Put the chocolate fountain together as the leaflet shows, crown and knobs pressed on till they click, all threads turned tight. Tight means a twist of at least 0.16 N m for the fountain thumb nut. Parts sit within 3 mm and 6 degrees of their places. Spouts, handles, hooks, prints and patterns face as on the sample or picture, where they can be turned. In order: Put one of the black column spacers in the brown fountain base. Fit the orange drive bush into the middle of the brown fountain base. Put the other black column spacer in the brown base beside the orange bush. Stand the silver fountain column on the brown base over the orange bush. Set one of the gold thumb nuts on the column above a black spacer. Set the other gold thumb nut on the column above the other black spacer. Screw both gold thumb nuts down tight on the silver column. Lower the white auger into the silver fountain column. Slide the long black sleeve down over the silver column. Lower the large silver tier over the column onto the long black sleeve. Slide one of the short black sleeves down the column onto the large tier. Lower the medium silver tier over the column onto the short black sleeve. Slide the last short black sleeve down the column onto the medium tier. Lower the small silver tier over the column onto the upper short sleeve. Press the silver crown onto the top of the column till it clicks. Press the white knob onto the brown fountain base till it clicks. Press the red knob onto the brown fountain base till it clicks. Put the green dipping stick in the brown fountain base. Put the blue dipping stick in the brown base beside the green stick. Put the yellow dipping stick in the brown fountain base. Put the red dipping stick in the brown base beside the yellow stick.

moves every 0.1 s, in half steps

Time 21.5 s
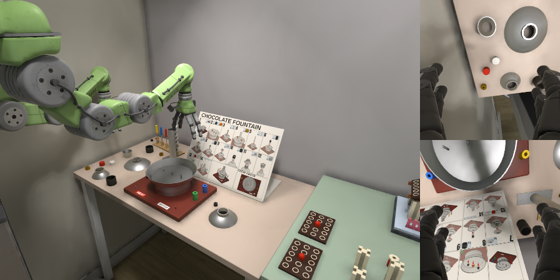C523 R473604526500600500431500572126t518426647i518574647m482574647r482426647e436557460 L370612564500600500569500428126t518574647i518426647m482426647r482574647e343571494

R500498497 L500498497t500499500i500501500m500501500r500499500
R506498486t500506500i500494500m500494500r500506500 L500502500t500494500i500506500m500506500r500494500
R514496472t500512500i500489500m500489500r500511500 L503510506t500488500i500512500m500512500r500488500
R527496450501502499500t500511500i500489500m500489500r500511500 L507520510500504500500t500489500i500511500m500511500r500489500
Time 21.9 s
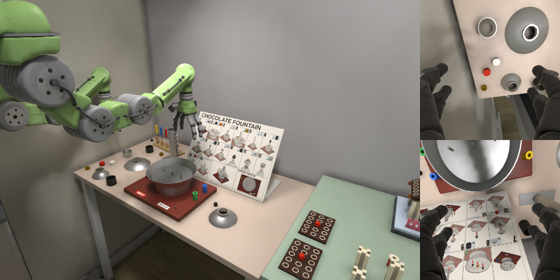C523 R475604523500600500431500572113t518435647i518565647m482565647r482435647e436558458 L370613565500600500569500427113t518565647i518435647m482435647r482565647e344571495

R541494430t500509499i500490499m500490499r500510499 L510528513500510500500t500491500i500511500m500511500r500489500
R549494413501502499500t500506500i500489500m500489500r500511500 L511526511501516501500t500494500i500511500m500511500r500489500
R555492405501502499500t500505500i500489500m500489500r500511500 L511520508500522503500t500495500i500511500m500511500r500489500
R557490402501502499500t500505500i500488500m500488500r500512500 L510512504500524503500t500495500i500511500m500511500r500489500
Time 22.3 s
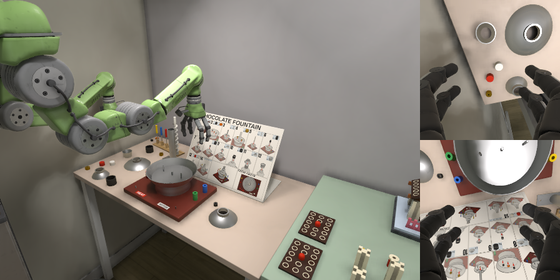C523 R486603506501600502432500573092t518444647i518552647m482552647r482448647e439562448 L373619568498600499559500419091t518556647i518449647m482449647r482551647e345574498

R559490401t500507500i500489500m500489500r500511500 L507506501499524501500t500493500i500511500m500511500r500489500
R557490402500502497500t500508500i500489500m500489500r500511500 L507502499499526501500t500492500i500511500m500511500r500489500
R556490401500504497500t500508500i500488500m500488500r500512500 L506500497499526501500t500492500i500511500m500511500r500489500
R555488402t500509500i500488500m500488500r500512500 L506498497500526500500t500491500i500512500m500512500r500488500
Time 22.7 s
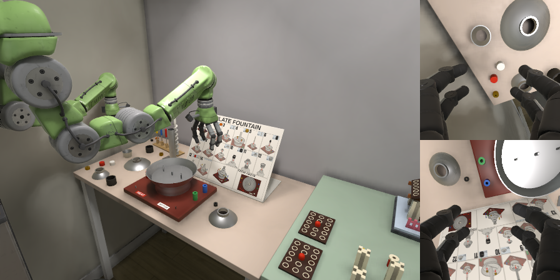C523 R496601489503600503433500574071t518452647i518540647m482540647r482460647e442563436 L374620568497600498545500411071t518548647i518460647m482460647r482540647e347575500

R553488401501502499500t500509500i500488500m500488500r500512500 L504498499501524501500t500491500i500512500m500512500r500488500
R553488401t500509500i500488500m500488500r500512500 L504498499500524503500t500492500i500512500m500512500r500488500
R553486401500502497500t500511500i500489500m500489500r500511500 L503500497500524503500t500489500i500511500m500511500r500489500
R553484401500502497500t500512500i500494500m500494500r500506500 L501500499500526503500t500488500i500506500m500506500r500494500
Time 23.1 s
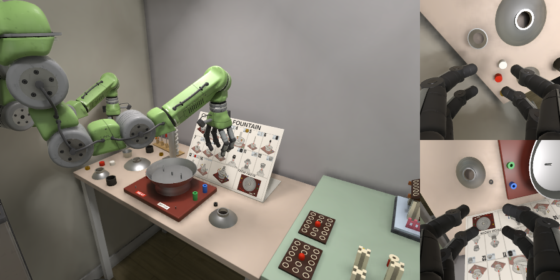C523 R510598466504600504434499575041t518466647i518524647m482524647r482476647e445563426 L375620568495600499526501404042t518534647i518476647m482476647r482524647e347576500

R550484401500502497500t500512500i500496500m500496500r500504500 L501500499500526503500t500488500i500504500m500504500r500496500
R550482401501502496500t500504499i500493498m500493498r500507498e521484462 L501498499499526501500t500496499i500507498m500507498r500493498
R550482401t500513496i500478492m500478492r500522492e521482462 L499498499500524503500t500486495i500522492m500522492r500478492
R548480401501502496500t500504500i500501500m500501500r500499500e525484463 L496500499499524504500t500498500i500501500m500501500r500499500
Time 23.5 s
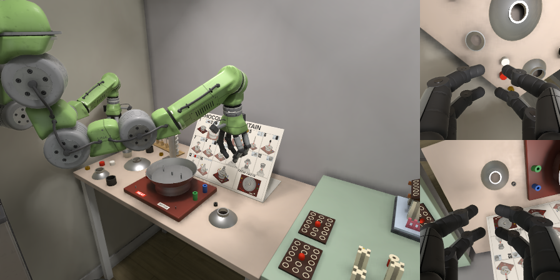C523 R521595446506600505435500576015t518480645i518511643m482511643r482489643e449560418 L375620568493600500508500400014t518520644i518489643m482489643r482511643e348576500

R548482401501504496500t500509498i500492497m500492497r500508497e525484460 L496502499500524506500t500490498i500509497m500509497r500491497
R546480399501504496500t500497502i500511504m500511504r500488504 L494502500500524506500t500502502i500488503m500488503r500512503
R546480399501504496500 L493502501501524507500t500502501i500491502m500491502r500509502
R543480399501504496500 L492502503501524510500
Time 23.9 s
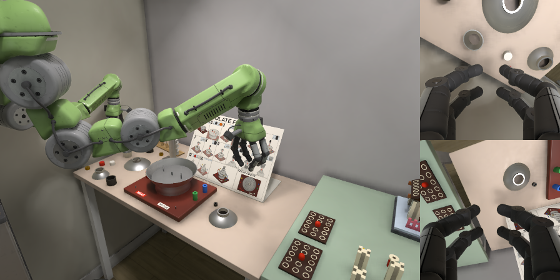C523 R530592428508599507437500578022t518479646i518518646m482518646r482482646e454557409 L374620568489599501493500400022t518520646i518482645m482482645r482518645e349578500

R543480399503504497500 L490502501501522510500
R542478398501506496500i500502500m500502500r500499500 L490502501500518508500
R542478398501506496500 L493502501501514507500
R538478399501506496500 L494502500501510504500
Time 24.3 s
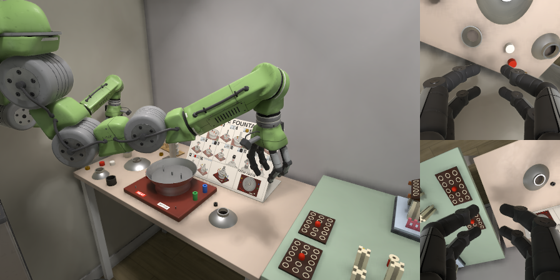C523 R541587405510599509440499580028t518478647i518522647m482522647r482478647e461552400 L373621569483598504478500402027t518522646i518479646m482479646r482521646e349579500

R539478398503506494500
R539478398503508494500
R539478398503506494500
R538478405501506496500
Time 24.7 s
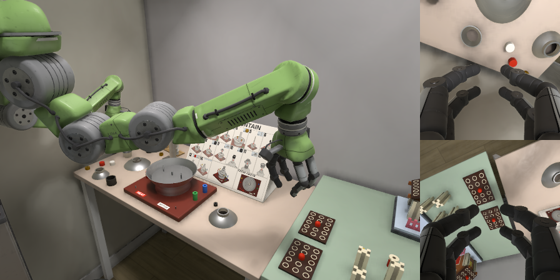C523 R550583384513599511444499583028t518478647i518522647m482522647r482478647e468547390 L373621569483598504477500403027t518522646i518479646m482479646r482521646e349579500

R536482412
R529484431499504496500
R520488452
R508492475
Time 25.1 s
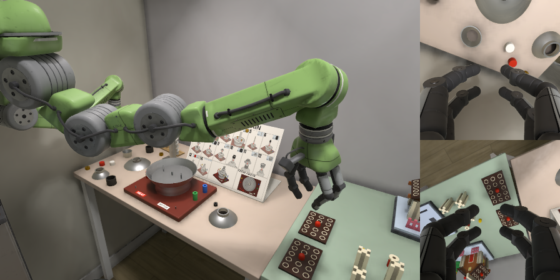C523 R557581370515598510445500584028t518478647i518522647m482522647r482478647e474540382 L373621569482598504477500403027t518522646i518479646m482479646r482521646e349579500

R501494490
hold
hold
hold
hold
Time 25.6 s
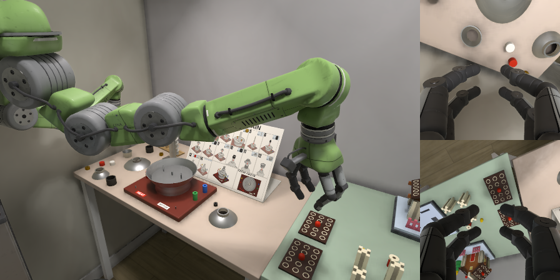C523 R557581370515598510446500584028t518478647i518522647m482522647r482478647e475539381 L373621569482598504477500403027t518522646i518479646m482479646r482521646e349579500

hold
R493496501 L494498500
hold
hold
hold
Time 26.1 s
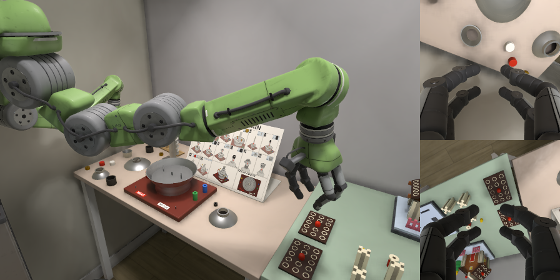C523 R557580370515598510446500584028t518478647i518522647m482522647r482478647e474540381 L372621569482598504477500403027t518522646i518479646m482479646r482521646e349579500

hold
hold
R497498500 B506498502
B515496506
B525493511
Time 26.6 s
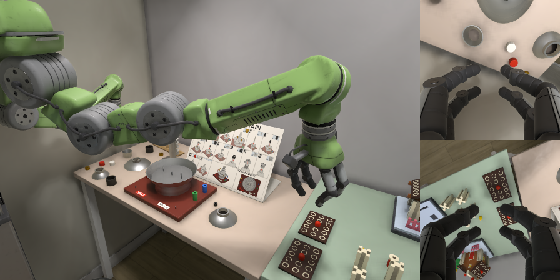C523 R560580373516598510445500583028t518478647i518522647m482522647r482478647e477540383 L373620570483598504478501402027t518522646i518479646m482479646r482521646e351579501

B534490515
B542487518
R504502504500500500500 B548486520
B552485522
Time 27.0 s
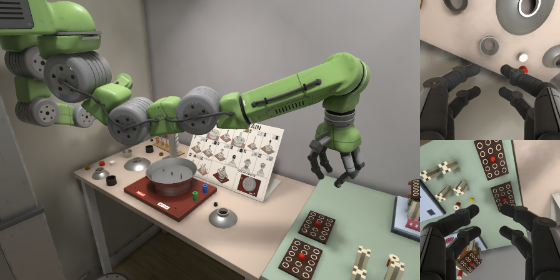C523 R579581394515598511440500580028t518478647i518522647m482522647r482478647e494540397 L383621580482598503484500401027t518522646i518479646m482479646r482521646e362579509

R497498500 B554485523
B554485524
B552485523
B549486521
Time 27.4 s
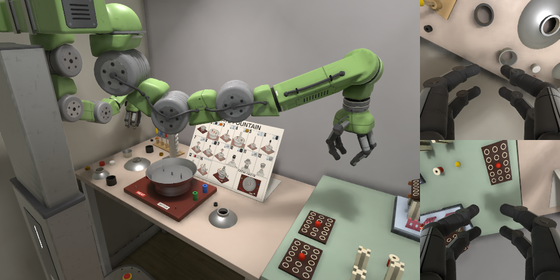C523 R601581420514598512435500576028t518478647i518522647m482522647r482478647e515540418 L392621593482598502490500400027t518522646i518479646m482479646r482521646e376579520

R494496497 B544488519
B537490516
B528492512
B519494508
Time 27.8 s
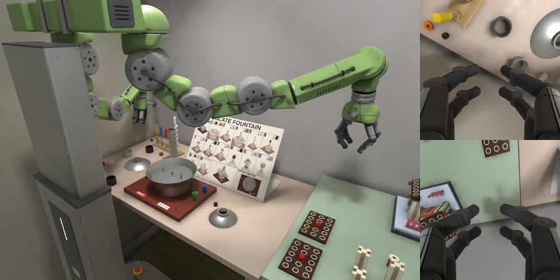C523 R614581438514598512432500573028t518478647i518522647m482522647r482478647e530540433 L398621602482598501495500400027t518522646i518479646m482479646r482521646e386579529

B509497504
hold
hold
R493498499 L496502499 B500500500
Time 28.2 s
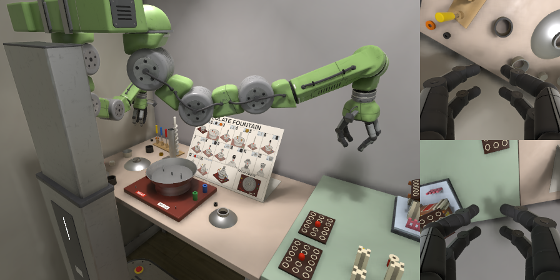C523 R614580438514598513432500573028t518478647i518522647m482522647r482478647e532540435 L398620602482598501495500400027t518522646i518479646m482479646r482521646e387579530

R499512504e504512504 L500514503e503512506
R503530506e503528503 L503530503e503528503
R501546504e501542501 L501546501e500542500
R497552500e499550501 L499554499e500550500
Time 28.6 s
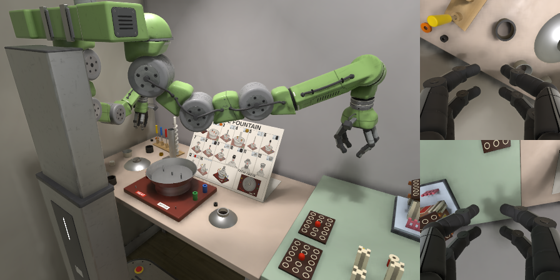C523 R615586440514598513431500573028t518478647i518522647m482522647r482478647e532545436 L399626602482598501495500400027t518522646i518479646m482479646r482521646e388585530

R494550497e500550500 L494552497e500550500
R494540497e501546501 L494546497e501546501
R494538497e501544501 L496542499e501544501
R496542499e501544501 L497544500e503544503
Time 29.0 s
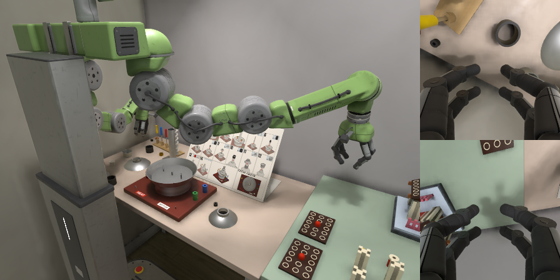C523 R615598439514598513432500573028t518478647i518522647m482522647r482478647e532555436 L398638602482598501495500400027t518522646i518479646m482479646r482521646e388595530

R499538501e501540501 L499540501e501542504
R499526501e504532501 L499528501e501534504
hold
hold
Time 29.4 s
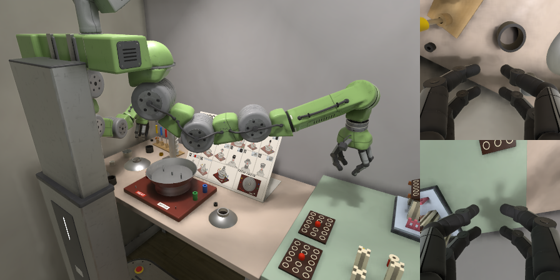C523 R615602439514598513432500573028t518478647i518522647m482522647r482478647e532562436 L399642602482598501495500400027t518522646i518479646m482479646r482521646e388601531

hold
hold
hold
L500490511500506500500t500497500i500502500m500502500r500498500
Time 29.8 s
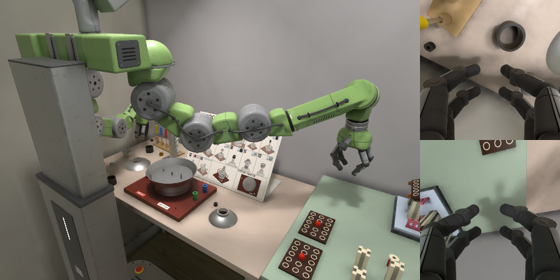C523 R615602439514598513432500573028t518478647i518522647m482522647r482478647e532562436 L398642602482598501495500400027t518522646i518479646m482479646r482521646e388601530

L502476527500512500500t500496500i500504500m500504500r500496500
L502460547501520501500t500496500
L503452562501526501500t500496500i500504500m500504500r500496500
L510456572503532500500t500496500i500504500m500504500r500496500
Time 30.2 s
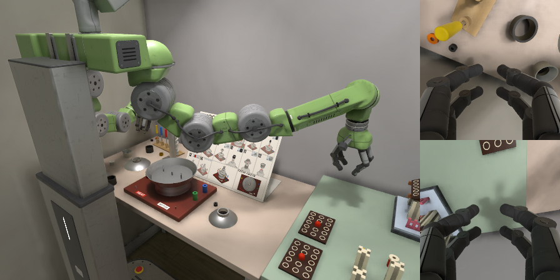C523 R615602439514598513432500573028t518478647i518522647m482522647r482478647e532562436 L399634613482598504479500402017t518516646i518483646m482483646r482517646e390597538

L517468573501534499500t500496500i500504500m500504500r500496500
L523488568503536500500t500496500i500504500m500504500r500496500
L527504563503538500500t500496500i500504500m500504500r500496500
L530518558503540500500t500496500i500504500m500504500r500496500
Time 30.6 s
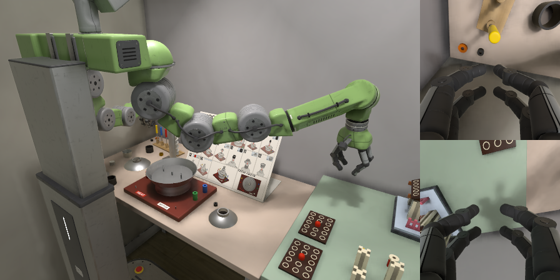C523 R615602439514598513432500573028t518478647i518522647m482522647r482478647e532562436 L405633628483598509455501411007t518511646i518488646m482488646r482512646e393594550

L527526555504540501500t500496500i500504500m500504500r500496500
L521542552504536501500t500496500i500504500m500504500r500496500
L514554551503528500500t500496500i500504500m500504500r500496500
L503558540503516500500t500496500i500504500m500504500r500496500
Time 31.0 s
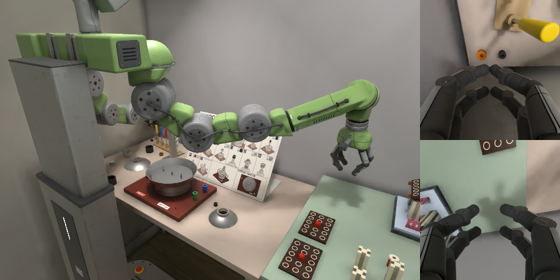C523 R615602439514598513432500573028t518478647i518522647m482522647r482478647e532562436 L409640637485598513437501422000t518507646i518491646m482492646r482508646e396594557

L493554527503508500500i500504500m500504500r500496500
L489546517t500492496i500512495m500511495r500489495
L490536513t500488494i500518491m500517491r500483491
L493520507t500495498i500507497m500506497r500494497
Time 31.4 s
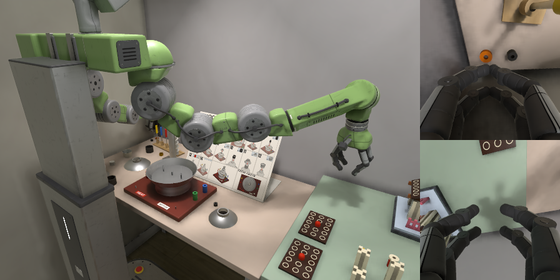C523 R615602439514598513432500573028t518478647i518522647m482522647r482478647e532562435 L407650643485598515434501425000t518505646i518494646m482494646r482505646e395595559

L497506503501500499500t500497499i500505498m500504499r500496499
Lt500497499i500504498
Lt500497498m500504498r500496498
L497502497
L497510497
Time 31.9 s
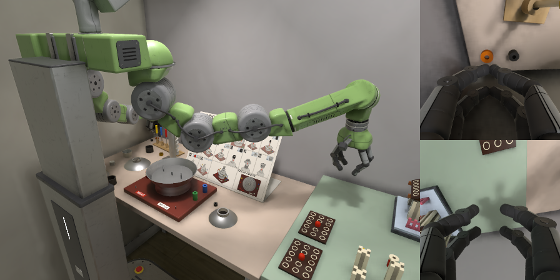C523 R615602439514598513432500573028t518478647i518522647m482522647r482478647e532562435 L407651643485598515434502425000t518505646i518493647m482494646r482506646e395595559

L499520499r500496498
L499526499t500497499
L500526500
L499526499m500504498
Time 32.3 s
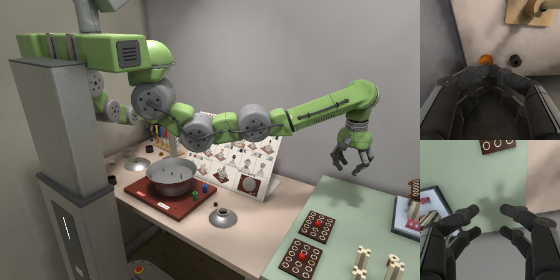C523 R615602439514598513432500573028t518478647i518522647m482522647r482478647e532562436 L408656643485598515434502425000t518506646i518493646m482494646r482506646e395596559

L499520499i500504498
L500514492497502500500
L501510484494504500500t500492496i500511495m500511495r500489495
L503508480493504501500t500492496i500512495m500512495r500488495
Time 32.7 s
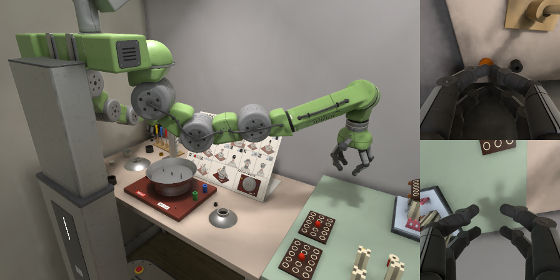C523 R615602439514598513432500573028t518478647i518522647m482522647r482478647e532562436 L408658642486598514433501425000t518505646i518493646m482494646r482506646e395596559

L503508480493504501500t500495498i500508497m500507497r500493497
L503508480493506501500t500495498m500507497r500493497
L503508480493506501500
L501508479494504503500t500494498m500508497r500492497
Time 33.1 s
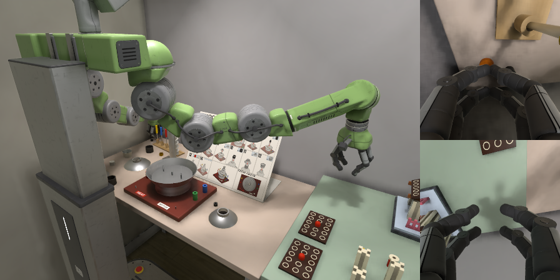C523 R615602439514598513432500573028t518478647i518522647m482522647r482478647e532562436 L409658639486598511431498428000t518505646i518494645m482494646r482506646e396597558

L501508479493504504500
L503506480492504503500i500508498
L503504483493504501500
L500494489i500508497
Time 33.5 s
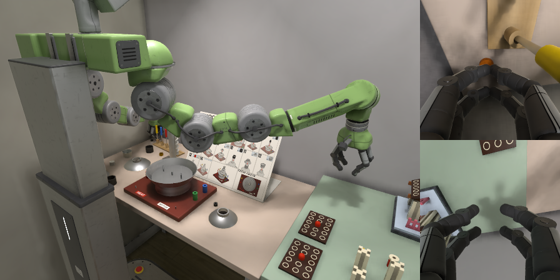C523 R615602439514598513432500573028t518478647i518522647m482522647r482478647e532562436 L411658635484598507429493430000t518505647i518494646m482494646r482506646e397597557

L497486494i500508497
L497484497t500493497i500509496m500509496
Lt500492497i500510496m500510496r500490496
Lt500492496i500512495m500511495r500489495
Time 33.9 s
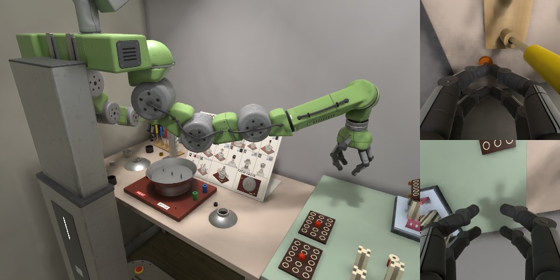C523 R615602439514598513432500573028t518478647i518522647m482522647r482478647e532562436 L411655634484598506429493430000t518505647i518494646m482494646r482506646e397597557

Lt500491495i500513494m500512494r500488494
Lm500513494r500487494
L493498499501496501500t500497497i500507496m500506496r500494496
L489496497504490501500t500509499i500494499m500493499r500507499
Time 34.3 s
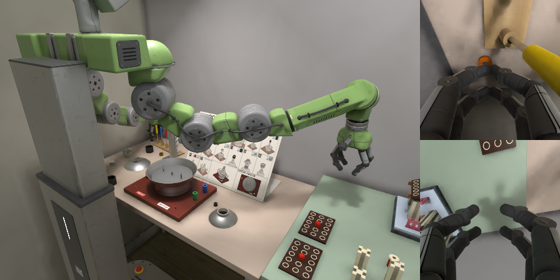C523 R615602439514598513432500573028t518478647i518522647m482522647r482478647e532562436 L410655634483598506429493430000t518505646i518494646m482494646r482506646e397597557

L486492497506484500500t500517500i500484500m500484500r500516500
L483490497508478500500i500484501m500484501r500516501
L480488497508476503500t500509501
L479492496508476503500
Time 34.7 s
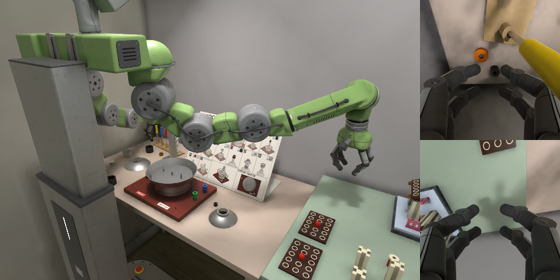C523 R615602439514598513432500573028t518478647i518522647m482522647r482478647e532562436 L407653634481598509442496419027t518522646i518478646m482478646r482522646e396598554

L480490497508478503500i500499500m500499500r500501500
L482492496507478504500
L484490499506482503500
L490494499504488501500
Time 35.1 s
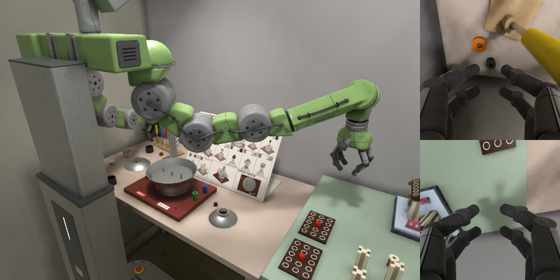C523 R615602439514598513432500573028t518478647i518522647m482522647r482478647e532562436 L404652633477597511454499411028t518522646i518478646m482478646r482522646e395599553

L493496499503494500500
hold
hold
hold
L496514501
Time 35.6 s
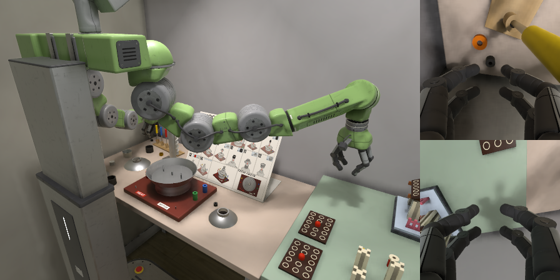C523 R615602439514598513432500573028t518478647i518522647m482522647r482478647e532562436 L403651633477597512455500411028t518522646i518478646m482478646r482522646e395599552

L493526501
L490532501500498500500
L490530504
L492528503
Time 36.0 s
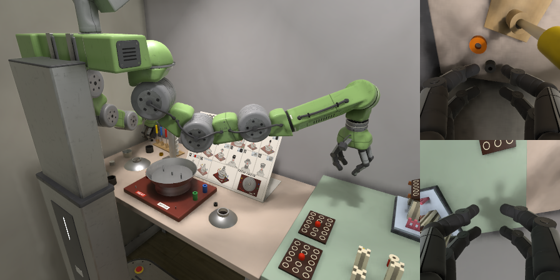C523 R615602439514598513432500573028t518478647i518522647m482522647r482478647e532562436 L402657634477597511456500410028t518522646i518478646m482478646r482522646e394600553

L492524500
hold
Lt500496499i500505499m500505499r500495499
L496514499t500491497i500513496m500513496r500486496
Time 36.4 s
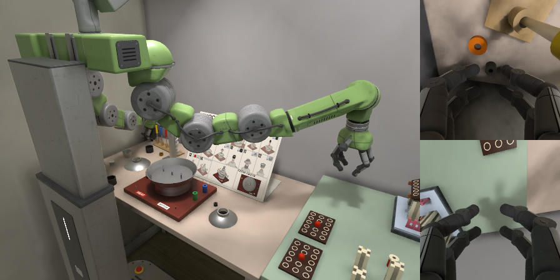C523 R615603439514598513432500573028t518478647i518522647m482522647r482478647e532562436 L402659634477597512456500410027t518522646i518478646m482479646r482521646e394600553

Lt500485495i500521492m500520492r500479492
L497512500t500488496i500515494m500515494r500485494
Lt500494499i500506499m500504499r500496499
Lt500495500i500504500m500499502r500501502
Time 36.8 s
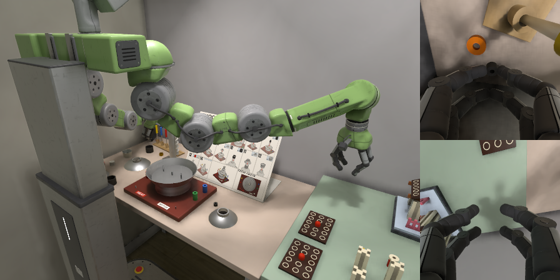C523 R615602439514598513431500573028t518478647i518522647m482522647r482478647e532562436 L401659634477597511456500410012t518516644i518488643m482493641r482506641e394600553

Li500505499m500500501
L497508500t500494499i500507498m500501500r500499500
L497494500t500493499m500502500
L497474500i500508498r500498500
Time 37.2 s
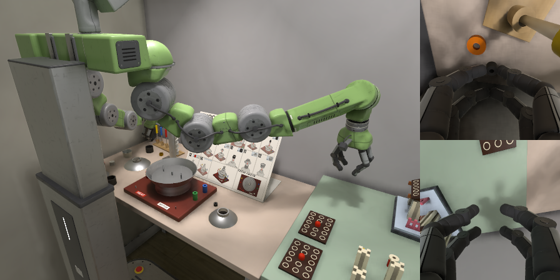C523 R615602439514598513432500573028t518478647i518522647m482522647r482478647e532562436 L401659634477597511456499410012t518516645i518488644m482492642r482507643e394600553

L499448499i500507498m500501500r500499500
L501430496500502500500t500497499i500504499m500497501r500503501
L500424492500504500500t500498500i500503499m500496502r500504502
L500418489500506500500t500497499i500505498m500498501r500502501
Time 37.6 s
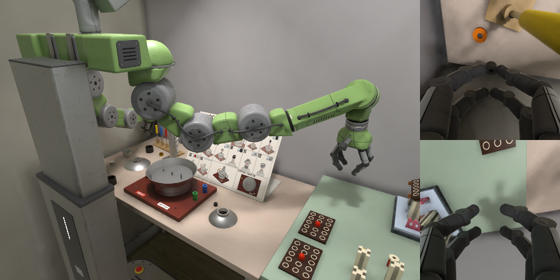C523 R615602439514598513432500573028t518478647i518522647m482522647r482478647e532562436 L402646633477597512455500411012t518515646i518487645m482491644r482509644e394598553

L503414480500512500500t500495499i500507498m500501500r500499500
L506410472499518501500t500494498i500508497m500503499r500497499
L510414456499526501500t500493497i500509496m500504498r500496498
L512426445497534500500t500493497i500510496m500505498r500495498
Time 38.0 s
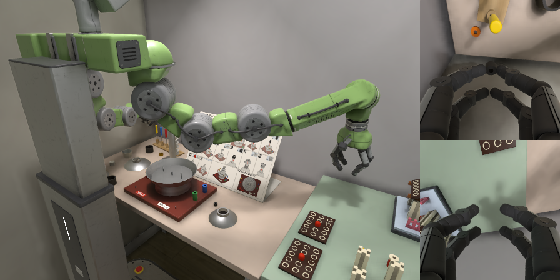C523 R615602439514598513432500573028t518478647i518522647m482522647r482478647e532562436 L403628628478596515444500417011t518515646i518487645m482492643r482507643e394594549

L514446435499538499500
L514466435497538500500t500492497i500512496m500504499r500496499
L515486433499540501500
L515498436497540500500
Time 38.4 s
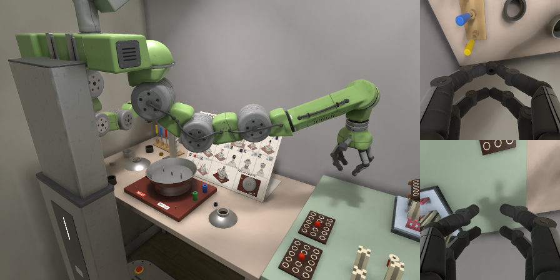C523 R615602439514598513432500573028t518478647i518522647m482522647r482478647e532562436 L407620616483596520426500433011t518515646i518488645m482493643r482506643e393595538

L514506435497540500500
L514510438497540500500
L512514439497540500500
L512516442497540500500
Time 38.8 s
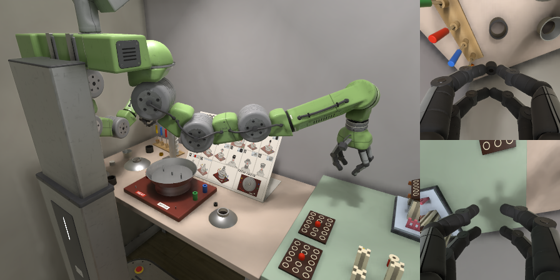C523 R615602439514598513432500573028t518478647i518522647m482522647r482478647e532562436 L411621603489596524410500457011t518515646i518488645m482493643r482506643e390600526

L511518449500538500500
L508520458499538499500
L505522466497540500500t500493498i500510496m500502499r500498499
L501524476497540500500t500494498i500508497m500501500r500499500
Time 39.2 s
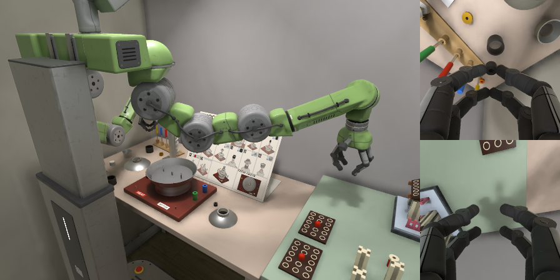C523 R615602439514598513432500573028t518478647i518522647m482522647r482478647e532562436 L414625593496597526401500488011t518515646i518488645m482493643r482506643e387606518

L496530496500538500500t500497499i500504498m500497501r500503501
L490536516500536500500i500504499
L486536531499532499500
L486534537499526499500
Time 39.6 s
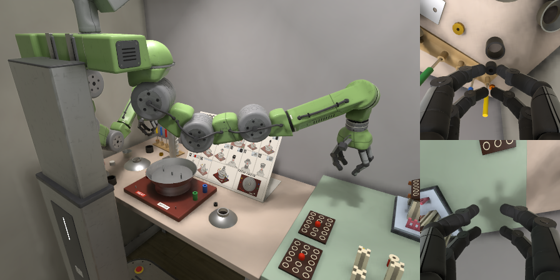C523 R615602439514598513432500573028t518478647i518522647m482522647r482478647e532562436 L413632595503597525401500514012t518515646i518487646m482491644r482509644e386612518

L494526517500522500500t500496499i500506498
L507514482501522501500t500495499i500508497m500502500r500498500
L522504443501522499500t500496499i500506498m500501500r500499500
L532496416501520499500i500505498m500499500r500501500
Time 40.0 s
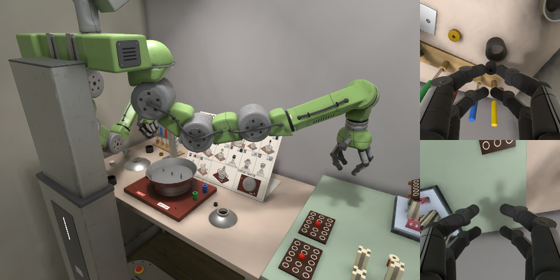C523 R615602439514598513432500573028t518478647i518522647m482522647r482478647e532562436 L415636592507597524404500530012t518515647i518487646m482492644r482508644e385615515

L536490401500516500500
L539486395500514500500m500499500r500501500
L540486394499514499500t500495498i500507497m500501500r500499500
L540484394497514500500t500494497i500509496m500504498r500496498
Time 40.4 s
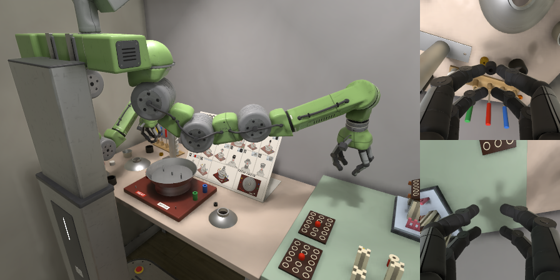C523 R615602439514598513432500573028t518478647i518522647m482522647r482478647e532562436 L424634571510596525408499540012t518515646i518487646m482490644r482509644e380614502

L539484392497512500500t500492497i500511496m500506498r500494498
L540482391499510499500t500491497i500512495m500506498r500494498
L539482392499510499500
L540482391497510500500i500513495
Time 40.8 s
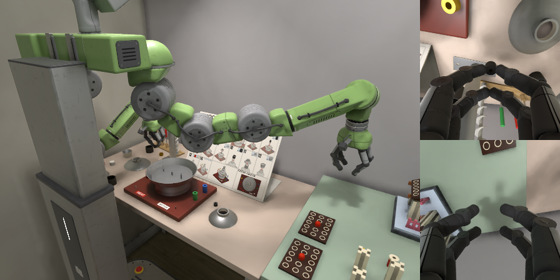C523 R615602439514598513432500573028t518478647i518522647m482522647r482478647e532562436 L433630549512596524412499547011t518514646i518487645m482493643r482506644e373610495

L539484392497510500500t500493497i500510496m500503499r500497499
R497498500 L542486392497510497500t500494498i500508497m500501500r500499500
L540488394497510497500t500495498i500506498m500499500r500501500
L539492395497510500500t500496499i500505499m500498501r500502501
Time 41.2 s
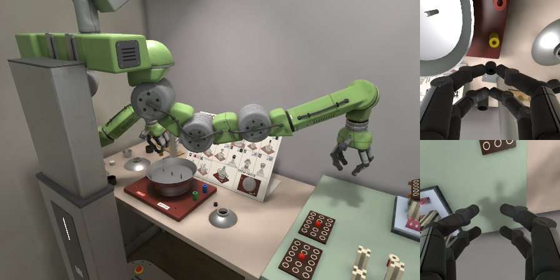C523 R615602439514598513432500573028t518478647i518522647m482522647r482478647e532562436 L441627530513596523415499553011t518515646i518487646m482493644r482507644e368605496

L536496401497510500500t500497499i500504499m500497501r500503501
L532502411499510499500i500504499
L524508433t500498499i500503499m500497501r500503501
L515514456499504499500
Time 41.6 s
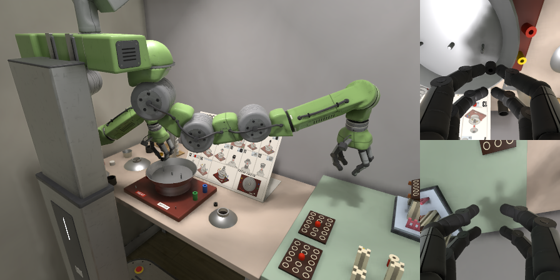C523 R615602439514598513432500573028t518478647i518522647m482522647r482478647e532562436 L449627510515596522419499559012t518515647i518486646m482490645r482510645e371601499

L506510480
L499504493t500496499i500505498m500501500r500499500
hold
hold
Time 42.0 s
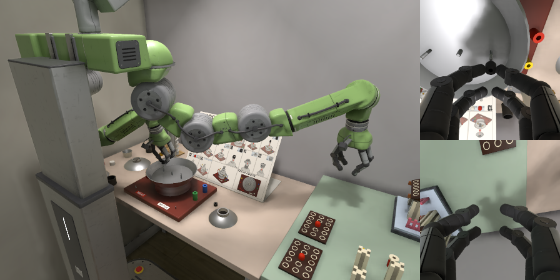C523 R615602439514598513432500573028t518478647i518522647m482522647r482478647e532562436 L450629507515597521420500560012t518515647i518486646m482489645r482510645e371602499

Re501502499 L496508499499500499500e494496500
L497518497e492504500
L496524499e492508500
L497524500t500497499i500503499m500499500r500501500
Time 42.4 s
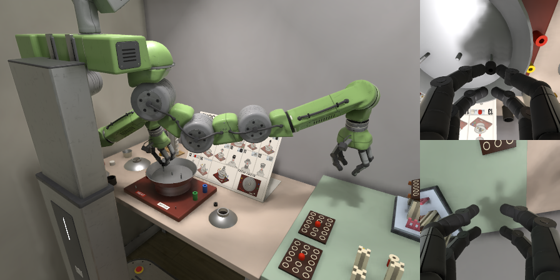C523 R615603439514598513432500573028t518478647i518522647m482522647r482478647e532563436 L450631507516597520420500560012t518515647i518486646m482490645r482510645e370603499

L497524500t500498499i500502499m500498500r500502500
L497526500i500502500m500498501
L499526499
L497522500t500496499i500506498m500502500r500498500
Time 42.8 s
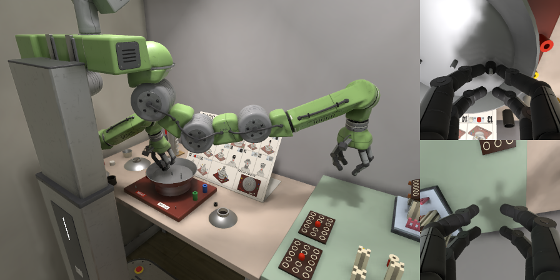C523 R615602439514598513432500573028t518478647i518522647m482522647r482478647e532562436 L450638507515597520420500560013t518515647i518486647m482488646r482511645e368605499

L497512500
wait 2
L497504500t500497499i500504499
Lt500499500i500501500
Lt500501500i500499500m500499500r500501500
L497502500t500502500m500498500r500502500
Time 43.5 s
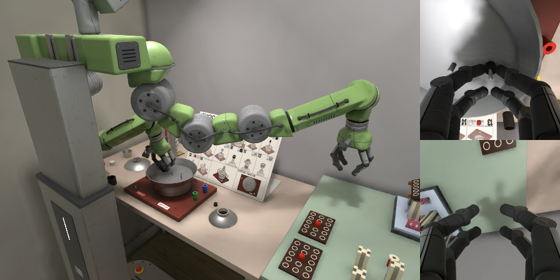C523 R615602439514598513432500573028t518478647i518522647m482522647r482478647e532563436 L450639507516597520420500560013t518515646i518486646m482490645r482509645e368606499

L496486496t500503500i500498500m500497500r500503500
L491466494t500503500i500497500m500496500r500504500
L489452494t500506500i500494500m500492500r500508500
L489448503501498499500t500504500m500492501r500509501
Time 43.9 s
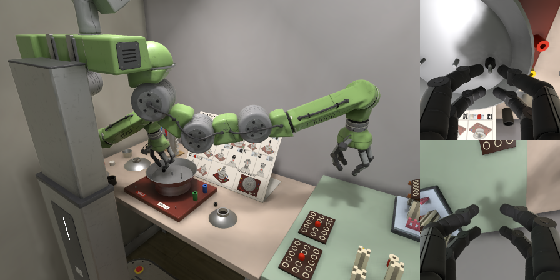C523 R615602439514598513432500573028t518478647i518522647m482522647r482478647e532562436 L449633506516597520420500560020t518519646i518483646m482486645r482514645e368603500

L487448527504494496500t500503500i500496500m500493501
L486448557508488494500r500504501
L485450581513486493500
L485450595516484490500
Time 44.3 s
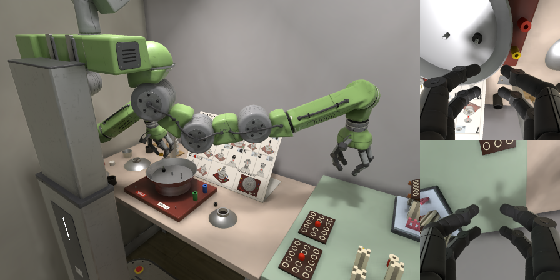C523 R615602439514598513432500573028t518478647i518522647m482522647r482478647e532562436 L446622516518595526416501554027t518522646i518479646m482479646r482521646e367599498

L485452600516482490500r500501500
L485452606517482491500
L486454608520482491500
L486456608520480491500
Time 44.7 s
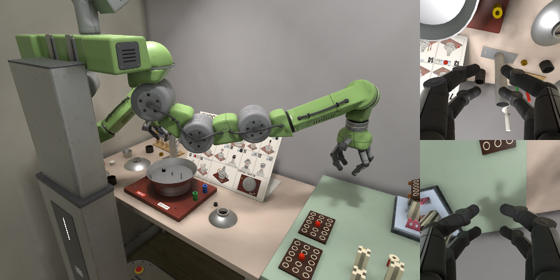C523 R615602439514598513432500573028t518478647i518522647m482522647r482478647e532562436 L444614535520591537411501545027t518522646i518479646m482479646r482521646e371601497

L486458608518480493500
L486460608518482493500
L486460608517480494500
L484460608518478496500
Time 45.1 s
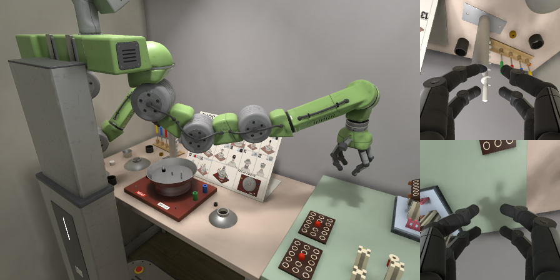C523 R615602439514598513432500573028t518478647i518522647m482522647r482478647e532563436 L441605558518585550406501533027t518522646i518479646m482479646r482521646e380603500

L482462609516478496500
L482464609514478497500
L481466610510474499500
L478468610506472500500e551480565
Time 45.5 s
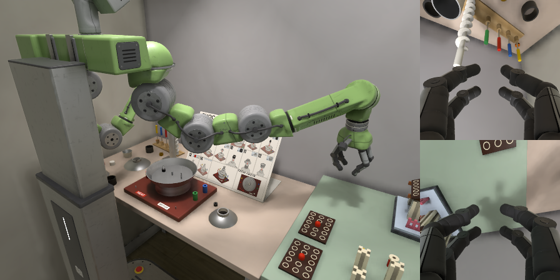C523 R615602439514598513432500573028t518478647i518522647m482522647r482478647e532563436 L437598581511579560401500517027t518522646i518479646m482479646r482521646e390602509

L475474605497468500500e550474572
L472482596492466500500
L472496582486466500500
L473510567482466499500
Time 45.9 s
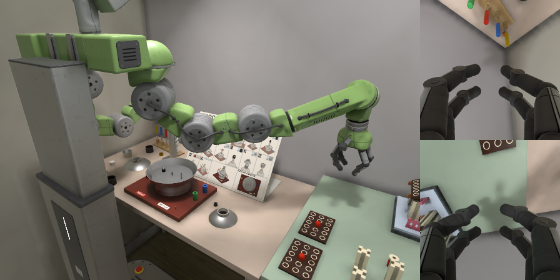C523 R615602439514598513432500573028t518478647i518522647m482522647r482478647e532562436 L432593601497582558400500494027t518522646i518479646m482479646r482521646e398594524

L478526548479468496500
L482540535477468494500
L486554526477470494500
L489562517477470492500
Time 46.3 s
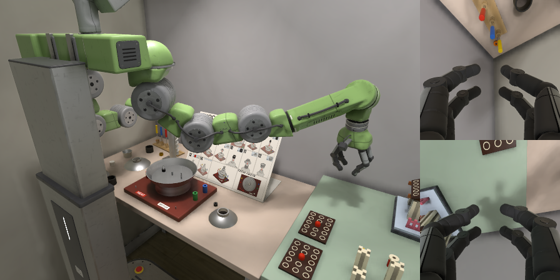C523 R615602439514598513432500573028t518478647i518522647m482522647r482478647e532562436 L427602611487591540405500469027t518522646i518479646m482479646r482521646e400587532

L493574507476470490500
L496580501476472487500
L494588497476472487500
L496588496477472486500
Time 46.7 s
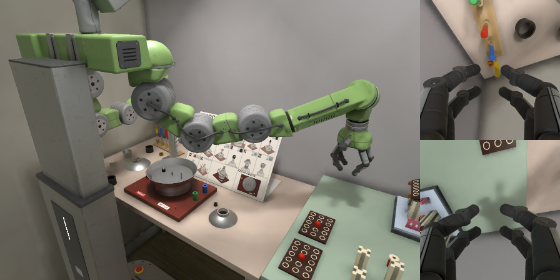C523 R615602439514598513432500573028t518478647i518522647m482522647r482478647e532562436 L426619612488597520414500450027t518522646i518479646m482479646r482521646e399586536

L496584493479474485500
L496574496482478485500
L496556499486484489500
L496540501491488492500
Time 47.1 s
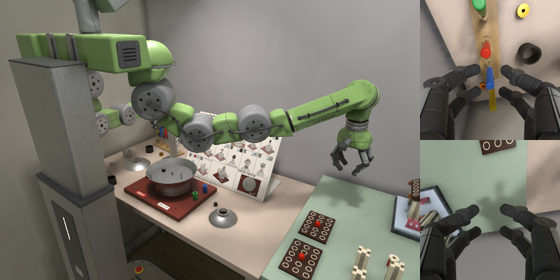C523 R615602439514598513432500573028t518478647i518522647m482522647r482478647e532562436 L426634610495600505423499436027t518522646i518479646m482479646r482522646e397588539

L497520500496494496500
hold
hold
Li500499500m500499500
Lt500508503i500492503m500492503r500508503
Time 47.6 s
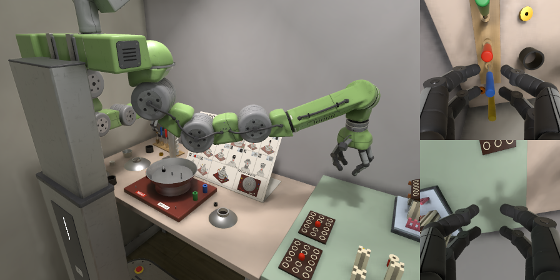C523 R615602439514598513432500573028t518478647i518522647m482522647r482478647e532562436 L426637610497600503425499434027t518522646i518478646m482479646r482522646e397589540

Lt500524505i500475505m500475505r500525505
Lt500540502i500459502m500459502r500541502
Lt500539498i500458497m500458497r500542497
Lt500527495i500471495m500471495r500529495
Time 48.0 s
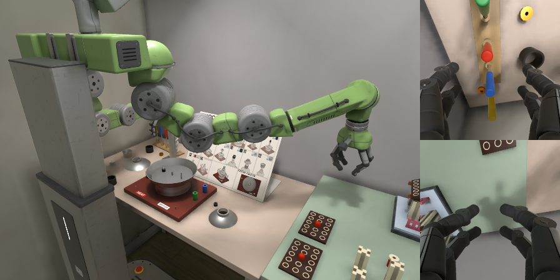C523 R615602439514598513432500573028t518478647i518522647m482522647r482478647e532562436 L426637611497600503425499434104t518561650i518440650m482441650r482560650e397589540

Lt500513496
hold
hold
Lm500499500
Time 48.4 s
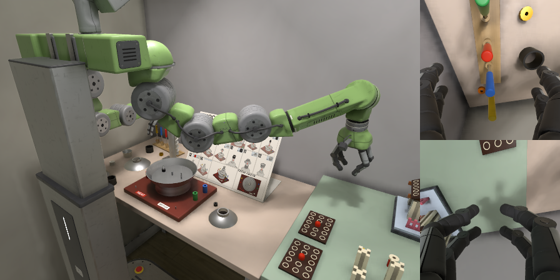C523 R615602439514598513432500573028t518478647i518522647m482522647r482478647e532562436 L426637611497600503425500434126t518574646i518426647m482427647r482573647e397589540

hold
Lt500495500i500503500m500503500r500497500
L494500503500498500500t500489501i500508500m500509500r500491500
L490502507500496500500t500487500i500512500m500512500r500488500e499506507
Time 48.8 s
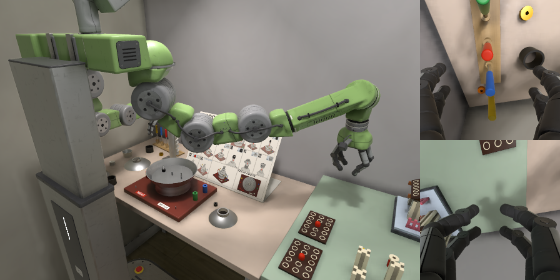C523 R615602439514598513432500573028t518478647i518522647m482522647r482478647e532562436 L426637611496600503425499434117t518566647i518433647m482433647r482567647e397589540

L486504511500496500500t500490500i500511500m500511500r500489500e497506508
Re501498501 L482506516500494500500t500494500i500511500m500511500r500489500e499506513
L479504521500492497500t500496500i500511500m500511500r500489500
L476506524500490497500t500496500i500511500m500511500r500489500
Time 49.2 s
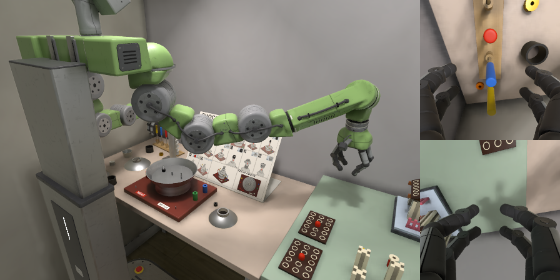C523 R615602439514598513432500573028t518478647i518522647m482522647r482478647e532562436 L423638615497600503428500430093t518556647i518447647m482447647r482553647e396590542

L473508527499490499500t500495500i500511499m500511499r500489499
L470512530499490499500t500493500i500511495m500511495r500489494
L465514533497488497500t500492500i500512490m500512490r500488489
L463516534497486497500t500491498i500513485m500513485r500487485
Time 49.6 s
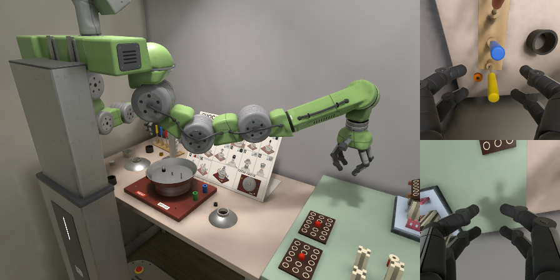C523 R615602439514598513432500573028t518478647i518522647m482522647r482478647e532562436 L417641620498600501433499425072t518549647i518460642m482461642r482539641e394589547

L466518534499484496500t500491495i500511489m500511489r500489490
L470520533500484497500t500491492i500510494m500510494r500490495
L476522530499486499500t500491488i500503498m500503498r500497498
L482524527500490500500t500489489i500505499m500505499r500496499
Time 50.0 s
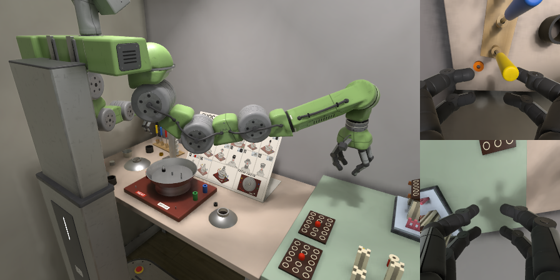C523 R615602439514598513432500573028t518478647i518522647m482522647r482478647e532562436 L411646628500600499443499418045t518535636i518473631m482473631r482527631e392588553

L490526521501492499500t500491493m500503500
L494528517t500492497
L497524514t500503502i500503499m500503499r500497499
L499522510t500498499i500506498m500507498r500493498
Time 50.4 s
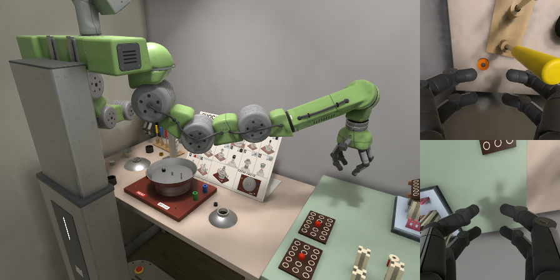C523 R615602439514598513432500573028t518478647i518522647m482522647r482478647e532562435 L410651631500600499445499416036t518529632i518477630m482477630r482524630e392589556

L499520510t500499499i500501500m500501500r500499500
L499522507t500494497i500502499m500502499r500497499
L499520507t500497500i500497501m500496501r500503501
L499518507i500497501m500497501
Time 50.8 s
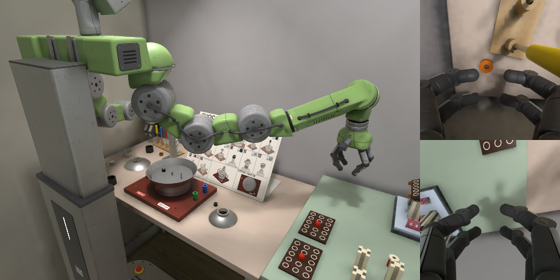C523 R615602439514598513432500573028t518478647i518522647m482522647r482478647e532562435 L411655633500600499445499416029t518524630i518479629m482479630r482521629e392589558

L499514507
L499512504
hold
hold
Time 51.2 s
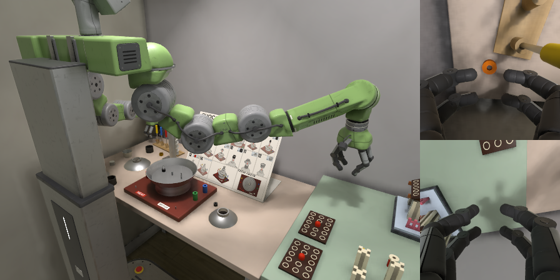C523 R615602439514598513432500573028t518478647i518522647m482522647r482478647e532562435 L411658634500600499445500416032t518524631i518476630m482476631r482524630e393589560

hold
L497514500
L499528501
L499532501501500501500
L499526501
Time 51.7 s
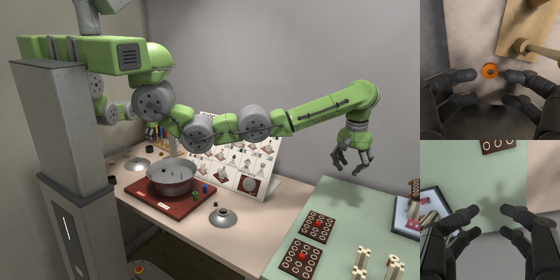C523 R615602439514598513432500573028t518478647i518522647m482522647r482478647e532562435 L411662635500600500445500416032t518524631i518476630m482476631r482524630e393590560

L499516499
hold
hold
hold
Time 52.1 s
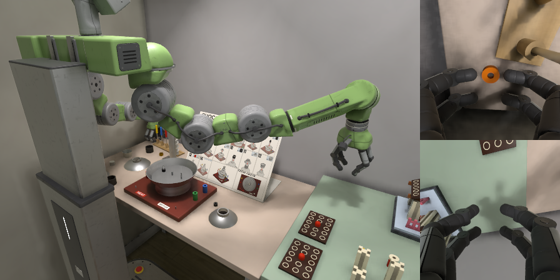C523 R615602439514598513432500573028t518478647i518522647m482522647r482478647e532562435 L411664634500600500445500416031t518524631i518476630m482476631r482524630e393591560

Lt500496500i500502500m500503500r500498500
Lt500494500i500508500m500505500r500495500
Li500505500m500505500
Li500505500m500505500r500496500
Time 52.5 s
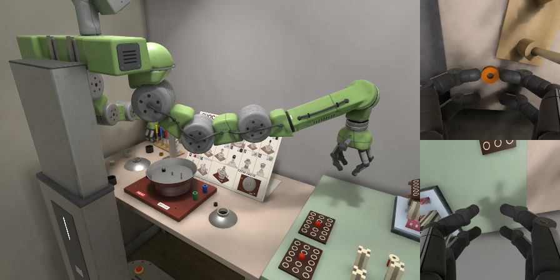C523 R615602439514598513432500573028t518478647i518522647m482522647r482478647e532562435 L411664634500600500445500416021t518518631i518481630m482481631r482519630e393591560

Lt500498500i500505500m500505500r500496500
Lm500504500r500496500
Lt500502500i500501500m500501500r500499500
Lt500499498i500503497m500503498r500497498
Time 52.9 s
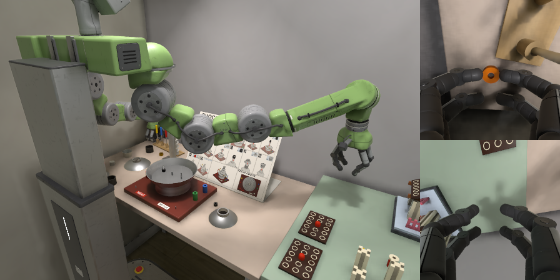C523 R615602439514598513432500573028t518478647i518522647m482522647r482478647e532562435 L411664634500600500445500416019t518519631i518483631m482485630r482516630e393591560

Li500504497m500503498
Lt500496498i500505498m500505498r500496498
hold
L497492500t500496499r500497500
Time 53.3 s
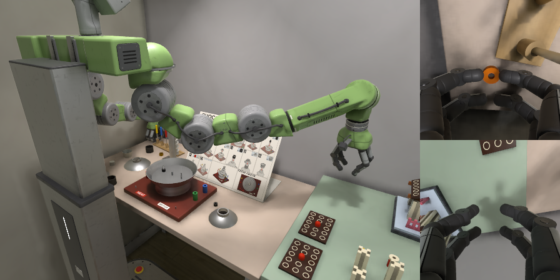C523 R615602439514598513432500573028t518478647i518522647m482522647r482478647e532562435 L411664634500600500445500416017t518518630i518485630m482489628r482513628e393591560

L497484500i500505499
L496480499t500496499i500506498m500501500
L497480497
L497480500
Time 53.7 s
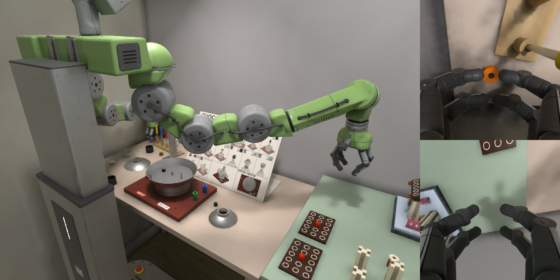C523 R615602439514598513432500573028t518478647i518522647m482522647r482478647e532562435 L411660634500600500445500416016t518517631i518485630m482490628r482511628e393590559

L499480499
L497478497
L497476492
L496466487
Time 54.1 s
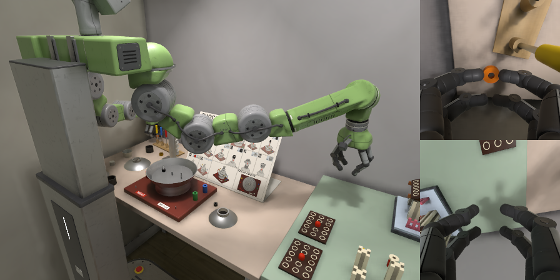C523 R615602439514598513432500573028t518478647i518522647m482522647r482478647e532562435 L411656634500600500445500416016t518517631i518485630m482490628r482511628e393589559

L493460482
L489470477499496499500
L483484472499492499500
L471492458500486500500
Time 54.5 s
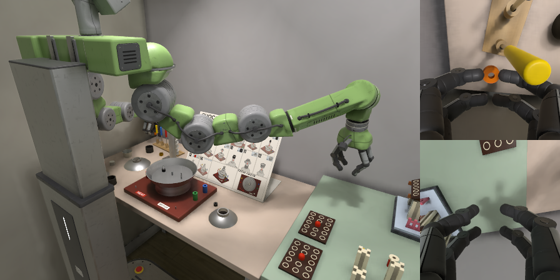C523 R615602439514598513432500573028t518478647i518522647m482522647r482478647e532562435 L409650629500600500447500415016t518517631i518485630m482490628r482511628e391590554

L460494441500480500500e479526445
L449496421497474500500e473534428
L444494408497470500500
L441496400497472500500
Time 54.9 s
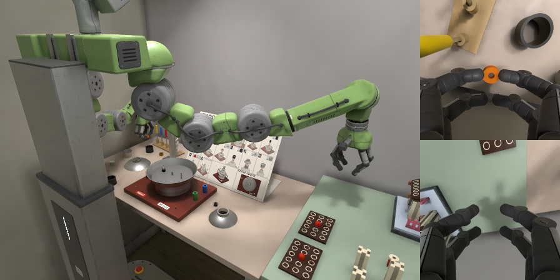C523 R615602439514598513432500573028t518478647i518522647m482522647r482478647e532562435 L400649614500600501463501407016t518517631i518485630m482490628r482511628e386596539

L446494401497478500500
L463492415499494501500
L483492429499512501500
L505494452497526500500
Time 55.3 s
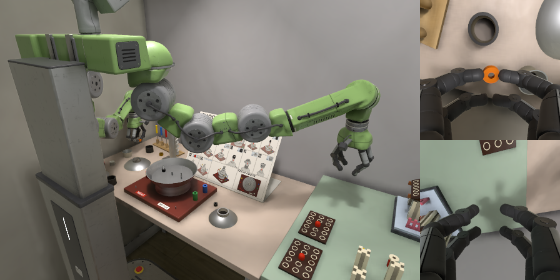C523 R615602439514598513432500573028t518478647i518522647m482522647r482478647e532562436 L393647596500600501468501405016t518517631i518485630m482490628r482511628e382598521

L525494469497534500500
L552496473497534500500
L572496470499530499500
L583498467500520500500
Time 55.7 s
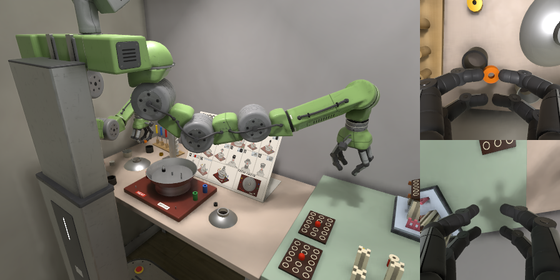C523 R615602439514598513432500573028t518478647i518522647m482522647r482478647e532562436 L405646589500600500445500416016t518517631i518485630m482490628r482511628e383598517

L580500464500510500500
L561500467
L537498474
L515500484
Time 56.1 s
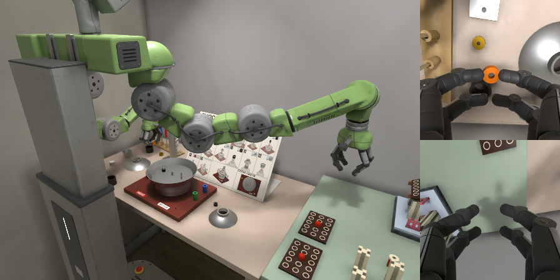C523 R615603439514598513432500573028t518478647i518522647m482522647r482478647e532562436 L417646583499600500443500418016t518517631i518485630m482490628r482511628e385597514

hold
hold
L497500500499502499500
hold
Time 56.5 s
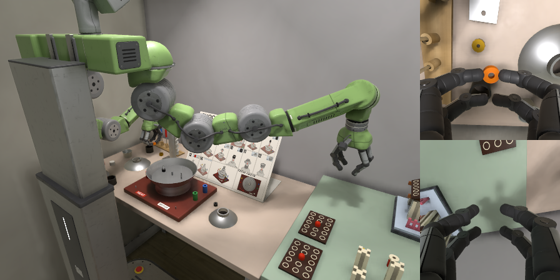C523 R615602439514598513432500573028t518478647i518522647m482522647r482478647e532562436 L417646583500600500443500418016t518517631i518485630m482490628r482511628e385597514

hold
L497498500
R497490500 L497492500
R497478500e499478501 L497480500e500488500
R496466499e501468501 L497468500e500476500
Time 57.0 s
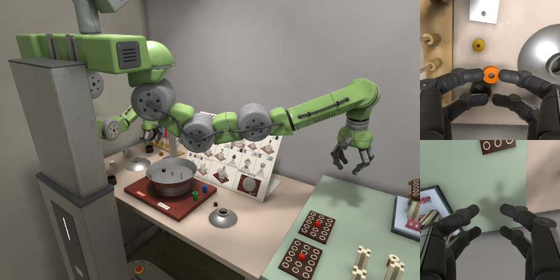C523 R615601439514598513432500573028t518478647i518522647m482522647r482478647e532560436 L417644583500600500443500418016t518517631i518485630m482490628r482511628e385596514

R496454499e501460501 L497456500e501466501
R496456499e503462500 L496458499e501464501
R497460500e501464501 L497462500e500464500
R497468500e501468501 L499468499e500466500
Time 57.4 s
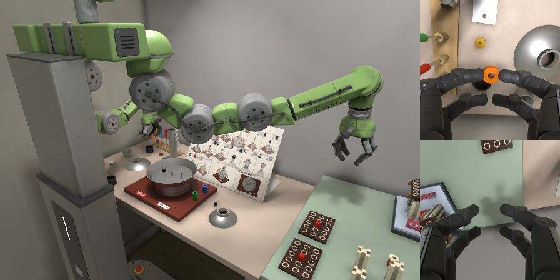C523 R615592439514598513432500573028t518478647i518522647m482522647r482478647e532552436 L417636583500600500443500418016t518517631i518485630m482490628r482511628e385589515

R497466500e501466501 L499468499e500466500
R497464500e501464501 L497466500e500466500
R496462499e501464501 L497464500e500466500
R494460500e501464501 L497462500e501464501
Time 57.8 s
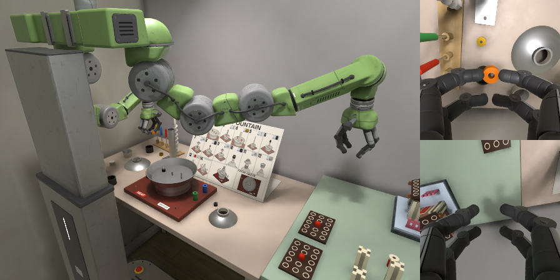C523 R615585439514598513432500573028t518478647i518522647m482522647r482478647e532545436 L417629583500600500443500418016t518517631i518485630m482490628r482511628e386582515

R496460499e501464501 L497464500e500464500
R497460500e501462501 L497464500e500464500
R497462500e501462501 L497464500e500464500
R497462500e501464501 L497464500e500464500
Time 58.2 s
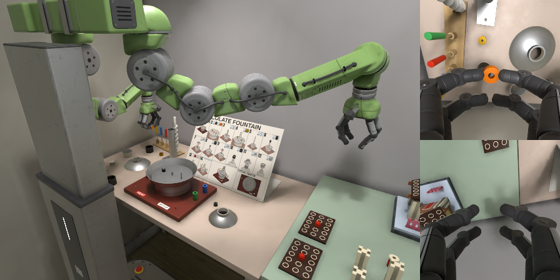C523 R615579439514598513432500573028t518478647i518522647m482522647r482478647e532538436 L417622583500600500443500418016t518517631i518485630m482490628r482511628e386574515

R497464500e501466501 L497466500e500466500
R496466499e501466501 L499466499e500468500
R496464499e501466501 L499464499e500466500
R496464499e501466501 L497466500e500466500
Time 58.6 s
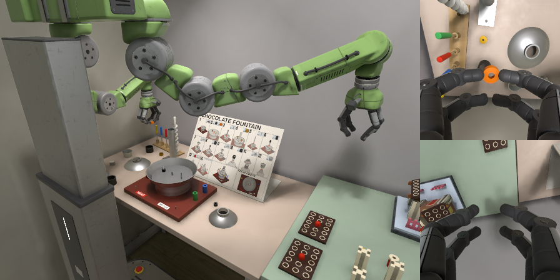C523 R615571439514598513432500573028t518478647i518522647m482522647r482478647e532531436 L418615583500600500443500418016t518517631i518485630m482490628r482511628e386567515

R496464501e501466501 L496468499e500466500
R496464501e501466501 L496466499e500466500
R497466500e501468501 L497468500e500468500
R496476499e500474500 L497478500e501474499
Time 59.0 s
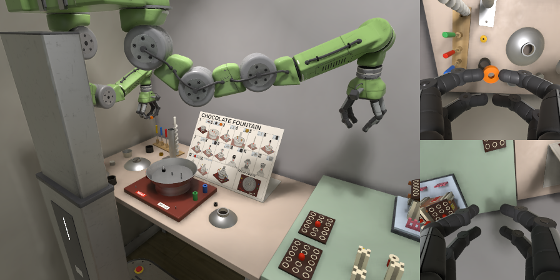C523 R615564439514598513432500573028t518478647i518522647m482522647r482478647e532524436 L417607583500600500443500418016t518517631i518485630m482490628r482511628e385560514

R496488499e499484501 L497490500e501484499
Re500496500
hold
hold
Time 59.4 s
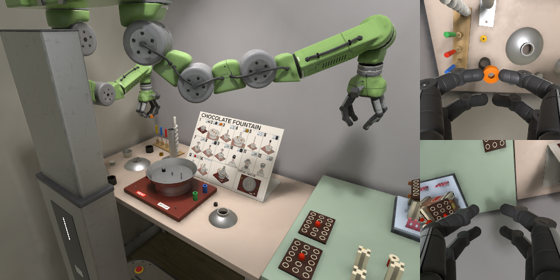C523 R615563439514598513432500573028t518478647i518522647m482522647r482478647e532522436 L417606583500600500443500418016t518517631i518485630m482490628r482511628e385558514

hold
B499499500
B492496500
B479491500
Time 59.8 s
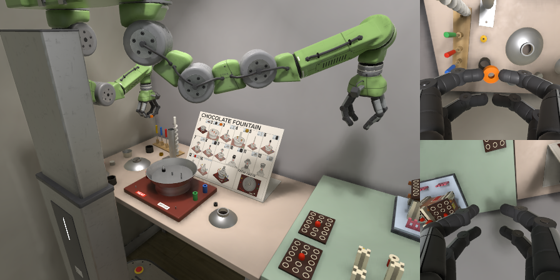C523 R615563439514598513432500573028t518478647i518522647m482522647r482478647e532522434 L417606583500600500443500418016t518517631i518485630m482490628r482511628e385558513

B464485500
B453480499
B446477499
B444477499
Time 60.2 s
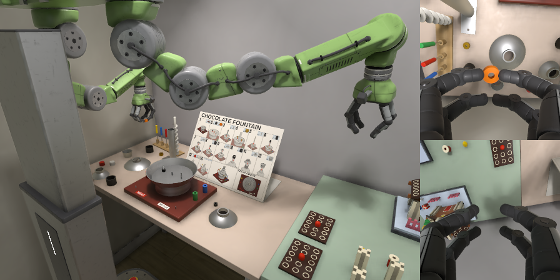C523 R610562419514598513432500573028t518478647i518522647m482522647r482478647e527522415 L413606563500600499443500418016t518517631i518485630m482490628r482511628e381558494

B447478500
L501504510500500500500 B455481500
B466485500
L501506513 B480491500
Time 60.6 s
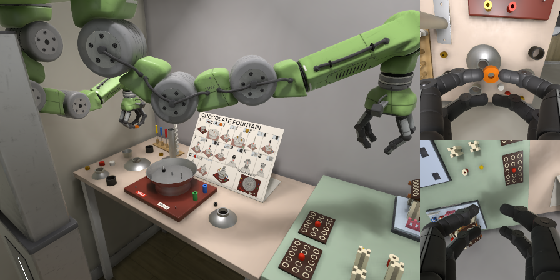C523 R605562397514598513432500573028t518478647i518522647m482522647r482478647e523522395 L408605541500600501442501418016t518517631i518485630m482490628r482511628e376558474

hold
hold
hold
hold
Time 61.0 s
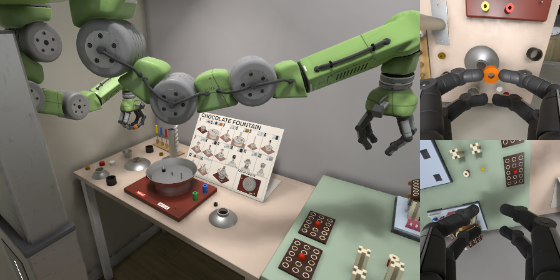C523 R605562397514598513432500573028t518478647i518522647m482522647r482478647e522522394 L408606541500600500443500418016t518517631i518485630m482490628r482511628e376558473

hold
hold
hold
hold
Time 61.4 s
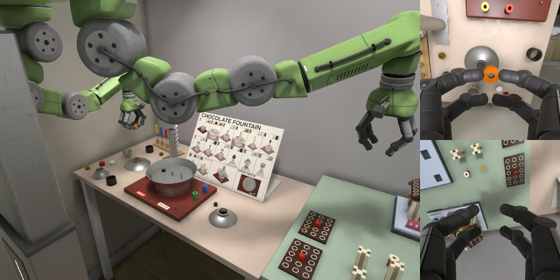C523 R605562396514598513432500573028t518478647i518522647m482522647r482478647e522522393 L408606541500600500442500418016t518517631i518485630m482490628r482511628e376558472

hold
hold
R487510510500494500500 L511504491
R475522514500488500500 L525508474
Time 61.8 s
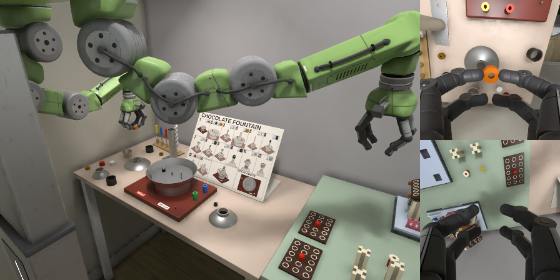C523 R605563398514598513431500572028t518478647i518522647m482522647r482478647e522523394 L409607541500600500443500418016t518517631i518485630m482490628r482511628e376558472

R461540523499482501500 L545514455
R449554531499476501500 L558518442
R438568543499468501500 L568522432
R434574550499464501500 L572524428
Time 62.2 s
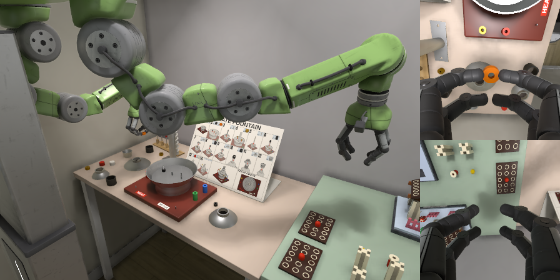C523 R595574404511598514419500559028t518478647i518522647m482522647r482478647e514534397 L421610530499600500443500418016t518517631i518485630m482490628r482511628e376559467

R431578553497464503500 L575530425499502499500
R431578553497464503500 L575532425
R432576551497464503500 L575536425
R432576551497464503500e473530513 L573538426499502499500e518518496
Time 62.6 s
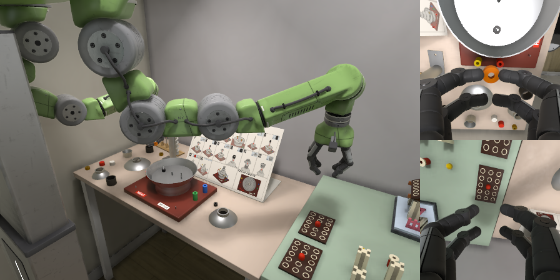C523 R581591415506599514407501536028t518478647i518522647m482522647r482478647e502546401 L437617514499600500442500419016t518517631i518485630m482490628r482511628e378560465

R432576554499464501500e448544521 L572544430e514512500
R431576556497462500500e466530511 L568552435e525520500
R430574557497462500500 L553562446500502497500
R431570558496464499500 L538566462
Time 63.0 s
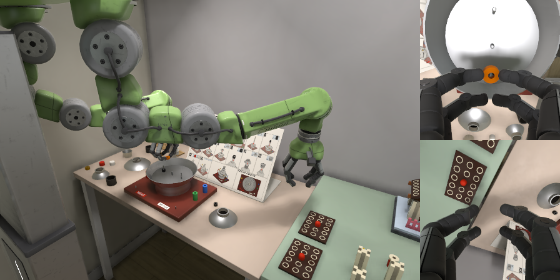C523 R568607426501599513401500510028t518478647i518522647m482522647r482478647e491553405 L451628501499600500441500419016t518517631i518485630m482490628r482511628e383564464

R430572560496466499500 L520558480
R430568563496464501500 L507542493t500496498i499505499
R428564561496464501500 L501522499
R425560561496464499500 L499508499
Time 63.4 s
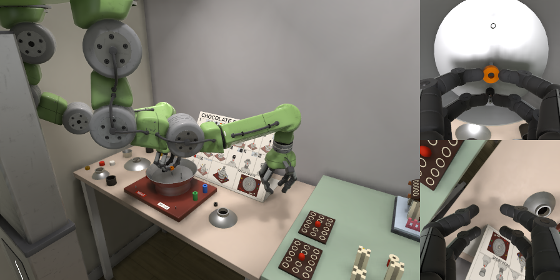C523 R555620437499600509401500487028t518478647i518522647m482522647r482478647e480561409 L454637499500600500440500420016t518517631i518485631m482490628r482511628e385567465

R418558560496464499500
R414554558496462499500
R413548557496462499500
R411544558496462499500 Lt500497499i499505498m500499501r500501501
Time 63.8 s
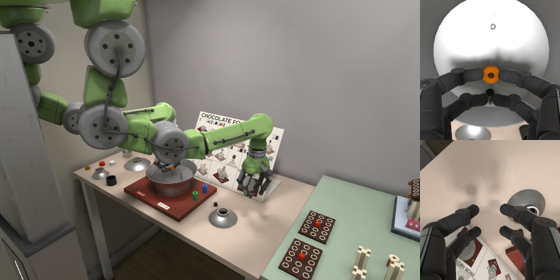C523 R536633450498600505409500458028t518478647i518522647m482522647r482478647e470566410 L454637498500600500440500420017t518517630i518484631m482490628r482511628e385567465

R410542557499462499500
R407542554499462499500 Li499504498
R407542554499462499500 Li499504498m500499500r500501500
R408542553497462497500 Lt500498498i499503498
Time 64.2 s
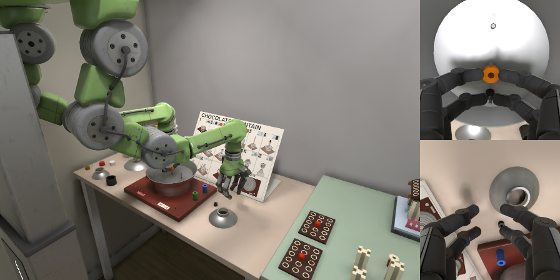C523 R519641460498600502422500438028t518478647i518522647m482522647r482478647e461570409 L454637498500600500440500420017t518517631i518484631m482490629r482512629e385567465

R417540547499466499500 Li499503498m500498500r500502500
R429538540499472499500 Li499504498m500499500r500501500
R449532529500480500500 Lt501496498i499506497m500501499r500499499
R469524517501488499500 Li499506497m500502499r500498499
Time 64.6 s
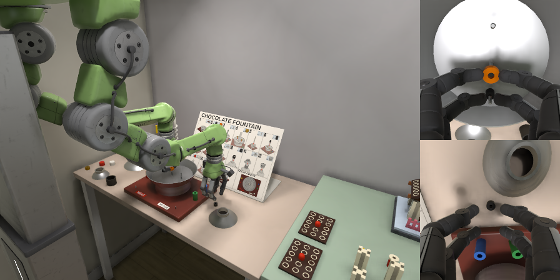C523 R502650470500600499439499421028t518478647i518522647m482522647r482478647e457573410 L454637499500600500440500420017t518517630i518484631m482488629r482513629e385567465

R484514507 Lt500495498i499507497m500503499r500497499
Lt500495499i499507498
Li499507498
hold
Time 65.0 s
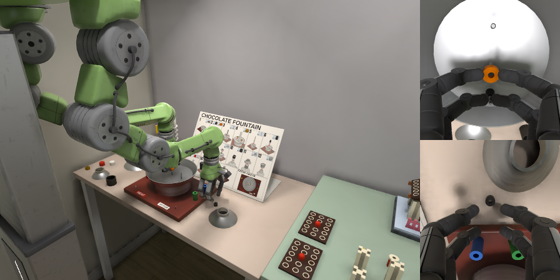C523 R501652471500600500441500419028t518478647i518522647m482522647r482478647e456573410 L454637498500600500440500420016t519517631i518485631m482491628r482510628e385567465

Lt500496498i499506497m500500501r500500501
Lt500497498i499505497m500498501r500502501
R501498499 Lt500498498i500504498m500498501r500502501
Lt500498499i500503499m500498501r500502501
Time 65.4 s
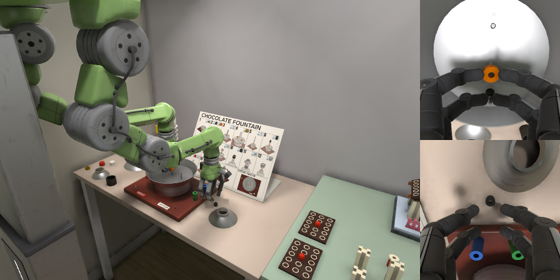C523 R501652471500600500441500420028t518478647i518522647m482522647r482478647e456573410 L454637499500600500440500420016t519517631i518485631m482490629r482511629e385567465

R500500497 Lm500498501r500502501
hold
Lt500498499
hold
R499504499e504490504 L499504499e504490501
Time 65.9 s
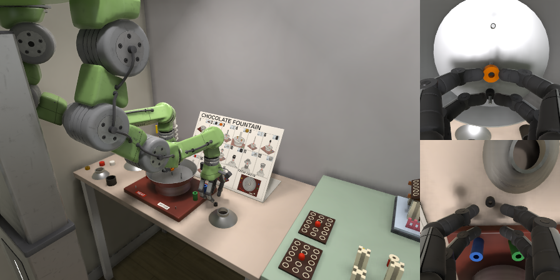C523 R501652471500600500441500420028t518478647i518522647m482522647r482478647e456573409 L454637498500600500440500420017t519518631i518485631m482488630r482513630e385567465

R500516497e506492506 L499512499t500496498i500504498m500501500r500499500e506492503
R500526497e506500508 L500520497i500505497m500502499r500498499e506500503
R497532497e503504503 L499524499500500500500e504510501
R499526499500500500500e501498501 L499520499e503510503
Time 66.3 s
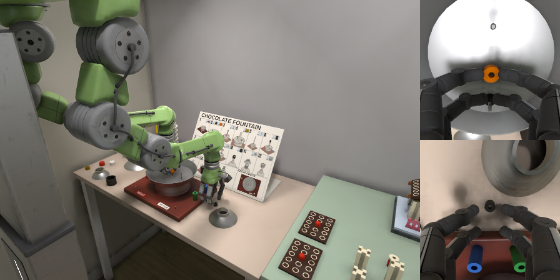C523 R501657470500600500441500420028t518478647i518522647m482522647r482478647e457573411 L454641498500600500440500420016t519517631i518485631m482489629r482512629e386567465

R499522499 L499518499i500505498
R499514499 L499514499
R499508499 L497508500
L497502500
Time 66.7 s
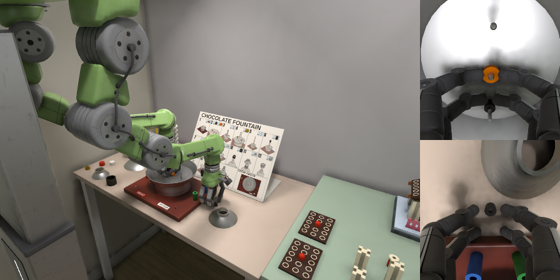C523 R501660471500600500441500420028t518478647i518522646m482522646r482479646e458573412 L454644498500600500440500420016t519517631i518485631m482490629r482511629e386568465

Li500505498m500499500
Ri500499500m500499500 Lt500497499r500501500
Rt500505500i500495500m500495500r500505500 Lt500499499i500503499
Lt500499500i500501500m500501500r500499500
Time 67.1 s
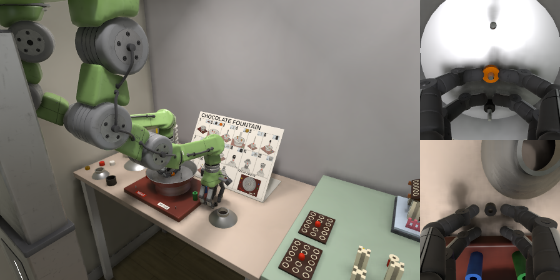C523 R501660471500600500441500420028t518478647i518522646m482522646r482479646e458573412 L454644498500600500440500420016t519517631i518484631m482489629r482512629e386568465

Rt500505500 Lt500501500i500499500m500499500r500501500
Rt500505500i500495500m500495500r500505500 Lt500502500i500498500r500502500
Lt500503500i500498500m500497500r500503500
Rt500503499i500497499m500497499r500503499 Lt500503500i500497500m500497500r500503500
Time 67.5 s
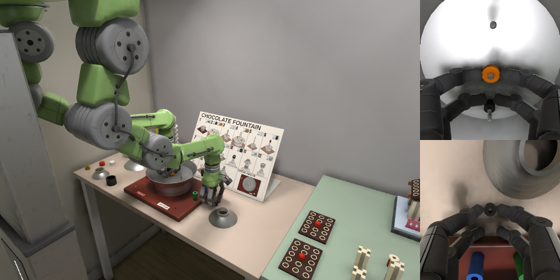C523 R502660471500600500441500419017t518483647i518517646m482517646r482484646e458573412 L454644498500600500440500420020t519519631i518483631m482489629r482513629e386568465

Rt500507497i500492497m500492497r500508497 Lt500507500i500492500m500489501r500509501
Rt500510496i500487495m500487495r500513495 Lt500505500i500491500r500509501
Li500491499m500492501r500508501
Lm500496501r500504501
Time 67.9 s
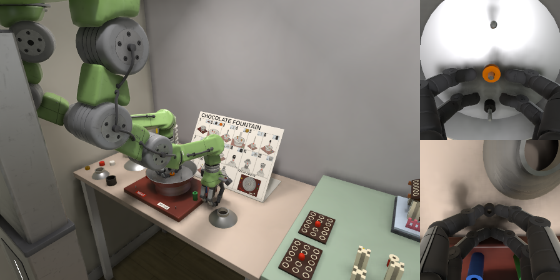C523 R502660471501600500441501419011t518486646i518513645m482507643r482494643e458573412 L454644498500600500440500420034t519525630i518474630m482478630r482522630e386568465

Rm500496499 Li500499500
Li500503500
L499490499t500499500m500499500
L499472499
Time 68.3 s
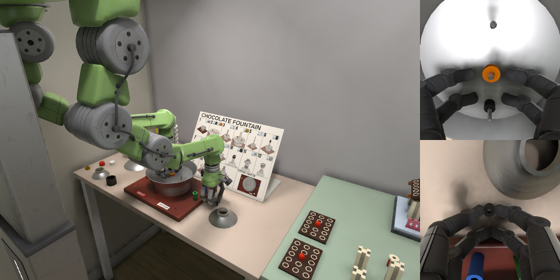C523 R502660471501600500441501419011t518486646i518513645m482507643r482494643e458573412 L454644498500600500440500420035t519525631i518474630m482477630r482524631e386568465

R494496494 L500454503500504500500
R494480494 L499444507500510503500
R497456497 L499442513501518504500
R497434500 L497446523504528504500
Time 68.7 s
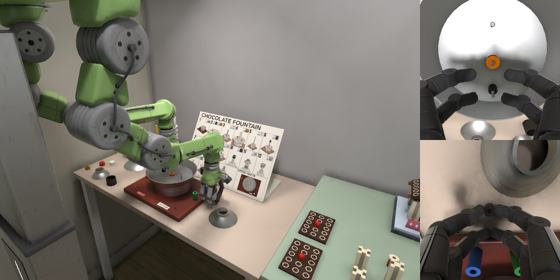C523 R501658470500600500441500420011t518486646i518513645m482507643r482494643e457572410 L454635499499600500437500423033t519524631i518475630m482476630r482524631e386565465

R492418503 L497456528506536506500
R482406507 L497460531506538506500
R469404514 L496464533506536506500
R453408521 L495466537507536504500
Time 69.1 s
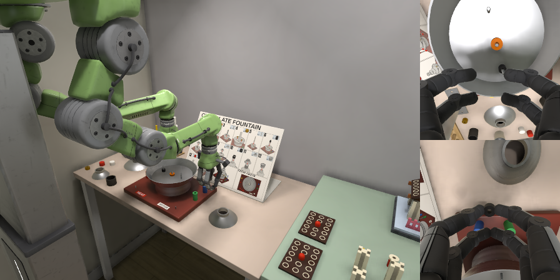C523 R498638472500600500441500420011t518486646i518513645m482507643r482494643e455567408 L454625506496600505418500443033t519524631i518475630m482476630r482524631e388562467

R437420530 L495470540508538503500
R421436537 L493472544508538503500
R413458546 L493474550508536503500
R410480551 L490476555508536503500
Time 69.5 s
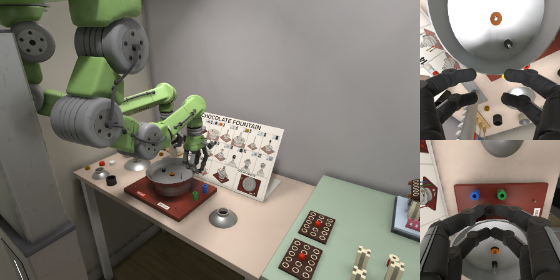C523 R483625479501600500441500420011t518486646i518513645m482507643r482494643e453563408 L453619516496599512406500467033t519524631i518475630m482476630r482524631e389562469

R411500553 L490478561508536503500
R422516550 L489480565510536501500
R441524540 L489478571510538501500
R465528521 L489480574508538500500
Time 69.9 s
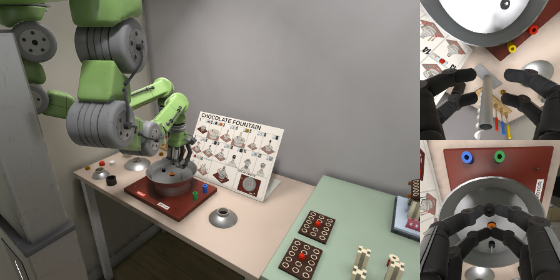C523 R467627489501600499441500420011t518486646i518513645m482507643r482494643e451565414 L450615530499598518400500493033t519524631i518475630m482476630r482524631e390563473

R483522509 L491478581507538499500
R494512500 L489480585507536499500
L488480584508536500500
L488482578507532499500
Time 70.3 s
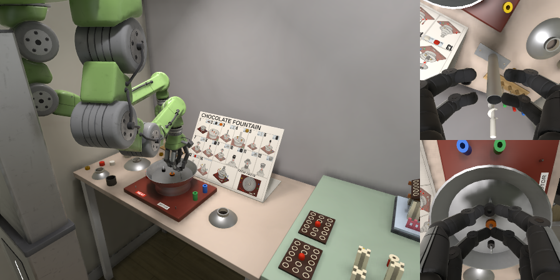C523 R465630490500600500441500420011t518486646i518513645m482507643r482494643e451566414 L448611548505597522402500520033t519524631i518475630m482476630r482524631e392563480

L490486564507528499500
L493488547504520499500
L494492525503512500500
L497496508
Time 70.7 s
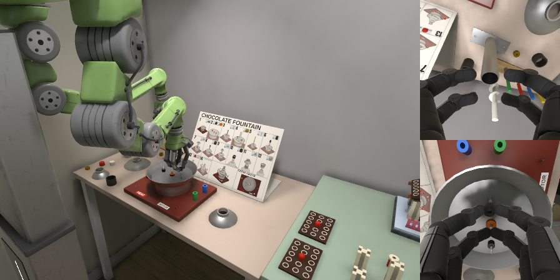C523 R465630490500600500441500420011t518486646i518513645m482507643r482494643e451566414 L447608559509597523406500535033t519524631i518475630m482476630r482524631e393562485

hold
L500498497
hold
R499504499
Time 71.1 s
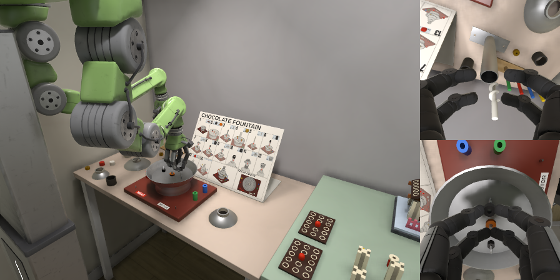C523 R465630490500600500441500420011t518486646i518513645m482507643r482494643e451566414 L447608559509597524406500535033t519524631i518475630m482476630r482524631e393562485

R500514497
R499522496
R499524496
R499526496
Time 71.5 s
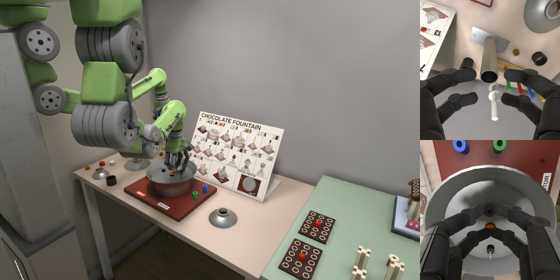C523 R465634490500600499441500420011t518486646i518513645m482507643r482494643e451567414 L447608559509597524406500535033t519524631i518475630m482476630r482524631e393562485

R501526499
R500526497
R499524499
R499518499
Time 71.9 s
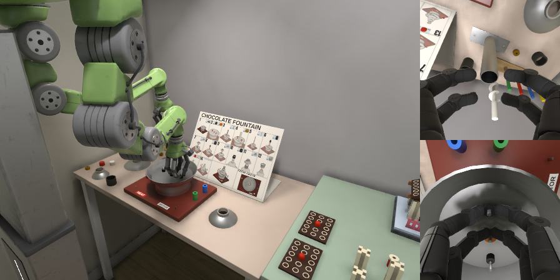C523 R465639490500600499441500420011t518486646i518513645m482507643r482494643e451569414 L447608559509597524406500535033t519524631i518475630m482476630r482524631e393562485

hold
hold
hold
hold
R500502497t500504499i500494498m500498499r500502499
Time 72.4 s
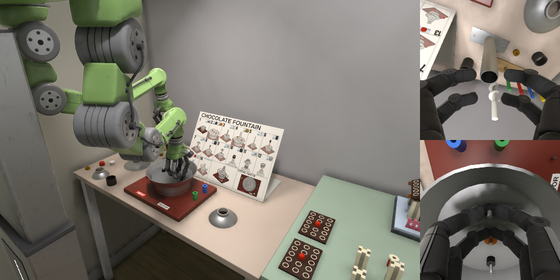C523 R465640490500600500441500420011t518486646i518514645m482507643r482494643e451570414 L447608559509597524406500535033t519524631i518475630m482476630r482524631e393562485

Rt500499500i500499500m500499500r500501500
Ri500501500m500501500r500499500
R499500499t500498500i500501500m500502500r500498500
R499484499t500498500i500502500m500503500r500498500
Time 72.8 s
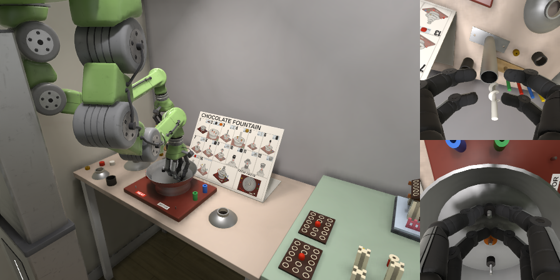C523 R465640490500600500441500420014t518485646i518515646m482508644r482493643e451570414 L447608559509597524406500535033t519524631i518475630m482476630r482524631e393562485

R500466497t500497500i500503500m500503500r500497500
R503458497t500493500i500507500m500510501r500489501
R506462494500498500500m500511502r500488502
R517468491500490500500t500496501i500504501r500489503
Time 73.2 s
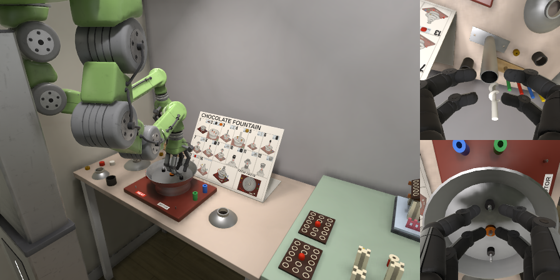C523 R465634490500600500441500420024t518480646i518520646m482514644r482486644e451568414 L447608559509597524406500535033t519524631i518475630m482476630r482524631e393562485

R534470486500480500500i500502501m500506502
R551464483499472499500
R564454481499466496500r500498500
R575450484496462493500
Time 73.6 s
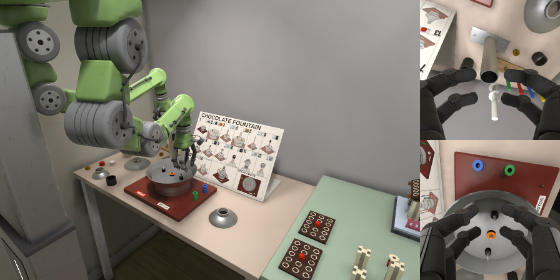C523 R475626487501600500457500410029t518477647i518523647m482522646r482478647e453564413 L447608559509597524406500535033t519524631i518475630m482476630r482524631e393562485

R583444490496462490500m500501500r500499500
R588442491496462487500
R589440490497462486500
R586438481497462489500
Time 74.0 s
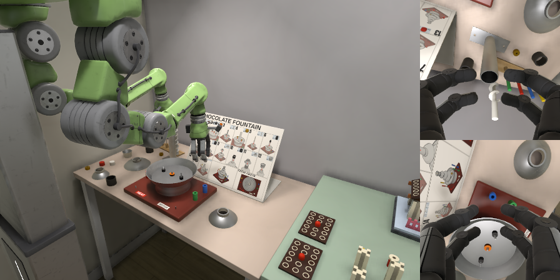C523 R494614485509600499483500401029t518477647i518523647m482523646r482477646e456558416 L447608559509597524406500535033t519524631i518475630m482476630r482524631e393562485

R583440473499462490500
R573446469499466493500
R563452470500470494500
R548462477500478497500
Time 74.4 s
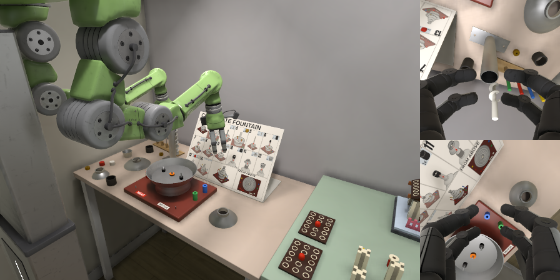C523 R510603480513599501507500400029t518477647i518523647m482523646r482477646e459553415 L447608559509597524406500535033t519524631i518475630m482476630r482524631e393562485

R532476484500484497500
R516488493
hold
hold
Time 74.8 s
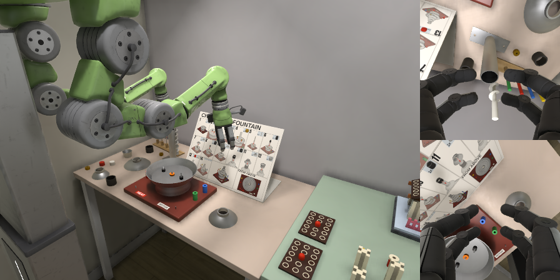C523 R515600478514599502515500401029t518477647i518523647m482523646r482477646e461551415 L447608559509597524406500535033t519524631i518475630m482476630r482524631e393562485

hold
hold
Li500500501
Lt500505506i500495506m500494506r500506506
R499498499 Lt500518514i500480515m500479515r500521515
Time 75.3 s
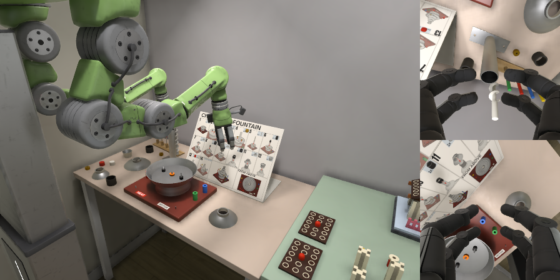C523 R515600478514599502514500401029t518477647i518523647m482523646r482477646e461551415 L447608559509597524406500535035t519526632i518474632m482475632r482525632e393562485

Lt500534516i500462516m500462516r500538516
Lt499541509i500459509m500459509r500541509
hold
Lt500515498i500487498m500487498r500513498
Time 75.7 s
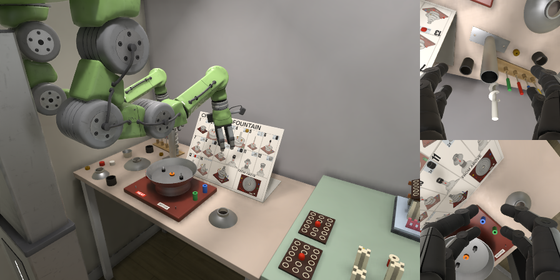C523 R515600478514599502514500401029t518477647i518523647m482523646r482477646e461551415 L447608559509597524406500535123t518569648i518430647m482430648r482570648e393562485

Lt500505499i500496499r500504499
hold
B499500499
B494505492
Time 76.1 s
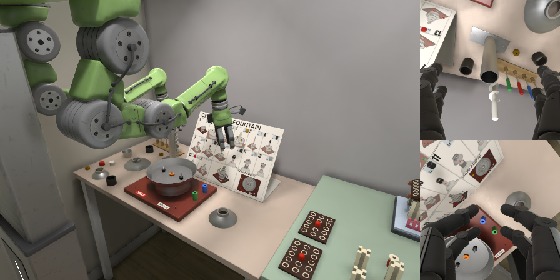C523 R515600478514599502514500401029t518477647i518523647m482523646r482477646e461551415 L447608559509597524406500535126t518574647i518426646m482426646r482574647e393562485

B484513478
B472523462
B462531449
B455538441
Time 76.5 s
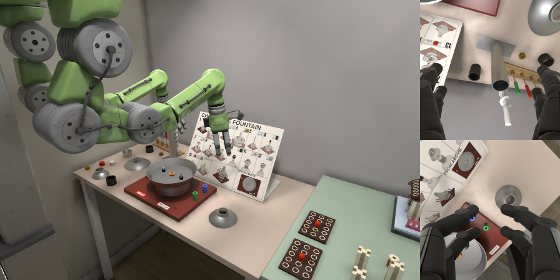C523 R509600464514599501505500400029t518477647i518523647m482523646r482477646e448551405 L450609550510597523410499544126t518574647i518426646m482426646r482574647e387562482

B452541436
B454540437
B458536442
B465530451
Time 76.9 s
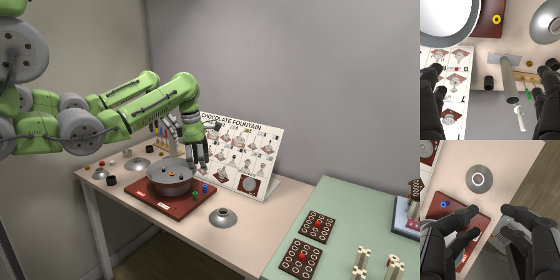C523 R489599437515599499487501401029t518477647i518523647m482523646r482477646e422551392 L446608533515597521419500559126t518574647i518426646m482426646r482574647e376562478

B475521464
B486512480
hold
hold
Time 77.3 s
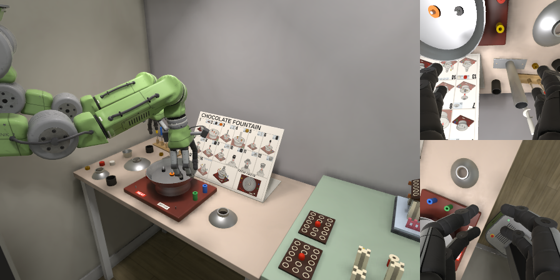C523 R482599429515599497480500402029t518477647i518523647m482523646r482477646e411551388 L446608528517597520424500565126t518574647i518426646m482426646r482574647e371562477

hold
hold
hold
hold
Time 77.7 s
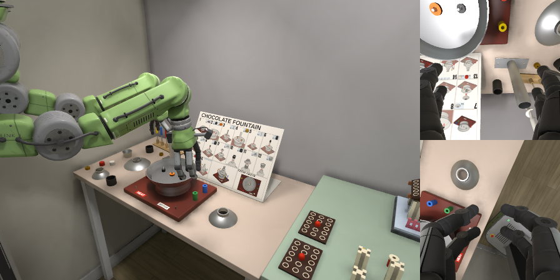C523 R484600429514599497480500402029t518477647i518523647m482523646r482477646e411551388 L448609528516597520424500564126t518574647i518426646m482426646r482574647e371562477

hold
hold
hold
hold
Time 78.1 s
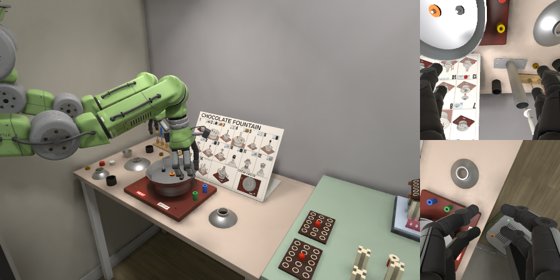C523 R483599429515599497480500402029t518477647i518523647m482523646r482477646e411551388 L446608528516597520424500564126t518574647i518426646m482426646r482574647e371562477

L500498503t500497500i500503500m500504500r500497500
L497496508t500492500i500509500m500509500r500492500
L494494514t500488500i500512500m500513500r500488500
L494492517t500490500i500512500m500512500r500489500
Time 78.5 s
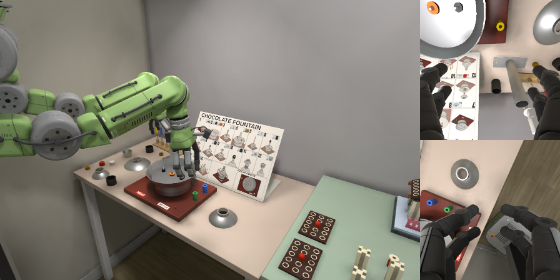C523 R483600429514599497480500402029t518477647i518523647m482523646r482477646e411551388 L447608530516597520424500565115t518566647i518435647m482435647r482565647e371561478

L496492521t500492500i500512500m500512500r500489500
L496490527t500495500i500512500m500512500r500489500
L497490531t500495500i500512500m500512500r500489500
L497490534t500494500i500512500m500512500r500489500
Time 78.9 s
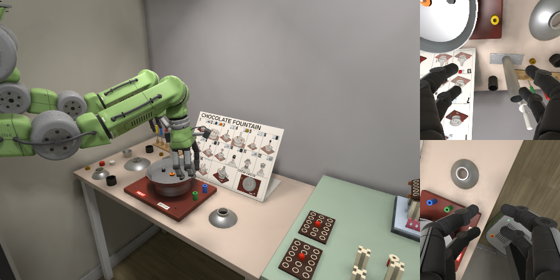C523 R483600429514599497480500402029t518477647i518523647m482523646r482477646e411551388 L446606535516597519424500565091t518557647i518449647m482450646r482552647e373560481

L496488538t500492500i500512500m500512500r500489500
L495486542t500491500i500512500m500512500r500489500
L496488544t500491500i500512500m500512500r500488500
L497490542t500491500i500512500m500512500r500488500
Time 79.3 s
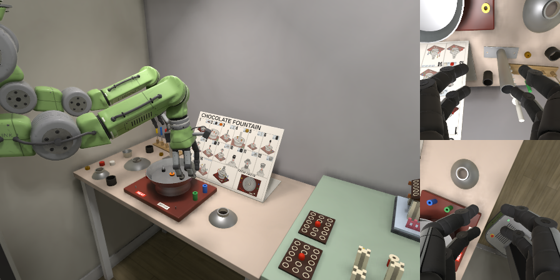C523 R483600429514599497480500402029t518477647i518523647m482523646r482477646e411551388 L446605543516597519424500564069t518547647i518462647m482463646r482540647e375558486

L497496542501500499500t500491500i500505500m500505500r500489500
L499498541t500490500i500505500m500505500r500495500
L499504538t500488500r500496500
L499506535t500498499i500505499m500505499r500495499
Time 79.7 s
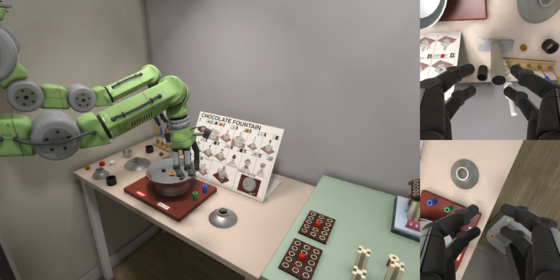C523 R483600429514599497480500402029t518477647i518523647m482523646r482477646e411551388 L446604553517597520424500565046t518533647i518471647m482472647r482529647e377556491

L497510528t500495499i500510498m500510498r500489498
L499508524t500499500i500501500m500500501r500499500
L500508517t500494499i500503499m500502499r500497499
L500510511t500497500i500495501m500495501r500505501
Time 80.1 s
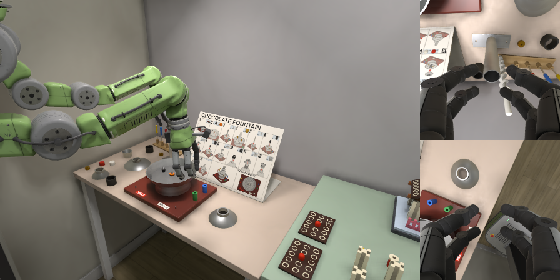C523 R483600429514599497480500402029t518477647i518523647m482523646r482477646e411551388 L446607558517597520424500565037t518529646i518476646m482476646r482524646e378555494

L499510507
L499508504
hold
hold
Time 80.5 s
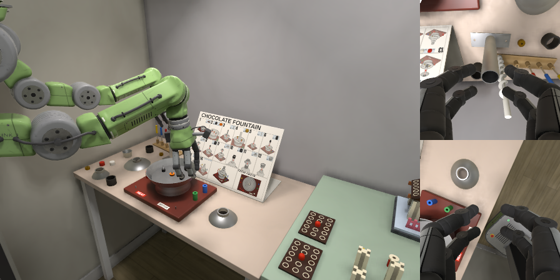C523 R483600429514599497480500402029t518477647i518523647m482523646r482477646e411551388 L446609560517597520424500565038t518527646i518472647m482473647r482527647e379555495

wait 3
L499498496
hold
hold
L499496499
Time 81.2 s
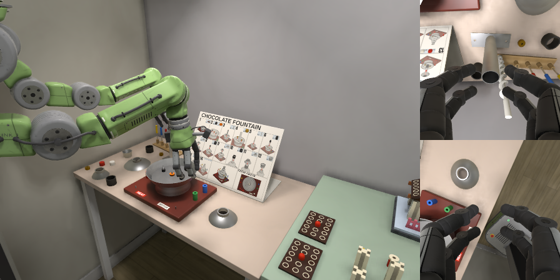C523 R483600429514599497480500402029t518477647i518523647m482523646r482477646e411551388 L446609559517597520424500565039t518527646i518472647m482473647r482527647e378555495

hold
L499500499
L501514501
L503530506500502500500
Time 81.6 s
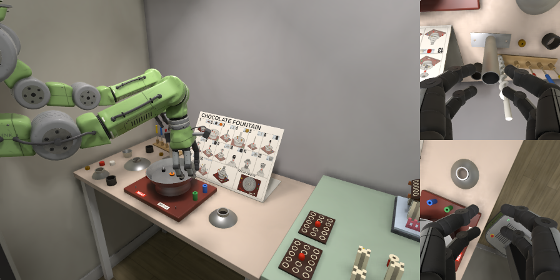C523 R483600429514599497480500402029t518477647i518523647m482523646r482477646e411551388 L446610560517597520424500565039t518527646i518472647m482473647r482527647e379555495

L504540507
L504544507
L506540508
L504536507
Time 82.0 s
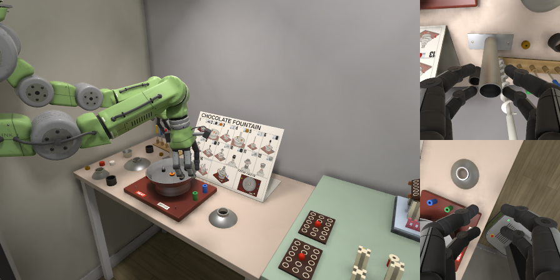C523 R483600429514599497480500402029t518477647i518523647m482523646r482477646e411551388 L448619562517597519424500565039t518527646i518472647m482473647r482527647e380556497

L503530506
L503528503
L503526503
L503522503
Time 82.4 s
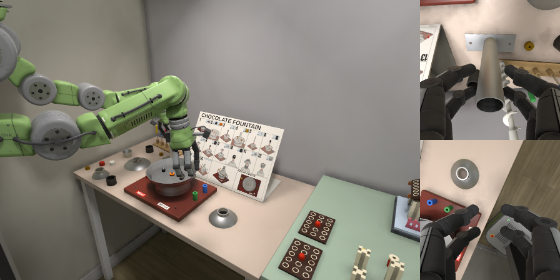C523 R483600429514599497480500402029t518477647i518523647m482523646r482477646e411551388 L449625563517597520424500565039t518527646i518472647m482473647r482527647e382557498

hold
hold
L499498499
hold
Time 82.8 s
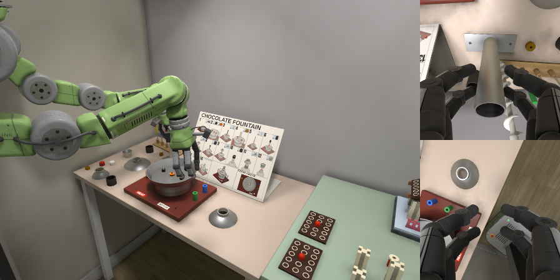C523 R483600429514599497480500402029t518477647i518523647m482523646r482477646e411551388 L449627563517597520424500565039t518527646i518472647m482473647r482527647e382557498

Lt500498500i500503500m500503500r500497500
Lt500495500i500505500m500505500r500494500
Li500505500m500505500
Lt500495500i500505500m500505500r500494500
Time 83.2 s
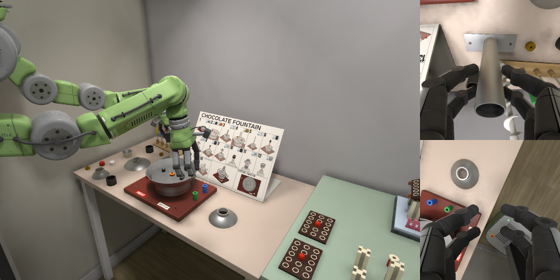C523 R483600429514599497480500402029t518477647i518523647m482523646r482477646e411551388 L449627563517597520424500565029t518523646i518477647m482477647r482522647e382557498

Lt500495500i500505500m500505500r500494500
Lt500495500i500505500m500505500r500494500
Lt500495500i500505500m500505500r500494500
Lt500495500i500505500m500505500r500494500
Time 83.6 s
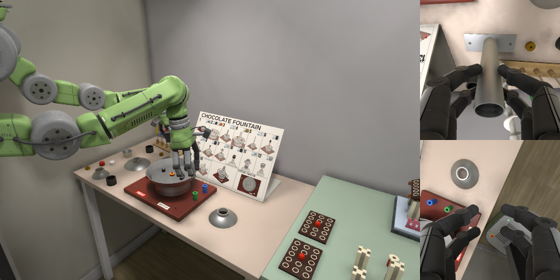C523 R483600429514599497480500402029t518477647i518523647m482523646r482477646e411551388 L449627563517597520424500565020t518518647i518481647m482482647r482516647e382557498

Lt500501500i500501500m500505500r500494500
Lt500497499i500506498m500505498r500494498
Lt500489496i500516494m500514494r500485493
Lt500485495i500520492m500518492r500481491
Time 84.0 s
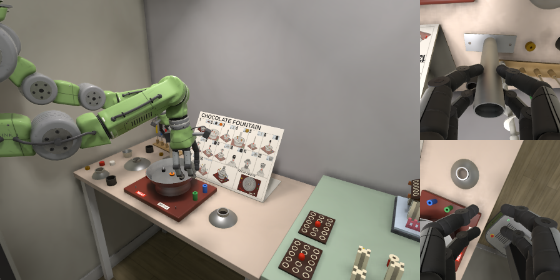C523 R483600429514599497480500402029t518477647i518523647m482523646r482477646e411551388 L449627563517597520424500565015t519515646i518484646m482486646r482512646e382557498

Lt500487495i500519492r500483492
hold
hold
hold
L499494499
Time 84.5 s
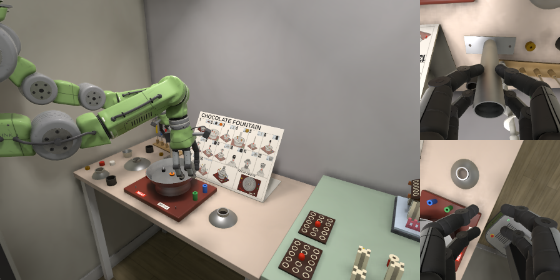C523 R483600429514599497480500402029t518477647i518523647m482523646r482477646e411551388 L449627563517597520424500565014t519514646i518484646m482487646r482512646e382557499

L499482499
L499464499
L497442494
L499424487t499488494i500520491r500483492
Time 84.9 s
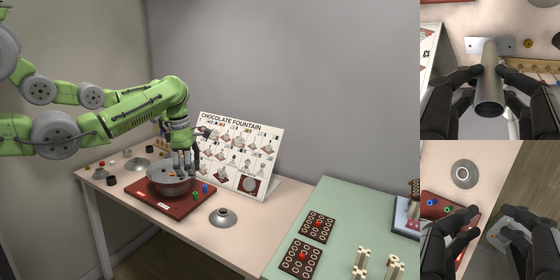C523 R483600429514599497480500402029t518477647i518523647m482523646r482477646e411551388 L449622563517597520424500565014t519514646i518484646m482487646r482512646e381556498

L498410473500498500500t499486494i500522490m500518492r500480491
L498406459500496500500t499485493i500525488m500521490r500478489
L500412438500496500500t499484492i500526487m500522489r500477488
L502426421499496501500
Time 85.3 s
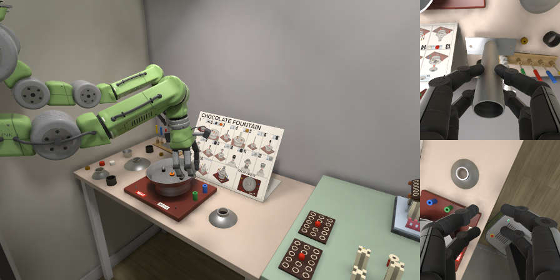C523 R483600429514599497480500402029t518477647i518523647m482523646r482477646e411551388 L449602556517596521423500564013t519513646i518484646m482487645r482511646e380553493

L505438409499496501500
L511448404499496501500
L516462398497496500500
L519472395
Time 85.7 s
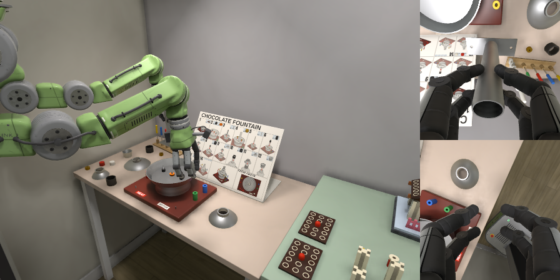C523 R483600429514599497480500402029t518477647i518523647m482523646r482477646e411551388 L451592536516596521421500561012t519513645i518484646m482488645r482511645e378552483

L519488392500498500500
L516498392500498500500e496510453
L512512391e493514456
L509520394t499485493i501526487m501521490r501479489e491514458
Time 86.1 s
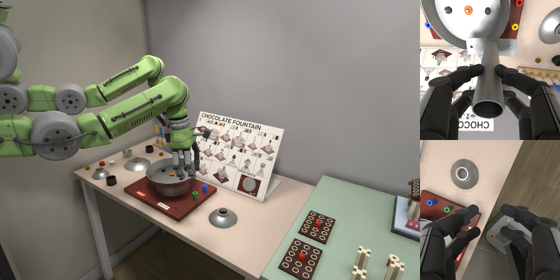C523 R483600429514599497480500402029t518477647i518523647m482523646r482477646e411551388 L455591515516596521420500560012t519513645i518484646m482488645r482511645e377553473

L507522405e490512462
L504522417e491510469
L503516438e496506479
L501512459e499504484
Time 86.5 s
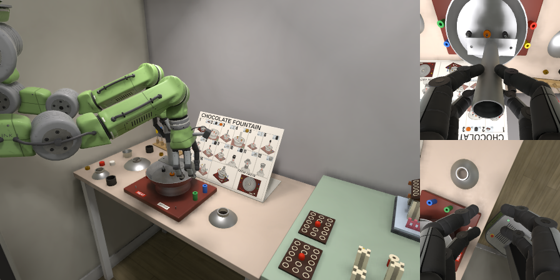C523 R483600429514599497480500402029t518477647i518523647m482523646r482477646e411551388 L457595499516596521420500560012t519513645i518484646m482487645r482511645e375555467

L500504480e501502493
L499500493e501500499
Le503498500
hold
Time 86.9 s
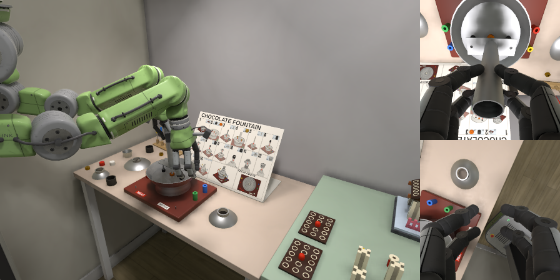C523 R483600429514599497480500402029t518477647i518523647m482523646r482477646e411551388 L458597495516597521420500560012t519513645i518484646m482488645r482511645e374556466

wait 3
L497498500i501527487m501521490r501479490
hold
Li501527487m501521490r501479490
L497498500i501526487m501521490r501479490
Li501526487m501521490r501479490
L496502496500498500500i501527486m501521490r501479490
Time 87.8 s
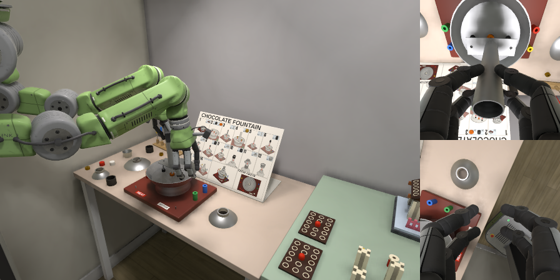C523 R483600429514599497480500402029t518477647i518523647m482523646r482477646e411551388 L458597495516597521420500560012t519513645i518484646m482488645r482511646e374556466

L494512492i501527486m501521490r501479490
L493518490i501527486m501521490r501479490
L494520492i501527486m501521490r501479490
L496520496i501527486m501521490r501479490
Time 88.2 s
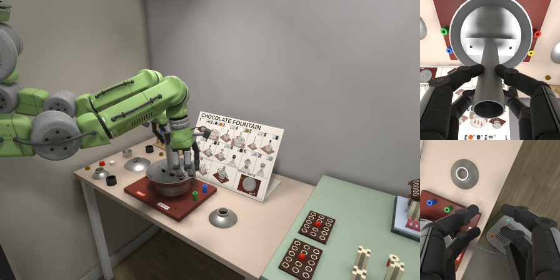C523 R483600429514599497480500402029t518477647i518523647m482523646r482477646e411551388 L457600493516597521420500560012t519513645i518485646m482488645r482511646e373557465

L499520501i501526487m501521490r501479490
L496526504i501526487m501520491r501478490
L497532506i501526487m501520490r501478489
L497536506i500524488m500522489r500477488
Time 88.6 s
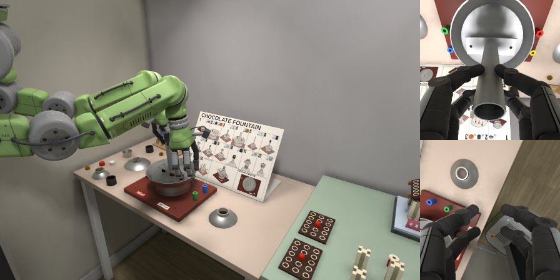C523 R483599429515599498480500402029t518477647i518523647m482523646r482477646e411551388 L457601494517596521420501560012t519513645i518485645m482488645r482511646e373558465

hold
hold
hold
L496516504
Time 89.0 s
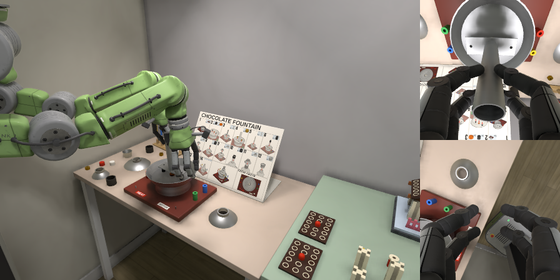C523 R483599429515599498480500402029t518477647i518523647m482523646r482477646e412551388 L457601494517596521420502560012t520512645i518484645m482489644r482511645e373558465

L494500503
L496486504
L497476503
L497476500
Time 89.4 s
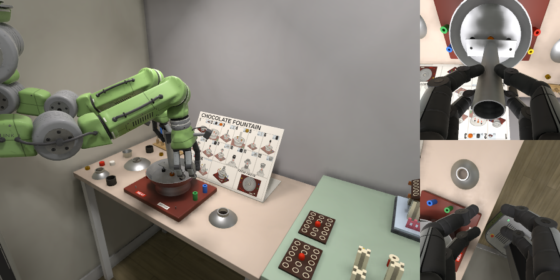C523 R484600430514599497480500402029t518477647i518523647m482523646r482477646e412551388 L457598495516597521420500560012t520513645i518485645m482489645r482510645e374557466

L494486497
hold
hold
L500500503497500503500
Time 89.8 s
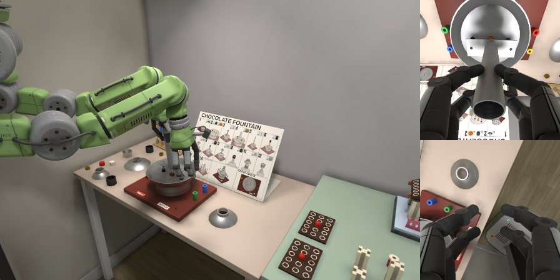C523 R483600429514599497480500402029t518477647i518523647m482523646r482477646e411551388 L457597494516597521420500560012t520513645i518485645m482489644r482510645e374556465

L501502504494500503500
L503504506490498504500
L501504504490500504500
L501502504492500503500
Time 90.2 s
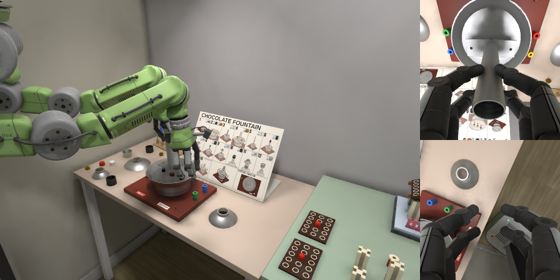C523 R484600429514599497480500402029t518477647i518523647m482523646r482477646e411551388 L458598495513598515420501559012t520513645i518485645m482489644r482510645e376554467

L497502503494500503500
L499498501496500501500
L497498500
hold
hold
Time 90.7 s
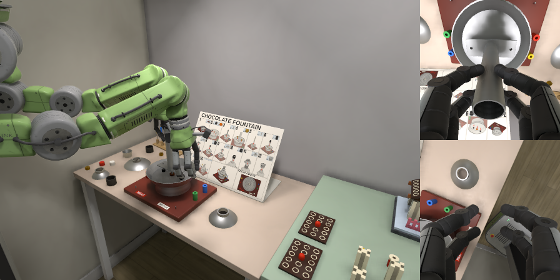C523 R483600429514599497480500402029t518477647i518523647m482523646r482477646e411551388 L458599496511599512420502559012t520513645i518485645m482489644r482510645e377553468

L499506499
L499514499
L499520499
L497518500500502500500
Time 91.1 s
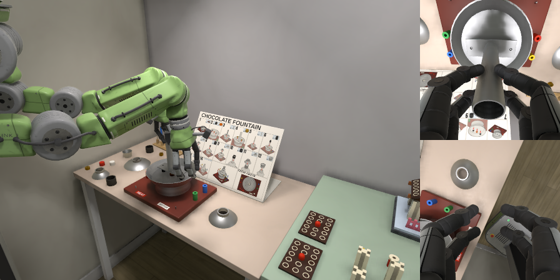C523 R483600429514599497480500402029t518477647i518523647m482523646r482477646e411551388 L458602495511599512420502559012t520513645i518485645m482489644r482510645e377554468

L497518500
L497516500
L499510499
hold
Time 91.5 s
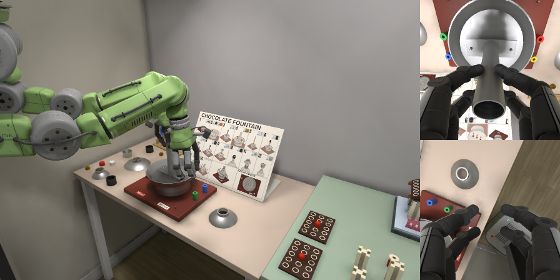C523 R483600429514599497480500402029t518477647i518523647m482523646r482477646e411551388 L458605496511599512420502560012t520513645i518485645m482489644r482510645e377556468

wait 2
Lt499492497i500513496m500511496r500488495
L497502500t500501500i500501500m500501500r500499500
Li500499500m500499500r500501500
Lt500501500i500499500m500499500r500501500
Lt500501500i500499500m500499500r500501500
L496500499t499502500i500498500m500498500r500502500
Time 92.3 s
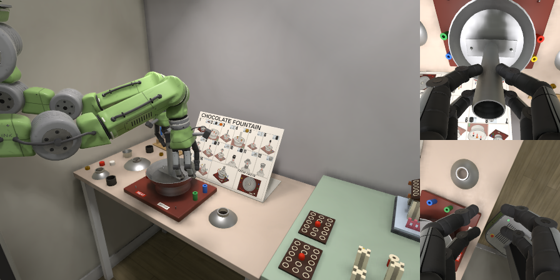C523 R483600429514599497480500402029t518477647i518523647m482523646r482477646e411551388 L458605495512599512420502560017t520515646i518482646m482486645r482513646e377556468

L494484497t499510500i500490500m500489500r500513500
L494462494t498514500i500487500m500485501r500517500
L493442493i500491500
L491436492t499504501i500498501m500494501r500505501
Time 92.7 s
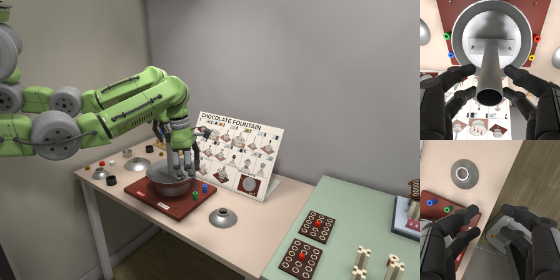C523 R483600429514599497480500402029t518477647i518523647m482523646r482477646e411551388 L457599495511599512420502560040t518528646i518471646m482473646r482527646e377553468

L491434492m500499501
L491434492t500499501
L482442499500496503500i500501500m500501500
L472452509500492503500
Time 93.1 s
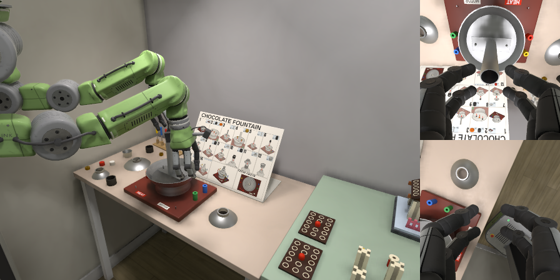C523 R483600429514599497480500402029t518477647i518523647m482523646r482477646e411551388 L456587493512599512420502560040t518528647i518472647m482472647r482528647e377547468

L455476529499486501500e477496506
Re501500501 L438502546500480500500e465516510
L427530560499476501500
L423542564499474501500
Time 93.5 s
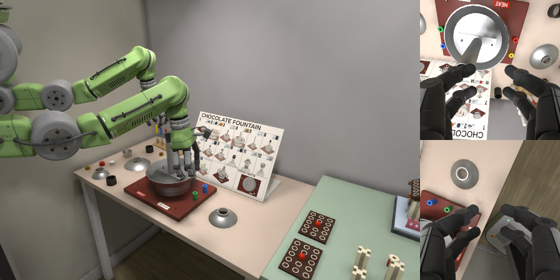C523 R484600429514599497480500402029t518477647i518523647m482523646r482477646e411551388 L446584500510599513414502551039t518528647i518472647m482473647r482528647e369549469

L420554564499472501500
L420558561499472501500
L420564556500472503500
L420564547500470503500
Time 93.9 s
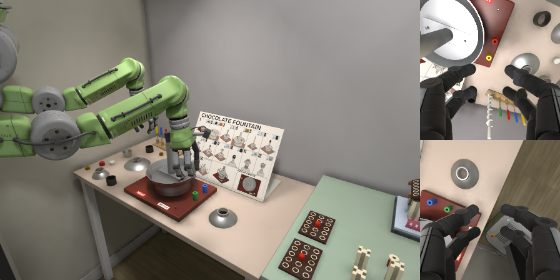C523 R483600429514599497480500402029t518477647i518523647m482523646r482477646e411551388 L427597514506599513405502530039t518528647i518472647m482473647r482528647e359555469

L415568537500470503500
L414570530500468500500
L412572523500468500500
L410568520499466501500
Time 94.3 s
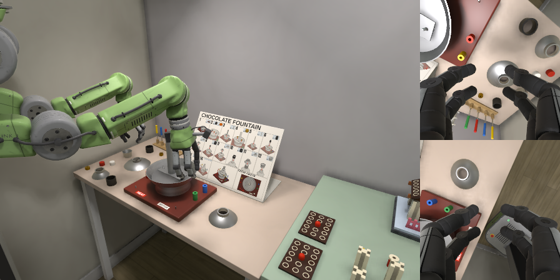C523 R483600429514599497480500402029t518477647i518523647m482523646r482477646e411551388 L410612521502599513400501508039t518528647i518472647m482473647r482528647e348561466

L499498499500500500500
hold
hold
hold
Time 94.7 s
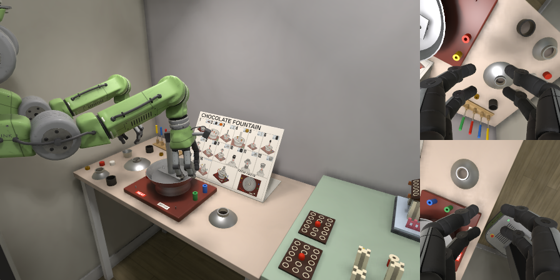C523 R483600429514599497480500402029t518477647i518523647m482523646r482477646e411551388 L410612521502599513400501508039t518528647i518472647m482473647r482528647e348561466

L499498499
Lt500499500i500501500r500499500
L493500507499496499500t500497499i500504499m500503499r500497499
L489504520494492500500t500491498i500513497m500512497r500488497
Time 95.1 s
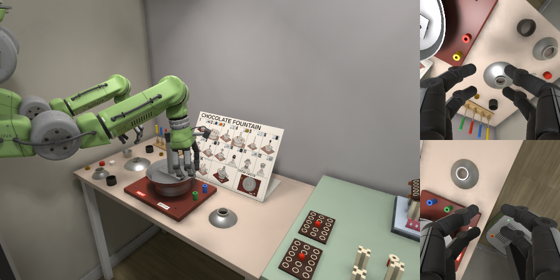C523 R483600429514599497480500402029t518477647i518523647m482523646r482477646e411551388 L410612521502599513400501508038t518527647i518473647m482473647r482527647e348561466

L479512535492484500500t500497499i500504499m500504499r500496499
L465518550489478500500t500492498i500512497m500511497r500488497
L445526558487472501500t500503501i500495502m500496502r500504502
L430528560489468500500i500494502m500495502
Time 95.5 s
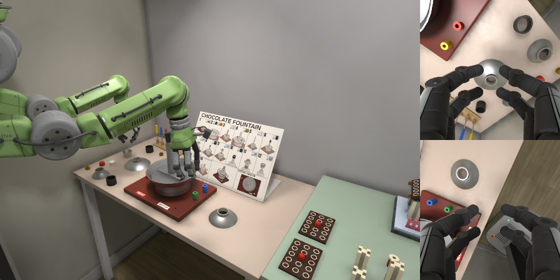C523 R483600429514599497480500402029t518477647i518523647m482523646r482477646e411551388 L404615529501600506400502495020t518519645i518483644m482482644r482517644e350561471

L418532554490464499500r500507502
L410536549492464497500
L407540540494466500500
L405542533496468501500
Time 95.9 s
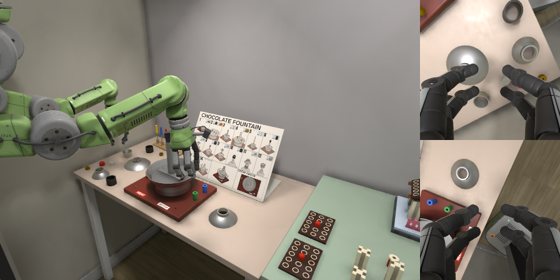C523 R483600429514599497480500402029t518477647i518523647m482523646r482477646e411551388 L387622540502600498405502470032t518524646i518476647m482476646r482524647e347562474

L405544525497468500500
L405548519500470500500
L407552509501472501500
L408556502503474503500
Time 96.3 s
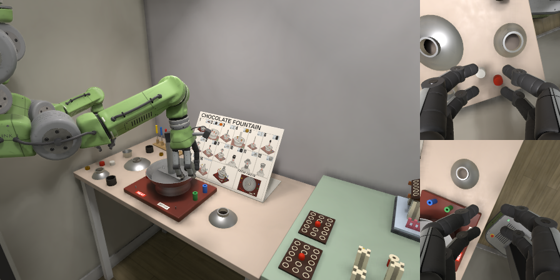C523 R483600429514599497480500402029t518477647i518523647m482523646r482477646e411551388 L365634545503600496415501447032t518524646i518476647m482476646r482524647e343566473

L415554495503476503500
L426554489503480503500
L439550485503484503500
L450546482504488504500
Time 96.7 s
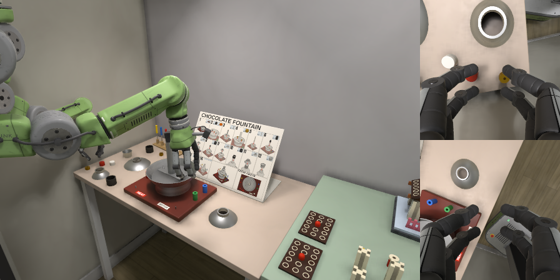C523 R483600429514599497480500402029t518477647i518523647m482523646r482477646e411551388 L349645543502600498424500435032t518524646i518476647m482476646r482524647e340570469

L462538482504490504500
L473530485503492503500
L483518489
L493508493
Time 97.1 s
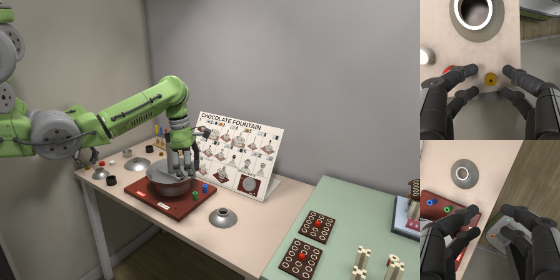C523 R483600429514599497480500402029t518477647i518523647m482523646r482477646e411551388 L343652540501600499428500431032t518524646i518476647m482476646r482524647e339572466

L497500497501500501500
hold
Le500490500
L501506499
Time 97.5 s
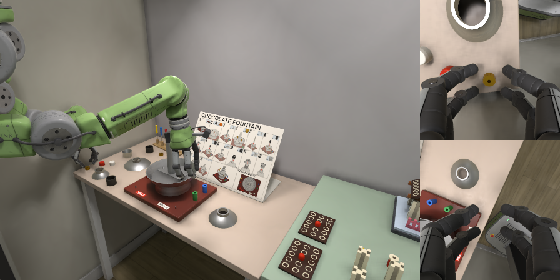C523 R483600429514599497480500402029t518477647i518523647m482523646r482477646e411551388 L343652540500600500428500431032t518524646i518476647m482476646r482524647e339571465

L501516499
L500524497
L501526499
L501526499
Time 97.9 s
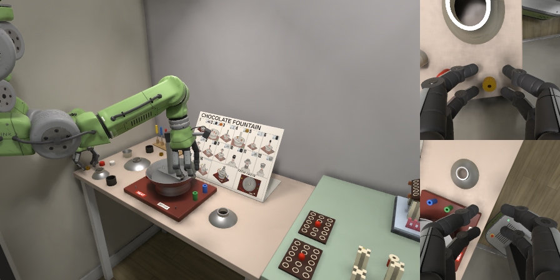C523 R483600429514599497480500402029t518477647i518523647m482523646r482477646e411551388 L343656540500600500428500431032t518524646i518476647m482476646r482524647e339572466

L499520499
L499512499
hold
hold
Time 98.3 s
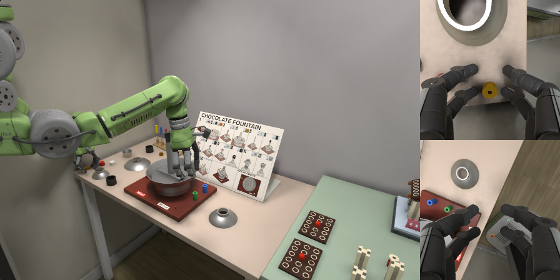C523 R483600429514599497480500402029t518477647i518523647m482523646r482477646e411551388 L344660540500600500428500431032t518524646i518476647m482476646r482524647e339573467

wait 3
L501500499
hold
hold
Li500501500r500499500
Lt500496500i500505500m500505500r500495500
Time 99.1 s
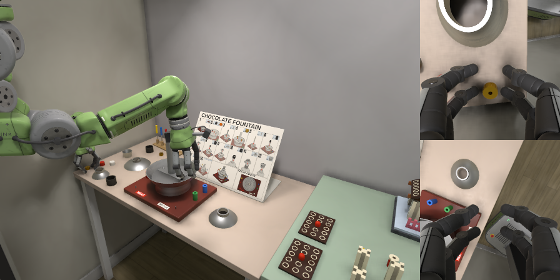C523 R483600429514599497480500402029t518477647i518523647m482523646r482477646e411551388 L344660540500600500428500431032t518524646i518476647m482476646r482524647e339573467

hold
Lt500496500i500505500m500505500r500495500
Lt500496500i500505500m500505500r500495500
Lt500496500i500505500m500505500r500495500
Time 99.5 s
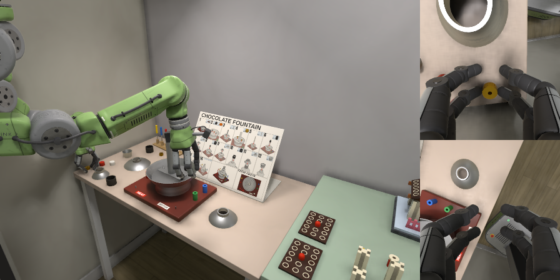C523 R483600429514599497480500402029t518477647i518523647m482523646r482477646e411551388 L344660540500600500428500431023t518520646i518481647m482481646r482519647e339573467

Lt500498500i500501500m500501500r500499500
Lt500498499i500504498m500505498r500495498
Lt500495498i500509496m500510496r500490496
Lt500493497i500512495m500513495r500486495
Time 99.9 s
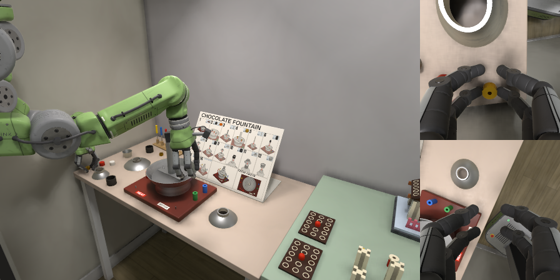C523 R483600429514599497480500402029t518477647i518523647m482523646r482477646e411551388 L344660540500600500428500431012t518515645i518487645m482483646r482517646e339573467

Lt500495498r500487495
Li500504498
Li500501500
hold
hold
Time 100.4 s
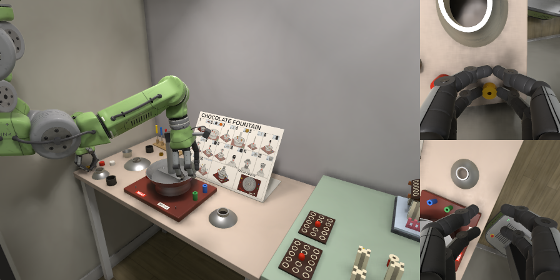C523 R483600429514599497480500402029t518477647i518523647m482523646r482477646e411550388 L344660540500600500428500431000t518510643i518495642m482483646r482516646e339573467

L499486499
L500470497
L511450503
L531436511501498499500
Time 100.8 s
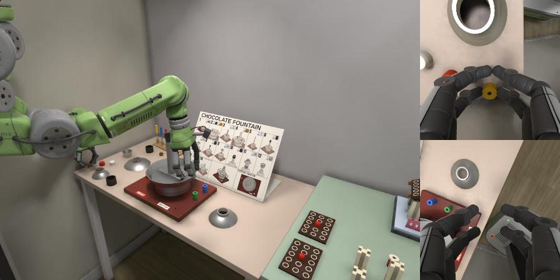C523 R483600429514599497480500402029t518477647i518523647m482523646r482477646e411551388 L345654540500600500428500431000t518510643i518495642m482483646r482516646e339571466

L555434521500496500500
L579442531500496500500
L596454539500494500500
L605466542
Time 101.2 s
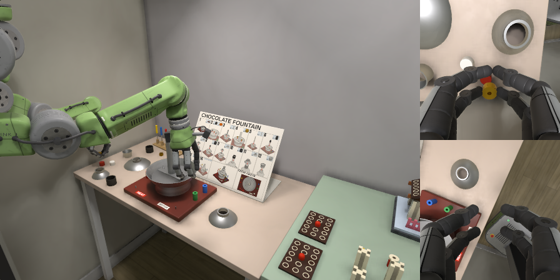C523 R483600429514599497480500402029t518477647i518523647m482523646r482477646e411551388 L360643547500600501430500429000t518510643i518495642m482483646r482516646e342567472

L605474542499494499500
L603478540499494499500
L605480539501494499500
L609482538501494499500
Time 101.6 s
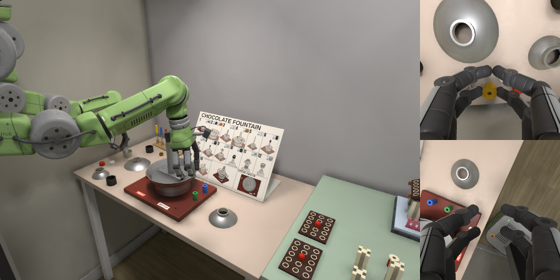C523 R483600430515599497480500402029t518477647i518523647m482523646r482477646e411551388 L385638557499600500433500425000t518510643i518495642m482483646r482516646e351563486

L609482532501494499500
L609476523501494499500
L610472511500496497500
L610466499500496497500
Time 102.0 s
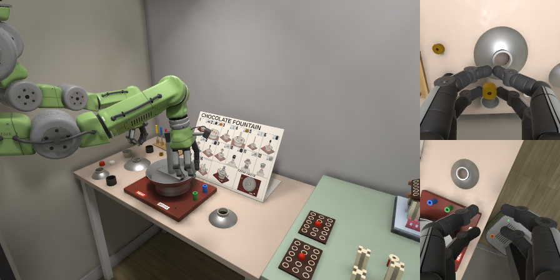C523 R483600430515599497480500402029t518477647i518523647m482523646r482477646e411551388 L405634562499600500436500423000t518510643i518495642m482483646r482516646e364557497

L607460485501496499500
L605454474501496499500
L597452461
L593450451
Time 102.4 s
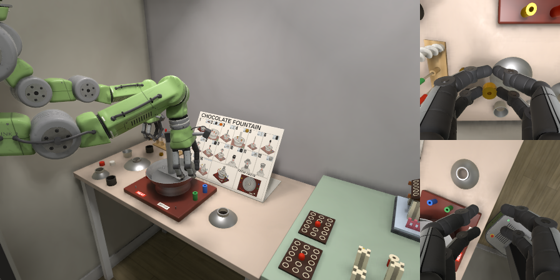C523 R483600429515599497480500402029t518477647i518523647m482523646r482477646e411550388 L429625556500600500438500421000t518510643i518495642m482483646r482516646e376549500

L589446442
L583444436500498500500
L576446432
L572444428
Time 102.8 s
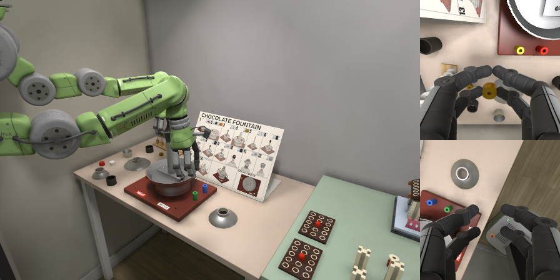C523 R483600429514599497480500402029t518477647i518523647m482523646r482477646e411550388 L447614544499600501439500421000t518510643i518495642m482483646r482516646e386542496

L566444422
L563442419
L560444416499502499500
L559444415
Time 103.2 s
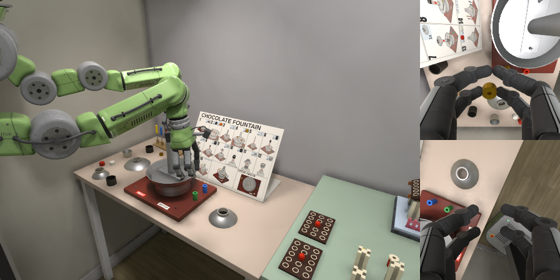C523 R483600429514599497480500402029t518477647i518523647m482523646r482477646e411550388 L459604529500600501439501421000t518510643i518495642m482483646r482516646e392535489

L558448413
L556448412
L555452408
L553456406
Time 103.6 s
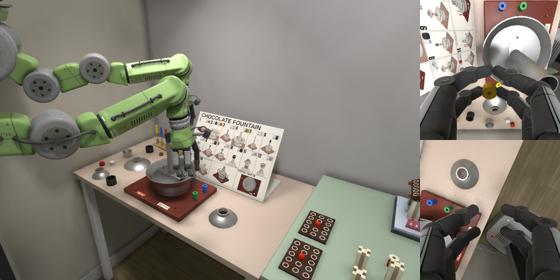C523 R483600429514599497480500402029t518477647i518523647m482523646r482477646e411550388 L472593511500600501438500421000t518510643i518495642m482483646r482516646e399528482

L548466406
L538480408
L519500421
L497524441500498500500
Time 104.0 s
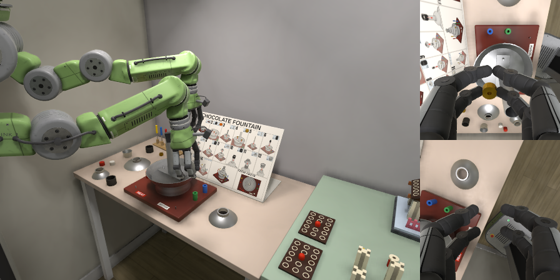C523 R484600429514599497480500402029t518477647i518523647m482523646r482477646e411550388 L481590491500600501438500421000t518510643i518495642m482483646r482516646e405524474

L477556461
L466580472499498499500
L466600480499498499500
L472608486
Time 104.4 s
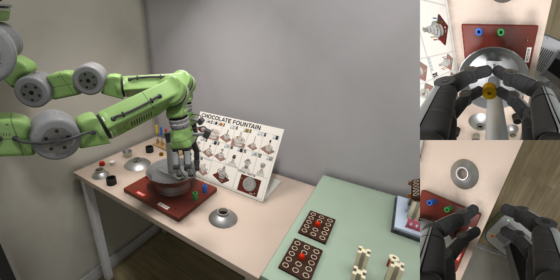C523 R483600429514599497480500402029t518477647i518523647m482523646r482477646e411550388 L476605486500600500440500420000t518510643i518495642m482483646r482516646e400534470

L480608489500498500500
L487602493
L493580496
L496556499
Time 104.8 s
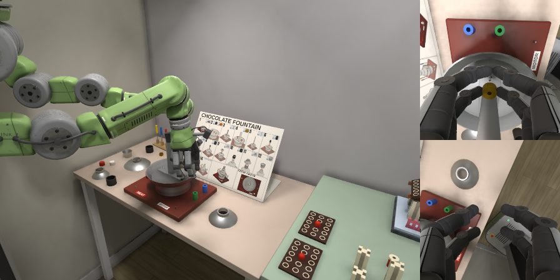C523 R484600429514599497480500402029t518477647i518523647m482523646r482477646e411551388 L473627484499600500440500420000t518510643i518495642m482483646r482516646e400543470

L496532499
hold
hold
hold
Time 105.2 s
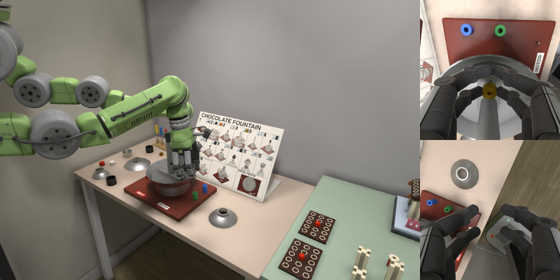C523 R483600429514599497480500402029t518477647i518523647m482523646r482477646e411550388 L473630484500600500440500420000t518510643i518495642m482483646r482516646e400545470

hold
L499498501
L497500503
L496506504
Re501498501 L494514503e500514503
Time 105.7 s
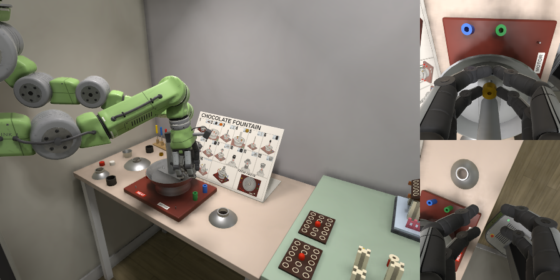C523 R483600429514599497480500402029t518477647i518523647m482523646r482477646e411550388 L473631484500600500440500420000t518510643i518495642m482483646r482516646e400545470

Re501496501 L496516501499500499500e500520503
Re501496501 L497516500e500520503
L497514500e501512501
Re503500503 L497512500e503512500
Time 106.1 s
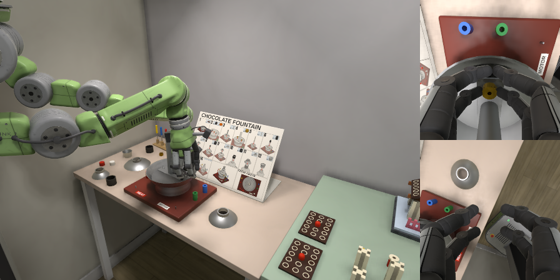C523 R483600429514599497480500402029t518477647i518523647m482523646r482477646e411550388 L473634485500600500440500420000t518510643i518495642m482483646r482516646e400549470

L497506500
hold
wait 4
L497498503
hold
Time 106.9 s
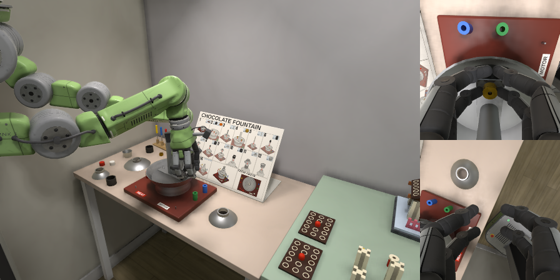C523 R483600429514599497480500402029t518477647i518523647m482523646r482477646e411550388 L472635485500600500440500420000t518510643i518495642m482484646r482517646e399550470

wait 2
Lt500502500i500498500m500509496r500489496
Re501498501 L497500500t500507502i500490503m500502499r500497499e501508501
Lt500512503i500483504m500494500r500505500
Lt500512503i500483504m500492501r500507501
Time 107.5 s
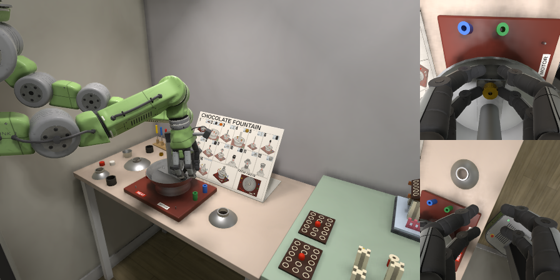C523 R483600429514599497480500402029t518477647i518523647m482523646r482477646e411550388 L473636485500600500440500420020t518520646i518483645m482481646r482520646e399551470

Lt500507501m500491501r500507500
L497496500m500495501r500504500
L497480500m500498500e497500500
L496460499e493500499
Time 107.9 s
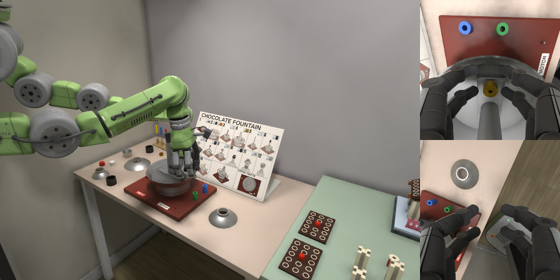C523 R484600429514599497480500402029t518477647i518523647m482523646r482477646e411550388 L473633485500600500440500420032t518524646i518476647m482475647r482525647e399552470

Re503508503 L497442500
L494432500
L496414501
L497400503501502501500
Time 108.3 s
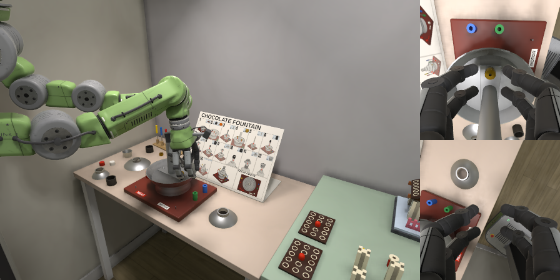C523 R483600429514599497480500402029t518477647i518523647m482523646r482477646e411551388 L472618485501600500440501420032t518524646i518476647m482475647r482525647e396549470

L500390506501504501500
L501390507500506503500
L503388511500508503500
L504392518500512503500e521452510
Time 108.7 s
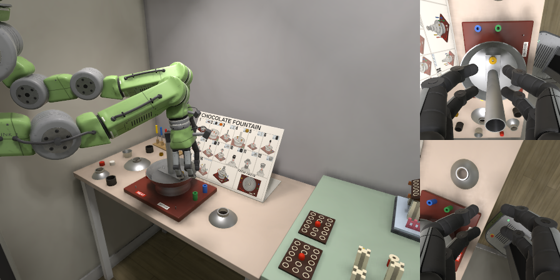C523 R483600429514599497480500402029t518477647i518523647m482523646r482477646e411551388 L473595487500600501436501423032t518524646i518476647m482475647r482525647e397538470

L507408530501518504500e526460514
Re503500503 L510432538503524506500e531464520
L509462548506530506500
L505488558506534506500
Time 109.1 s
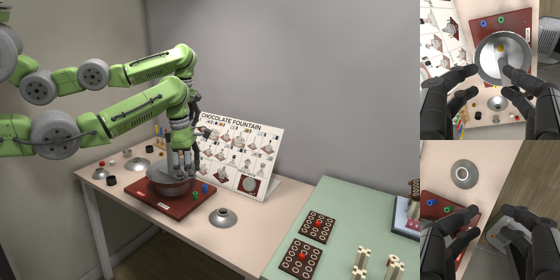C523 R483600429514599497480500402029t518477647i518523647m482523646r482477646e411551388 L475583496497600504423500436032t518524646i518476647m482475647r482525647e402531474

L492502568507536504500
L482508575507538504500
L469512582508536503500
L462514586508536503500
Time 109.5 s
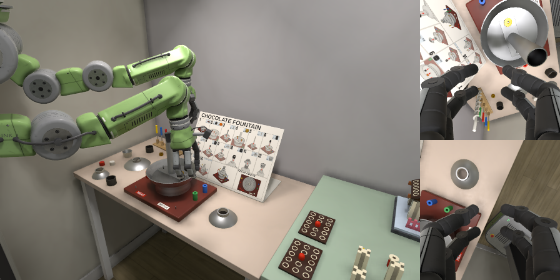C523 R484600429514599497480500402029t518477647i518523647m482523646r482477646e411551388 L471585512496599509409500459032t518524646i518476647m482475647r482525647e402534480

L455518591508536503500
L451518592510536501500
L448518595511536503500
L447520594511536503500
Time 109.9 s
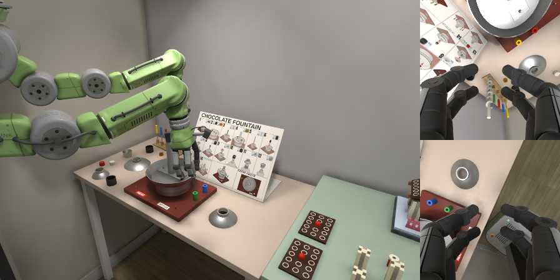C523 R483600429514599497480500402029t518477647i518523647m482523646r482477646e411551388 L463589529497599516402500480032t518524646i518476647m482475647r482525647e396541486

L445520592511536500500
L441522591511536500500
L441522591511536500500
L441524591511536500500
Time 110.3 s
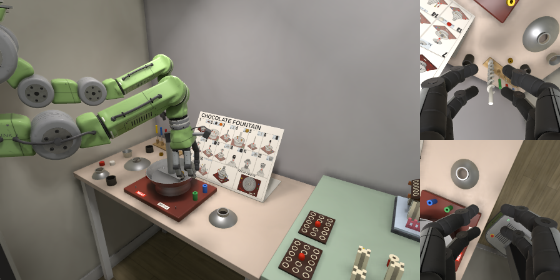C523 R483600429514599497480500402029t518477647i518523647m482523646r482477646e411551388 L451593549502597523400500506032t518524646i518476647m482475647r482525647e388550491

L440524589513536499500
L438524588514536497500
L437524584513536496500
L437526584513536496500
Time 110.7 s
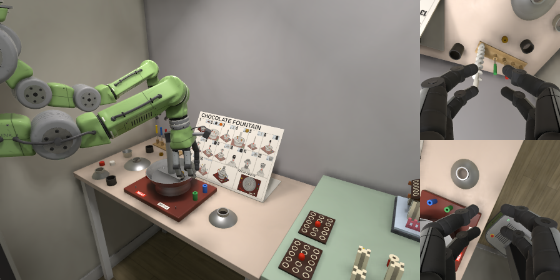C523 R483600429514599497480500402029t518477647i518523647m482523646r482477646e411551388 L437600570512595530406501535032t518524646i518476647m482475647r482525647e378557496

L435526582513536496500
L435526580511536494500
L442522572511532494500
L451518564510526496500
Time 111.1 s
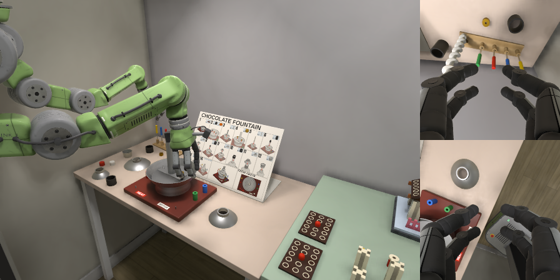C523 R483600429514599497480500402029t518477647i518523647m482523646r482477646e411551388 L425605586523592533417500556032t518524646i518476647m482475647r482525647e369562501

L463512545507520496500
L476506530504512496500
L489500514503506497500
hold
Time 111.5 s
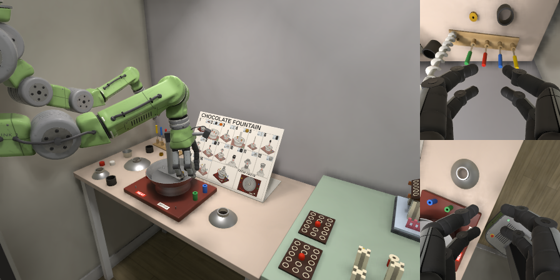C523 R483600430514599497480500402029t518477647i518523647m482523646r482477646e411551388 L421607592527590533422501563032t518524646i518476647m482475647r482525647e365562505

L500498497501500501500
hold
hold
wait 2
L499496496
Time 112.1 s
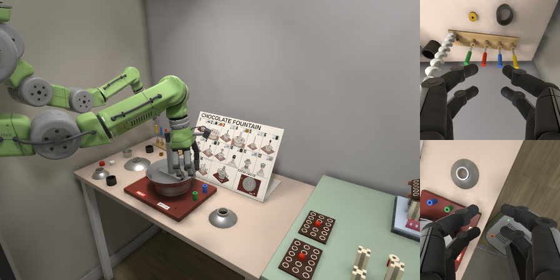C523 R483600429514599497480500402029t518477647i518523647m482523646r482477646e411551388 L421607592527590533422500562032t518524646i518476647m482475647r482525647e366562505

L500496494
hold
hold
hold
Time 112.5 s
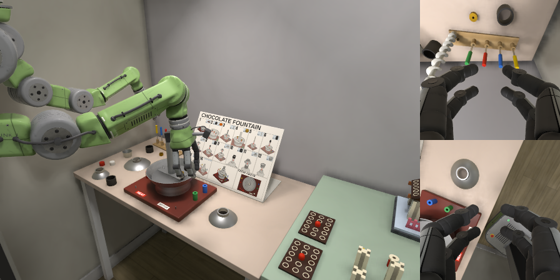C523 R483600429514599497480500402029t518477647i518523647m482523646r482477646e411551388 L421606591527590533422500562032t518524646i518476647m482475647r482525647e366562504

B500496500
B499484499
B498469499
B497458499
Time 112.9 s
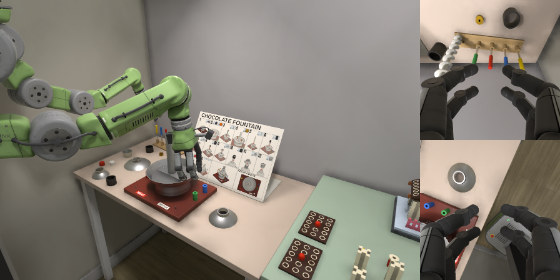C523 R485599426515599496480499402029t518477647i518523647m482523646r482477646e414551383 L423608588527591533422501562032t518524646i518476647m482475647r482525647e369562499

L507490482 B497457499
B498465498
B499481499
hold
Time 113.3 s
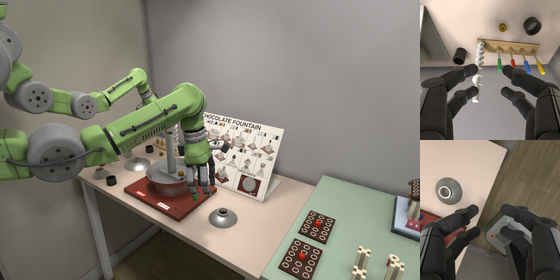C523 R496600408514599498479501402029t518477647i518523647m482523646r482477646e421551370 L434605570526590534422498563032t518524646i518476647m482475647r482525647e377562487

hold
hold
hold
hold
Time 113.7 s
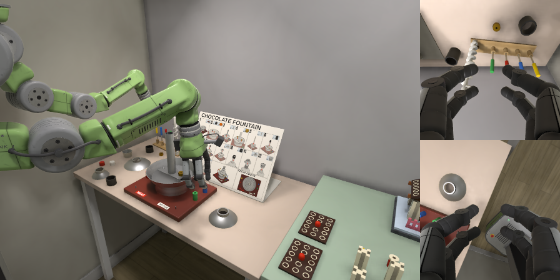C523 R492599414515599496480500402029t518477647i518523647m482523646r482477646e421551371 L430608576527591533422501563032t518524646i518476647m482475647r482525647e376562487

hold
hold
hold
hold
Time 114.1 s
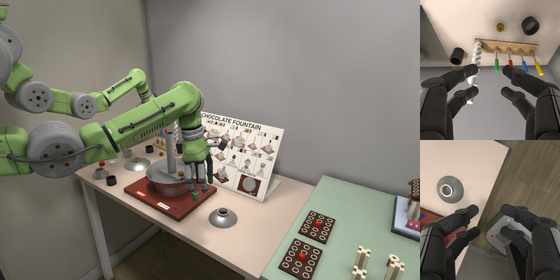C523 R494600411514599498480501402029t518477647i518523647m482523646r482477646e421551370 L432606573527590534422500563032t518524646i518476647m482475647r482525647e376562487

hold
R496500501 L496502501
R499508496e501510501 L500506497e501508501
R500522494e501522501 L501518493e501522501
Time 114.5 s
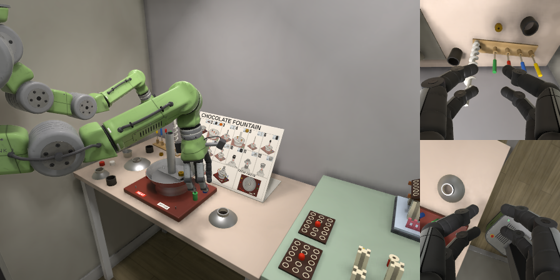C523 R493601412515599497480500402029t518477647i518523647m482523646r482477646e421551370 L431608574527590533422500563032t518524646i518476647m482475647r482525647e376563487

R500536494e503536503 L501532493e501536501
R500546497e501544501 L500544497e501542501
R499556499e501550501 L497556500e501546501
R499550499e501548501 L497550500e501546501
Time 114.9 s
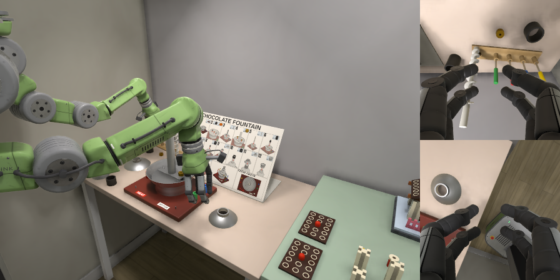C523 R493612412514599497480500402029t518477647i518523647m482523646r482477646e421560370 L432618574527590533422500563032t518524646i518476647m482475647r482525647e376571487

R499546499e501548501 L499546499e501546501
R499542499e503546503 L500540497e501544501
R499544496e501546501 L499542496e501544501
R500544497e501546501 L499544496e501544501
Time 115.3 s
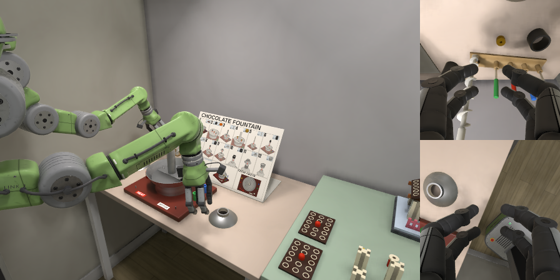C523 R493621412514599497480500402029t518477647i518523647m482523646r482477646e421570370 L432628574527590533422500563032t518524646i518476647m482475647r482525647e376581487

R500544497e501546501 L500544497e501544501
R499542499e503544503 L499540499e501544501
R499544499e501544501 L499542499e501544501
R499544499e501544501 L499542499e501544501
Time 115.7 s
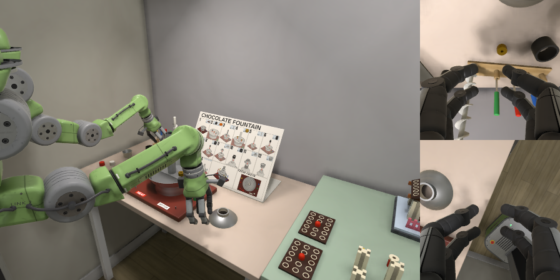C523 R493629412514599497480500402029t518477647i518523647m482523646r482477646e421579370 L432636574527590533422500563032t518524646i518476647m482475647r482525647e376590487

R500542497e501544501 L500542497e501544501
R500538497e501544501 L500538497e501542501
R499532496e503540503 L500532497e501540501
R499520499e503528503 L499518499e503528503
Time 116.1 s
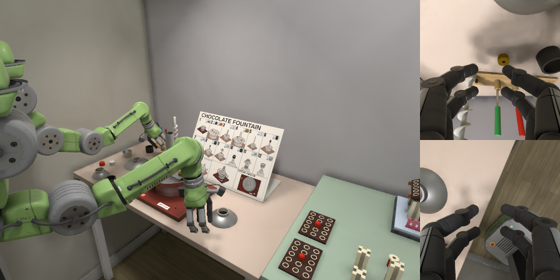C523 R493638411515599497480500402029t518477647i518523647m482523646r482477646e421588370 L432645574527590533422500563032t518524646i518476647m482475647r482525647e376599487

R499508499
hold
hold
hold
hold
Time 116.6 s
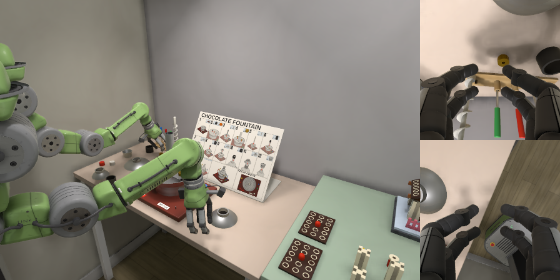C523 R493638412515599497480500402029t518477647i518523647m482523646r482477646e421590370 L432645574527590533422500563032t518524646i518476647m482475647r482525647e376601487

L493500507501504499500
L486502517504508496500
L480508526504514496500
L480514528504518496500
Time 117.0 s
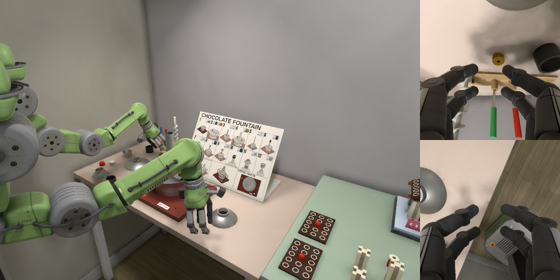C523 R493638412514599497480500402029t518477647i518523647m482523646r482477646e421590371 L430646577530589533426500567032t518524646i518476647m482475647r482525647e374601489

L489518523503514497500
L497520514501508499500
L501510507503504500500
hold
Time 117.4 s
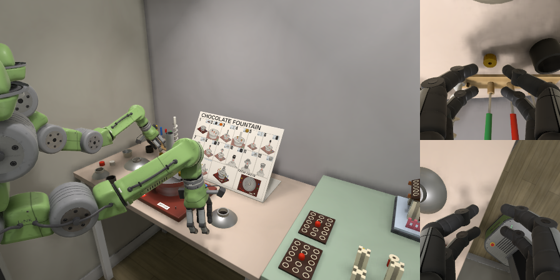C523 R493638412514599497480500402029t518477647i518523647m482523646r482477646e421590371 L428650581534589532431500572032t518524646i518476647m482475647r482525647e374601491

hold
hold
hold
hold
L500500497
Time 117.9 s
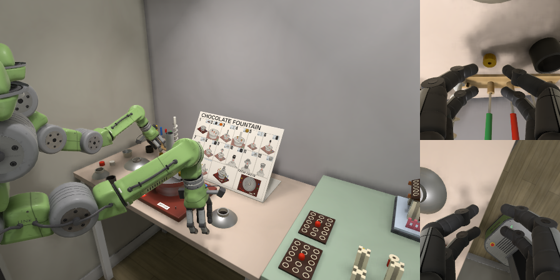C523 R493638412514599497480500402029t518477647i518523647m482523646r482477646e421590370 L428650581534588533431500572032t518524646i518476647m482475647r482525647e373601491

L501500496
hold
hold
hold
L503508503
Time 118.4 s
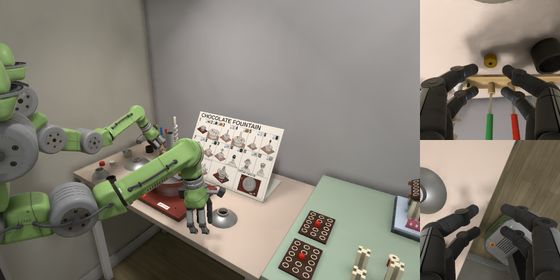C523 R493638412514599497480500402029t518477647i518523647m482523646r482477646e421590371 L429650581534588533431500572032t518524646i518476647m482475647r482525647e374601491

L507518507499500499500
L509524508
L509526508
L509522506
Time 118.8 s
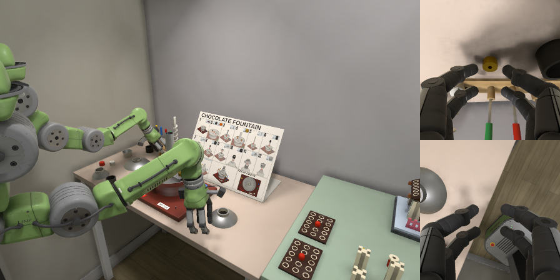C523 R493638412514599497480500402029t518477647i518523647m482523646r482477646e421590371 L430655583534589532431501572032t518524646i518476647m482475647r482525647e375600493

L507516504
hold
hold
L500498497
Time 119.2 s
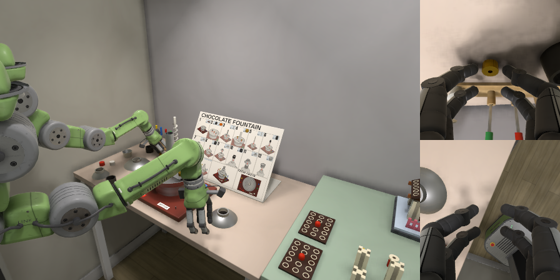C523 R493638412514599497480500402029t518477647i518523647m482523646r482477646e421590370 L432657584534588532431501572032t518524646i518476647m482475647r482525647e375599494

hold
Lt500498500i500503500m500503500r500497500
Lt500496500i500505500m500508500r500492500
Lt500496500i500505500m500505500r500495500
Lt500496500i500505500m500505500r500495500
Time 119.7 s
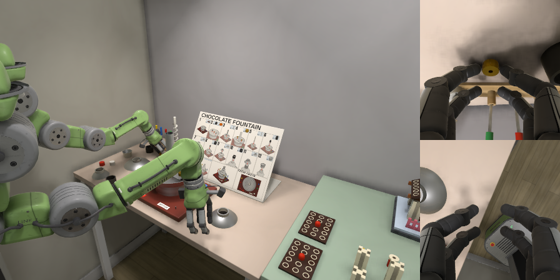C523 R493638412514599497480500402029t518477647i518523647m482523646r482477646e421590370 L432657584534588532431501572025t518521646i518479647m482480647r482520647e376599494

Lt500496500i500505500m500505500r500495500
Lt500496500i500505500m500504500r500496500
Lt500499500i500503499m500502499r500498499
Lt500496498i500508496m500506497r500494497
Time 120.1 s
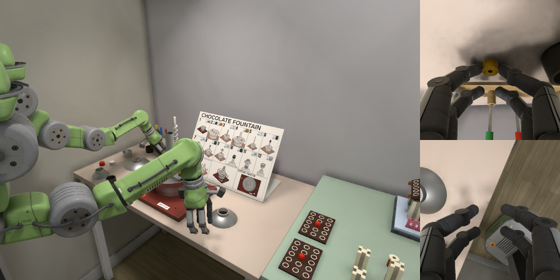C523 R493638412514599497480500402029t518477647i518523647m482523646r482477646e421590370 L432657584534588532431501572020t518518647i518482647m482485646r482515646e376599494

R499498501 Lt500493497i500512495m500509496r500491496
R496496516500496500500 Lt500495498i500507498m500504499r500496499
R496494535501492501500e516510518 L499496499t500497499i500504499m500499501r500501501e501496501
R493490561501486501500e526520534 L499484499e501494501
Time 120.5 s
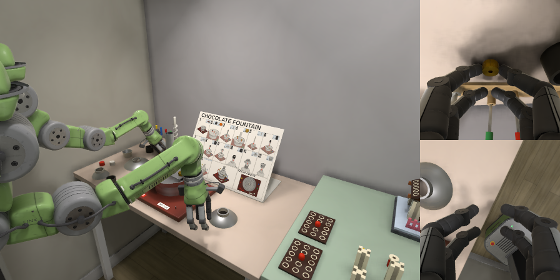C523 R493638417514599498483500401029t518477647i518523647m482523646r482477646e422590372 L431657584534588532431500572019t518518646i518483646m482489644r482511644e376599494

R491486583500482503500e531510545 L500474497
R485478600500482503500e533492555 L503470489501504499500
R481472608501482501500 L504476476500510500500
R478466608501484501500 L505474458500518500500
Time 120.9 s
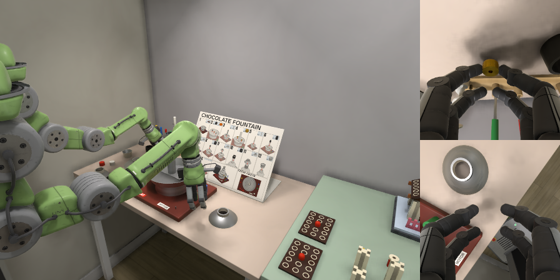C523 R489633438513599499496499400029t518477647i518523647m482523646r482477646e428590383 L432652581536588531434500575019t518518646i518483646m482488645r482512645e375599493

R475462605501486501500 L510468442500526500500t500496499
R472460605503486503500 L514462426500534500500e490520468
R469466602501486504500 L515458419500536500500t500495498i500507498m500502499r500498499e493518470
R469476596501486507500 L515456416500538500500i500508497m500503498r500497498e493514470
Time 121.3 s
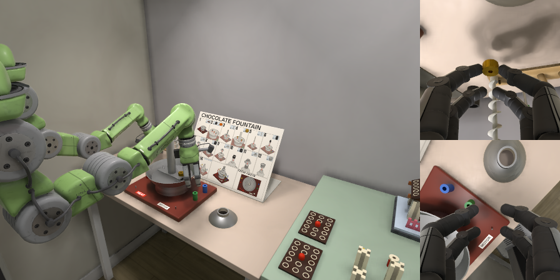C523 R483626460510599499506499400029t518477647i518523647m482523646r482477646e432582397 L435645566542588523453500588019t518518646i518483646m482489644r482511644e373603486

R468486584503486508500 L514454415500538500500t500494498i500510497m500504498r500496498
R472496562503490508500 L512454414497540500500t500493497i500511496m500504498r500496498
R480500540501492504500 L511452412497540500500t500492497i500512496m500504499r500496499
R490500518 L509450414499538499500
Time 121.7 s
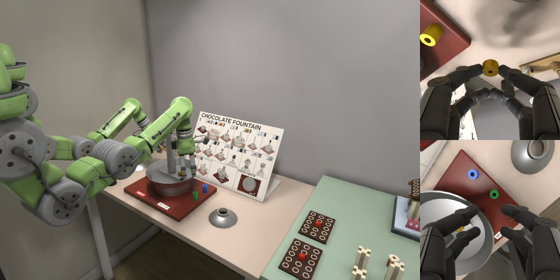C523 R478625473505600500514499401029t518477647i518523647m482523646r482477646e434577407 L438635549546588510479500598018t518518646i518483646m482493643r482507643e372604479

R497500503501500501500 L511450412500538500500t500491497i500513495m500503499r500497499
L511450412499540501500
L511454415499540501500
L511464418497538500500
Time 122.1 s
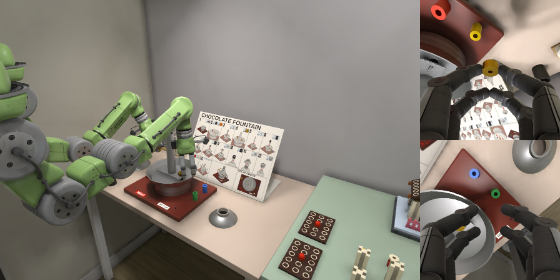C523 R478625473505600500513500401029t518477647i518523647m482523646r482477646e435577408 L441626531547588498505499600018t518517646i518483646m482493643r482507643e371603474

L512472422497538500500
L515482425499538501500
L517490429500538500500
L519500432499540499500
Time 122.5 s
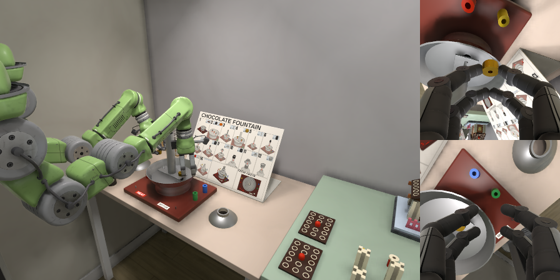C523 R478625473505600500513500401029t518477647i518523647m482523646r482477646e435577408 L444623516545588486531499595018t518517646i518483646m482493643r482507643e372601471

L521508436497538500500
L521514442499538501500t500494499i500509498m500499501r500501501
L520516446500534500500t500497499i500505499m500496502r500504502
L515512456500528500500
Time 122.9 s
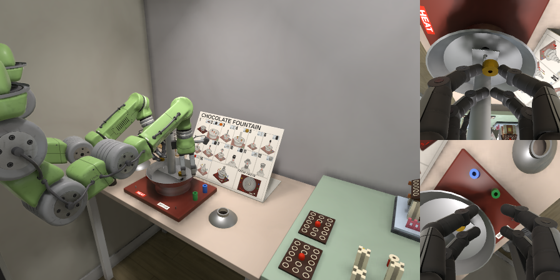C523 R478625473505600500513500401029t518477647i518523647m482523646r482477646e435577408 L448626506540588475552500585019t518518646i518483647m482492644r482508644e375601469

L510510467500518500500i500506498
L504502482500510500500t500496499
L501500493
hold
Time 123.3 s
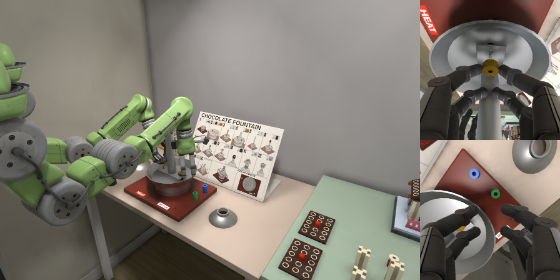C523 R478625473505600501513500401029t518477647i518523647m482523646r482477646e434577408 L450627502538588472560500580019t518518646i518483647m482490645r482510645e376601468

hold
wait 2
R500498494
hold
hold
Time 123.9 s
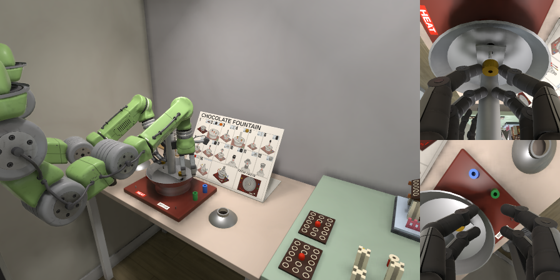C523 R478625473505600501513500401029t518477647i518523647m482523646r482477646e434577408 L450627502538588472560500580019t518518646i518483647m482489645r482510645e376601468

R500498497
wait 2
L497506497
L497514497
L499518496
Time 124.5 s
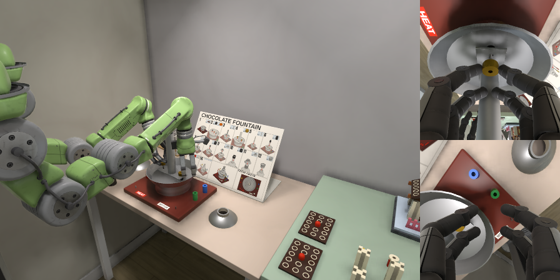C523 R478625473505600500513500401029t518477647i518523647m482523646r482477646e435577408 L449629502538588472560500580019t518518646i518483647m482489645r482510645e375602468

L500518497
L499516499
L499514499
hold
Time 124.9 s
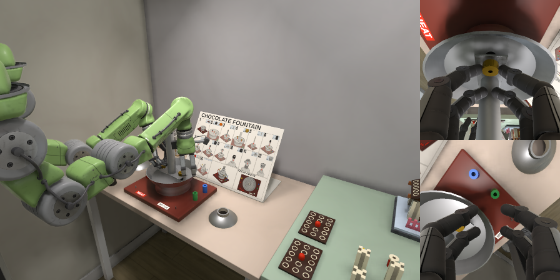C523 R478625473505600500513500401029t518477647i518523647m482523646r482477646e435577408 L449633502538588472560500580019t518518646i518483647m482489645r482510645e375604467

hold
hold
R494496511500498500500t500499500i500501500m500501500r500499500 L499500496t500498499i500503499
R489492528501496501500 Lt500499500i500500501
R485490550500494503500 L499502499t500501500i500499500m500499500r500501500
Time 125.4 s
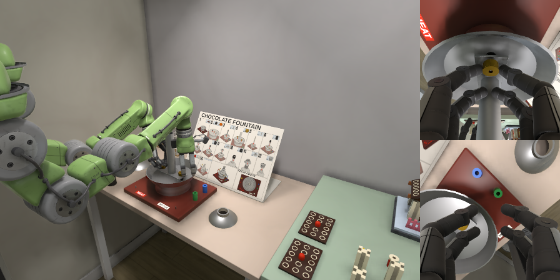C523 R477625475504600501514500401031t518477647i518523647m482524646r482477646e435576410 L449633501538588472560500580020t518519647i518482647m482489645r482510645e375604467

R481494562500492503500 Lt500501500i500498500m500498500r500502500
R482506558500488506500 L499500499t500502500i500497500m500497500r500503500
R485522544500488506500 L499496499t500503500i500497500m500496500r500504500
R493536521501492504500 L493480501t500505500i500495500m500490501r500510501
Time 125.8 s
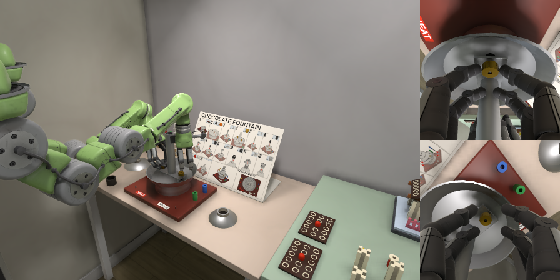C523 R474626487501600499522499402031t518476647i518524647m482524646r482476647e436571419 L449633502538588472560500580025t518521647i518480647m482487645r482513645e375604467

R497540506 L484462507m500490502r500510502
R499538496 L479448513t500502500
R499532496 L477444520501494501500m500496501r500504501
R500518497 L480454531504484507500m500498500r500502500
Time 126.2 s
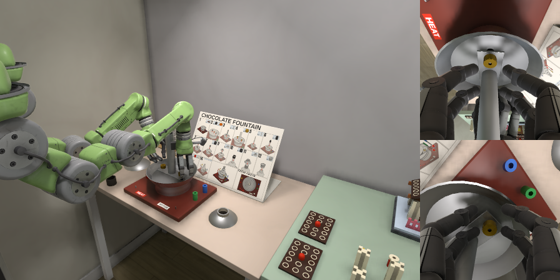C523 R473634488500600500523500403031t518476647i518524647m482524646r482476647e437575420 L446624505538588473559500581033t518525647i518476647m482477646r482523646e374599469

R500506497 L486468540507474513500r500502500
L495482540509468514500m500499500
L499490535510464516500
L499498530507466518500
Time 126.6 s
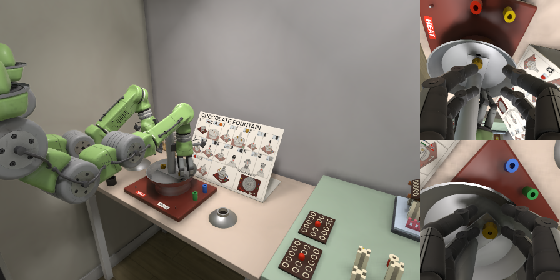C523 R473635488500600500523500403031t518476647i518523647m482524646r482476647e437576420 L444620514534593485540500592033t518525647i518476647m482476646r482524646e376595471

L497500523509466520500
L493502510507466521500
L493504496506468523500
L494506480504468521500
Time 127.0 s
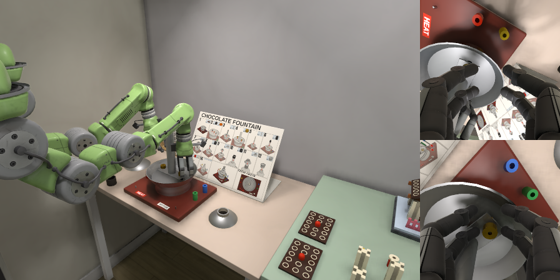C523 R473635488500600500523500403031t518476647i518523647m482524646r482476647e437576420 L442621517523597495519501598033t518525647i518476647m482476646r482525646e379592470

L498508465503466520500
L498510453502466518500
L501510448502466518500
L501516448499468518500
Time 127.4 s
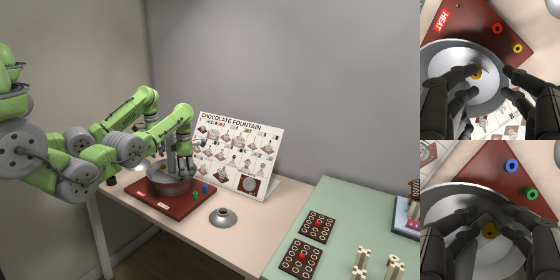C523 R473635488500600500523500403031t518476647i518523646m482524646r482476647e437576420 L442623509508600501492500600033t518525647i518476647m482476646r482525646e380590465

Ri500501500 L503522452499470516500
L501534467499480510500
L500542483499490504500
L500542494
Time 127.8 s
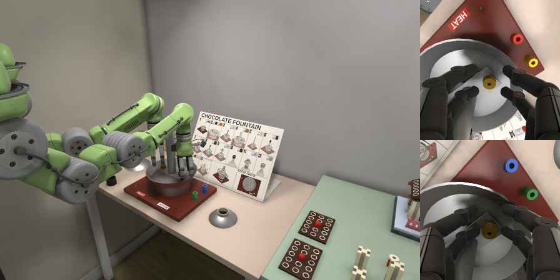C523 R473635488500600500523500403030t518476647i518523646m482524646r482476647e437576420 L442630502500600500477500597033t518525647i518476647m482476646r482525646e380591461

Ri500502501 L500536497
L499520499
hold
hold
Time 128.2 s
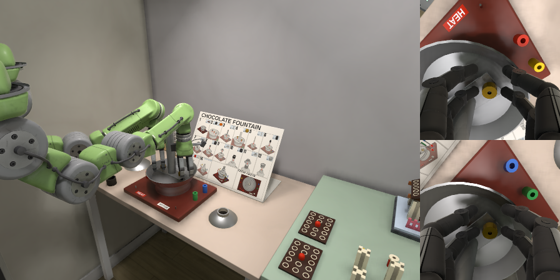C523 R473635488500600500523500403031t518476647i518523647m482524646r482476647e437576420 L442635502501600500477500597032t518524647i518476647m482476646r482525646e380594461

hold
hold
R500500497t500503500i500498500m500498500r500503500 L500502497t500497500i500504499m500502500r500498500
Rt500505500i500495500m500495500r500505500 L500504497t500495500i500506499m500505500r500495500
R500500497t500505500i500495500 Lt500495500i500506500
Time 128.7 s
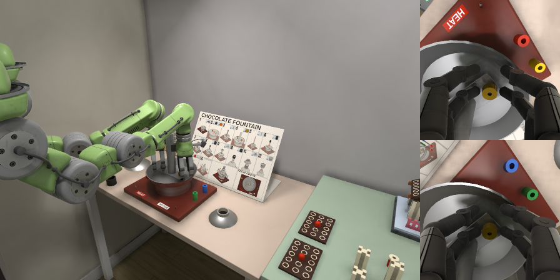C523 R473636488500600500523500403024t518480647i518520647m482521646r482479647e437576420 L442636502500600500477500597025t518520647i518480646m482479646r482522646e380594461

R500500497500502500500t500505500i500495500m500495500r500505500 L499500499500504500500t500495500i500505500m500505500r500495500
R499498496500514500500t500504500i500496500m500495500r500505500 L499498499500516500500t500495500i500505500m500505500r500495500
R499498493500532500500t500503498i500495498m500496498r500505498 L499498501500532500500i500503500r500495500
R499498487500560500500t500511495i500483493m500483493r500518493 L499498507500560500500t500493497i500511496m500510496r500490496
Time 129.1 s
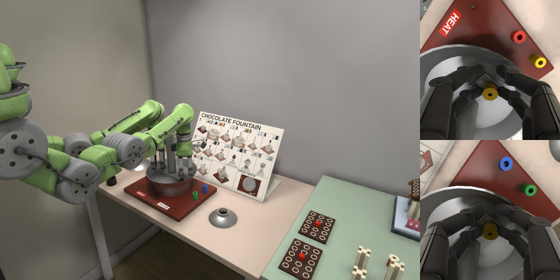C523 R473636488500600500512500401015t518484646i518516646m482518647r482482647e437577420 L442636503500600500488500599015t518515647i518484647m482482647r482519647e380595462

R497498483500584500500t500518491i500473486m500472486r500528486 L500498511500586500500t500486493i500521490m500522490r500478490
R494498480500602500500t500519490i500472484m500467482r500533482 L504498513500602500500t500501501i500498501m500503500r500497500e513498513
R491498480500608500500t500511494i500484491m500472485r500529485 L507496513501608499500i500491504r500497501e511490511
R487496482500612500500t500503498i500494497m500481491r500520491e500514497 L509496511501610499500e514494511
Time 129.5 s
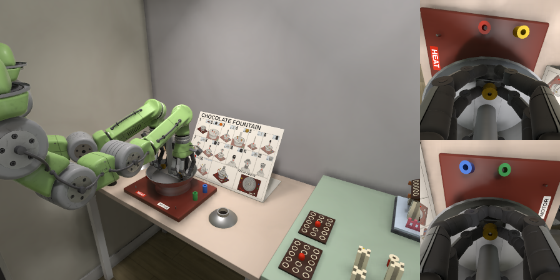C523 R472636484500600500439500421000t518493642i518503641m482516645r482484646e435582417 L443636506500600499561500579010t518513646i518487646m482482647r482518648e382594464

R486496483500610500500t500496501i500504501m500491496r500510496e494520492 L511498508501610499500m500504499r500495499e516498513
R484498487500606500500t500491503i500512504m500499500r500502499 L514498506500608500500m500505499
R486498492500598500500 L514498503500600500500r500494498
R487498493499576501500t500503499i500497499m500486495r500515495 L511498500501576499500m500506499r500494498
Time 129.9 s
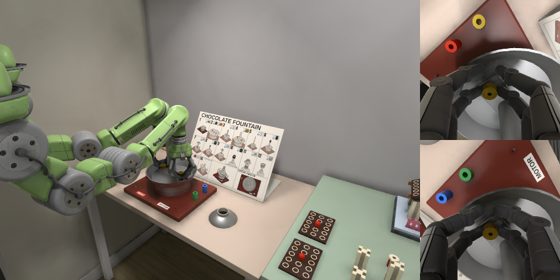C523 R470636483501600500403501474011t518485645i518512644m482518646r482483646e434587415 L446636508500600499597500525013t518514647i518485647m482482648r482518648e385595466

R491498494500550500500t500518491i500477487m500471485r500529485 L507498499501550499500r500493498
R494498497501524501500t500527484i500464475m500458473r500541473 L503498497501526499500m500507498
Rt500519488i500474482m500460474r500539474 Lr500493498
Rt500512494i500483490m500467482r500533482 Lm500508497r500492497
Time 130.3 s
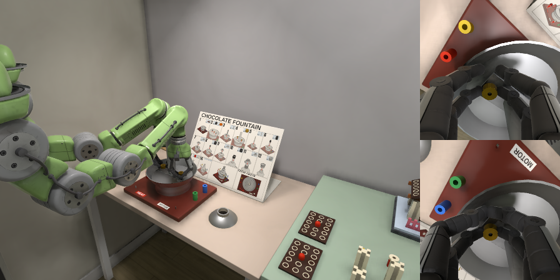C523 R469636482500600500400500497000t518493641i518503640m482516645r482485645e433588415 L447636508500600500600500501013t518514647i518485647m482482648r482517648e386596466

R500496497500500500500t500505497i500492496m500476488r500524488
Rt500499500i500501501m500485494r500515494 Lm500508497
Rt500492502i500510504m500494498r500505498 Lm500509497r500491497
Rt500490504i500513506m500498500r500501500 L499498496
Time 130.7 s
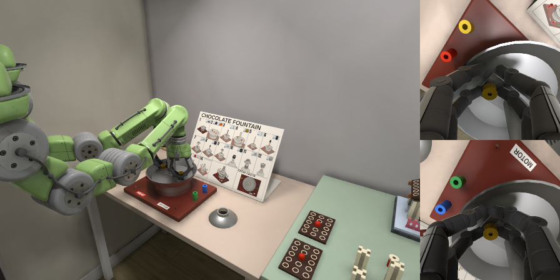C523 R469636482500600500400500497004t518488643i518508642m482517646r482484646e433588415 L447636508500600500600500502013t518514647i518485647m482483647r482517647e386596466

Rt500497501i500504502m500490497r500509497 Lm500509497
Rt500514494i500482490m500473487r500526487 Lm500510497r500490496
Rt500527485i500465476m500459474r500540475 Lm500510496
Rt500523487i500470479m500458473r500541473 Lr500489496
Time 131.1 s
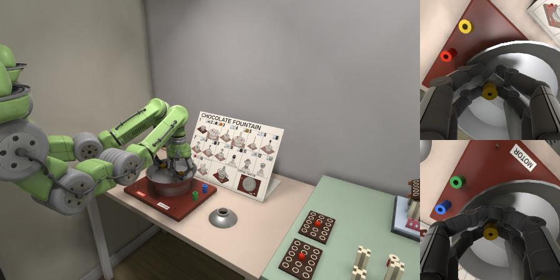C523 R469636482500600500400500497000t518493641i518503639m482516645r482485645e433588415 L447636508500600500600500502013t518514647i518485647m482483647r482517647e386596466

Rt500513493i500482489m500465480r500534480 Lm500511496r500489496
R500496497500492500500t500509495i500486492m500468483r500531484 L496496496500492500500t500506500i500495500m500505497r500494496
R503494497500478500500t500499500i500499500m500482492r500517493 L493494496500476500500t500508500i500493500m500502497r500497496
R506492497500452500500t500486504i500517506m500499500r500499500 L491492494500452500500m500501497r500497497
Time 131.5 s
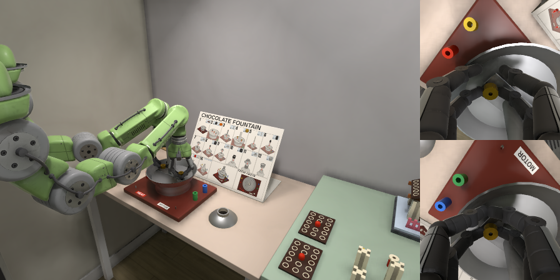C523 R469636483500600499401500487000t518491642i518504640m482517646r482484646e434587415 L446636508500600500599500513024t518521647i518480647m482483645r482519646e385596466

R511490500501424499500t500482505i500523507m500506501r500493501 L489490494500426500500i500496500m500500498r500497497
R513490504501404499500t500486504i500519506m500506501r500493501 L483492492500404500500m500499499r500499499
R513494507500392500500m500505500r500494500 L483494489500392500500
R511498508500388500500t500499500i500502500m500502500r500498500 L486498486499388501500m500499500r500499500
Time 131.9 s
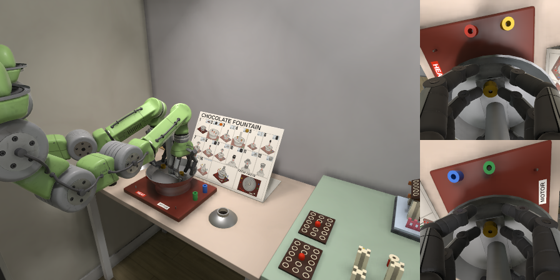C523 R472635484500600499433499426033t518475646i518524647m482523646r482477646e435582417 L443635506501600500568500574028t518522647i518478647m482482644r482519645e382592464

R510500510500388500500t500501500 L489500483499388501500m500497502r500499500
R507500513501390501500i500499500m500499500 L491500480500390500500m500496502r500501500
R503500514501394501500 L494500480501394501500
R500500511501410499500t500501500 L497500483500410500500r500501501e496490493
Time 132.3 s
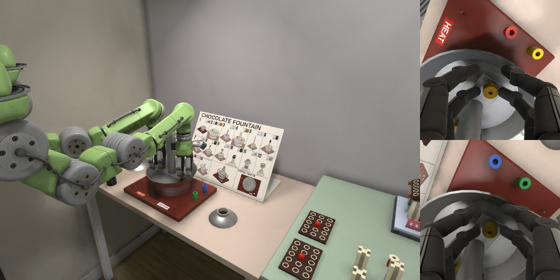C523 R473635487500600499504499400031t518476646i518524647m482522646r482477646e437577419 L442635503500600500497500600029t518522647i518478647m482478646r482520645e379588461

R499502507501436499500i500499500 L499502487500436500500r500502501e500496497
R497502503501464499500t500501500 L500502492500464500500e504500501
R497500500500484500500t500501500 L501502496499484501500r500501501
R497500497500496500500 L500500497
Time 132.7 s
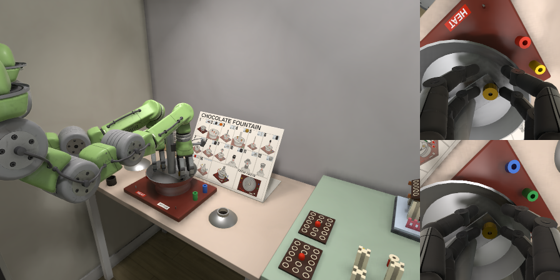C523 R473635488500600499527499404030t518477646i518523647m482522646r482477646e437575420 L442636502500600500473500596029t518522647i518478647m482478646r482522646e379588460

R500498497 L499498499
Ri500499500
Rt500504500i500495500m500495500r500504500 L499498499501502499500t500494500i500505500m500504500r500495500
R500500494i500495500 L499500499
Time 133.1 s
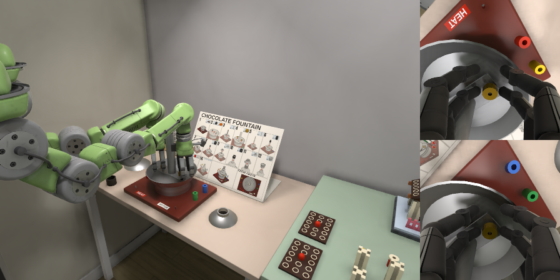C523 R473635488500600500527499404025t518480646i518520647m482520646r482479646e437575420 L442636502500600500474500597023t518519647i518480647m482480646r482520647e379588460

R500500494503500500500t500504500i500494500m500495500r500504500 L499500499501500499500t500494500i500505500m500504500r500495500
R499500496t500504500m500496500r500501500 Li500504500m500504500r500496500
R499500496500508500500t500506498i500489496m500490497r500511497 L499498499500508500500t500494497i500509496m500509497r500490496
R499498493500524500500t500516493i500475488m500475488r500526489 L499498501500524500500t500487494i500519492m500520492r500479491
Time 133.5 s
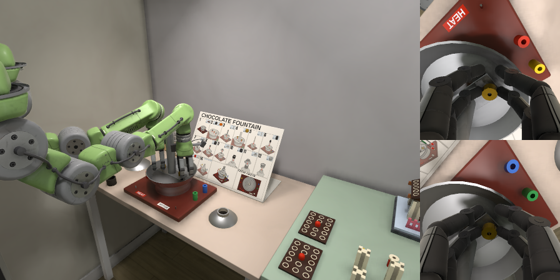C523 R473636488500600500523500403009t518486645i518511645m482516646r482481646e436576420 L442636502500600500478500598008t518512645i518488645m482483646r482517647e379588460

R500498489500548500500t500525486i500465477m500463476r500539477 L499496507500548500500t500501501i500500501m500503500r500497500
R500498483500576500500t500518490i500475484m500464478r500537479 L499494510501576499500t500506503m500503501
R496498482501596501500t500509494i500487492m500472485r500529485 L503496511501596499500r500497500
R491496480501608501500t500502499i500496499m500481492r500520492 L506498511501608501500i500496501m500506499
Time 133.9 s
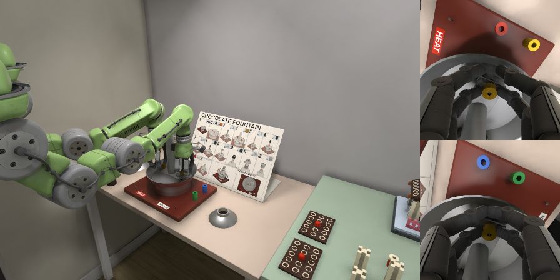C523 R473636485500600501467501406000t518492642i518502640m482515645r482482646e436580417 L443636505501600500533500594012t518515647i518486647m482482648r482518648e379590462

R489496480499612501500t500495502i500506503m500491497r500510497 L507498513501612501500r500495499
R486498483499614501500t500490503i500514505m500499499r500502499 L510498513500614500500r500495498
R486498486500612500500t500492502i500512504m500498499r500503499 L511498508501610499500m500506498r500494498
R484498490500608500500t500504498i500496498m500485494r500516494 L513498504501606499500
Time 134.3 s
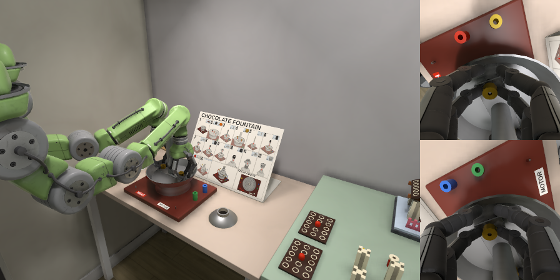C523 R471636483500600501414501450013t518483645i518513644m482517646r482481646e434586415 L445636508500600500586500550014t518515647i518485647m482483648r482518648e383593465

R486498492500590503500t500519492i500476487m500470485r500530485 L513498501503590500500r500493498
R490498496500564503500t500527485i500464476m500458473r500541474 L508498500501566501500m500506498r500492497
R494498497500538500500t500519488i500473481m500459472 L504498499500538500500
Rt500512493i500482489m500465480r500533482 Lr500491497
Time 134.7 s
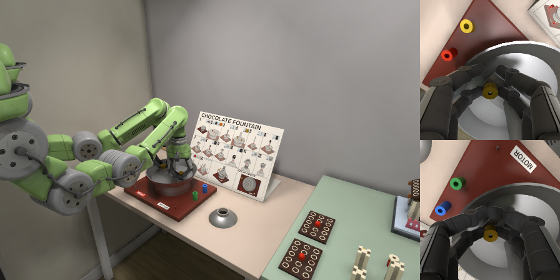C523 R469636482500600500400500498000t518492641i518502640m482516645r482485645e433588414 L447636508500600500600500502014t518515647i518485647m482484647r482518647e385595466

Rt500506497i500491495m500473487r500524489 L500498497501504499500m500507497r500491497
R500496500500500500500t500499500i500500499m500482493r500515494
Rt500492502i500509504m500492497r500506498 L499498499500500500500r500490497
Rt500489504i500514506m500498500r500501500 Lr500490496
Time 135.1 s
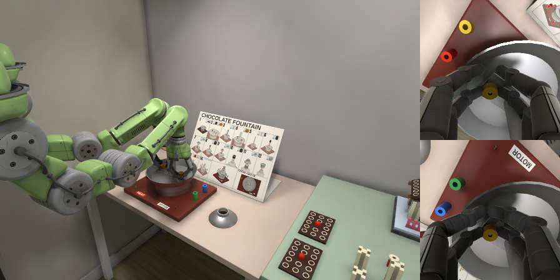C523 R469636482500600500400500499004t518487643i518507642m482517646r482484645e433588415 L447636508500600500600500501014t518515647i518485647m482484647r482518647e385595466

Rt500496501i500506502m500490496r500508497 Lm500508497r500489496
Rt500513494i500483491m500473487r500525488
Rt500526486i500466477m500459474r500539476 Lr500489496
Rt500523487i500470479m500457472r500540474 Lr500488496
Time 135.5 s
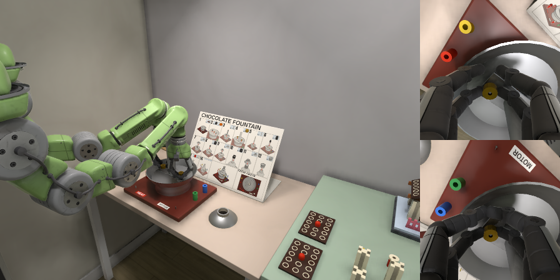C523 R469636482500600500400500499000t518492641i518502639m482516645r482485645e433588415 L447636508500600500600500502014t518515647i518485647m482484647r482517647e386595466

R500496500500492500500t500516491i500478485m500461475r500536477 L497496497500492500500t500505500i500495500m500503497r500493496
R503494500500478500500t500504498i500494497m500475488r500522489 L494494497500478500500t500507500i500493500m500500497r500496496
R507490501501454499500t500489504i500514506m500497499r500502499 L492492497500456500500m500499498r500497497
R510490504501426499500t500482505i500524508m500506501r500493502 L486490494500428500500i500496500m500499499r500498497
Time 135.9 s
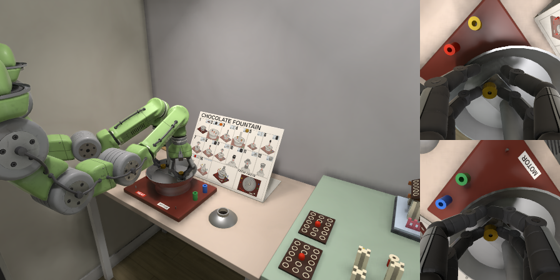C523 R470636482500600500403500477005t518486643i518508642m482517646r482484645e434587415 L446635508500600500597500524027t518522647i518479647m482481645r482518645e385594466

R511490506501404499500m500507501r500492502 L483492492499406499500m500499500
R513492507501392499500t500492502i500513503m500506501r500493501 L483496489499394499500m500499500r500499499e486490492
R511498508500388500500t500499500i500504500m500503500r500497500 L484498485500390500500m500497501r500501500
R511498511500388500500t500501500i500500501m500501500 L489500483500388500500r500501501
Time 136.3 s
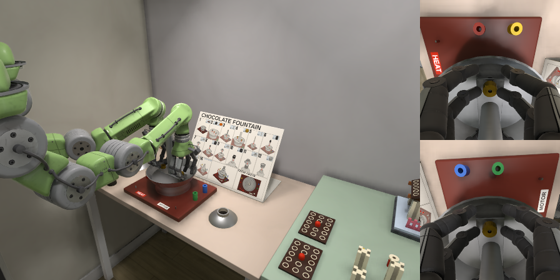C523 R472635484500600500447500415034t518475646i518525646m482523647r482477647e435581417 L443634506501600501554499584028t518522647i518478647m482480646r482518644e381592463

R507502513500390500500t500502500i500499500m500499500r500501500 L493502482499388501500r500502501
R503500514503394500500 L496500482497394500500r500502501
R500500511501408499500i500499500 L497500483500410500500m500499501r500503502
R499500507501434499500i500499500 L499502487500434500500
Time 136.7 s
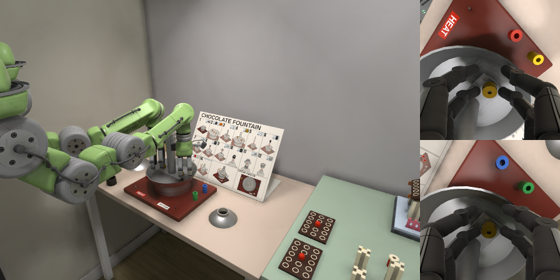C523 R473635488500600500514500401031t518476646i518524647m482522647r482478647e437577419 L442635503500600501487499599028t518522647i518478647m482478646r482521646e379588461

R499500504501460499500 L500502492500460500500
Rt500501501i500499500 L500500494500482500500
hold
R499500496500500500500t500501500
R499498496
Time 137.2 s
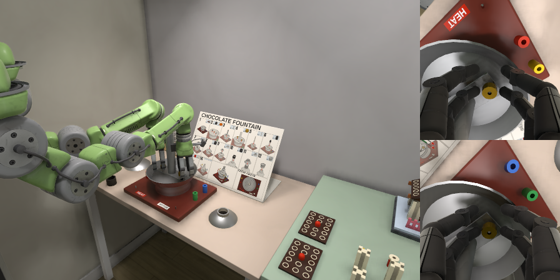C523 R473635488500600500526500403028t518478647i518522647m482522647r482478647e436576420 L442635502500600500474500597028t518522647i518478647m482478647r482522647e378587460

hold
R500498497t500505500i500495500m500495500r500505500 Lt500494500i500505500m500505500r500494500
R500500497 L499500499
Rt500505500i500495500m500495500r500505500 Lt500494500i500505500m500506500r500494500
Rt500502499i500496498m500496498r500505498 Lt500497499i500504499m500504499r500495499
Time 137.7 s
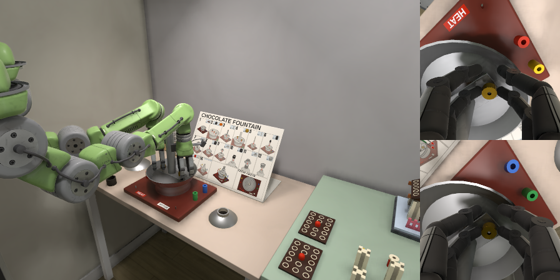C523 R473636488500600500526500403019t518483647i518518647m482518647r482480647e437576420 L442635502500600500474500597018t518516647i518482647m482481647r482518647e378587460

R499500496500506500500t500511496i500483493m500483493r500518493 L499500499500506500500t500490496i500514495m500516494r500485494
R500500492500522500500t500520490i500471485m500471485r500531484 L499500499500522500500t501500500i500502500m500504499r500498499
R500498489500544500500t500524486i500466478m500462476r500540475 L499498504500544500500t500502501
R499498484501572501500t500515491i500479487m500467480r500537479 L500498508500572500500m500504500r500498500
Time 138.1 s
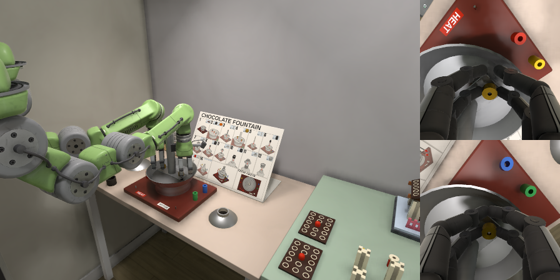C523 R473636487500600500510500401000t518493642i518503640m482514645r482483646e436577419 L442636503500600500490500599010t519513646i518487646m482482647r482517647e379588461

R497498480501594501500t500507496i500489494m500475487r500528486 L501498513500594500500r500497500
R494498480500608500500t500500499i500499499m500484493r500519492 L504498513501608499500m500505499r500496499
R491498480500612500500t500493502i500508503m500494498r500509497 L507498513501612499500m500505499
R489498483500614500500t500490503i500514505m500499500r500503499e497514494 L511500511503614500500m500506498r500495499e521524515
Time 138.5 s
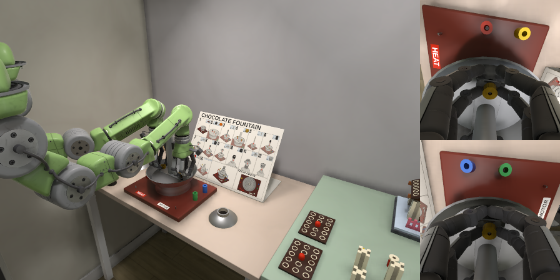C523 R472636484500600501441501419000t518490643i518505641m482515645r482482646e435583416 L443635506501600500558500581013t518514646i518485646m482483647r482518647e381591463

R487498485499612501500t500495501i500507503m500494498r500508497e497500497 L514500508501612501500e524524515
R484498487499606501500t500510495i500487493m500478489r500525489 L516498504501608501500r500494498
R486498492500590500500t500524488i500468481m500463478r500539478 L513498501500592500500m500506498r500493498
R490498493500566500500t500524486i500468478m500459473r500543472 L510498499501566499500
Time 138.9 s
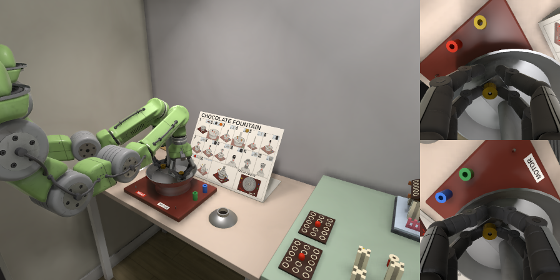C523 R469636483500600500402500480000t518492641i518503639m482515645r482484646e433585414 L446636508500600500598500520013t518514646i518485646m482483647r482518647e385595466

R493498493500542500500t500516491i500478486m500461476r500539475 L504498496501540499500m500507498r500492498
Rt500509495i500487492m500469483r500531483 L501498496
Rt500503499i500495498m500477490r500523490e504510507 Lm500507498
Rt500496501i500504502m500486495r500514495 Lm500507498r500491497
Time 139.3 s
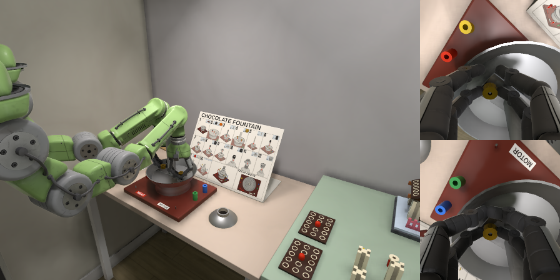C523 R469636482500600500400500499000t518492641i518503639m482516645r482484645e433587414 L447636508501600500600499502013t518514646i518485646m482483647r482518647e386596466

Rt500490503i500514505m500496499r500504499 Lr500491497
Rt500490503i500515505m500498499r500502499 Lm500508497r500490497
Rt500504498i500495498m500481492r500518492
Rt500520490i500473485m500465481r500534481 Lr500489496
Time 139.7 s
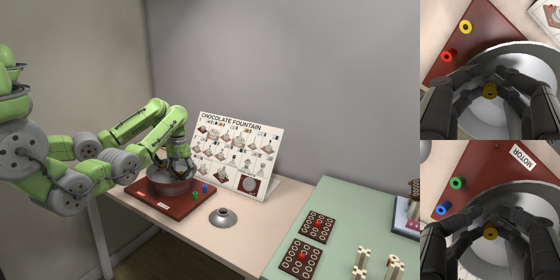C523 R469636482500600500400500499016t518483644i518515644m482517646r482483646e433587414 L447636508501600500600499502013t518514646i518485646m482483647r482517647e385596466

Rt500527485i500464476m500458472r500542472 Lm500509497
R500496497501494501500t500517490i500476482m500460475r500539475 L497496497500496500500t500505500i500495500m500504498r500494497
R503494497501480501500t500506497i500490494m500474487r500526487 L496494496500482500500t500508500i500492500m500500498r500497497
R506492497500458500500t500490504i500512505m500495498r500505498 L491494494500460500500m500499498r500498497
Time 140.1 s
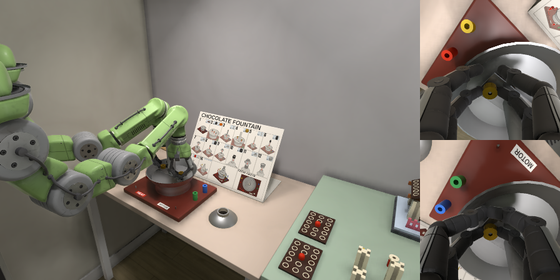C523 R469636482500600500400500493000t518492641i518503639m482516645r482484645e433587414 L447635508501600500600499507021t518519646i518482646m482483646r482518647e385595466

R510490499500428500500t500482506i500523508m500506501r500494501 L487492493500430500500m500499498r500499497
R513490501501406499500m500507501r500493501 L483492492500406500500m500499499r500500498
R514492506501392499500m500507501r500494501 L483494489500394500500m500498499r500500499
R511498508501388499500t500498501i500504501m500503501r500497501 L484496487500388500500m500498501
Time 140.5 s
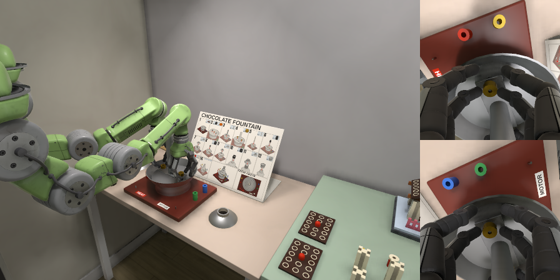C523 R472634483500600500422500437032t518475646i518524646m482522646r482478646e435582416 L444634507501600500578499563029t518522646i518478646m482481645r482519644e382592464

R510500513500388500500t500501500 L489498483500388500500m500497502r500501501
R509500514501390499500i500499500m500499500r500501500 L493500482499390501500
R504498516501392499500 L496502482497394500500r500502502
R500500511501406499500t500501500 L497502483500406500500r500502501
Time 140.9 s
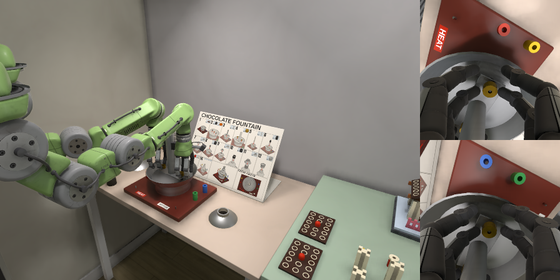C523 R473635487500600500490500400032t518476646i518524647m482523647r482477647e436577418 L442635504501600500510500600029t518522646i518477646m482478647r482520646e379588461

R499502507501430499500i500499500 L497502486500430500500r500502501
R497502503500458500500t500501500 L500500492500456500500
R497500500500480500500t500501500i500499500 L500500494
R499500499i500499500
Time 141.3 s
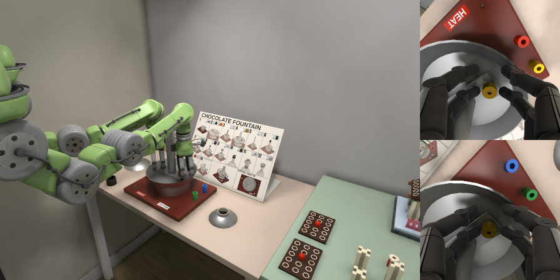C523 R473635488500600500525500403030t518477646i518523647m482523647r482478647e437575420 L442635502500600500475500597029t518522646i518477646m482478647r482522646e378586460

L499500499500500500500
hold
Rt500504500i500496500m500495500r500505500 Lt500496500i500504500m500505500r500496500
R499500496t500505500i500495500 L499500496r500495500
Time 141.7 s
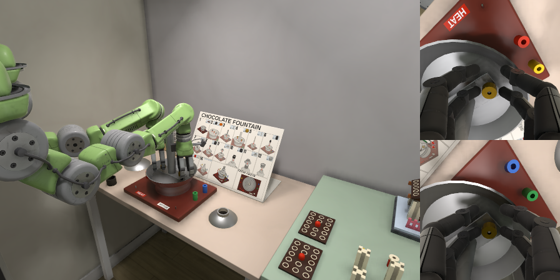C523 R473635488500600500526500403025t518480646i518520647m482520647r482480647e437575420 L442635502500600500474500597025t518520646i518479646m482480647r482520647e378586460

Rt500505500i500495500m500495500r500506500 Lt500496500i500504500m500505500r500495500
Rt500501500i500498500r500503499 Lt500496500i500504500m500504500r500496500
R500500494500506500500t500509496i500486494m500485494r500517493 L499500499500506500500t500498499i500503499m500504498r500496498
R501500493500520500500t500519491i500472486m500471485r500532484 L499500501500520500500t500490496i500516494m500518493r500483493
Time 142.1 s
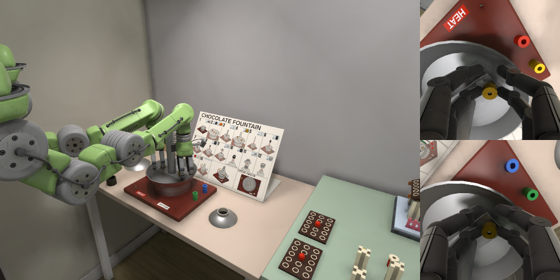C523 R473636488500600500523500403006t518488644i518510644m482516646r482482647e436575420 L442636502501600500477500597016t518516646i518484646m482482646r482517646e378587460

R500500489500542500500t500525486i500465478m500462476r500541475 L499498504500542500500t500481490i500528485m500531483r500469484
R499498484500570500500t500516491i500478486m500465479r500539477 L500498508500570500500t500476486i500535478m500541475r500460475
R498498482500592500500t500510494i500486492m500471484r500532483 L501498513501592499500t500485491i500522486m500538477r500463478
R494496480500606500500t500503498i500495498m500480491r500524490 L506496514501606499500t500492496i500512494m500529485r500472486
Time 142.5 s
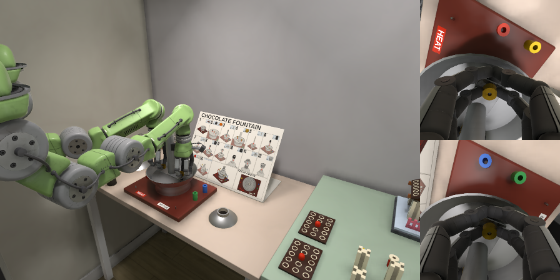C523 R473636486500600500479500402000t518493642i518503640m482515645r482483646e436579418 L442636504501600500521500598000t518507642i518497640m482484646r482516645e379589462

R491496480500612500500t500496501i500504502m500489496r500514495 L509496511503612500500t500499499i500502499m500520491r500481492
R489498483500614500500t500490503i500514505m500499500r500504499 L513496510503614500500t500506502i500493503m500511497r500490497
R487498485501610501500t500491503 L513496507503612500500t500510503i500486505m500503499r500497499
R486498486500606503500t500502499i500499499m500487494r500515494 L514496506500606500500t500507503i500491504m500507498r500494498
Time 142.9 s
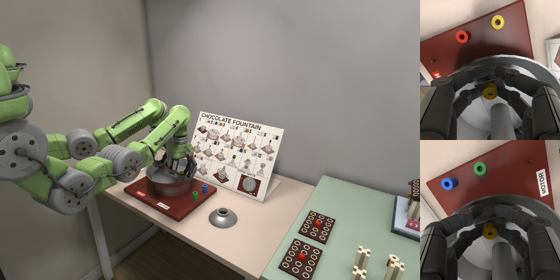C523 R471636483500600501411501455015t518483645i518514645m482517646r482482646e434585415 L445636508500600500589499545011t518515644i518488644m482483646r482518646e382592464

R484498490500594503500t500517492i500477488m500470485r500531484 L513498501500592500500t500492497i500510495m500522490r500478490
R489498494499570501500t500527485i500463476m500458473r500543472 L510498499500568500500t500478489i500529483m500536479r500463479
R491498494500542500500t500520489i500473481 L507498496501544499500t500475485i500533477m500543471r500457472
R496496496500518500500t500513492i500481488m500464478r500536478 L503496494501520499500t500484490i500522485m500540475r500460475
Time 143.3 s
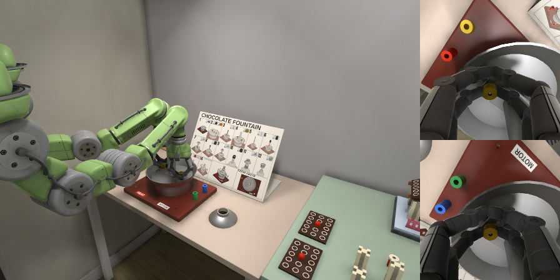C523 R469636482500600501400500498000t518493641i518502639m482516645r482485645e433588414 L447636508501600500600499502000t518507641i518497639m482484646r482516646e385594466

Rt500507496i500490494m500471485r500528485 Lt500491495i500513493m500532483r500468483
R499498496500500500500t500500499i500499499m500480491r500520491 L499496496500500500500t500498498i500504498m500524489r500476489
Rt500494502i500508503m500490496r500510496 Lt500504501i500495502m500514494r500485494
Rt500489504i500515506m500498500r500502500 Lt500511504i500486506m500504499r500495499
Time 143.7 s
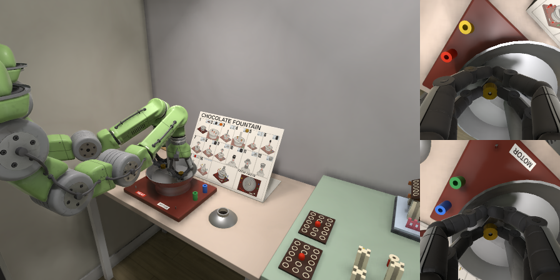C523 R469636482500600500400500498000t518490642i518505640m482517646r482484646e433588414 L447636508501600500600499501000t518509641i518496640m482484646r482517646e385594466

Rt500494502i500508503m500492497r500508497 Li500485506m500503499r500497499
R499498496t500511495i500486493m500474488r500526488 Lt500497499i500504499m500518493r500482493
Rt500525486i500467478m500460475r500540474 Lt500480490i500526485m500534481r500466481
Rt500523487i500469479m500458473r500542472 Lt500473484i500537475m500543471r500456471
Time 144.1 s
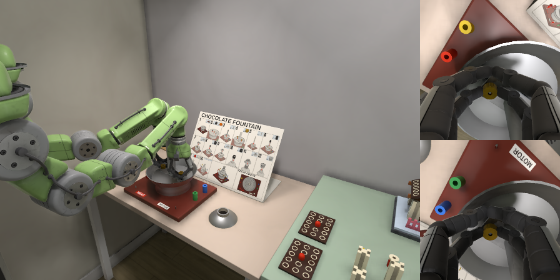C523 R469636482500600500400500498000t518492640i518503639m482516645r482484646e433588414 L447636508501600500600499502000t518508641i518496640m482484646r482517646e385594466

Rt500515492i500479487m500461476r500539475 Lt500482489i500525482
Rt500508496i500488494m500468483r500532483 Lt501487493i500518489m500537477r500462477
Rt500502499i500496499m500477489r500524489 Lt501494497i500510495m500530484r500470484
Rt500495502i500505503m500486495r500514495 Lt501500500i500501500m500521491r500478491
Rt500489504i500514506m500496499r500504499 Lt500507502i500492503m500512495r500488495
Rt500489504i500515506m500498500r500503500 Lt500512504i500484506m500503499r500497499
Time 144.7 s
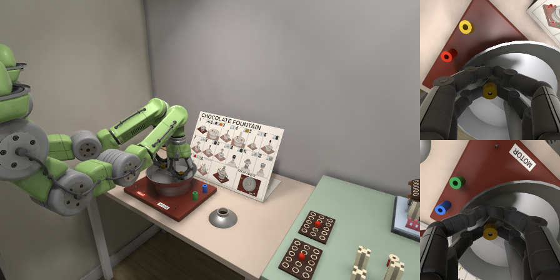C523 R469636482500600500400500498005t518487643i518508642m482517646r482483646e433588414 L447636508501600500600499502000t519510642i518495640m482484646r482517646e385594466

Rt500501500i500500499m500486495r500514495 Lt500509503i500487505m500505498r500494498
Rt500518491i500476486m500469484r500531483 Lt500491497i500510495m500523489r500476489
Rt500528484i500463475m500458472r500543471 Lt500476488i500532481m500538477r500461477
Rt500521488i500473482 Lt500474485i500535476m500542471r500457471
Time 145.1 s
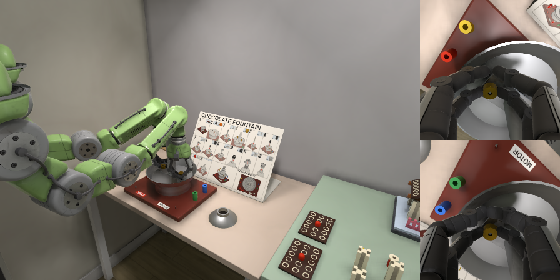C523 R469636482500600500400500498000t518492640i518503639m482516646r482484646e433588414 L447636508501600500600499502002t519511642i518492641m482484646r482517646e385594466

Rt500512494i500484491m500464479r500536479 Lt500485491i500521486m500540474r500460474
Rt500506497i500493497m500472486r500528486 Lt500492495i500512493m500532482r500467482
Rt500499500i500501501m500481492r500519492 Lt500498499i500503499m500524489r500476489
Rt500492503i500510505m500491497r500510497 Lt500505502i500494503m500515494r500485494
Rt500488504i500516506m500498499r500503499 Lt500511505i500485507m500505499r500495499
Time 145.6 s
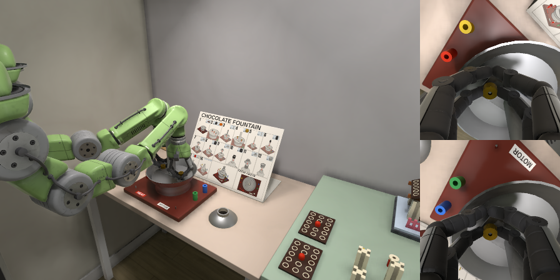C523 R469636482500600500400500498004t518487643i518508642m482517646r482483646e433588414 L447636508501600500600499502000t519511642i518494640m482484646r482517646e385594466

Rt500496502i500506503m500490497r500510497 Lt500511504i500485506m500503499r500496499
Rt500513494i500483491m500473487r500528486 Lt500496498i500505498m500519492r500480492
Rt500527486i500465477m500459474r500542473 Lt500479489i500528483m500535480r500464479
Rt500523487i500469479m500458473r500542472 Lt500473485i500536476m500543472r500457471
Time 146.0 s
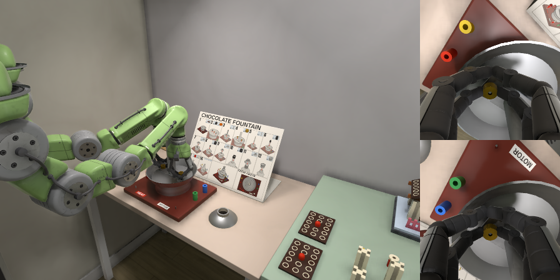C523 R469636482500600500400500498000t518493640i518502638m482516645r482485646e433588414 L447636508501600500600499502000t519508640i518497638m482485646r482516646e385594466

Rt500516491i500478486m500460474r500541474 Lt500482490i500525483m500542472
R500496497500488500500t500510494i500486491m500466480r500534480 L497496497500488500500t500489494i500516490m500535479r500464479
R503494497500472500500t500496501i500504502m500485493r500515493e503492503 L494492497500472500500t499504501i500498502m500516493r500483493e501504501
R508492500500444500500t500484505i500521507m500503500r500497500 L490492496500444500500t499517505i500480508m500497500r500502500
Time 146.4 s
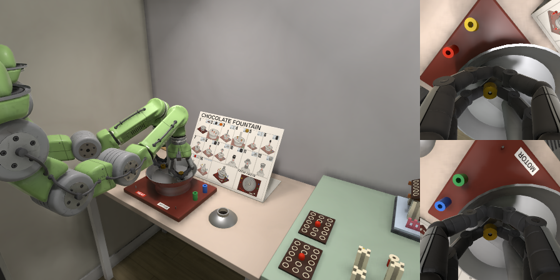C523 R469636482500600500401500485000t518490641i518504640m482516645r482483646e433587415 L446635508500600500599500515000t518510641i518496640m482484646r482517646e385594466

R513490501501416499500t500482505i500524508m500507501r500494501 L487490493500418500500t500518506i500476508m500493501r500506501
R514490503501398499500t500487504i500518506m500507501r500493501 L483492489500398500500t500513504i500481506m500493501r500506501
R513494504500390500500t500496501i500507502m500505501 L483496486500390500500t500504502i500492502m500494501
R510500510500388500500m500501500r500498500 L487500485500388500500i500499500m500498500r500502500
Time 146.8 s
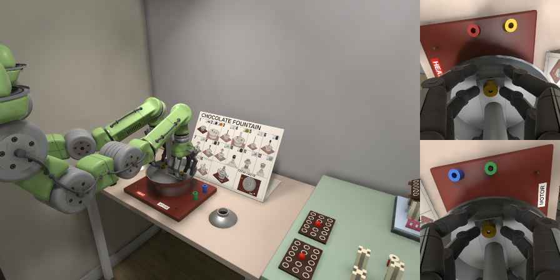C523 R472634484500600500437500423034t518474646i518525647m482523647r482477647e435583416 L443634506501600501563499577034t518526647i518475647m482477647r482522647e382591463

R509500514501388499500t500502500i500499500 L490500484499388499500t500499500
R506500514501392499500m500499500r500501500 L493500482499390499500t500498500i500501500m500501500
R503500514501398499500 L496500482499396501500i500501500m500501500
R500500511501418499500i500499500 L497502483499418501500
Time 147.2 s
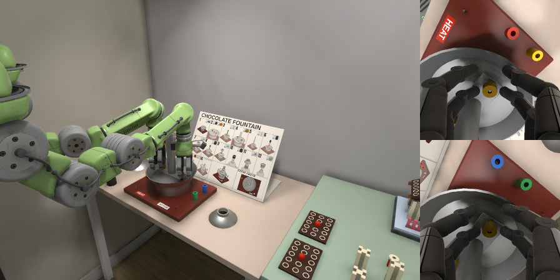C523 R473635487500600500499500400032t518476646i518524647m482523646r482477647e436577419 L442635503501600500501500600032t518524647i518476647m482477647r482523647e379587461

R499502504500444500500t500501500 L500502489500444500500t500499500i500501500
R499500501500470500500i500499500 L499502493500470500500
R499500499i500499500 L499500496t500499500i500501500
Ri500499500 Li500501500
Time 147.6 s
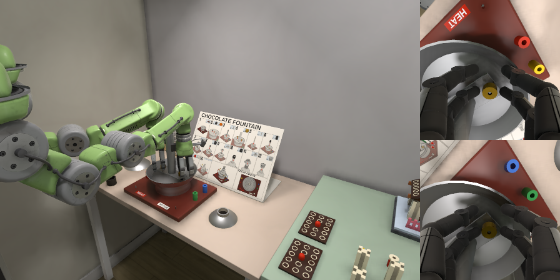C523 R473635488500600500526500403029t518477646i518523647m482522646r482478647e437576420 L442635502500600500474500597029t518523647i518477647m482478647r482523647e378586460

hold
Ri500498500m500499500r500502500 Lt500498500i500502500m500502500r500498500
Rt500504500i500495500m500495500r500505500 Lt500495500i500505500m500505500r500495500
R499500496i500495500r500505500 L500500497t500495500i500505500m500505500
Rt500504500i500495500m500495500r500505500 Lt500495500i500505500m500505500r500495500
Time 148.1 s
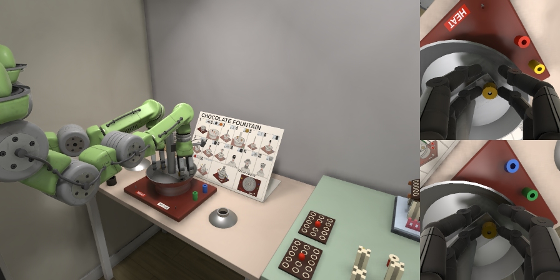C523 R473635488500600500525500403022t518480646i518519647m482519647r482480647e436576420 L442635502500600500474500597021t518518647i518481647m482481647r482519647e378586460

Rt500504501m500496500r500500499 Lt500498499i500504499m500504499r500496499
R500500494500512500500t500504501i500498500 L499500499500512500500t500490495i500516493m500517493r500484493
R500500492500528500500t500504498i500491496m500491496r500511496 L497500503500528500500t500482491i500527486m500529485r500471485
R500500489500556500500t500512493i500479490m500479490r500525490 L499498507501556499500t500479489i500530482m500535480r500465480
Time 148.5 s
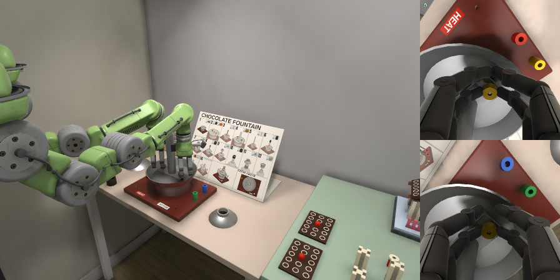C523 R473636487500600500512500401009t518486645i518511645m482516646r482481646e436577419 L442636503500600500488500599000t518507642i518496641m482484646r482517645e378587460

R499498484501582501500t500517491i500473485m500471485r500532485 L500498511501582499500t500487493i500518489m500532482r500467482
R496498482501600501500t500514493i500479488m500470484r500533484 L504496513500602500500t500494497i500508496m500524489r500476489
R493498479500608500500t500507497i500490495m500476489r500526489 L506496514501610501500t500501501i500499501m500514495r500486495
R490498482500612500500t500499500i500500501m500486494r500516494 L510496513503614500500t500508503i500489504m500504499r500496499
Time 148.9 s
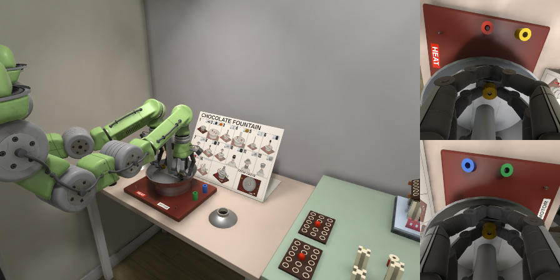C523 R472636484500600501443501418000t518491643i518502641m482515646r482482646e436582417 L443636506500600500557500582000t518509643i518495641m482484646r482517646e380590463

R486498483499614501500t500492503i500510505m500496499r500506499 L511496508501612499500t500509503i500488504m500503499r500497499
R486498486499610501500t500491503i500511504m500497499r500505499 L514498506500610500500t500505501i500493502m500506498r500495498
R486498489499604501500t500496501i500506502m500494498r500508498 L514498503500604500500t500492497i500510496m500518493r500482493
R486500492500582500500t500508496i500489494m500481492r500520491e494508497 L511498500501582499500t500480490i500527486m500532483r500467483
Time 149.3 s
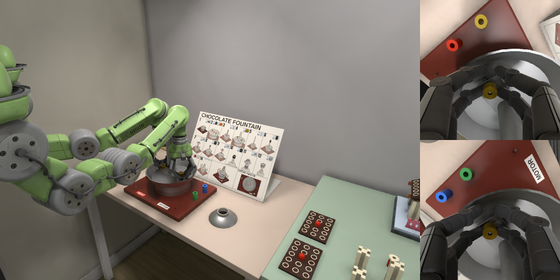C523 R470636482500600500402500480010t518484645i518511644m482517646r482483646e434587415 L446636508500600500598500520001t518510643i518493642m482484646r482517646e384592465

R489498494500556500500t500520491i500474485m500468483r500533483 L507498499501556499500t500474485i500535477m500542472r500458473
R493498496500530500500t500525486i500467477m500457472r500543472 L503496497501530499500t500483490i500524484m500539475r500461476
Rt500518490i500476484m500460475r500540475 Lt500490494i500514491m500531483r500468483
Rt500511494i500485491m500468482r500532482 L500496497500502500500t500497498i500505497m500522490r500477490
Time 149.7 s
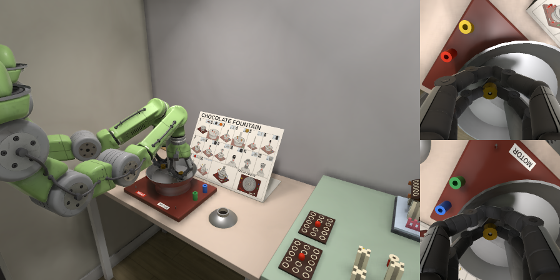C523 R469636482500600500400500499000t518491642i518501640m482516646r482484646e433588414 L447636508501600500600499502000t518507642i518497640m482485646r482517646e385594465

Rt500504498i500494497m500476489r500524489 Lt500503501i500496502m500513495r500486495
Rt500497500i500503501m500485494r500515494 Lt500510503i500487505m500503499r500496499
Rt500493502i500510504m500492498r500508498 L499498496500498500500t500510503i500487505m500502499r500497499
R501496496500488500500t500492502i500511504m500495498r500506498 L496496496500486500500i500489503m500502499r500498499
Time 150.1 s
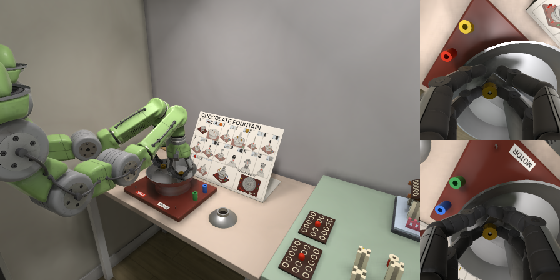C523 R469636482500600500400500498001t518488643i518505641m482516646r482483646e433588415 L447636508501600500600499502013t518516644i518487644m482483646r482518646e385594466

R504494496500472500500t500491502i500514504m500500499r500500499 L493494496500472500500t500506502i500492502m500499500r500501500
R510492499500444500500t500492502i500514503m500505500r500496500 L490492496500444500500t500506501i500492501m500496500r500504500e494500497
R513492501500416500500t500494502i500511502m500505500r500495500e507484504 L487492493500418500500i500494501m500495500e493498496
R513492504500398500500m500505500e511474508 L484494490500398500500r500503500e496500499
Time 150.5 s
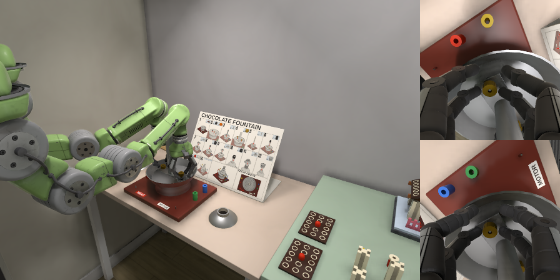C523 R471635483500600500412500453029t518477646i518522646m482521646r482479646e434585415 L445634507501600500589499546030t518523646i518477646m482479646r482521646e384593465

R513498507500390500500t500499501m500502500 L484498487500390500500i500499500
R511498511503388500500 L487500485500388500500t500500501
R510500513503388500500t500501500 L489500483500388500500
R506498514501392499500i500500501 L493498482500390500500t500499500i500501500
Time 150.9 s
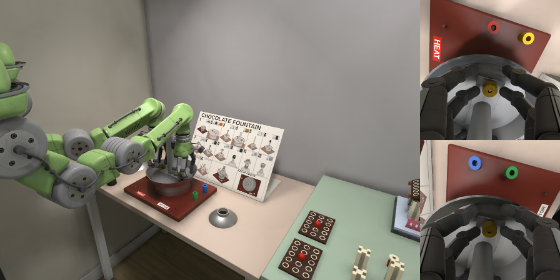C523 R473635485499600500462500407031t518476647i518523646m482523646r482477647e436580417 L443635505501600501538499593031t518524647i518477646m482478646r482523646e380591462

R501500513501396499500t500501500i500499500 L496500482499396499500
R499500510501418499500i500499500 L499502484497420500500t500499500
R499502504501444499500 L500504489499444501500
R499500501500472500500e501500501 L501502493500470500500e500486497
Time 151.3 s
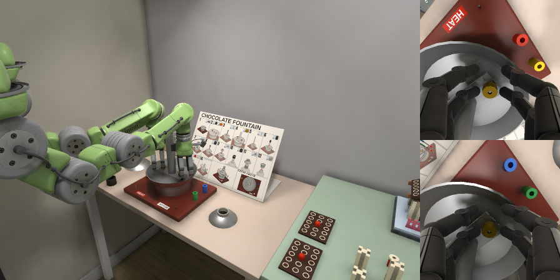C523 R473635488500600500524500403029t518477647i518523646m482523646r482477647e436576419 L442635502500600500476500597029t518523647i518478646m482478646r482523646e379588460

R499500499500490500500 L499500496
hold
hold
R500500497t500502500i500499500m500499500r500501500 Lt500498500i500501500m500501500r500499500
Rt500505500i500495500m500496500r500505500 L500500497t500495500i500504500m500504500r500496500
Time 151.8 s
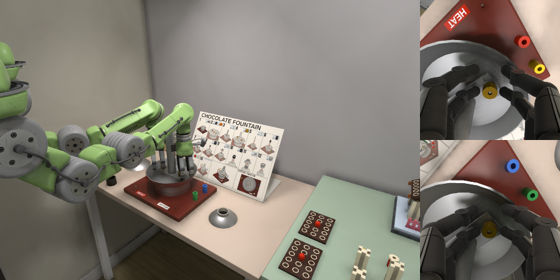C523 R473635488500600500526500403028t518478647i518523646m482522646r482477647e437576420 L442635502501600500474500597028t518522647i518478646m482478646r482522646e378587460

Rt500505500 Lt500495500
R499498496500502500500t500505500i500495500m500496500r500505500 L499500499500502500500t500495500i500504500m500504500r500496500
R500498494500514500500i500496500m500496500r500500499 L499498501500514500500i500504500m500504500r500496500
R500498492500534500500t500503499i500496499m500496499r500505498 L497498503500534500500t500496499i500504499m500505499r500495499
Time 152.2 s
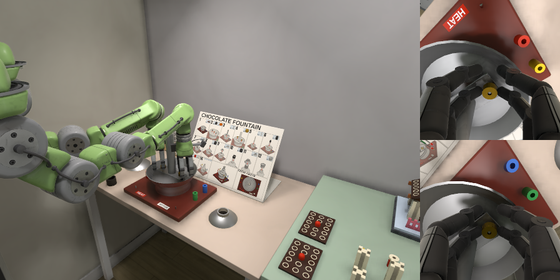C523 R473636488500600500522500402017t518484647i518517646m482518646r482481647e437577420 L442636502501600500478500598017t518516647i518482646m482482647r482518646e378587460

R499500487500562500500t500511495i500484493m500484494r500518493e500508494 L499498507500562500500t500488495i500517493m500518493r500482493
R497498483500588500500t500518491i500474487m500474487r500530487e496510487 L500498511501586501500t500480490i500527486m500529485r500471485
R494498480500602500500t500518491i500475486m500471485r500532484 L504496513503602500500m500529485r500471485
R493498479500610500500t500509496i500487493m500476488r500527487 L507496513501612499500t500509504i500490505m500501501r500499501
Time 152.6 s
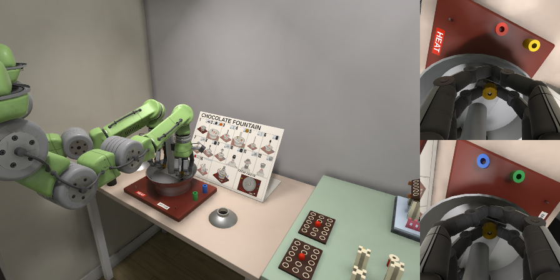C523 R473636486500600500466500406000t518493642i518504641m482515645r482483646e436580417 L443636505500600500533500594000t518506642i518495641m482484646r482516646e380590462

R489498480500614500500t500501499i500498499m500485494r500518493 L509496511500614500500t500510504i500489506m500501501
R486498483500614500500t500490504i500512506m500500502r500502501 L511496508500614500500m500502501r500498501
R486498486500608503500r500503501 L514498506503608500500r500496500
R486498489500600503500t500493503i500510504 L514498503501600499500m500504499
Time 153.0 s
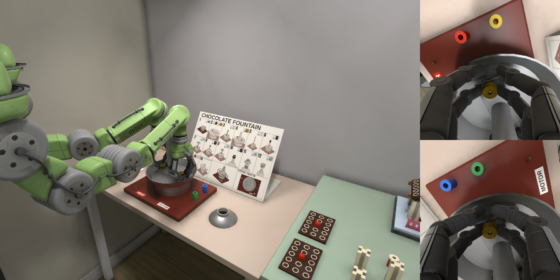C523 R471636483501600501413501450005t518488645i518509644m482517647r482482647e434585415 L445635508500600500587500550014t518515646i518485647m482483647r482518648e384593465

R487500493499576501500t500498501i500504501m500498500r500505499 L511500500500576500500r500495499
R490500496500550500500m500497499r500506499 L507500499500550500500m500505499r500494498
R494500497500526500500m500496499 L503500497501526499500t500499500
Rt500501500i500499500r500506499 Lm500506498r500494498
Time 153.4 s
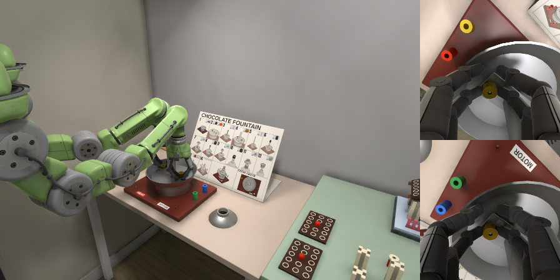C523 R469636482500600501400500498016t518484647i518516647m482518648r482483648e433588414 L447635508501600500600499502015t518515646i518485647m482483648r482517648e385595466

Rm500495498r500506498 Lr500493498
Rm500494498 Lm500506498
R499498499500496500500t500497500i500503500m500497498r500503497 L499498496501498501500t500503500i500498500m500503498r500495497
R501496499500484500500t500493500i500507500m500502499r500498498 L497496497500484500500t500508500i500493500m500498498r500500497
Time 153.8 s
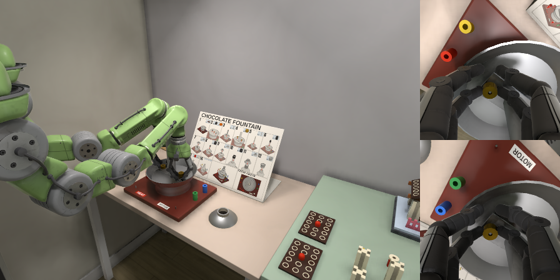C523 R469636482500600500400500498015t518484647i518516647m482517647r482483647e433588414 L447635508501600500600499502015t518515646i518484647m482483647r482518647e385595466

R504494499500466500500m500503498r500498498 L494494497500466500500m500497498r500501497
R508492500500438500500m500504499r500498499 L489492494500438500500m500497498r500502498
R513492501501412499500t500498500r500498499 L483492492500414500500m500498500r500503500
R513494504501398499500m500502501r500498500 L483494489500398500500m500497501r500503501
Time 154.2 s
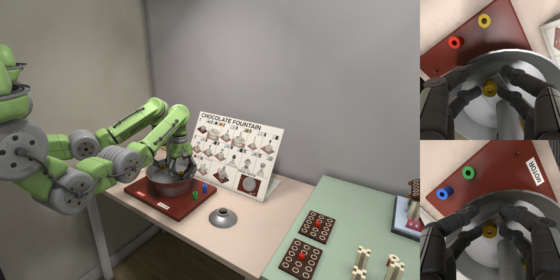C523 R470635483500600500409500458028t518478647i518522647m482521646r482480646e434585415 L445635507501600500591499542028t518522646i518478647m482480645r482520645e383593465

R513496507500390500500m500501501r500498501 L484498487500390500500r500503502
R511498511500388500500 L489498486500386500500
R510498513501386499500 L491500483499386499500
R506500514501390499500 L494500480499392499500
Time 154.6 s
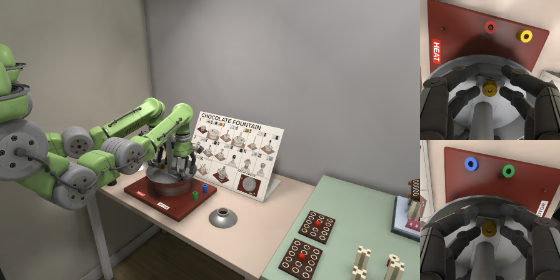C523 R473635485499600500466500406028t518478646i518522647m482522647r482478646e436579418 L443634505501600501533499594029t518523646i518478647m482478646r482523647e380589462

R501500513501400499500 L497502480499402501500
R499502510501424499500 L499500484499424501500
R499502504501450499500 L499502490500448500500
R499502501500474500500 L500502494500474500500
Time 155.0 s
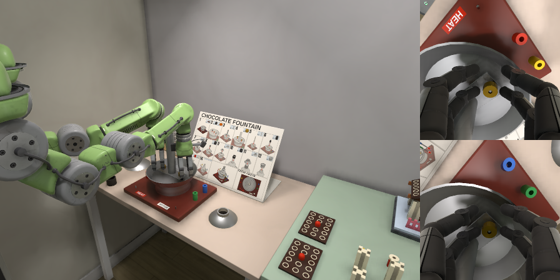C523 R473635488500600500519500402028t518478646i518522647m482522647r482478646e436576420 L442635502500600500482500598029t518523646i518478647m482478646r482523647e378586460

R499498499 L500500497500492500500
hold
hold
R500500497t500502500i500497500m500497500r500503500 Lt500498500i500503500m500502500r500497500
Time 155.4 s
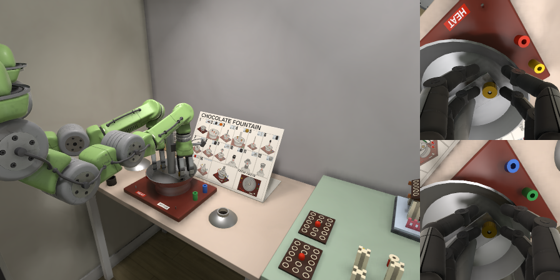C523 R473635488500600500526500403028t518478646i518522647m482522647r482478646e436575420 L442635502500600500474500597029t518523646i518478647m482478646r482523647e378586460

Rt500505500i500495500m500495500r500505500 L499500496t500496500i500506500m500504500r500495500
Ri500495500m500495500 Lt500496500r500495500
R499498496500502500500t500505500i500495500m500495500r500502500 L499500499500502500500t500496501i500505500m500504501r500495500
R499498493500516500500t500503499i500495498m500495498r500506498 L499498501500514500500t500496501m500504501r500499500
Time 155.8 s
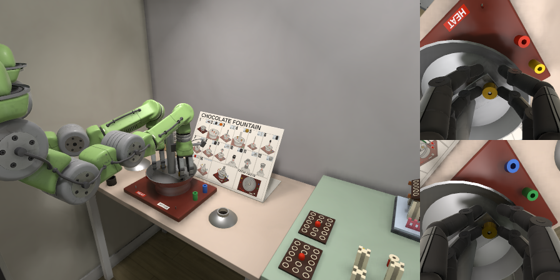C523 R473636488500600500524500403016t518484646i518516647m482517647r482481647e437576420 L442636502500600500476500597017t518518647i518484647m482481647r482518647e378586460

R500500492500534500500t500511495i500482492m500481492r500520492 L500498503500534500500t500494498i500511496m500510497r500488496
R499500487501562501500t500520490i500471484m500469483r500533483 L499498507500562500500t500485493i500523489m500523489r500476489
R497498483501586501500t500519489i500472483m500467480r500536480 L500500511501586499500t501500500i500498500m500503499r500497499
R496498479500602500500t500511494i500485491m500471484r500531484 L504498513501602499500t500505502r500497500
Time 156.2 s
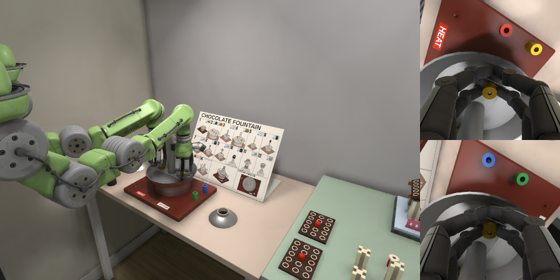C523 R473636486499600501485500401000t518492642i518503640m482515645r482483646e436579418 L442636504501600500515500599000t518509644i518496642m482483646r482517646e379588461

R493496479500610500500t500503498i500495497m500480491r500522490 L507498513503610500500m500503500r500497500
R490496482500614500500t500496501i500504502m500490496r500513495 L509498511501614501500i500495502m500504500r500495500
R487498485499614501500t500490503i500513505m500499500r500503499 L511498508501614501500m500505499r500495499
R484498487499608501500e494512494 L514498506500608500500m500506499r500494499
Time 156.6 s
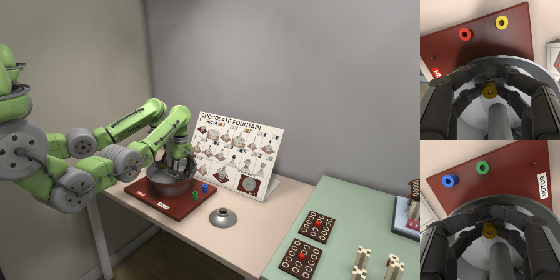C523 R471636483500600500413500450008t518485644i518510644m482516646r482482646e435585415 L445635508500600500587500550014t518515646i518485647m482482647r482518648e382591464

R486498489499600501500t500504499i500496498m500485494r500517494 L514500503501600499500r500493498
R487498493500576500500t500519491i500475486m500469483r500532483 L511500500501578499500m500506498
R491498494500550500500t500527484i500464475m500458472r500543472 L507498496503552500500m500507498r500493498
R494498494500526500500t500518489i500475483m500459474r500541474 L503498497501526501500r500492497
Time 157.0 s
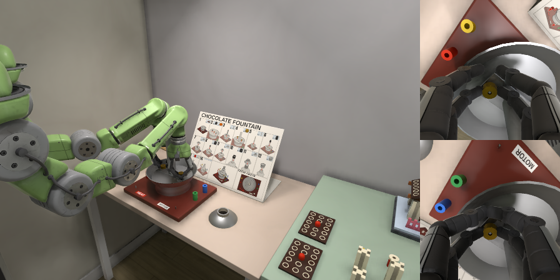C523 R469636482500600500400500494000t518492641i518502639m482516645r482484645e433587415 L447636508501600500600499505014t518515646i518485647m482482648r482518648e385593465

Rt500512493i500484490m500466481r500534481 L500498497500508500500m500508497
Rt500505497i500492496m500475487r500525487 L499498496
Rt500498500i500501501m500484493r500516493 Lm500509497r500491497
Rt500492503i500511505m500493498r500507498
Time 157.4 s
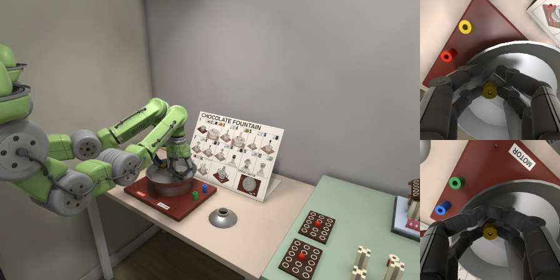C523 R469636482500600500400500499000t518490642i518503640m482516646r482483646e433588415 L447636508501600500600499502014t518515646i518485647m482483647r482518647e385593466

Rt500489504i500515506m500498500r500502500 Lm500509497r500490496
Rt500498501i500503501m500488496r500512496 Lm500510497
Rt500515493i500480489m500471485r500529485 Lr500489496
Rt500528484i500464475m500458472r500542472
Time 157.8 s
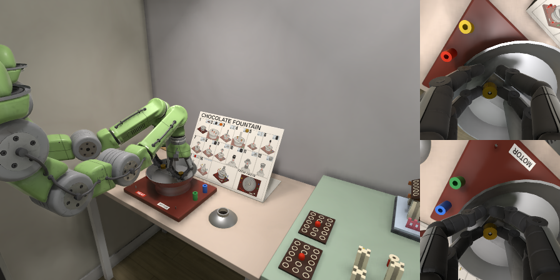C523 R469636482500600500400500499000t518492641i518503639m482516646r482484646e433588415 L447636508501600500600499502014t518515646i518485647m482483647r482517647e385593466

R500498497501490501500t500520489i500474482m500462476r500538476 L499496496500492500500t500506501i500494500m500504497r500495497
R503494497501476501500t500504498i500494497m500478489r500522489 L496494496500478500500t500507501i500493500m500502497r500497497
R506492497500452500500t500489504i500515506m500499499r500502499 L491492494500452500500t500506500m500501497r500498497e496500499
R511490500501424499500t500483505i500523508m500507501r500494501 L487492493500424500500m500501497r500499497
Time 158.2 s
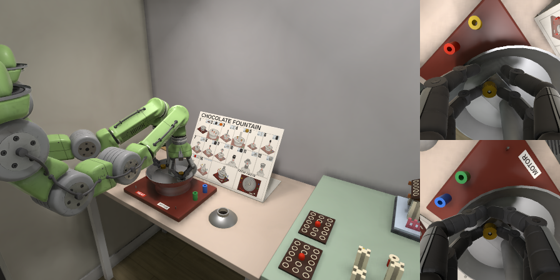C523 R470636482500600500403500475005t518486643i518508642m482517646r482482646e434586415 L446635508500600500597500526027t518522647i518479647m482482645r482518645e384593465

R514490503501402499500m500507501r500494501 L483492492500404500500m500500498r500500498
R514492506501392499500t500493502m500507501r500494501 L482496487500394500500r500501500
R511498508500388500500i500504501m500503501r500497501 L486498486500388500500m500498502r500502501
R510500513500386500500m500500501r500499500 L489500483500386500500m500496502r500502501
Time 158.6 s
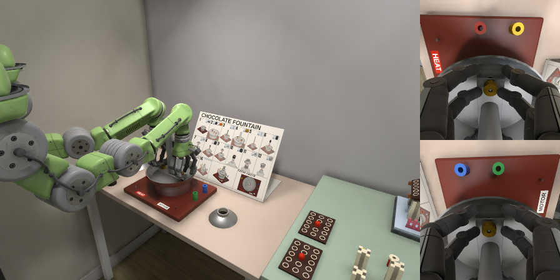C523 R472635484499600500448500414032t518476646i518524647m482524647r482477647e435581416 L443634506501600501552499585028t518522646i518478647m482480645r482519645e381590463

R506500514501390499500t500501500i500499500m500499500r500501500 L493500482500390500500m500497502r500503501
R503500514501394499500 L496500482499394499500m500498501r500503502
R500500511501412499500t500501500 L497500483499410499500
R499502507501436499500 L499502487500436500500
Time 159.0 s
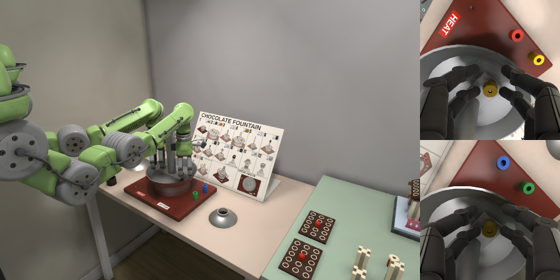C523 R473635488500600500514500401031t518477646i518524647m482522647r482478647e436576419 L442635503501600501485500599028t518522646i518478647m482478646r482522647e378586460

R497502503501462499500t500501500i500499500 L500502492499462501500
R499500499500484500500
hold
hold
hold
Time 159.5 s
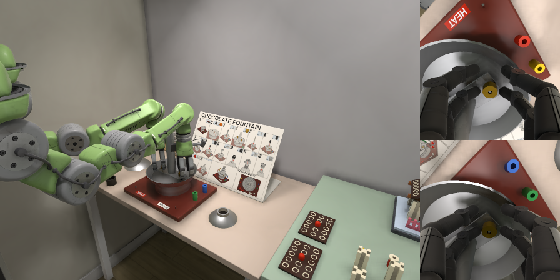C523 R473635488500600500526500403029t518477646i518523647m482522647r482478647e436575420 L443635502500600500474500597028t518522646i518478647m482478646r482522647e378585460

R499500499t500504500i500495500m500495500r500505500 L497500497t500495500i500505500m500504500r500495500
hold
Rt500504500i500495500m500495500r500506500 Lt500495500i500505500m500504500r500495500
R499498496500502500500t500504500i500496500m500496500r500501500 L501500499501502499500t500496500i500504500m500504500r500499500
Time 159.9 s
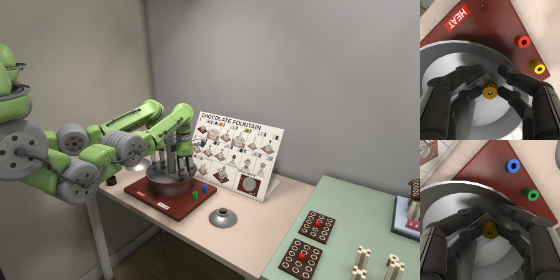C523 R473636488500600500525500403021t518481646i518518647m482518647r482481647e437575420 L442635502500600500475500597019t518517646i518482647m482481646r482519647e378585460

R499498493500514500500t500503499i500494498m500494498r500507498 L500500500501514499500t500493498i500511496m500510497r500488496
R501498490500534500500t500512495i500481492m500480491r500521491 L499498501500534500500t500484492i500524488m500524488r500474487
R500498486500562500500t500520490i500470483m500467482r500535482 L499498507501562501500t500479489i500530482m500533482r500465481
R498498482500586500500t500520490i500472483m500465480r500537479 L500498511501588501500t500489494i500517491m500527486r500470485
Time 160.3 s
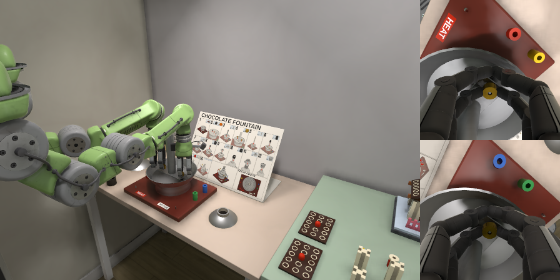C523 R473636487500600500494500400000t518492642i518503640m482515646r482483646e436577419 L442636504500600500506500600000t518507642i518497640m482484645r482516646e379587461

R494498480500604500500t500511494i500485491m500470484r500532483 L503496514500604500500t500496498i500506497m500519492r500479491
R493498479500610500500t500503498i500495498m500479491r500523490 L507496513500610500500t500504501i500496502m500509497r500489496
R490498482500612500500t500496501i500505502m500489496r500513495 L510496510501612499500t500509503i500489504m500501500r500497499
R486498483501612501500t500490503i500513505m500498499r500504498 L511496508501612499500i500489504
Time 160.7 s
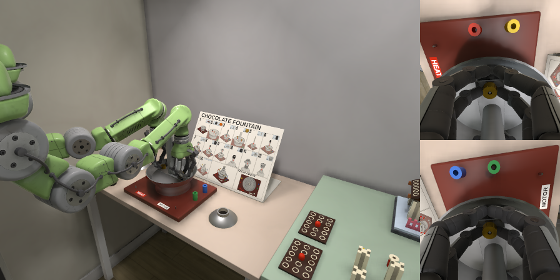C523 R471636484500600500425501434000t518489643i518505641m482516646r482482647e435583416 L444636507500600500575500566007t518513645i518490643m482483646r482518646e381590463

R486498486501610501500 L514498506503608500500t500499499i500501499m500512495r500487495
R486498489499600501500t500502499i500498499m500487495r500515494 L514498503503600500500t500486493i500519490m500525488r500473487
R487498493499576501500t500516493i500479489m500472486r500529486e496502501 L511498500501578499500t500476487i500532480m500538478r500461477
R490498496500550500500t500526486i500465477m500459474r500542474 L507496499500552500500t500479488i500529481m500540474r500458473
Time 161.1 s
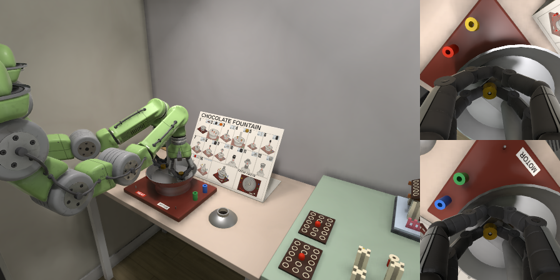C523 R469636482500600500400500491000t518492642i518503640m482516646r482484646e433587415 L447636508501600500600499509000t518507642i518497640m482484645r482516646e384593465

R493498496500526500500t500520488m500458472r500542472 L503496497500526500500t500487493i500518489m500533481r500465480
Rt500513493i500482489m500465480r500535480 Lt500494496i500509495m500525488r500474487
R499496496t500506497i500491496m500473487r500527487 L499496496t500500499i500500501m500516494r500483493
Rt500499500i500500501m500482493r500518493 Lt500507502i500490504m500506498r500492497
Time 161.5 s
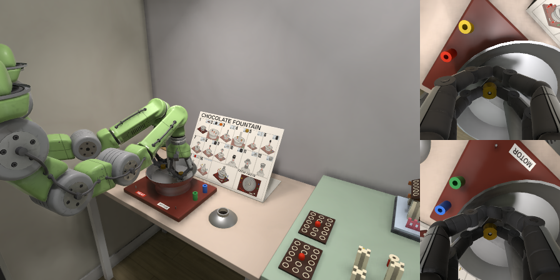C523 R469636482500600500400500498000t518491642i518502640m482516646r482484646e433587414 L447636508500600500600500502000t518509642i518496641m482484646r482516646e385593466

R499496496500498500500t500496501i500505502m500487495r500513495 L499496496500498500500t500510503i500486505m500501499r500497499
R501496496500484500500t500493502i500509503m500491497r500509497 L496494496500484500500t500509504i500487505m500500499r500499500
R506494497500466500500t500490503i500515505m500500499r500501499 L493494496500466500500t500508502i500489503m500498500r500502500e499502499
R510492499500438500500t500488503i500518505m500505500r500496500 L489492494500438500500t500506501i500491502m500496501r500504500e497502500
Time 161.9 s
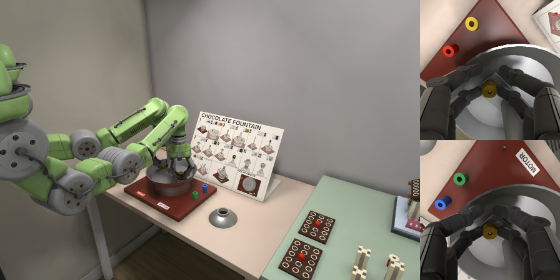C523 R469636482500600500402500482016t518482645i518514645m482518646r482482646e433586415 L446635508500600500598500518023t518521646i518481646m482481646r482519646e385593465

R513492501501414499500t500492502m500506500r500495500 L486492492500414500500t500504501m500496501r500504500
R514492506503396500500i500507501m500505500r500495500 L484494490500396500500
R513498507500390500500i500502500r500497500 L483500486500390500500i500499500
R511498511500388500500m500501500r500499500 L487500485499388499500
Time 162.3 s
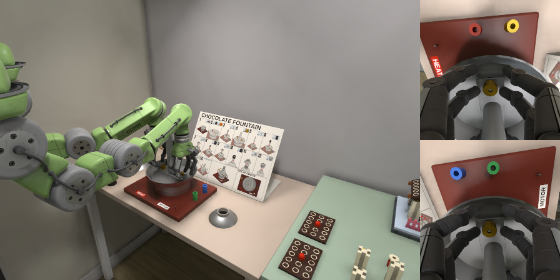C523 R472635484500600500440500420031t518476646i518524647m482523646r482477646e435581416 L443634506501600501560499580030t518524647i518477647m482478647r482522646e382591463

R507498513501388499500t500501500 L490500482499388499500t500499500i500501500
R503500514501390499500 L496500482500390500500
R501500513501400499500i500499500 L496500482499400501500
R500500508501424499500 L499502484499424501500
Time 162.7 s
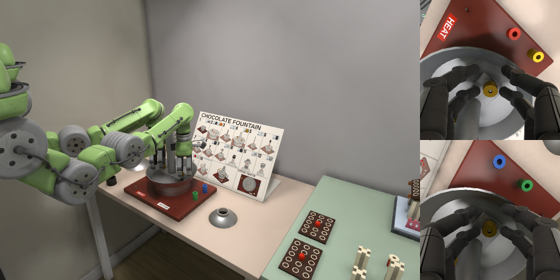C523 R473635487500600500509500400030t518477646i518523646m482523646r482477646e436576419 L442635503500600500491500600029t518523647i518478647m482478647r482522647e379587461

R499502504500450500500 L499502490500450500500
R499502501500474500500 L500502494500474500500
Le501506501
hold
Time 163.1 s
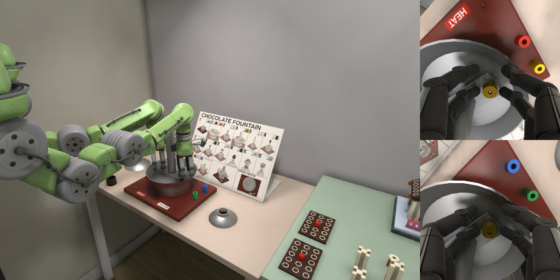C523 R473636488500600500526500403029t518477646i518523646m482523646r482477646e437575420 L442636502500600500474500597028t518523647i518478647m482478647r482522647e378586460

hold
hold
hold
Rt500504500i500495500m500496500r500504500 Lt500495500i500505500m500505500r500495500
R497500497 L500500497
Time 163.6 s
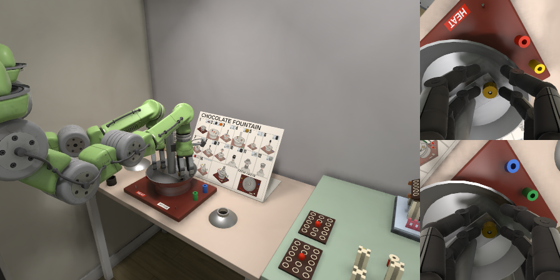C523 R473635488500600500526500403025t518479646i518520647m482521646r482479646e436575420 L442635502500600500474500597024t518520647i518480647m482480647r482520647e378587460

Ri500495500m500496500r500504500 Lt500495500i500505500m500505500r500495500
R499500496500502500500t500504500i500496500m500496500r500504500 L499500499500502500500t500497499i500504499m500504499r500496499
R500498494500516500500m500496500r500504500 L497498500500516500500t500488495i500518493m500517493r500482493
R500498492500534500500t500501500i500496499m500497499r500504499 L497498503500534500500t500479490i500530484m500531484r500469484
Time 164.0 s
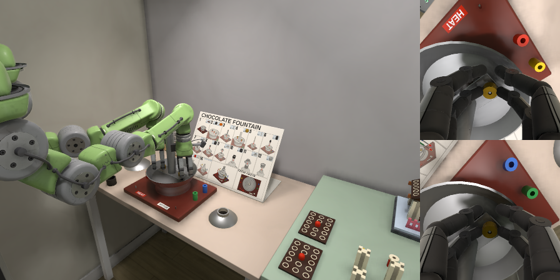C523 R473636488500600500518500402016t518484646i518516646m482518647r482481647e436575420 L442636502500600500482500598001t518510644i518493643m482484646r482517646e379587460

R500498486500562500500t500510496i500483493m500483493r500518493 L499498507501562499500t500479488i500531481m500535479r500464479
R498500482500586500500t500520490i500470483m500469483r500532483 L500498511501586499500t500489494i500516490m500530484r500470484
R497498480500602500500t500523487i500468479m500464478r500538477 L504496513500602500500t500496498i500506497m500521491r500479491
R493498479500610500500t500513493i500482489m500469483r500533482 L507496513501610501500t500503501i500497502m500511496r500488496
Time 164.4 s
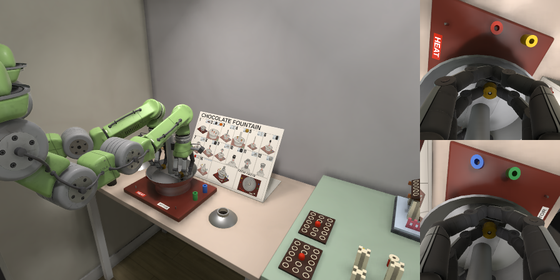C523 R473636485500600500457500410000t518492642i518502640m482515645r482483646e436580417 L443636505500600500542500591000t518508643i518496641m482484646r482516646e380590462

R490498482500614500500t500505497i500492496m500478490r500525489 L511496511503614500500t500510503i500488504m500502499r500498499
R486496483501614501500t500498500i500501500m500487495r500515494 L513498510501614499500m500502499
R486496486501608501500t500491502i500510504m500497499r500505498 L514498506500608500500t500503501i500496502m500507498r500493498
R486498489499598501500t500491503i500512505m500499500r500503499 L514498503500600500500t500489495i500514493m500521491r500479491
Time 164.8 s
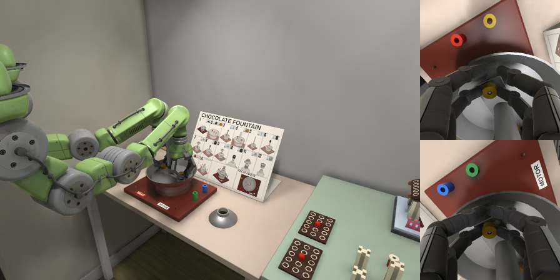C523 R470636483500600501406501467005t518486644i518507643m482517646r482482646e434586415 L445636508500600500594500534011t518515645i518488644m482483646r482517646e384593465

R489498492499576501500t500498501i500504502m500492497r500510497 L510496499501576499500t500477488i500530482m500535480r500465480
R491498494500552500500t500514494i500483491m500475488r500526488 L506496497501552499500t500475485i500533477m500542472r500459472
R494498494500526500500t500526486i500467478m500461476r500540476 L504496496501526499500t500484491i500522486m500538477r500462477
Rt500523487i500469478m500458473r500542472 L501496496t500491495i500513493m500530484r500470484
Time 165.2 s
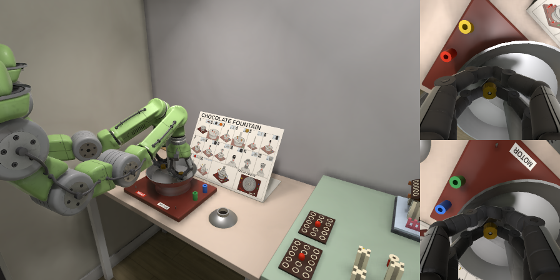C523 R469636482500600501400500498000t518492641i518502640m482516645r482484646e433588414 L447636508501600500600499502000t518507641i518497639m482484645r482516645e385594466

Rt500513493i500481488m500465480r500535480 Lt500498499i500504499m500521491r500479491
Rt500506497i500490495m500474487r500527487 Lt500504501i500495502m500512496r500488496
R499496496500496500500t500503498i500495497m500479490r500522490 L499496496500496500500t500508503i500490504m500507498r500493498
R501496496500484500500t500498500i500502500m500485494r500516493e503486503 L496494496500484500500t500509502i500488504m500504498r500496498e503500503
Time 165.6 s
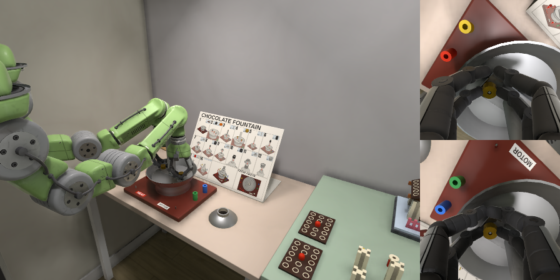C523 R469636482500600500400500498000t518491642i518502640m482516645r482484646e433588415 L447636508501600500600499502002t518512643i518493642m482483646r482516646e385594466

R504494496500464500500t500490503i500514505m500497499r500504498 L493494496500466500500t500510503i500486504m500499500r500501500
R508492497500436500500t500485505i500522507m500505501r500495501 L489492494500438500500t500509502i500487503m500495500r500505500
R511490500500412500500t500487504m500506501r500494501 L486492492500414500500t500506502r500505501
R513492504500394500500t500494502m500506501r500495501 L483494489500398500500i500496501m500496500r500505500
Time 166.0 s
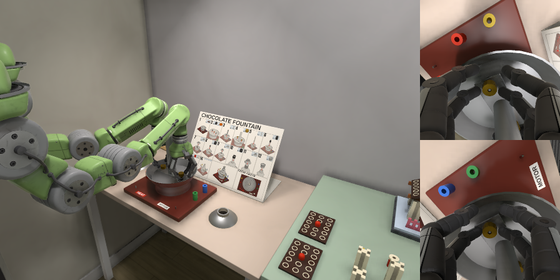C523 R471635483500600500413500451030t518476647i518522647m482521646r482479647e434584415 L445634507501600501587499550030t518524646i518477646m482479646r482521647e383593465

R513496510501388499500t500499500i500503500m500503500r500497500 L484498487500390500500m500498500r500502500
R511500511501386499500m500501500r500499500 L487500485497386500500t500499500
R509498514500388500500t500501500 L491500483497388500500
R504500516500392500500 L494500480500392500500
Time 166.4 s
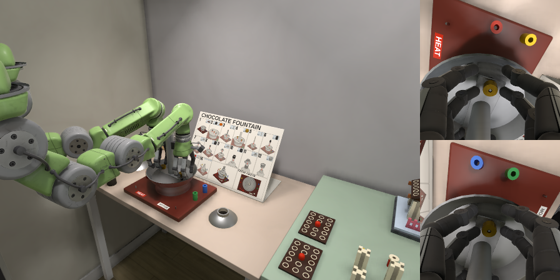C523 R473635486500600500475500403031t518476647i518524646m482523646r482477647e436579418 L443635504501600500525500597030t518523646i518477646m482477646r482523646e380589462

R501500513501400499500i500499500 L496500482500400500500t500499500i500501500
R499502507503422500500 L499502484500422500500
R499500504503448500500t500501500 L499502490500448500500
R499500501500474500500 L500502494500474500500
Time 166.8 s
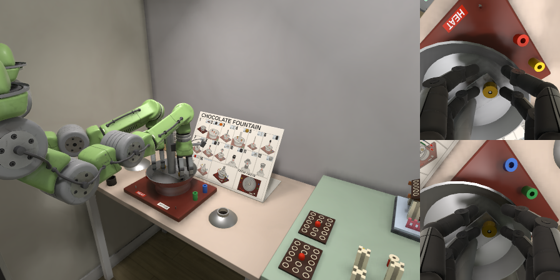C523 R473635488500600501522501403030t518477647i518523646m482523646r482477647e436575419 L442635502500600501478499597029t518522646i518477646m482477646r482523646e378586460

hold
L500498497
hold
Rt500503500i500498500m500497500r500503500 Lt500498500i500502500m500502500r500498500
R500500497t500505500i500496500m500495500r500505500 Lt500495500i500505500m500504500r500496500
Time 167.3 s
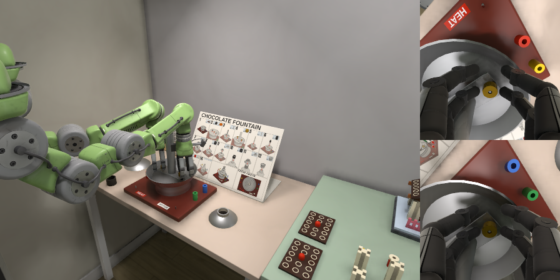C523 R473635488500600500526500403029t518478647i518523646m482522647r482477647e436575420 L443635502501600501474500597028t518522646i518478646m482477646r482523646e378586460

Rt500505500i500496500r500505500 L499500499r500496500
Rt500505500i500496500m500495500r500505500 Lt500495500i500505500m500504500r500496500
R499500496500502500500t500503500i500496500r500500499 L499500499500502500500i500504500m500504500r500495500
R499500493500516500500t500503498i500495498m500495498r500507497 L499498499500516500500t500498499i500504499m500503499r500496499
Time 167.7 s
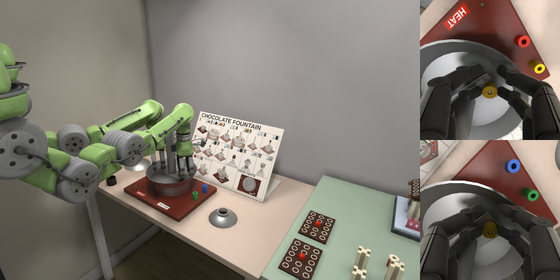C523 R473636488500600500525500403017t518485647i518518646m482518647r482481647e437575420 L442636502501600500475500597016t518516646i518484646m482482646r482518647e378586460

R499500490500534500500t500510496i500485494m500484493r500518493 L499498501500534500500t500490495i500516493m500516493r500483493
R499498487500562500500t500516493i500477489m500475488r500528488 L499498507500562500500t500482491i500526486m500528486r500472486
R497498483500586500500t500518491i500475486m500469483r500534483e500508497 L500498511500586500500t500482491i500526485m500530484r500468483e513522513
R494498480500604500500t500510494i500485492m500472485r500530485 L504498513501604501500t500490496i500514493m500526488r500473487
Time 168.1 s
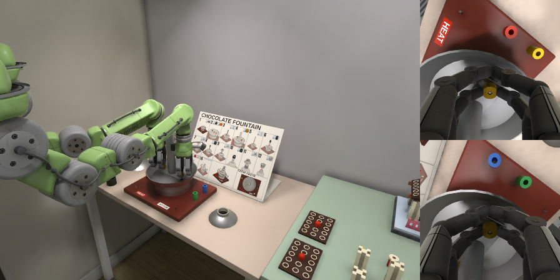C523 R473636487500600500494500400000t518494643i518505641m482516646r482483646e436577418 L442636504501600500506500600000t518507642i518496641m482484645r482517646e379588461

R493498479500610500500t500491504i500511506m500499501r500502501 L507496513503610500500t500498499i500504499m500517494r500482493
R489498480500614500500t500490504i500512506 L510496510501612499500t500505502i500494503m500507498r500492498
R486498483500612500500 L513498507500612500500t500508503i500489504m500502500r500498500
R484500487501608501500m500498500r500505499 L514498506500610500500i500490503r500497499
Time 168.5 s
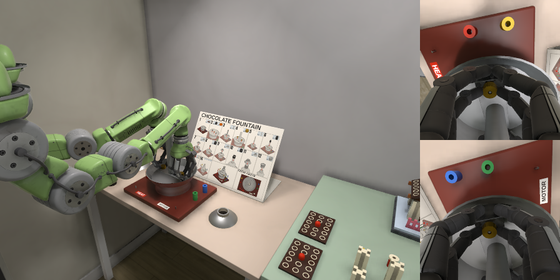C523 R471636484500600500425501434011t518486646i518513646m482517647r482481648e434583415 L444636507501600500575500566000t518510644i518494643m482483646r482517646e383592464

R484500490500600503500i500501500m500498500r500506499 L514498503501600499500t500498499i500502499m500510496r500488495
R487500493499576501500m500497500r500506499 L511498500501576499500t500489495i500515493m500520491r500478490
R491500494499550501500t500501500r500507498 L508498497503552500500t500482491i500526486m500531484r500469484
R494500494500524500500m500496499 L504498496500526500500t500486492m500531484r500469483
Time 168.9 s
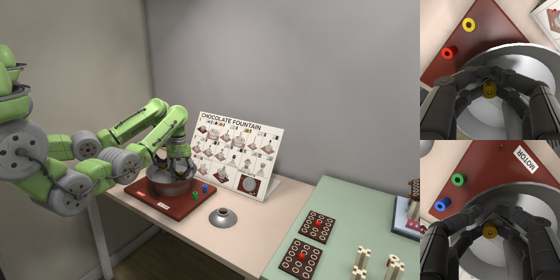C523 R469636483500600501400500495015t518484646i518515646m482517648r482482648e433587414 L447636508500600500600500505000t518507642i518496641m482483645r482516646e385594466

R497498494500508500500r500507498 L500496497500508500500t500494497i500509496m500523490r500477490
Rm500495498 Lt500501500i500499500m500513495r500487495
Rr500508497 L499496496t500508503i500489504m500503499r500497499
Rm500494498 Lt500508503i500489504m500502499r500498499
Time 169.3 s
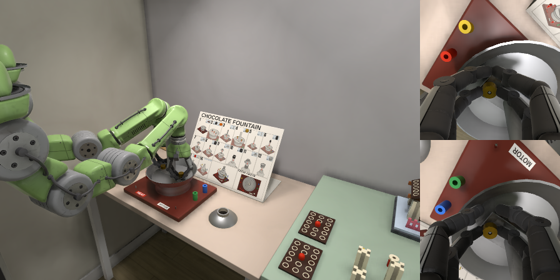C523 R469636482500600501400500499014t518485646i518515646m482517647r482483648e433587414 L447636508500600500600500502000t518510643i518494642m482483646r482517646e385594466

Lt500503501i500496502m500507498r500493498
R500498497500492500500t500494500i500506500m500500498r500502497 L497498497500492500500i500499500m500507498r500493498
R501496496500476500500t500493500i500507500m500503498r500500497 L496494496500478500500t500503500i500497501m500502499r500498499
R506492497500452500500t500494500m500504498r500499497 L491492494500452500500t500508502i500491502m500497500r500503500
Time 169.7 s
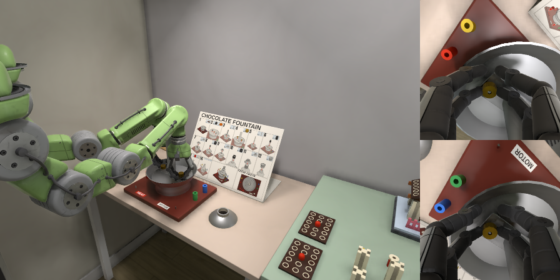C523 R469636482500600500400500492023t518480646i518519646m482518646r482482646e433586414 L447635508500600500600500508011t518514645i518487644m482482646r482517646e385594466

R511490500501424499500 L487492493500424500500t500509502i500490502m500495501r500505500
R513492504501402499500m500503501r500499499 L484494490500404500500r500505501
R513496507500392500500r500499500 L483498489500392500500t500502501
R513498510500388500500r500499501 L486498486500388500500r500501500
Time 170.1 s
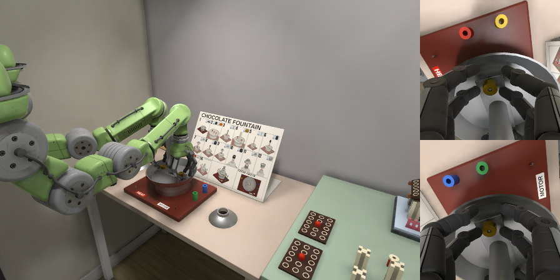C523 R471635483500600500425500434028t518478646i518522646m482522646r482480644e435582416 L444634506500600500575499566028t518523647i518478646m482478647r482522647e382591464

R510498513501386499500r500498502 L489498483499386499500
R506498514501388499500r500498502 L493500482499388499500e490488490
R503498514501394499500 L496500482500394500500
R501502510501412499500 L497500483500412500500
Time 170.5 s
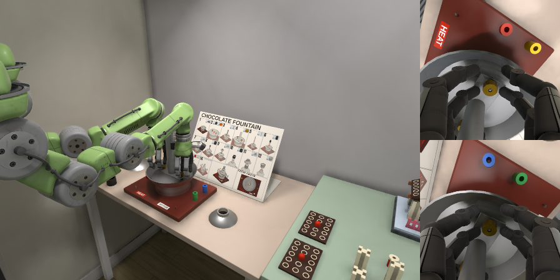C523 R473635487500600500494500400028t518478646i518522646m482522646r482478647e436576419 L443635503501600501506499600029t518523647i518478646m482478647r482522646e379588461

R499504507501436499500 L499504487500436500500
R499502504501462499500 L500502492500462500500
hold
hold
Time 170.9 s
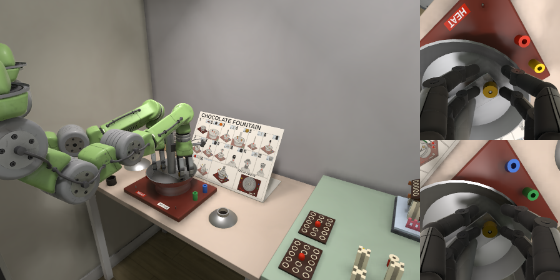C523 R473636488500600500526500403028t518478646i518522646m482522646r482478647e436574420 L443635502501600501474499597029t518523647i518478646m482478647r482522646e378586460

R499498496500500500500 L499498499500500500500
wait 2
Rt500505500i500496500m500496500r500505500 L500500497t500494499i500504500m500505500r500495500
R500500497
Rt500505500i500496500m500496500r500505500 Lt500494500i500504500m500506500
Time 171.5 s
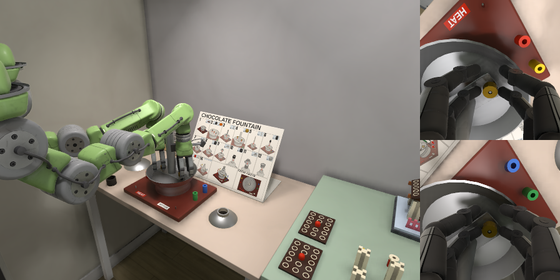C523 R473635488500600500526500403024t518480646i518521646m482520646r482480647e436574420 L443636502500600501474499597024t518520647i518479646m482480647r482520646e378586460

R500500497500502500500t500503500i500495500m500496500r500501500 L499498499500502500500i500504500m500504500r500501500
R500498494500516500500t500506498i500490497m500490497r500512496 L499498499500516500500t500497499i500505499m500506498r500494498
R500498492500534500500t500516493i500476489m500476489r500526488 L497500503500534500500t500490495i500516494m500518492r500482493
R499498487500562500500t500523487i500467480m500465479r500538478 L499500507500562500500t500483491i500525487m500528485r500471486
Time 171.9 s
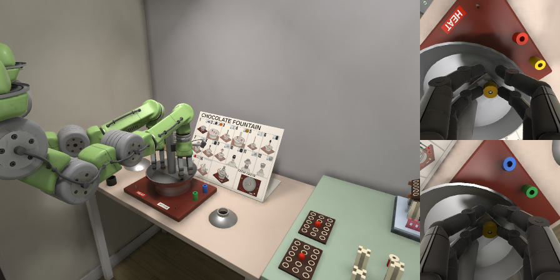C523 R473636488500600500518500402008t518487645i518512645m482516646r482482647e436575419 L443635502501600501482500598013t518514646i518485646m482483647r482519646e378587460

R498498482500586500500t500515492i500480488m500470483r500533482 L500498511500586500500i500521489
R496498479501602501500t500492504i500511506m500499501r500502501 L503496514500604500500t500495498i500508496m500523490r500477490
R491498480501610501500t500491504i500513506 L506496514503610500500t500502501i500498501m500513495r500487495
R489498480500614500500m500499501 L510496513503612500500t500509503i500488504m500503499r500497499
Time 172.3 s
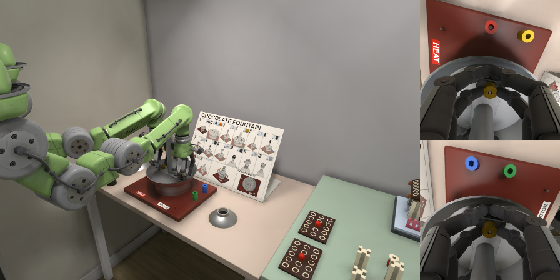C523 R472636485500600501449501414006t518488645i518510645m482517647r482482648e435581416 L443636506500600500552500586000t518508643i518495641m482484646r482517646e381590463

R486500483499614501500i500506502r500504499 L513498510500614500500i500489504
R484500487499608501500m500497500r500506498 L514498506500610500500t500503501i500496502m500508497r500492498
R484500490499600501500 L514498503501600499500t500490496i500513494m500521491r500479492
R487500493499576501500i500499500r500507498 L511498500501576499500t500479490i500529484m500535481r500465482
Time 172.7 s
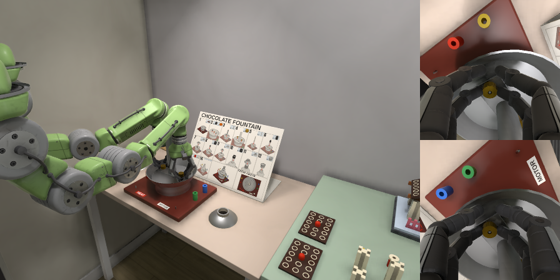C523 R470636483500600501403500475015t518485646i518516647m482517648r482482648e434586415 L446636508500600500597500525005t518511644i518490643m482483646r482517646e384593465

R490500493500550500500m500496499 L508496497501550499500t500476486i500533478m500543472r500458473
R494498494500526500500r500508498 L504496496500526500500t500485491i500521486m500538477r500463478
Lt500492495i500512493m500530484r500471485
Rm500495498r500508497 Lt501499499i500503499m500521491r500480492
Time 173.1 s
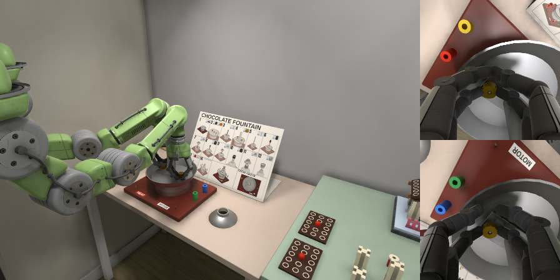C523 R469636483500600501400500499014t518485646i518515646m482517648r482482648e433587414 L447636508500600500600500501000t518507642i518497640m482484646r482516645e385593466

R499500496r500509497 Lt500505502i500493503m500512496r500490497
R499500496500496500500t500497500i500503500m500498498r500505497 L499496496501496499500t500508502i500488504m500506498r500495498
R501496496500482500500t500493500i500507500m500503498r500501497 L496496496501484499500t500509503i500488504m500504499r500497499
R504494496500464500500i500507500m500503498r500500497 L493494496500466500500t500510503i500488504m500499500r500502500
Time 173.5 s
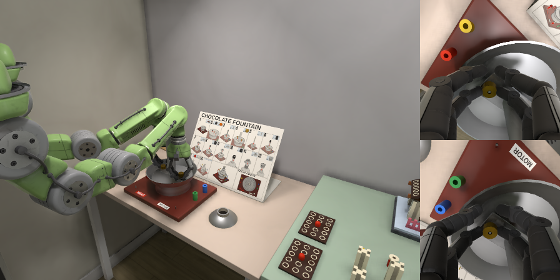C523 R469636482500600500400500495020t518481646i518517646m482518646r482482646e433587414 L447636508501600500600499506012t518515644i518487644m482482646r482517646e385594465

R507492499500436500500m500504499r500499498 L489492494500438500500t500509502i500490503m500496500r500505500e499496501
R511492503500412500500m500503500r500499499e506488506 L487492493500414500500m500495500r500505500e493490496
R514494506500396500500m500502501r500499500e509498508 L484496490500398500500e487484493
R514496508501390499500 L484498487499390501500m500498500
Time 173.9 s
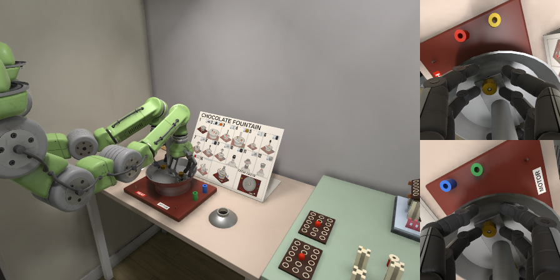C523 R471635483500600500418500442028t518478646i518522647m482521646r482480645e435585416 L445634507501600501582499558030t518524646i518477647m482478647r482522646e382591464

R511498511501386499500m500501501r500499501 L486500483497386500500t500499500
R509498514500386500500r500498501 L490498482500386500500
R504498513500392500500r500498501 L493500482500392500500i500501500
R501498513501400499500r500499501 L496500482500400500500
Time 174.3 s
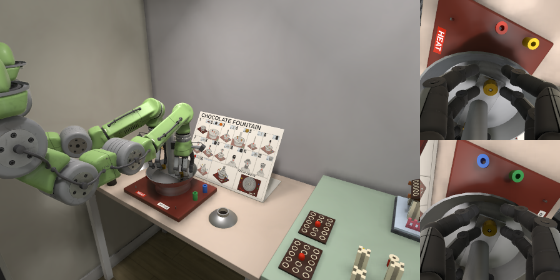C523 R473635486499600500485500401028t518478646i518522647m482523647r482478646e436580419 L443634504501600501515499599029t518523646i518477647m482477647r482523646e379587461

R499502510501424499500 L497502486500424500500
R499502507501448499500 L501502490500448500500e501502499
R499502501503474500500 L500502494499474499500
Re503464500
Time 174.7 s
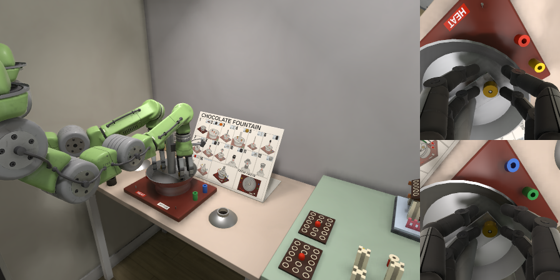C523 R473635488500600500525500403028t518478646i518522647m482523647r482478647e436579420 L443635502501600501475499597028t518523646i518478647m482477647r482523646e378587460

R500496497500500500500 L499498499500500500500
hold
hold
R499500496t500502500i500497500m500497500r500503500 L499500496t500498500i500503500m500503500r500498500
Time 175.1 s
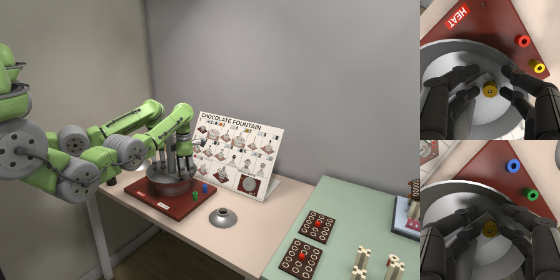C523 R473635488500600500526500403028t518478646i518522647m482523647r482478647e437578420 L443635502501600500474500597028t518523646i518478647m482477647r482523646e378587460

Rt500504500i500495500m500495500r500505500 L499502496t500496500i500506500m500505500r500495500
R500500497t500504500m500495500r500505500 Lt500496500m500505500
R500500497500502500500t500504500i500495500m500495500r500505500 L499498499500502500500t500496500i500505500m500505500r500495500
R500500494500516500500t500499500i500499500m500499500r500502500 L499498501500516500500t501500500i500502499m500501499r500499499
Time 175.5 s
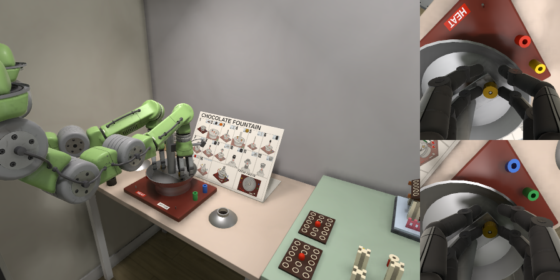C523 R473636488500600500525500403019t518482646i518517647m482518647r482482647e437579420 L442636502501600500475500597018t518518646i518484647m482482647r482519647e378587460

R500498492500534500500t500507497i500489495m500488495r500513495 L500498503500534500500t500493497i500512495m500512495r500488495
R499498487500562500500t500517492i500475487m500474487r500527486 L499498507500562500500t500483492i500525487m500526487r500474487
R497498483500586500500t500526487i500464478m500462477r500539476 L500498511500586500500t500474486i500535477m500538477r500461477
R494498480500604500500t500521488i500471481m500459474r500542473 L504496513503602500500t500479488i500529480m500540474r500459474
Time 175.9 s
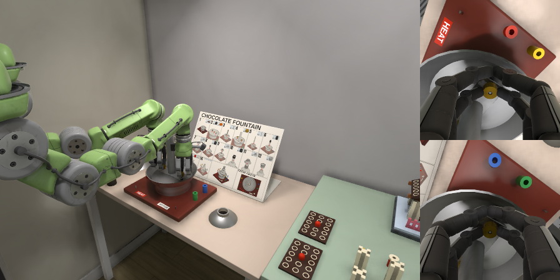C523 R473636487500600500485500401000t518492642i518502640m482516645r482484646e436582418 L442636504500600500515500599000t518508642i518498640m482485645r482517645e379589461

R491496480500610500500t500513493i500483490m500466481r500535481 L507496513503610500500t500486493i500519488m500534481r500466482
R489496480500612500500t500506497i500492496m500475488r500526488 L511496511501614499500t500493497i500510495m500525488r500475489
R486498483501612501500t500499499i500501500m500484493r500517493 L514494508500612500500t500500499i500501500m500516494r500484494
R484498487501610501500t500492502i500510504m500494498r500508497 L514496506501610499500t500507502i500492503m500507498r500494498
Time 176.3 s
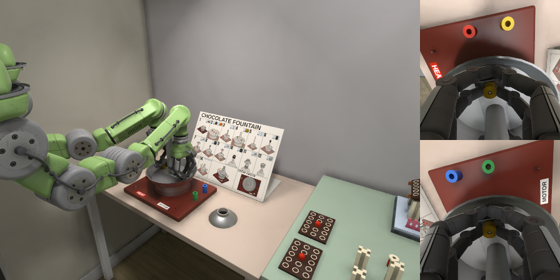C523 R471636484501600501419501442000t518491642i518503640m482515645r482483646e435588416 L444636507500600500581500558000t519509643i518498641m482484646r482517645e383592464

R484498490500600503500t500490503i500513505m500498500r500504499 L514496503501600499500t500509503i500488505m500503500r500498500
R486498492499576501500t500497501i500505502m500491497r500511496 L511496500501576499500m500503499
R490498493499550501500t500513494i500484491m500475487r500527487 L508498497501550501500t500493497i500509496m500519492r500482493
R494498494500526500500t500526486i500467478m500461475r500541474 L504498496500526500500t500479489i500528483m500534481r500466482
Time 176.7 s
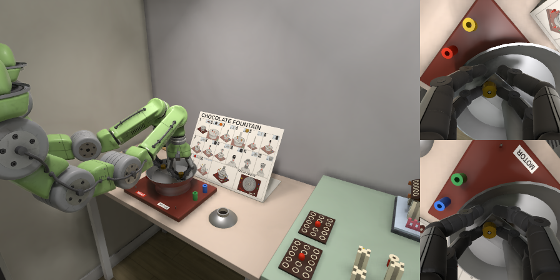C523 R469636483500600501400500491010t518485644i518511644m482516646r482482646e433590415 L447636508501600500600499509013t519517645i518488645m482483646r482517646e385594466

Rt500523487i500470479m500459472r500544471 Lt500473484i500536474m500543471r500458472
Rt500515491i500479486m500462476r500540475 Lt500483490i500523484m500540475r500462476
Rt500509495i500487493m500470484r500532483 Lt500490495i500514492m500532483r500470484
R499496496500496500500t500505497i500492496m500474487r500528486 L499496496501498499500t500494497i500509495m500527487r500475487
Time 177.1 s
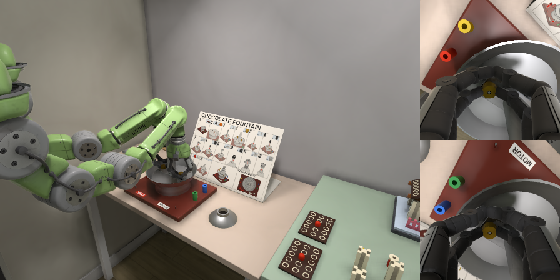C523 R468636483500600500400500499000t518492641i518502639m482515645r482483646e433591415 L447636508501600500600499502000t519509642i518499640m482484646r482515645e385594466

R501494496500484500500t500500499i500499500m500481492r500521491 L496494496501484499500t500499499i500501499m500520491r500482492
R504492496500464500500t500490503i500513505m500495498r500506498 L493492496500466500500t500509503i500487505m500506498r500496498
R508490497500436500500t500484505i500522507m500506501r500496501 L489492494500438500500t500516505i500477507m500496501r500505501
R513490501500410500500i500521506m500507501r500495500 L486490492500412500500t500514504i500479506m500494501r500506501
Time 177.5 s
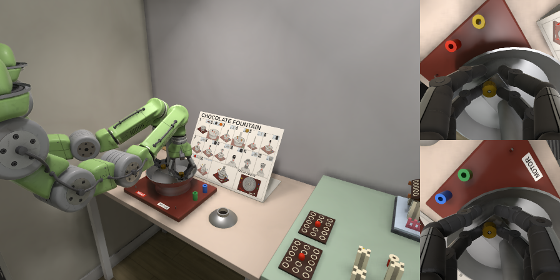C523 R470635483500600500405500468022t518479645i518517645m482518646r482481647e434589415 L446635508501600501594499533022t519521646i518483645m482481647r482518646e384593465

R514492506501394499500i500512503m500507501r500495500e509482508 L484492487500396500500t500507502m500494501r500506501e489486494
R513498507500388500500t500499501i500504501m500504501r500497500e507492507 L484496487499390501500i500496500m500497500r500503500e489488492
R511500511500388500500m500501500r500499500 L489500486497388500500t500499500i500499500r500501500
R509498514500388500500i500499500 L491500483499388499500i500501500
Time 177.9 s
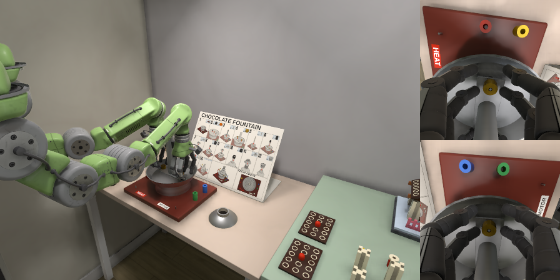C523 R472635485500600500457500410032t518476647i518524647m482523647r482477646e436586418 L443634505501600500543500590032t519524646i518476646m482477647r482522646e381590463

R506498514501390499500t500501500 L493502482500392500500
R501498513501400499500 L496500482500400500500t500499500
R499502507501424499500 L499500484500422500500m500501500
R499502504501450501500 L500502489500448500500
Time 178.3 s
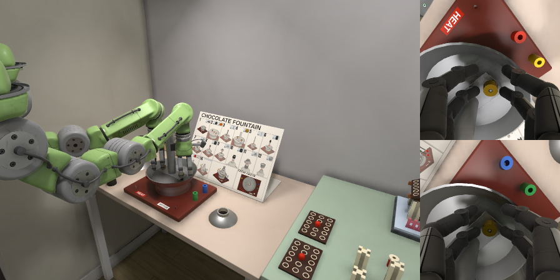C523 R473635488500600500519500402031t518477647i518523647m482522646r482477646e436581420 L443635502501600501481499598030t519523646i518477647m482477647r482522646e379587460

R499502501500474500500t500501500i500499500 L500502494499474501500t500499500i500501500
hold
L499498499
hold
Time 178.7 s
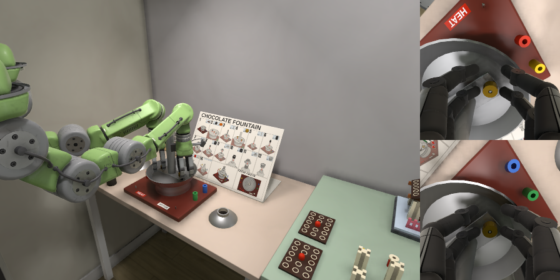C523 R473636488500600500526500403029t518477647i518523647m482522646r482477646e437581420 L443635502500600500474500597029t519522646i518477646m482478647r482522646e379586460

Re501480496
Re501480499 Le503502503
hold
hold
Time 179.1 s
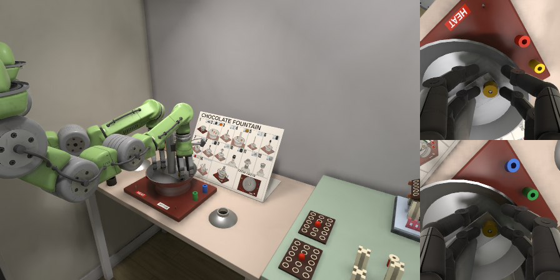C523 R473635488500600500526500403029t518477647i518523647m482522646r482477646e436578420 L443635502500600500474500597029t519522646i518477646m482478647r482522646e379586460

Rt500505500i500495500m500495500r500505500 Lt500496500i500505500m500505500r500495500
R500500497 L500500497
Rt500505500i500495500m500495500 Lt500496500i500505500m500505500r500495500
R500498497501502501500t500504500i500496500m500496500r500501500 L500500497501502499500i500502500m500501500r500499500
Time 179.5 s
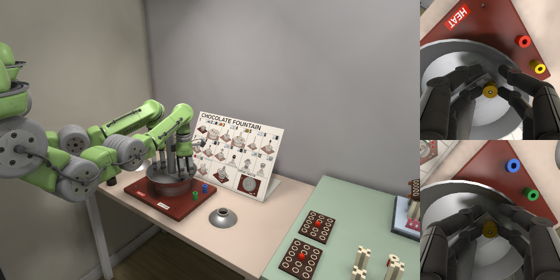C523 R473636488500600500526500403018t518483647i518518647m482518647r482481647e436579420 L443636502500600500474500597019t519518646i518482647m482482647r482519647e379586460

R500498494501516501500t500507497i500489496m500489496r500511496 L499498499501516499500t500493498i500511496m500512496r500488496
R500498492500534500500t500516492i500476488m500475488r500526488 L497498503500534500500t500483492i500526488m500527487r500473487
R499498487500562500500t500522488i500468481m500465480r500535480 L499498507500562500500t500474485i500536477m500539475r500460475
R497498483500586500500t500514493i500480488m500469483r500532483 L500498511500586500500t500482489i500525483m500537477r500462477
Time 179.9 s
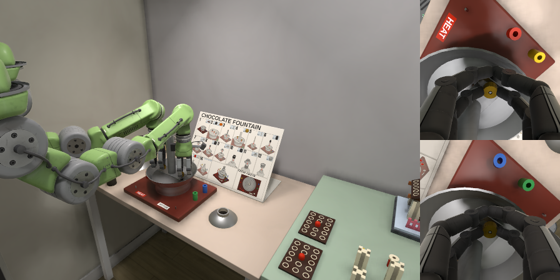C523 R473636487500600500502500400000t518493642i518503640m482516646r482483645e436580419 L442636503500600500498500600000t519507642i518497640m482485646r482517646e379588461

R494496480500602500500t500506497i500491496m500477489r500524489 L504496513500604500500t500491495i500513492m500529484r500470484
R491496480500610500500t500499500i500501501m500487495r500514495 L507496513503610500500t500498499i500504498m500520491r500479491
R489496480500612500500t500492503i500511504m500497499r500504499 L511496511501612499500t500505501i500495502m500511496r500488496
R486498483500614500500t500491503i500512504m500498499r500503499 L513496510501614499500t500510503i500486505m500502499r500497499
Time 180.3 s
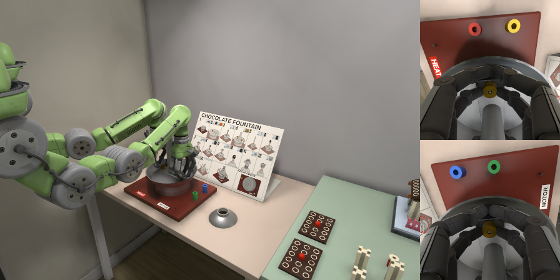C523 R471636484501600501425501434005t518488644i518509643m482516646r482481646e435586416 L444636507500600500575500566000t519511643i518495641m482483646r482517646e381591463

R484498487500610503500t500497501i500505501m500494497r500508497 L514496506501610499500t500509503m500503499r500497499
R484498490500600503500t500509495i500488494m500481491r500521491 L514498503503600500500t500495499i500505498m500518493r500482493
R487498493499576501500t500521489i500472484m500467482r500535481 L511498500501576501500t500480490i500527485m500534481r500467482
R491498494500550500500t500524486i500467478m500460474r500542473 L508498497500550500500t500473485i500536476m500543472r500458473
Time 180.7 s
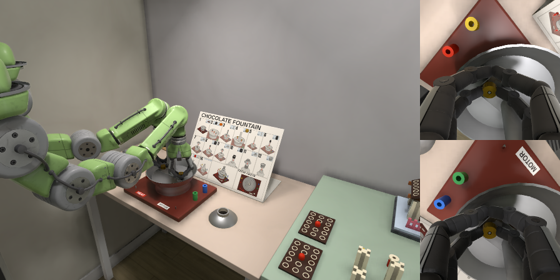C523 R469636483500600500401500487000t518493641i518504640m482515645r482483645e434590415 L447636508500600500599500513000t519508642i518496640m482483646r482516645e385593465

R494496494500526500500t500516491i500477486m500463477r500539477 L504496496501526499500t500482489i500525483m500542473
Rt500510495i500486492m500470484r500531484 Lt500489493i500516490m500535480r500467481
R499496496t500503498i500495498m500479491r500522490 L499496496t500495497i500507496m500527487r500475488
Rt500496501i500504502m500488496r500513496 Lt500502500i500498501m500518493r500484493
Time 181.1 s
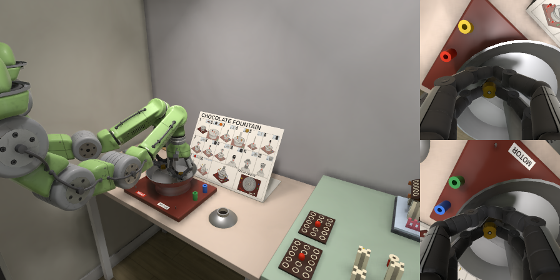C523 R468636483500600500400500499000t518492642i518503640m482515645r482483645e433590415 L447636508500600501600499501000t519508641i518497639m482484646r482515645e385594465

R499496496501496501500t500493502i500509504m500493498r500508498 L499496496500496500500t500505502i500493503m500513495r500489496
R501496496500482500500t500492502i500511504m500496498r500505498 L497494497500484500500t500508502i500490504m500509497r500492497
R504494496500464500500t500490503i500514504m500502500r500500499 L494492497500466500500t500511503i500485505m500501499r500500499
R508492497500436500500t500490503i500513503m500506501r500496500 L489492494499438499500t500511504i500484505m500496501r500505501
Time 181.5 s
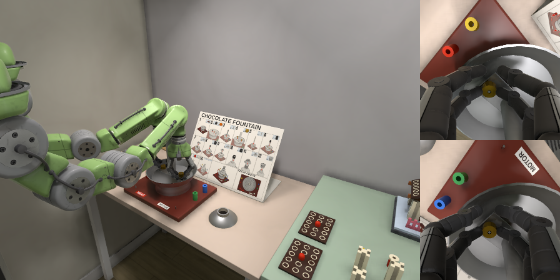C523 R469635483500600500402500482019t518481645i518517645m482518646r482481646e434590415 L446635508500600501598499518018t519519644i518485644m482482646r482517646e385593465

R513492501501412499500m500506501e506490503 L486492492499414499500m500495500r500506501e490490496
R514494506501396499500t500497501r500497501e506498506 L483494489500398500500e489490494
R513498507500390500500m500502500 L484498487499390501500i500498500
R511498511500386500500r500499500 L487500485499386501500r500501500
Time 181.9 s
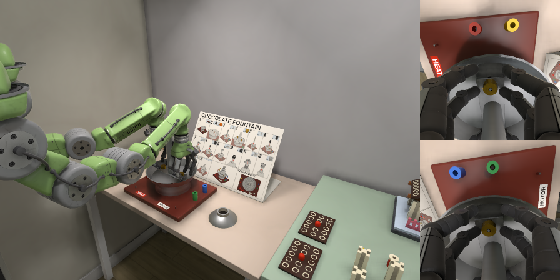C523 R472635484500600500439500420030t518476646i518523646m482522647r482477647e435588417 L443634506501600500561500580031t519524647i518476647m482477646r482522647e382591463

R509498514500386500500 L491500483500386500500t500499500i500501500
R506498514501392499500t500501500 L494500480500392500500
R501498513501400499500i500499500 L496500482499400499500
R499502507501424499500 L497502486499424499500t500499500i500501500
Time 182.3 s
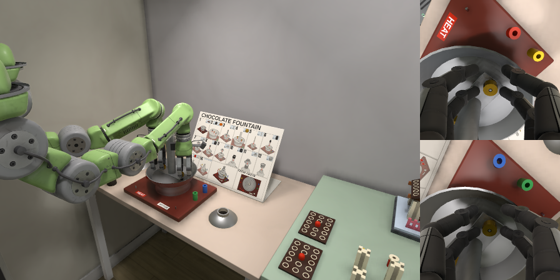C523 R473635488500600500510500400029t518477646i518523646m482522647r482477647e437582420 L443635503501600500490500600030t519523647i518477647m482477646r482523647e379587461

R497502506501448499500 L499502490500448500500
R499502501500476500500 L499502493500474500500
R500500500500492500500 L501500496500492500500
R500498497 L500498497
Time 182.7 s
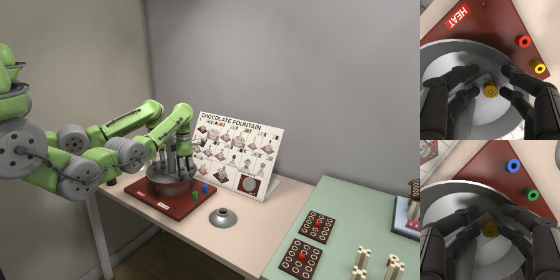C523 R473636488500600500526500403029t518477646i518522646m482522647r482477647e437581420 L443635502501600500474500597028t519522647i518477647m482477646r482523647e378586460

Re499478496
hold
hold
hold
Rt500502500i500498500m500497500r500503500 L500500497t500497500i500503500m500502500r500497500
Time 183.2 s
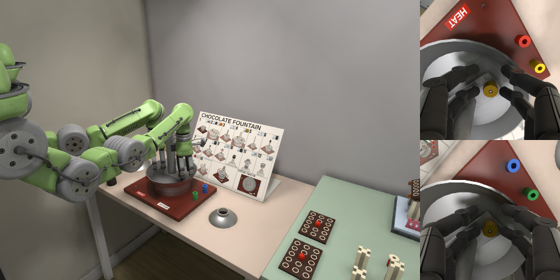C523 R473635488500600500526500403029t518477646i518522646m482522647r482477647e437580420 L443635502501600500474500597028t519522647i518477647m482477646r482523647e378586460

R500500497t500505500i500496500m500495500r500505500 L500502497t500495500i500505500m500505500r500495500
Ri500496500m500495500 Lt500495500i500505500r500495500
R499500496500502500500t500505500i500496500m500495500r500505500 L499498499500502500500t500496500i500505500m500505500r500498500
R497498494500516500500t500501500i500498500m500499500r500501500e500492497 L497498500500516500500t500499500i500501500m500501500r500498500e503502503
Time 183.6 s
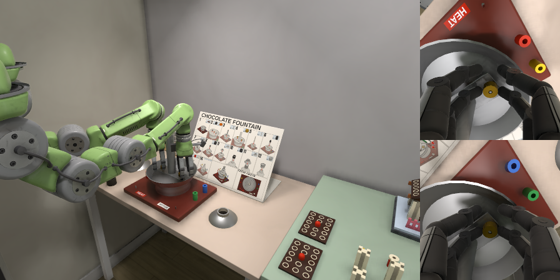C523 R473636488500600500525500403019t518483646i518518646m482518647r482481647e437580420 L443636502501600500475500597018t519517647i518483647m482482646r482520647e378586460

R499498490500534500500t500507497i500489496m500489495r500512495 L499498501500534500500t500493497i500510496m500510496r500488495
R499498487501562501500t500516493i500476489m500475488r500526488 L499498507500562500500t500485493i500521490m500521490r500476489
R497498483501586501500t500523488i500467481m500464479r500537479 L500498511501586501500t500482491i500526487m500527487r500470486
R494498480500602500500i500476486 L504498513503602500500t500489494i500517491m500525488r500472487
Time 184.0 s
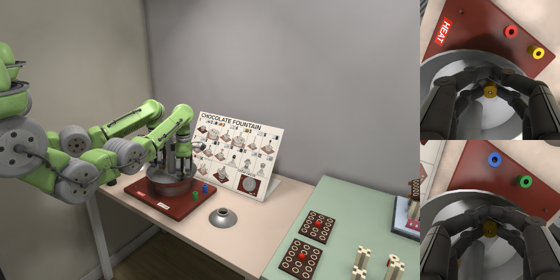C523 R473636487500600500485500401000t518493642i518504641m482516645r482484646e436582418 L442636504500600500515500599000t519507643i518496641m482484645r482517646e379588461

R491496480500610500500t500509495i500488493m500473486r500528486 L507496513501610499500t500497498i500505498m500517493r500481492
R489496480500614500500t500501499i500498499m500482492r500519492e499516496 L511496511500614500500t500504502i500495503m500507498r500491498e520522517
R486498483500612500500t500494502i500508503m500492497r500509497e496520493 L514496508500614500500t500508503i500489504m500501500r500497499e517512511
R484498487499608501500t500490503i500513505m500498500r500503499 L514496506501610499500r500497499
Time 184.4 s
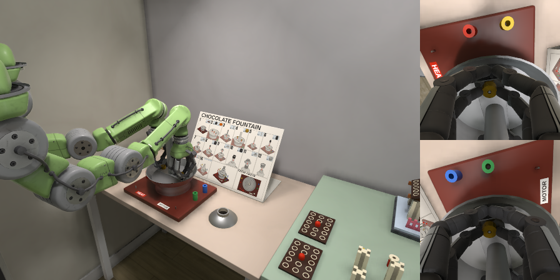C523 R471636484500600501419501442000t518491643i518505641m482515646r482482646e434587416 L444636507500600500581500558003t519511644i518492644m482483646r482517646e382591464

R484498490500600503500r500504499 L514498503501600499500t500499499i500501499m500511496r500489496
R489498492501576501500t500504498i500495498m500486494r500517494 L511498500503576500500t500489495i500515493m500521491r500479491
R491498494500550500500t500518491i500476487m500471484r500531484 L507498499501550501500t500481490i500527485m500532483r500468483
R494498494499526501500t500527484i500464475m500459472r500543471 L503498497500526500500t500482490i500525485m500535480r500466480
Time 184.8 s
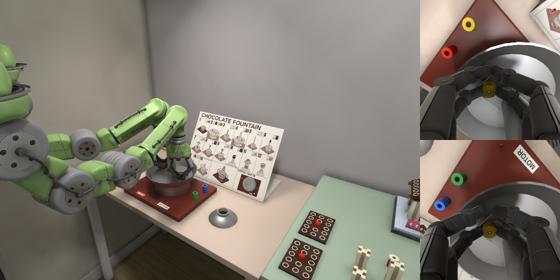C523 R469636483500600501400500494000t518492642i518505641m482515645r482483646e433590415 L447636508500600500600500506000t519507642i518496641m482483645r482515646e385593465

Rt500519489i500474482m500460474r500542473 Lt500491496i500513493m500527487r500473487
Rt500512494i500483490m500467481r500535480 Lt500498499i500503499m500518493r500483493
Rt500505497i500492496m500475487r500527487 Lt500505502i500493503m500509498r500493498
R499496496500496500500t500501499i500497499m500480491r500522491 L499496496501496499500t500508502i500489504m500503499r500498499
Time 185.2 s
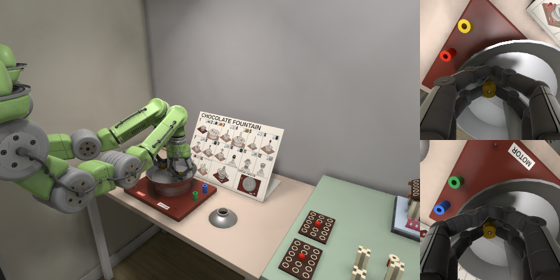C523 R468636483500600500400500499000t518493641i518504640m482515645r482483646e433590415 L447636508500600500600500502000t519509643i518495642m482483646r482516646e385593465

R501496496501484499500t500497501i500502501m500486494r500516494e503494503 L496496496500484500500t500509503i500488504m500502500r500499500e503510503
R506494497501466499500t500489503i500513505m500498499r500505498 L493494496500466500500t500510502i500488503m500498500r500503500
R510492499500436500500t500484504i500520506m500506501r500496500 L490492496500438500500t500509502i500490502m500496500r500505500
R513490501500410500500t500487504i500518505m500507501r500495501 L486492492500414500500i500493501m500496500r500505500
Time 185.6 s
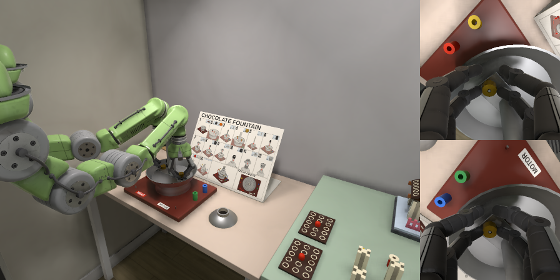C523 R469636483500600500401500483009t518485643i518511643m482517646r482482646e434588415 L446635508501600500598499518021t519519646i518482646m482481646r482518646e384593465

R514492506501394499500i500510502m500507501r500495500 L483496489500398500500
R513496507501388499500t500499501i500503501m500503501 L484498487500390500500
R510498510500388500500r500499500 L487498485500386500500t500499500
R509498514500388500500t500501500 L491498483500388500500i500501500
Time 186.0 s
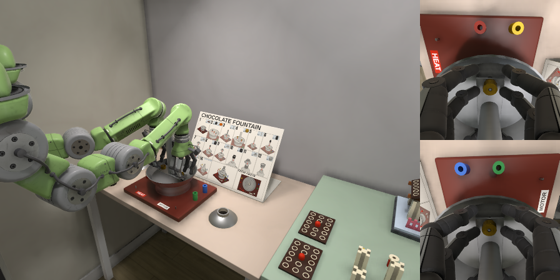C523 R472635484500600500440500420032t518476647i518524647m482523647r482477646e436583417 L443634506501600501560499580030t519523647i518477646m482478646r482522646e381589462

R506502514501392499500i500499500 L493502482497392500500
R501502513501400499500t500501500 L496504482497400500500
R499502510501424499500 L499504484500424500500
R497502506501450499500t500501500i500499500 L501502490500450500500
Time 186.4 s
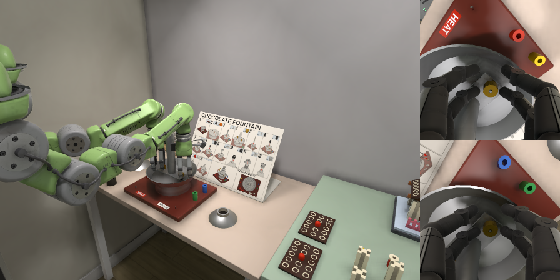C523 R473635488500600500515500401030t518477646i518523647m482523647r482477647e437578420 L443635502501600500485500599028t519522647i518478646m482477646r482522646e378586460

R499502501501474499500 L500500494500474500500
R499498499
hold
hold
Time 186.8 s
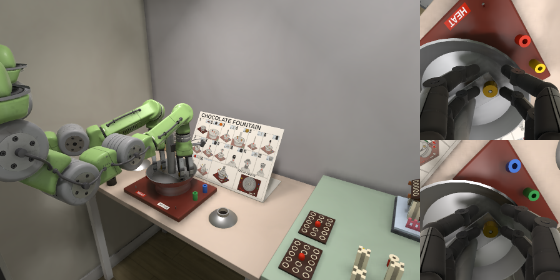C523 R473636489500600500526500403029t518478646i518523647m482523647r482477647e436578420 L443635502501600500474500597028t519522647i518478646m482477646r482522646e378585460

Rt500502500i500497500m500496500r500503500 L499500496t500497500i500502500m500502500r500498500
R500500497t500505500i500495500m500494500r500505500 Lt500495500i500504500m500505500r500495500
Ri500495500m500494500r500505500 Lt500495500i500504500
R500500497500502500500t500505500i500495500m500495499r500505500 L499500499500502500500t500495500i500504500m500505500r500495500
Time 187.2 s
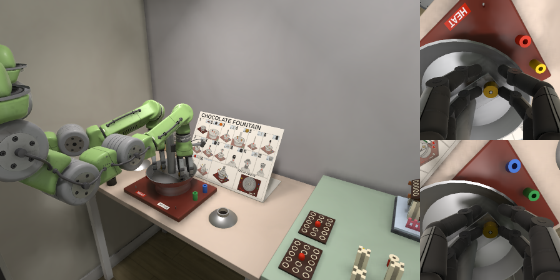C523 R473636489500600500526500403021t518482646i518519647m482519647r482481647e436578420 L443636502501600500474500597021t519518647i518481646m482481646r482520647e378586460

R500498494501516501500t500502499i500495498m500493497r500505498 L499500501500516500500t500497499i500504499m500504499r500495499
R500498492501534501500t500511495i500482492m500479491r500518492 L499500504500534500500t500489495i500517493m500517493r500481492
R499498487500562500500t500520490i500471484m500467483r500531484 L499498507500562500500t500480489i500530484m500530483r500468483
R497498483500586500500t500521488i500471482m500462478r500536479 L501498510500586500500t500480489i500529483m500533481r500466481
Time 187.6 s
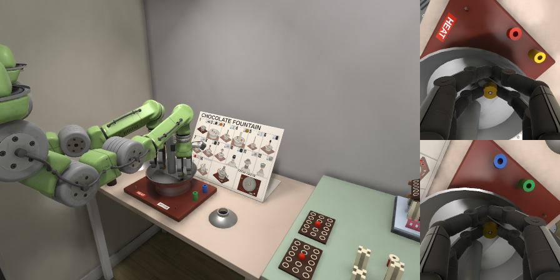C523 R473636487500600500494500400000t518492642i518503640m482516646r482484646e436580419 L442636503500600500506500600000t519507642i518496641m482485645r482517646e379587461

R494498480500602500500t500512494i500483491m500467482r500532483 L504496513501604499500t500490495i500515492m500528486r500470485
R491498480500610503500t500504498i500493497m500476489r500523490 L507496513501610499500t500497499i500505498m500519492r500480492
R487496482500614503500t500497501i500502502m500485494r500513495 L511496511503614500500t500504501i500495502m500510497r500489496
R484496485500614500500t500491503i500512505m500495499r500503499 L514496508503614500500t500510503i500487505m500501500r500498500
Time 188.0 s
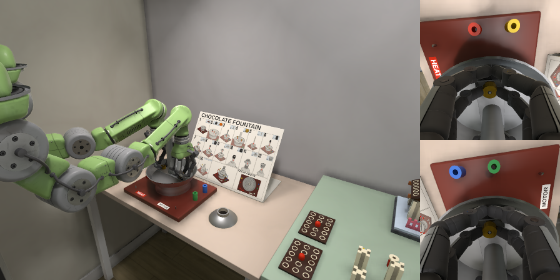C523 R471636484500600501425500434000t518490643i518504641m482516646r482482646e435586416 L444636507500600500575500566000t519509643i518494642m482483646r482517646e381590463

R484498487500610500500t500491503i500513505m500497499r500503499 L514496506500610500500
R484498490499600501500t500497501i500505501m500492497r500509497 L514498503500600500500t500498499i500503499m500514495r500487495
R487498493500576503500t500511496i500486493m500478490r500522491 L511498500501576499500t500483493i500523488m500529486r500472486
R492498497500550500500t500522489i500470482m500464479r500536480 L508498497501550499500t500473485i500536476m500541473r500459473
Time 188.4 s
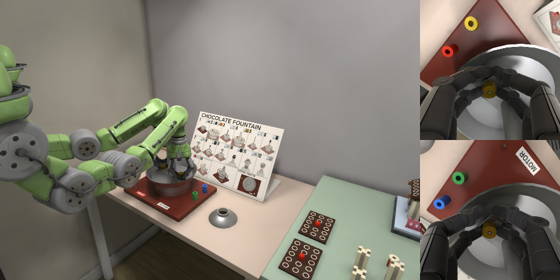C523 R469636483500600501400500491000t518491643i518505641m482515646r482483646e434590415 L447636508501600500600499509000t519507642i518496640m482484646r482516645e385593465

R494498497500526500500t500524485i500468477m500458471r500543472 L504496496500526500500t500480488i500527481r500460474
Rt500515490i500479486m500462476r500538477 Lt500488493i500517490m500534481r500467482
Rt500508495i500489494m500471484r500530485 Lt500495497i500508496m500525488r500476489
Rt500501499i500498499m500479490r500521491 Lt500501500i500499500m500516493r500485494
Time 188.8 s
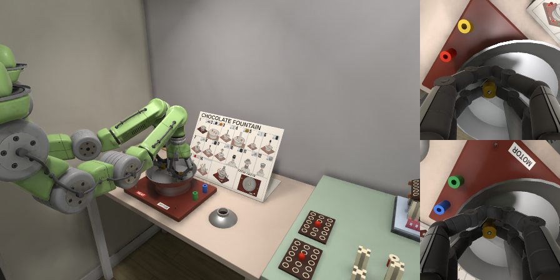C523 R468636483500600500400500499000t518492642i518502639m482515646r482483646e433590415 L447636508500600500600500501000t519508642i518496640m482484646r482516645e385593466

R500496497500496500500t500498500i500503501m500484493r500517493 L499496496501496499500t500505501i500494502m500511496r500490496
R501494496500484500500t500495502i500507503m500489496r500512496 L497494497501484499500t500507502i500491503m500508497r500493497
R504492496500466500500t500489504i500515506m500499499r500503499 L493492496500466500500t500511504i500486505m500501500r500501500e499500499
R510490499500438500500t500486504i500519506m500506500r500496500 L489490494500438500500t500512504i500484505m500496501r500505501e497498500
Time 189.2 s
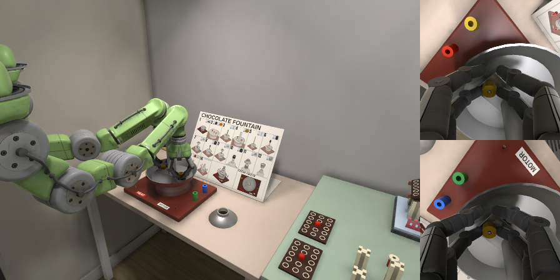C523 R469636483500600500402500482014t518483645i518513644m482517646r482481646e434589415 L446635508501600500598499518016t519517645i518485645m482482646r482518646e385593465

R513490501503414500500m500507500r500496500 L486490492500412500500t500509502m500495500r500506500
R513492504503398500500t500496501m500506500r500496500 L484494487499396499500i500494501m500495500r500505501
R511500506500390500500m500503501 L483500486500390500500t500501500m500498500
R511496511501386499500i500500501r500499500 L487498485499386501500r500501500
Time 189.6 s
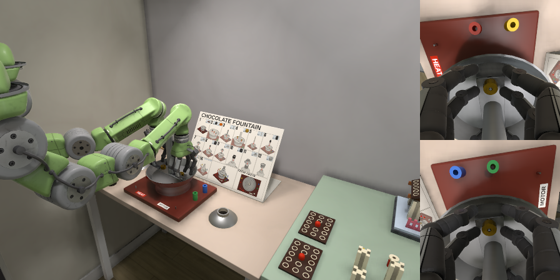C523 R472635484500600500440500420031t518476646i518524646m482523647r482477646e435584417 L443634506501600501560499580031t519524646i518476647m482477646r482523647e381591463

R509498514501386499500 L491500483499386501500i500501500
R506502514501392499500t500501500i500499500m500499500 L494502483499392499500t500499500
R501502513501400499500 L496502482499400499500
R499502507500424500500 L497502486500424500500i500501500
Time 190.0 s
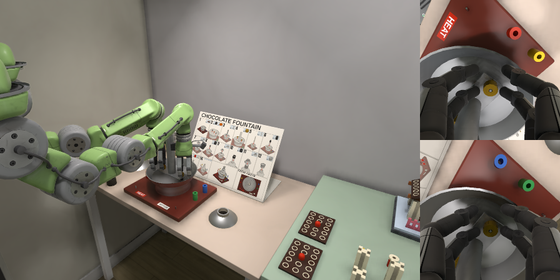C523 R473635488500600500510500400029t518477646i518523647m482523647r482477646e436579419 L443635503501600500490500600029t519523646i518477646m482477646r482523646e379587461

R497502506500450500500i500499500 L500502489500450500500
R499502501501474499500 L500502494500474500500e503504500
hold
hold
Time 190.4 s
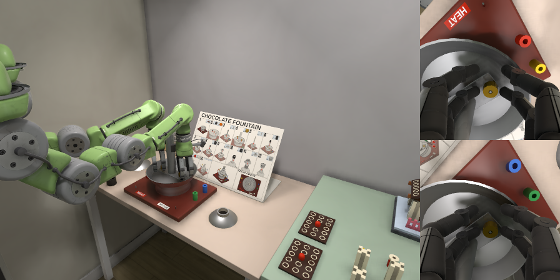C523 R473636489500600500526500404029t518477646i518522647m482523647r482477646e436578420 L443636502501600500474500597029t519523646i518478646m482477646r482523646e378587460

hold
Rt500502501i500497500m500496500r500502501 L499500496t500498500i500502500m500503500r500498500
R499500496t500504501i500495500m500494500r500504501 Lt500496500i500505500m500505500r500496500
Rt500505500i500495500m500494500r500505500 Lt500496500r500496500
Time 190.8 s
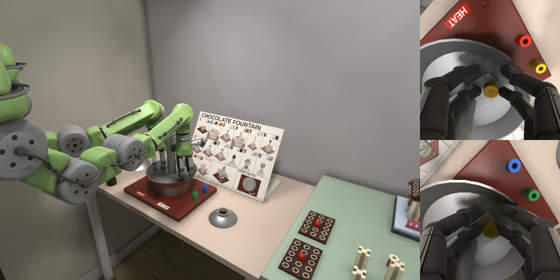C523 R473636488500600501526501403024t518479647i518520647m482520647r482479647e436578420 L443636502501600500474500597025t519521646i518480646m482480647r482521646e378587460

R500500497500504500500t500506500i500495500m500495500r500506500 L499500499500502500500t500496500i500505500m500505500r500496500
R499498496500516500500t500505498i500494498m500493498r500507498 L499500501500516500500t500496500r500501500
R499498493500534500500t500512495i500483493m500481492r500518493 L499498504500534500500t500494498i500510496m500510496r500489496
R499498487500562500500t500501500i500500501m500497499r500503499 L499498507500562500500t500484493i500524488m500525488r500473488
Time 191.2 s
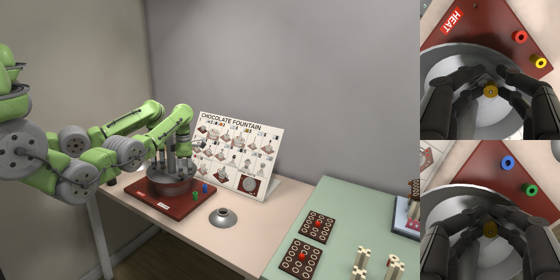C523 R473636488500600500514500401006t518488645i518511644m482517647r482483647e436579420 L443636502501600500486500599013t519515646i518486646m482484646r482520646e379587460

R497498483500586500500t500497502i500505502 L500498511501586501500t500476487i500535478m500538477r500461478
R496498482501602501500i500508503m500497499r500503500 L503496514503604500500t500482489i500526483r500462478
R491498480501610501500m500496499 L506496514501610499500t500490494i500514492m500529484r500470485
R487498482499614501500m500495499r500505499 L510496513500614500500t500497498i500504498m500521491r500479491
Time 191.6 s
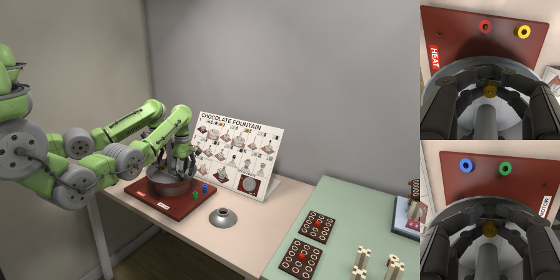C523 R472636484500600501440501420013t518485647i518515646m482517647r482482648e435584417 L443636506500600500560500580000t519508642i518498640m482485646r482517646e381590463

R486500486499614501500 L513496510500612500500t500504501i500495502m500511496r500489496
R486500489499608501500m500495499r500507498 L516496507501608499500t500510503i500486505m500502499r500498499
R484500490500600500500m500495498 L514498503501600499500i500488505
R487500493500576500500m500494498r500507498 L511498500501578499500t500497498i500504498m500517493r500485494
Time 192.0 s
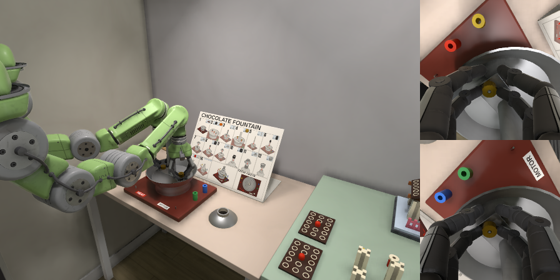C523 R469636483501600501402501482014t518485647i518515646m482517647r482482648e434589415 L446636508500600500598500518014t519517645i518487645m482482646r482517645e384593465

R491500494500550500500r500508498 L507498499501550499500t500481491i500525486m500533483r500470484
R494498494499526501500m500494498r500508497 L503498497500526500500t500473485i500536476m500543472r500459474
R496498496r500509497 Lt500481489i500526482
L500496497t500488493i500517489m500536479r500467481
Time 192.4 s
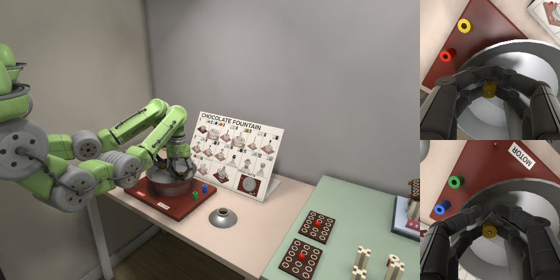C523 R468636483500600500400500499014t518485647i518515646m482517647r482482647e433590415 L447636508500600500600500501000t519508641i518498639m482484646r482515645e385594466

Rm500493498r500510497 Lt500494497i500508496m500528487r500475488
R499498496500496500500t500497500i500503500m500496498r500508497 L500496497501496499500t500498498i500503498m500523489r500480491
R501496496500482500500t500493500i500507500m500501498r500503497 L497494497501484499500t500502500i500497501m500517493r500486494
R504494496500464500500i500507500m500503498r500502497 L494492497500466500500t500510503i500486505m500504498r500497499
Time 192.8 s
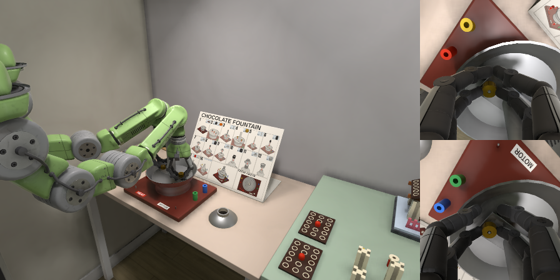C523 R469636483500600500400500495020t518482647i518518646m482517646r482481647e433590416 L447636508501600500600499505000t519510642i518497640m482483646r482516645e385594465

R510492499501436501500t500496500m500503498r500502497 L490490496500438500500t500515505i500478507m500496500r500506501e497494500
R513490501503412500500m500504500r500501498 L486490492500412500500m500495500r500506501
R513492507501396499500m500504501 L483492489500396500500i500490503m500495500r500506501
R511496508501390499500m500503502r500499500 L483498486500390500500m500497501r500503501
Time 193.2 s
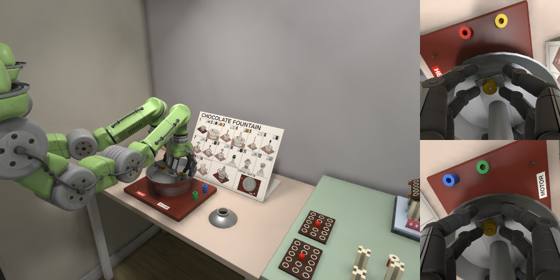C523 R471635484500600500425500434028t518478647i518522646m482521646r482482644e435586416 L444634506501600501575499566032t519524646i518476647m482478646r482522646e383592464

R510498510500388500500r500498501 L487500485499388499500t499500500m500499500
R510498513501386499500r500497502 L490500482499386499500i500501500
R506500514501392499500r500497502 L494502480499392501500t500499500m500501500
R501500513501400499500 L497502483499400501500
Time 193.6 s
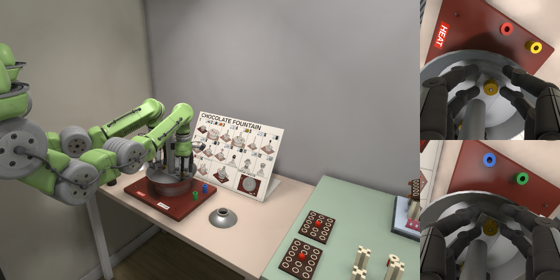C523 R473635487500600500485500401028t518478647i518522646m482523647r482479646e436580419 L443635504501600501515499599032t518524646i518476647m482477646r482523647e379588461

R499502510501424499500 L499504487500422500500t500499500
R499502504501448499500 L499502490500448500500t500499500i500501500
R499502501500474500500 L499502493500474500500t500499500
hold
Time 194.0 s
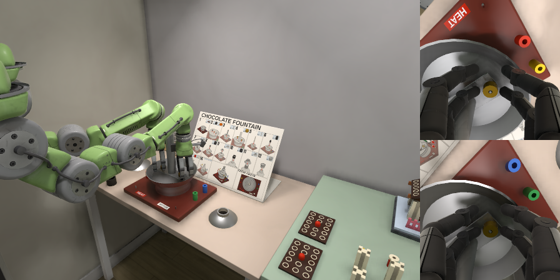C523 R473636488500600500526500403028t518478647i518522646m482523647r482478647e437578420 L443636502500600501474500597030t518523646i518477647m482478647r482523647e378586460

L500498497
R499498496
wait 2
Rt500506500i500495500m500495500r500505500 Lt500496500i500506500m500505500r500494500
R500500497 L500500497
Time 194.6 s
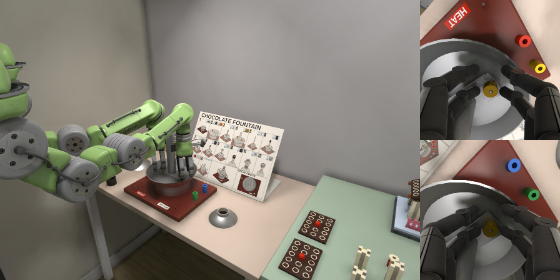C523 R473636489500600500526500403026t518479647i518522646m482522647r482479647e437578420 L443635502500600501474500597027t518522646i518478647m482479647r482522647e378586460

Rt500506500i500495500m500494500r500506500 Lt500496500i500506500m500505500r500494500
R499500496501502499500t500501500i500499500m500498500r500501500 L500500497500502500500t500496500m500504500r500499500
R499500496501514499500t500503499i500495499m500494498r500506498 L499500499500516500500t500498499i500505498m500504498r500494498
R500500492500534500500t500506497i500491496m500488495r500511495 L497500503500534500500t500496498i500509496m500509496r500489496
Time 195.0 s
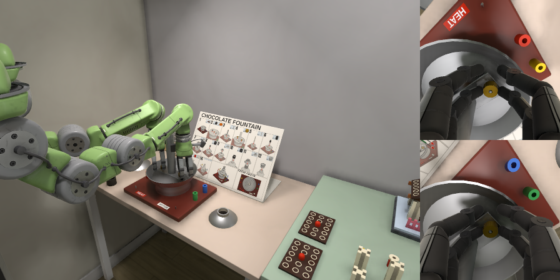C523 R473636488500600501522500402016t518485647i518517646m482519647r482482647e436579420 L443636502500600500478500598015t518516646i518485647m482483647r482519647e379586460

R499498487500562500500t500509496i500487495m500484494r500515494 L499500507500562500500t500493496i500513494m500513494r500484493
R497498483501586501500m500485494 L500498511500586500500t500493498m500513495r500484494
R494498480501604501500i500495498 L504498513500604500500t500496499i500506498
R494498480499612501500t500493503i500509504m500498500r500502500 L507498513500612500500i500502500
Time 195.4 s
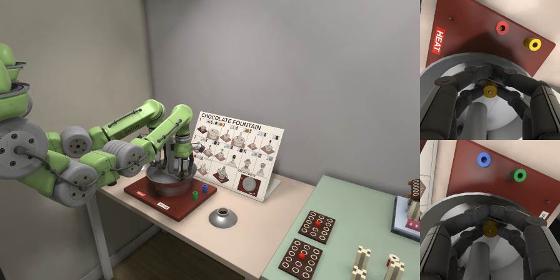C523 R473636486500600501466501406000t518492643i518506642m482517646r482483646e436583418 L443636505500600500533500594000t518510643i518496642m482484646r482518646e380589462

R490498482499612501500m500498500 L511496511503614500500
R486498483500612500500t500494503m500497501 L513496510501612499500
R484498487500608500500m500496500r500504500e496512496 L514498506501608499500e521522513
R484500490499600501500m500496500r500506500e497498500 L514498503501600499500e521522513
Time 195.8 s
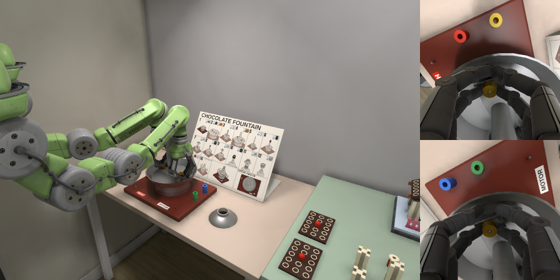C523 R470636483501600501409501458014t518485647i518515646m482517648r482481647e434588415 L445636507500600500591500542000t518510643i518496642m482483646r482517646e383592465

R487500493500576503500m500496499r500507499 L513496499503578500500
R490500493500552500500r500507498 L508498497501552501500
R493500496500526500500m500495499r500507498 L504498499500526500500
Rm500495498r500508497
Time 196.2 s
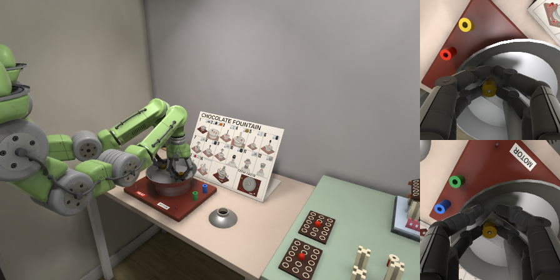C523 R468636483500600501400500498014t518485647i518515646m482516648r482482648e433588415 L447636508500600500600500502000t518510643i518496642m482482646r482516646e386594466

hold
Rr500509497 L499498499
R500498497t500498500i500502501m500498498r500507497 Li500501499
R500500497t500493500i500507501m500503498r500502497 Lt500502501i500497501m500510497r500491497
Ri500507500m500504498r500501497 L499500499t500508502i500488503m500502499r500500499
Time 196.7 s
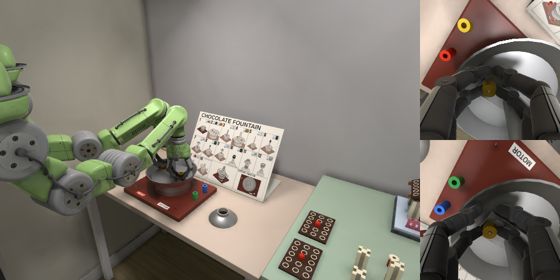C523 R468636483500600500400500499019t518482647i518517647m482517646r482482647e433588415 L447636508500600500600500501000t518510644i518495642m482482646r482516646e386595466

Rm500504499r500500497 Lt500511502i500483504m500496500r500506500
R499496499500496500500m500504501r500500498 L499500499500496500500t500510502i500485503m500496500r500506500
R501494499500484500500t500498500r500500499 L496496499500482500500i500491502m500496500r500506501
R504490499500464500500r500499500 L493492499500464500500t500502501r500502501
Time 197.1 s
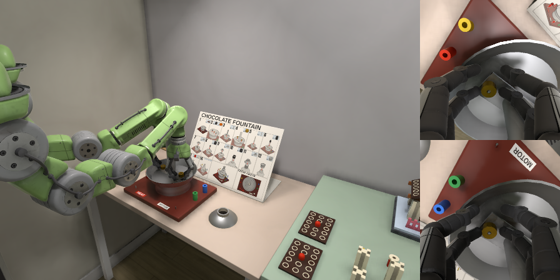C523 R469636483500600500400500494028t518478647i518522646m482522646r482480645e433588415 L447636508500600500600500506027t518522646i518479646m482478646r482522646e385594466

R508490500501434499500e507494504 L489490494500436500500m500499500
R513492501501410499500r500498501e511492508 L486492492500410500500
R514496503500398500500r500498502 L483496489500396500500
R513500507500400500500t500501500 L486502489500398500500
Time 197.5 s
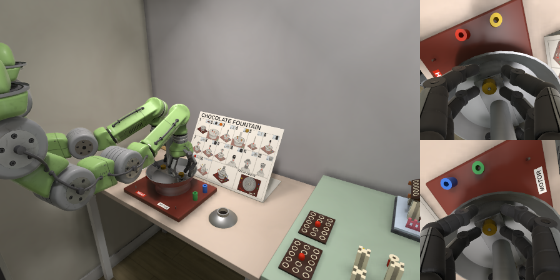C523 R471634484500600500419500441029t518477647i518522646m482522646r482478646e435585416 L445634507501600500581499559028t518522647i518478647m482477646r482522647e382591464

R509506506500420500500 L489504489500420500500
R504502504501446499500 L494502492500448500500
R501502499501472499500 L497502494500474500500
hold
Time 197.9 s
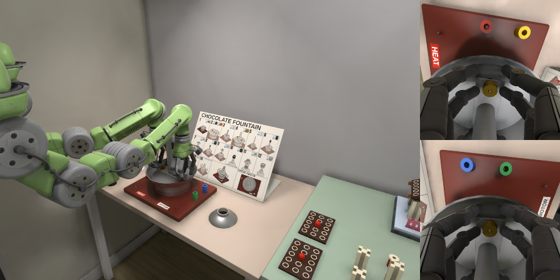C523 R472636485500600500450500413028t518478647i518522646m482522646r482478647e436583417 L443636505500600500550500587028t518522647i518478647m482477646r482522647e380589462

R500498497
hold
Lt500497500i500503500m500502500r500497500
L496500499t500491500i500508500m500508500r500491500
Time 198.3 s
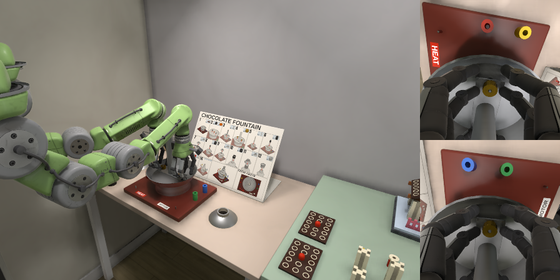C523 R472636485500600500452500413028t518478647i518522646m482522646r482478647e436583417 L443636505501600500549500587025t518521647i518479647m482478646r482521647e380589462

L494504500499500501500t500489500i500511500m500511500r500489500
Lt500492497i500512496m500511497r500488496
R500500497 Lt500485491i500524487m500524488r500474486
R499510499 Lt500478485i500533477m500537476r500460474
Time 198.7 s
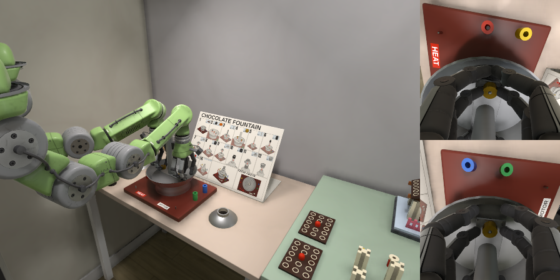C523 R473636485500600500451500413028t518478647i518522646m482522646r482478647e436583417 L443636506500600499549500587000t518507642i518496641m482484646r482516646e380589463

R497518497 Lt500479487i500529479m500540473r500457471
R497514497 Lt500487492i500520488m500533481r500464479
R497514494 Lt500493496i500511494m500524488r500472486
Rm500500501 Lt500500499i500502499m500515493r500481492
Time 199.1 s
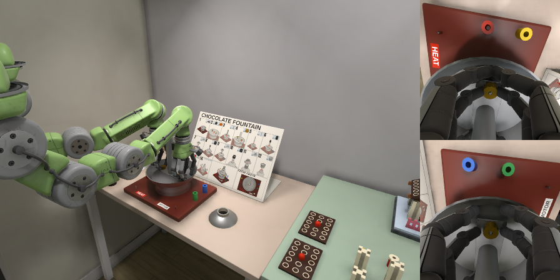C523 R473637485500600501451501413028t518478647i518522646m482522646r482478646e436584417 L443636506500600500549500587000t518507642i518497640m482485645r482517646e381589463

Lt500507502i500492503m500506498r500491497
Rr500499501 Lt500510503i500487505m500501500r500496499
Rm500500502 L499498499500502500500t500508503m500501500
L500498500500512500500t500492497i500510496m500517493r500479491
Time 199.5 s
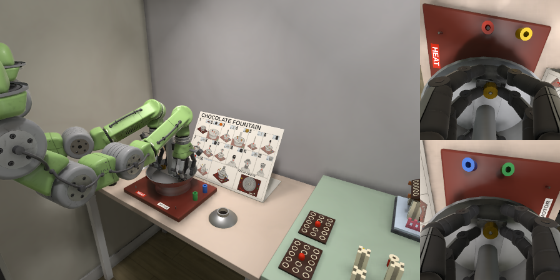C523 R473637485500600501451501413028t518478647i518522646m482522646r482478646e436584417 L443636506500600500550500587015t518516645i518486645m482484646r482518647e381589463

Ri500500501m500501502 L501500501500528500500t500477489i500530482m500533481r500463479
Re500504500 L504500504500550500500t500473484i500536475m500540473r500456470e510516507
L507498507500570500500t500484490i500523484m500536477r500459474
L510498507500580500500t500491495i500514492m500528485r500467483
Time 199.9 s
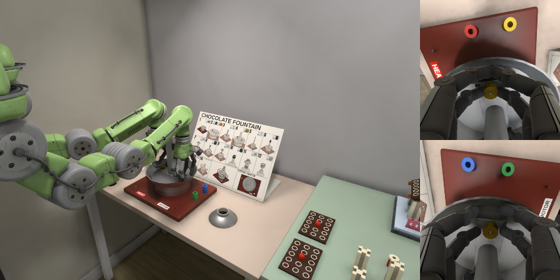C523 R473636485500600501451501413027t518478647i518522647m482522646r482478646e436584417 L444636507500600500578500562000t518507641i518497640m482485645r482517646e382592464

Ri500501500 L510498504500578500500t500498498i500505497m500520491r500475489
L508498503501564499500t500504501i500496502m500511496r500485494
Rm500502502 L506498500501544499500t500510504i500486506m500501500r500495499
L504498496500524500500t500510504m500501500
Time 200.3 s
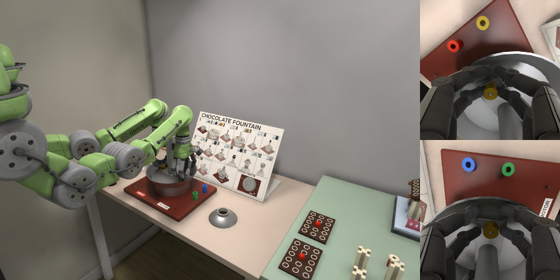C523 R473636485500600501451501413028t518478647i518522647m482522646r482478646e436583417 L445636508500600500596500528009t518514644i518489644m482484645r482518646e384594465

Rr500498501 Lt500495498i500506497m500517493r500479491
L500500494t500479489i500529483m500533482r500463479
Lt500473484i500536475m500540473r500455470
Ri500501499 Lt500482489i500525482m500539474r500456471
Lt500489493i500516490m500531482r500463479
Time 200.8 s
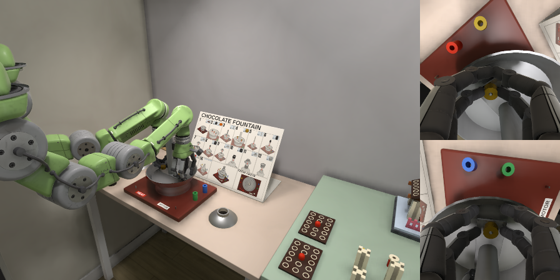C523 R473636485500600501451501413028t518478647i518522646m482522646r482478646e436583417 L445636508500600500597500526000t518507641i518498639m482486645r482517646e384594465

Lt500495497i500507496m500523488r500471486
Lt500502500i500498501m500514494r500480492
Ri500500501r500497501 Lt500508503i500489505m500504499r500490497
Rm500502502 Lt500511504i500485506m500499500r500495499
Rt500503500i500499501m500499502r500502501 Lt500508504i500488505
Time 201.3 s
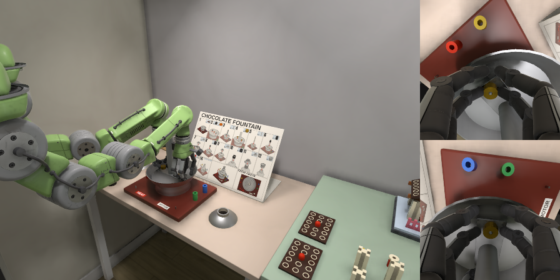C523 R473636485500600501451501413029t518478647i518523647m482522646r482478647e436583417 L445636508500600500597500526010t518515643i518488643m482484645r482519647e384594465

R499506496t500508500i500493500m500492501r500508500 L500496497t500505502i500492503m500499500r500497499
R500498494t500510500i500488500m500490500r500511500 L500496497t500504502i500494502m500496501r500500499
R500498494499500499500t500508497i500487495m500486495r500513495 L500496497t500505501i500493501m500495501r500503500
Rt500516491i500475487m500473486r500527486 L499496496500498500500m500495501r500503500
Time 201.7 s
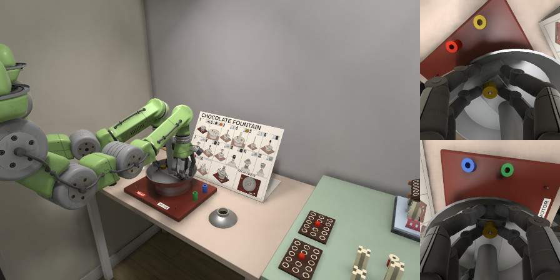C523 R473636485500600500452500413008t518488646i518513646m482517647r482483647e436583417 L446636508500600500597500526026t518522646i518479646m482480646r482520646e384593465

R499498496t500524485i500466477m500460474r500540474 L496494496500490500500r500503500
Rt500521486i500470479m500458471r500543471 L494494494500478500500
Rt500514492i500480488m500465479r500536479 L491494494500458500500i500499500
Rt500507496i500489494m500473486r500528486 L490494493500442500500t500499500i500501500
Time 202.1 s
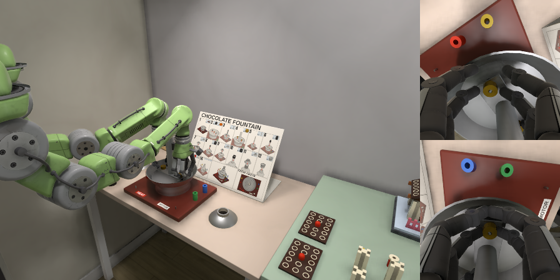C523 R473637485500600500452500413000t518494642i518503640m482515646r482484646e436583417 L445635508500600500591500541032t518524646i518476646m482477647r482523646e383592465

Rt500501499i500498499m500482492r500519492 L490496493500434500500
Rt500494502i500508503m500492497r500509497 L490502490500436500500
Rt500491503i500513505m500497499r500504499 L494502492500450500500
R499496496500502500500m500497499 L496506493500468500500
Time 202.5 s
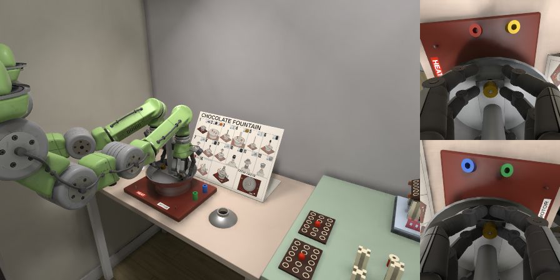C523 R473636485500600500451500413006t518488644i518510643m482517646r482482647e436583417 L443635506500600500565500576030t518523646i518477646m482477647r482523646e381590463

R500498494500512500500t500507497i500491496m500480492r500521491 L499512496500484500500
R499498493500526500500t500522489i500470483m500464480r500537479 L499522496
R496498490501550501500t500527484i500464475m500457471r500544470 L497516497
R491498489501570501500t500516490i500477484m500461475r500541474
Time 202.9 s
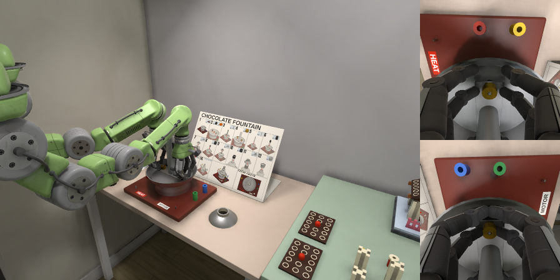C523 R472636484500600500436500423000t518494641i518503640m482514646r482483646e435585417 L443637506501600500560500580029t518522646i518477646m482477646r482523646e381591463

R490496490500578500500t500510495i500486492m500469483r500533482 Lt500498499i500505499m500504499r500496499
R489496492500578500500t500503498i500495497m500478489r500525488 Lt500493498i500511497m500511497r500489497
R491498494500562500500t500496501i500504502m500487495r500515494 Lt500488497i500517494m500517495r500482495
R494498494500540500500t500490503i500513505m500497499r500505498 Lt500503501i500495501m500497502r500503502
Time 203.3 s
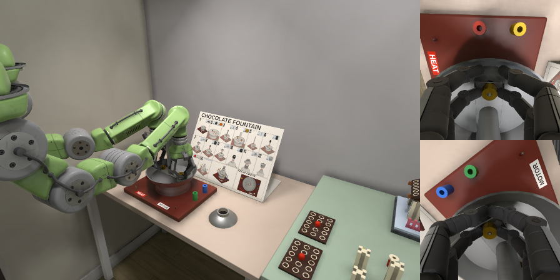C523 R470636483501600500406501466000t518492642i518505640m482516646r482483646e434588415 L443637506501600500560500580012t518516644i518488643m482482644r482517644e381591463

R499496496500520500500t500490503i500513505m500497499r500504498 Li500490503m500494503r500507503
R499498496t500505498i500494497m500480491r500521491 Lm500493504r500508504
R500498497t500521489i500472483m500465479r500537479 Lm500492503r500508503
Rt500527485i500464476m500457471r500544471 Lt500503502i500497501m500491504r500509504
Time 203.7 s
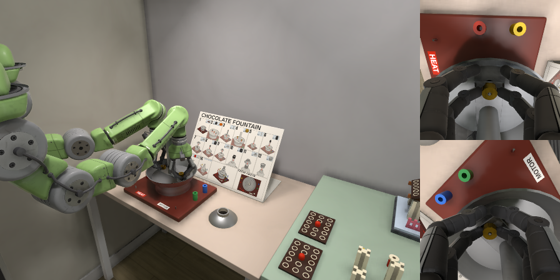C523 R470636482501600500403501475000t518493641i518504640m482515646r482483646e434589415 L443637506501600500560500580026t518521646i518479646m482482645r482519645e381591463

Rt500518489i500475483m500458472 Li500497501
Rt500511494i500484491m500466480r500536480 Lm500490504r500510504
Rt500505497i500493496m500474487r500527486 Lt501503501m500490503r500510503
Rt500498500i500501501m500483493r500519492 Lm500489504r500511503
Rt500492503i500511505m500492498r500509497 Lm500488503
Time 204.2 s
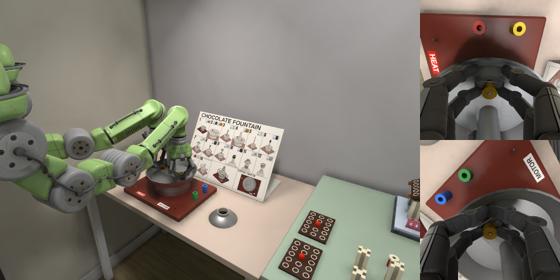C523 R470636482501600500403501475000t518492641i518504640m482516646r482483646e434589415 L443637506501600500560499580028t518522647i518477647m482481646r482520646e381591463

Rt500489504i500515506m500497499r500504499 Lt501503500r500512502
Rt500498501i500503501m500488495r500513495 Lm500488503r500511503
Rt500515493i500480489m500470484r500531484 Li500501500m500487503r500511503
Rt500528484i500463475m500457471r500544471
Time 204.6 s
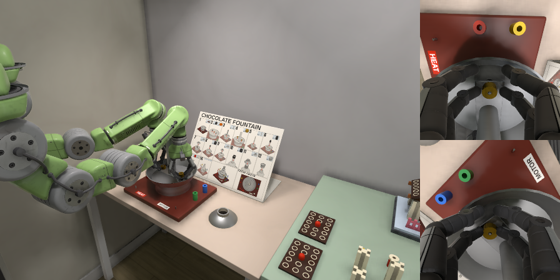C523 R470636482501600500403501475002t518490642i518507641m482516646r482483646e434589415 L443637506501600500560499580030t519523647i518477647m482479646r482523647e381591463

Rt500522487i500471480m500458472
Rt500512493i500483490m500465479r500536478 Lm500488503
Rt500506497i500492496m500473486r500528485
Rt500499500i500501501m500482492r500519492 Lm500488503
Rt500493503i500510505m500491497r500510497 Lt500501500
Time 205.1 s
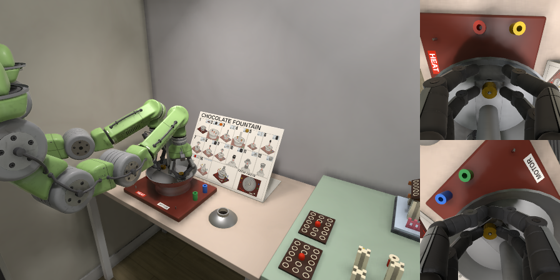C523 R470636482501600500403501474000t518491641i518505640m482516646r482483646e434589415 L443636506501600500560499580030t519523647i518478647m482478646r482523647e381591463

Rt500489504i500515506m500497499r500504499 Lt500499500i500503500m500495502r500503502
R499496499t500490504m500499500r500502499 L496508499t500492500i500508500m500506501r500493500
R499494499t500491503i500511503m500502500r500498500 L496500499t500488500i500511500m500511500r500489500
Rt500493502i500508502m500505500r500496500 L496498499t500492500i500506500r500489500
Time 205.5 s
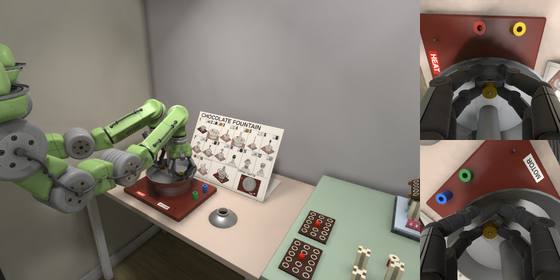C523 R470636482500600500403500474024t518479646i518520646m482518646r482481647e434588415 L443636506501600499560500580012t519514647i518486647m482482648r482518648e381590463

Rm500505500r500496500 Lt500495500i500505500m500507500r500499500
R500498497500490500500 Lt500495497i500509496m500512495r500489495
R503496497500478500500 Lt500487493i500521489m500525488r500476488
R506494500500460500500t500499500 Lt500481489i500528482m500534480r500465480
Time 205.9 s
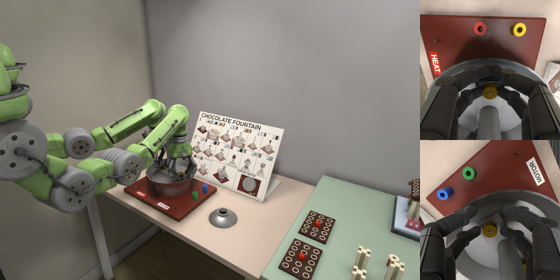C523 R470635483500600500407500464031t518476647i518524647m482522647r482478647e434588416 L443636506500600499560500580000t519507643i518496643m482484647r482517647e381590463

R507494501500444500500 Lt500486492i500521487m500532482r500467482
R508496503500436500500t500501500i500499500 Lt500493496i500511494m500522489r500476489
R508500503500436500500 Lt500501500i500501500m500513495r500486495
R506504503500450500500t500501500 Lt500506502i500493503m500504498r500494498
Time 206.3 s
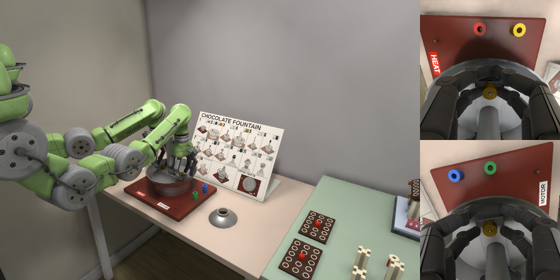C523 R472635484500600500431500428030t518477647i518523647m482523647r482477647e435585417 L443636506500600500560500580000t519509644i518496643m482484647r482517647e381590463

R503504500500464500500t500501500 Li500493503m500505498
R499512499501482501500 L500498497500510500500t499500500i500500499m500511496r500488496
R500520497 L501498499500526500500t500485493i500520489m500529486r500470486
R500518497500500500500 L504498501500548500500t500475485i500534476m500542473r500457473
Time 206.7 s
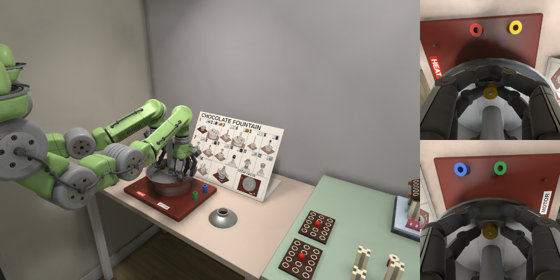C523 R472637484500600501440500420029t518478646i518523647m482523646r482478646e436585417 L443636507500600500569501572000t518507643i518497642m482485646r482518647e381591463

R499514496 L507498504501568499500i500529479m500541472r500456471
L511498506501580499500t500486492i500520488m500533481r500463480
Rm500499501 L514498503500580500500t500493496i500511494m500524488r500472487
L511498500500566500500t500500499i500501499m500515494r500481493
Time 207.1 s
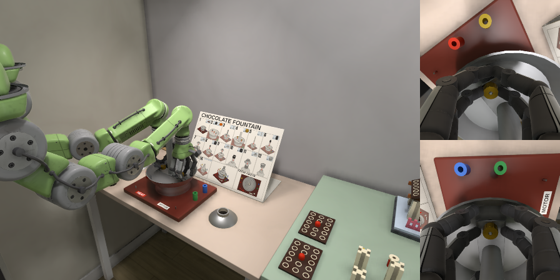C523 R472637485500600501440500420029t518478646i518523647m482523646r482478646e436584417 L445636508500600500596500528000t519508643i518497641m482485646r482518647e384593465

Rt500499500r500498501 L508498500500546500500t500506501i500492503m500506498r500491497
L504498499500526500500t500507502i500490504m500504499r500493498
Rm500498501 Lt500502500i500497501m500510496r500487495
Rt501499501 L500500494t500486494i500518490m500527486r500470485
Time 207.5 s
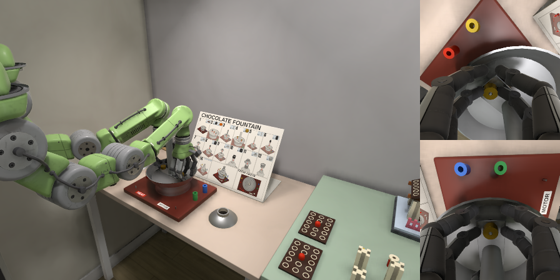C523 R472637485499600500440500420029t518478646i518523647m482523646r482478646e436584417 L446636509500600500599500512005t519513644i518491644m482485646r482518647e385593466

Lt500474485i500534476m500541473r500456472
Rm500498502r500497502 Lt500477486i500531477m500543471r500454469
Lt500485491i500521486m500536478r500460477
Lt500491496i500513493m500527486r500469485
Lt500498499i500504499m500518492r500477491
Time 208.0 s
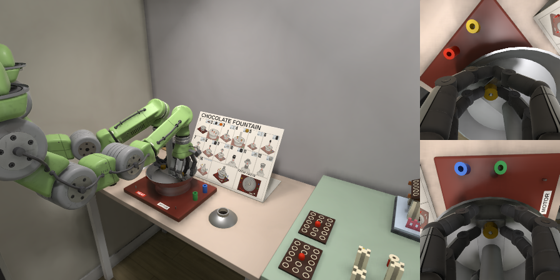C523 R472636485499600500440500420029t519478647i518523647m482522647r482478647e436584417 L446636509500600501599500513000t519508642i518497641m482486646r482518647e385594466

Lt500505502i500494503m500509497r500487496
Rt500499500r500497501 Lt500509503i500489505m500503499r500493498
Rt500502500i500498500m500497501r500500501 Lt500507502i500490504
R500508494t500508500i500493500m500494500r500508500 L500498494t500505502i500492503m500502499r500494498
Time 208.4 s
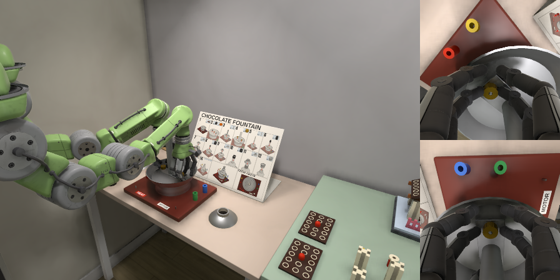C523 R472636485499600501440500420027t519479647i518522647m482522647r482478647e436584417 L446636508500600501599500512012t519516645i518487645m482484646r482519647e385593466

R500500494t500511500i500489500r500511500 L500496494t500506502i500491502m500498500r500499499
R500498494t500506500i500495500m500493500r500507500 L500496494t500508501i500489501m500494500r500503499
Rt500504500i500494500m500499500r500501500 L500496494500498500500m500494500r500504499
Rt500506497i500493497m500490496r500510496 L496494496500486500500t500503500m500495500
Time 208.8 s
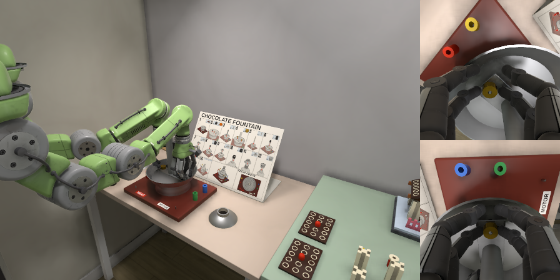C523 R473636484500600500440500420011t519487647i518514647m482518648r482483648e436584417 L446636508500600500599500513028t519523646i518479646m482480647r482521646e385593465

Rt500514493i500481491m500478490r500522490 L493494496500470500500r500502500
Rt500519490i500474485m500469484r500533483 L489494494500444500500m500499500
Rt500514492i500480488 L486494492500418500500t500499500
Rt500506497i500490495m500480491r500523490 L486496489500402500500i500501500
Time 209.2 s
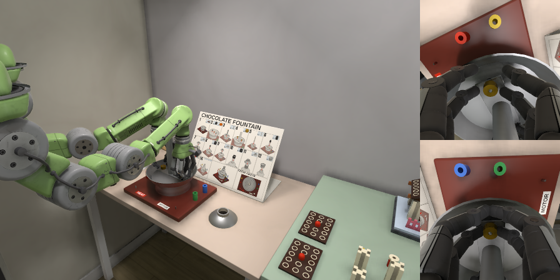C523 R473636484500600500440500420000t519495643i518505643m482516646r482484647e436584417 L444635507500600500588500548032t519524646i518476647m482477647r482523646e383591464

Rt500499500i500501500m500489496r500512495 L487500487500400500500e489490492
Rt500494502i500506503m500495499r500507498 L490502487500418500500e491498494
Ri500506502 L494504489500442500500i500501500
R499498496500510500500t500499500i500501500m500491497r500511496 L497512492500470500500
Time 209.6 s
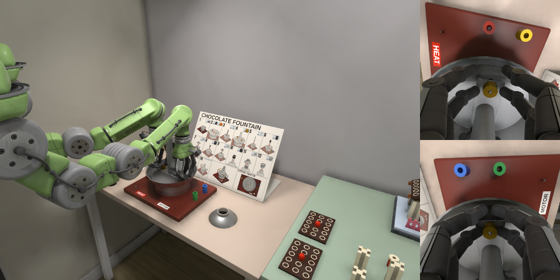C523 R472636484500600500439500420005t519489645i518510645m482517647r482483647e436584417 L443636505500600500544500590030t519523646i518477646m482477647r482523646e380590462

R496498493500524500500t500513494i500482491m500475488r500528487 L499520496
R494498492500546500500t500524486i500468479m500461476r500542475 L497520497500498500500t500500501
R490498490500566500500t500523485i500469477m500458472r500545470 L496516499
R489498492500576500500t500516490i500478485m500466480r500538478
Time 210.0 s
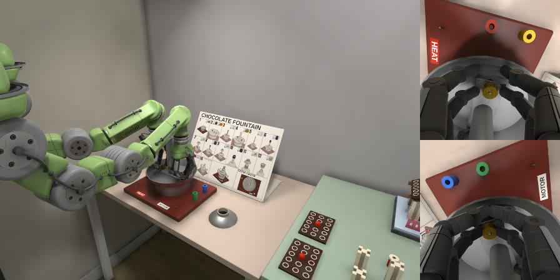C523 R471636483500600500419500442000t519495643i518504642m482515646r482483647e435586416 L443637505501600500542499591027t518521646i518477646m482477646r482523646e380590462

R487498493500580500500t500509495i500487493m500475487r500530485 Lt500503501r500500501
R490498496500566500500t500502498i500496498m500484493r500520491 Lm500501501
R493498496500546500500t500495501i500506502m500494497r500510496 Lt501504501
R497498497500524500500t500493502i500509503m500496499r500507498
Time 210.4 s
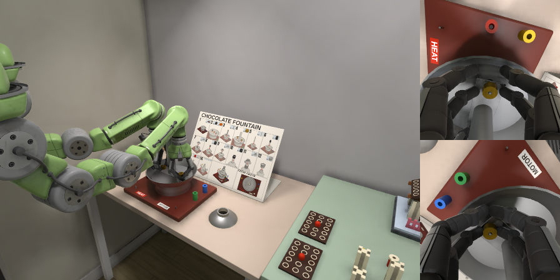C523 R469636482500600500401500486000t519491643i518507643m482516646r482483647e434589415 L443637505501600500542499591027t518521646i518477646m482477646r482522646e380590462

R499498499 Lt501505502m500501502
Rt500506497i500492496m500482492r500521491
Rt500520489i500472484m500465481r500536480
Rt499527483i500463474m500456470r500546468 Lt501505501r500500501
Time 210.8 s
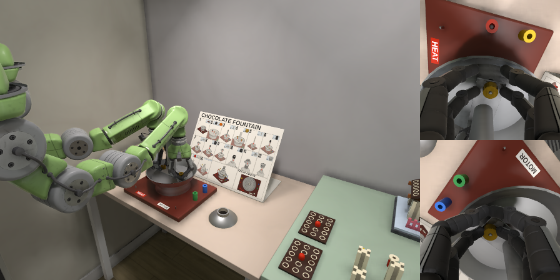C523 R469636482500600500401500488000t519494642i518504641m482515646r482485646e434589415 L443636505501600500542499591027t518521647i518477646m482478646r482523647e380590462

Rt499520488i500472481m500459473r500543472
Rt500513492i500481488m500466481r500535480 Lt501506501
Rt500507496i500490494m500475488r500527487
Rt500500499i500499500m500484494r500518493 Lm500499501
Rt500493502i500509503m500494498r500508497
Rt500492503i500510504m500496499r500506498
Rt500497502i500504502m500491497r500510496 Lt501506501
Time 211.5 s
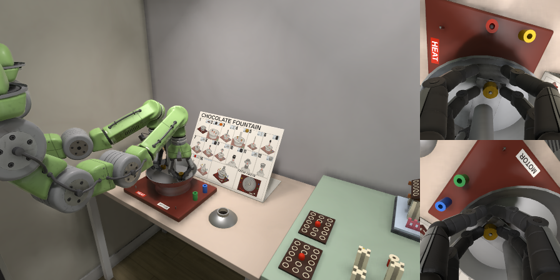C523 R469636482500600500401500488002t518490643i518508643m482517647r482484647e434589415 L443636505501600500542499591028t518522646i518477646m482478646r482523647e380590462

Rt500514494i500482491m500473487r500528486
Rt500526485i500466477m500459474r500542473 Lt501507502m500498502
Rt500525485i500467477m500456470r500545469
Rt500517490i500476485m500462476r500540475
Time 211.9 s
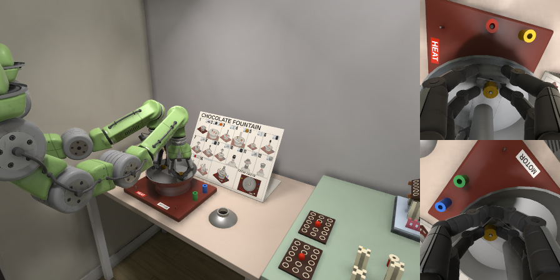C523 R469636482500600500401500488000t518495642i518504641m482515646r482485646e434589415 L443636505501600500542499591028t518522646i518477646m482478647r482523647e380590462

Rt500512493i500483490m500467482r500534481 Lt501503501i500501500m500501501r500498500
R499496504t500506496i500489494m500473487r500528486 L496510501t500494501i500507500m500507500r500492500
R499494504t500492501i500505502m500489495r500511495 L496500501t500492500i500509500m500508500r500491500
Rt500481504i500520506m500504500r500496500 L496498501t500492497i500510497m500512496r500489496
R499494501t500480504i500523506m500507500r500492500 L496498499t500484492i500523489m500524488r500475488
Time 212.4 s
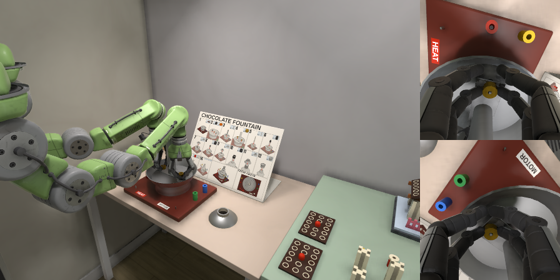C523 R470636482500600500401500488000t518490642i518506642m482517646r482485647e434589415 L443636505501600500542500591016t519516647i518484646m482483647r482518647e380590462

R499492501500488500500t500488503i500517504m500506500r500492500 Lt500476486i500534478m500538476r500462476
R501494499500472500500i500506501m500505500r500494500 Lt500477486i500532478m500542472r500458472
R507494499500444500500t500498501m500501500r500498500 Lt500485492i500521487m500536478r500463478
R511494500500416500500t500501501i500499500 Lt500492495i500511494m500528485r500471485
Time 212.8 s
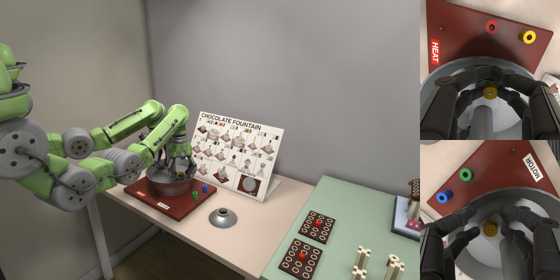C523 R470635483500600499405500467035t518475646i518526647m482524646r482476647e434587416 L443637505500600500542500591000t519507642i518497640m482485645r482516646e380590462

R513496504500402500500r500501500 Lt500499499i500502499m500519492r500480491
R511502506500400500500i500499500 Lt500506502i500493503m500510497r500489497
R509502506503418500500t500501500i500499500 Lt500511503i500486505m500502499r500497499
R504504504503444500500i500499500 L499498499500502500500t500507502i500491504m500506498r500493498
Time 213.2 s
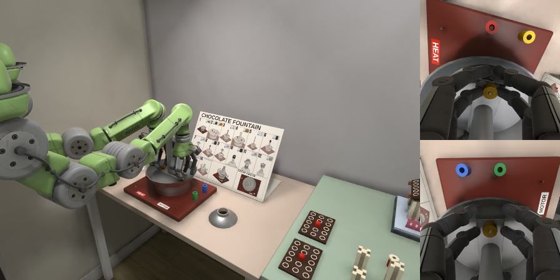C523 R473635484500600499441499419033t518476647i518525647m482523646r482477646e436583417 L443636505500600500542500591001t519511643i518494642m482484646r482518646e380590462

R501512501500470500500i500499500 L499498499500510500500t500490495i500513493m500524488r500475488
R499520499i500499500 L500498500500524500500t500475487i500532480m500539476r500460476
R500520494t500501500i500499500 L504498504500546500500t500476486i500532477m500541472r500457471
L507496507500566500500t500484490i500522485m500539474r500458473
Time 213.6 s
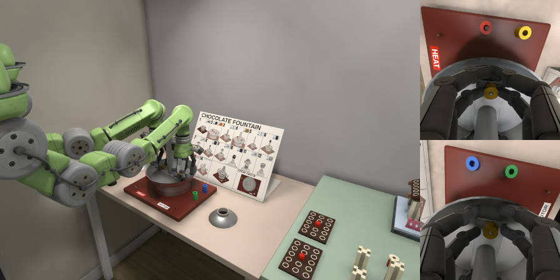C523 R473637486500600500458500409029t518476647i518522646m482523646r482478646e436583418 L443636506500600500552500586000t519507641i518497639m482486645r482518646e381590463

R501514493i500501501 L510496507500578500500t500491495i500514492m500532482r500465481
L514498503500582500500t500497498i500505498m500522489r500474488
Ri500502501m500499501 L514498497501568499500t500504501i500496502m500513495r500483494
Rr500499501 L511498494500548497500t500510504i500487505m500504499r500493498
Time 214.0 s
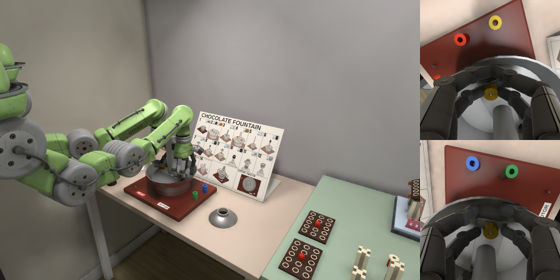C523 R473637486500600500458500409028t518477647i518521646m482524646r482478646e436583418 L444636508500600500590500544000t519509641i518496640m482485645r482518646e383592465

Rm500498501 L506498497499526499500t500511504i500485506m500501500r500496499
Ri500503501r500499501 L503498497500512500500t500499500i500501500m500515494r500483493
Lt500482491i500524487m500531483r500466482
Ri500504501m500498501 Lt500472484i500536475m500542472r500456471
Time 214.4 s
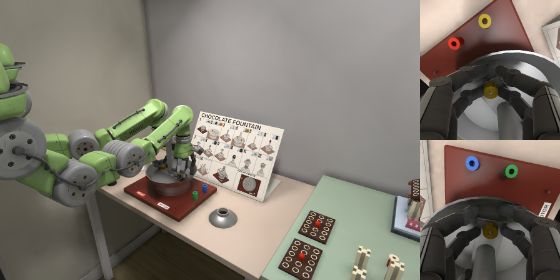C523 R473637486499600500458500409028t518477647i518521646m482523646r482478646e436583418 L445636508500600500594500533000t519510641i518494641m482485645r482518646e384593465

Lt500480489i500526482
Lt500488494i500517490m500535479r500462478
Ri500505501 Lt500495497i500508496m500527486r500470485
Rr500498501 Lt500501500i500500501m500518492r500479491
Lt500508503i500490504m500509497r500489496
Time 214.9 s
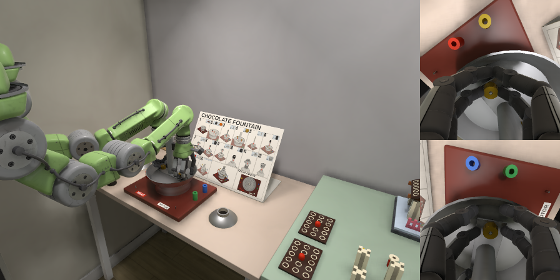C523 R473636486499600500458500409028t518477647i518521646m482523646r482478646e436582418 L445636508500600500594500533000t519509641i518496640m482485645r482518646e384593465

Lt500512504i500484506m500502500r500496499
Rt500501500i500504501r500499501 Lt500507503i500490504m500506499r500492498
R500508494t500507500i500496501m500494501r500505501 L500498497m500505498r500493498
R500500494t500512499i500490500m500488500r500511500 L500496497t500502501i500496501m500500499r500497499
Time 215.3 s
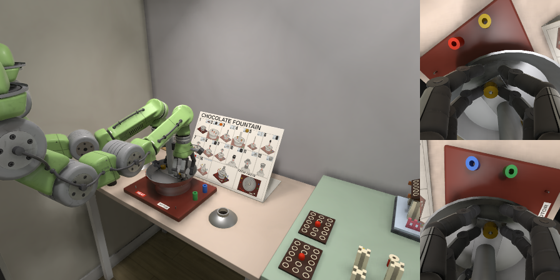C523 R473636486499600500458500409022t518481647i518520647m482521647r482479647e436582418 L445636508500600500594500533017t519518645i518484645m482484646r482519647e384593465

R500498494t500505498i500493498m500492498r500508498 L500494497t500505502i500493502m500495500r500502500
Rt500514494i500477490m500477490r500523490 Lt500506502i500492502m500494501r500504500
R499498496t500523488i500466480m500463479r500537479 L499494496500494500500i500495501m500494501
Rt500526484i500464475m500457471r500544471 L496496496500484500500t500501500m500497500
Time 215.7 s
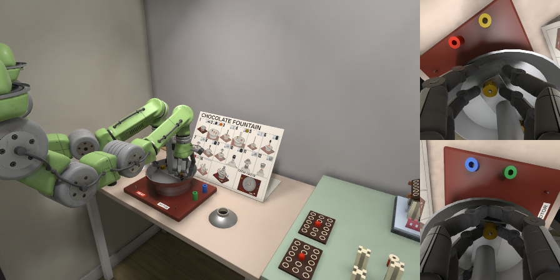C523 R473636485500600500458499409000t518493643i518503641m482516646r482484646e436583418 L445636508500600500594500534030t519523647i518477647m482478647r482522647e384592465

R499496496t500519489i500475483m500461475r500540475 L494494494500466500500m500499500
Rt500512493i500484490m500469483r500532483 L491494494500448500500
Rt500505497i500493496m500478490r500523489 L490494493500438500500t500499500i500501500
Rt500498500i500502501m500487495r500514495 L490500490500434500500
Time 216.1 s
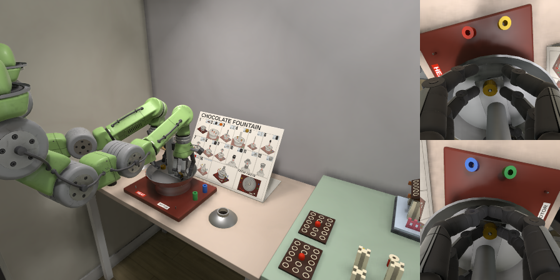C523 R473636485500600500458500409000t518492643i518504641m482516646r482484646e436583418 L444635507500600500574500567030t519523646i518477647m482477647r482523647e382590464

Rt500491502i500512504m500497499r500504499 L493502490500444500500
L494504492500460500500
R499498496500508500500t500501499i500499499m500487495r500515494 L496510493500478500500
R497498494500520500500t500517491i500477487m500470484r500532483 L497518497
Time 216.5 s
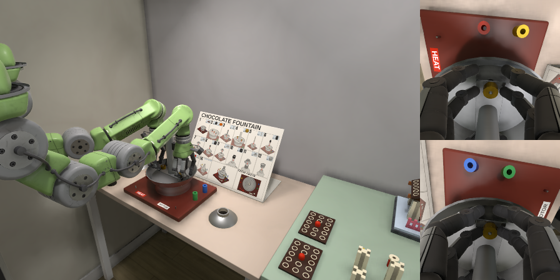C523 R473636485500600499454500411005t518488643i518509643m482516646r482483646e436583418 L443636506500600500554500584028t519522646i518477646m482477646r482523646e380590463

R494498492500540500500t500528484i500463474m500457471r500544470 L500518497500498500500
R493498490503562500500t500521488i500472480 L497516497
R491496489501576501500t500513493i500481489m500466480r500537479 Lt500502501
R490496490500580500500t500506497i500490495m500474487r500529486 Lm500501501
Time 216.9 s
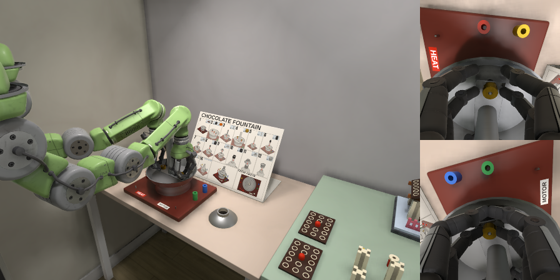C523 R471636483500600500420500440000t518493641i518503640m482515646r482483646e435586416 L443637506501600500554499584028t518521646i518477646m482477646r482522646e380590463

R490496493500568500500t500500499i500499500m500483493r500520492
R491496494500550500500t500493502i500508503m500493497r500510496
R496498496499530501500t500490503i500513505m500498499r500505498 Lr500501501
Rt500492503i500511504
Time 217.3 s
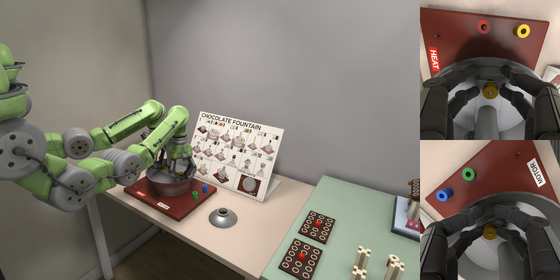C523 R470636482500600500405500467011t518485644i518512644m482517646r482482647e434588416 L443637506501600500554499584028t518522647i518477646m482477646r482523646e380590463

Rt500509496i500488494m500479490r500524489 Lt500503500
Rt500524488i500468481m500463478r500538478 Lm500501502
Rt500527485i500464476m500458472r500544471 Lt501503501r500501502
Rt500518489i500475482m500459473r500542472
Rt500512493i500484490m500467481r500535480 Lt501501501
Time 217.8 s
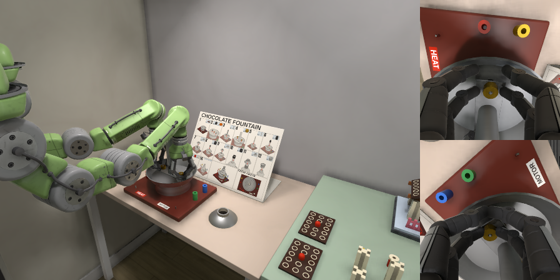C523 R470636482500600499405500468000t518493641i518503640m482515645r482484646e434588416 L443636506501600500554499584029t519523647i518477646m482478647r482522647e380590463

Rt500505497i500492496m500475488r500526487
Rt500499500i500501500m500484493r500517493 Lr500501501
Rt500492503i500510505m500494498r500508498
Rt500490503i500514505m500498499r500504499 Lm500500501
Rt500494503i500509504m500495499r500506498 Lt500501500
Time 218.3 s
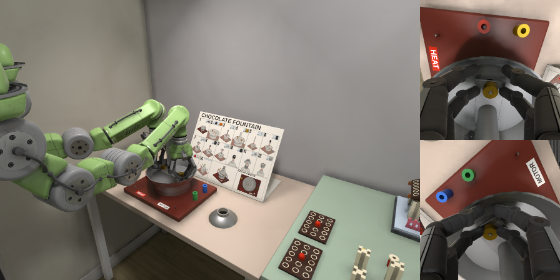C523 R470636482500600499405500468013t518484644i518513644m482517646r482483647e434588416 L443636506501600500554499584029t519523647i518477646m482478647r482522647e380590463

Rt500511495i500485492m500477489r500524488
Rt500525487i500466479m500462477r500539476
Rt500526485i500465476m500458472r500544471
Rt500516491i500479486m500463477r500539476 Lm500499501r500502500
Rt500510494i500486492m500469483r500532482 Lt500499500i500501500m500501501r500499500
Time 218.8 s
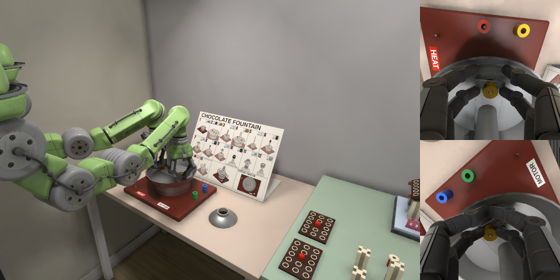C523 R470636482500600499405500468000t518493641i518503639m482515645r482485645e434588416 L443636506501600500554500584029t518523647i518478646m482478646r482522647e380590463

R497496503t500506497i500492496m500474487r500527487 L497510500t500493500i500506500m500507500r500493500
R497492503t500494501i500506502m500489495r500512495 L497500500t500488500i500511500m500511500r500489500
Rt500483504i500521507m500504500r500497500 L497498500t500494498i500509497m500510497r500490497
Rt500482505i500524507m500507501r500493501 Lt500486493i500522490m500523489r500477489
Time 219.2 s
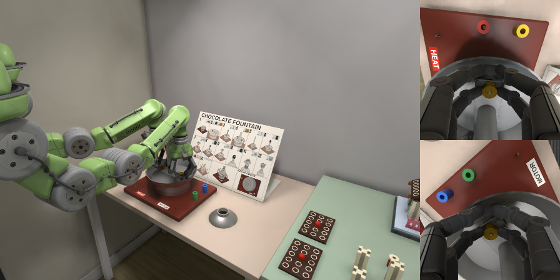C523 R470636482500600499405500468007t518486643i518509642m482517646r482484646e434588416 L443636506500600500554500584011t518514646i518486646m482482647r482518647e381590463

R497492500503492500500i500517505m500507501r500492501 Lt500479487i500532480m500537478r500463478
R501494499501482499500t500495502 Lt500477485i500532477m500542472r500458472
R504496499500464500500t500500501i500501500m500502500r500498500 Lt500484491i500522486m500537477r500462477
R507494501500446500500t500501501i500499500m500499500 Lt500492495i500512493m500529484r500470484
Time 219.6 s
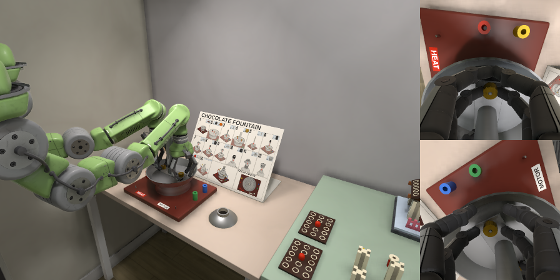C523 R471635483500600500413500451034t518475647i518525647m482524647r482477647e435587416 L443637506500600500554500584000t518507642i518497640m482485645r482517646e380590463

R508496503500436500500t500502501m500499500 Lt500498499i500503499m500520491r500479491
R507500504500434500500t500501500i500498500 Lt500505501i500494503m500511496r500488496
R504502504500446500500 Lt500511503i500486505m500502499r500497499
R501504501501462499500 Lm500502499
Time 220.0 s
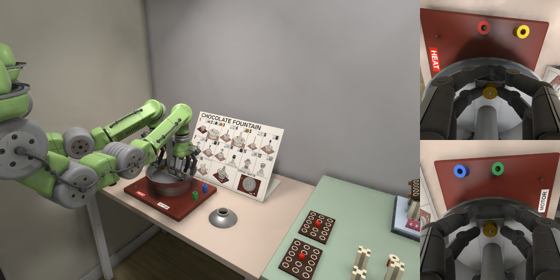C523 R472635485500600499440499420031t518476647i518524647m482523647r482477647e436584417 L443636506500600500554500584010t518515644i518489644m482483646r482518646e380590463

R500510500501478499500 L499498499500510500500t500498499i500502498m500514494r500485494
R500520497 L500498500500522500500t500481492i500524487m500531484r500468484
R500518497t500501500i500499500 L503498503500544500500t500472485i500537476m500542473r500457472
L506498506500564500500t500480488i500527482
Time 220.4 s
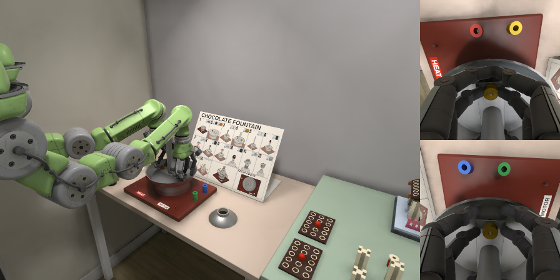C523 R472636485500600500446500416029t518477647i518523646m482523646r482477646e436584417 L443636507500600500571500571000t518507641i518498639m482487645r482518646e381590463

L511496506500578500500t500486492i500519489m500535479r500461477
L516498501500582500500t500492496i500510495m500526486r500469484
Rr500500501 L511498500500570500500t500499499i500501500m500518492r500477491
Rm500499501 L508498500500550500500t500506501i500493503m500509496r500487495
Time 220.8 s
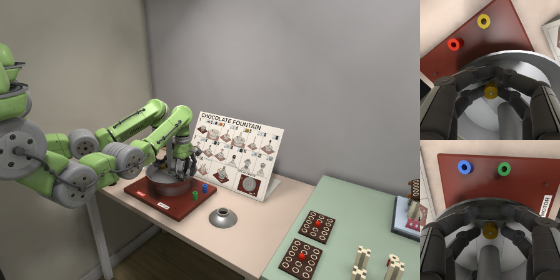C523 R473637485500600500446500416029t518477647i518522646m482524646r482478646e436584418 L445636508500600500596500528000t518509642i518497640m482485645r482518646e384592465

Rm500498501 L504498499500528500500t500512504i500484506m500501500r500496499
Lt500509503i500488505m500503499r500494498
R499514493 Lt500492496i500510494m500521490r500476489
Rm500497501 Lt500475487i500532480m500536478r500461477
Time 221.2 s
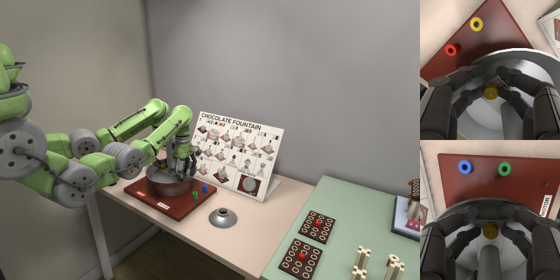C523 R473636485500600500446500416029t518477647i518522647m482524646r482478647e436584417 L445636509499600500598500520001t518511642i518493641m482486645r482518646e384593465

Lt500474485i500534476m500540473r500456471
Lt500484491i500521486m500537475r500458473
Rm500497501r500499501 L501498493t500491495i500513493m500530483r500466481
Lt500498499i500504499m500521490r500474488
Rm500496501 Lt500504502i500495503m500512495r500483494
Lt500510504i500486506m500503499r500493498
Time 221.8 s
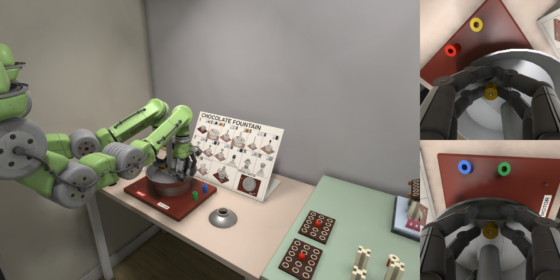C523 R473636485500600501446500416028t518477647i518522647m482523647r482478647e436584417 L445636509500600500598500520000t518511642i518495640m482485645r482518646e384593466

Ri500501500r500499500 Lt500511504i500485506m500501500r500496499
R500512494t500505500i500495500m500494500r500506500 Lm500501500r500497499
R500502494t500511500i500490500m500489500r500511500 L500496494t500505501i500493502m500498500r500499499
R499498496t500504498i500495498m500493498r500506498 Lt500504502i500493502m500495501r500502500
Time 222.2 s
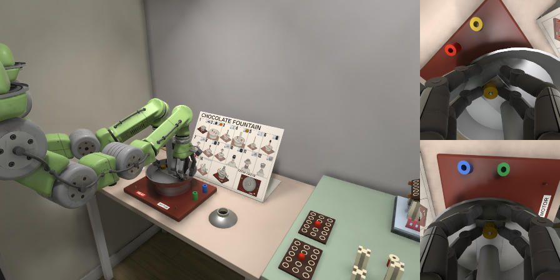C523 R473636485500600500446500416015t518485647i518516647m482518647r482482647e436584417 L446636508500600500598500519024t518521645i518481646m482483646r482520647e385593465

R499498496t500512495i500481493m500480492r500520492 L500496494t500504501i500494501m500494501r500503500
R499498496t500520489i500469483m500466481r500534481 L497496494500494500500t500502501r500503500
Rt500527484i500463475m500457471r500543471 L494494494500480500500
Rt500519489i500475482m500460474r500541474 L491494494500458500500i500499500
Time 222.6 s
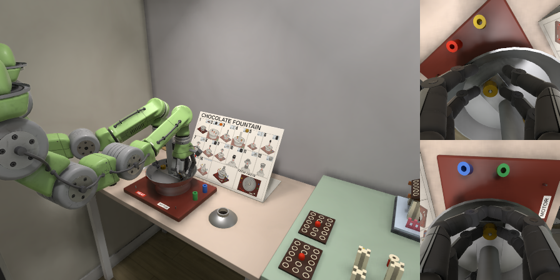C523 R473637485500600500446500416000t518493642i518502640m482515646r482483646e436584417 L445635508500600500596500528031t518524647i518476646m482478647r482522647e384592465

Rt500511493i500484490m500468482r500533482 L489494494501434499500
Rt500505497i500493496m500477489r500525489 L486496492501416499500t500499500i500501500e490496496
Rt500498500i500502500m500486494r500515494 L486498489500410500500
Rt500491502i500512504m500496498r500505498 L489502489500418500500
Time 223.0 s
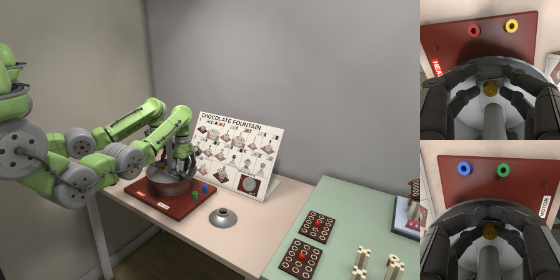C523 R473636485501600500446500416000t518491642i518504641m482516646r482483646e436584417 L443635507500600500570500571030t518523647i518477646m482478647r482523647e381590463

Rt500490503i500513505m500497499r500504499 L493504490500440500500
R499496496501506501500t500497501i500505502m500491497r500510496 L496508493500464500500
R497498494501518501500t500514494i500482490m500473487r500528487 L499516496500484500500
R496498493500536500500t500527486i500465477m500459474r500542474 L497522497
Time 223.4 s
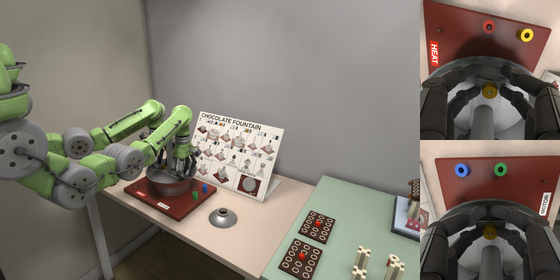C523 R473636484500600500439500421000t518492641i518504640m482516646r482483646e436585417 L443636506501600501545499589028t518521646i518477646m482478646r482523646e380590462

R491498492500558500500t500523486i500469478m500458471r500543471
R487496493500574500500t500513493i500481489m500464479r500537478
R486496494501580501500t500507496i500490495m500473486r500528485 Lm500499501
R486496497501572501500t500500499i500499500m500482492r500519492 Lt501502501
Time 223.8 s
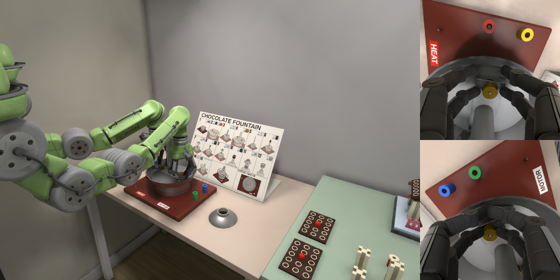C523 R471636482500600500408500461000t518492641i518503640m482515646r482484646e435588416 L443637505501600501545499589028t518521646i518477646m482478646r482523646e380590462

R489496500500554500500t500493503i500508504m500491497r500510497 Lm500498501
R492496503499534501500t500489504i500514506m500498499r500503499 Lr500499501
Rt500495502i500507503m500492497r500508497 Lt501503501m500498502
R497498503500506500500t500512494i500485492m500474487r500526487
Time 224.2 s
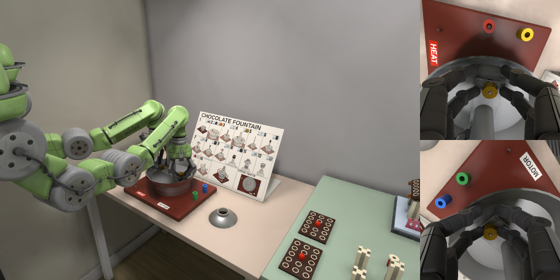C523 R470636482500600500402500481012t518484644i518512644m482516646r482483646e434589416 L443637505501600501545499589028t518521646i518477646m482478646r482523646e380590462

Rt500526486i500467478m500460475r500540475 Lm500498502
Rt500524486i500469478m500458472r500542472 Lm500497502
Rt500515491i500479486m500462476r500538476 Lt501504502
Rt500508495i500487493m500469483r500531483 Lt501504501
Rt500502499i500496499m500478490r500522490
Rt500495502i500505503m500487495r500513495
Rt500489504i500514506m500497499r500503499 Lt501505501m500496501
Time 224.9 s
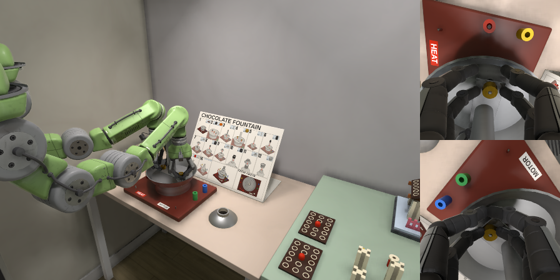C523 R470636482500600500402500482000t518491642i518504640m482516646r482484646e434589415 L443636505501600500545499589028t518521646i518477646m482479646r482523647e380590462

R499498504i500514505m500498499r500502499 Lm500496501
Rt500505498i500494497m500481492r500519492 Lm500495502
Rt500522489i500472483m500465480r500535480
Rt500527485i500464475m500458472r500542472
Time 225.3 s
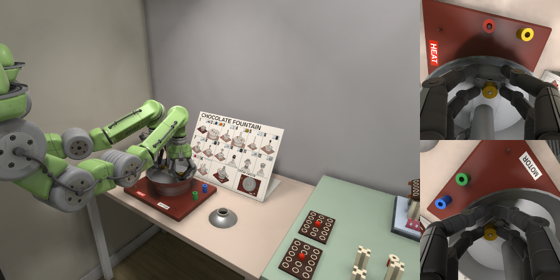C523 R470636482500600500402500482004t518488643i518509642m482516646r482484646e434589416 L443636505501600501545499589028t518521646i518477646m482478646r482522647e380590462

Rt500517490i500477484m500460474r500540474 Lt501506501
Rt500509495i500486492m500467482r500532482 Lt501506502
Rt500503499i500495498m500476489r500523489 Lm500495502
Rt500498500i500502501m500483493r500516493 Lt501506502
R499496504t500495502i500505503m500486495r500513495 Lm500494502
R499494504t500489503i500513505m500495498r500504498
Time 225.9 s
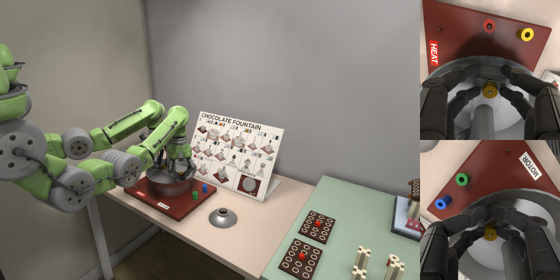C523 R470636482500600500402500482000t518491641i518504640m482516646r482485645e434589416 L443636505501600501545499589029t518522646i518477646m482478646r482523647e380590462

R499492504t500485504i500519506m500504500r500495500 Lt501507502
Rt500488504i500517505m500506501r500493501
R500494503500488500500i500510503m500506501r500493501
R503498500500474500500t501498501r500496501 L494516500
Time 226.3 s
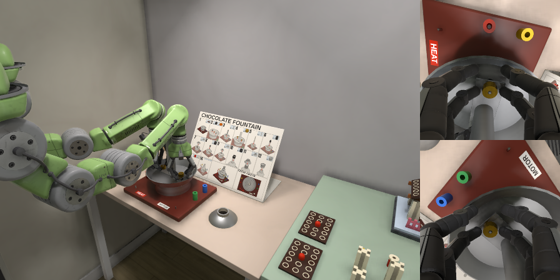C523 R470635482500600500402500479032t518476646i518524647m482521647r482478646e434588416 L443636505501600501545499589028t518522646i518477646m482478646r482522647e380590462

R507498501500452500500t501500501i500501500m500502500r500499500 Lm500494502
R510496504500428500500i500499500 Lt501508502m500493502
R513496507500412500500t500502501
R511500508500410500500t500501500
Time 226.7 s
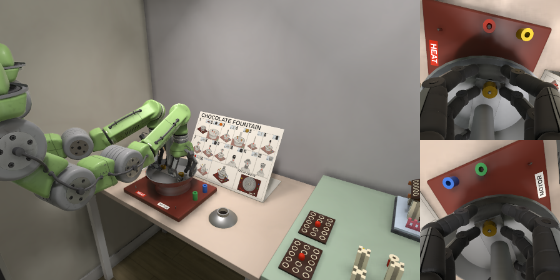C523 R472634483500600500422500437032t519476647i518524647m482523647r482477646e435585417 L443636505501600501545499589028t518522646i518477646m482478646r482522647e380590462

R509504508500426500500m500499500 Lm500493503
R504504507500446500500 Lt501509502r500501500
R501502504501470499500i500499500
hold
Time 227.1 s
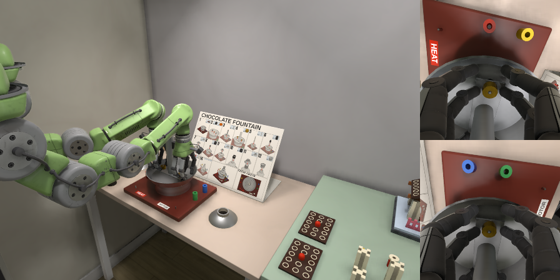C523 R473635485500600500454500411030t519477647i518523647m482522647r482477646e436583418 L443636505501600500545499589029t518522646i518477646m482478646r482523647e380590462

R500502500 Lt501509502
R500500500500500500500 Lm500492502
Lt501509502
R500500500t500502500i500498500m500499500r500501500 Lm500491502
R500502500t500508500i500492500m500493500r500506500
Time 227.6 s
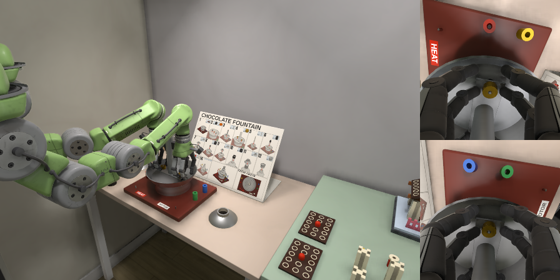C523 R473635485500600500455500411029t519477647i518522647m482522647r482477646e436583418 L443636505501600500545499589029t518522646i518477646m482478646r482523647e380590462

R500504500t500511500i500489500m500489500r500512500 Lm500491503
R500504500t500506498i500491497m500491497r500509498 Lt501510502
Rt500514493i500478489m500478490r500523490 Lm500491503
Rt500522487i500467479m500464478r500537478
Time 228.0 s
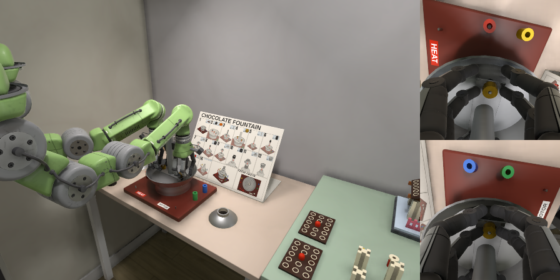C523 R473636485500600500455500411000t519492643i518504641m482515646r482483646e436583418 L443636505501600500545499589029t518522646i518477646m482478646r482523646e380590462

Rt500524485i500467477m500459472r500543472 Lm500490503
Rt500516490i500478485m500464477r500538477
Rt500510494i500487492m500472485r500530485
Rt500503497i500496497m500481491r500521490
Rt500496501i500505502m500490496r500511496
Rt500490503i500513505m500499500r500502499 Lm500489503
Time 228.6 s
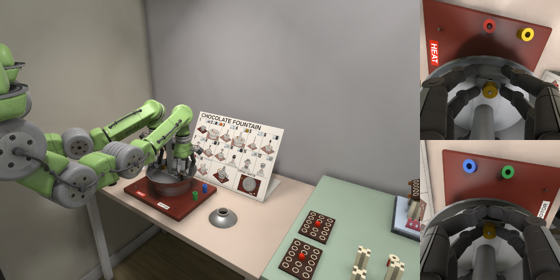C523 R473636485500600500454500411000t519490643i518505641m482515646r482482646e436583418 L443636505501600500545499589029t518522646i518477646m482478646r482523646e380590462

Rr500503499
R499500499500508500500t500502499i500498499m500487495r500515495
R497500497500522500500t500519491i500476486m500470484r500532484
R494500494500544500500t500528484i500463474m500458472r500543472
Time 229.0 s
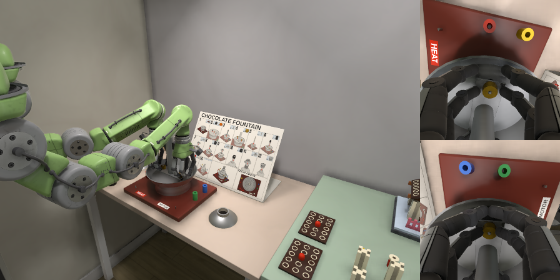C523 R473636485500600500448500414000t519491642i518505641m482515645r482482646e436584417 L443636505501600500545499589029t518522646i518477646m482478646r482523646e380590462

R491500492500564500500t500520488i500473481m500460473r500542473 Lt501509502
R490500490500576500500t500512493i500484490m500468481r500534481 Lm500488503
R487500493499580501500t500505497i500493496m500476488r500526488
R487498499499568501500t500498500i500501501m500486494r500515494 Lt501508502
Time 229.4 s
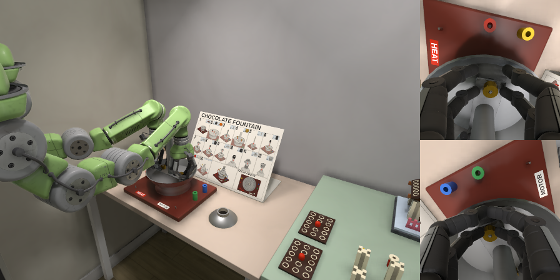C523 R471636482500600500414500450000t519492641i518503639m482514645r482484645e435587416 L443636505501600500545499589031t519524647i518477646m482478646r482523646e380590463

R490498501500548500500t500492503i500511505m500496499r500505499 L494516500t501507502
R492498503500526500500t500490504i500514506m500500501r500499500 Lr500499500
Rt500499501i500501501m500488496r500511496 Lt501504501
Rt500514493i500478487m500471484r500528485 Lt500504501
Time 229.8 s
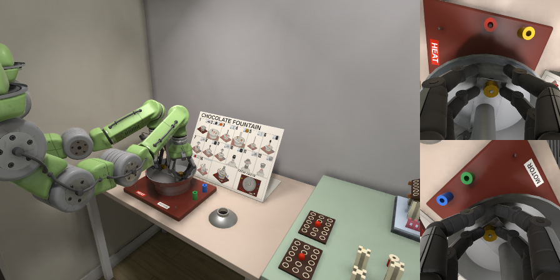C523 R470636482500600500404500471010t518487643i518513644m482515646r482484646e434588416 L443636505501600500545499589032t519525647i518477646m482478646r482523647e380590463

Rt500524486i500464475m500460472r500541473 Lt500503501
Rt500520488i500472480m500461473r500539474 Lt500502501
R497498506t500513492i500481488m500467480r500532480 Lr500500501
Rt500507496i500490494m500475487r500524487 Lt500501500
Rt500500499i500498500m500484493r500515494
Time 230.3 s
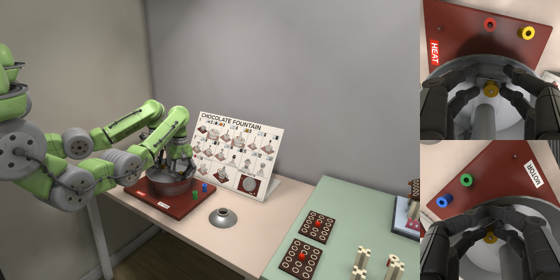C523 R470636482500600499404500471000t518492641i518503639m482512644r482487644e434588416 L443636506501600500545499590032t519525647i518477646m482477646r482522647e380590463

Rt500494502i500507504m500493498r500506498 Lt500499500
Rt500489504i500515506m500501501r500498501
Ri500513505
Rt500503500i500494497m500485494r500515494 Lt500498499
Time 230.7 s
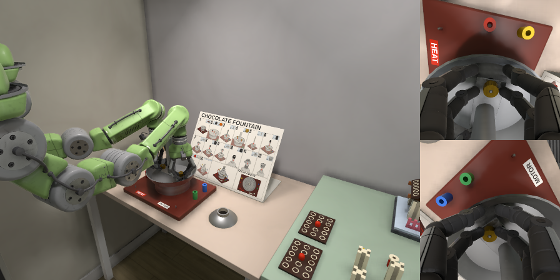C523 R470636482500600500404500471012t518487643i518515645m482514646r482484646e434588416 L443636506501600500544499590031t519524647i518477646m482477646r482522647e380590463

Rt500517492i500472483m500469482r500532482
Rt500524487i500463475m500461473r500540474 Lr500501500
Rt500518489i500475483 Lm500489504
Rt500512493i500483490m500469481r500531482
Rt500506497i500491496m500477488r500523489
Rt500499500i500500501m500486494r500514494
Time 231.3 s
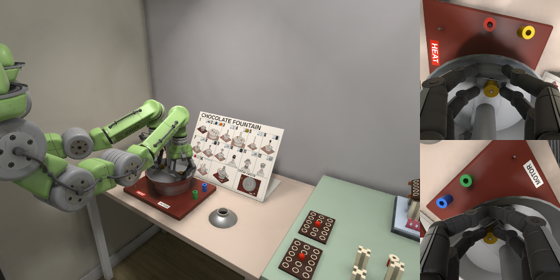C523 R470636482500600499404500471000t518493641i518503639m482511644r482488644e434588416 L443636506501600500545499590030t519523646i518477646m482478646r482522646e380590463

Rt500493502i500509504m500495498r500505498
Rt500489504i500515506m500502501r500498501
Rt500491503i500511504m500499500r500501500 Lm500488503
Rt500506498i500488494m500481491r500520491
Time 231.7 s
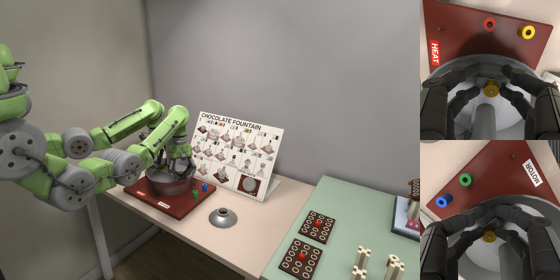C523 R470636482500600500404500471011t518487643i518515645m482514645r482484646e434588416 L443636506501600500545500590030t519523646i518477646m482478647r482523646e380590463

Rt501519490i500468480m500466479r500536479
Rt501523487i500466477m500462474r500540474 Lm500487503
Rt500517490i500477484m500464476r500537476 Lr500501501
Rt500510494i500486491m500472483r500528483 Lm500487504
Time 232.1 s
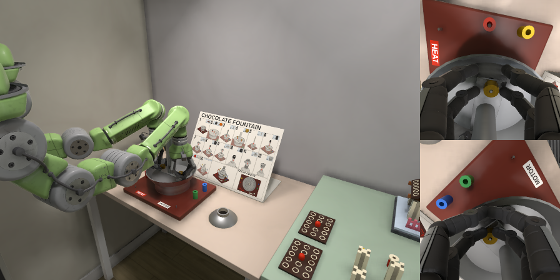C523 R470636482500600499404500471000t518493640i518503639m482510644r482488644e434588416 L443636506501600500545499590030t519523646i518477646m482478646r482522647e380590463

Rt500503498i500494497m500481490r500520490
Rt500497501i500503502m500490495r500511495
Rt500490504i500512506m500499500r500501500
Rt500488504i500515506m500503501r500498500
Rt500498501i500501500m500492496r500510496
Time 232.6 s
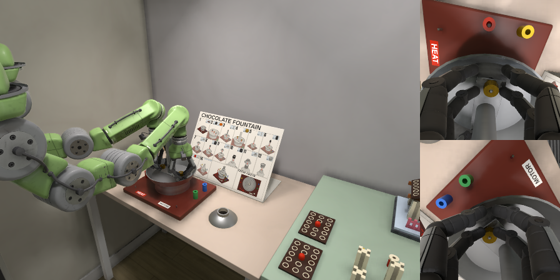C523 R470636482500600499404500471008t518488642i518513644m482512645r482484645e434588416 L443636506501600500545500590030t519523646i518477646m482477647r482522647e380590463

Rt501512494i500477487m500475486r500528485 Lr500502500
Rt501523488i500463475m500463475r500540474
Ri500472481
Rt500513493i500481488m500470481r500532481
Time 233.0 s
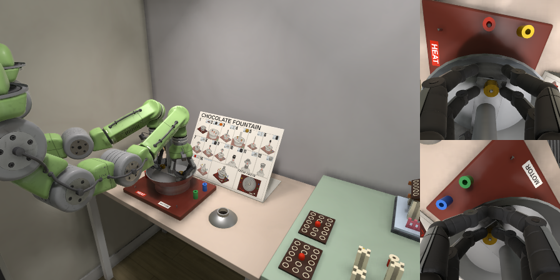C523 R470636482500600499404500471000t518493640i518503639m482509643r482488644e434588416 L443636506501600500545500589030t519523646i518477646m482478647r482523647e380590463

Rt500506497i500489495m500478488r500524488 Lm500487503
Rt500499500i500497500m500487494r500515494
Rt500493503i500506503m500496498r500506498 Lr500501501
Rt500487505i500515506m500505502r500497501
Rt500490504i500512505m500502501r500501500 Lm500486503
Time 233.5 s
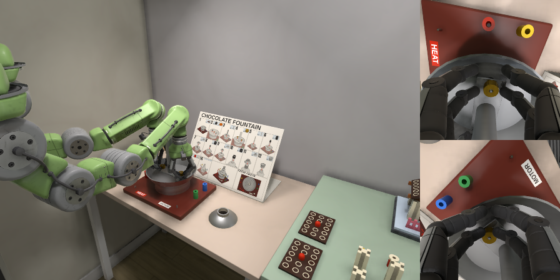C523 R470636482500600499404500471008t518488642i518512644m482512644r482484645e434588416 L443636506501600500545500590030t519523646i518477646m482477646r482523647e380590463

Rt500504498i500489494m500484492r500519491
Rt500518491i500468480m500468480r500536479
Rt500522487i500465475m500464475r500540473
Rt500517490i500477484m500467477r500536476
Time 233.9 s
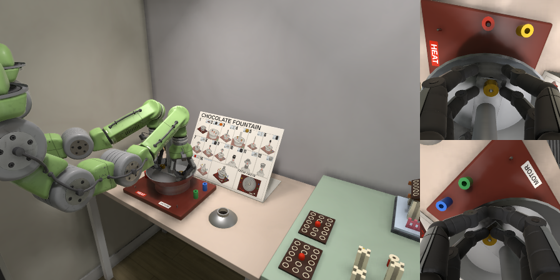C523 R470636482500600499404500471000t518493640i518503639m482508643r482491643e434588416 L443636506501600500545499590030t519523646i518477646m482477646r482523647e380590463

Rt501511494i500484491m500475485r500526484 Lm500488503
Rt501504498i500493497m500489494r500515492
Rt501497502i500501502m500498500r500506498 Lm500506499
Rt501485506i500514507m500510506r500494504 Lm500511497r500500501
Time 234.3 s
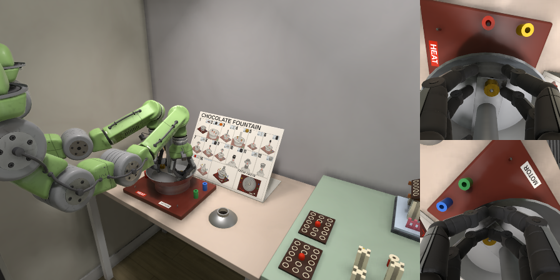C523 R470636482500600499404500471000t518493640i518506641m482503641r482491643e434588416 L443637506501600501544498590030t519523646i518477646m482469649r482523646e380591462

Rt501487506i500512507m500510506r500495504
Rt501489506i500508505
Rt501491505i500501502 Lm500502500r500499502
Rt501494504i500498500m500508504r500499501
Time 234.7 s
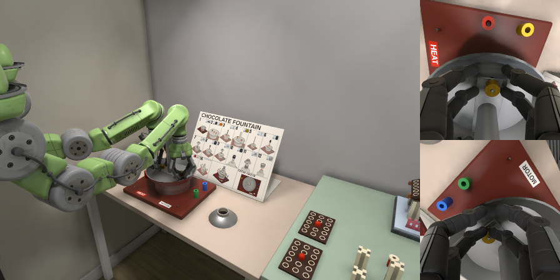C523 R470635482500600500404500471009t518490643i518515647m482505643r482488646e434588416 L442637506502600501544498590030t519523646i518477646m482476647r482524646e380591462

Rt501495504 Lm500501500
Rt501496503r500501500
Rt501497503i500498500
Rt501503499i500484493m500492497r500516493
Rt501507496i500478489m500486493r500521489
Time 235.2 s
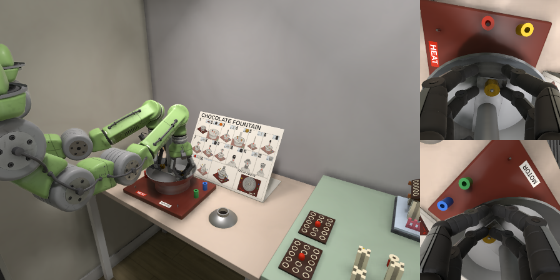C523 R470635482500600500404500471000t518493643i518506644m482505643r482491645e434588416 L442637506502600501544498590030t519523646i518477646m482476647r482523646e380591462

R497508500501500501500t500501499i500490494m500494497r500511494
Rt500490503i500510502m500509502r500495500
Rt500483504i500519504m500518504r500486502 Lm500502499
Rt500482504i500518504m500520505r500485502
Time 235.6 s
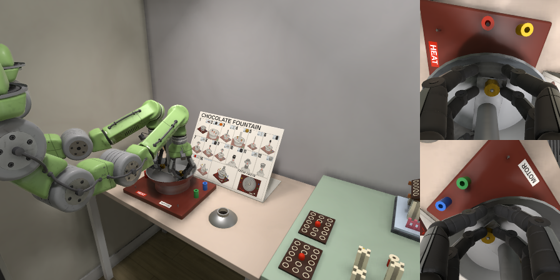C523 R469635483500600500404500472012t518488643i518516646m482515645r482486645e434588416 L442637506502600501544498590030t519523646i518477646m482476647r482524646e380591462

Rt500482504m500513502r500485502
Rt501483504m500505500r500487502
Rt501484504i500501500m500501500r500493501
Rt501485504r500501500 Lm500502500r500499501
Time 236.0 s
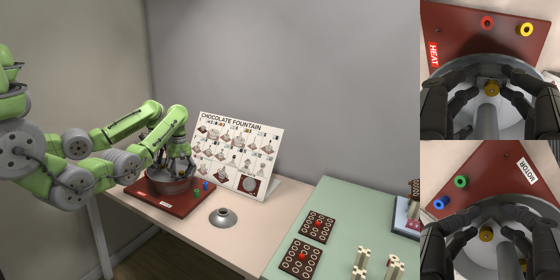C523 R469635483500600500404500472026t518482644i518524647m482523646r482473647e434588416 L443637506502600501544498590030t519523646i518477646m482476646r482523647e380591462

Rt501484504
R507504496r500504500 L496512496
R507498496t502484505 L496496496
R508492494t502484504 L497484497
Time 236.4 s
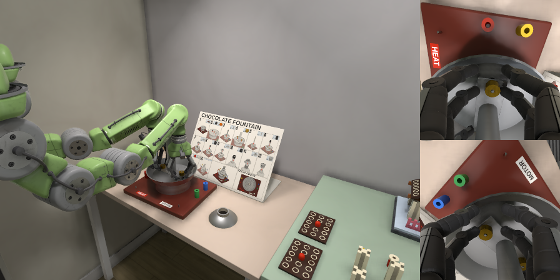C523 R469634483500600500404500471031t518477647i518524647m482523647r482476647e434588416 L442636506501600500545499589030t519523646i518477646m482478647r482523647e380590462

R507494493t502485504 L500482497r500499501
Lm500499500r500500499
Rt501490502
Rt501492501
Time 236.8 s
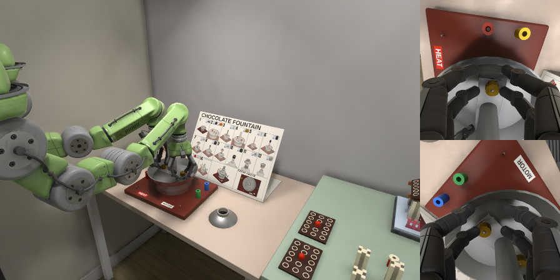C523 R469634483500600500404500471036t519472648i518524647m482523647r482477647e434588416 L442634506500600500545500589030t519523646i518477646m482477647r482523647e380589462

Rt501494501
Rt500495500
Rt500496500
Rt500497500
R503502497500498500500t500498500 L499500499
R510502504500492500500t500499500 L501504501
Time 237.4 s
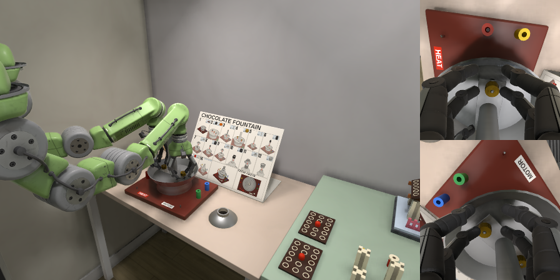C523 R470634483500600500404500471035t519472647i518524647m482523647r482477647e434588416 L442634506500600500545500589030t519523646i518477646m482477647r482523647e380589463

R516504510500484500500t500499500 L504508501
R517504508500466500500t501500500r500500499 L504506501500506500500
R513502504500446500500t500501500 L503504500500512500500
R511500503500428500500r500499500 L500500500500514500500
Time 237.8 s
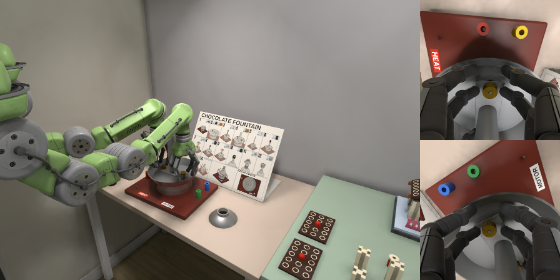C523 R473635485500600500417499445032t519476647i518524647m482523647r482477646e436585418 L443636506500600500550500587029t519522646i518477646m482477647r482523647e381589463

R510500504500420500500t500499501 L499502499500512500500t500502501
R507502507500422500500t500499501r500500501 L499512499
R506504506501434499500 L499520499
R503504506501454499500t500501500 L499518499
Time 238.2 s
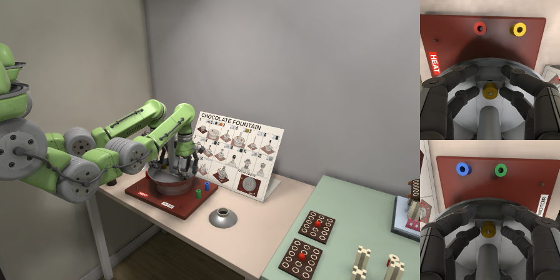C523 R475635487500600500455500411032t519475648i518523647m482523647r482477647e438581420 L444637507501600500554500584028t518522646i518478646m482477646r482523646e381590463

R500506503500472500500t500502499
R501506501 Li500499501
Lm500500501
R503502497501500499500 L496516499i500498501r500501501
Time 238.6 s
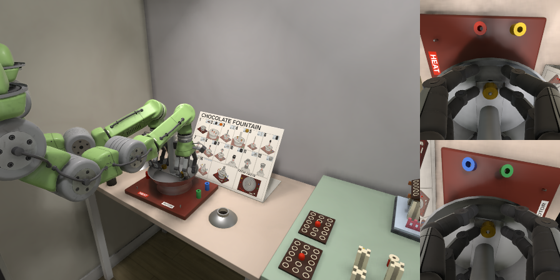C523 R475636487500600499463499407030t519477647i518523646m482523647r482477647e438580420 L444637507501600500553500584028t518522647i518478646m482477646r482523646e382590463

hold
R501502499 Lt500502500
Rt500503500i500498501m500496500r500505500
R504502501t500509500i500492501m500491500r500510500 Li500497501m500499501
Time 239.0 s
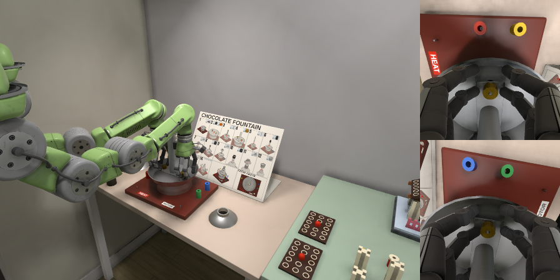C523 R475636487500600500463500407026t519478647i518521646m482521647r482478647e438581420 L444637507501600500553499585029t518523646i518478646m482477646r482523646e381590464

R504504501t500507500i500495500m500494500r500506499 Lm500499502
Rt500506497i500489495m500489495r500513494 Lt501502501
Rt500514492i500476487m500476487r500527486
Rt500524486i500465477m500463476r500540475
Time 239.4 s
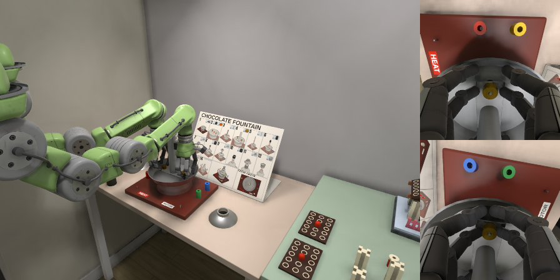C523 R475637488500600500463500407000t519492642i518503640m482515645r482483646e438581420 L444637507501600500554500584029t518523647i518478646m482477646r482522646e381590464

Rt500520488i500472481m500462475r500541473 Li500496502r500502502
Rt500514492i500482489m500466480r500537478
Rt500507496i500491495m500474487r500530485 Li500496501
Rt500500499i500499500m500483492r500521491 Lr500503501
Rt500493502i500509504m500492497r500511496
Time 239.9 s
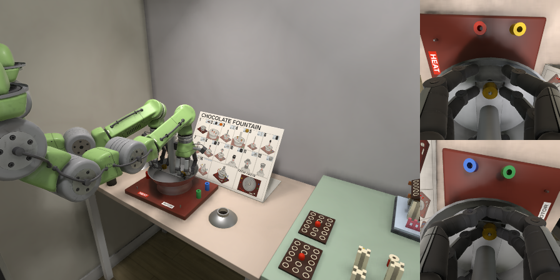C523 R475637488501600500462500407000t519490642i518503639m482515645r482483645e438581420 L444636507501600500554500584029t518523647i518477647m482477647r482522647e381590464

Rt500487504i500518507m500502501r500501500
Li500496501
R500500497500506500500t500507498i500492496m500483493r500520492 Lr500504501
R500500497500512500500t500524489i500469482m500467481r500536480
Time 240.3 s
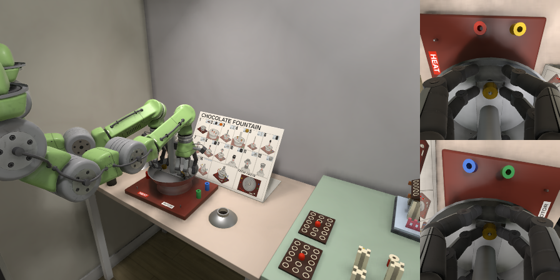C523 R475637487500600500461500408017t519482645i518515644m482516645r482482646e438581420 L444636507501600500554500584030t518523647i518477647m482477647r482522647e381590464

R499500496500518500500t500527485i500464476m500461475r500542473
R499498496500522500500t500516490i500478485
R499498496500524500500t500509495i500488493m500470483r500533481
R499498496500524500500t500502499i500496499m500478490r500525488
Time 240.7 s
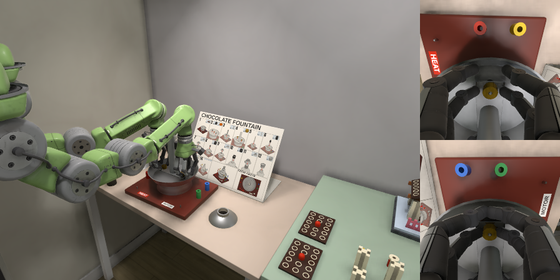C523 R475637487501600500446500416000t519492641i518502638m482515644r482483645e437582420 L444636507501600500554500584030t518523647i518477647m482477647r482522647e381590464

R499498496501520501500t500495501i500505503m500487495r500516494 Li500495500
R499498496500516503500t500489503i500514506m500497499r500506498 Lt500501500r500504500
R500500497499510501500t500487504i500518506m500502500r500501499 Lm500498501
R499500499t500503499i500496498m500483493r500520492 Li500496501
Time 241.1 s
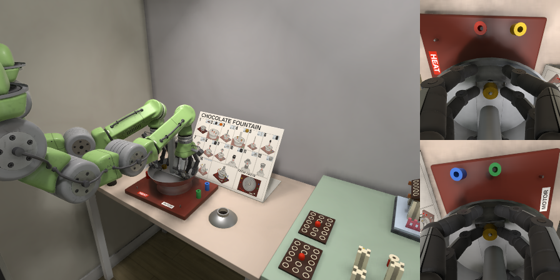C523 R475636486500600500439500421014t519483643i518514644m482517645r482482646e438582419 L444637507501600500554500584031t518524647i518476646m482477646r482524646e381590464

Rt500519491i500473484m500467481r500535480 Lr500503501
Rt500525486i500465477m500461475r500541473 Lt500499500i500499501m500501501r500500501
Rt500516491i500479486m500463477r500539475 Lt500494498i500508498m500509498r500492498
Rt500508496i500489495m500471484r500532483 Lt500489497i500515496m500515496r500485496
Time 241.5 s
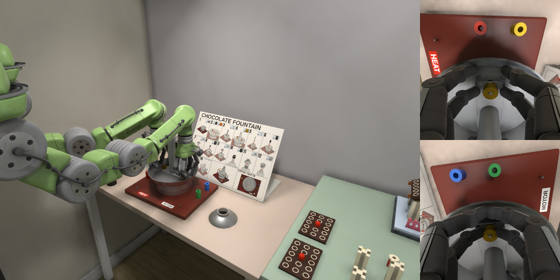C523 R475637486500600500438500421000t519492640i518502637m482515644r482484645e438582419 L444637507501600500554500584024t518520645i518480645m482481645r482521645e381590464

Rt500501500i500498500m500479491r500523490 Lt500501501i500500501m500499501r500500501
Rt500495503i500506504m500488496r500514495 Li500494502m500493502
R497498500t500488504i500515506m500498500r500504499 Lm500492503r500506503
R497500500500502500500t500489504i500516506m500499500r500502500 Lt500504501m500491503r500507503
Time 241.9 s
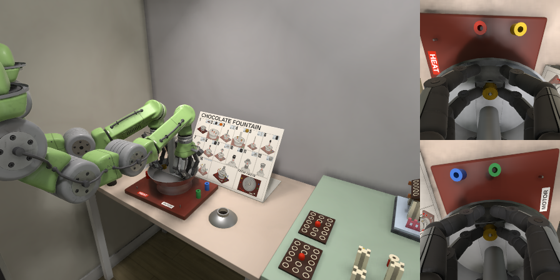C523 R475636486500600500438500421011t519484643i518511643m482517645r482483646e438582419 L444637507501600500553499585025t518521646i518479646m482482645r482519645e381590463

R497500497500510500500t500505498i500494497m500481492r500521491 Li500496501m500490503r500508503
R497500497500516500500t500520490i500471483m500466480r500537479 Lt501504500m500490503r500508503
R497500497500518500500t500524487i500466478m500461475r500541473 Lm500489503r500509503
R497500497500516500500t500515491i500480486m500463476r500539474 Li500497501m500489504
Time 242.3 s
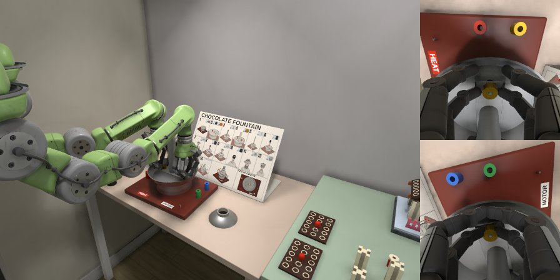C523 R475637486500600500431500427000t518492640i518502638m482515645r482485645e437583419 L444637507501600500553499585029t518523646i518477646m482480645r482520645e381590463

R496498499500510500500t500508496i500489494m500471484r500531483 Li500497501m500489504r500510504
R497498500t500501499i500498499m500479490r500522489 Lt500502501m500488504r500511504
Rt500495502i500507504m500488496r500513495 Li500498500r500511503
Rt500488504i500516506m500498499r500503499 Li500499500m500488504
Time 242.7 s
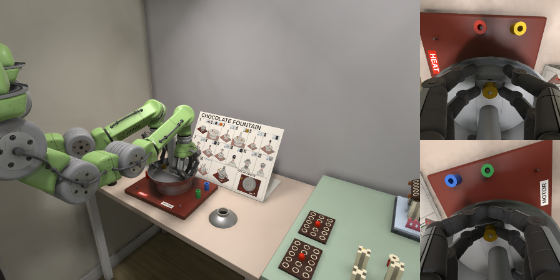C523 R474637486500600500428500430001t518488641i518505640m482516645r482484645e437583419 L444637507501600500553499585034t519525647i518475647m482479646r482521646e381590463

Rt500487505i500518507m500502501r500500501 Li500501499m500488503
Rt500501500i500500499m500488496r500513495 Lt500499500m500487503r500511502
Rt500515493i500476487m500471485r500530484 Li500502500
Rt500525487i500463477m500461475r500541473 Li500501500m500487503
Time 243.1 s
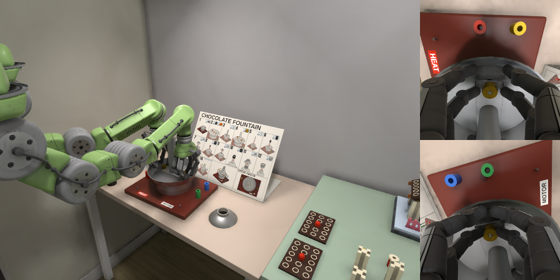C523 R474637486500600500428500430000t518492640i518503638m482515645r482485645e437583419 L444637507501600500553499585032t519524647i518476647m482478646r482524647e381590464

Rt500519489i500474483 Lt500499500m500487503
R499498499500502500500t500510494i500486492m500467481r500533480 Lm500487503r500503501
R497498500500510500500t500504498i500495498m500475488r500525487 Lr500494499
R496498499501516499500t500497501i500503502m500484493r500516493 Lm500487504r500492499
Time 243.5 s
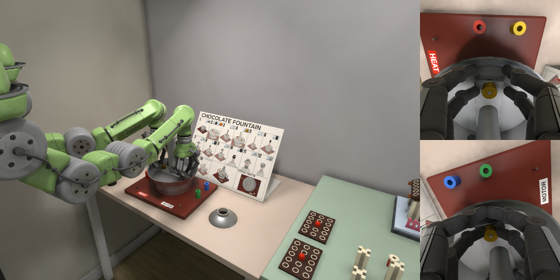C523 R474637486500600499425500433000t518491640i518502638m482516645r482485645e437584419 L444637507501600500553500585030t519523647i518477647m482477646r482528648e381590464

R497498497501518499500t500491504i500512506m500494498r500507498 Lr500494499
R497498497501518501500t500486505i500519508m500501501r500499501 Lr500497499
R499500499t500496502i500506503m500492497r500509497 Lr500498499
R500500500500504500500t500512494i500482490m500474487r500526486 Lt500500499r500498499
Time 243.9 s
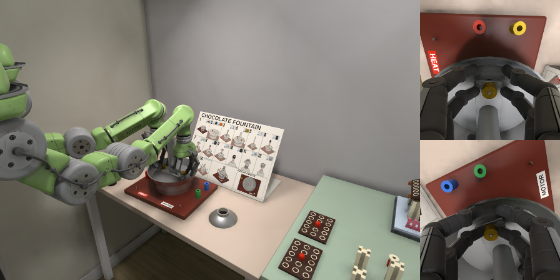C523 R474636485500600500419500441014t518484643i518514644m482517645r482485645e437585418 L444637507501600499553500585030t519523647i518477647m482477646r482524647e381590464

Rt500524487i500464476m500460475r500540474 Lm500486504
Ri500471480
Rt500511494i500485491m500465480r500533480
R497498500t500504498i500494497m500474487r500525487 Lt500500501
Rt500498501i500502502m500482493r500516493
Rt500491504i500511506m500492498r500507498 Lr500498500
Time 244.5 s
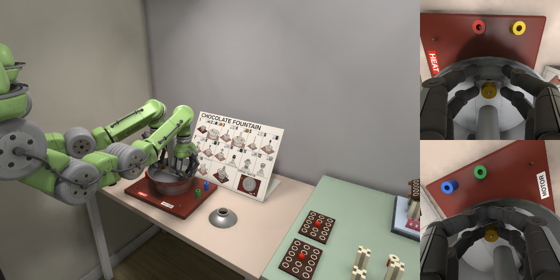C523 R474637485500600500419500441000t518490641i518504639m482517645r482486645e437585418 L444637507501600499553500585030t519523647i518477647m482477646r482524647e382590464

Rt500486505i500518508m500501501r500498501
R500500500500502500500t500497501i500505502m500489496r500510496 Lm500486505
R499502499500510500500t500513494i500481489m500472486r500527486
R499502499500516500500t501524487i500464476m500460474r500539474
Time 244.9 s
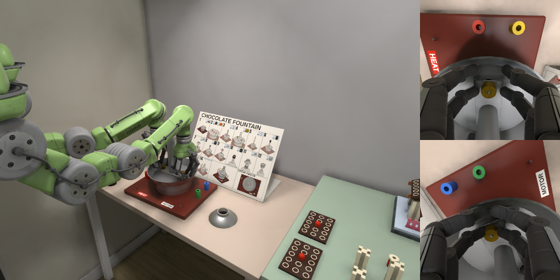C523 R474637485500600500417500444000t518491640i518503639m482517645r482486644e437585419 L444636507501600499553500585030t519523647i518477647m482477647r482523647e382590464

R497500497500520500500t500520489i500472482 Lr500498499
R496498499500518500500t500512494i500484491m500465480r500533480
R496498501500512500500t500505498i500493497m500473487r500525487
Rt500499501i500501501m500482493r500516493 Lr500501500
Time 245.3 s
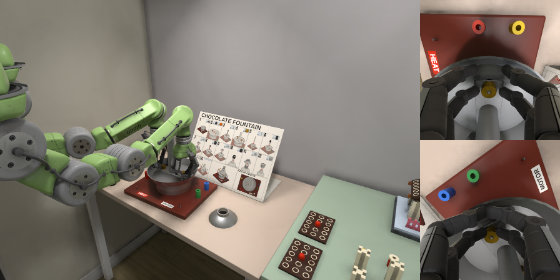C523 R473637485500600500412500453000t518492640i518502638m482516644r482488644e437586418 L444636507501600499553500585030t519523647i518477647m482477647r482522646e382590464

Rt500492503i500510505m500492498r500506498
Rt500485505i500519507m500501501r500497501 Lm500486503
Rt501495502i500505502m500490496r500509497
Rt501510496i500482490m500473486r500527486
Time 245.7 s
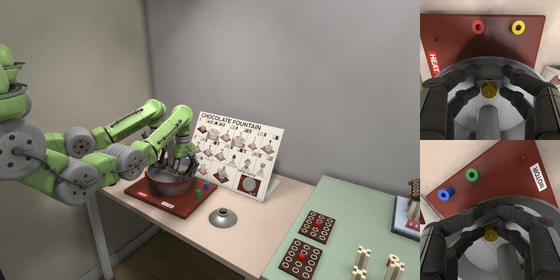C523 R473636485500600500412500453011t518486642i518513643m482517645r482485645e436585418 L444636507501600499553500585030t519523647i518477647m482477647r482523646e382590464

Rt501521488i500465476m500460474r500539474
Rt500519490i500472482m500461475
Rt500511494i500485491m500467481r500531481
Rt500504498i500493497m500475487r500523488
Rt500497501i500502501m500484493r500515493
Rt500491503i500510505m500493498r500505498
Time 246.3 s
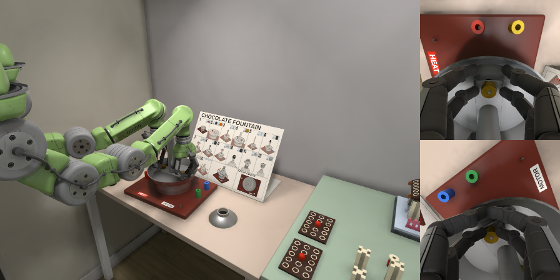C523 R473637485500600499412500453000t518491640i518503639m482515644r482487644e437585418 L443636507501600499553500585030t519523647i518477647m482477647r482523646e382590464

Rt500485505i500518507m500502501r500497501
Rt500495503i500505503m500491497r500509497
Rt500509496i500482490m500473486r500527486
Rt501521489i500464477m500461475r500540475
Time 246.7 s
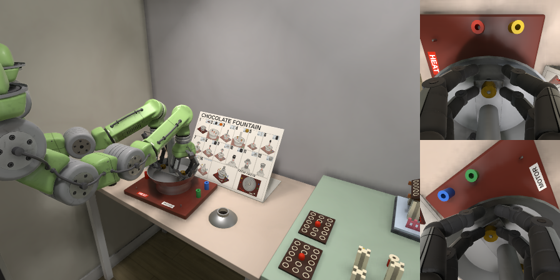C523 R473636485500600500412500453011t518487642i518514643m482516645r482485645e436585418 L443636507501600499553500585030t519523647i518477647m482477647r482523646e382590464

Ri500472481r500537475
Rt500511494i500485491m500468481r500531481
Rt500504498i500493497m500476488r500523488 Lm500487503
Rt500497501i500502501m500484493r500515493
Rt500491504i500511505m500494498r500506498
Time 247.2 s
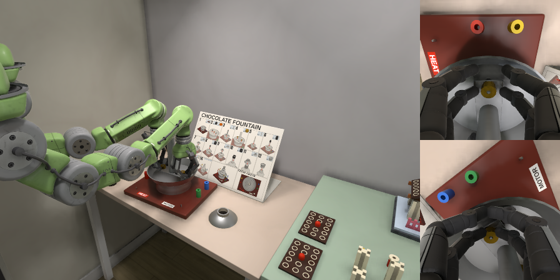C523 R473637485500600499412500453000t518491640i518503639m482515644r482487644e437585418 L443637507501600499553500585030t519523647i518477647m482476646r482523646e382590464

Rt500485505i500518507m500503501r500497501
Rt500494503i500505503m500491497r500509497 Lr500501501
Rt500509496i500481490m500474487r500527486 Lm500488504
Rt501521489i500464476m500462475r500539474
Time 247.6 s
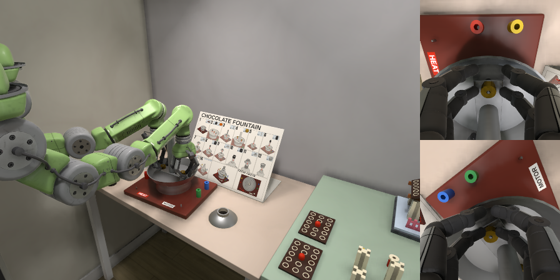C523 R473637485500600499412500453000t518491640i518504639m482514644r482487644e436585418 L443636507501600499553500585030t519523647i518477647m482476647r482522646e382590464

Ri500472481m500463476r500537475
Rt500511494i500485491m500468481r500531481
Rt500504498i500493497m500476488r500523488
Rt500497502i500502502m500485494r500515494
Rt500491504i500510505m500495499r500506499 Lr500502501
Rt500485505i500518507m500503501r500497501 Lm500489503
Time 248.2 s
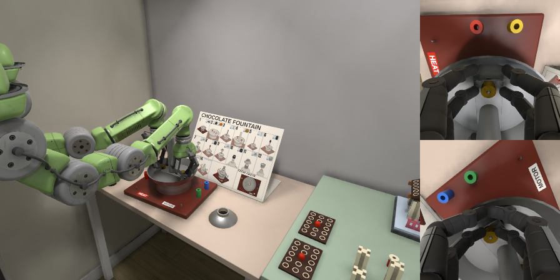C523 R473636485500600500412500453000t518490641i518506640m482515645r482486645e437585418 L443636507501600499553500585030t519523647i518477647m482476647r482522647e381590464

Rt500494502i500505502m500492497r500509496
Rt501509496i500481490m500474487r500527486
Rt501518491i500467479m500465478r500537477
R500500500t501512495i500479488m500472485r500529484
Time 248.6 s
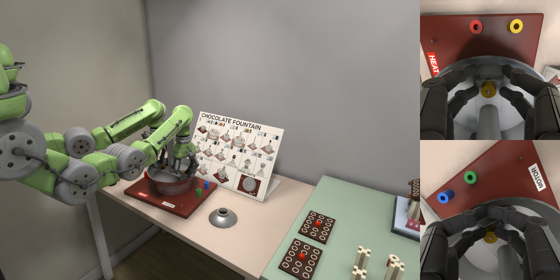C523 R473636485500600499412500453000t518491640i518504639m482514644r482487644e437585418 L443636507501600500553500585030t519523647i518477647m482476647r482522647e381590464

R499498501t500497503i500503502m500490496r500510496
R499496501t500485506i500520508m500506502r500494502 Lm500490503r500503501
Rt500483506i500522508m500509503r500490503
R500496503501492501500t500483505m500510502r500490502
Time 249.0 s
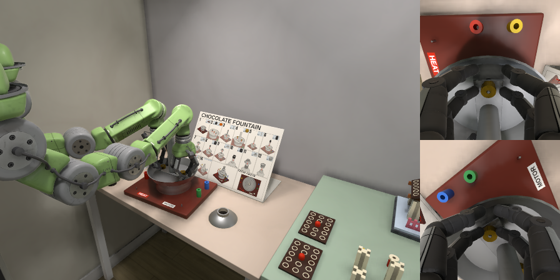C523 R473636485500600500412500453016t518485643i518517645m482518646r482482646e436585419 L443636507501600499553500585030t519523647i518477647m482476647r482522647e381590464

R500494506500482500500t500486504i500507502r500492501e501484504 Le500510497
R506494506500464500500t500490503m500502500r500498500
R509496506500444500500t501494503r500501500
R509502506500436500500t501497502m500499500 Lm500491503
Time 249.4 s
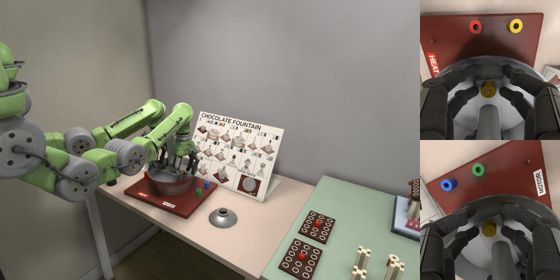C523 R473635487500600500426500433034t518474647i518524647m482524647r482476647e437582420 L444636507501600499553500585030t519523647i518477647m482476647r482523647e382590464

R509506506500438500500i500499500m500499500 Lr500504501
R506508503500458500500t500499501 Lr500504500
Rt500500501
Rt500501500i500499500 Lm500491503r500501500
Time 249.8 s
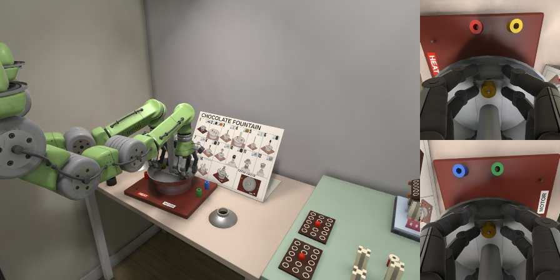C523 R474636488500600499449499414033t518474648i518523647m482523647r482477647e438580421 L444636507501600499553500585030t519523647i518477647m482476647r482525647e382590464

R501502499500500500500 Lr500498500
Rt500502499 Lr500497500
R500500497t500505499i500498500m500498500r500502500 Lm500492503
R499500499t500511499i500492500m500493500r500508500
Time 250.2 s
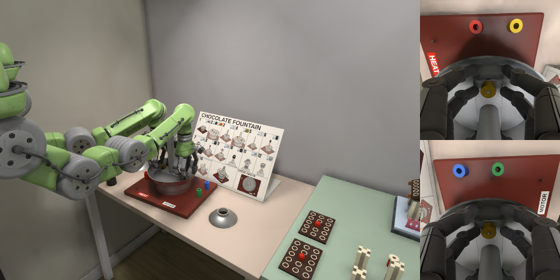C523 R474636488500600499450500414027t518478647i518522647m482522647r482478647e438580421 L444637507501600499553500585030t519523647i518477647m482476647r482523647e382590464

R500498500503500500500i500491500m500491500r500509500
Rt500507497i500489496m500490497r500511496
R499500499t500514492i500478488m500478489r500525488
Rt500523486i500467478m500465478r500538476 Lm500493503
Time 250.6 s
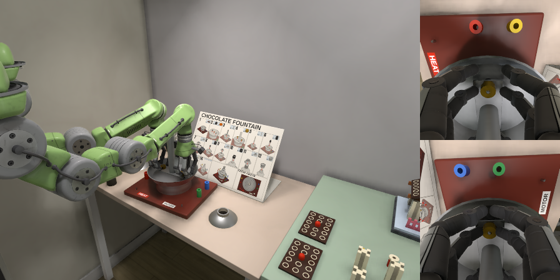C523 R475636488500600501450501414000t518493642i518504640m482515645r482483646e437581420 L444636507501600499553500584030t519523647i518477647m482476647r482523647e382590464

Rt500522486i500469479m500461474r500542472
Rt500514492i500480488m500466480r500537478
Rt500508495i500489494m500475486r500529485 Lm500494503
Rt500501498i500498499m500483492r500520491
Rt500494501i500507503m500493497r500510496
Rt500490503i500515505m500501500r500502499
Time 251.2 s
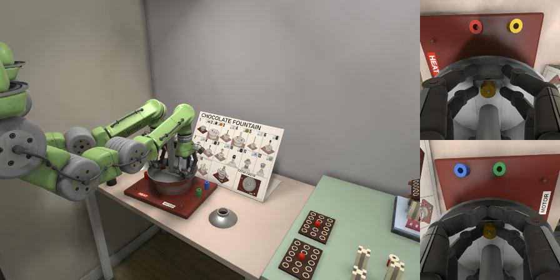C523 R474636488500600501450501414000t518490642i518504640m482516645r482483646e437581420 L444636507501600499554501584030t519523647i518477647m482476647r482523647e382590464

Rt500494503i500510504m500496499r500506498 Lm500495503
R500504500t500510496i500488494m500478490r500524489
R500512500t500524487i500468480m500463478r500539477
R499518499t500524486i500467478m500460474r500542473
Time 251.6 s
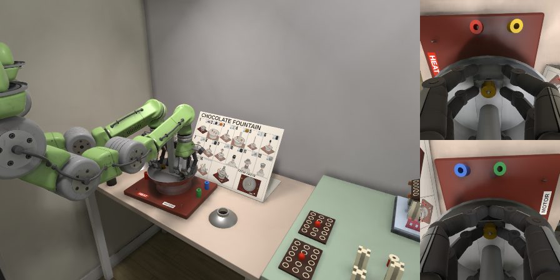C523 R474637488500600501450501414000t518493641i518503639m482516645r482484645e437581420 L444636507501600499554501584030t519523647i518477647m482476647r482523647e382590464

R499522499t500516490i500478485m500462476r500539475
R499522499t500509494i500486492m500470484r500531483
Rt500503498i500495498m500478491r500523490
Rt500496501i500504502m500487496r500513495
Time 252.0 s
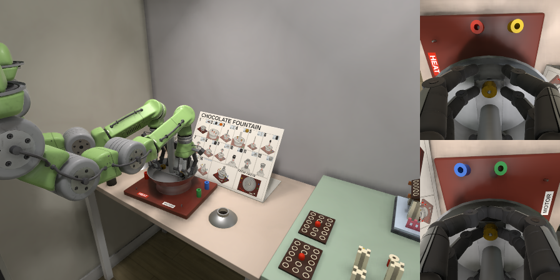C523 R475637488500600502450502414000t518492641i518503639m482516644r482484644e438581420 L443636506501600499553500585030t519523647i518477647m482477647r482524647e382590464

Rt500490504i500514506m500497500r500503500 Lr500498499
R499520496t500489504i500515506m500499501r500500501 Lm500494502
Rt500503499i500497498m500485495r500515495
Rt500520490i500474485m500469485r500531484
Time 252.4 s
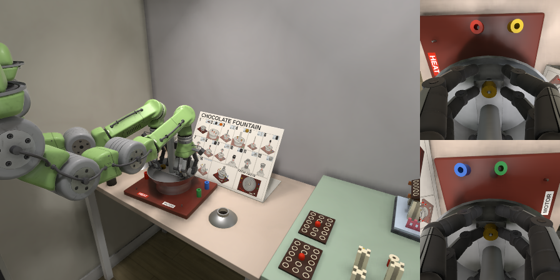C523 R475637488500600502450502414014t518484644i518514644m482517644r482484644e438581420 L443637507501600499553500585030t519523647i518477647m482477646r482524647e382590464

Rt500527485i500464476m500460476r500540475 Lm500494503
Rt500518490i500476484r500539476
Rt500512493i500484490m500466483r500533482 Lr500498500
Rt500505497i500493496m500474489r500525489
Rt500499500i500501501m500483495r500517494
Rt500492503i500510505m500493500r500507499 Lr500497499
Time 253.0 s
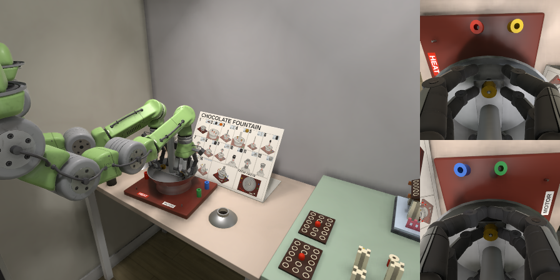C523 R475637488500600502450502414000t518492641i518504639m482516643r482485644e438581420 L443637507501600499553500585030t519523647i518477647m482477646r482524647e382590464

Rt500488505i500516507m500499502r500500502
Rt500496502i500506503m500492499r500508499
Rt500513494i500483491m500475490r500525489
Rt500527485i500465476m500461477r500539476
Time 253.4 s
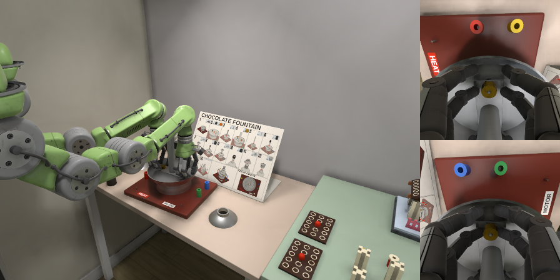C523 R475637488500600502450502414005t518488643i518509642m482517644r482484645e438581420 L443637507501600499553500585030t519523647i518477647m482477646r482524647e382590464

R499512496t500520489i500473482m500464481r500535480 L499510499i500501500r500496499
R499500496t500503499i500495497m500480492r500520492 L497500497
R499492496t500487505i500515507m500499501r500501501 L497496497m500495503r500496499
Rt500482505i500523508m500506502r500493502 Lr500499500
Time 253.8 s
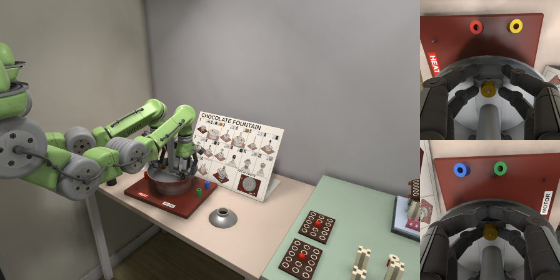C523 R475637488499600501450500414000t518490642i518505640m482517645r482484645e438581420 L444636507500600499553501585029t519523647i518478647m482475648r482521646e382590464

Rt500485504i500520507m500507502r500493502 Lm500497502r500502501
Ri500511503m500506502r500493501 Lm500498501
Rt501499501i500503501m500503501r500497501
R500490497t501493501i500509500m500507500r500493500 L499492499m500499500
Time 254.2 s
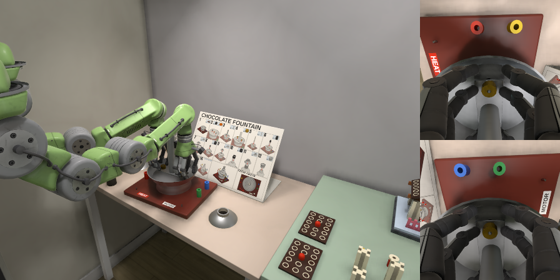C523 R474636488500600501450501414032t518475646i518524647m482524647r482477647e437581420 L443636507500600500553500585029t519523647i518478647m482475649r482522647e381590463

R500474497t500488501i500515500m500512500r500488500 L499476499m500500499
R501464496500502500500t500488500m500512500r500488500 L500464500m500502498
R501468493501506501500i500507500 L499468501500498497500m500503498
R504476487501514504500t500498500i500502500 L496472513497496494500
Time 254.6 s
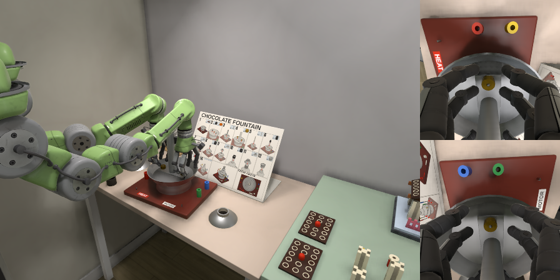C523 R475631488500600501448501415058t518463647i518537647m482535647r482465647e438578420 L443630507501600500553500585029t519523647i518478647m482476647r482522647e382587464

R510480482504524507500 L493472530493492490500
R515482476506530508500t500501500i500499500 L492466548491486483500
R520482474507534510500 L489462562489482477500
R518484473509536508500 L489456571487480473500
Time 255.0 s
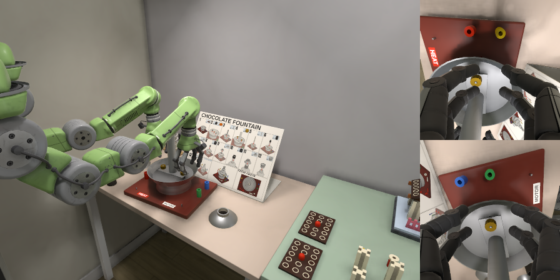C523 R478627484495600505432500427058t518463647i518537647m482536647r482464647e440579417 L442624516512599494545500589029t519523647i518478647m482477647r482522647e380583469

R514488474509538508500 L488452575487478473500
R511492474509538508500 L486452576489478472500
R514494474510538507500 L486452576490478470500
R513498476511536506500 L488454575491478469500
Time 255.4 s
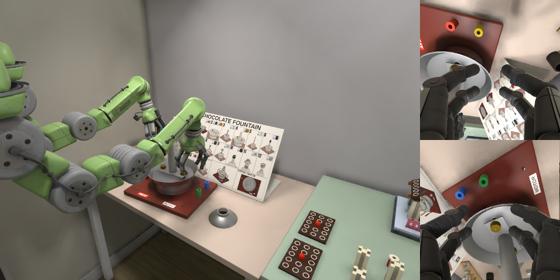C523 R481625480492599513416500445057t518463647i518537647m482536647r482464647e442584411 L440615531530595489533500595029t519523647i518478647m482477647r482522647e376579479

R513498476511536506500 L490456575494478469500
R511500477511536506500 L490458575494478469500
R510502476511536506500 L493458575494478469500
R508504477511536503500 L498462574496480467500
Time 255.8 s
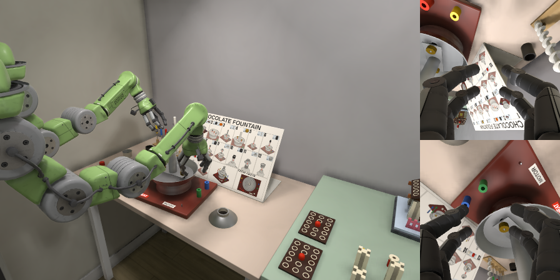C523 R483625476493597524404500472057t518463647i518537647m482536647r482464647e442591405 L439605549554583491516500599029t519523647i518478647m482477647r482522647e372577488

R510504476513536501500 L502466575498480467500
R508506477513538501500 L505468575500480466500
R508506477513536501500 L506470576500480466500
R508506477513536501500 L507476572501480467500
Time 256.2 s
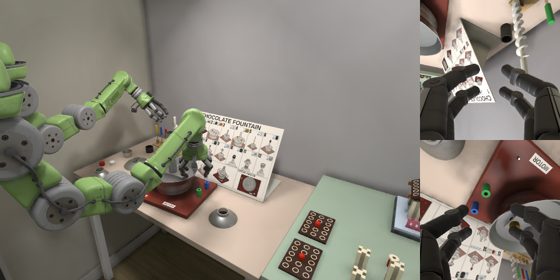C523 R485626473499594533400500495057t518463647i518537647m482536647r482464647e439599398 L440599564571571497504500600029t519523647i518478647m482477647r482522647e369577496

R508508477511536500500 L507480566501480470500
R511508477513538499500 L509484554503484477500
R511508477513536496500 L507488538503488483500
R511510474513536496500 L504494521503492489500
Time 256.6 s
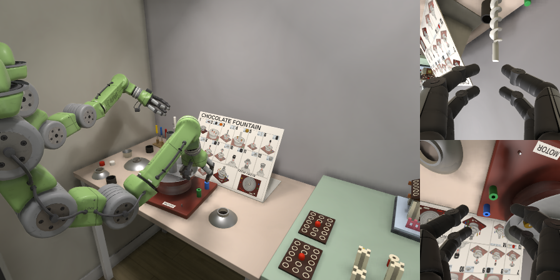C523 R488628468511591541403500525057t518463647i518537647m482536647r482464647e435606392 L441594578583555508491500600029t519523647i518478647m482477647r482522647e367577501

R513512473513536496500
R513512473513538496500
R513514473511536494500
R515516470511536491500
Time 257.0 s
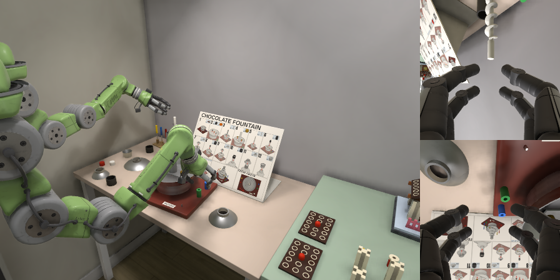C523 R492630463525586544413500549057t518463647i518537647m482536647r482464647e429612386 L442594580584553509489499599029t519523647i518478647m482477647r482522647e367578501

R517518469511536491500
R518522467511536491500
R520524466510536490500
R524526462510536490500
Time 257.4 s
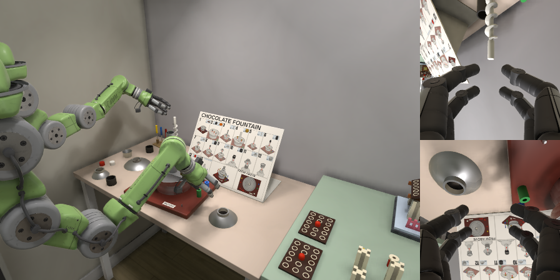C523 R496635457541581542429500570057t518463647i518537647m482536647r482464647e423617379 L442594580584553509489499599029t519523647i518478647m482477647r482522647e367578501

R525528460508536489500
R527530459510538487500
R525532460507536487500
R522526466506532489500
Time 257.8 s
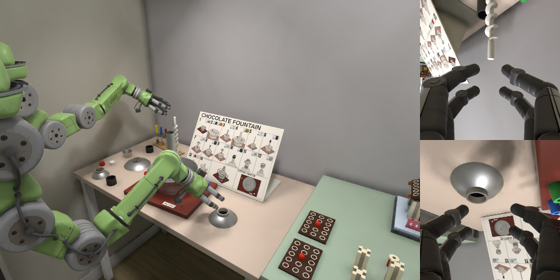C523 R502641449558575534449500586057t518463647i518537647m482536647r482464647e418621374 L442594580584553509489499599029t519523647i518478647m482477647r482522647e367578501

R518520473504524490500
R510512482504514493500
R504504490
R500500497500502500500
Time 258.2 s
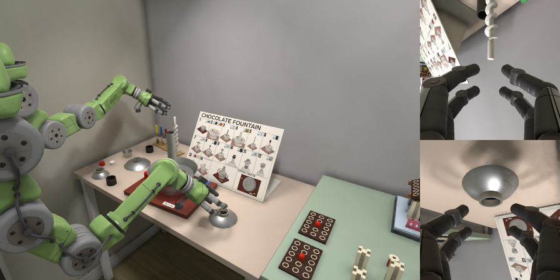C523 R505644445565571528460500592057t518463647i518537647m482537647r482464647e416622372 L442594580584553509489499599029t519523647i518478647m482477647r482522647e367578501

hold
hold
hold
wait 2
L501496496
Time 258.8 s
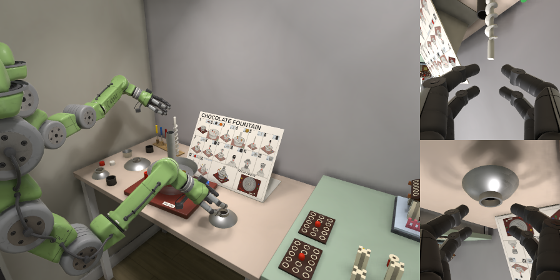C523 R505644445565571528460500592057t518463647i518537647m482537647r482464647e416622372 L442594580584553509489499599029t519523647i518478647m482477647r482522647e367578501

hold
hold
hold
L510510499
L523520500
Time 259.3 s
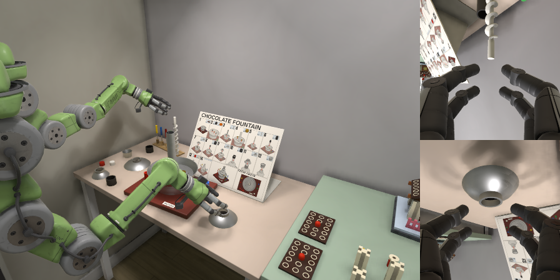C523 R505644445565571528460500592057t518463647i518537647m482537647r482464647e416622372 L443595580584553509489499599029t519523647i518478647m482477647r482522647e367578501

L531528500
R500500497 L533526501
L530524501
L525522500499498499500
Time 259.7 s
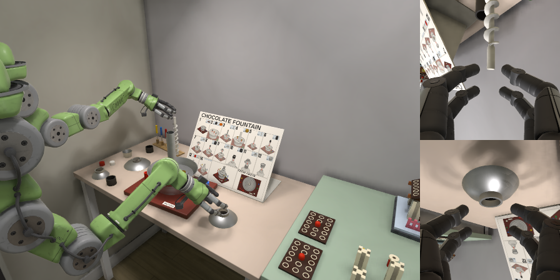C523 R505644445564571528460500592057t518463647i518537647m482537647r482464647e416622372 L449601581584553509489500599029t519523647i518478647m482477647r482522647e371579503

L521518498
L517516497500500500500
L510506499
hold
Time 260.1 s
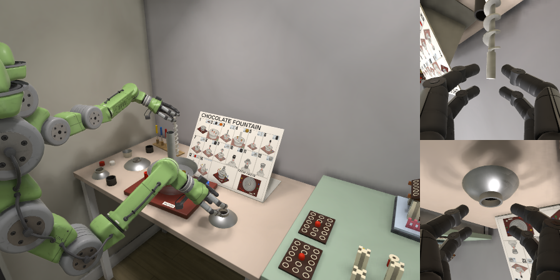C523 R505644445565571528460500592057t518463647i518537647m482537647r482464647e416622372 L453604581584553509489500599029t519523647i518478647m482477647r482522647e373579503

hold
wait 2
Lt500496500i500503500m500503500r500497500
Lt500494500i500505500m500505500r500495500
Lt500494500i500505500m500505500r500495500
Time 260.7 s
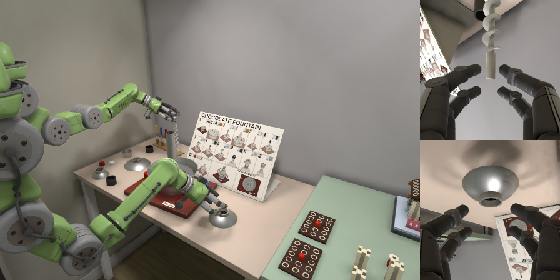C523 R505644445565571528460500592057t518463647i518537647m482537647r482464647e416622372 L453604581584553509489500599023t519520647i518480647m482479647r482520647e373579503

Lt500494500i500505500m500505500r500495500
Lt500494500i500505500m500505500r500495500
Lt500494500i500505500m500505500r500495500
Li500505500m500506500r500494500
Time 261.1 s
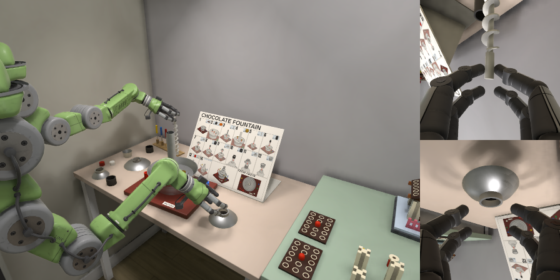C523 R505644445565571528460500592057t518463647i518537647m482537647r482464647e416622372 L453604581584553509489500599011t519512647i518485647m482485647r482514647e373579503

Lt500498499i500501499m500502499r500499499
Lt500495497i500507497m500505497r500495497
Lt500492496i500511495m500509496r500491496
Lt500491496i500514494m500511495r500489495
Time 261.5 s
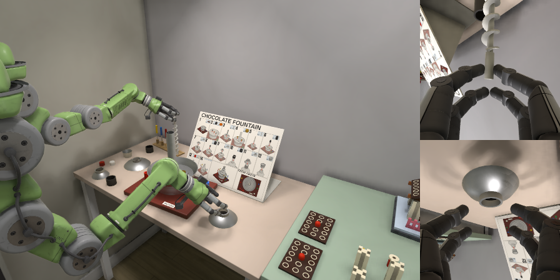C523 R505644445564571528460500592057t518463647i518537647m482537647r482464647e416622372 L453605581584553509489500599008t519511646i518486646m482493644r482507644e373579503

Lm500508497r500492497
L499494496i500514495
L499480496
L499466496
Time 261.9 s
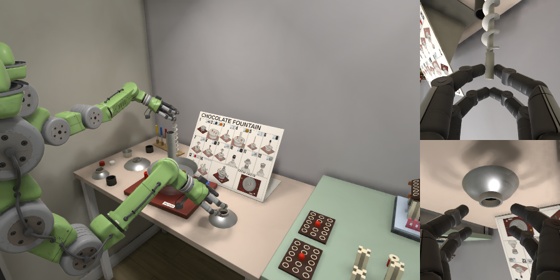C523 R505644445564571528460500592057t518463647i518537647m482537647r482464647e416622372 L453602581584553509489500599008t519511646i518487646m482494644r482506644e373579503

L499460493
L499464487
L498458473
L498448459
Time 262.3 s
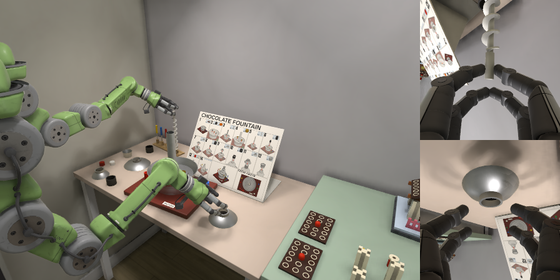C523 R505644445564571528460500592057t518463647i518537647m482537647r482464647e416622372 L453594578584553509489500599008t519511646i518487646m482494644r482506644e372577502

L497434441
L498422428500502500500
L498414422
L498412422
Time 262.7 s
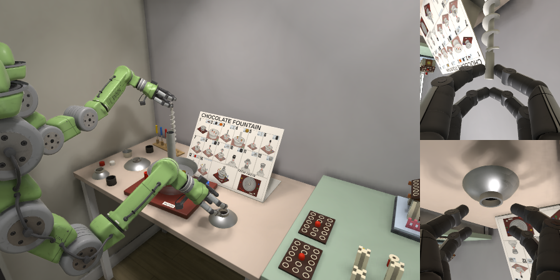C523 R505644445565571528460500592057t518463647i518537647m482537647r482464647e416622372 L452579564584553510489500599008t519511646i518487646m482494644r482506644e372577494

L497412424
L497412424500504500500
L497410424
L498410422
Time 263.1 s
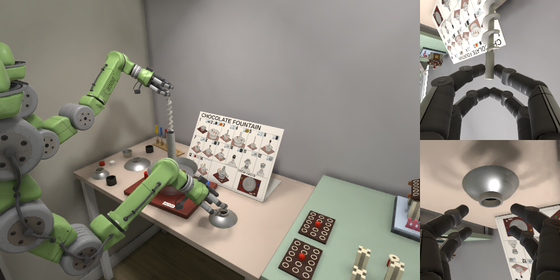C523 R505644445565571528460500592057t518463647i518537647m482537647r482464647e416622372 L452561549584553509490499599008t519511646i518487646m482494644r482506644e371574488

L500412421499504501500
L502418418e513478487
Re503502503 L507424411e521492493
Re500498500 L511432407499504499500e528500494
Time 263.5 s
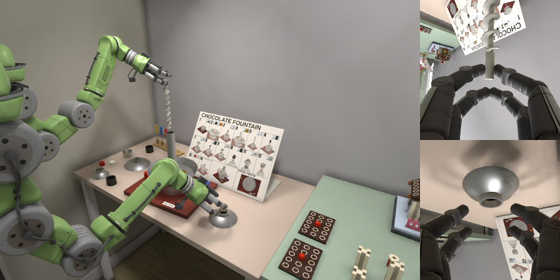C523 R505644445565571528460500592057t518463647i518537647m482537647r482464647e416623373 L453544531584553508491500600008t519511646i518487646m482494644r482506644e374570484

L514436404e527490487
Re501500501 L514444401500504500500e531490483
Re501498501 L515446397e535490479
L516454398500504500500e534488474
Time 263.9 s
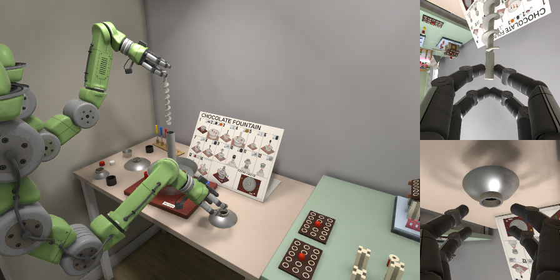C523 R505644445564571528460500592057t518463647i518537647m482537647r482464647e416622372 L456534514585553507493500600008t519511646i518487646m482494644r482506644e380568480

Re501498501 L516472407e534498474
L514492424e525508474
Re501500501 L508510449e513518479
L501522473
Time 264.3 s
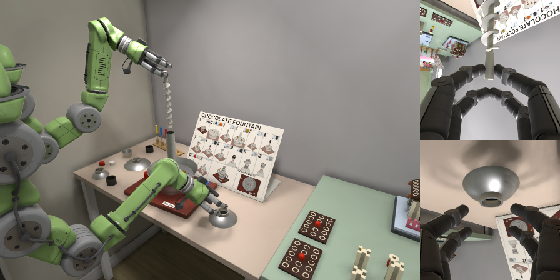C523 R505644445564571528460500592057t518463647i518537647m482537647r482464647e416622373 L460532498585553505494500600008t519511646i518487646m482494644r482506644e385570475

L499516490
hold
hold
hold
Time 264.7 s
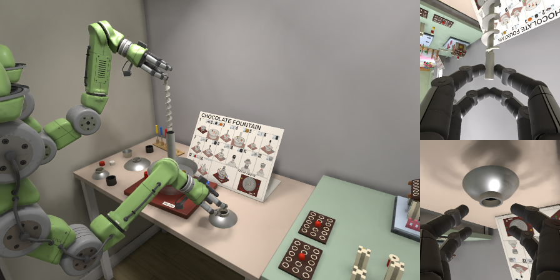C523 R505644445564571528460500592057t518463647i518537647m482537647r482464647e416622372 L460534497585553505494500600008t519511646i518487646m482494644r482506644e385572474

hold
hold
L496500499
hold
hold
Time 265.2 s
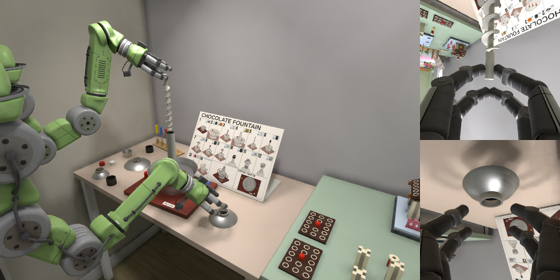C523 R505644445564571528460500592057t518463647i518537647m482537647r482464647e416622372 L460534497585553505494500600008t519511646i518487646m482494644r482506644e384572474

hold
L500506500
L500514500
L500520500
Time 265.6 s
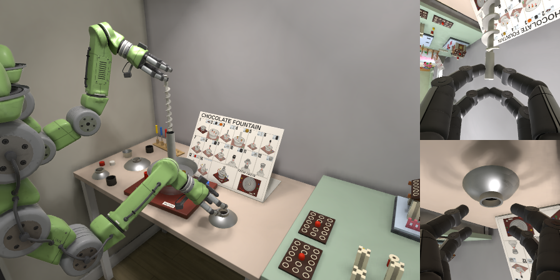C523 R505644445564571528460500592057t518463647i518537647m482537647r482464647e416622372 L460536498585553505494500600008t519511646i518487646m482494644r482506644e384573474

L499518499500502500500
L497518497
L497518497
L499518496
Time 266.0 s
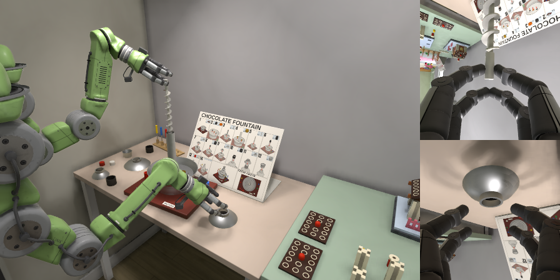C523 R505644445564571528460500592057t518463647i518537647m482537647r482464647e416622372 L460540498585553504495500600008t519511646i518487646m482494644r482506644e383577473

L500516497
L499508499
hold
hold
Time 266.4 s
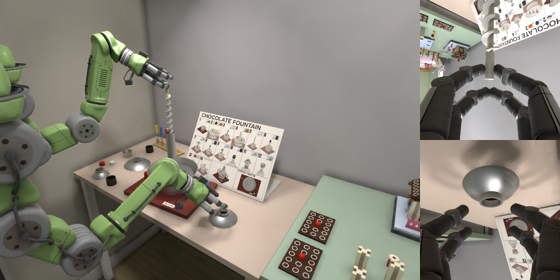C523 R505644445564571528460500592057t518463647i518537647m482537647r482464647e416622372 L460542498585553504495500600008t519511646i518487646m482494644r482506644e383579472

hold
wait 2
L497516497
L497538497t500492497i500514493
L499556499
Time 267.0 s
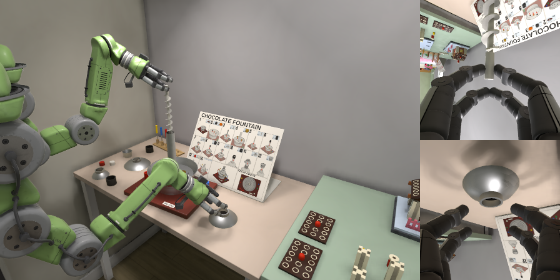C523 R505644445564571528460500592057t518463647i518537647m482537647r482464647e416622372 L460546498585553504495500600008t519511646i518487646m482494644r482506644e382582472

L499562499
L499568499
L497570497
L497570497
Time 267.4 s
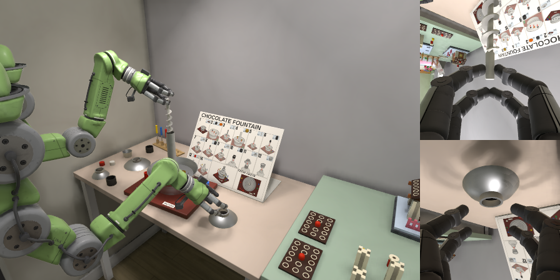C523 R505644445564571528460500592057t518463647i518537647m482537647r482464647e416622372 L460560498585553504495500600008t519511647i518487646m482494644r482506644e378593468

L499568499
L499568499
L499568499i500513495
L499560499
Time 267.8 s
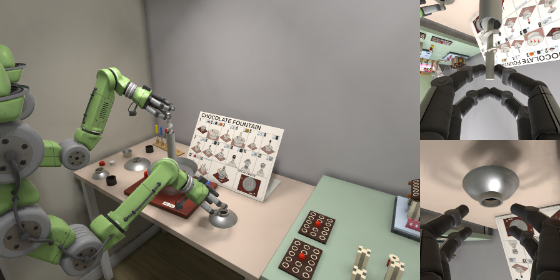C523 R505644445564571528460500592057t518463647i518537647m482537647r482464647e416622372 L460575498585553504495500600008t519511647i518487646m482494644r482506644e372603463

L499548499
L497534497
L499522499
L499518499
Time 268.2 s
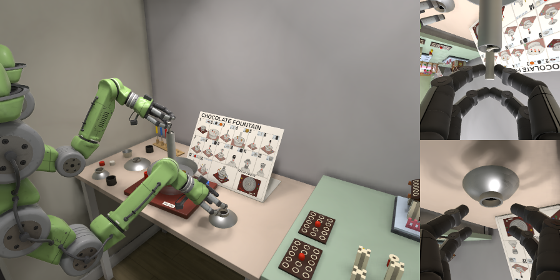C523 R505644445564571528460500592057t518463647i518537647m482537647r482464647e416622372 L460583498585553504495500600008t519511647i518487646m482494644r482506644e369607460

L499514499
L497508497
hold
L499500499
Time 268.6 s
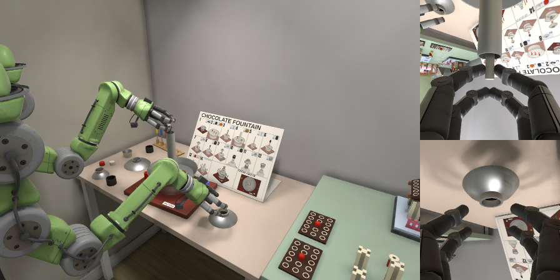C523 R505644445564571528460500592057t518463647i518537647m482537647r482464647e416622372 L460585498585553504495500600008t519511647i518487646m482494644r482506644e368608459

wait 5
Lt500493497i500510496m500504498r500495498
L499502499t500498499i500503499m500502499r500498499
Lt500501500i500499500m500499500r500501500
Lt500501500i500499500m500499500
Lt500502500i500498500m500498500r500502500
L497496497t500502500i500498500m500498500r500503500
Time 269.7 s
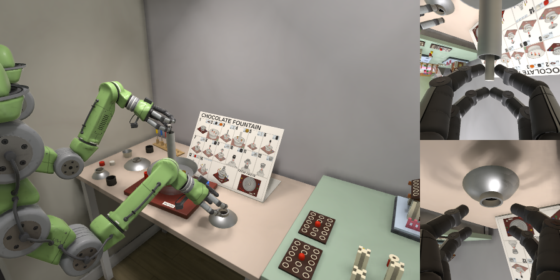C523 R505644445564571528460500592057t518463647i518537647m482537647r482464647e416622372 L460585498585553504495500600012t518513647i518485646m482492644r482507644e368608459

L486484497t500506500i500494500m500494501r500507501
L470470496t500511500i500489500m500486502r500514502
L458460497t500515500i500484500m500481502r500519502
L452458497t500517500i500482501m500479502r500521502
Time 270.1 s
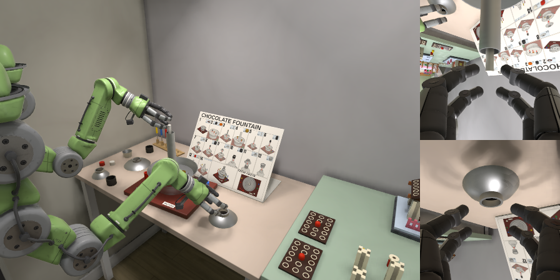C523 R505644445564571528460500592057t518463647i518537647m482536647r482464647e416622372 L455581497585553504495500600034t518525647i518475646m482479646r482521646e367607459

L459464499m500484501r500516501
L470478504500498500500i500494500
L483500523500496503500
L492522542500494503500t500501500
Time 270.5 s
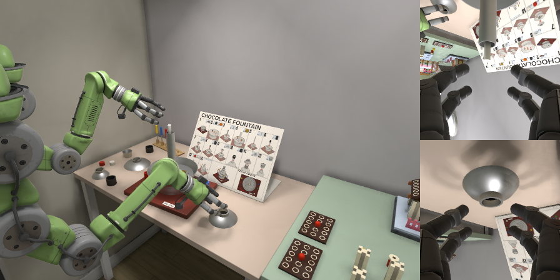C523 R505644445564571528460500592057t518463647i518537647m482537647r482464647e416622372 L448576498585553505494500600057t518536647i518463647m482465647r482535647e365604460

L493538567500490500500
L493548583500486500500
R499498499 L491556592501482501500
L492558596501482501500
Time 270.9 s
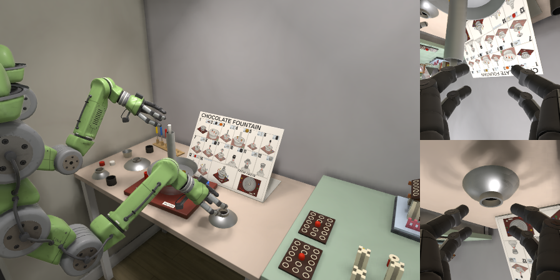C523 R505644445564571528460500592057t518463647i518537647m482536647r482464647e416622372 L447584513584554511486500599057t518537647i518463647m482464647r482536647e364607464

L495560596501482501500
L499562595500480503500
L508566592500478503500
L515570588500478503500
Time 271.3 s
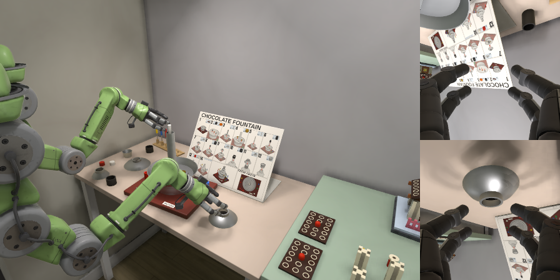C523 R505644445564571528460500592057t518463647i518537647m482537647r482464647e416622372 L447599536580556523472500596057t518537647i518463647m482464647r482536647e365610468

L520572585501476501500
L526572582501472501500
L533572578501470501500
L540574573500472503500
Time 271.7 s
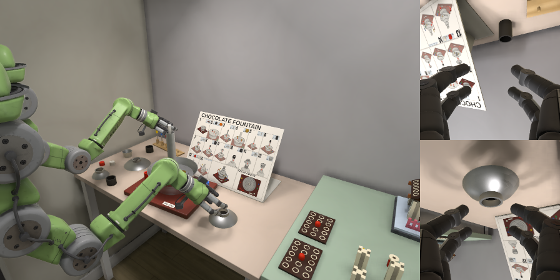C523 R505644445564571528460500592057t518463647i518537647m482537647r482464647e416622372 L450612552575557534458501591057t518537647i518463647m482464647r482536647e368612472

L550576566501478501500
L560574559501484501500
L561572549
L558562541501494499500
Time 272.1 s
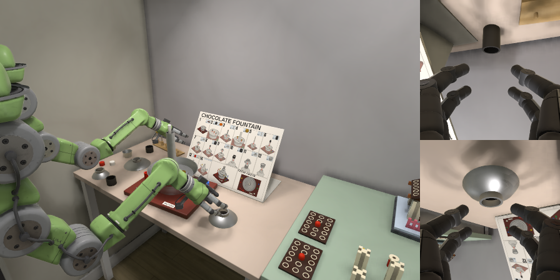C523 R505644445564571528460500592057t518463647i518537647m482537647r482464647e416622372 L462630568569558544446500584057t518537647i518463647m482464647r482536647e376610479

L544548527
L531530517
L517512506
hold
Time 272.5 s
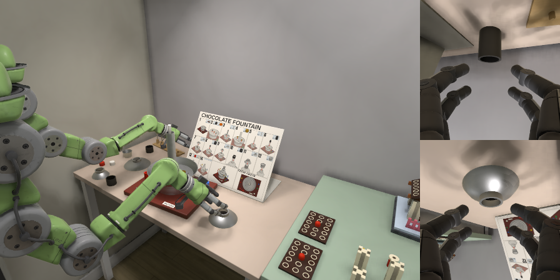C523 R505644445564571528460500592057t518463647i518537647m482537647r482464647e416622372 L469638573568557545445500583057t518537647i518463647m482464647r482536647e380607483

L500498497
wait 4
L500496497
hold
hold
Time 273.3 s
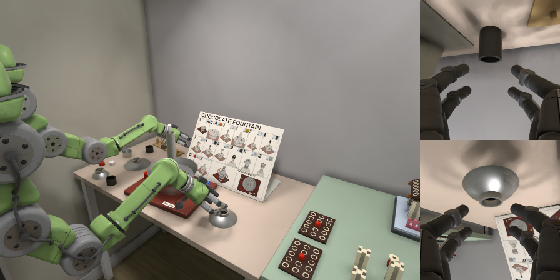C523 R505644445564571528460500592057t518463647i518537647m482537647r482464647e416622372 L470638573568557545445500583057t518537647i518463647m482464647r482536647e380607483

hold
L510508504
L518518510
L523524511
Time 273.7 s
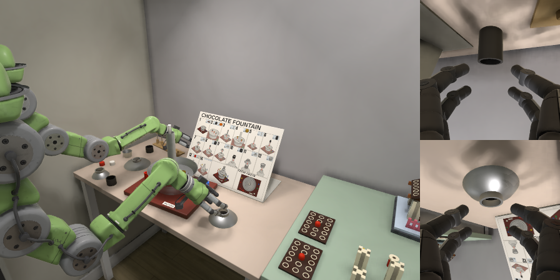C523 R505644445565571528460500592057t518463647i518537647m482537647r482464647e416622372 L472641574568557545445500583057t518537647i518463647m482464647r482536647e382606484

L523524511
L521520513
L518518510
L516516507
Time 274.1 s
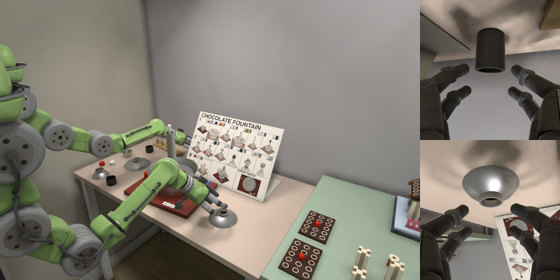C523 R505644445564571528460500592057t518463647i518537647m482537647r482464647e416622372 L477646577568557545445500583057t518537647i518463647m482464647r482536647e386602488

L514514506
hold
hold
L497498497
hold
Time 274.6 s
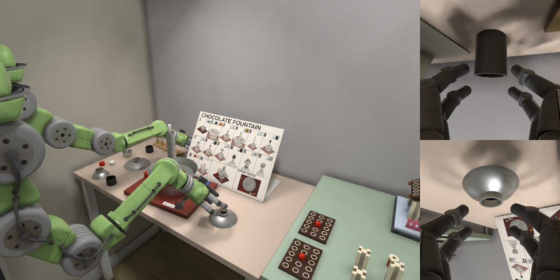C523 R505644445564571528460500592057t518463647i518537647m482537647r482464647e416622372 L478647578568557545445500583057t518537647i518463647m482464647r482536647e388600490

L499498499
hold
Lt500494500i500506500m500506500r500494500
Lt500489500i500511500m500511500r500489500
Lt500488500i500512500m500512500r500488500
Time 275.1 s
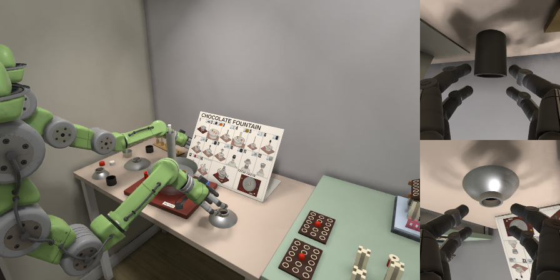C523 R505644445564571528460500592057t518463647i518537647m482537647r482464647e416622372 L478647578568557545445500583051t518533647i518466647m482466647r482534647e388600490

Lt500489500i500512500m500512500r500488500
Lt500497499i500504499m500503499r500497499
Lt500495498i500509497m500504498r500496498
hold
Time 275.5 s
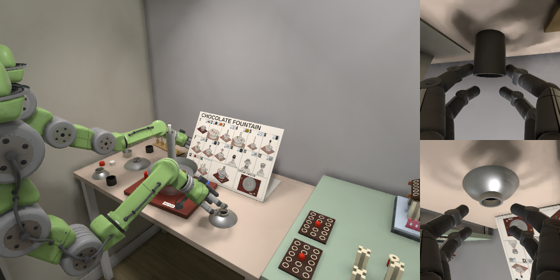C523 R505644445564571528460500592057t518463647i518537647m482537647r482464647e416622372 L478647578568557545445500583040t518527647i518471647m482478646r482522646e388600490

Lt500490498i500512497m500507498r500493498
L500490497
L497476497
L493466496
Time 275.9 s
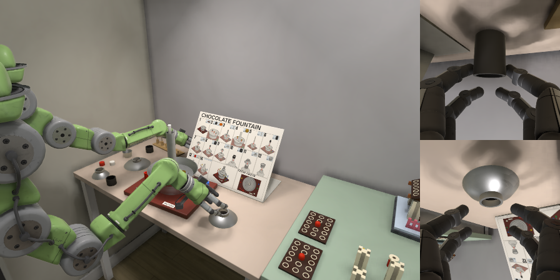C523 R505644445564571528460500592057t518463647i518537647m482537647r482464647e416622372 L478646578568557545445500583039t518527647i518472647m482484644r482516644e387600490

L484464493500502500500
L473458487500506500500
L457444483500510500500
L448430479500512500500
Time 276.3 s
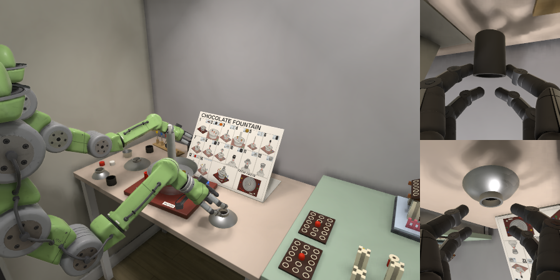C523 R505644445564571528460500592057t518463647i518537647m482537647r482464647e416622372 L474638577569557543447500585039t518526647i518472647m482484644r482516644e383603487

L445416473500514500500
L453406462500516500500
L467402453500516500500
L481404448500514500500
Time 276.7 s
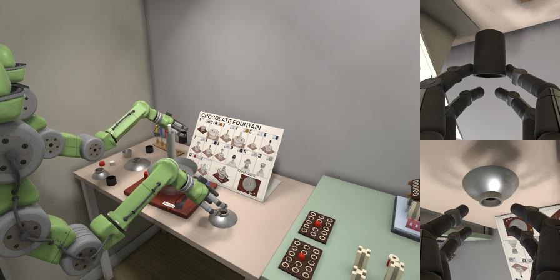C523 R505644445565571528460500592057t518463647i518537647m482537647r482464647e416622372 L464619569574557536456500590039t518526647i518472647m482484644r482515644e377604484

L493402442500514500500
L501404436500514500500
L507406433499514501500
Re501498501 L508410429499516501500e516480501
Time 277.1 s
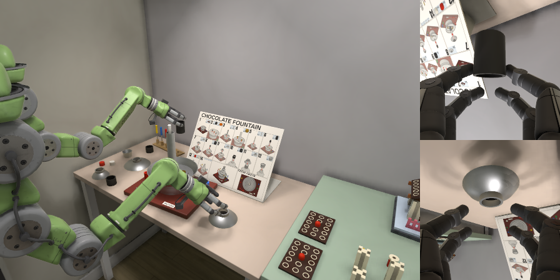C523 R505644445564571528460500592057t518463647i518537647m482537647r482464647e416622372 L463600557576557529464500593039t518526647i518472647m482484644r482515644e377601483

L507414422500518500500
L502420418500522500500
L500424415500526500500
L495428411499528499500
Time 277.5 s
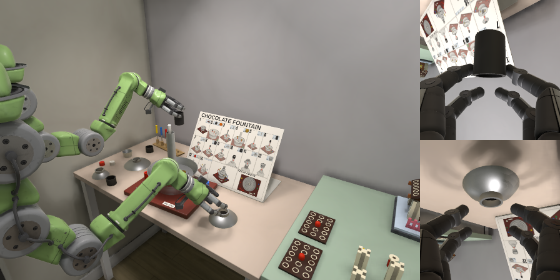C523 R505644445564571528460500592057t518463647i518537647m482537647r482464647e416622372 L464585543579557520476499597039t518526647i518472647m482484644r482515644e379597482

L494434407497530500500
L491440404499534501500
L490444402499536501500
L488448401499536501500
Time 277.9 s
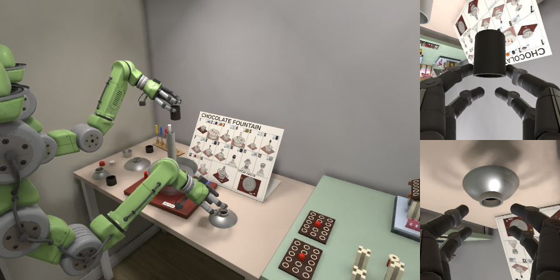C523 R505644445564571528460500592057t518463647i518537647m482537647r482464647e416622372 L463571521582558501500499600039t518526647i518472647m482484644r482515644e380592480

L487452400500536500500
L487466405500534500500
L490480417497530500500
L493500436497524500500
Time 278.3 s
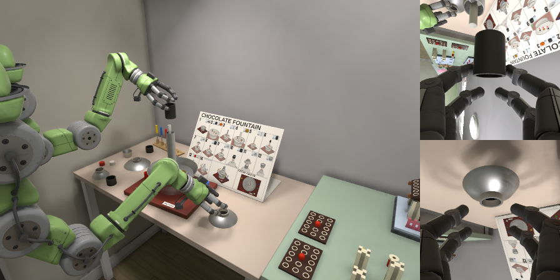C523 R505644445564571528460500592057t518463647i518537647m482537647r482464647e416622372 L461564502580558482522499598039t518526647i518472647m482484644r482515644e380588477

L496516462499516501500
L497518480500508500500
L497510492
hold
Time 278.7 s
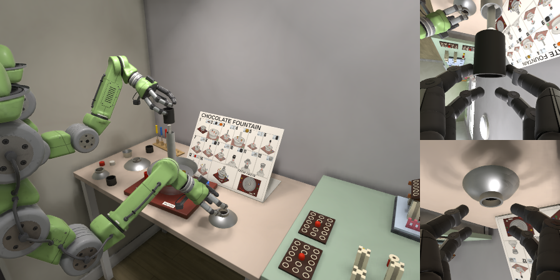C523 R505644445564571528460500592057t518463647i518537647m482537647r482464647e416622372 L460567497578557477529500596039t518526647i518472647m482484644r482515644e379590474

L499498499
hold
L499504499
L499516501499500501500
L499526501
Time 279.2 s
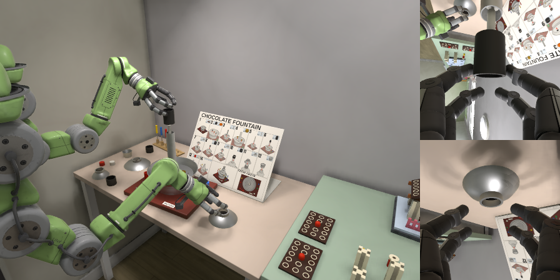C523 R505644445564571528460500592057t518463647i518537647m482537647r482464647e416622372 L460568497578558476529500596039t518526647i518472647m482484644r482515644e378591474

L500532500
L499534499
L497534497
L497534497
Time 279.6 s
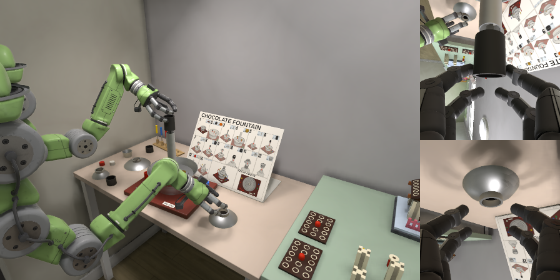C523 R505644445564571528460500592057t518463647i518537647m482537647r482464647e416622372 L460575497578558476529501596039t518526647i518472647m482484644r482515644e377595472

L499538499
L499544499
L499554499
L499562499
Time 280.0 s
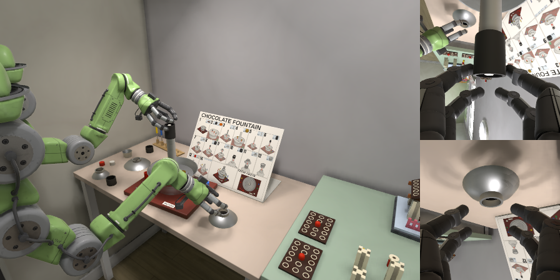C523 R505644445564571528460500592057t518463647i518537647m482537647r482464647e416622372 L460585497578558476529501596039t518526647i518472647m482484644r482515644e374601470

L497566497
L499568496
L499566496
L499566499
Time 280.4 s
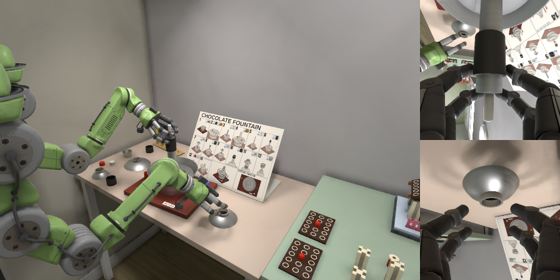C523 R505644445564571528460500592057t518463647i518537647m482537647r482464647e416622372 L460598497578558476529501596039t518526647i518471647m482484644r482515644e370608465

L499568499
L499568499
L499566499
L496562499
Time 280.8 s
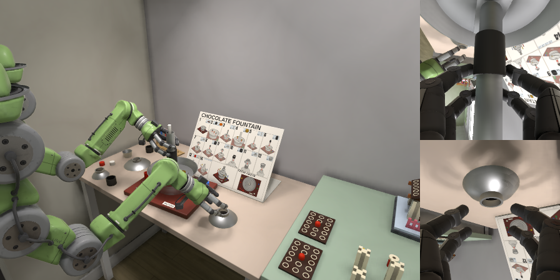C523 R505644445564571528460500592057t518463647i518537647m482537647r482464647e416622372 L460614497578558476529501596039t518526647i518471647m482484644r482515644e366614461

L497552497
L499540499
L499528499
L499516499
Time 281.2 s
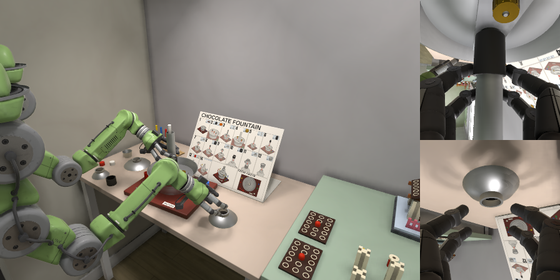C523 R505644445564571528460500592057t518463647i518537647m482537647r482464647e416622372 L460623497578558476529501596039t518526647i518471647m482484644r482515644e364616458

hold
L499500499
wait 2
L499500499t500495499i500506499
Lt500501500i500501500
Li500499500m500499500r500501500
Lt500502500i500499500m500498500r500502500
L499500499t500502500i500498500m500497500r500503500
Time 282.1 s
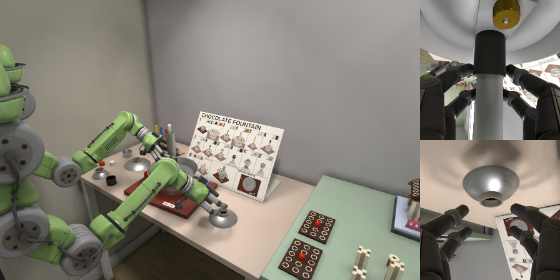C523 R505644445564571528460500592057t518463647i518537647m482537647r482464647e416622372 L460624497578558476529501596042t518528647i518470647m482483644r482516644e364617458

Lt500503500i500497500m500496500r500504500
Lt500507500i500492500m500487502r500514502
Lt500507499i500491500m500484502r500517502
Li500495500m500486502r500514502
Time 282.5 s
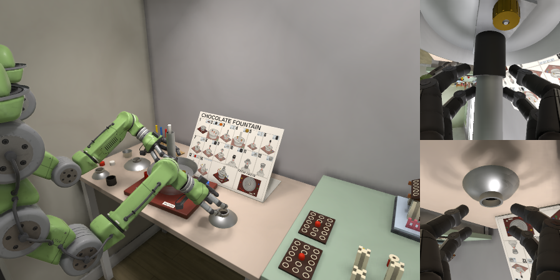C523 R505644445564571528460500592057t518463647i518537647m482537647r482464647e416622372 L460624497578558476529501596052t518534647i518465647m482475645r482525645e364617458

L496496499i500499500r500508501
L486484503i500502500m500496500
L473472507r500502500
L460462512
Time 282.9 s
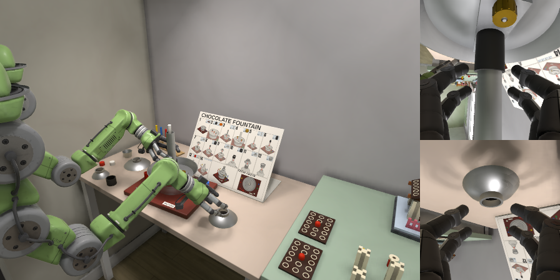C523 R505644445564571528460500592057t518463647i518537647m482537647r482464647e416622372 L458621498578558476529500596058t518537646i518463647m482464647r482536647e363616458

L456460513m500499500
L462468513
L469484511500498500500
L465498521500492503500
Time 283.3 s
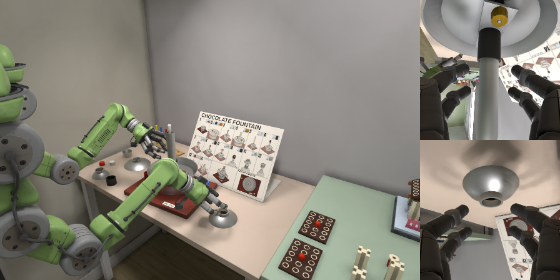C523 R505644445564571528460500592057t518463647i518537647m482536647r482464647e416622372 L450615500578558477528500596057t518537646i518463647m482464646r482536647e361615459

L451506536501486504500
L434512550501480507500
L421516563501474507500
L417520570501474507500
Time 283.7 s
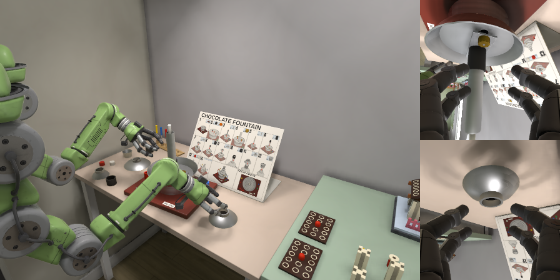C523 R505644445564571528460500592057t518463647i518537647m482537647r482464647e416622372 L437618511578561488515501599057t518537646i518463647m482464646r482536647e357615457

L417528573503474508500
L421534574500476508500
L425542575500478508500
L427548577501480507500
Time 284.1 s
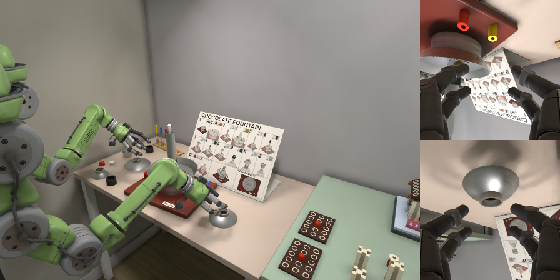C523 R505644445564571528460500592057t518463647i518537647m482537647r482464647e416622372 L420625526576565501498501600057t518537646i518463647m482464646r482536647e354616458

L428550575501482507500
L431552575501482507500
L432552574500482508500
L438550568499482507500
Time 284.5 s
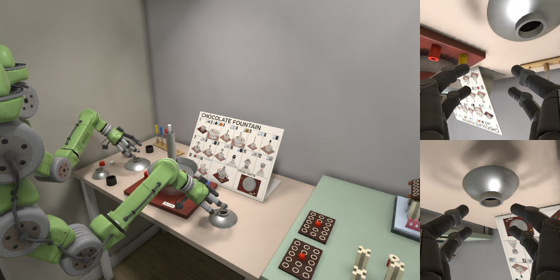C523 R505644445564571528460500592057t518463647i518537647m482537647r482464647e416622372 L407634540573568509487501599057t518537646i518463647m482464646r482536647e352617463

L445544561500484506500
L458534545501488504500
L472522531501492504500
L486510514
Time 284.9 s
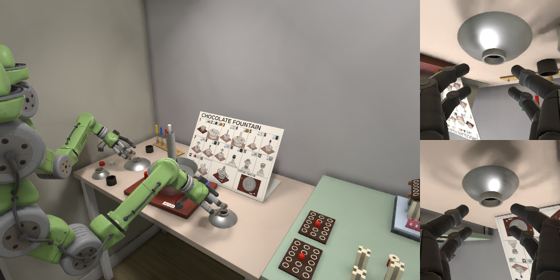C523 R505644445564571528460500592057t518463647i518537647m482537647r482464647e416622372 L396643553569570516477501597057t518537646i518463647m482464646r482536647e350617468

hold
hold
hold
L508506500
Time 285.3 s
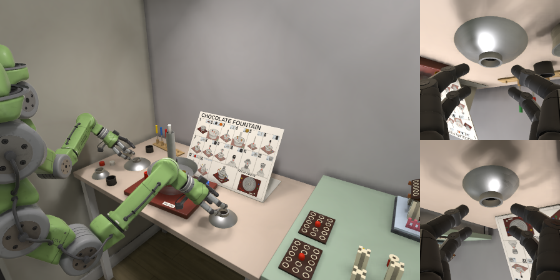C523 R505644445564571528460500592057t518463647i518537647m482537647r482464647e416622372 L395644553569571516477501597057t518537646i518463647m482464646r482536647e350617468

L518516501
L525522503
L525522503
L523520503503498500500
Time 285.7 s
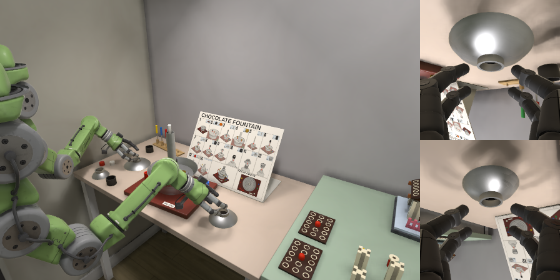C523 R505644445564571528460500592057t518463647i518537647m482537647r482464647e416622372 L400648554569571516477501597057t518537646i518463647m482464646r482536647e351618469

L520518503
L516516501
L514512500
hold
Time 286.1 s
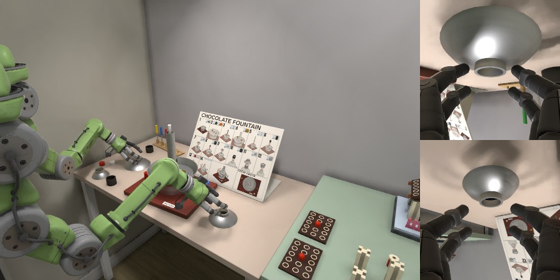C523 R505644445564571528460500592057t518463647i518537647m482537647r482464647e416622372 L403652555569571517476500597057t518537646i518463647m482464646r482536647e352618469

L501500499500500500500
hold
hold
Lt500495500i500506500m500506500r500494500
Lt500489500i500511500m500511500r500489500
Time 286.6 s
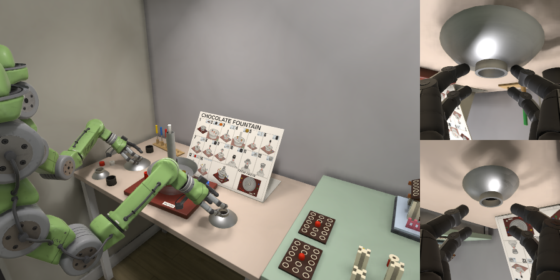C523 R505644445564571528460500592057t518463647i518537647m482537647r482464647e416622372 L404652555569571517476500597053t518534647i518465647m482466647r482534647e352618469

Lt500488500i500512500m500512500r500488500
L500500497t500488500i500513500m500512500r500488500
Lt500498499i500504498m500501499r500498499
Lt500495498i500509497m500503498r500496498
Lt500492497i500513496m500506497r500494497
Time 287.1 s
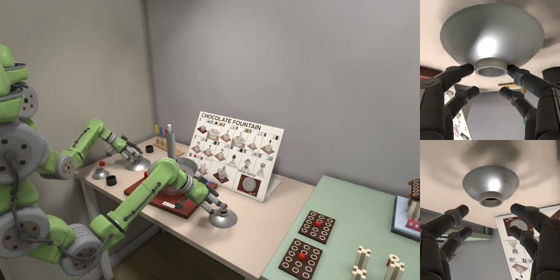C523 R505644445565571528460500592057t518463647i518537647m482537647r482464647e416622372 L404652555569571517476500597044t518530647i518470647m482476646r482523646e352618469

hold
Lt500490498i500513498m500507499r500494499
hold
L500496497
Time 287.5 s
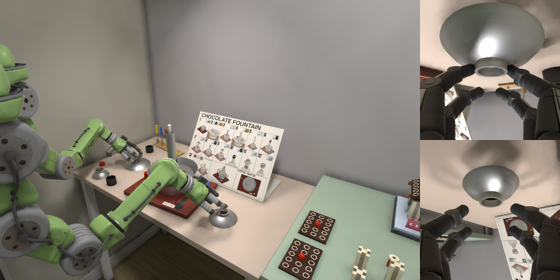C523 R505644445565571528460500592057t518463647i518537647m482537647r482464647e416622372 L404652556569571517476500597040t518529647i518472646m482484644r482516644e352618469

L500486497
L501466499
L501446496
L506424491
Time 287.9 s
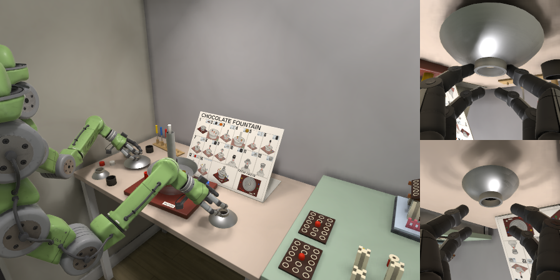C523 R505644445564571528460500592057t518463647i518537647m482537647r482464647e416622372 L404646556568571517476500597039t518528647i518472647m482485644r482515644e352617469

L511404486
L521392479
L532394467500500500500
L544400456
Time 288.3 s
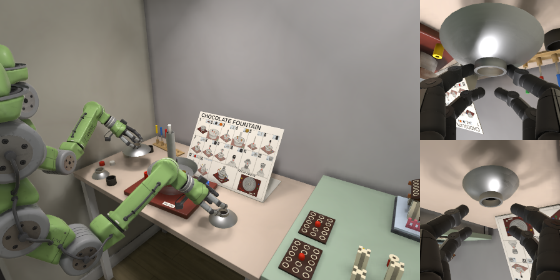C523 R505644445565571528460500592057t518463647i518537647m482537647r482464647e416622372 L409627552568571518475499597039t518528647i518472647m482485644r482515644e354613471

Re501498501 L555406445500500500500e521486498
L561412442
L562414440499500499500
L559414443i500513496
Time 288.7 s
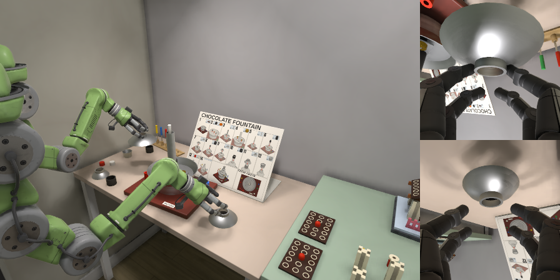C523 R505644445565571528460500592057t518463647i518537647m482537647r482464647e416622372 L421609541568571518475500597039t518528647i518472647m482485644r482515644e358609470

L558410445500500500500
L556408449
L553406452
L552404453
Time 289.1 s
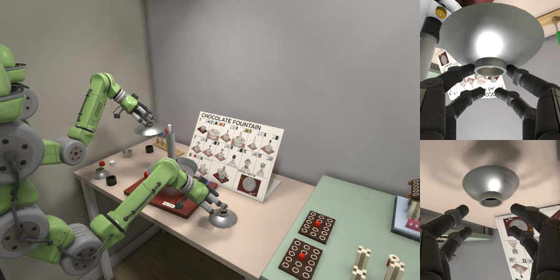C523 R505644445565571528460500592057t518463647i518537647m482537647r482464647e416622372 L431593532568571518474499597039t518528647i518473646m482485644r482515644e365601472

L552406450
L556412443499504499500
L559422435
L560438425
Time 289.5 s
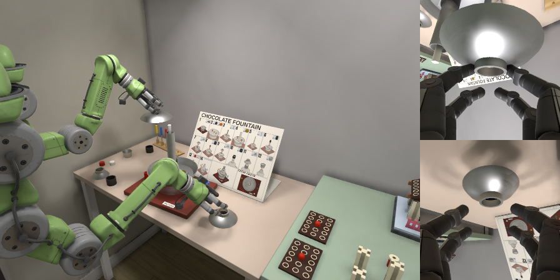C523 R505644445565571528460500592057t518463647i518537647m482537647r482464647e416622372 L445573520568571517476500597039t518528647i518473646m482485644r482515644e374590473

Re501498501 L563456413501502499500e547482476
L560478411
L555500416
L539518435
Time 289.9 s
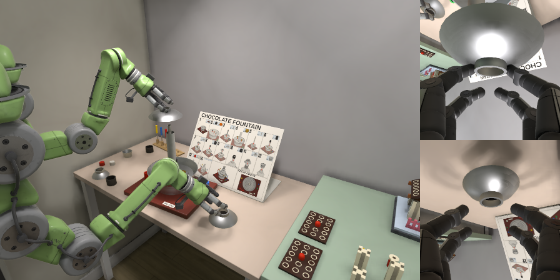C523 R505644445564571528460500592057t518463647i518537647m482537647r482464647e416622372 L458568503568571517476499597039t518528647i518473646m482485644r482515644e382588466

L521526462
L506524483
L500512494
L499502499500502500500
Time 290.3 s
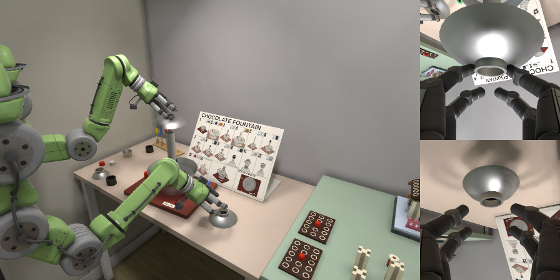C523 R505644445564571528460500592057t518463647i518537647m482537647r482464647e416622372 L461572497569571517476500597039t518528647i518473646m482485644r482515644e382592463

hold
hold
hold
hold
L496498499
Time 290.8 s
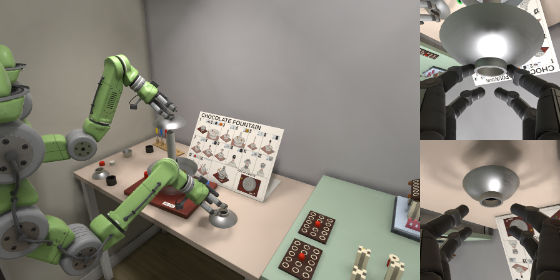C523 R505644445564571528460500592057t518463647i518537647m482537647r482464647e416622372 L461572498569571516477500597039t518528647i518473646m482485644r482515644e383592463

hold
hold
hold
L496510499
L494524497
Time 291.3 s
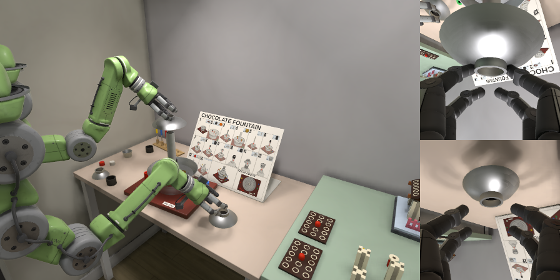C523 R505644445564571528460500592057t518463647i518537647m482536647r482464647e416622372 L461574498569571516477500597039t518528647i518473646m482485644r482515644e382592463

L496534499
L497534497
L497536497
L497536497
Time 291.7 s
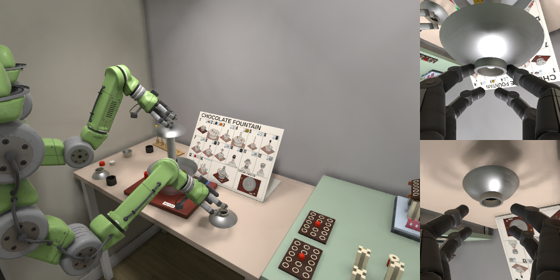C523 R505644445564571528460500592057t518463647i518537647m482537647r482464647e416622372 L461582498569571516477500597039t518528647i518473646m482485644r482515644e379598461

L499542499
L499550499
L499558499
L496564499
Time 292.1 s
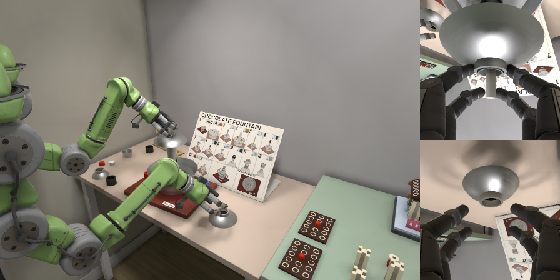C523 R505644445564571528460500592057t518463647i518537647m482537647r482464647e416622372 L461593498569571516477500597039t518528647i518473646m482485644r482515644e376605459

L496568499
L499568499
L499570499
L497568497
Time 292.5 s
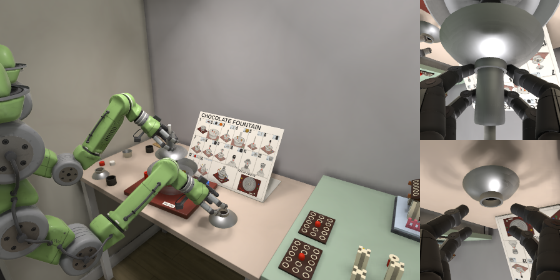C523 R505644445564571528460500592057t518463647i518537647m482537647r482464647e416622372 L461606498569571516477500597039t518528647i518473646m482485644r482515644e370612455

L497560497
L497550497
L497534497
L497524497
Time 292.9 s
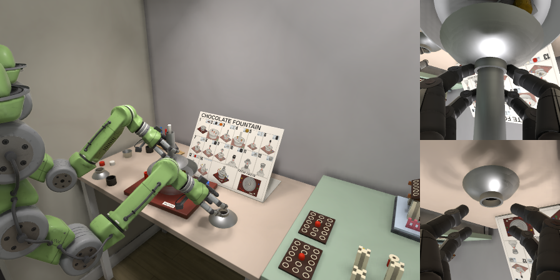C523 R505644445564571528460500592057t518463647i518537647m482537647r482464647e416622372 L461618498569571516477500597039t518528647i518473646m482485644r482515644e365617452

L499510499
hold
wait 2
L499500499t500496499i500507498
L499502499t499500500i500501500
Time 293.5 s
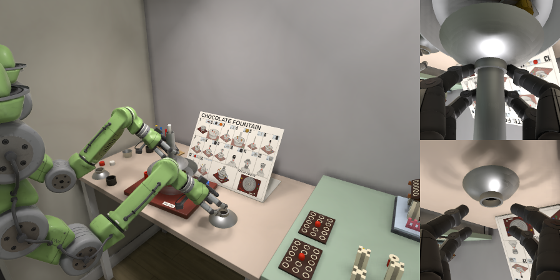C523 R505644445564571528460500592057t518463647i518537647m482537647r482464647e416622372 L461619498569571516477500597040t518528647i518472646m482485644r482515644e364617451

Lt500501500i500499500m500499500r500501500
Lt500501500i500498500m500498500r500502500
Lt500502500i500498500m500497500r500503500
Lt500503500i500497500m500496500r500504500
Lt500508500i500491501m500485502r500515502
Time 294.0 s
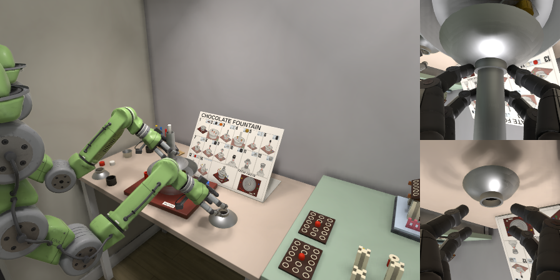C523 R505644445564571528460500592057t518463647i518537647m482537647r482464647e416622372 L461619498569571516477500597045t518531647i518470646m482483644r482517644e364617451

Li500488500m500483502r500517502
Lt500503500i500488500m500485502r500515502
L497496497i500496500
L487484496i500503500m500496501
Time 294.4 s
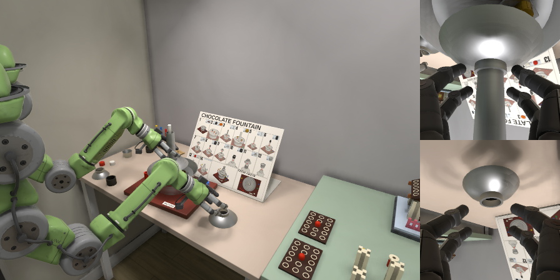C523 R505644445564571528460500592057t518463647i518537647m482537647r482464647e416622372 L461619498569571516477500597062t518537647i518458647m482466646r482535646e364617451

L475472494r500502500
L463460492m500499500
L456456490m500499500
L449458495499502499500
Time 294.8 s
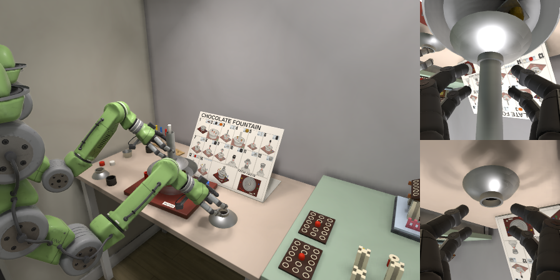C523 R505644445564571528460500592057t518463647i518537647m482537647r482464647e416622372 L455614496569571516477500597058t518537647i518462647m482464647r482536646e362616450

L441466500499504499500
Re501498501 L422482516500510497500e469504492
L407500529501516496500
L401514540501518493500
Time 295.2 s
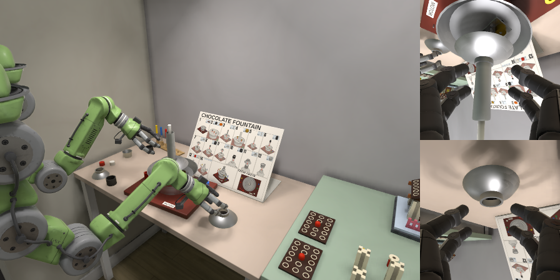C523 R505644445564571528460500592057t518463647i518537647m482537647r482464647e416621372 L439609499571569512484500599058t518537647i518463647m482464647r482536646e355616448

L403520544500518492500
L403522550500516492500
L406522553501514490500
L407522551501510490500
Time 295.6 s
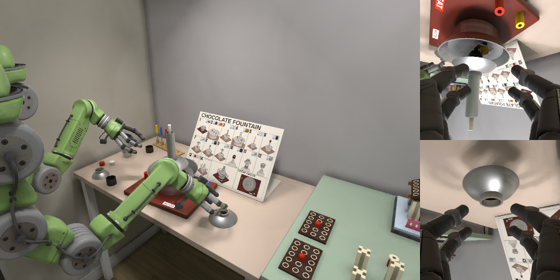C523 R505644445564571528460500592057t518463647i518537647m482537647r482464647e416621372 L419612508577564504495500600058t518537647i518463647m482463647r482536646e351616446

L405524547500506492500
L403532533501502493500
L404542515500500494500
L405554496499498496500
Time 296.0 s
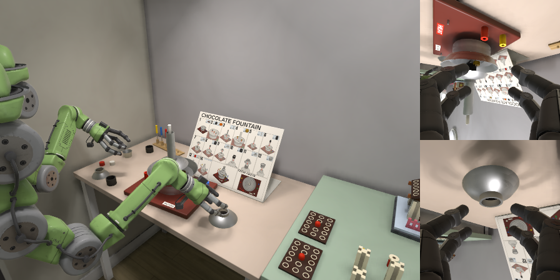C523 R505644445564571528460500592057t518463647i518537647m482537647r482464647e416621372 L399619515581559502498500600058t518537647i518463647m482463647r482536646e349616445

L409560486500496497500
L414566479
L418568475500496500500
L429566478500496500500
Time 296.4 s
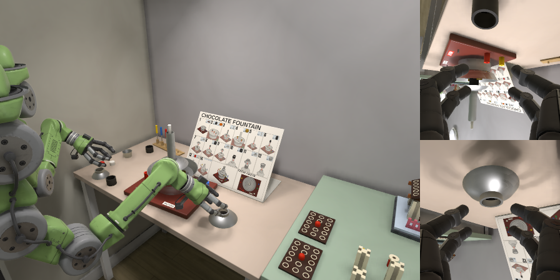C523 R505644445564571528460500592057t518463647i518537647m482537647r482464647e416621372 L381632511582558504495500600058t518537647i518463647m482463647r482536646e350617437

L446564480
L472552486500498500500
L491538492
L500520497
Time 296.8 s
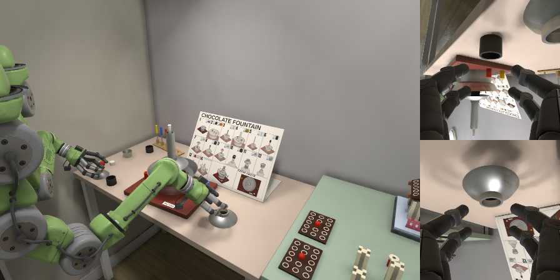C523 R505644445564571528460500592057t518463647i518537647m482537647r482464647e416621372 L375643508582557506493500600058t518537647i518463647m482463647r482536646e352619434

hold
hold
hold
L510508499
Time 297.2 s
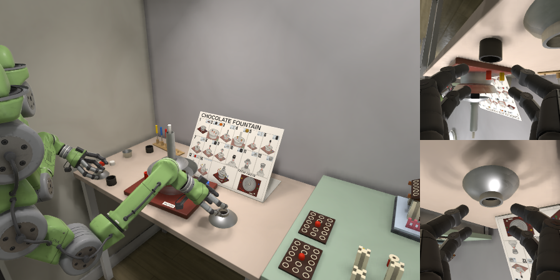C523 R505644445564571528460500592057t518463647i518537647m482537647r482464647e416621372 L375644508582557505493500600058t518537647i518463647m482463647r482536646e352619434

L521518498
L528524500
L528524500500500500500
L525524500
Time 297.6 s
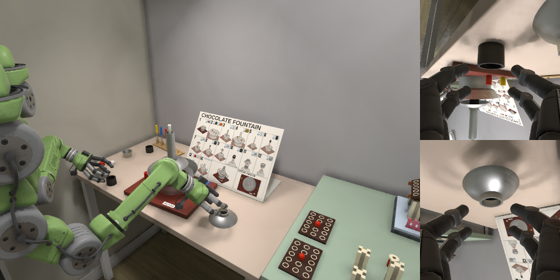C523 R505644445564571528460500592057t518463647i518537647m482537647r482464647e416621372 L381649509582557505494500600058t518537647i518463647m482463647r482536646e352621433

L523520500
L520518500
L516514499
L508508497
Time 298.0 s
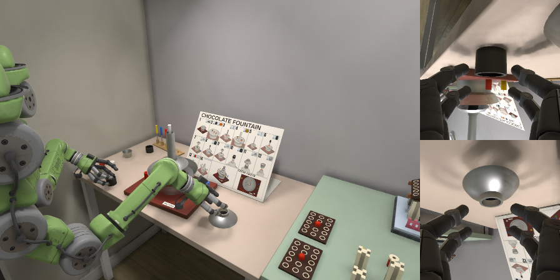C523 R505644445564571528460500592057t518463647i518537647m482537647r482464647e416621372 L385653509582557505494500600058t518537647i518463647m482463647r482536646e351622431

hold
hold
hold
Lt500494499i500506500m500506500r500495500
Lt500488499i500511500m500511500r500489500
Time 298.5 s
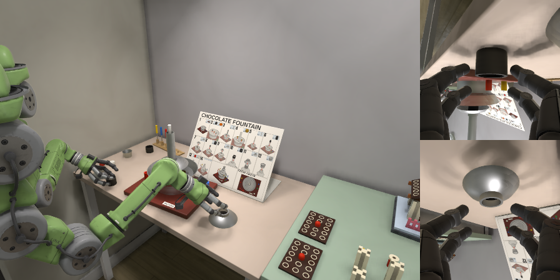C523 R505644445564571528460500592057t518463647i518537647m482537647r482464647e416621372 L385653509582557505493500600052t518533647i518466647m482466647r482534646e351623431

Lt500488500i500512500m500512500r500488500
Lt500489500i500512500m500512500r500488500
Lt500499499i500503499m500502499r500499499
Lt500496498i500509497m500504498r500497499
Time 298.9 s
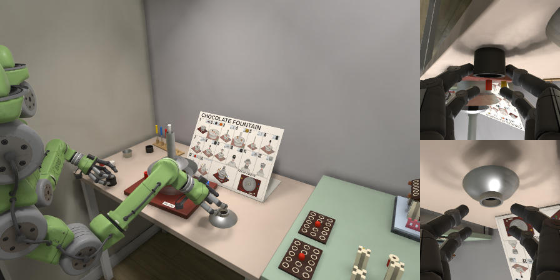C523 R505644445564571528460500592057t518463647i518537647m482537647r482464647e416621372 L385653509582557505493500600040t518527647i518470648m482477647r482523646e351623431

hold
Lt500492498i500511498m500506499r500494499
L500488500t500491498i500510498m500504499
L500470500r500497499
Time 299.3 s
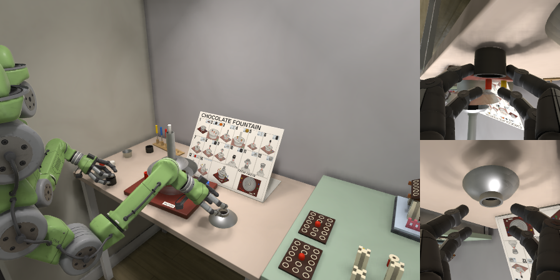C523 R505644445564571528460500592057t518463647i518537647m482537647r482464647e416621372 L385651509582557505493500600039t518527647i518472647m482482644r482519645e351622431

L500446500m500501500
L501426499
L504406501500502500500
L507392504
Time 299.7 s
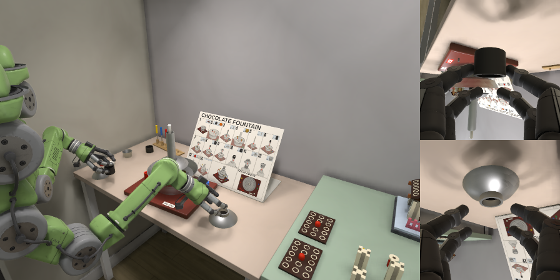C523 R505644445565571528460500592057t518463647i518537647m482537647r482464647e416621372 L386635510581558505494500600039t518527647i518472647m482482645r482518644e351620433

L514386511500504500500
L523388517500506500500
L533394527499508499500e490472572
L545402537500512497500e493474586
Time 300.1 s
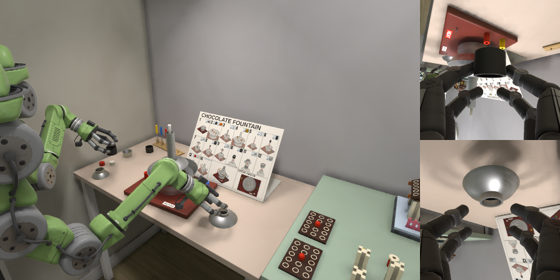C523 R505644445565571528460500592057t518463647i518537647m482537647r482464647e416621372 L390615513581558502497500600039t518527647i518472647m482482645r482518644e349614444

Re500506500 L562416545500514497500e497482557
Re501506501 L577430548500516500500e512470599
L585436539500516500500
L588432522501512499500
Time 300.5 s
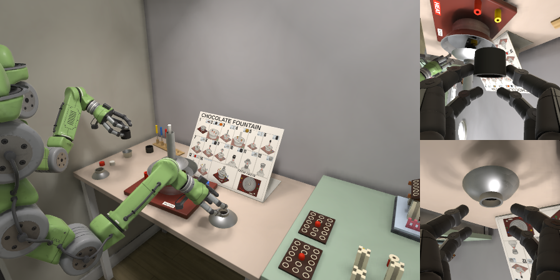C523 R505644445564571528460500592057t518463647i518537647m482537647r482464647e416622372 L408598523581558492510501600039t518527647i518472647m482482645r482518644e350608464

L586428498500508497500
L585424477
L580424461
L576426452
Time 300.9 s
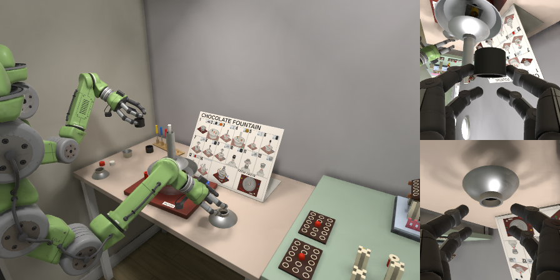C523 R505644445565571528460500592057t518463647i518537647m482537647r482464647e416622372 L425583519581558489512501599039t518527647i518472647m482482645r482518644e358601472

L576430446
L579434443
L582442440
L587456440
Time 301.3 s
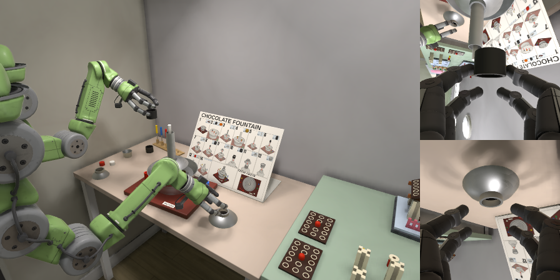C523 R505644445565571528460500592057t518463647i518537647m482537647r482464647e416622372 L443571507581558490512501599039t518527647i518472647m482482645r482518644e367596473

L589474442
L585496446
L565512457
L539524474
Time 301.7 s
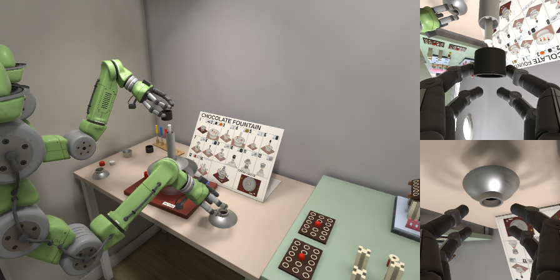C523 R505644445564571528460500592057t518463647i518537647m482537647r482464647e416622372 L459570498581557490512501599039t518527647i518472647m482482645r482518644e376596471

L515524487
L503514494
hold
hold
hold
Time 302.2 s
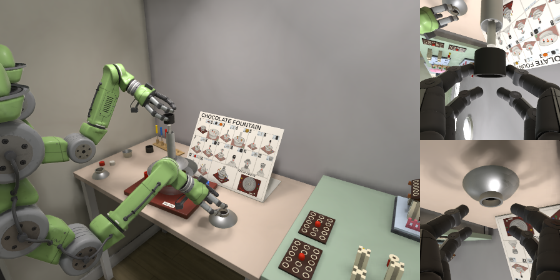C523 R505644445565571528460500592057t518463647i518537647m482537647r482464647e416622372 L460573497581557490512500599039t518527647i518472647m482482645r482518644e376598470

R507508504501500499500 L500510500501498501500
R514516508 L499522501
R521524510 L499530499
R521524510 L499530499
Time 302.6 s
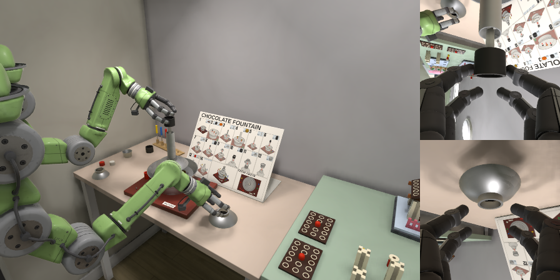C523 R508647447565571528460500592057t518463647i518537647m482537647r482464647e417622374 L460577497581558491511500599039t518527647i518472647m482482645r482518644e375600468

R521522510 L499532499
R518520507 L497534500
R516518504 L497534497
R513512504 L497536497
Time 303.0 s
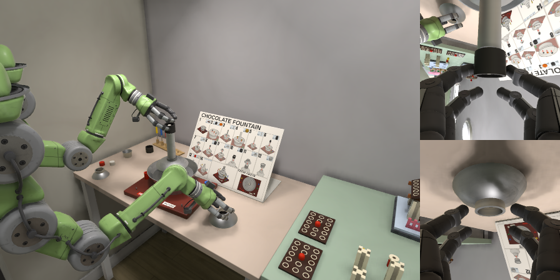C523 R512651449565571528460500592057t518463647i518537647m482537647r482464647e420622376 L460583498581558491511500599039t518527647i518472647m482482645r482518644e373605466

R506506503 L499542499
L499552499
R499500499 L499558499
L499562499
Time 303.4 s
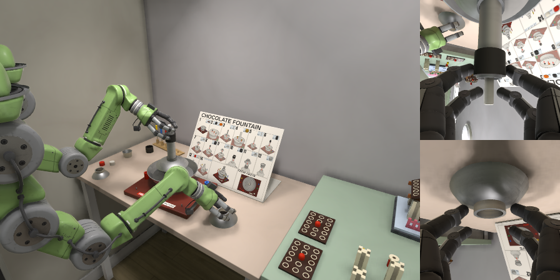C523 R513653449565571528460500592057t518463647i518537647m482537647r482464647e420622376 L460593497581558491511500599039t518527647i518471647m482482645r482518644e369610462

L499564499
L499562499
L499552499
L497542497
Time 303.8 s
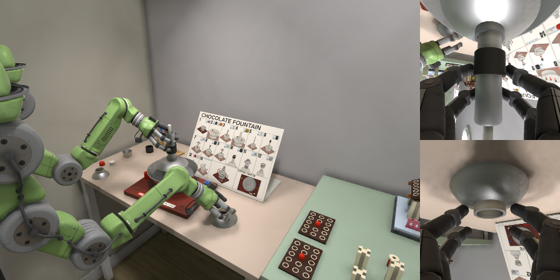C523 R513653449565571528460500592057t518463647i518537647m482536647r482464647e420622376 L460607497581558491511500599039t518527647i518471647m482482645r482518644e365615458

L499530499
L499520499
L499510499
hold
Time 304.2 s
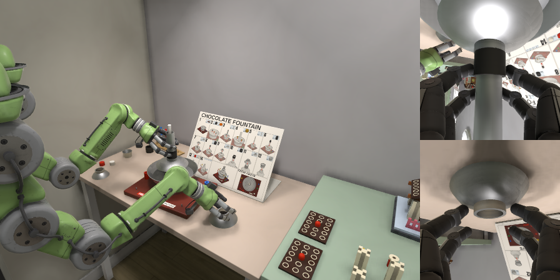C523 R513653449565571528460500592057t518463647i518537647m482537647r482464647e420622376 L460612497581558491511500599039t518527647i518471647m482482645r482518644e364617456

hold
hold
Rt500506500i500494500m500494500r500506500 Lt500496499i500505499
Rt500511500i500489500m500489500r500511500 Lt501500500i500501500
Rt500512500i500488500m500488500r500512500 Lt500501500i500499500m500499500r500501500
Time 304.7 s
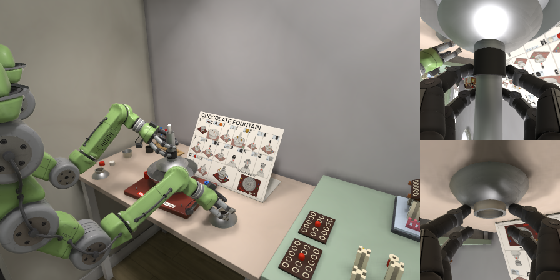C523 R513653449565571528460500592051t518467647i518534647m482534647r482466647e420622376 L460612497581558491511500599040t518527647i518471647m482482645r482518644e364617456

Rt500511500i500488500m500488500r500512500 Lt500502500i500499500m500498500r500502500
Rt500502499i500496499m500498499r500502499 Lt500502500i500498500m500497500r500503500
Rt500505498i500490497m500496498r500504498 Lt500503500i500497500m500496500r500504500
Rt500507497i500488496m500494497r500506497 Lt500508500i500492500m500486501r500513501
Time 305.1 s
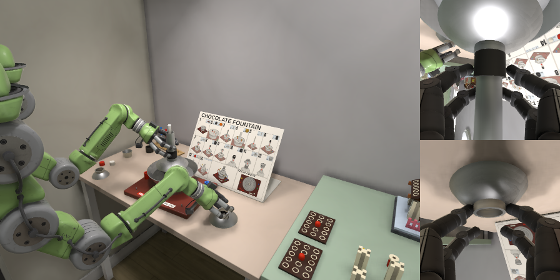C523 R513652449565571529460500592042t519471647i518530648m482523646r482477646e420622376 L460612497581558491511500599045t518530647i518469647m482480645r482521644e364617456

Lt500507500i500493500m500485502r500514502
Rt500511497i500486497m500493498r500507498 Lt500504500i500497500r500512502
Rm500496499r500504499 Lm500493501
hold
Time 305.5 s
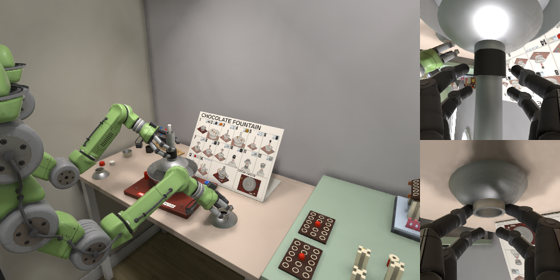C523 R513652449565571529460499592040t519471647i518528646m482516644r482484644e420622376 L460612497581558491511500599057t518536647i518463647m482466647r482534646e364617456

hold
Lr500501500
hold
R499496499 L492492500
R499486499 L479480502
R499468499 L466468503
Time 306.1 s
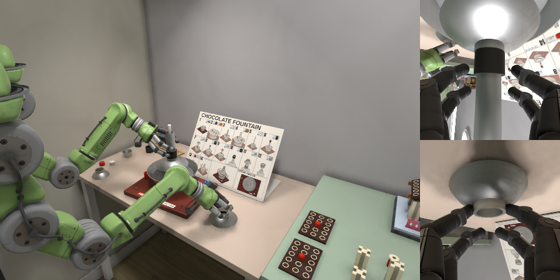C523 R513652449565571528460500592039t519472647i518528647m482515643r482485643e420621376 L458611498581558491511500599057t518536647i518463647m482464647r482536647e363617456

R497448500t500507499i500490498m500503501r500497501 L455460503
R493428504i500492498m500504502r500495502 L451460507
R489410509i500490498m500503501r500497501 L451466513500498500500
R482398516t500508498i500489497m500500499r500501500 L449482531499492501500
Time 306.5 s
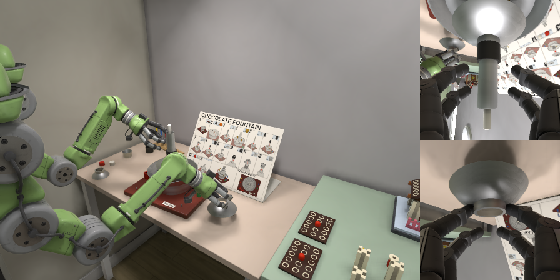C523 R512641450565571528460500592040t519472647i518528647m482517645r482482645e422619379 L450604499581558491511500599057t518536647i518463647m482464647r482536647e361615456

R472394523t500509498i500487497m500498499r500503499 L445504555500486503500
R461398534t499510497i500486496m500497499r500504499 L444522574500482503500
R451404544 L444534585500478503500
R447410548 L448540589501476504500
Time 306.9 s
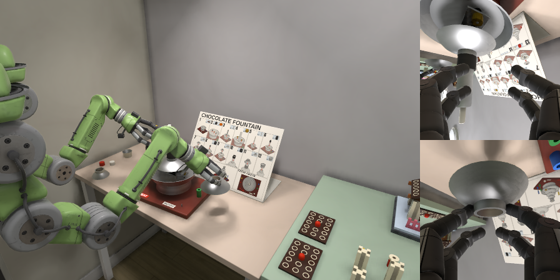C523 R506620455565570528460500592039t518472647i518528647m482516644r482485644e424613386 L439606511581559499501500600057t518536647i518463647m482464647r482536647e358615458

R447412551 L452544591501476507500
R449410551 L457546592501474507500
R452408548 L461546594500474508500
R455404545 L464548594500474508500
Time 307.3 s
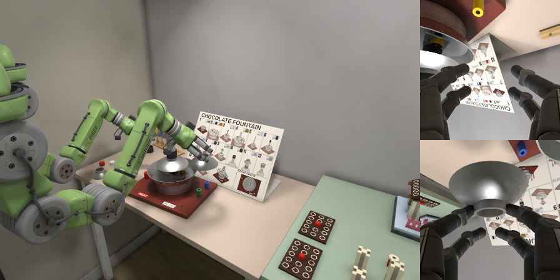C523 R495602466565571528460500592039t518473647i518528647m482515644r482486644e425604397 L429615531577562513483500599057t518536647i518463647m482464647r482536647e357616462

R461402543 L467548594499474510500
R462402544 L467548594499476510500
R459404547 L467544594500478508500
R449412551 L462544595500478506500
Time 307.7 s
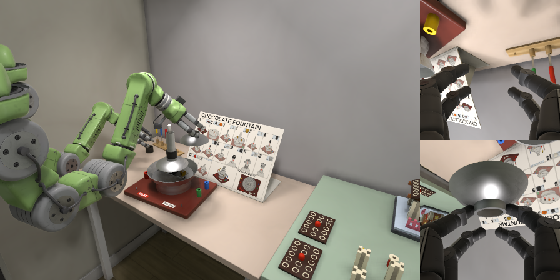C523 R486580477565571528460500592039t518473647i518528647m482515644r482486644e424590409 L420627554569567525466501594057t518536647i518463647m482464647r482536647e357615470

R439426555 L461544594500478506500
R428442558 L458544594500480506500
R420460561 L457544592500482503500
R423482558 L459542589500482503500
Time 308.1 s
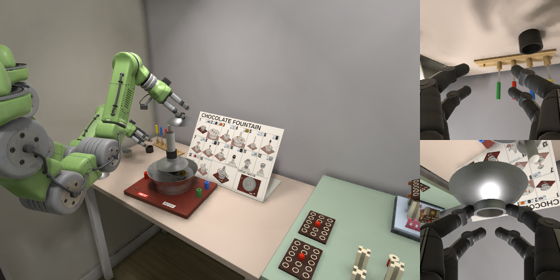C523 R474568488565571528460500592039t518473647i518528647m482515644r482486644e418578420 L412635571564570532455501589057t518536647i518463647m482463647r482536647e357613480

R432504551 L462538581500482503500
R452520534 L472528565503486503500
R473530516 L480520545503490503500
R489524503 L489510526501494501500
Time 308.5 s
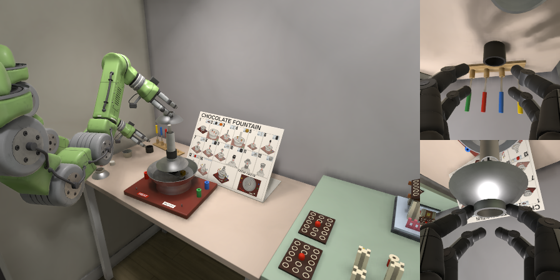C523 R461571498565571528460500592039t518473647i518528647m482515644r482486644e412578423 L404644589559571538446500584057t518536647i518463647m482463647r482536647e356610488

R497512497
L500498500501498501500
L500496497
hold
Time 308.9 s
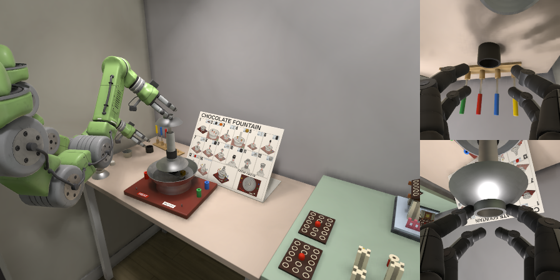C523 R460573498565571528460500592039t518473647i518528647m482515644r482486644e412579423 L404644590558571539444500583057t518536647i518463647m482463647r482536647e356609489

R500504497500502500500 L504502501
R501516496t501509498i499486496 L514510506
R503526497i499486496 L523518508
R501530496i499486496 L525522508
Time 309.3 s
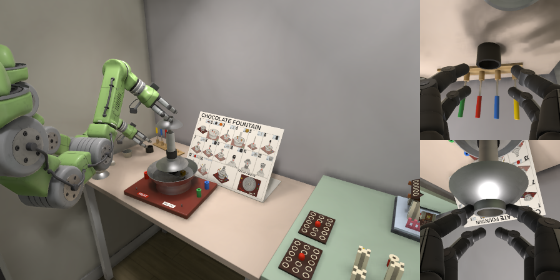C523 R460575498565571528461500592039t519472647i518528647m482515644r482486644e412581422 L406646591558571540444500583057t518536647i518463647m482463647r482536647e357609490

R499532496i499486497 L523522511
R499534496i499486497 L518520510
R497536497i499486497 L516516507
R497536497i499486496 L514514506
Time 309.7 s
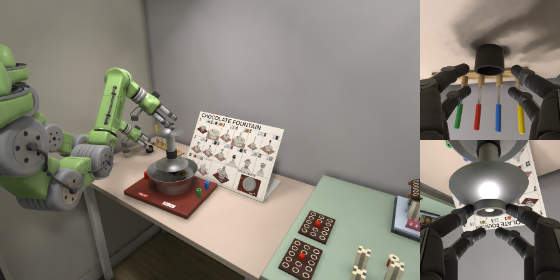C523 R461583498565571528461500592039t519472647i518528647m482515644r482486644e412586420 L411651594558571539444500583057t518536647i518463647m482463647r482536647e359607493

R499542496i499486496 L510510501500500500500
R500554494 L506502500
R501562496
R500566497
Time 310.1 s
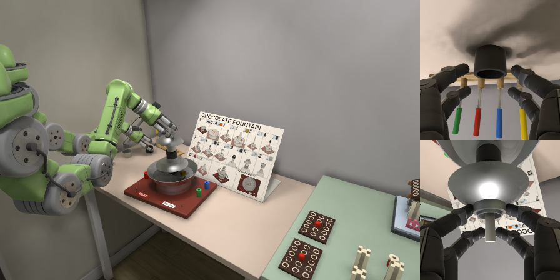C523 R461594498565571528461500592039t519472647i518528647m482515644r482486644e411593417 L412653595558571539444500583057t518536647i518463647m482463647r482536647e360606494

R500560497 L497498497
R499550496
R500536497
R500526497
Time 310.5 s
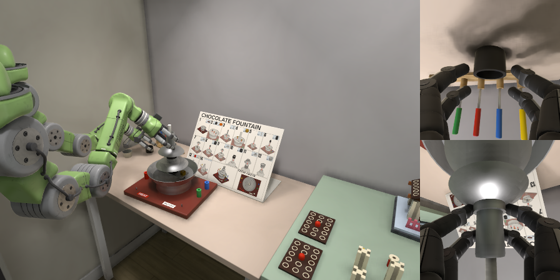C523 R461605498565571527461500592039t519472647i518528647m482515644r482486644e411599414 L412653595558571539444500583057t518536647i518463647m482463647r482536647e360606494

R499516496
R499506496
hold
R500500497
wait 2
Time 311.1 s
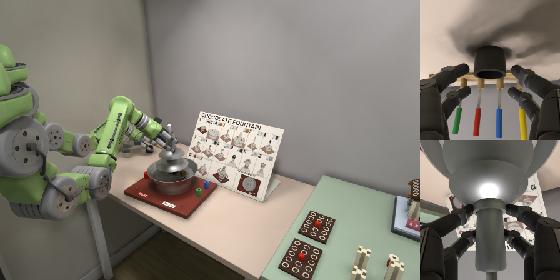C523 R461607498565571528461500592039t519472647i518528647m482515644r482486644e411600413 L412653595558571539444500583057t518536647i518463647m482463647r482536647e360606494

hold
L503496497
hold
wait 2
Rt500505499i500493499 Lt500494500i500506500m500506500r500494500
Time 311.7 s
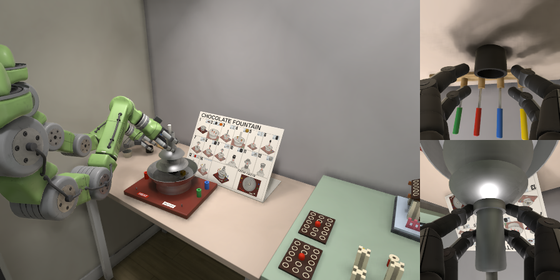C523 R461607498565571528461500592039t519472647i518528647m482515644r482486644e411600413 L412653595558571539444500583057t518536647i518463647m482463647r482536647e360606494

Rt500499500i500499500 Lt500489500i500511500m500511500r500489500
Ri500501500m500501500r500499500 Lt500488500i500512500m500512500r500488500
Rt500499500i500502500m500502500r500498500 Lt500489500i500512500m500512500r500488500
R500500497t500498500i500502500m500503500r500497500 Lt500497499i500505499m500503499r500497499
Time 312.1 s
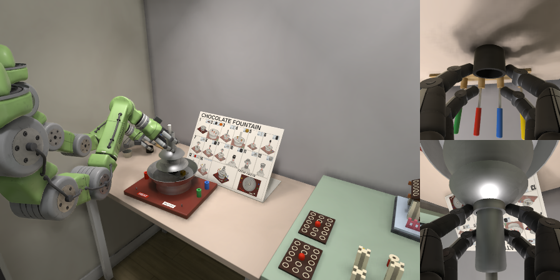C523 R461608498565571528461500592043t519470647i518529647m482515644r482485644e411600413 L412653595558571539444500583040t518527648i518471648m482476647r482524647e360606494

Rt500497500i500503500m500504500r500496500 Lt500496498i500509497m500504498r500496498
Rt500492500i500509500m500515502r500485502
Ri500512499m500517502r500482502 Lt500490498i500513497m500507499r500494499
Rt499497500i500508500m500515502r500485502 Lr500495499
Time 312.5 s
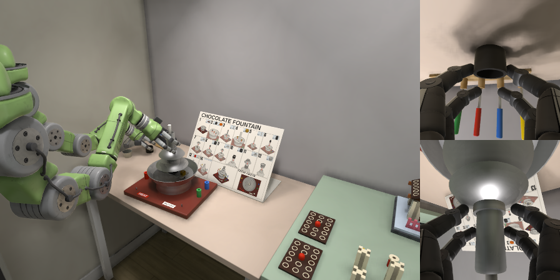C523 R461608498565571528461500592060t519463647i518539647m482530645r482470646e411600413 L412653595558571539444500583039t518527647i518472647m482482645r482519645e360606494

Ri500501500r500491501
Ri500497500m500504501
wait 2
Rr500499500
R493492496 L500490497
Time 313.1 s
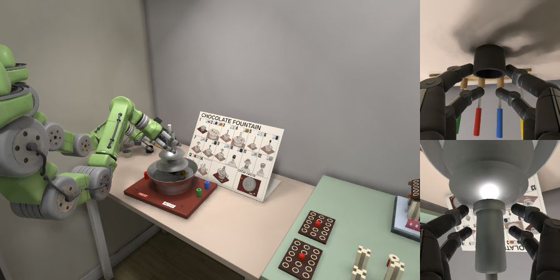C523 R461608498565571528461500592058t518463647i518537646m482536647r482464646e411600413 L412653595558571539444500583039t518527647i518471647m482484645r482517644e360606494

R482480490 L500474497
R470466485 L503458489
R462458482 L507448476
R456448476 L517440457
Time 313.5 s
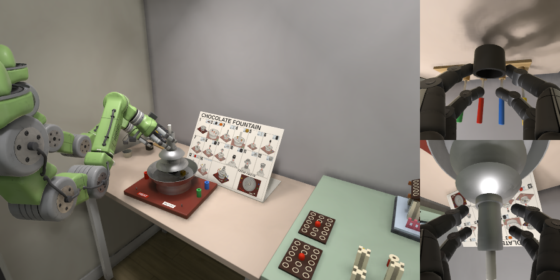C523 R457603496565570528461500592058t518463647i518537646m482536647r482464646e409599413 L413648594558571539444500583039t518527647i518471647m482484645r482517644e360607492

R455440472 L527430439
R463428463 L535424425500502500500
R483420452499498501500 L536422421
R511414446499496504500 L538420419e510508467
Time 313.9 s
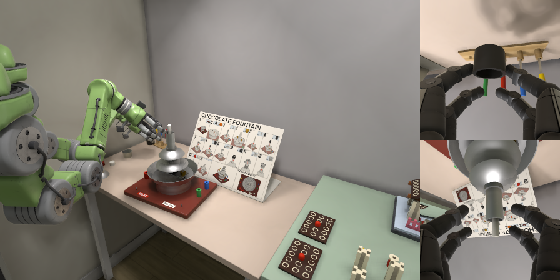C523 R448590490565570528460500592058t518463647i518537646m482536647r482464646e406594412 L419633581558571540444499583039t518527647i518471647m482484645r482516644e362609484

R542420443499496504500 L538420422499502499500e514504474
R566426442497494503500 L541418425e517500483
R577436442497494503500e525480494 L542418429e518488487
R585442446497496506500e552464493 L543416430e511492494
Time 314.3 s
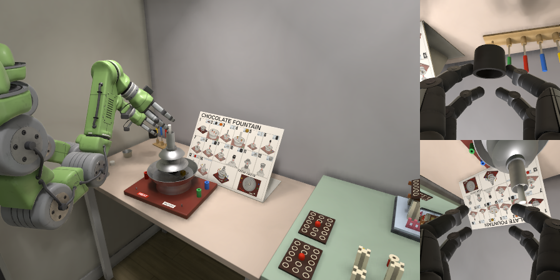C523 R460573478562573530456500590058t518463647i518537646m482536647r482464646e413587410 L428615564559571539445500583039t518527647i518471647m482484645r482516644e365610478

R590448451497496506500 L543412433
R596456457496496507500 L545412435
R600464461497496506500 L545412432
R599468463499496504500 L543416428
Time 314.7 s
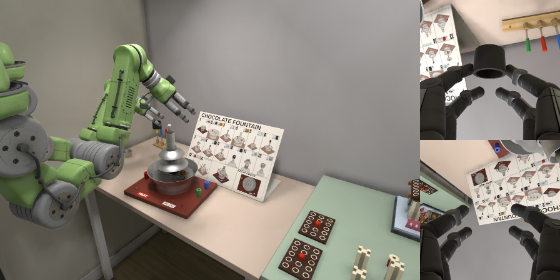C523 R480564470557576530453500588058t518463647i518537646m482536647r482464646e426578409 L437597551559571539445500583039t518527647i518471647m482484645r482516644e371605478

R590474463499496501500 L542422423
R572474464500496500500 L543428416
R545476471 L542434412
R523482480 L541442408
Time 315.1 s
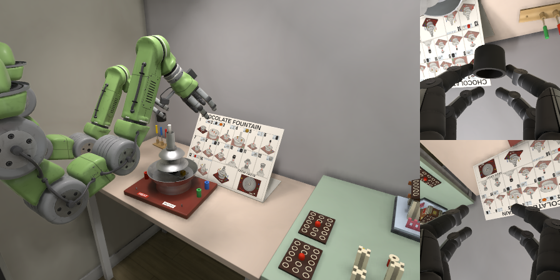C523 R496559464555577531451500587058t518463647i518537646m482536647r482464646e436574407 L446583535559571539445500583039t518527647i518471647m482484645r482516644e378599474

R507490490 L539448404
L539454401
L539460398
L536470401
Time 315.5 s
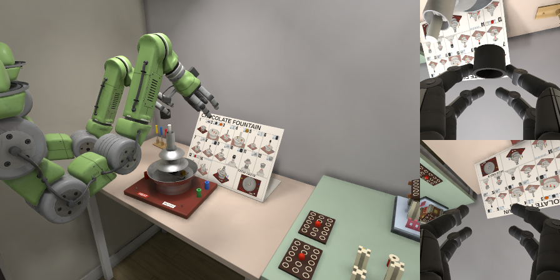C523 R497558463555577531451500587058t518463647i518537646m482536647r482464646e437573407 L454574517559571539445500583039t518527647i518471647m482484645r482516644e385594466

L532480408
L526492425
L517506452
L507512476
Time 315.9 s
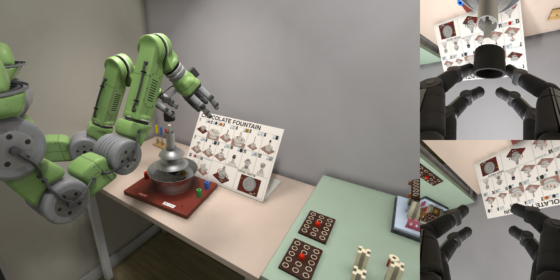C523 R497558463556577531451500587058t518463647i518537646m482536647r482464646e437573407 L461571500559571539445500583039t518527647i518471647m482484645r482516644e388593459

L501508490
hold
hold
hold
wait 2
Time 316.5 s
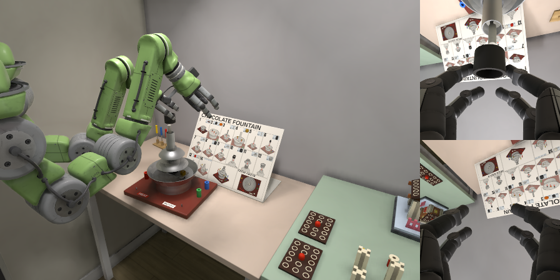C523 R497558463556577531451500587058t518463647i518537646m482536647r482464646e437573407 L461572499559571539445500584039t518527647i518471647m482484645r482516644e387593458

L497500500
hold
hold
hold
L494508497
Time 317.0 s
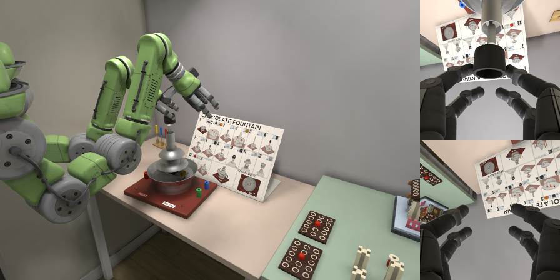C523 R497558463556577531451500587058t518463647i518537646m482536647r482464646e437573407 L461573499559571539445500584039t518527647i518471647m482484645r482516644e387594458

L492520497
L493530499
L496532499
L499536499
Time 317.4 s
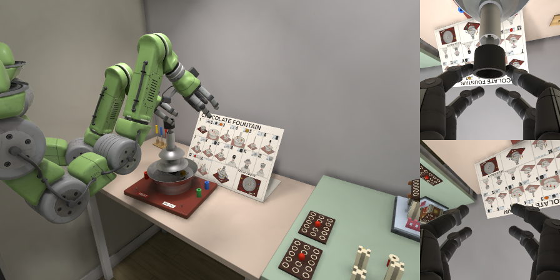C523 R497558463556577531451500587058t518463647i518537646m482536647r482464646e437573407 L460578499559571539445500584039t518527647i518471647m482484645r482516644e385598457

L500534497
L499534499
L499538499
Re496492493 L499548499
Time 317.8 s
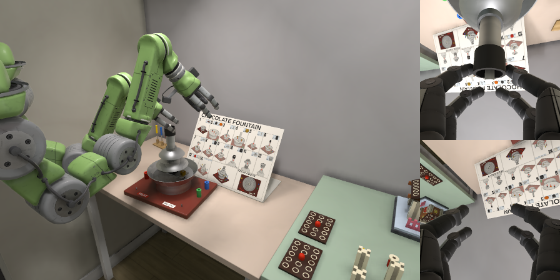C523 R497558463556577531451500587058t518463647i518537646m482536647r482464646e437573407 L461586499559571539445500584039t518527647i518471647m482484645r482516644e381603455

L499556499
L497552497
L497544497
L499534499
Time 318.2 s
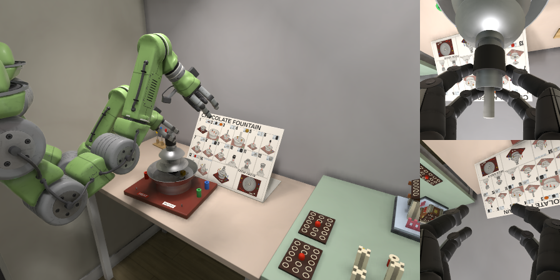C523 R497558463556577531451500587058t518463647i518537646m482536647r482464646e436572406 L460598499559571539445500584039t518527647i518471647m482484645r482516644e376609453

L499524499
hold
L499502499
hold
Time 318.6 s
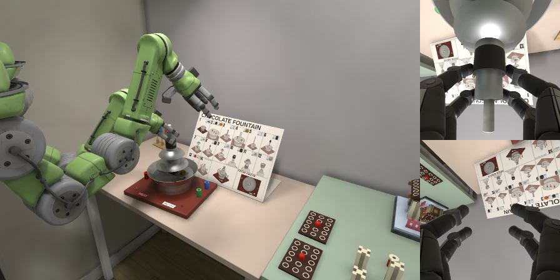C523 R497558463556577531451500587058t518463647i518537646m482536647r482464646e436572406 L460600499559571539445500584039t518527647i518471647m482484645r482516644e374611452

hold
L499500499t500493498i500510498
L500502497t500498500i500503500
Lt500501500i500499500m500499500r500501500
Lt500501500i500499500m500498500r500502500
Lt500502500i500498500m500497500r500503500
L499500499t500502500i500498500m500497500r500503500
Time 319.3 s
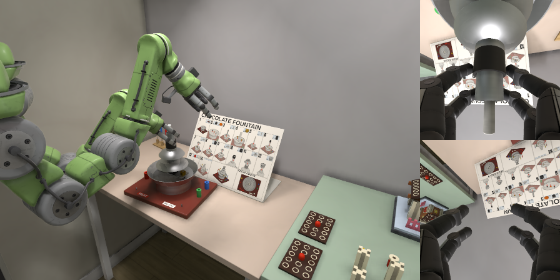C523 R497558463556577531451500587058t518463647i518537646m482536647r482464646e436572406 L461600499559571539445500584043t518529647i518469647m482483645r482518644e374611452

Lt500505500i500495500m500492501r500508501
Lt500509499i500491499m500483501r500515501
Lt500507499i500494499m500484501r500515502
L497496497i500498500
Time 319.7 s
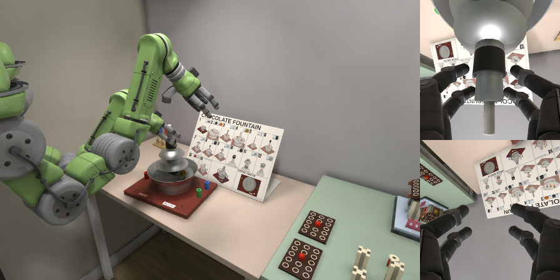C523 R497558463556577531451500587058t518463647i518537646m482536647r482464646e436572406 L461601499559571539445500584058t518537647i518462647m482469646r482531646e374611452

L486484492i500501500r500505501
L476470485t500499500m500497500
L466456478r500502500
L459452473
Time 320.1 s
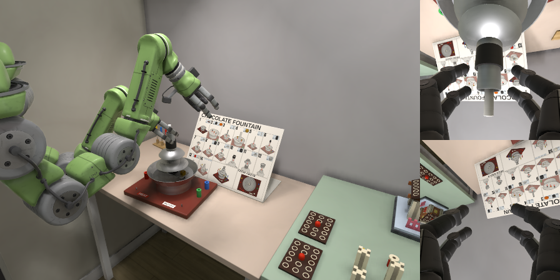C523 R497558463556577531451500587058t518463647i518537646m482536647r482464646e436572406 L456595496559571539445500584058t518537646i518463647m482464646r482536647e373609452

L449450475500502500500r500501500
L438452481500504500500
L418466500500506500500
L404484523500510500500
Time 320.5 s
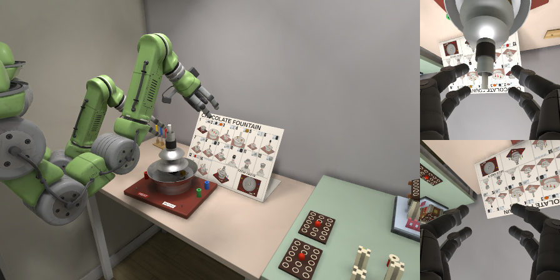C523 R497558463555577531451500587058t518463647i518537646m482536647r482464646e436572406 L444586493560570537447500585058t518537646i518463647m482463646r482537646e368606450

L398506543500514503500e443512503
L401524557500514503500e446516500
L406536564500514500500e450516493
L408540564500514500500e458512489
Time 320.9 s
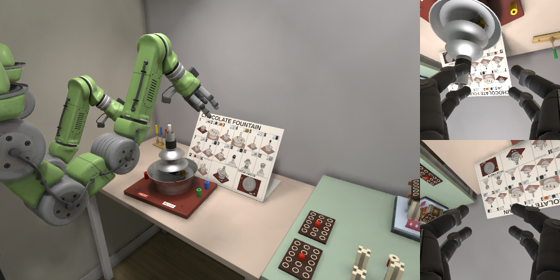C523 R497558463556577531451500587058t518463647i518537646m482536647r482464646e436572406 L424590503564570531456500590057t518537646i518463647m482463646r482537646e356609449

L408542558501514501500e469512492
L406544556501514501500e477508494
L404546551500512500500e483508497
L401548546500510500500e487508499
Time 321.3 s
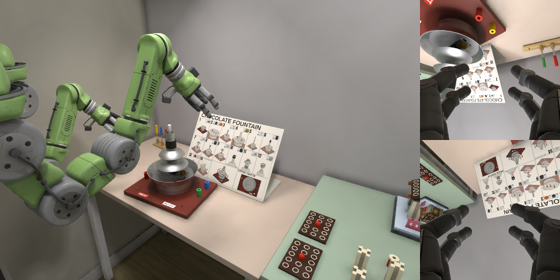C523 R497558463556577531451500587058t518463647i518537646m482536647r482464646e437572406 L407598514566570525465500594057t518537646i518463647m482463646r482537646e350611448

L401550537
L400554530
L401558520500496503500
L402564510500490503500
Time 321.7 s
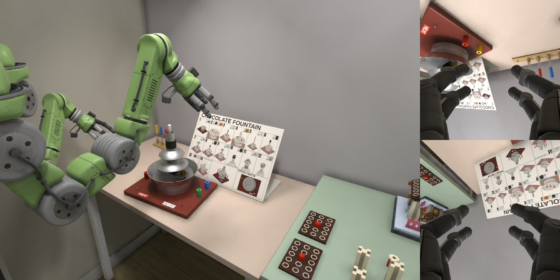C523 R497558463556577531451500587058t518463647i518537646m482536647r482464646e437572406 L384611521568570523468500595057t518537646i518463647m482463646r482537646e348613446

L404566500500484503500
L405570493499480501500
L411574493500476503500
L419580493500474503500
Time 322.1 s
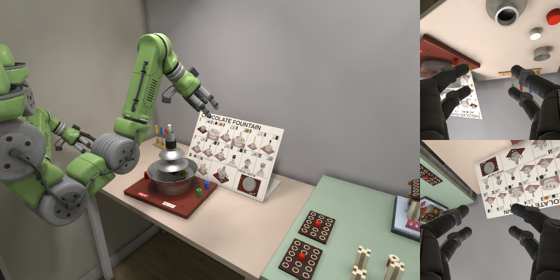C523 R497558463556577531451500587058t518463647i518537646m482536647r482464646e437572406 L364625521564570531456500590057t518537646i518463647m482463646r482537646e350617439

L442582502500478503500
L469580509499482501500
L494564514
L510542513501494501500
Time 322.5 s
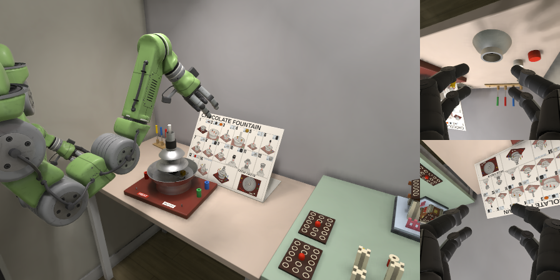C523 R497558463556577531451500587058t518463647i518537646m482536647r482464646e437572406 L356641523560570538446501584057t518537646i518463647m482463646r482537646e353621434

L510520507
hold
hold
hold
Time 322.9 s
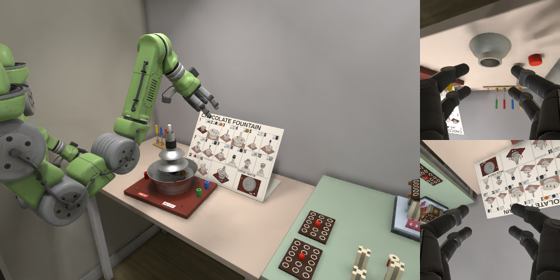C523 R497558463556577531451500587058t518463647i518537646m482536647r482464646e437572406 L358644524559570540445500583057t518537646i518463647m482463646r482537646e353622433

L508506503
L517514508499500501500
L520520511
L520522511
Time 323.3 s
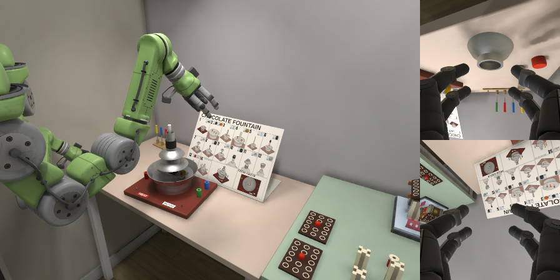C523 R497558463556577531451500587058t518463647i518537646m482536647r482464646e437572406 L361647526559571539445500583057t518537646i518463647m482463646r482537646e352623433

L520522511
L518518510
L516516507
L513514504
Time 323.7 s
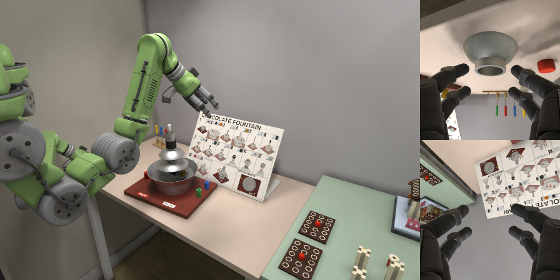C523 R497558463556577531451500587058t518463647i518537646m482536647r482464646e437572406 L364651529558571539445500583057t518537646i518463647m482463646r482537646e352623433

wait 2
L499498499
hold
Lt500497500i500503500m500502501r500497500
Lt500492500i500509500m500508501r500492500
Lt500488500i500512500m500512500r500488500
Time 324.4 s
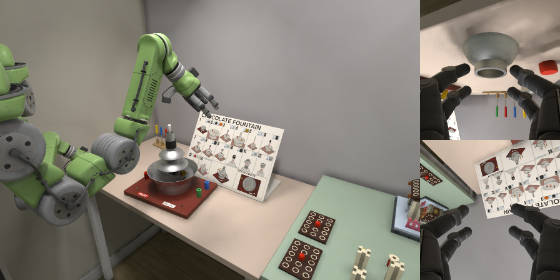C523 R497558463556577531451500587058t518463647i518537646m482536647r482464646e437572406 L365652529558571539445500583051t518533647i518466647m482465647r482534647e352624433

Lt500488500i500512500m500512500r500488500
Lt500498500i500501500m500501500r500499500
Lt500498499i500507498m500503499r500498499
Lt500494497i500513496m500507497r500494497
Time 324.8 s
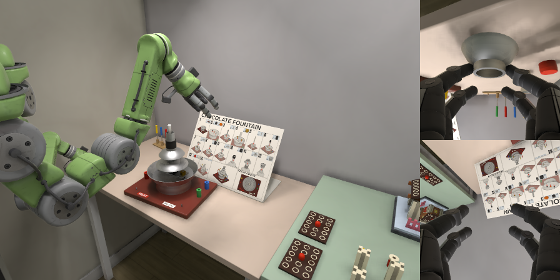C523 R497558463556577531451500587058t518463647i518537646m482536647r482464646e437572406 L365652529558571539445500583042t518528647i518470648m482474647r482526647e352624433

Lm500509497r500492497
Lt500490498i500514497m500509498r500491498
Lm500505499r500495499
L499496499t500490498r500497500
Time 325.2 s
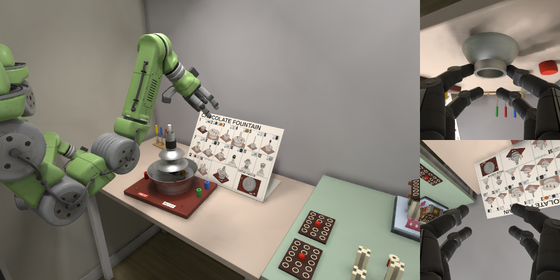C523 R497558463556577531451500587058t518463647i518537646m482536647r482464646e437572406 L365652529558571539445500583039t518528647i518472647m482484644r482516643e352624433

L500486497
L500474497
L501456499
L501440499
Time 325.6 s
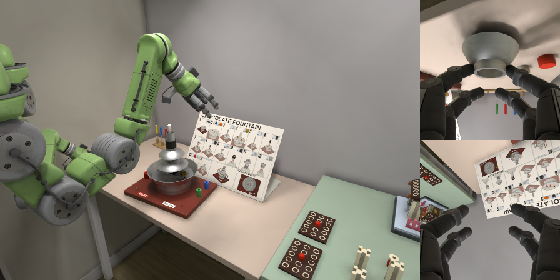C523 R497558463556577531451500587058t518463647i518537646m482536647r482464646e437572406 L365648529558571539444500583039t518527647i518472647m482485644r482516644e351623434

L504418499
L510400499499502499500
L521390498499504499500
L531390500500506500500
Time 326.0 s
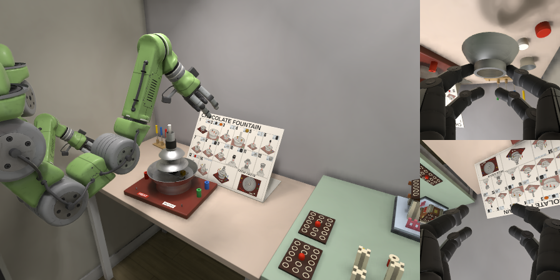C523 R497558463556577531451500587058t518463647i518537646m482536647r482464646e436572406 L368629529559571538445500584039t518527647i518472647m482485644r482516644e349620440

L547396501501508499500
L561402501501508499500
L578416501500510500500
L589430501500512500500
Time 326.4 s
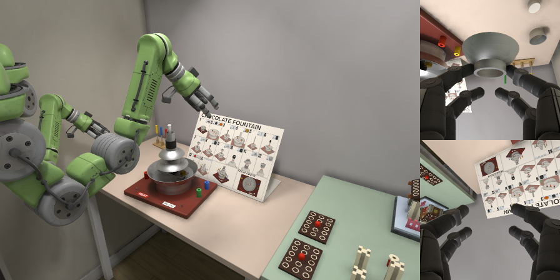C523 R497558463556577531451500587058t518463647i518537646m482536647r482464646e437572406 L380609530561571535450500587039t518527647i518472647m482485644r482516644e348613449

L595438498500514497500e513478552
L596438494500512497500e520480551
L595438487501508499500
L595436481501506499500
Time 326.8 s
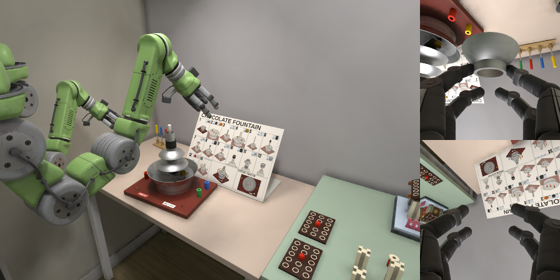C523 R497558463556577531451500587058t518463647i518537646m482536647r482464646e436572406 L400597530563571530457500590039t518527647i518472647m482485644r482516644e352609459

L593438474500506500500
L593438468
L590440463501502499500
L590440457500502497500
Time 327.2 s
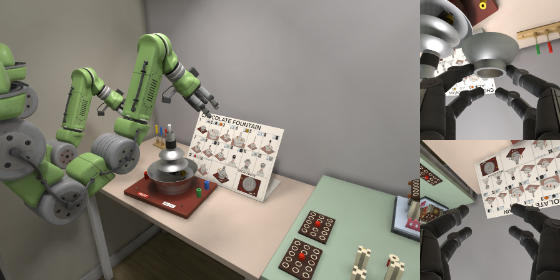C523 R497558463556577531451500587058t518463647i518537646m482536647r482464646e436572406 L418586525564572528459500591039t518527647i518472647m482485644r482516644e360601465

L587444451
L585446446
L585448440
L585448437e564468498
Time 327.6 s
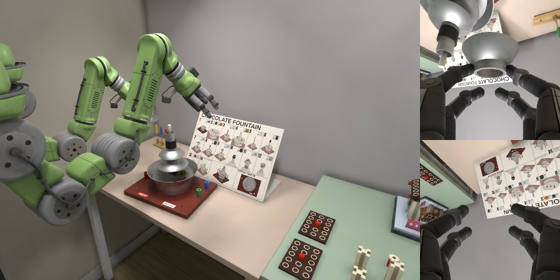C523 R497558463556577531451500587058t518463647i518537646m482536647r482464646e436572406 L439574514564571528460501592039t518527647i518472647m482485644r482516644e371594466

L583456436
L583464436
L572484442e544486479
L558504453e528500477
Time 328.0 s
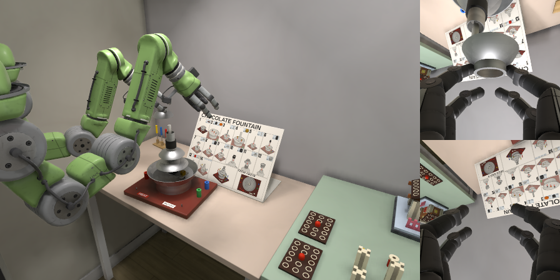C523 R497558463556577531451500587058t518463647i518537646m482536647r482464646e436572406 L456567502564571528460500592039t518527647i518472647m482485644r482516644e383589463

L532522470
R497498497 L514528486
L503520494
hold
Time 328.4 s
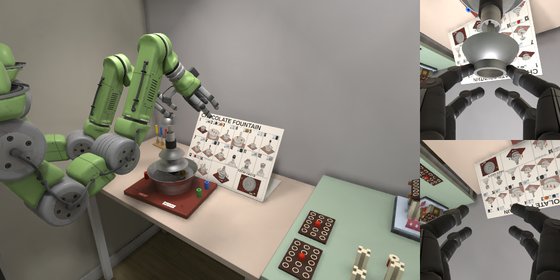C523 R497558463556577531451500587058t518463647i518537646m482536647r482464646e436572406 L461572498565571528460501592039t518527647i518472647m482485644r482516644e384592460

hold
hold
L496508496501502499500
L493518496503502500500
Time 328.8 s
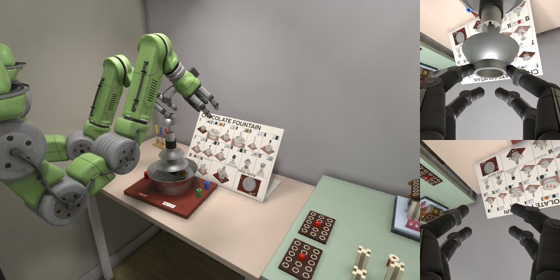C523 R497558463556577531451500587058t518463647i518537646m482536647r482464646e436572406 L461573498565571528460500592039t518527647i518472647m482485644r482516644e383593460

L494526497
L497528497
L500532497
L499532499
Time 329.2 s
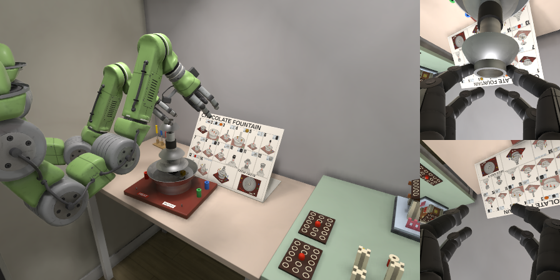C523 R497558463556577531451500587058t518463647i518537646m482536647r482464646e436572406 L460579498565571528461499592039t518527647i518472647m482485644r482516644e381598459

L499532499
L499532499
L497538497
L497544497
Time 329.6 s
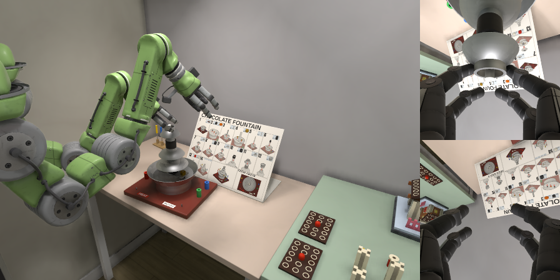C523 R497558463556577531451500587058t518463647i518537646m482536647r482464646e436572406 L460586498565571528461499592039t518527647i518472647m482485644r482516644e378603457

L499542499
L499536499
L499526499
L499518499
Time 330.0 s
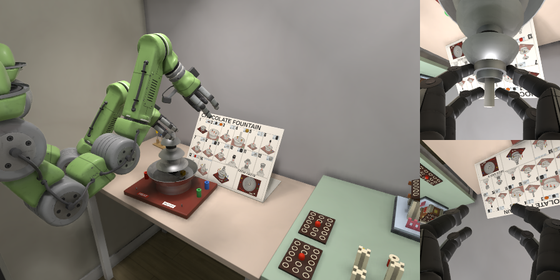C523 R497558463556577531451500587058t518463647i518537646m482536647r482464646e436572406 L460594498565571528461500592039t518527647i518472647m482485644r482516644e375607455

L497510497
hold
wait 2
L500500497t500495499i500507499
Lt500499500i500501500
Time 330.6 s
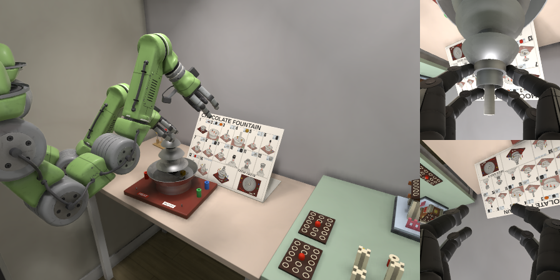C523 R497558463556577531451500587058t518463647i518537646m482536647r482464646e436572406 L460596498565571528461500592041t518528647i518471647m482485644r482516644e374608455

L499500499t500501500i500499500m500499500r500501500
Lt500502500i500498500m500498500r500502500
Lt500502500i500498500m500497500r500503500
Lt500503500i500498500m500496500r500504500
Lt500508500i500493500m500486502r500514502
Lm500484502r500516502
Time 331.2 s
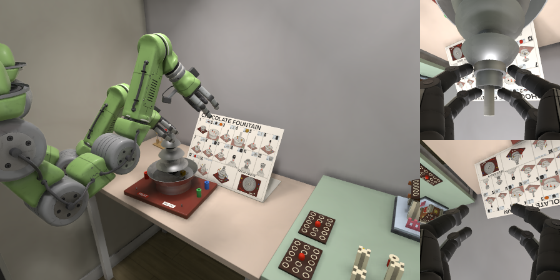C523 R497558463556577531451500587058t518463647i518537646m482536647r482464646e436572406 L460596498565571528461500592047t518532647i518468647m482481644r482519644e374608455

Lt500504499i500496499m500486502r500514502
L497496497m500492501r500508501
L487486493m500496501r500504501
L476472487
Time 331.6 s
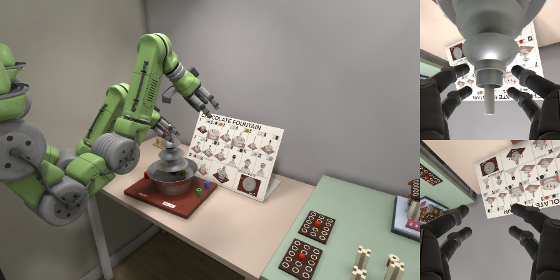C523 R497558463556577531451500587058t518463647i518537646m482536647r482464646e436572406 L460595498565571528461500592057t518537646i518464646m482465646r482535646e374608455

L465460485
L457456483m500499500r500501500
L452456489
L445464499
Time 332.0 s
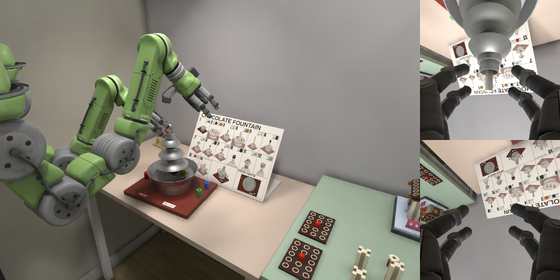C523 R497558463556577531451500587058t518463647i518537646m482536647r482464646e436572406 L451587495565570528461499592057t518537646i518463646m482464647r482536647e371605454

L435484520499502501500e475494506
L430508543499502504500
L431530561
L434544570499500504500
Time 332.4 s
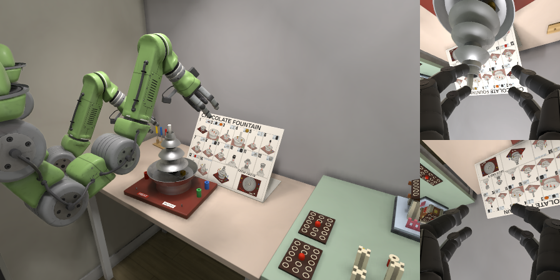C523 R497558463556577531451500587058t518463647i518537646m482536647r482464646e437572406 L439586501564571527462499592057t518537646i518463646m482463647r482537647e364605455

L438554574497500506500
L442556575497502506500
L445556578499502507500
L447556579497502508500
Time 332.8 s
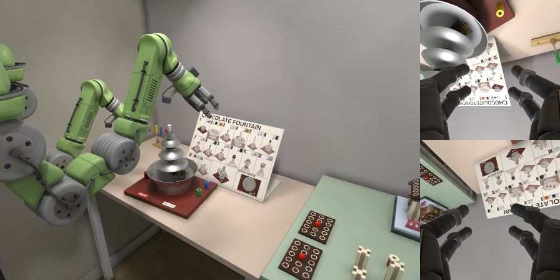C523 R497558463556577531451500587058t518463647i518537646m482536647r482464646e437572406 L425599519562575524463500593057t518537646i518463646m482463647r482537647e359608457

L449554579497502511500
L449554579497502514500
L451552581496504518500
L452550582493504524500e510486564
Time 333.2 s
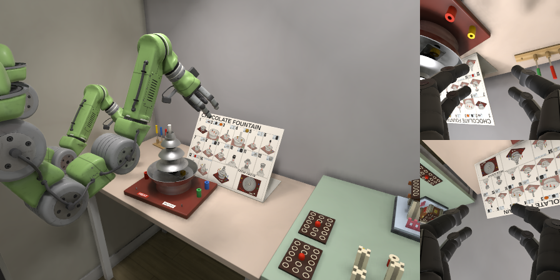C523 R497558463556577531451500587058t518463647i518537646m482536647r482464646e437572406 L416610533557580521465500594057t518537646i518463646m482463647r482537647e358608466

L451548584492506528500e513480572
L451548584492506531500e515474573
L451546584493506533500e515470573
L450546582495506534500
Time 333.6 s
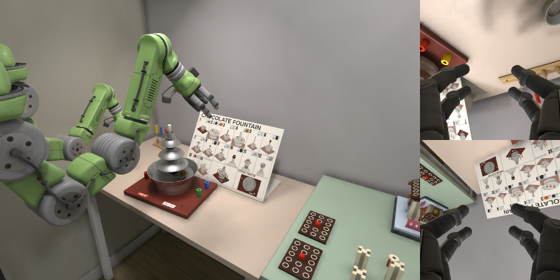C523 R497558463556577531451500587058t518463647i518537646m482536647r482464646e436572406 L405621551541590512470501595057t518537646i518463646m482463647r482537647e360602481

L447544579493506535500
L442542578493504535500
L442546575495504534500
L445550570496504533500
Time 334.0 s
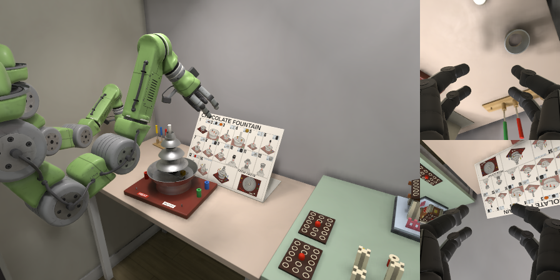C523 R497558463556577531451500587058t518463647i518537646m482536647r482464646e436573406 L391633569517599503475501597057t518537646i518463646m482463647r482537647e363596496

L455554557497504528500
L466554543500502523500
L480548526500502514500
L492536511501500507500
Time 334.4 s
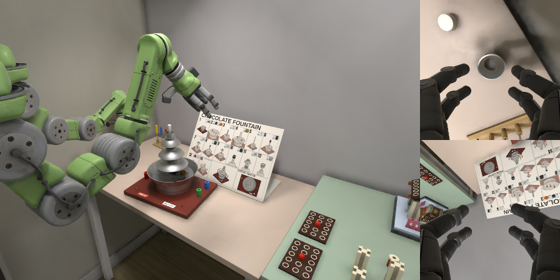C523 R497558463556577531451500587058t518463647i518537646m482536647r482464646e437573406 L382644579502600499477501597057t518537646i518463646m482463647r482537647e364593505

L499518501
hold
L501498496
hold
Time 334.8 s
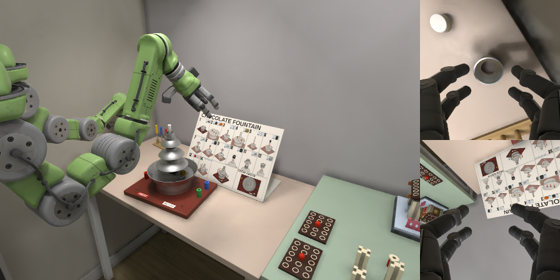C523 R497558463556577531451500587058t518463647i518537646m482536647r482464646e436572406 L382647580500600500477500597057t518537646i518463646m482463647r482537647e364593505

L500500497501500501500t500498500i500502500m500502500r500498500
L499508496t500497500i500505499m500505499r500495499
L499522493t500499500i500502500m500502500r500498500
L499532493t500497500i500504500m500504500r500496500
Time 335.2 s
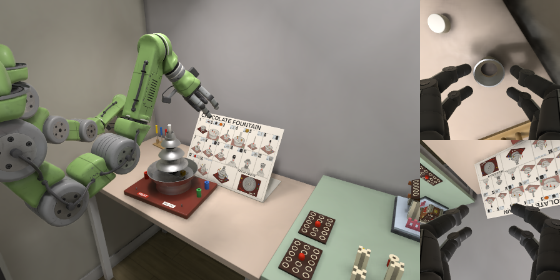C523 R497558463556577531451500587058t518463647i518537646m482536647r482464646e436572406 L382649579500600500477500597052t518535646i518467646m482467646r482534646e364594504

L499532496t500500501i500499501m500499501r500501501
L500530497r500501500
L499528496t500501500m500498500r500502500
L500522497
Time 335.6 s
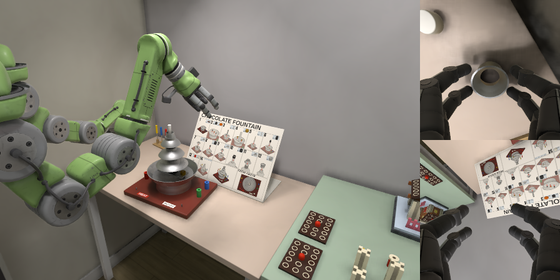C523 R497558463556577531451500587058t518463647i518537646m482536647r482464646e436572406 L382656579500600500477500597053t518535647i518466647m482466647r482534647e364596504

L499518496
L500508497
L500502497
hold
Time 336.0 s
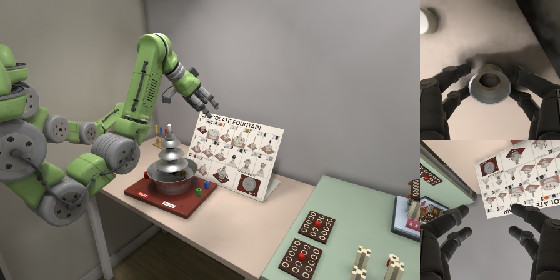C523 R497558463556577531451500587058t518463647i518537646m482536647r482464646e436572406 L382659579500600500477500597053t518535646i518466647m482465647r482535647e364597504

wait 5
L501496496
hold
hold
hold
Lt500495500i500506500m500505500r500494500
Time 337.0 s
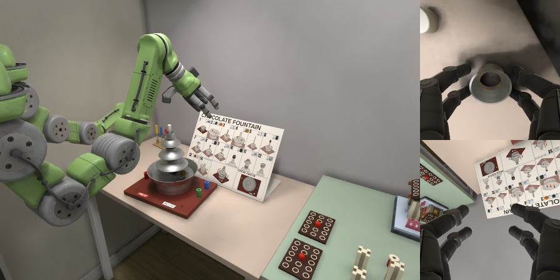C523 R497558463556577531451500587058t518463647i518537646m482536647r482464646e436572406 L382659579500600500477500597053t518535646i518466647m482465647r482535647e364597503

Lt500489500i500511500m500511500r500489500
Lt500488500i500512500m500512500r500488500
Li500507500r500492500
Lt500492497i500513496m500513496r500487496
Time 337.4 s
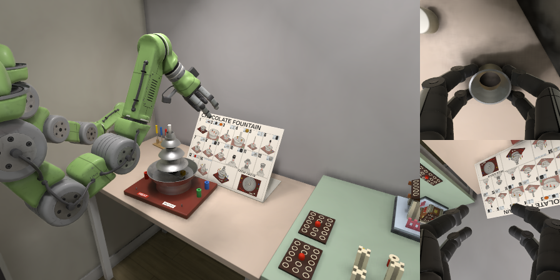C523 R497558463556577531451500587058t518463647i518537646m482536647r482464646e436572406 L382659579500600500477500597031t518524647i518476647m482477647r482523647e364597503

Lt500482493i500528488m500526489r500473489
Lt500477490i500534483m500531485r500469484
Lt500479491i500531485m500528487r500471486
L497496497m500526488
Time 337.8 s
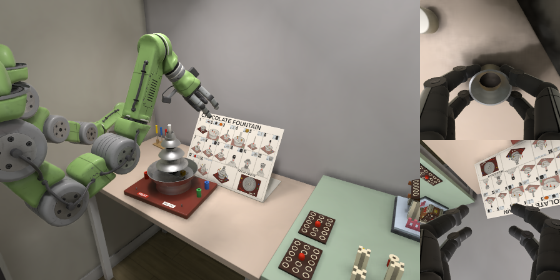C523 R497558463556577531451500587058t518463647i518537646m482536647r482464646e436572406 L382659579500600500477500597024t519520645i518480645m482482645r482519645e364597503

Lr500472487
L499490496
L500478497
L504470493
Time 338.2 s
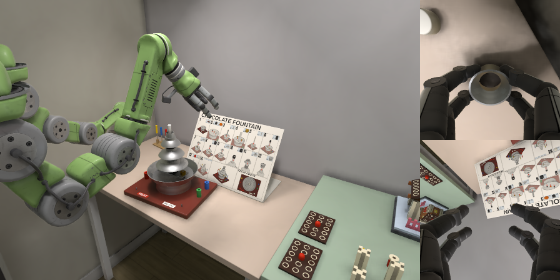C523 R497558463556577531451500587058t518463647i518537646m482536647r482464646e436572406 L382658579500600500476500597024t519520645i518480645m482482645r482519645e364597503

L510474484
L521478467500502500500t499479491i500533484m500529486r500470485
L534474452500504500500t499476489i500537480m500532483r500466482
L545466438t499473487i500540477m500536480r500462479
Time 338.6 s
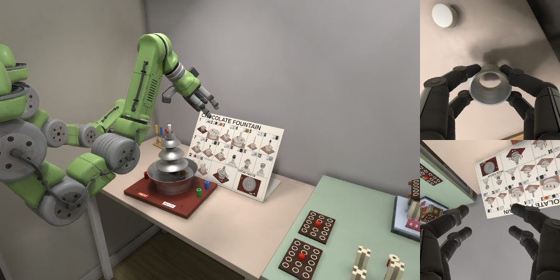C523 R497558463556577531451500587058t518463647i518537646m482536647r482464646e436572406 L387653574500600501478499598023t519520645i518480645m482482645r482519645e365599499

L555460428500500500500t499472486i500542475m500538478r500461477
L562458423500498500500e522512457
L566460425e525508463
L569464425497498500500
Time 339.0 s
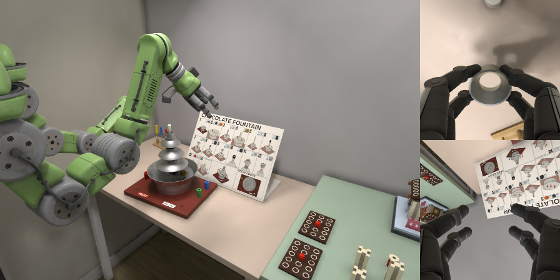C523 R497558463556577531451500587058t518463647i518537646m482536647r482464646e436572406 L399645559500600502477498597023t519519645i518480645m482482645r482518645e370603489

L570468423
L570472420
L570472420
L566472425
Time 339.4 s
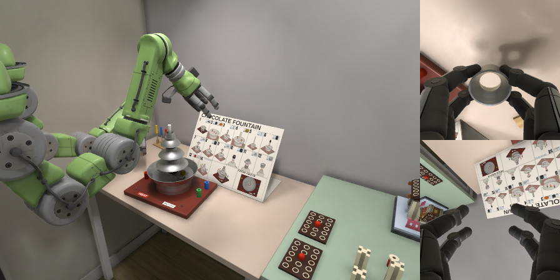C523 R497558463556577531451500587058t518463647i518537646m482536647r482464646e436572406 L414639544499600501477499597023t519519645i518480645m482482645r482518645e375601481

L559472432
L546478445
L534482460
L520488474
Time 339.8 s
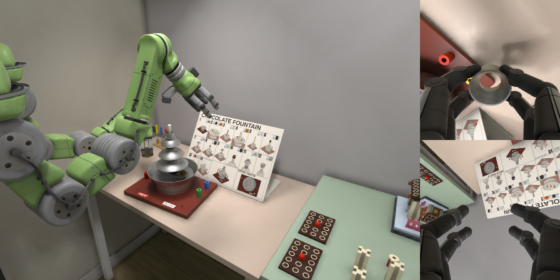C523 R497558463556577531451500587058t518463647i518537646m482536647r482464646e436572406 L424635533499600501477499597023t519519645i518480645m482482645r482518645e378598476

hold
hold
hold
hold
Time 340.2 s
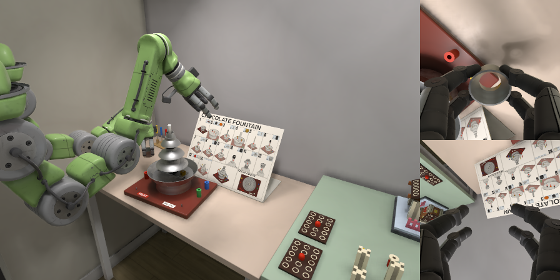C523 R497558463556577531451500587058t518463647i518537646m482536647r482464646e436572406 L425634532500600500477500597023t519519645i518480645m482482645r482518645e378597476

hold
R499492496e501492501 L500492497e501494501
R499480496e501480501 L500480497e501482501
R499466496e501468501 L500464497e501468501
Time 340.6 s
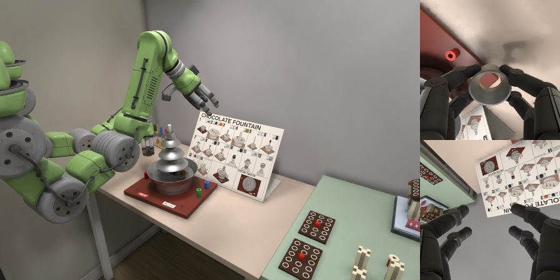C523 R497555463556577531451500587058t518463647i518537646m482536647r482464646e436571406 L425632532500600500477500597023t519519645i518480645m482482645r482518645e378596476

R499456496e503458503 L497454497e501458501
R499444496e503448503 L497444497e501450501
R499440496e504442504 L497440497e503444503
R499446496e503448503 L500446497e503448503
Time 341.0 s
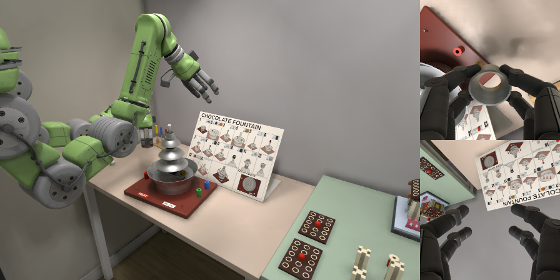C523 R497544463556577531451500587058t518463647i518537646m482536647r482464646e437560406 L425620532500600500477500597023t519519645i518480645m482482645r482518645e378586476

R500454497e501454501 L500452497e503454500
R500454497e501454501 L500452497e501454501
R499452496e503454503 L500450497e501454501
R497454497e503456503 L497454497e501456501
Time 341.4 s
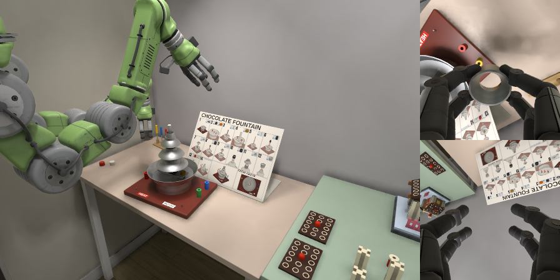C523 R497536463556577531451500587058t518463647i518537646m482536647r482464646e437550406 L425612532500600500477500597023t519519645i518480645m482482645r482518645e378576476

R497458497e501458501 L497456497i501542475m501538478r501461477e501460501
R499458496e501460501 L499456496i501542475m501538478r501461477e501460501
R499458496e503460503 L500456497i501542475m501538478r501461477e504458501
R499458496e503460503 L500458497i501542475m501538478r501461477e503460503
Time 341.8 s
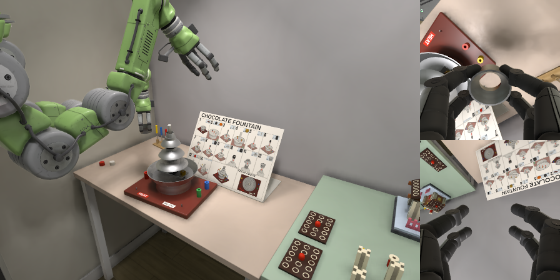C523 R497526463556577531451500587058t518463647i518537646m482536647r482464646e437542406 L425602532500600500477500597023t519519645i518480645m482482645r482518645e378567476

R499460496e501462501 L500460497i501542475m501538478r501461477e503462503
R499462496e501462501 L499460496i501542474m501538478r501461477e501462501
R499468496e501468501 L499466496i501542474m501538478r501461477e501464499
R499478496e501478499 L499478499i501542474m501538478r501461477e501476499
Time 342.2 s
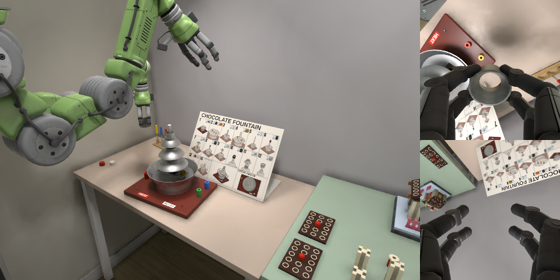C523 R497519463556577531451500587058t518463647i518537646m482536647r482464646e436534406 L425596531500600500477500597023t519519645i518480645m482482645r482518645e378559475

L499490499i501542474m502538478r502461477
Li501542474m502538478r502461477
R500500497 Li502542474m502538478r502461477
Li502542474m502538478r502461477
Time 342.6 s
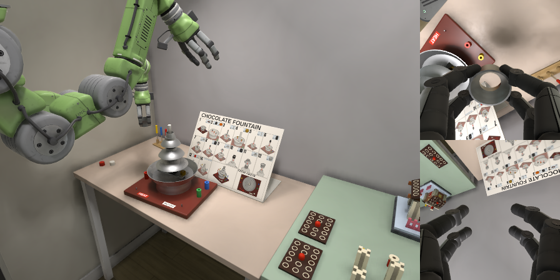C523 R497519463556577531451500587058t518463647i518537646m482536647r482464646e436533406 L425595532500600500477500597023t519519645i518480645m482482645r482518645e378558476

Li502542474m502538478r502461477
L503494492i502542474m502538478r502461477
L511488483i502542474m502538478r502461477
L522478472i502542474m502538478r502461477
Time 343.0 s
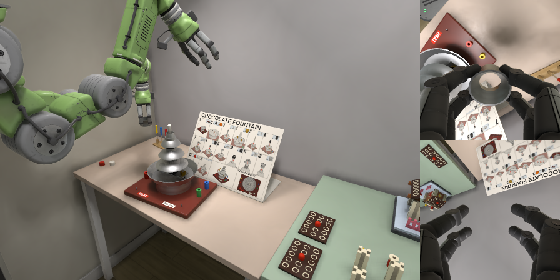C523 R497519463556577531451500587058t518463647i518537646m482536647r482464646e436533406 L427594530500600500477500597023t519519645i518480645m482482645r482518645e379557475

L537464460i502542474m502538478r502461477
L549452453i502542474m502538478r502461477
L561444453i502542474m502538478r502461477
L569442453i502542474m502538478r502461477
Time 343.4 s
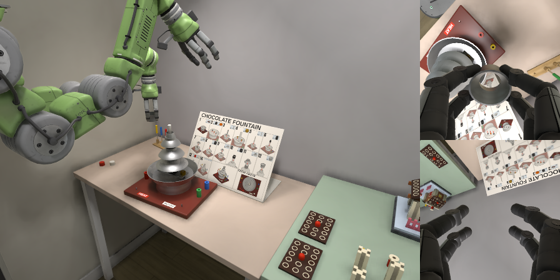C523 R497519463556577531451500587058t518463647i518537646m482536647r482464646e436533406 L436586523500600500477499597023t519519645i518480645m482482645r482518645e383550473

L572446453i502542474m502538478r502461477
L569458447i502542474m502538478r502461477
L562474432i502542474m502538478r502461477
L552486419t499472485i502542474m502538478r502461477
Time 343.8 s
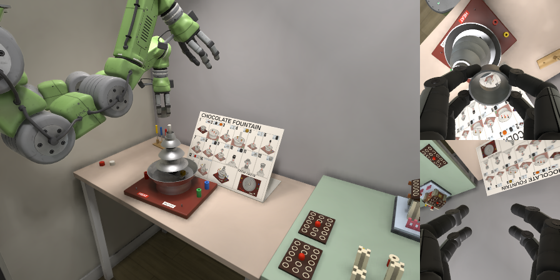C523 R497519463556577531451500587058t518463647i518537646m482536647r482464646e436533406 L452578510499600501477499597023t519519645i518480645m482482645r482518645e391541470

L539498418499502499500i502542474m502538478r502461477
L529504431i502542474m502538478r502461477
L518510450i502542474m502538478r502461477
L511508472i502542474m502538478r502461477
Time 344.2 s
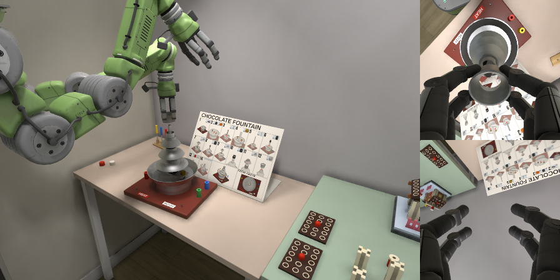C523 R497519462556577531451500587058t518463647i518537646m482536647r482464646e436533406 L458579497500600500477500597023t519519645i518480645m482482645r482518645e393541464

L504506487i502542474m502538478r502461477
Li502542474m502538478r502461477
Li502542474m502538478r502461477
Li502542474m502538478r502461477
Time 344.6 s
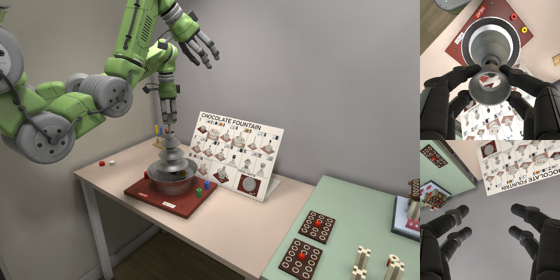C523 R497519463556577531451500587058t518463647i518537646m482536647r482464646e436533406 L459580497500600500478500597023t519519645i518480645m482482645r482518645e393542463

Li502542474m502538478r502461477e487456496
Li502542474m502538478r502461478
L496498499i502542474m502538478r502461478
Li502542474m502538478r502461478
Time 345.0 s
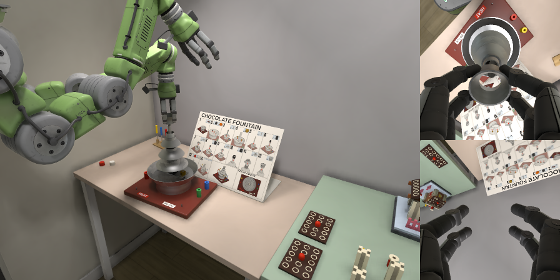C523 R497519463556577531451500587058t518463647i518537646m482536647r482464646e436533406 L459580497500600500477500597023t519519645i518480645m482482645r482518645e393542463

Li502542474m502538478r502461477
Lt498473486i502542474m503538478r503461477
Li502542474m503538478r503461478
Li502542474m503538478r503461478
L499506499501500499500i503542474m503538478r503461477
L499518501i503542474m503538478r503461477
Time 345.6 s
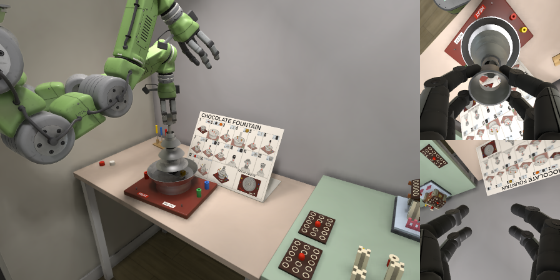C523 R497519463556577531451500587058t518463647i518537646m482536647r482464646e436533406 L459581497500600500477500597023t518519645i518480645m482482645r482518645e393542463

L499528501i503542474m503538478r503462478e501516501
L499530501i503542474m503538478r503462478e499512501
L499532499i503542474m503538478r503462478e497510500
L497532497i503542474m503538478r503462478e496512499
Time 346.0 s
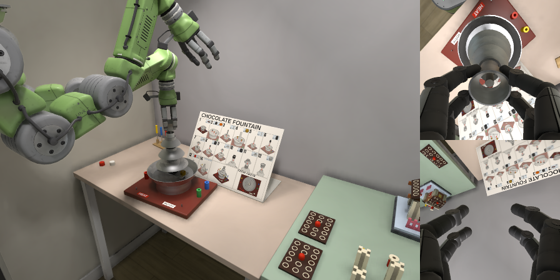C523 R497519463556577531451500587058t518463647i518537646m482536647r482464646e436533406 L459587497500600500477500597023t518519645i518480645m482482645r482518645e392545463

L499530496i503542474m503538478r503462478
L497530497i503542474m503538478r503462478
L499524499i503542474m503538478r503462478
L499520499i503542474m503538478r503462478
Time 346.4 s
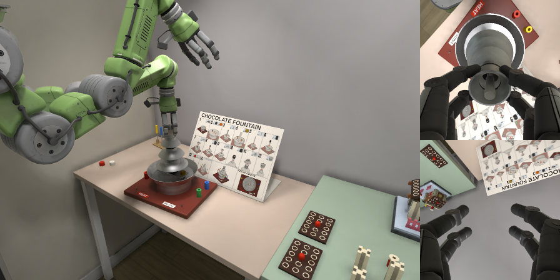C523 R497519463556577531451500587058t518463647i518537646m482536647r482464646e436533406 L459594497500600500477500597023t518519645i518480645m482482645r482518645e392549463

L499514499i503542474m503538478r503462478
L497512497i503542474m503538477r503462477
L499518499i503542474m503538477r503461477
L499522499i503542474m503538478r503461477
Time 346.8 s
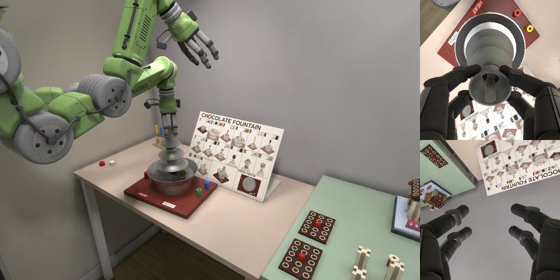C523 R496519462556577532451500587058t518463647i518537646m482536647r482464646e436533406 L459594497501600501478500597023t518519645i518480645m482482644r482518645e391550463

L499526499i503542475m503538478r503461478
L499532499t500472486m500538477r500461476
L499538499
L499542499
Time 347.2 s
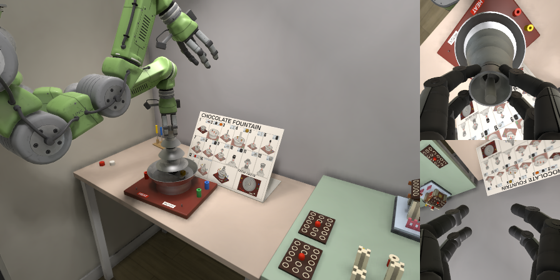C523 R496518462556577532451500587058t518463647i518537646m482536647r482464646e437533406 L459595497502600501478500597022t520519644i518481645m482483644r482519645e392550463

L497542500
L497542500
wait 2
L497536500
L497528500
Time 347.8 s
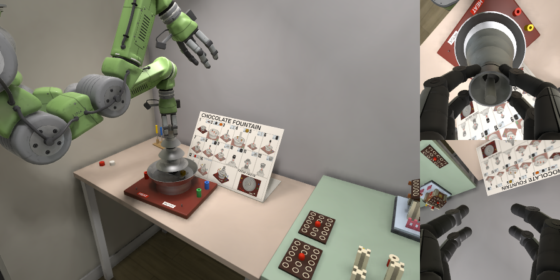C523 R496518462556577532451500587058t518463647i518537646m482536647r482464646e437533406 L459595497502600501478500598022t520519644i518480645m482482644r482518645e392550463

L499522499
L499516499
L499508499
L499502499
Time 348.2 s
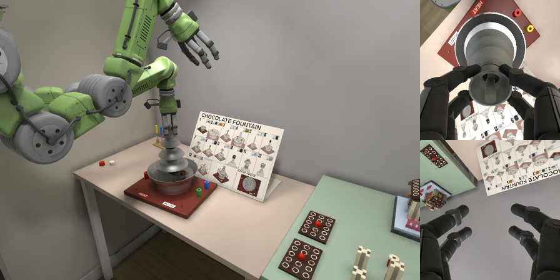C523 R497519463556577531451500587058t518463647i518537646m482536647r482464646e437533406 L459595497501600500478500598022t520519644i518480645m482482644r482518645e392550463

L499496499
L499490499
hold
hold
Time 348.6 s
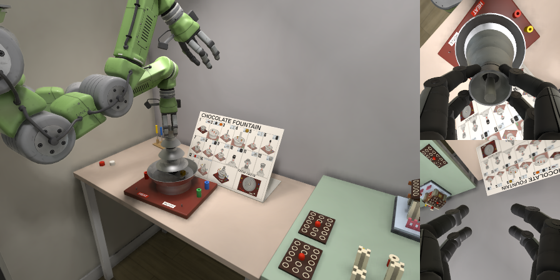C523 R497519463556577531451500587058t518463647i518537646m482536647r482464646e436533406 L459594497500600500478500597022t520519644i518480645m482482644r482518645e391549463

hold
R506494491500496500500 L499494499t499486494i500523490m500521491r500478491
R517492489499494501500 L499496499t500501500i500501500m500501500r500499500
R521492487499492501500 Li500499500m500499500r500501500
R518494490 Lt500501500i500499500m500499500r500501500
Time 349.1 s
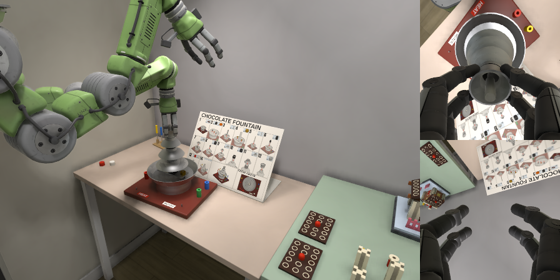C523 R499518462554578532449500586058t518463647i518537646m482536647r482464646e439532405 L459594497501600500478500597026t520521645i518479646m482481645r482520645e391549463

R510496493500496500500 L499500499t500501500i500499500m500499500r500501500
L497496497t500502500i500499500m500498500r500501500
L497482497t499510500i500490500m500489500r500511500
L497462497t499515501i500486501m500485501r500515501
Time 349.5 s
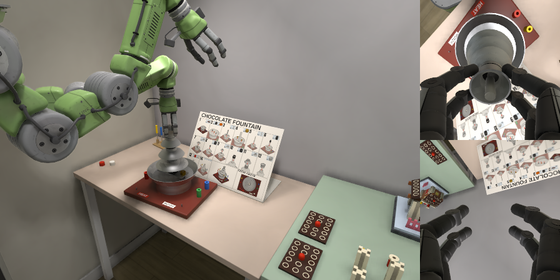C523 R501517461553578534446500584058t518463647i518537646m482536647r482464646e440531405 L459593497500600500477500597034t520525645i518475646m482476645r482524646e391548463

R497498497 L497446497t499510501i500489500
L497438500t499503501i500496500m500494501r500506500
L496438510500502500500r500501500
L494442525500504500500
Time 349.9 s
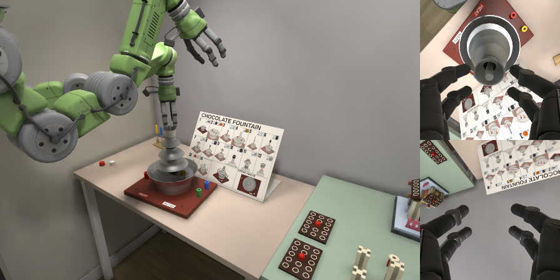C523 R501517461553578534446500584058t518463647i518537646m482536647r482464646e440531405 L459582498501600501478500597053t519535646i518465646m482465646r482535646e392541463

L490458555500508497500m500501500
L485480581501512496500t500501500
L471506595501514496500
Re503500503 L457522598501514496500e485506544
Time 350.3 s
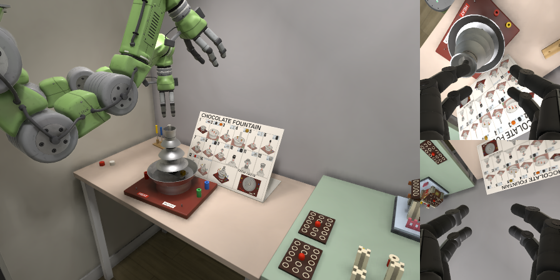C523 R501517461553578534446500584058t518463647i518537646m482536647r482464646e440531405 L456576510502600501484500599053t518534646i518465646m482465646r482535646e393538471

L441534591500514497500
L431540578501512499500
L424550568501508501500
L421552563503508503500
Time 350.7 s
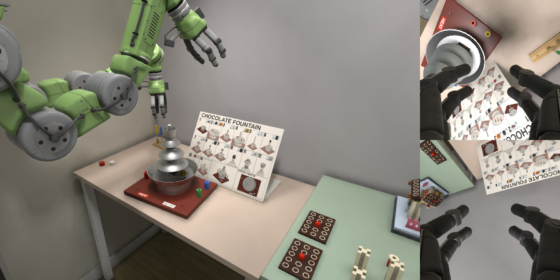C523 R501517461553578534446500584058t518463647i518537646m482536647r482464646e440531405 L442585530504600500494500600053t518535646i518465646m482465646r482535646e386542478

L420552558503508503500
L417552553501506501500
L413552549501506501500
L408552541500506503500
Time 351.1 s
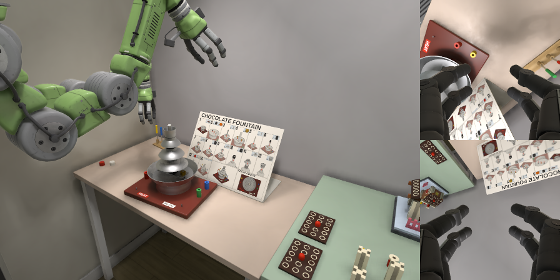C523 R501517461553578534446500584058t518463647i518537646m482536647r482464646e440531405 L427595541503600500498500600053t518535646i518465646m482465646r482535646e378550481

L405550539501506504500
R499498496 L404548534501506501500
L403548527501506501500
L400546522501506501500e458540495
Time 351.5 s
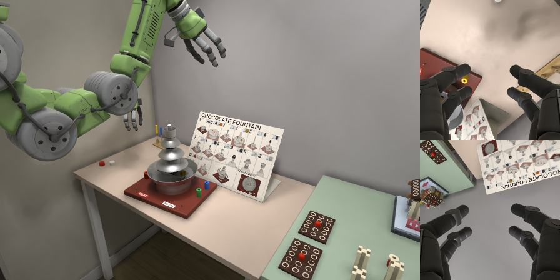C523 R501517461553578534446500584058t518463647i518537646m482536647r482464646e440531405 L405607550501600500504500600053t518535646i518465646m482465646r482535646e369558482

L401550517501508501500
L403556516501506501500
L412564515501506501500
L422580510
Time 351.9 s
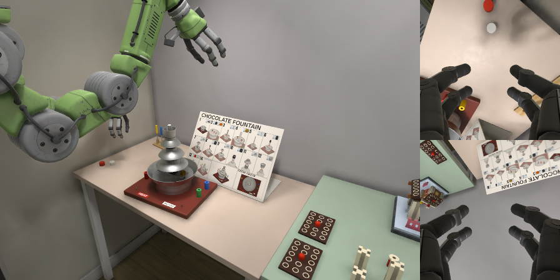C523 R501517461553578534446500584058t518463647i518537646m482536647r482464646e440531405 L385619553501600500509500600053t518535646i518465646m482465646r482535646e361566480

L439592507501504501500
L455598506
L470596504501502501500
L482590502
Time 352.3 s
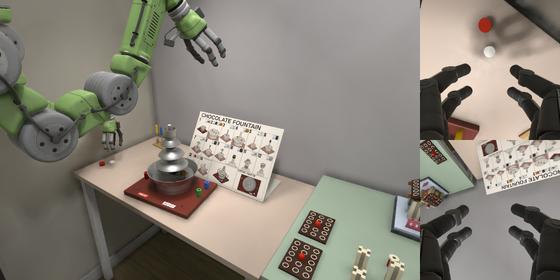C523 R501517461553578534446500584058t518463647i518537646m482536647r482464646e440532405 L374639555500600499511501599053t518535646i518465646m482465646r482535646e357572480

L493568499
L497546497503500500500
L500522497
hold
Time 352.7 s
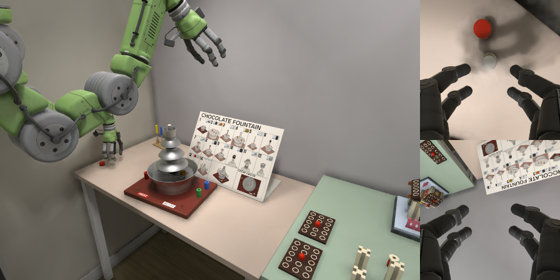C523 R501517461553578534446500584058t518463647i518537646m482536647r482464646e440532405 L373650555500600500511500599053t518535646i518465646m482465646r482535646e357574480

hold
hold
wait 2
L501498499
hold
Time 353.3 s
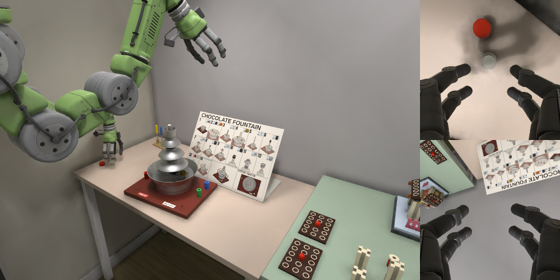C523 R501517461553578534446500584058t518463647i518537646m482536647r482464646e440532405 L373650555500600500511500599053t518535646i518465646m482465646r482535646e357574480

hold
L500498497
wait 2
L499510496t500496500i500504500m500505500r500495500e501488504
L499522493e501490504
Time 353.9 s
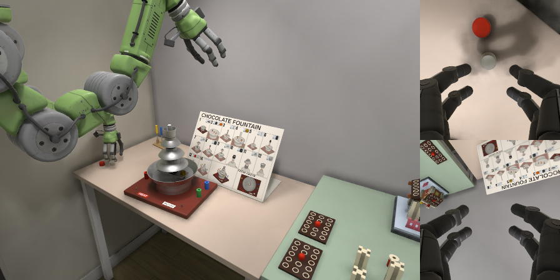C523 R501517461553578534446500584058t518463647i518537646m482536647r482464646e440531405 L373652555500600500511500599050t518533646i518467646m482468646r482533646e357573481

L497530492t500495500i500505500m500505500r500495500e501498504
L497530494t500496500i500504500m500505500r500495500e501504504
Re500500500 L499524499t500499500i500501500m500501500r500499500e501504507
L499518499t500492498i500512497m500513497r500488497
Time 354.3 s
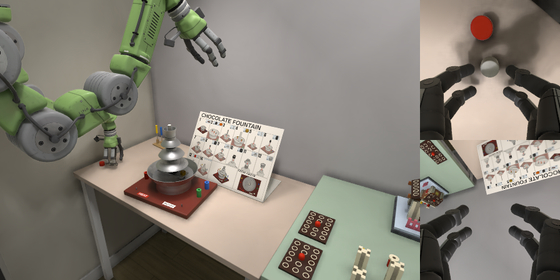C523 R501517461553578534446500584058t518463647i518537646m482536647r482464646e440531405 L373658555500600500511500599042t518529646i518471646m482472646r482528646e358573482

L499510496t500498500i500502500m500501500r500498500
Lt500493499i500510498m500510498r500490498
Lt500502501i500497501m500495501r500504501
L500498497i500497501r500504501
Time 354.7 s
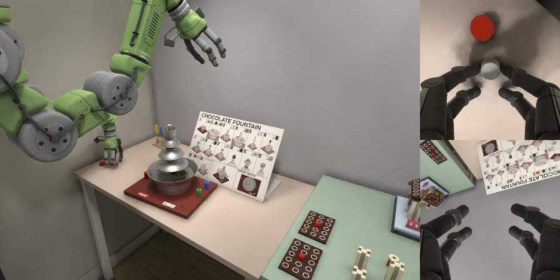C523 R501517461553578534446500584058t518463647i518537646m482536647r482464646e440531405 L373659555500600500511500599032t518525646i518477645m482477646r482523645e357574482

Lt500500501i500499502m500500502r500500502
Lt500492501i500507501m500509501r500492501
Lt500489500i500511500m500511500r500489500
Lt500496499i500503499m500502499r500498499
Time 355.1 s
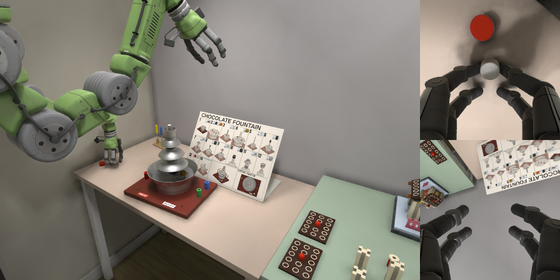C523 R501517461553578534446500584058t518463647i518537646m482536647r482464646e440531405 L373659555500600500511500599024t518519647i518479647m482483647r482517647e358574482

Lt500497498i500507498m500505498r500495498
Lt500493497i500512495m500509496r500491496
hold
Lt500492497i500512496m500507497r500493497
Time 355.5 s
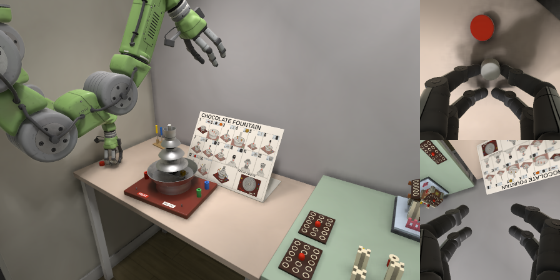C523 R501517461553578534446500584058t518463647i518537646m482536647r482464646e440531405 L373659555500600500511500599023t518520646i518481646m482490643r482510643e358574482

L500496497t500491497m500503499r500497499
L500484497
L501472496
L506470486500502500500
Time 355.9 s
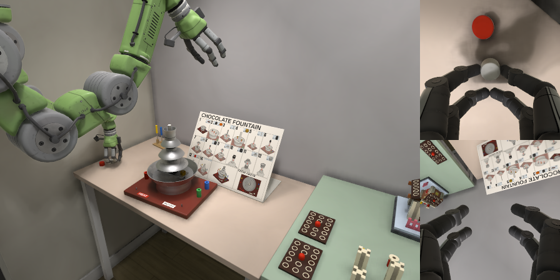C523 R501517461553578534446500584058t518463647i518537646m482536647r482464646e440531405 L373656555500600500511499599022t518519646i518481646m482492643r482508642e357574481

L515474470
L528470446500502500500
L539464429500504500500
L545458415
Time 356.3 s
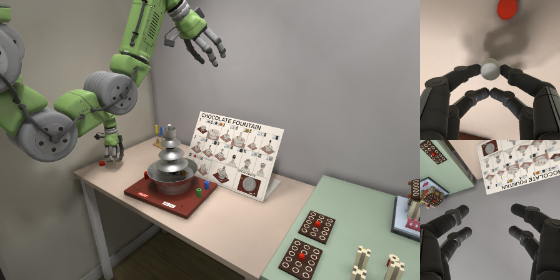C523 R501517461553578534447500584058t518463647i518537646m482536647r482464646e440531405 L380649543500600501513499599022t518519646i518481646m482493643r482508642e358576471

L550456406499504501500
L553456404497506500500
L555456405499506499500
L555458405499504499500
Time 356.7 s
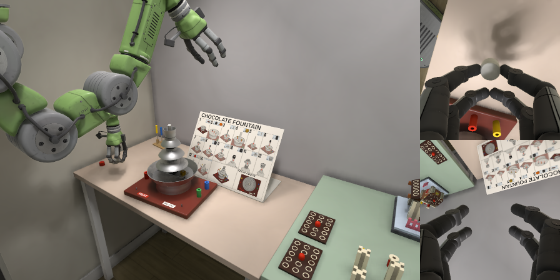C523 R501517461553578534446500584058t518463647i518537646m482536647r482464646e440531405 L391640524500600501517499599022t518519646i518481646m482493643r482508642e356576456

L559460404497504500500
L560462405497506500500
L563464405
L565468406499504499500
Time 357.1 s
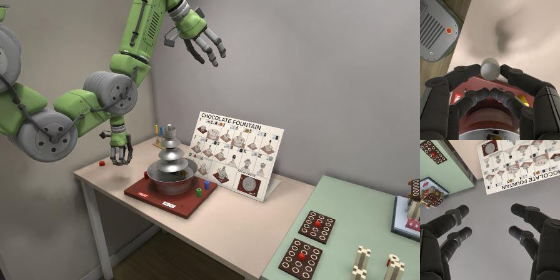C523 R501517461553578534446500584058t518463647i518537646m482536647r482464646e440531405 L402633508500600501519499598022t518519646i518481646m482493643r482508642e354574447

L569470408499504499500
L570472409497506500500
L573474409
L573478409497504500500
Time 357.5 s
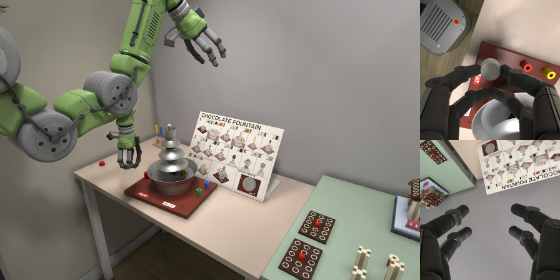C523 R501517461553578534446500584058t518463647i518537646m482536647r482464646e440531405 L419627487499600501523499597022t518519646i518481646m482493643r482508642e354571445

L576480412499504499500
L579480415499506499500
L583482416499508499500
L587484420499508499500
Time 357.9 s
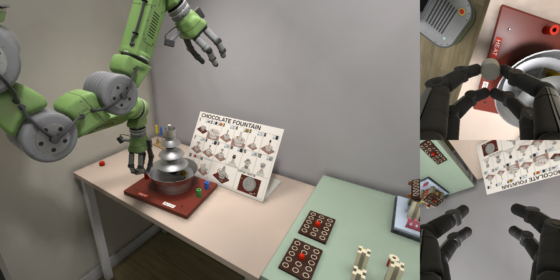C523 R501517461553578534446500584058t518463647i518537646m482536647r482464646e440531405 L436623470500600501527499596022t518519646i518481646m482493643r482508642e361568445

L593484426499510499500
L599486437499514499500
L602490449499516499500
L604498463499520499500
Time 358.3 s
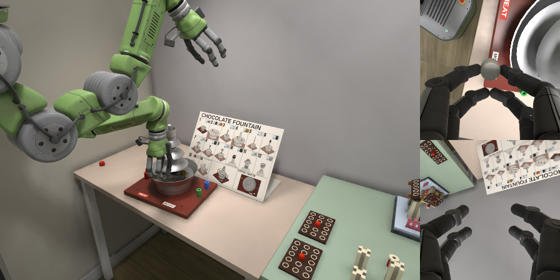C523 R501517461553578534446500584058t518463647i518537646m482536647r482464646e440531405 L457621459499600501537499593022t518519646i518481646m482493643r482508642e378564446

L600512475499522499500
L585542485499518499500
L565570491500514497500
L541586496500510497500
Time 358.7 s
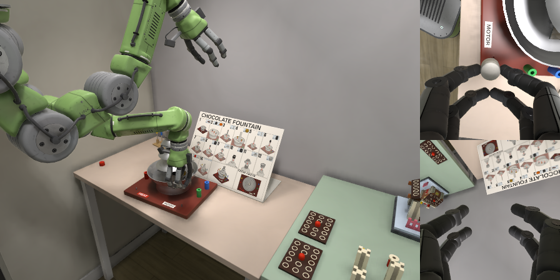C523 R502517461553578534446500584058t518463647i518537646m482536647r482464646e440531405 L473632456499600500548500588022t518519646i518481646m482493643r482508642e396562446

L521586498500506497500
L507572501
L501550501
L499524501
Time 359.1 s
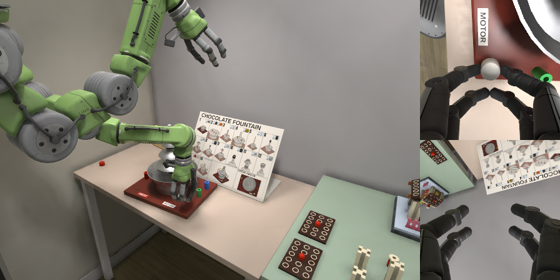C523 R501517461553578534446500584058t518463647i518537646m482536647r482464646e440531405 L475645456499600500549500587022t518519646i518481646m482493643r482508642e401564447

L497508500
hold
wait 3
L496500501
hold
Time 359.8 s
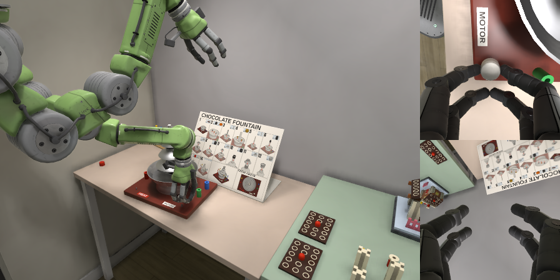C523 R501517461553578534446500584058t518463647i518537646m482536647r482464646e440531405 L475645456500600500549500587022t518519646i518481646m482493643r482508642e401564447

hold
hold
L497508500t500484494i500523491m500511495r500489495
L499518501499502499500t500473487i500537480m500525485r500475485
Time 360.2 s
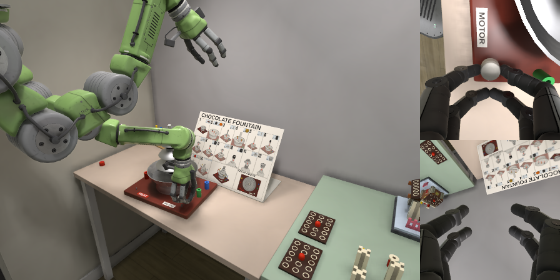C523 R501517461553578534446500584058t518463647i518537646m482536647r482464646e440531405 L475647456500600500549500587021t518519646i518481646m482494642r482506642e401565447

L499522501t500468482i500543473m500531479r500470479
L500520500t500468482i500543473
L499520499t500468482i500544472m500530479r500470479
L499518499
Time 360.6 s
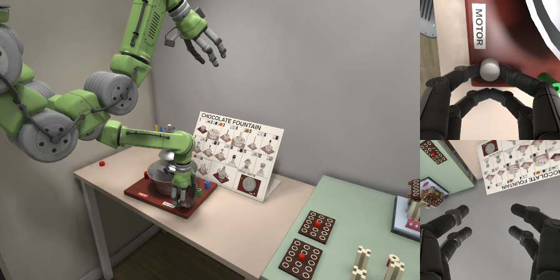C523 R502517461553578534446500584058t518463647i518537646m482536647r482464646e440531405 L475651456500600500550500587020t518517645i518482646m482496641r482505641e402565447

L496516499
L497516500
L499514499
L499512499
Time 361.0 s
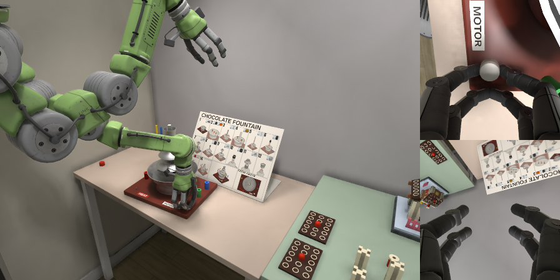C523 R501517461553578534446500584058t518463647i518537646m482536647r482464646e440531405 L476654457500600500550500587019t519517645i518481646m482496641r482505641e403565448

L496516499
L496520499
L497524497
L497530497
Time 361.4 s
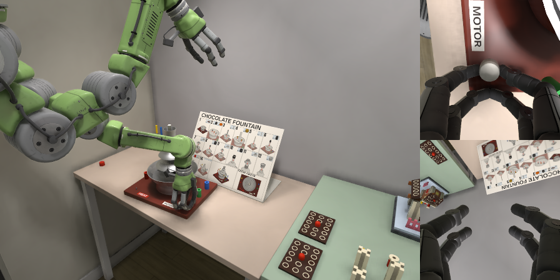C523 R500517461553578534446500584058t518463647i518537646m482536647r482464646e440531405 L476655457500600500550500587019t519516645i518481645m482496641r482505641e404564448

L496534499
L494538497
hold
hold
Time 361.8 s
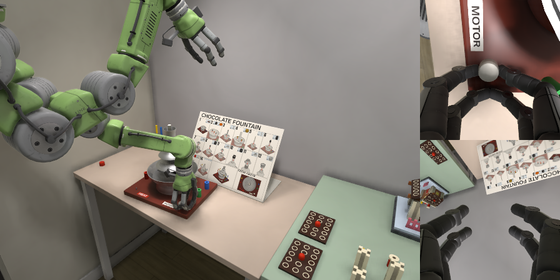C523 R500517460553577534446500584058t518463647i518537646m482536647r482464646e440531405 L476655457500600501550500587019t519515644i518480644m482496641r482505641e406563448

hold
L493530496
L493524496
L496518496
L494512494
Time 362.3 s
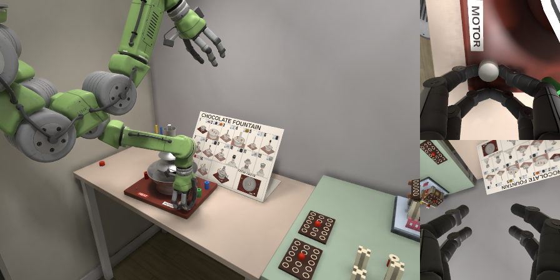C523 R501517461553578534446500584058t518463647i518537646m482536647r482464646e440531405 L476655457499600500550500587019t519515644i518480644m482496641r482505641e405564448

L494506494
L496500496
L496494496
L496490496
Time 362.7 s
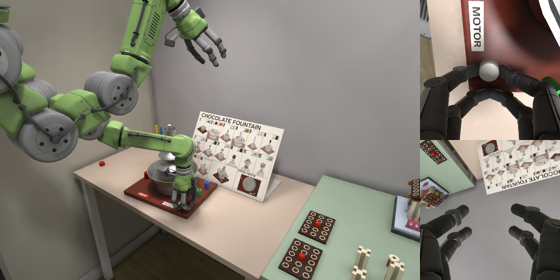C523 R502517461553578534446500584058t518463647i518537646m482536647r482464646e440531405 L475654457500600500550500587019t519516645i518481645m482496641r482505641e403565448

L497490497
hold
hold
L497494497t500483493i500525490m500516491r500483491
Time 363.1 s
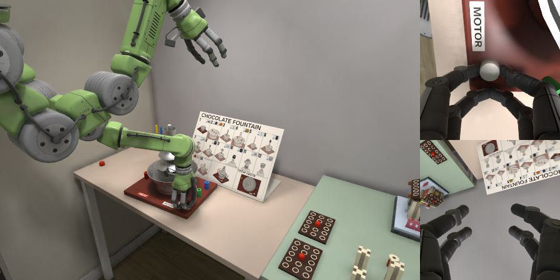C523 R502517461553578534446500584058t518463647i518537646m482536647r482464646e440531405 L475654457500600499550500587020t518517645i518481645m482496641r482505641e402565447

L497498497t500499500i500501500m500501500r500499500
Lt500501500i500499500m500499500r500501500
Lt500501500i500499500m500499500r500501500
L499500499t500501499i500499499m500499499r500501499
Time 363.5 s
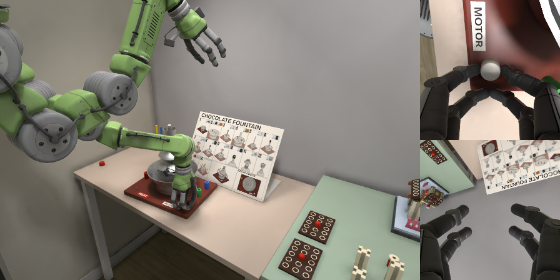C523 R501517461553578534446500584058t518463647i518537646m482536647r482464646e440531405 L475654456501600500550500587024t518520646i518480646m482493642r482507642e402565447

Lt500501499i500498499m500498499r500502499
Lt500505500i500494500m500489502r500511502
L497496500t500506501i500495501m500486504r500514504
L496484499t500503501i500497501m500487504r500513504
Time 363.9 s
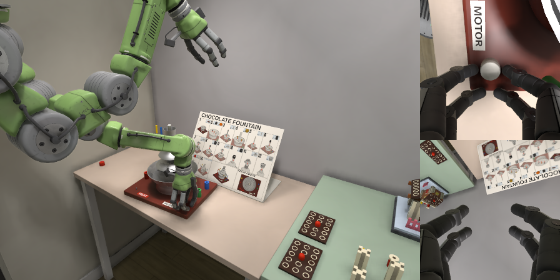C523 R502517461553578534446500584058t518463647i518537646m482536647r482464646e440531405 L475654456500600500550500587034t518525646i518475646m482484644r482516644e403565447

L496470499t500500501i500500501m500492502
L496466501m500495501r500504501
L496472501
L497482500r500502501
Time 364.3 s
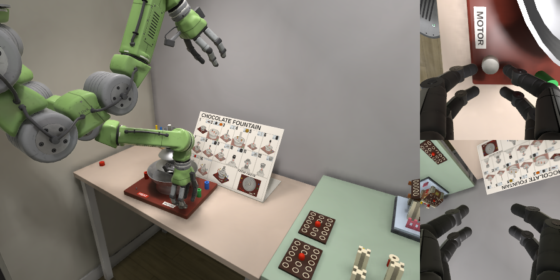C523 R501517461553578534446500584058t518463647i518537646m482536647r482464646e440531405 L475648456500600500550500587034t518525647i518475647m482476646r482523646e400565447

L499492499
Lr500501500
hold
Lt500497500i500503500m500502501r500497500
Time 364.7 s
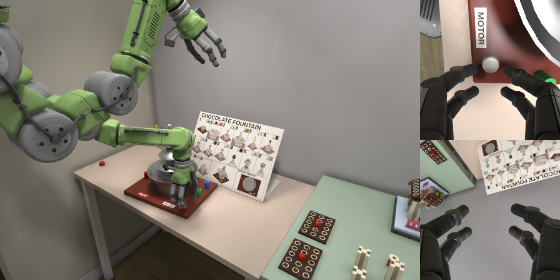C523 R502517461553578534446500584058t518463647i518537646m482536647r482464646e440531405 L475647456500600500550500587034t518525647i518475647m482476646r482525647e400565447

Lt500494500i500505500m500504500r500495500
Li500505500m500505500r500495500
Lt500494500i500505500m500505500r500495500
Lt500494500i500505500m500505500r500495500
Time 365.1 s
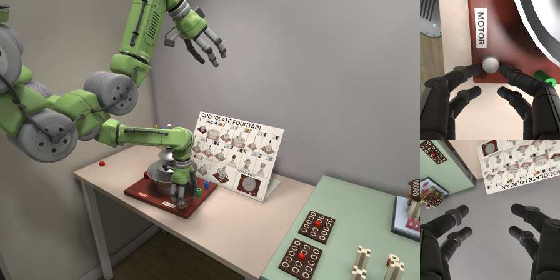C523 R501517461553578534446500584058t518463647i518537646m482536647r482464646e440531405 L475647456500600500550500587022t518519647i518480647m482480647r482520647e400565447

Lt500494500i500505500m500505500r500495500
Lt500494500i500505500m500505500r500495500
Lt500494500i500505500m500505500r500495500
Lt500494500i500505500m500505500r500495500
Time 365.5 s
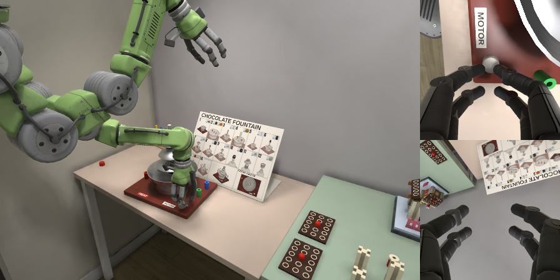C523 R501517461553578534446500584058t518463647i518537646m482536647r482464646e440531405 L475647456500600500550500587008t518511647i518486647m482486647r482514647e400565447

Lt500494500i500506500m500505500r500495500
Lt500495500i500506500m500505500r500495500
Li500506500m500505500r500495500
Li500505500m500505500r500495500
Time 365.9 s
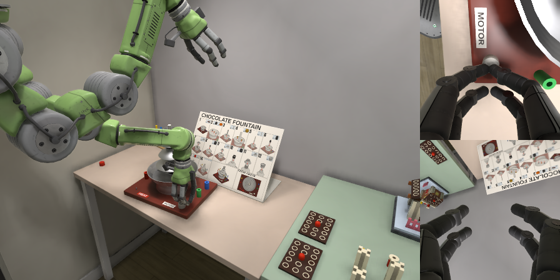C523 R501517461553578534446500584058t518463647i518537646m482536647r482464646e440531405 L475647456500600500550500587000t518505647i518491647m482492647r482508647e400565447

L497506500t500495497i500508496m500506497r500493497
L497512500t500496498i500506497m500505498r500495498
L499514499t500496498i500506497
L500512500t500495498i500507497m500505498r500495498
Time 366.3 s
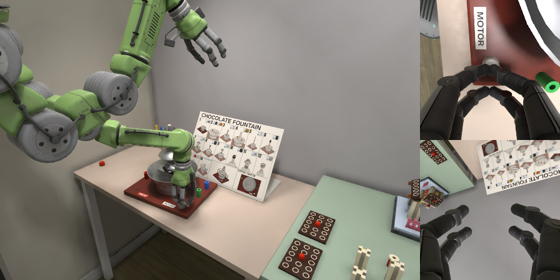C523 R501517461553578534446500584058t518463647i518537646m482536647r482464646e440531405 L475649457500600500550500587000t518505647i518493647m482493647r482506647e401565447

L497514500
L496518499t500485492i500523488m500521488r500480488
L496522499t500474483i500537475m500535475r500465475
L496526499t500469478i500544466m500541467r500459467
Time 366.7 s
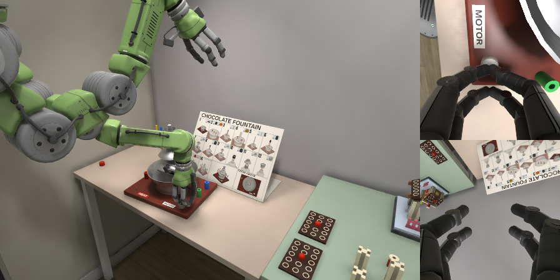C523 R501517461553578534446500584058t518463647i518537646m482536647r482464646e440531405 L476650457500600500550500587000t519503646i518493646m482495645r482505645e402564447

L493530499i500543467
L492534497
L492538497t499471480i500543468
L492542497
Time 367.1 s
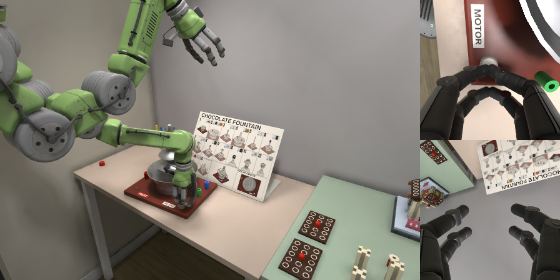C523 R500517460553577534446500584058t518463647i518537646m482536647r482464646e440531405 L476650457500600501550499587000t519502645i518493645m482495645r482504645e404564448

L492544497
hold
hold
L492526497t499472481i500542469m500540469r500461469
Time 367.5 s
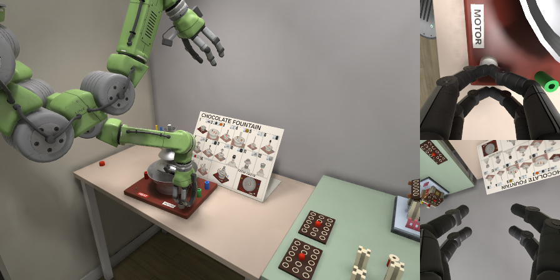C523 R500517460554577534446500584058t518463647i518537646m482536647r482464646e440531405 L476650457500600501550499587000t519502645i518493645m482495645r482504645e404563448

L492506497t499483489i500531481m500528481r500473481
L492482497t499506498i500503496m500501496r500499496
L492454497t500522501i500482501m500481501r500520501
L492426497500498497500t500522502i500479502m500479502r500522502
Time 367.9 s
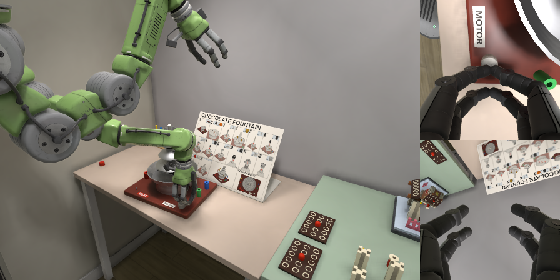C523 R503518461553578534446500584058t518463647i518537646m482536647r482464646e440531405 L476648457499600500550500587000t518507644i518494644m482494644r482506644e400565447

L483416497
L465414499500496500500m500491501
L448418502500494500500
L425436507499490501500
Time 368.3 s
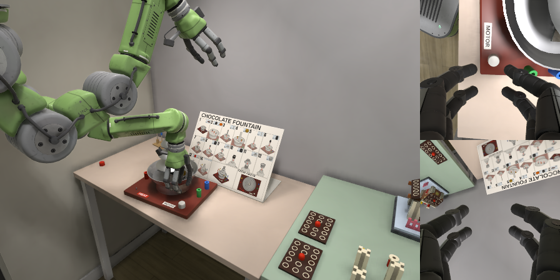C523 R501517461553578534446500584058t518463647i518537646m482536647r482464646e440531405 L469629456501600500547499588037t518527647i518474647m482474647r482526647e392563446

L407458512499488501500
L395478526500484503500
L396490540500482503500
L400498553500482503500
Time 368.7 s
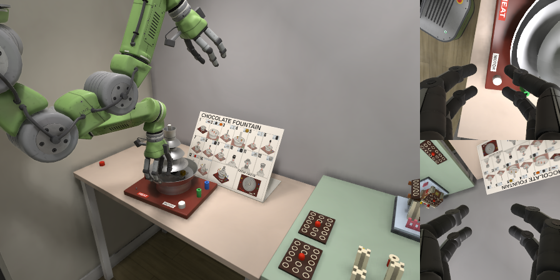C523 R502517461553578534446500584058t518463647i518537646m482536647r482464646e440531405 L452623460502600500539499592037t518527647i518474647m482473647r482527647e373565446

L407504563500482503500
L411508573500482503500
L417512578500480503500
L421512580500480503500
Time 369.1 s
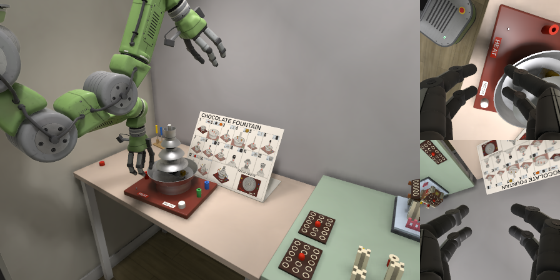C523 R501517461553578534446500584058t518463647i518537646m482536647r482464646e440531405 L433623473501600500527500596037t518527647i518474647m482473647r482527647e360567445

L423512581501482501500
L424512582501484501500
L424514582501486501500
L424514582501486501500
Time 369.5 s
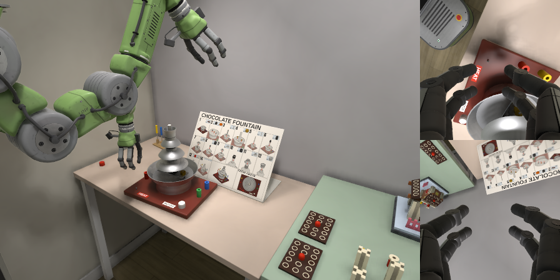C523 R501517461553578534446500584058t518463647i518537646m482536647r482464646e440531405 L415626492501600499514501599037t518527647i518474647m482473647r482527647e354568445

L425514584501488501500
L428514584501488501500
L430516585501490501500
L428516587503490500500
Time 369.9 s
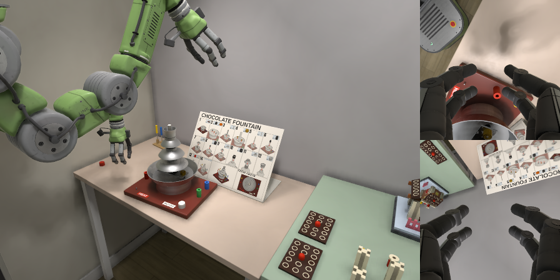C523 R501517461553578534446500584058t518463647i518537646m482536647r482464646e440531405 L402629507501600499506501600037t518527647i518474647m482473647r482527647e354570448

L427516585503492500500
L427516585501492501500
L430518585501494501500
L431518587501494501500
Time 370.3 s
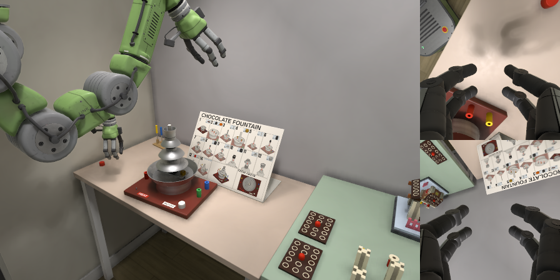C523 R501517461553578534446500584058t518463647i518537646m482536647r482464646e440531405 L387633525501600499500501600037t518527647i518474647m482473647r482527647e355571456

L430520585503494500500
L430522585503494500500
L430526582503494503500
L437530572503496503500
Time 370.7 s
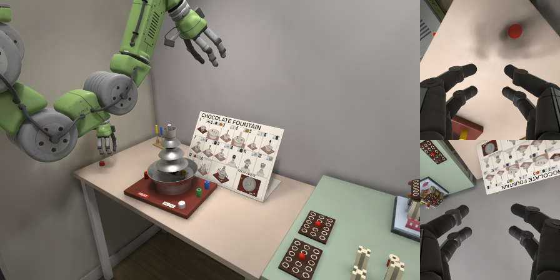C523 R501517461553578534446500584058t518463647i518537646m482536647r482464646e440531405 L371638545501600499495501600037t518527647i518474647m482473647r482527647e355571469

L447534560
L461538540503498500500
L473540521
L483538509
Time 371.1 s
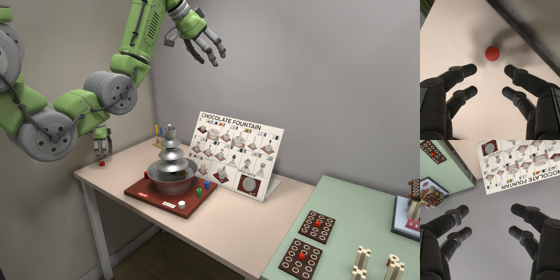C523 R501517461553578534446500584058t518463647i518537646m482536647r482464646e440531405 L362645553501600499494501600037t518527647i518474647m482473647r482527647e353571478

L487530504
L493518501
L497506500
hold
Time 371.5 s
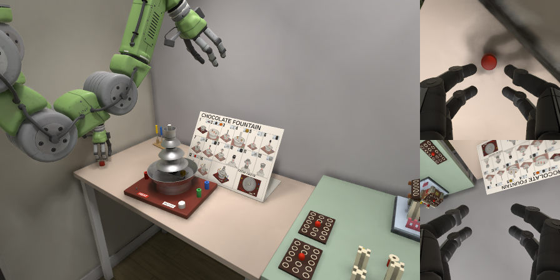C523 R501517461553578534446500584058t518463647i518537646m482536647r482464646e440531405 L360651555501600500494500600037t518527647i518474647m482473647r482527647e352572479

hold
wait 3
L501496496
hold
hold
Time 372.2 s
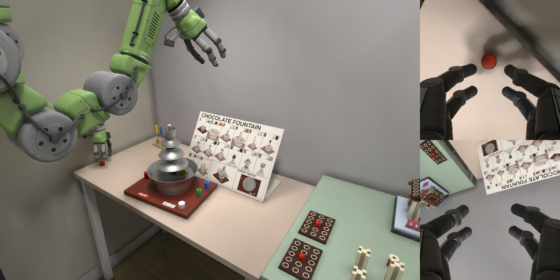C523 R501517461553578534446500584058t518463647i518537646m482536647r482464646e440531405 L360651555501600500494500600037t518527647i518474647m482473647r482527647e353572479

hold
L499510496
L497520494
L497526494
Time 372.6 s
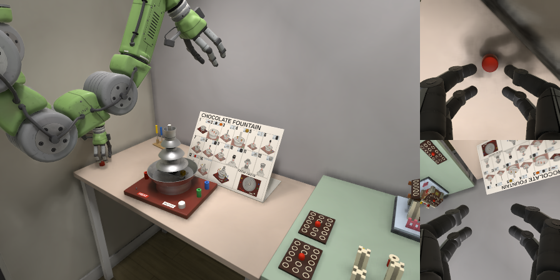C523 R501517461553578534446500584058t518463647i518537646m482536647r482464646e440531405 L360654554501600500494500600037t518527647i518474647m482473647r482527647e352572479

L499526496
L499524496500498500500
L499518496
L499508499501500501500
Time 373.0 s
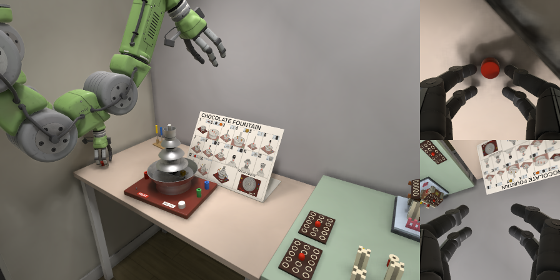C523 R501517461553578534446500584058t518463647i518537646m482536647r482464646e440531405 L360658554500600500493500600037t518527647i518474647m482473647r482527647e353573480

hold
hold
hold
Lt500494500i500506500m500506500r500494500
Lt500488500i500511500m500511500r500489500
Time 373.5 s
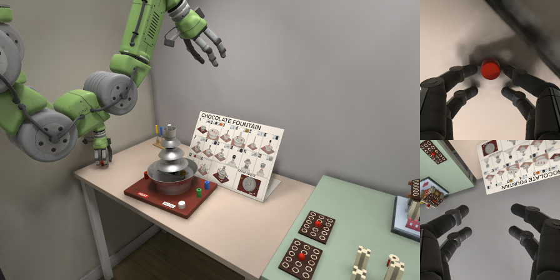C523 R501517461553578534446500584058t518463647i518537646m482536647r482464646e440531405 L360659554500600500494500600031t518524647i518476647m482476647r482524647e353573480

Lt500487500i500512500m500512500r500488500
Lt500498499i500503499m500503499r500497499
L500498497t500497498i500508497m500504498r500496498
Lt500493496i500513494m500507496r500493496
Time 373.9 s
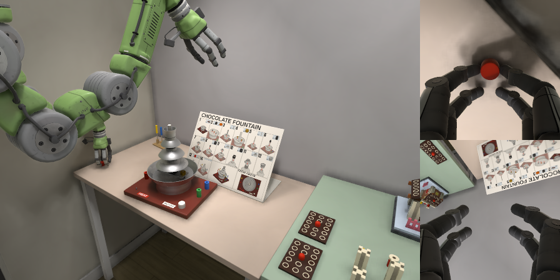C523 R501517461553578534446500584058t518463647i518537646m482536647r482464646e440531405 L360659554500600500494500600024t518520647i518480647m482484646r482517646e353573480

Li500511496
Lt500490497i500512496m500507498r500493498
L500488497
L500472497m500502500r500498500
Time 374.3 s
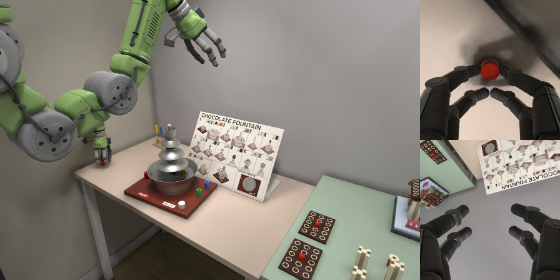C523 R501517461553578534446500584058t518463647i518537646m482536647r482464646e440531405 L360658554500600500494500600022t518519647i518481646m482492643r482508643e353573480

L500460497
L500456497
L506456494
L511454491
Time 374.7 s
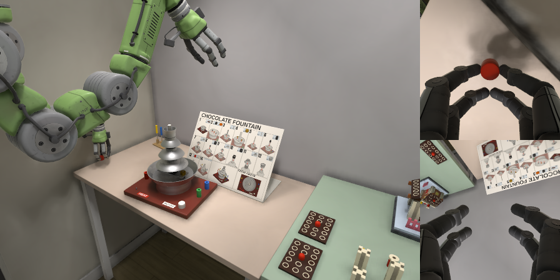C523 R501517461553578534446500584058t518463647i518537646m482536647r482464646e440531405 L361649554500600500494500600022t518519647i518481646m482492643r482508643e353572478

L514460489
L514472486
L520482480499498499500
L531492466
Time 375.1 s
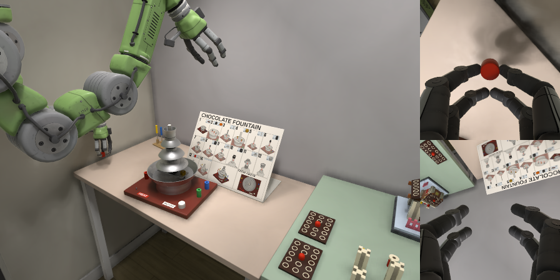C523 R501517461553578534446500584058t518463647i518537646m482536647r482464646e440531405 L365643551500600500493500600022t518519647i518481646m482492643r482508643e353571475

L544498447500496500500
L559500432500494500500
L569500422500494500500
L572500419500496500500
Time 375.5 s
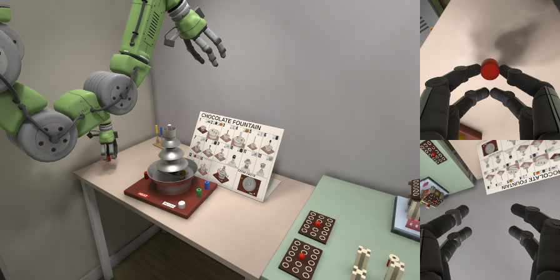C523 R501517461553578534447500584058t518463647i518537646m482536647r482464646e440531405 L377644537500600501489499599022t518519647i518481646m482492643r482508643e355573464

L572500416
L573500418499498499500
L573500418
L573500418499498499500
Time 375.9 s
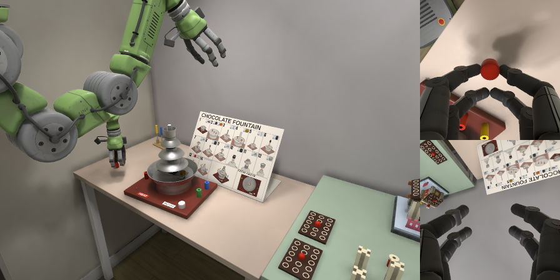C523 R501517461553578534446500584058t518463647i518537646m482536647r482464646e440531405 L393644520500600501488499599022t518519647i518481646m482492643r482508643e356574454

L573502418
L575502419499498499500
L575502419499496499500
L576502420499494499500
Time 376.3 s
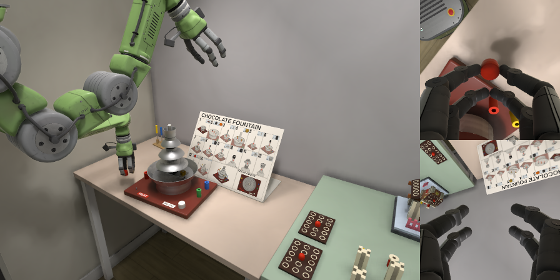C523 R501517461553578534446500584058t518463647i518537646m482536647r482464646e440531405 L409644504500600501486499599022t518519647i518481646m482492643r482508643e356573448

L572502422499494499500
L565502429499496499500
L553502443499496499500
L538502459
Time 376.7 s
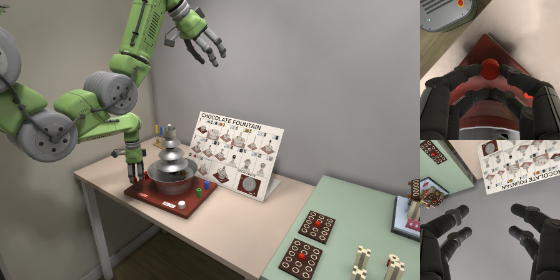C523 R501517461553578534446500584058t518463647i518537646m482536647r482464646e440531405 L421645491499600501482499598022t518519647i518481646m482492643r482508643e358573447

L521500476499498499500
L508498489
hold
hold
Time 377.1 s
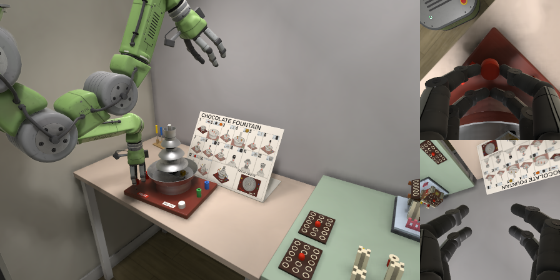C523 R501517461553578534446500584058t518463647i518537646m482536647r482464646e440531405 L423645489500600500482500598022t518519647i518481646m482492643r482508643e359572447

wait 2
L499500499
hold
L497500500
hold
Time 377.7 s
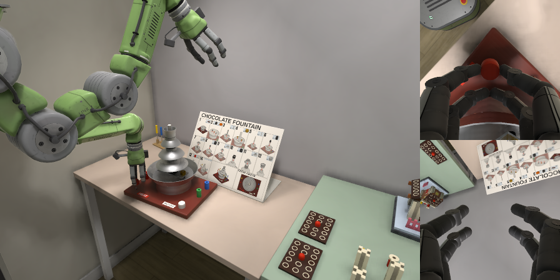C523 R501517461553578534446500584058t518463647i518537646m482536647r482464646e440531405 L423645489500600500482500598022t518519647i518481646m482492643r482508643e359573447

hold
hold
L499508499t500483493i500523491m500511495r500489495
L499518499t500472486i500537480m500524485r500476485
L499524499t500467481i500544472m500530479r500470479
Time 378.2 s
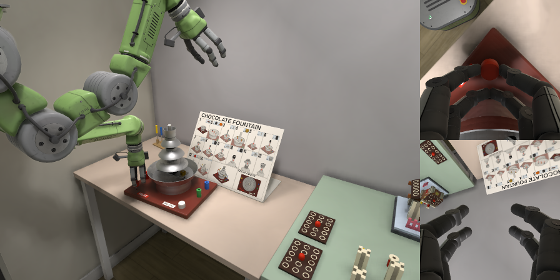C523 R501517461553578534446500584058t518463647i518537646m482536647r482464646e440531405 L423648489500600500482500598020t518517646i518481646m482495641r482505641e359573448

L499522499i500544472
L499520499t500467481i500546471m500529479r500470479
L499520499t500468482m500529480
L500518497
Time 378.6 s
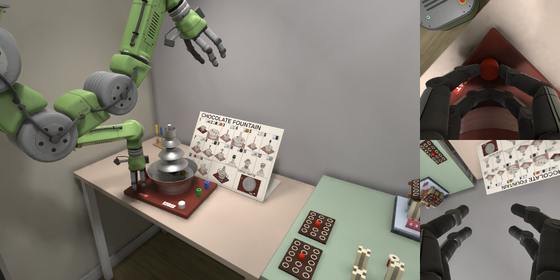C523 R501517461553578534446500584058t518463647i518537646m482536647r482464646e440531405 L423652489500600500482500598019t518516646i518481646m482495641r482505641e360574448

L500514497
L500514497
L500520497
L500524497
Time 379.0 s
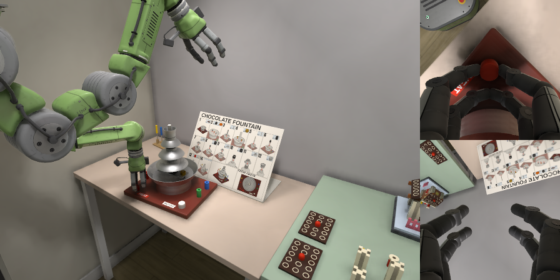C523 R501517461553578534446500584058t518463647i518537646m482536647r482464646e440531405 L423653490500600500482500598020t519517646i518481646m482495641r482505641e360575448

L500528497
L500530497
L501530496
L501530496
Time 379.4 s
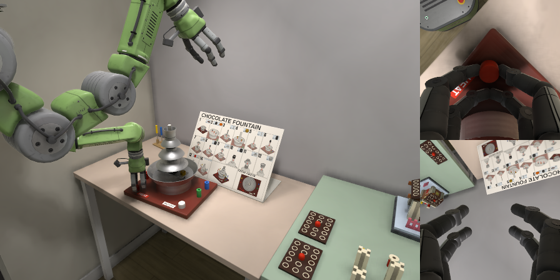C523 R500517460553577534446500584058t518463647i518537646m482536647r482464646e440531405 L423654490499600501482499598019t519516645i518481645m482495641r482505641e361575449

hold
hold
L501522496
L501516496
L501510496
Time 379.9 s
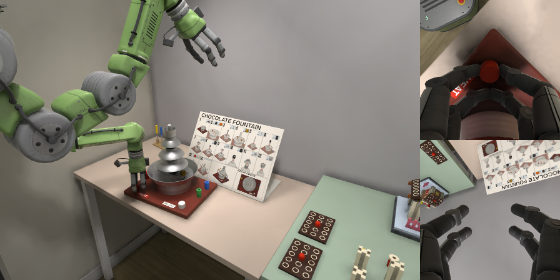C523 R501517460553577534446500584058t518463647i518537646m482536647r482464646e440531405 L423654489499600501482499598019t519517645i518481645m482495641r482505641e361575449

L501502496
L503496497
L503492497
hold
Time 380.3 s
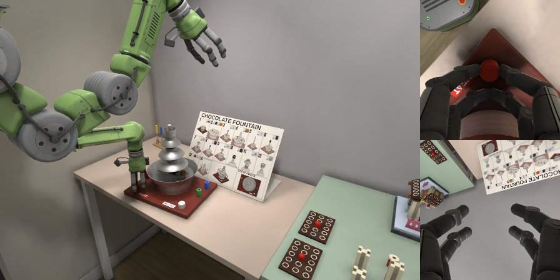C523 R501517461553578534446500584058t518463647i518537646m482536647r482464646e440531405 L423654489499600500482500598020t519517646i518481646m482495641r482505641e360575448

hold
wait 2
L501500499t500474488i500536481m500523486r500477486
L501502499t500491497i500514496m500509496r500491496
Lt500501500i500500501m500500501r500500501
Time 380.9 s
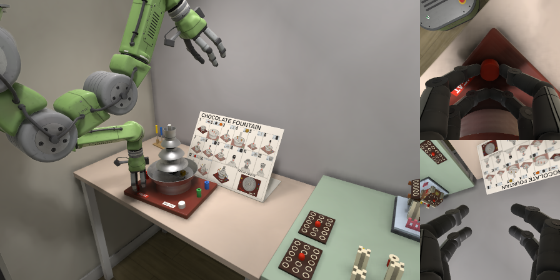C523 R501517461553578534446500584058t518463647i518537646m482536647r482464646e440531405 L423653489500600500482500598022t519518646i518480646m482495642r482506642e360575448

Lt500501500i500499500m500499500r500501500
Lt500501499i500499499m500499499r500501499
L500498497t500501499i500498499m500499499r500501499
L500486497t500505500i500495500m500493501r500507501
L500474497t500506500i500494500m500487503r500513503
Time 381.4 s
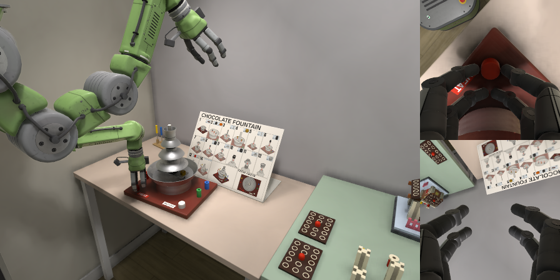C523 R501517461553578534446500584058t518463647i518537646m482536647r482464646e440531405 L423652489500600500482500598031t519523646i518476646m482489643r482511643e360574448

L500472497i500497501m500487504r500513504
L497478497t500500501i500500501m500490503r500510503
L499484499m500494502r500506502
Li500501500m500496501r500504501
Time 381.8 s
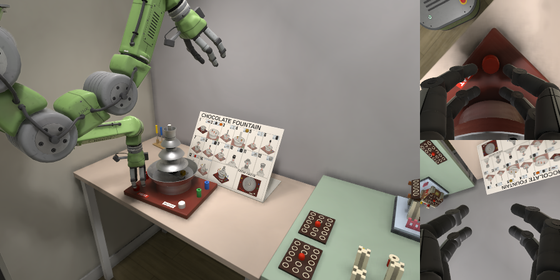C523 R501517461553578534446500584058t518463647i518537646m482536647r482464646e440531405 L423648489500600500482500598034t519525647i518475647m482477646r482523646e359573447

hold
hold
Lt499494500i500505500m500505500r500495500
hold
Lt500494500i500505500m500505500r500495500
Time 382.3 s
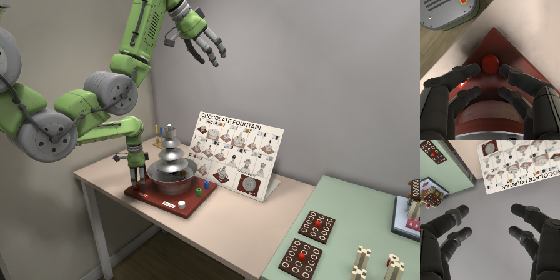C523 R501517461553578534446500584058t518463647i518537646m482536647r482464646e440531405 L423648489500600500482500598026t518520647i518478647m482479647r482521647e359573447

Lt500494500i500505500m500505500r500495500
Lt500494500i500505500m500505500r500495500
Lt500494500i500505500m500505500r500495500
Lt500494500i500506500m500505500r500495500
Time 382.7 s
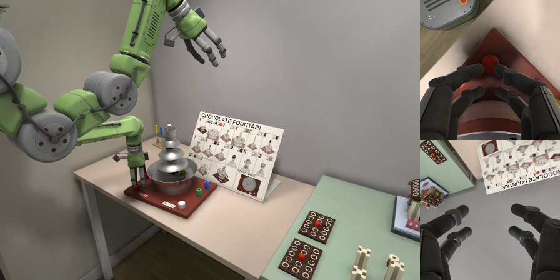C523 R501517461553578534446500584058t518463647i518537646m482536647r482464646e440531405 L423648489500600500482500598011t518512647i518484647m482485647r482515647e359573447

Lt500494500i500506500m500505500r500495500
Lt500494500i500506500m500505500r500495500
Lt500495500i500506500m500505500r500495500
L499504499i500506500m500505500r500494500
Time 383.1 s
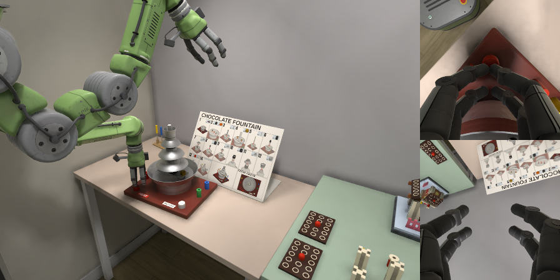C523 R501517461553578534446500584058t518463647i518537646m482536647r482464646e440531405 L423648489500600500482500598000t518505647i518491647m482491647r482509647e359573447

L499510499i500505500m500505500r500494500
L499514499t500491496i500513494m500511495r500489495
L499514499t500496498i500506497m500504498r500496498
L499516499t500493497i500510496m500509496r500492496
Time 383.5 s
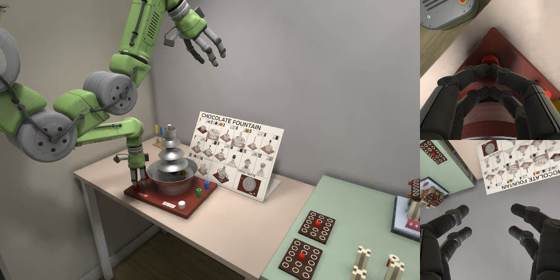C523 R501517461553578534446500584058t518463647i518537646m482536647r482464646e440531405 L423649489500600500482500598000t519504647i518493647m482494647r482506647e359574448

L499520496t500479488i500530482m500528483r500472483
L499526496t500470479i500543468m500541468r500459468
L497530497t500469478i500543466m500541467r500459467
L497534494
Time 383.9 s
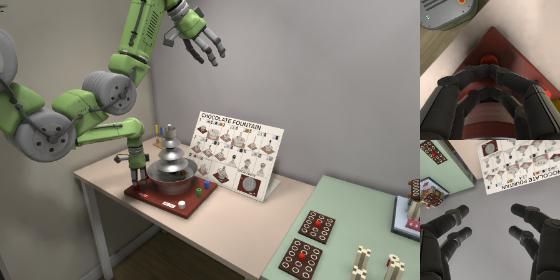C523 R501517460553578534446500584058t518463647i518537646m482536647r482464646e440531405 L424650490499600501482499598000t519502645i518494645m482495646r482504646e361574448

L497538494
L496540493
Li500542468
Lt499471480
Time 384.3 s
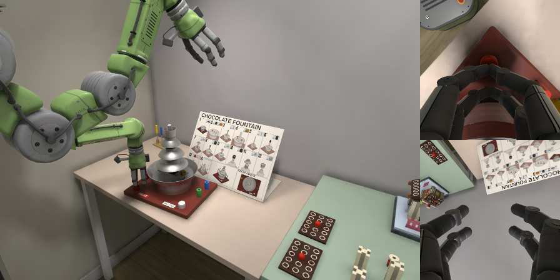C523 R500517460553577534446500584058t518463647i518537646m482536647r482464646e440531405 L424650490499600501482499598000t519502645i518494645m482495646r482504646e361574449

hold
hold
L496522493t499475483i500539473m500536472r500464472
L496502493t499491494i500520489m500518488r500482488
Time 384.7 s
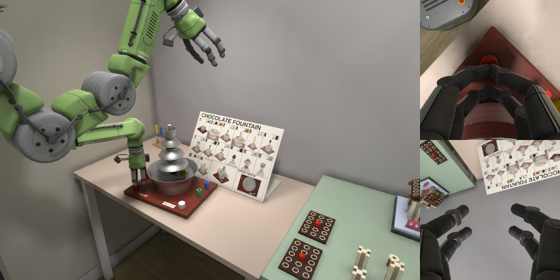C523 R501517460553578534446500584058t518463647i518537646m482536647r482464646e440531405 L424650490499600501482499598000t519503645i518494645m482495646r482505646e361574449

L496480496t499511500i500495499m500493499r500507499
L497460497t500517501i500485501m500484501r500516501
L493456504
L483468514
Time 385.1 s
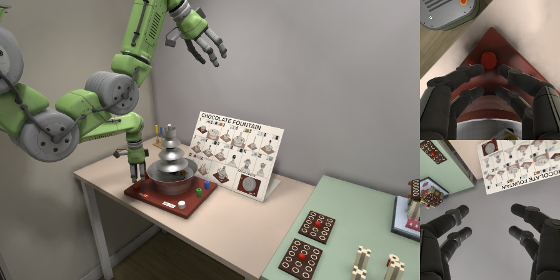C523 R502517461553578534446500584058t518463647i518537646m482536647r482464646e440531405 L423643490500600500482500598021t518519646i518482646m482482646r482518646e359572447

L473474538
L471474561500502500500
L475468585
L484462596500504500500
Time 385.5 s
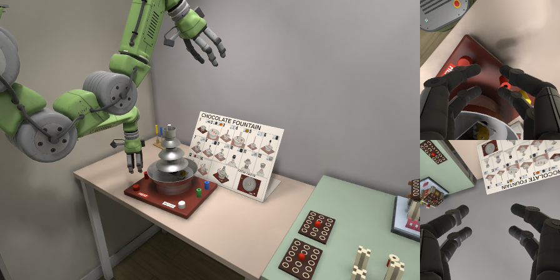C523 R501517461553578534446500584058t518463647i518537646m482536647r482464646e440531405 L417637504500600500483500599025t518521646i518479646m482479646r482520647e360571451

L501458602
L516458600501502501500
L525464595
L523472585
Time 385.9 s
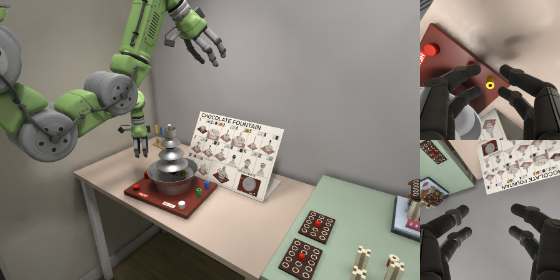C523 R501517461553578534446500584058t518463647i518537646m482536647r482464646e440531405 L420630525500600499484501599025t518521646i518479646m482479646r482520647e369566464

L517480565
L510486544
L504492518
L500496503
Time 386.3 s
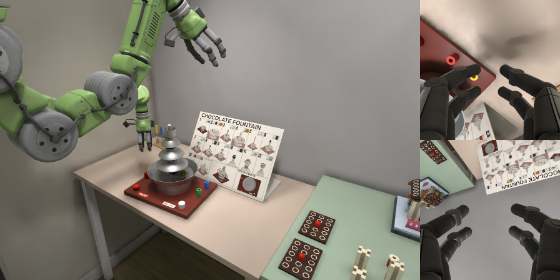C523 R501517461553578534446500584058t518463647i518537646m482536647r482464646e440531405 L422628534500600499484500599025t518521646i518479646m482479646r482520647e374563473

hold
hold
hold
hold
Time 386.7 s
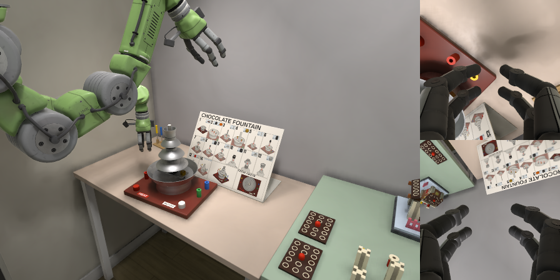C523 R501517461553578534446500584058t518463647i518537646m482536647r482464646e440531405 L422628533500600500484500599025t518521646i518479646m482479646r482520647e374563473

hold
L500500497
hold
hold
hold
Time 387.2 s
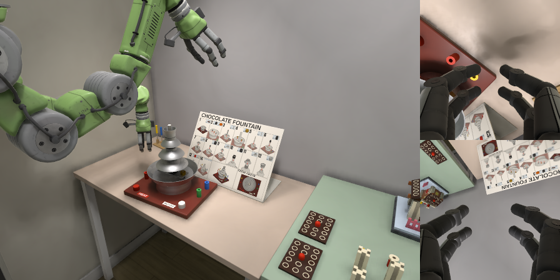C523 R501517461553578534446500584058t518463647i518537646m482536647r482464646e440531405 L422628533500600500484500599025t518521646i518479646m482479646r482520647e374563473

B502500500
B509503500
B520508500
B530513500
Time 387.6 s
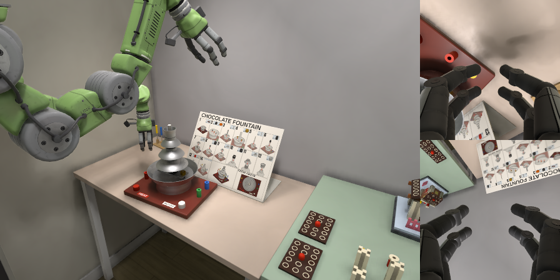C523 R503516462553577534446500584058t518463647i518537646m482536647r482464646e443531408 L424627535500600501484499599025t518521646i518479646m482479646r482520647e377563476

B538517500
B545519500
B549521499
B550521500
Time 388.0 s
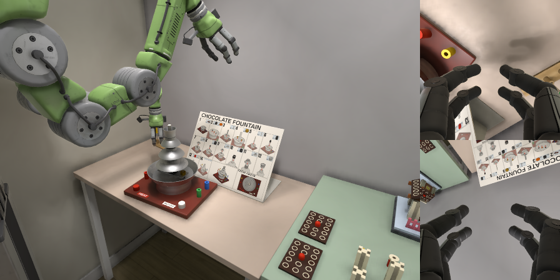C523 R514517481553578534447500584058t518463647i518537646m482536647r482464646e453531424 L435628553500600500484500599025t518521646i518479646m482479646r482520647e387563492

B548520500
B544518500
B538516500
B530513500
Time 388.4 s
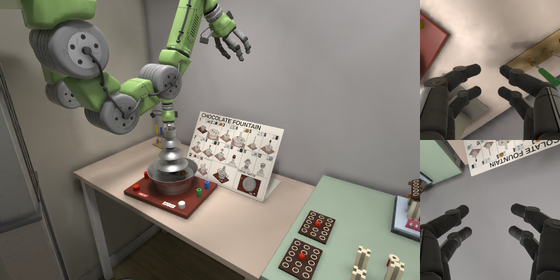C523 R525518496553578533447500584058t518463647i518537646m482536647r482464646e464531441 L446628568500600500484500599025t518521646i518479646m482479646r482520647e398563508

B521509500
B511505500
hold
hold
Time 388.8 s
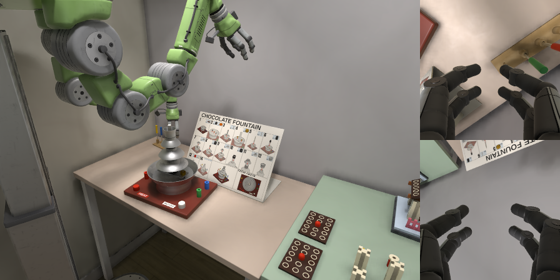C523 R529517503553578534446500584058t518463647i518537646m482536647r482464646e467531446 L450628575500600500484500599025t518521646i518479646m482479646r482520647e401563514

hold
hold
hold
hold
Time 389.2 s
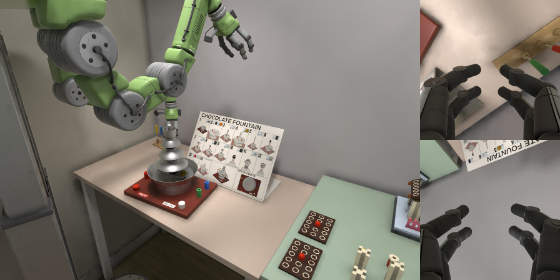C523 R528517501553578534447500584058t518463647i518537646m482536647r482464646e467531446 L449628574500600500484500599025t518521646i518479646m482479646r482520647e401563514

hold
hold
hold
hold
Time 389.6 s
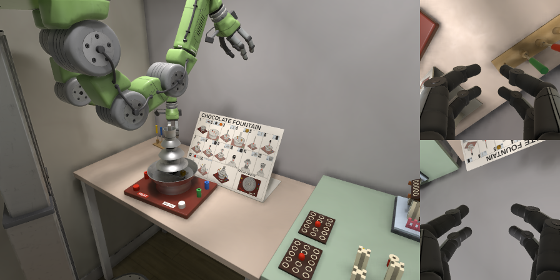C523 R529517503553578534447500584058t518463647i518537646m482536647r482464646e467531446 L450628575500600500484500599025t518521646i518479646m482479646r482520647e401563514

L497486508
L496476527
L493462550
L492458562
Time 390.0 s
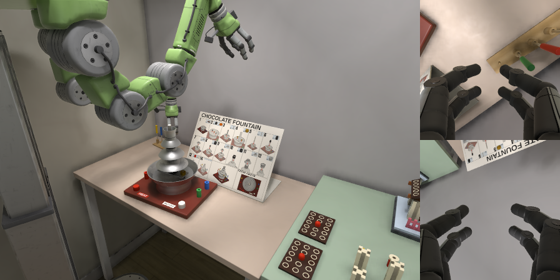C523 R529517502553578534446500584058t518463647i518537646m482536647r482464646e467531446 L449624580500600500484500599025t518521646i518479646m482479646r482520647e403560518

L492468568500504500500
L492488562500506500500
L493506547501506499500
L496516527503504500500
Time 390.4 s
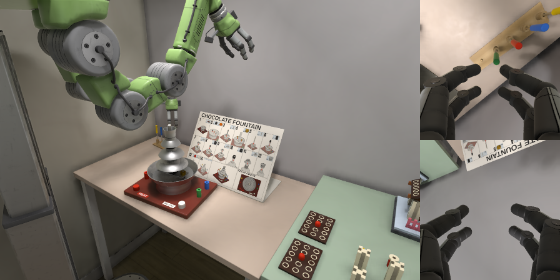C523 R529517503553578534446500584058t518463647i518537646m482536647r482464646e467531446 L447620592500600499487501599025t518521646i518479646m482479646r482520647e405555528

L497514508
L500504500
L501498496501502499500
hold
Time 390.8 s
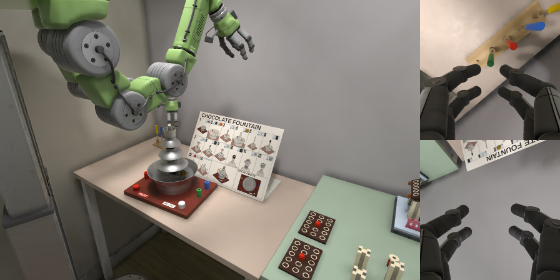C523 R529517502553578534447500584058t518463647i518537646m482536647r482464646e467531446 L447623595500600500489500599025t518521646i518479646m482479646r482520647e406556529

hold
hold
hold
L499496499
hold
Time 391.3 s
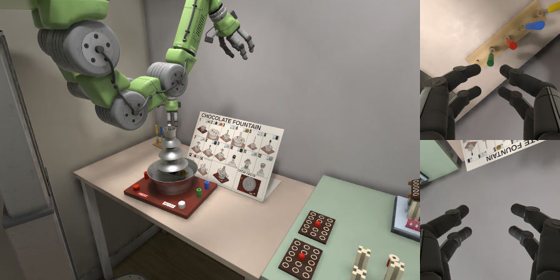C523 R529517503553578534446500584058t518463647i518537646m482536647r482464646e467531446 L447623595500600500489500599025t518521646i518479646m482479646r482520647e406556529

L497496497
hold
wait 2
L500514497500498500500
L501528499
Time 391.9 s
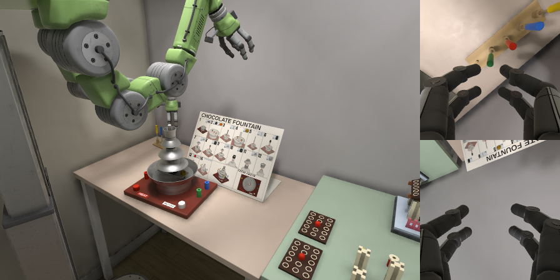C523 R528517502553578534447500584058t518463647i518537646m482536647r482464646e467531446 L447624595500600500489500599025t518521646i518479646m482479646r482520647e406556529

L500536497
L501532499
L500530497
L500524497
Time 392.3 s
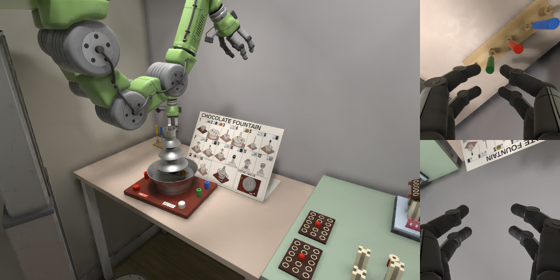C523 R529517503553578534446500584058t518463647i518537646m482536647r482464646e467531446 L447630595500600500488500599025t518521646i518479646m482479646r482520647e406558530

L499514496
hold
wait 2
Lt500496500i500504500m500504500r500495500
hold
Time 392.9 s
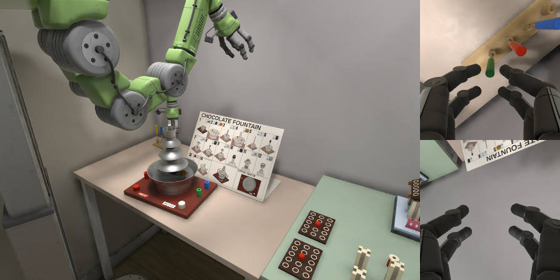C523 R529517502553578534447500584058t518463647i518537646m482536647r482464646e467531446 L447633595500600500488500599025t518520646i518479646m482479646r482520647e406558530

Lt500496500m500505500r500495500
Lt500496500i500504500m500505500r500495500
Lt500496500i500504500m500504500r500495500
Lt500496500m500505500r500495500
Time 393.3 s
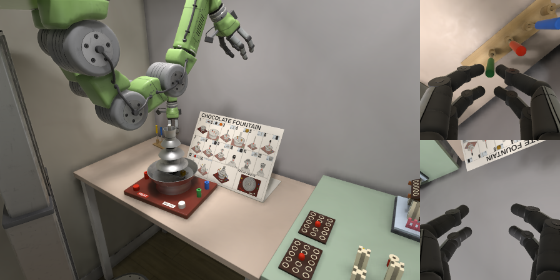C523 R529517503553578534447500584058t518463647i518537646m482536647r482464646e467531446 L447633595500600500488500599013t518514646i518485646m482486646r482513647e406558530

Lt500496500i500504500m500505500
Li500504500
Lt500499500i500502499m500502499r500497499
Lt500496498i500507497m500506497r500493497
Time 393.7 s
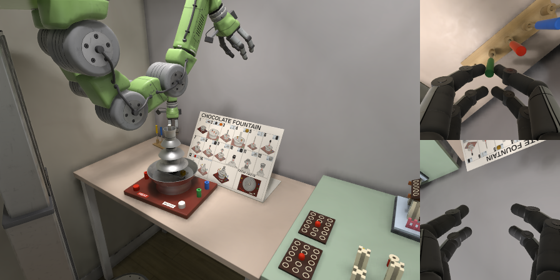C523 R529517502553578534447500584058t518463647i518537646m482536647r482464646e467531446 L447633595500600500488500599009t518512647i518487646m482491646r482509646e406558530

Lt500492496i500512495m500510495r500488495
Li500512495m500509496r500490495
Lt500492497i500513495m500509496r500490496
Lr500491496
L499488496
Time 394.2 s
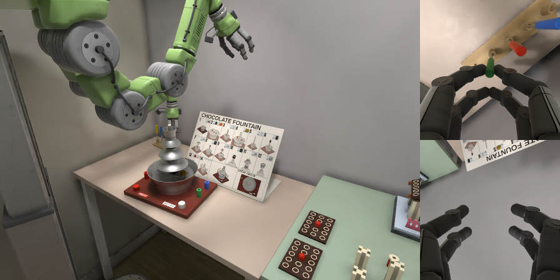C523 R529517503553578534447500584058t518463647i518537646m482536647r482464646e467531446 L447633595500600500488500599007t518511646i518488646m482493644r482505645e406558530

L499472496i500512495
L500456494
L501446493
L506440480500496500500
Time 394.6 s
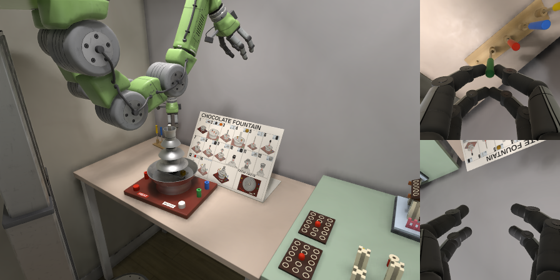C523 R529517503553578534447500584058t518463647i518537646m482536647r482464646e467531446 L448624594500600500488500599007t518511646i518488646m482493644r482505645e406557529

L515438459499490501500
L528442435499484501500
L536450415497478500500
L543458402497474500500
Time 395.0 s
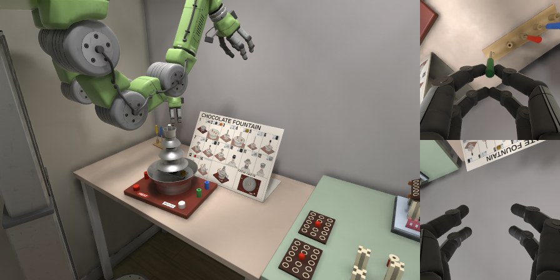C523 R529517503553578534447500585058t518463647i518537646m482536647r482464646e467531446 L453614583500600500478500598007t518511646i518488646m482493644r482505645e406554521

L546466399497472500500
L548470398497472500500
L549474399497470500500
L552476399497468500500
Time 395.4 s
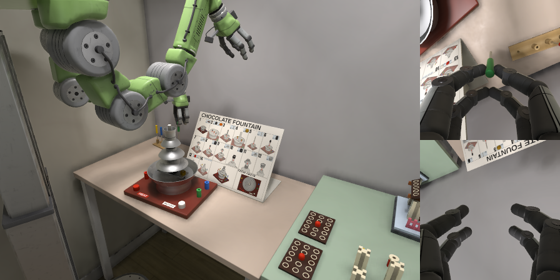C523 R529517502553578534447500585058t518463647i518537646m482536647r482464646e467531446 L464607561501600500456501590007t518511646i518488646m482493644r482505645e406552511

L556476401499466499500
L557478402499466499500
L559478404497466500500
L560480405497464500500
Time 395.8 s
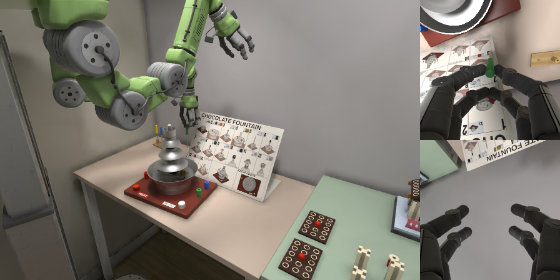C523 R529517502553578534447500585058t518463647i518537646m482536647r482464646e467531446 L477603541501600499436501577007t518511646i518488646m482493644r482505645e409548503

L562480406499462499500
L559484404497462497500
L553486401497464497500e525488472
L542492395499466499500e521494467
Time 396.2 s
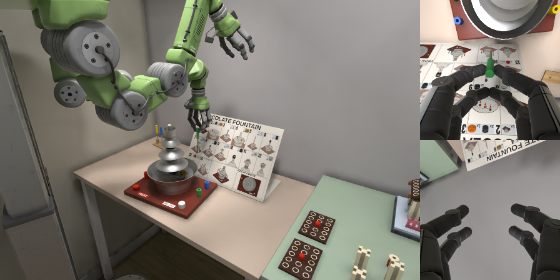C523 R529517502553578534447500585058t518463647i518537646m482536647r482464646e467531446 L489600521502600499418502557007t518511646i518488646m482493644r482505645e415544497

L531496392499470499500e513498465
L516502390499474499500e501508462
L501512388497478497500e490516462
L490522391497482497500
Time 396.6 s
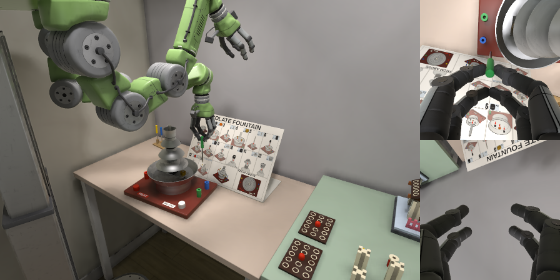C523 R529517502553578534447500584058t518463647i518537646m482536647r482464646e467531446 L493601501503600500410503543007t518511646i518488646m482493644r482505645e415546489

L481532397499484499500
L480548410499488499500
L483562429499492499500
L490562456499494499500
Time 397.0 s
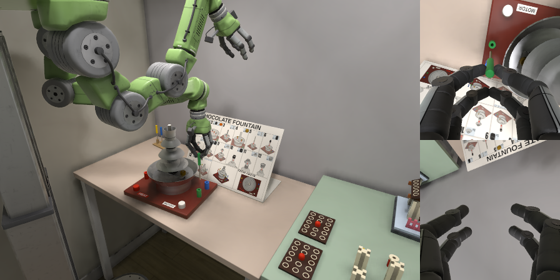C523 R529517502553578534447500584058t518463647i518537646m482536647r482464646e467531446 L490612482504600500406504534007t518511646i518488646m482493644r482505645e410550482

L496550479
L496532493
L496514499
Le504520501
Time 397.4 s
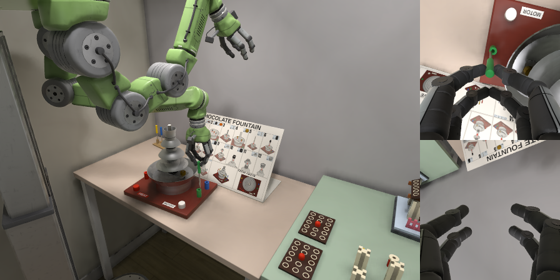C523 R529517502553578534447500584058t518463647i518537646m482536647r482464646e468531446 L490618480504600499406504533007t518511646i518488646m482493644r482505645e409553482

Le506518500
Le506512500
Le506508500
Lt500491496e506506500
Le506506500
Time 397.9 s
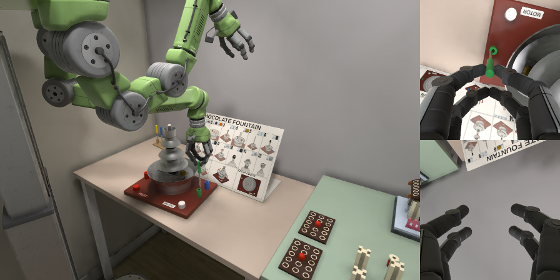C523 R529517502553578534447500584058t518463647i518537646m482536647r482464646e468531446 L490618480504600499406505533007t518511646i518488646m482493644r482505645e409555482

Le506506500
L496498501
Le504506501
hold
hold
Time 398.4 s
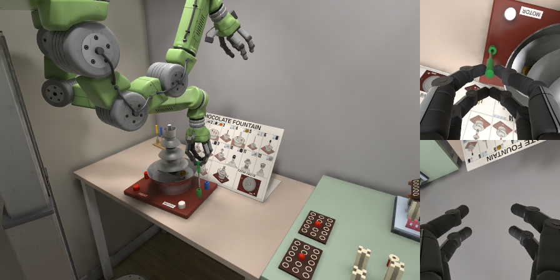C523 R529517502553578534446500584058t518463647i518537646m482536647r482464646e468531446 L489618480504600499406504533007t518511646i518488646m482493644r482505645e409555482

L500498500500500500500
L499500499
L496508499503500503500
L494514497504502504500
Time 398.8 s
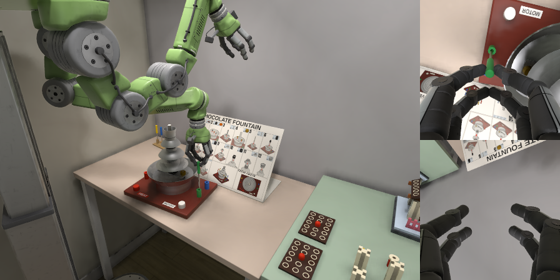C523 R529517502553578534447500584058t518463647i518537646m482536647r482464646e468531446 L489619480503600500406503533007t518511646i518488646m482493644r482505645e410555482

L496518499
L496520499500500500500
L494520500
L494520500500500497500
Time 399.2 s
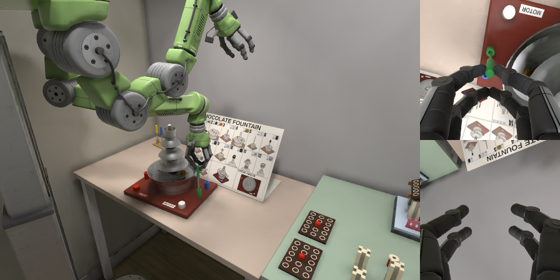C523 R529517502553578534447500584058t518463647i518537646m482536647r482464646e468531446 L489623480503600501406502533007t518511646i518488646m482493644r482505645e410556481

L494522500
L493524499500500497500
L494522500500500497500
L496518499
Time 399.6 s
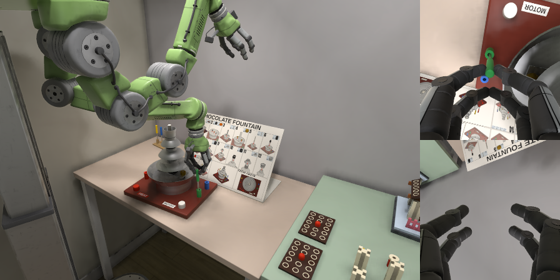C523 R529517502553578534446500584058t518463647i518537646m482536647r482464646e468531446 L488628480504600501406504534007t518511646i518488646m482493644r482505645e408559481

L499510499
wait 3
L497500500t500495498i500506498m500504498r500496498
L497502500t500501500i500501500m500501500r500499500
Li500499500m500499500r500501500
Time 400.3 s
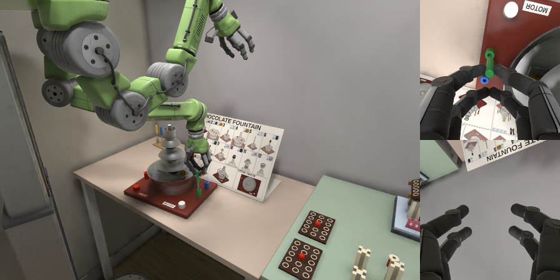C523 R529517502553578534447500584058t518463647i518537646m482536647r482464646e468531446 L488629480504600500406504534008t518512646i518487646m482493645r482506645e408559482

Lt500502500i500498500m500498500r500502500
Lt500502500i500498500m500498500r500502500
L499496499t500503500i500497500m500497500r500503500
L499480499t500507500i500493500m500491501r500511501
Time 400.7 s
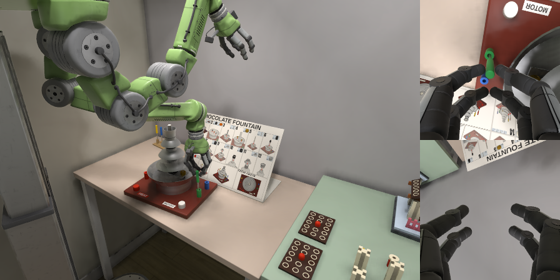C523 R529517502553578534447500584058t518463647i518537646m482536647r482464646e468531446 L488629480504600501406504534013t518515646i518485646m482490645r482508645e408559482

L499462499i500494500m500490501r500512501
L499450499m500492501
L497452500m500495501r500505501
L500466511500496500500
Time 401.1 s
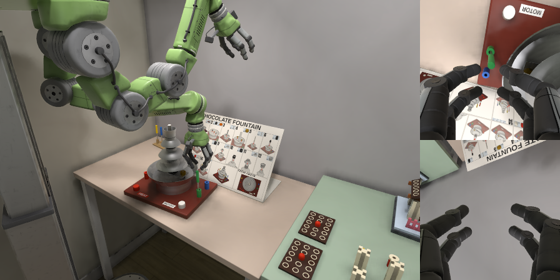C523 R529517502553578534446500584058t518463647i518537646m482536647r482464646e468531446 L488621480505600501406504534025t518520646i518479646m482481646r482519646e408556481

L506482525503490500500
L512486548506482500500r500501500
L516486566506476500500
L519482586507470499500
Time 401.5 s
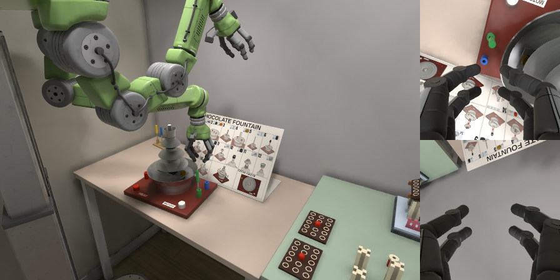C523 R529517502553578534447500584058t518463647i518537646m482536647r482464646e468531446 L490617489504600504403503523025t518521646i518479646m482480647r482521647e410554484

L512482599508468500500
L496484606508468500500
L479488606508468500500
L464490602508470500500
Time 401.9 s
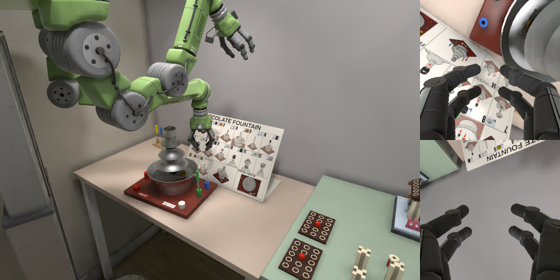C523 R529517502553578534446500584058t518463647i518537646m482536647r482464646e468531446 L490615511503600509400503500025t518521646i518479646m482480647r482521647e412552490

L452490599508472500500
L444494596507474501500
L440496592507476501500
L437498589507478501500
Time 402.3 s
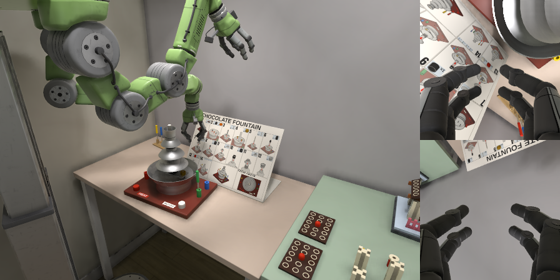C523 R529517502553578534446500584058t518463647i518537646m482536647r482464646e467531446 L481613529500599514401502483025t518521646i518479646m482480647r482521647e407553494

L435498591506478503500
L435500588506478503500
L437502589506478503500
L437504589506480503500
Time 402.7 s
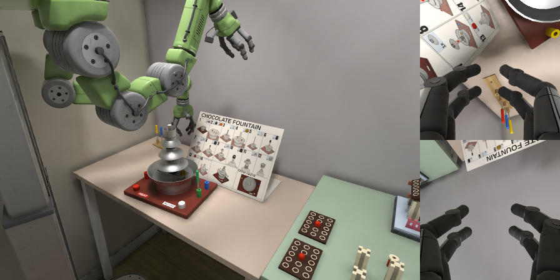C523 R529517502553578534446500584058t518463647i518537646m482536647r482464646e468531446 L467614548496599517405502468025t518521646i518479646m482480647r482521647e402554499

L435504591504480504500
L437504589504480504500
L440504592506480503500
L440508592506478503500
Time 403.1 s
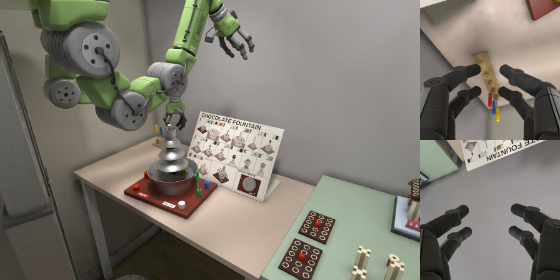C523 R529517502553578534446500584058t518463647i518537646m482536647r482464646e468531446 L452615570491598518412501453025t518521646i518479646m482480647r482521647e401554505

L440510592506478503500
L442510592504480501500
L442510592503480503500
L444510594503480503500
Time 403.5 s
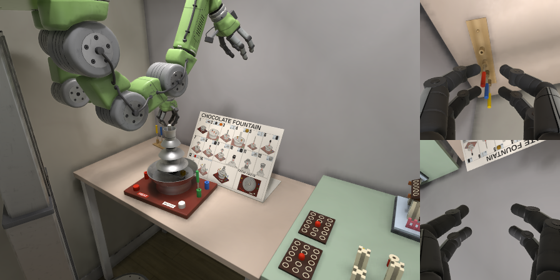C523 R529517502553578534446500584058t518463647i518537646m482536647r482464646e468531446 L441617587487597518419500441025t518521646i518479646m482480647r482521647e401553516

L445512592504480504500
L450512582506484503500
L455512571504486501500
L468510552503488500500
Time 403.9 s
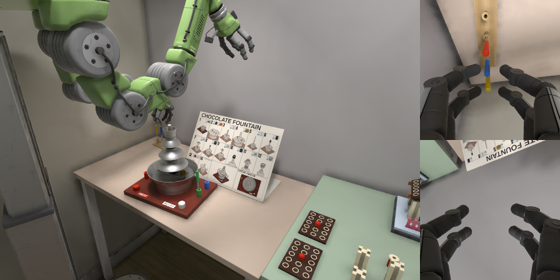C523 R529517503553578534446500584058t518463647i518537646m482536647r482464646e467531446 L428621607482597517428499430025t518521646i518479646m482480647r482521647e402551528

Re500500500 L479506535503492500500e503500531
L489504514
hold
L501496496
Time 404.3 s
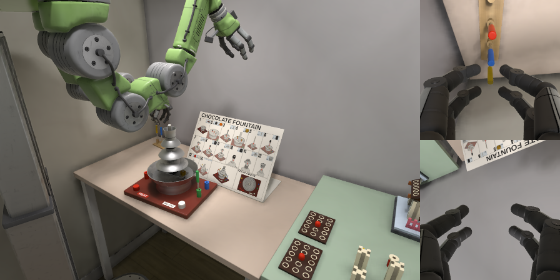C523 R529517503553578534447500584058t518463647i518537646m482536647r482464646e467531446 L425622612481597518431500428025t518521646i518479646m482480647r482521647e402551532

hold
hold
hold
L501498496
hold
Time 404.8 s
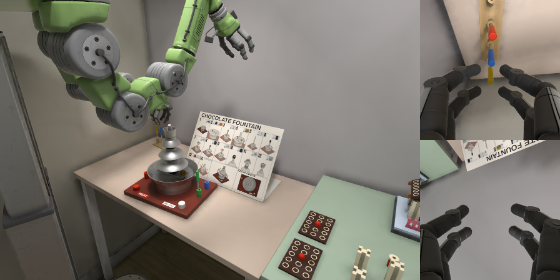C523 R529517503553578534447500584058t518463647i518537646m482536647r482464646e467531446 L426622612481597518431500428025t518521646i518479646m482480647r482521647e402551532

hold
hold
L496512496e503490506
L493526499
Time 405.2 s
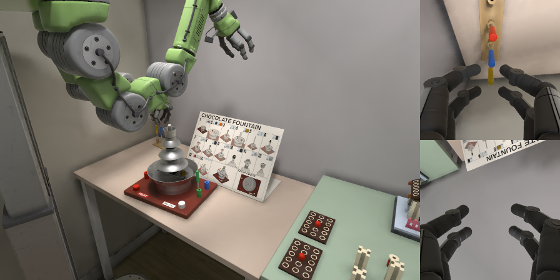C523 R529517502553578534447500584058t518463647i518537646m482536647r482464646e467531446 L426623612482597518431500428025t518521646i518479646m482480647r482521647e402551532

L490534501
L492534503
L492528503
L493522501
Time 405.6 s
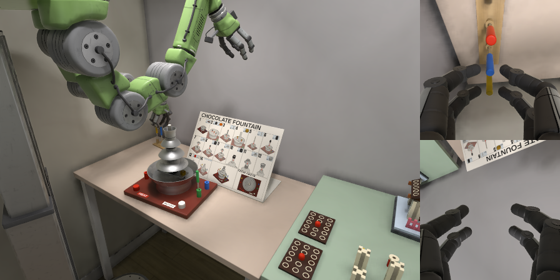C523 R528517503553578534446500584058t518463647i518537646m482536647r482464646e467531446 L424630613481597518431500428025t518521646i518479646m482480647r482521647e402552534

L496510499
hold
hold
hold
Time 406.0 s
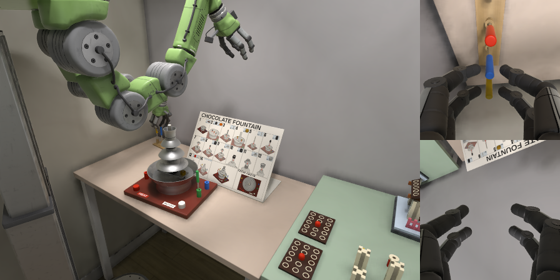C523 R529517502553578534447500584058t518463647i518537646m482536647r482464646e467531446 L423632613481597518431500428025t518521646i518479646m482480647r482521647e402552534

Lt500498500i500502500m500503500r500497500
Lt500496500i500504500m500505500r500495500
Lt500496500m500505500r500495500
Lt500496500i500504500m500505500r500495500
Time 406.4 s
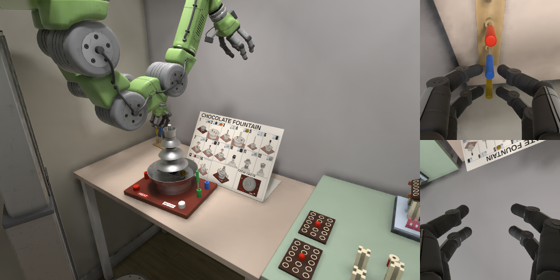C523 R529517503553578534447500584058t518463647i518537646m482536647r482464646e467531446 L423632613481597518431500428019t518517646i518482646m482484647r482517647e402552534

Lt500496500i500504500m500505500r500495500
Lt500496500i500504500m500505500r500495500
Lt500496500i500504500m500504500r500495500
Lt500496500i500504500
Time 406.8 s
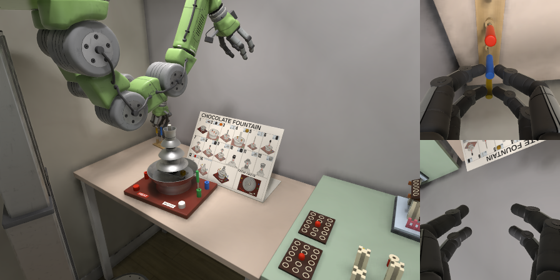C523 R529517502553578534447500584058t518463647i518537646m482536647r482464646e467531446 L423632613481597518431500428009t518512646i518486646m482489647r482511647e402552534

Lt501500500i500501500r500499500
Lt500497499i500505498m500505498r500495498
Lt500494497i500510496m500510496r500490496
Lt499492496i500511495m500510495r500490495
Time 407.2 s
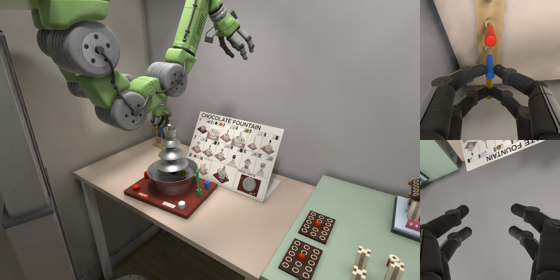C523 R529517503553578534447500584058t518463647i518537646m482536647r482464646e467531446 L423632613481597518431500428008t519511646i518488646m482493645r482507645e402552534

Lt500491497i500512496m500509496r500491496
Lt500492497m500509496
L500494497i500512495r500491496
L500480497m500509496
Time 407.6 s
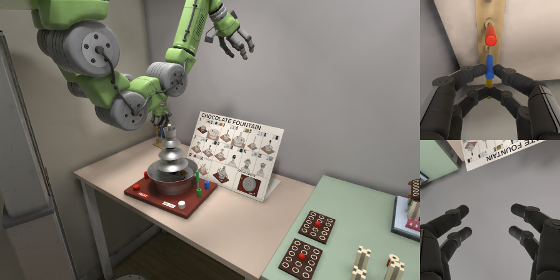C523 R529517503553578534447500584058t518463647i518537646m482536647r482464646e467531446 L423632613481597518431500428006t518511646i518488646m482494645r482506645e402552534

L500464494i500513495
L500450494t500491496m500510496
L501440493
L501422493
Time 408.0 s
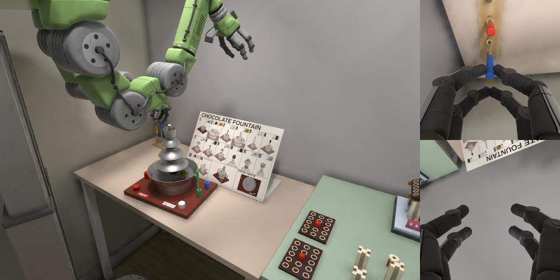C523 R529517502553578534447500584058t518463647i518537646m482536647r482464646e467531446 L424621612482597518431501428006t518511646i518488646m482494645r482506645e401550532

L504410487
L508398483499500501500
L513394476499502501500
L518394467e508464486
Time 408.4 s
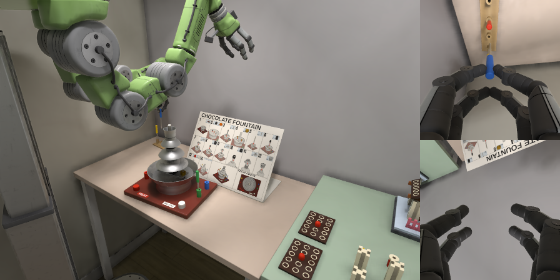C523 R529517503553578534447500585058t518463647i518537646m482536647r482464646e467531446 L426600609482597519430500428006t518511646i518488646m482494645r482506645e401543529

L527400456499504501500e508470480
L538412442499506501500
L548430426497508500500
L556460412497510500500e513496456
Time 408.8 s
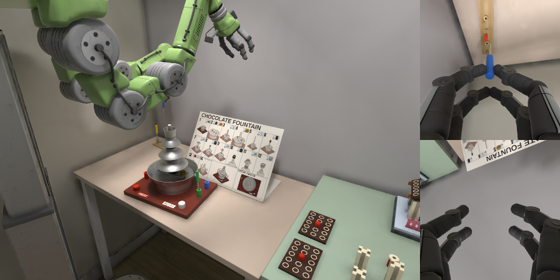C523 R529517502553578534447500585058t518463647i518537646m482536647r482464646e467531446 L434584597483597519427500432006t518511646i518488646m482494645r482506645e402537523

L562486406497510500500e512510453
L563510405497510500500
L562520406497510500500
L563530405497512500500
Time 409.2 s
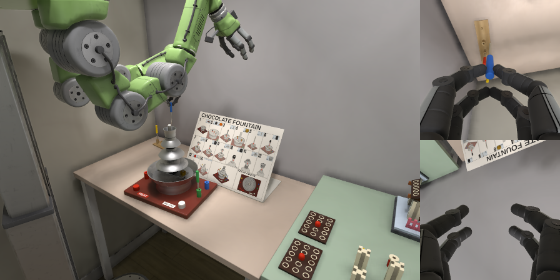C523 R529517502553578534447500585058t518463647i518537646m482536647r482464646e467531446 L446585581484597520422500437006t518511646i518488646m482494645r482506645e404540513

L562528406497510500500
L563526408499510499500
L563526408499510499500
L563526408497510500500
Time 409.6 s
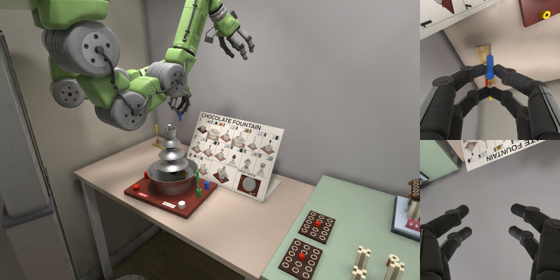C523 R529517502553578534447500585058t518463647i518537646m482536647r482464646e467531446 L462592560486597520417499444006t518511646i518488646m482494645r482506645e407541504

L563524408497508500500
L565522409499508499500
L565520409499508499500
L562518406496508499500
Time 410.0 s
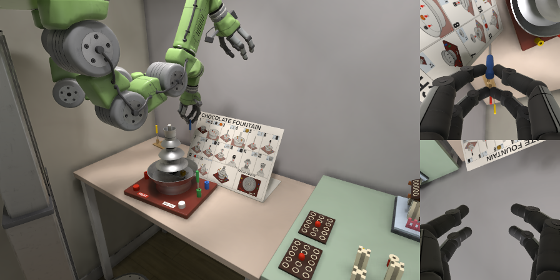C523 R529517502553578534447500585058t518463647i518537646m482536647r482464646e467531446 L476597541486597520414499449006t518511646i518488646m482494645r482506645e412542499

L559518404496508499500
L550518401499510499500
L545516398499510499500
L536514395497510497500
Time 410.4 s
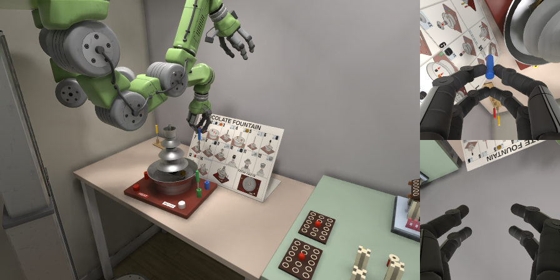C523 R529517502553578534447500585058t518463647i518537646m482536647r482464646e467531446 L486600524488597520411498454006t518511646i518488646m482494645r482506645e418541492

L531516392496512499500
L526522394497514500500
L524530397499512499500
L518546414499510499500
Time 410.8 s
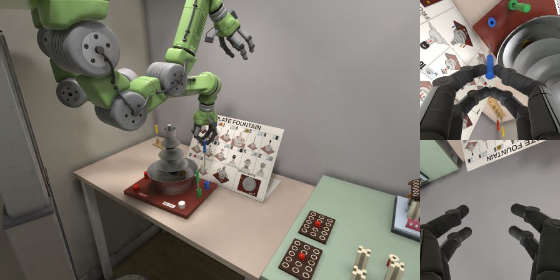C523 R529517502553578534447500585058t518463647i518537646m482536647r482464646e467531446 L493606499490597520407498462006t518511646i518488646m482494645r482506645e421542485

L511558438499508499500
L505554466
L503540486
L499522496
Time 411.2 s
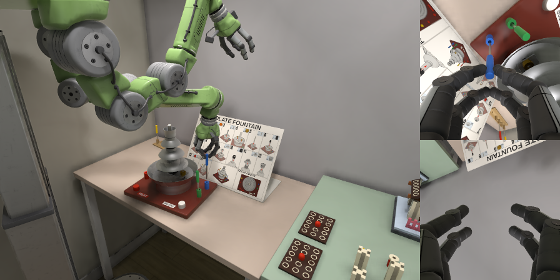C523 R529517502553578534447500584058t518463647i518537646m482536647r482464646e467531446 L495617493490598520406498465006t518511646i518488646m482494645r482506645e423545482

hold
hold
hold
hold
Le503538503
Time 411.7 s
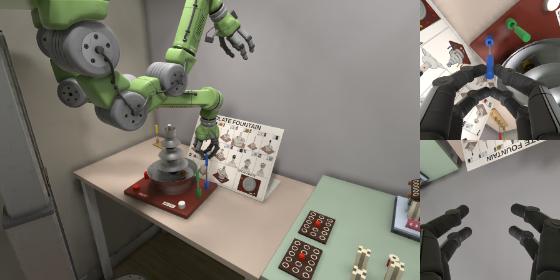C523 R529517502553578534447500584058t518463647i518537646m482536647r482464646e467531446 L494617493491598520406498465006t518511646i518488646m482494645r482506645e423546482

L497498503
hold
hold
hold
L494508500499500499500
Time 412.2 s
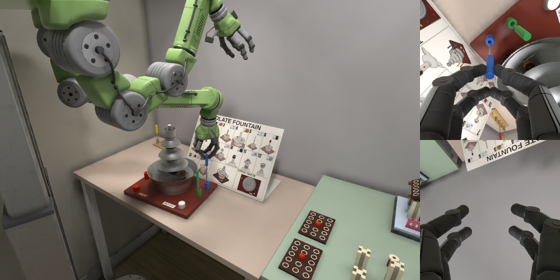C523 R529517502553578534447500584058t518463647i518537646m482536647r482464646e467531446 L494617493491598519406498465006t518511646i518488646m482494645r482506645e423546482

L492516500499500496500e489520503
L493518501
L496518499500500497500
L497518497501500499500
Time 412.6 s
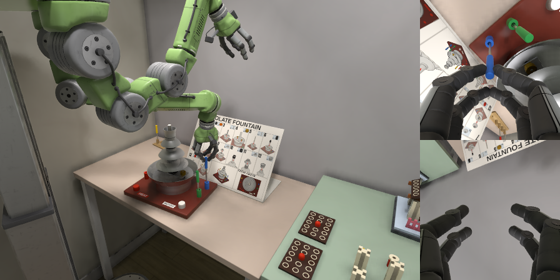C523 R529517502553578534446500584058t518463647i518537646m482536647r482464646e467531446 L494621493493598519406500465006t518511646i518488646m482494645r482506645e421549482

L494522497503500497500
L494522497
L493524496501500496500
L494522497
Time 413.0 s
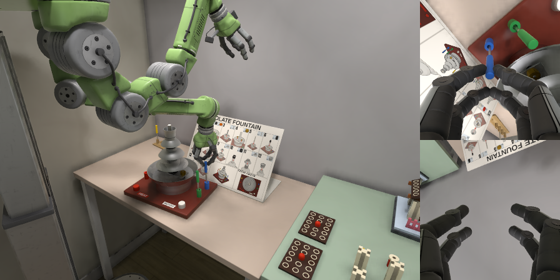C523 R529517502553578534447500584058t518463647i518537646m482536647r482464646e467531446 L493625493494598520406502465006t518511646i518488646m482494645r482506645e420552481

L496518499
L499510499
hold
hold
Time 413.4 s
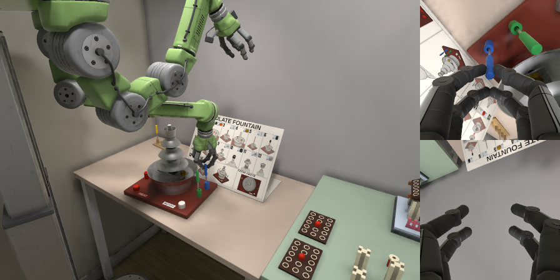C523 R529517502553578534447500584058t518463647i518537646m482536647r482464646e467531446 L493628493495598520406503465006t518511646i518488646m482494645r482506645e420553481

hold
L497500500t500496498i500507497m500505498r500495498
L497502500t500499500i500501500m500501500r500499500
Lt500501500i500499500m500499500r500501500
Lt500502500i500498500m500498500r500502500
Lt500502500i500498500m500498500
L499496499t500503500i500497500m500497500r500503500
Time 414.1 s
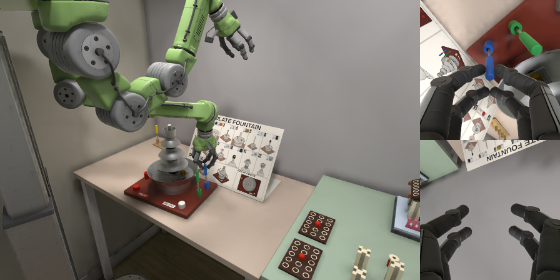C523 R529517502553578534447500584058t518463647i518537646m482536647r482464646e467531446 L493629493495598520406503465011t518513646i518486647m482492646r482508645e420553481

L501480496t500508500i500492500m500489500r500511500
L501462493t500507500i500494500m500489501r500511501
L501452490m500491501r500509501
L500452492m500495501
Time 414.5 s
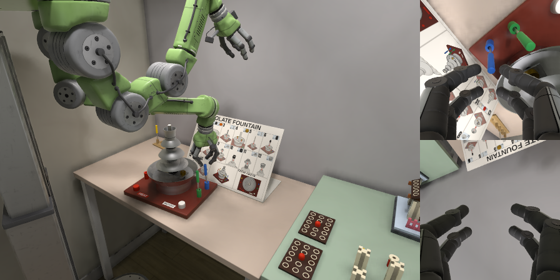C523 R529517502553578534446500584058t518463647i518537646m482536647r482464646e467531446 L494622492496598520406503465025t518521646i518480647m482482646r482518646e420551481

L496464504499502501500
L493480521499504501500
L486486548497508500500m500499500r500501500
L482484569493512499500
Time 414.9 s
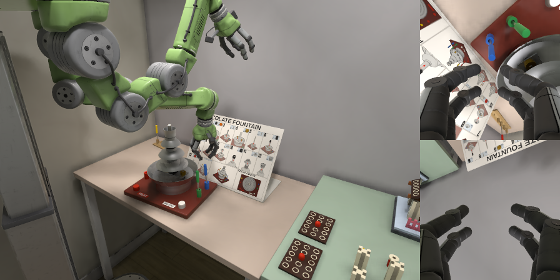C523 R529517502553578534446500584058t518463647i518537646m482536647r482464646e467531446 L493617496496598519405502468025t518521646i518479647m482480647r482520646e418549483

L474484589487518499500
L464488599486522497500
L452498599486524497500
L444510591487524499500
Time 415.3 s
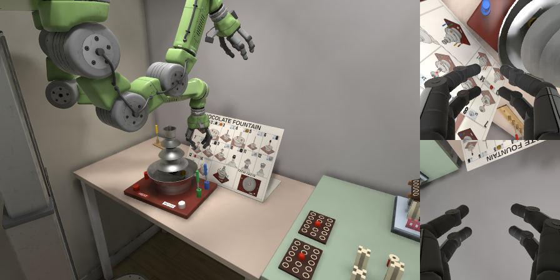C523 R529517502553578534446500584058t518463647i518537646m482536647r482464646e467531446 L486615515500600510402502482025t518521646i518479647m482479647r482521646e410550490

L442516578490520501500
L445516564496516501500
L458512548
L473506535
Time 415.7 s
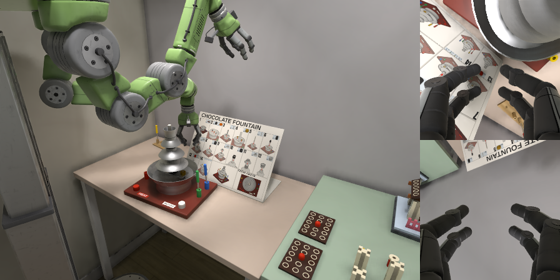C523 R529517502553578534446500584058t518463647i518537646m482536647r482464646e467531446 L475618529501600505400501493025t518521646i518479647m482479647r482521646e403553494

L487500518
hold
hold
hold
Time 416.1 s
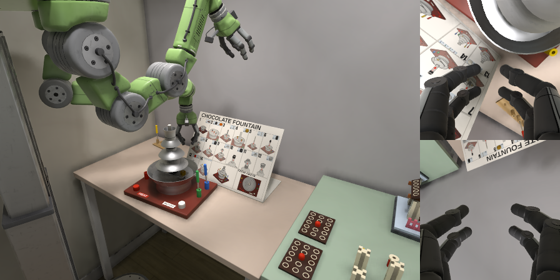C523 R529517502553578534447500584058t518463647i518537646m482536647r482464646e467531446 L473619532501600505400501493025t518521646i518479647m482479647r482521646e403553495

hold
hold
L499498496
hold
hold
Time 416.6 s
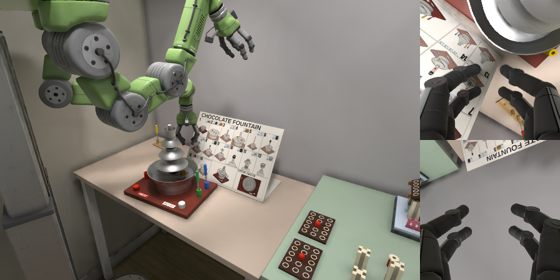C523 R529517502553578534446500584058t518463647i518537646m482536647r482464646e467531446 L473619531500600505400501493025t518521646i518479647m482479647r482521646e403553495

hold
B501502504
B505507516
B511514534
B516521551
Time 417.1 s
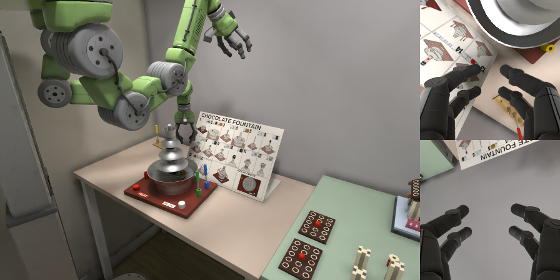C523 R526517510551577537443499582058t518463647i518537646m482536647r482464646e467531453 L469618537500600506401501489025t518521646i518479647m482479647r482521646e400553499

R496502516 L497504511 B519527562
B521530569
B521530569
B520527564
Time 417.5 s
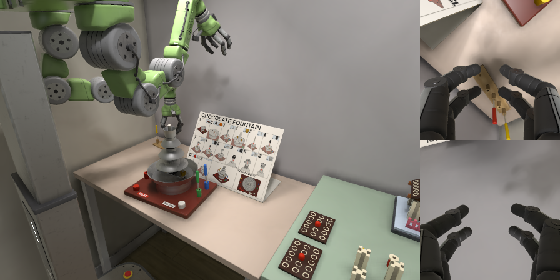C523 R511518547545578544430500571058t518463647i518537646m482536647r482464646e461531482 L450619563499600505404500472025t518521646i518479647m482479647r482521646e387553515

L497494489500502500500 B516523553
B511516539
B506508521
hold
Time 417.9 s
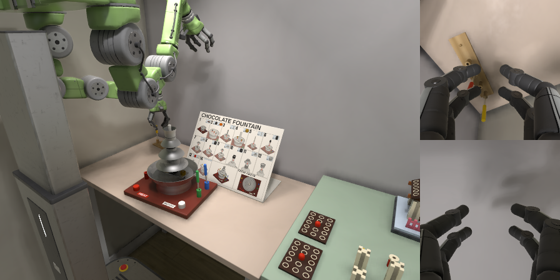C523 R491517574539578550421501561058t518463647i518537646m482536647r482464646e454531499 L430619582499600504409501460025t518521646i518479647m482479647r482521646e377553522

hold
hold
hold
hold
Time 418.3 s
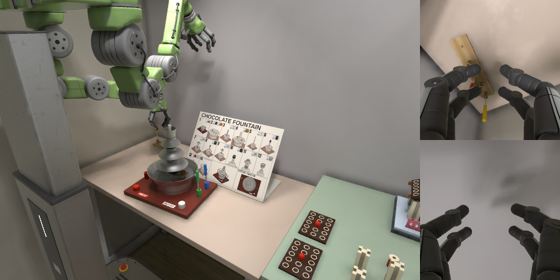C523 R493517572538578550421500561058t518463647i518537646m482536647r482464646e455531499 L431618580498600505408500460025t518521646i518479647m482479647r482521646e378553523

hold
hold
hold
hold
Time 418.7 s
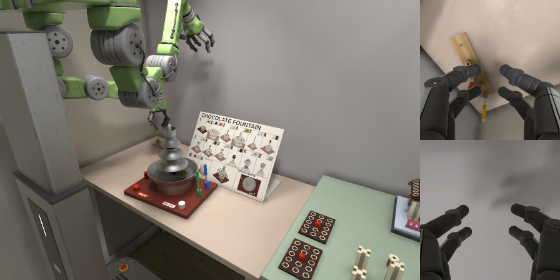C523 R492517574538578550421500561058t518463647i518537646m482536647r482464646e455531499 L430619581499600504409500460025t518521646i518479647m482479647r482521646e377553523

hold
L494496511e504488510
L487494533
L479492555500502500500
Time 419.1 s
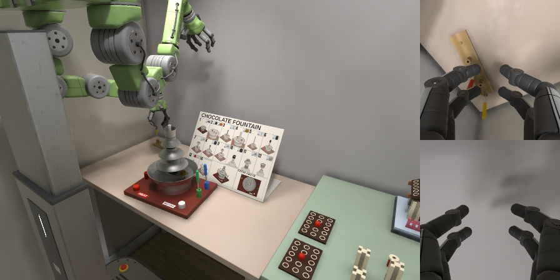C523 R493517573538578550421500561058t518463647i518537646m482536647r482464646e455531499 L430618583498600505408500460025t518521646i518479647m482479647r482521646e378551525

L474492572499504499500
L471488586499504499500
L468488595499504499500
L467496596497506500500
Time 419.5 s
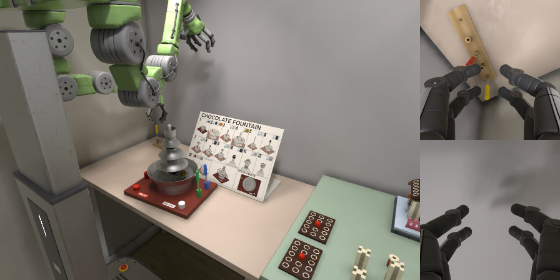C523 R493517573538578550421500561058t518463647i518537646m482536647r482464646e455531499 L424616601499600503407500462025t518521646i518479647m482479647r482521646e380550536

L471504595497510500500
L475516585499512499500
L478522571499512499500
L483526545500508500500
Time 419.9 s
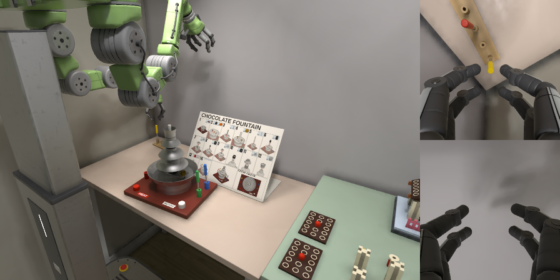C523 R493517573538578550421500561058t518463647i518537646m482536647r482464646e454531499 L419619618500600500405500468025t518521646i518479647m482479647r482521646e382547551

L492522523501506499500
L497516506
hold
hold
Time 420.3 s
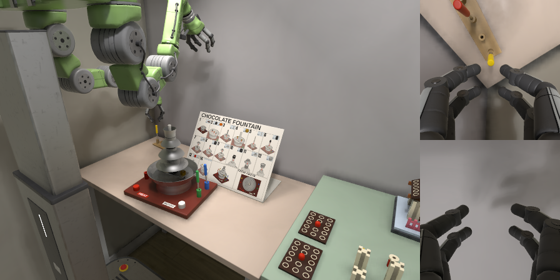C523 R492517573538578550421500561058t518463647i518537646m482536647r482464646e454531499 L417623623500600500404500472025t518521646i518479647m482479647r482521646e383547554

hold
L500512497
L499528496
L499536496
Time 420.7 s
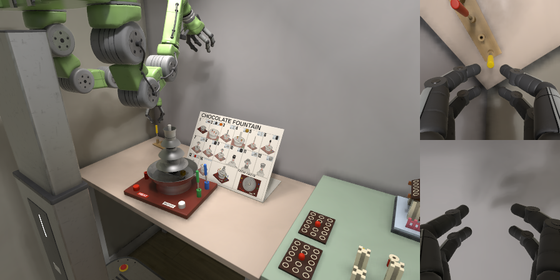C523 R493517573538578550421500561058t518463647i518537646m482536647r482464646e454531499 L417626623500600500404500472025t518521646i518479647m482479647r482521646e383548554

L500534497501498501500
L500528497
L499522496
L500512497
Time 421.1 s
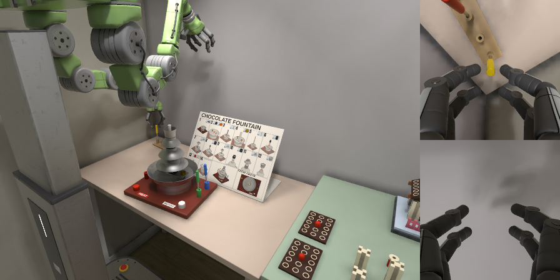C523 R493517573538578550421500561058t518463647i518537646m482536647r482464646e454531499 L417633623499600500404500471025t518521646i518479647m482479647r482521646e383550555

hold
hold
hold
Lt500495500i500505500m500505500r500495500
hold
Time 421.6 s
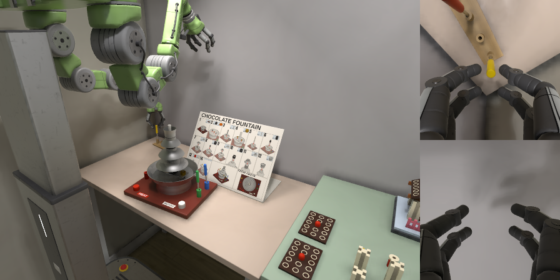C523 R493517573538578550421500561058t518463647i518537646m482536647r482464646e454531499 L417633623500600500404500471023t518520646i518480647m482480647r482520646e383551555

Lt500495500i500505500m500505500
Lt500495500i500505500m500505500r500495500
Lt500495500i500505500m500505500r500495500
Lt500495500i500505500m500505500r500495500
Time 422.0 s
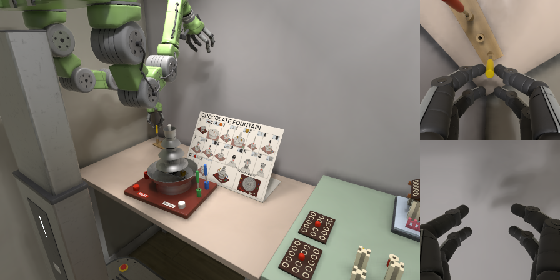C523 R493517573538578550421500561058t518463647i518537646m482536647r482464646e454531499 L417633623500600500404500471010t518512647i518486647m482487647r482513647e383551555

Lt500499500i500501500m500501500r500499500
Lt500497498i500506497m500505498r500496498
L499498496t500493497i500512495m500509496r500491496
Lt500491496i500514494m500511495r500489495
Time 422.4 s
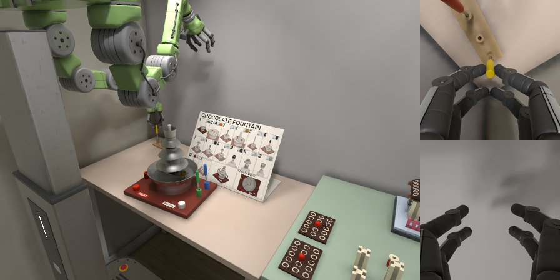C523 R493517573538578550421500561058t518463647i518537646m482536647r482464646e454531499 L417633623500600500404500471007t518512646i518488646m482494644r482507644e383551555

hold
Lt500491496m500507497r500493497
L500488497
L501472496
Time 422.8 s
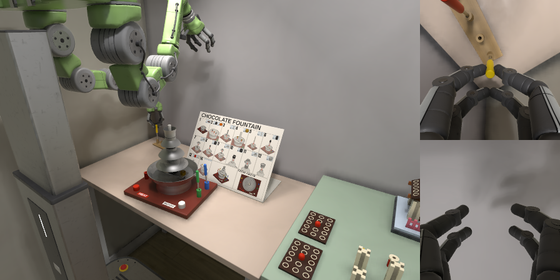C523 R493517573538578550421500561058t518463647i518537646m482536647r482464646e454531499 L417633623500600500404500471007t518511646i518488646m482494644r482506644e383551555

L501460496
L500458494
L503464486
L506478472500502500500
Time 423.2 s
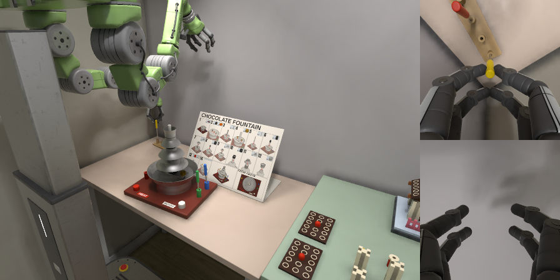C523 R493517573538578550421500561058t518463647i518537646m482536647r482464646e454531499 L417625622500600501404500471007t518511646i518488646m482494644r482506644e383548553

L511488449497502500500
L515490428497502500500
L521486411
L525484398497504500500
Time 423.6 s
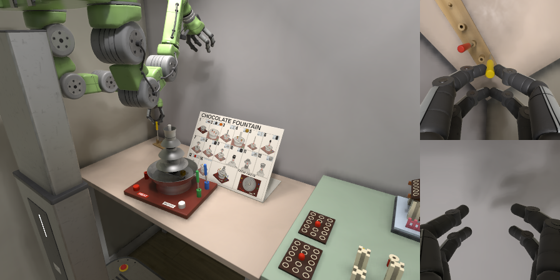C523 R493517573538578550421500561058t518463647i518537646m482536647r482464646e454531499 L420623609500600500404500473007t518511646i518488646m482494644r482506644e381551542

L522484392
L518484391496504499500
L514486390496506499500
L512488391
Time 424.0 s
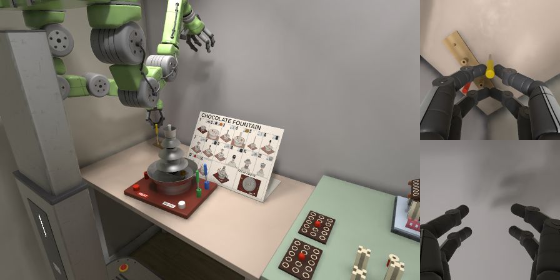C523 R493517573538578550421500561058t518463647i518537646m482536647r482464646e455531499 L425619584501600499403500476007t518511646i518488646m482494644r482506644e377551527

L511492390497504500500
L512494388497504500500
L512496388496504501500
L512498388
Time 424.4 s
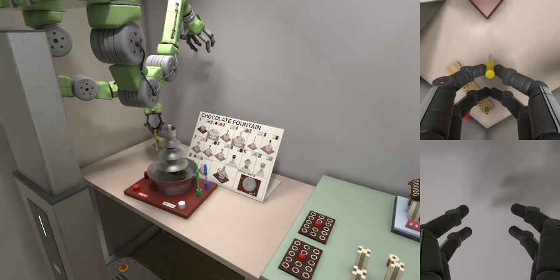C523 R493517573538578550421500561058t518463647i518537646m482536647r482464646e455531499 L428618562500600498402500479007t518511646i518488646m482494644r482506644e370551514

L512500388496502499500
L512500388496504499500
L512500394
L509502402
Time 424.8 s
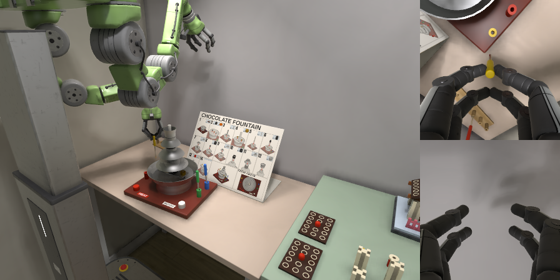C523 R493517573538578550421500561058t518463647i518537646m482536647r482464646e455531499 L431617540501600497402500481007t518511646i518488646m482494644r482506644e363554506

L508504421497502500500
L505504443
L504504467
L501504484
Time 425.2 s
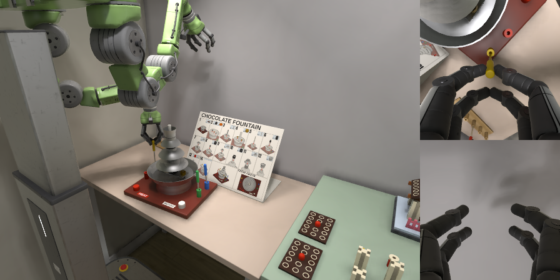C523 R493517573538578550421500561058t518463647i518537646m482536647r482464646e455531499 L433618530501600496402500481007t518511646i518488646m482494644r482506644e361555503

hold
hold
hold
Re500500500 L497506497e499512499
L494514497501502499500
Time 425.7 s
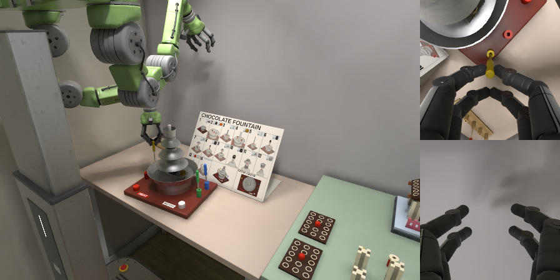C523 R493517573538578550421500561058t518463647i518537646m482536647r482464646e455531499 L433619530501600495402500481007t518511646i518488646m482494644r482506644e360556503

L494518497
L496518499
L497520497501500499500
L496522496
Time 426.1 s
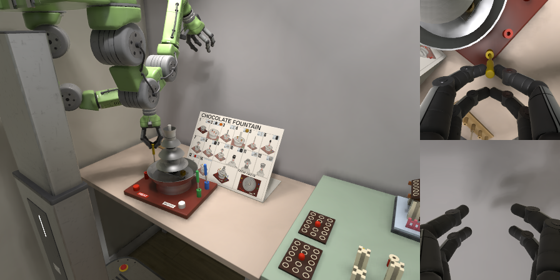C523 R493517573538578550421500561058t518463647i518537646m482536647r482464646e455531499 L432623529501600496402501482007t518511646i518488646m482494644r482506644e359558503

L496522496501500496500
L494522497
L494522497
L499518499
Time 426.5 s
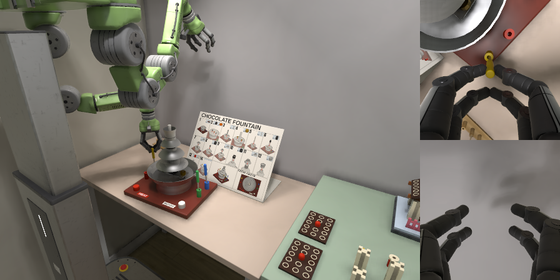C523 R493517573538578550421500561058t518463647i518537646m482536647r482464646e455531499 L431628529503600497402502482007t518511646i518488646m482494644r482506644e358560502

L499510499
Lt500492497i500511496m500505498r500495498
Lt500495498i500507498m500501500r500499500
Li500505498m500500501r500500501
L500500497t500497499i500504499m500501500
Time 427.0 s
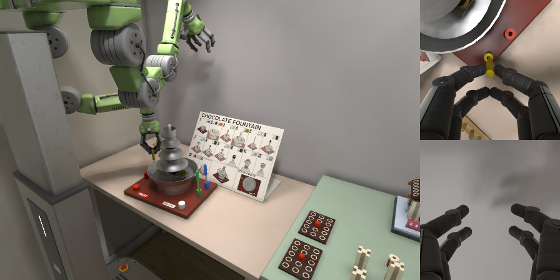C523 R493517573538578550421500561058t518463647i518537646m482536647r482464646e455531499 L431629529503600497402502482007t518511646i518488647m482493645r482507645e358561502

Lt500499499i500502499m500501499r500499499
Lt500501500i500500499m500500499r500499499
L499500499t500501500i500499500m500499499r500501499
Lt500501500i500498500m500498500r500502500
Lt500502500i500498500m500498500r500503500
L499496499t500506500i500495500m500493501r500507501e500506500
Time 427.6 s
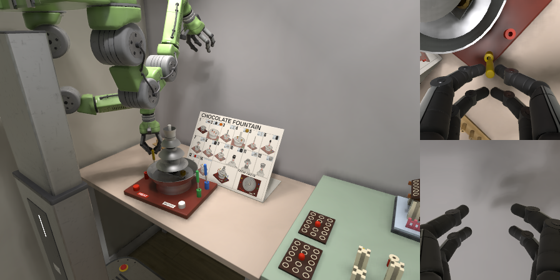C523 R493517573538578550421500561058t518463647i518537646m482536647r482464646e455531499 L431630529503600497402502482012t518514646i518486646m482491644r482509644e358561502

L499482499t500507500i500494500m500490501r500509501
L500466500m500490501r500509501
L500452500i500497500m500493501r500506501
L499454501m500496501r500504501
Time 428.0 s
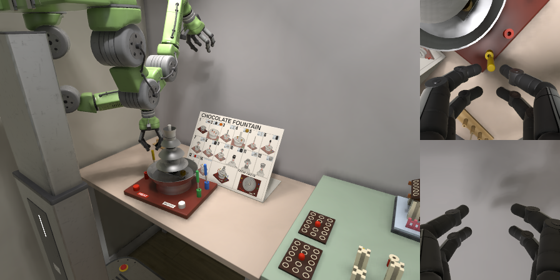C523 R493517573538578550421500561058t518463647i518537646m482536647r482464646e455531499 L431624529503600497402503482024t518521646i518480646m482481646r482518646e357559502

L499466510500498500500
L499482521500494500500
L500492545501490501500
L500496565501486501500
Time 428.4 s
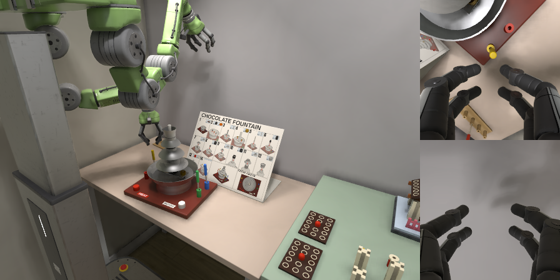C523 R493517573538578550421500561058t518463647i518537646m482536647r482464646e455531499 L431619533503600497402503480025t518521646i518479646m482480646r482520646e359558503

L500496585501484501500
L501496599503480500500
L501494605503478500500
L501494605501478501500
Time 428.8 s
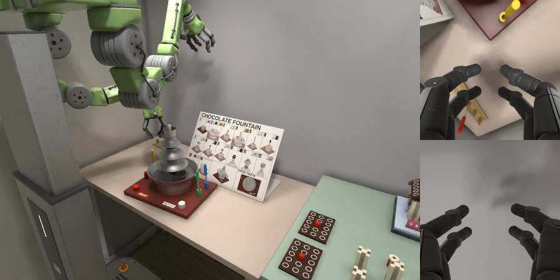C523 R493517573538578550421500561058t518463647i518537646m482536647r482464646e455531499 L431619554503600498406502465025t518521646i518479646m482479646r482520646e367558509

L501492605501478501500
L502494606504478501500
L502494606504476501500
L503494605504474501500
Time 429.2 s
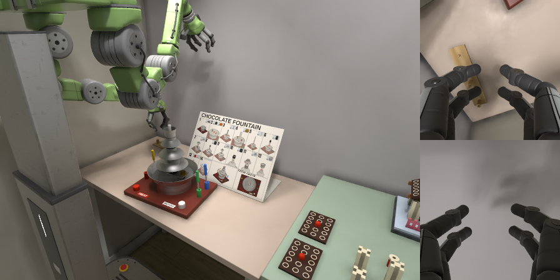C523 R493517573538578550421500561058t518463647i518537646m482536647r482464646e455531499 L431618574502600498412501453025t518521646i518479646m482479646r482520646e376556522

L503500605501472501500
L503508602501472501500
L503516590504472501500
L502520575504476501500
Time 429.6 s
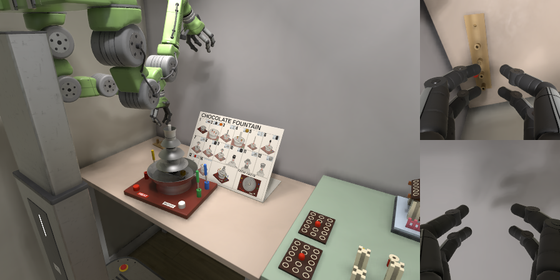C523 R493517573538578550421500561058t518463647i518537646m482536647r482464646e454531499 L431619598500600499424500435025t518521646i518479646m482479646r482520646e384553537

L502520549503482500500
L502516530503488500500
L500510511
L501502501
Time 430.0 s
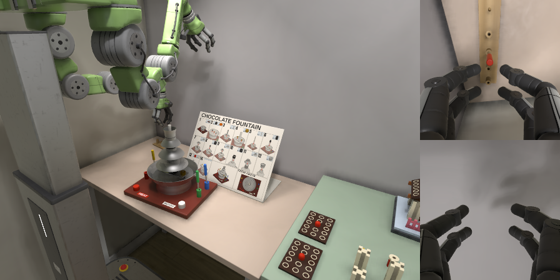C523 R493517573538578550421500561058t518463647i518537646m482536647r482464646e454531499 L431623606500600500431499428025t518521646i518479646m482479646r482520646e386552543

hold
hold
L500514497e504494504
L500528497
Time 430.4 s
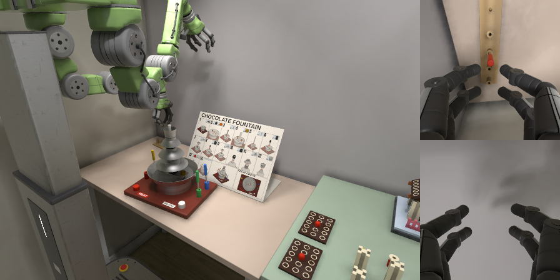C523 R493517573538578550421500561058t518463647i518537646m482536647r482464646e454531499 L431624606500600500431500428025t518521646i518479646m482479646r482520646e386552543

L500536497
L500536497
L500530497
L499524496
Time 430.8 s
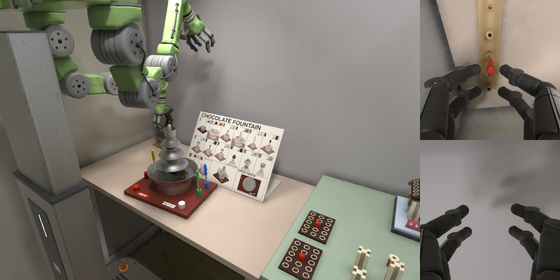C523 R493517573538578550421500561058t518463647i518537646m482536647r482464646e454531499 L432631606500600500431500428025t518521646i518479646m482479646r482520646e387554544

L500512497
hold
hold
hold
Lt500495500i500505500m500504500r500496500
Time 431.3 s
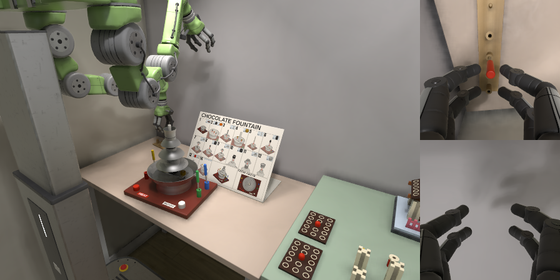C523 R493517573538578550421500561058t518463647i518537646m482536647r482464646e454531499 L432633606500600500431500428025t518521646i518479646m482480646r482520646e387554544

hold
Lt500495500i500505500m500504500r500496500
Lt500495500i500505500m500504500r500496500
Lt500495500i500505500m500504500r500496500
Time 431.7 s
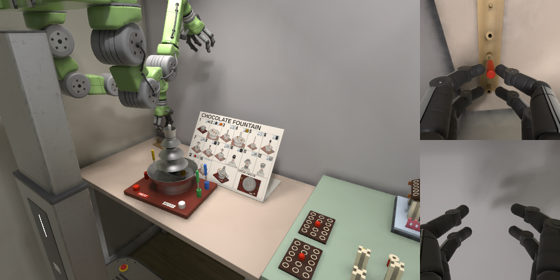C523 R493517573538578550421500561058t518463647i518537646m482536647r482464646e454531499 L432633606500600500431500428011t518513646i518486647m482485646r482515646e387554544

Lt500495500i500505500m500504500r500496500
Lt500499500i500501500m500504500r500496500
Lt500499500i500502499m500501500r500499500
Lt500495498i500508497m500505498r500495498
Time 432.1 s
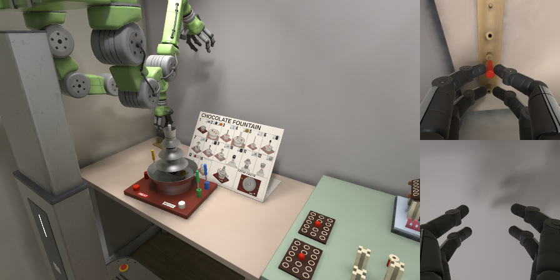C523 R493517573538578550421500561058t518463647i518537646m482536647r482464646e454531499 L432633606500600500431500428009t518512647i518487647m482488646r482512646e387554544

Lt500492496i500513495m500509496r500491496
Lt500490495i500514494m500511495r500490495
Lt500491496
Lt500491496i500514494r500494497
Lr500494498
L499488499
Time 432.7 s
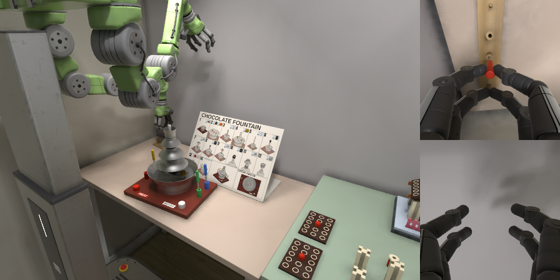C523 R493517573538578550421500561058t518463647i518537646m482536647r482464646e454531499 L432633606500600500431500428006t518511646i518488646m482494644r482506643e387554544

L499472496
L499460496
L499458493
L494466486500496500500
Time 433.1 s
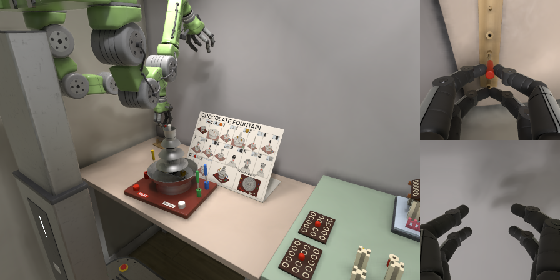C523 R493517573538578550421500561058t518463647i518537646m482536647r482464646e454531499 L432627605500600500431500428006t518511646i518488646m482494644r482506644e386552543

L486480472499492499500
L471492452497490500500
L456496434497490500500
L449498421496496499500
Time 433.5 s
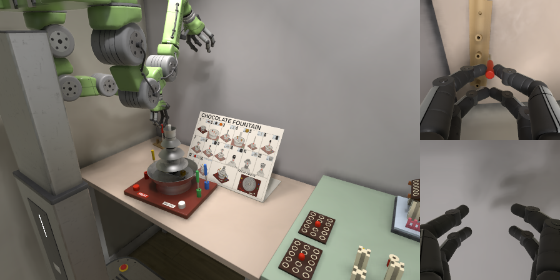C523 R493517573538578550421500561058t518463647i518537646m482536647r482464646e454531499 L427624597501600500435500424006t518511646i518488646m482494644r482506644e380553534

L447500420496504499500
L457500418497510500500e454518435
L470498408497510500500
L484496397497506500500
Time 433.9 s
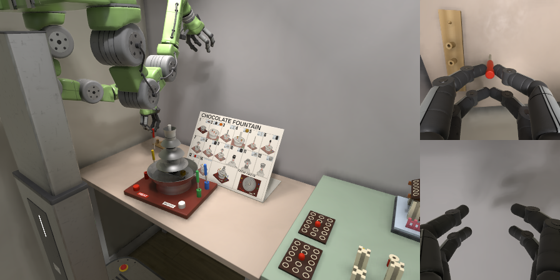C523 R492517573538578550421500561058t518463647i518537646m482536647r482464646e455531499 L418624579502600498432500427006t518511646i518488646m482494644r482506644e370557519

L494490390
L499488384497500500500
L504486383497498500500
L505488384497496500500
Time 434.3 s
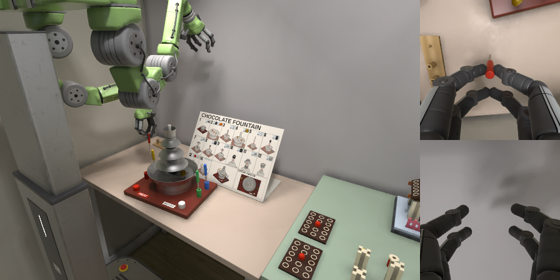C523 R493517573538578550421500561058t518463647i518537646m482536647r482464646e455531499 L418621556502600498432500427006t518511646i518488646m482494644r482506644e360556505

L506488385497496500500
L508488384497496500500
L508488384497496500500
L508490387497496500500
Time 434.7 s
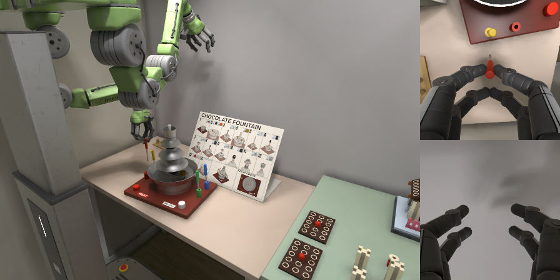C523 R493517573538578550421500561058t518463647i518537646m482536647r482464646e455531499 L420619536502600498434500425006t518511646i518488646m482494644r482506644e350556498

L508492395496496499500
L507498414496496499500
L504504439
L503506463
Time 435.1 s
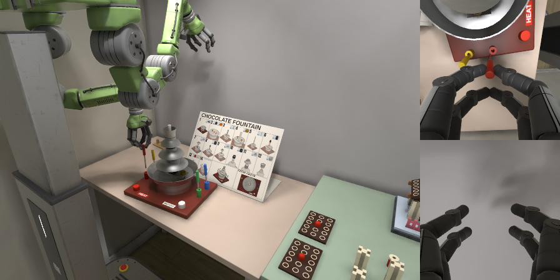C523 R493517573538578550421500561058t518463647i518537646m482536647r482464646e455531499 L421618516503600496436499423006t518511646i518488646m482494644r482506644e345556499

L500504483
hold
hold
hold
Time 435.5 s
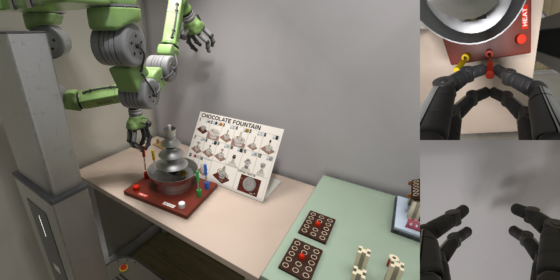C523 R493517573538578550421500561058t518463647i518537646m482536647r482464646e455531499 L422618514503600496436498423006t518511646i518488646m482494644r482506644e345556499

L499508496501500499500
L499516496504498499500
L499520496504498499500
L499518496503500497500
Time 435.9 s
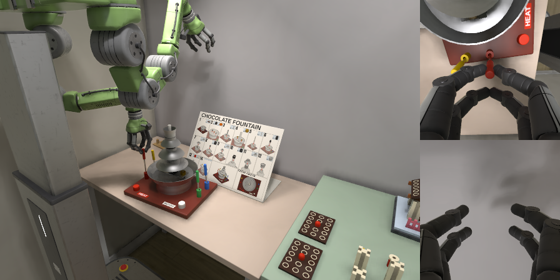C523 R493517573538578550421500561058t518463647i518537646m482536647r482464646e455531499 L422622514504600498437501423006t518511646i518488646m482494644r482506644e344557499

L499518496
L497520494501500499500
L497524494504500499500
L497526494
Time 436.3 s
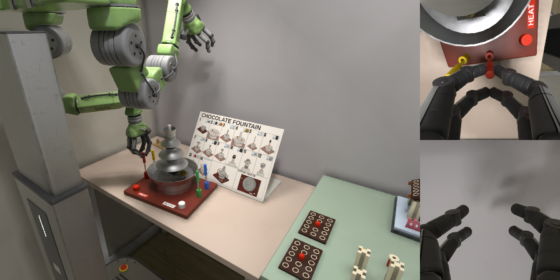C523 R493517573538578550421500561058t518463647i518537646m482536647r482464646e455531499 L421626513505600500436503423006t518511646i518488646m482494644r482506644e343559499

L499522496
L499518496
L500510497
hold
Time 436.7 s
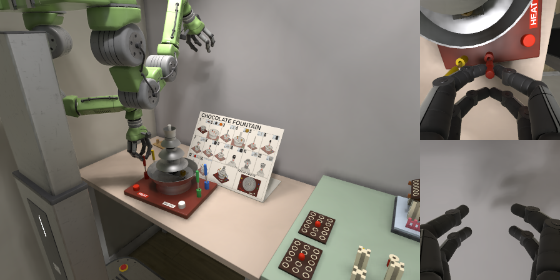C523 R493517573538578550421500561058t518463647i518537646m482536647r482464646e455531499 L421630513505600500436503423006t518511646i518488646m482494644r482506644e343560499

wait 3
L499500499t500493497i500511496m500505498r500496498
L499502499t500498499i500504499m500502499r500498499
Lt500501500i500499500m500499500r500501500e500508500
Lt500501500r500501500
Lt500502500i500498500m500498500r500502500
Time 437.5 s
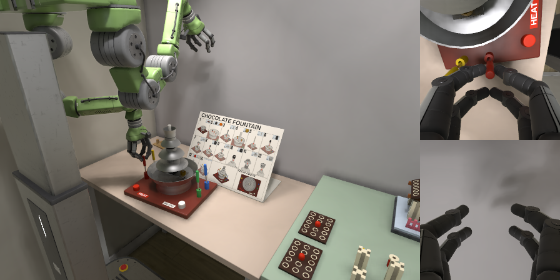C523 R493517573538578550421500561058t518463647i518537646m482536647r482464646e455531499 L421630513505600500436503423009t518512646i518487647m482492644r482507644e342561499

L499496499t500502500i500498500m500498500r500502500
L499482499t500506500i500494500m500493501r500507501
L499464499t500511500i500489500m500486502r500514502
L499450499t500515500i500485500m500481502r500519502
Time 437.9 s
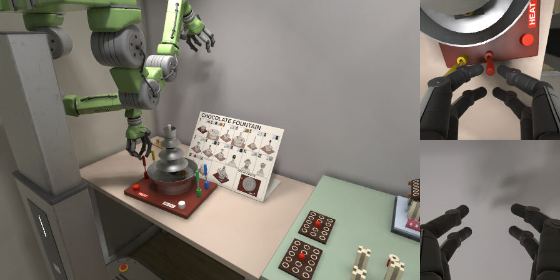C523 R493517573538578550421500561058t518463647i518537646m482536647r482464646e455531499 L421626513505600500436503423022t518519646i518481647m482486645r482514645e342560499

L497440500t500514500i500486500m500482501r500518501
L489434497m500488501
L475434494
L453442490r500503500
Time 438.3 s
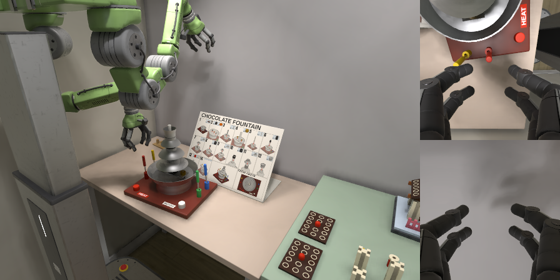C523 R493517573538578550421500561058t518463647i518537646m482536647r482464646e455531499 L419613512506600500436503423049t518533646i518468647m482468647r482531646e340560499

L436454488501498501500
L431464485m500499500
L436468488500500503500
L450474490
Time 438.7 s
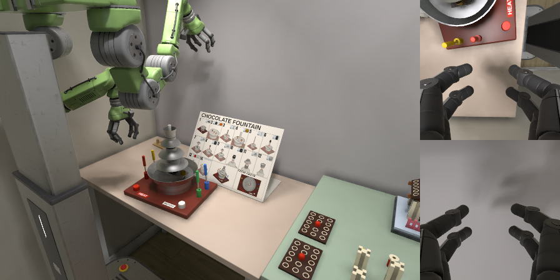C523 R492517573538578550421500561058t518463647i518537646m482536647r482464646e455531499 L406605510506600501437504423050t518533646i518467647m482467647r482533646e330565497

L466480492
L483490494
hold
hold
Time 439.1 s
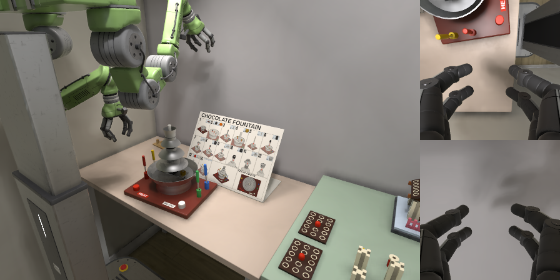C523 R493517573538578550421500561058t518463647i518537646m482536647r482464646e455531499 L401602509505600500437503423050t518533646i518467647m482467647r482533646e327566497

hold
hold
hold
hold
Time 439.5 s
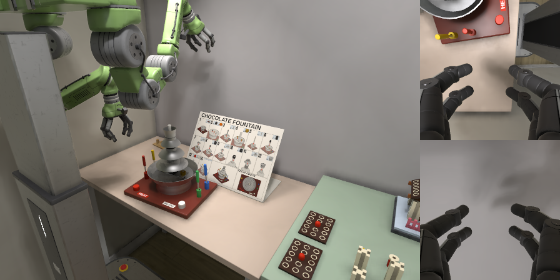C523 R493517573538578550421500561058t518463647i518537646m482536647r482464646e455531499 L401602509505600500437503423050t518533646i518467647m482467647r482533646e327566497

hold
hold
hold
hold
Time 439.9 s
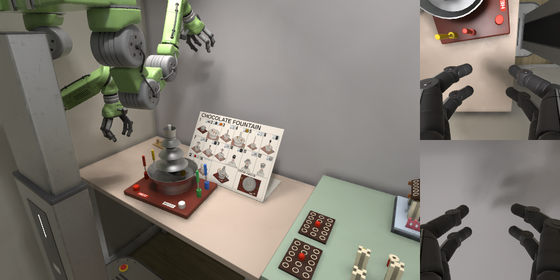C523 R493517573538578550421500561058t518463647i518537646m482536647r482464646e455531499 L401602509505600500437503423050t518533646i518467647m482467647r482533646e327566497

done
